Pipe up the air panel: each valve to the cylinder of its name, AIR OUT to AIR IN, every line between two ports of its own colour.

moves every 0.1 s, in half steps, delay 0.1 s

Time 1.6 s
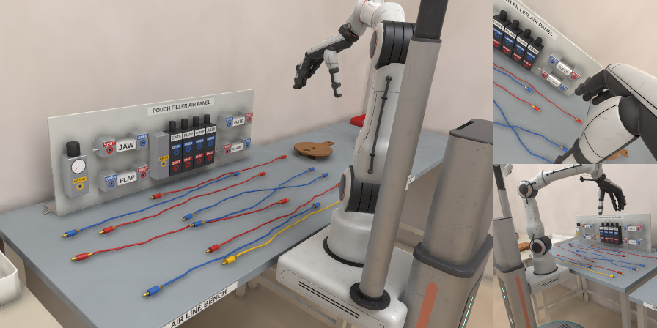C521 R565561604500600500426500567136t521485675i530648677m506649678r482650673l460647646e582514484

hold
Ri499500500m500497500
Ri497500500m500473498r500485502l500497502
Ri494500500m501438479r501441491l502469509
Ri493500499m502424446r502417458l509424494
Rm503447440r503432425l510415454
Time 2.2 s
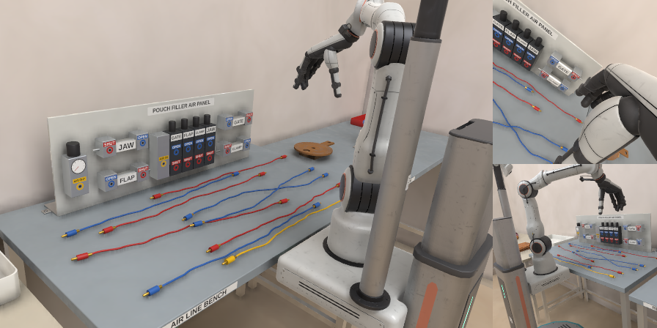C521 R565561604500600500426500567126t521485675i527648677m506615673r482624674l461637651e582514484

Rm502479458r502470436l506448436
Rm501496484l501487452
Rm500498491r501500492l500500482
Rm500499494r501500497l501500497
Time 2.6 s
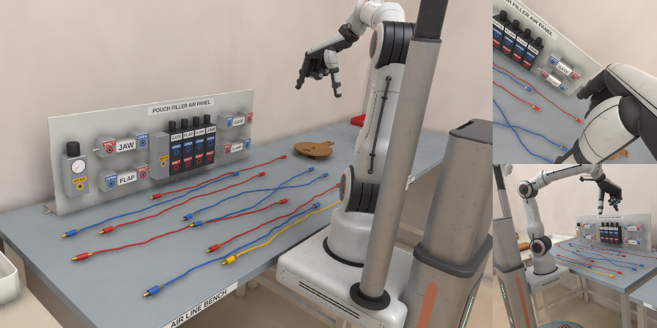C521 R565561604500600500426500567097t521484675i522643678m509562612r485557597l469554593e582514484

R500504500l501500497
R500518500l501500497e500518500
R499536498l501500497e500536500
R499548498l501501498e499544498
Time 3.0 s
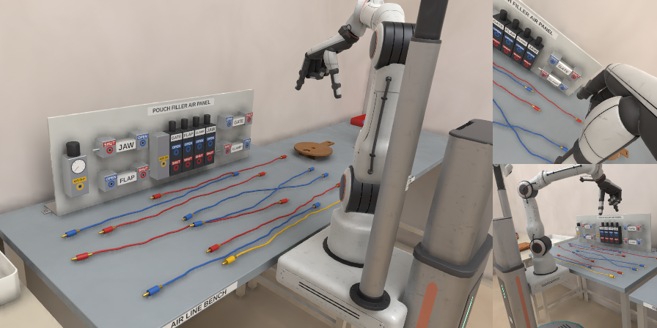C521 R565564604500600500426500567097t521484675i522643678m509561606r486557594l470554587e582518484

R500548500l500501499e499542498
R502544499l500501499e500540500
R502536499e500540500
R499520498e501536502
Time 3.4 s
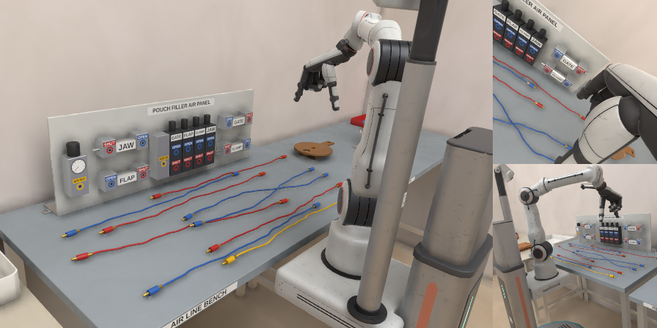C521 R565573604500600500426500567097t521484675i522643678m509561606r486557594l470555585e582525484

hold
hold
hold
hold
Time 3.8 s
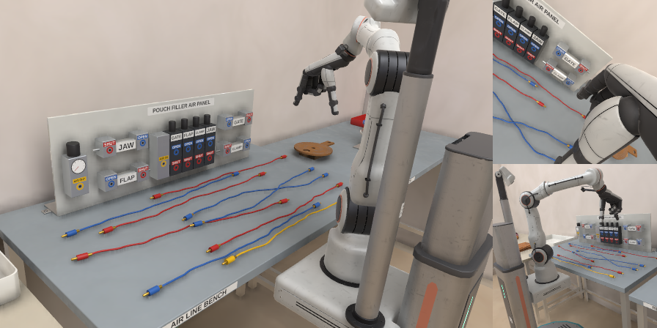C521 R564576604500600500426500567097t521484675i522643678m509561606r486557594l470555585e582529484

hold
R493486497t500505501i500496500
R483474493t500511501i500491500
R460480482498504501500t500514501i500492499
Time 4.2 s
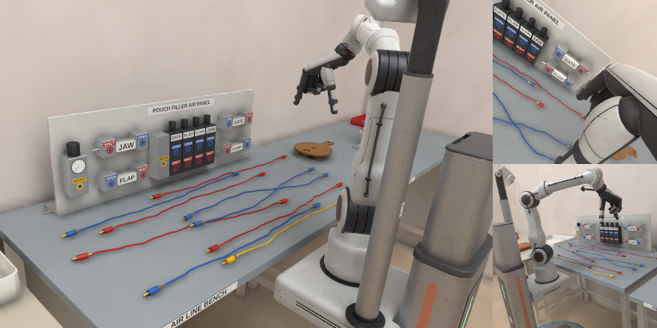C521 R563573603500600500426500567088t522490676i522637680m509561606r486557594l470555585e582529484

R437498473497510502500t500513500i500494498
R422518469495518506500t500512500i500493499
R413530466494526509500t500513500i500488500
R411540465493530510500t500502500i500498500
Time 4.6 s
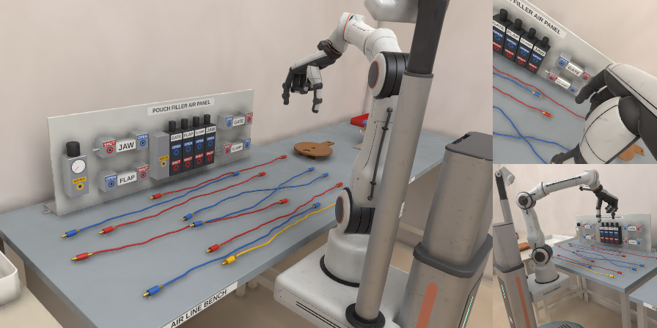C521 R547576597496600496435501576065t522507677i522625678m509561606r486557594l470555585e584530476

R410544463492532513500t500509500i500491500m500500498r500500498l500500498
R411546465493532515500t500501500i500497500m500501500r499500500l500500499
R411548465495532513500t500504500i500495500
R413550464496532512500t500505500i500494500m500500501
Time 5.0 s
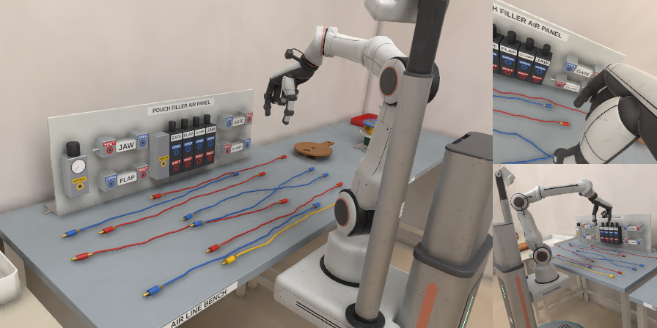C521 R527586589486599492455501589058t522512677i522619678m509562605r486557593l470555584e590531470

R413552464496532512500t500516499i500484499m500500496r500501497l501501497
R414550465498530514500t500501500i500499500m500499500r500501500l501500501
R417550466498528514500i500506500m500500501r500500501
R421550468498528514500
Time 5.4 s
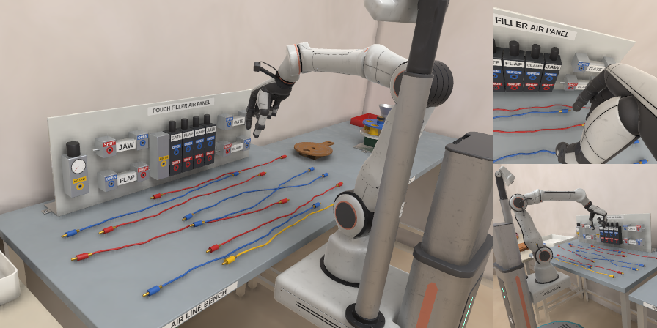C521 R507597582476597494477500597050t522517677i522615678m509562605r486557593l470555584e596532471

R424548468498528514500
R425548467498526514500
R426546469499526513500
R426548469499526513500
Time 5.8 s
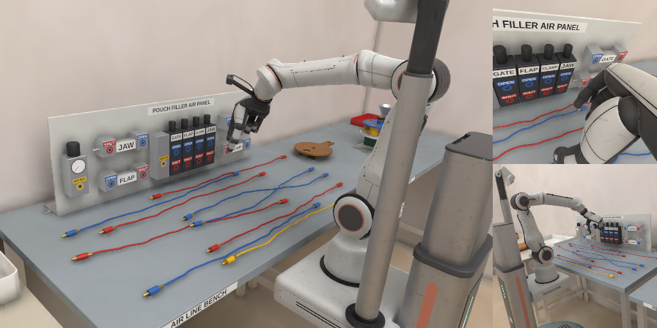C521 R492606576468595498495500600054t522515677i522618678m509562606r486557594l470555585e596531476

R424548468500528514500
R424552468500530514500
R421556468500530514500
R416558468503530515500
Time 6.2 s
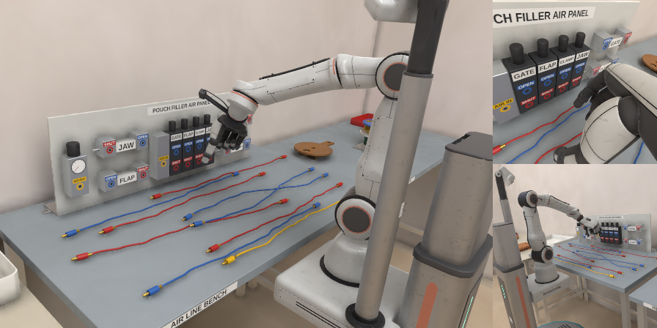C521 R472618569459591508519500598054t522515677i522618678m509562606r486557594l470555585e585529487

R416562468503532515500
R420562471503530515500
R428562478504524512500
R438558485501518509500
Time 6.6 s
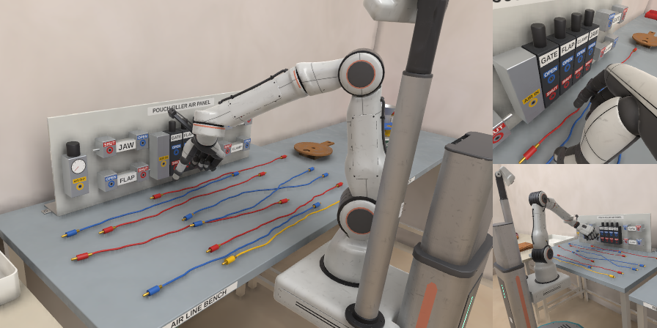C521 R454632563454586521540499592054t522515677i522618678m509562606r486557594l470555585e563531494

R451554493501510504500
R463546499501504504500
R476536505
R487526506
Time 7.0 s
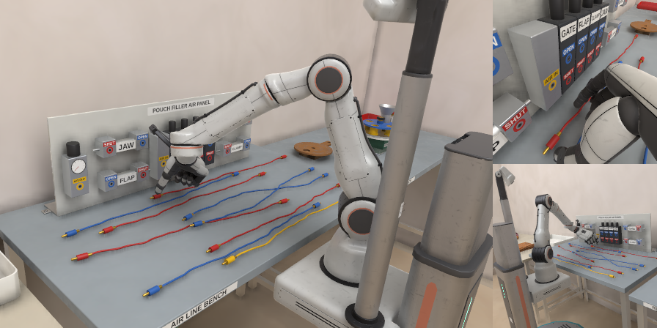C521 R445643563453585524545500589054t522515677i522618678m509562606r486557594l470555585e549536496

R496512505
hold
hold
hold
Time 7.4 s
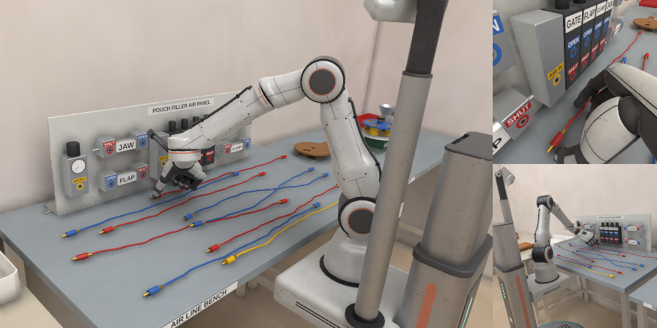C521 R444645563452585524545500589054t522515677i522618678m509562606r486557594l470555585e548537497

hold
hold
R506496501
hold
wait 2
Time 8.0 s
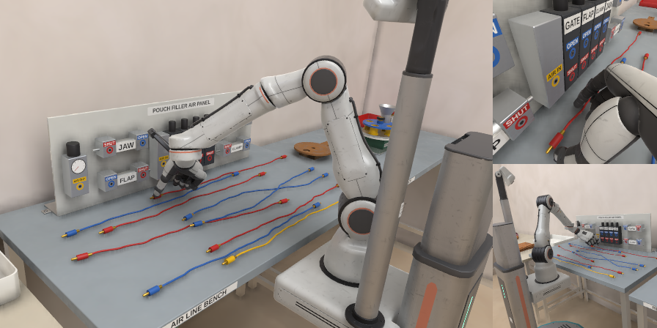C521 R444644564452585524545500589054t522515677i522618678m509562606r486557594l470555585e548536497

R499516506
R495532511
R494534512
R494524509
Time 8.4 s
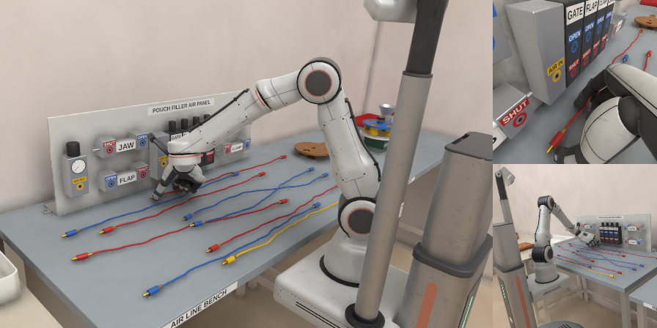C521 R443649565452585524545500590054t523514677i522618678m509562606r486557594l470555585e545538498

R499520506i499500500
R500524503499502498500t498501500
R506524498499508498500t497502500
R516524491499516498500i499501501
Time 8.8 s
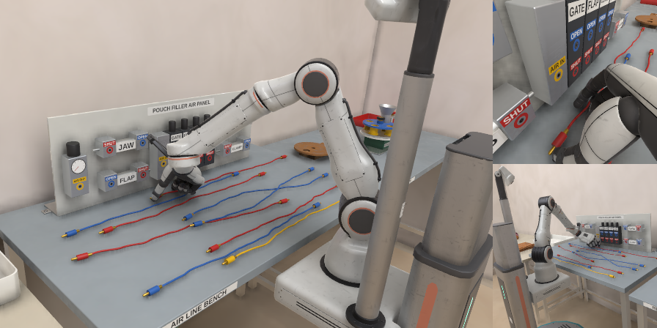C521 R443649566452584525546500589055t523514676i522617678m509562606r486557594l470555585e544538498

R526524484498522497500t496502500i498501501
R531524481498526497500i497501500
R534522479498528497500t493502500i496501500
R534522479495530496500t492502500i495501500
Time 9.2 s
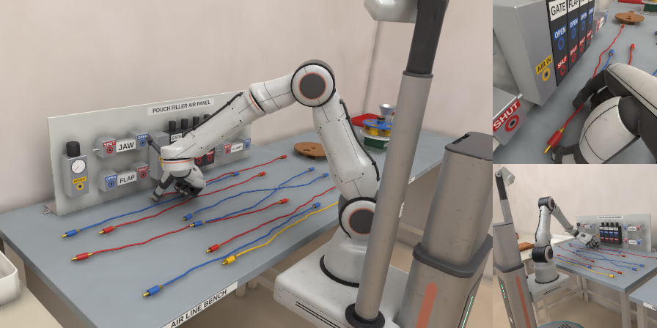C521 R446650563456584533559499581054t526514677i524618678m509562606r486557594l470555585e542539497

R535522480495530496500t490502500i495500500
R535522480495528496500t493502500
R532524480495526496500t495506499i497497499m500500498r500500498l500500499
R527522483495522496500t496510499i498492499m500499495r500500496l500500496
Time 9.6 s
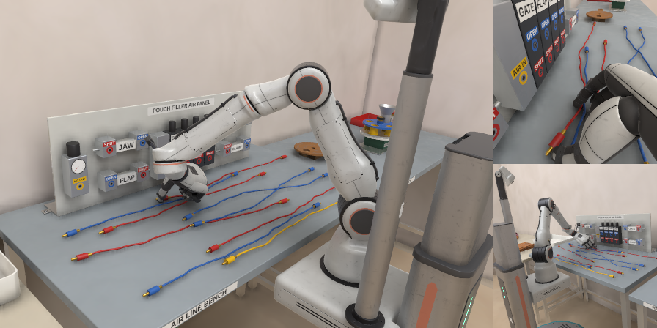C521 R452649559463584541574499568054t525515677i523618679m509562605r486557594l470555585e539541495

R519520492500506493500t496513499i498490499r500500496l501500496
R508516501505488487500t495510500i498492500m500500495r500500496l501501496
R502512506508478484500t494508500m500500495r500500496l501501496
R503508508510478483500t492506500i499500500r500501496
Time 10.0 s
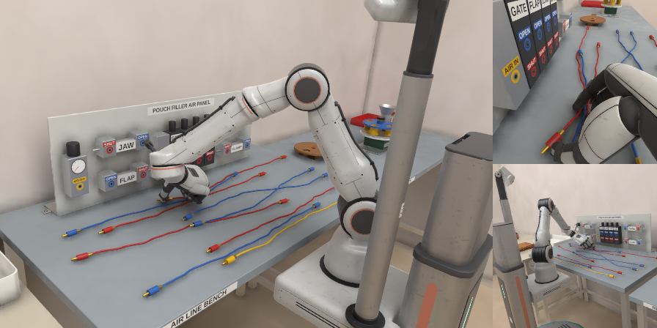C521 R453649558466584543571493570043t530521677i522608678m509562598r486557588l470556579e539541494

R513510501508478487500t490494500i500510500m500500507r500500503l500499505
R523512494504478492500t487492500i500510500r500499505
R528512488503480493500t485490500
R527510483503486493500t483490500r500500503
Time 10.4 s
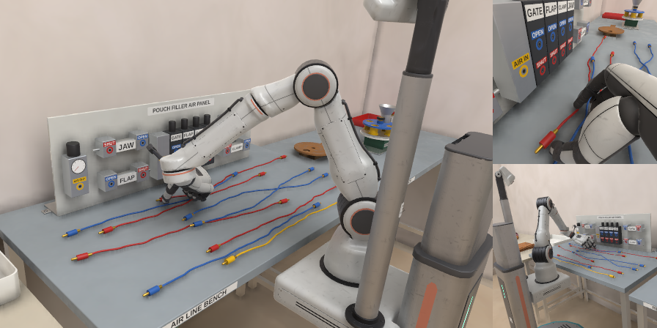C521 R456649557462583540559489580050t532519677i522618678m509561605r486556592l470555584e544538493

R519500489503492493500t482491499r500501502
R511492495501494494500t486499498i500497500
R504488499500490493500t493509491i500491493
R502488503498482494500t499513487i500488486
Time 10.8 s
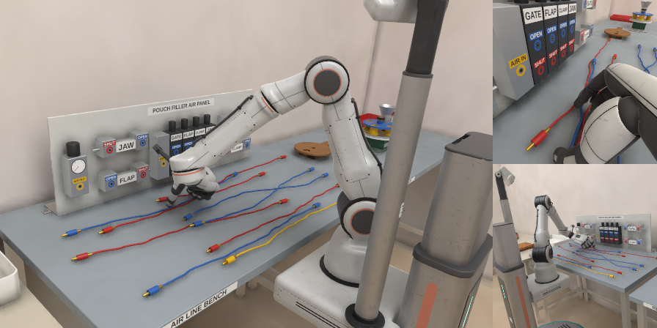C521 R458647555461584537554488583048t519518674i522613676m509562605r486557593l470555584e549536492

R502488506496474498500t502510488i502488480
R502490506494470499500t501503494i502490486
R500492507494468499500t502506490i502490493
R500494507493468500500t502511492i501491499
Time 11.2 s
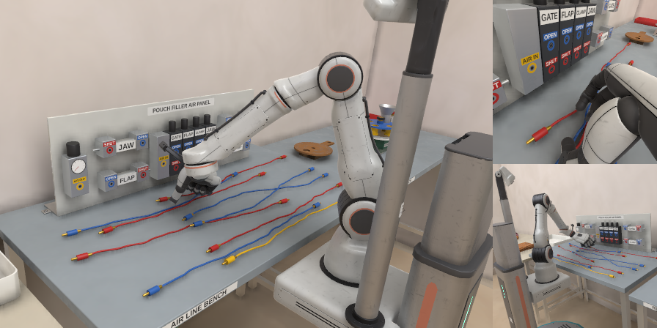C521 R457646556456586525534490593029t522529661i524597657m509562605r486557593l470555584e558533493

R500496507493468500500t502513494i501495500
R497496507494468499500t499498502i500499500
R496498508493468497500t500499500i501496498m500500499r500501499l500500499
R496500508493468497500t500495499i500499500m500500501r500500501l500500501
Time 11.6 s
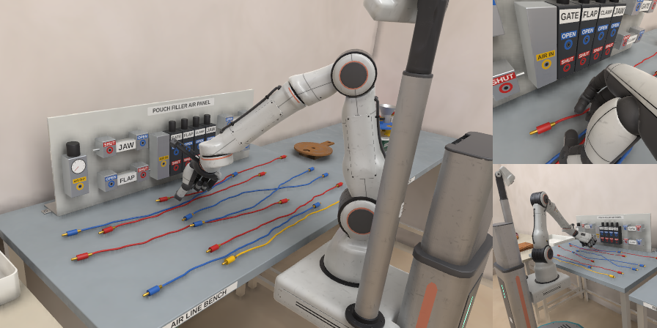C521 R456646557453588509510495599021t523535657i525592656m509562605r486557593l470555584e566531494

R494500509493468497500t501504498r500500501
R491502509495470496500t501505498i500499500m500500501l501500501
R490504510496474498500t501511497i501492497m500500497r500501497l501501497
R489504508497478500500t500502500i499500500m500501500r499500500l501500500
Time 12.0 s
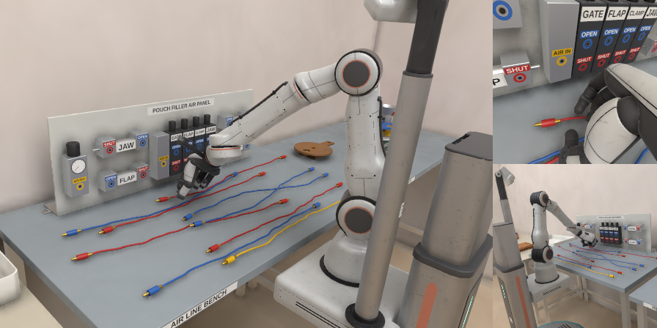C521 R453647558455589495488499599013t524541654i525589655m509561605r486557593l470556584e567531495

R492502506t500501500i500499500
R498498504500496500500t500499502i499504502r500500501l500500501
Rt500500501m500500501
R503496500
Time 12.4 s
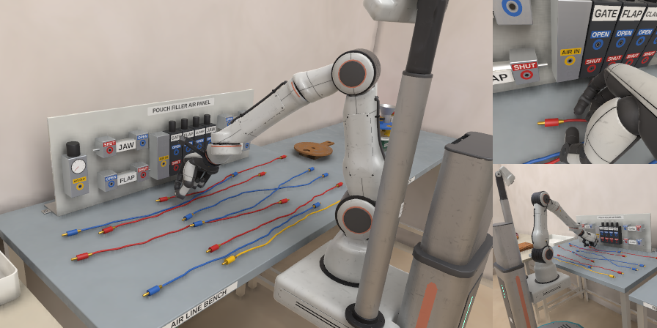C521 R452647558456589492482500598014t524542655i525591657m509562605r486557594l470556584e567531496

R499498498500502500500t500498500i500502500
R485502496500508500500
R469506495498516501500
R461512493498524501500
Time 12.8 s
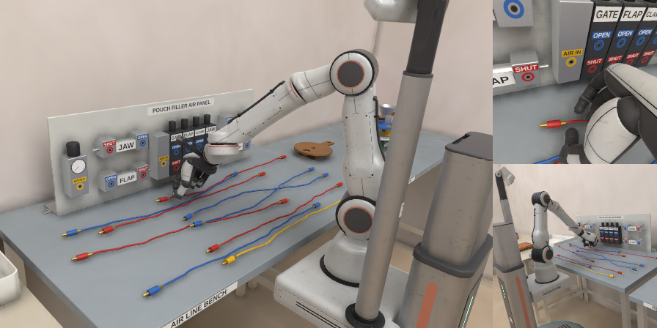C521 R449648558455589494488501599016t524540655i525593657m509562606r486557594l470556584e563532497

R461516493501526502500
R472522495501516502500
R486526498500506500500
R497524500
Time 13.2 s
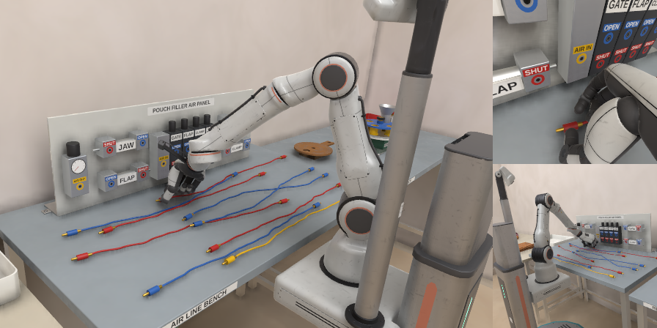C521 R442653557454589500500500600016t524540655i525593657m509562606r486557594l470556584e554535498

R502520499
R503512500
R503512500
hold
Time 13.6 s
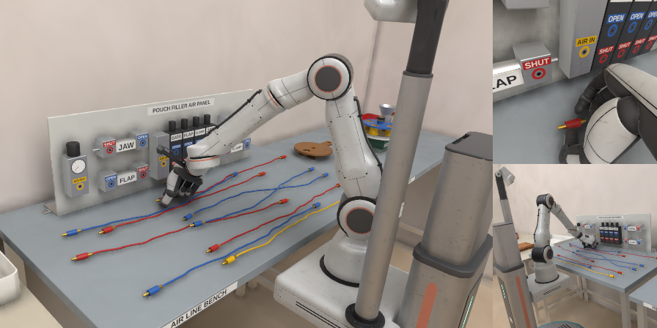C521 R442655557454589500500500600016t525540654i525593656m509562606r486557594l470556584e552535499

Rt500506501i500496501
hold
Ri500496501
Ri500496501
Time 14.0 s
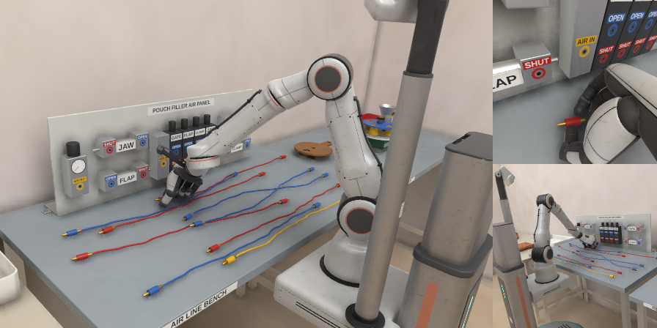C521 R442655557454589500500500600010t526544654i525589656m509562606r486557594l470556584e552535499

Ri500496501
Rt498502500i500496501
Rt499503500i500501500
Rt499502499i500497499m500500499
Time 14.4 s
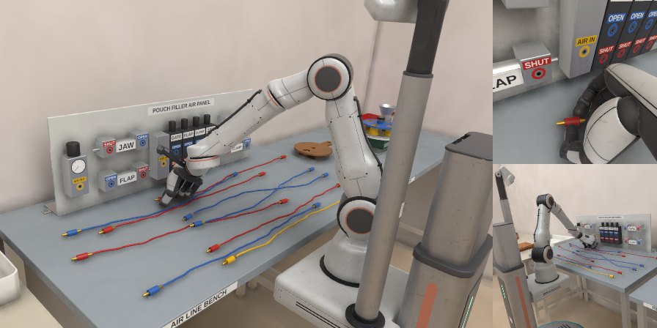C521 R442655557454589500500500600006t526546654i526585656m509562606r486557594l470556584e552535499

Rt500509496i502491496m500500496r500500497l500500497
Rt501515494i503484493m500499495r500500496l501500496
R504502499t501516494i503485493m500500495r500500496l501501496
R504490499t500515494i502487494m500500495r500500496l501501496
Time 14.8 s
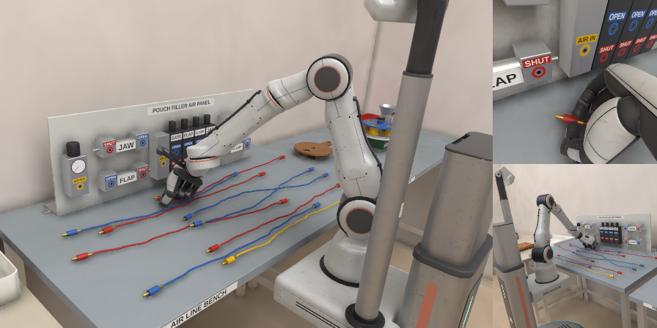C521 R442655557454589500500501600000t527551653i527580653m509561600r486557590l470556581e552535499

R504478499t500515494i502487494m500500496r500500496
R504466499t500512495i501490496m500500496r500501496l500501497
R504458499t500507497i500494498m500500496r500501496l500501497
R504452499t499505497i499495498m500500496r499501496l500501497
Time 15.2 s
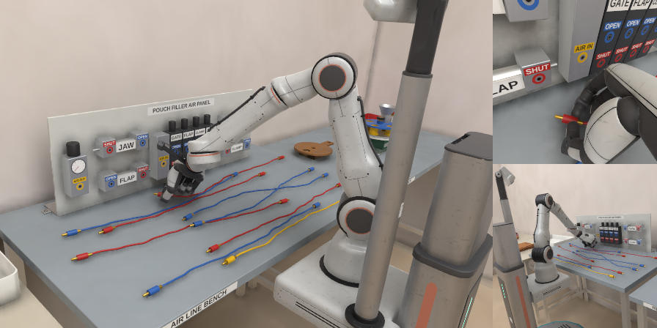C521 R443650557454589500500500600000t526551654i528580655m509562596r486558585l470557577e555534498

R504458499m500500496r499501496l500501497
Rt500506497m500501496l500501497
R502494499t501508497i501493498r500502498l500501498
Rm500502498r500502498
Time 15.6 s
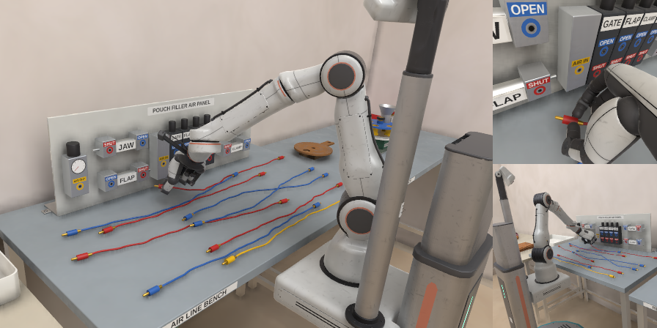C521 R443644557454589500500500600000t525550654i526580655m509563590r486559581l469559573e559533496

hold
hold
R504482502500502500500t501509496i502491496r500501499
R509468506497504500500t501510495i502491495
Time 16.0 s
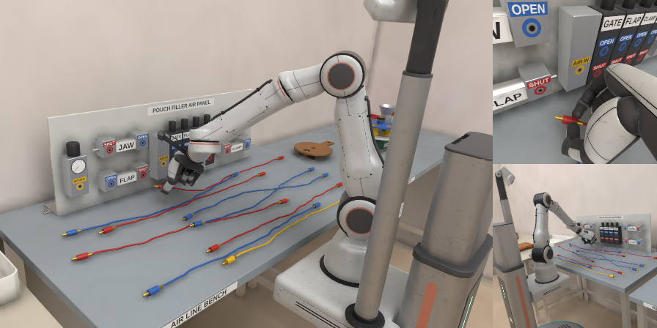C521 R443643557455589500501500600000t525550654i526580656m509564589r486560580l469559572e560532496

R514468510494512499500t501512495i502489495
R522480514490520497500
R529494516488526496500i502490495
R534500520486530498500t501514493i502487493
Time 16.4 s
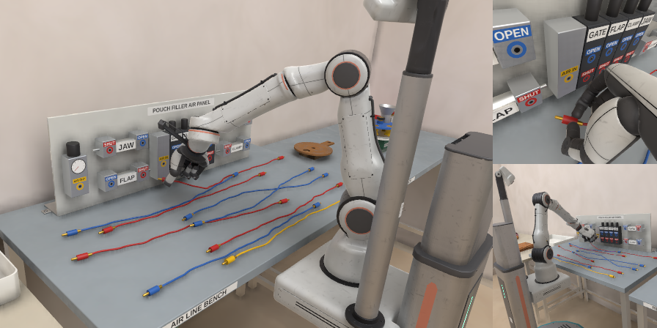C521 R447638560456590500514507599000t525550654i527579656m509564589r486561579l469559572e562532496

R537504521483532497500t501517492i502485491
R538504519483532497500t501519491i503483490
R543502519484532499500t502521489i504481489
R544500518483534500500t502523487i504479487
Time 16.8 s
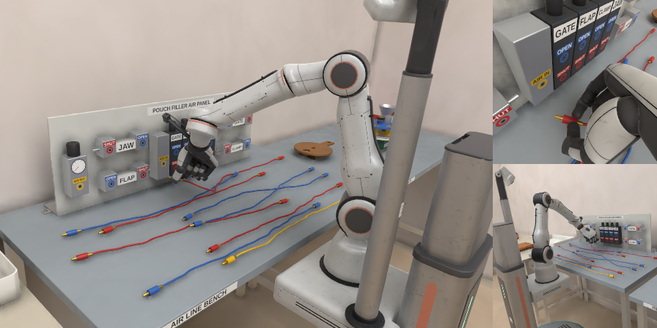C521 R455640564456590500538518591000t525551655i528579656m509564589r486561579l469559572e561532497

R542496517484534502500
R537496518484532502500t503523487
R529496521485528503500
R519498523487524502500
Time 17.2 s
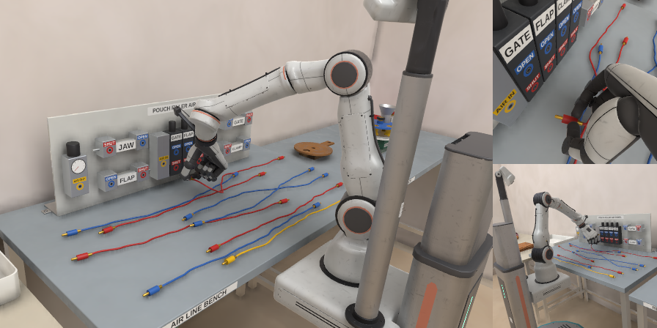C521 R463639568454589500558530576000t525551654i527579656m509564589r486561579l469559572e562532498

R502500528491520501500
R488504531494516502500
R482506527496510501500
R485504520
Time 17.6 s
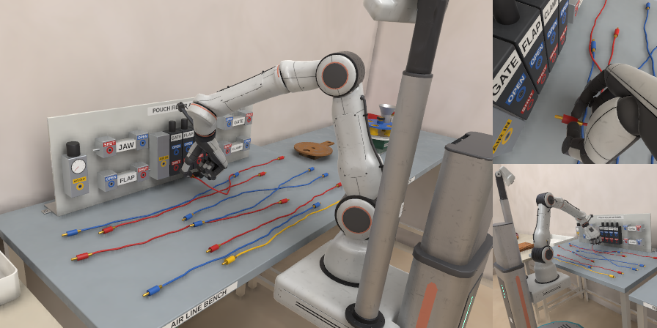C521 R462640573453588501566535567000t525551654i527579656m509564589r486561579l469559572e558533501

R491500511
Rt503521489i503481488
Rt502517491i502485491m500501499r499501498l500501499
Rt501512494i501489494m500501497l500501498
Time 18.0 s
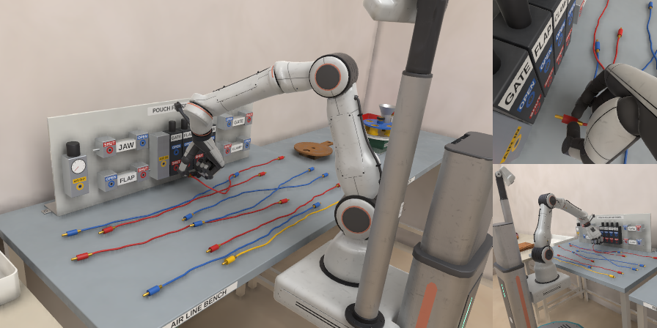C521 R460640575453588500566535567000t525551654i527579655m509564589r486561579l469560572e555535503

Rt500510495i501491495m500501498
Rt501510495m500499500r500501500l501500500
R493496507500502500500m500499502r500500501
R482492515499504498500
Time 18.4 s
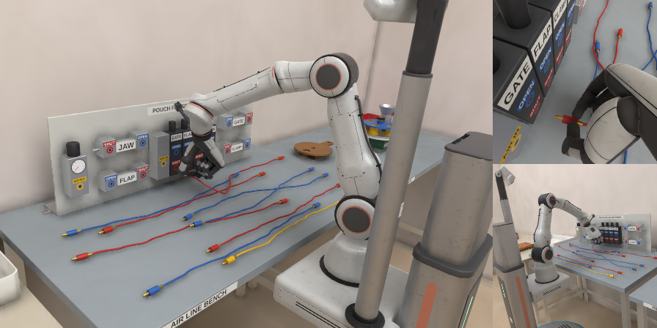C521 R459640576453588501566535566000t525551654i526579656m509564588r486562578l468560571e555535504

R478492521495504496500
R478492521495504496500t501511495i502490495l501499501
R486494515t501514493i502488493
Rt502516492i503485491
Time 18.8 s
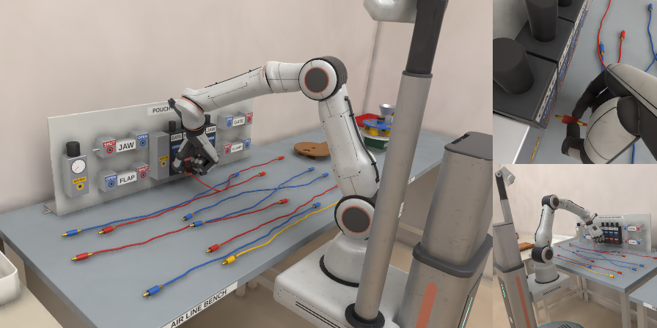C521 R455639580456590499569535563000t525551654i526579656m509564588r486561579l469559572e549538507

hold
Rt501512494i502489494m500501499r500501499l500501499
Rt501510495i502491495
R500498503m500500501
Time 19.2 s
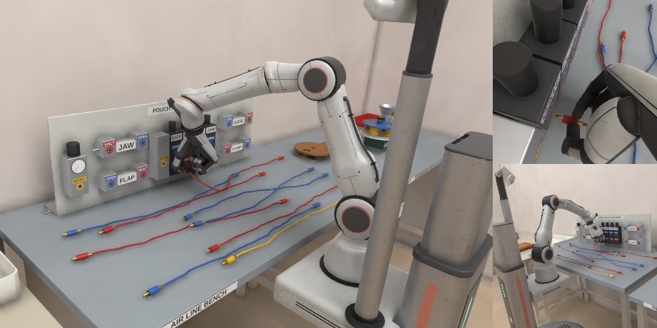C521 R455639580455590500569535564000t525551654i526579655m509565588r486562579l468560571e549538507

R498498504m500499501r499500500l501499501
R496498508
R494498509
R491498509
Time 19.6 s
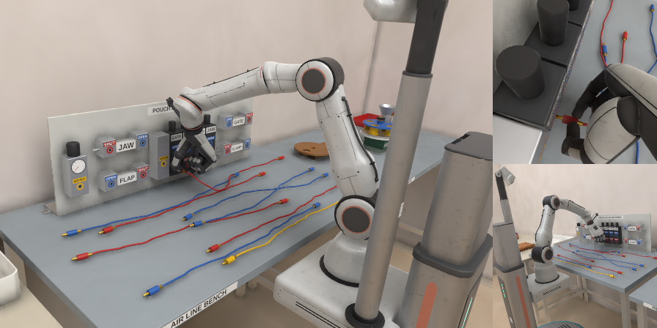C521 R453639581455590500569535563000t525551654i526579655m509564589r485561579l469559572e547539508

R490496510t501511495i502490494
R488496511t501513494i502487493
R490498510t502516493i503485492
R490496510t503518491i503483490
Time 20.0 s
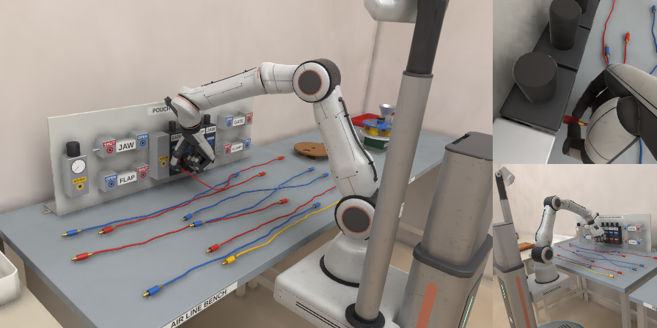C521 R452639583455590500569535563000t523551654i526579655m509564589r485561579l469559572e546540509

R490496510t505520490i504481488
R491496509t506521489i499478486
R492496506i498479486
R498500501t509521489
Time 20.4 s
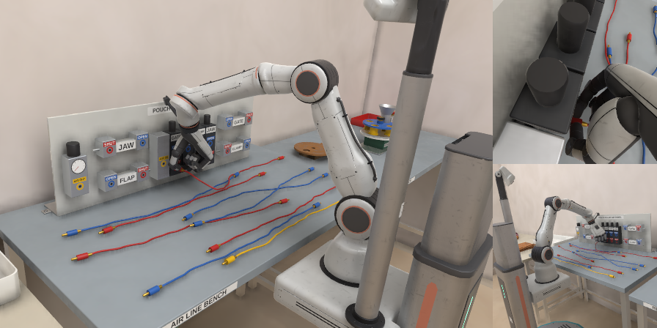C521 R450639584455590500569535563000t520552653i527579656m509564589r485561579l469559572e545540510

R503498498
R502500499
hold
R501500502501502502500
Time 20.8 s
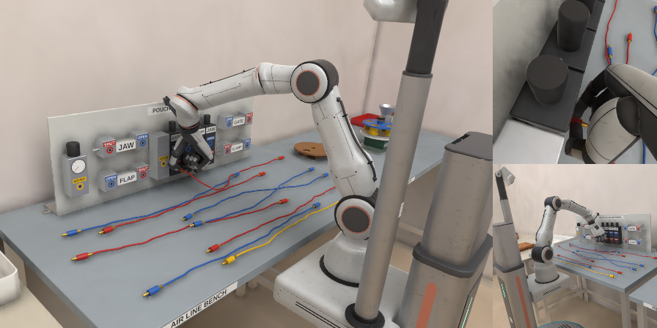C521 R450638583455589500569535564000t521552653i526579656m509564589r485561579l469559572e545540510

R501500502505504504500
hold
R501498502501500502500
hold
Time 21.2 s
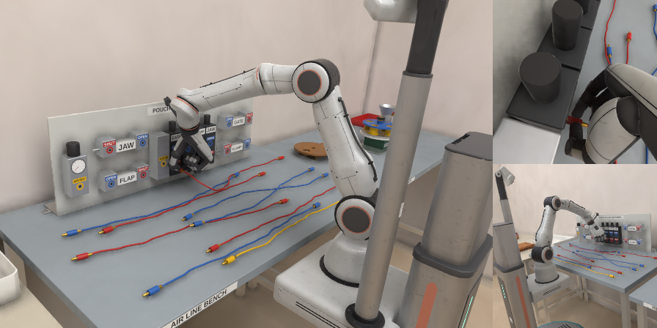C521 R450639583454589503569534563000t521552653i526579656m509564589r485561579l469559572e546540509

Rt509521489
Rt508518492i503482489
Rt503508497i501492496
Rt499500500i499500500l500500501
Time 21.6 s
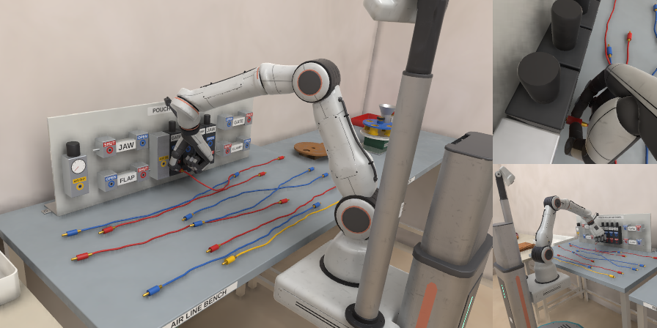C521 R451639583454589503569534564000t521552654i528580656m509564589r485561579l469559572e546540509

Rt500499500i499501500l500500501
Rt501498500i500502500l501500500
Rt501498500i500502500l501500500
hold
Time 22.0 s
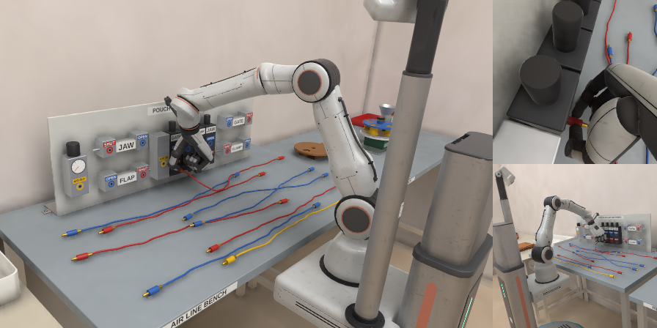C521 R450639584453588502569535564003t521549654i527582656m509564589r485561579l468559572e546540509

R502498499t500498499
Rt500499500
Rt501500500i499502500m500499503r500499502l500499502
Rm500499505r500498503l501498503
Rt502501501m500499507r501497504l501498505
Rt502500501m500499508r501496505l501500504
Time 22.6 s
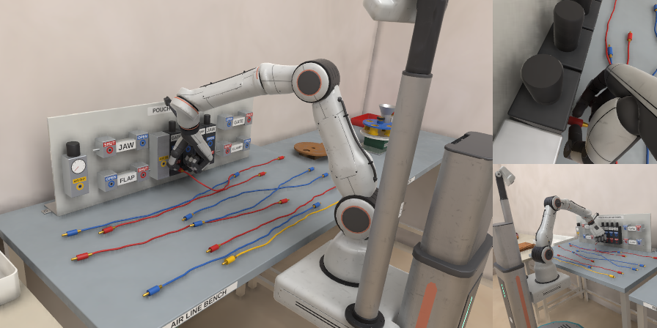C521 R450639584454589502569535563004t521548653i526584656m509563593r485560582l468558574e546540509

Ri500501500m500500508r500498508l501499505
R503498498t502499500m500500507l501500504
R512502489m500499505r500501505
R521506481t501502500i500499500m500500504r500500505l501499505
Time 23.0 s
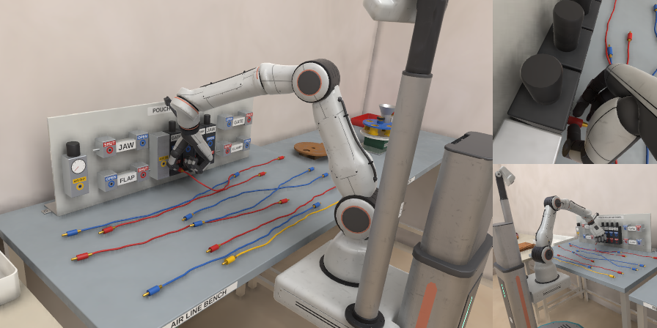C521 R450639583454589502569535564004t524548654i526586656m509562602r486557590l469557580e547539508

R519506482t500505500i500495500l501498504
R512502489r500500502
R507500495t500499500i500495500
Ri501495500
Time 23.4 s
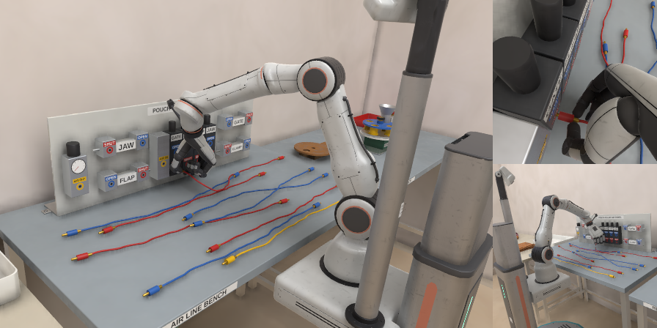C521 R453640580453588503569535564000t524551655i526582657m509562605r486557594l470555585e549538507

Ri501495500
Rt500502500i500498499
R500498500t501509497i501493496m500500497r500501497l500501497
R497496502t502512495i502491494m500499495r500500496l501500496
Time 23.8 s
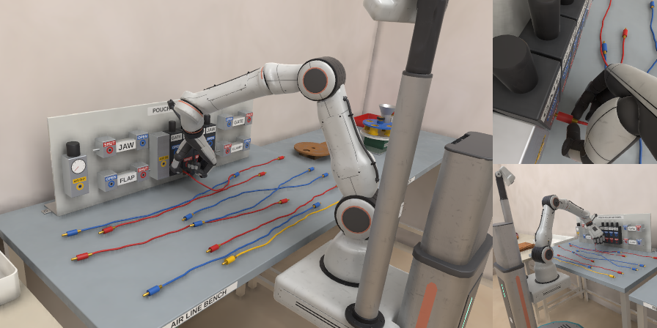C521 R454640580453588502569535563000t524550655i526578657m509562605r486557594l470555585e549538507

R493496505r500500496l501501496
R493494510t502513495i502488494m500500495r500500496l501501496
R490494514t502515493i502485492m500500495r500500496
R486494515t503517492i503483491r500501496l501501497
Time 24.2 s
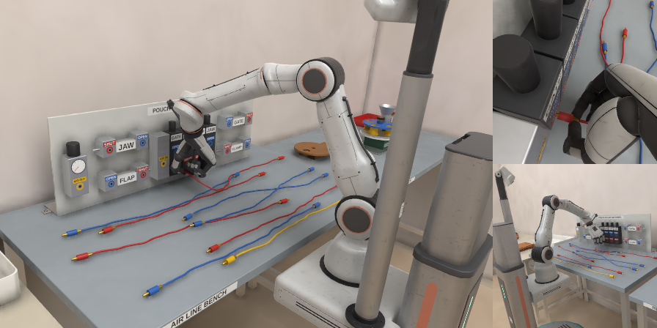C521 R453640581454589502570535563000t523554653i526578656m509562599r486557588l470557579e548538507

R483494514t504518491i504481489m500500496r500501496l500501497
R482494513t505520490i504479488m500500496r500501496l500501497
R483492507t505521489i503478486m500500496r499501496l500501497
R482492505i504478487m500501496r499501497l500501497
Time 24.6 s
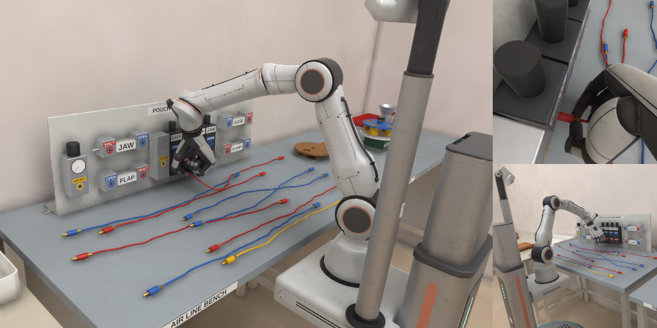C521 R452640581454589503570535562000t522555653i527578656m509562594r486558584l470558576e547539508

R484492509r499501497
R486494512
R493496510m500502499r500502499
R497498507
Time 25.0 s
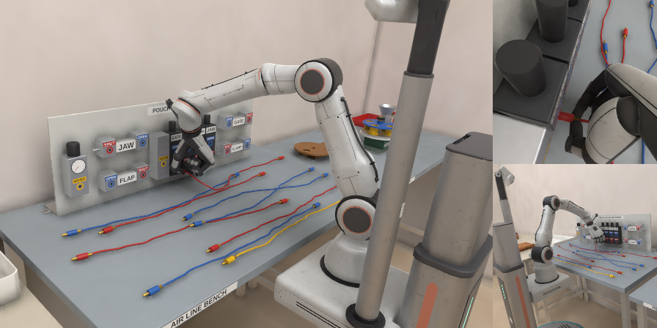C521 R452640581453588503570535562000t522556653i526578656m509563590r486559580l469559573e547539508

R501500504
R503500500
hold
hold
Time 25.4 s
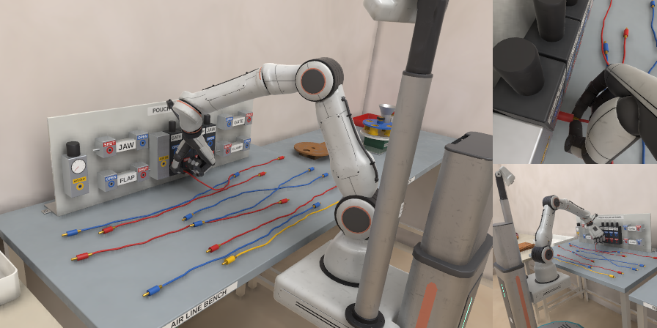C521 R452640581453588503569535563000t523555653i527578656m509564589r486560580l469559573e548538507

Ri504478487r499501499
Rt504515492i503483490m500499502r500500501l501500501
Rt502502498i500497497m500498509r500499505l502497504
Rt501490502i498510500m499500511r500497511l502496508
Rt501488503i498513501m499498511r500498507l501498509
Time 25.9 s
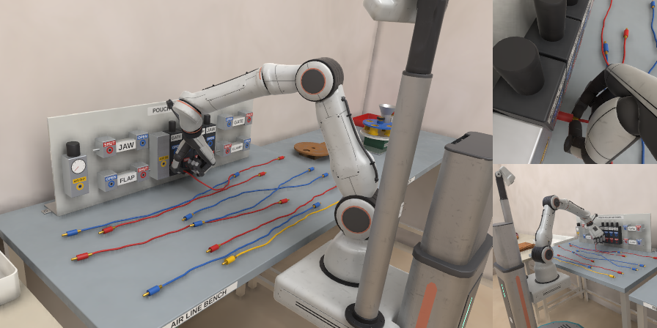C521 R453640581454589503569534563000t523554653i527578656m509563592r486560582l470558574e548539508

Rt501488503i498513502m500498506l500499506
Rt500495501i499505501m500499505r500500503l500500504
Rt500499499
Rt500501499i500498500r500500503
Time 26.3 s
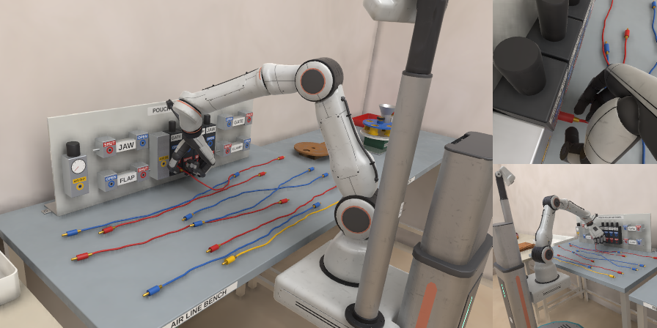C521 R452640581454589502569535563013t524542655i524592657m509561604r486558591l470555584e548539508

Rr500499502
R503496498t500501500
R507488500r500500501
R510478500t500499500i500501499
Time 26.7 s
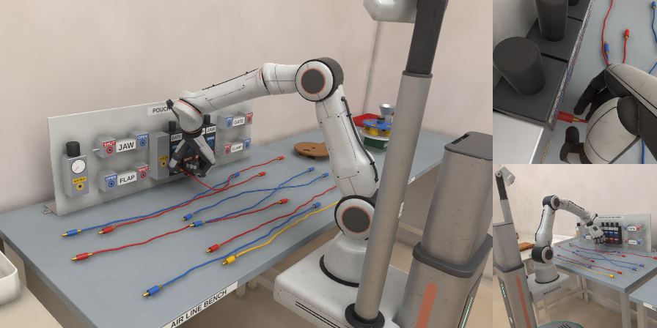C521 R453640581454589502569535563012t524543655i524590657m509561605r486557593l470555585e548539508

R519472499
R527472493501502502500
R544468489501504502500
R560464487503508500500
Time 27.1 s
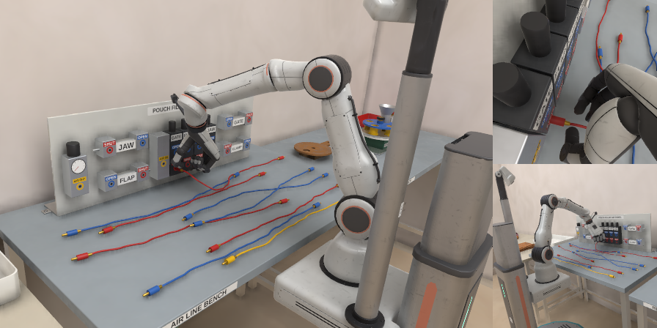C521 R458633580453588504570535563013t524542655i525591656m509562605r486557594l470555585e554535504

R576462490503514498500
R590466493504522495500
R598472500504530495500
R599478508504534492500
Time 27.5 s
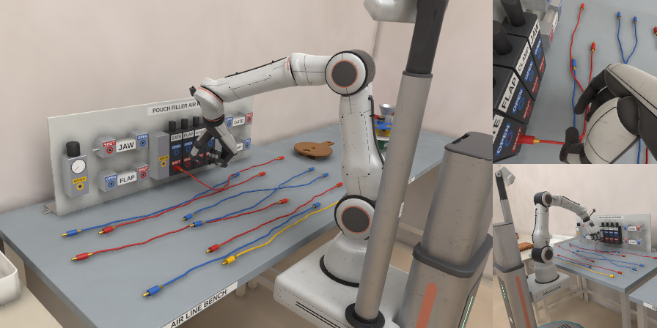C521 R477626579455588514579532552013t524542655i525591656m509562605r486557594l470555585e567531498

R595486516505536489500
R589494522505536489500
R582500530505536489500
R576504535506536488500
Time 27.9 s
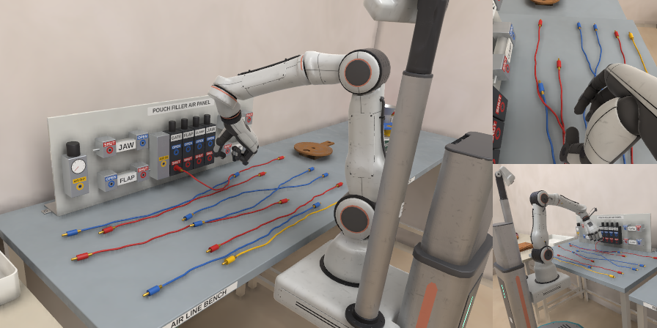C521 R495624583464590526590526534013t524542655i525591656m509562605r486557594l470555585e571530496

R568510540505536487500
R561516545505538487500
R555520550505538487500
R546524551507536485500
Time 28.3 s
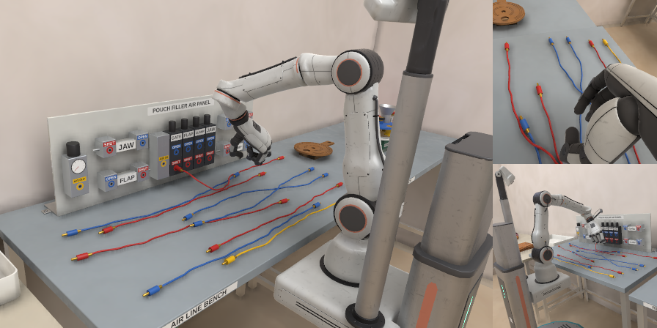C521 R511627594482591537598517506013t524542655i525591656m509562605r486557594l470555585e566532502

R539528556507534485500
R533532557507534485500
R528538556508532487500
R521542554508526487500
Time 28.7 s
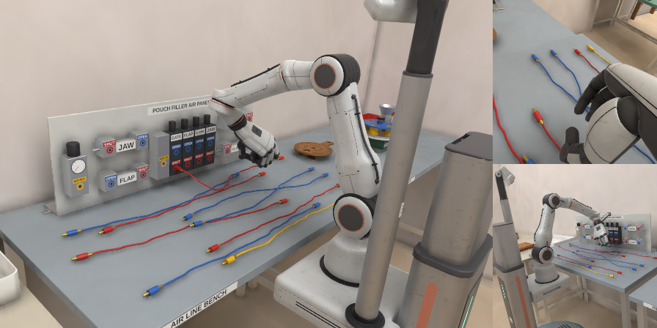C521 R520634606502590543598507481013t524542655i525591656m509562605r486557594l470555585e555538515

R516544547505520489500
R511544539503514493500
R507538527501508494500
R504530517500504497500
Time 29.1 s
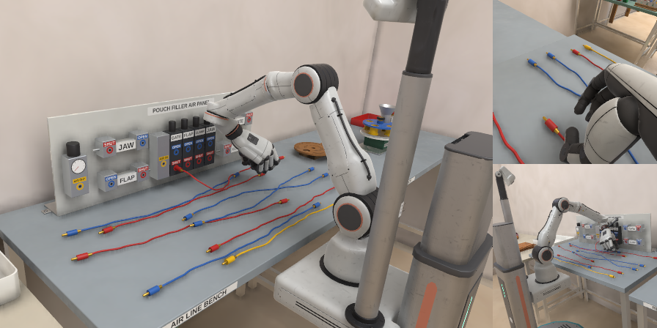C521 R523644615513589544595501470013t524542655i525591656m509562605r486557594l470555585e546546525

R503516508500502500500
hold
hold
hold
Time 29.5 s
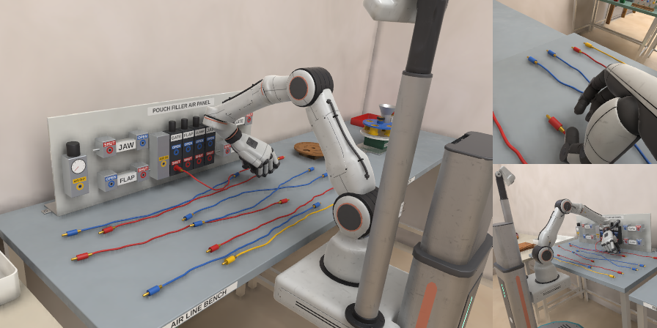C521 R523646616514589543595500469013t524542655i525591656m509562605r486557594l470555585e546547527

hold
hold
R500500497
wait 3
R506500515
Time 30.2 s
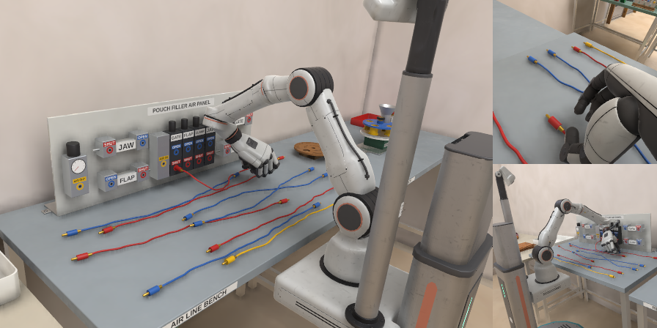C521 R523646616514589544595501469013t524542655i525591656m509562605r486557594l470555585e546547527

R511506529
R514516534499500498500
R515522531
R509526520500500500500
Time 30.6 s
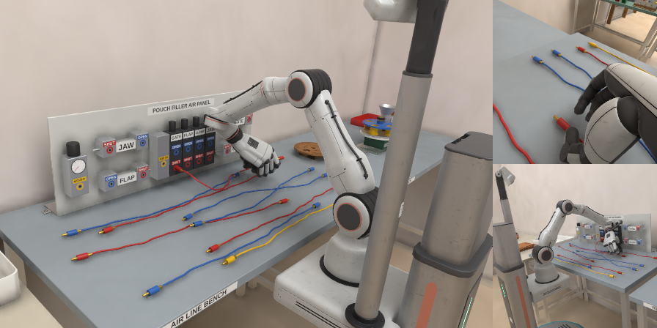C521 R525649622515589543595499469013t524542655i525591656m509562605r486557594l470555585e544550532

R505526511
R502524503
R502518499
R500512497
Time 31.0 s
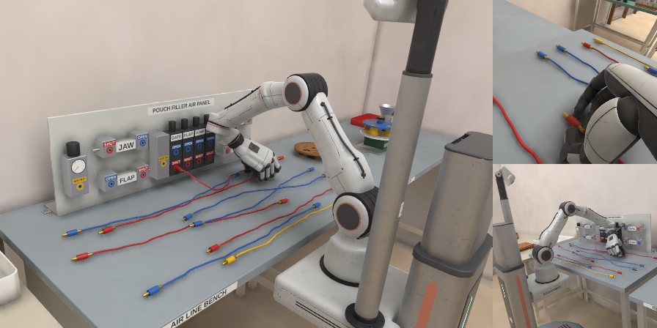C521 R526655625515589543595499469013t524542654i525591656m509562605r486557594l470555585e543552534

R502510499
hold
Rt499504501i500497501
hold
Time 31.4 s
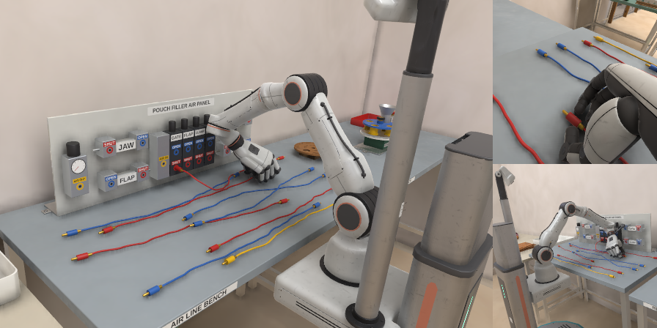C521 R525655625514589543595500469012t525543654i525591655m509562605r486557594l470555585e543552534

Ri500497501
Rt499502501i500496501
Rt499502501
Ri500496501
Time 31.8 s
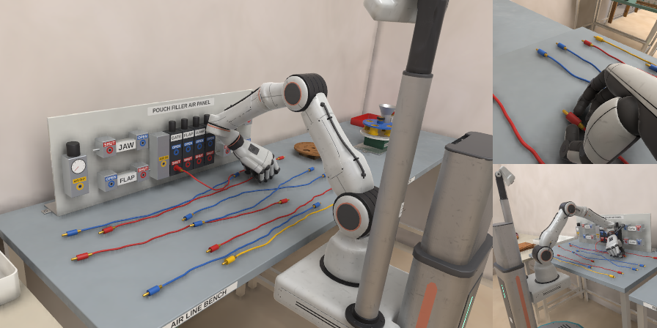C521 R525655625514589543595500469006t526546654i525586656m509562605r486557594l470555585e543552534

Rt498503501i500496501
Ri500496501
Rt499499500i500501500
Rt500505498i501495498m500500498r500500498l500500498
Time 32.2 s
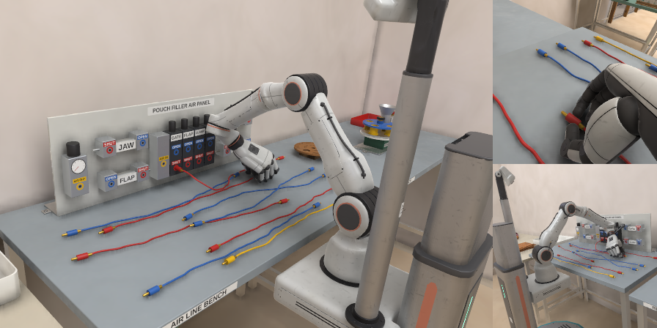C521 R525655625514589543595500469003t526548654i526583656m509561605r486557594l470555585e543552534

Rt500511495i502489495m500500495r500500496l500500496
Rt501517493i503484492r500500496l501501496
R503500498m500500495r500500496l501501496
R503490498t501515495i502486493m500500496r500500496l501501496
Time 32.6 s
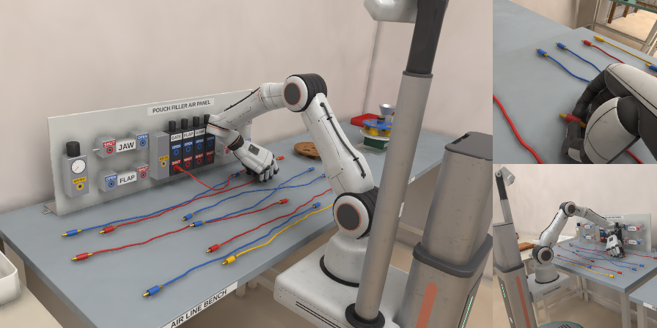C521 R525655625514589543595500469000t525551652i527580655m509562600r486557589l470556580e543552534

R503478498i502485493m500500496r500501496
R502466499t502511496i502488494m500500496r500501496l500501497
R502458499t502506498i501492496m500500496r499501496l500501497
R502452499t502505498i501494497m500500496r499501496l500501497
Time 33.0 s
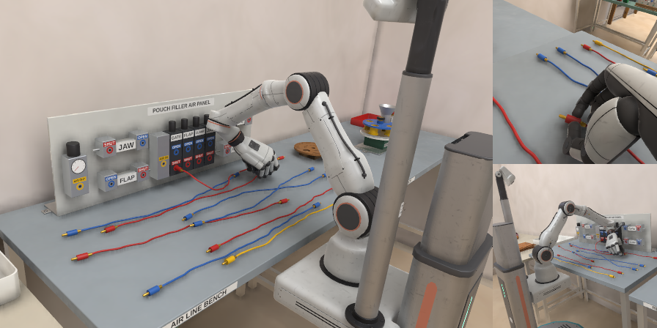C521 R526649624514589543595500469000t524552653i526580656m509562594r486558584l470558576e545550532

R500458500m500500496r499501496l500501497
Rm500501497
Rt502508497i501492496m500502498r500502498l500501498
R502500499t502506498i501494497m500502498
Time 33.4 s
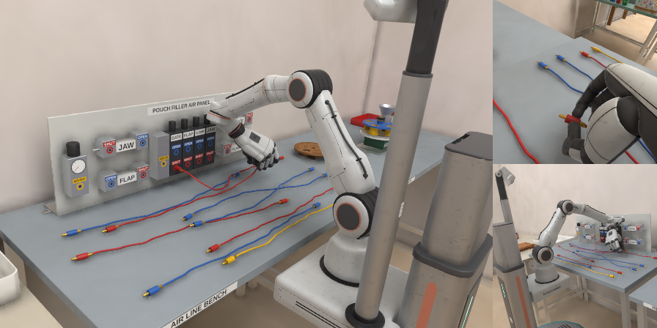C521 R525644624514589543595500469000t524551653i526580656m509562590r486559580l469559573e546549531

Rr500502499
R502490496t502508497i501492496
R501474492i502491495
R498458477501496502500t502510496i502490495
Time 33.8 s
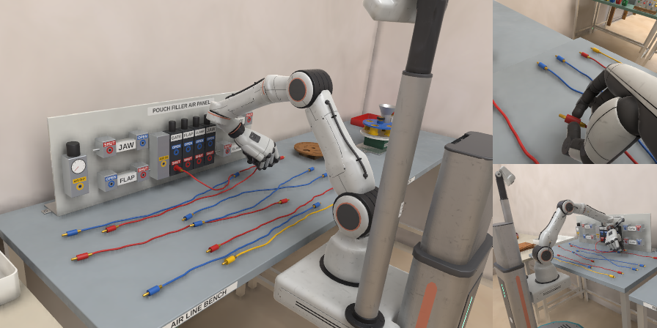C521 R526643624515589543595500469000t525551654i526580656m509564589r486561579l469559572e546549531

R494450457501488504500
R491452443500478507500t502511496i502489495
R485458434501470509500t503514495i503487493
R481468435500466510500t503516493i503484491
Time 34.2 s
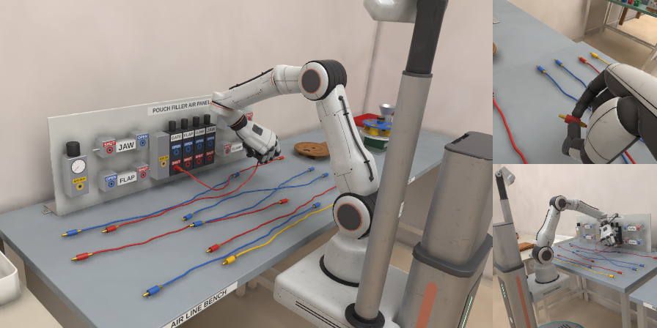C521 R523632613503589545599505484000t525552654i527580656m509564589r486561579l469559572e555538516

R474474435498464511500t504518492i503482490
R466480438498464511500t504519491i503480488
R460486440497464510500t505522489i505478487
R455492446495464511500
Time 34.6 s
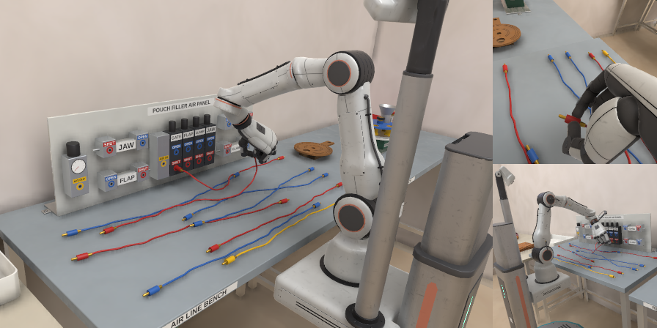C521 R514628599484589543599512512000t525552654i526580656m509564589r486561579l469559572e566532502

R450496450495464511500
R444500456495464511500i505479486
R439504462493464510500
R436510469493464510500
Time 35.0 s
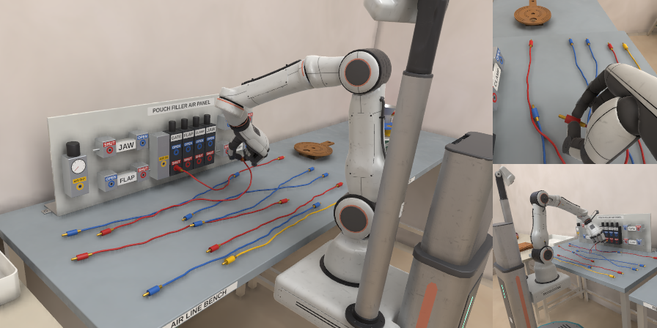C521 R500628589467588533591520537000t525552654i526580656m509564589r486561579l469559572e572530496

R432514477493462510500
R431516485493462510500
R428518492493462510500
R428522499493466510500
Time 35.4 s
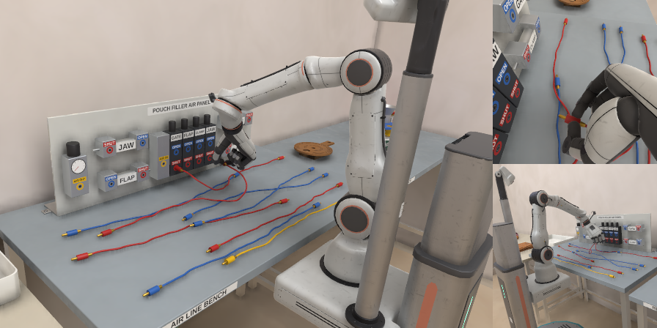C521 R486631584456587520578527557000t525552654i526580656m509564589r486561579l469559572e572530496

R428524509491468509500
R434524517495476506500
R443520523496486505500
R455514522498492504500
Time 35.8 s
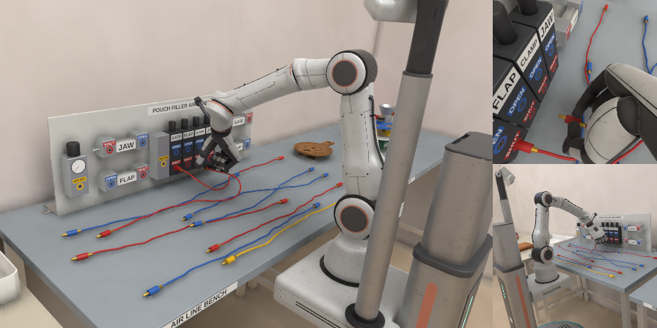C521 R471637585449586506563533570000t525552654i526580656m509564589r486561579l469559572e565532501

R469508522
R483504517
Rt505520490i504480487
Rt505518492i504482489r499501499
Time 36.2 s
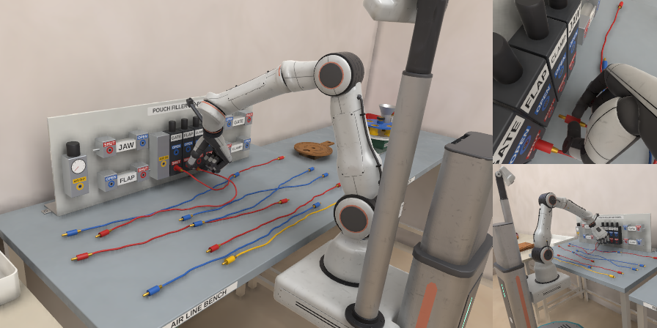C521 R464639589448586503561534571000t525552654i526580656m509564589r486561579l469559572e559534505

R503498500t504513494i503486492m500501498r499502498l500501499
Rt504509496i502490494
Rt503509497m500500499r500501499
Ri501490494m500500501r500500501l501500501
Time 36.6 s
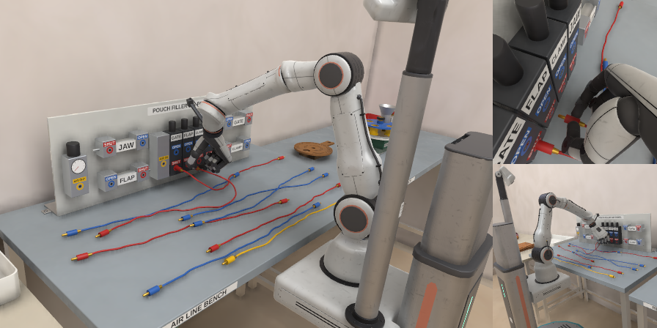C521 R464639589448585504561534571000t526551654i527580656m509565587r485562578l468560571e558534505

R503498500
hold
R503498500
hold
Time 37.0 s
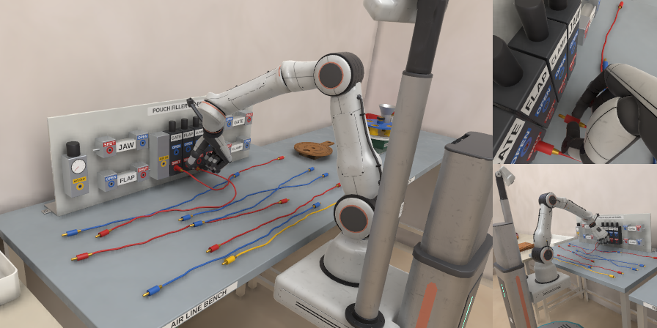C521 R464639590448585504561534571000t526551654i526580656m509565588r486562579l468560572e558534505

hold
R497496502
R491494504
R489494505
R492498506
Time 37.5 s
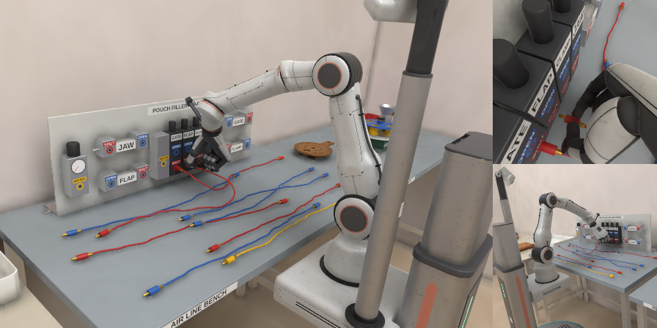C521 R462638590448585504561534571000t526551654i526580656m509565588r486562579l468560572e557535506

R495498506
R496500508501498502500
R496500508502496503500
R497500507503494505500
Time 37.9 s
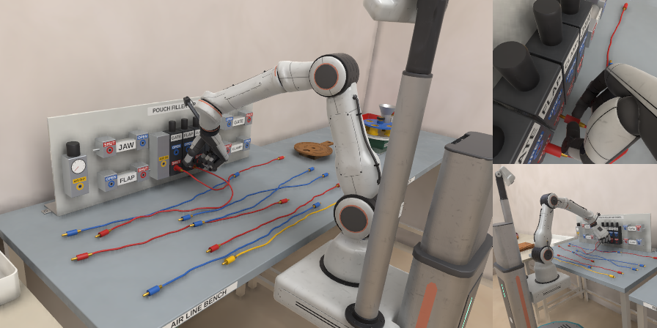C521 R461638592448585504560534572000t525551654i526580656m509565588r486562579l468560572e556535507

R496498508
R494498509t504512495i502488493m500499501l501499500
R491498509t505515494i503486492
R491498509t505517492i504484490
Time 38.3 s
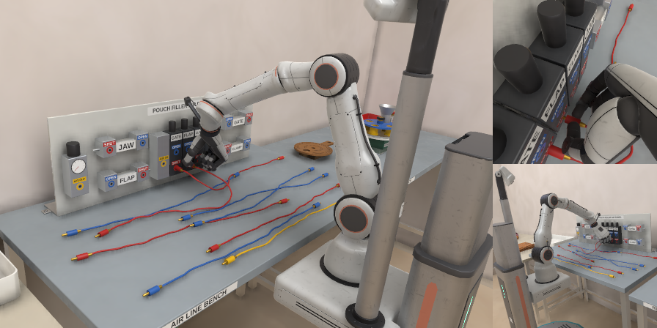C521 R460638593446584503558534574000t525551654i526580656m509564589r486562579l469560572e556535508

R490496510t505519491i504482489
R487494509t505521490i501478485
R487492509503498500500t503522488i498478485
R493496505i504478486
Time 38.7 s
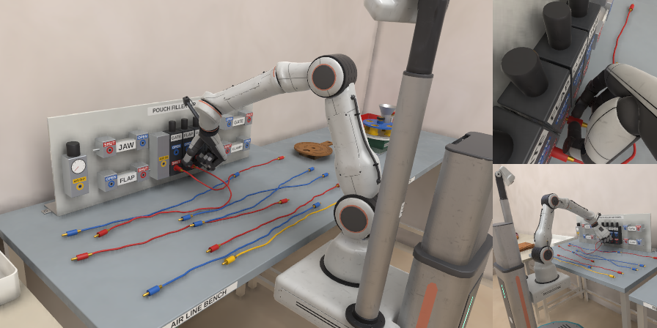C521 R459638594446584504559534573000t524552654i527580656m509564589r486562579l469559572e555536508

R497496502
R500496500
R500498500
R497498502
hold
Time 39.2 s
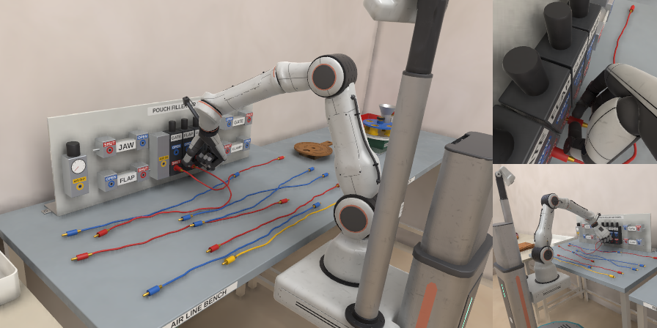C521 R459638594446584504558534574000t523552653i526580656m509564589r486562579l469559572e555536508

hold
R498498501t502511495i502488494
R501498502t500500499i500499500
R503498500t500499500i500501500
Rt500499500i500502500
Rt501499500i500502500
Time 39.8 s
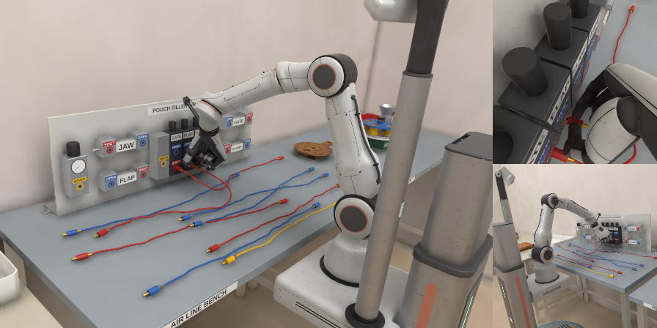C521 R459638594446584504558534574001t522550654i526581657m509564589r486562579l469559572e555536508

R503500498t501498500i500502500
R512504486t500498500
R520508476t501500501i500497500m500498517r500495515l501496513
R519506479i500495500
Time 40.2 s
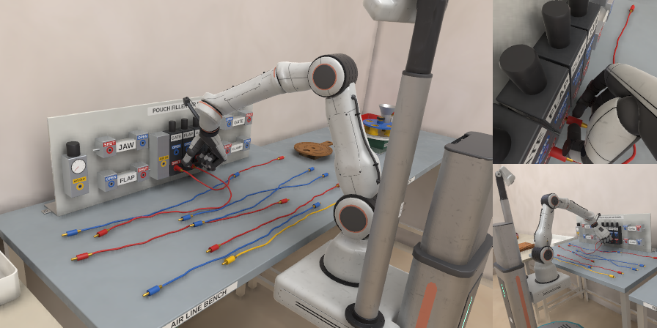C521 R460639593446584504558534574004t523548654i526583657m509564589r486561580l469559572e557535507

R511502487i500499500
Rt501509497i501494496m500501501r500501500l501500500
R503500498t502515493i502488492m500499495r500500496l501501496
Rt502515493i503486492m500500495r500500496
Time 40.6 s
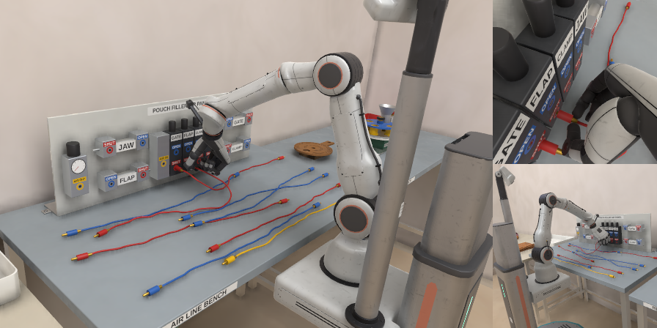C521 R462640590446584504558534574000t524551654i526581656m509562605r486557593l470555584e558534506

R500498500t501511495i502489495m500500495r500500496l501501496
R498496501t501512495i502488494m500500495r500500496l501501497
R494494502t502515493i503485492r500501496l501501497
R492494506t502518492i503483491m500500496r500501496l500501497
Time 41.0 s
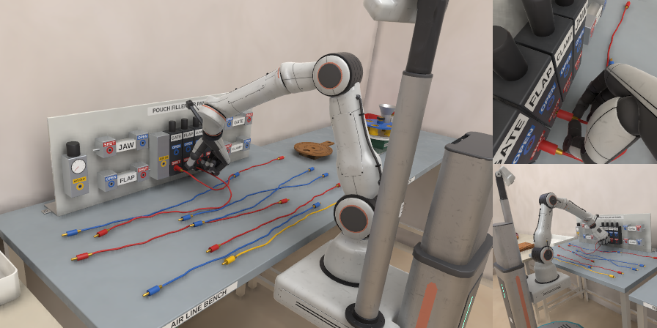C521 R462640590446584504559534574000t525555653i526579655m509561597r486557587l470557578e558534506

R490494510t503519490i504481489m500500496r500501496l500501497
R485492513t502520489i502479488m500500496r500501496l500501497
R479490515t502520489m500501496r500501497l500501497
R479492512r500501497
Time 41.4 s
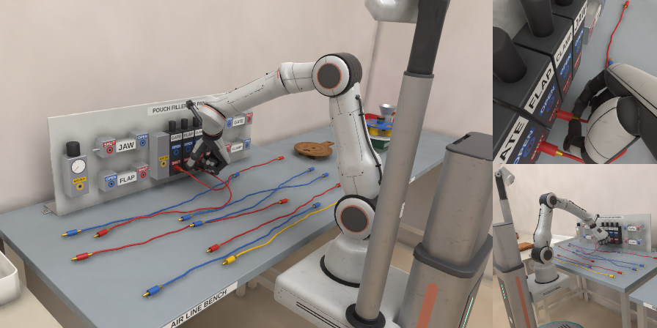C521 R462640591447584504559534573000t524556652i527579655m509561592r486558582l470558574e557535507

R476490512m500502498r499502498l500501498
R475490510
R474488508
R476490512
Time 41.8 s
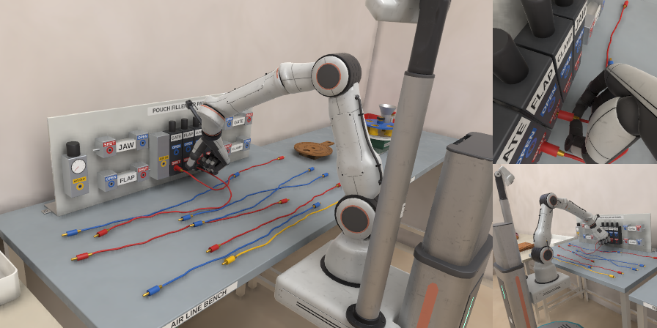C521 R462640591446584505560534572000t523556652i526579655m509563589r486560580l469560572e557535506

R482492513
R490494510
R496498508
R498498504
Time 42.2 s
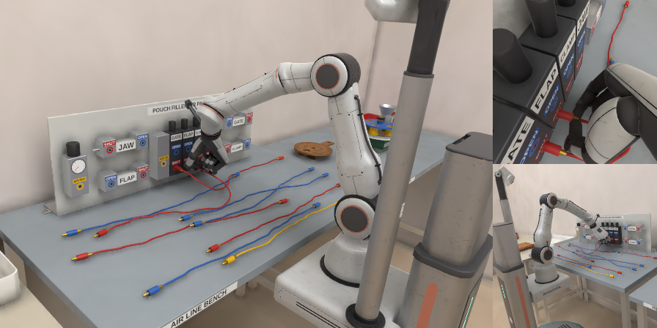C521 R461640591446584505560534573000t524556652i527579655m509564589r486560580l469560572e557535506

R500498503
hold
R500496503
hold
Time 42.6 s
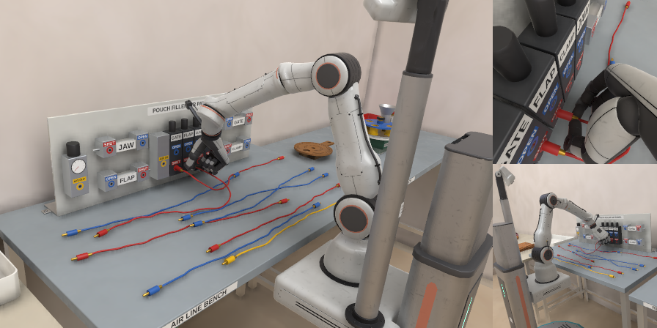C521 R461640591446584505559534573000t524556653i527578655m509564589r486560580l469560572e557535506

hold
R501498502r500501500
R503498500t502513493i502487492m500499503r500500502l501499502
Rt501499499i500500498m500499508r500499505l502497507
R503496500t500488502i499510501m500497510r500497511l501497510
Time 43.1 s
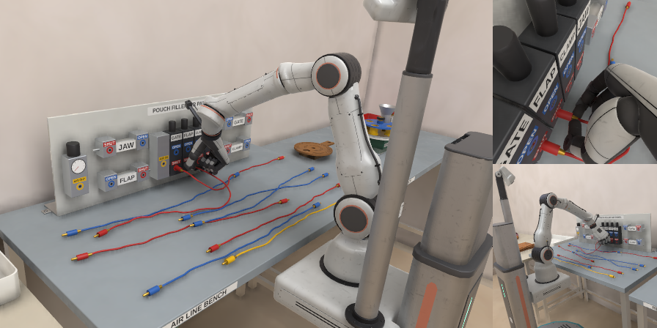C521 R462640591446584504559533574000t525555653i526579655m509562593r486560582l469558575e557535506

R507486500t499487503i498512502m499499512r500498506l501498508
R513476501t499494502i499506502r500500503l500499505
R521472495t500496500i499504501m500500503r500500503
R527470486500498500500t500496500i499504500m500501502l500500502
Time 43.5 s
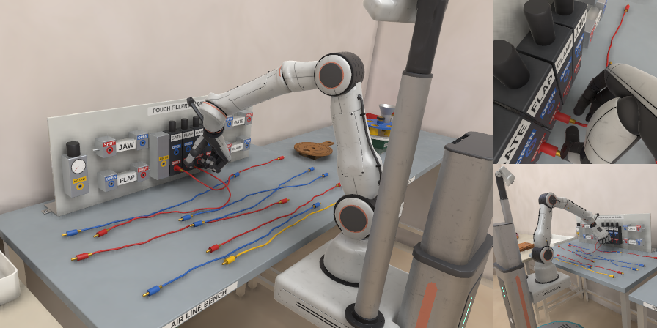C521 R463637591446584504558534574009t524545655i525589657m509561604r486558589l470556583e559534505

R532466472502488499500r500500503
R533466464503478498500t500497500r500500502
R528472463503470498500
R520478466503466498500
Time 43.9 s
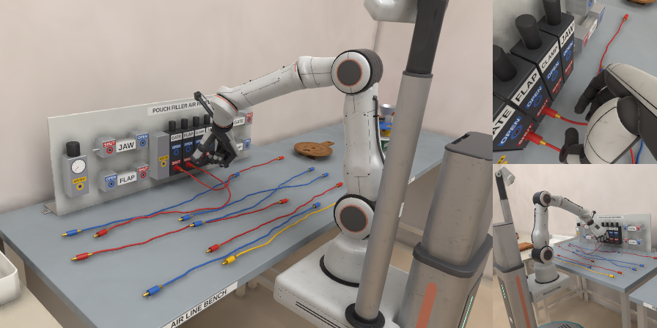C521 R470630583447585498547531583016t524540655i524593657m509562605r486557593l469556585e570530498

R514484468505464497500
R511488468506462498500
R510490466506462498500
R509490467506462498500
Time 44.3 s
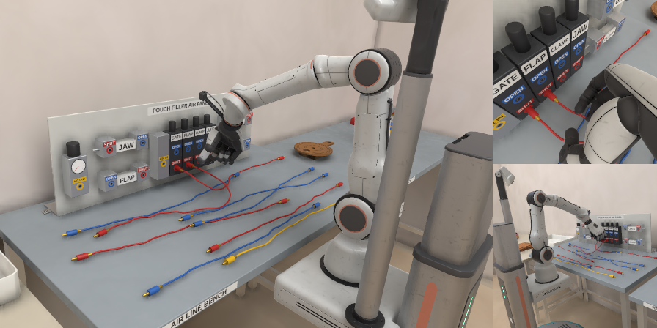C521 R472627577450586489526527593016t524540655i524593657m509562605r486557593l469556585e576529493

R506492467506462501500
R505494465506462501500
R505496465506462501500
R502496464506462501500
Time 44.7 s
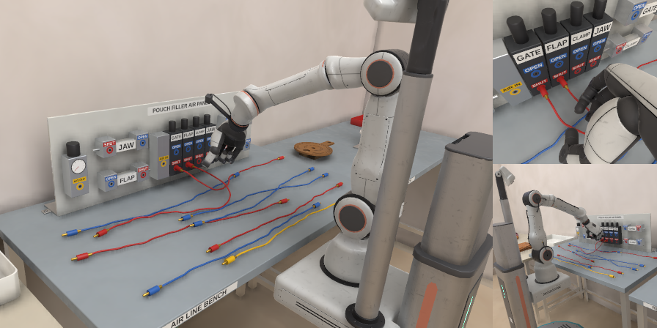C521 R474626569455587479498522597016t524540655i524593657m509562606r486557593l469556585e582529489

R502500464506462501500
R502500464506462501500
R500502466505462504500
R497502465505462504500
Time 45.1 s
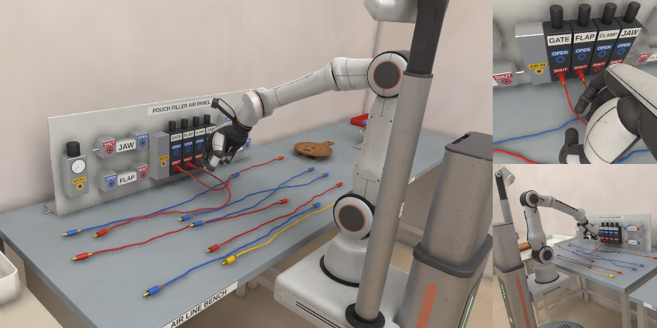C521 R474627559463588471467517593016t524540655i524593657m509562606r486557593l469556585e586529486

R496504466505462504500
R496506466503462505500
R494508467503462505500
R494510467503462505500
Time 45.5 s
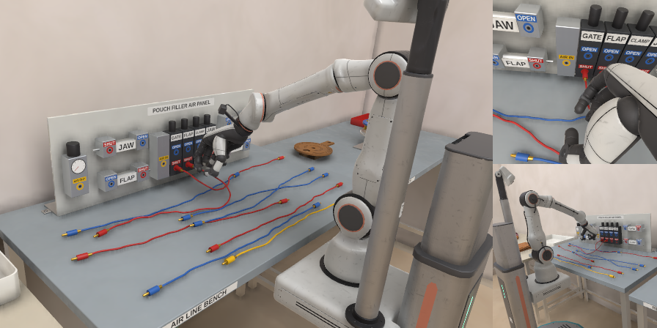C521 R473628552470589465441512580016t524540655i524593657m509562606r486557593l469556585e586529486

R492512469503462505500
R492512471502464506500
R490514473502464506500
R490516475502462506500
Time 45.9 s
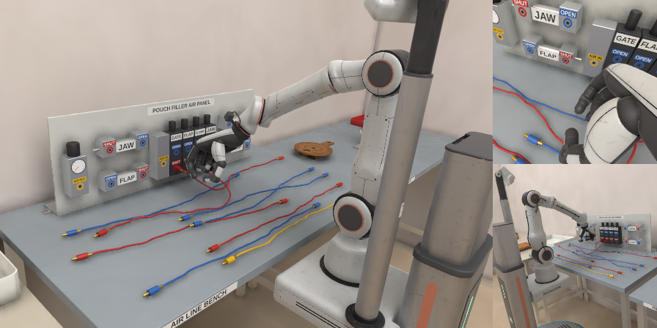C521 R471631545478589461421507561016t524540655i524593657m509562606r486557593l469556585e582529489

R488520476502462506500
R489522478499462506500
R488524479499464506500
R487526482500468507500
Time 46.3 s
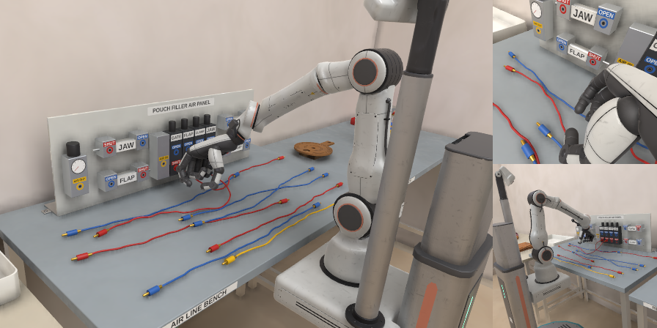C521 R469635541485589458408503539016t524540655i524593657m509562606r486557593l469556585e577529494

R489534481499474506500
R490538483498480504500
R494538485500488503500
R497530490
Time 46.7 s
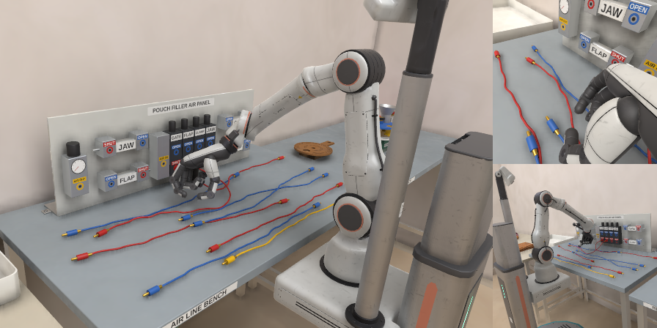C521 R467644537491589456402500521016t524540655i524593657m509562606r486557593l469556585e568531503

R500516493
hold
hold
hold
R498502484
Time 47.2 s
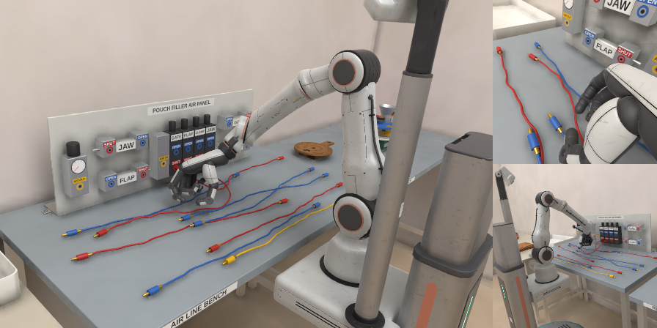C521 R466646536490589456402500521016t524540655i524593657m509562606r486557593l469556585e567532503

R494506467
R492514461499498498500
R493520466
R497526478
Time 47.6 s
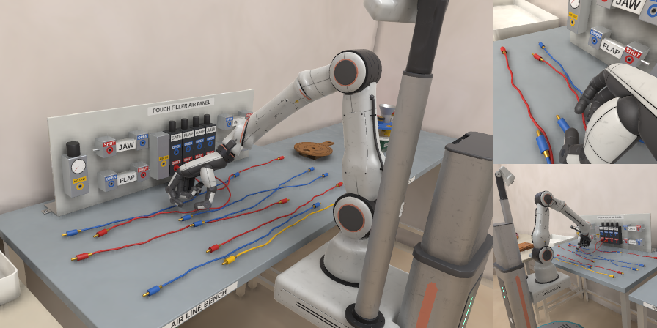C521 R465649529491589455402501520016t524540655i524593657m509562606r486557593l469556585e567532502

R499526488
R502524496
R502522499
R503514500
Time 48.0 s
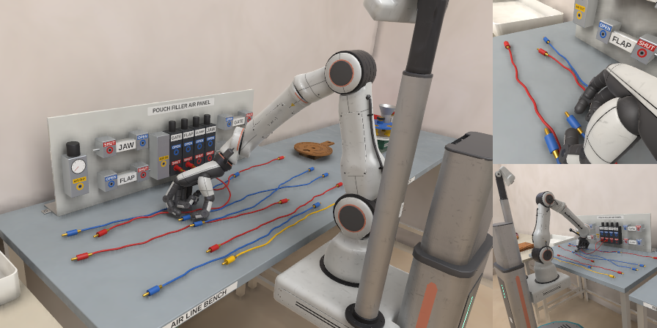C521 R464654527492589455402501520016t524540655i524593657m509562606r486557593l469556585e564532504

R503508500
hold
R503508500500500500500t499504501i500498501
Rt499506501i500496501
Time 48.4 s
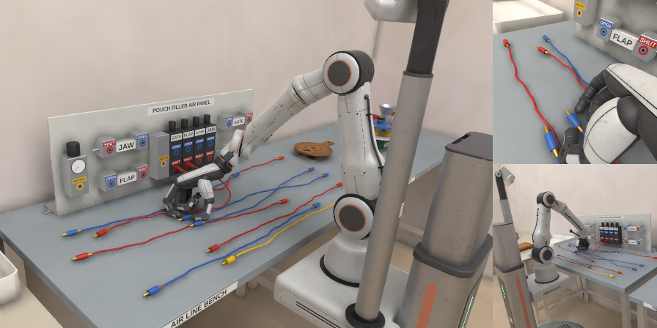C521 R464655527491589455402500520016t525540654i524592655m509562605r486557593l469556585e564532504

hold
Ri500496501
Ri500496501
Ri500496501
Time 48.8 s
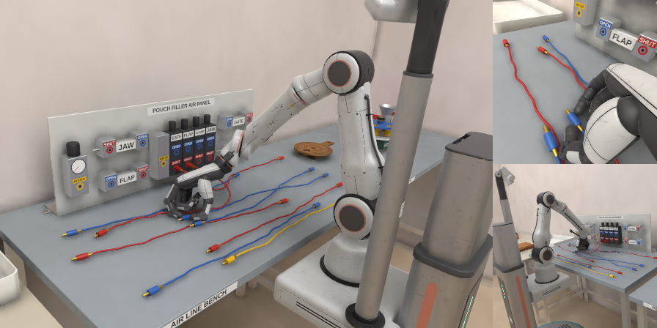C521 R464655527491589455402500520008t526545655i525587656m509562605r486557593l469556585e564533504

Rt498503500i500496501
Ri500496501
Rt499499500i500500501
Rt499506498i501494498m500500498r500500499l501500498
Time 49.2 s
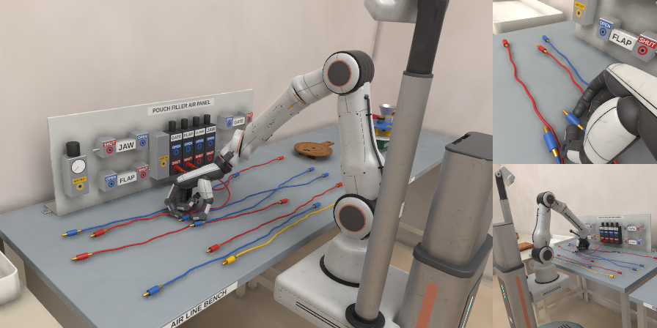C521 R464655527491589455402500520005t526547654i525584656m509562605r486557593l469556585e564533504

Rt500513495i502488494m500499495r500500496l501500496
R503506498t501518492i503483491
Rt501516493m500500495r500500496l501501496
R502494499t501515494i503486493m500500495r500500496l501501496
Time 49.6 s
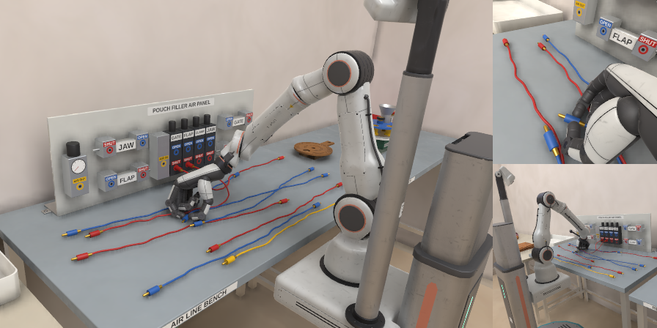C521 R464655527491589455402500520000t525551652i526580654m509561600r486557589l470556580e564533504

R502482499r500501496
R502470499t501513495i502487494m500500496r500501496l500501497
R501462502t501508497i500491496m500500496r500501496l500501497
R501454502t501505498i500494497m500500496r500501496l500501497
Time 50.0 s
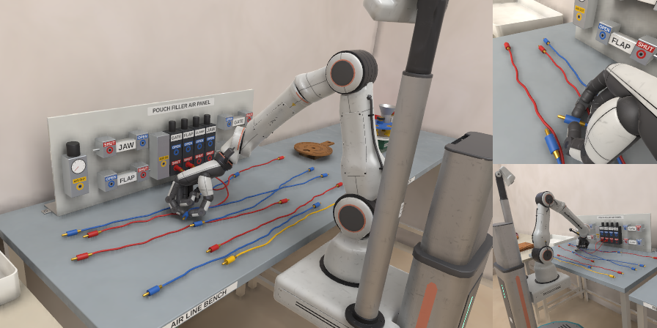C521 R464650527491589455402500520000t524551653i526580655m509561594r486558584l470558576e567532502

R503454500t502507497i502492496m500501496r499501496l500501497
R502468499t502510496i502490495r499501497
Rt502512495i502489494m500502498r499502498l500501498
Rt502511495i502490494m500502498
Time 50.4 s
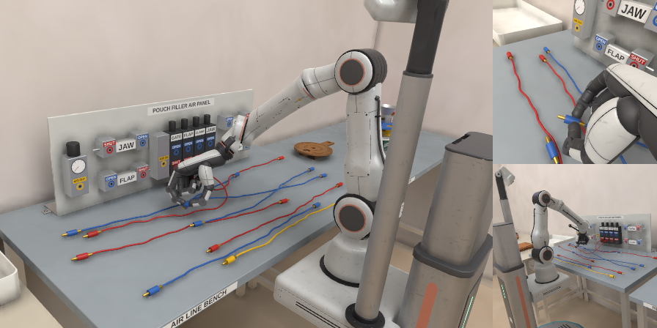C521 R464643527491589455402500520000t524551653i526580655m509563590r486559580l469559573e570531499

Rt501506498i501494497m500502498r500502498l500501499
Rt501505498i501495497r500502499
hold
hold
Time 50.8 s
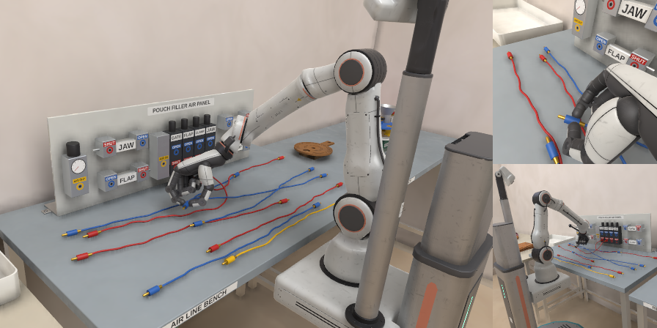C521 R464644527491589455402500520000t524551653i526580655m509565588r486561579l469560572e570531499

R505488504t501508496i501492496m500499501l501499500
R510472510
R522462524500504500500t502511496i502489496
R534460537499510498500t502510497i502490496
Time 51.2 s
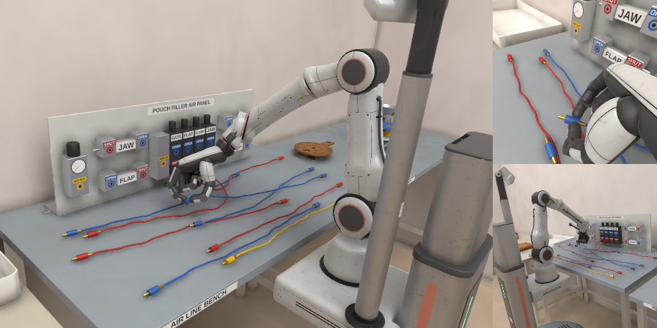C521 R466640529491589455402500521000t524551653i526580655m509564589r486562579l469559572e571530499

R545462549498520497500t502510496i502490495
R552466559498528494500t502513494i502488493
R550474560500534493500t502515493i502485492
R545480556500536493500t503517491i504483490
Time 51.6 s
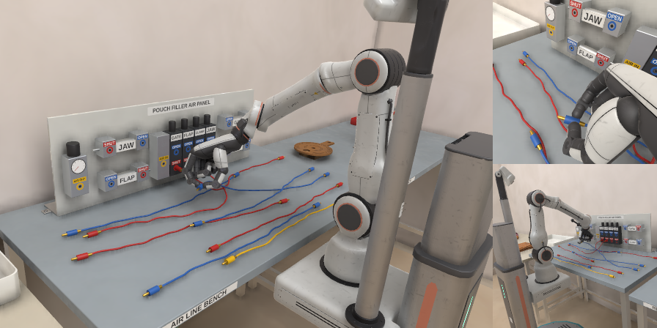C521 R476632542484589457409503540000t523551654i526579656m509564589r486562579l469559572e580529492

R544486555499536491500t503520490i504481489
R542488556497536492500t504522488i505479487
R542488559498536494500
R542490559500534493500
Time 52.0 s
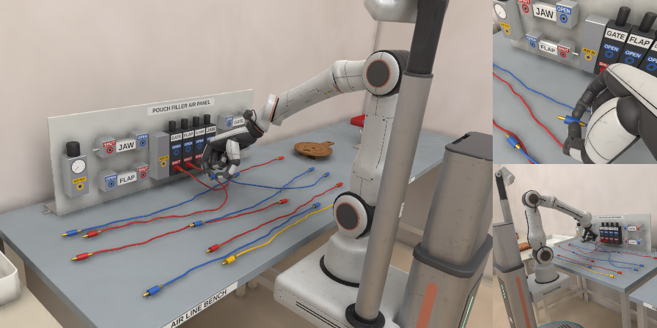C521 R485629554476588460423508563000t524552654i526579656m509564589r486562579l469559572e584529486

R540492560497536492500
R539494563497536492500
R541494564498536494500
R541496564498536494500
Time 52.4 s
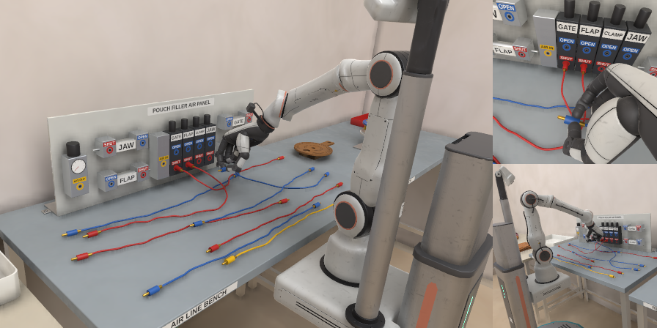C521 R492628566471588464440513579000t524552654i526579656m509564589r486562579l469559572e585529485

R541496564495538493500
R538498564495536493500
R536500565497536495500
R537502567497536495500
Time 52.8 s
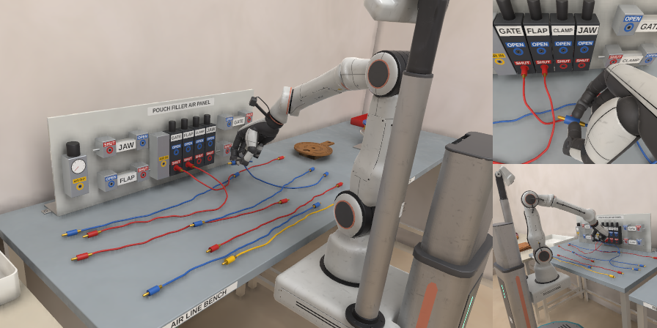C521 R501627582463588470468519593000t524552654i526579656m509564589r486562579l469559572e584529486

R536502568497536495500
R535504566497538495500
R532504566496538498500
R532506566496536498500
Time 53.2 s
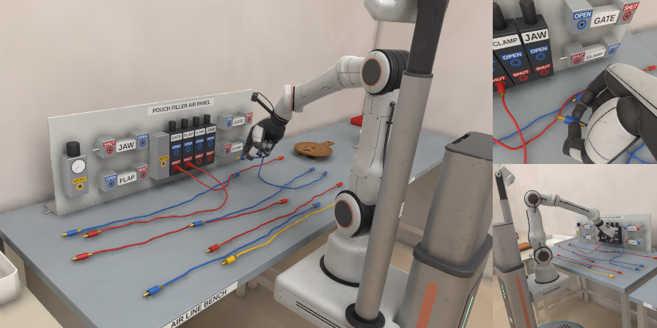C521 R509628596457588477495523597000t524552654i526579656m509564589r486562579l469559572e582529491

R530506567495536496500
R530508567495538496500
R527508566496538498500
R525508566497536500500
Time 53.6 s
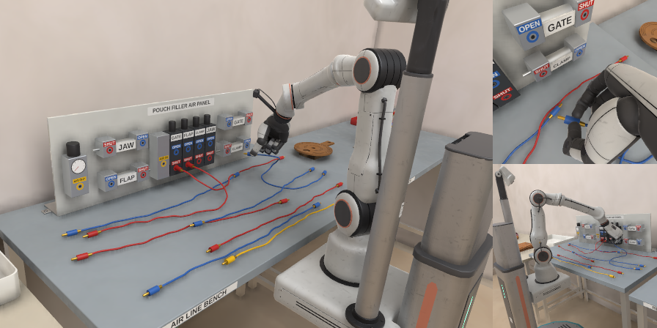C521 R515629611453587485522528594000t524552654i526579656m509564589r486562579l469559572e579530498

R523510564496536501500
R521512564494538499500
R517514566494538499500
R516516567496536501500
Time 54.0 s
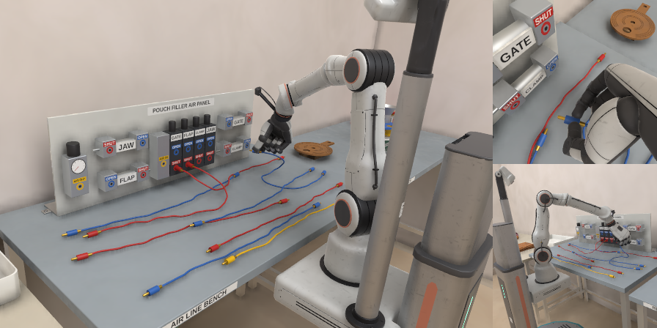C521 R519631624450586493543532585000t524552654i526579656m509564589r486562579l469559572e576531506

R511518571498532501500
R505518573498528501500
R496518567498520501500
R488516555500512500500
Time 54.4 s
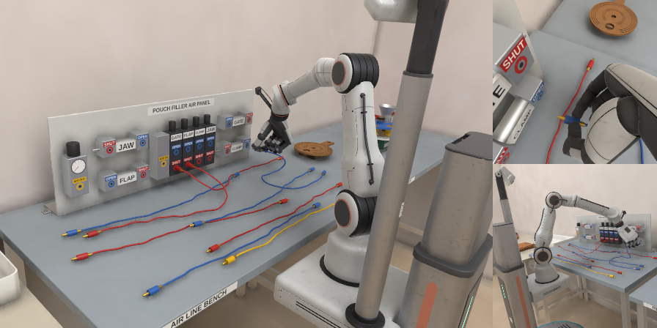C521 R521636642448586502561535571000t524552654i526579656m509564589r486562579l469559572e570536522

R483512542
R482508527
R488504514t504523488
Rt503519491i503482490m500501499
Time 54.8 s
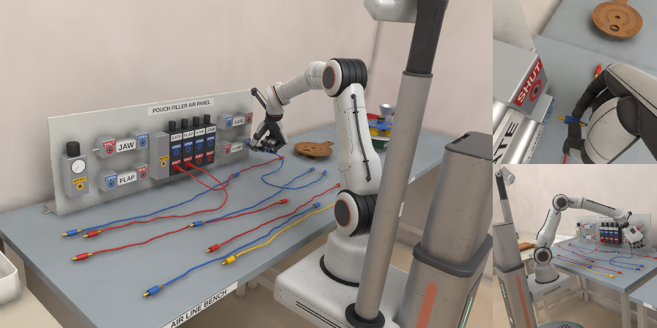C521 R518638649449586503563535570000t524552654i526579656m509564589r486562579l469559572e567540528

Rt503514494i503486493m500501497r499501498l500501499
Rt502510496i500489495m500501498
R500498497r500500499
Rm500500501r500500501l501499501
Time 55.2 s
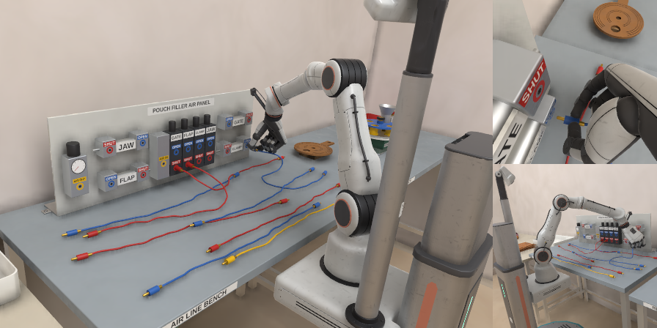C521 R517638649449586504563535570000t523551654i526579657m509565587r485562578l468560571e567540528

hold
R499496496
hold
hold
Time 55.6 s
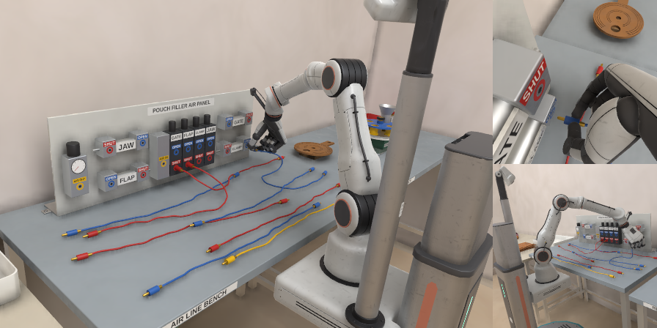C521 R517638649449586504563535570000t523551654i526579657m509565588r486562579l469559572e567540528

hold
R502492503
R503486508m500499501
R499488508
R493496507
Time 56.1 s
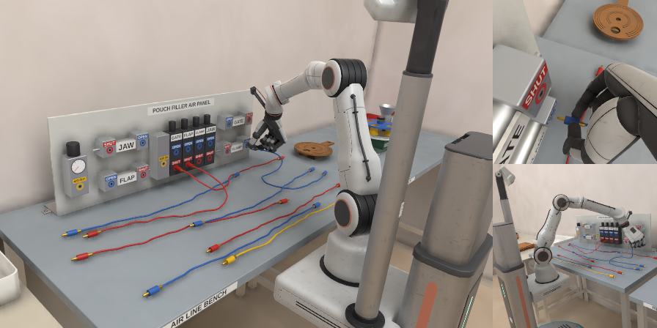C521 R517636650449586504563535570000t523551654i526579657m509564588r486562579l469559572e567540529

R490500507500502500500
R491498504501504502500
R491496501502508503500
R490498503505510504500t503513494i503487493
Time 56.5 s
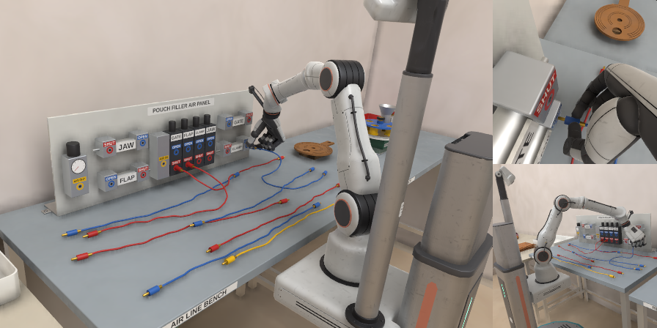C521 R516636651448585505564535568000t523551654i526579657m509564588r486562579l469559572e566541530

R488500504t504516493i503485491
R486498508501502502500t505518492i504482490
R483498510t505520490i504480488
R479498512t507523489i505478487
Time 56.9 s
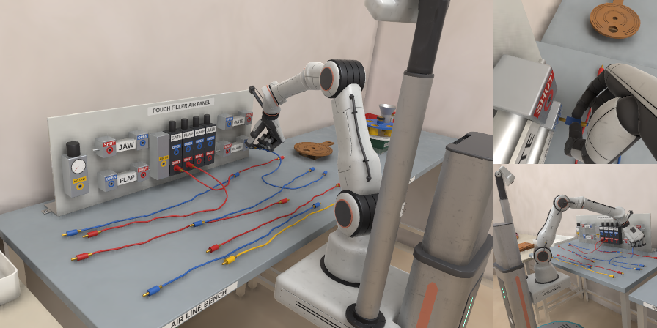C521 R515636652447584508566535566000t521552654i526579657m509564588r486562579l469559572e566541529

R481500508t506524488i505477486
R485498506i505477485
R488498504t506524487i505476484
hold
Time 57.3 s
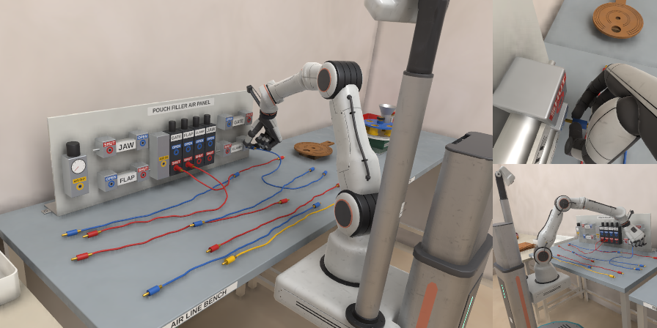C521 R513636653447585508567535566000t521552654i526580657m509564588r486562579l469559572e565542531

R494498502
R500498500
R500498503
R495498503
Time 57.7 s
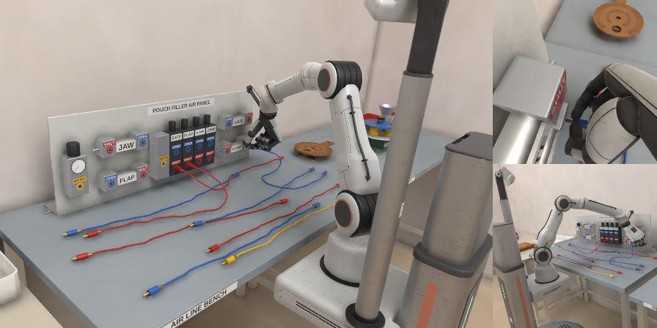C521 R513636653447584508566535566000t521552654i527580657m509564588r486562579l469559572e565542531

R495498503
hold
hold
hold
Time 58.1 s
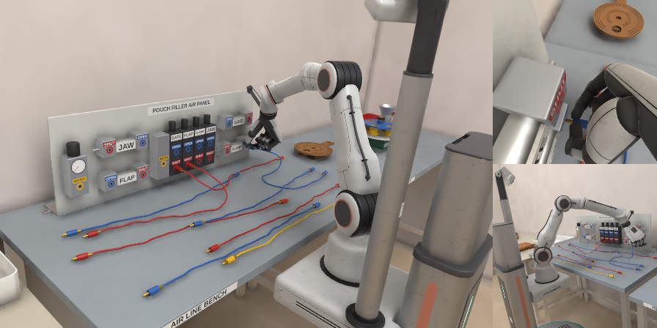C521 R513637653447584508566535566000t521552654i527580657m509564588r486562579l469559572e565542531

hold
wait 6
R507496493
R517496483
R524498475t506523488i504477486
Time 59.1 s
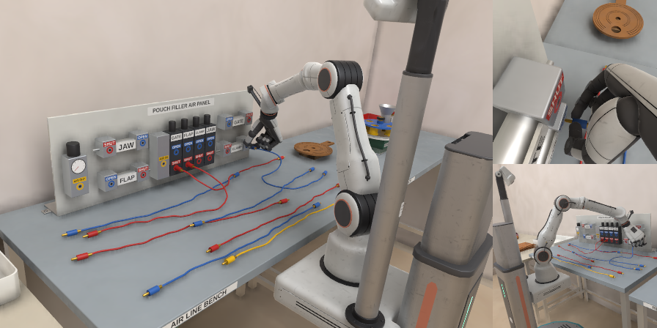C521 R514636653447584508566535566000t522552654i527580657m509564588r486562579l469559572e565541530

R525498477t505518491i503481489m500501499r500500499l500501499
R518498485t505516492i503483490
hold
R500498497t504517492l501499501
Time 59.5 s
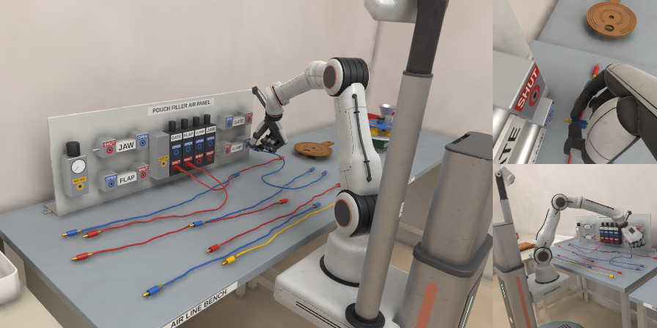C521 R518636649447584508566535566000t523552655i531579658m509565588r486562578l468560571e568539526

R500498497499500498500t503513494i497487493
Rt503512494i496488493m500500501
hold
Rr500500501
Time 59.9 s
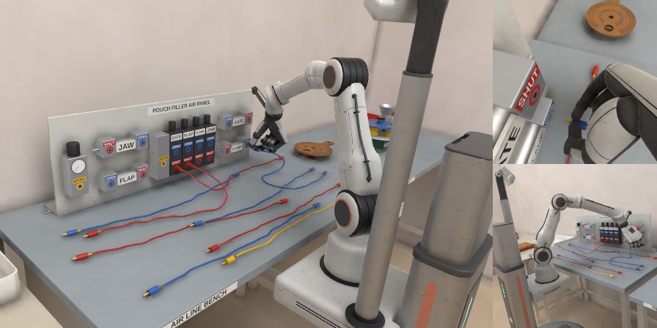C521 R518636649448585508566535566000t522552655i526579658m509565588r486562578l468559572e568539526

hold
R507490493
R517480486502502499500
R527480476507504495500
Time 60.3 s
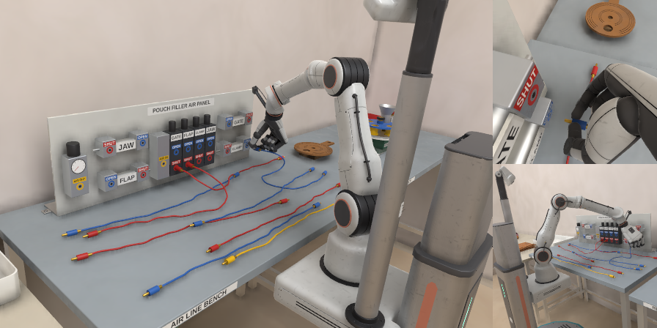C521 R520635648448585509567534566000t522551655i526579658m509565588r486562579l468559572e569538525

R531494471512508489500t502512495
R530518466516514484500t502513494i503486492
R528540470521518481500t502516493i503484490m500499501
R525552473522518479500t503518491i504481488
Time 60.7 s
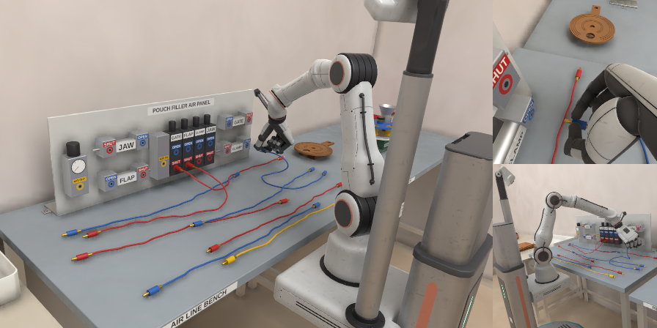C521 R527638642458588523576520562000t522551655i526579658m509564589r486562579l468559572e570535517

R522552475519516479500t503520490i504479487
R515550480516514481500t504523488i505477485
R510552486512510486500t504525486i504476483
R504548492507506493500
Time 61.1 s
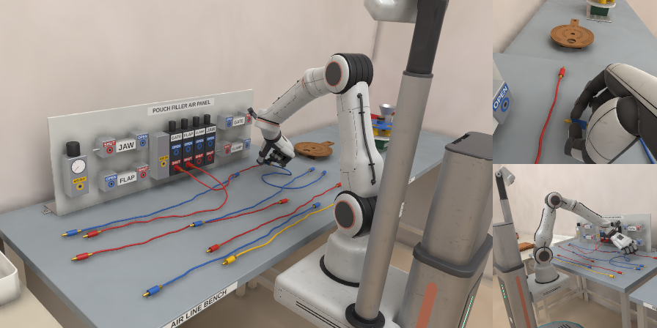C521 R531649639473589537583502556000t521552655i527579658m509564589r486562579l468559572e566536518

R502538496502504496500t504523488i504477485m500500499
R502522499t503520490i503479487r499500499
R502508499t503516493i503484490m500501498r499501498l500501499
Rt501508497i501492496m500501500r500500499
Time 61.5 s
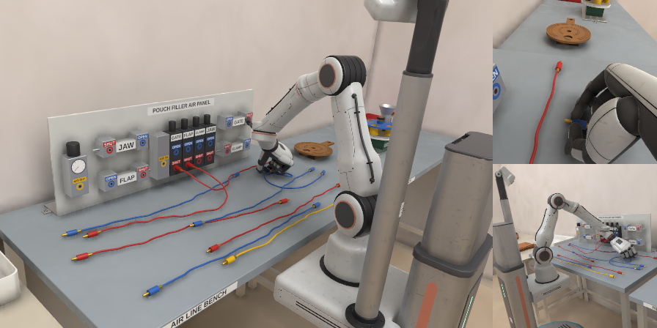C521 R531654639475589539584500555000t521552655i527579658m509564588r485561579l468559572e564537521

Rt499500500i498500500m500500501r501500501l500500501
Rt500499500i494502501l501499501
Rt501498500i499502500
Rt501497500i499503500
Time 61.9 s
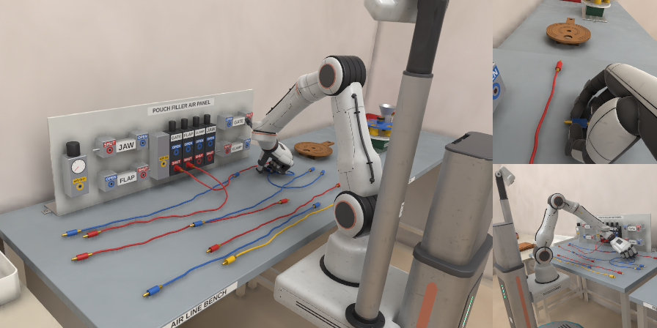C521 R531654639475589538584500555000t520551654i528580658m509564589r486562580l468559572e564537521

Rt500496501i499503500
Rt501490501i497510499m500498507r499500504l500500503
Rt502486502i497513499m500499508r500497508l500499505
Rt503486501i498509499m500500508r500498505l501497509
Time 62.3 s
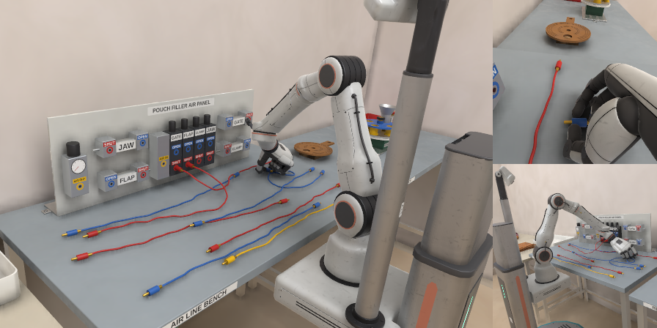C521 R531655639475589538584500555012t523543654i525590656m509562595r486560584l468559575e564537521

Rt502490502i499504500m500500508r500497507l501498505
Rt501494501i499501500m500499507r500498507
Rt500503500i500499500m500499506l501499504
Rt500511498i501494498m500499500r500500501l501499502
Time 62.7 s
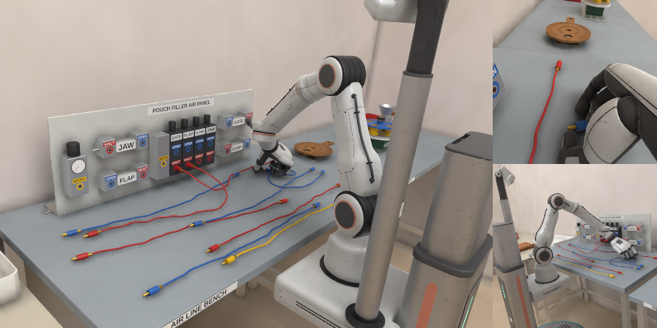C521 R531655639475589538584500555021t525535655i524593656m509562604r486557592l469556581e564537521

Rt500517496i502489496m500500495r500500496l501500498
Rt500518494i502486494m500500495
Rt500511496i501491496m500500495r500500496l501501496
R502490499t499490503i498509504m500500503r500500503l500500502
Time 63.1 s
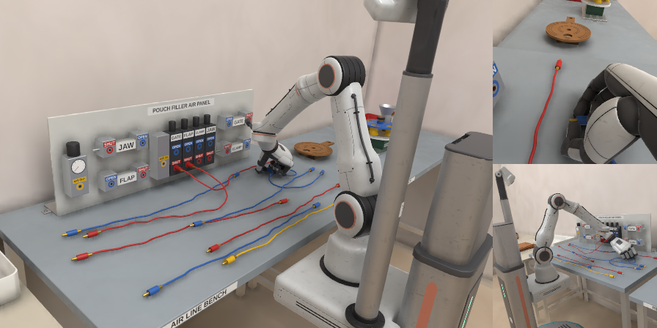C521 R531655638475589538584500555000t525552651i526582652m509561599r486557588l470556579e564537521

R502480499t499488505i498510506m499502505
R508468487i498509505
R521462468t500498501i500501501m500500503r499500503l500500503
R530464456t500502500i500498499
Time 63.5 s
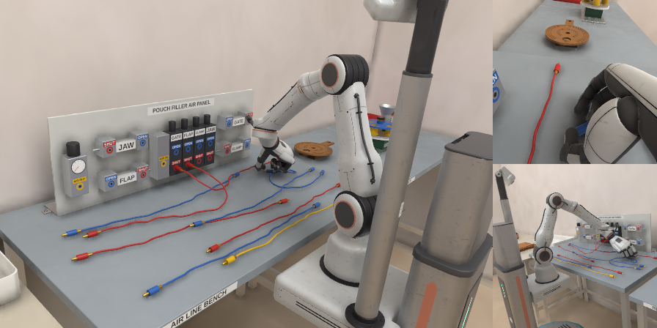C521 R533649635475589538584500555015t524541655i524592658m509563604r486557593l469556582e567535516

R531476454m500499502r500500501
R523488467l501499501
R511496485
hold
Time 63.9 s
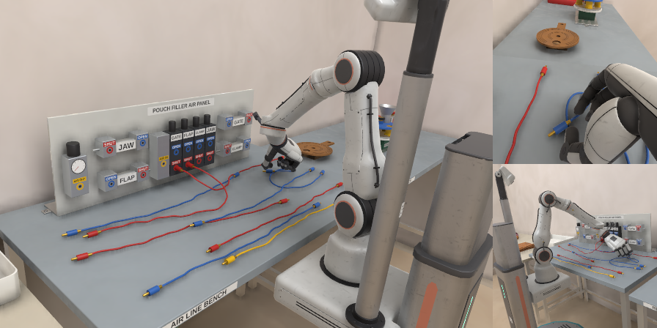C521 R538646629475589539584500555012t524543655i524591657m509561605r486557594l470556584e571532509

hold
hold
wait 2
R500500500
hold
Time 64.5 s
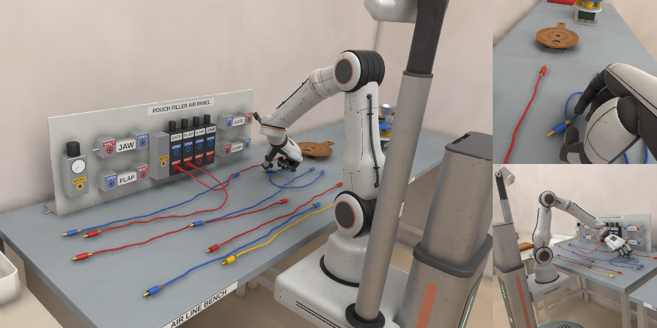C521 R538646629475589538584500555012t524543655i524591657m509561605r486557594l470555585e571532509

hold
R502496499t500499500i500501500
R502482499500496500500t500497500i500502500
R503470500500492500500
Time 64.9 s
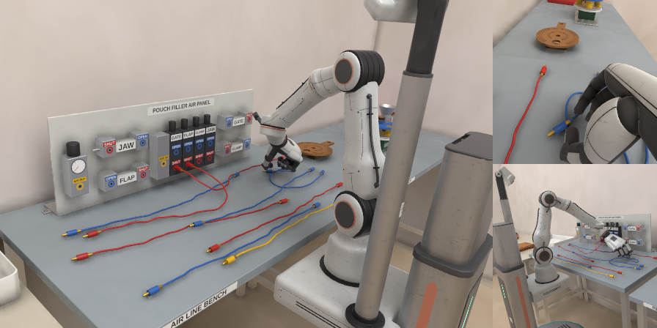C521 R538645629474589538583500556013t524542655i525592657m509562605r486557594l470555585e572532508

R509478499500484500500
R513492498500476500500
R520492498501470502500
R522490497501468502500
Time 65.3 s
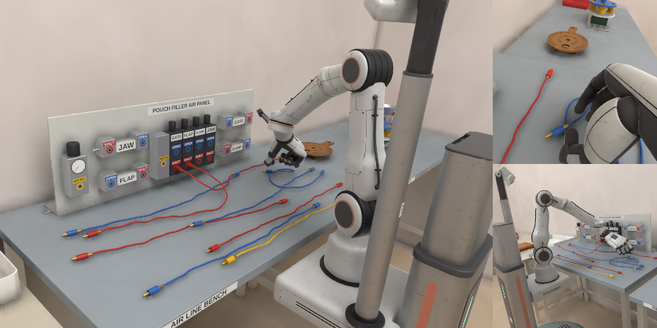C521 R540642629468589533573500569016t524540655i525593657m509562605r486557594l470555585e576530503

R516498498500472500500
R507512503500478500500
R498522504500486500500
R495526503500492500500
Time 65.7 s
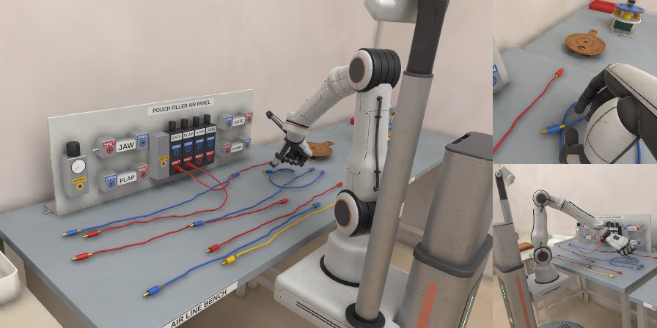C521 R541644629463589527560501580016t524540655i525593657m509562605r486557594l470555585e578530502

R497516502
hold
R502498499
hold
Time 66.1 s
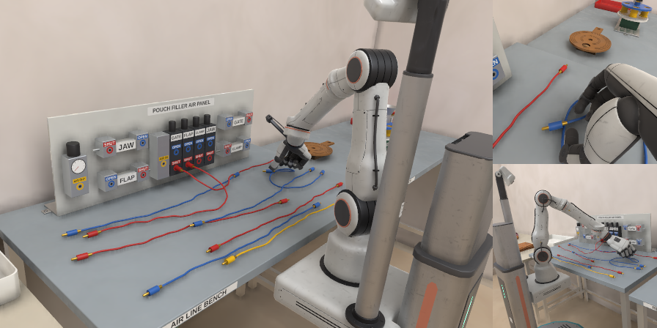C521 R541646629463589526559500581016t524540655i525593657m509562605r486557594l470555585e577531504

R498500501t500501500i500499500
R489502508502504499500
R476504515502506499500
R471512518500506500500
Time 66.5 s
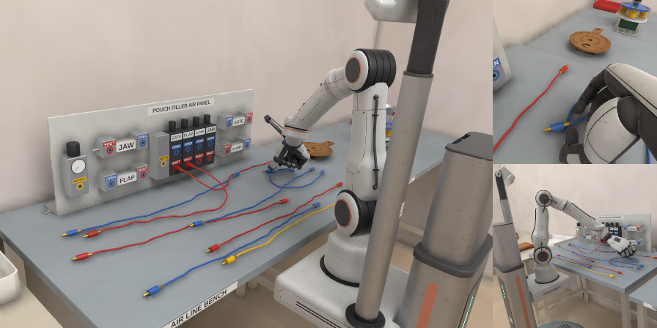C521 R538647631464589528560500580015t524541655i525592657m509562605r486557594l470555585e576531506

R473520517500508500500
R483524510
R492524506
R498522501501500502500
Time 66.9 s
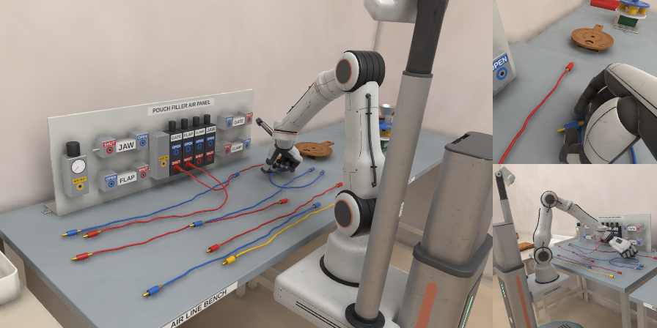C521 R535651634465589529563500577015t524541655i525592657m509562605r486557594l470555585e573533511

R500518500
R502512499
R502508499
Rt500501500
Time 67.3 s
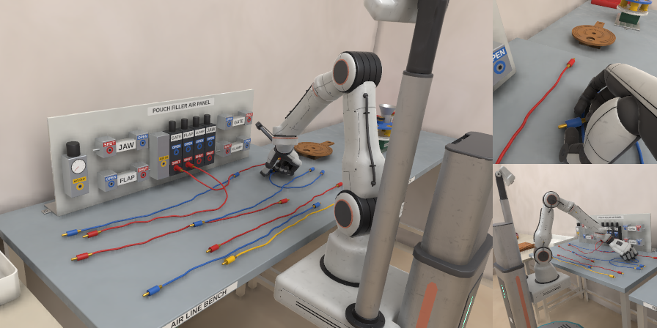C521 R534655634464589529563500578014t525541655i525592656m509562605r486557594l470555585e571534514

hold
Rt499504500i500495500
hold
Rt499504500
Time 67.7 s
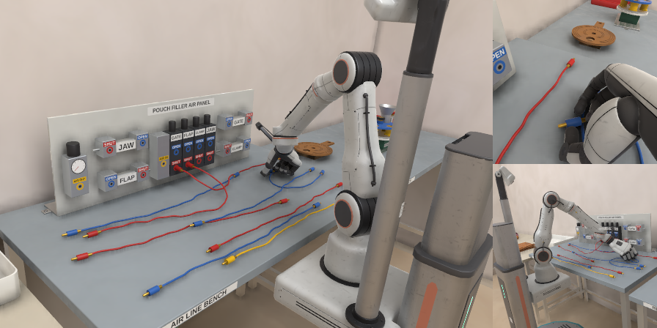C521 R534655634464589529563500577010t525544655i525589656m509562605r486557594l470555585e571534514

Ri500495500
hold
Rt499502500i500495500
Rt500503500i501495500
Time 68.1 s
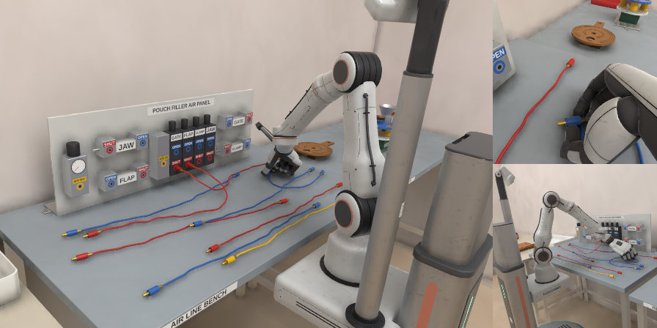C521 R534655634464589529563500577006t525546654i525586656m509561605r486557594l470555585e571534514

Rt499499500i500499500
Rt500506497i501493497m500500498r500500498l500501498
Rt501513494i502487493m500500495r500500496l501500496
R500504497t501518492i503483491r500500496l501501496
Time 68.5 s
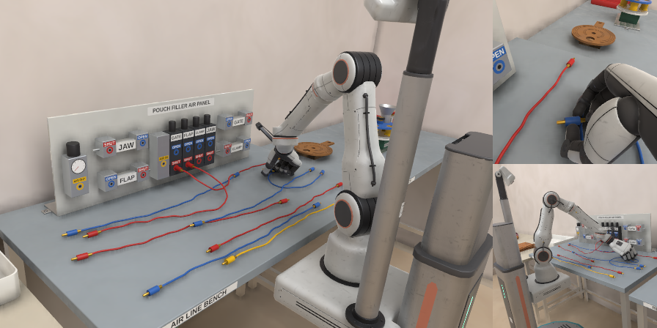C521 R534655634464589529563500577003t525548653i526583656m509561604r486557592l470556583e571534514

Rm500500495r500500496l501501496
R500496497i503485493m500500496r500500496l501501496
R500486497t502515494m500500496r500500496
R500474497t502513495i503486494m500500496r500501496l500501497
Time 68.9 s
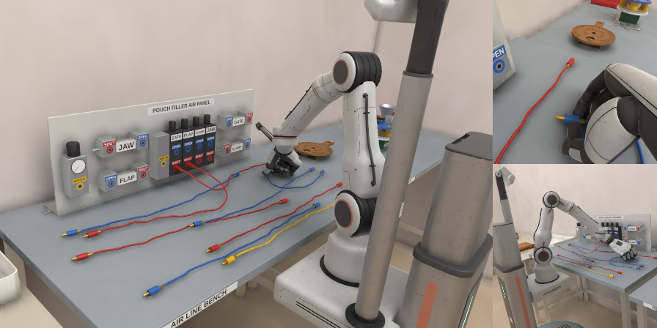C521 R534655634465589529563500577000t524551652i526581655m509562597r486557587l470557578e571534514

R500466500t501510497i501489496m500500496r500501496l500501497
R500460500t501506498i500493497m500500496r499501496l500501497
R502452499m500500496r499501496l500501497
R500460497m500501497
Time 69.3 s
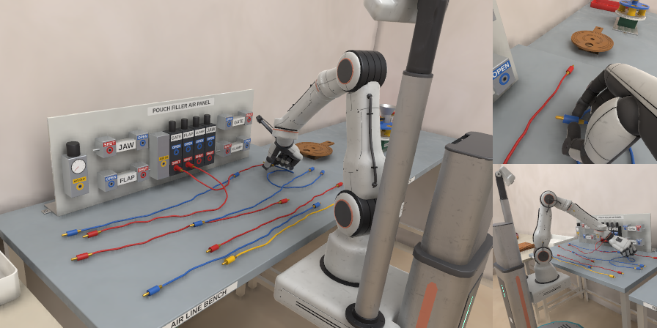C521 R534647634464589529563500577000t525551654i526581656m509562592r486558582l470558574e573532510

R500480497m500502498r500502498l500501498
Rt501509496i502491495m500502498r500502499l500501499
Rt500507497i501493496r500502499
Rr499502499
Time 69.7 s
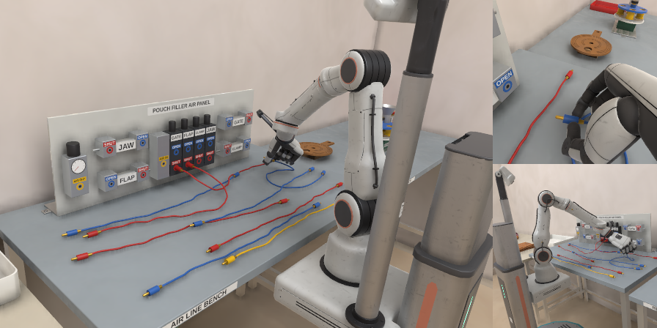C521 R534643634465589529563500577000t525550654i526581656m509564589r486559580l469559572e574531507

Ri501493497
hold
hold
hold
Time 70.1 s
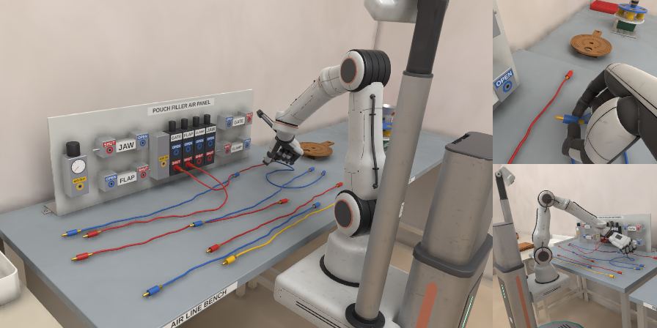C521 R534643634464589529563500577001t524550654i526581656m509564589r485561579l469560572e574531507

hold
hold
hold
R500482500t502508497i502491496
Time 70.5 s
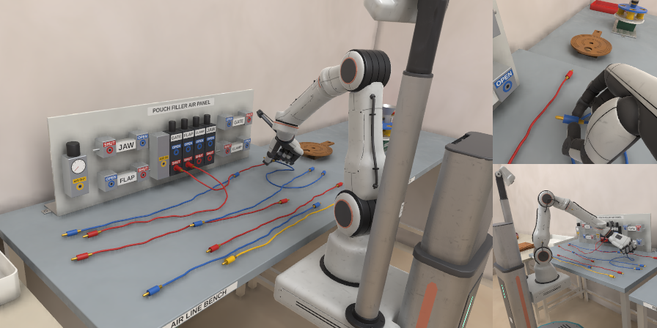C521 R534643634464589529563500578001t524550654i526581656m509564589r485561579l469560572e574531507

R500462503498500501500t502509496i502490495
R496444508492502503500t501511495i502489494
R490442514483504504500i502488494r500501500
R480450524475506510500t502514494i503486493
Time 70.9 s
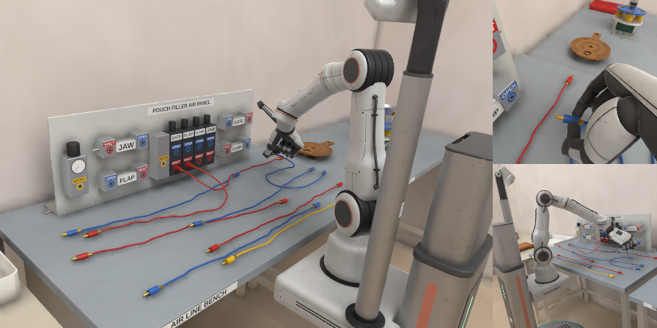C521 R533633635463590525565506576000t525551653i526581656m509564589r485561579l469560572e575531505

R470470531470508514500t502517492i503484491
R469498532470506514500t502519491i503482489
R471522528472504512500t503521490i504480488
R472532527481504511500t503522489i503479487
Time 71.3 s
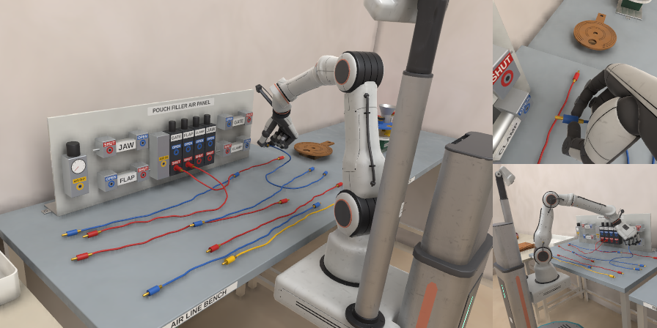C521 R526632641455589507567528569000t523552653i532580656m509564589r486561579l469560572e571535518

R472530530489504508500
R473522524493502505500
R478514518
R491506509
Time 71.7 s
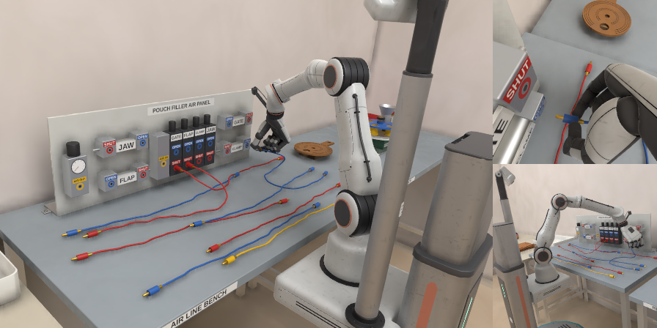C521 R520637646452588502567535566000t524552653i526580656m509564589r486561579l469560572e567539527

R498500501t503519491i504481489
Rt503515494i503485492m500501498r500501498l500501499
Rt502510496i502489495
Rt502510496m500500499
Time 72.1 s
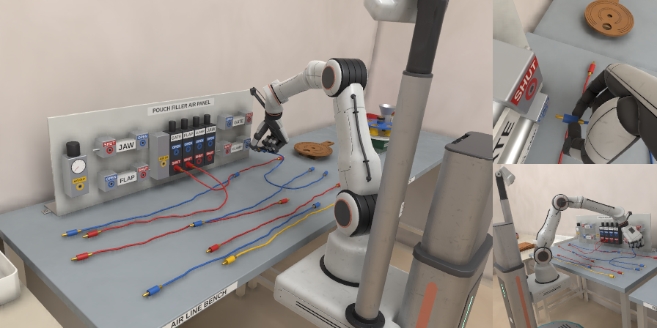C521 R520638647452588503567535566000t524551654i526580656m509565587r486562578l468561571e567540527

Rm500500501r499500500l501499501
hold
hold
hold
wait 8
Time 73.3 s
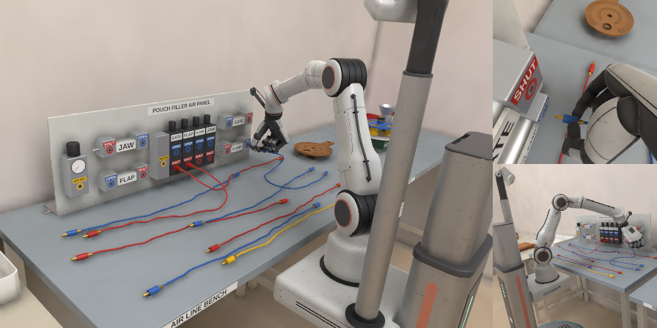C521 R520638647452588503567535566001t525551654i526580657m509565588r485562578l468560572e567539527

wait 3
R494498509
R487500516
R486500515
R490498510
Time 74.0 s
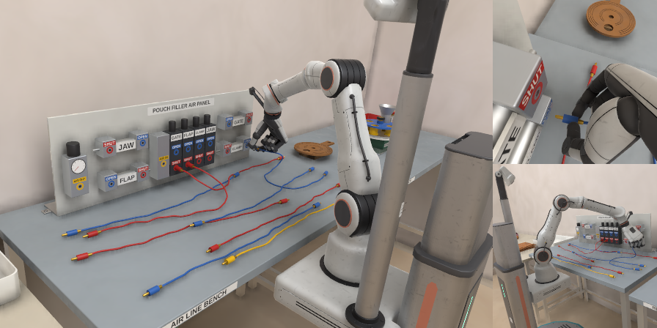C521 R518638649452588502567535566001t525551654i526580657m509565588r485562578l468560572e566541530

R492496506502502499500
R492498503499506498500
R490496503499510498500
R490496500499512498500
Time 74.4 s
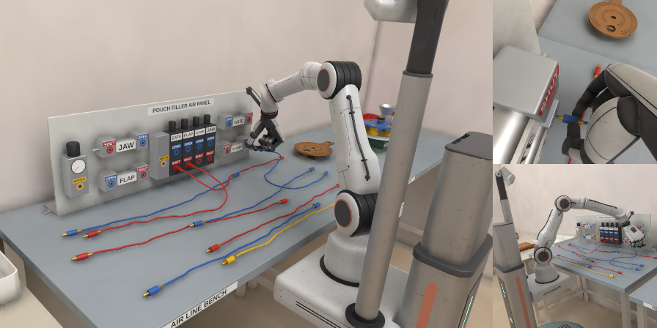C521 R516638651453588503568534564001t525551654i526580657m509565588r485562578l468560572e565542531

R491498501t501512495i502488494m500499501r500500501
R491498504t502515493i503485492
R487498506t502517492i503483491
R486496505t503519490i504481489
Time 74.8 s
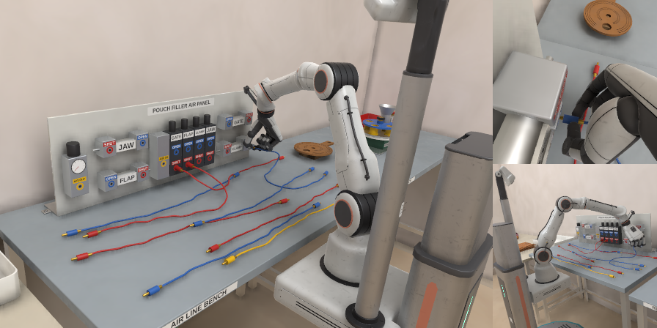C521 R515638651454589505572534560000t524551654i526580656m509564589r485561579l469560572e563543533

R485496506t503521490i504479488
R487498506t505523489i505477486
hold
hold
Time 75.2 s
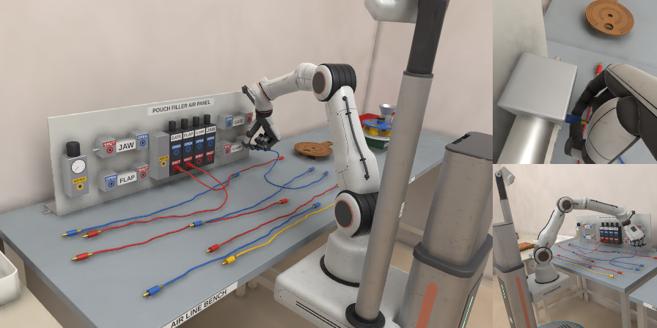C521 R513637653454588505572534560000t522553653i526581657m509564589r485561579l469560572e562544534

R500498497
R507498495
R506498498
R503498500t505518491i504480488m500501499r500500499
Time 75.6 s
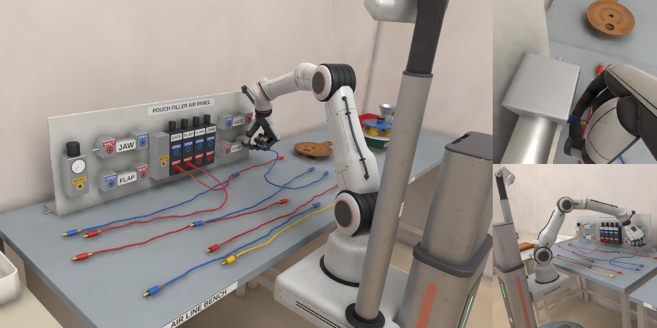C521 R513637653454588505572534560000t522552653i526581657m509564589r485561579l469560572e562544534

R500498500t504515494i503484491
Rt504511496i502488494r500501498l500500499
Rt504510496r500501499
Rt504512495i503486493l501500500
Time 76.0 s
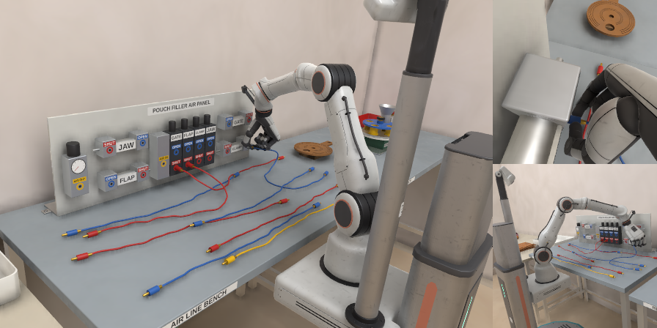C521 R513637653454588505572534561000t522552653i526581657m509565588r486562578l468560571e562544534

Rt504513495i503485492m500499501r500500501l501500501
Rt503509496i501491494m500498504r500499502l501498503
R502498499t503499500i500501498m500497510r500497508l501498504
Rt502492501i498508499m500501511r500495510l501497510
Rt502492502i498509500m500500513r500497511l501498506
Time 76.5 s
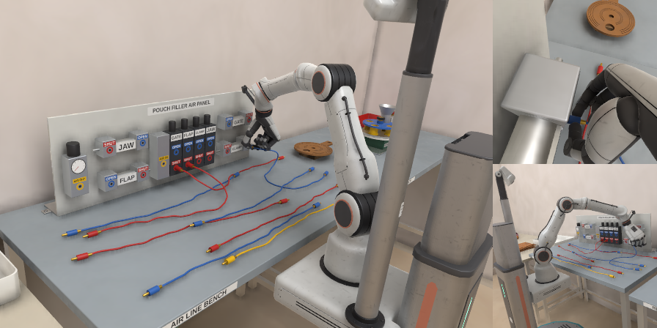C521 R513637653454588505572534561003t524549654i526584656m509562597r486558586l469557577e562544534

Rt501493501i498508500m500500507
Rt500497500i499503500m500499505r500500503l501500502
Rt500499500r500500502
Rt500501500i500499500l500500502
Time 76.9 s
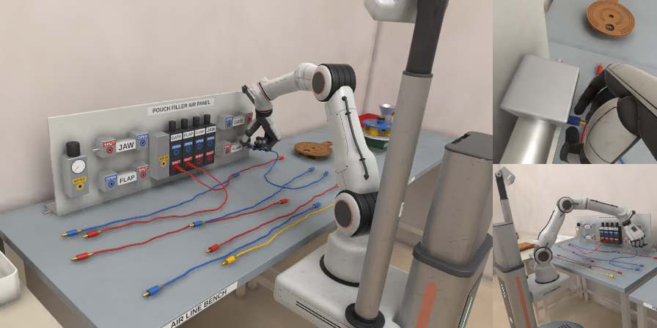C521 R513637653454588505572534560013t524542655i524591656m509562606r486557593l470556582e562544534

Rl500500503
R503496498
R506486498
R509476499t500496500i500503500
R517468496503502500500t500495500i500505500
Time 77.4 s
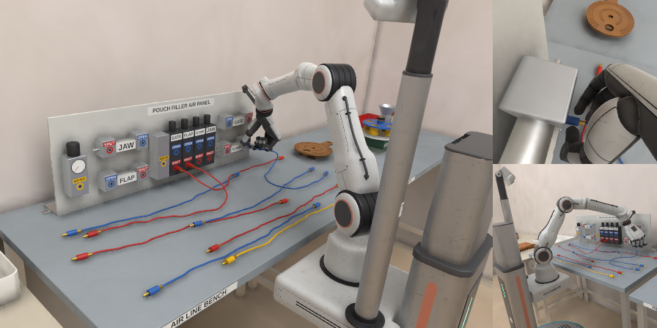C521 R513637653454588505572534560011t524543655i525590656m509562606r486557594l469556585e563544534

R526464489503504500500
R542456483504510499500t500498500
R554450479506516498500
R562454481507524495500
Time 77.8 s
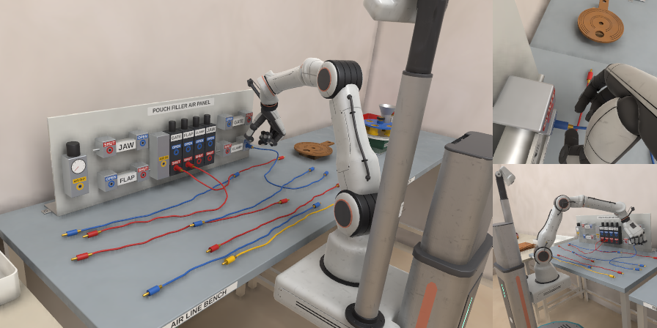C521 R521628651454588510575532557019t524538655i525595656m509562606r486557594l469556585e567539526

R567466484507532490500
R567482494508536487500
R564494504508536487500
R559508514508536487500
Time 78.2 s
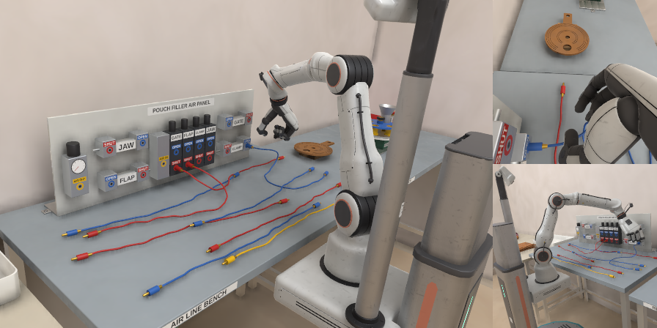C521 R535621649464590526588524540019t524538655i525595656m509562606r486557594l469556585e569537522

R551522523510536486500
R539536534511534485500
R529546541514532482500
R518556543514530482500
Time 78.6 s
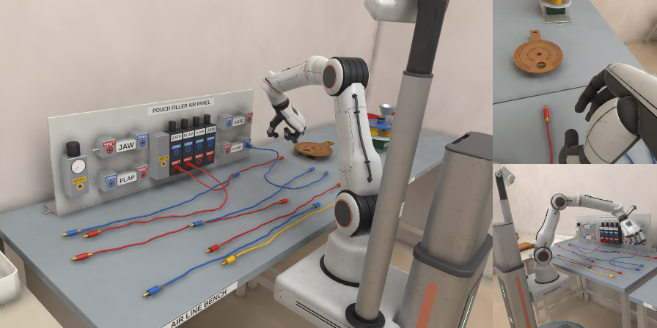C521 R546627656481590539598513517019t524538655i525595656m509562606r486557594l469556585e565541530

R507562541516526484500
R501562533511518487500
R500558524506510491500
R502546516501506494500
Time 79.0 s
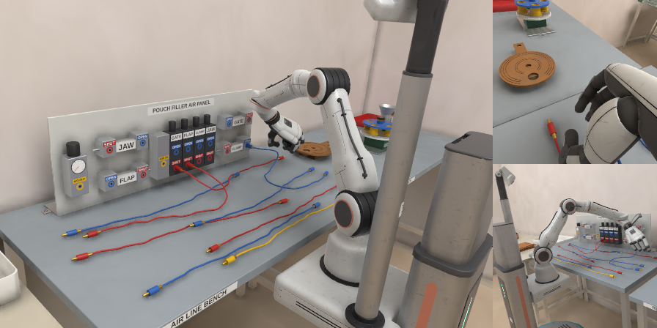C521 R549638664496587548600503503019t524538655i525595656m509562606r486557594l469556585e559549539

R499532508
R500516503
hold
hold
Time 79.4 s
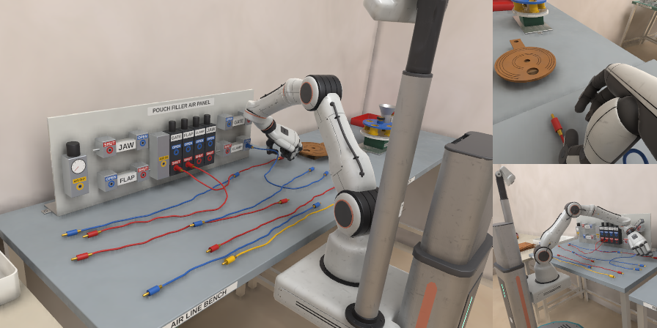C521 R549646667500587549600500500019t524538655i525595656m509562606r486557594l469556585e556554544

hold
hold
R500500514
R499504530500498500500
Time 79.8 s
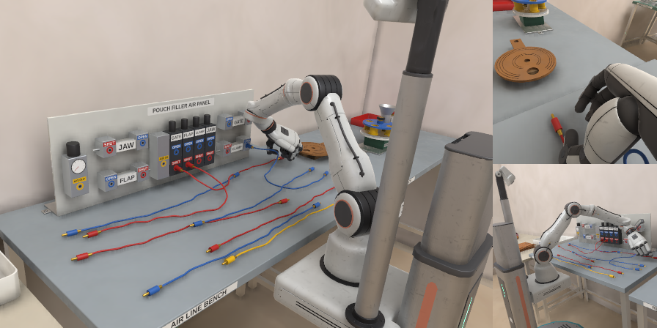C521 R549646668500587549600500500019t524538655i525595656m509562606r486557594l469556585e556555545

R499514537
R500522532500498500500
R501526522
R500524510502498499500
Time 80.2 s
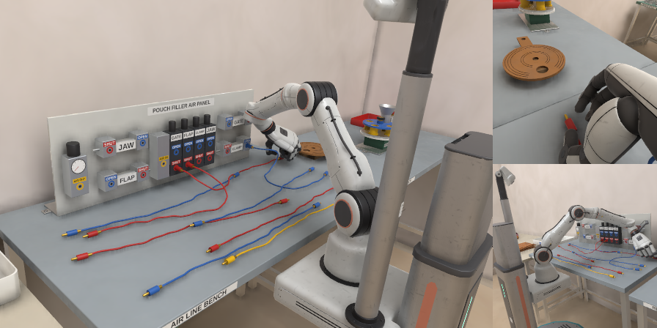C521 R549650675499588548600500501019t524538655i525595656m509562606r486557594l469556585e555559550

R501522502
R500518497
R500512497
R500506497i499500500
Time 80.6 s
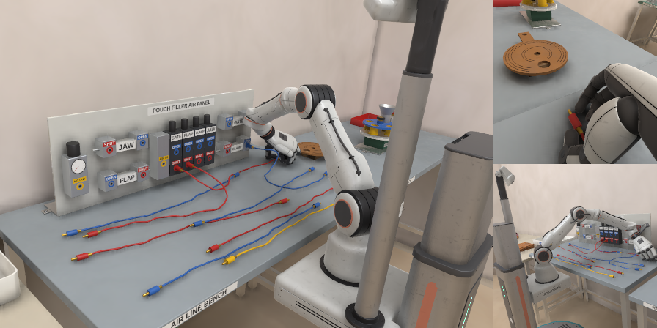C521 R549655676500588548600500502019t524539654i525595656m509562606r486557594l469556585e555562552

R500508497
Rt499499501
R500506497t500503501i500498501
Rt500504501i501496501
hold
Rt499503500i500496501
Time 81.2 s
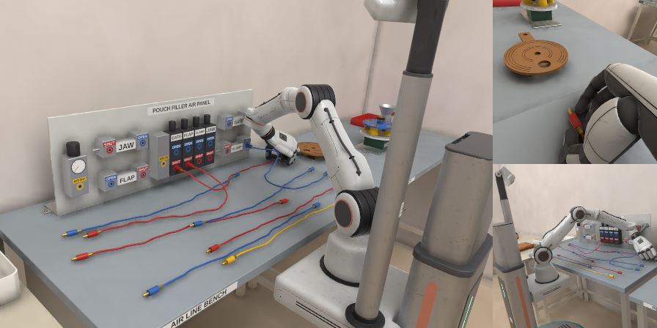C521 R549655676499587549600500502015t525541654i525592656m509562606r486557594l469556585e555562552

Ri500496500
Rt499502500i500496500
Rt499499500i500496500
Rt499501499i500498499m500500499
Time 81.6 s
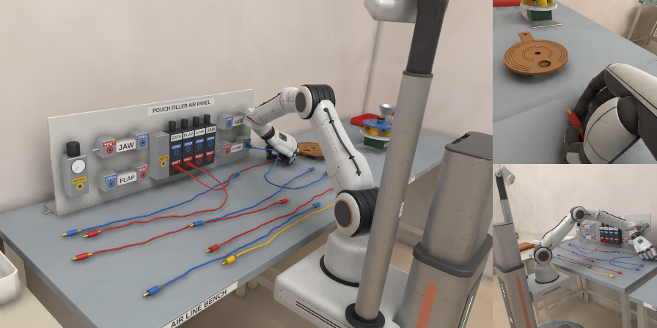C521 R549655676499587549600500502011t525543654i525588656m509562606r486557594l469556585e554562552

Rt500508497i501493497m500500496r500501497l501500497
Rt500515494i502487493m500499495r500500496
Rt501516494i503486493m500500495r500500496l501501496
R502490499t500513496i502488495m500500495r500500496l501501496
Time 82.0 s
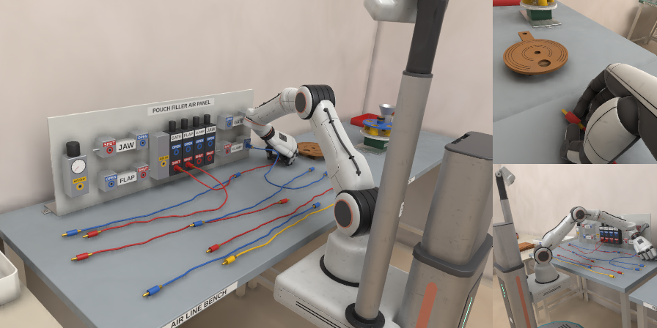C521 R549656676499588548600500502000t526550650i526581653m509561601r486557591l470556582e554562552

R500478497t501511498i502488496m500500496r500500496
R500466497i502489496m500500496r500501496l500501497
R500462497t502507499i502492497m500500496r500501496l500501497
R502456499t501503499i500495498m500500496r500501496l500501497
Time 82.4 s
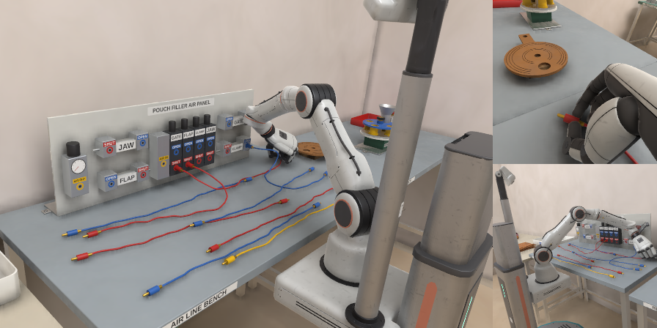C521 R549651676499587548600500502000t524552652i527580655m509562596r486557586l470558577e555560550

R502452499t501503499i500495498m500500496r499501496l500501497
R500466497m500501496r499501496l500501497
Rt501507498i501493497r499501497l500501497
Rt502509497i502491496m500502498r500502498
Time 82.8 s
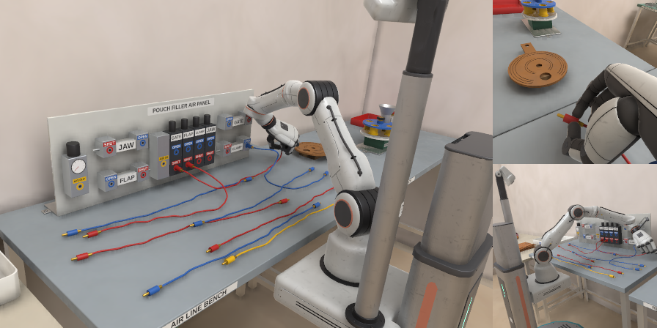C521 R549643675499588548600500502000t525551653i526580655m509562590r486558581l469559573e556559549

Rt501507498i501493497
R500496497t502508498i502491496r500502499
R503482493t502509497i502490495
R504466485501498502500
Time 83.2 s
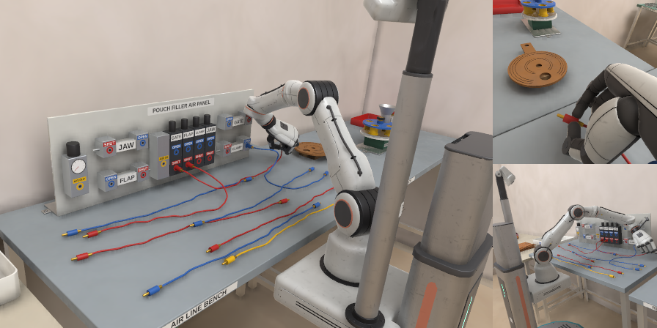C521 R549643675500588548600500502000t525551654i526580656m509564589r486560579l469559572e556558548

R510456466501492504500t502510496i501489495
R516456447497484507500
R517456434495476511500t502511496i502488494
R512460430494470512500t503514494i503486492
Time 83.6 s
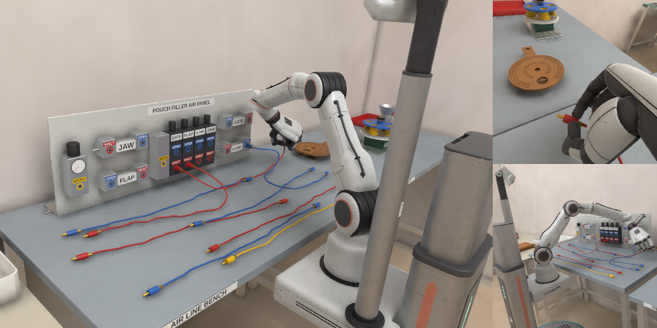C521 R551634667492588548599503511000t525551654i526580656m509564589r486561579l469559572e563545535

R503462432494466512500t503516493i503484491
R494460433492466513500t504518491i504482489
R486458439490466514500t504520490i504480488
R475454444489466513500t504523489i505478486
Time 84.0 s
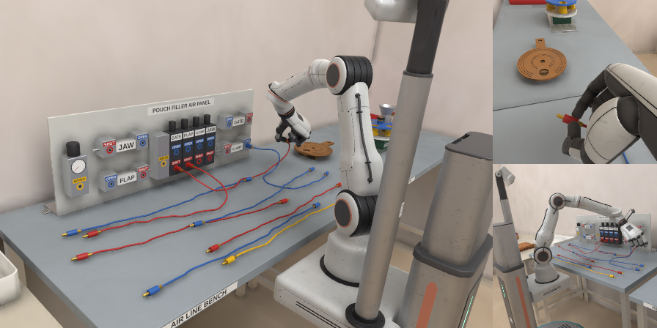C521 R550627654475588541594512532000t525552654i526579656m509564589r486561579l469560572e570536521

R465452454490466510500
R455452468488466511500
R446452479488464511500
R440456491488464511500
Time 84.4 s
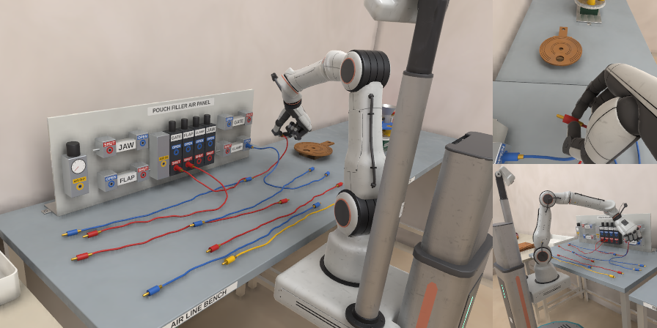C521 R540616643457587524580524556000t524552654i526580657m509564589r486561579l469560572e576532509

R435464505487468509500
R436472516489472508500
R439482524492480506500
R447490525495488503500
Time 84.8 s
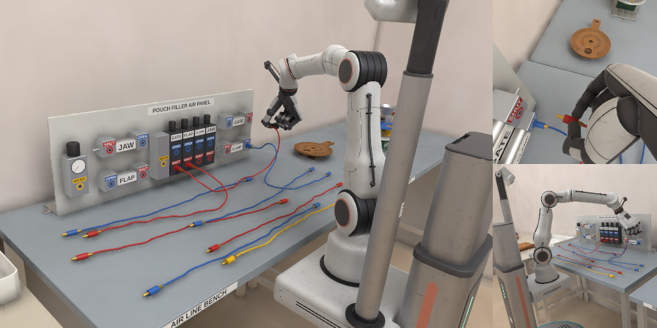C521 R526609643449586507564532569000t524552654i526580657m509564589r486561579l469560572e573534516

R460498523
R476502517
R489500508
Rt505518491i504481488m500500499r499501499
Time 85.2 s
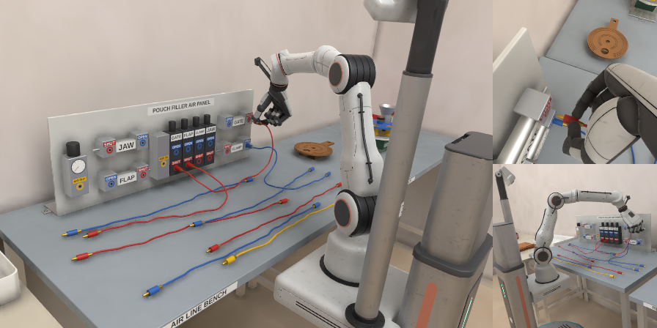C521 R519609648449586503562534571000t524552654i526580657m509564589r486561579l469560572e570537522

Rt504514493i503485491m500501498r499502498l500501499
R502498499501500502500t504510496i502489494
Rt504509496i502490494r500501499
Rm500500501l501499501
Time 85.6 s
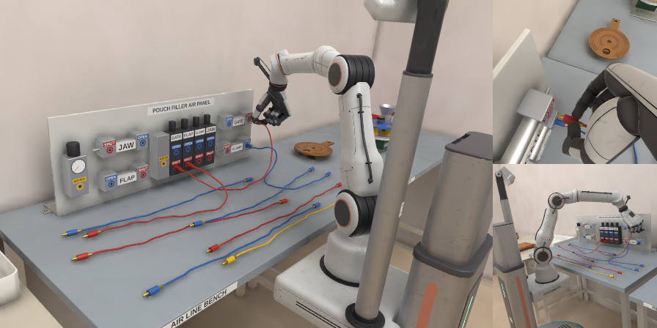C521 R518609648448585504561534571000t525552654i526580657m509565587r485562578l468561571e570536522

hold
R500498497t502510496m500499501r500500501
R497496500
R494494502
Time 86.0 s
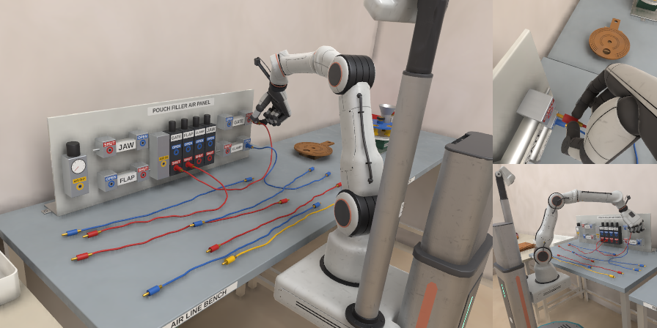C521 R518609648448585504561534571000t526551654i526580657m509564588r486562579l469560572e570537522

R491496504
R490498507
R491498509
R493498507
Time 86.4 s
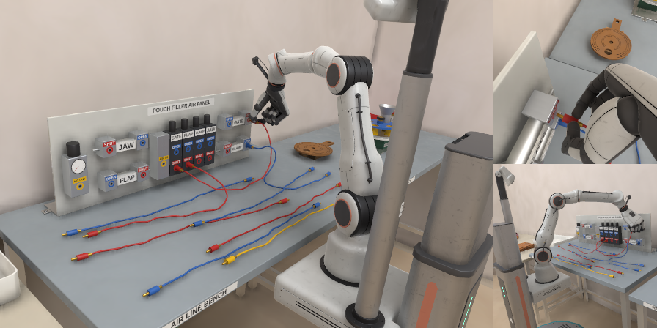C521 R516609650448585504561534571000t526551654i526580657m509564588r486562579l469560572e569537523

R490498507
R489498508500498500500
R487498509t503512495i502487493m500500501
R489498508t504514494i503485491
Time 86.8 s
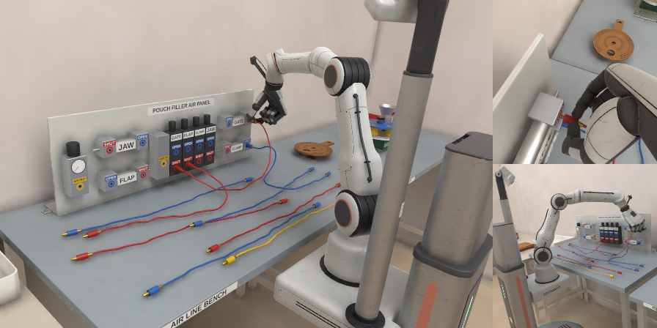C521 R514609651448585503561534571000t525552654i526580656m509564588r486562579l469560572e568539526

R485498506t505517493i504483490
R485498506t505519491i504481488
R486498505t505521490i503478486
Rt503522488
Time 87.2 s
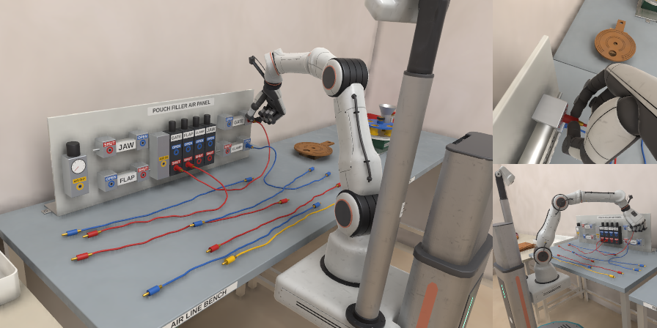C521 R514609653448585503561535571000t525552654i529580657m509564589r486562579l469560572e567539527

R496498501
R497498500
hold
R494498502
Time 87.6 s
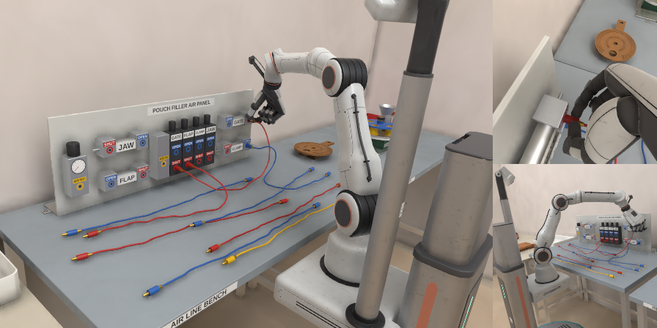C521 R513609653448585503561534571000t524552654i527580657m509564589r486562579l469560572e567539527

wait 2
R497498500t502511495i501488494
R500498497t500499500i500499500
Ri500501500
R500498497t500498500i500502500
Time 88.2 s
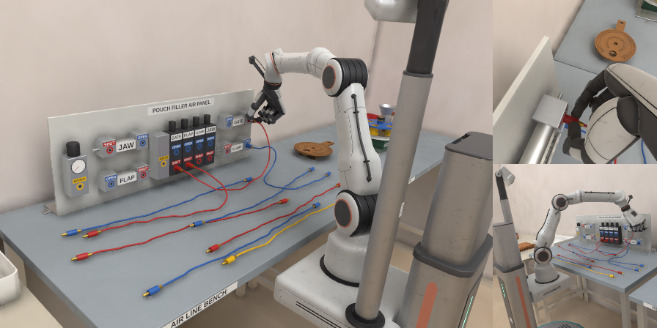C521 R513609653448585503561534571000t524551654i527581657m509564589r486562579l469560572e567539527

R504488499t500498500i500502500
R510478497t500501500i500499500
R516472488t500495500i500505500m500499502r500499501l500499501
R519474472t500493500i498508499m500499508r500497506l501498505
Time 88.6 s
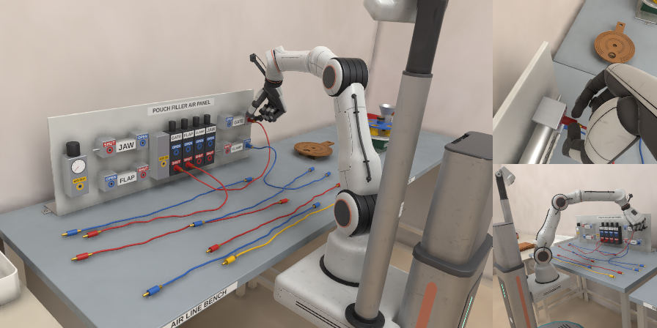C521 R515606653448585503561534572002t524550654i527582657m509564589r486562579l469560572e568539527

R512480448m500499508r500498505l501498504
R500488427502496499500m500500509r500498509l501498507
R486498407503492498500i499501500m499499508r500499506l500499505
R477504399503488498500m499499507r500500505l500500504
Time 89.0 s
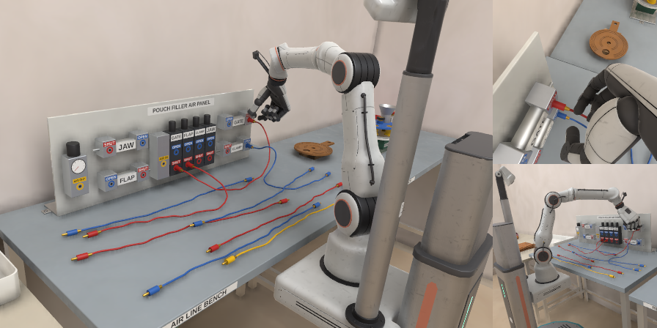C521 R516603640448585503560533573012t524543654i525590656m509563600r486558587l469557579e571534517

R468510393503486498500m500500503r500500503l501500502
R464514393502482496500m500500502r500500503l501500502
R460516396502480496500l501500502
R458516400503480498500r500499502l500500502
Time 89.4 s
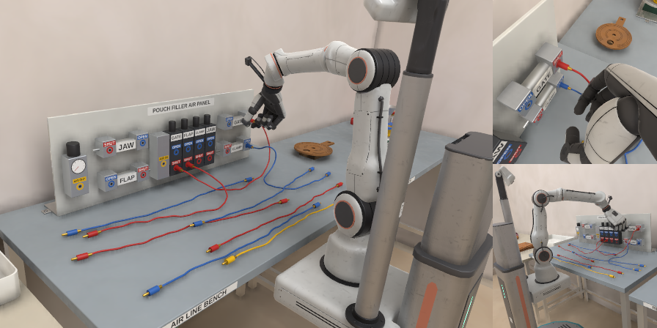C521 R508606615450587500550529582012t524543654i525591656m509561605r486558592l469556583e578529496

R457518401503480498500l500499502
R454520400503480498500
R453520403504480499500l501499501
R453518403503480500500
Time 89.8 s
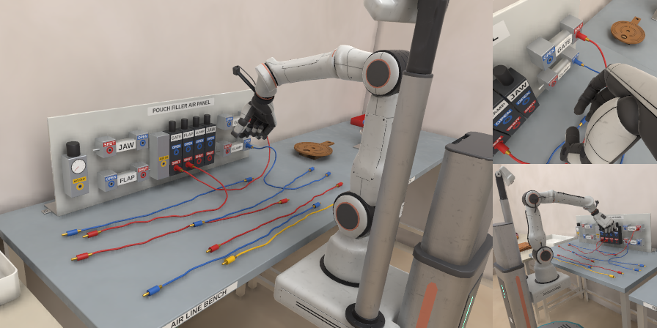C521 R497610593452588497539524589012t524543654i525591656m509561605r486557594l469555585e585529486

R452520401503480500500
R450520401504480499500
R446520403504480499500
R447520405503480500500
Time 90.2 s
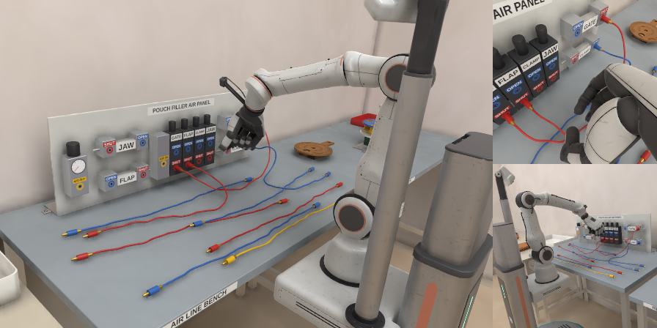C521 R488614574453588495527520594012t524543654i525591656m509561605r486557594l470555585e591530482

R447522405502480499500
R447518408503480500500
R444520407503480500500
R444520407503480500500
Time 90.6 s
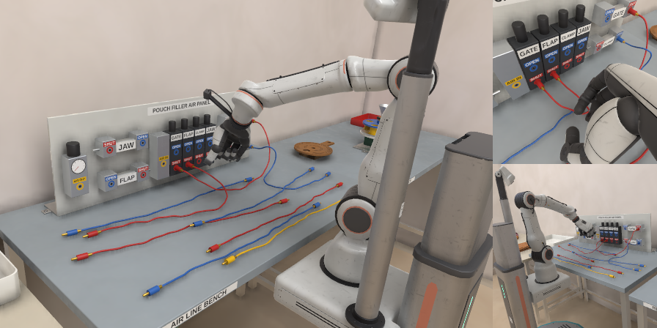C521 R476619553455589492514516598012t524543654i525591656m509561605r486557594l470555585e595530483

R441520407503480500500
R441518410504480502500
R441520410504480502500
R440520408502480503500
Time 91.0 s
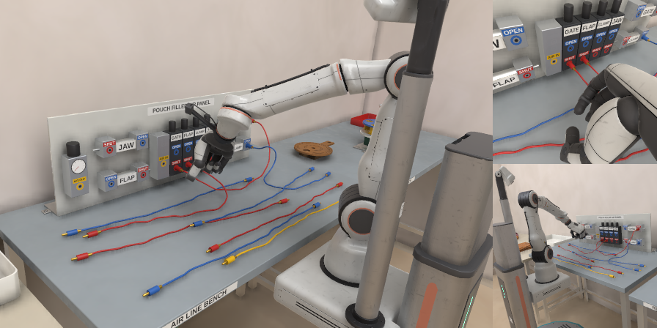C521 R462624530457589490498511599012t524543654i525591656m509561605r486557594l470555585e591529487

R439520411502480503500
R438518412504480502500
R436520413504478502500
R434520414502478503500
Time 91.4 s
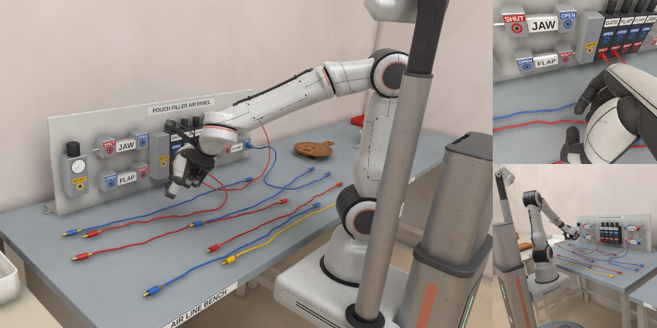C521 R450628513458590487485507599012t524543654i525591656m509561605r486557594l470555585e583529489

R436522416502478503500
R433522415503478505500
R430524415503480505500
R432524418503482505500
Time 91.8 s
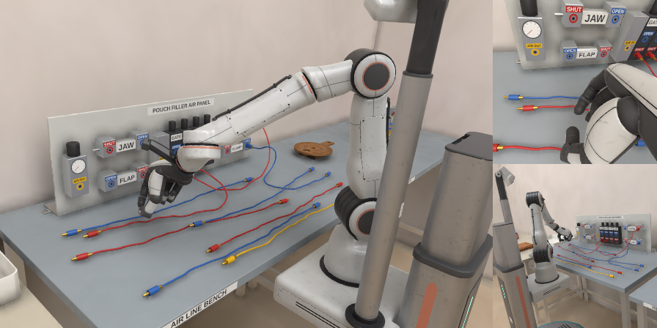C521 R436633494458590484470503595012t524543654i525591656m509561605r486557594l470555585e570530487

R435526426502484503500
R441528434502488503500
R449528448
R458528461500496503500
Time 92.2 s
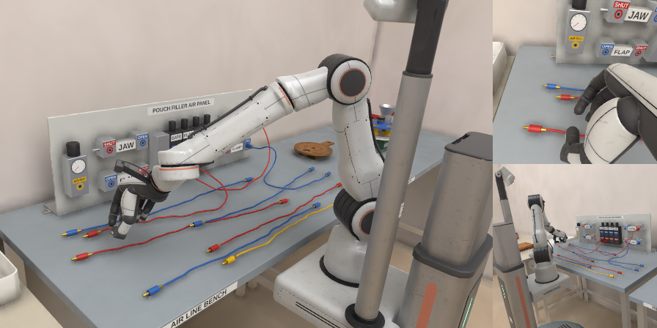C521 R421640477459590482460500592012t524543654i525591656m509561605r486557594l470555585e553535481

R470528475
R484526487
R492514496
hold
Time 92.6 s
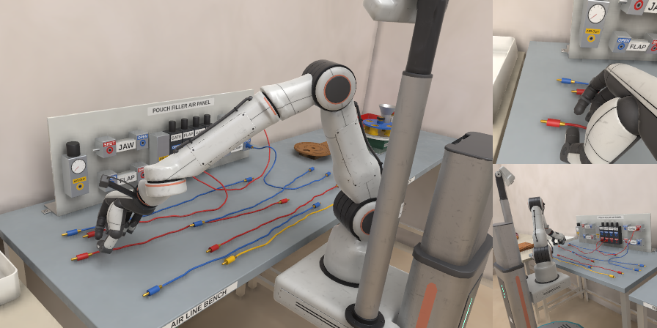C521 R417646473459589482459500591012t524543654i525591656m509561605r486557594l470555585e547537479

hold
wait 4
R502498503
hold
hold
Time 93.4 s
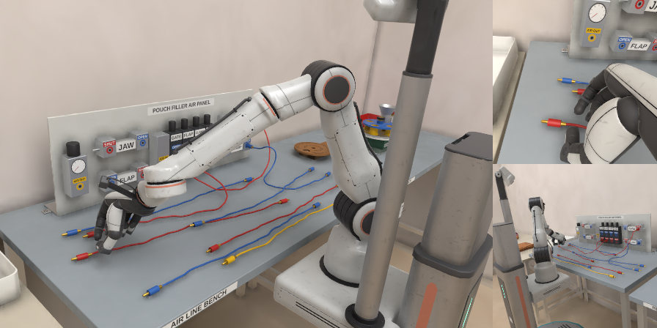C521 R416646473459589481459500591012t524543654i525591656m509561605r486557594l470555585e547537479

hold
R485502496
R469506490
R464516487500498500500
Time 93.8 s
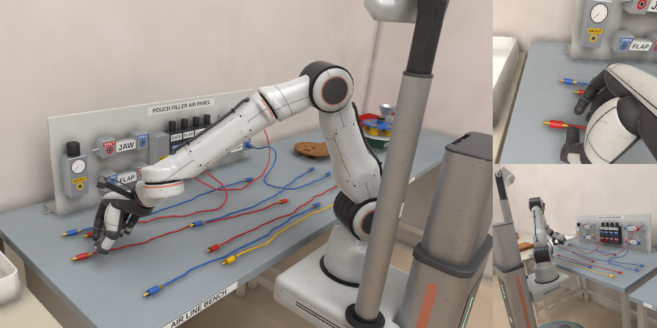C521 R413647472459589481459500591012t524543654i525591656m509561605r486557594l470555585e543539478

R469524490
R479528495
R490526497
R499522498
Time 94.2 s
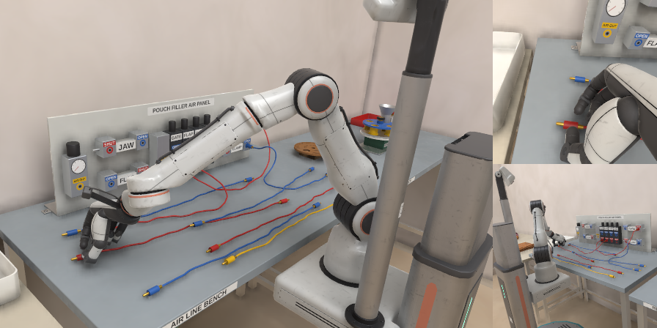C521 R408653470459589481458500591012t524543654i525591656m509561605r486557594l470555585e537543476

R502518499
R503512500
R503508500
R503510500t501499501
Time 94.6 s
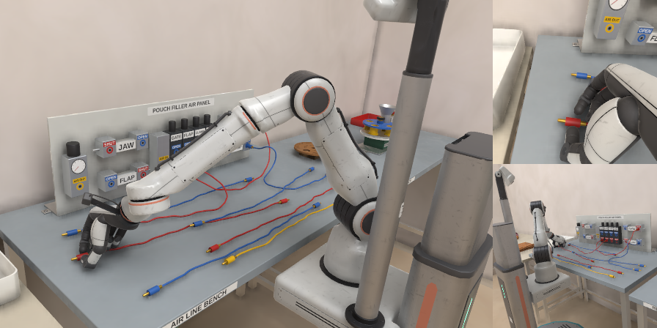C521 R407655470458589481458500591012t524543654i525591656m509561605r486557594l470555585e536543476

Rt500502501i500498501
Rt500504501i500496501
hold
Ri500496501
Rt499502501i500496501
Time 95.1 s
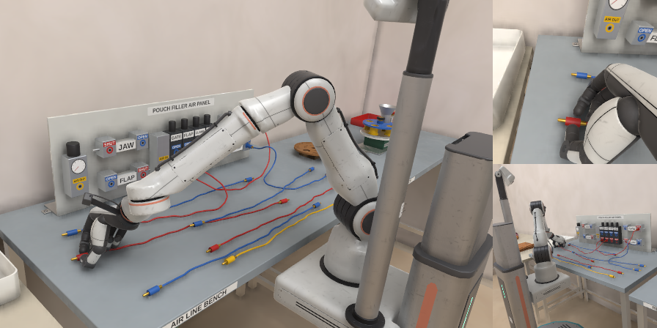C521 R408655470458589481458500591006t525546654i525586656m509561605r486557594l470555585e536543476

Ri500496501
Rt499503501i500496501
Rt499503500i500496500
Rt499503500i501496500
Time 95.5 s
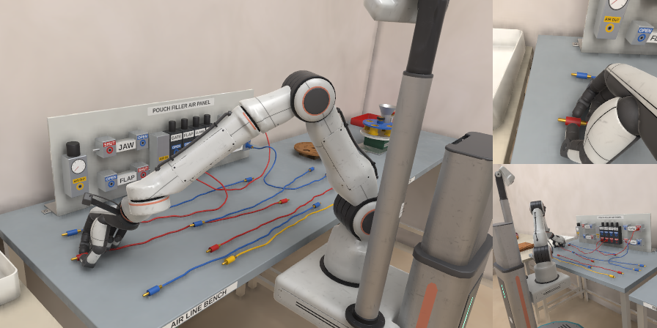C521 R408655470458589481458500591002t526548654i526582656m509561605r486557594l470555585e536543476

Rt499501499i500498499
Rt500508497i502492496m500500497r500500497l500501497
R501508502t500515494i502486493m500500495r500500496l501500496
R501506502t501517493i503485492r500500496l501501496
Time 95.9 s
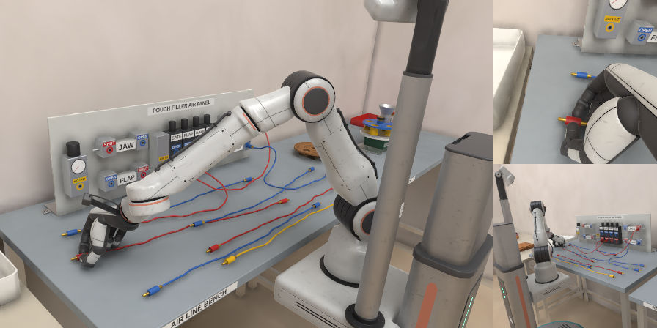C521 R408655470459589481458500591000t526550653i527580655m509561603r486557592l470556583e536544476

R502496503t501517493i503485493m500500495r500500496l501501496
R502484503i503485492m500500496r500500496l501501496
R501472502t500515493i500486493m500500496r500501496
R501462502t500511495i499490496m500500496r500501496l500501497
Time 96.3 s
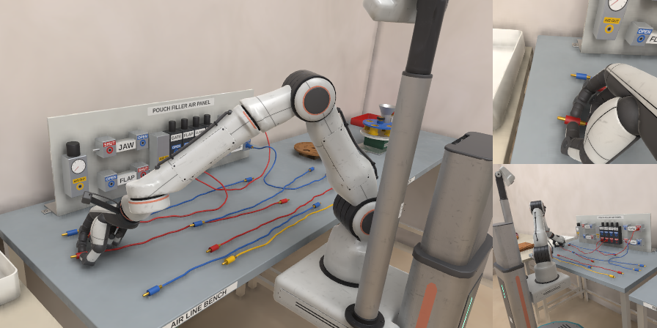C521 R407652470459589481458500591000t526551654i528579655m509562597r486557586l470557578e537543476

R503454500t500507497i499494498m500500496r499501496l500501497
R503450500m500500496r499501496l500501497
R503468500m500501496r499501496l500501497
R503490500i501493496
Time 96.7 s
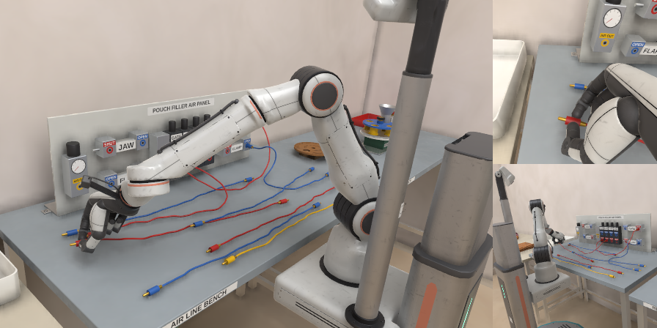C521 R408644470459589481458500591000t525550654i526580657m509562591r486558581l469558574e541540477

R500498500m500502498r500502498l500501498
hold
hold
R505482504t501509496i502492496r499502500
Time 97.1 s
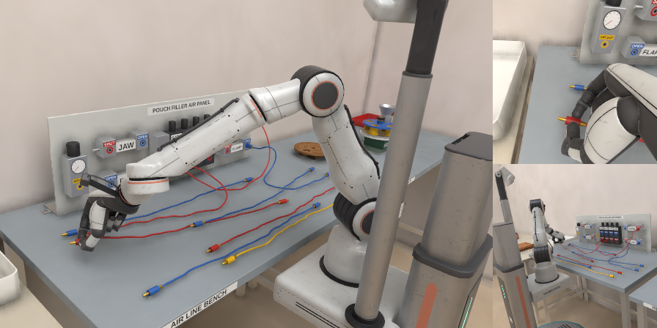C521 R407644470459589481458500591000t525550654i526580656m509564589r486560579l469559572e541541477

R511464509t501510495i502491495
R523448523t501511494i502490494
R537444535497504500500t501510495i501491495
R551442552496512498500
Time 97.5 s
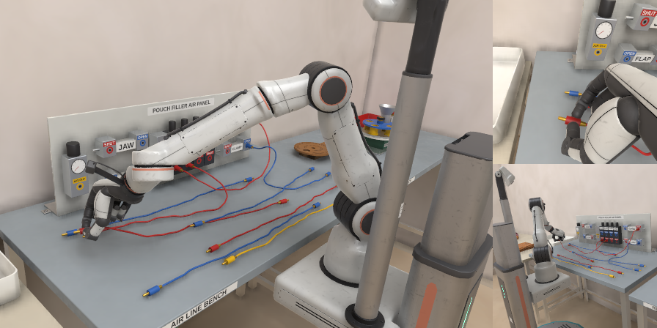C521 R412634475458589481459501591000t526550654i526579656m509564589r485561580l469559572e548536480

R559448563495518496500t501511495i502490495
R564454573494524495500t501514494i502488494
R567462577494528495500t502516492i503486492
R567468580494528495500t502518491i504484491
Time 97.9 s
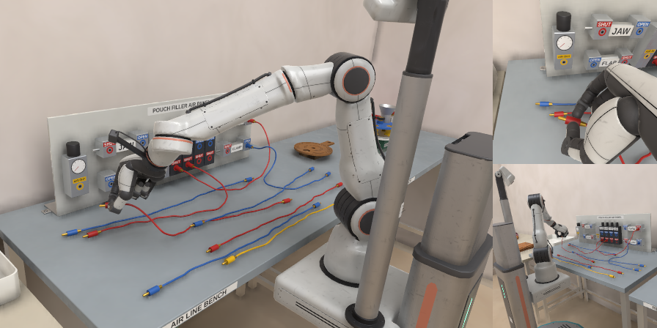C521 R425624490457589484475506597000t526551654i526579656m509564589r485561580l469559572e561532485

R566474583491528494500t502520489i504482489
R567480587491528494500t502523487i500480487
R565484589494528495500i497481488
R564488590495528496500
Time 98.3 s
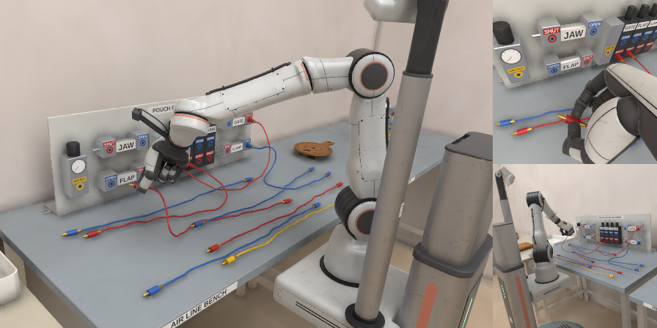C521 R439619508456589487496513599000t524552654i527579655m509564589r485561580l469559572e572530488

R562492591493528497500t504522488
R560496592493528497500
R560500595493528497500t504520490i504482490m500500499r500500499
R557504594493528497500t504521489i504481489
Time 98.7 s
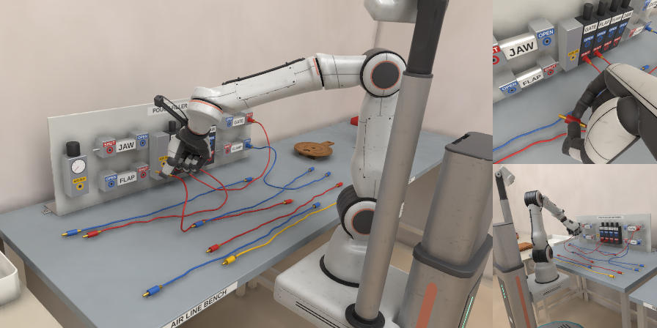C521 R452618528455589490516519597000t525551654i526579656m509564589r485561580l469559572e579529489

R557506594493528497500t504522488
R557512597494528499500i504480488
R552514598493528500500
R548518599493530500500
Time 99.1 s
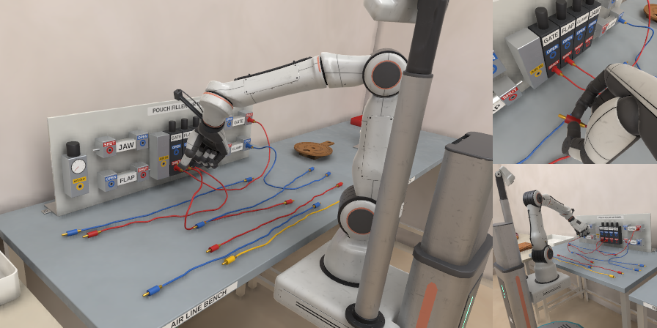C521 R463620546453588493532524592000t525552654i527579656m509564588r485561579l469559572e581529489

R547522597494530499500
R545526598494530499500
R540528599494528502500
R533534599494528502500
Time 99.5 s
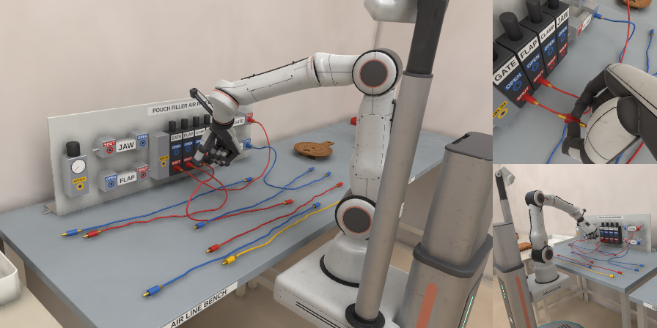C521 R473626570451587498552531579000t525552654i527579656m509564588r485561579l469559572e576529493

R527536596495526503500
R516538589497522502500
R509538579498516501500
R499536567500510500500
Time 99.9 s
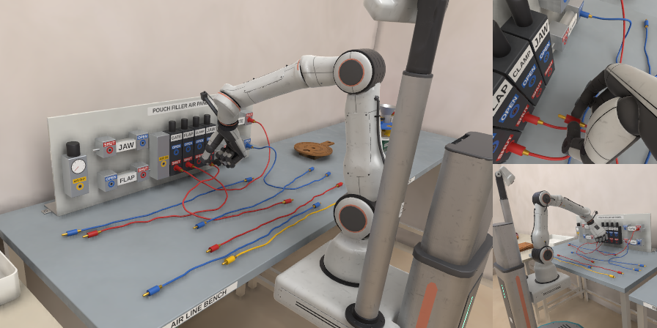C521 R477633588450586501562535570000t525552654i527579656m509564588r485561579l469559572e569531499

R491528553
R485520538
R485514523503502500500
R491508511
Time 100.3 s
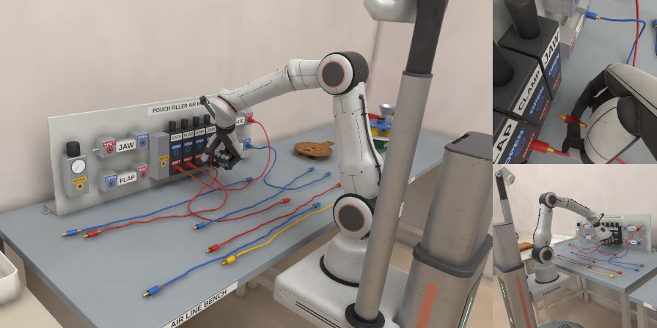C521 R474639599450586503565535568000t525552654i527579656m509564588r485561579l469559572e560534508

Rt504518491i502484491
Rt504514493i502487493m500501498r500501498l500501499
Rt503510496i501492496
Rt502509496m500501500r500501499
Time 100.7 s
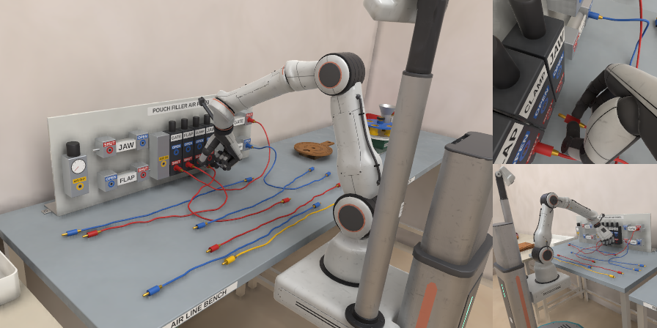C521 R474640599450586504565535568000t527551654i527579656m509565587r486562578l468560571e560534508

Rm500500501l501500501
R500498497
R502498496m500499501r500500501l501499501
hold
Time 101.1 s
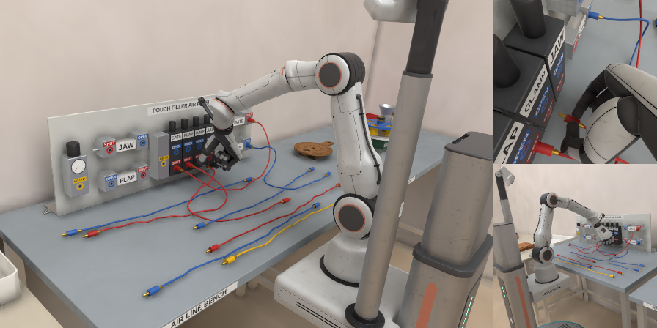C521 R474640599450586504565535568000t527551654i526579656m509564588r486562579l469560571e560534508

hold
hold
R498496504498492497500
R493494507495484493500
R491492511494482495500
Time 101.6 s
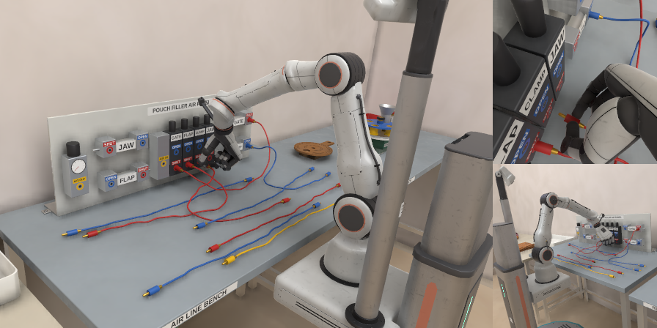C521 R474640599450587502564535569000t527551654i526579656m509564588r486562579l469559572e560535508

R493492510494484495500
R497494507498490497500
R500498500500496500500
hold
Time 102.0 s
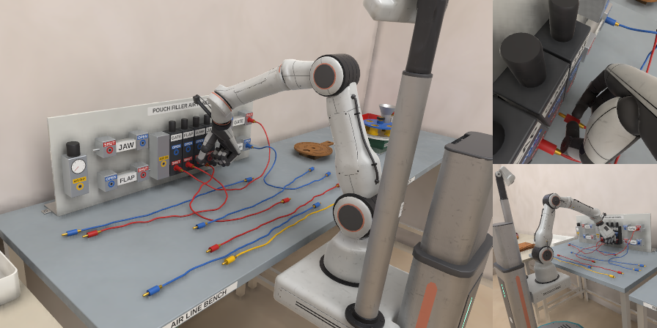C521 R472639601455589493557535575000t527551654i526580656m509564588r486562579l469559572e558536511

hold
R501496502
R498494504
R495496506
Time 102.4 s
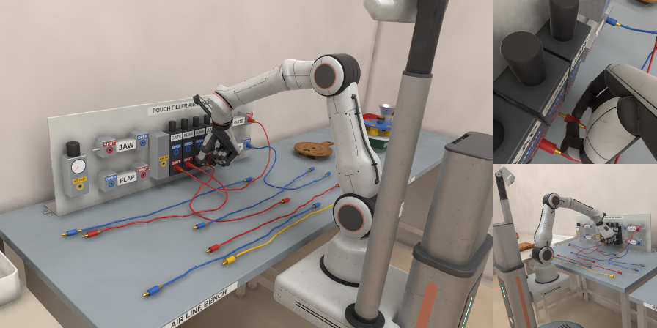C521 R472639601454589493557535575000t527551654i526580656m509564588r486562579l469559572e557536511

R493498507
R491498509
R491498511
R488498511t501512495i502489494
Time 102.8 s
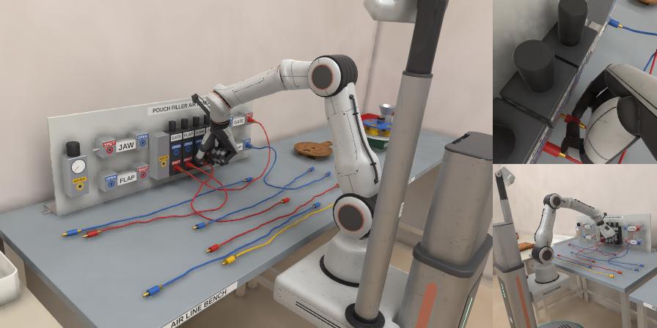C521 R470638602454589493557535575000t526551654i526580656m509564588r486562579l469559572e556537513

R490498510500498500500t502514493i503486492
R489494508t503516492i503484491
R487496509t504518491i504482489
Rt505520490i504480488
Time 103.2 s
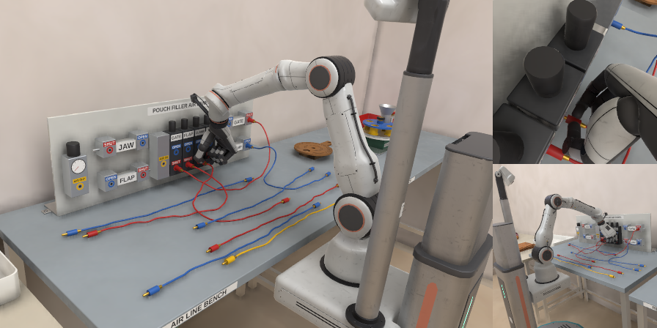C521 R469638603455589493557535575000t524552653i526579656m509564588r486562579l469559572e555538514

Rt504521489i505479487
R493496505
R497498502t504521489
R495498503
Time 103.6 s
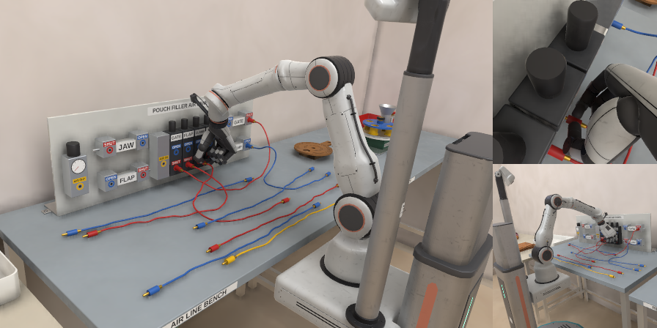C521 R469638604454589493557535575000t524552653i526579656m509564588r486562579l469559572e555537514

R493498505
R492498506
hold
hold
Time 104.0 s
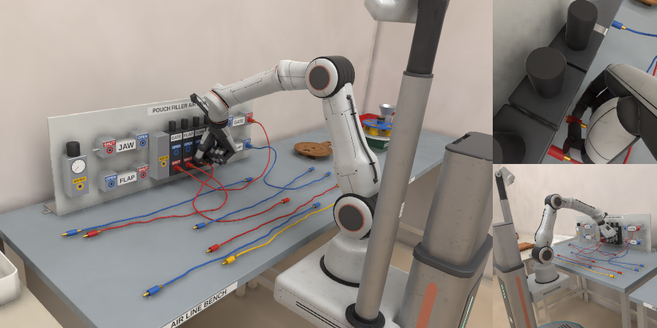C521 R469639604454589493557535575000t524552653i526579656m509564588r486562579l469559572e555538514

R497496502t502511495i502489494
R501496502t501500500i500499500
Rt500499500i500501500
R500498500t500499500i500501500
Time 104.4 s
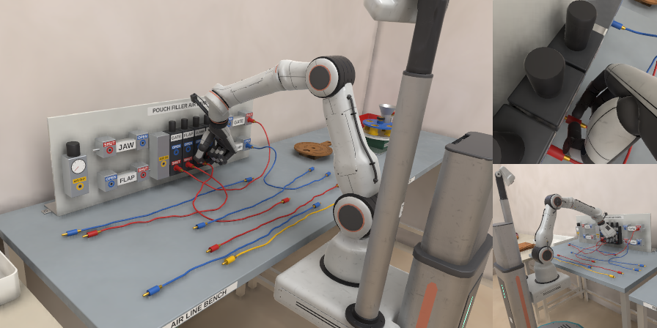C521 R469638604454589493556535575000t524551654i526580656m509564588r486562579l469559572e555537514

Rt500499499i500502499
R503500498t500498499
R511502487i500502500
R518504477t501503501i500499501m500498517r500495515l501496513
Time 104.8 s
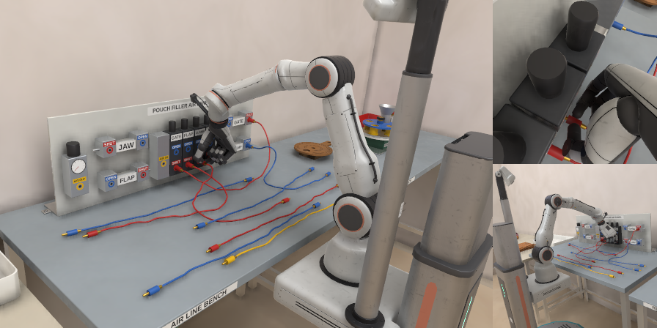C521 R469639603454589493556535575004t523548653i526582656m509564588r486562579l469559572e556537513

R515502480t501505501i500497501
R511502487t501505501i500496500l501498510
Rt501500501i500501500
Rt500506497i501493496m500500499r500501498l501500499
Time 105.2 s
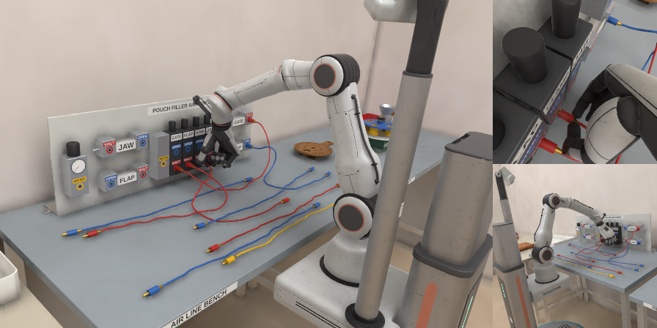C521 R472640600454589493556535575000t525552654i526581657m509562605r486557594l470555584e558536511

Rt501513493i503486492m500500496r500500496l501500496
R500498500t502520489i504480488m500500495r500500496
R498496501t503520490i504480489m500500495r500500496l501501496
R494494502t503520489i504480488m500500495r500500496l501501496
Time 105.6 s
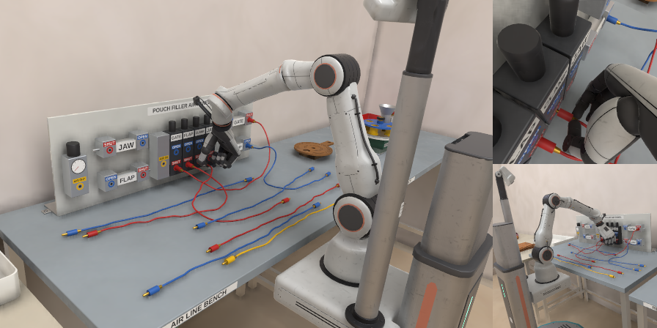C521 R472640600455589493556535575000t525555653i527578655m509562600r486557590l470556581e557536511

R489494505t503520489i504479488m500500496r500501496
R487494509t503521489m500500496r500501496l500501497
R484494512m500500496r500501496l500501497
R482494513m500500496r500501496l500501497
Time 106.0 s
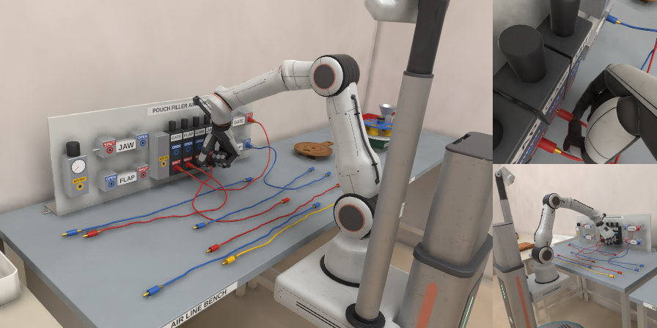C521 R472640600455589493557535574000t524556653i526578655m509562595r486558585l470557576e557536512

R479492512m500501496r499501496l500501497
R478492511
R479494505t504521488i505478487m500502498r499502498l500501498
R479492505
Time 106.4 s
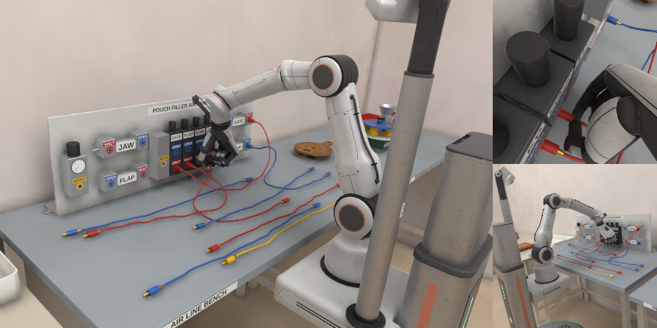C521 R471639601454589493557535574000t524556653i526579655m509563590r486558581l469558573e556537512

R480494507
R484496509m500500499r500502499
R489498508
R495500506
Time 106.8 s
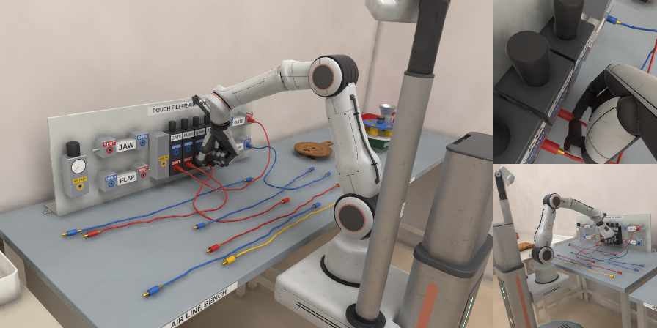C521 R471639601454589493558535574000t524556653i526579655m509564589r486560580l469559572e556537512

R498502504
R498502501
R498500501
hold
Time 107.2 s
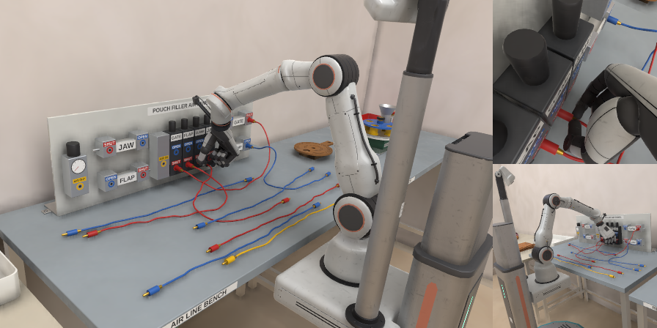C521 R471640601454589493557535575000t525556653i526578655m509564589r486561579l469559572e557536512

hold
R500498500t503518489i504481489m500500502r500500501l500500501
Rt501507495i501493495m500499507r500499502l502497503
R502498499t500493501i499507500m500499508r500497507l501498507
R503496500t499488502i498512501m499499513r500497512l501497511
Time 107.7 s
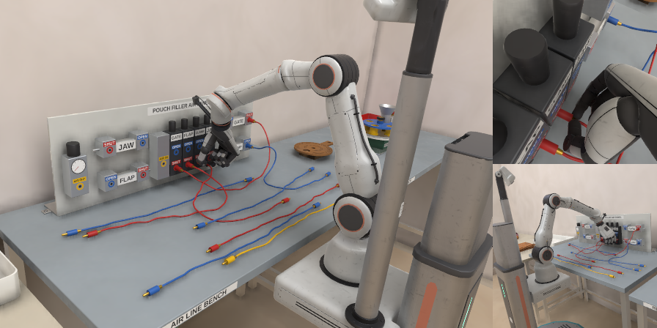C521 R471640601454589493557535575000t525555653i526579655m509563593r486560581l470557574e557536512

R506486501t499487503i498512502r500498510
R513478501t500497501i500503502m500500507r500499506
R520472493t500497499i500502500r500500503l500500502
R523472481t500499499
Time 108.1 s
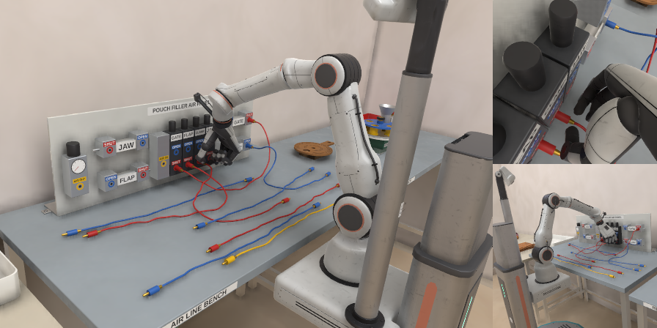C521 R473636601454589493556535575010t524544655i525590657m509562605r486557593l470555584e558535511

R522468462500498500500r500500501
R518464443502496499500
R506466422504490499500
R494470409506484498500
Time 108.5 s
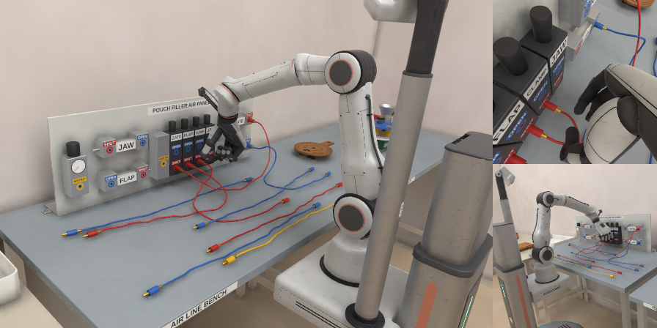C521 R477630591455589493555534577013t524542655i525591656m509562605r486557594l469555585e565532504

R484476401506478498500
R476480400507474500500
R468486400507472500500
R463490403509472499500
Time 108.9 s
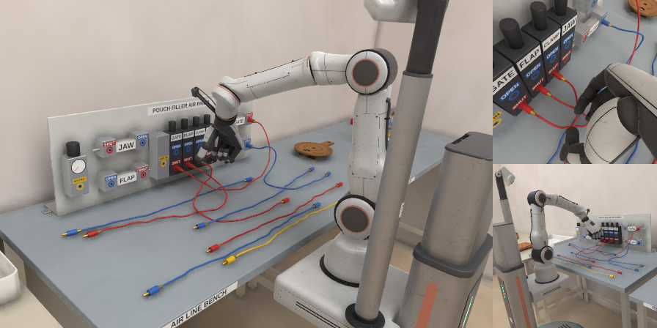C521 R471624567457590491539527588013t524542655i525591656m509562605r486557594l469555585e576529492

R457494405507474500500
R453496409506474501500
R446498410507474503500
R442500414507474503500
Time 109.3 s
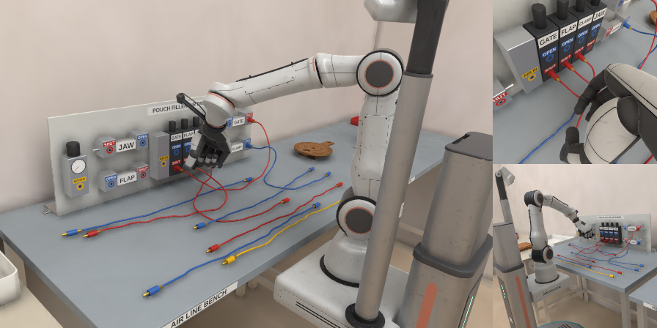C521 R461624547459591490521521595013t524542655i525591656m509562605r486557594l469555585e579529490

R437504415507472503500
R435506419508472504500
R431508424508474504500
R428510426506474505500
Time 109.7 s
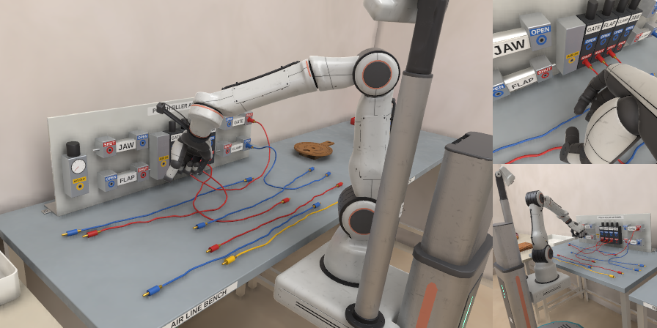C521 R446625529460591488502514599013t524542655i525591656m509562605r486557594l469555585e573530490

R424514431506474505500
R422516435506472505500
R420520442507472507500
R417522446506474508500
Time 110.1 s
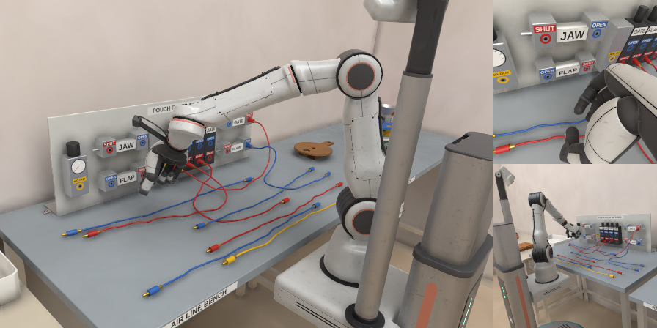C521 R432628516460591486484508598013t524542655i525591656m509562605r486557594l469555585e565531489

R415526450506474508500
R414530455506474508500
R421532465504478509500
R430534474503484508500
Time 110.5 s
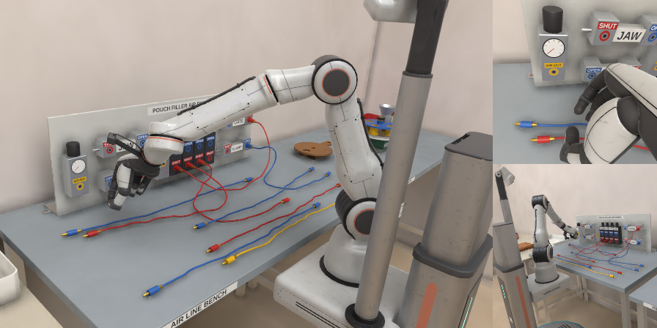C521 R413635505460590483465502594013t524542655i525591656m509562605r486557594l469555585e551535488

R445534480502490506500
R456534487
R471530494
R484524499
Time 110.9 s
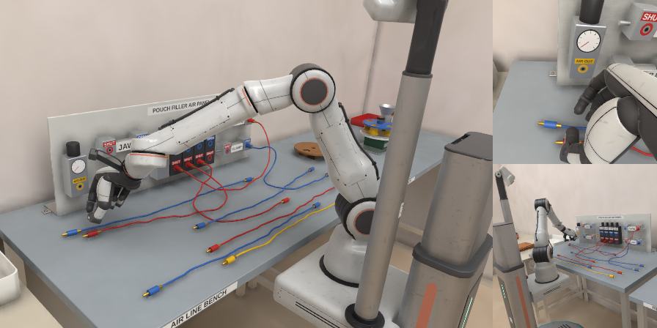C521 R401643500459589481459500591013t524542655i525591656m509562605r486557594l469555585e537542487

R494512499
hold
R501498502
hold
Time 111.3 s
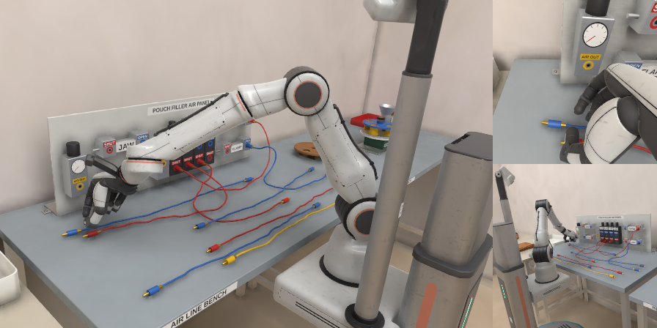C521 R399645500458589481459500591013t524542655i525591656m509562605r486557594l469555585e536543487

hold
hold
R504496502
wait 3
R487502495500498500500
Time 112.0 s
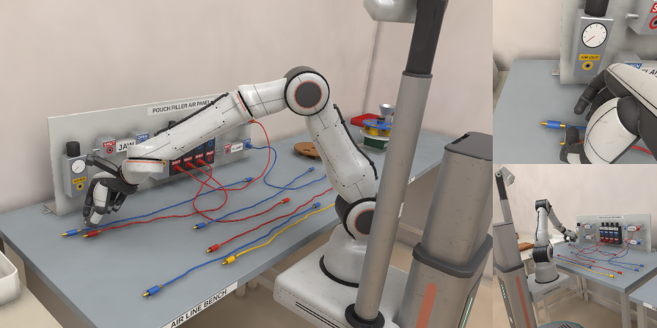C521 R399645500458589481460500591013t524542655i525591656m509562605r486557594l469555585e536542487

R472508488
R466518487500498500500
R470522489500496500500
R480526492
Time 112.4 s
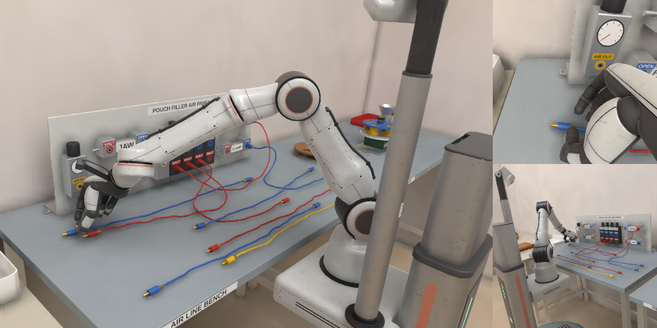C521 R393648498459589481458501591013t524542655i525591656m509562605r486557594l469555585e531546486

R492526496501500502500
R499524498
R502518499
R503512500
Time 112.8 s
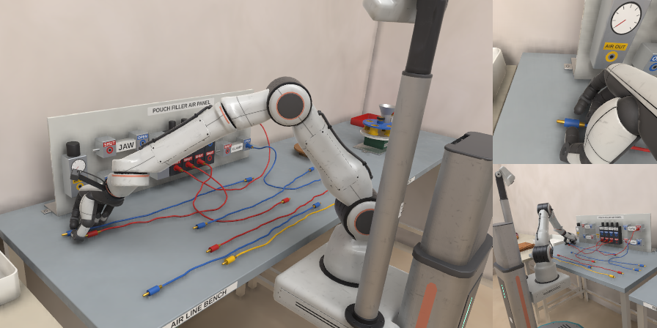C521 R391655497459589481457500590013t524543654i525591656m509562605r486557594l469555585e526549486

R503506500
R503506500
hold
Rt500505501i500496501
hold
Ri500496501
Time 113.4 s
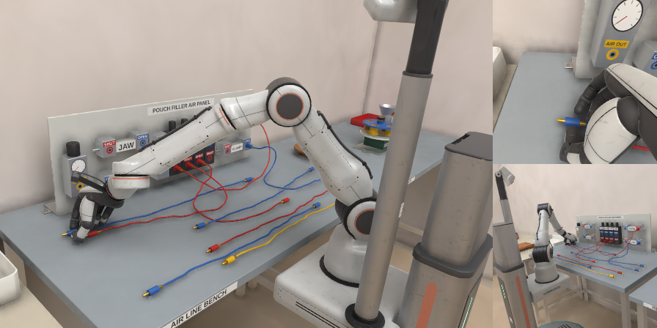C521 R391655497459589481457500590011t525544654i525590656m509562605r486557594l469555585e526549486

Rt499502500i500495500
Rt499502500
Rt499502500i500495500
Rt499503500i500496500
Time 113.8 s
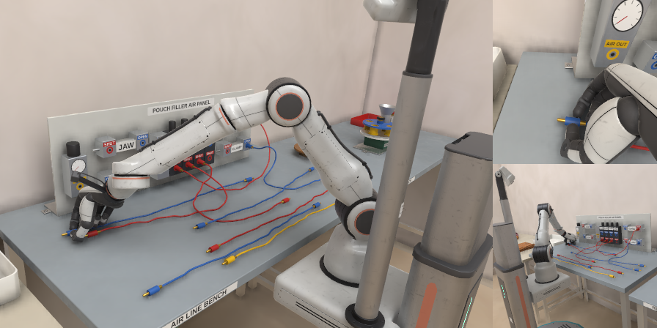C521 R391655497459589481457500590003t525548654i525584656m509562605r486557594l469555585e526550486

Ri500496500
Rt499502499i500498499r500500499l501500499
Rt500508496i501492495m500500496r500500496l501501497
Rt501515493i503486492m500499495l501501496
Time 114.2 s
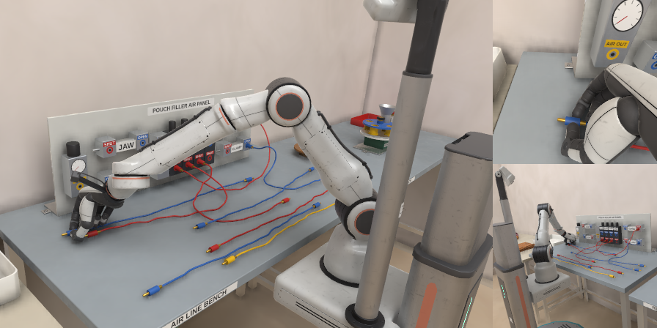C521 R391655497459589481457500590001t525549654i526581656m509562605r486557594l470555585e526550486

Rt501516493i503485492r500500496l501501496
R504498502t501517493i503485493m500500495r500500496l501501496
R504488502m500500495r500500496
R503476500t501517492i503485492m500500496r500501496l500501497
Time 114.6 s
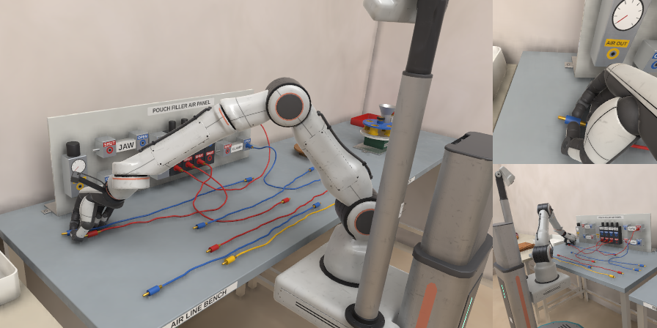C521 R391655497459589481457500590000t526551654i527579655m509562598r486557588l470557579e526549486

R502464499t500513494i501488494m500500496r500501496l500501497
R502456499t500509496i500492496m500500496r499501496l500501497
R503450500t500507497i500494498m500500496r499501496l500501497
R503458500i501493497m500501496r499501496l500501497
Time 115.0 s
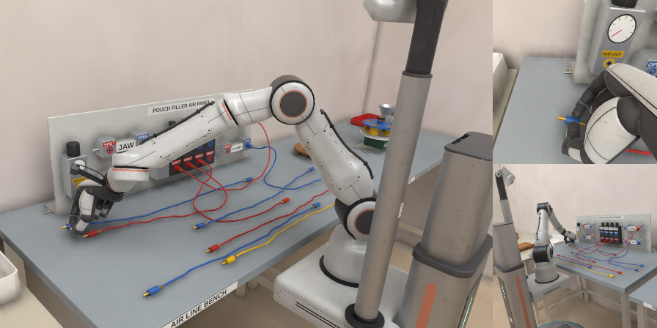C521 R391649497459589481458500591000t525551654i526580656m509562593r486558584l470558575e529548486

R503478500r500501497
hold
Rm500501499r500502499
hold
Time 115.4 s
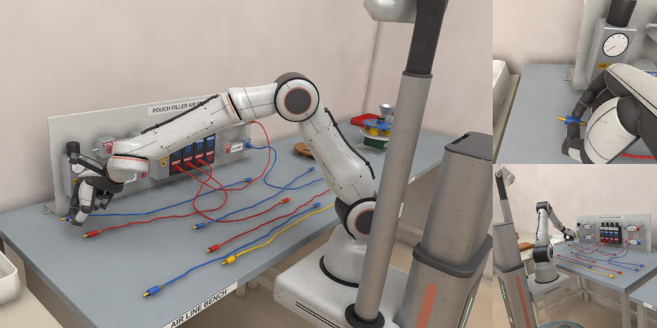C521 R391644497459589481458500591000t525551654i526580656m509563589r486559580l469559572e530546486

R506488501t501510495i502491495
R510474500
R521462502497506500500t501511495i502489495
R532462504495516496500
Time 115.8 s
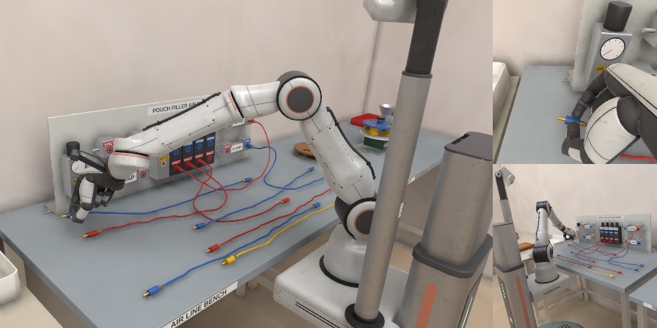C521 R393639497458589481459501591000t525551654i526580656m509564589r486560579l469559572e533544486

R541470506494526495500t501513494
R543480509494530495500t502515493i503486493
R544488513491534494500t502518491i503484491
R543490516489536495500t502520490i503482490
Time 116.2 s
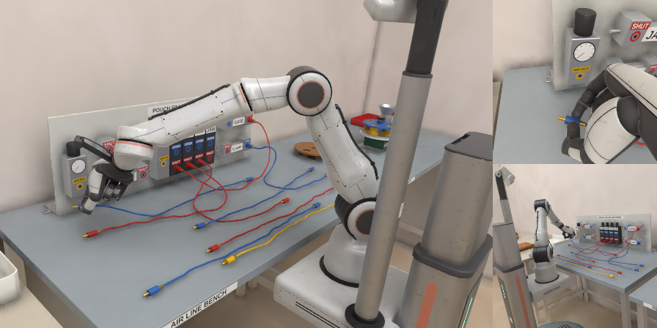C521 R401635499458589484477506597000t525551654i526579656m509564589r486560579l469559572e537542485

R543492516489536495500t502522488i504480488
R544494520489536495500t503524487i504478487
R540494526489534495500
R540496528489536495500
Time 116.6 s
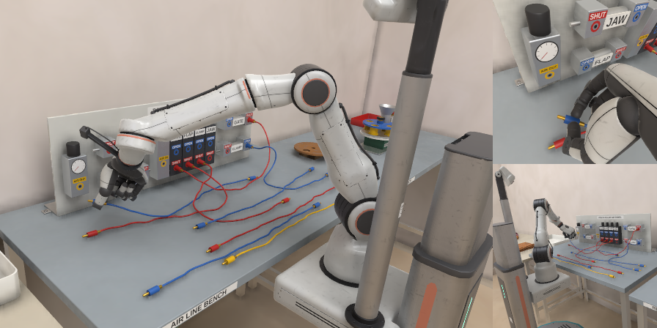C521 R411633504456589489507515599000t525552654i526579656m509564589r486560579l469559572e539540485

R536498531490536497500
R534500535490536500500
R529500538490536500500
R526500540490536500500
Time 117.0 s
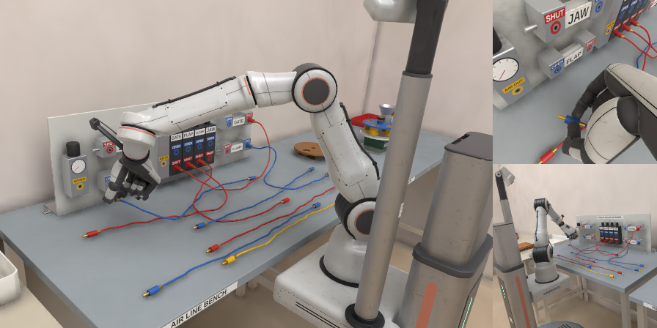C521 R417633512454588494533523592000t525552654i526579656m509564589r486560579l469559572e539540487

R521502539488536501500
R513502540488534501500
R506504540491532501500
R497506541492530503500
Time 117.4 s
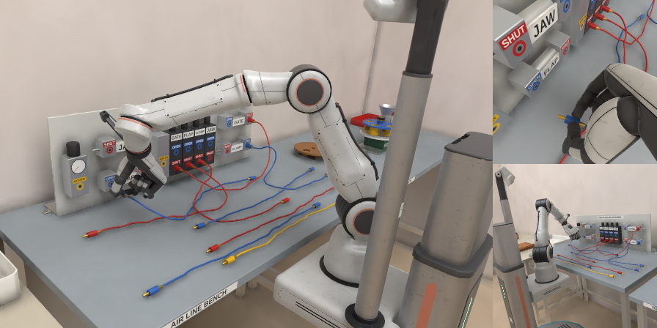C521 R420634520452588499555531578000t525552654i526579656m509564589r486560579l469559572e536542489

R490506541494524502500
R483508542496518501500
R478508535497512502500
R481506528
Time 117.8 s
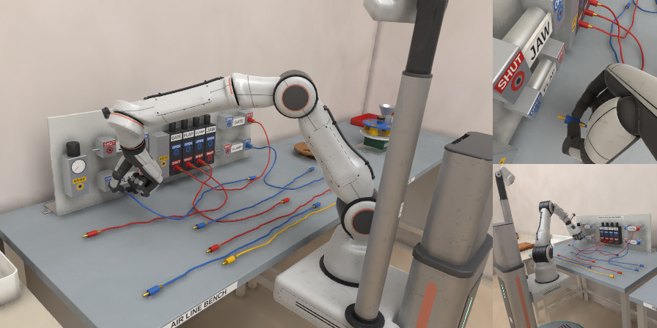C521 R416636529451587503565534568000t525552654i526579656m509564589r486560579l469559572e529547493

R488502518
hold
Rt504520489i504482490m500501499r499501499l500501499
Rt504516492i503486493m500501498r499502498l500501498
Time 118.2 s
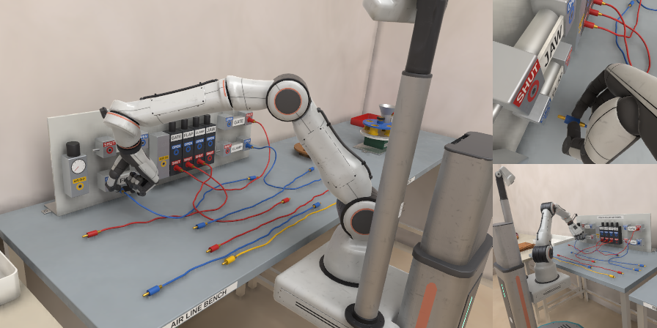C521 R414637531451587503565535567000t525552654i526579656m509564589r486561579l469559572e528548493

Rt503511494i502490495
Rt502511495i502491495
Ri501490495m500500501l501500501
R498496504r500500501
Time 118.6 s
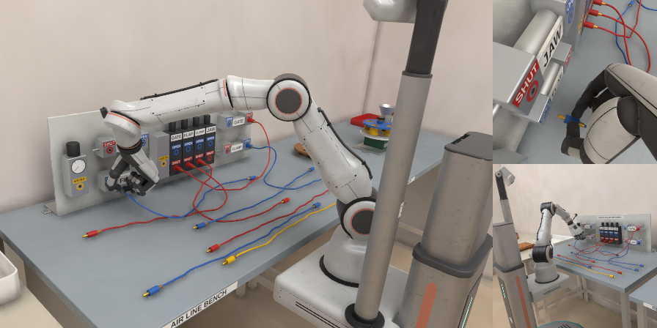C521 R414637531450587503565535567000t526551654i526580657m509565587r485562578l468560571e528548493

R486494512497498495500
R483496517493496493500
R489498513t501513494i502488494
Rt502514493i503487493
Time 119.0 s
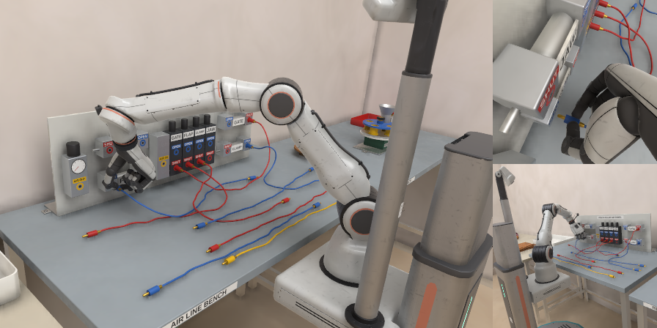C521 R411637534453589500565534567000t526551654i526580657m509565588r485562579l469560572e524551495

Rt501512494i502489494
Rt502511495i502490495
hold
R500496500
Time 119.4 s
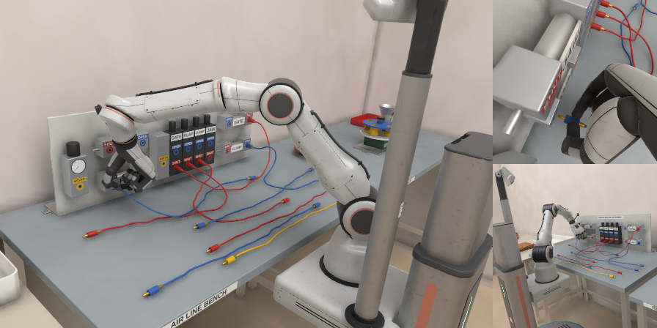C521 R411637534453588500565535568000t526551654i526580657m509565588r485562579l469560572e524552495

R498496504t501511495i502490494
R495496506
R494498509501500502500
R493498510501498502500
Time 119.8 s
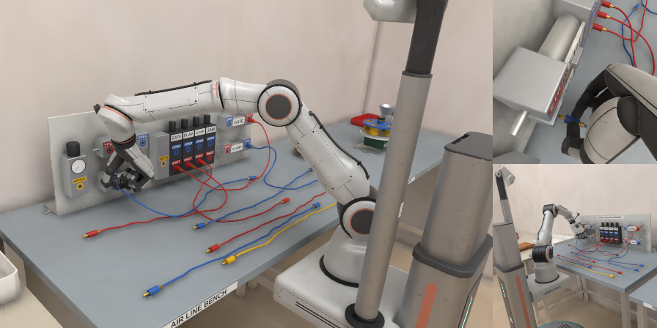C521 R410636535453588500565535568000t526552654i526580657m509565588r485562579l469560572e523553496

R492498513t502512494i502488493m500499501
R490496514501498502500t503515493i503485492l501499501
R490498514t503517492i503483491
R492496516t504519490i504481489
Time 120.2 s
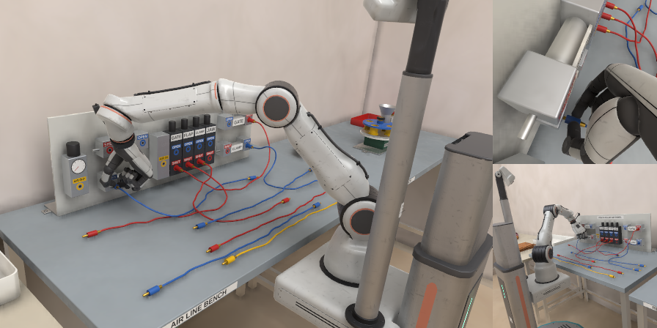C521 R409636536453588500564535568000t524552654i526580656m509564589r485562579l469559572e522554496

R492496516t505521489i505479488
Rt504523488i505478486
hold
R496498505
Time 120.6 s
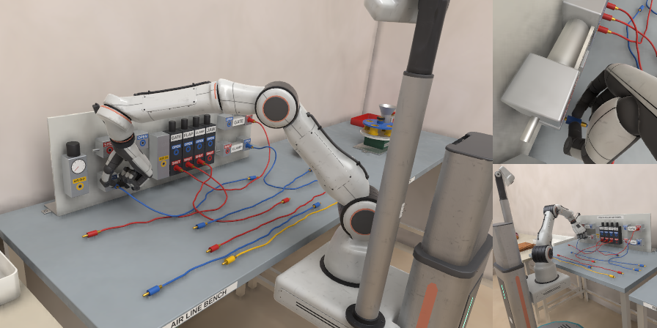C521 R408636537452588500564535568000t523552654i526580656m509564589r485562579l469559572e522554497

R497498502
hold
R493498505
hold
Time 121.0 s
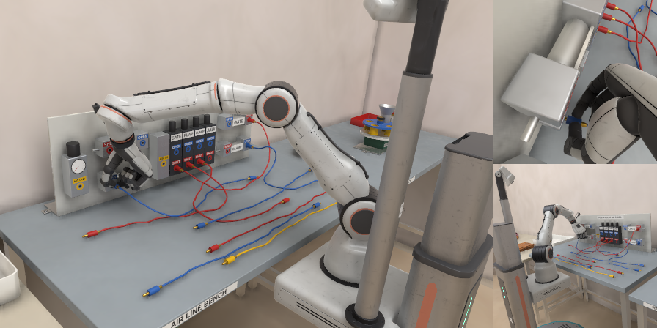C521 R408636537452588500564535568000t523552654i526580656m509564589r485562579l469559572e522554497

R495498506
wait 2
R498498504t503515493i503485492
R501498502t501504498i501496498
R502498499t500499500i500501500l500500501
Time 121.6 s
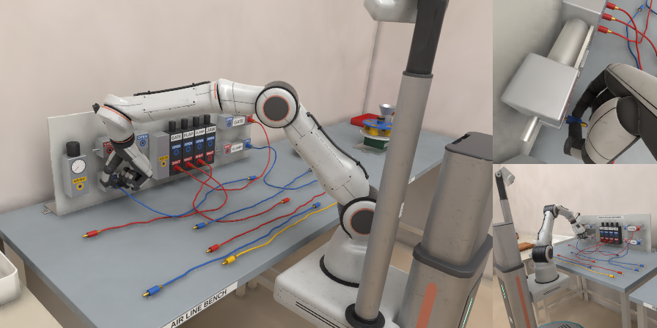C521 R408636537452588500564535568000t523552654i526580656m509564589r485562579l469559572e522553496

Rt500498500i500501500l500500501
Rt500498500i500501500l501500500
R504498499t500498500i500502500l501500500
R512502489t500498500
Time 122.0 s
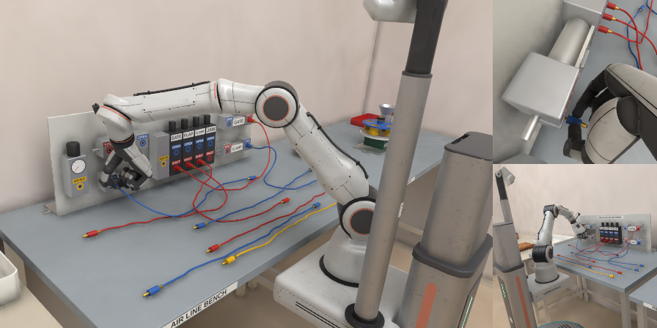C521 R408636537452588500564535569002t522549654i526582657m509564589r485562579l469559572e522553496

R521506481t502503501i499500500m499498517r500495515l501496512
R517504483t502506501
R510500490t502501500
R507500495t502507496i502492496m500501501r500501501l501500501
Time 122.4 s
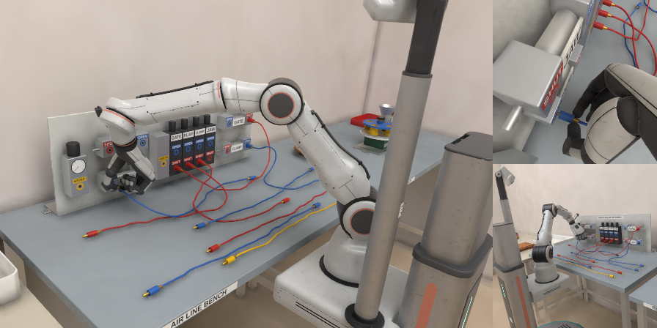C521 R411638533452588500564535569000t524552655i525584657m509561605r486557594l469555584e524551495

Rt502512493i503487493m500500495r500500496l501501496
Rt502514493i503485492r500500496l502501496
R501496502i502487494m500500495r500500496l501501496
R498496501t501508496i501491496m500500496r500500496l501501496
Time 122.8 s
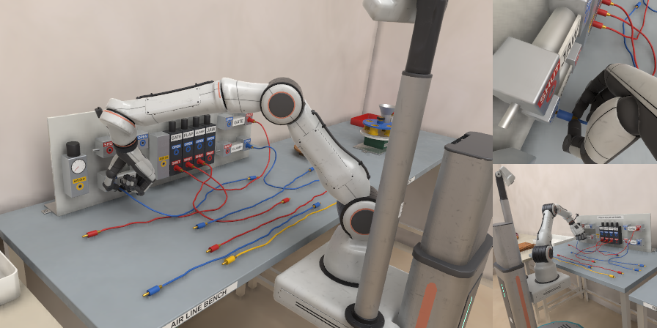C521 R411638533452588500564535569000t525555653i527579655m509561600r486557589l470556580e525551495

R497496502t501509496m500500496r500501496
R494496509t501512495i502488494m500500496r500501496l500501497
R493494515t502514494i503486493m500500496r500501496l500501497
R491494519t503516492i503484491m500500496r500501496l500501497
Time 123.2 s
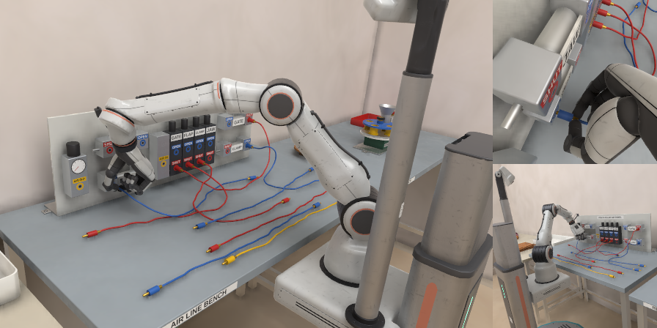C521 R411638533453588500564535568000t524555653i526579655m509561595r486558585l470558576e524552495

R487494519t504518491i504481490m500501496r500501496l500501497
R484494519t504521489i504479488r500501497
R486494515m500502498r499502498l500501499
R484492512m500502498
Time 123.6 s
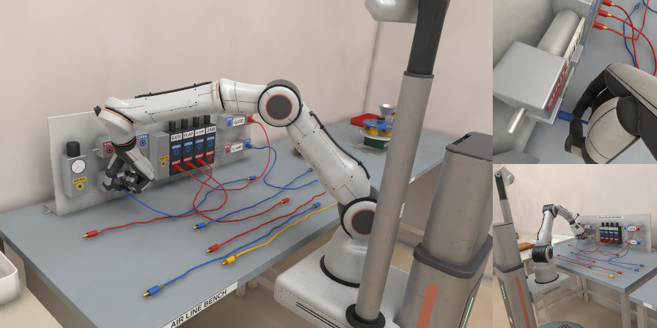C521 R410638534453588500565535568000t523556652i526579655m509562590r486559580l469559573e523553496

R482492513r499502499
hold
R487494516
R494496512
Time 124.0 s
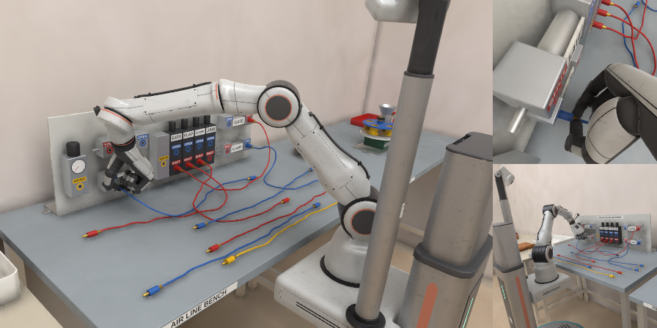C521 R410638534452588500565535567000t523557653i527579655m509564589r485561580l469559572e523553496

R499500508
R501500504
R501498502
hold
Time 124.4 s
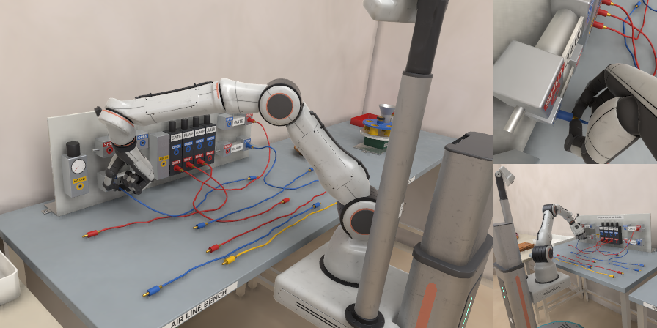C521 R410638534452588501565535568000t524557653i527579655m509564589r485561580l469559572e524552495

hold
R501498502t504517491i503481490m500499502r500500501
R503498500t502506496i501493495m500498507r500499502l500500503
Rt501492501i499506500m500498514r500497509l502496507
R504496499t500487502i498511501m500499509r500498507l502495508
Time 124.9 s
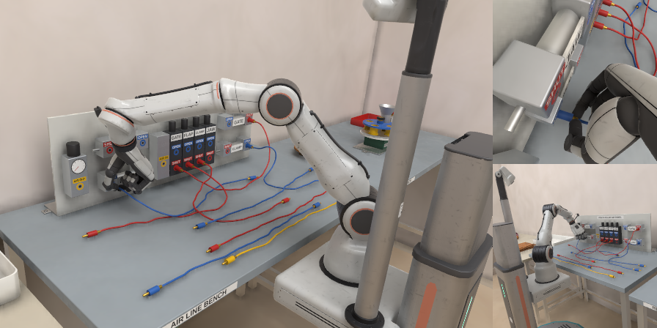C521 R410638534452588500564535568000t524555653i526579655m509562594r485560582l469559574e524552495

R507486500t500487502i498512502l501498508
R513476501t500496501i499503501m500500503r500500503l500500505
R520470498t500497500i500502500m500500503r500500503l500500503
R526470489502498499500t500499500m500500503r500500503
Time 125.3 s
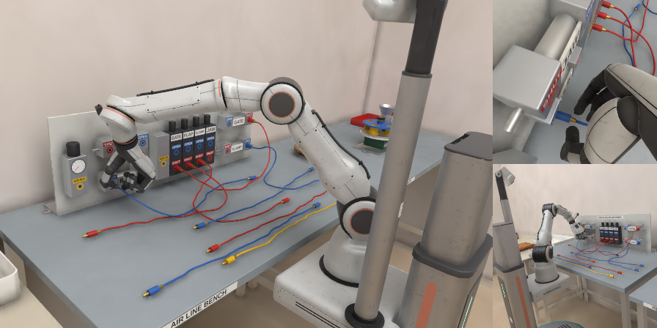C521 R412635534452588500564535569011t524543655i525590657m509562601r486558589l470556583e525550495

R529472479503488498500i500501500m500500503r500500503
R528478473506478498500
R521486471509470499500r500499502
R512494469510468497500
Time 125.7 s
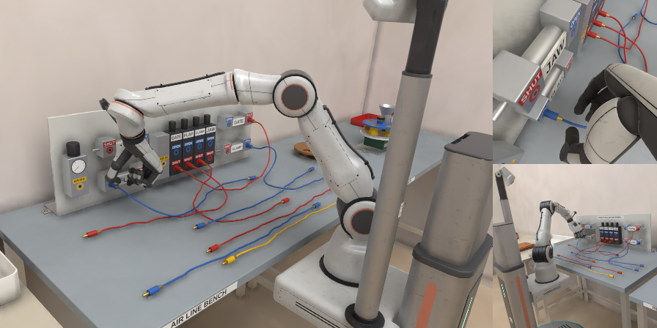C521 R417630529453588497556532577013t524542655i525591657m509561605r486558593l469555584e535543492

R507502468510466497500
R504506468510464497500
R502506469512464499500
R500508468510464500500
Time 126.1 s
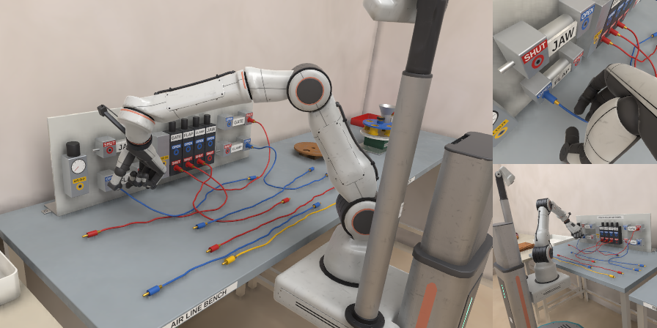C521 R418631522457590492533524591013t524542655i525591657m509561605r486557594l469555584e540540490

R498510470510466500500
R498510470510466503500
R498508470510464503500
R499508471511464505500
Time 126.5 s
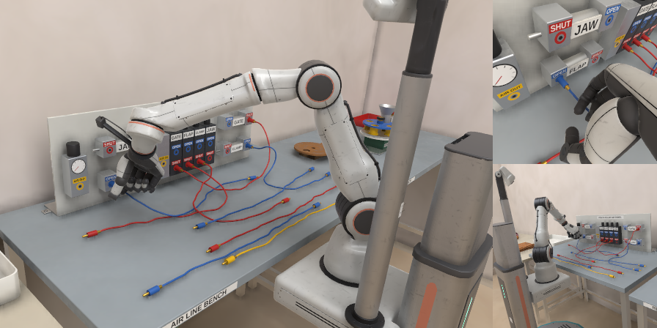C521 R417634514459590488507516598013t524542655i525591657m509561606r486557594l469555584e545538488

R498508472509464506500
R496510471509464506500
R494508475509466506500
R495510476509466506500
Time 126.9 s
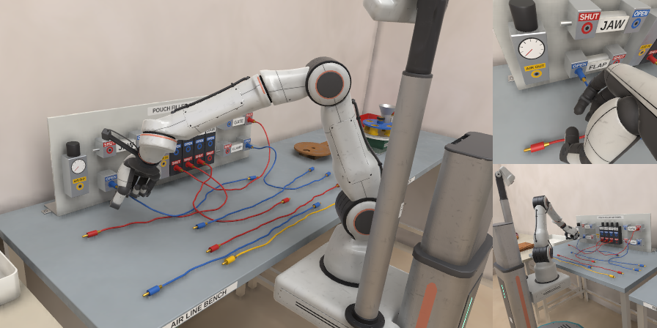C521 R416636508460590484480508598013t524542655i525591657m509561606r486557594l469555584e549536488

R495512482507466507500
R494514485505470507500
R494520487505476507500
R492528489503480505500
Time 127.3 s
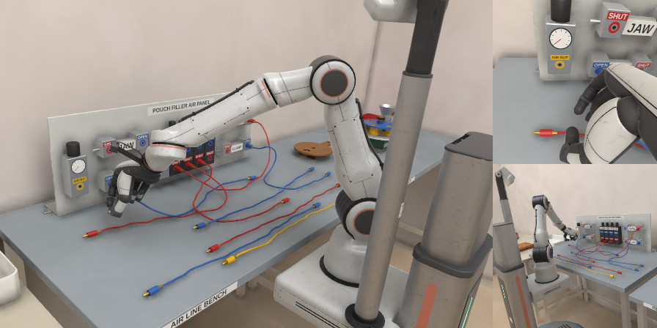C521 R414639503461590479457502590013t524542655i525591657m509561606r486557594l469555584e550535489

R493530493501488504500
R495526496
R499514498
hold
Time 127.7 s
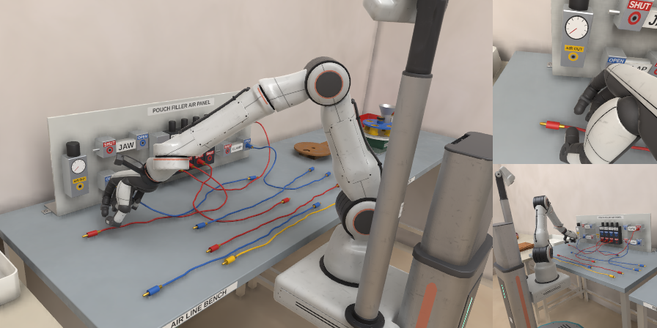C521 R412646502461589477450500586013t524542655i525591657m509561606r486557594l469555584e547537489

hold
hold
R487500492
R472504485
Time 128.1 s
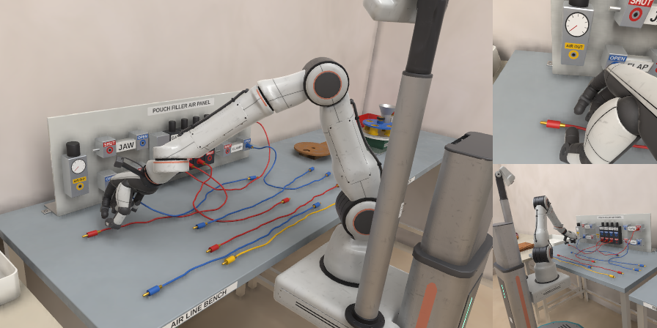C521 R411646501460589477450500587013t524542655i525591657m509561606r486557594l469555584e546537489

R467514481500498500500
R471522484
R480526489500500500500
R491524494
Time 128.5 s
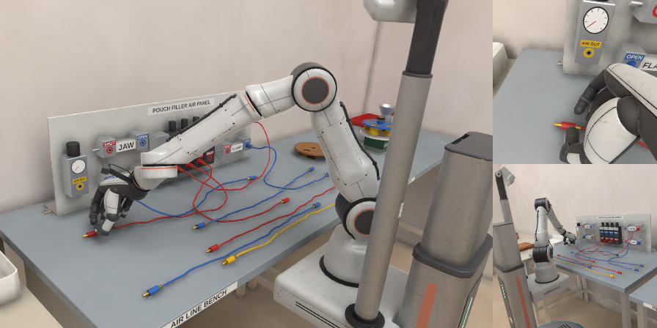C521 R405650498461589477449500586013t524542655i525591657m509561606r486557594l470555584e540540488

R499522498
R503518500
R503512500
R503506500
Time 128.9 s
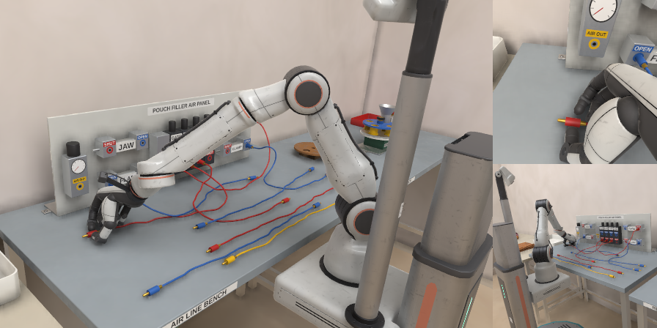C521 R404655497461589477449500586012t525542654i525591656m509561606r486557594l469555584e536542487

hold
R503506500
Rt500502501i500498501
Rt499504501i500496501
hold
Rt499503500i500495500
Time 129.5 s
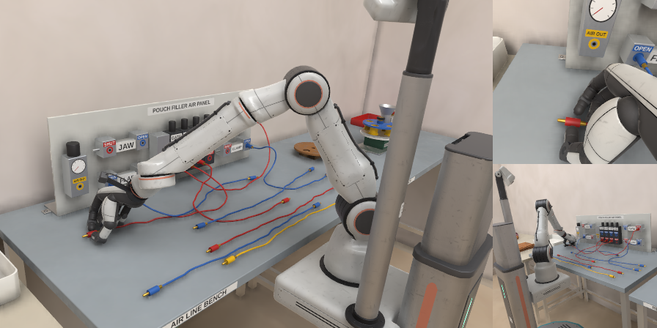C521 R404655497461589477449500586010t525544654i525589656m509561606r486557594l469555584e536542487

Rt499503500i500495500
Ri500495500
Rt499503500i500496500
Rt499503500i500496500
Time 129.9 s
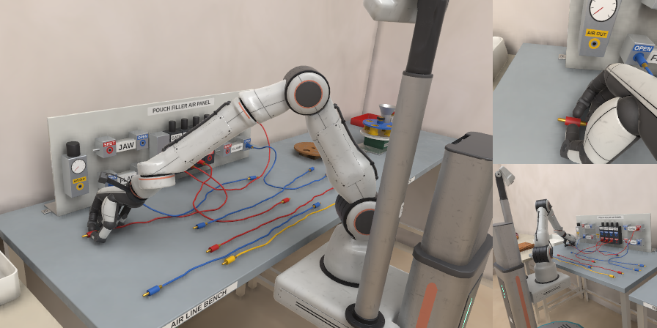C521 R404655497461589477449500586003t525547654i526583656m509561605r486557594l469555584e536542487

Rt499503500i500499500
Rt500505498i501495498m500500498r500500499l501501499
Rt500511495i502489494m500500495r500500496l501501497
Rt501516492i503484491l501501496
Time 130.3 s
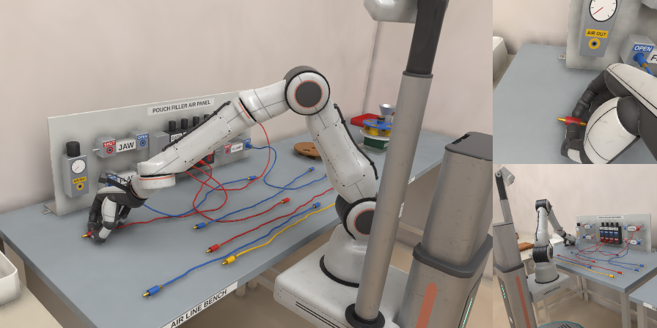C521 R404655497461589477449500586000t526549654i526581656m509561604r486557593l470556584e536542487

R503502500m500500495r500500496l501501496
R503492500t501517493i503484492m500500495r500500496l501501496
R503482500r500501496
R501470502t501515493i503487493m500500496r500501496l500501497
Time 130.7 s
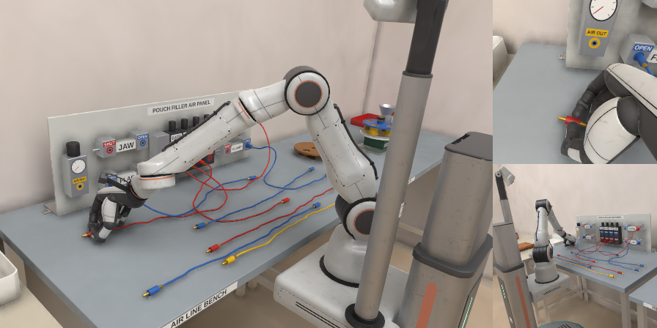C521 R404655497461589477449500586000t526550654i526579655m509562598r486557588l470557579e536542487

R501462502t501511495i502491496m500500496r500501496l500501497
R503454500t500507497i501495498m500500496r500501496l500501497
R503450500m500500496r500501496l500501497
R503466500m500501497l500501497
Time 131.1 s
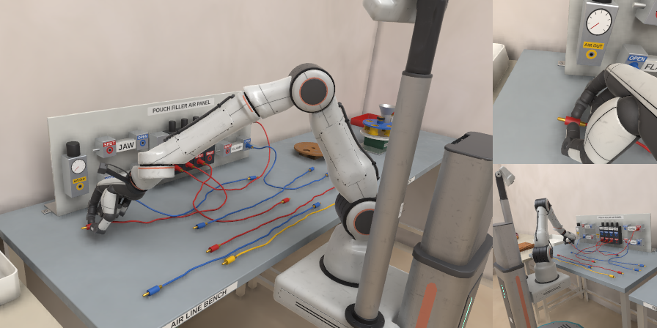C521 R404648497461589477449500586000t525550654i527579656m509562593r486558583l470558575e540540487

R503490500r499502498
Rt501509496i501493497m500502498
Rt501508496i501494497r499502499
R503494500t501509496i501493497
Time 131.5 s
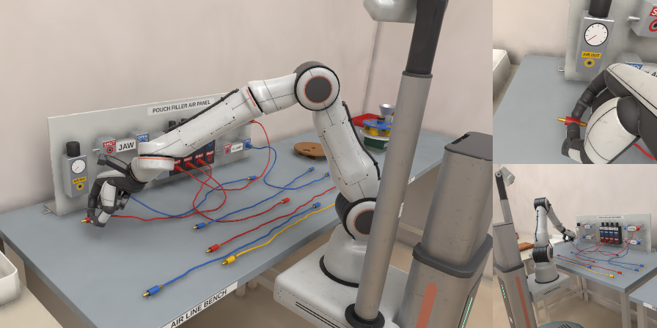C521 R404644497461589477449500586000t525550654i526579656m509563589r486560580l469559572e541539488

R508482501t501510495i501492496
R516466501500502500500t501512495i501490496
R532454504499508498500
R549452507495516496500
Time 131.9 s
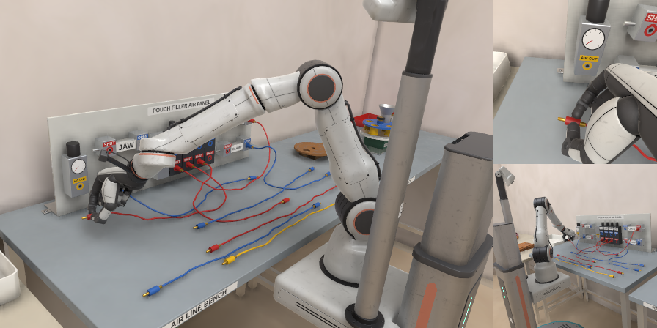C521 R406639498460589478451500587000t525550654i526579656m509564589r485560580l469559572e546537487

R557458511494526495500t502513494i502489494
R559466514493532493500t502515493i503487493
R558474520491534494500t502518491i503484491
R557478526491534494500t502520490i503483490
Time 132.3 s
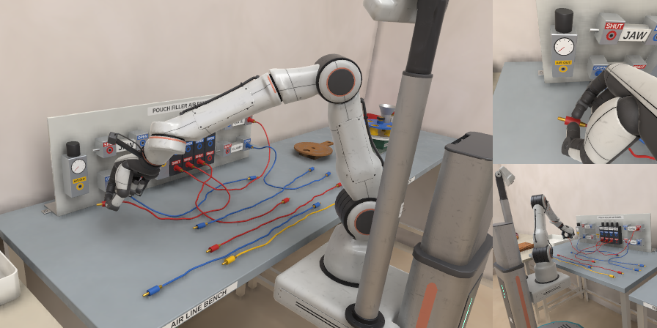C521 R417631500459589481466505594000t525550655i526579656m509564589r485560580l469559572e554534487

R555484532491536494500t503522488i504481489
R553486536491536494500t503524487i504479487
R550492543489536495500
R546494548489536495500
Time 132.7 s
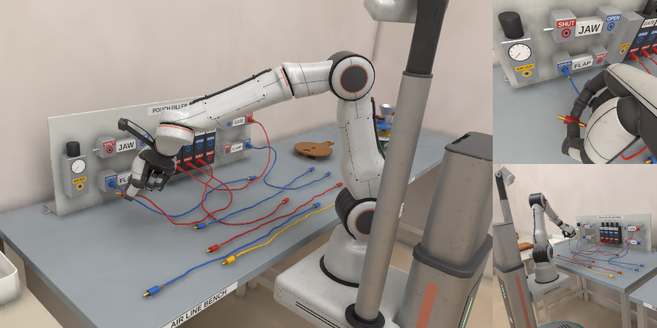C521 R429627508457589486495513599000t525551655i526579656m509564589r485560580l469559572e561532488

R543500553490538497500
R535502556490538497500
R529506558492536499500
R524508561490536500500
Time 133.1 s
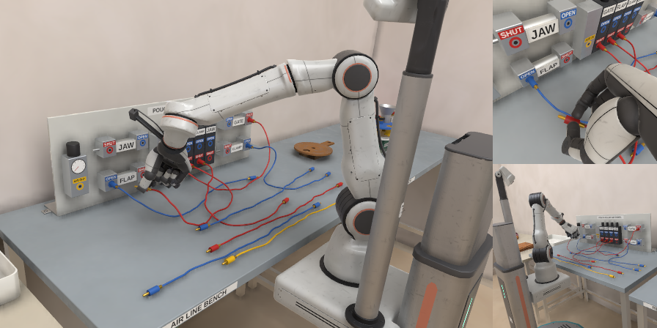C521 R437627519454589491522521595000t525551655i526579656m509564589r485560580l469559572e561532489

R519512565490536500500
R512514565491536501500
R503516564491536501500
R499518562491536501500
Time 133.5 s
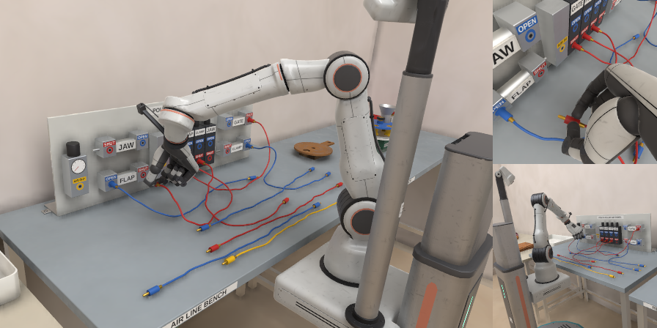C521 R440630533452588497547529584000t525551655i526579656m509564589r485560580l469559572e556533492

R492520562492532503500
R485520562495528503500
R479518557498518504500
R475514547500510503500
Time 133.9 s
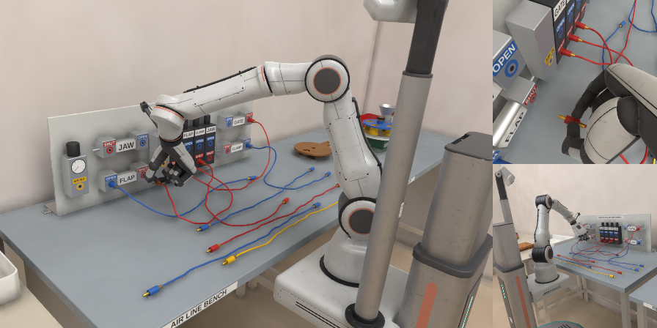C521 R437635547450587503564534569000t525551655i526579656m509564589r485560580l469559572e546537497

R478508535
R483504522
R493502510
Rt503520489i504482490r500501499l500501500
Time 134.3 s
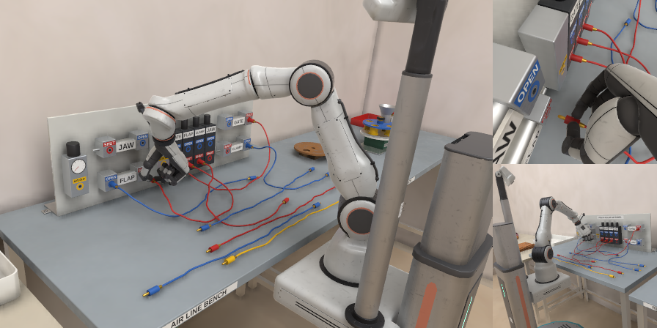C521 R433637553450586504565535567000t525551655i526579656m509564589r485560580l469559572e542540499

Rt503516492i503486493m500501498r500502498l500501498
Rt502511494i502490495
Ri502491495m500500499l501500500
Rm500500501
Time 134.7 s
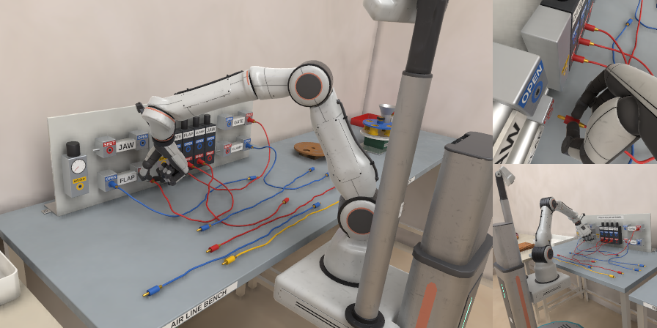C521 R432637554450586505565535567000t526551655i527579656m509565587r486562578l468560570e541540499

R500496503
R495494506m500500501r500499501
R494496509
R494498509
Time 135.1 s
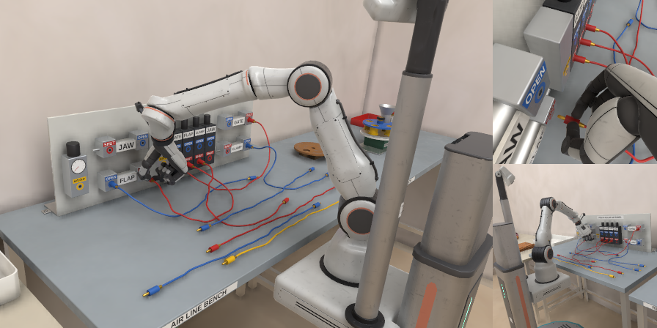C521 R431637555450586505565534568000t526551654i526579656m509565588r486561579l469560571e540541500

R493496507
R493496507499500498500
R496498508499498498500
R497496507496494498500
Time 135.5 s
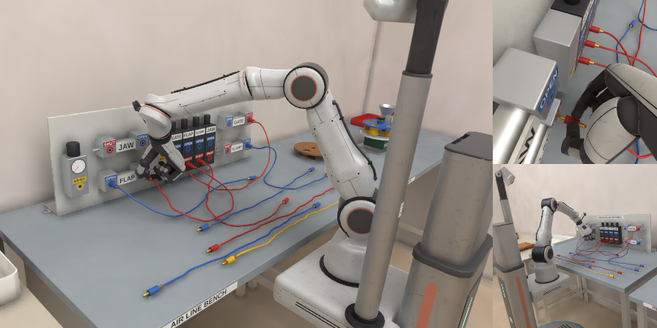C521 R430637556450587504566534567000t526551654i526579656m509565588r486561579l469560571e538542501

R499494506
R501496504t502513493i502488494l500499501
Rt502516492i502486493
Rt502518490i503484491
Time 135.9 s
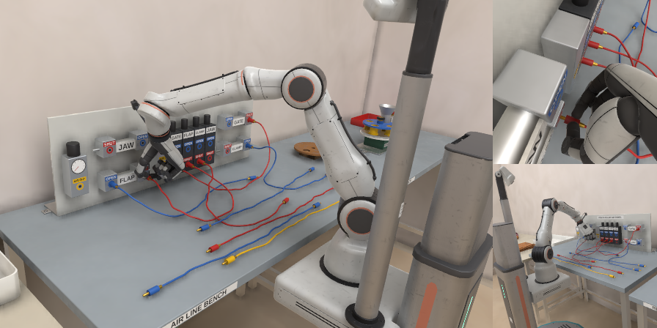C521 R429636557451587501564535568000t526551654i526579656m509565588r486561579l468559572e538542501

Rt503520489i504482490
R502498503500498500500t503524487i504479488
R501496504499496498500
R497496507i505478487
R496496508
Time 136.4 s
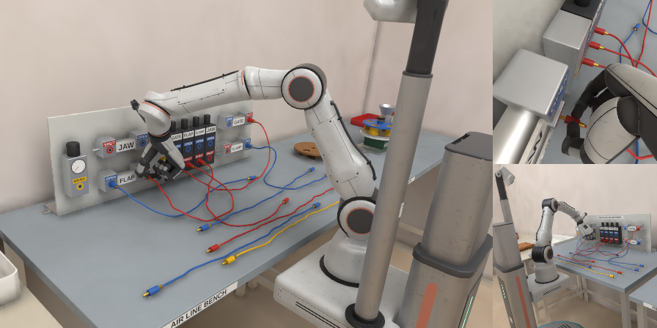C521 R429636557452588500563535569000t525552655i527579657m509565588r486561579l468559572e537543502

R494498509
R494498512
R492498513
R492496513
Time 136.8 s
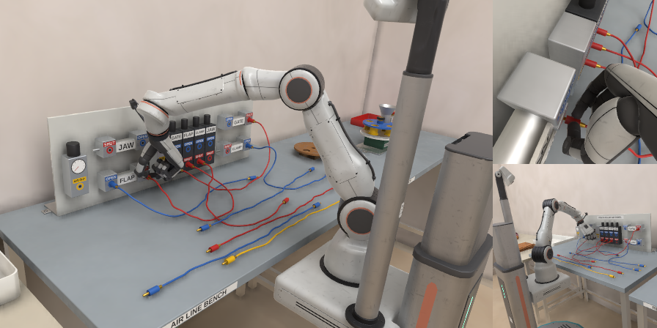C521 R428636558452588500563535569000t524552654i526579657m509565588r486561579l468559572e536543502

R492496513
hold
R497496507t506524486
R500498503
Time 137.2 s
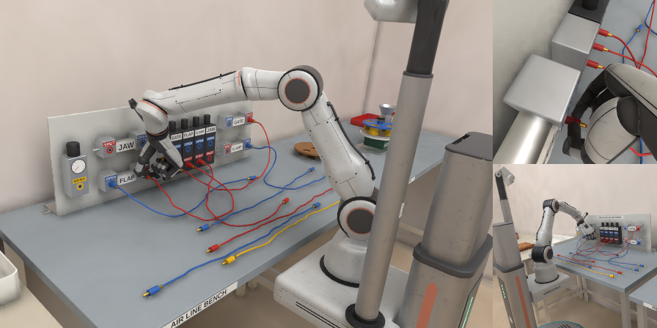C521 R427636559452588500564535569000t524552654i526579657m509565588r486561579l468559572e536544503

R500498500
R498498504
hold
hold
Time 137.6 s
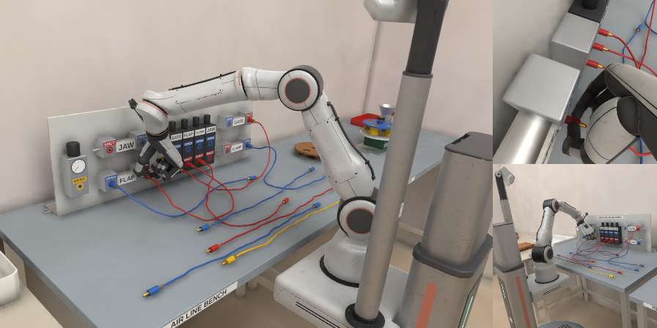C521 R427636559452588500563535569000t525552654i526579657m509565588r486561579l468559572e536544503

R500498503t502513494i502488494
R503496500t500499500i500499500
Ri500501500
R503496500t500499500i500502500
R507488500t500499499i500502499
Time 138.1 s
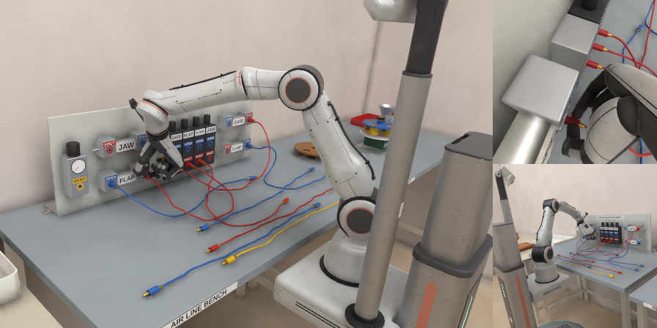C521 R428636559452588500563535569002t524549655i526581657m509565588r486561579l468559572e536543503

R514478502t500501500i500499500
R524472500t500495500i499506500m500499503r500499502l500499502
R534472496t500492500i499510500m500498509
R551470496500502500500t500494500i499509500m500497510r500497508l501498507
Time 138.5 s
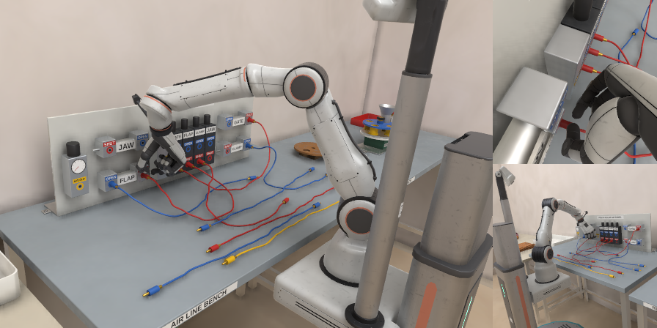C521 R432631559452588500563535569008t524545655i525587657m509563592r486560581l468558573e541540501

R569470500500504497500m499498510r500498505l501499504
R589470508500510497500m499500508r500496506l502498508
R600474513503516498500r500498505
R606480515505522497500r500498504l501499505
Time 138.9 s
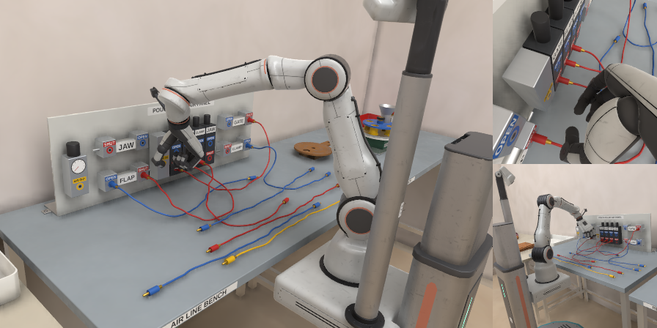C521 R447626560452588503567534566012t524543655i525591657m509561603r486556588l469556581e551536499

R606486515505526494500m500500502r500500503
R608490517505528494500r500501502
R606492518505528494500r500501502l500500501
R606496518506530491500r500501502
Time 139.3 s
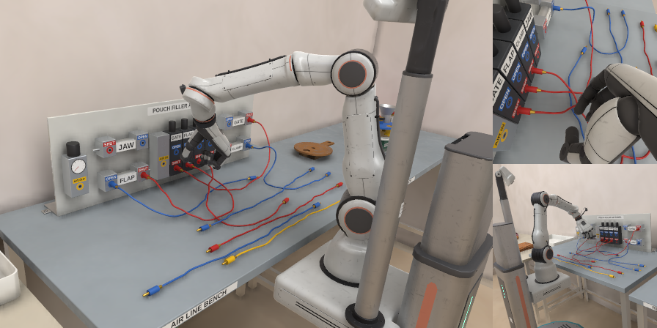C521 R473623564456588517580529552012t524543655i525591657m509561605r486556593l470555584e568530494

R607498520506530491500
R607500520504528492500
R607502520504528492500
R604504519504530492500
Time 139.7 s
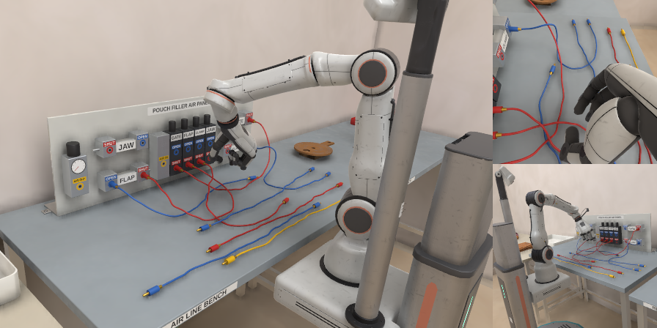C521 R496623569465589528590524535012t524543655i525591657m509561605r486557594l469555585e579529491

R604504519503528490500
R605504521503528490500
R605506521503528490500
R604508519503530490500
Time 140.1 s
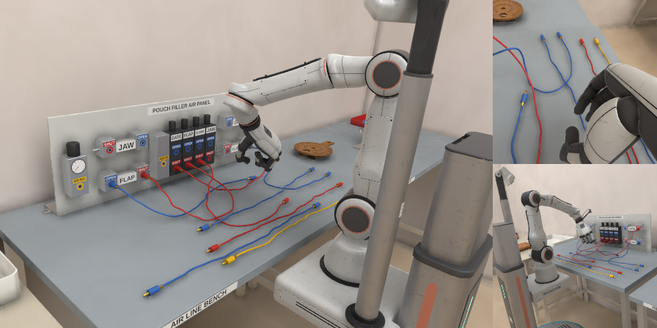C521 R516624573474590535596520520012t524543655i525591657m509561605r486557594l469555585e584529488

R604510519503530490500
R604510519503528490500
R605512521503528490500
R603512520503528490500
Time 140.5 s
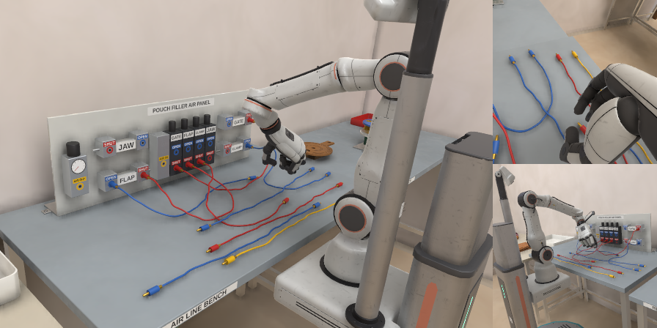C521 R542626577488590541599514498012t524543655i525591657m509561605r486557594l469555585e589529483

R604514519502528489500
R604516519502530489500
R603518520502530489500
R603520520500530490500
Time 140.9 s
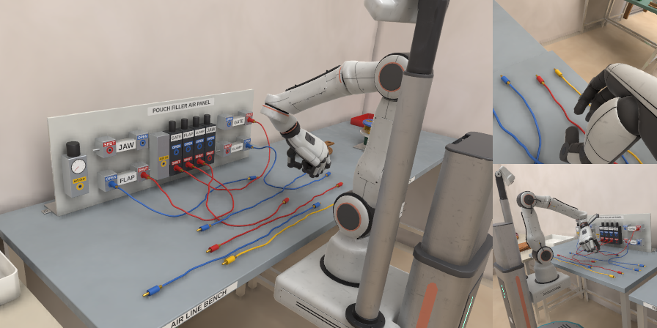C521 R563629581500590543598509480012t524543655i525591657m509561605r486557594l469555585e589530482

R603520520500530490500
R600524520500530490500
R600528520500528490500
R593530520500522490500
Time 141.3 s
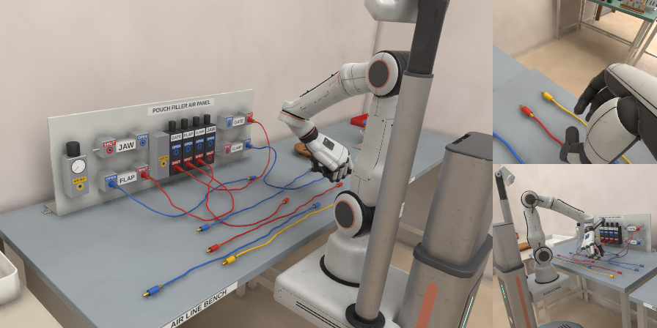C521 R588635586515590541591503458012t524543655i525591657m509561605r486557594l469555585e584529487

R584532519500516493500
R565534515501512494500
R551534513
R534532510500504497500
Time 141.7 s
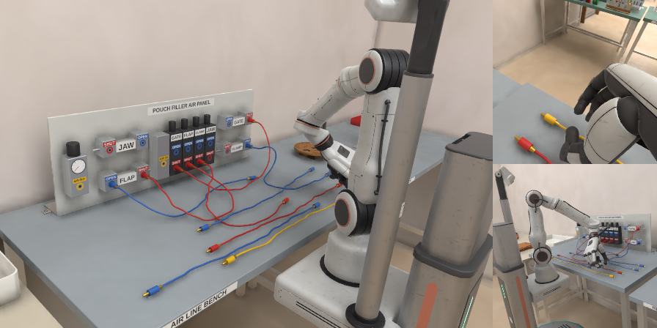C521 R603642589521590539587501451012t524543655i525591657m509561605r486557594l469555585e581529494

R520526508
R506516505
R501504502
hold
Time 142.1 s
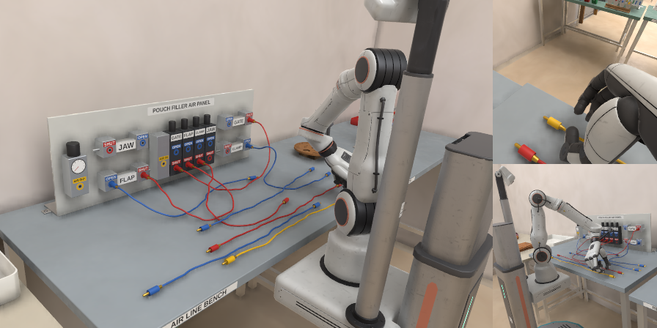C521 R606646590522589539586500450012t524543655i525591657m509561605r486557594l469555585e581530497

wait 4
R499502498
hold
hold
hold
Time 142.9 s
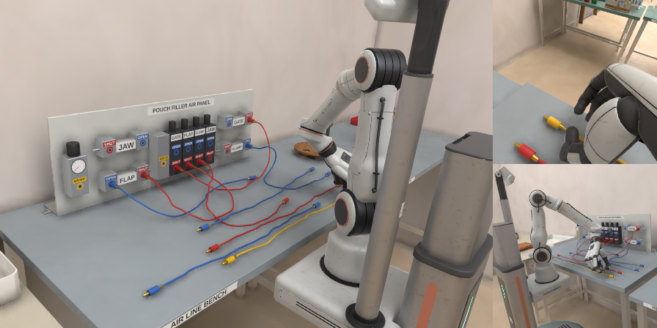C521 R606646590523589539586500450012t524543655i525591657m509561605r486557594l469555585e580530498

R508502514
R517506527
R520514532500498500500
R518520529
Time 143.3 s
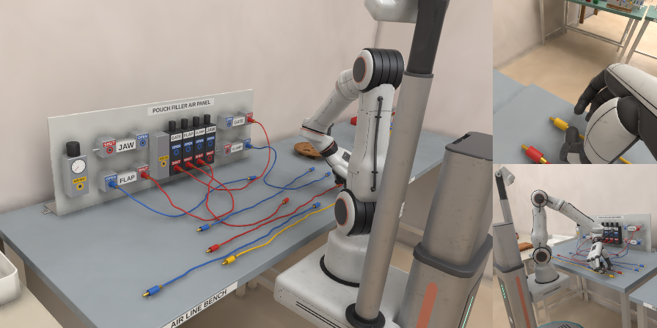C521 R609648595522589539587500450012t524543655i525591657m509561605r486557594l469555585e580530502

R512524521
R507526510
R503522500502500499500
R500518500
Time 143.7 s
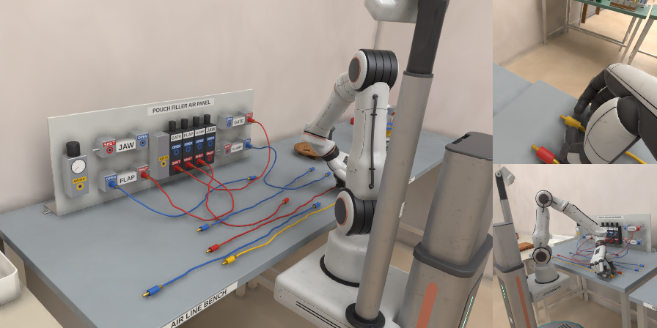C521 R610653598522589539587500450012t524543655i525591657m509561605r486557594l469555585e579531508

R499514498
R499508498
hold
Rt499504500i500496500
hold
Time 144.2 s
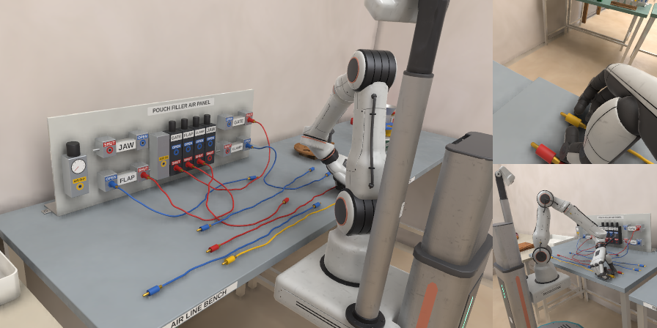C521 R610655598522589540587500451012t525543654i525591656m509561605r486557594l469555585e579532509

Ri500496501
R502506499t499502501i500496501
Rt499502501i500496501
Rt499502501i500496501
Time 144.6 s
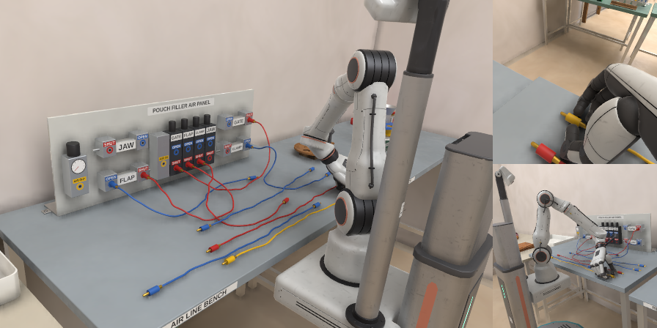C521 R610655598522589540587500451005t525547654i525586656m509561605r486557594l469555585e579532509

Rt499503500i500496500
Rt499503500i500495500
Rt499499500i500499500
R500506497t500505498i501495498m500501498r500500498l501500498
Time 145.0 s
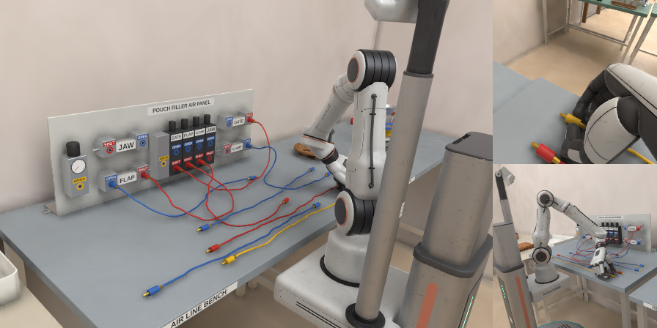C521 R610655598522589540587500451002t525549654i526582656m509561605r486557594l469555585e579532509

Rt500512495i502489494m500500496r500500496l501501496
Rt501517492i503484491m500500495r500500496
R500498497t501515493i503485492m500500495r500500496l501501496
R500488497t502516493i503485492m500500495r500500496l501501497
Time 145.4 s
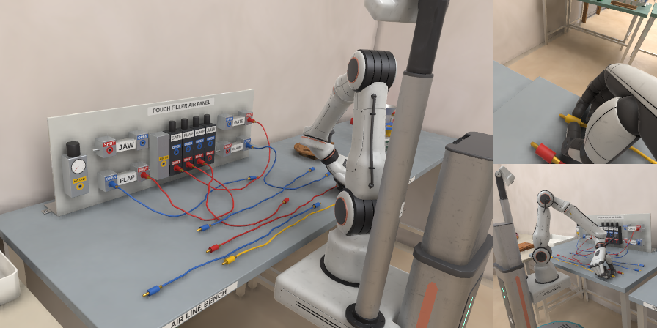C521 R610655598522589540587500451000t525551653i526580655m509562601r486557590l470556581e579532509

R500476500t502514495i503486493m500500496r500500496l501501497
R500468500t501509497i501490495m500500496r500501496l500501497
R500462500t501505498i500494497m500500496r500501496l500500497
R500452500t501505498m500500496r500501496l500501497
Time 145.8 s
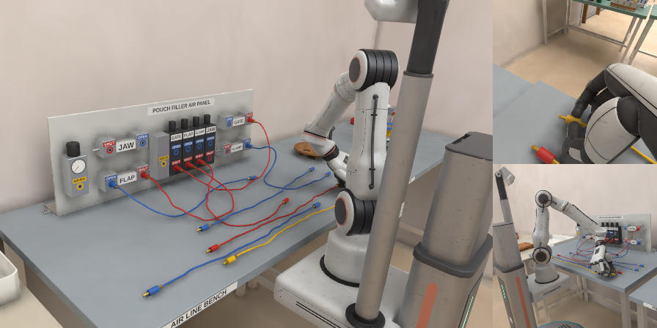C521 R610650598522589539587500451000t524552653i526580656m509562595r486557585l470558577e580531505

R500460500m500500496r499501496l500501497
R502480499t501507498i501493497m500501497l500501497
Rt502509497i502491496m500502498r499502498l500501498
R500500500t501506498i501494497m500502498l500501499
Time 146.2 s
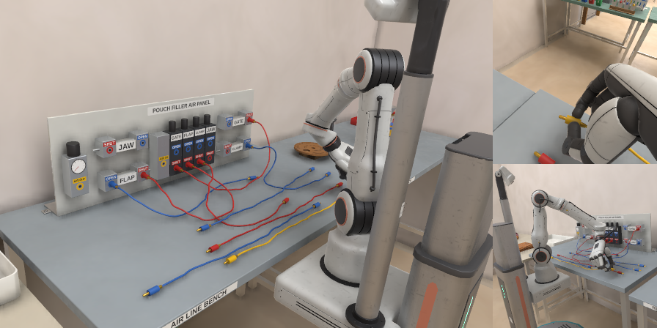C521 R610643598522589539587500451000t524551654i526580656m509562590r486558580l469559573e580530501

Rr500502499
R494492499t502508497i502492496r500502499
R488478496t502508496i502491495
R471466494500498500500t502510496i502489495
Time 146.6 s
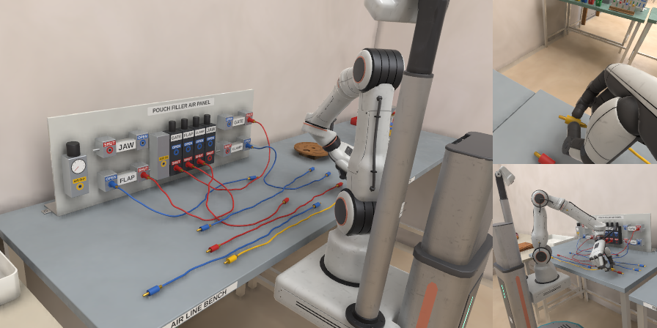C521 R610642598522589539587500450000t525551654i527580656m509564588r486561579l469560572e580530500

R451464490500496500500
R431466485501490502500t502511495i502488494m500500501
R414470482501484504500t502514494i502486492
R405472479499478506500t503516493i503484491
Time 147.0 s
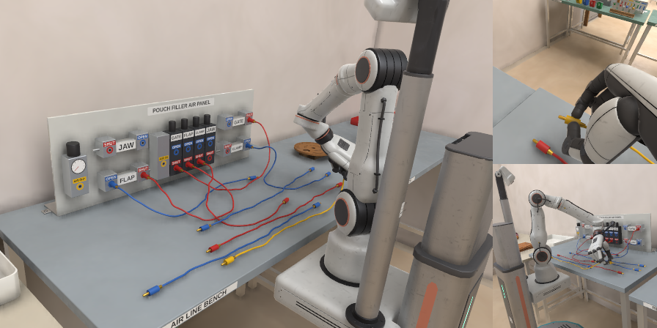C521 R597635595520589541589501455000t525551654i526579657m509564589r486561579l469560572e581529493

R402478479499474506500t503519491i504482489
R399482478500470507500t503521489i503480487
R399484478499470508500t504523488i503478486
R401486477499470508500
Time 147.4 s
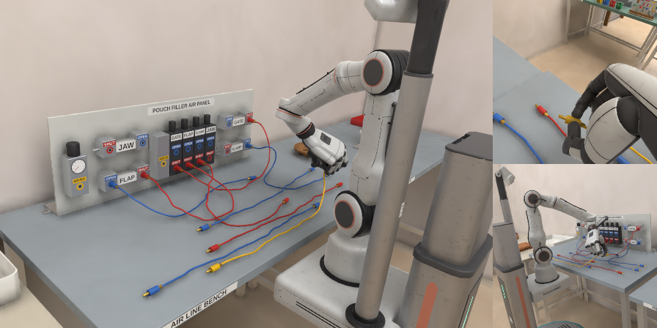C521 R575630591509589544596504473000t525552654i527579657m509564589r486561579l469560572e584529487

R399488478499470508500
R398490477499470508500
R398492477499470508500
R398492477496470508500
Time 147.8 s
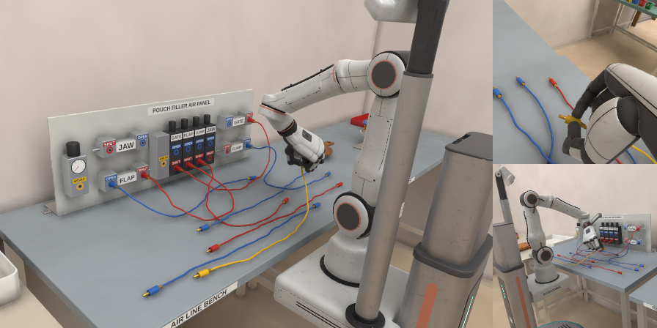C521 R555627587497590544599507492000t524552654i526579656m509564589r486561579l469560572e586529485

R398494477496470508500
R398494477496470508500
R398496477496470508500
R399498478496470508500
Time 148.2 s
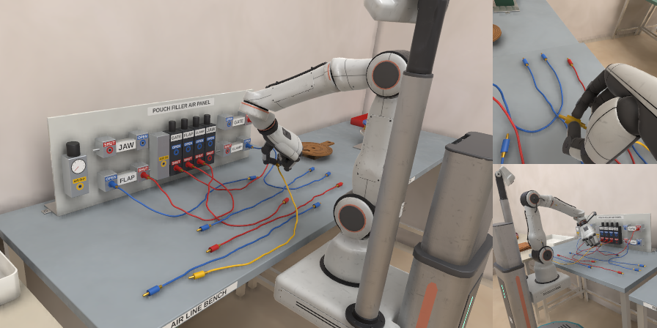C521 R529626581483590540598511515000t524552654i526579656m509564589r486561579l469560572e584529488

R398498477496470508500
R398498477496470508500
R395500476496468508500
R398504477496468508500
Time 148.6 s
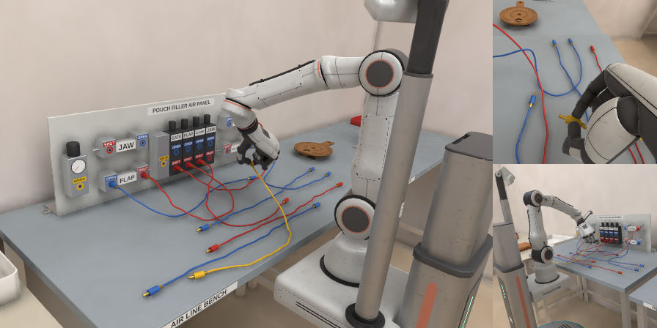C521 R506626575472590533592515535000t524552654i526579656m509564589r486561579l469560572e578529491

R399504478496470508500
R399504478496470508500
R396504478495468506500
R397508480495468506500
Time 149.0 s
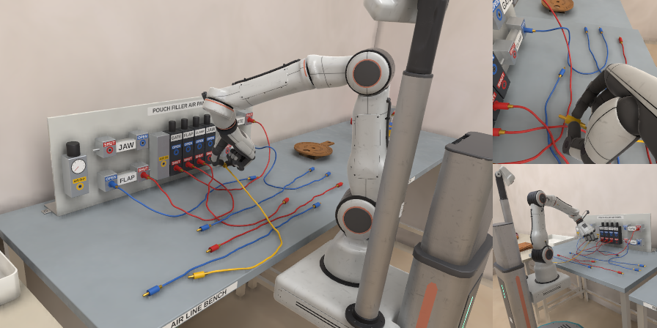C521 R483627570463590523582520554000t524552654i526579656m509564589r486561579l469560572e570530494

R395510483495468506500
R400512487495472506500
R409512493496480505500
R422512501496486505500
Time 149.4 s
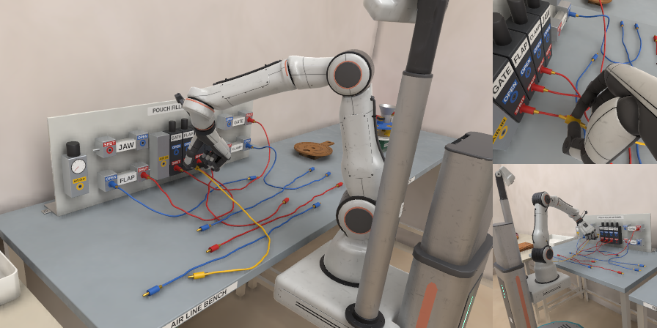C521 R461629566458590511569524569000t524552654i526579656m509564589r486561579l469560572e559533498

R435512509498492504500
R452510515500496503500
R467508516
R482504513
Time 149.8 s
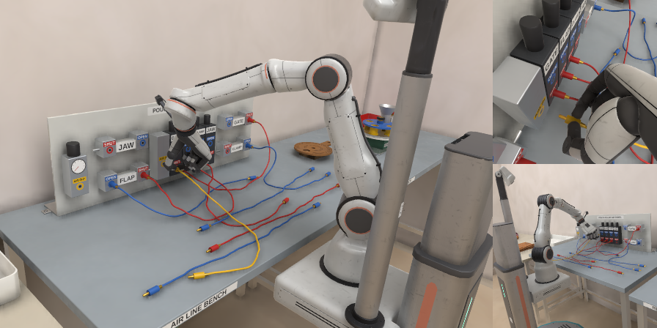C521 R448632568457590508565525572000t524552654i526579656m509564589r486561579l469560572e549537501

Rt505521489i504480487m500500499
Rt505519491i504482489
Rt505514494i503485492m500501498r499501498l500500499
Rt504510496i502489494
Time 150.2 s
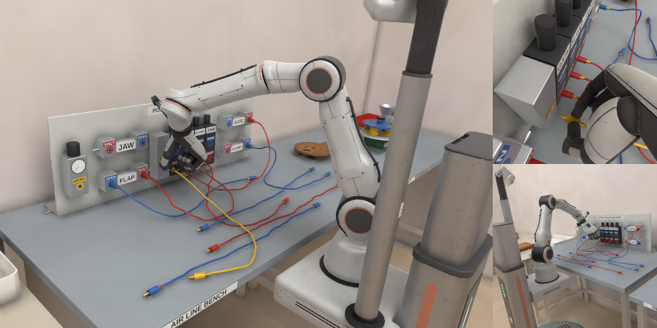C521 R446632569456589508565525572000t525552654i526579656m509564588r486561579l469560572e549537501

Rt503510496i502490494r500501499
Rm500499501
R504496499
hold
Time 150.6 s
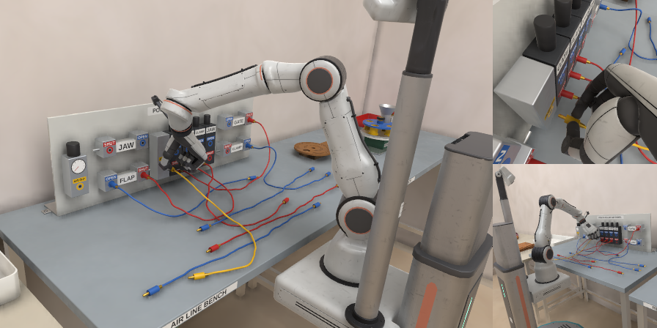C521 R446632569456589508565525572000t526551654i526579657m509564588r486562578l468560571e549537501

R503496500
Rr499500501l501500501
hold
hold
hold
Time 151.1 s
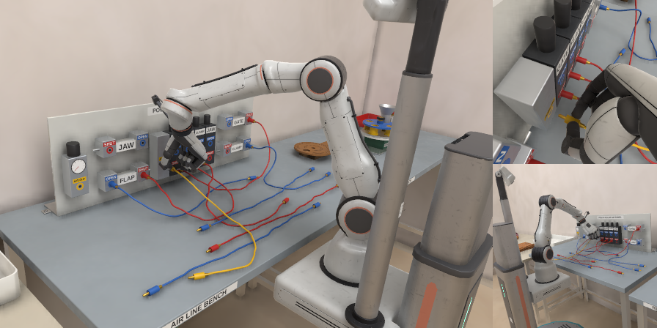C521 R446632569456589508565525572000t526551654i526579657m509564588r485562579l468560572e549537501

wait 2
R496496505
R491496509
R490496510
R491498509
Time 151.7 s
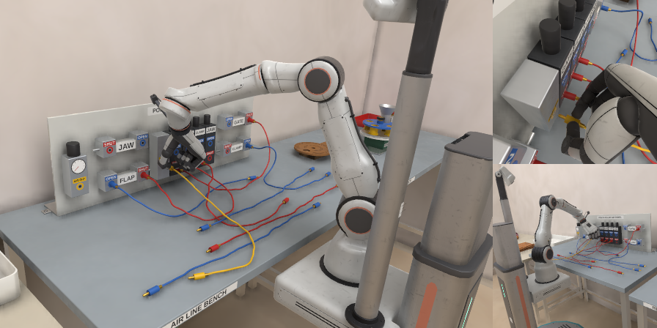C521 R445632570456589508565525572000t526551654i526579657m509564588r485562579l468560572e548537502

R494498509500498500500
R496496508497496500500
R497494510496494498500
R497496510498492497500
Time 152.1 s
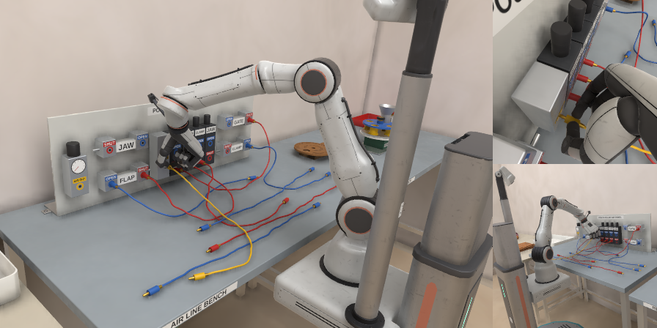C521 R443631572457590506564526573000t526551654i526579657m509564588r485562579l468560572e546538503

R496496508t502511495i502488493
R494496509t503514494i503486492m500500501
R491498511t504516492i503484490
R491498511t504518491i504482489
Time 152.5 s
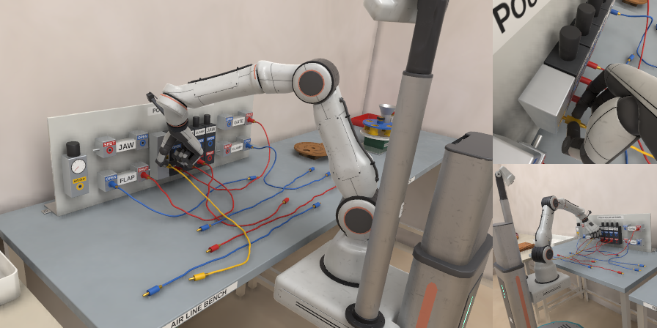C521 R442631573458591504562525574000t525552654i526579656m509564589r485562579l468560572e544539504

R491496511t505521490i504480488
R491496511t506523489i505478486
R491496511t504523488
hold
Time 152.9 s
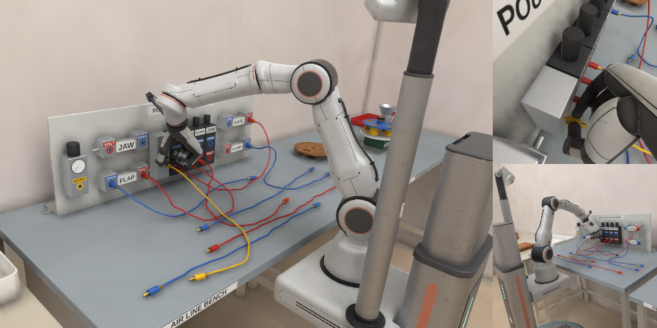C521 R442631574458590504562525574000t524552654i526580657m509564589r485562579l468560572e544540505

R493498505
R498498501
R497498502
R495498503
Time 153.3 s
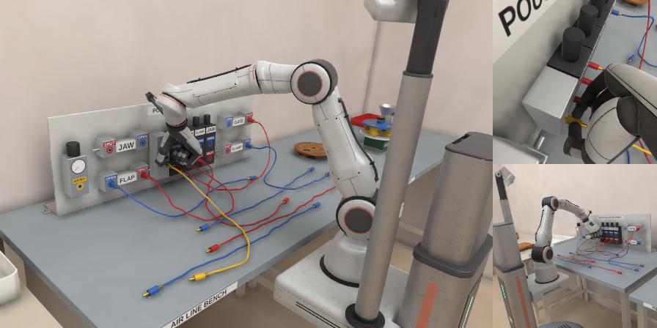C521 R442631574458590505562525574000t523552654i526580657m509564589r485562579l468560572e544540505

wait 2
R500498503t502512495i502488494
R501498502t499500500i500499500l500500501
R503498500t500499500i500501500l500500501
Rt500498500i500502500l501500500
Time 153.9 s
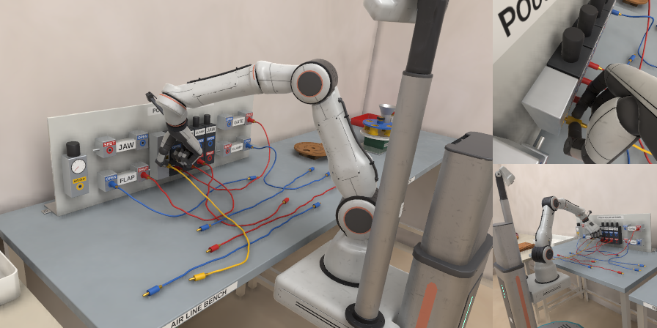C521 R442631574457590505562525574000t523552654i526580657m509564589r485562579l468560572e544539504

Rt501498500i500502500l501500499
R503500498t500498500i499503500
R512504486t500497500
R519508479t502501500i501496499m500498516r501496515l502495513
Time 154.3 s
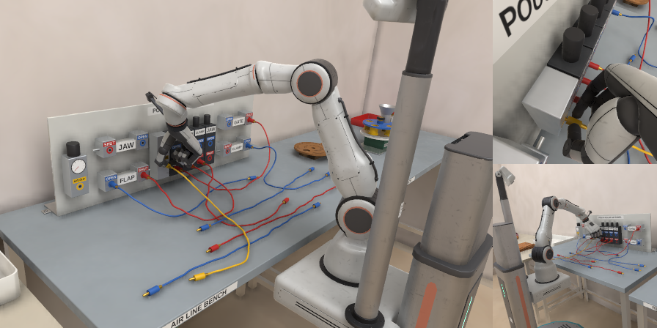C521 R442631574458590504562525575004t523549654i525583657m509564589r485562579l468560572e545539504

R519504482
R512502489i501495500
Rt500504499i500497498r500500502l500501502
Rt501510496i501493495m500500496r500500496l501501497
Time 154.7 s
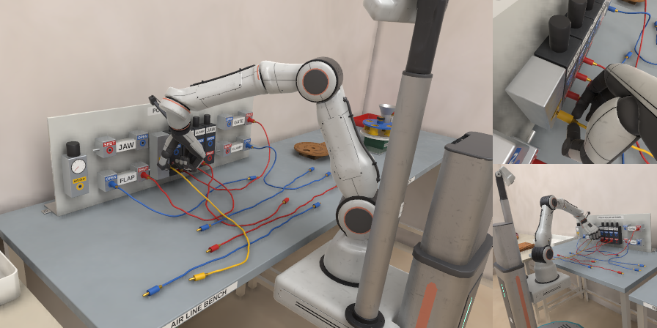C521 R445633570457590505562525575000t525549654i526580657m509562604r486557594l470555584e547538503

Rt501511495i501492494
Rt501510496i502491496m500500495r500500496l501501496
R498496501t501511496i502489495m500500495r500500496l501501496
R494496502t502513494i503487493r500500496
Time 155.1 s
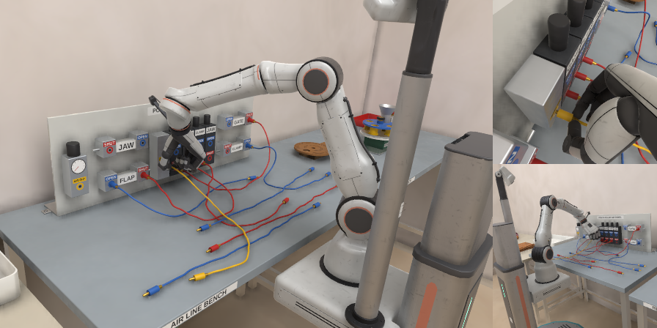C521 R445633570458590504562525574000t525554653i526578655m509562600r486557590l470556581e547538503

R492496506t502516493i503484492m500500496r500501496l500501497
R491496511t502518491i503482490m500500496r499501496l500500497
R486494515500498500500t503519489i503479488m500500496r499501496l500501497
R483494514t503520489i503478487m500500496r500501496l500501497
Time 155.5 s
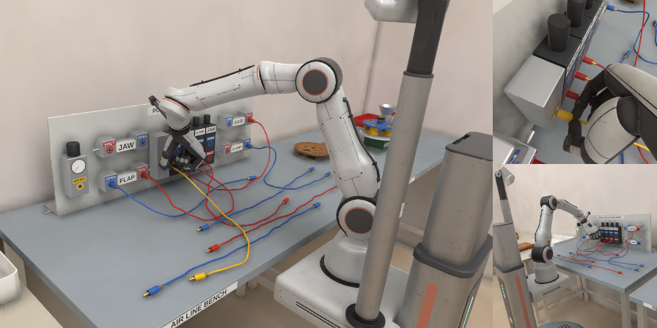C521 R445633571458590504563526574000t524556653i528579655m509562595r486558585l470557577e546538503

R480494514m500501497r500501497l500501497
R479492512m500501497r500502498l500501498
R478492511m500502498r499502498
R477492509
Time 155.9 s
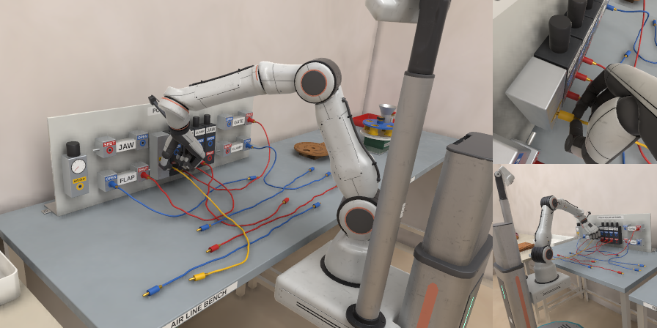C521 R444633571458590505563526573000t523556653i526579655m509563590r486560580l469559573e545539503

R478494511
R486496512
R493498510
R497500507
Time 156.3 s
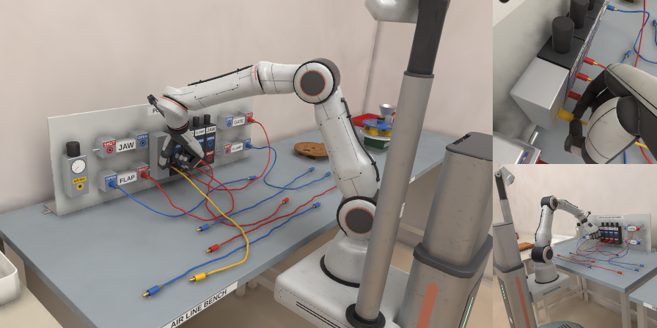C521 R444633571458590505563526573000t523556653i526579655m509564589r485560580l469559573e545539504

R500500503
R500500500
hold
hold
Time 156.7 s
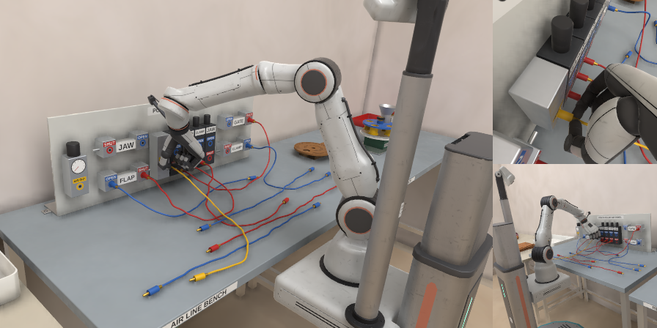C521 R444633571457590505562525574000t524556653i526578655m509564589r485560580l469559573e546538503

R501498502t504518490i504481489m500499501r500500501
R503498500t502506496i502493495m500497505r500499502l501498505
Rt500492501i499507500m500500509r500498507l501497510
R503496500t500488503i498512502m500499509r500497512l501498507
R506486501t500487503i498512502m500500507
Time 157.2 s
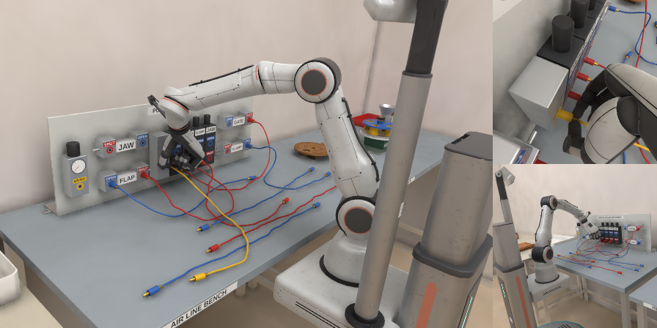C521 R444633571458591504562525574000t524552653i526582655m509563596r486558585l469556580e546538503

R512478499t500497501i499503501r500499506l500500502
R519472492t500497499i500503500m499500503l501499503
R526470482m499500503l500500502
R529468462500498500500i500502500m500500503l501500502
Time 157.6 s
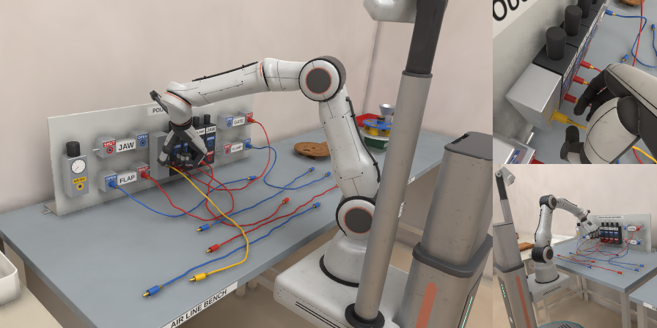C521 R447627569458590504562525575013t524543654i525591657m509562602r486557594l470556583e550536501

R528468443502494499500m500500503
R525472421504486499500
R523478405504478499500
R520486397506472498500
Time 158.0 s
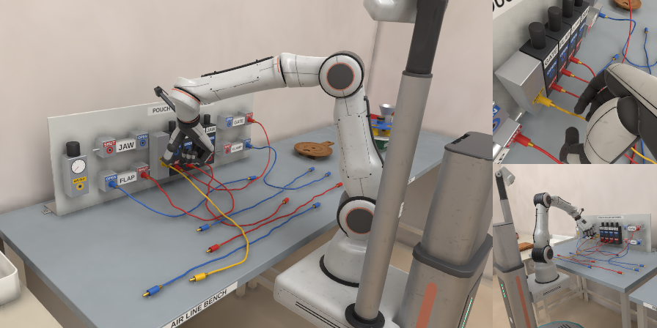C521 R452622556457590503556524580014t524542654i525592657m509562605r486557594l470556584e558533496

R518492397506470498500
R515498396506470498500
R514500395507470500500
R514506395506470501500
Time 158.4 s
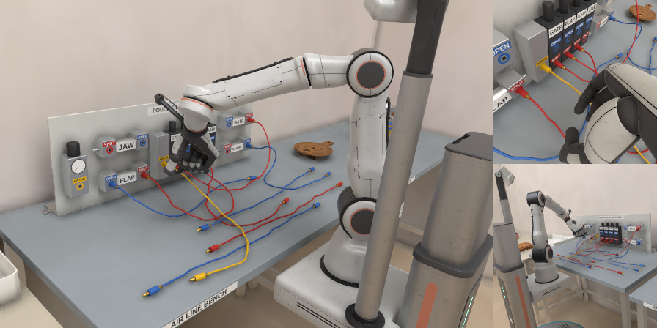C521 R455621533458591499537518591014t524542654i525592657m509562605r486557594l470556584e571530490

R515508394506470501500
R515510396504470499500
R515510396503470500500
R515512396504470502500
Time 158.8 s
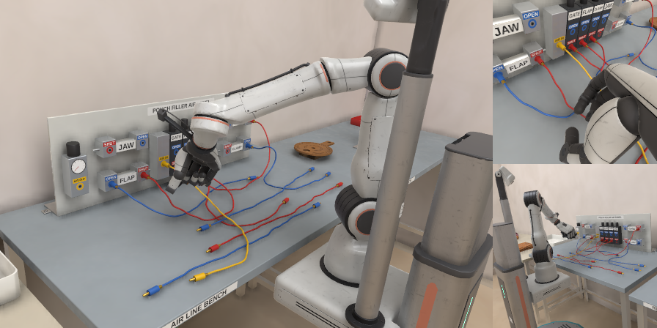C521 R458623506458591495513512598014t524542654i525592657m509562605r486557594l470556584e582529489

R516514398504472502500
R516518398504472502500
R517520400502470503500
R519522398502468503500
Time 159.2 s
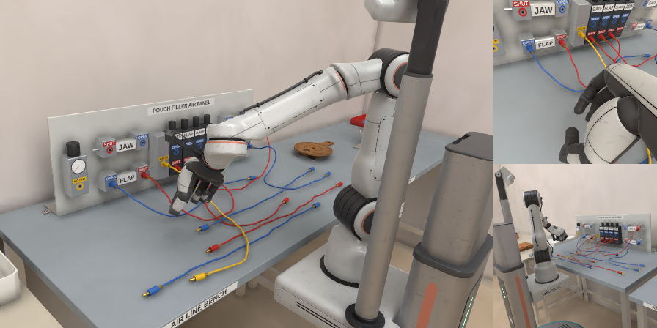C521 R461627484458590491492507599014t524542654i525592657m509562605r486557594l470556584e585529490

R517524400505468504500
R518528401503470505500
R518532404502470503500
R514536412502474503500
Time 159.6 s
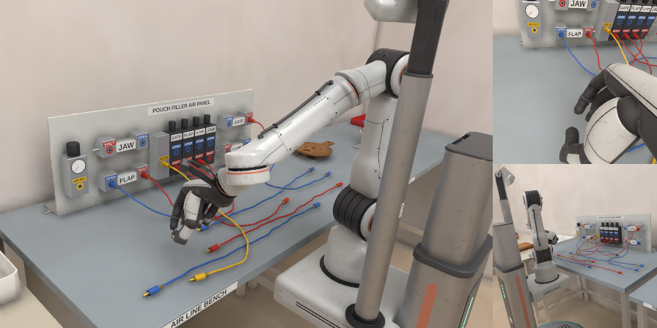C521 R465633461458589485470501595014t524542654i525592657m509562605r486557594l470556584e584529489

R511538421501478502500
R508540438498486501500
R503538456498492501500
R498534472
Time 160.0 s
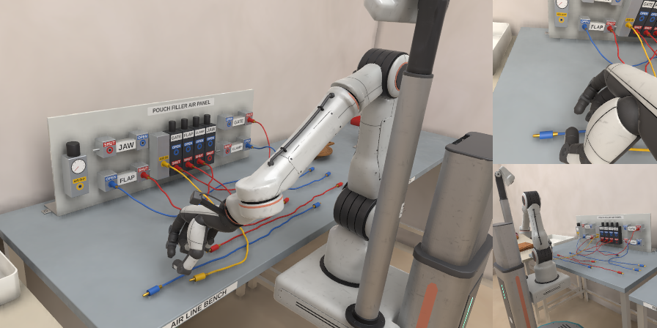C521 R467640448458589482460499592014t524542654i525592657m509562605r486557594l470556584e579529486

R497528485
R499516496
R500504500
hold
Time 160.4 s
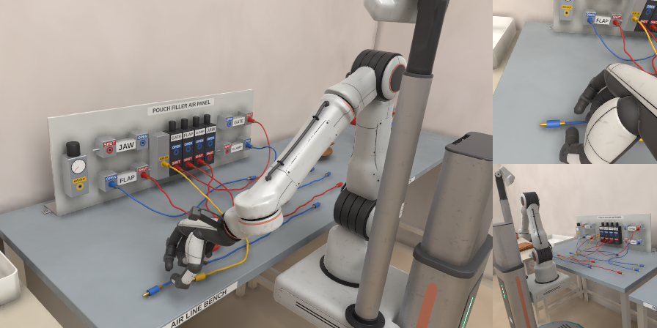C521 R466646445458589482459500591014t524542654i525592657m509562605r486557594l470556584e575530482

hold
hold
hold
R500500503
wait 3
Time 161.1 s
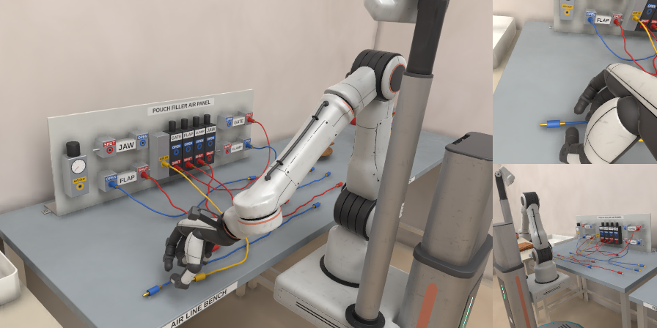C521 R466646445458589481459500591014t524542654i525592657m509562605r486557594l470556584e575530482

R485502496
R469506490
R464514487
R468522489
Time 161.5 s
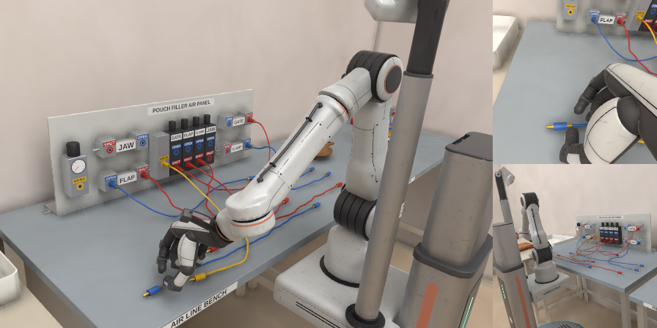C521 R460648443458589482459500591014t524542654i525592657m509562605r486557594l470556584e570531478

R478526493
R490526497498500501500
R497522500
R501520502
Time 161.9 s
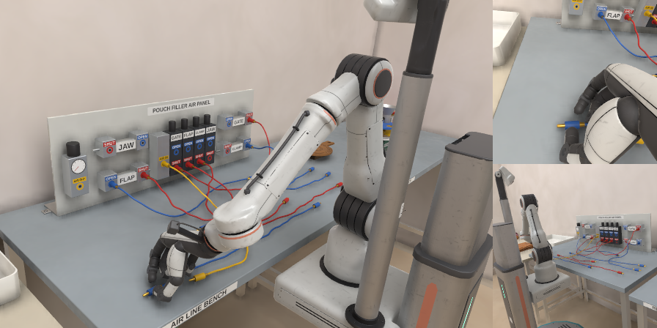C521 R457653442458589481459500591014t524542654i525592657m509562605r486557594l470556584e564532474

R501514502
R501508502
hold
Rt500500501i499500501
Rt500505501i500496501
hold
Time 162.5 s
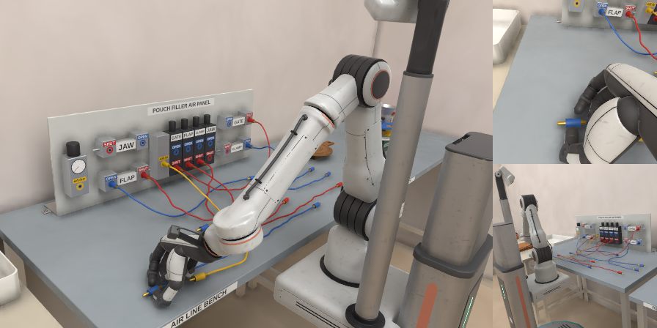C521 R457655442458589481459500591013t525542654i525591656m509562605r486557594l470556584e563533473

Ri500496500
Rt499502500i500496500
Ri500496501
Rt499502500
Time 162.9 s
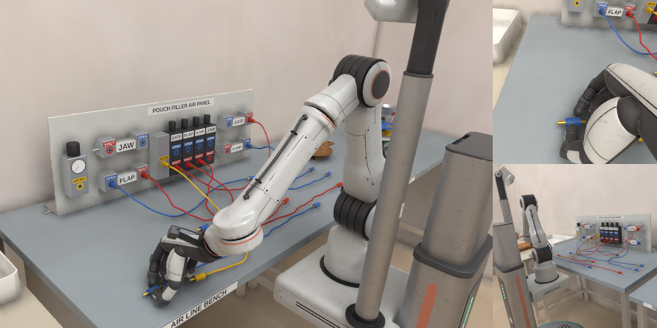C521 R457655442458589481459500591007t526546654i525587656m509562605r486557594l470556584e563533473

Rt499503501i501496501
Rt499503500i500496500
Rt499504500i500495500
Rt499502499i500498499
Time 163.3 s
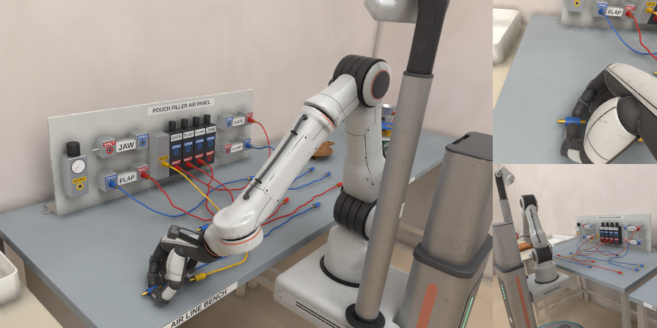C521 R457655442458589481459500591002t525548654i526583656m509562605r486557594l470556584e563533473

Rt500509496i502492496m500500496r500501497l500500497
Rt501515493i503486492m500500495r500500496l501500496
R501500502t501516493i503485492m500500495r500500496
R501488502t501517492i503485492m500500495r500500496l501501496
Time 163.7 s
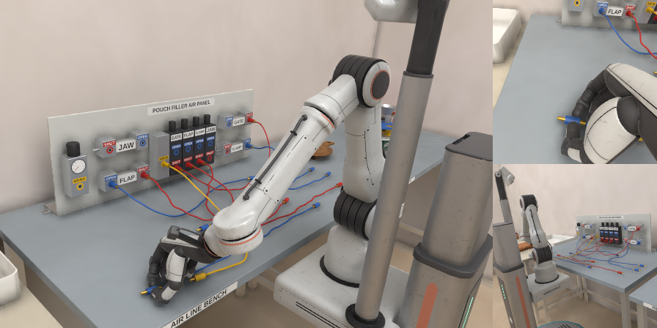C521 R457655441458589481459500591000t526551653i527580655m509562601r486557590l470556581e563533473

R501476502i502485493m500500496r500500496
R501466502t500513494i500488495m500500496r500501496l501501497
R501460502t500509496i499493497m500500496r500501496l500501497
R501452502t500507497i500494498m500500496r500501496l500501497
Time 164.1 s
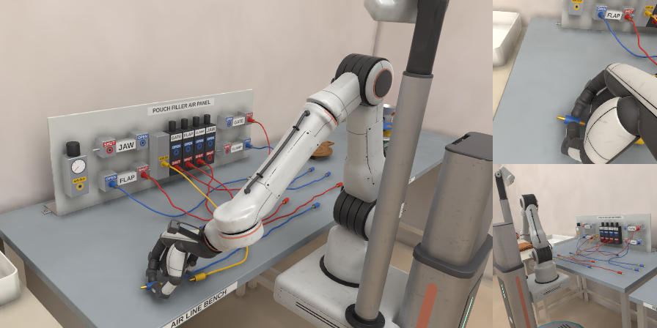C521 R457651442458589481459500591000t526551654i527579655m509562596r486557586l470557578e566532475

R501458502m500500496r500501496l500501497
Rm500501496r499501497l500501497
Rt501510495i502492495r499501497
R501500502t500508496i501493496m500502498r499502498l500501498
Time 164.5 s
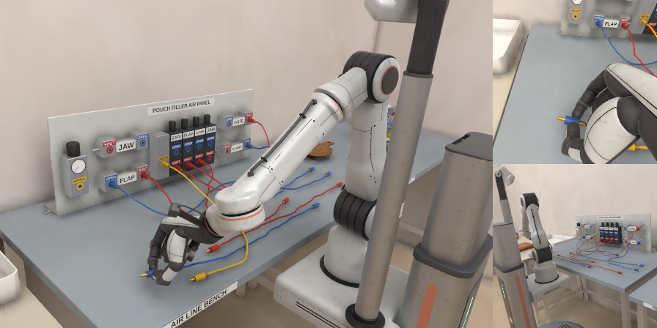C521 R457643442458589481459500591000t525551654i526580656m509562590r486558581l469559573e569531478

hold
Rr500502499
Rr500502499
R501494504t501509496i502492496
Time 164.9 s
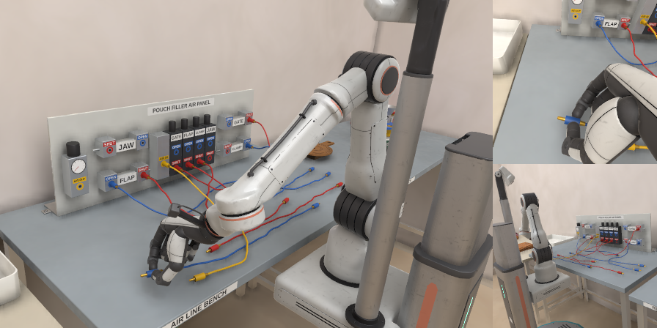C521 R457643442458589481459500591000t525551654i526580656m509564589r486560579l469560572e569531478

R501480512t501510495i502491496
R500466524500502500500t501511495i502490496
R501460546499506498500
R500460569496510498500
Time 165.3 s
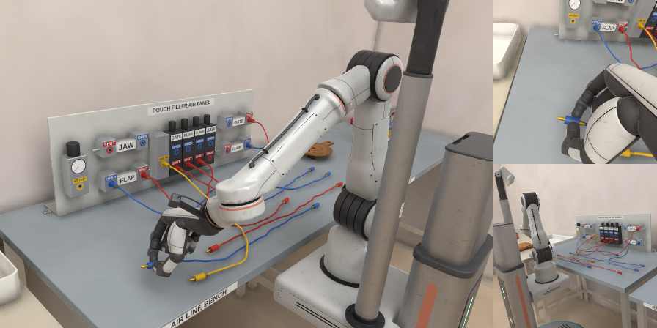C521 R457639445458589482460500592000t525551654i526580656m509564589r486561579l469560572e572530480

R500464590495518496500
R501468602495526496500t501512495i502490495
R502472606494530495500t501514493i502487493
R503476608492532496500t502517492i503485492
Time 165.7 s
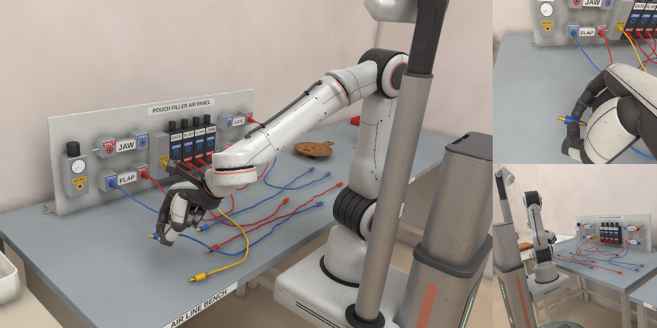C521 R457631468458589484477507597000t525551654i527580656m509564589r486561579l469560572e581529488

R503478611493534497500t502518490i503483490
R503480611493534497500t502521489i503481488
R504484610493532497500t502523487i501478486
R506486613493532497500t503523487
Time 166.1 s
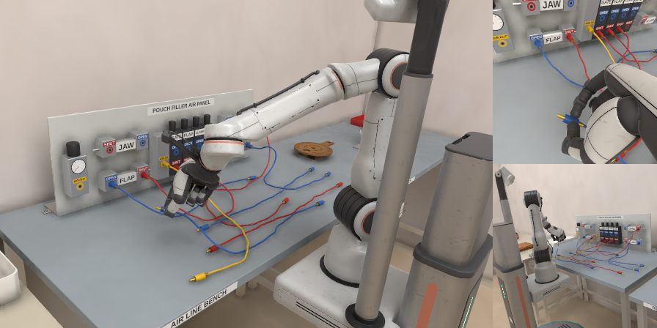C521 R458626492457589487500514599000t525552654i526579656m509564589r486561579l469560572e584529489

R507486610493532497500
R506486613493532497500
R506488613494532499500
R508490612493532500500
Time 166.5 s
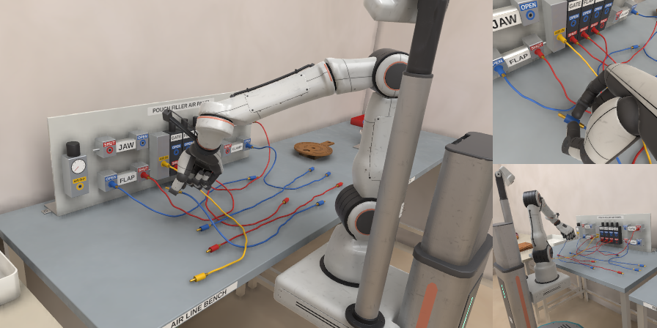C521 R459624516456589491523521595000t525552654i526579656m509564589r486561579l469560572e583529489

R509492614493534500500
R509494614493534500500
R508496612494534502500
R507496610494534502500
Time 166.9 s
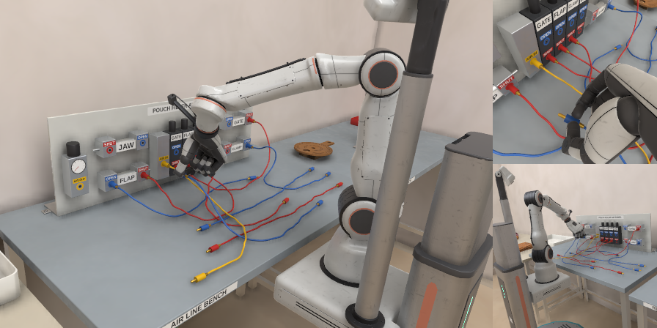C521 R461622538454589495542527587000t525552654i526579656m509564589r486561579l469560572e578529489

R505498611492534503500
R503502608492532503500
R498504602495526503500
R492506589500520503500
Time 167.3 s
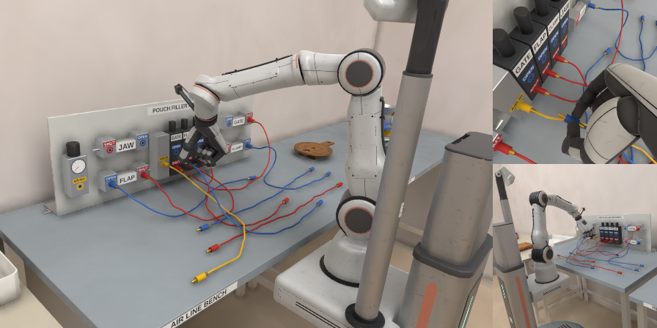C521 R461623564451587500561534571000t525552654i526579656m509564589r486561579l469560572e566531496

R486508571501512502500
R482508554501506502500
R481506538
R485504523
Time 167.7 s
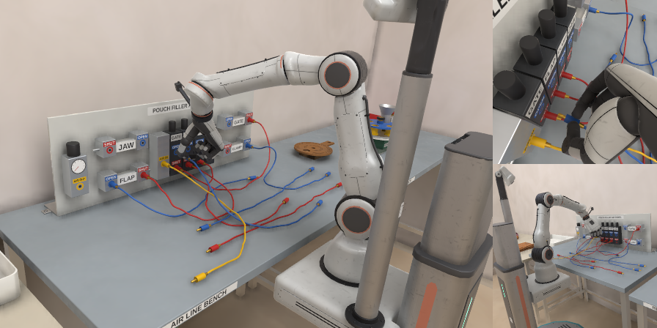C521 R457625577451587503565535567000t525552654i526579656m509564589r486561579l469560572e558533502

R491500509i504479487
Rt503520489i504481489
R502496499t502516492i502485492m500500499r500501499
R503498500500502500500t502512494i502489494m500501498r499501498l500501499
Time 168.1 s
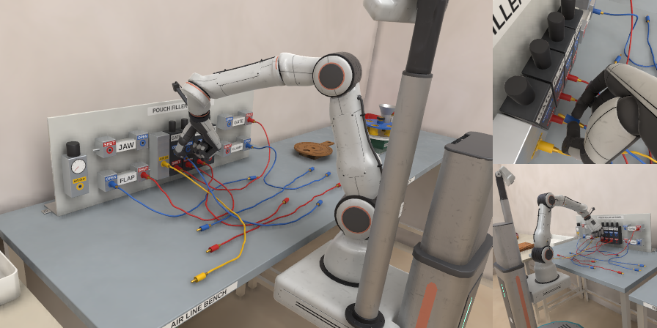C521 R456625579451587503565535568000t526552654i526579656m509564588r486561579l469560572e557534502

Rt501510495i502491495m500501499r499501499
R502498499
Rm500499501r500500501l501499501
hold
hold
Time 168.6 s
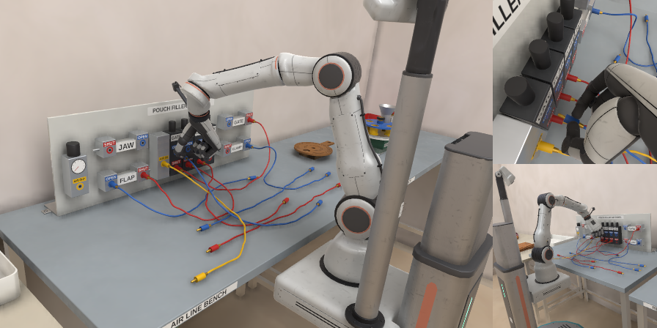C521 R456625579451587504566535567000t526552655i526579656m509564588r485561579l468560572e557534502

hold
R503498500500498500500
R498496504498494497500
R494494509493488493500
R494494512491486491500
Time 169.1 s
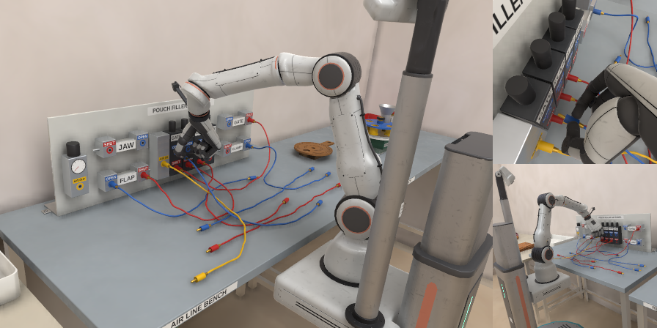C521 R455625579452587502565534568000t526552655i526579656m509564588r485561579l469560572e556534503

R494492512491486491500
R496494505
hold
hold
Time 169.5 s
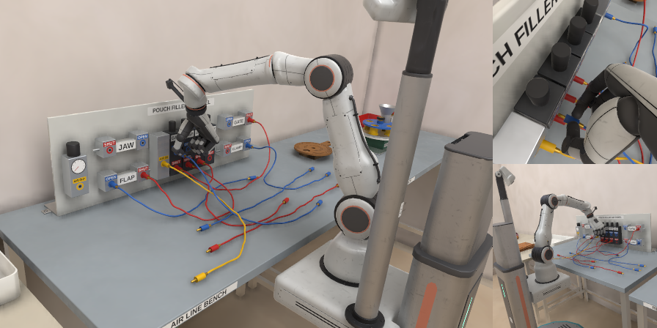C521 R454624580457590493561535572000t526552655i526579656m509564588r485561579l469560572e553536506

hold
hold
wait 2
R503498498
hold
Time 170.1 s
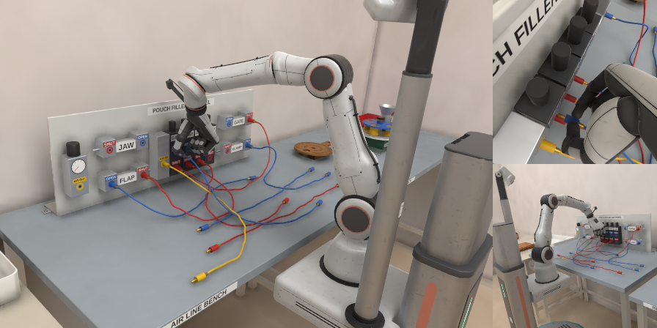C521 R454624580457590493561535572000t526552655i526579656m509564588r485561579l469560572e553536506

hold
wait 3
R501498502
R498496504
R494496509
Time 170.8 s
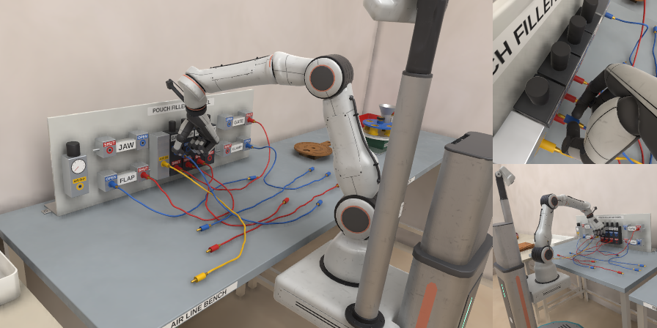C521 R454624580457590493561535572000t526552655i526579656m509564588r485561579l469560572e552536506

R493498510500498500500
R493500510
R493496510
R491496511t502513494i502488494m500500501
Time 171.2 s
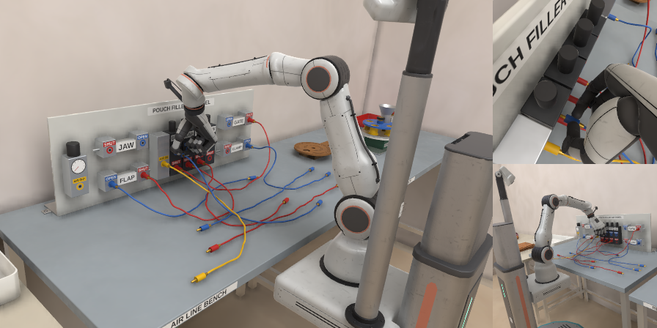C521 R452624582457590493560535572000t525552654i526580656m509564588r485561579l469560572e550537508

R490498510t503515492i503486492
R490498510t504518491i503484491
R493496510t505520489i504481489
R493496510t506522488i504479488
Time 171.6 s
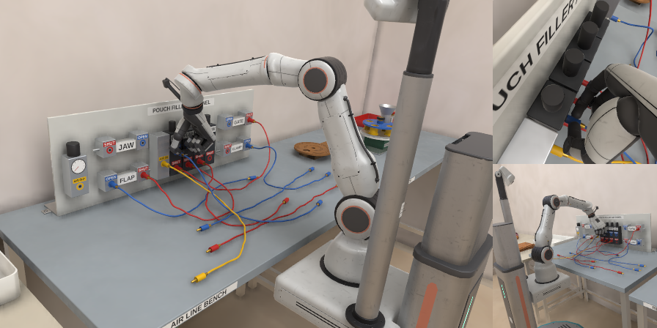C521 R451624583457590493560535572000t523552654i526580656m509564589r485561579l469560572e549538509

R493498507t507523487i505478487
R500500503t506523487
R503498498
hold
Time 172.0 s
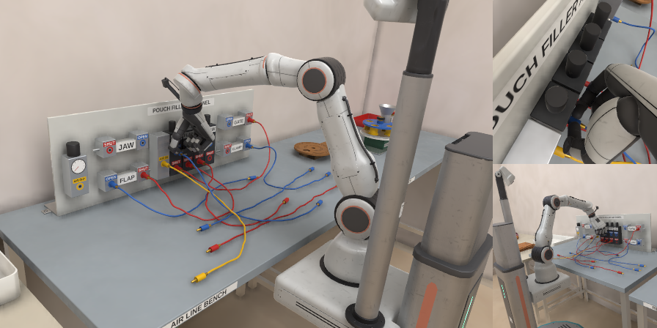C521 R450624584457590493560535572000t524552654i526579657m509564589r485561579l469560572e549538509

R501498502
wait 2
Rt503512494i502489494
R503498500t499500500i500499500
Rt500499500i500501500
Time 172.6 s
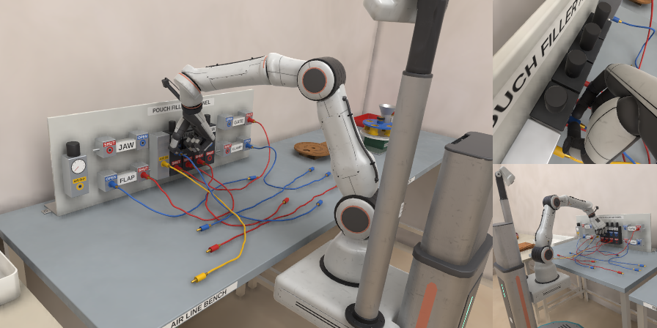C521 R450624584457590493560535572000t524552654i526579657m509564589r485561579l469560572e549538509

R504496499t500498500i500502500
R507488500t501498500i500502500
R513478501t500501500i500499500
R522472497t500495500i499506500m500499503r500499502l500499502
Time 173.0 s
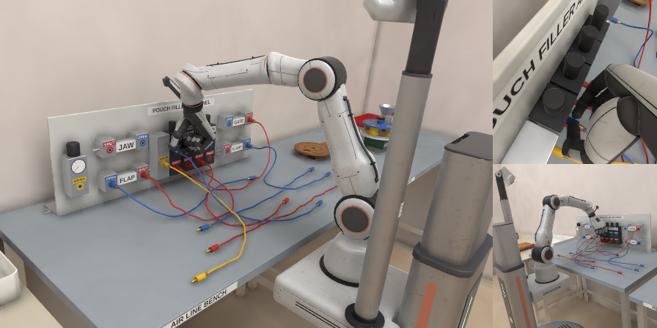C521 R451621584457590493560535572002t524549655i526581657m509564589r485561579l469560572e550538508

R535472490t500490500i499511499m500499508r500498506l500499504
R553474485502506499500t500489500i499513500m500499508r501495507l501497508
R568476481503514498500i499508500m500500509r500498508l501498505
R578484479508522497500m500500508l502497505
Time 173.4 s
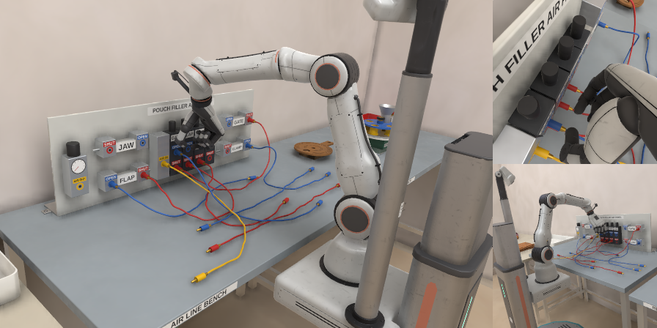C521 R462616581457590496564533570018t524539655i524594657m509562598r486557587l469557579e559534503

R582492481512530496500m500499507r500500506l501498504
R583502486511536495500r500500503l501499504
R580508492511536495500r500500503
R577516497511536492500r500500502l500501502
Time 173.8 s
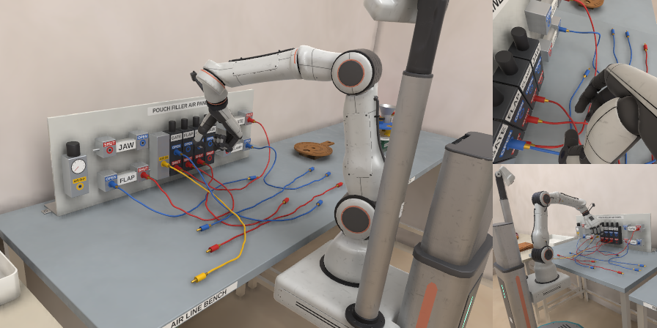C521 R477615579459590512577528557019t524538655i524595657m509561605r486557592l470555583e567531498

R573518502510536490500
R570522509510538490500
R566526514510538490500
R563530519509536489500
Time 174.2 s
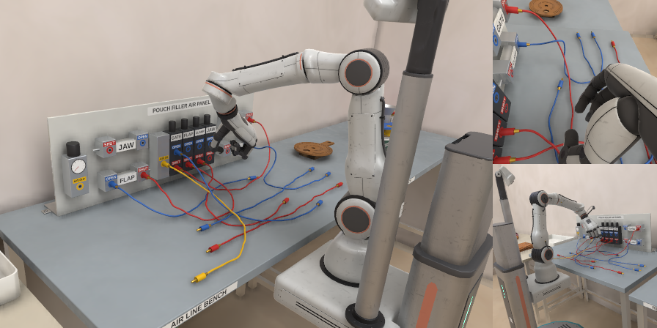C521 R493620581469591529591520536019t524538655i524595657m509561605r486557594l469556585e571530496

R558530527509538489500
R553532533509538489500
R544536538509536489500
R537538542506536488500
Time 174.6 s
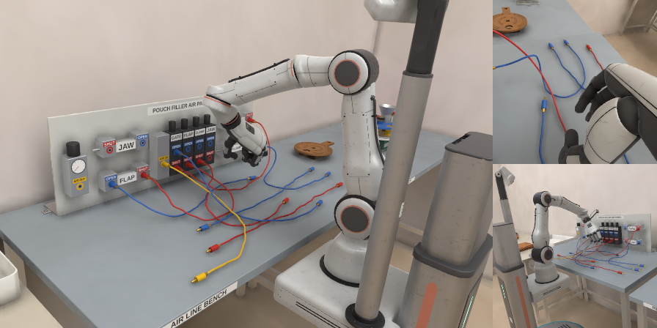C521 R506626588485590541599511511019t524538655i524595657m509561605r486557594l469556585e566531499

R530538545506536488500
R521540547506534488500
R515544546505530489500
R511546544504522492500
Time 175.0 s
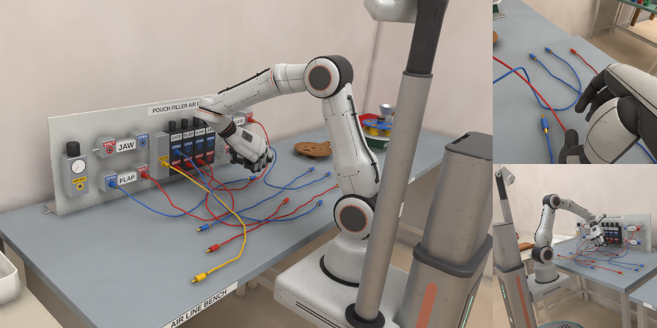C521 R512635598504589546599503485019t524538655i524595657m509561605r486557594l469556585e553537510

R507546537504512495500
R506538525502506499500
R505528514
R503512505
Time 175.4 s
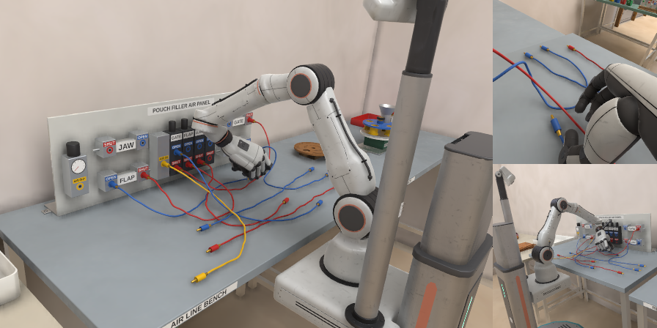C521 R514645605512588547597500476019t524538655i524595657m509561605r486557594l469556585e545544520

hold
R502498499
hold
R501500502
R506502515
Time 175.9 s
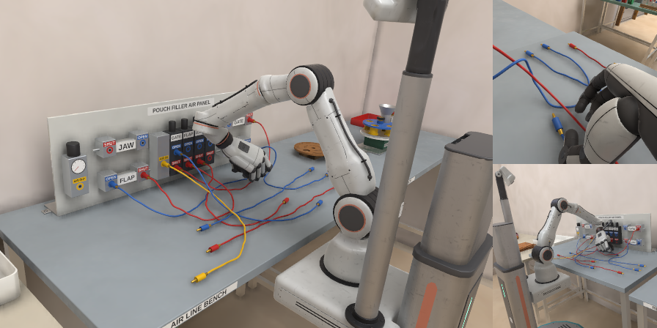C521 R514646606511588547597500476019t524538655i524595657m509561605r486557594l469556585e544544520

R511506529
R513514535502500499500
R509522530
R507526520
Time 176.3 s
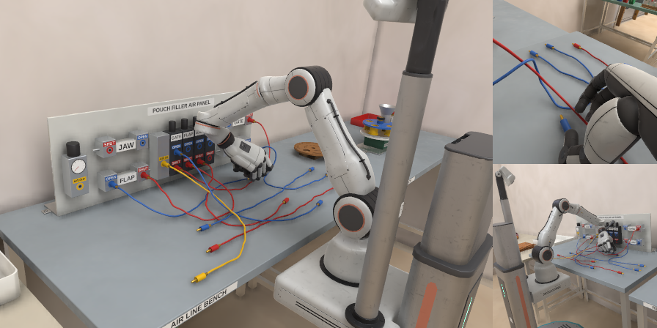C521 R516648612512587547597500476019t524538655i524595657m509561605r486557594l469556585e543547524

R504524509
R504524502
R502520499
R502512499
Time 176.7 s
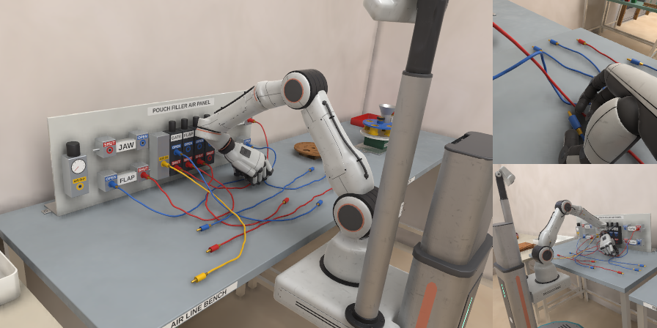C521 R517653614512587547597500476019t524538655i524595656m509561605r486557594l469556585e541549526

R502512499
Rt500505500i500496501
Ri499502502
hold
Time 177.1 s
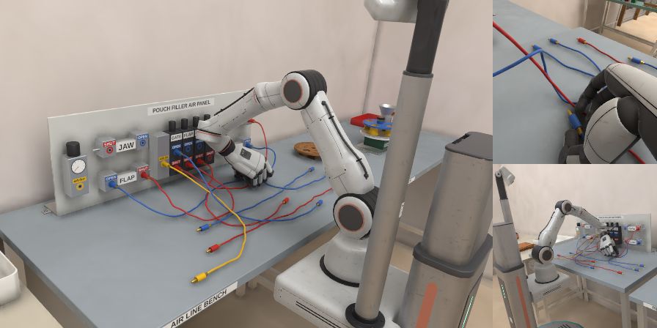C521 R517654614513587548597499476016t524540655i525594655m509561605r486557594l469556585e541549527

Rt500502500
hold
Rt500502500
Rt500502500
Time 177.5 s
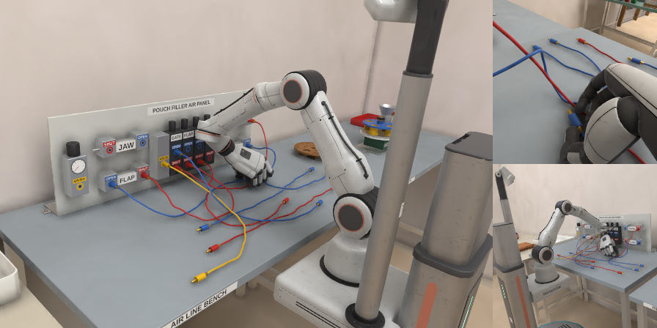C521 R517654614513587548597499476013t524543655i525595655m509561605r486557594l469556585e541549527

Rt500502500
Rt500502500
Rt500502500
hold
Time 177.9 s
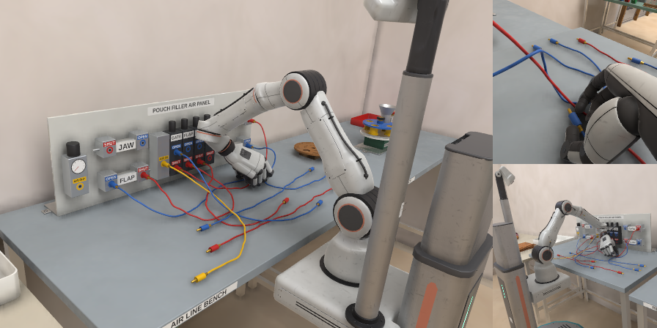C521 R517654614513587548597499476011t524546655i525595655m509561605r486557594l469556585e541549527

Rt500502500
hold
hold
Rt500502500
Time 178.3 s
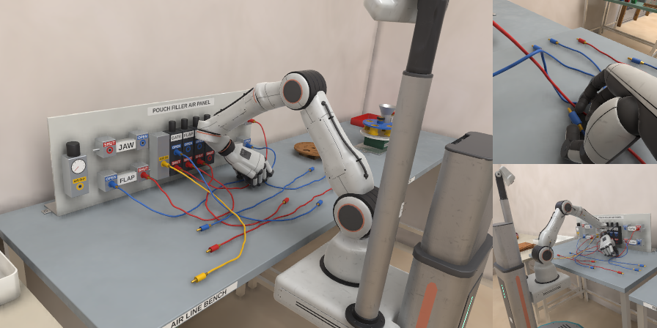C521 R517654614513587548597499476009t525547655i525595655m509561605r486557594l469556585e541549527

hold
hold
Rt500501500
hold
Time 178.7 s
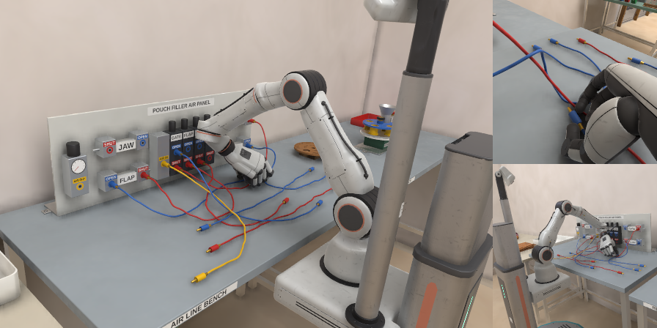C521 R517654614513587548597499476008t525549655i525595655m509561605r486557594l469556585e541549527

Rt500501500
Rt499498499i499500501
Rt500504497i500495499m500500498r500500497l501500498
Rt501510494i501489497m500499495r500500496l501501496
R499508498t502515493i502484495r500500496
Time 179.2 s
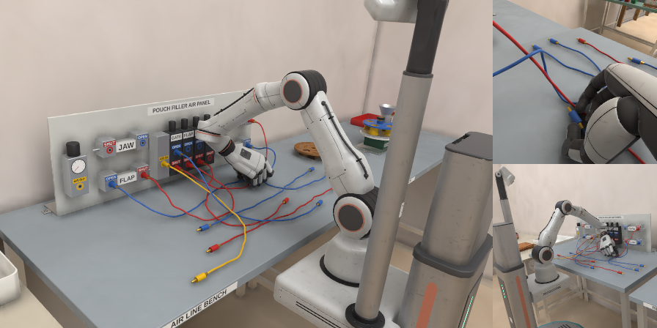C521 R517655614513587547597499476002t525553652i525591653m509561603r486557591l470556583e541549527

Rt502512495m500500495r500500496l501501496
Rt501510496i501490497m500500495r500500496l501501497
R500498500t502511495i502489497r500500496l501501497
R500490500t502512495i502488497m500500496r500501496l500501497
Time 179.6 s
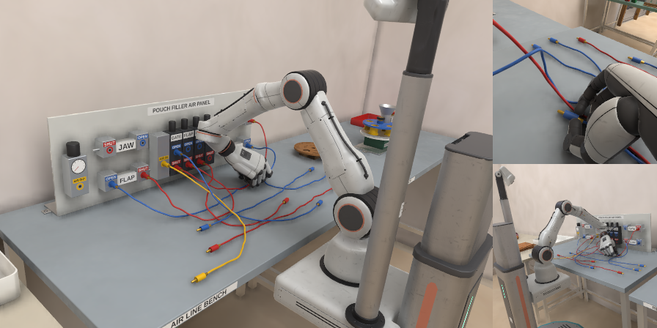C521 R517655614512587547597499476000t525557652i525587653m509561596r486557586l470557578e541549526

R500478500i502487496m500500496r500501496l500500497
R500468500t501514493i502486494m500500496r499501496l500501497
R502458499t502515493i503485494m500501497r499501496l500501497
R502452499
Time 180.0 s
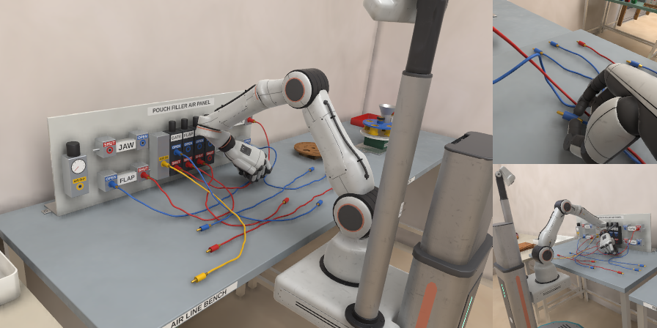C521 R517649614512587547597500476000t525557653i525586655m509561591r486558581l469559574e543547525

R502460499i503485493m500502498r500502498l500501498
R502480499
hold
hold
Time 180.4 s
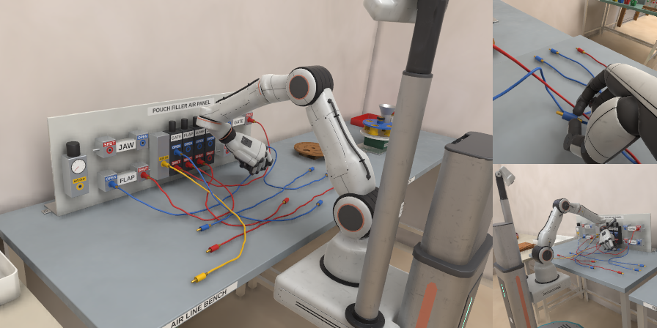C521 R517643614512587547597500476000t525557653i526586656m509563590r486560580l469560572e544546524

hold
hold
hold
R503482493501500502500t503518490i503483491m500501499r499501500
R502464486502496506500t503520488i503481489
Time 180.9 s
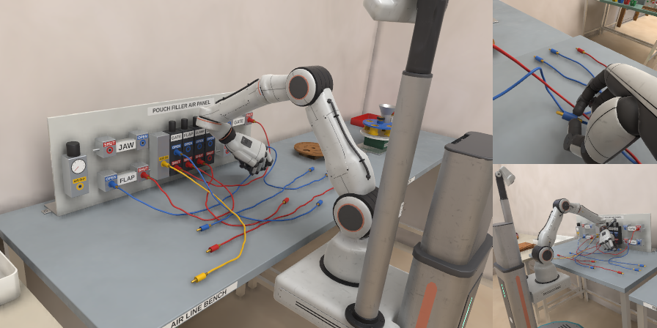C521 R517642614512587548597500476000t525557653i527586656m509563589r486560580l469560572e545545523

R503454473499488508500t503522488i503479489
R502456462493480510500i502479488
R497458458488474511500r500501499
R493464456486470512500
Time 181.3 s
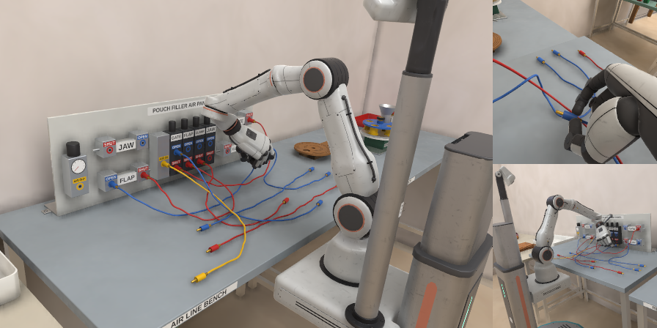C521 R516634607500589546599506487000t523558654i525586656m509564589r485561580l469560572e552539516

R490470455486468512500
R488472455489466513500
R480474455489466513500
R474476457491464511500
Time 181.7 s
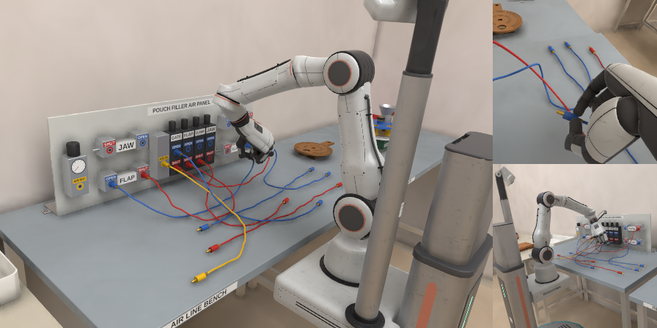C521 R511627596480592534598516514000t524558654i525586656m509564589r486561579l469560572e567531502

R469480460492464513500
R466482463492464513500
R462484468494464512500
R458484471495464511500
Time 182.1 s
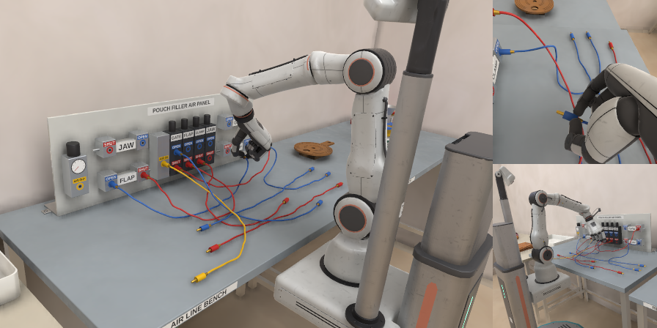C521 R502624587464591522588525539000t524558654i525586656m509564589r486561579l469560572e575530494

R453486475495464511500
R443488479498464511500
R432492484498464511500
R421494489500466510500
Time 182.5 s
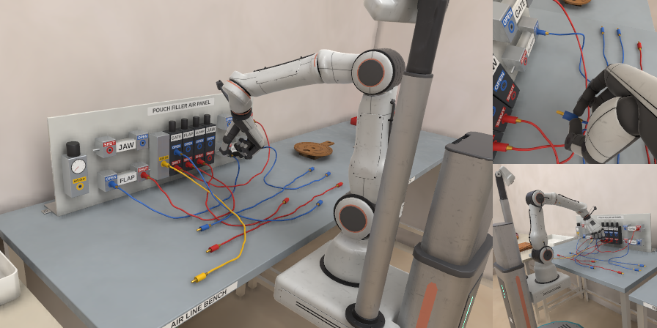C521 R489621582454588509572532561000t524558654i525586656m509564589r486561579l469560572e577529492

R417498500500476507500
R416502510501486504500
R428506519500492503500
R443506523
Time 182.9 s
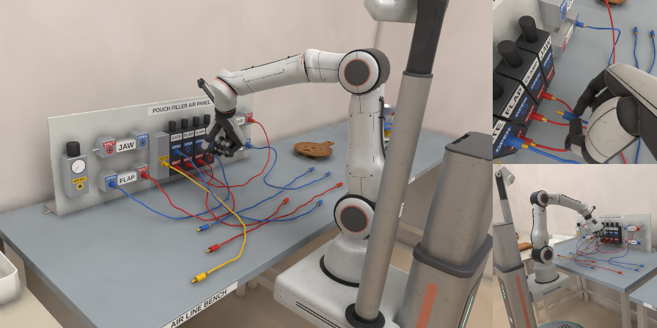C521 R471622583451587502563534570000t524558654i525586656m509564589r486561579l469560572e568531499

R462506522
R474506518
R488502511
hold
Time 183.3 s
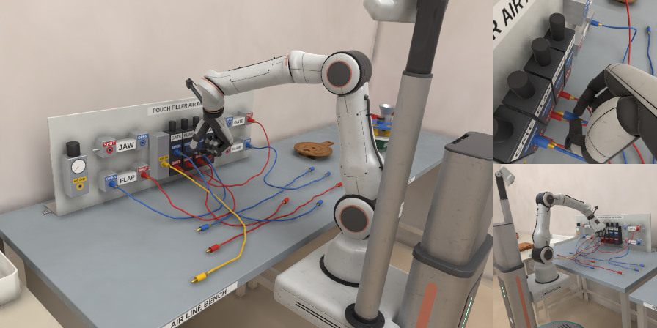C521 R464623587450587502562534570000t524558654i525586656m509564589r486561579l469560572e562533503

hold
R503500500501500502500
R503500500
hold
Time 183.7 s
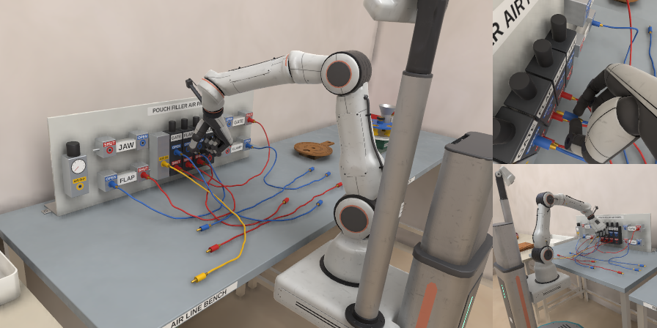C521 R465623587450586502562534570000t524558654i525586656m509564589r486561579l469560572e562533502

hold
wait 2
R498500504
R491504509499500498500
R490504510
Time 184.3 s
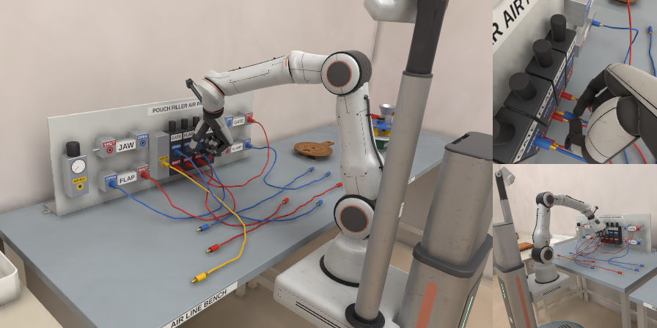C521 R464623588450586502562534570000t524558654i525586656m509564589r486561579l469560572e561533503

R491500509
R495496506
R495498506499500498500
R495494506495500496500
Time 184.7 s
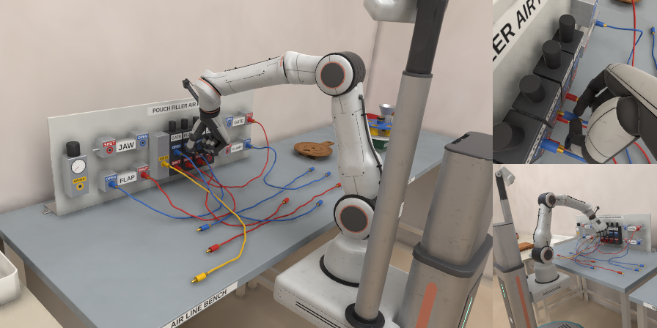C521 R462624590451587502563534570000t524558654i525586656m509564589r486561579l469560572e558534505

R495494503494502495500
R497496502
R498496501499500498500
hold
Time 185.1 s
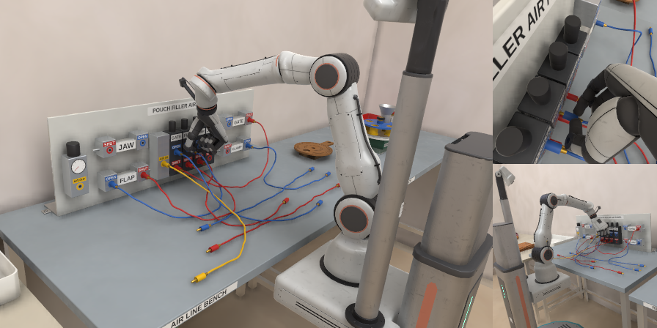C521 R461623590453588499564534568000t524558654i525586656m509564589r486561579l469560572e556535507

hold
R500498503499500498500
R498496504498500497500
R495496506
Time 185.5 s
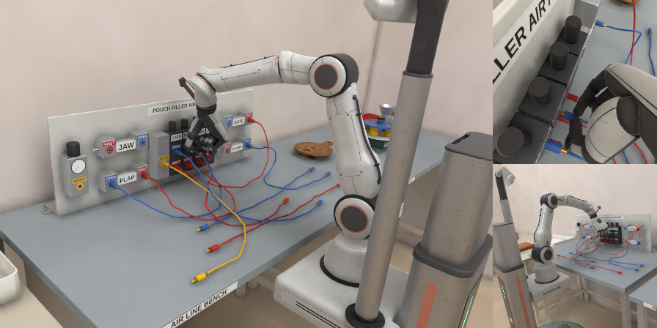C521 R461623590455589498565534568000t523558654i525586656m509564589r486561579l469560572e555536507

R493496507
R493498507
R490498510
R490498510
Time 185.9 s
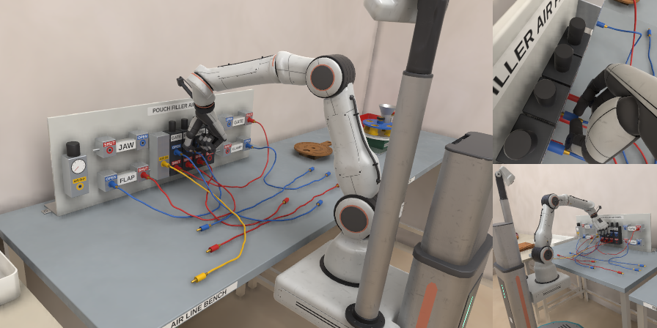C521 R460623591455589498565534568000t523558653i525586656m509564589r486561579l469560572e553536509

R490498510
R493498507
hold
R500498503
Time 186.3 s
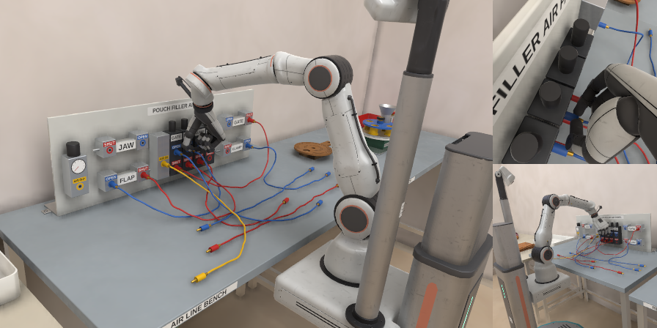C521 R459623592455589498565534568000t522558653i525586656m509564589r486561579l469560572e553537509

R501498502
hold
R498498504
hold
hold
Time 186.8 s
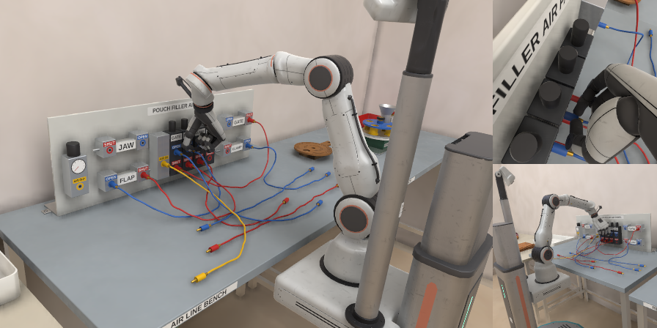C521 R459623592455589498565534568000t522558653i525586656m509564589r486561579l469560572e553537509

R500498503t503511495i502488495
R503498500t500500499i500499500
Rt500499500i500501500
R502496499t500498500i500502500
R504488499t500498500i500503500
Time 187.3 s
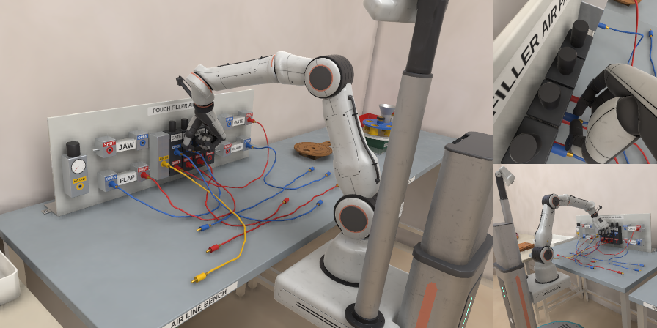C521 R459623592455589498565534568000t522557654i525587656m509564589r486561579l469560572e553537509

R513478501t500501500i500499500
R523474498t500493500i499505500m500499503r500499502l500499502
R533474494t501488501m500499508
R549474493500502500500i500503500m500499508r500497508l501497507
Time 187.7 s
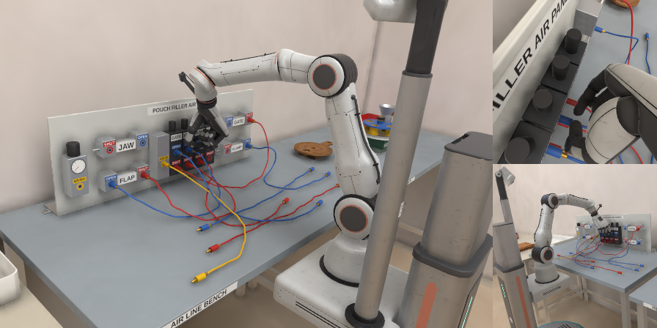C521 R463618592455589498565534568006t523550654i524592656m509563592r486560581l468559573e557535507

R564476494502506499500t501493501i500499500m500500509r500498506l502496506
R584484497503514498500t501497500m500500508r500496506l501498507
R596490501505522497500m500499507r500498505l500500504
R601498504507528495500m500500503l500501504
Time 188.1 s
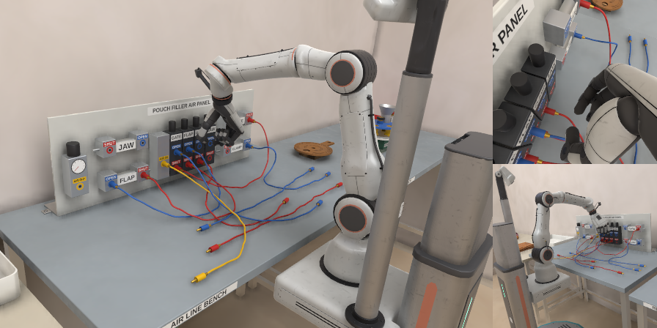C521 R480614591456589505571532562013t524543655i524591657m509562603r486556589l469556581e568531500

R599504506508534494500m500500502r500500503
R599510506507536493500r500501502l501500502
R602514506506536491500r500501502l501499501
R603516508507536490500r500501502
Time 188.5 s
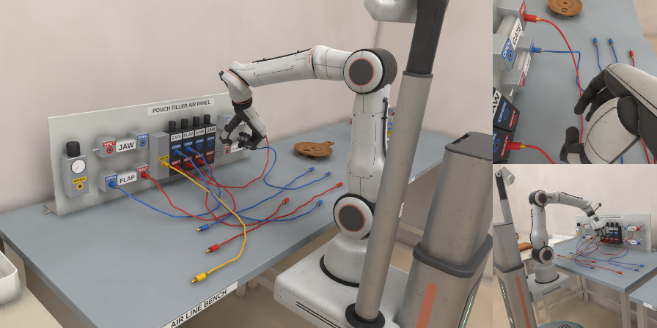C521 R499616593460590518584528546013t524543654i524591657m509562605r486556592l470556584e574530496

R602516509507536490500
R601518507506536491500
R599520508506534491500
R599520508505534489500
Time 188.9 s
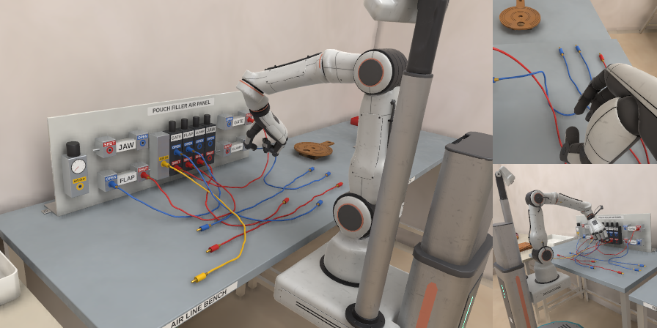C521 R522620595472591532595521524013t524543654i524591657m509562605r486557594l470555585e579529492

R599520508505534489500
R599522508505534489500
R597524510504534488500
R597524510502536489500
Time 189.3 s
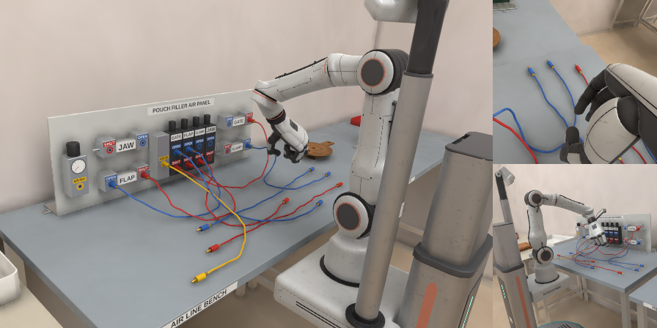C521 R547625598488591540599514498013t524543654i524591657m509562605r486557594l470555585e581529491

R597524510502536489500
R596526508504536488500
R596528508504536488500
R595530509501536487500
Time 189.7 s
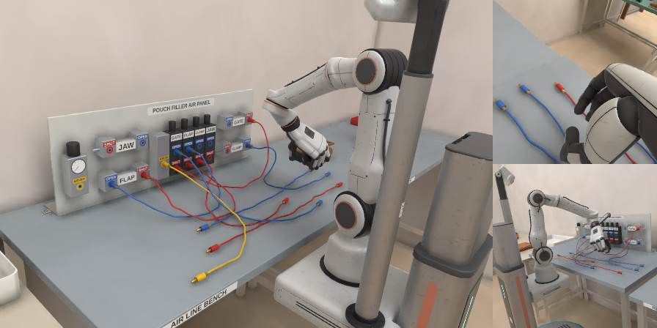C521 R569631599505590543596507473013t524543654i524591657m509562605r486557594l470555585e579529495

R592532509499534488500
R584536512500528490500
R576536510501522492500
R559536507501514494500
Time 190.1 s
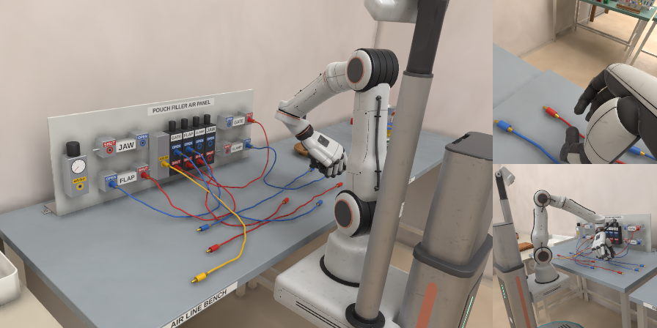C521 R588638601519589540589502454013t524543654i524591657m509562605r486557594l470555585e577531504

R545536508499508496500
R527532508
R515526507
R507514503
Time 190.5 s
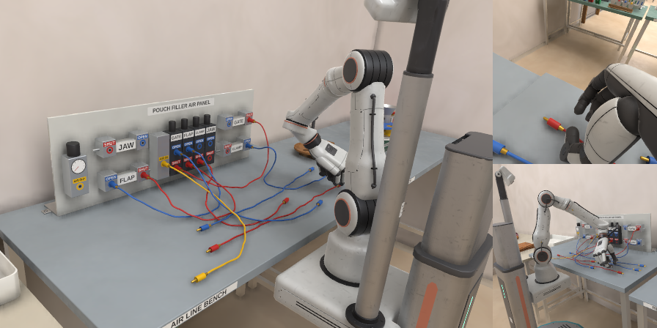C521 R595645603522589539587500451013t524543654i524591657m509562605r486557594l470555585e576532509

R503504500
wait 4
R499500498
hold
hold
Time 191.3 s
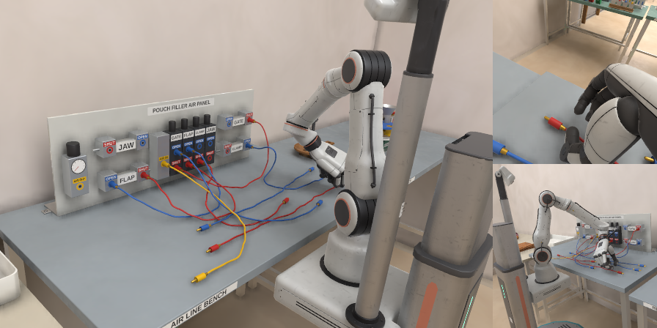C521 R595646603522589539587500450013t524543654i524591657m509562605r486557594l470555585e576532510

hold
R509502513
R517506527
R519516531500502500500
R517522527
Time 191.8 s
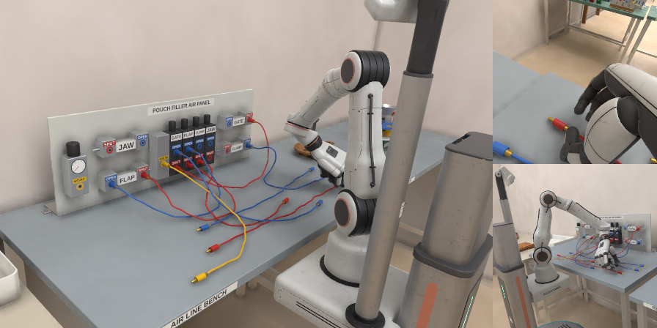C521 R597647607522589539587500450013t524543654i524591657m509562605r486557594l470555585e575533514

R513526518
R506526508
R501524502
R499518498
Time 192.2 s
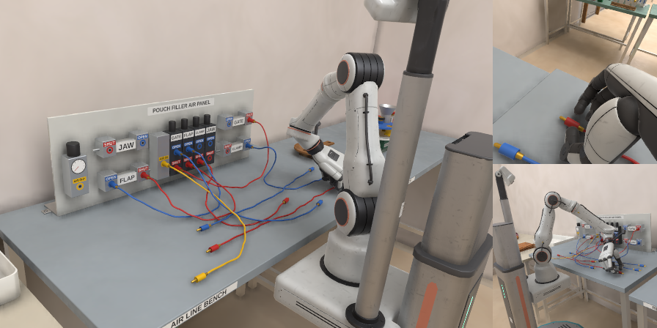C521 R599653610523589539586500450013t524543654i524591657m509562605r486557594l470555585e574535520

R500512497
R500508497
R500508497
R500508497500500500500t500502501i500498501
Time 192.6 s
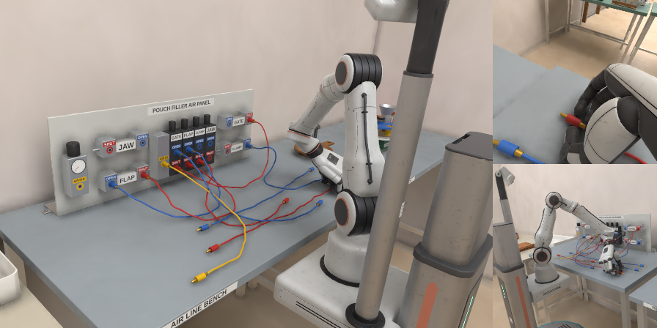C521 R599655610523589539586500450012t525543654i525591656m509562605r486557594l470555585e574535520

Rt500504501i500496501
hold
Ri500496501
Rt499502500i500496501
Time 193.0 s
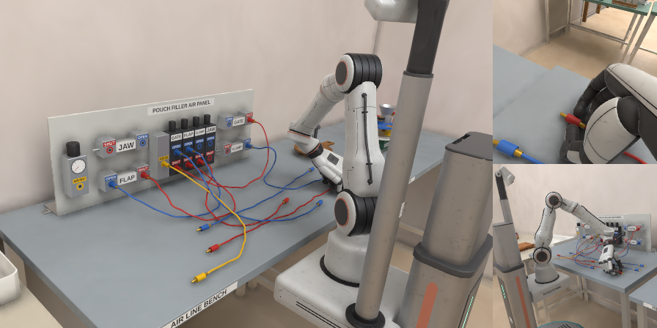C521 R599655610523589540586500450007t526546654i525587656m509562605r486557594l470555585e574535520

Rt499502500i501496501
Rt499503500i501496500
Rt499503501i500496501
Rt499503501i500496501
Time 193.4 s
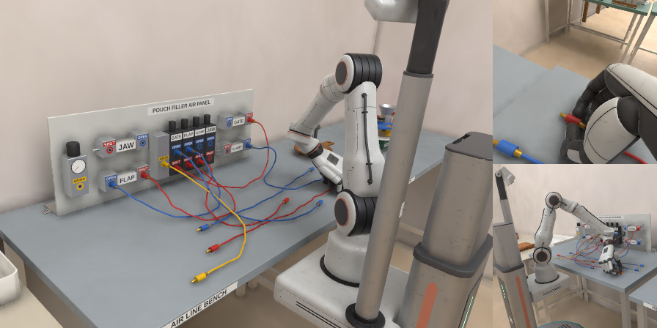C521 R599655610523589540586500450003t526548654i526582656m509562605r486557594l470555585e574535520

Rt499501499i500498499r500500499
Rt500508496i501492495m500500496r500501496l500501497
Rt501515493i503486492r500500496l501500496
R499504498t501516493i503486492m500500495r500500496l501501496
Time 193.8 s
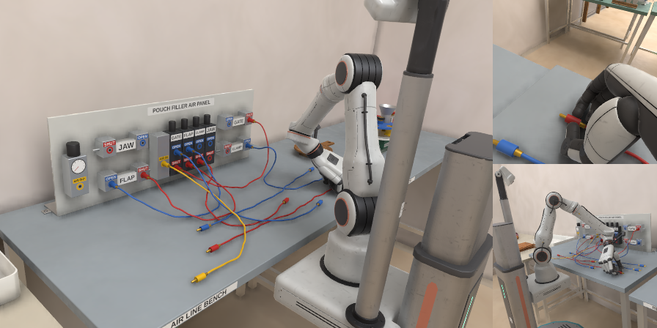C521 R599655610523589540586500450000t526550653i526580655m509562603r486557591l470556583e574535520

R500494497t501517493i503485492m500500495r500500496l501501496
R502482499r500500496
R502470499t502514495i501486493m500500496r500501496l500501497
R499464498t502509496i500490495m500500496r500501496l500501497
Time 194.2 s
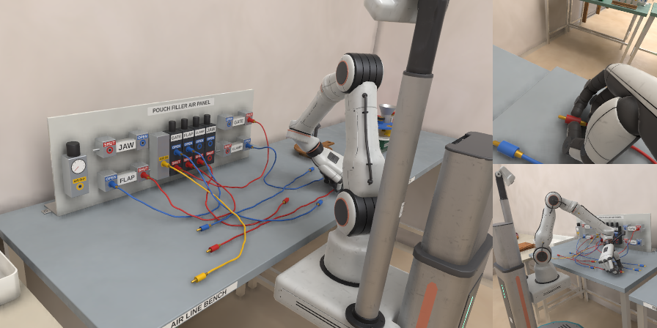C521 R600652610523589539586500450000t524552653i527580656m509562597r486557586l470557578e575535518

R499456498t502505498i500493497m500500496r500501496l500501497
R500454500m500500496r499501496l500501497
R500470500m500500496r499501497l500501497
R502490499t501508497i501491496m500501497r499502498
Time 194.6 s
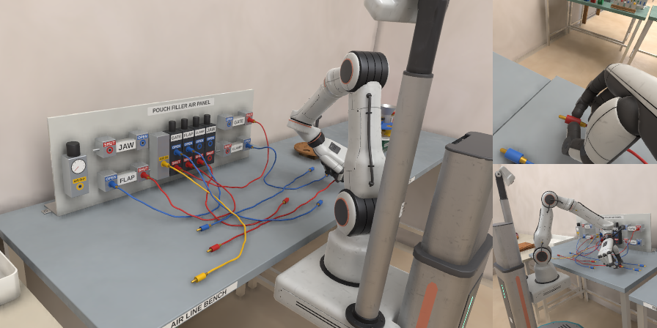C521 R599644610523589539587500450000t525551653i526580656m509562591r486559581l469559573e576533514

Ri501492496m500502498r500502498l500501498
Rt501506498i501493497
Rr500502499
R499498498t502508497i502492496
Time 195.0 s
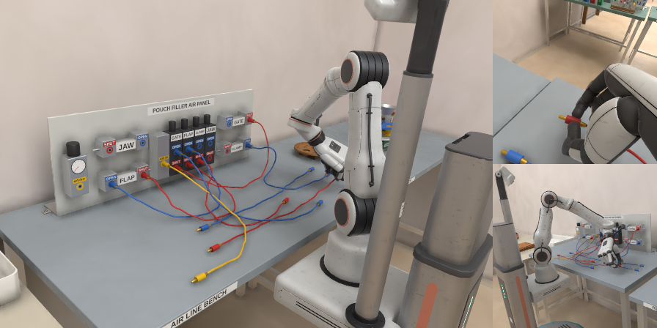C521 R600643610523589539586500450000t524550654i526580656m509564589r486561579l469560572e576533514

R493484500t502509497i502491495
R484468499t502511496i502489494
R466458497501494502500
R446458496501488502500t502512496i502488494l501500501
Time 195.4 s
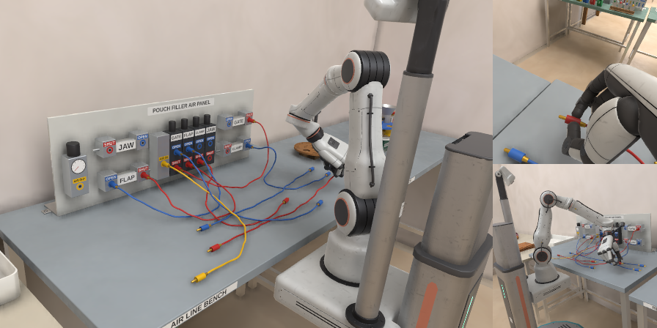C521 R597639610522589540587500450000t525551654i526580656m509564589r486561579l469560572e576532512

R427460498502480506500t502511496
R416468496501472509500t502511495
R415474494501466509500t503514494i503485492
R413478495501462509500t503516492i503483490
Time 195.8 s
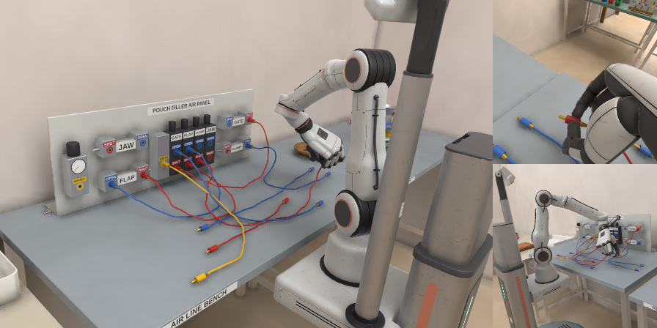C521 R580631610512589544594504466000t525551654i526580657m509564589r486561579l469560572e576531504

R415484494501462512500t503518491i504481489
R412488494501464512500t503521490i504480488
R408490494500464510500t504523488i505478486
R408492494498462511500
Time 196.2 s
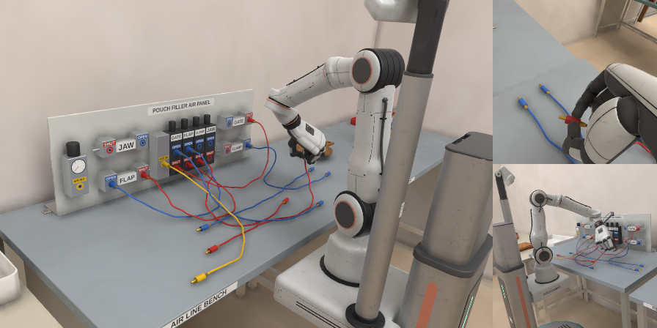C521 R557628609492589545599511496000t524552654i527579656m509564589r486562579l469560572e578529496

R408496494498462511500
R407498493498462511500
R408502494498462511500
R408504494496462512500
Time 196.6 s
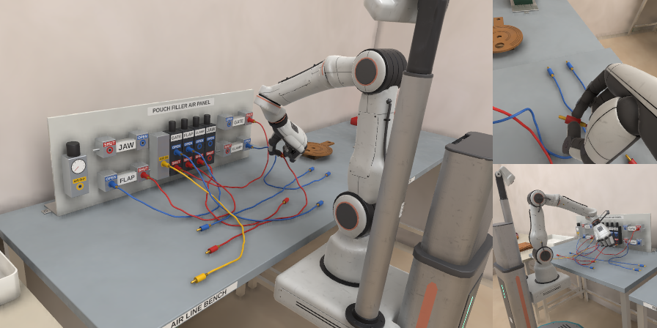C521 R535627607474589539596518523000t524552654i526579656m509564589r486562579l469560572e579529494

R411508495495462511500
R412510494495462511500
R413512495495462511500
R414514497494464509500
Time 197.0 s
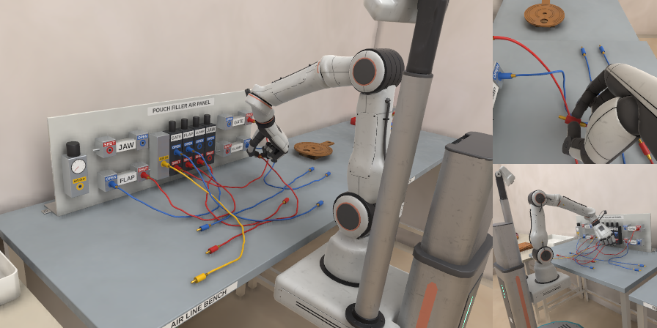C521 R515630605460588526585525547000t524552654i526579656m509564589r486562579l469560572e577530496

R414518500493464510500
R415520501494464509500
R420524505496468508500
R424524510495474506500
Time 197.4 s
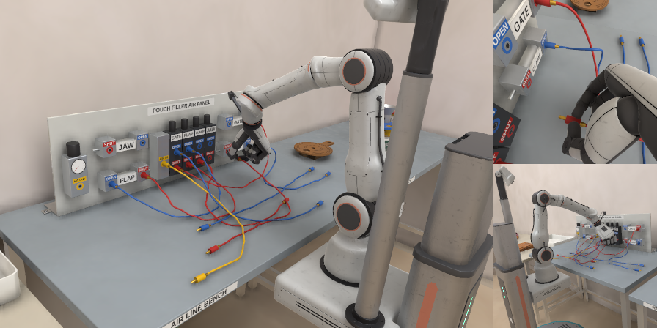C521 R496634605451586511569531565000t524552654i526579656m509564589r486562579l469560572e571531502

R434522515496484505500
R447518518498490504500
R464512518
R478508518
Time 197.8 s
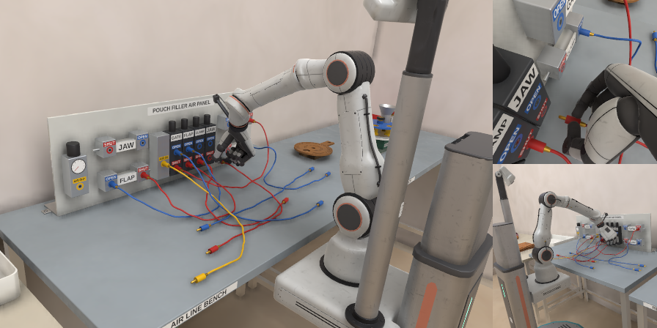C521 R483638608449586504563534570000t524552654i526579656m509564589r486562579l469560572e564534509

R490504510t505521489i505479487
Rt504517492i504483490m500500498r499501498l500500499
Rt503512495i502487493m500501497r499501497l500501498
Rt503510496i502490494m500500498r500501498l500500499
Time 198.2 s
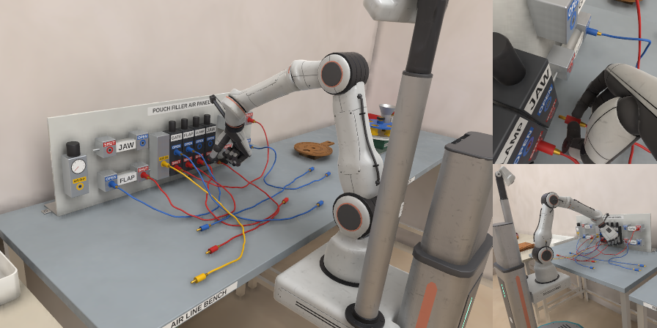C521 R482639609449586504562534570000t525551654i526579656m509565587r485562578l468560571e562534510

Rm500500501r500499500
Rr500500501l501499501
R503496500
hold
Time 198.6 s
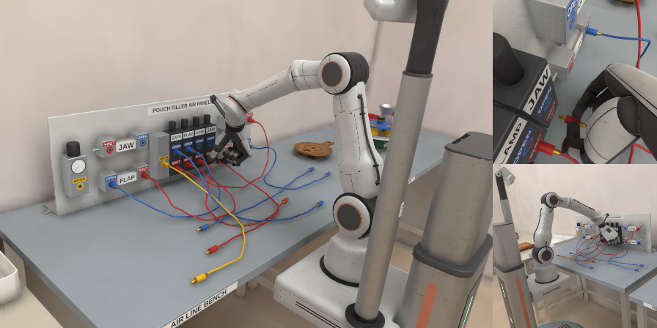C521 R482639609448586504562534570000t526551654i526580657m509565588r486561578l468560571e562534510

hold
hold
R498496501
R495494506
R493494507
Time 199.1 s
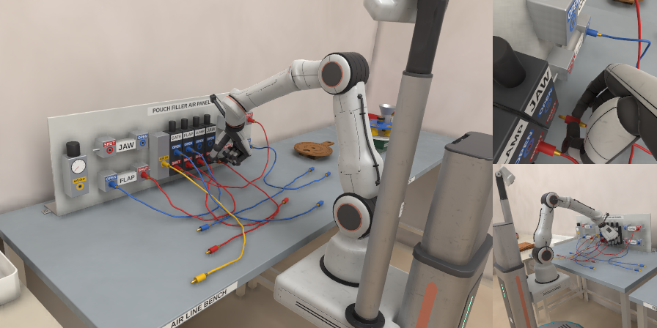C521 R481638610448585504562534570000t526551654i526580657m509565588r486562579l468560571e562534510

R493498507
R491498509501500502500
R491500509
R491500509502498503500
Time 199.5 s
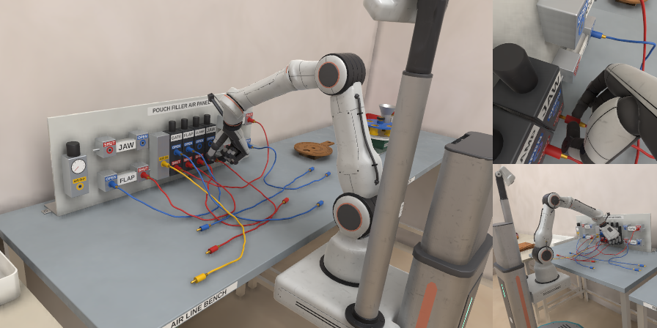C521 R479638612448585504562534570000t525551654i526580657m509565588r486562579l468560571e560535512

R491498509
R490498510504500502500t503512495i503487493m500499501l501500501
R490498510t503515493i503484491
R489496508t504517492i503482490
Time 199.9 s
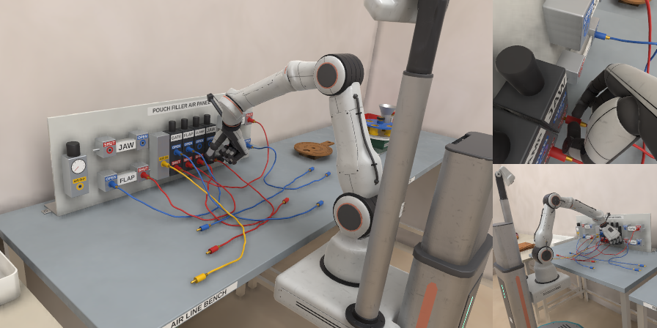C521 R478638613447585506562534571000t524552654i526580656m509564589r486562579l469560572e560536513

R487496509t505519491i504480488
Rt506521490i503478486
Rt505522488
R496498501500498500500
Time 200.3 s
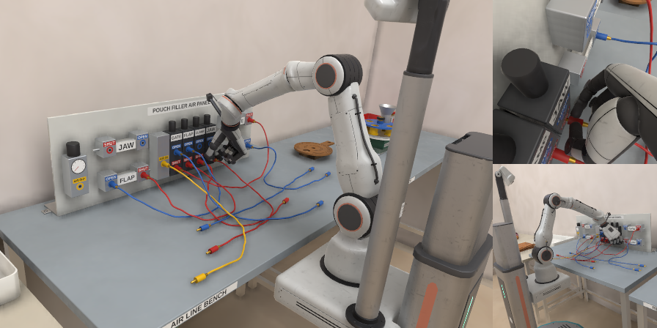C521 R477638614447584506562534571000t521552653i527580657m509564589r486562579l469560572e559536513

R502500499i504477486
R500500500
hold
R497498502
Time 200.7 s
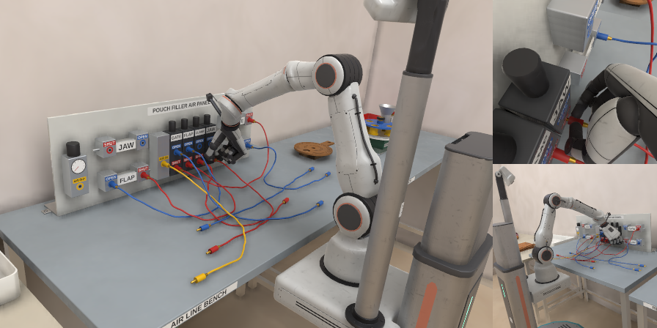C521 R477638614447584506562534571000t521552653i527580657m509564589r486562579l469560572e559536513

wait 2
R498498501t503511495i502488493
R500498500t499500500i500499500l500500501
Rt500499500i500501500l500500501
R502498499t501498500i500502500l501500500
Rt501498500i500502500l501500500
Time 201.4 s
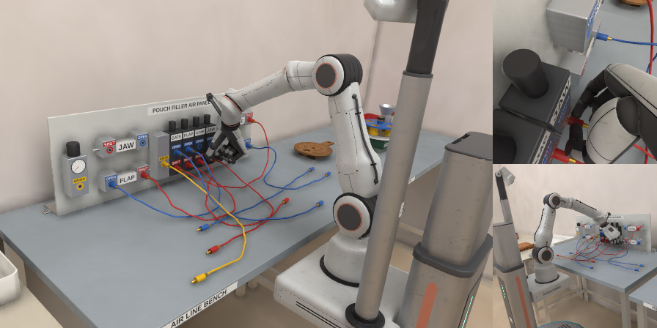C521 R477638614447584506561534571000t520551654i527581657m509564589r486562579l468560572e559536513

R503500498t501498500i500502500
R512504486t500498500
R522506475t503504501i499496499m499498517r500495515l502496512
R519504479t503506501i500494500
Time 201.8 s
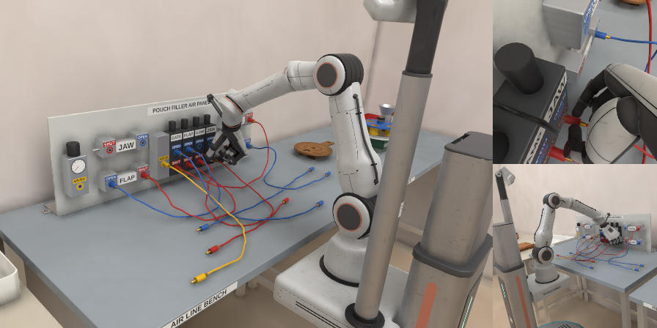C521 R479639612447584506561534571002t522549654i526583657m509562593r486560582l469558575e561535511

R511502487t502501501i499500500
Rt501507496i501492495m500501501r500500501l500500501
Rt502515491i503484489m500500496r500500496l500500497
Rt504522488i505479487m500500495l501500496
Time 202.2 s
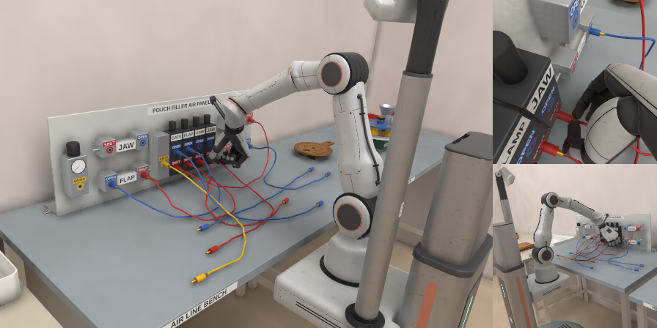C521 R480640610447584506561534571000t524554653i526579655m509561603r486557592l470556583e562534510

Rt503521489i504480488m500500495r500500496l501501496
R498496501m500500495r500500496l501501496
R494494502t503521489i504480489m500500496r500501496
R491494504m500500496r500501496l500501497
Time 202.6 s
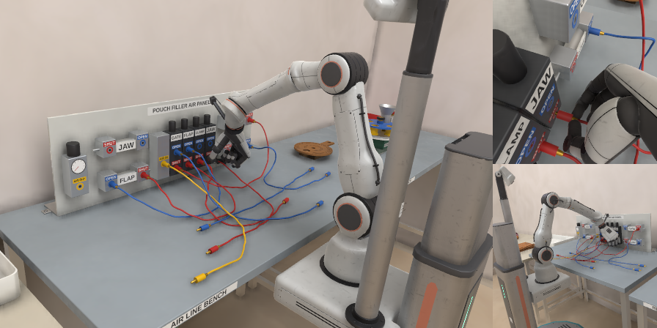C521 R481640610447585505562534571000t525555653i527578655m509562597r486557586l470557578e562534511

R487494509i504479488m500500496r500501496l500501497
R484494512t503521489m500500496r500501496l500501497
R482492513m500501496r500501497l500501497
R479492512
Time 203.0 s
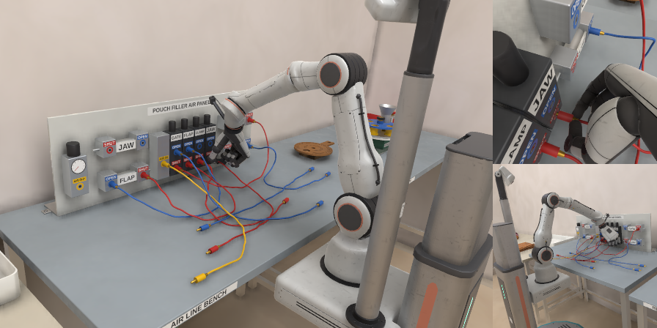C521 R480640611447585506562534570000t523555653i526578655m509562592r486558582l469558574e561535511

R477492509m500502498r499502498l500501498
R479492505
R479492505
Rt505521488m500500499r500502499
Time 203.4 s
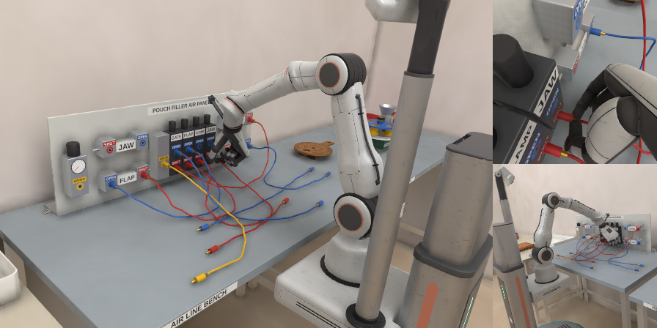C521 R479639611447585506563534570000t523556653i526579655m509564590r486560580l469559572e561535512

R484494509
R490496507
R496500505
R498500504
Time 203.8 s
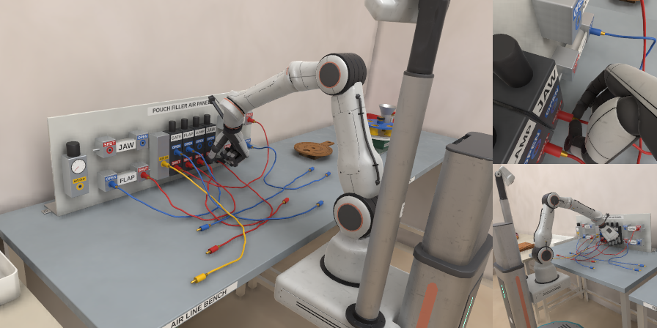C521 R479640611447584506562534570000t524555653i526578655m509564589r486561579l469559572e561535511

R500500500
hold
hold
hold
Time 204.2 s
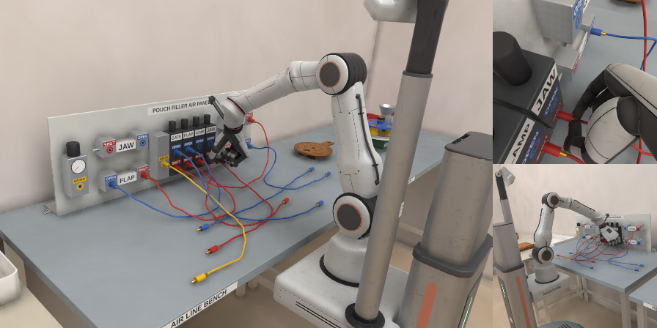C521 R480640611447584506562534571000t524555653i526578655m509564589r486561579l469559572e561535511

R500498500
Rt503514492i503486492m500499504r500499502l501499502
R502498499t501499499i500500499m500499508r500499506l501498505
R503496500t500489502i498510501m500499514r500495510l501497510
R506488501t500488502i498512501m500499512r500497511l501498506
R512476499t500495501i499505502l500499503
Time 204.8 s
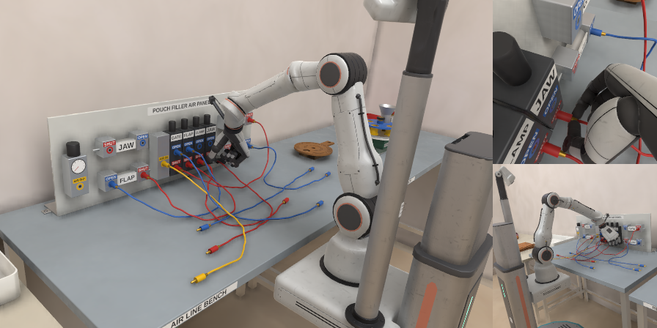C521 R480639611447585506561534571002t525549654i525584656m509562600r486557588l470556580e562534511

R521470495t500496500i500503501m500500503r500500503l500500502
R528470488i500502500r500500502
R540464477502504499500l501500503
R549458465503512498500
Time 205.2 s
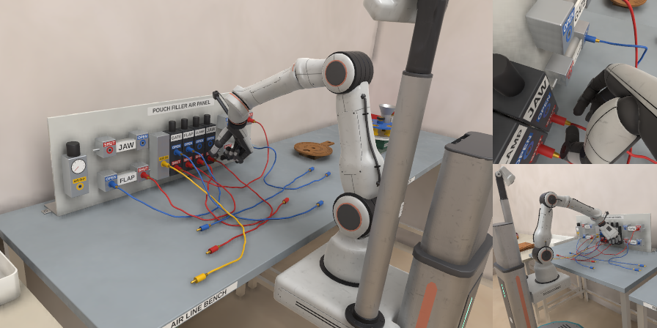C521 R485633610447584506562534571011t525543655i525590657m509562605r486557593l469556582e567532506

R555460454505522497500l501500502
R555468446505532494500
R554476445506536491500
R553484443505536489500
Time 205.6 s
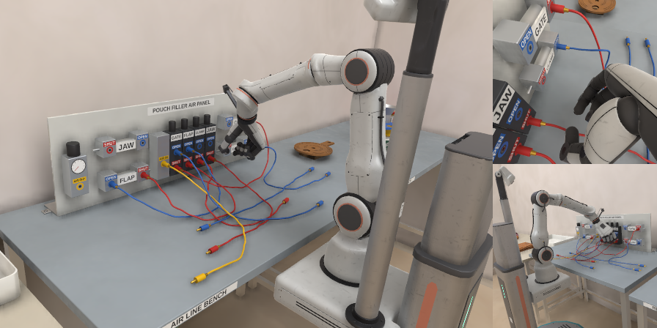C521 R496625600451585519575529560012t524542655i525591657m509562605r486557594l470556584e576530495

R553492440505536489500
R555498439505536489500
R555502439504536488500
R553506440502536489500
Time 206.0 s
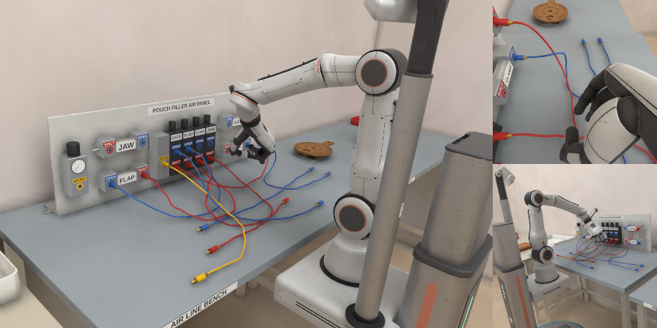C521 R507624590463587533588522542012t524542655i525591657m509562605r486557594l470556585e580529490

R553512440502536489500
R553516440501536487500
R553520443501538487500
R552524446499538488500
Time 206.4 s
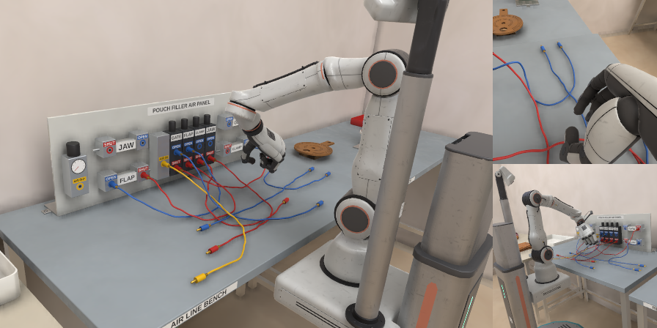C521 R520626577480588543598514517012t524542655i525591657m509562605r486557594l470556585e583529489

R552528446499536488500
R550532450498536487500
R546538455496534488500
R544544462497530490500
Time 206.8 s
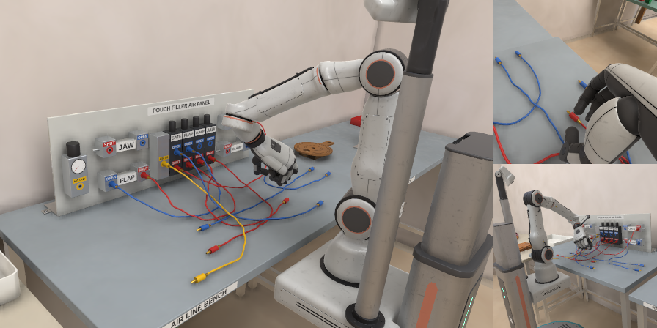C521 R533633564501589546599505487012t524542655i525591657m509562605r486557594l470556585e578529491

R538546471498522494500
R529546479497514495500
R519540492498508497500
R512532499
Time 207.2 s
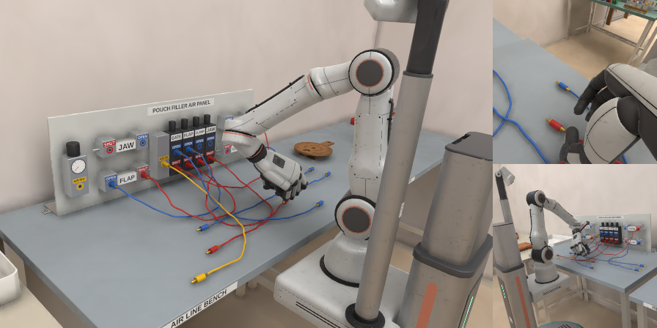C521 R541643558512589544596500473012t524542655i525591657m509562605r486557594l470556585e574530494

R506516501
R503504500
hold
hold
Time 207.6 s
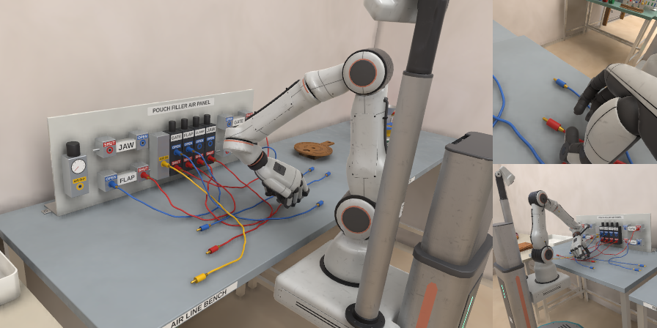C521 R542646559513589544596500472012t524542655i525591657m509562605r486557594l470556585e573530494

hold
hold
R500500500
hold
R500500500
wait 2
R504502517
R509506533
R511516539
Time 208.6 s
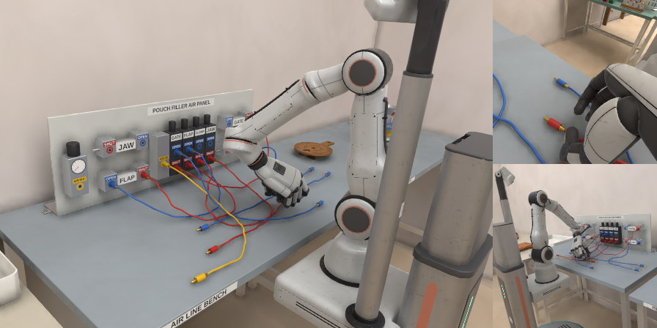C521 R542646561512589544596500472012t524542655i525591657m509562605r486557594l470556585e571530496

R510522535
R508526521
R504526509
R502524503
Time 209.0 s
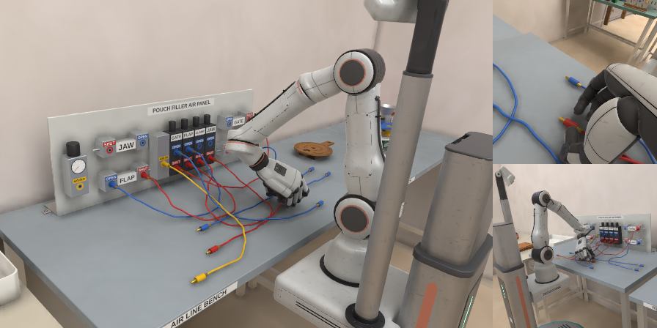C521 R544651567513589543596500472012t524542655i525591657m509562605r486557594l470556585e568531499

R503520500
R502514499
R502508499
R502508499t499504501i500496501
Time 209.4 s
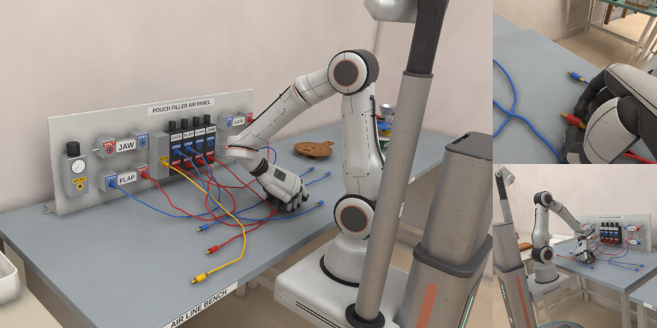C521 R544655568513589544596500472012t526543654i525590656m509562605r486557594l470556585e566531500

hold
Ri500496501
Rt498503500i500496501
Ri500496501
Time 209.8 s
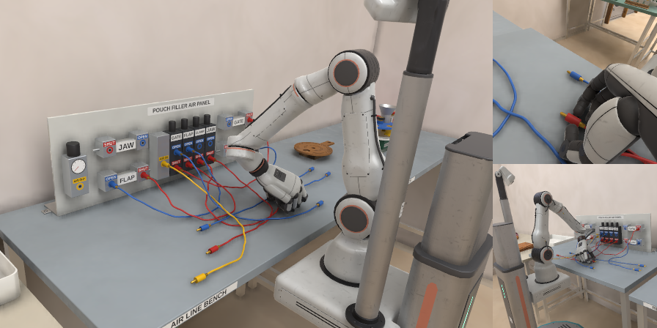C521 R544655567512589544596501472006t526546654i526586656m509562605r486557594l470556585e566531500

Rt498503500i500496501
Rt498503501i500496501
Rt499498501i500499501
R501508502t500505498i501496498m500500498r500501498l500500499
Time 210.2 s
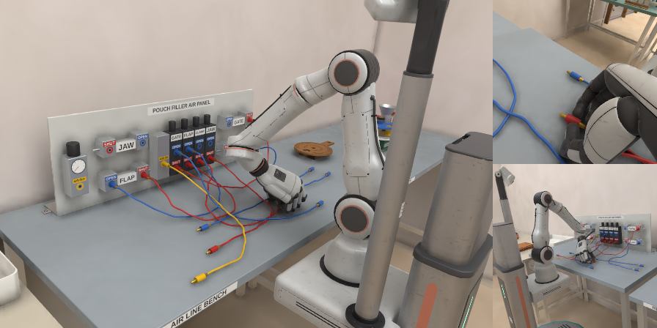C521 R544655567512589544596500472002t526548654i526582656m509562605r486557594l470556585e566531500

Rt500512495i502490494m500500495r500500496l500500496
Rt501517492i503485491r500500496l501500496
Rm500500495r500500496l501501496
R503500500t501516494i502485493m500500496r500500496l501501496
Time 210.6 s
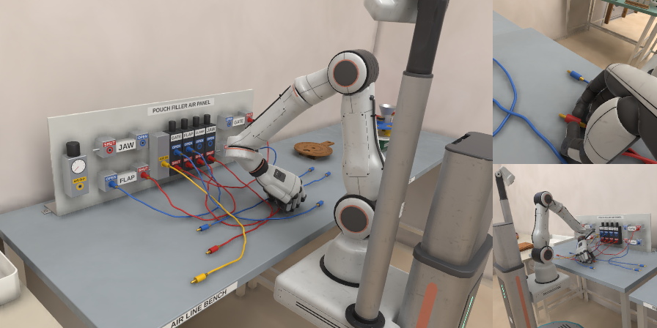C521 R543655568512589544596500472000t526551652i527580655m509562601r486557590l470556581e565532500

R504488499m500500496r500500496
R503476500m500500496r500501496l500501497
R502468499t502514494i503487493m500500496r500501496l500501497
R502462499t502509496i502491495m500500496r499501496l500501497
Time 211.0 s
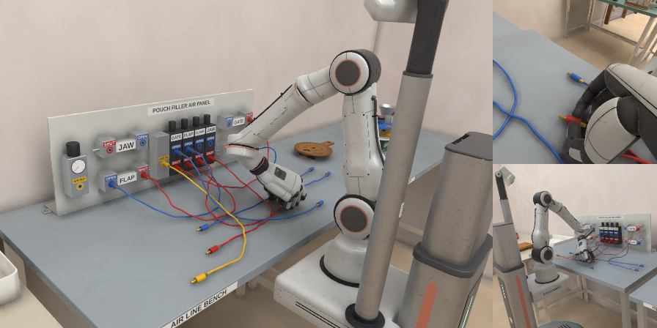C521 R544653568512589544596500472000t524551653i526580656m509562596r486557586l470557577e567531499

R500452500500500500500t502506497i501493497m500500496r499501496l500501497
R500460500m500501496l500501497
R501482502t502509496i501492496r500502498l500501498
R501498502t502511495i502490494m500502498
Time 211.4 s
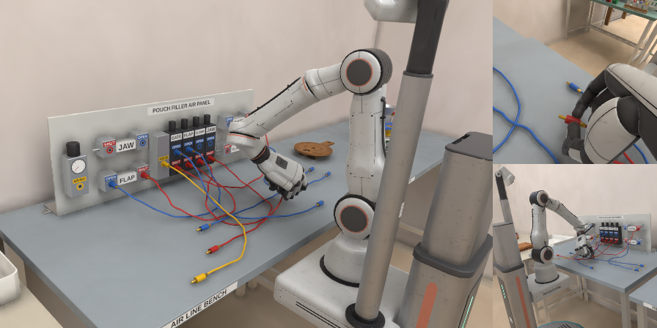C521 R544644567512589543596501472000t525550654i526580656m509562590r486558581l469559573e572530496

Rt502513494i502488493r500502499
Rt503514494i503487493m500501500r499502499
R500490500t503520490i504482489
R498474504t503521489i504481488
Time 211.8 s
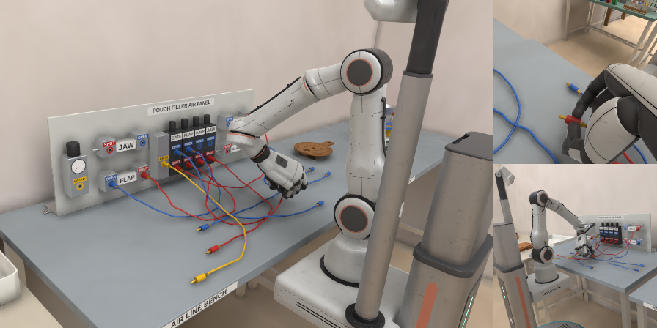C521 R544644568512589544596500472000t525551653i527579655m509564589r486561579l469559572e572530496

R490460517501496502500t504523489i504479488
R480454531501488504500
R473454541499480506500
R469460546500472507500
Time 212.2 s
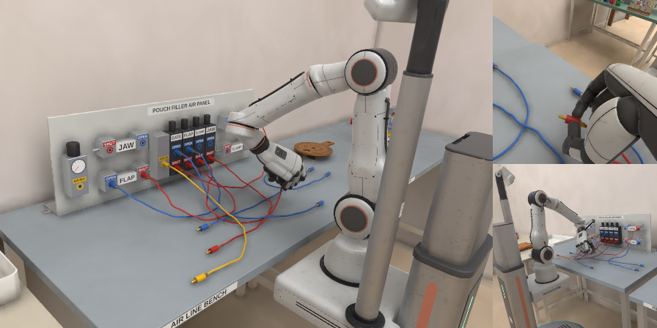C521 R540635572508589544598502478000t525552654i526579656m509564589r485561579l469559572e576529494

R467470550500466510500
R465476554501464512500
R464480557501464512500
R463484558498464511500
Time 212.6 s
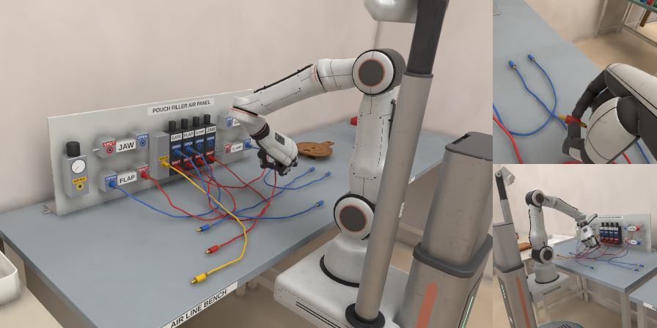C521 R532629584490590543600509503000t524552654i526579656m509564589r485561579l469559572e579529492

R462488561498464511500
R464492560498464511500
R465496561496464512500
R463500563496464512500
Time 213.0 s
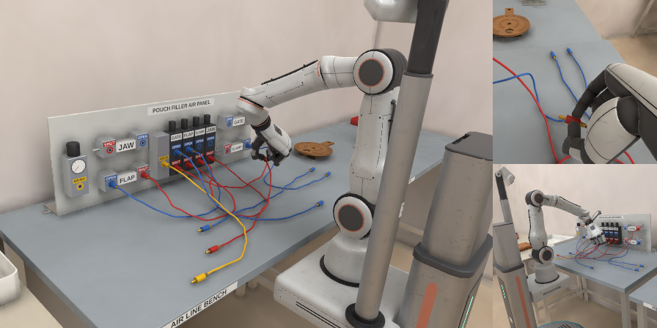C521 R524627595475590537595516526000t524552654i526579656m509564589r485561579l469559572e579529492

R464506560495464511500
R464510560495464511500
R466514559495464511500
R466518556494466509500
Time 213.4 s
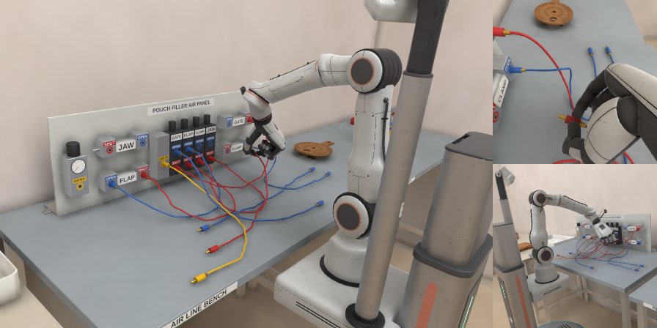C521 R514628609459588522582526552000t524552654i526579656m509564589r485561579l469559572e575530499

R465520554494468509500
R464524553496470508500
R464524550496476505500
R465520544498486504500
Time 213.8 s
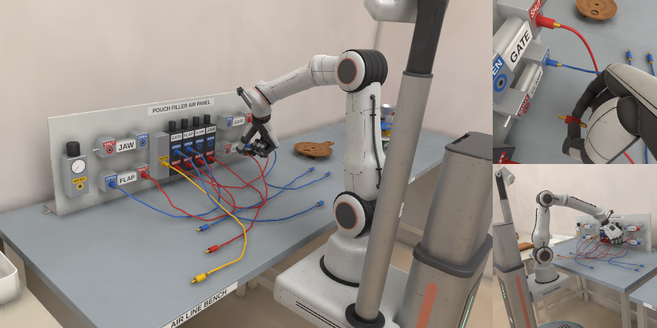C521 R506632619452587508568532566000t524552654i526579656m509564589r485561579l469559572e571532507

R468516535500494503500
R475510523
R485506513
R493502505t505521489i504481489
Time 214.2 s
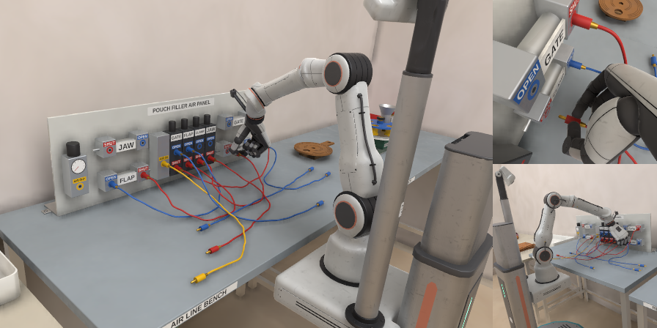C521 R499636627450587503562534570000t525552654i526579656m509564589r485561579l469559572e565535516

R500500500501500502500t504517492i503484492m500500499r500501498l500501499
Rt504512494i502488494m500501497r500502498l500501498
Rt503510496i502491496m500501498l500500499
Ri502491495m499500500
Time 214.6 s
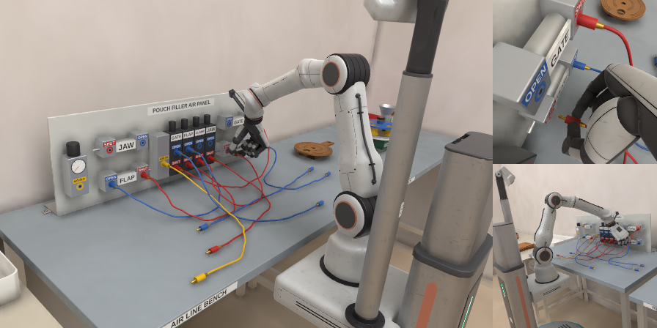C521 R498637627450586503562534571000t526551654i526579656m509565587r486562578l468560571e565535516

Rm500499502r500500501l501499501
R502498496
hold
hold
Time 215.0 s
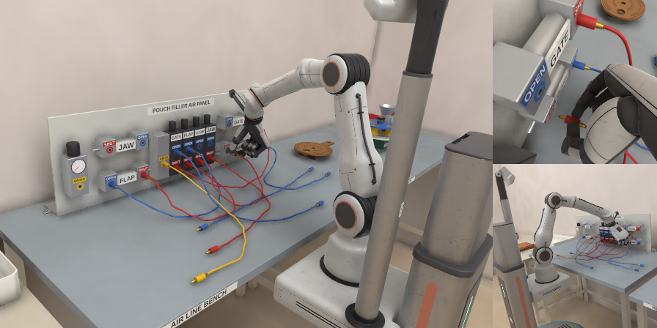C521 R499637627450586503562534571000t526551654i526580656m509564588r486562579l468560571e565535516

R502498499
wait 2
R497498502
R492496506
R490496507
R490496507
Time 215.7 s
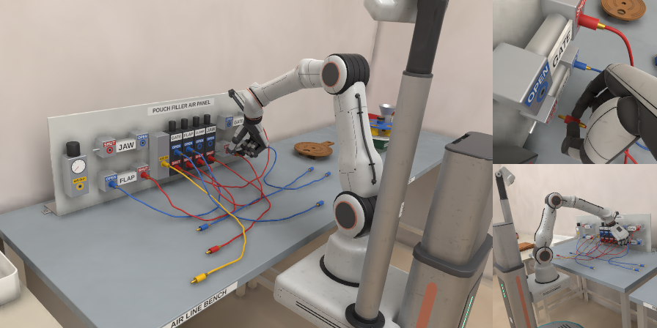C521 R497636628450586503562534571000t526551654i526580656m509564588r486562579l468559571e564536517

R491498509
R491498509501498502500
R491498509
R490498510501498502500
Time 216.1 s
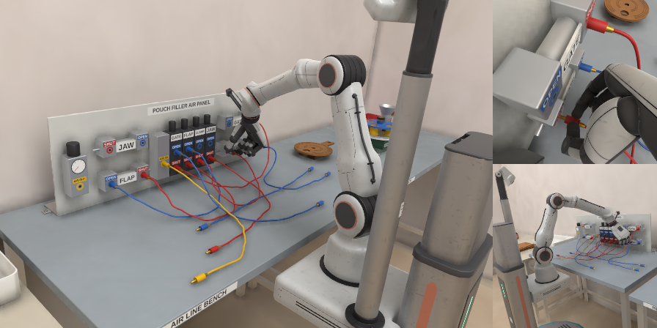C521 R495636630450586503562534571000t526551654i526579656m509564588r486562579l468559571e563537519

R487498509t503513494i502488494r500499500l501500501
R489498508t504515493i503486493
R487496506501500502500t504517492i503484491
R486496508t505519490i503482489
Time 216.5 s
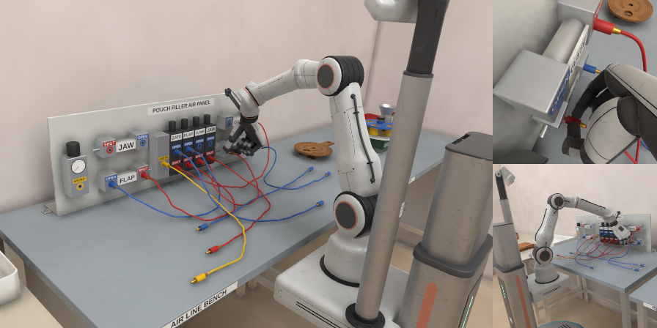C521 R494636632449586503561534571000t525552654i527580656m509564588r486561579l469559572e562538520

Rt505521489i503479487
Rt506523488
R498498501
R502498499
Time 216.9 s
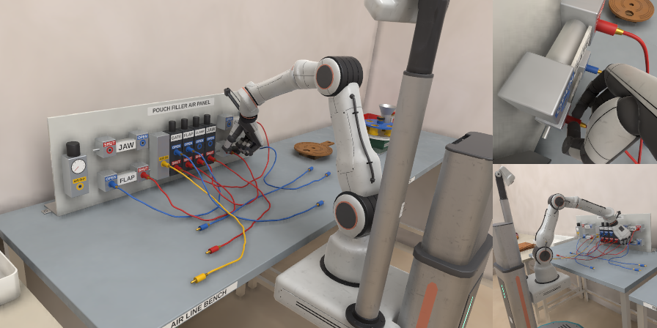C521 R493636632449586503561534571000t525552654i526579656m509564588r486561579l469559572e562538521

R500498500
R497498502
hold
hold
R498498501t503512494i502489494
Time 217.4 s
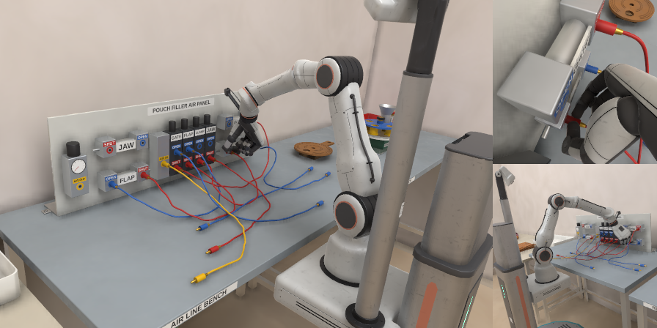C521 R493636632449586503561534571000t525552654i526579656m509564588r486561579l469559572e562538521

R502498499t500500499i500499500
Rt500499500i500501500
R502496499t500498500i500502500
R504488499t500498500i500502500
R512478499t500501500i500499500
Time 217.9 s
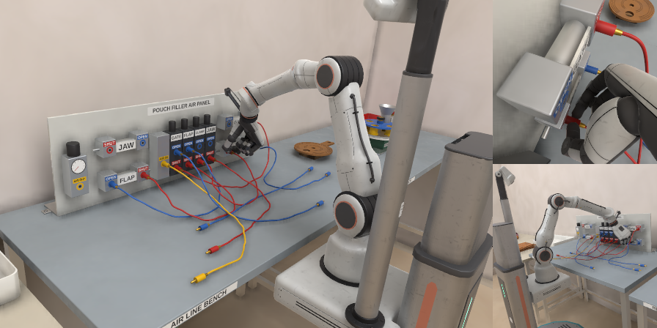C521 R493636632449586503561534572002t525549654i526582657m509564588r486561579l469559572e562537520

R521470495t500495500i499506500m500499503r500499502l500499502
R532468490501504502500t500493500i499509500m500498509r500498506l501498505
R549464483503510500500i499508500m500497511r500498505l502496506
R564462477503514500500t499497500m500499510r500498508l501498507
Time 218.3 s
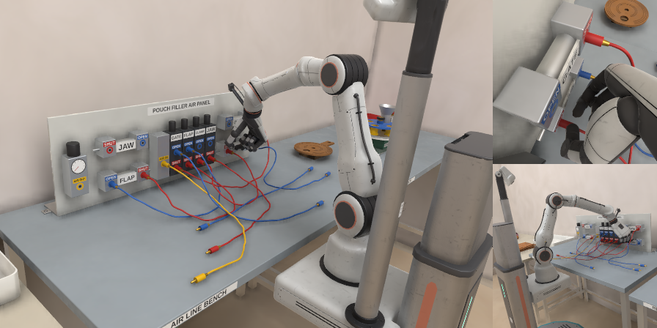C521 R499630631448585505562534570010t525544654i525589657m509562595r486559583l469557576e567535515

R578462472502524499500m499500507r500500505
R587466470500532497500m499501505r499501505l500500505
R588474472501536494500r500500503
R590480475501538494500
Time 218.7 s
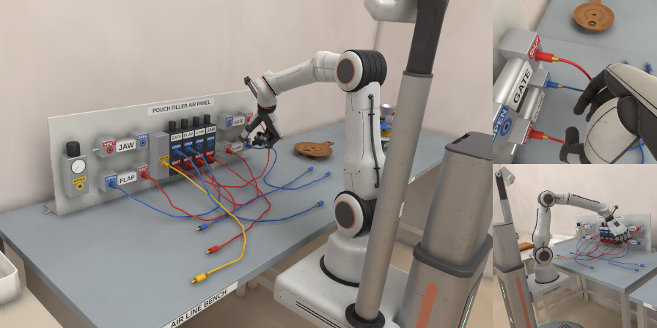C521 R516622626451585516575532558013t524542654i525591657m508562604r486559590l469556583e574531504

R589486476503540493500r500499502l501500502
R587490480501540492500r500499502l501500501
R586496483503538490500
R586500486503538490500m500500501
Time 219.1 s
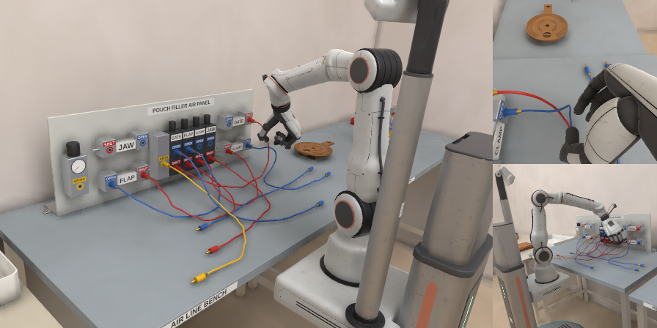C521 R536619622461587531590528534013t524542654i525591657m508562605r486558593l470555585e579530497

R581504487505538489500
R579508491505538489500
R579512493506538488500
R577514497506538488500
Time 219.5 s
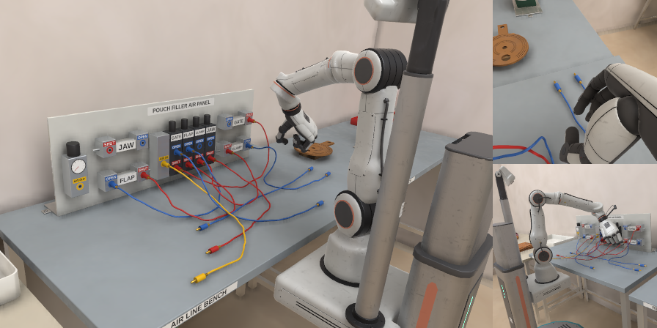C521 R554620620477587543597522509013t524542654i525591657m508561605r486557593l470555585e579529495

R572518501507538485500
R571524504506536484500
R576536510504536485500
R579546518501534484500
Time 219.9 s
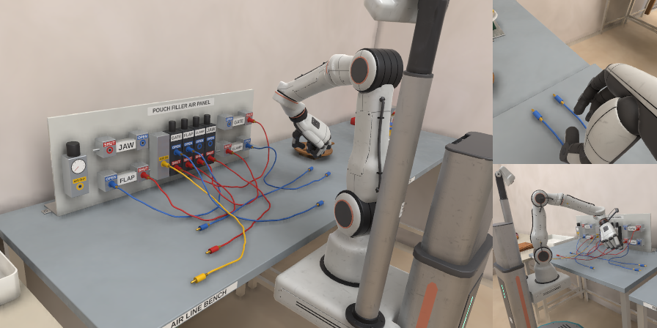C521 R569624620495586551598514487013t524542654i525591657m508562605r486557593l470555585e578530499

R573556524496528488500
R563560527491520491500
R547560525491512494500
R529554521492508496500
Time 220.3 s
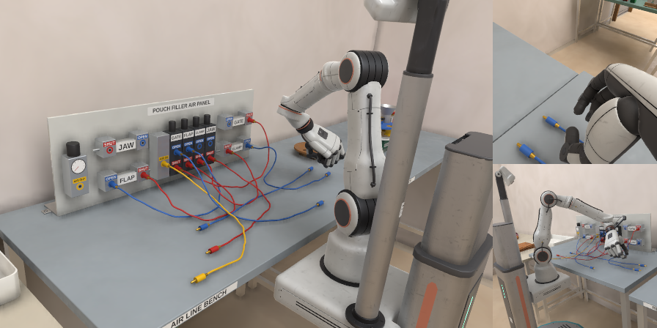C521 R587637625513588546594504466013t524542654i525591657m508562605r486557593l470555585e574534517

R515544514494506495500
R507534510495502496500
R502516506
R500504500500500500500
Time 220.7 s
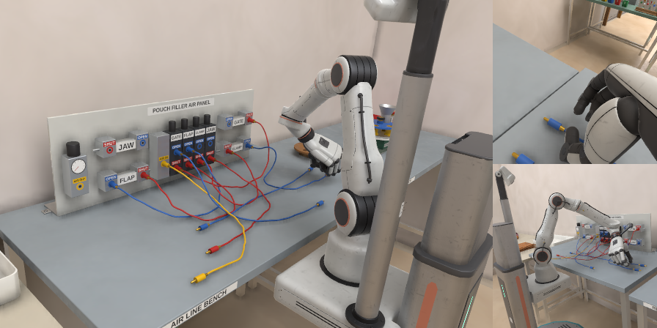C521 R590646628516589542593501463013t524542654i525591657m508562605r486557593l470555585e572537524

hold
R500498497
R503498500
R506500513
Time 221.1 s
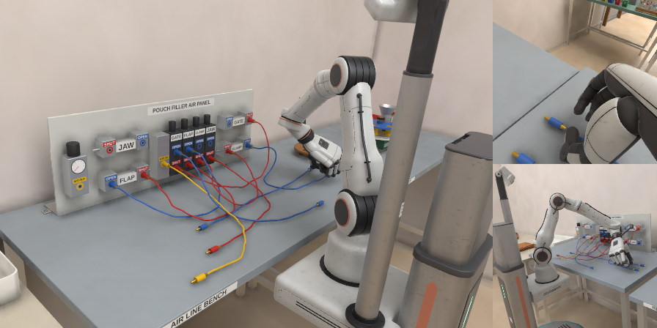C521 R590646628516589542593501463013t524542654i525591657m508562605r486557593l470555585e572537525

R511506526500498500500
R515514531
R514520527502498499500
R508524519
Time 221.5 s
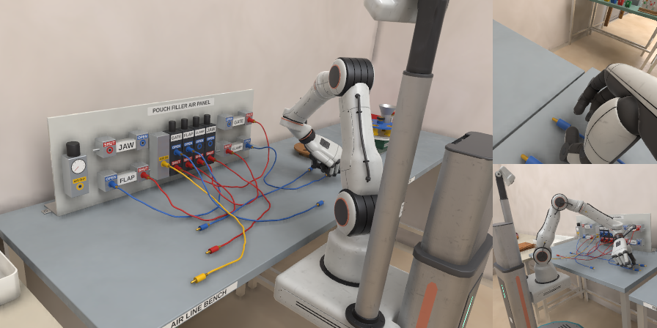C521 R593649634516589542593500464013t524542654i525591657m508562605r486557593l470555585e572540530

R503524508
R503522500
R500518497
R500512497
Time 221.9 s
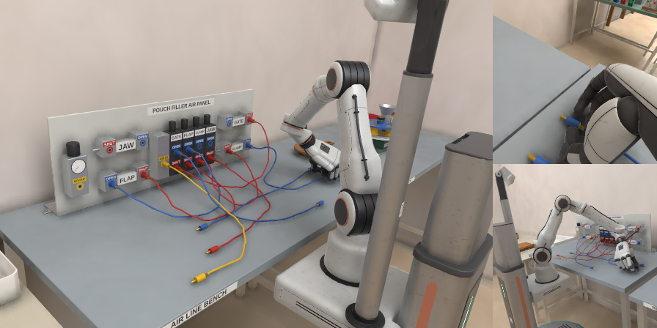C521 R593654636516589542593500464013t524542654i525591657m508562605r486557593l470555585e571542533

R500508497
Ri499500500
Rt500502501i500498501
Rt500504501i500496501
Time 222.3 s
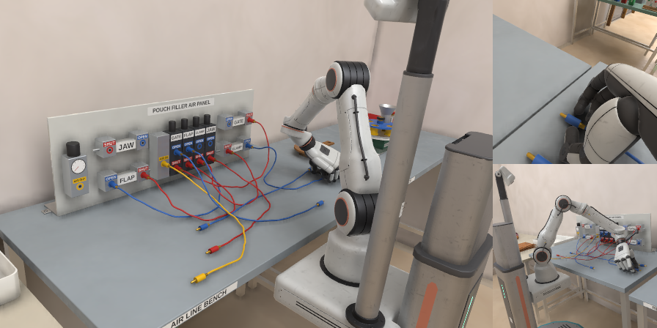C521 R593655636516589543593500464012t525543654i525590656m509562605r486557593l470555585e571542533

hold
Rt499503500i500496500
Rt499503500i500496500
Ri500496500
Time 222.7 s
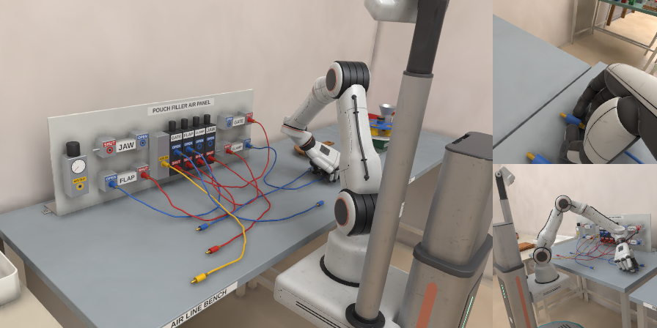C521 R593655636516589543593500464005t526547654i526585656m509562605r486557593l470555585e571542533

Rt499503501i500496501
Rt499503501i500496501
Rt499503501i500496501
Rt499502499i500498499m500500499
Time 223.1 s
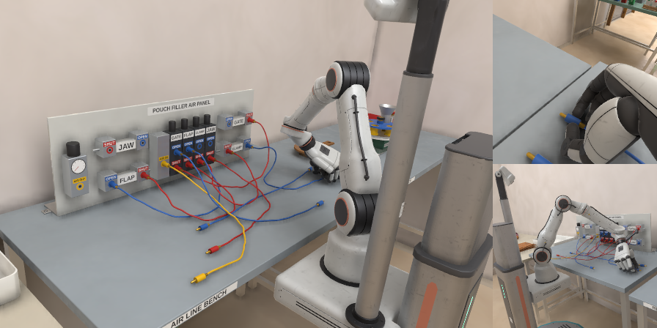C521 R593655636516589543593500464002t526549655i526582657m509562605r486557593l470555585e571542533

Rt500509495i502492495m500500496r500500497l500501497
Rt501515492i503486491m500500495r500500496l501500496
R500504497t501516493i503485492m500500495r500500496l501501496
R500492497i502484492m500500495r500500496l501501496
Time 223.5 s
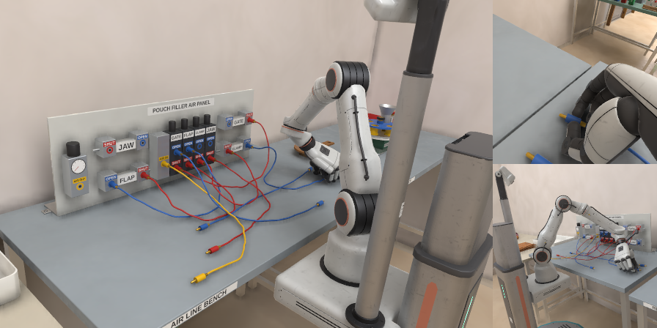C521 R593655636516589543593500464000t525551652i527580655m509562601r486557590l470556581e571542533

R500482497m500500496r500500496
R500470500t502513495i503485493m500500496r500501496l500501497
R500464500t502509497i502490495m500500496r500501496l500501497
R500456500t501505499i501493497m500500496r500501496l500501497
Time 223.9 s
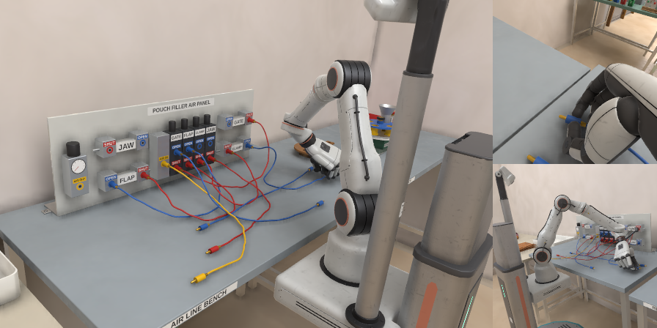C521 R593650636516589543593500464000t524551653i526580656m509562595r486558585l470558577e572541531

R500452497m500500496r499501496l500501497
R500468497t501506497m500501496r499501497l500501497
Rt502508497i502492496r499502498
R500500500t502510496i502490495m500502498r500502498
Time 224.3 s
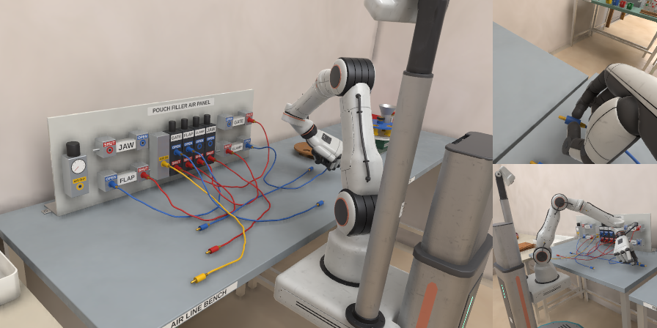C521 R593643635516589542593500464000t525551654i526580656m509563590r486559580l469559573e573539528

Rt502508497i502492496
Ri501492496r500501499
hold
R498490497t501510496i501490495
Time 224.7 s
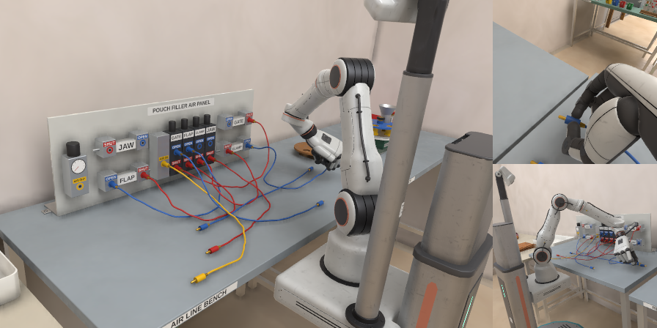C521 R593644636516589543593500464000t525551654i526580656m509564589r486561579l469559572e572539528

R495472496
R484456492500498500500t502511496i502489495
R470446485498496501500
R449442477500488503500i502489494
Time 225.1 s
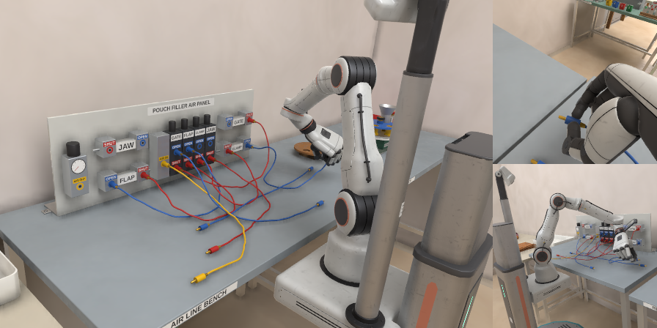C521 R591637635516589543594500465000t525551654i526579657m509564589r486561579l469559572e573538525

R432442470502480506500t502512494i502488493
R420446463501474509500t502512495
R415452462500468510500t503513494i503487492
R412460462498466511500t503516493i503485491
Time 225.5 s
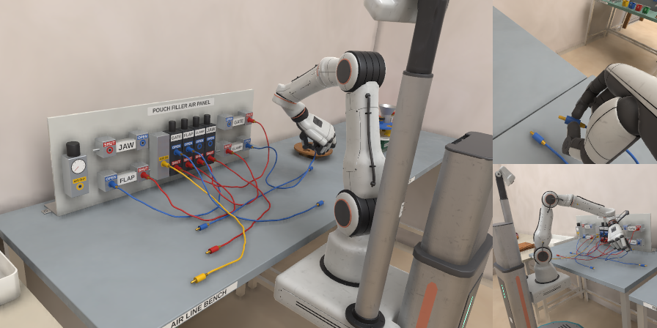C521 R572624627502589545599506484000t525551654i526579657m509564589r486561579l469559572e574532509

R410466463498466511500t503518491i503483489
R407470463498466511500t503520490i504480488
R406474461497468510500t504522488i501478485
R406478461495468511500t506524486i496479485
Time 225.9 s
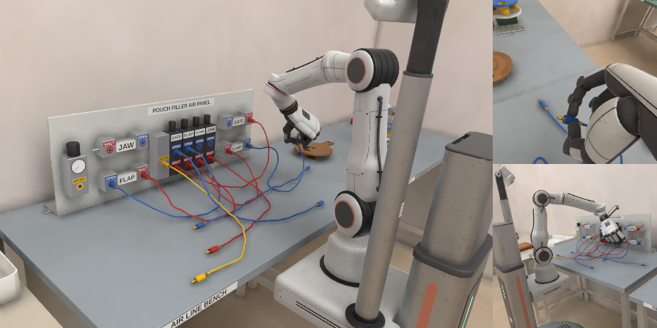C521 R551617619486590542599512508000t523552655i529579657m509564589r486561579l469559572e577530498

R405482462495466511500t506523487
R405486462495466511500i505478485
R403490460495466511500
R403492460494466512500
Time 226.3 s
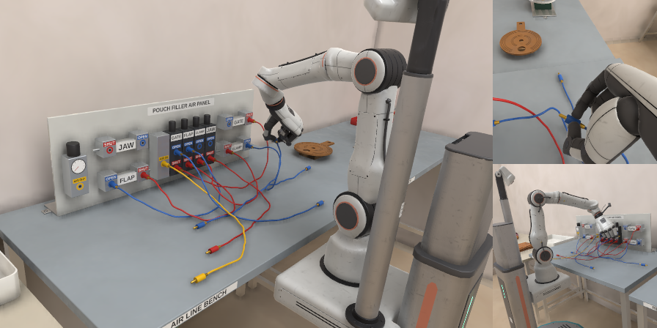C521 R529614610471589534593519531000t524552654i526579657m509564589r486561579l469559572e579529493

R405496462493466510500
R401500464493464510500
R400506466493464510500
R404510468491464509500
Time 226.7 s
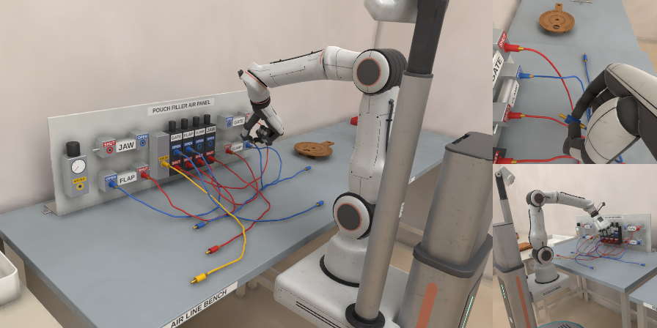C521 R510614603460589522583525550000t524552654i526579657m509564589r486561579l469559572e579529493

R402514472491464509500
R406518478493468507500
R414524485493476507500
R423526495495482506500
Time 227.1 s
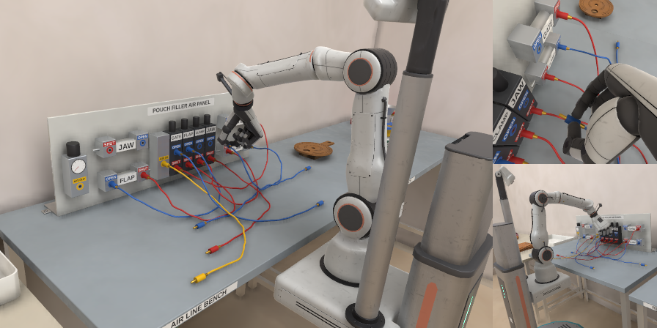C521 R489618596453588507568531566000t524552654i526579657m509564589r486561579l469559572e574530496

R437526505498490504500t507524487
R455522512500496503500
R469516515
R482508513
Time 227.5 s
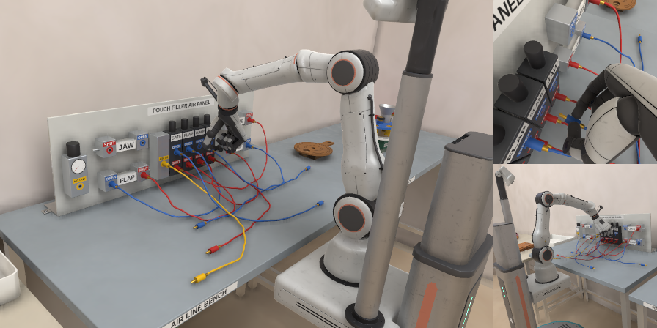C521 R475623597451587502563534570000t524552655i526579657m509564589r486561579l469559572e565532504

Rt507522488i505479486
Rt506518491i503483490m500501499r499501498l500501499
Rt506513494i503487493m500501498l500501498
Rt505511495i502490494
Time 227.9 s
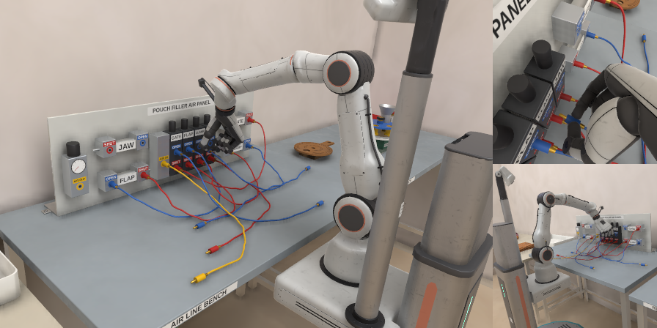C521 R474624598451587502563534570000t525552655i526579657m509565588r485561578l468560571e564533505

Rt505511495m500499500r500501500l501500500
Rm500499501
hold
hold
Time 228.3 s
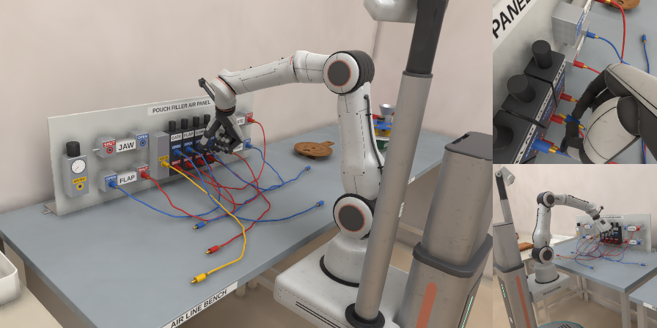C521 R474624598451587502563534570000t528551655i526579657m509564588r486562578l469560571e564533505

hold
hold
R498498504496494498500
R496498508493490493500
R494498509491488491500
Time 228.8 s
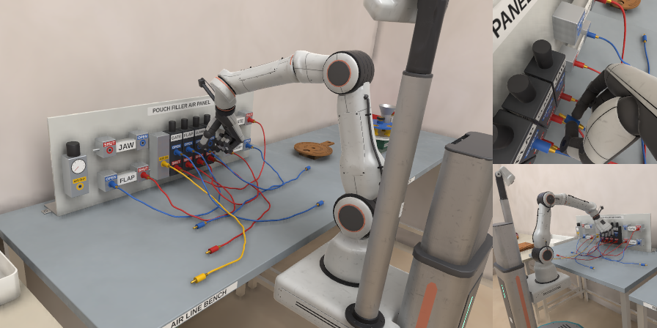C521 R474624599452588499561534571000t528551655i526579657m509564588r486562578l469560571e562533506

R494498509491488491500
R494498512491490491500
R494498509491490491500t500511495m500500501r500500501l500499501
R496498505
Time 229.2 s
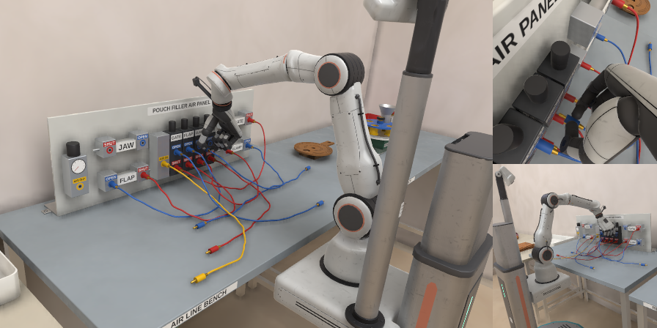C521 R473624600458590491558535573000t528551655i526579657m509564588r486562578l469560571e559535510

R500498500
hold
hold
R500496503
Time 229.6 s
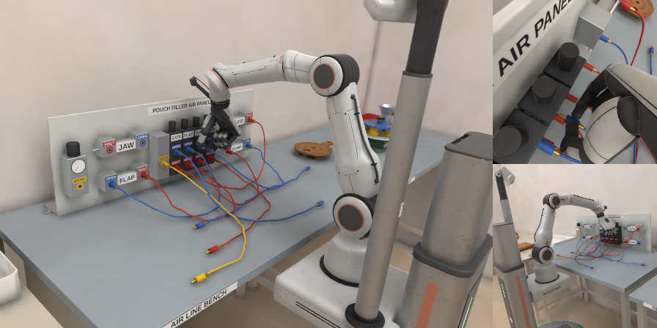C521 R472624601460591488557535574000t528551655i526579657m509564589r486562579l468559572e557536512

R498496504502500499500
R495496506
R493498507
R491498509
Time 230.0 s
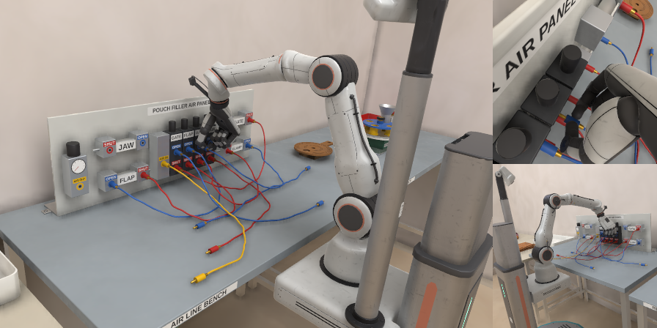C521 R471623602461591488557534574000t528551655i526579657m509564589r486562579l468559572e556537513

R490498510
R488498511t501514494i503487493l501500500
R490498510t502516492i503485491
R490496507t503518491i503483490
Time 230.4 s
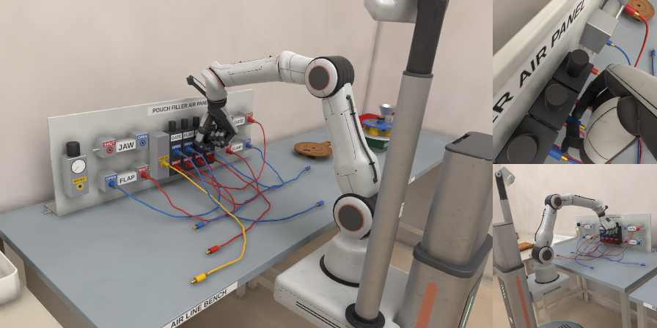C521 R469623604461591488557534574000t525551655i527579657m509564589r486562580l468559572e554538515

R490498507t505521489i504481488
R490498507t505523487i505479486
Rt504524487i505477486
R498498501
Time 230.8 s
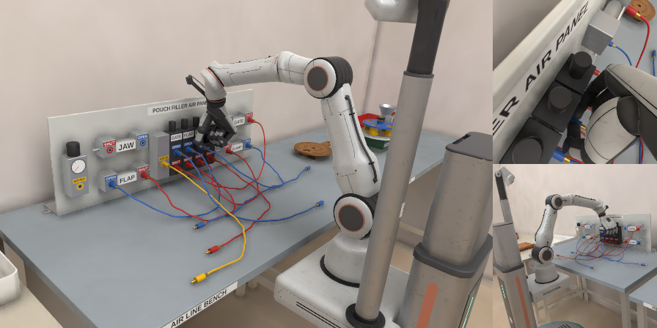C521 R469623604461591488558534574000t524552655i526579657m509564589r486562580l469559572e554538515

R503498498
hold
R500500500t503522487i505479486r500500499
Rt502518490i504483489m500501499r499501498l500501499
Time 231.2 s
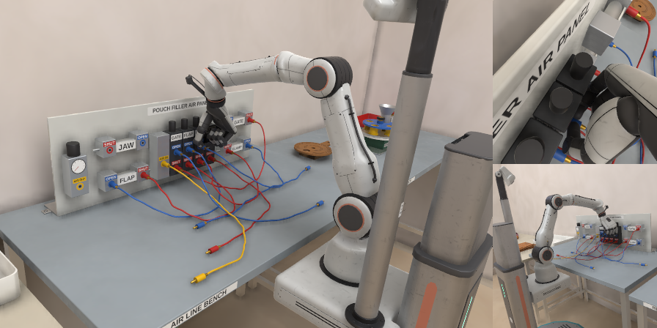C521 R468623604461591488557534574000t524551655i526579657m509564589r486562579l469559572e554538515

Rt502516492i503485491
Rt502518490i503483489l501500500
Rt502520489i504481488m500499501r500499500
Rt501517492i500483490l501500501
R493494507t497506497i496493496m500501500r500501500l500501500
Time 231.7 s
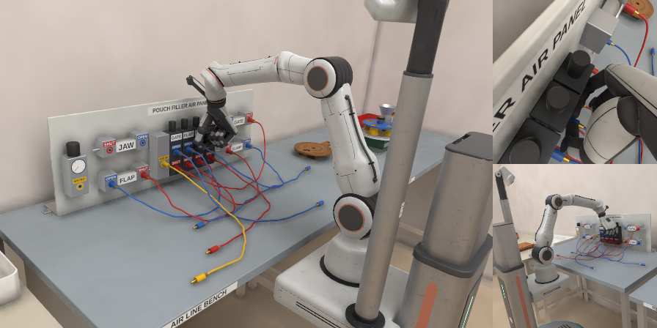C521 R469624604460591489560535572000t528551655i532579658m509565588r485562578l468560571e554538515

Rt500499500i499500500m500501499r500501499
Rt501498500i500502500
Rt500498500i499503500
R502498499t500498500i499503500
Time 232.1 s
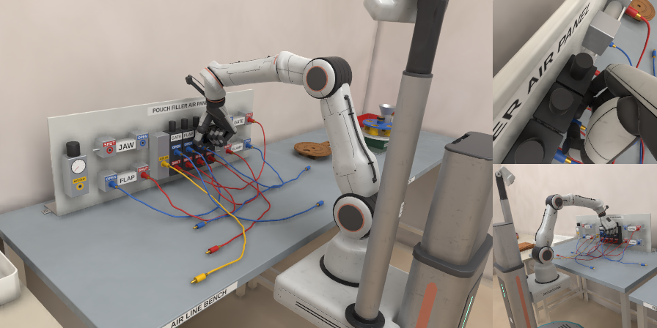C521 R468623605461591488558534574002t525550655i527580657m509565588r485562578l468561571e554538515

Rt500496500i499504500m500500501r500500501l500499501
Rt500497500i500503500
Rt500499500m500499507r500499502l502497506
Rt500501500i500501500m500499508r500498505l501498504
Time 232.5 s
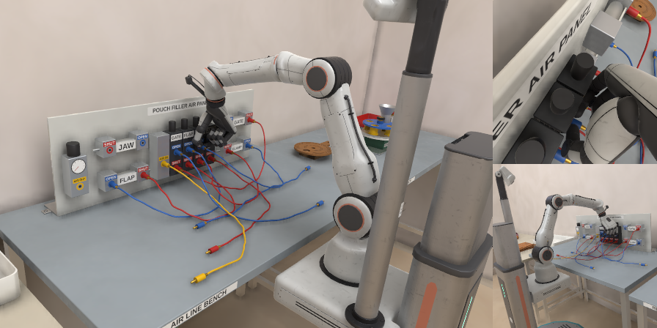C521 R468623605461591488557534574007t524546655i526584657m509565588r486562579l467560572e554538515

Rm500497511r500496510l501499506
Rm500498510r500498505l502496505
Rm500498506r500497506l502497505
Rm500500503r500498505l501498504
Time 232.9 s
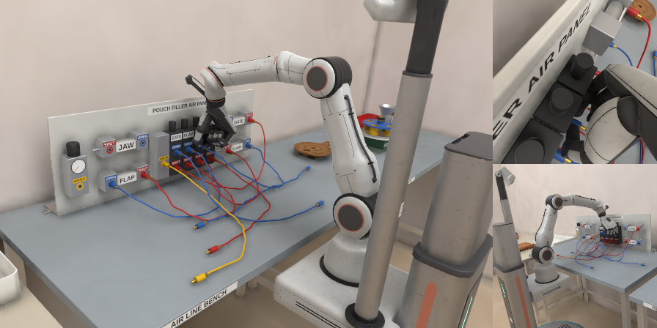C521 R468623605461591488557534574005t524547655i526586657m509562602r486558588l469555580e554538515

R505498497m500500502l500501504
R512504486m500501502r500500503l500500502
R517508476t500503500i500497500r500501502l501501502
R517508478t500505500i500494500
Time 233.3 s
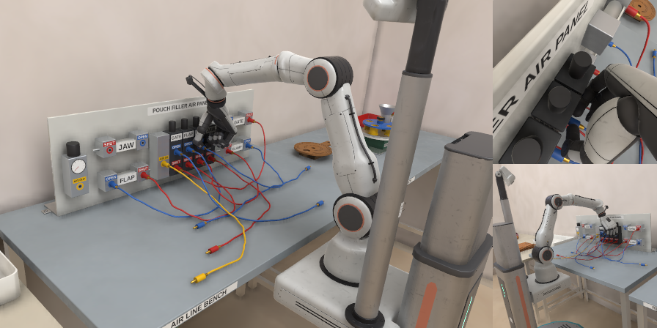C521 R470624603461591488557534574005t524547655i526586657m509562605r486556593l469555584e556537513

R511504487t500505500
Rt500504499i500499499
Rt500503499i500501499
Rt500502498i501495498r500500499l500500499
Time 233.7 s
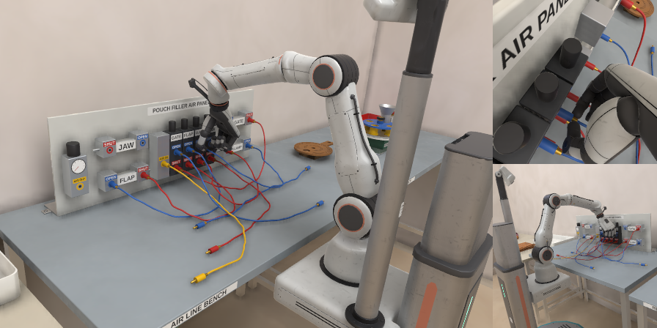C521 R471625600461591488557534574000t525553655i526582657m509562605r486557594l470556585e557536512

Rt501507496i502489495m500500496r500500496l500500496
R502496499t501508495i502488494l501500496
R499494498t501510495i502488494m500500495r500500496l501501496
R494496502t502512494i503486493m500500495r500500496l501501496
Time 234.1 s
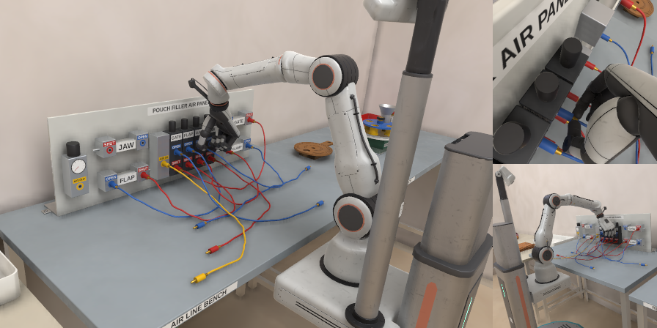C521 R471625600461591488557534574000t525554653i526579656m509562601r486557590l470556581e557536512

R492496506t502514493i503484492r500500496
R490496510t502517492i503482490m500500496r500501496l500501497
R488494511t502519490i504480488m500500496r500501496l500501497
R485494510t503521489i504478487m500500496r500501496l500501497
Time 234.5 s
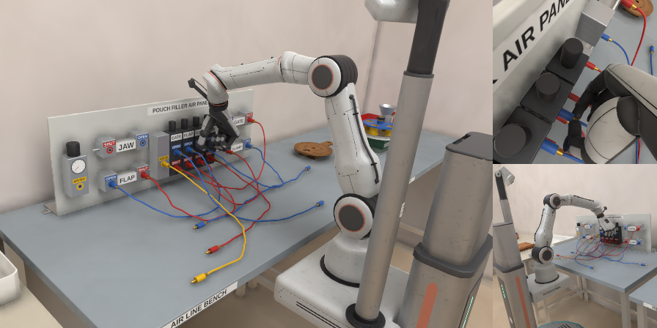C521 R471625601461591488558535573000t525554653i528578656m509562595r486558585l470558576e556537513

R481492508m500500496r500501496l500501497
R480492507500496500500m500501496l500501497
R480492507r499502498l500501498
hold
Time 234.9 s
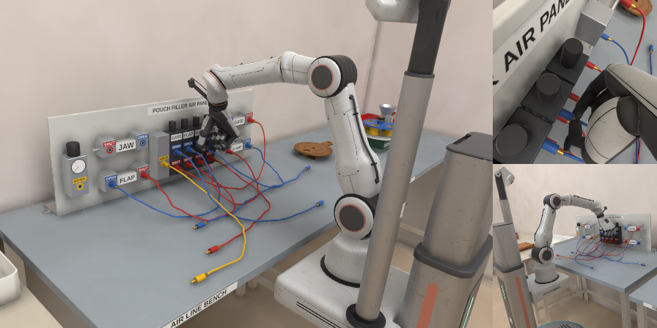C521 R471625600461591488559535573000t524556653i526579656m509563590r486559581l469559573e555537513

R485494510
R491496509t504521489i505477486m500501499r500502499
R496498508
R498500504
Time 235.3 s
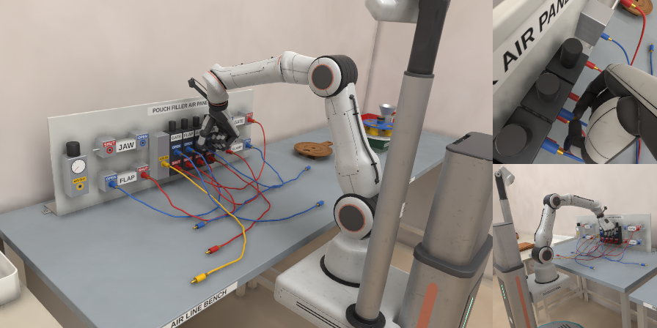C521 R471625600460591488558535573000t524556653i526579656m509564589r486561580l469559572e556537513

R500498503
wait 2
R498498501
R500498500t502513493i503485491m500500503r500499502l501499502
Rt501499499i501500497m500498509r500497509l501499505
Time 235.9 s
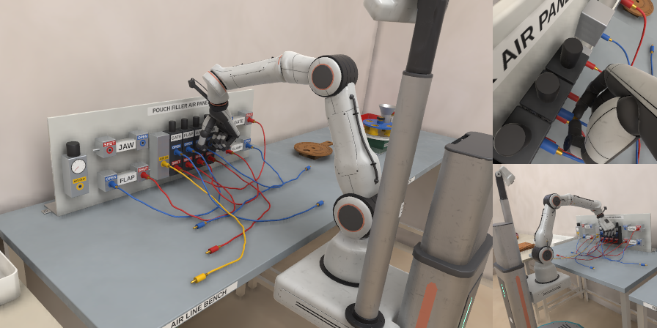C521 R471625600461591488558535574000t524556653i526578656m509564589r486561580l469559572e556536512

R503496500t500489501i499510500m500496512r500497507l502496508
R506486501t500488502i499512501m499499511r500498510l501497509
R511476502t499495502i499505502m499500507r500499507
R523472498501500502500t500496501i499504501r500499504l500500504
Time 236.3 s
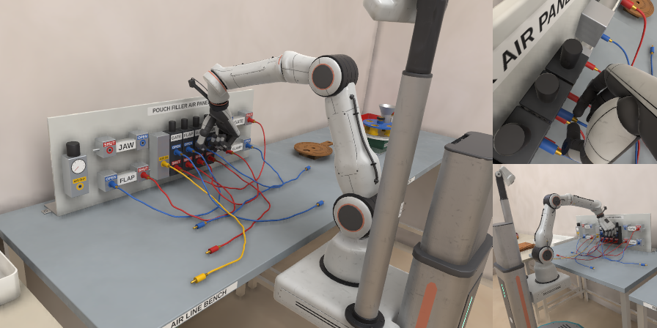C521 R472624601461591488557535574009t525545654i525589656m509561602r486557591l470555582e557536512

R537472493501504502500m500500502r500500502
R556472492503510500500
R574474497503514500500
R588480504503524498500
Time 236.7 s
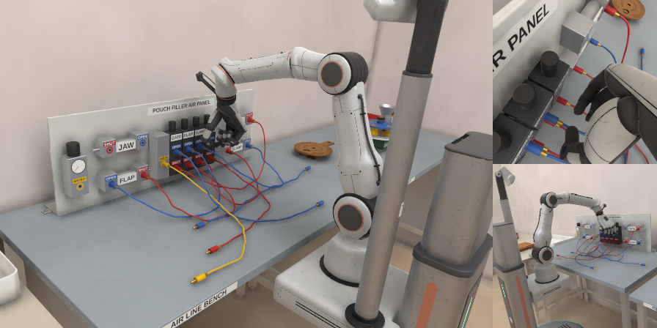C521 R481618600459591491561534572012t525543655i525591657m509561605r486557594l470555585e565532506

R597490510504532495500
R599500516505536494500
R597504520505538494500
R592510523504538492500
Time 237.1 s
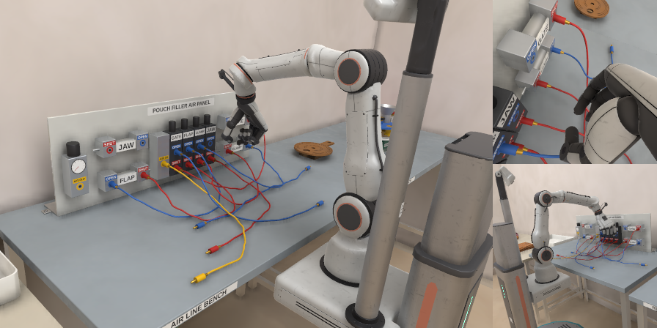C521 R502616603460592504576530557012t525543655i525591657m509561605r486557594l470555585e572531501

R591514524505538489500
R588516528507538490500
R588518531507538490500
R585518533507538490500
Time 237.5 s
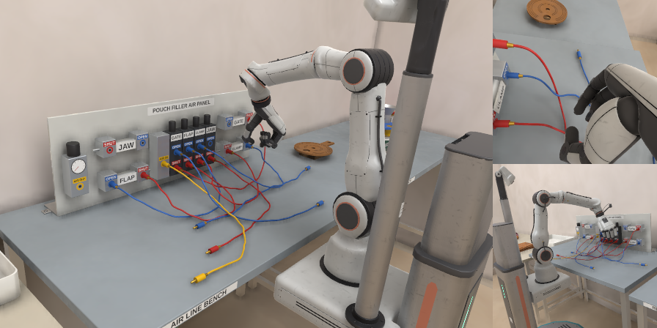C521 R519619609467593517589525537012t525543655i525591657m509561605r486557594l470555585e574530501

R584522536506540488500
R581524538506538488500
R579526542509538489500
R578528545511538487500
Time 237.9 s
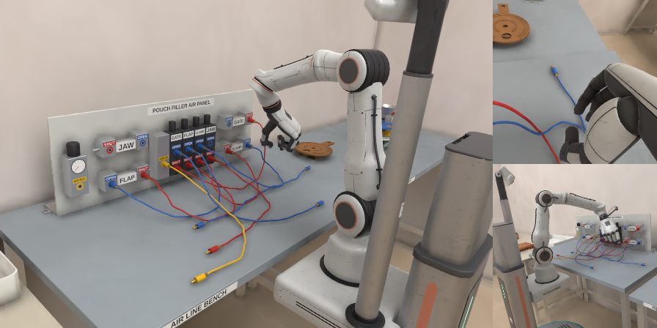C521 R538623617480594529598517512012t525543655i525591657m509561605r486557594l470555585e572531505

R577530546511538487500
R573532548512536486500
R569536549511534485500
R563540551511532485500
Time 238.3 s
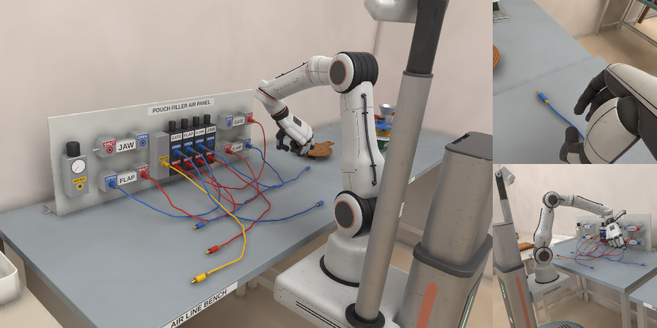C521 R557630629499592540598508484012t525543655i525591657m509561605r486557594l470555585e567536519

R556544548511530487500
R544546542507522490500
R531544534504514492500
R519538523499508496500
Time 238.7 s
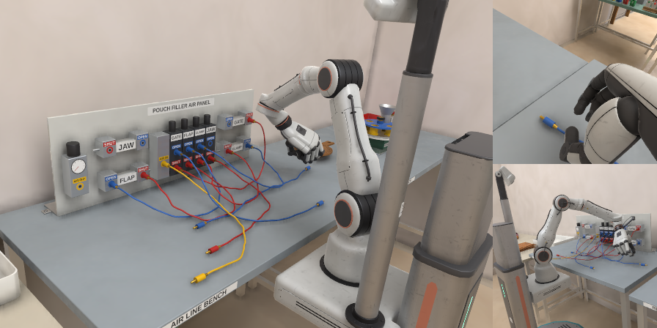C521 R568639638513589543594502466012t525543655i525591657m509561605r486557594l470555585e564541530

R512528514
R505514504
hold
hold
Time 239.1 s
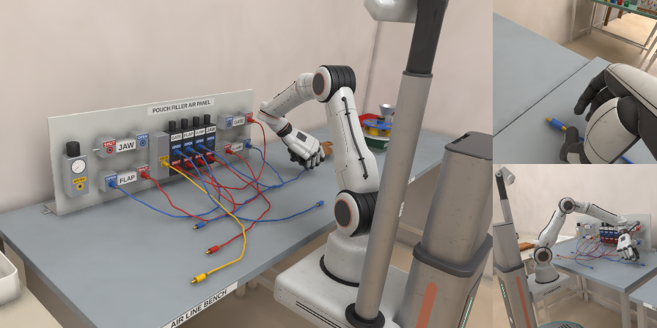C521 R571645642517589542593500463012t525543655i525591657m509561605r486557594l470555585e563545536

hold
R506502513
R512506528
R515518531499498498500
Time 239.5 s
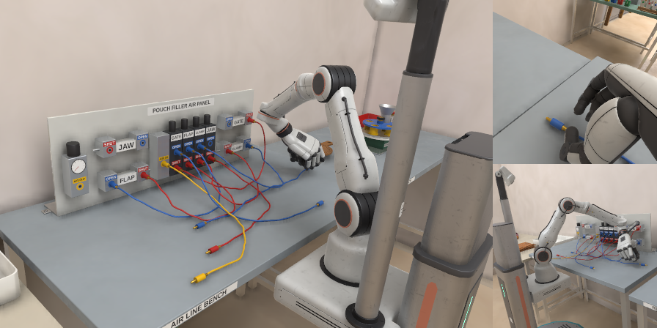C521 R572645643517589543593500463012t525543655i525591657m509561605r486557594l470555585e563546537

R513524525
R509526516
R505524507
R503522500
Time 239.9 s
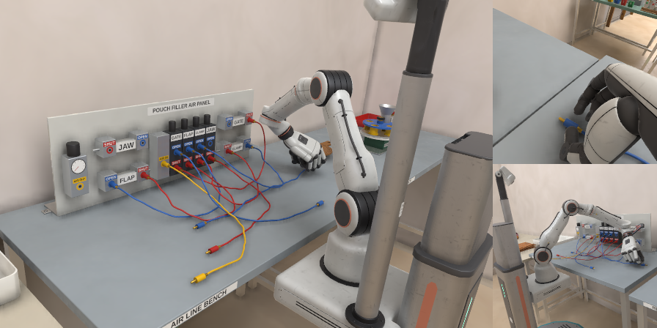C521 R574650649517589542593499464012t525543655i525591657m509561605r486557594l470555585e563550542

R502518499
R500512497
R500508497
hold
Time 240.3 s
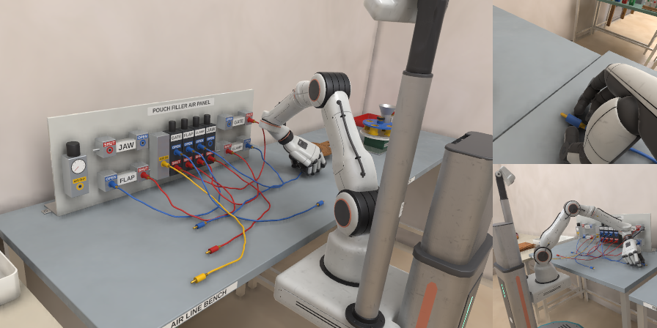C521 R575655649517589542593499464012t525543655i525591657m509561605r486557594l470555585e562551544

hold
Rt499503500i500497500
Rt499506500i500495500
hold
Ri500495500
Ri500496500
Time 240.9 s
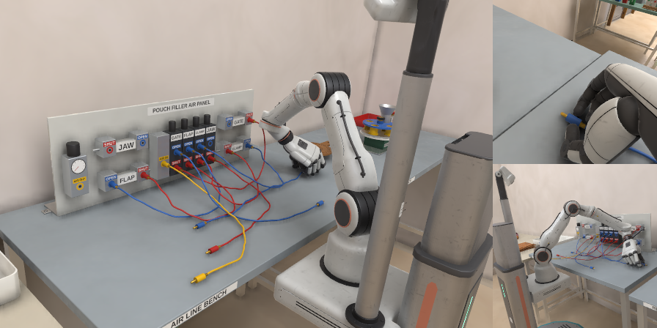C521 R574655649517589543593500464005t525548654i525587656m509561605r486557594l470555585e562551544

Rt499501500i500496500
Rt499502500i500496500
R502504496t499503500i500496500
Rt499501499i500498499
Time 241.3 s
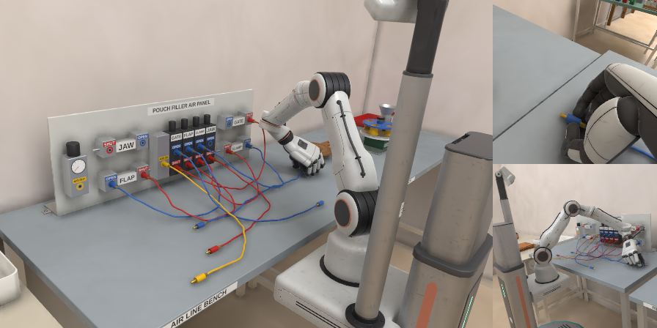C521 R574655649517589543593500464002t525549654i525583656m509561605r486557594l470555585e562551544

Rt500508497i501492496m500501497r500500497l500501497
Rt501514493i503486492m500500495r500500496l501500496
Rt501516493i503485492r500500496l501501496
Rt501517493i503484492m500500495r500500496l501501496
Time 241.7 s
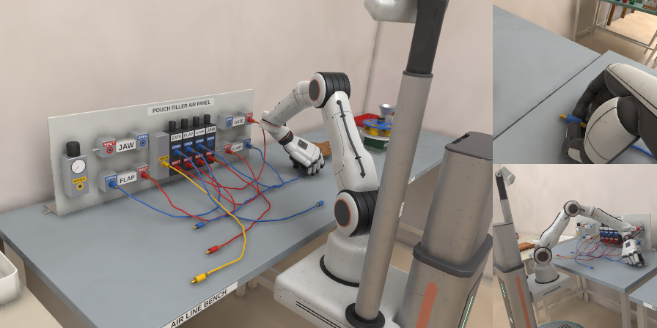C521 R574655649517589543593500464000t525551653i526581655m509562602r486557591l470556582e562551544

R500492497m500500496r500500496
R500480497m500500496r500500496l500501497
R502470499t503515493i503487493m500500496r499501496l500501497
R500464497t503510495i502491495m500500496r499501496l500501497
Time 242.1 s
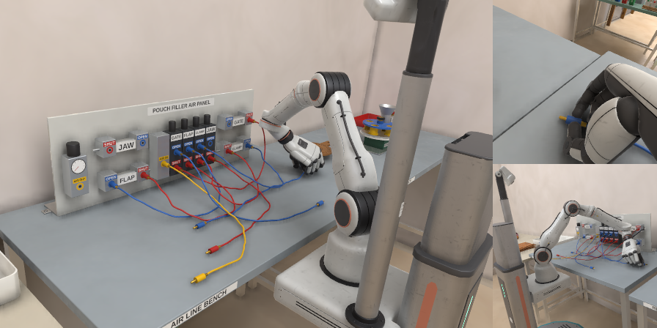C521 R574653649517589542593499464000t523552654i526580656m509562596r486557586l470557577e563550543

R500454497t503506497i501494497m500500496r500501496l500501497
R500452497m500501496r500501496l500501497
R502468499t502507497l500501497
Rt502509496m500502498r499502498
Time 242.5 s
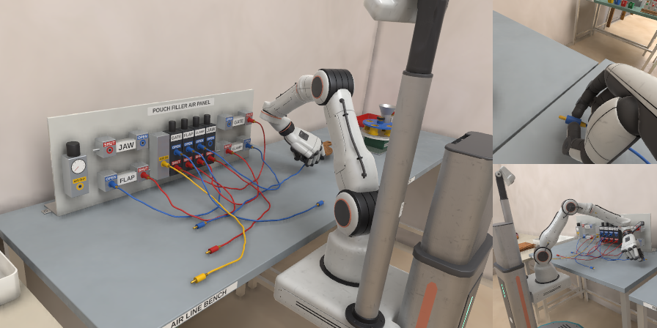C521 R574644649517589542593500464000t524551654i526580656m509562590r486558581l469559573e564548540

Rt502511495i501492496
Rt502508497i501494498m500501499r499502499
R500494497t502509496i501493497
R497482492t502510496i501492496
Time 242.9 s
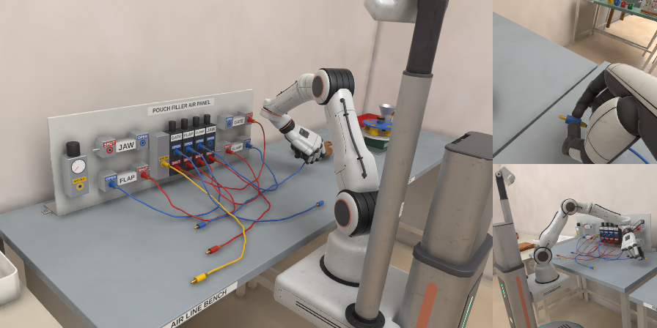C521 R575643649517589542593499464000t524551654i526580656m509564589r485560579l469559572e564548540

R491466487t502511495i502490495r500501500
R480456475501494502500
R465454461501488504500
R454458449500478507500t503512495i502489495
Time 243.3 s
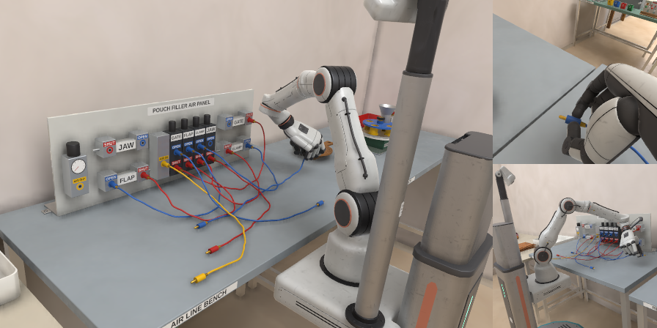C521 R571636645515589543594500467000t525551654i526580656m509564589r486561579l469559572e564543533

R445462446501470509500t503515494i502487494
R441468444500466510500t503517492i503485492
R438472443498466511500t503519490i503483490
R435476446498466511500t504521489i504481488
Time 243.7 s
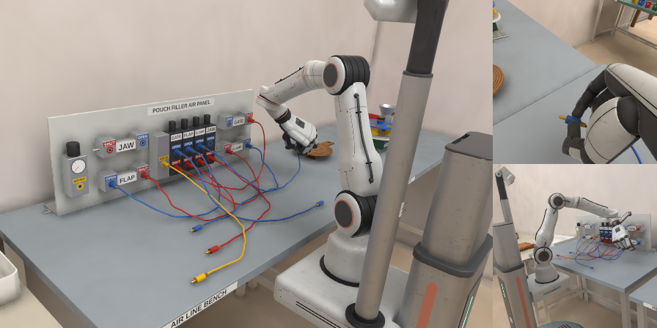C521 R558629634499589545599507489000t525552654i526580656m509564588r486561579l469559572e569534515

R430478446498464511500t504523487i504479487
R428482450498464511500
R425484453495464511500i504479487
R423484457495464511500
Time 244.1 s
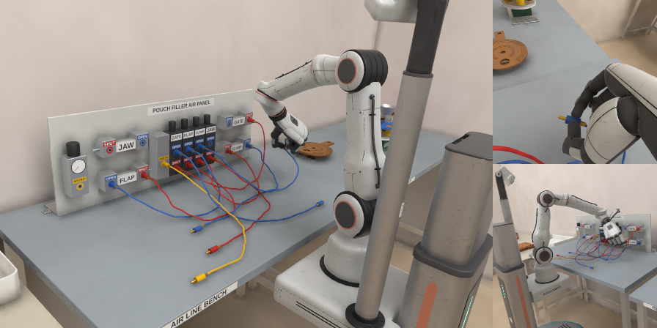C521 R543625624483589543598513512000t524552654i528580656m509564588r486561579l469559572e573531505

R421486458495464511500
R421488461494466512500
R417490463493464510500
R416492468493464510500
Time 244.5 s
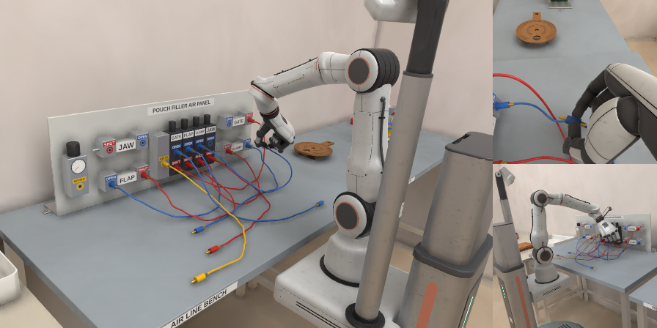C521 R522622613465588531589522540000t524552654i526580656m509564588r486561579l469559572e577530497

R417494473493464510500
R416496478493464510500
R416500486491464509500
R418502495493470507500
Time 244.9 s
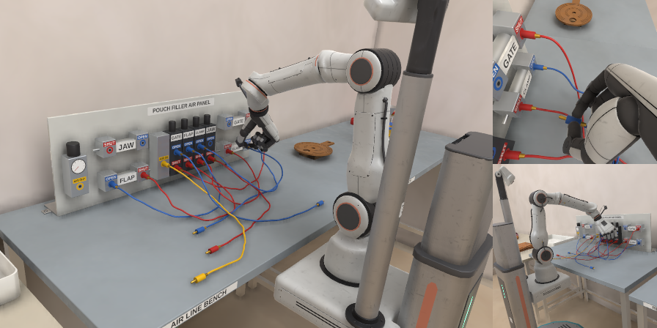C521 R503622607454587516574529560000t524552654i526580656m509564588r486561579l469559572e575530498

R422504501495476506500
R433506509496484505500
R444508515498492504500t506523487
R461506518
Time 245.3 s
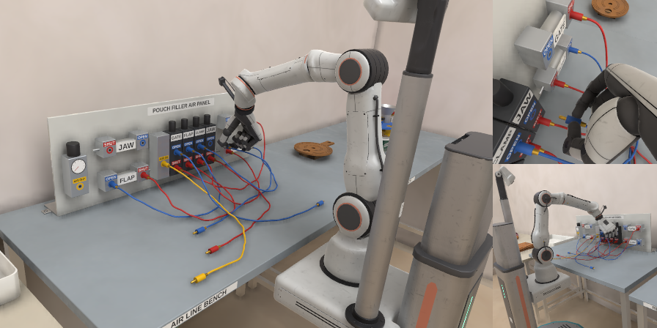C521 R487623607450586505563533570000t524552654i526580656m509564588r486561579l469559572e568532504

R477504516
R491502511
R498500504t505520490i504483491r500501499
Rt504516492i503487493m500501498r500502498l500501499
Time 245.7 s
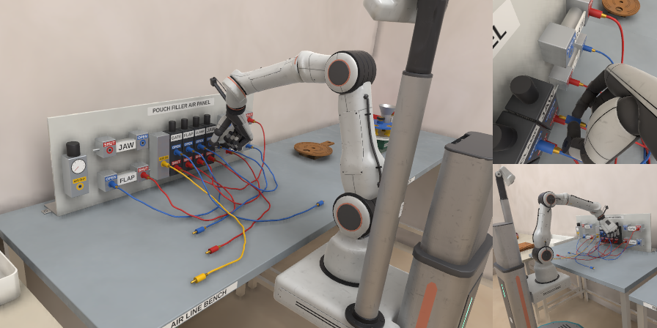C521 R482624609449586504563534570000t525552654i526580656m509564588r486561579l469559572e565533507

Rt503511495i499490495
Rm500500499r500500499
Rm500499501l501500501
hold
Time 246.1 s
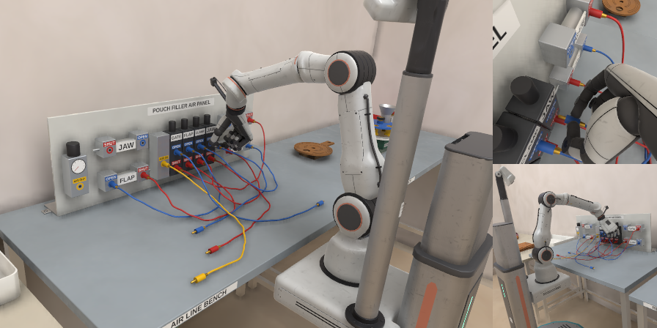C521 R482624609449586504563534570000t526552654i527580657m509565587r486562578l468560571e565533507

hold
hold
Ri501491495m500500501r499500501l500499501
hold
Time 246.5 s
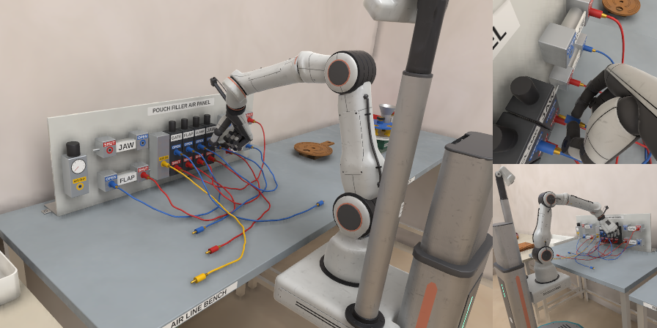C521 R482624609449586504563534570000t526552654i527580657m509564588r486562578l469560571e565533507

hold
hold
hold
hold
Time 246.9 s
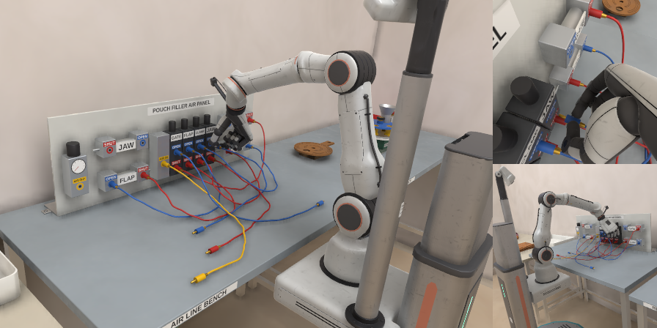C521 R482624609449586504563534570000t526552654i526580657m509564589r485562579l468559572e565533507

R500498503
R496500505
R493500507
R493498507
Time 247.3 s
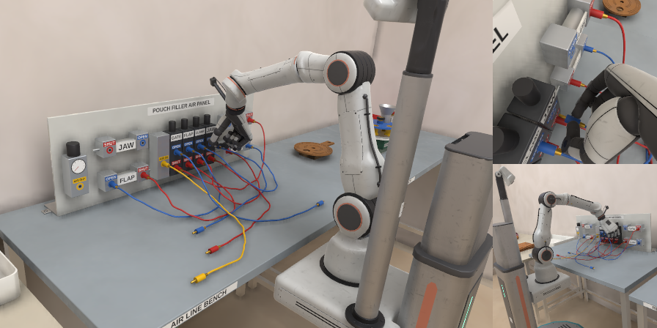C521 R481624610449586504563534570000t526552654i526580657m509564589r485562579l468559572e564533508

R493496507
R493498507499498498500
R495498506
R495496506496496498500
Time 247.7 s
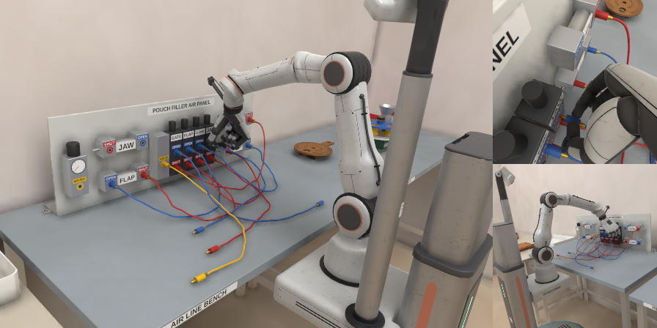C521 R479624612449586504563534570000t526552654i526580657m509564589r485562579l468559572e563534509

R495496506t504513493i502488494l501500500
R493498507t504516492i502486493
R491498509t504518491i503484491
R491498509t504520489i504482490
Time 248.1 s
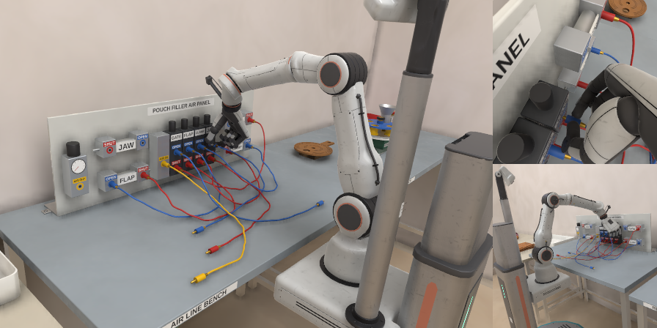C521 R478624613450587501562535571000t526552654i526580656m509564589r485562579l468559572e561535511

R490498510t505522488i504480488
R489498508t506523487i505479488
hold
hold
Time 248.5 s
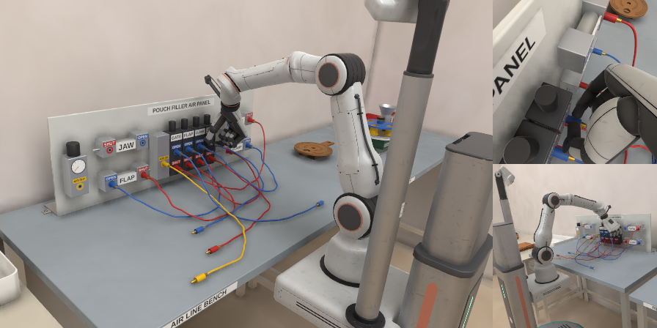C521 R477624614450587501562535571000t525552654i526580656m509564589r485562579l468560572e560535512

R500498500
R503498498
R503498500
R500498503
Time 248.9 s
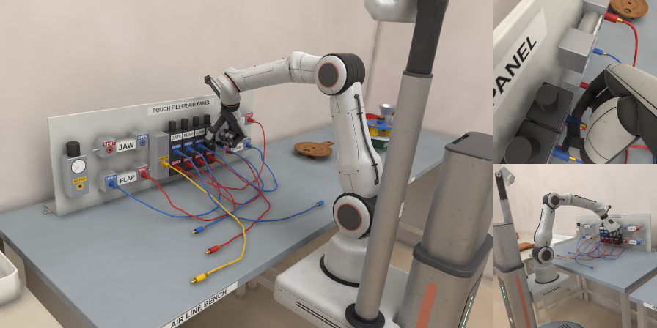C521 R477624614450587501562535571000t526552654i526580656m509564589r485562579l468560572e561535512

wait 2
R500498500t502512494i502489494
R502498499t500500499i500499500l500500501
Rt500499500i500501500l500500501
R503498498t500498500i500502500l501500500
R506488498t501498500i500502500l501500500
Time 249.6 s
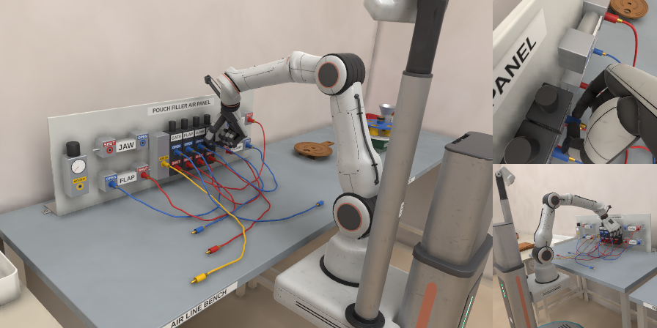C521 R477624614450587501562534571001t525550654i526581657m509564589r485562580l468560573e561535512

R512478499t500501500i500499500
R522472497t500495500i499505500m500499503r500499502l500499501
R531472488t499493500i499508500m500499508r500501505l500499502
R545474478502504499500i499508500m500499508r500499506l501498504
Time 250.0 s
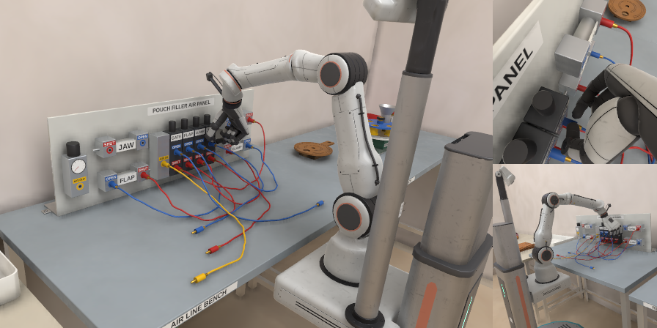C521 R480619614450587502562534571005t525547654i525585657m509563591r485561581l468559573e564534509

R559476468503510498500m500500509r501497509l502497508
R570482458505520497500m500500508r501496506l501499505
R573492451504530495500m500498506r500499503l500501504
R571502448505536494500m500500503r500500503l501500502
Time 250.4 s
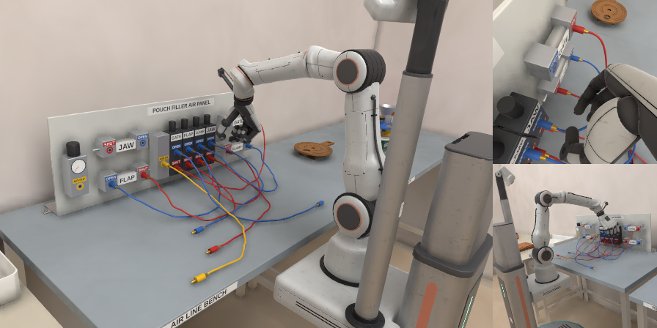C521 R493615606452587509570532565013t525542654i525591657m509562602r486558590l469557580e574530499

R567508450507536493500m500500502l501500502
R567512453506536491500l501500502
R569514451503536490500r500499502l500499502
R567518450503536490500
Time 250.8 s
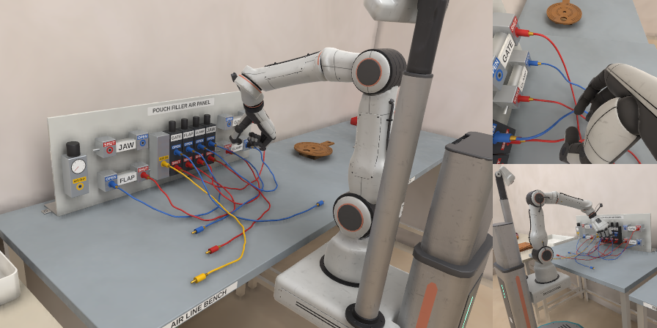C521 R507617598459588524584526548013t525542654i525591657m509562605r486558592l469557583e579529492

R567520450503536490500
R567520450503536490500l501500501
R569522449502538489500
R567522450500538490500
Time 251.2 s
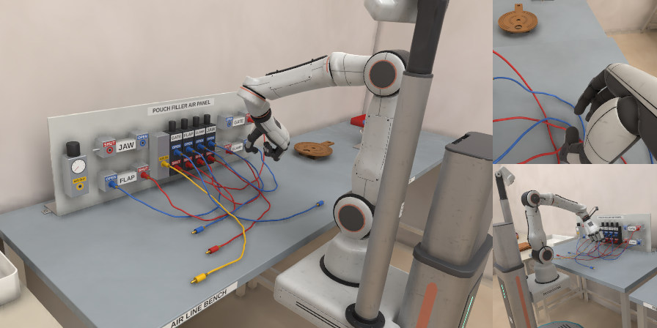C521 R524621586474589538596519521013t525542654i525591657m509562605r486557594l470556584e585529486

R569524451500538490500
R569526451500536490500
R567526453499536488500
R565526454499538488500
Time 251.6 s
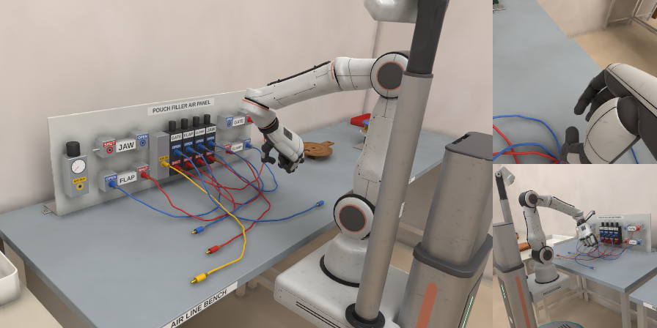C521 R540626576490589544599513495013t525542654i525591657m509562605r486557594l470556585e588529485

R564528455499538488500
R563530458497538490500
R560532460497536490500
R559536463497534490500
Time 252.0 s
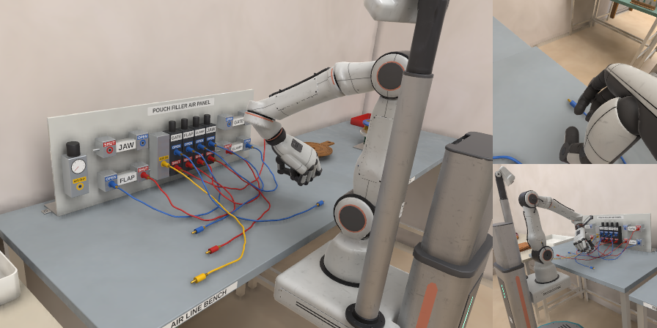C521 R553631567507589544596507472013t525542654i525591657m509562605r486557594l470556585e587529485

R559540466497528492500
R550540474497520495500
R539540482498512497500
R523536494498506497500
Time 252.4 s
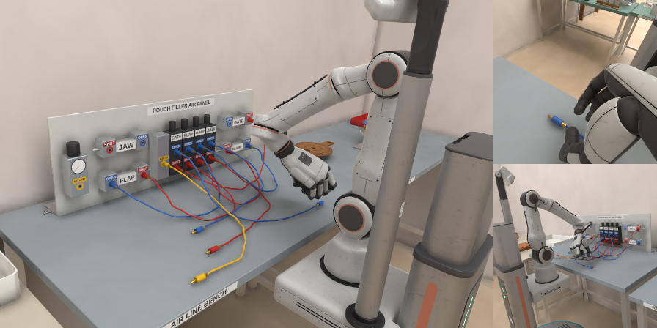C521 R567641560521589540588501452013t525542654i525591657m509562605r486557594l470556585e585529487

R513530498
R506516501
hold
hold
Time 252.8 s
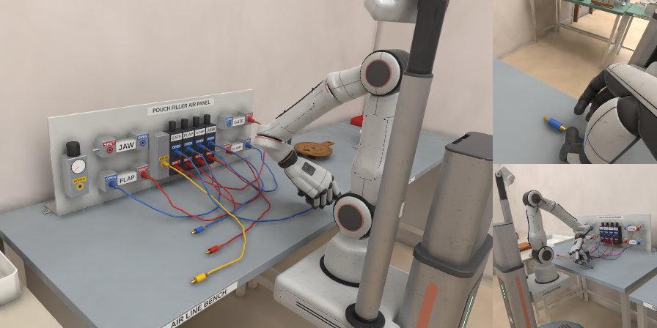C521 R569646559523589539587500450013t525542654i525591657m509562605r486557594l470556585e582529489

hold
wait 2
R498500501
hold
hold
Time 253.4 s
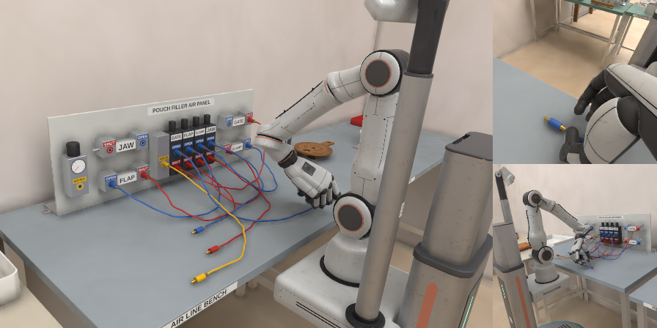C521 R569646559522589539587500450013t525542654i525591657m509562605r486557594l470556585e582529489

hold
R510502515
R517506527500498500500
R519516531500496500500
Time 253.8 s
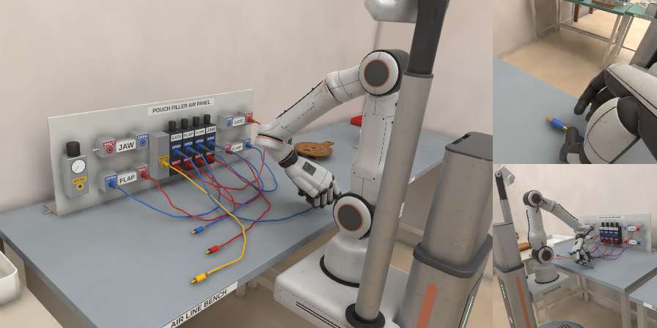C521 R571647562522589539587500451013t525542654i525591657m509562605r486557594l470556585e581529490

R517522527501494502500
R514526520
R507526510
R502524503
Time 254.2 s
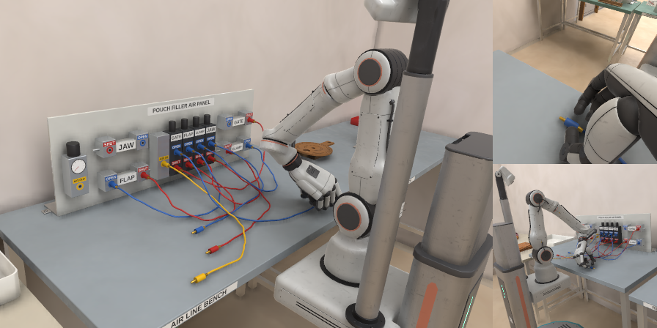C521 R573652567521589540588501453013t525542654i525591657m509562605r486557594l470556585e579529493

R500520500
R499514498
R499508498500500500500
Rt499504501i500496501
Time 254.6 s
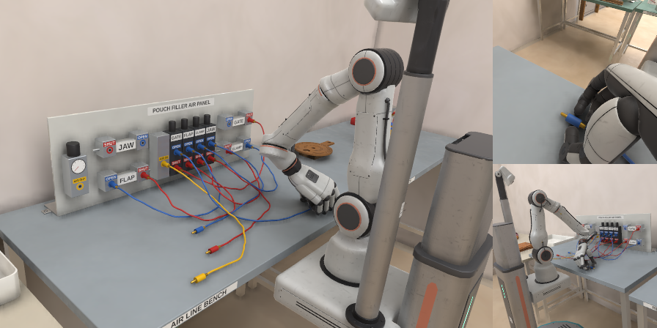C521 R573655567521589540588501453012t525543654i525590655m509562605r486557594l470556585e577529495

hold
R502508499
Rt498503500i500496501
hold
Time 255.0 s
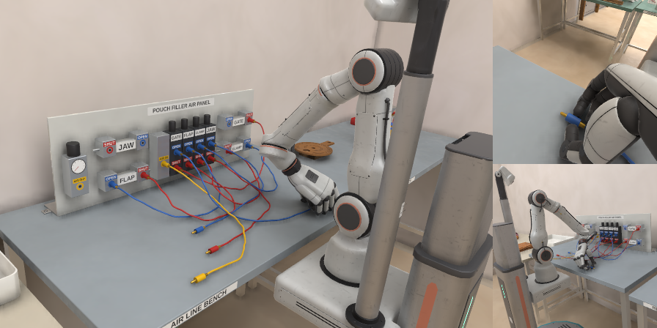C521 R573655567521589541588501453006t526546654i525586656m509562605r486557594l470556585e577529495

Ri500496501
Rt499503501i500496501
hold
Rt499499500i500501500
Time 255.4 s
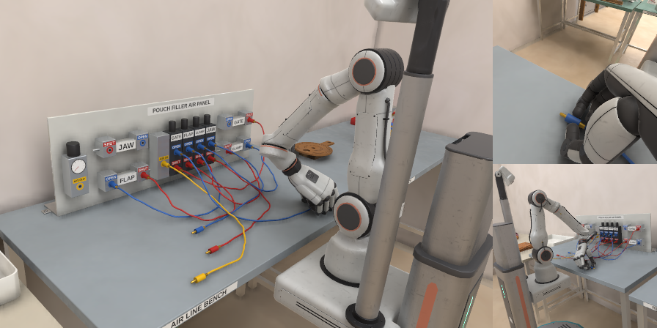C521 R573655566521589540588501453002t526548654i526582656m509562605r486557594l470556585e577529495

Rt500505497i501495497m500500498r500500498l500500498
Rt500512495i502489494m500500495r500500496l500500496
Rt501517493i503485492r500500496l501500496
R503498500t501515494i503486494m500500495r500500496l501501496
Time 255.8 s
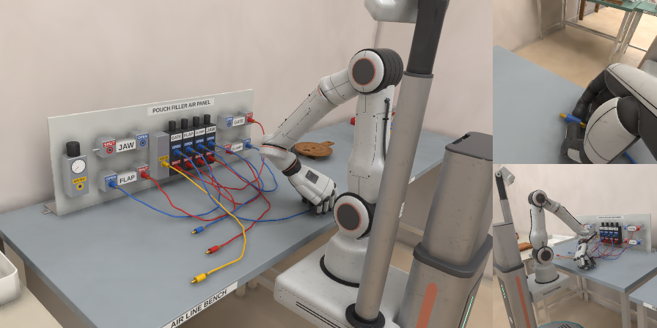C521 R573655567521589540588501453000t526550652i526580654m509562601r486557590l470556581e577530495

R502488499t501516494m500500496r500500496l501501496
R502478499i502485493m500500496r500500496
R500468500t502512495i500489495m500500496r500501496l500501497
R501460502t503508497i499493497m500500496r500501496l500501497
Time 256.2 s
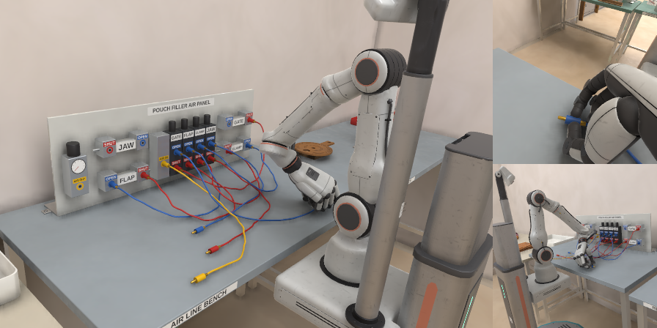C521 R573651566521589540588501453000t523551654i528579655m509562595r486557586l470557577e580529492

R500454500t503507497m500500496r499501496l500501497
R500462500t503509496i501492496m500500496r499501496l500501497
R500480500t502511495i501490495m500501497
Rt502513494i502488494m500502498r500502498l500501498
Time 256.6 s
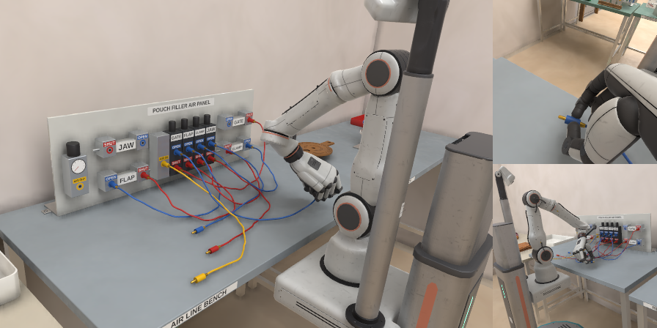C521 R573644566520589540588501453000t525551654i527579656m509562591r486558581l469559573e583529488

Rt503515493i503487493
Rt503517492i503485492m500501499r500502499
Ri502485491r499502499
Rt503518492i502483491
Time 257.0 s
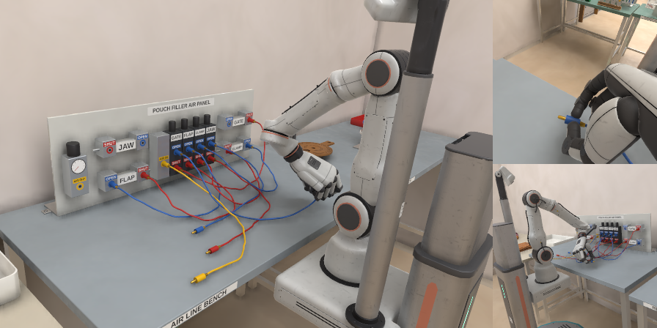C521 R573644566521589540588501453000t525551654i526579656m509564589r486560579l469559572e583529488

hold
hold
hold
R496484505t504521489i504481488
R488466511500498500500t504523488i504479487
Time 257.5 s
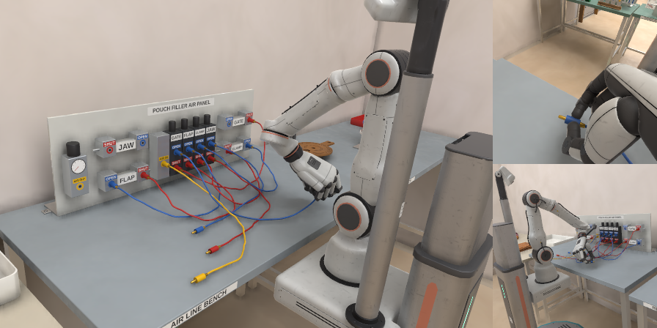C521 R573643566521589540588500453000t525552654i526579656m509564589r485561579l469559572e583529488

R472456522501492502500t505524487i505477486
R457456536501484504500t504524487
R450462543502474506500
R446468545501466509500
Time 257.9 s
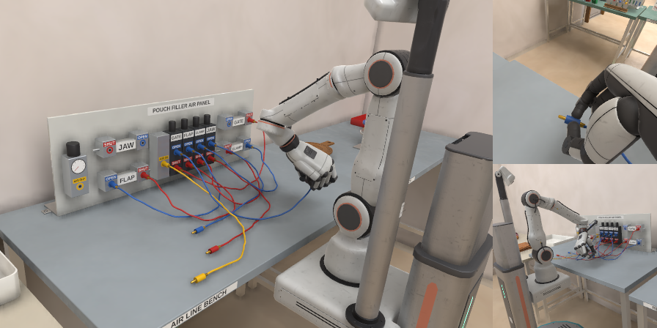C521 R566634573515589542592503461000t525552655i526579657m509564589r485561579l469559572e584529487

R445470546501462509500
R446472548501462512500t504522488i504479487
R444472549501462512500t505524487i505477486
R443470550500462510500
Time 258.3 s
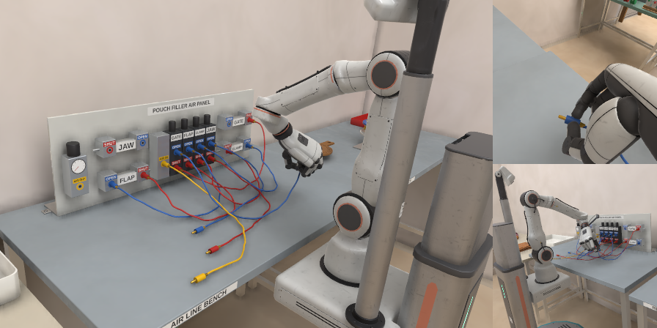C521 R554629582500590544598508484000t525552655i526579657m509564589r485561579l469559572e586529486

R443472550500462510500
R444472552498462511500
R444472552498462511500
R442470553498462511500
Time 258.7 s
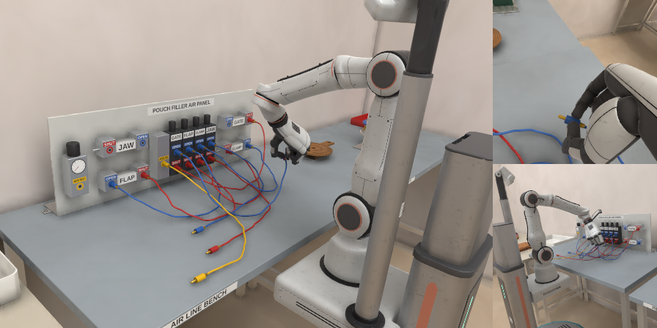C521 R539622594479590538598516515000t525552655i526579657m509564589r485561579l469559572e585529486

R444470552496462512500
R443470550495462511500
R444470552497462510500
R444472552497462510500
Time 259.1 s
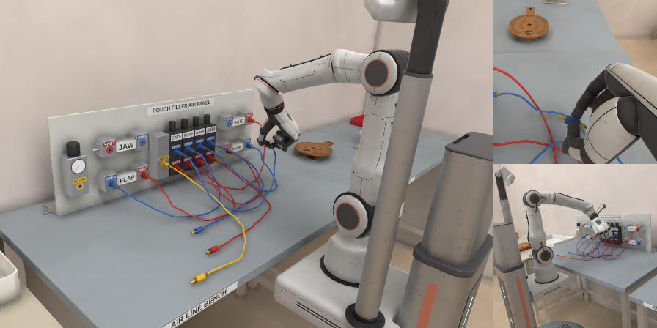C521 R525616605464589527588523541000t525552655i526579657m509564589r485561579l469559572e581529491

R445474551494462509500
R445476551494462509500
R445478551494466509500
R445482551496472508500
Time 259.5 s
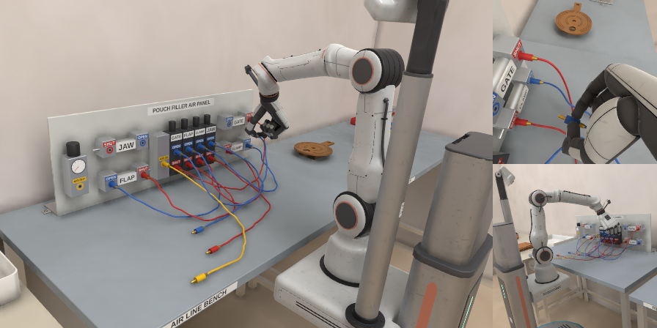C521 R512610615454588510572530562000t525552655i526579657m509564589r485561579l469559572e576530500

R447490547496480505500
R454496542498488504500
R466500531
R478502521
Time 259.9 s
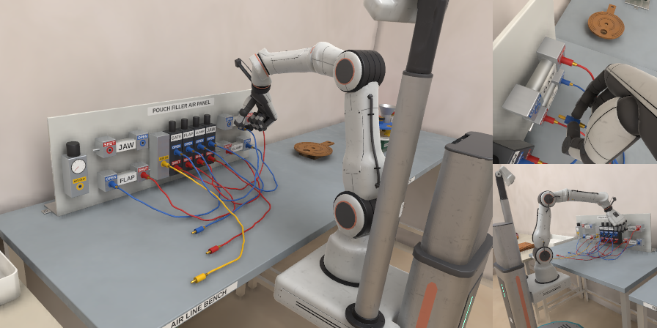C521 R501609625451587501563534570000t525552655i526579657m509564589r485561579l469559572e569533510

R487500509
R497500502
hold
hold
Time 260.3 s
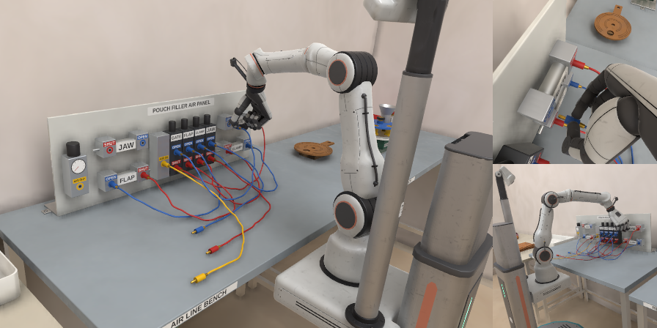C521 R499609627451587501563534570000t525552655i526579657m509564589r485561579l469559572e568533512

hold
hold
R503498498
hold
hold
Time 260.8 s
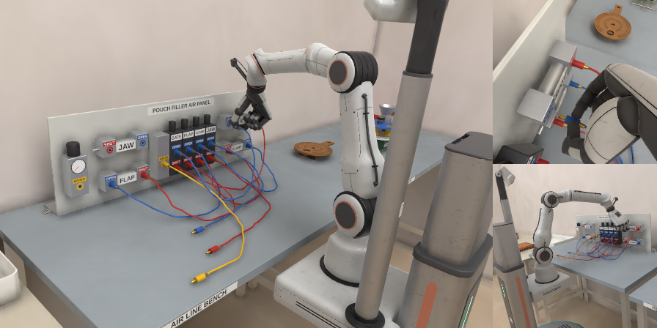C521 R499609627450587502563534570000t525552655i526579657m509564589r485561579l469559572e568533511

hold
R495496503
R489494508
R487496509
R490498507
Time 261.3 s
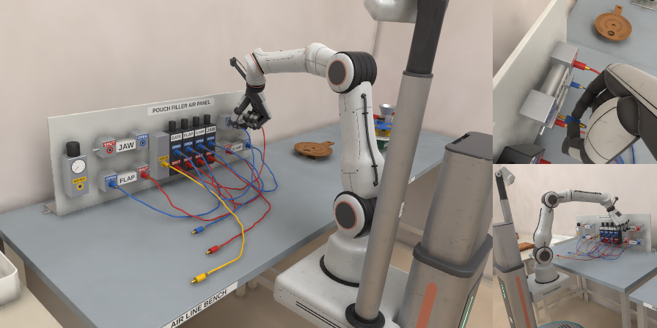C521 R497609628451587502563534570000t525552655i526579657m509564589r485561579l469559572e567534513

R491498509500498500500
R491498509
R491498509500498500500
R491496509500496500500
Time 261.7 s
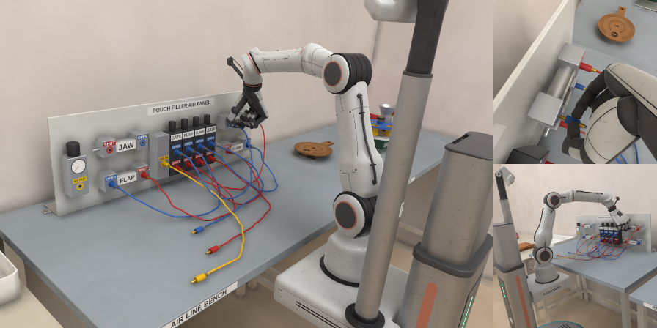C521 R495609630451587501562534570000t525552655i526579657m509564589r485561579l469559572e565535516

R490498510
R489498508
R487498506
R487498506
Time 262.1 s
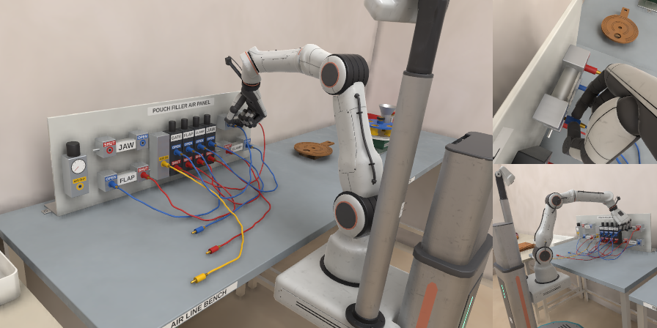C521 R494609632451587500561534571000t524552655i526579657m509564589r485561579l469559572e564536518

hold
hold
R497498500
R502498499
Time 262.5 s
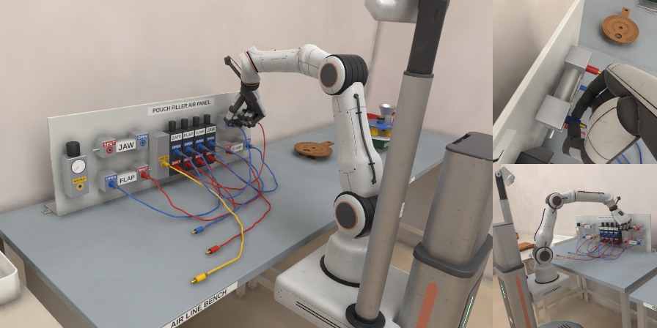C521 R493609632451587500561534571000t524552655i526579657m509564589r485561579l469559572e564536518

hold
R498498501
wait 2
R499498498t503513494i502488493
R500498497t499500500i500499500
Rt500499500i500501500
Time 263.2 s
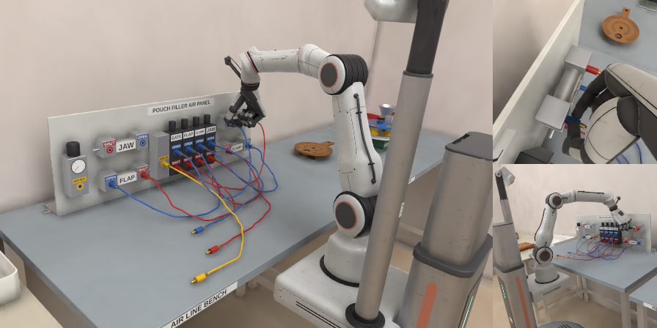C521 R494609632451587500561534571000t525551655i526579657m509564589r485561579l469559572e564536517

R502496496t500498500i500501500
R506488498t500498500i500502500
R512478499t500500499i500499500
R517470493t500495499i499506499m500499503r500499502l500499502
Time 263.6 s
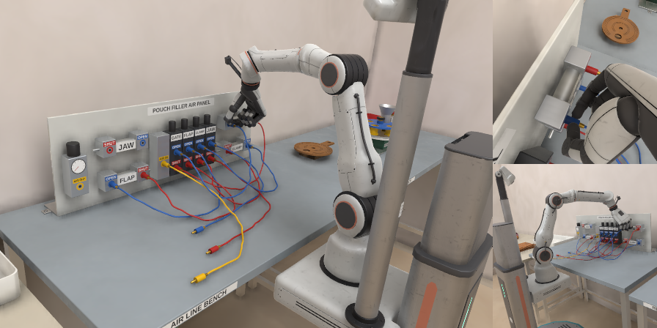C521 R494607632451587500561534572002t524549655i526581657m509564589r485561579l469559572e564536517

R522466482t500490500i499511499m500499508
R525466463502494499500i499511499m500499508r500497508l501497507
R526468443502488499500t500495500m500500509r500498506l501498504
R517478427503478498500t500499500m500500508r501496506l501498507
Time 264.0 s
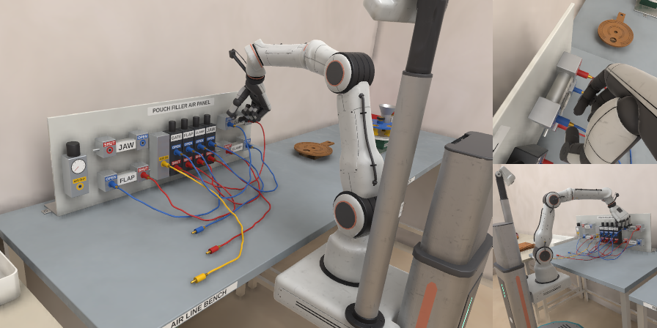C521 R499600626451587499559534574016t524540655i525592656m509563597r486558585l469557577e570532509

R509490423505468497500m500499507r501498505l501499506
R501502428506464498500
R498504435504462499500r500500503
R495508437504462499500r499501502l500500501
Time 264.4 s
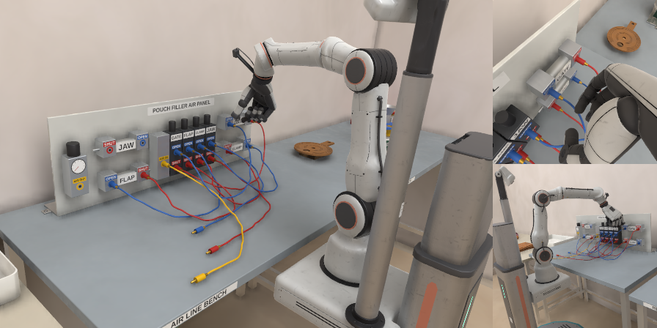C521 R500599612453588493543530585016t524540655i524593656m509562605r487556591l470555583e576530499

R495508437504462499500r499501502
R493510439504464499500
R492512437506464501500
R491516438504464502500
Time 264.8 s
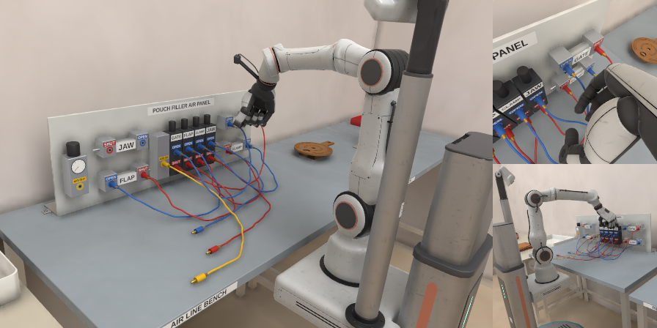C521 R498602596458589483515525596016t524540655i524593656m509562605r486557593l469555584e584529487

R491516438504464502500
R491518438505464504500
R489518436505462504500
R488518438505462504500
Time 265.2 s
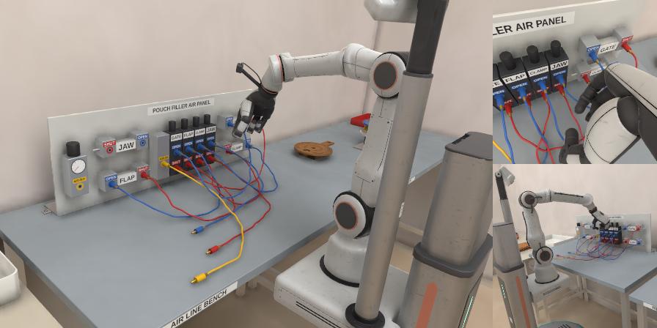C521 R496606582462590476487520597016t524540655i524593656m509562605r486557593l469555584e588530481

R485520437504462502500
R485522437502464503500
R485522437503464505500
R484522440502464506500
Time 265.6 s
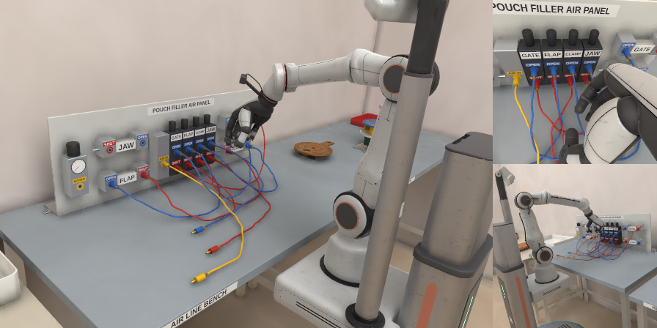C521 R493610568469590470460516590016t524540655i524593656m509562605r486557593l469555584e592530477

R484524440502462506500
R483524441502462506500
R483524441502464506500
R481526442502464506500
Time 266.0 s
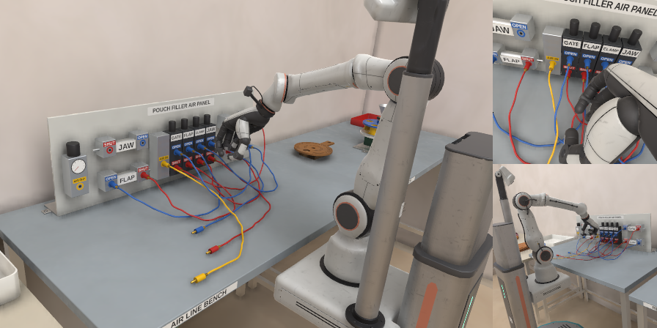C521 R490616555475590465436512576016t524540655i524593656m509562605r486557593l469555584e593531476

R482528444500464507500
R482528444500462507500
R482528447500464507500
R481528449499464506500
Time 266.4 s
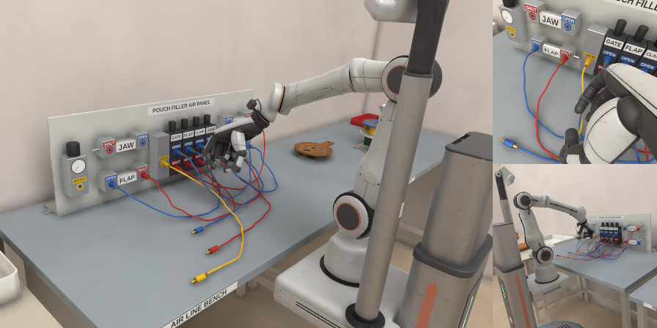C521 R486621543481590461419508558016t524540655i524593656m509562605r486557593l469555584e592530478

R481530449497464507500
R481534449497464507500
R481538449497464507500
R480544451497466507500
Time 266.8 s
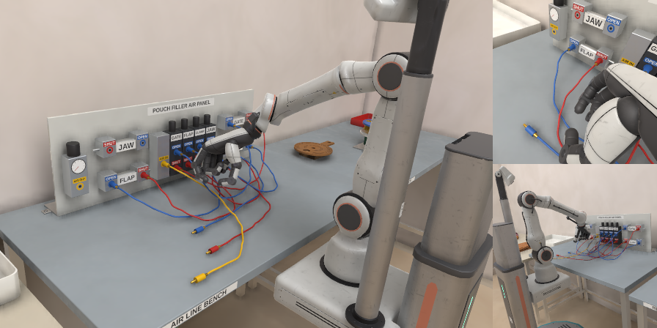C521 R483628532489590458406504533016t524540655i524593656m509562605r486557593l469555584e587529484

R480548451499470506500
R484552457498480504500
R489550466497490502500
R492542479497496502500
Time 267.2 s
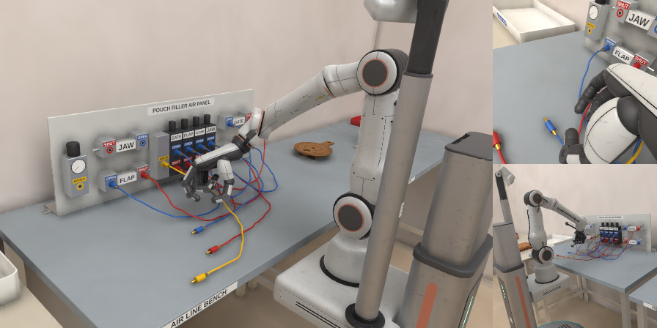C521 R479638522495590456401500512016t524540655i524593656m509562605r486557593l469555584e580529491

R496532488
R501518494
hold
hold
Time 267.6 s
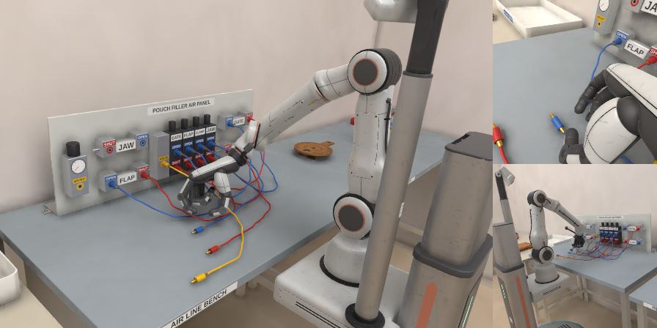C521 R477646518496589455400500510016t524540655i524593656m509562605r486557593l469555584e576529494

hold
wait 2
R501500502
hold
R501498502
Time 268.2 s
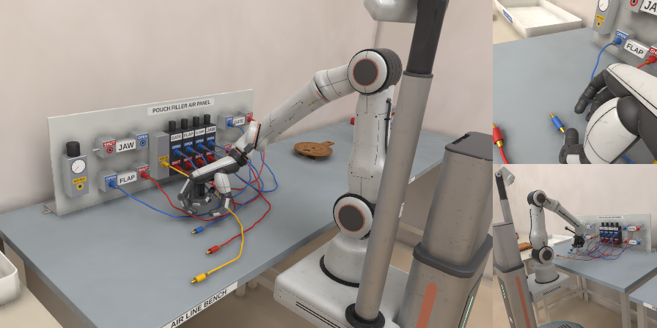C521 R477646518495589455400500510016t524540655i524593656m509562605r486557593l469555584e576529494

R501498502
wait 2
R498502484
R495508469500498500500
R495516465500496500500
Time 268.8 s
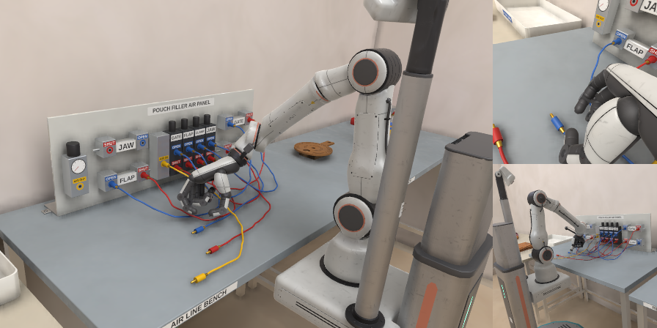C521 R477646517495589455400500510016t524540655i524593656m509562605r486557593l469555584e577529494

R495524469
R497528478500498500500
R500526490
R500524497
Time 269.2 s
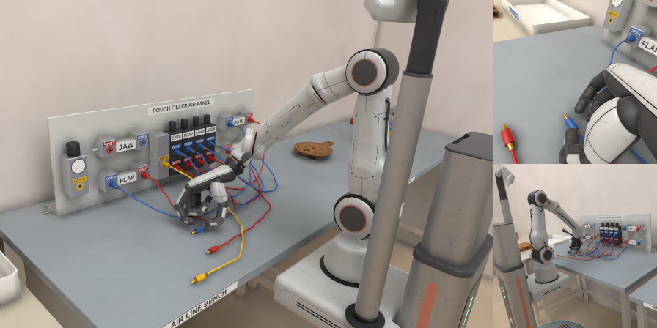C521 R476651511497589455400500507016t524540655i524593656m509562605r486557593l469555584e575530495

R502520499
R502514499
R503508500
Rt500502501i500498501
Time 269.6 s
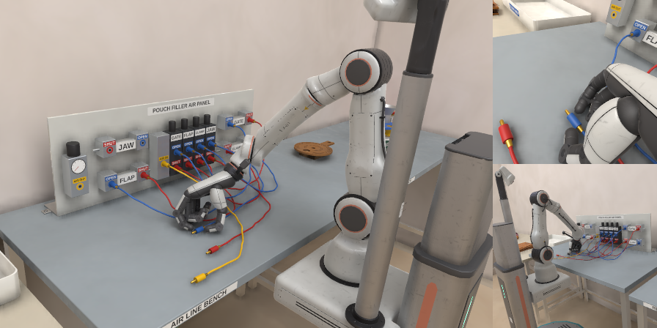C521 R476655510497589454400500507016t525540654i525593656m509562605r486557593l469555584e572530497

Rt499504501i500496501
hold
Rt499504500i500496501
Ri500496501
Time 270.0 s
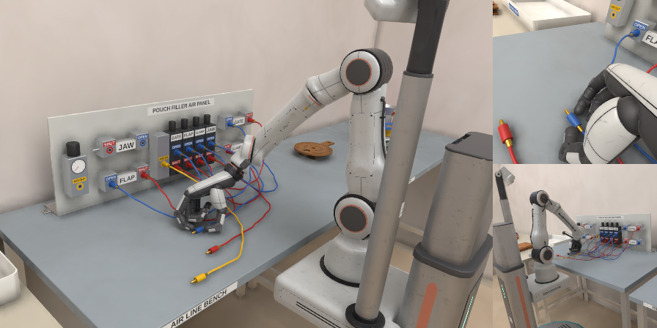C521 R476655510497589455400500508010t526543654i525588656m509562605r486557593l469555584e572530497

Ri500496501
Rt498503501i500496501
Ri500496501
Rt499500501i500499501
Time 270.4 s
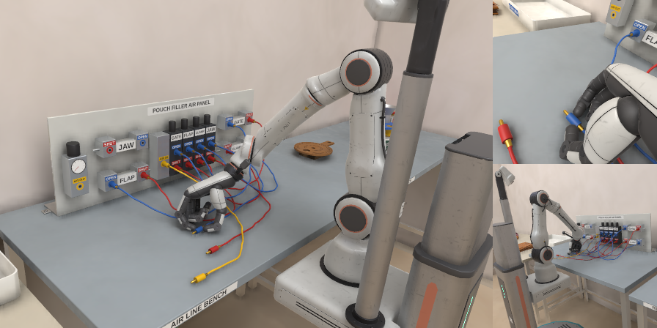C521 R476655510497589455400500508005t526546654i525583656m509562605r486557593l469555584e572530496

Rt499506498i501494498m499500499r500501499l501500499
Rt500513495i502488494m500500496r500500496l501501496
Rt501519492i503483491m500500495r500500496
R502504499m500500495r500500496l501501496
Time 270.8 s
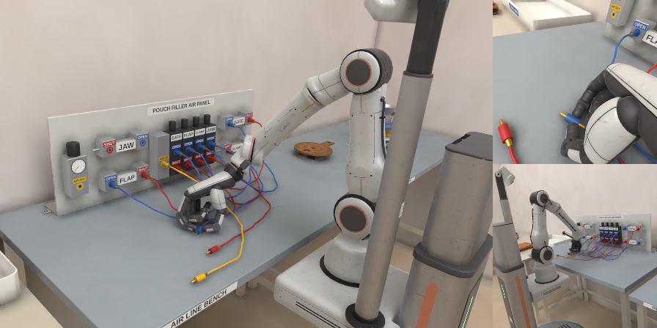C521 R476655510497589455400500508000t525550653i526580655m509561602r486557591l470556582e572530497

R503494500i503485492m500500495r500500496l501501497
R503482500t502515494m500500496r500501496l501501497
R500470500t502514495i503486493m500500496r500501496l500501497
R500464500t502511496i502488494m500500496r500501496l500501497
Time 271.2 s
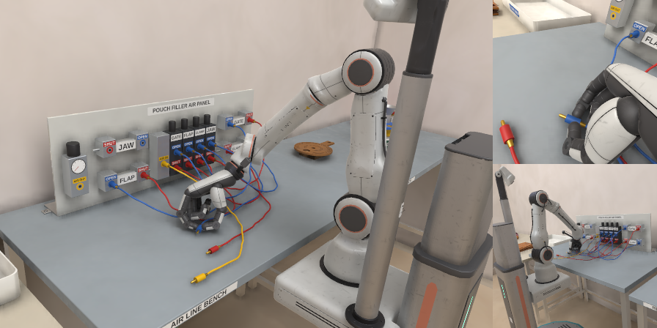C521 R476653510497589455400500508000t524551653i526580655m509562596r486557586l470557577e573530496

R500456500t502513495i502486493m500500496r500501496l500501497
R501454502t503515494i503485492m500501496r500501496l500501497
R503470500t503516493i503484491r500501497l500501497
Rt504517493i503483491m500502498r499502498
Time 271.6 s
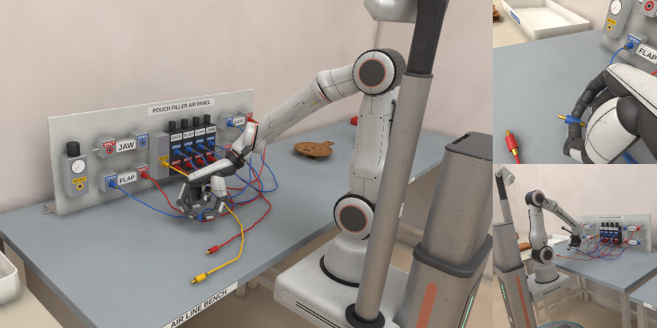C521 R476644510496589455400500508000t523551653i528579656m509562591r486558581l469559573e579529492

R500498500t504515494i502484492m500502498
Rt503511496i502488494r499502499
Rt503507497i500492496m500501498r500502498l500501499
R501496502t503509496i501491495m500500499r500502499
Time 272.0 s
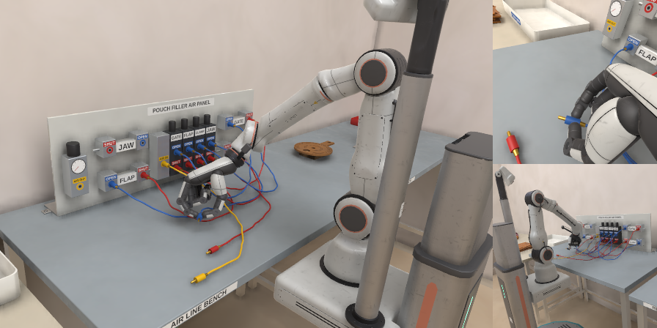C521 R476644510497589455400500507000t523551654i526579657m509565588r486561579l469560572e579529491

R501482502t503510496i502490495r500501500
R498464504500502500500t503511496m500499501l501499501
R494450509500510497500
R491446511499520496500t503512495i502489494
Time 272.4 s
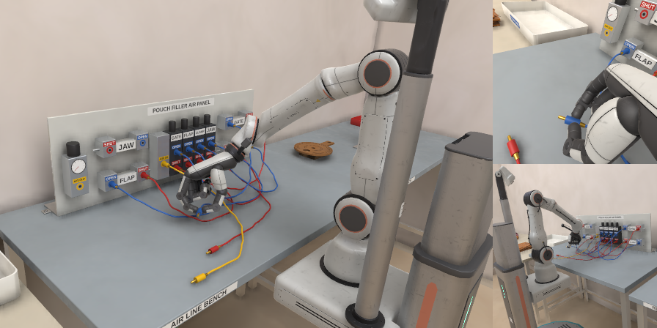C521 R475637511496589455401501511000t523551654i526579657m509564588r486561579l469560572e583529489

R489448515499528496500t504515493i503486492
R489458515501534494500t504517492i503484491
R487466516501536494500t504519491i503482489
R486470515501536494500t505521489i504480487
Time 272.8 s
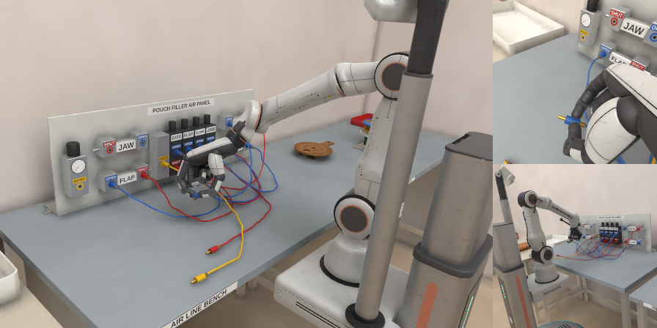C521 R472628514490589456405504531000t523551654i526579657m509564589r486561579l469559572e589529484

R487472516499536496500t505523488i504478486
R487472516499536496500
R486474518498538494500
R484474519498538494500
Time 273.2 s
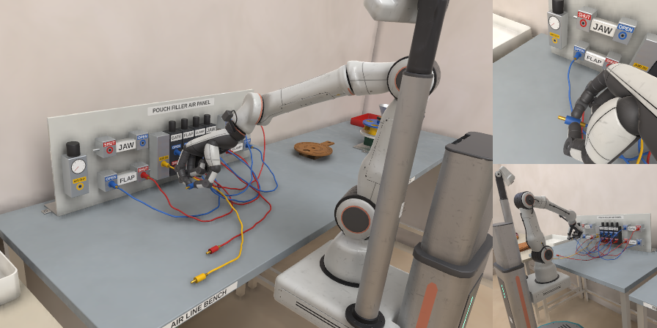C521 R468622519480589459420509559000t523551654i527579656m509564589r486561579l469559572e596530481

R482474520498538494500
R482476520498536494500
R482478520498536494500
R482480520497538495500
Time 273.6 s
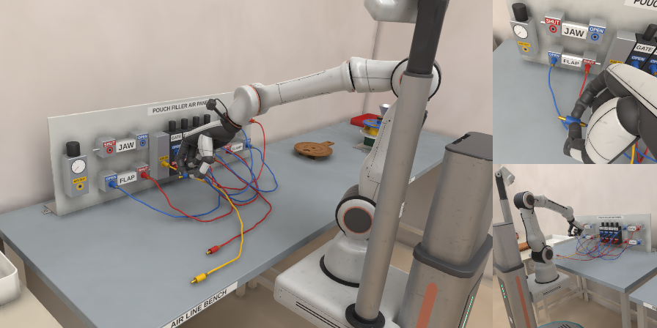C521 R464617523474589463437513576000t523551654i527579656m509564589r486561579l469559572e597530482

R482478520497538495500
R482480520497536495500
R481482521497536495500
R481482521497538495500
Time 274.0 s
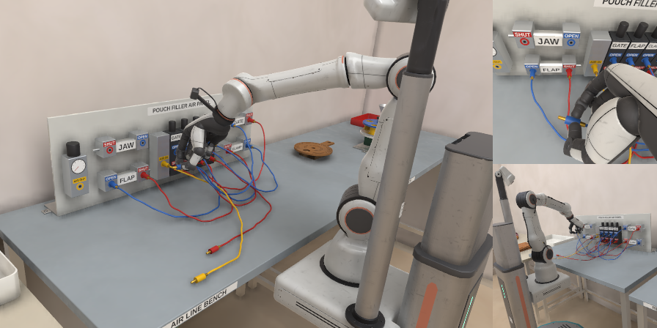C521 R459612528466589469464518592000t523551654i527579656m509564589r486561579l469559572e593530485

R481484521495538496500
R481484521495538496500
R481486521495536496500
R481486521496536498500
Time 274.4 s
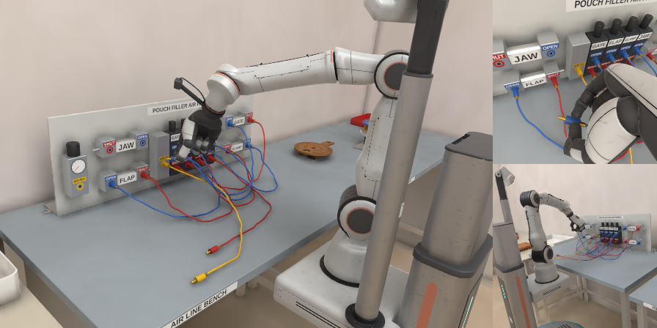C521 R455609532461589475489522597000t523551654i527579656m509564589r486561579l469559572e587529487

R481488521494536499500
R479490519494536499500
R481490521494536499500
R481492521494536499500
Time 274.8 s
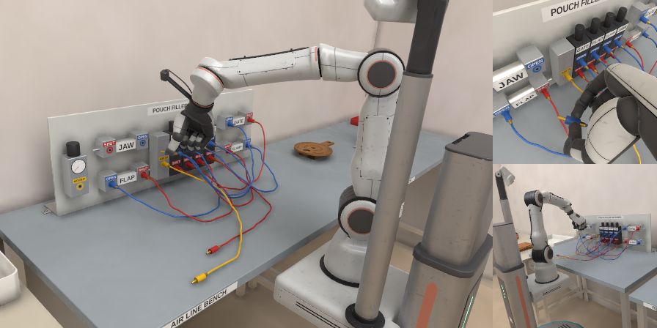C521 R449606538455588485519526594000t523551654i527579656m509564589r486561579l469559572e576529490

R481494521494536499500t507523488
R479496519493538500500
R479498519494538502500
R478498521496534501500
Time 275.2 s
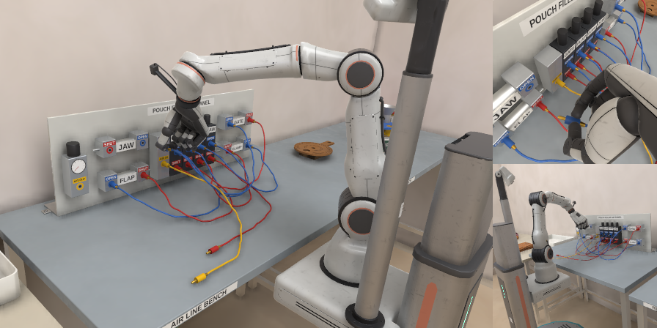C521 R445605543452587494545531584000t523551654i527579656m509564589r486561579l469559572e565531493

R475502523496532501500
R474506526495530503500
R470510531497522502500
R469512532498514501500
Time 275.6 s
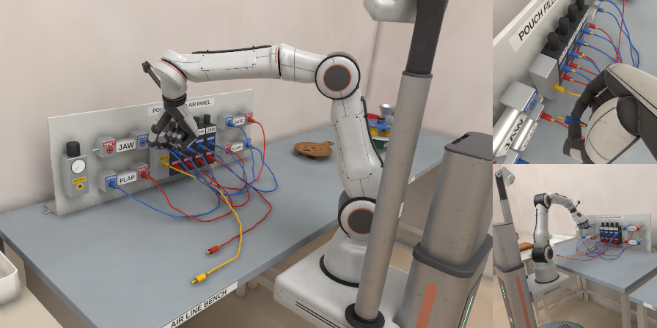C521 R438607549450587502562534571000t523551654i527579656m509564589r486561579l469559572e553535496

R472514527498508501500
R482510520
R493502510
R500498503
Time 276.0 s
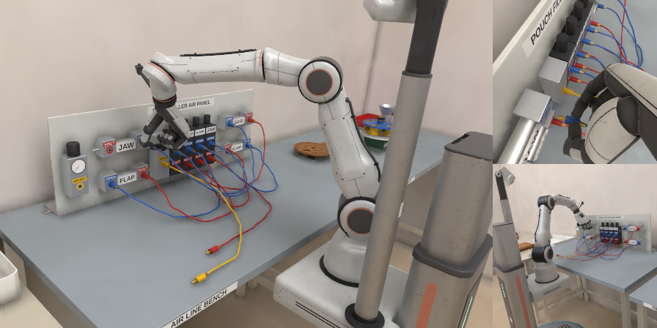C521 R433609553451587503564535568000t523551654i527579656m509564589r486561579l469559572e546537498

R503498500501500502500t506522489i503480488
R504498499t506517492i503484491m500501499r500501498l500501499
Rt505513494i501488493m500501498l500501498
Rt504511495i497489494l500500499
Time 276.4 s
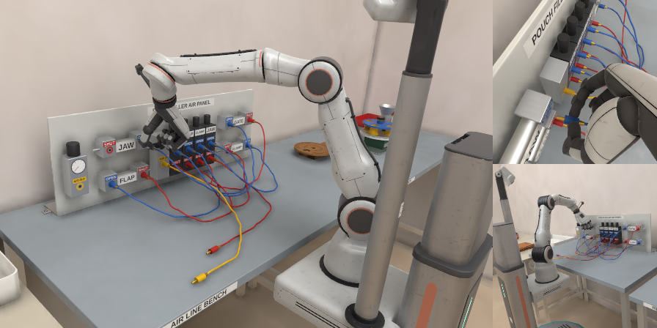C521 R433609553450587503564535569000t524551655i534578656m509565588r486562578l468560571e547537498

Ri494489493m500500501r499500500
Rt505511495i500490495l501499501
R504496499
hold
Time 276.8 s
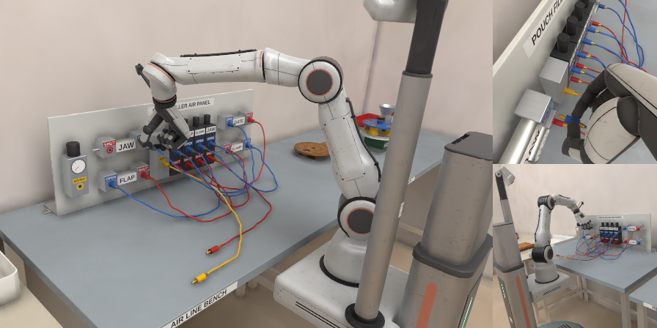C521 R433609553450587503564535569000t525551654i526579657m509565588r485562578l468560571e547537498

hold
hold
R495496506500498500500
R485494510500496500500
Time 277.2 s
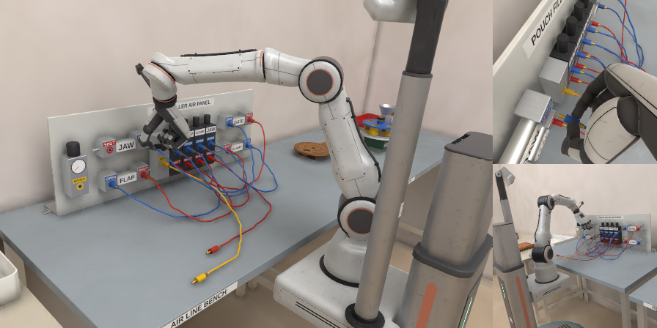C521 R433609554450587503564534569000t526551654i526579657m509565588r485562578l468559571e546537498

R485496510
R491498509
R494496509501498502500
R497498510501496502500t502511495i502490494r500500501l501500501
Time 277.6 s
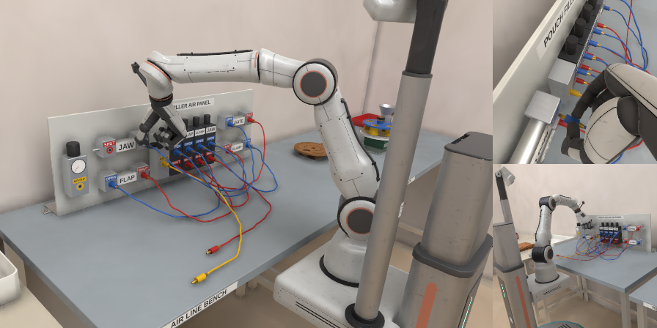C521 R430609556450587502563534570000t526551654i526579657m509565588r485562578l468559571e544539499

R499498508501494502500
R500498507501492502500
hold
Rt502512495i502489494
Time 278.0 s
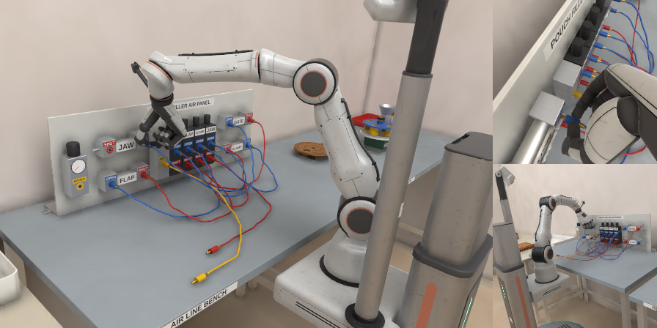C521 R429609557449586500559534573000t525551654i526579657m509565588r485562580l469560572e544539500

Rt503514494i503486492
Rt503517492i503484490
Rt504520490i504481488
R502498503500498500500t504522489i505479487
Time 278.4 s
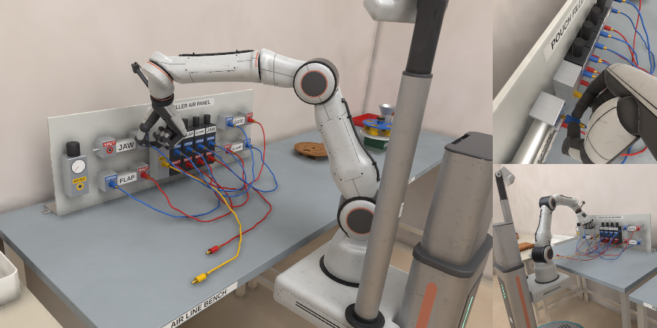C521 R429609557449586501559534573000t525551654i526579657m509565588r485562580l469560572e544539500

R501498504500494500500t504523488i505478486
R497498507
R496498508
R494498509
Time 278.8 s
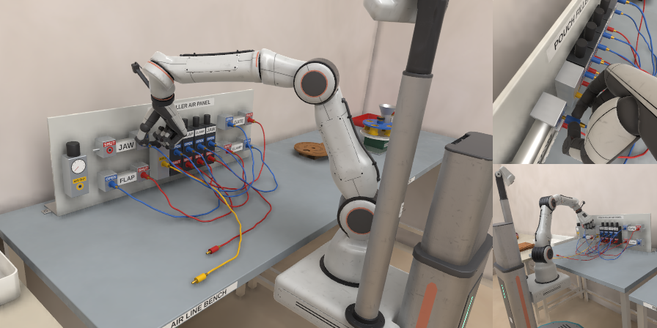C521 R429609558449586499557534575000t524551654i526579656m509565588r485562580l469560572e545539500

R493498510
R492498513
R490498514
Rt505522488
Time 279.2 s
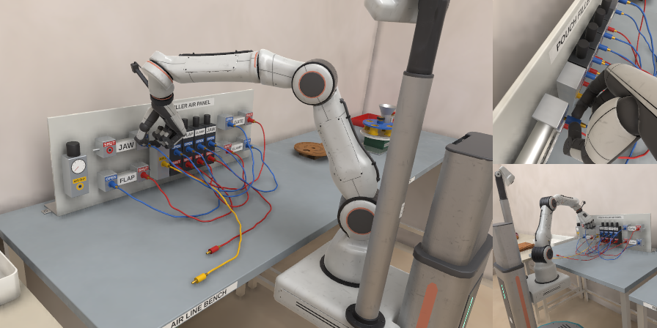C521 R428609559449586499557534574000t523552654i526579656m509565588r485562580l469560572e543539501

hold
R496498505
R498498501
R497498502
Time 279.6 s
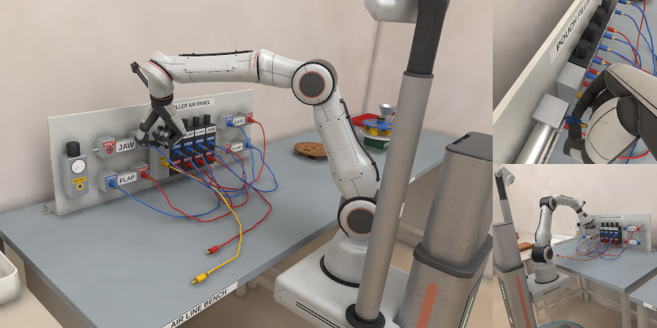C521 R428609559449586500557534574000t523552654i526579656m509565588r485562580l469560572e544539500

hold
R495498506
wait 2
R500498503t502512495i502488494
R501498502t499500500i500499500l500500501
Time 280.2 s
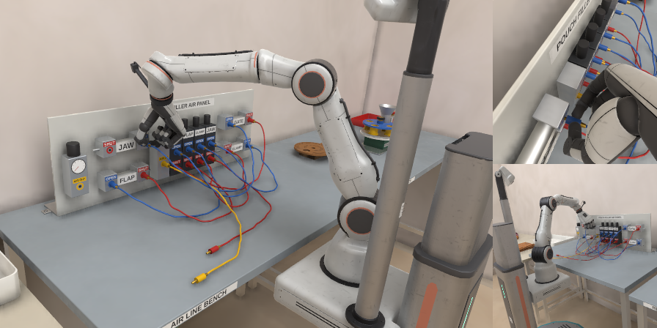C521 R428609559449586500557534574000t523551654i526579656m509565588r485562580l469560572e544539500

R503500500t500499500i500501500l500500501
Rt500498500i500501500l501500500
Ri500502499l501500500
R504500499t500498499i499503499
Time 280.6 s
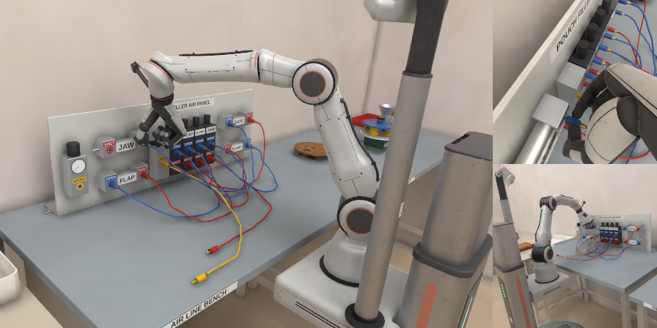C521 R428609559449586499557534575003t523549654i526581657m509565588r485562580l468560572e544539500

R510502490
R518504480t501501501i500498501m500497517r500495514l502496512
R516504481t501501501i500496501
R511500487i500495500
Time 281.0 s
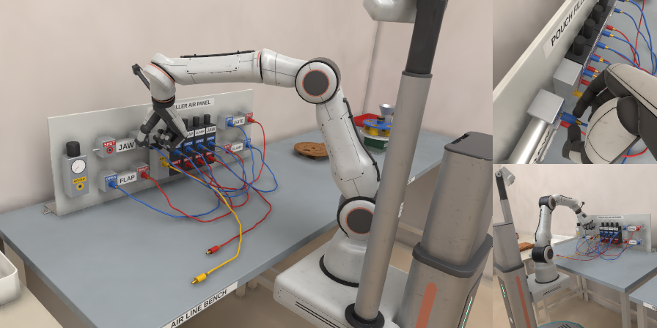C521 R430610556449586499557534575002t523548654i526582657m509561602r486557591l470556582e546538499

Rt502506498i501496497m499501502r500500502l500500501
Rt502514494i502489493m500500496r500501497l500501497
Rt503521490i504483488r500500496l501500496
R501496502t502517492i503484491m500500495r500500496l501501496
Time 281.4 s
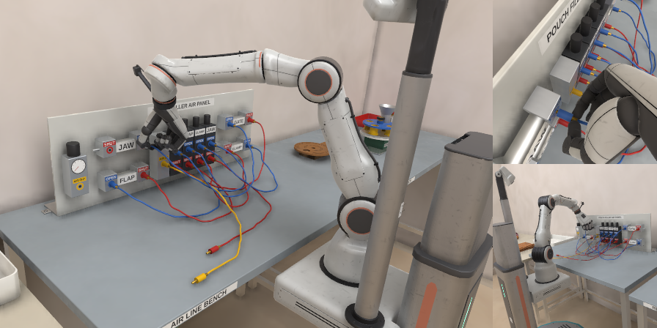C521 R431610555449586499557534575000t525554653i526578655m509562602r486557591l470556582e547537499

R498496501m500500495r500500496l501501496
R497494502t502517492i503482491r500501496
R494494509t503520490i504480489m500500496r500501496l500501497
R490496514i504479488m500500496r500501496l500501497
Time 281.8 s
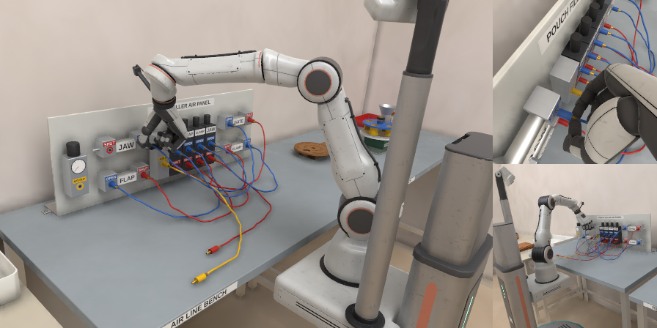C521 R431610555450586499558534574000t525556652i528579655m509562596r486558586l470557577e546538499

R487496516t503520489i503478487m500500496r500501496l500501497
R488496518m500500496r500501496l500501497
R487494516
R486492515m500502498r500502498l500501498
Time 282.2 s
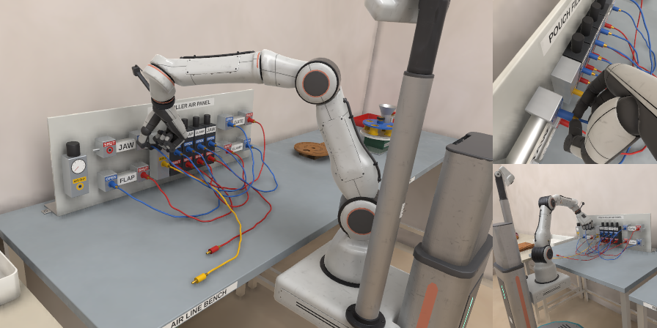C521 R430611556449586500558534574000t524556652i526578655m509562591r486559581l469559573e545538499

R485492513
R484492512
R485492513m500501499r499502499
R489494515
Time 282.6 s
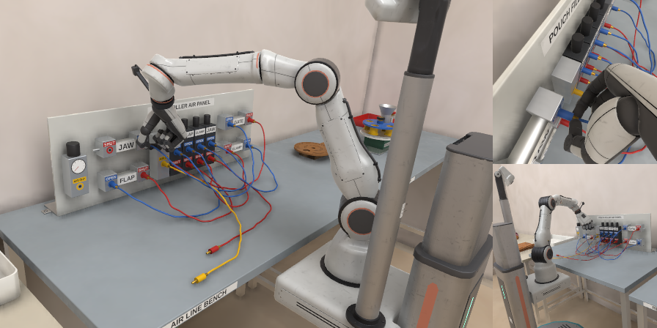C521 R429610555449586500559535573000t524556652i526579655m509564590r486560580l469559572e545538499

R493496515
R498498511
R500496507
R501496504
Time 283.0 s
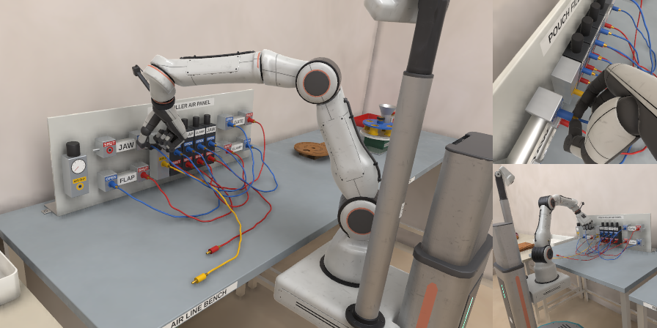C521 R430611556449586500558534574000t524556652i526578655m509564589r485561579l469560572e545538499

R501496504
R501496504
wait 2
R502498503t503517491i504482489m500499501r500499501l501499501
Rt501506496i501493495m500500503r500499502l502497503
R503498500t500492502i499507500m500499508r500499507l501497509
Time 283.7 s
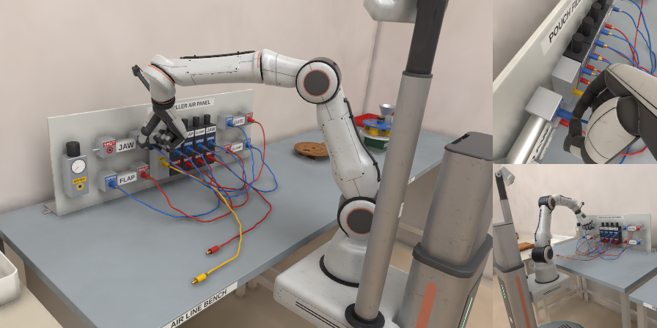C521 R430611555449586500557534574000t524556652i526578655m509564589r486561580l469559572e546538499

R503496500t500488503i498512501m500499509r500498508l501498507
R507488503t499487503i498512502
R514478502t500497501i500503501m499500503r500500503l500500502
R524472495t500497500i500503501m499500503r500500503l500500502
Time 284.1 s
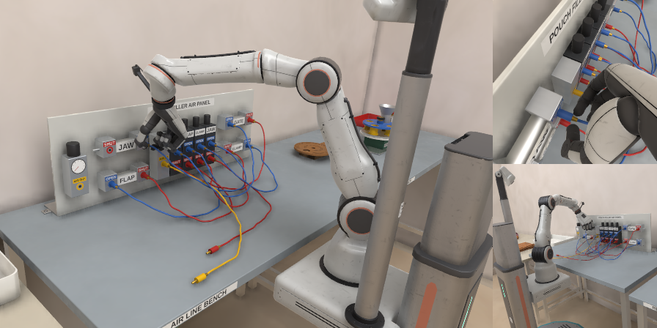C521 R430610556449586499557534575010t524545655i525589656m509562599r486559588l470556580e546538499

R533474484t500494500i499505500m500500503r500500503l500500502
R542480466500498500500t500494500m500500503r500500503l501500502
R551488447502494499500m500500503r500499502l501500502
R555502429506488498500m500500503r500499502
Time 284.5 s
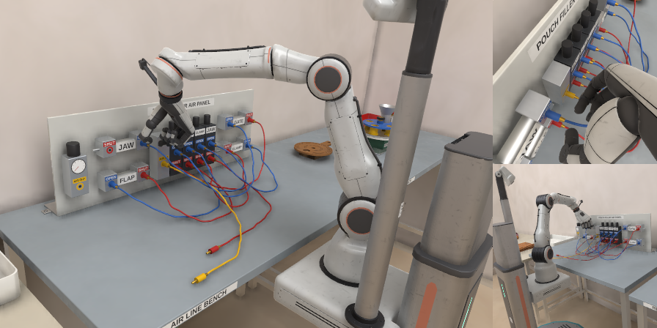C521 R438605550449586499556534575019t524539655i524595657m509562602r486559592l469556583e557533495

R557516418508484497500
R555524412508482494500m500500502r500499501
R552528411508480494500
R551532410509478496500
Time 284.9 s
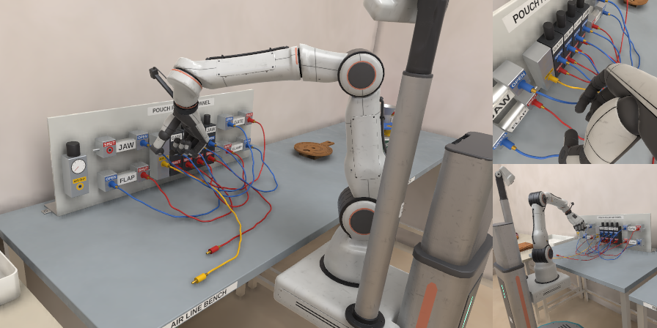C521 R449609532451587498547528584019t524538655i524595657m509562605r486557594l470556584e572530490

R551534410509478496500
R551534413509480496500
R552536411508480497500
R552534411508480497500
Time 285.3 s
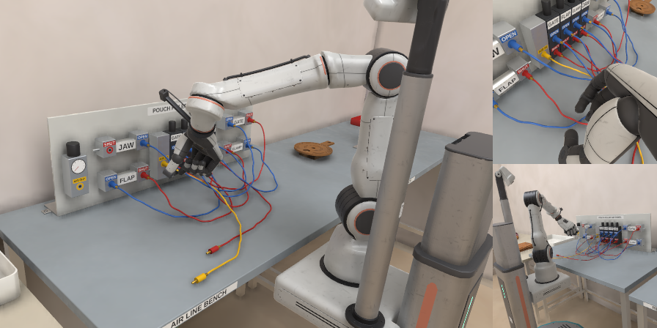C521 R460617512453588498533519592019t524538655i524595657m509562606r486557594l470556584e584529489

R552534411508480497500
R552532411508480497500
R552532411508480497500
R554534413506480498500
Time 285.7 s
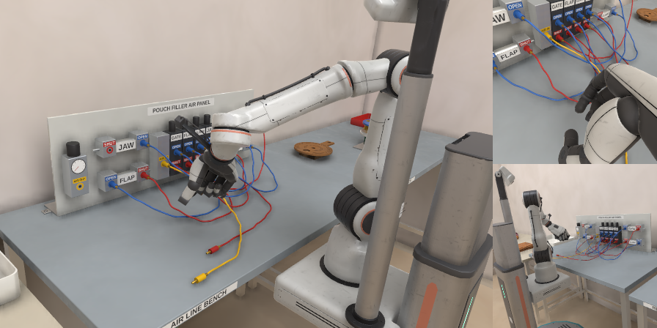C521 R472624492454589499519511597019t524538655i524595657m509562606r486557594l470556584e591530492

R554536413506478498500
R555534415507478500500
R553536416507478500500
R548538422506480498500
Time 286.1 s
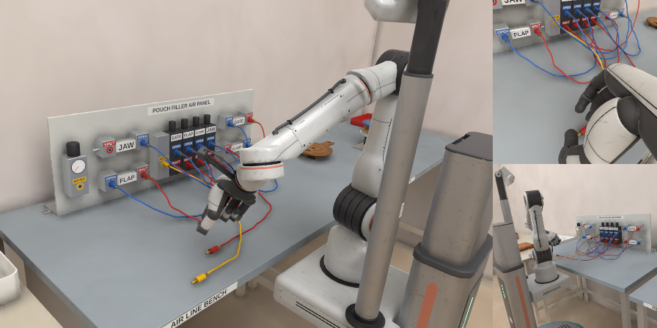C521 R482631475454589498506505600019t524538655i524595657m509562606r486557594l470556584e592530495

R542540428504484499500
R533540442502490499500
R522542458500494497500
R509538474
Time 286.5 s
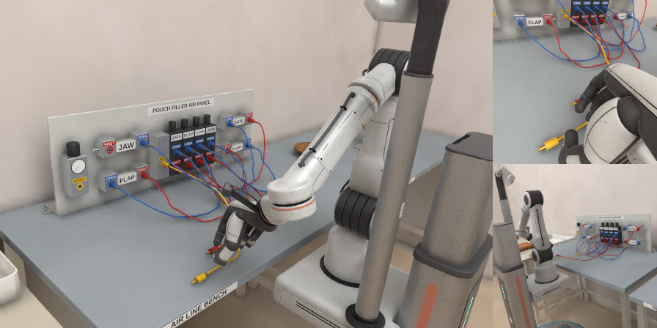C521 R491639460453588498495499600019t524538655i524595657m509562606r486557594l470556584e586529492

R501530487
R498514497
hold
R501498502
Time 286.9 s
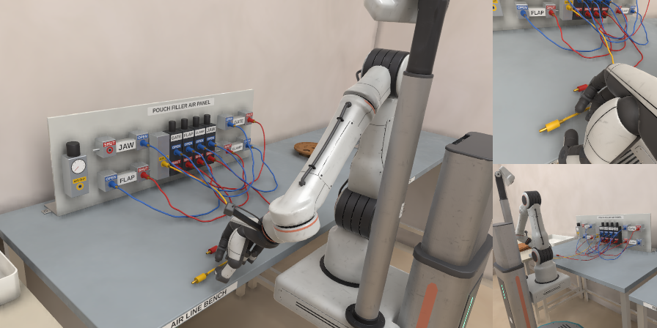C521 R492646456454589498493499600019t524538655i524595657m509562606r486557594l470556584e582529487

hold
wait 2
R500500503
R498500504
hold
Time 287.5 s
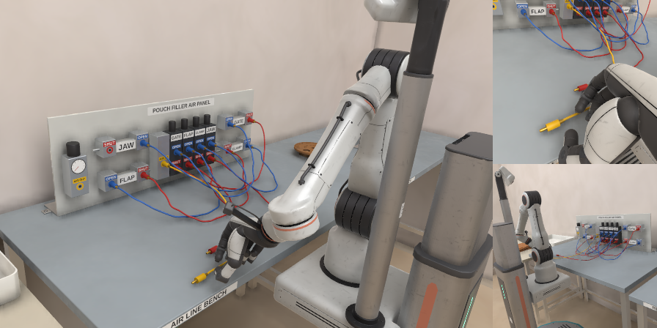C521 R492646456455589497493500600019t524538655i524595657m509562606r486557594l470556584e582529487

hold
hold
R483500500500498500500
R466506497
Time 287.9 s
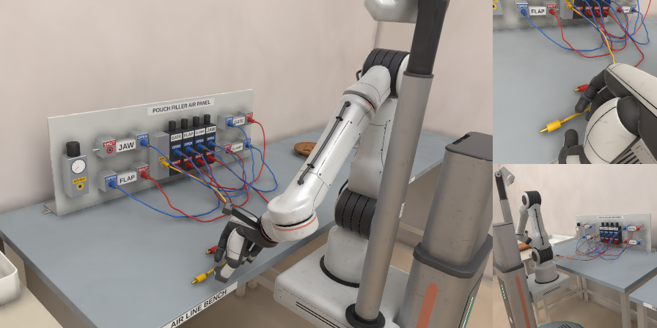C521 R490646456455589497493500600019t524538655i524595657m509562606r486557594l470556584e581529487

R460514496498498501500
R464520498
R476524500
R488528501
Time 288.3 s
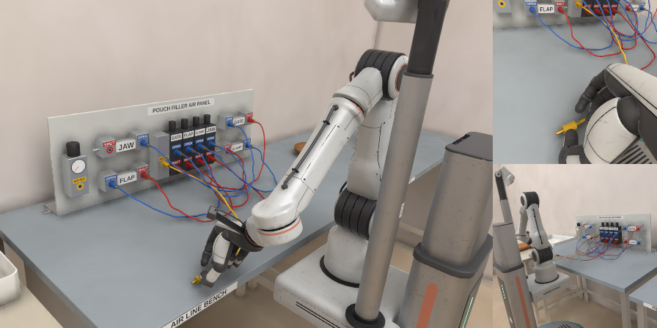C521 R482651455455589496492500600019t524538655i524595657m509562606r486557594l470556584e575530481

R496524501
R501520502
R503514500
R501508502
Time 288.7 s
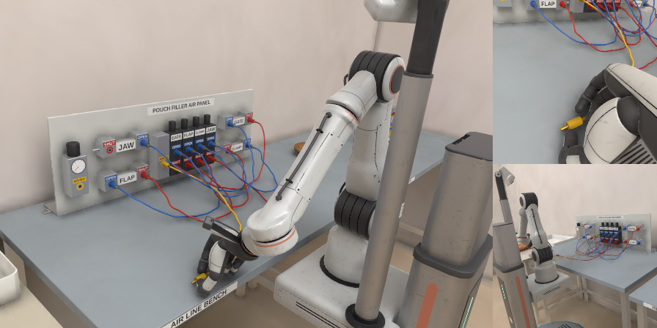C521 R482655455454589496492500600019t524538655i524595656m509562606r486557594l470556584e573530479

R501508502
Rt500504500i501496501
hold
Ri500496501
Rt499502501i500496501
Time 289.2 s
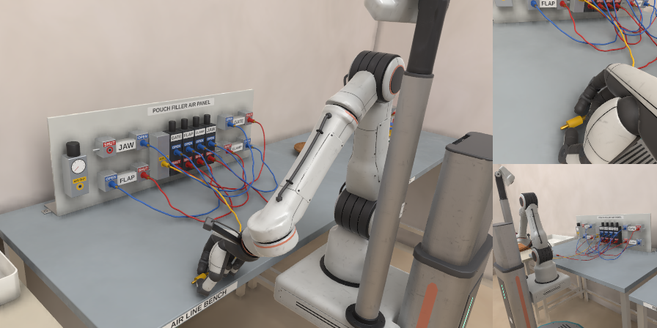C521 R482655455454589496492500600014t525541654i525591656m509562606r486557594l470556584e573530478

Rt499502501i500496501
Rt499502501i500496501
Rt499503500i499501500
Rt499502499i500498499m500500499r500500499
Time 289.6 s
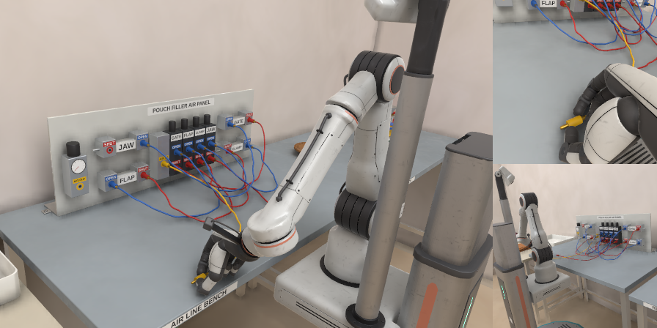C521 R482655455454589496492501600011t525543654i525587656m509562606r486557594l470556584e573530478

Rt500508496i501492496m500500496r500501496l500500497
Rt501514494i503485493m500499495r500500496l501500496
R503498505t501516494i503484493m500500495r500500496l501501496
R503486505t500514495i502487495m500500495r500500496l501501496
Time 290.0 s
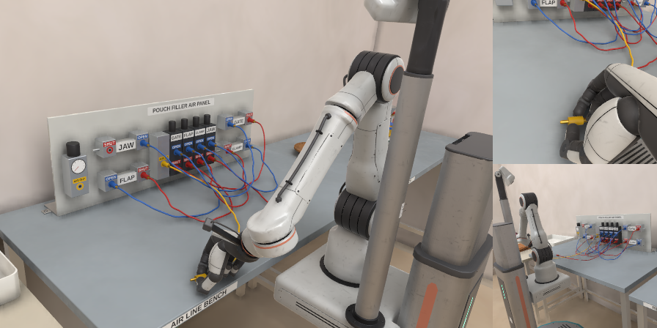C521 R482655455454589496492501600002t526548652i526582653m509562602r486557590l470556581e572530478

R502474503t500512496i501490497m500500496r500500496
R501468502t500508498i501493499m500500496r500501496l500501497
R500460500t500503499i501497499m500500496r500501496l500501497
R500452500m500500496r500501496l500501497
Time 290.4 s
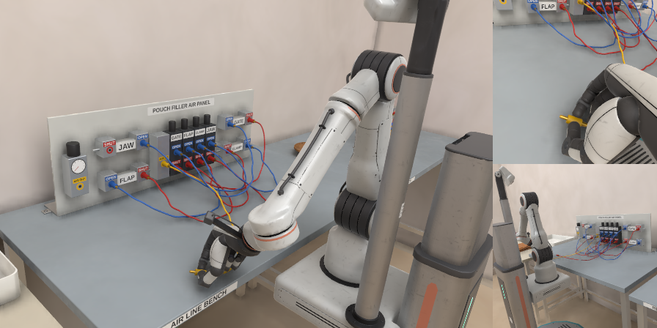C521 R482650455454589496492500600000t525551653i526580655m509562595r486558585l470558577e576530482

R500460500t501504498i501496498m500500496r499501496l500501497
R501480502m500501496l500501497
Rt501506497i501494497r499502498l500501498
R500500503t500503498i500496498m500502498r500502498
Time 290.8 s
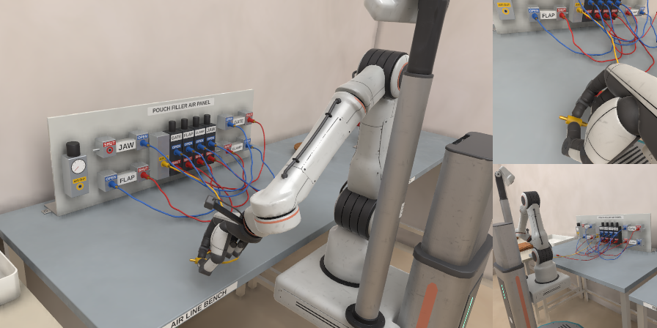C521 R482643455455589496492501600000t525550653i527580655m509562591r486559581l469559573e579529485

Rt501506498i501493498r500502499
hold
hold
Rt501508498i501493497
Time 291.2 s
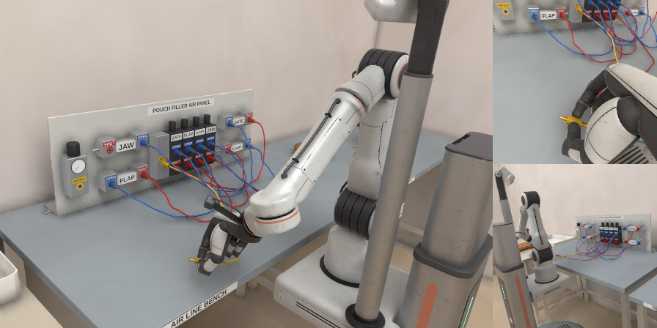C521 R482643455454589496492500600000t525550653i527579655m509564589r486561580l469559572e579529485

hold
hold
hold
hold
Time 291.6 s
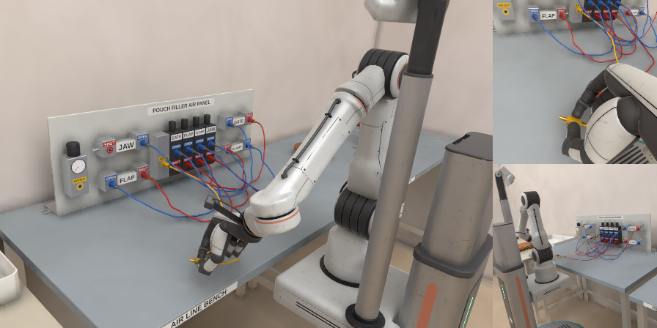C521 R482643455454589496492500600000t525551654i526580656m509564589r486561580l469559572e579529485

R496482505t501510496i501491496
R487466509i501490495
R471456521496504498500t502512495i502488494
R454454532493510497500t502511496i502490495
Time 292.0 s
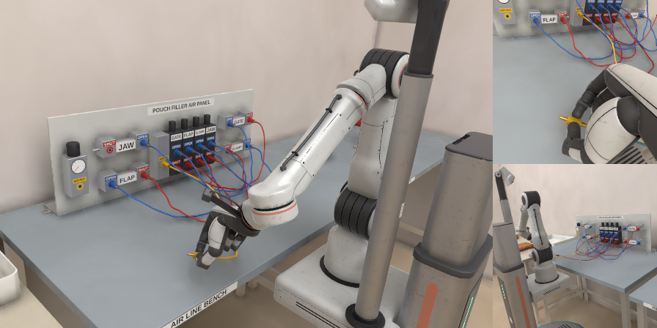C521 R479637457455589495493502600000t525551654i526579656m509564589r486561580l469559572e581529487

R436458545489520495500
R420462554484526494500
R414468558482528496500t501512495i502488494
R411472561480530497500t502514493i503486492
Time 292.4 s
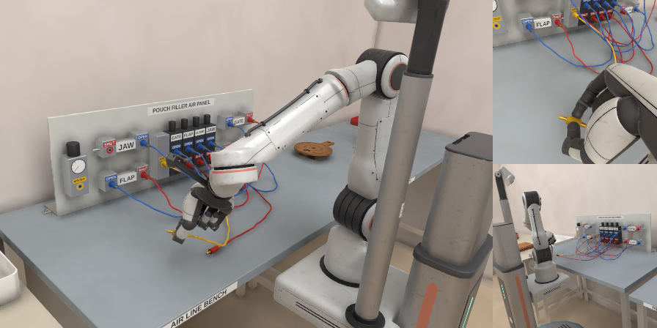C521 R462629468458590493510513599000t525551654i526579656m509564589r486561580l469559572e575530484

R411478561482530498500t502516492i503484491
R409484562482530498500t503519490i504482489
R411488561481530501500t503521489i504480488
R409492562481530501500t503523487i505478486
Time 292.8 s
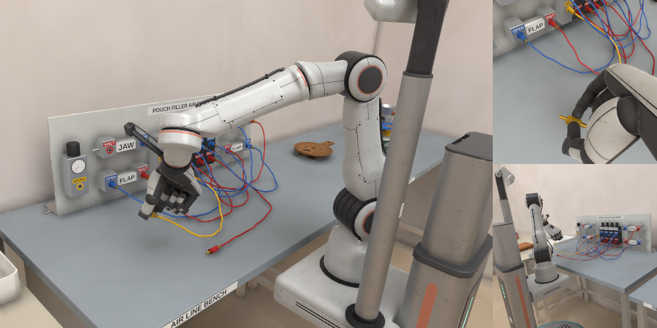C521 R445626479459590489530525592000t525551654i526579656m509564589r486561580l469559572e564531482

R411498561481530504500t503523488
R411502561479530505500
R414506558480530507500
R419512555481530508500
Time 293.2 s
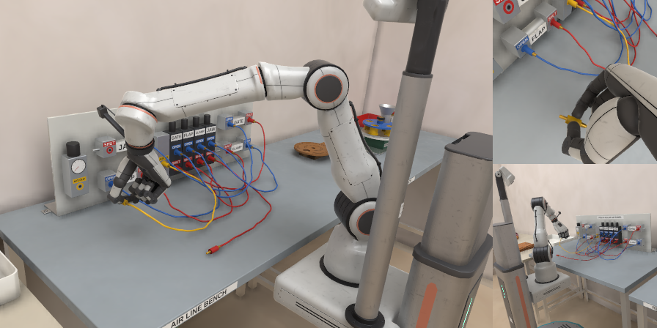C521 R422626494454587485552540576000t525552654i526579656m509564589r486561580l469559572e540540484

R425516550484526509500
R431516549487520506500
R444514542492512506500
R455512534496506505500
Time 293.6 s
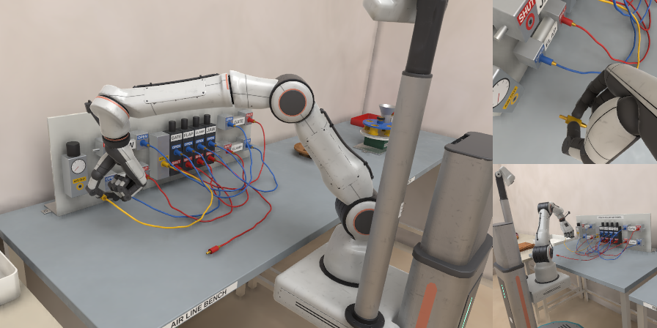C521 R407630505449584484561549562000t525552654i526579656m509564589r486561580l469559572e526550489

R470508526
R480504517
R490500510t502521489i504480488
Rt502517491i504483490m500500499r499502498l500501499
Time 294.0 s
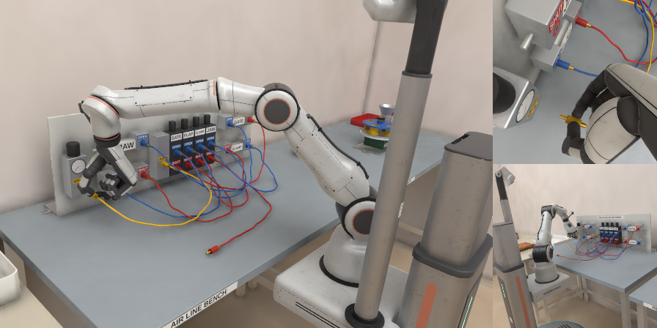C521 R401632509448584484561550561000t525552654i526579656m509564589r486561580l469559572e521554491

Rt501512494i502487493m500501498l500501498
Rt501510496i502490495l500500499
Rm500501500
Rm500499501r500500501l501499501
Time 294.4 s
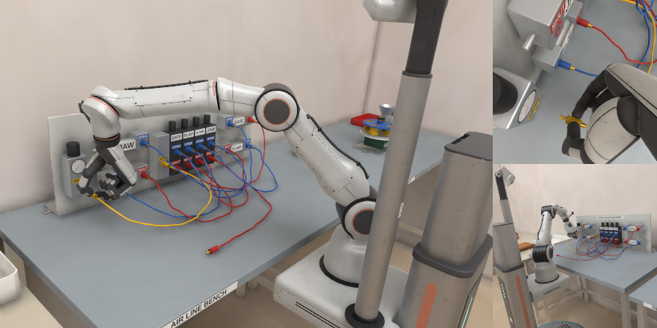C521 R401632509447584485561550562000t525551654i526579656m509565587r485562578l468560571e521554491

hold
R503496498
hold
R504496499
hold
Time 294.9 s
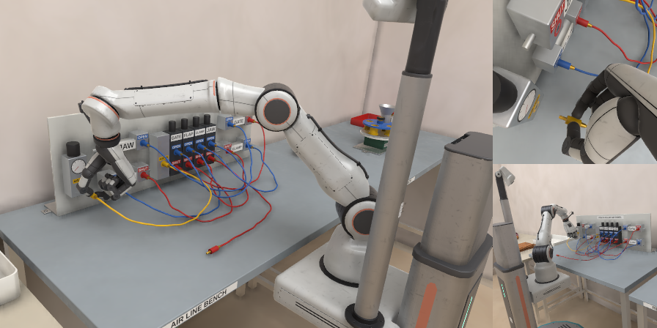C521 R401632509447584485561550562000t525551655i526579656m509564588r485562579l468559572e521554490

hold
R489498513
R478498525
R473500531
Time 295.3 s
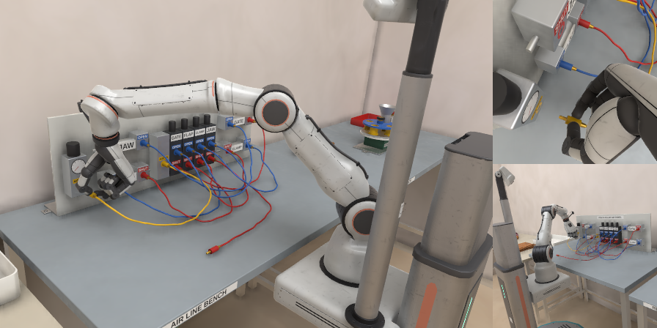C521 R399631512447584485561550561000t525551655i526579656m509564588r485562579l468559572e519557492

R474498528t502513494i503487493m500500501r500499500l501500501
R481498521t501512494i502488493
R489498513t501511495i502489494l501500500
R493496507498500501500t501510495
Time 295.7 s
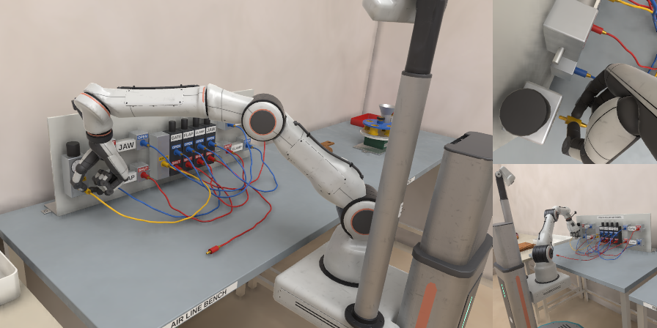C521 R394632516448584484561550561000t525551654i526579656m509564589r485561579l469559572e514561493

R495496506497502500500
R495494506496504498500
R493494505497504495500
R493494507t502512495
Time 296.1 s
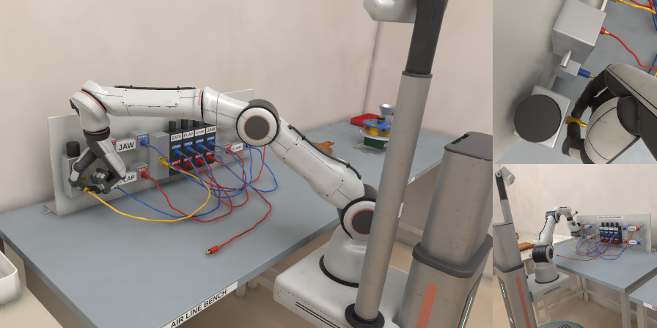C521 R393631517449585483564550559000t525551654i527579656m509564589r486561579l469559572e510567495

R493496510t502514494i502486492
R494496512t502516492i502484490
R493496515t503518491i503482489
R492496516t504520489i504480487
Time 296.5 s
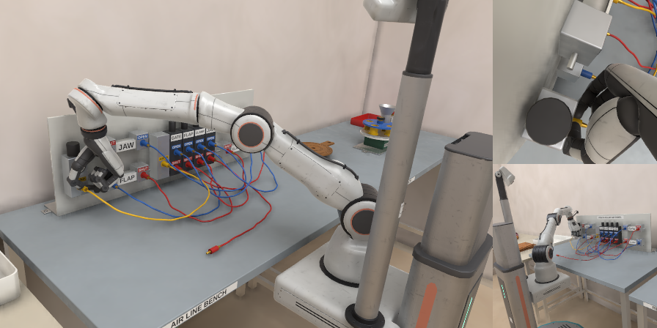C521 R391631518450585483564550558000t523552654i526579656m509564589r486561579l469559572e508571495

R493496517t505522488i505478486
R494496516t505522488
R496498512
R502498503
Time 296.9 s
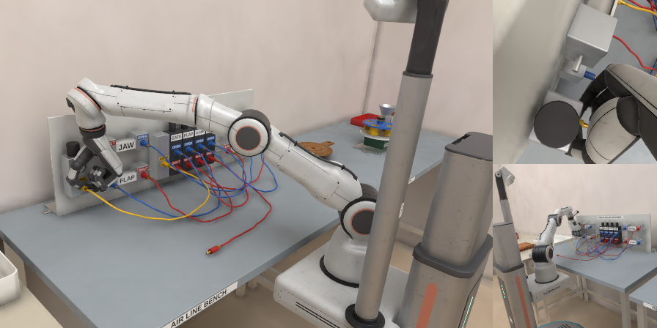C521 R390631519450585483564550558000t521552654i526579656m509564589r486561579l469559572e507573496

R506498498
hold
R501498502
R501498502503504505500
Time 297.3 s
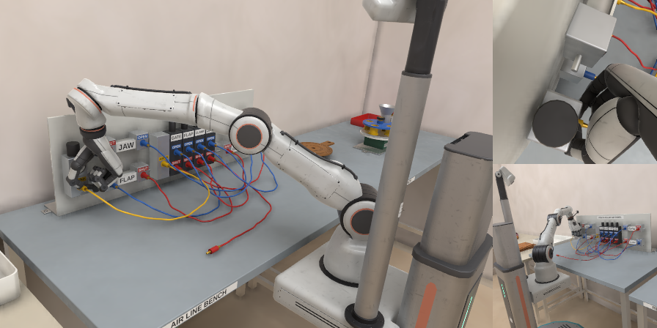C521 R390631519449585483564550559000t522552654i526579656m509564589r486561579l469559572e507572496

R503498500509506509500
R504498502507504507500
hold
hold
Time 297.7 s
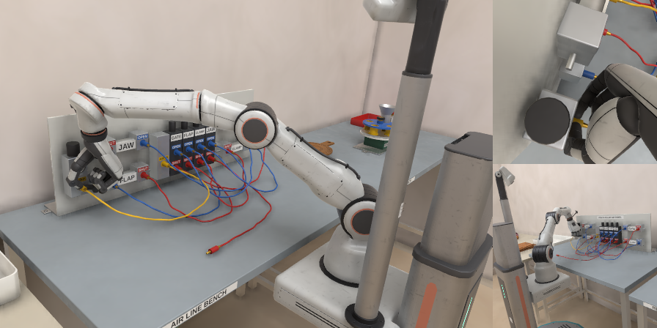C521 R390631519445583489563550559000t522552654i526579656m509564589r486561579l469559572e510567494

Rt504517491i504483490
R503498500t501506497i501494497
R504498499t500499500i500501500
R504496499t500499500
R508488501t500499500i500502500
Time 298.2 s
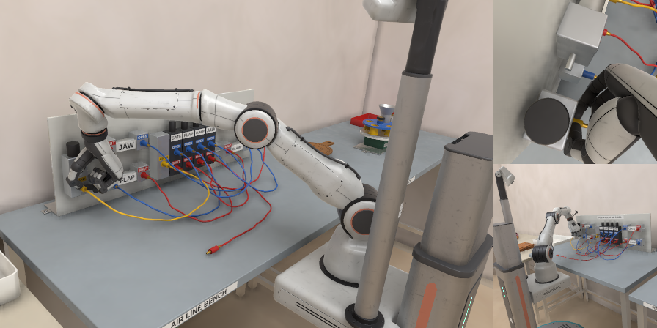C521 R390631519445583489564550559001t522550654i526580656m509564589r486561579l469559572e510567494

R514478502t500501500i500499500
R523466501t500497500i499503500
R528462495t501491500i499510500m500498507r500498506l501498505
R537450491502496499500t501486500i498515500m500497510r500498505l500498504
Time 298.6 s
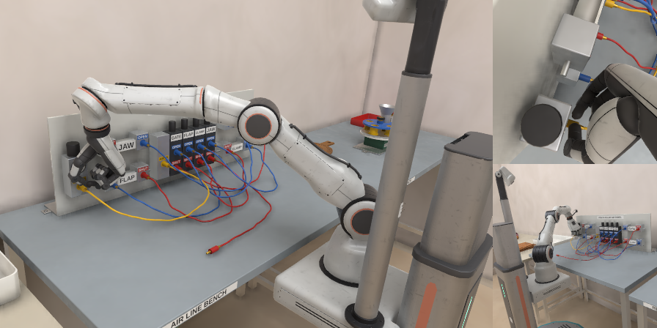C521 R393626519445583489563550559003t522548654i526582657m509564589r486561580l469559572e514561494

R550442487502490499500i498512500m500498511r500497509l501497508
R556438485503478498500m500500509r500500506l501499504
R558444486508468497500r500500505
R552456487508464497500t501500501i500501500m500501503r500500503l501500502
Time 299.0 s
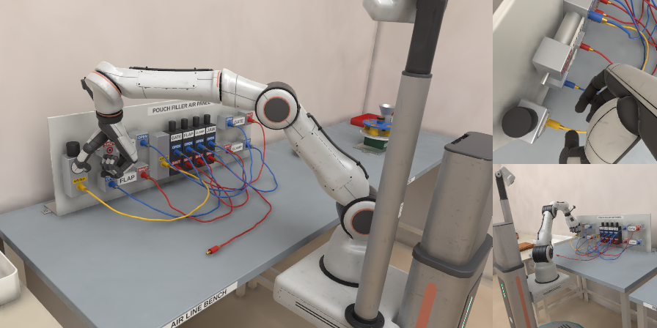C521 R402616517447583485558549565021t523536654i524596657m509561602r486558589l469556580e523552493

R546464489508464497500m500500502r500500503
R542472490509464499500r500500503l500500502
R542474490509462499500r500499502l500500503
R544476489510462500500
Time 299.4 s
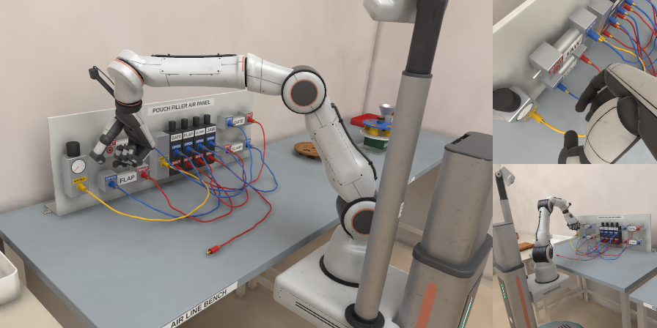C521 R413608513454585475535543583022t524536655i524597657m509562605r486558593l469556582e541540491

R543480492508464501500
R546482489507464503500
R545484490507464503500
R546486489508464501500
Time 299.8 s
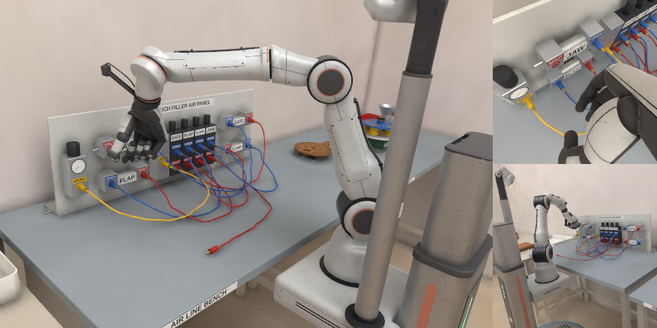C521 R422604511460586469512538592022t524536655i524597657m509562606r486557594l469556584e551535491

R546490489510464503500
R548492488508464504500
R548494488506464505500
R547498491506464505500
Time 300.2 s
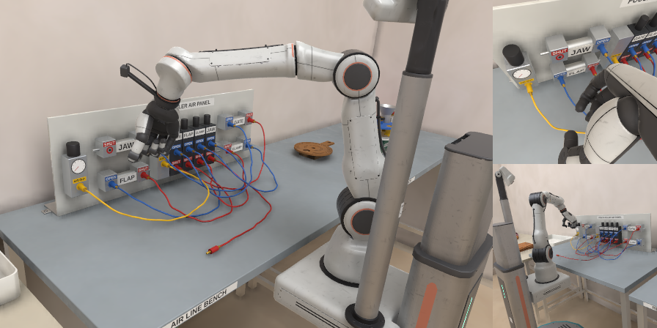C521 R433602507468588464482532593022t524536655i524597657m509562606r486557594l469556584e569530490

R547500491505464504500
R547502491503464505500
R547506491505464507500
R549508493505464507500
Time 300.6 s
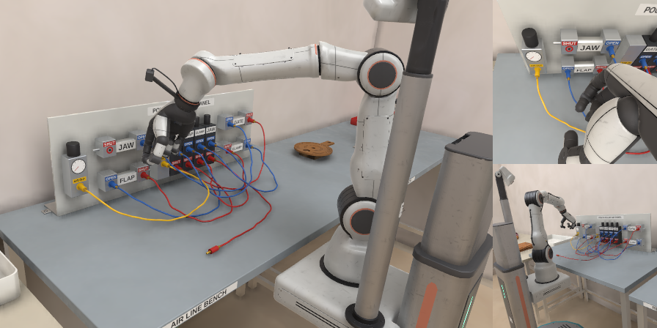C521 R443603505475588460455526586022t524536655i524597657m509562606r486557594l469556584e582529489

R549510493505464507500
R546512492503464508500
R546516492503464508500
R546518492501464509500
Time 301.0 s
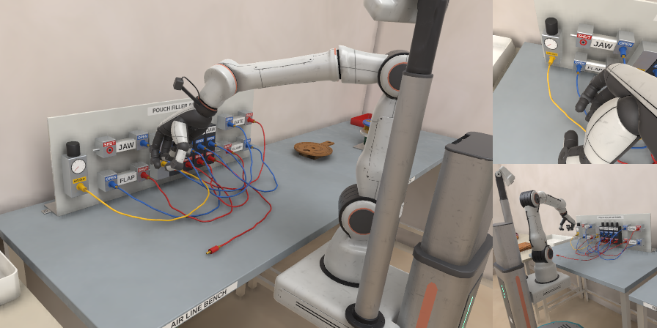C521 R452606503481588457435521573022t524536655i524597657m509562606r486557594l469556584e590529487

R546520492501462509500
R541522493500462507500
R541524493500464507500
R540528494500464507500
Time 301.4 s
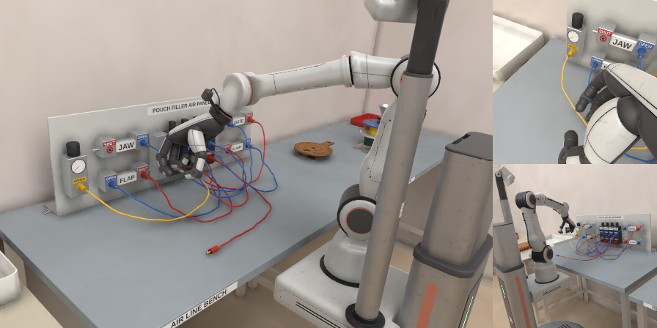C521 R463611500489588454414515549022t524536655i524597657m509562606r486557594l469556584e597530483

R540528494499462508500
R537530493499462508500
R535532495499462508500
R535536495497462507500
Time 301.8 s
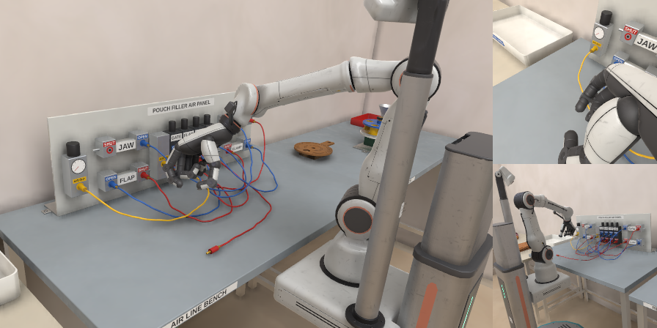C521 R471617499495588452404509527022t524536655i524597657m509562606r486557594l469556584e596530482

R534538496496462505500
R531540495495462506500
R533548494495462506500
R533558491496466505500
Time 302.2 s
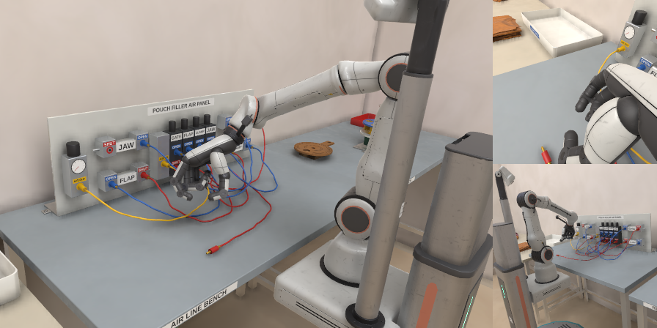C521 R479626497505587450400503495022t524536655i524597657m509562606r486557594l469556584e587529486

R530564491496470505500
R526564492497478502500
R520560493498488501500
R513548494
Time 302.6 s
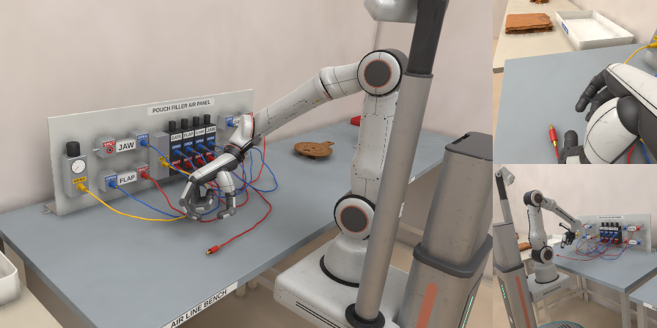C521 R485638495512586450403500476022t524536655i524597657m509562606r486557594l469556584e580529491

R508534494500498500500
R503516498
R503504500
hold
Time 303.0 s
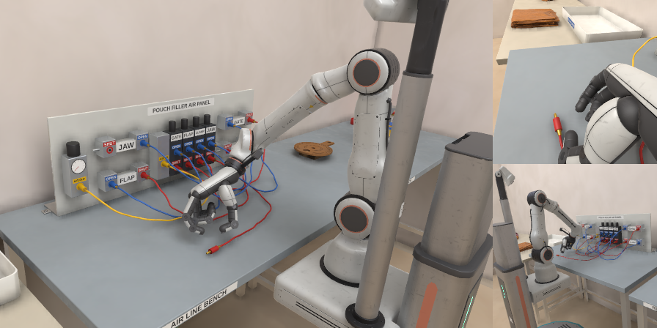C521 R486646494513586450403499474022t524536655i524597657m509562606r486557594l469556584e575530494

hold
hold
hold
R500500500
hold
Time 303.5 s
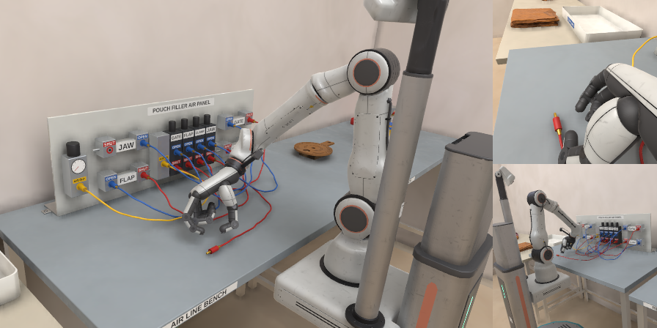C521 R486646494513586450403499474022t524536655i524597657m509562606r486557594l469556584e576530494

R501500502
R501500502
hold
hold
R506502484
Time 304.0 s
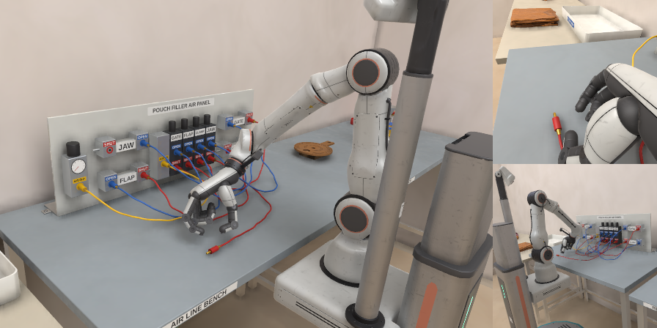C521 R486646494513586450403500474022t524536655i524597657m509562606r486557594l469556584e575530494

R510506469
R509512461500502500500
R507520465
R507526475
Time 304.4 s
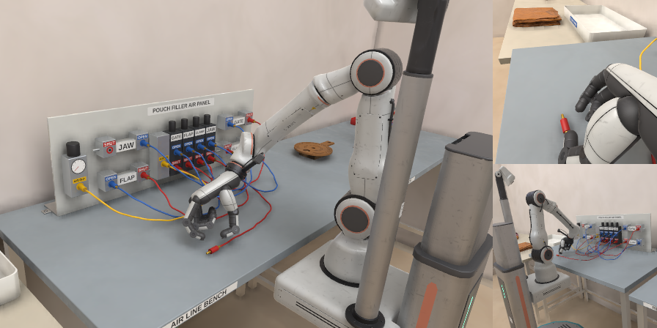C521 R488649488513586450403500475022t524536655i524597657m509562606r486557594l469556584e577529492

R505526489
R503524498
R502520499500500500500
R502514499
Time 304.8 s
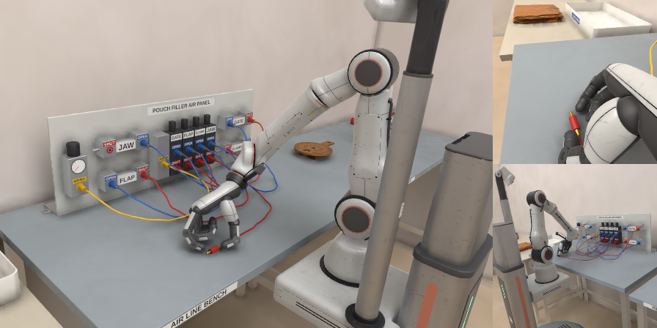C521 R488654485513586450403500475022t524536655i524597657m509562606r486557594l469556584e575530493

R503510500t499500500
Rt499505500i500496501
Rt499505500
Ri500496501
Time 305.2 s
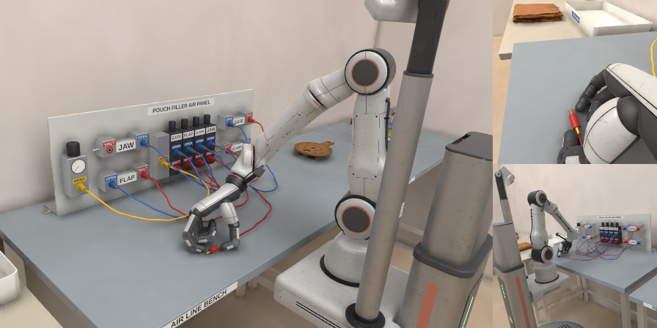C521 R488655485513586450403500475021t525537654i524596656m509562606r486557594l469556584e574530494

Ri500496501
Ri500496501
Rt499502501i500496501
Rt499503501i500496501
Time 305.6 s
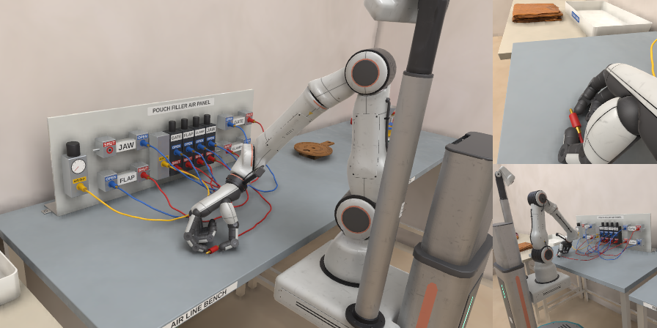C521 R488655485513586450403500475014t526540654i525590656m509561606r486557594l469556584e574530494

Rt499500501i500501501
Rt499506498i501495498m500500498r500500498l501500499
Rt500512495i502489495m500499495r500500496l501501496
Rt500518493i503484492r500500496
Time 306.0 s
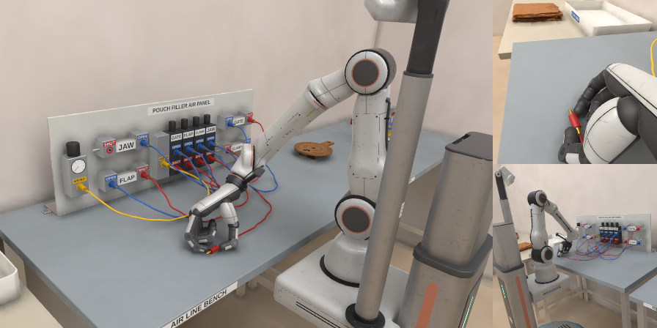C521 R488655485513586450403500475012t526542654i525588656m509562605r486557593l470556584e574530494

Rt500513495i502488494m500500495r500500496l501501496
R500496500t500512497i501489496m500500495r500500496l501501497
R500486500r500501496l500501497
R502474499t501510497m500500496r500501496l500501497
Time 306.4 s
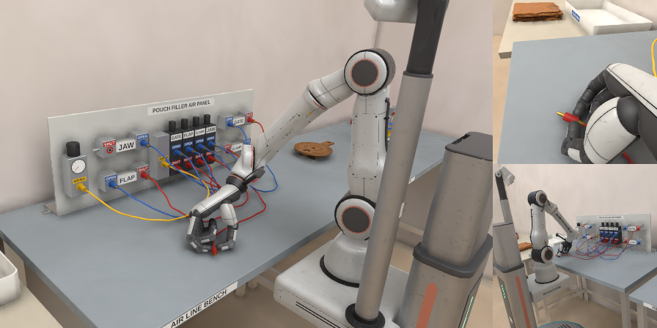C521 R488655485513586450403500475000t525551651i526581653m509561598r486557588l470557579e574530494

R503466500t501507498i501491497m500500496r500501496l500501497
R501460502t501504499i501494498m500500496r500501496l500501497
R501452502t502506498i502492497m500501496r500501496l500501497
R501460502t502509497i502490495l500501497
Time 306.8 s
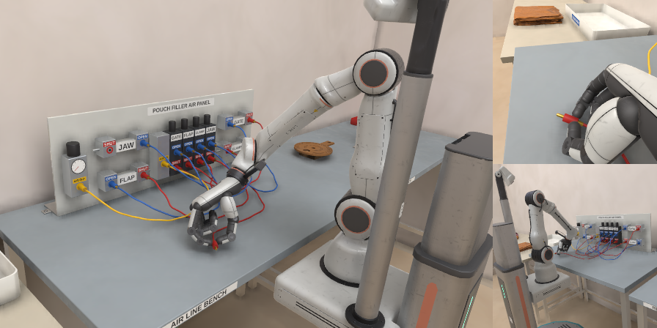C521 R488649485513586450403500475000t524551653i526580655m509561593r486558583l469559575e579529491

R501480502t502511495i502489494m500502498r499502498
Rt502513494i502488493m500502498
Rt502509497i501491496r499502499
Rt502504499i501495498m500501498r500502498
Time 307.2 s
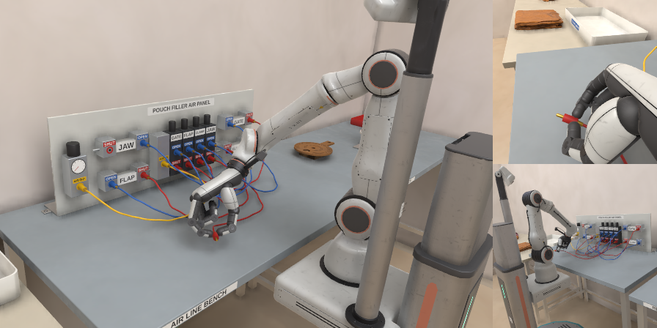C521 R488644485513586450403500475000t525551653i526580655m509563590r486560580l469560572e582529489

Rm500501499r500501499
R500496500t502506498i501494497
R498482501t501507497i501493496m500500501
R495464506500502500500t501510497i501490496
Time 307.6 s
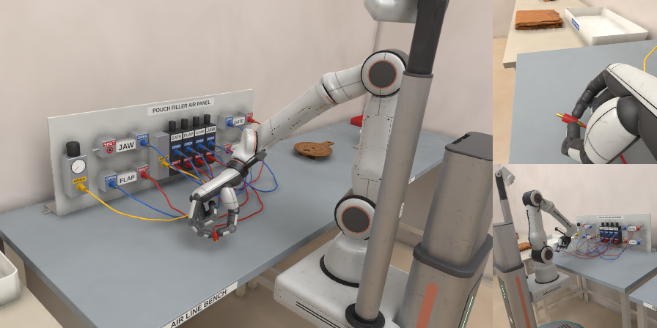C521 R488644485513586450403500475000t525550654i526580656m509565588r486561579l469560572e582529489

R485450513499510498500i502490496
R474444518500518497500t502511496i502489495
R471450521502526496500t503513494i503487493
R469456522502534496500t503516492i503485491
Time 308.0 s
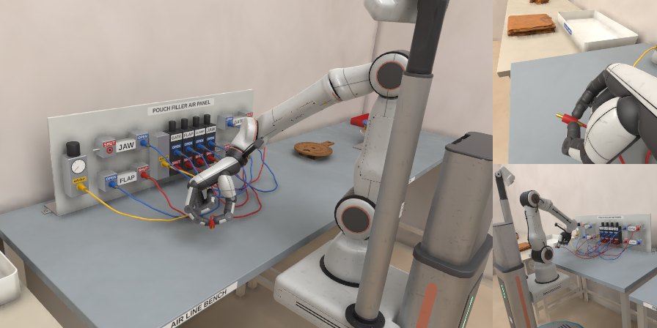C521 R485634488510586449402501482000t525551654i526579656m509564589r486561579l469560572e587529486

R472468520502536496500t503518491i503483490
R474472518504538495500t503520490i503481488
R474476518504538495500t504522489i503479487
R474476518502538496500i502479486
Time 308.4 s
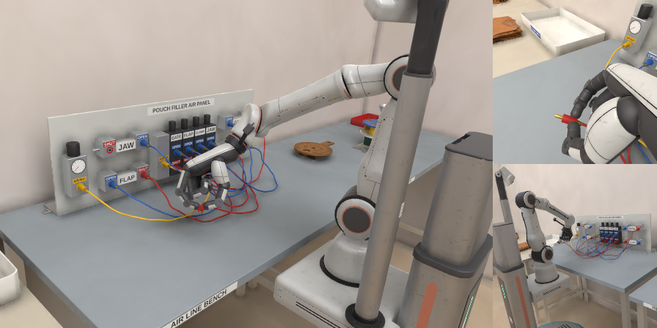C521 R477627492500586449400505508000t525551654i529579656m509564589r486561579l469560572e594530483

R472476520501538494500t505523488i503477486
R472478520501538494500i504478486
R472480520501536494500
R469480519501538494500
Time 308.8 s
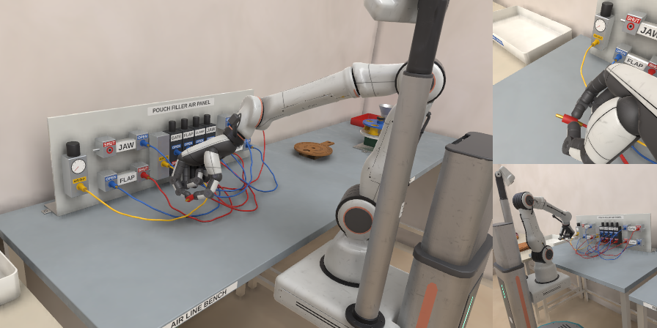C521 R470621497489586451409511539000t525552654i526579656m509564589r486561579l469560572e600531482

R469478519501538494500
R469480519501538494500
R468480520501538494500
R468482520499538496500
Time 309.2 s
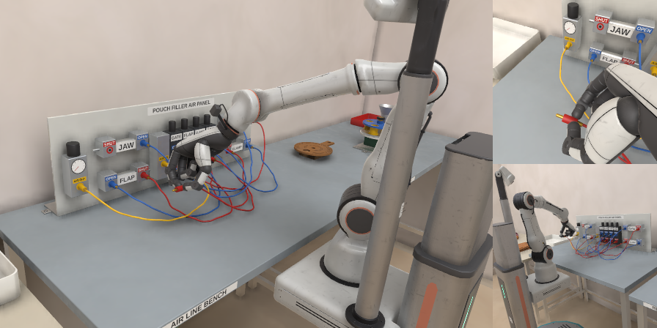C521 R462617501479587455424514563000t525552654i526579656m509564589r486561579l469560572e599531484

R468484520499538496500
R468484520499538496500
R468484520499536496500
R469486519497538495500
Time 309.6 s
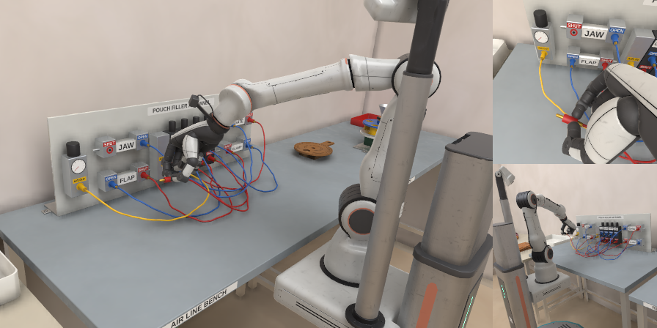C521 R455613506470587461445518582000t525552654i526579656m509564589r486561579l469560572e594530487

R468486518497538495500
R467486519497538495500
R467488519497538495500
R468488518497538495500
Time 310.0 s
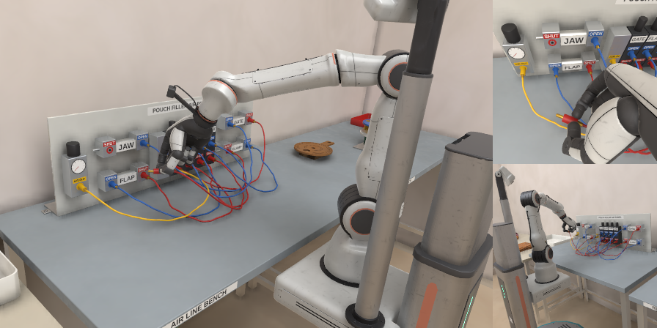C521 R448610510464587467468521592000t525552654i526579656m509564589r486561579l469560572e587529488

R469488519495538496500
R468490518496536498500
R468492518496536498500t506523488
R468490518496538498500
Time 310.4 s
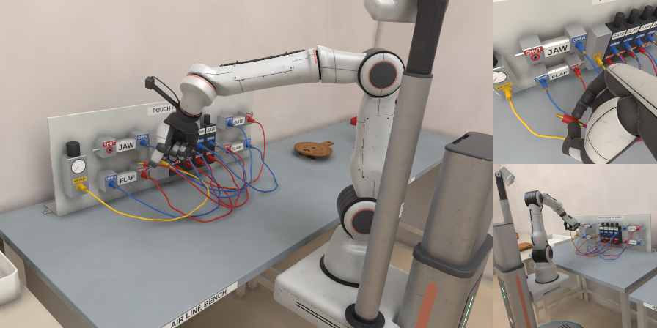C521 R439607515457587477499525597000t525552654i526579656m509564589r486561579l469560572e572530489

R468492518494536499500
R470494516494536499500
R471494518494538499500
R470494516494536499500
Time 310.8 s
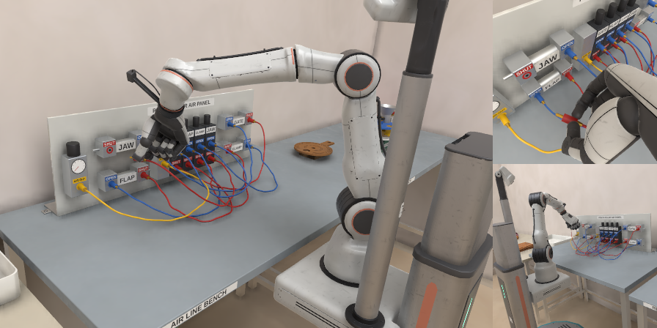C521 R433606519453587485523529593000t525552654i526579656m509564589r486561579l469560572e562532490

R468498518496536501500
R467500519496536501500
R466502521496534501500
R464504525496530501500
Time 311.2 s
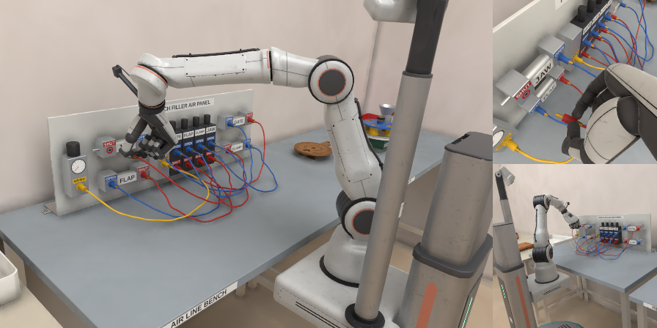C521 R425606523451587495548532582000t525552654i526579656m509564589r486561579l469560572e548536490

R461510528497522502500
R460514531497514502500
R468512528
R479510519
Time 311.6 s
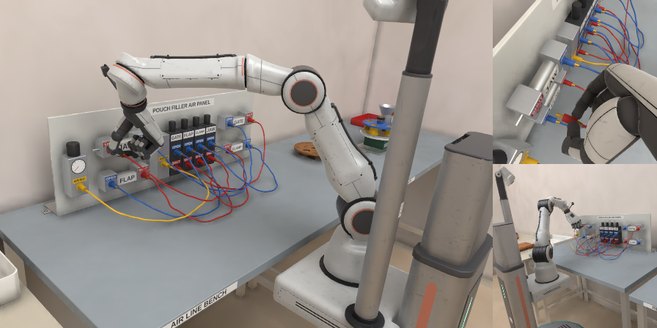C521 R415609530450587502563534570000t525552654i526579656m509564589r486561579l469560572e532545493

R493504510501500502500
hold
hold
hold
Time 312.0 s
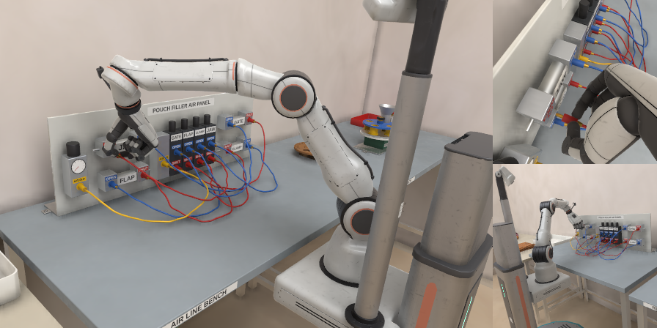C521 R413610532450587502563534570000t525552654i526579656m509564589r486561579l469560572e531546493

hold
R498494501
R498492504
R496494508
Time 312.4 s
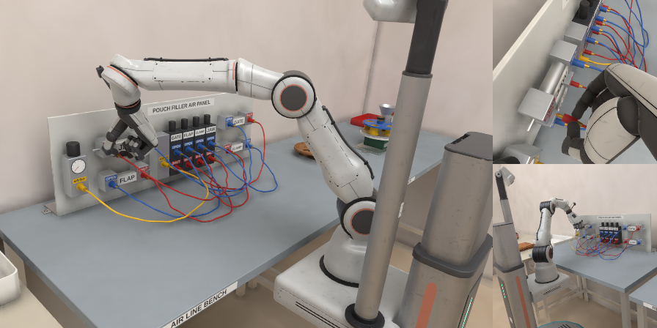C521 R413609532450587502562534570000t525552654i526579656m509564589r486561579l469560572e530546493

R494496509t506522490i504480488
R493498510t506517492i504483490m500500499r499501499
R493496510501498502500t505513495i502487493m500501497r499502498l500501499
R494496512500496500500t504510496i502490494m500500498r500501499
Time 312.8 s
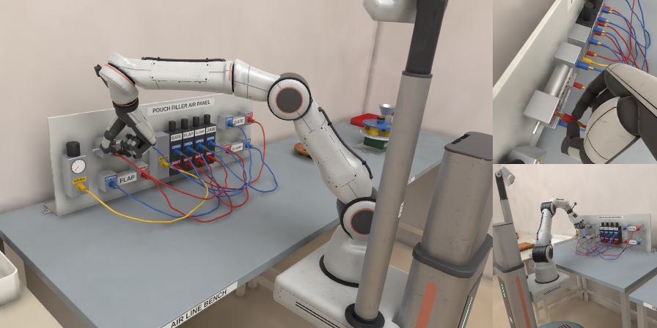C521 R410609534450586502562534571000t526551654i526579656m509565588r485562578l469560571e528548494

R494498512500496500500t504512495i502489494m500500501
R490498514t504514494i503486492r500499501l501499501
R492498513t504517493i503484491
R493498515t505519491i504482489
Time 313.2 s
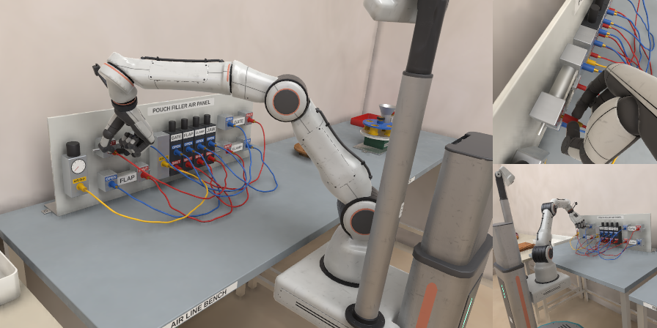C521 R409609536450587501561534572000t526551654i526579656m509565588r486561579l469560571e527549495

R492500516t506521490i505480488
Rt506523488i505478486
hold
R500498503t503523487
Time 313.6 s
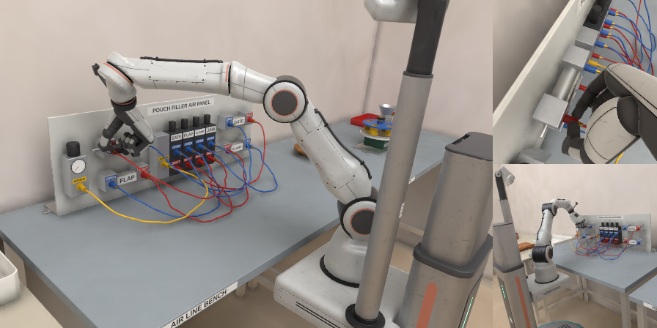C521 R409609537450586501561534572000t525552654i526579656m509565588r486561579l469560572e526550495

R502498499
hold
R501498502
R500498503
hold
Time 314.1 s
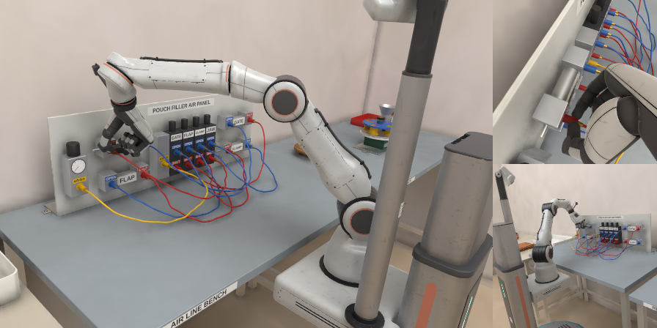C521 R409609537450586502561534571000t525552654i526579656m509565588r486561579l469560572e526550495

hold
R501498502t501512495i502488494
R503496500t500501500i500499500
Rt500499500i500501500
R503496500t500498500i500501500
R507488500t500498499i500501499
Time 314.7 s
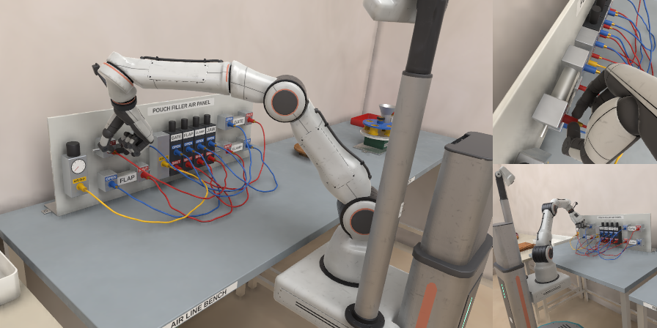C521 R409609537450586502561534572001t525550655i526581657m509565588r486561579l469560572e526549495

R513478501t501497499i500502499
R522472497t500493500i499509499m500498506r500498505l501498505
R531472488t500495501i499508500m500499508l500498504
R541466476m500499508r500498510l501497507
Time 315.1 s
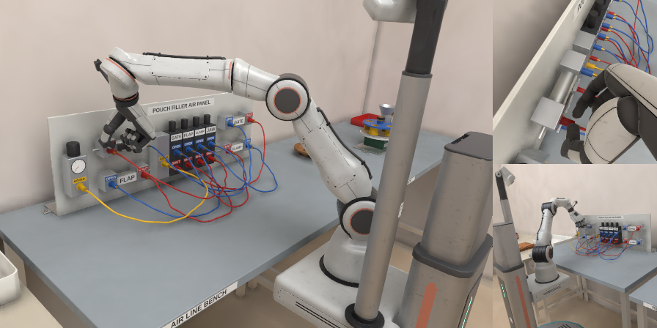C521 R411605536450586501561534572006t525546654i525585656m509564590r486560580l469559573e529548495

R552464466m499500509r500498507l500499503
R565462454m499499508r500500505l502497505
R573464444499500498500m500500503r500500503l501498504
R575464437m500500503r500500503
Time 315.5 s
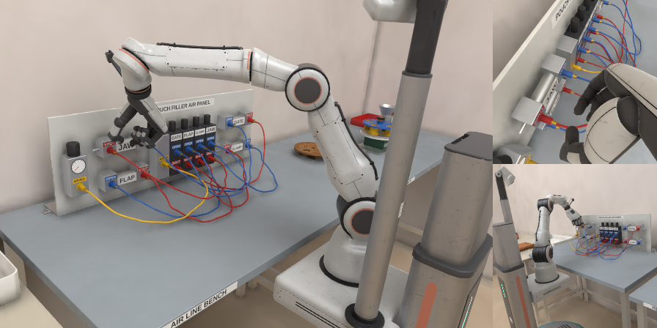C521 R421598529449586501560534572012t525543655i525590656m509562602r486558590l469556579e540540492

R575466432l500500502
R574468431r500499502l500501502
R574468431m500500501
R567468435m500500501
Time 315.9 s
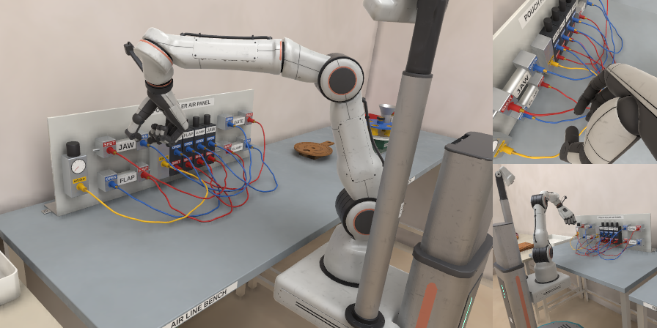C521 R437591515449586501560535572011t525543655i525590656m509562604r486558593l469555583e556533488

R558468444
R546470455
R536470465
R523472477
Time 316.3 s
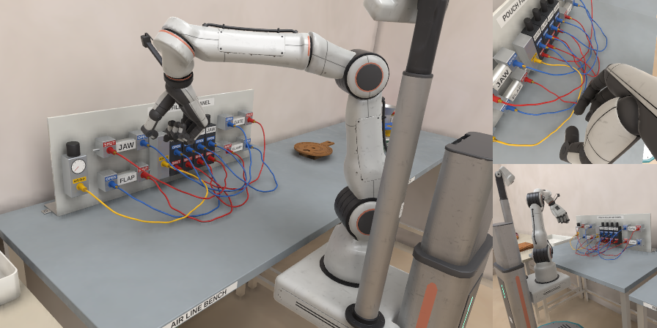C521 R450583501449586502561535572011t525543655i525590656m509562605r486557594l469555584e568530487

R512474486
R507484495
hold
hold
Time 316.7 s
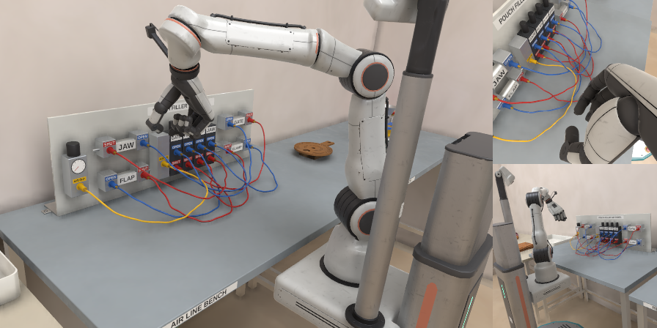C521 R453579498450586501561534572011t525543655i525590656m509562605r486557594l469555584e569530486

hold
R493494500500500503500
R483492500
R470514502500500500500
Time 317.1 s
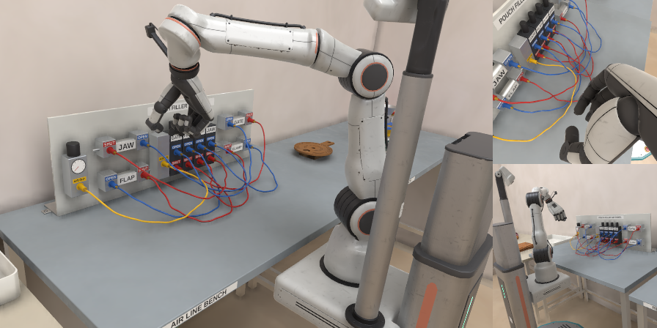C521 R452578498449586501561535572011t525543655i525590656m509562605r486557594l469555584e568530486

R456544504501498494500
R444566508500498493500
R436572513501498494500
R431574517
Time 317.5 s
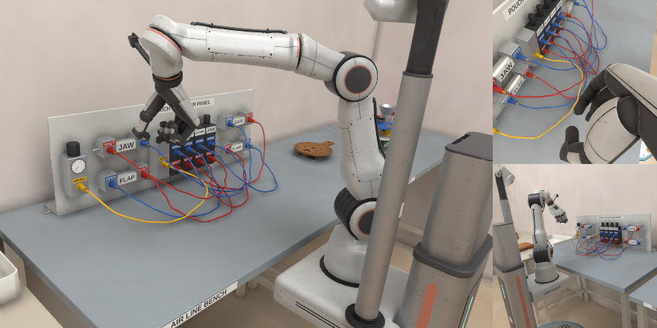C521 R441589499453588501562532572011t525543655i525590656m509562605r486557594l469555584e554534485

R428572519500500497500
R426568523
R424564527500500503500
R423558530497502507500
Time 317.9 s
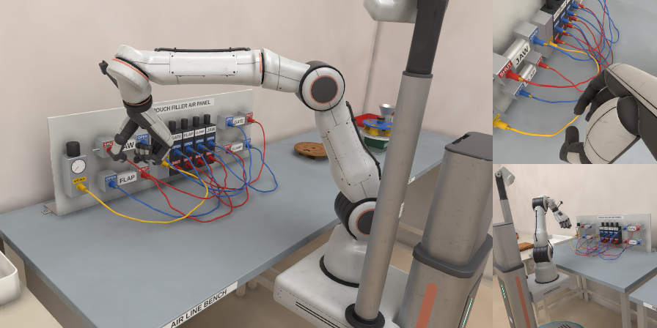C521 R427603503456590501563530572011t525543655i525590656m509562605r486557594l469555584e541540484

R423556533499502508500
R429550531499500508500
R436544528499500508500
R449536521
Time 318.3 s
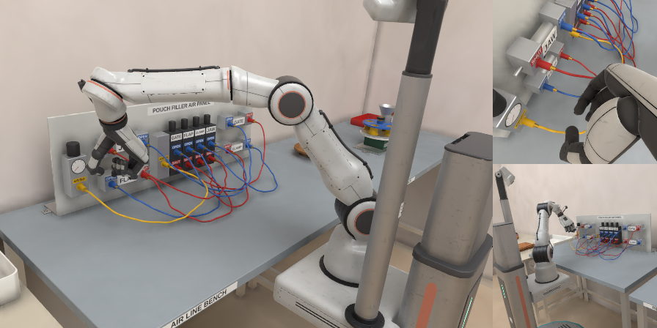C521 R408617511453588501563533571011t525543655i525590656m509562605r486557594l469555584e523552486

R460532516499502506500
R473526510
R482518505
R491506501
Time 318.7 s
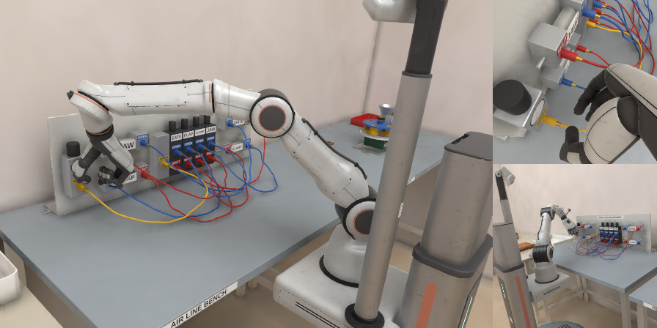C521 R400624514451587501563534570011t525543655i525590656m509562605r486557594l469555584e517558487

hold
R503496500501500502500
hold
R501500502
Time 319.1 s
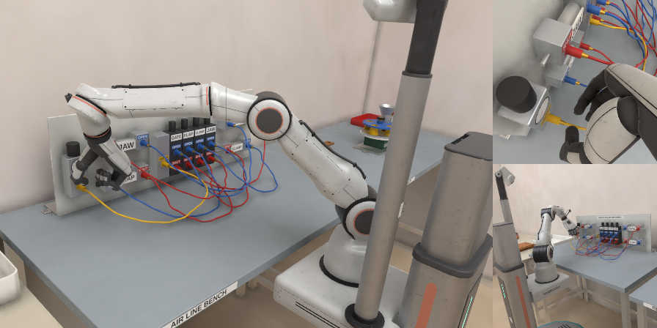C521 R399625514451587501563535570011t525543655i525590656m509562605r486557594l469555584e517559487

R490516507
R479532512
R478534511
R487520502
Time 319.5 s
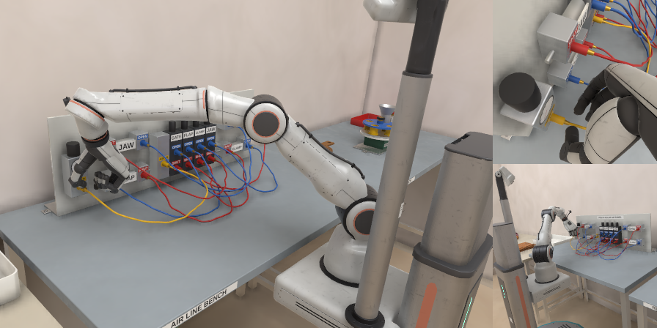C521 R396629515451587501563534570011t525543655i525590656m509562605r486557594l469555584e514562488

R496508498
R502504499
R503500500
hold
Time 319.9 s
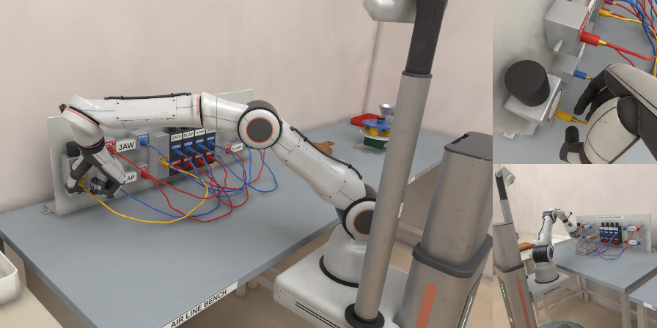C521 R394633515451587501563534570011t525543655i525590656m509562605r486557594l469555584e512565488

hold
Rt499505500i500495500
hold
Rt500504500i501495500
Rt500503500i500495500
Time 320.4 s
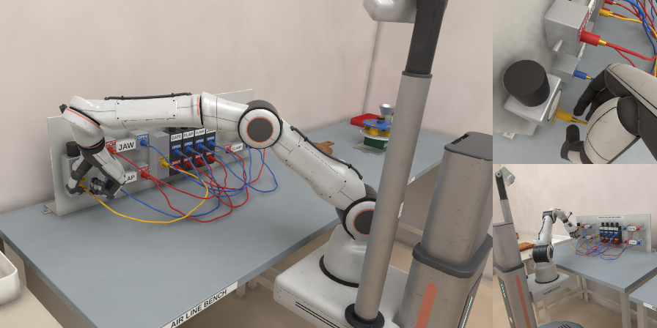C521 R394633515450587501563535570005t524548655i525586657m509562605r486557594l469555584e512565488

Ri500495500
Rt500503500i500495500
Rt500503500i500495500
Rt500504500i500495500
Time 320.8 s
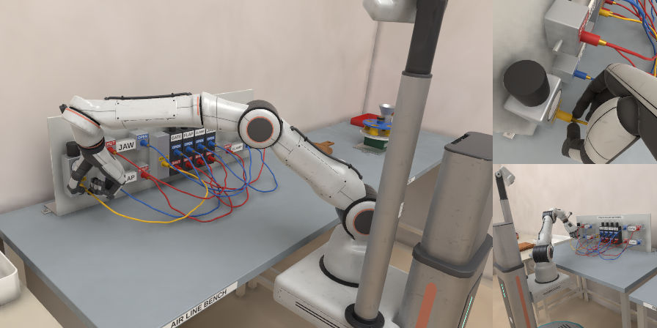C521 R394633515450587501563535570000t524551655i526581657m509562605r486557594l469555584e512564488

Rt500504500i501494500
Rt501502498i501496498
Rt502511494i503488493m500500497r500501497l501501498
Rt503519490i504481488m500499495r500500496l501501496
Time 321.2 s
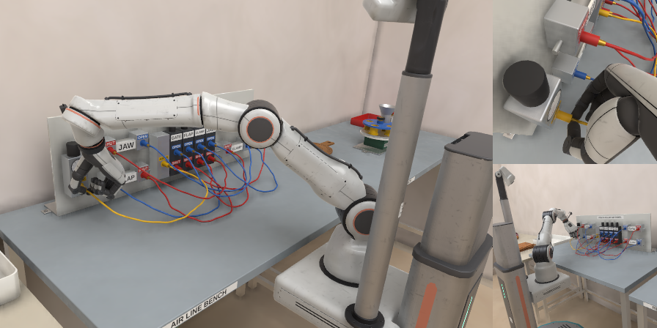C521 R394633515450587501563535570000t524552655i526578657m509562605r486557594l469555584e512564488

Rt503522488i504478486r500500496
Rt503523487i504477485m500500495r500500496l501501496
R502496499t503521489i505479487m500500495r500500496l501501497
R500494500t502517492i503483490m500500496r500501496l501501497
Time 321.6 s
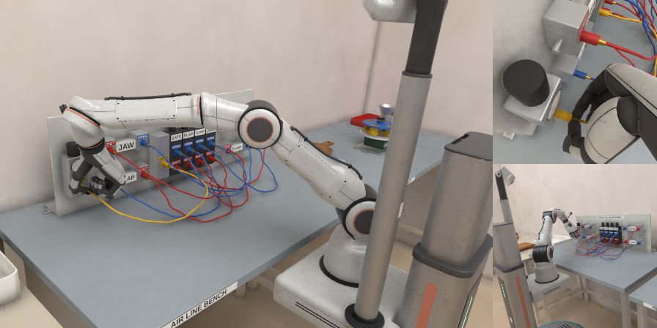C521 R394633515451587501563535570000t525555653i527577656m509561598r486557588l470557579e512565488

R498494504t502519490i504481488m500500496r500501496l500501497
R495494511t503521489i505479487m500500496r500501496l500501497
R493494515t503522488i504477486m500500496r499501496l500501497
R491494519m500501496r499501496l500501497
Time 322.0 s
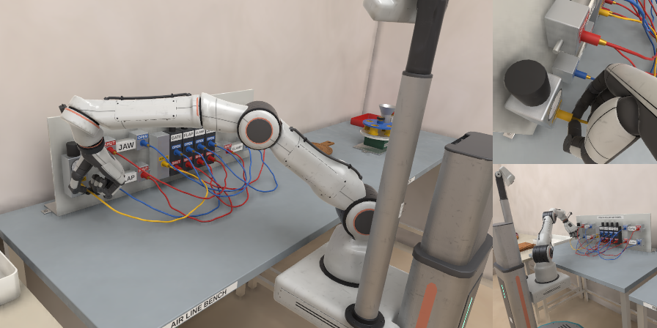C521 R394633516451587501563535570000t524555653i526577656m509561593r486558583l470558575e511566488

R489494520
R486492518m500502498r500502498
R483490517
R482490515
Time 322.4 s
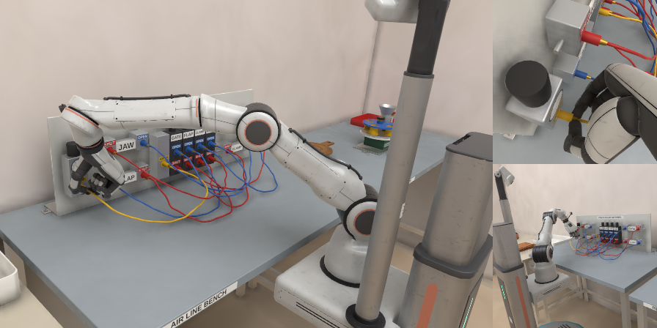C521 R393633515451587502564535569000t524556653i526578656m509563589r486560580l469559573e510567488

hold
R488490521
R492492520
R498494514
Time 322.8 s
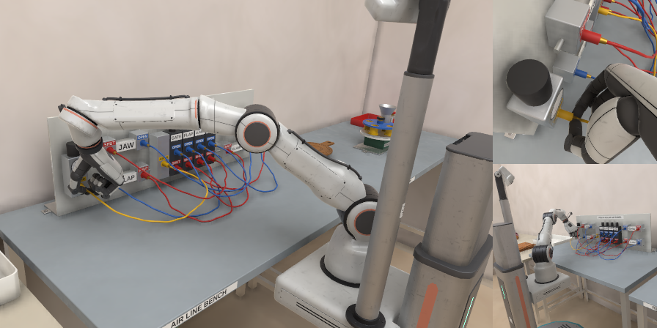C521 R393633515450587502564535568000t524556653i526578657m509564589r486560580l469559572e510567488

R500496510
R502496506
R502496506
R502496506
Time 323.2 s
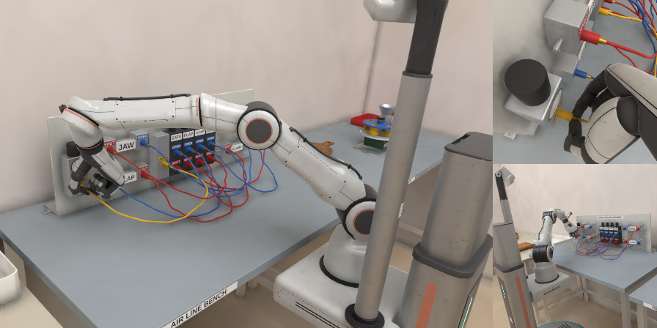C521 R394633515450587502563535569000t524556653i527578657m509564589r486560580l469559572e511565488

hold
hold
R502496503t503518490i504480487m500500501r500501500l500500501
R503498500t501506496i501492494m500499507r500498503l501498503
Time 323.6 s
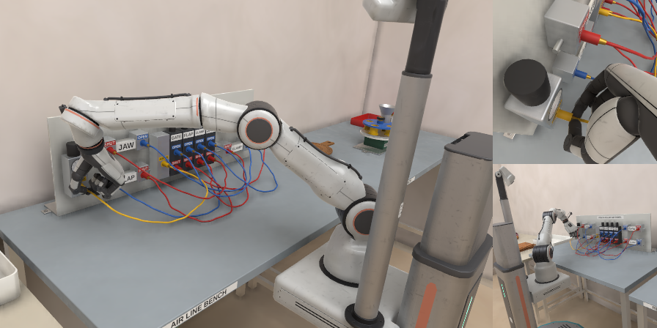C521 R394633515450587502563535570000t524556653i526578657m509564589r486560580l469559573e511565488

Rt500492501i499507498m500498512r500498507l501499506
R504496499t500488503i499512500m500499508r500497512l501498506
R508486501t500487503i498513501
R513476501t500493501i499507502m500500503r500499506l500499502
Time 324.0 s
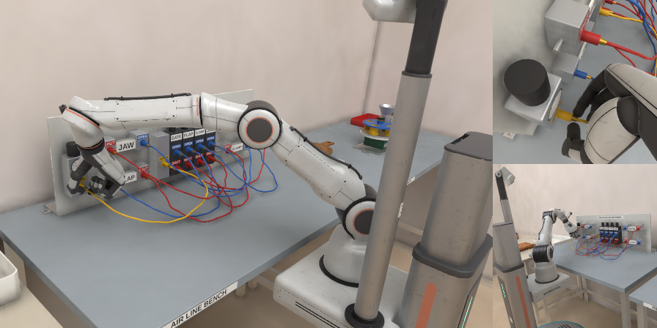C521 R394632515450587501563535570009t524545655i525589656m509562599r486557591l470557579e512564488

R519470496t500498499i500501500l500500502
R529470489i500499500m500499505l500500502
R538462481t500501500m499500503l500500502
R546454472m499501503l500500502
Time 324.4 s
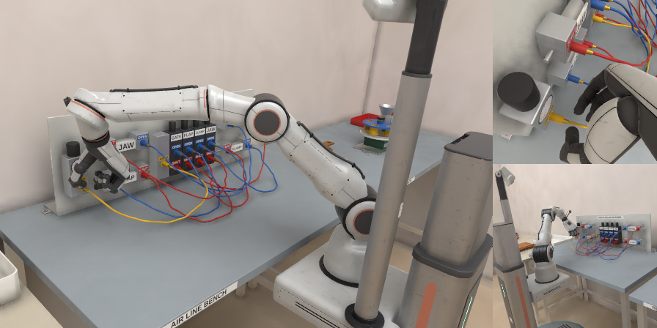C521 R399626513450587501562535570012t524543655i525590657m509561604r486557593l469557582e517558487

R556444461
R561438454l501499502
R565434449
R563434448
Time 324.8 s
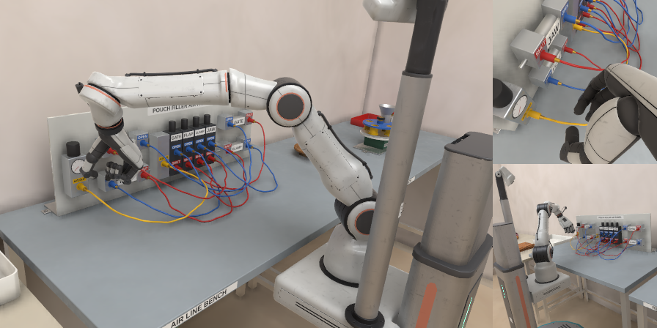C521 R411613504450586501562535570012t524543655i525591657m508562605r486557593l470556584e530547484

R561432444
R560432443
R560432443
R557432445
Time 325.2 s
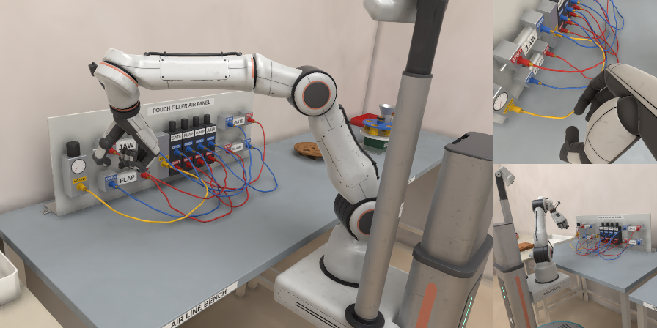C521 R424598491450586502562535570012t524543655i525591657m508562605r486557593l470556584e541540481

R550436450
R543440457
R535446466
R526454474
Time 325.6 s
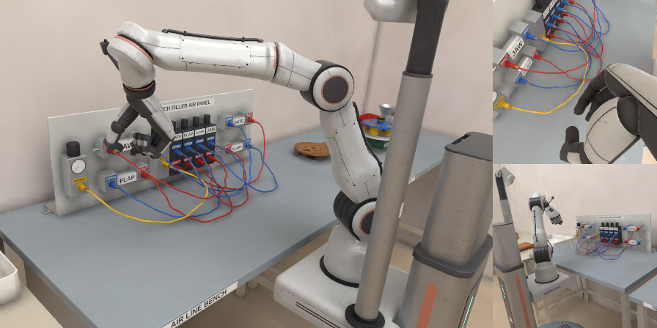C521 R433587483450586502562535570012t524543655i525591657m508562605r486557593l470556584e546537480

R516462484
R509470491
R504482495
R502494499
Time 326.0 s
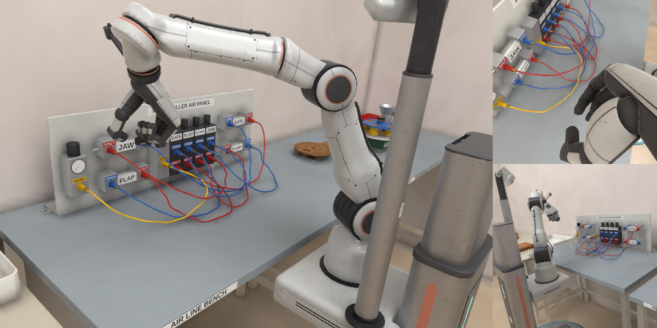C521 R436579479450587501563535570012t524543655i525591657m508562605r486557593l470556584e547537479

hold
hold
hold
hold
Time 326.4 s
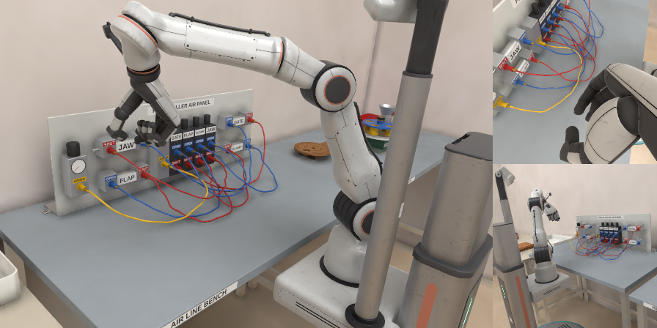C521 R436579479450587501563535570012t524543655i525591657m508562605r486557593l470556584e547537478

hold
hold
hold
hold
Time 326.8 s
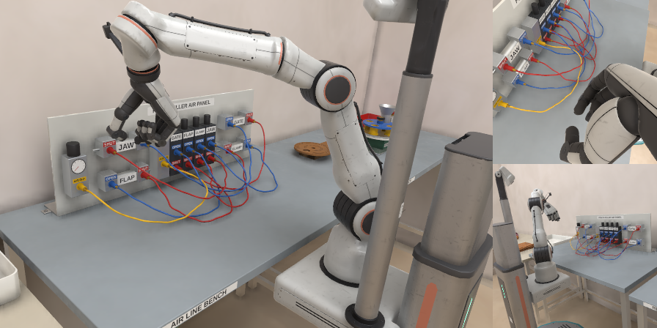C521 R436579479450587501563535570012t524543655i525591657m508562605r486557593l470556584e547537478

hold
hold
hold
hold
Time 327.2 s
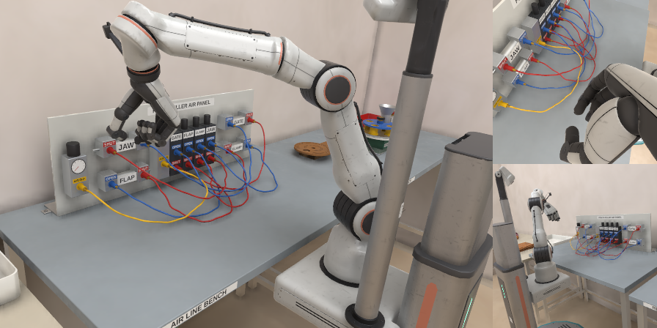C521 R436579479450587501563535570012t524543655i525591657m508562605r486557593l470556584e547537478

done
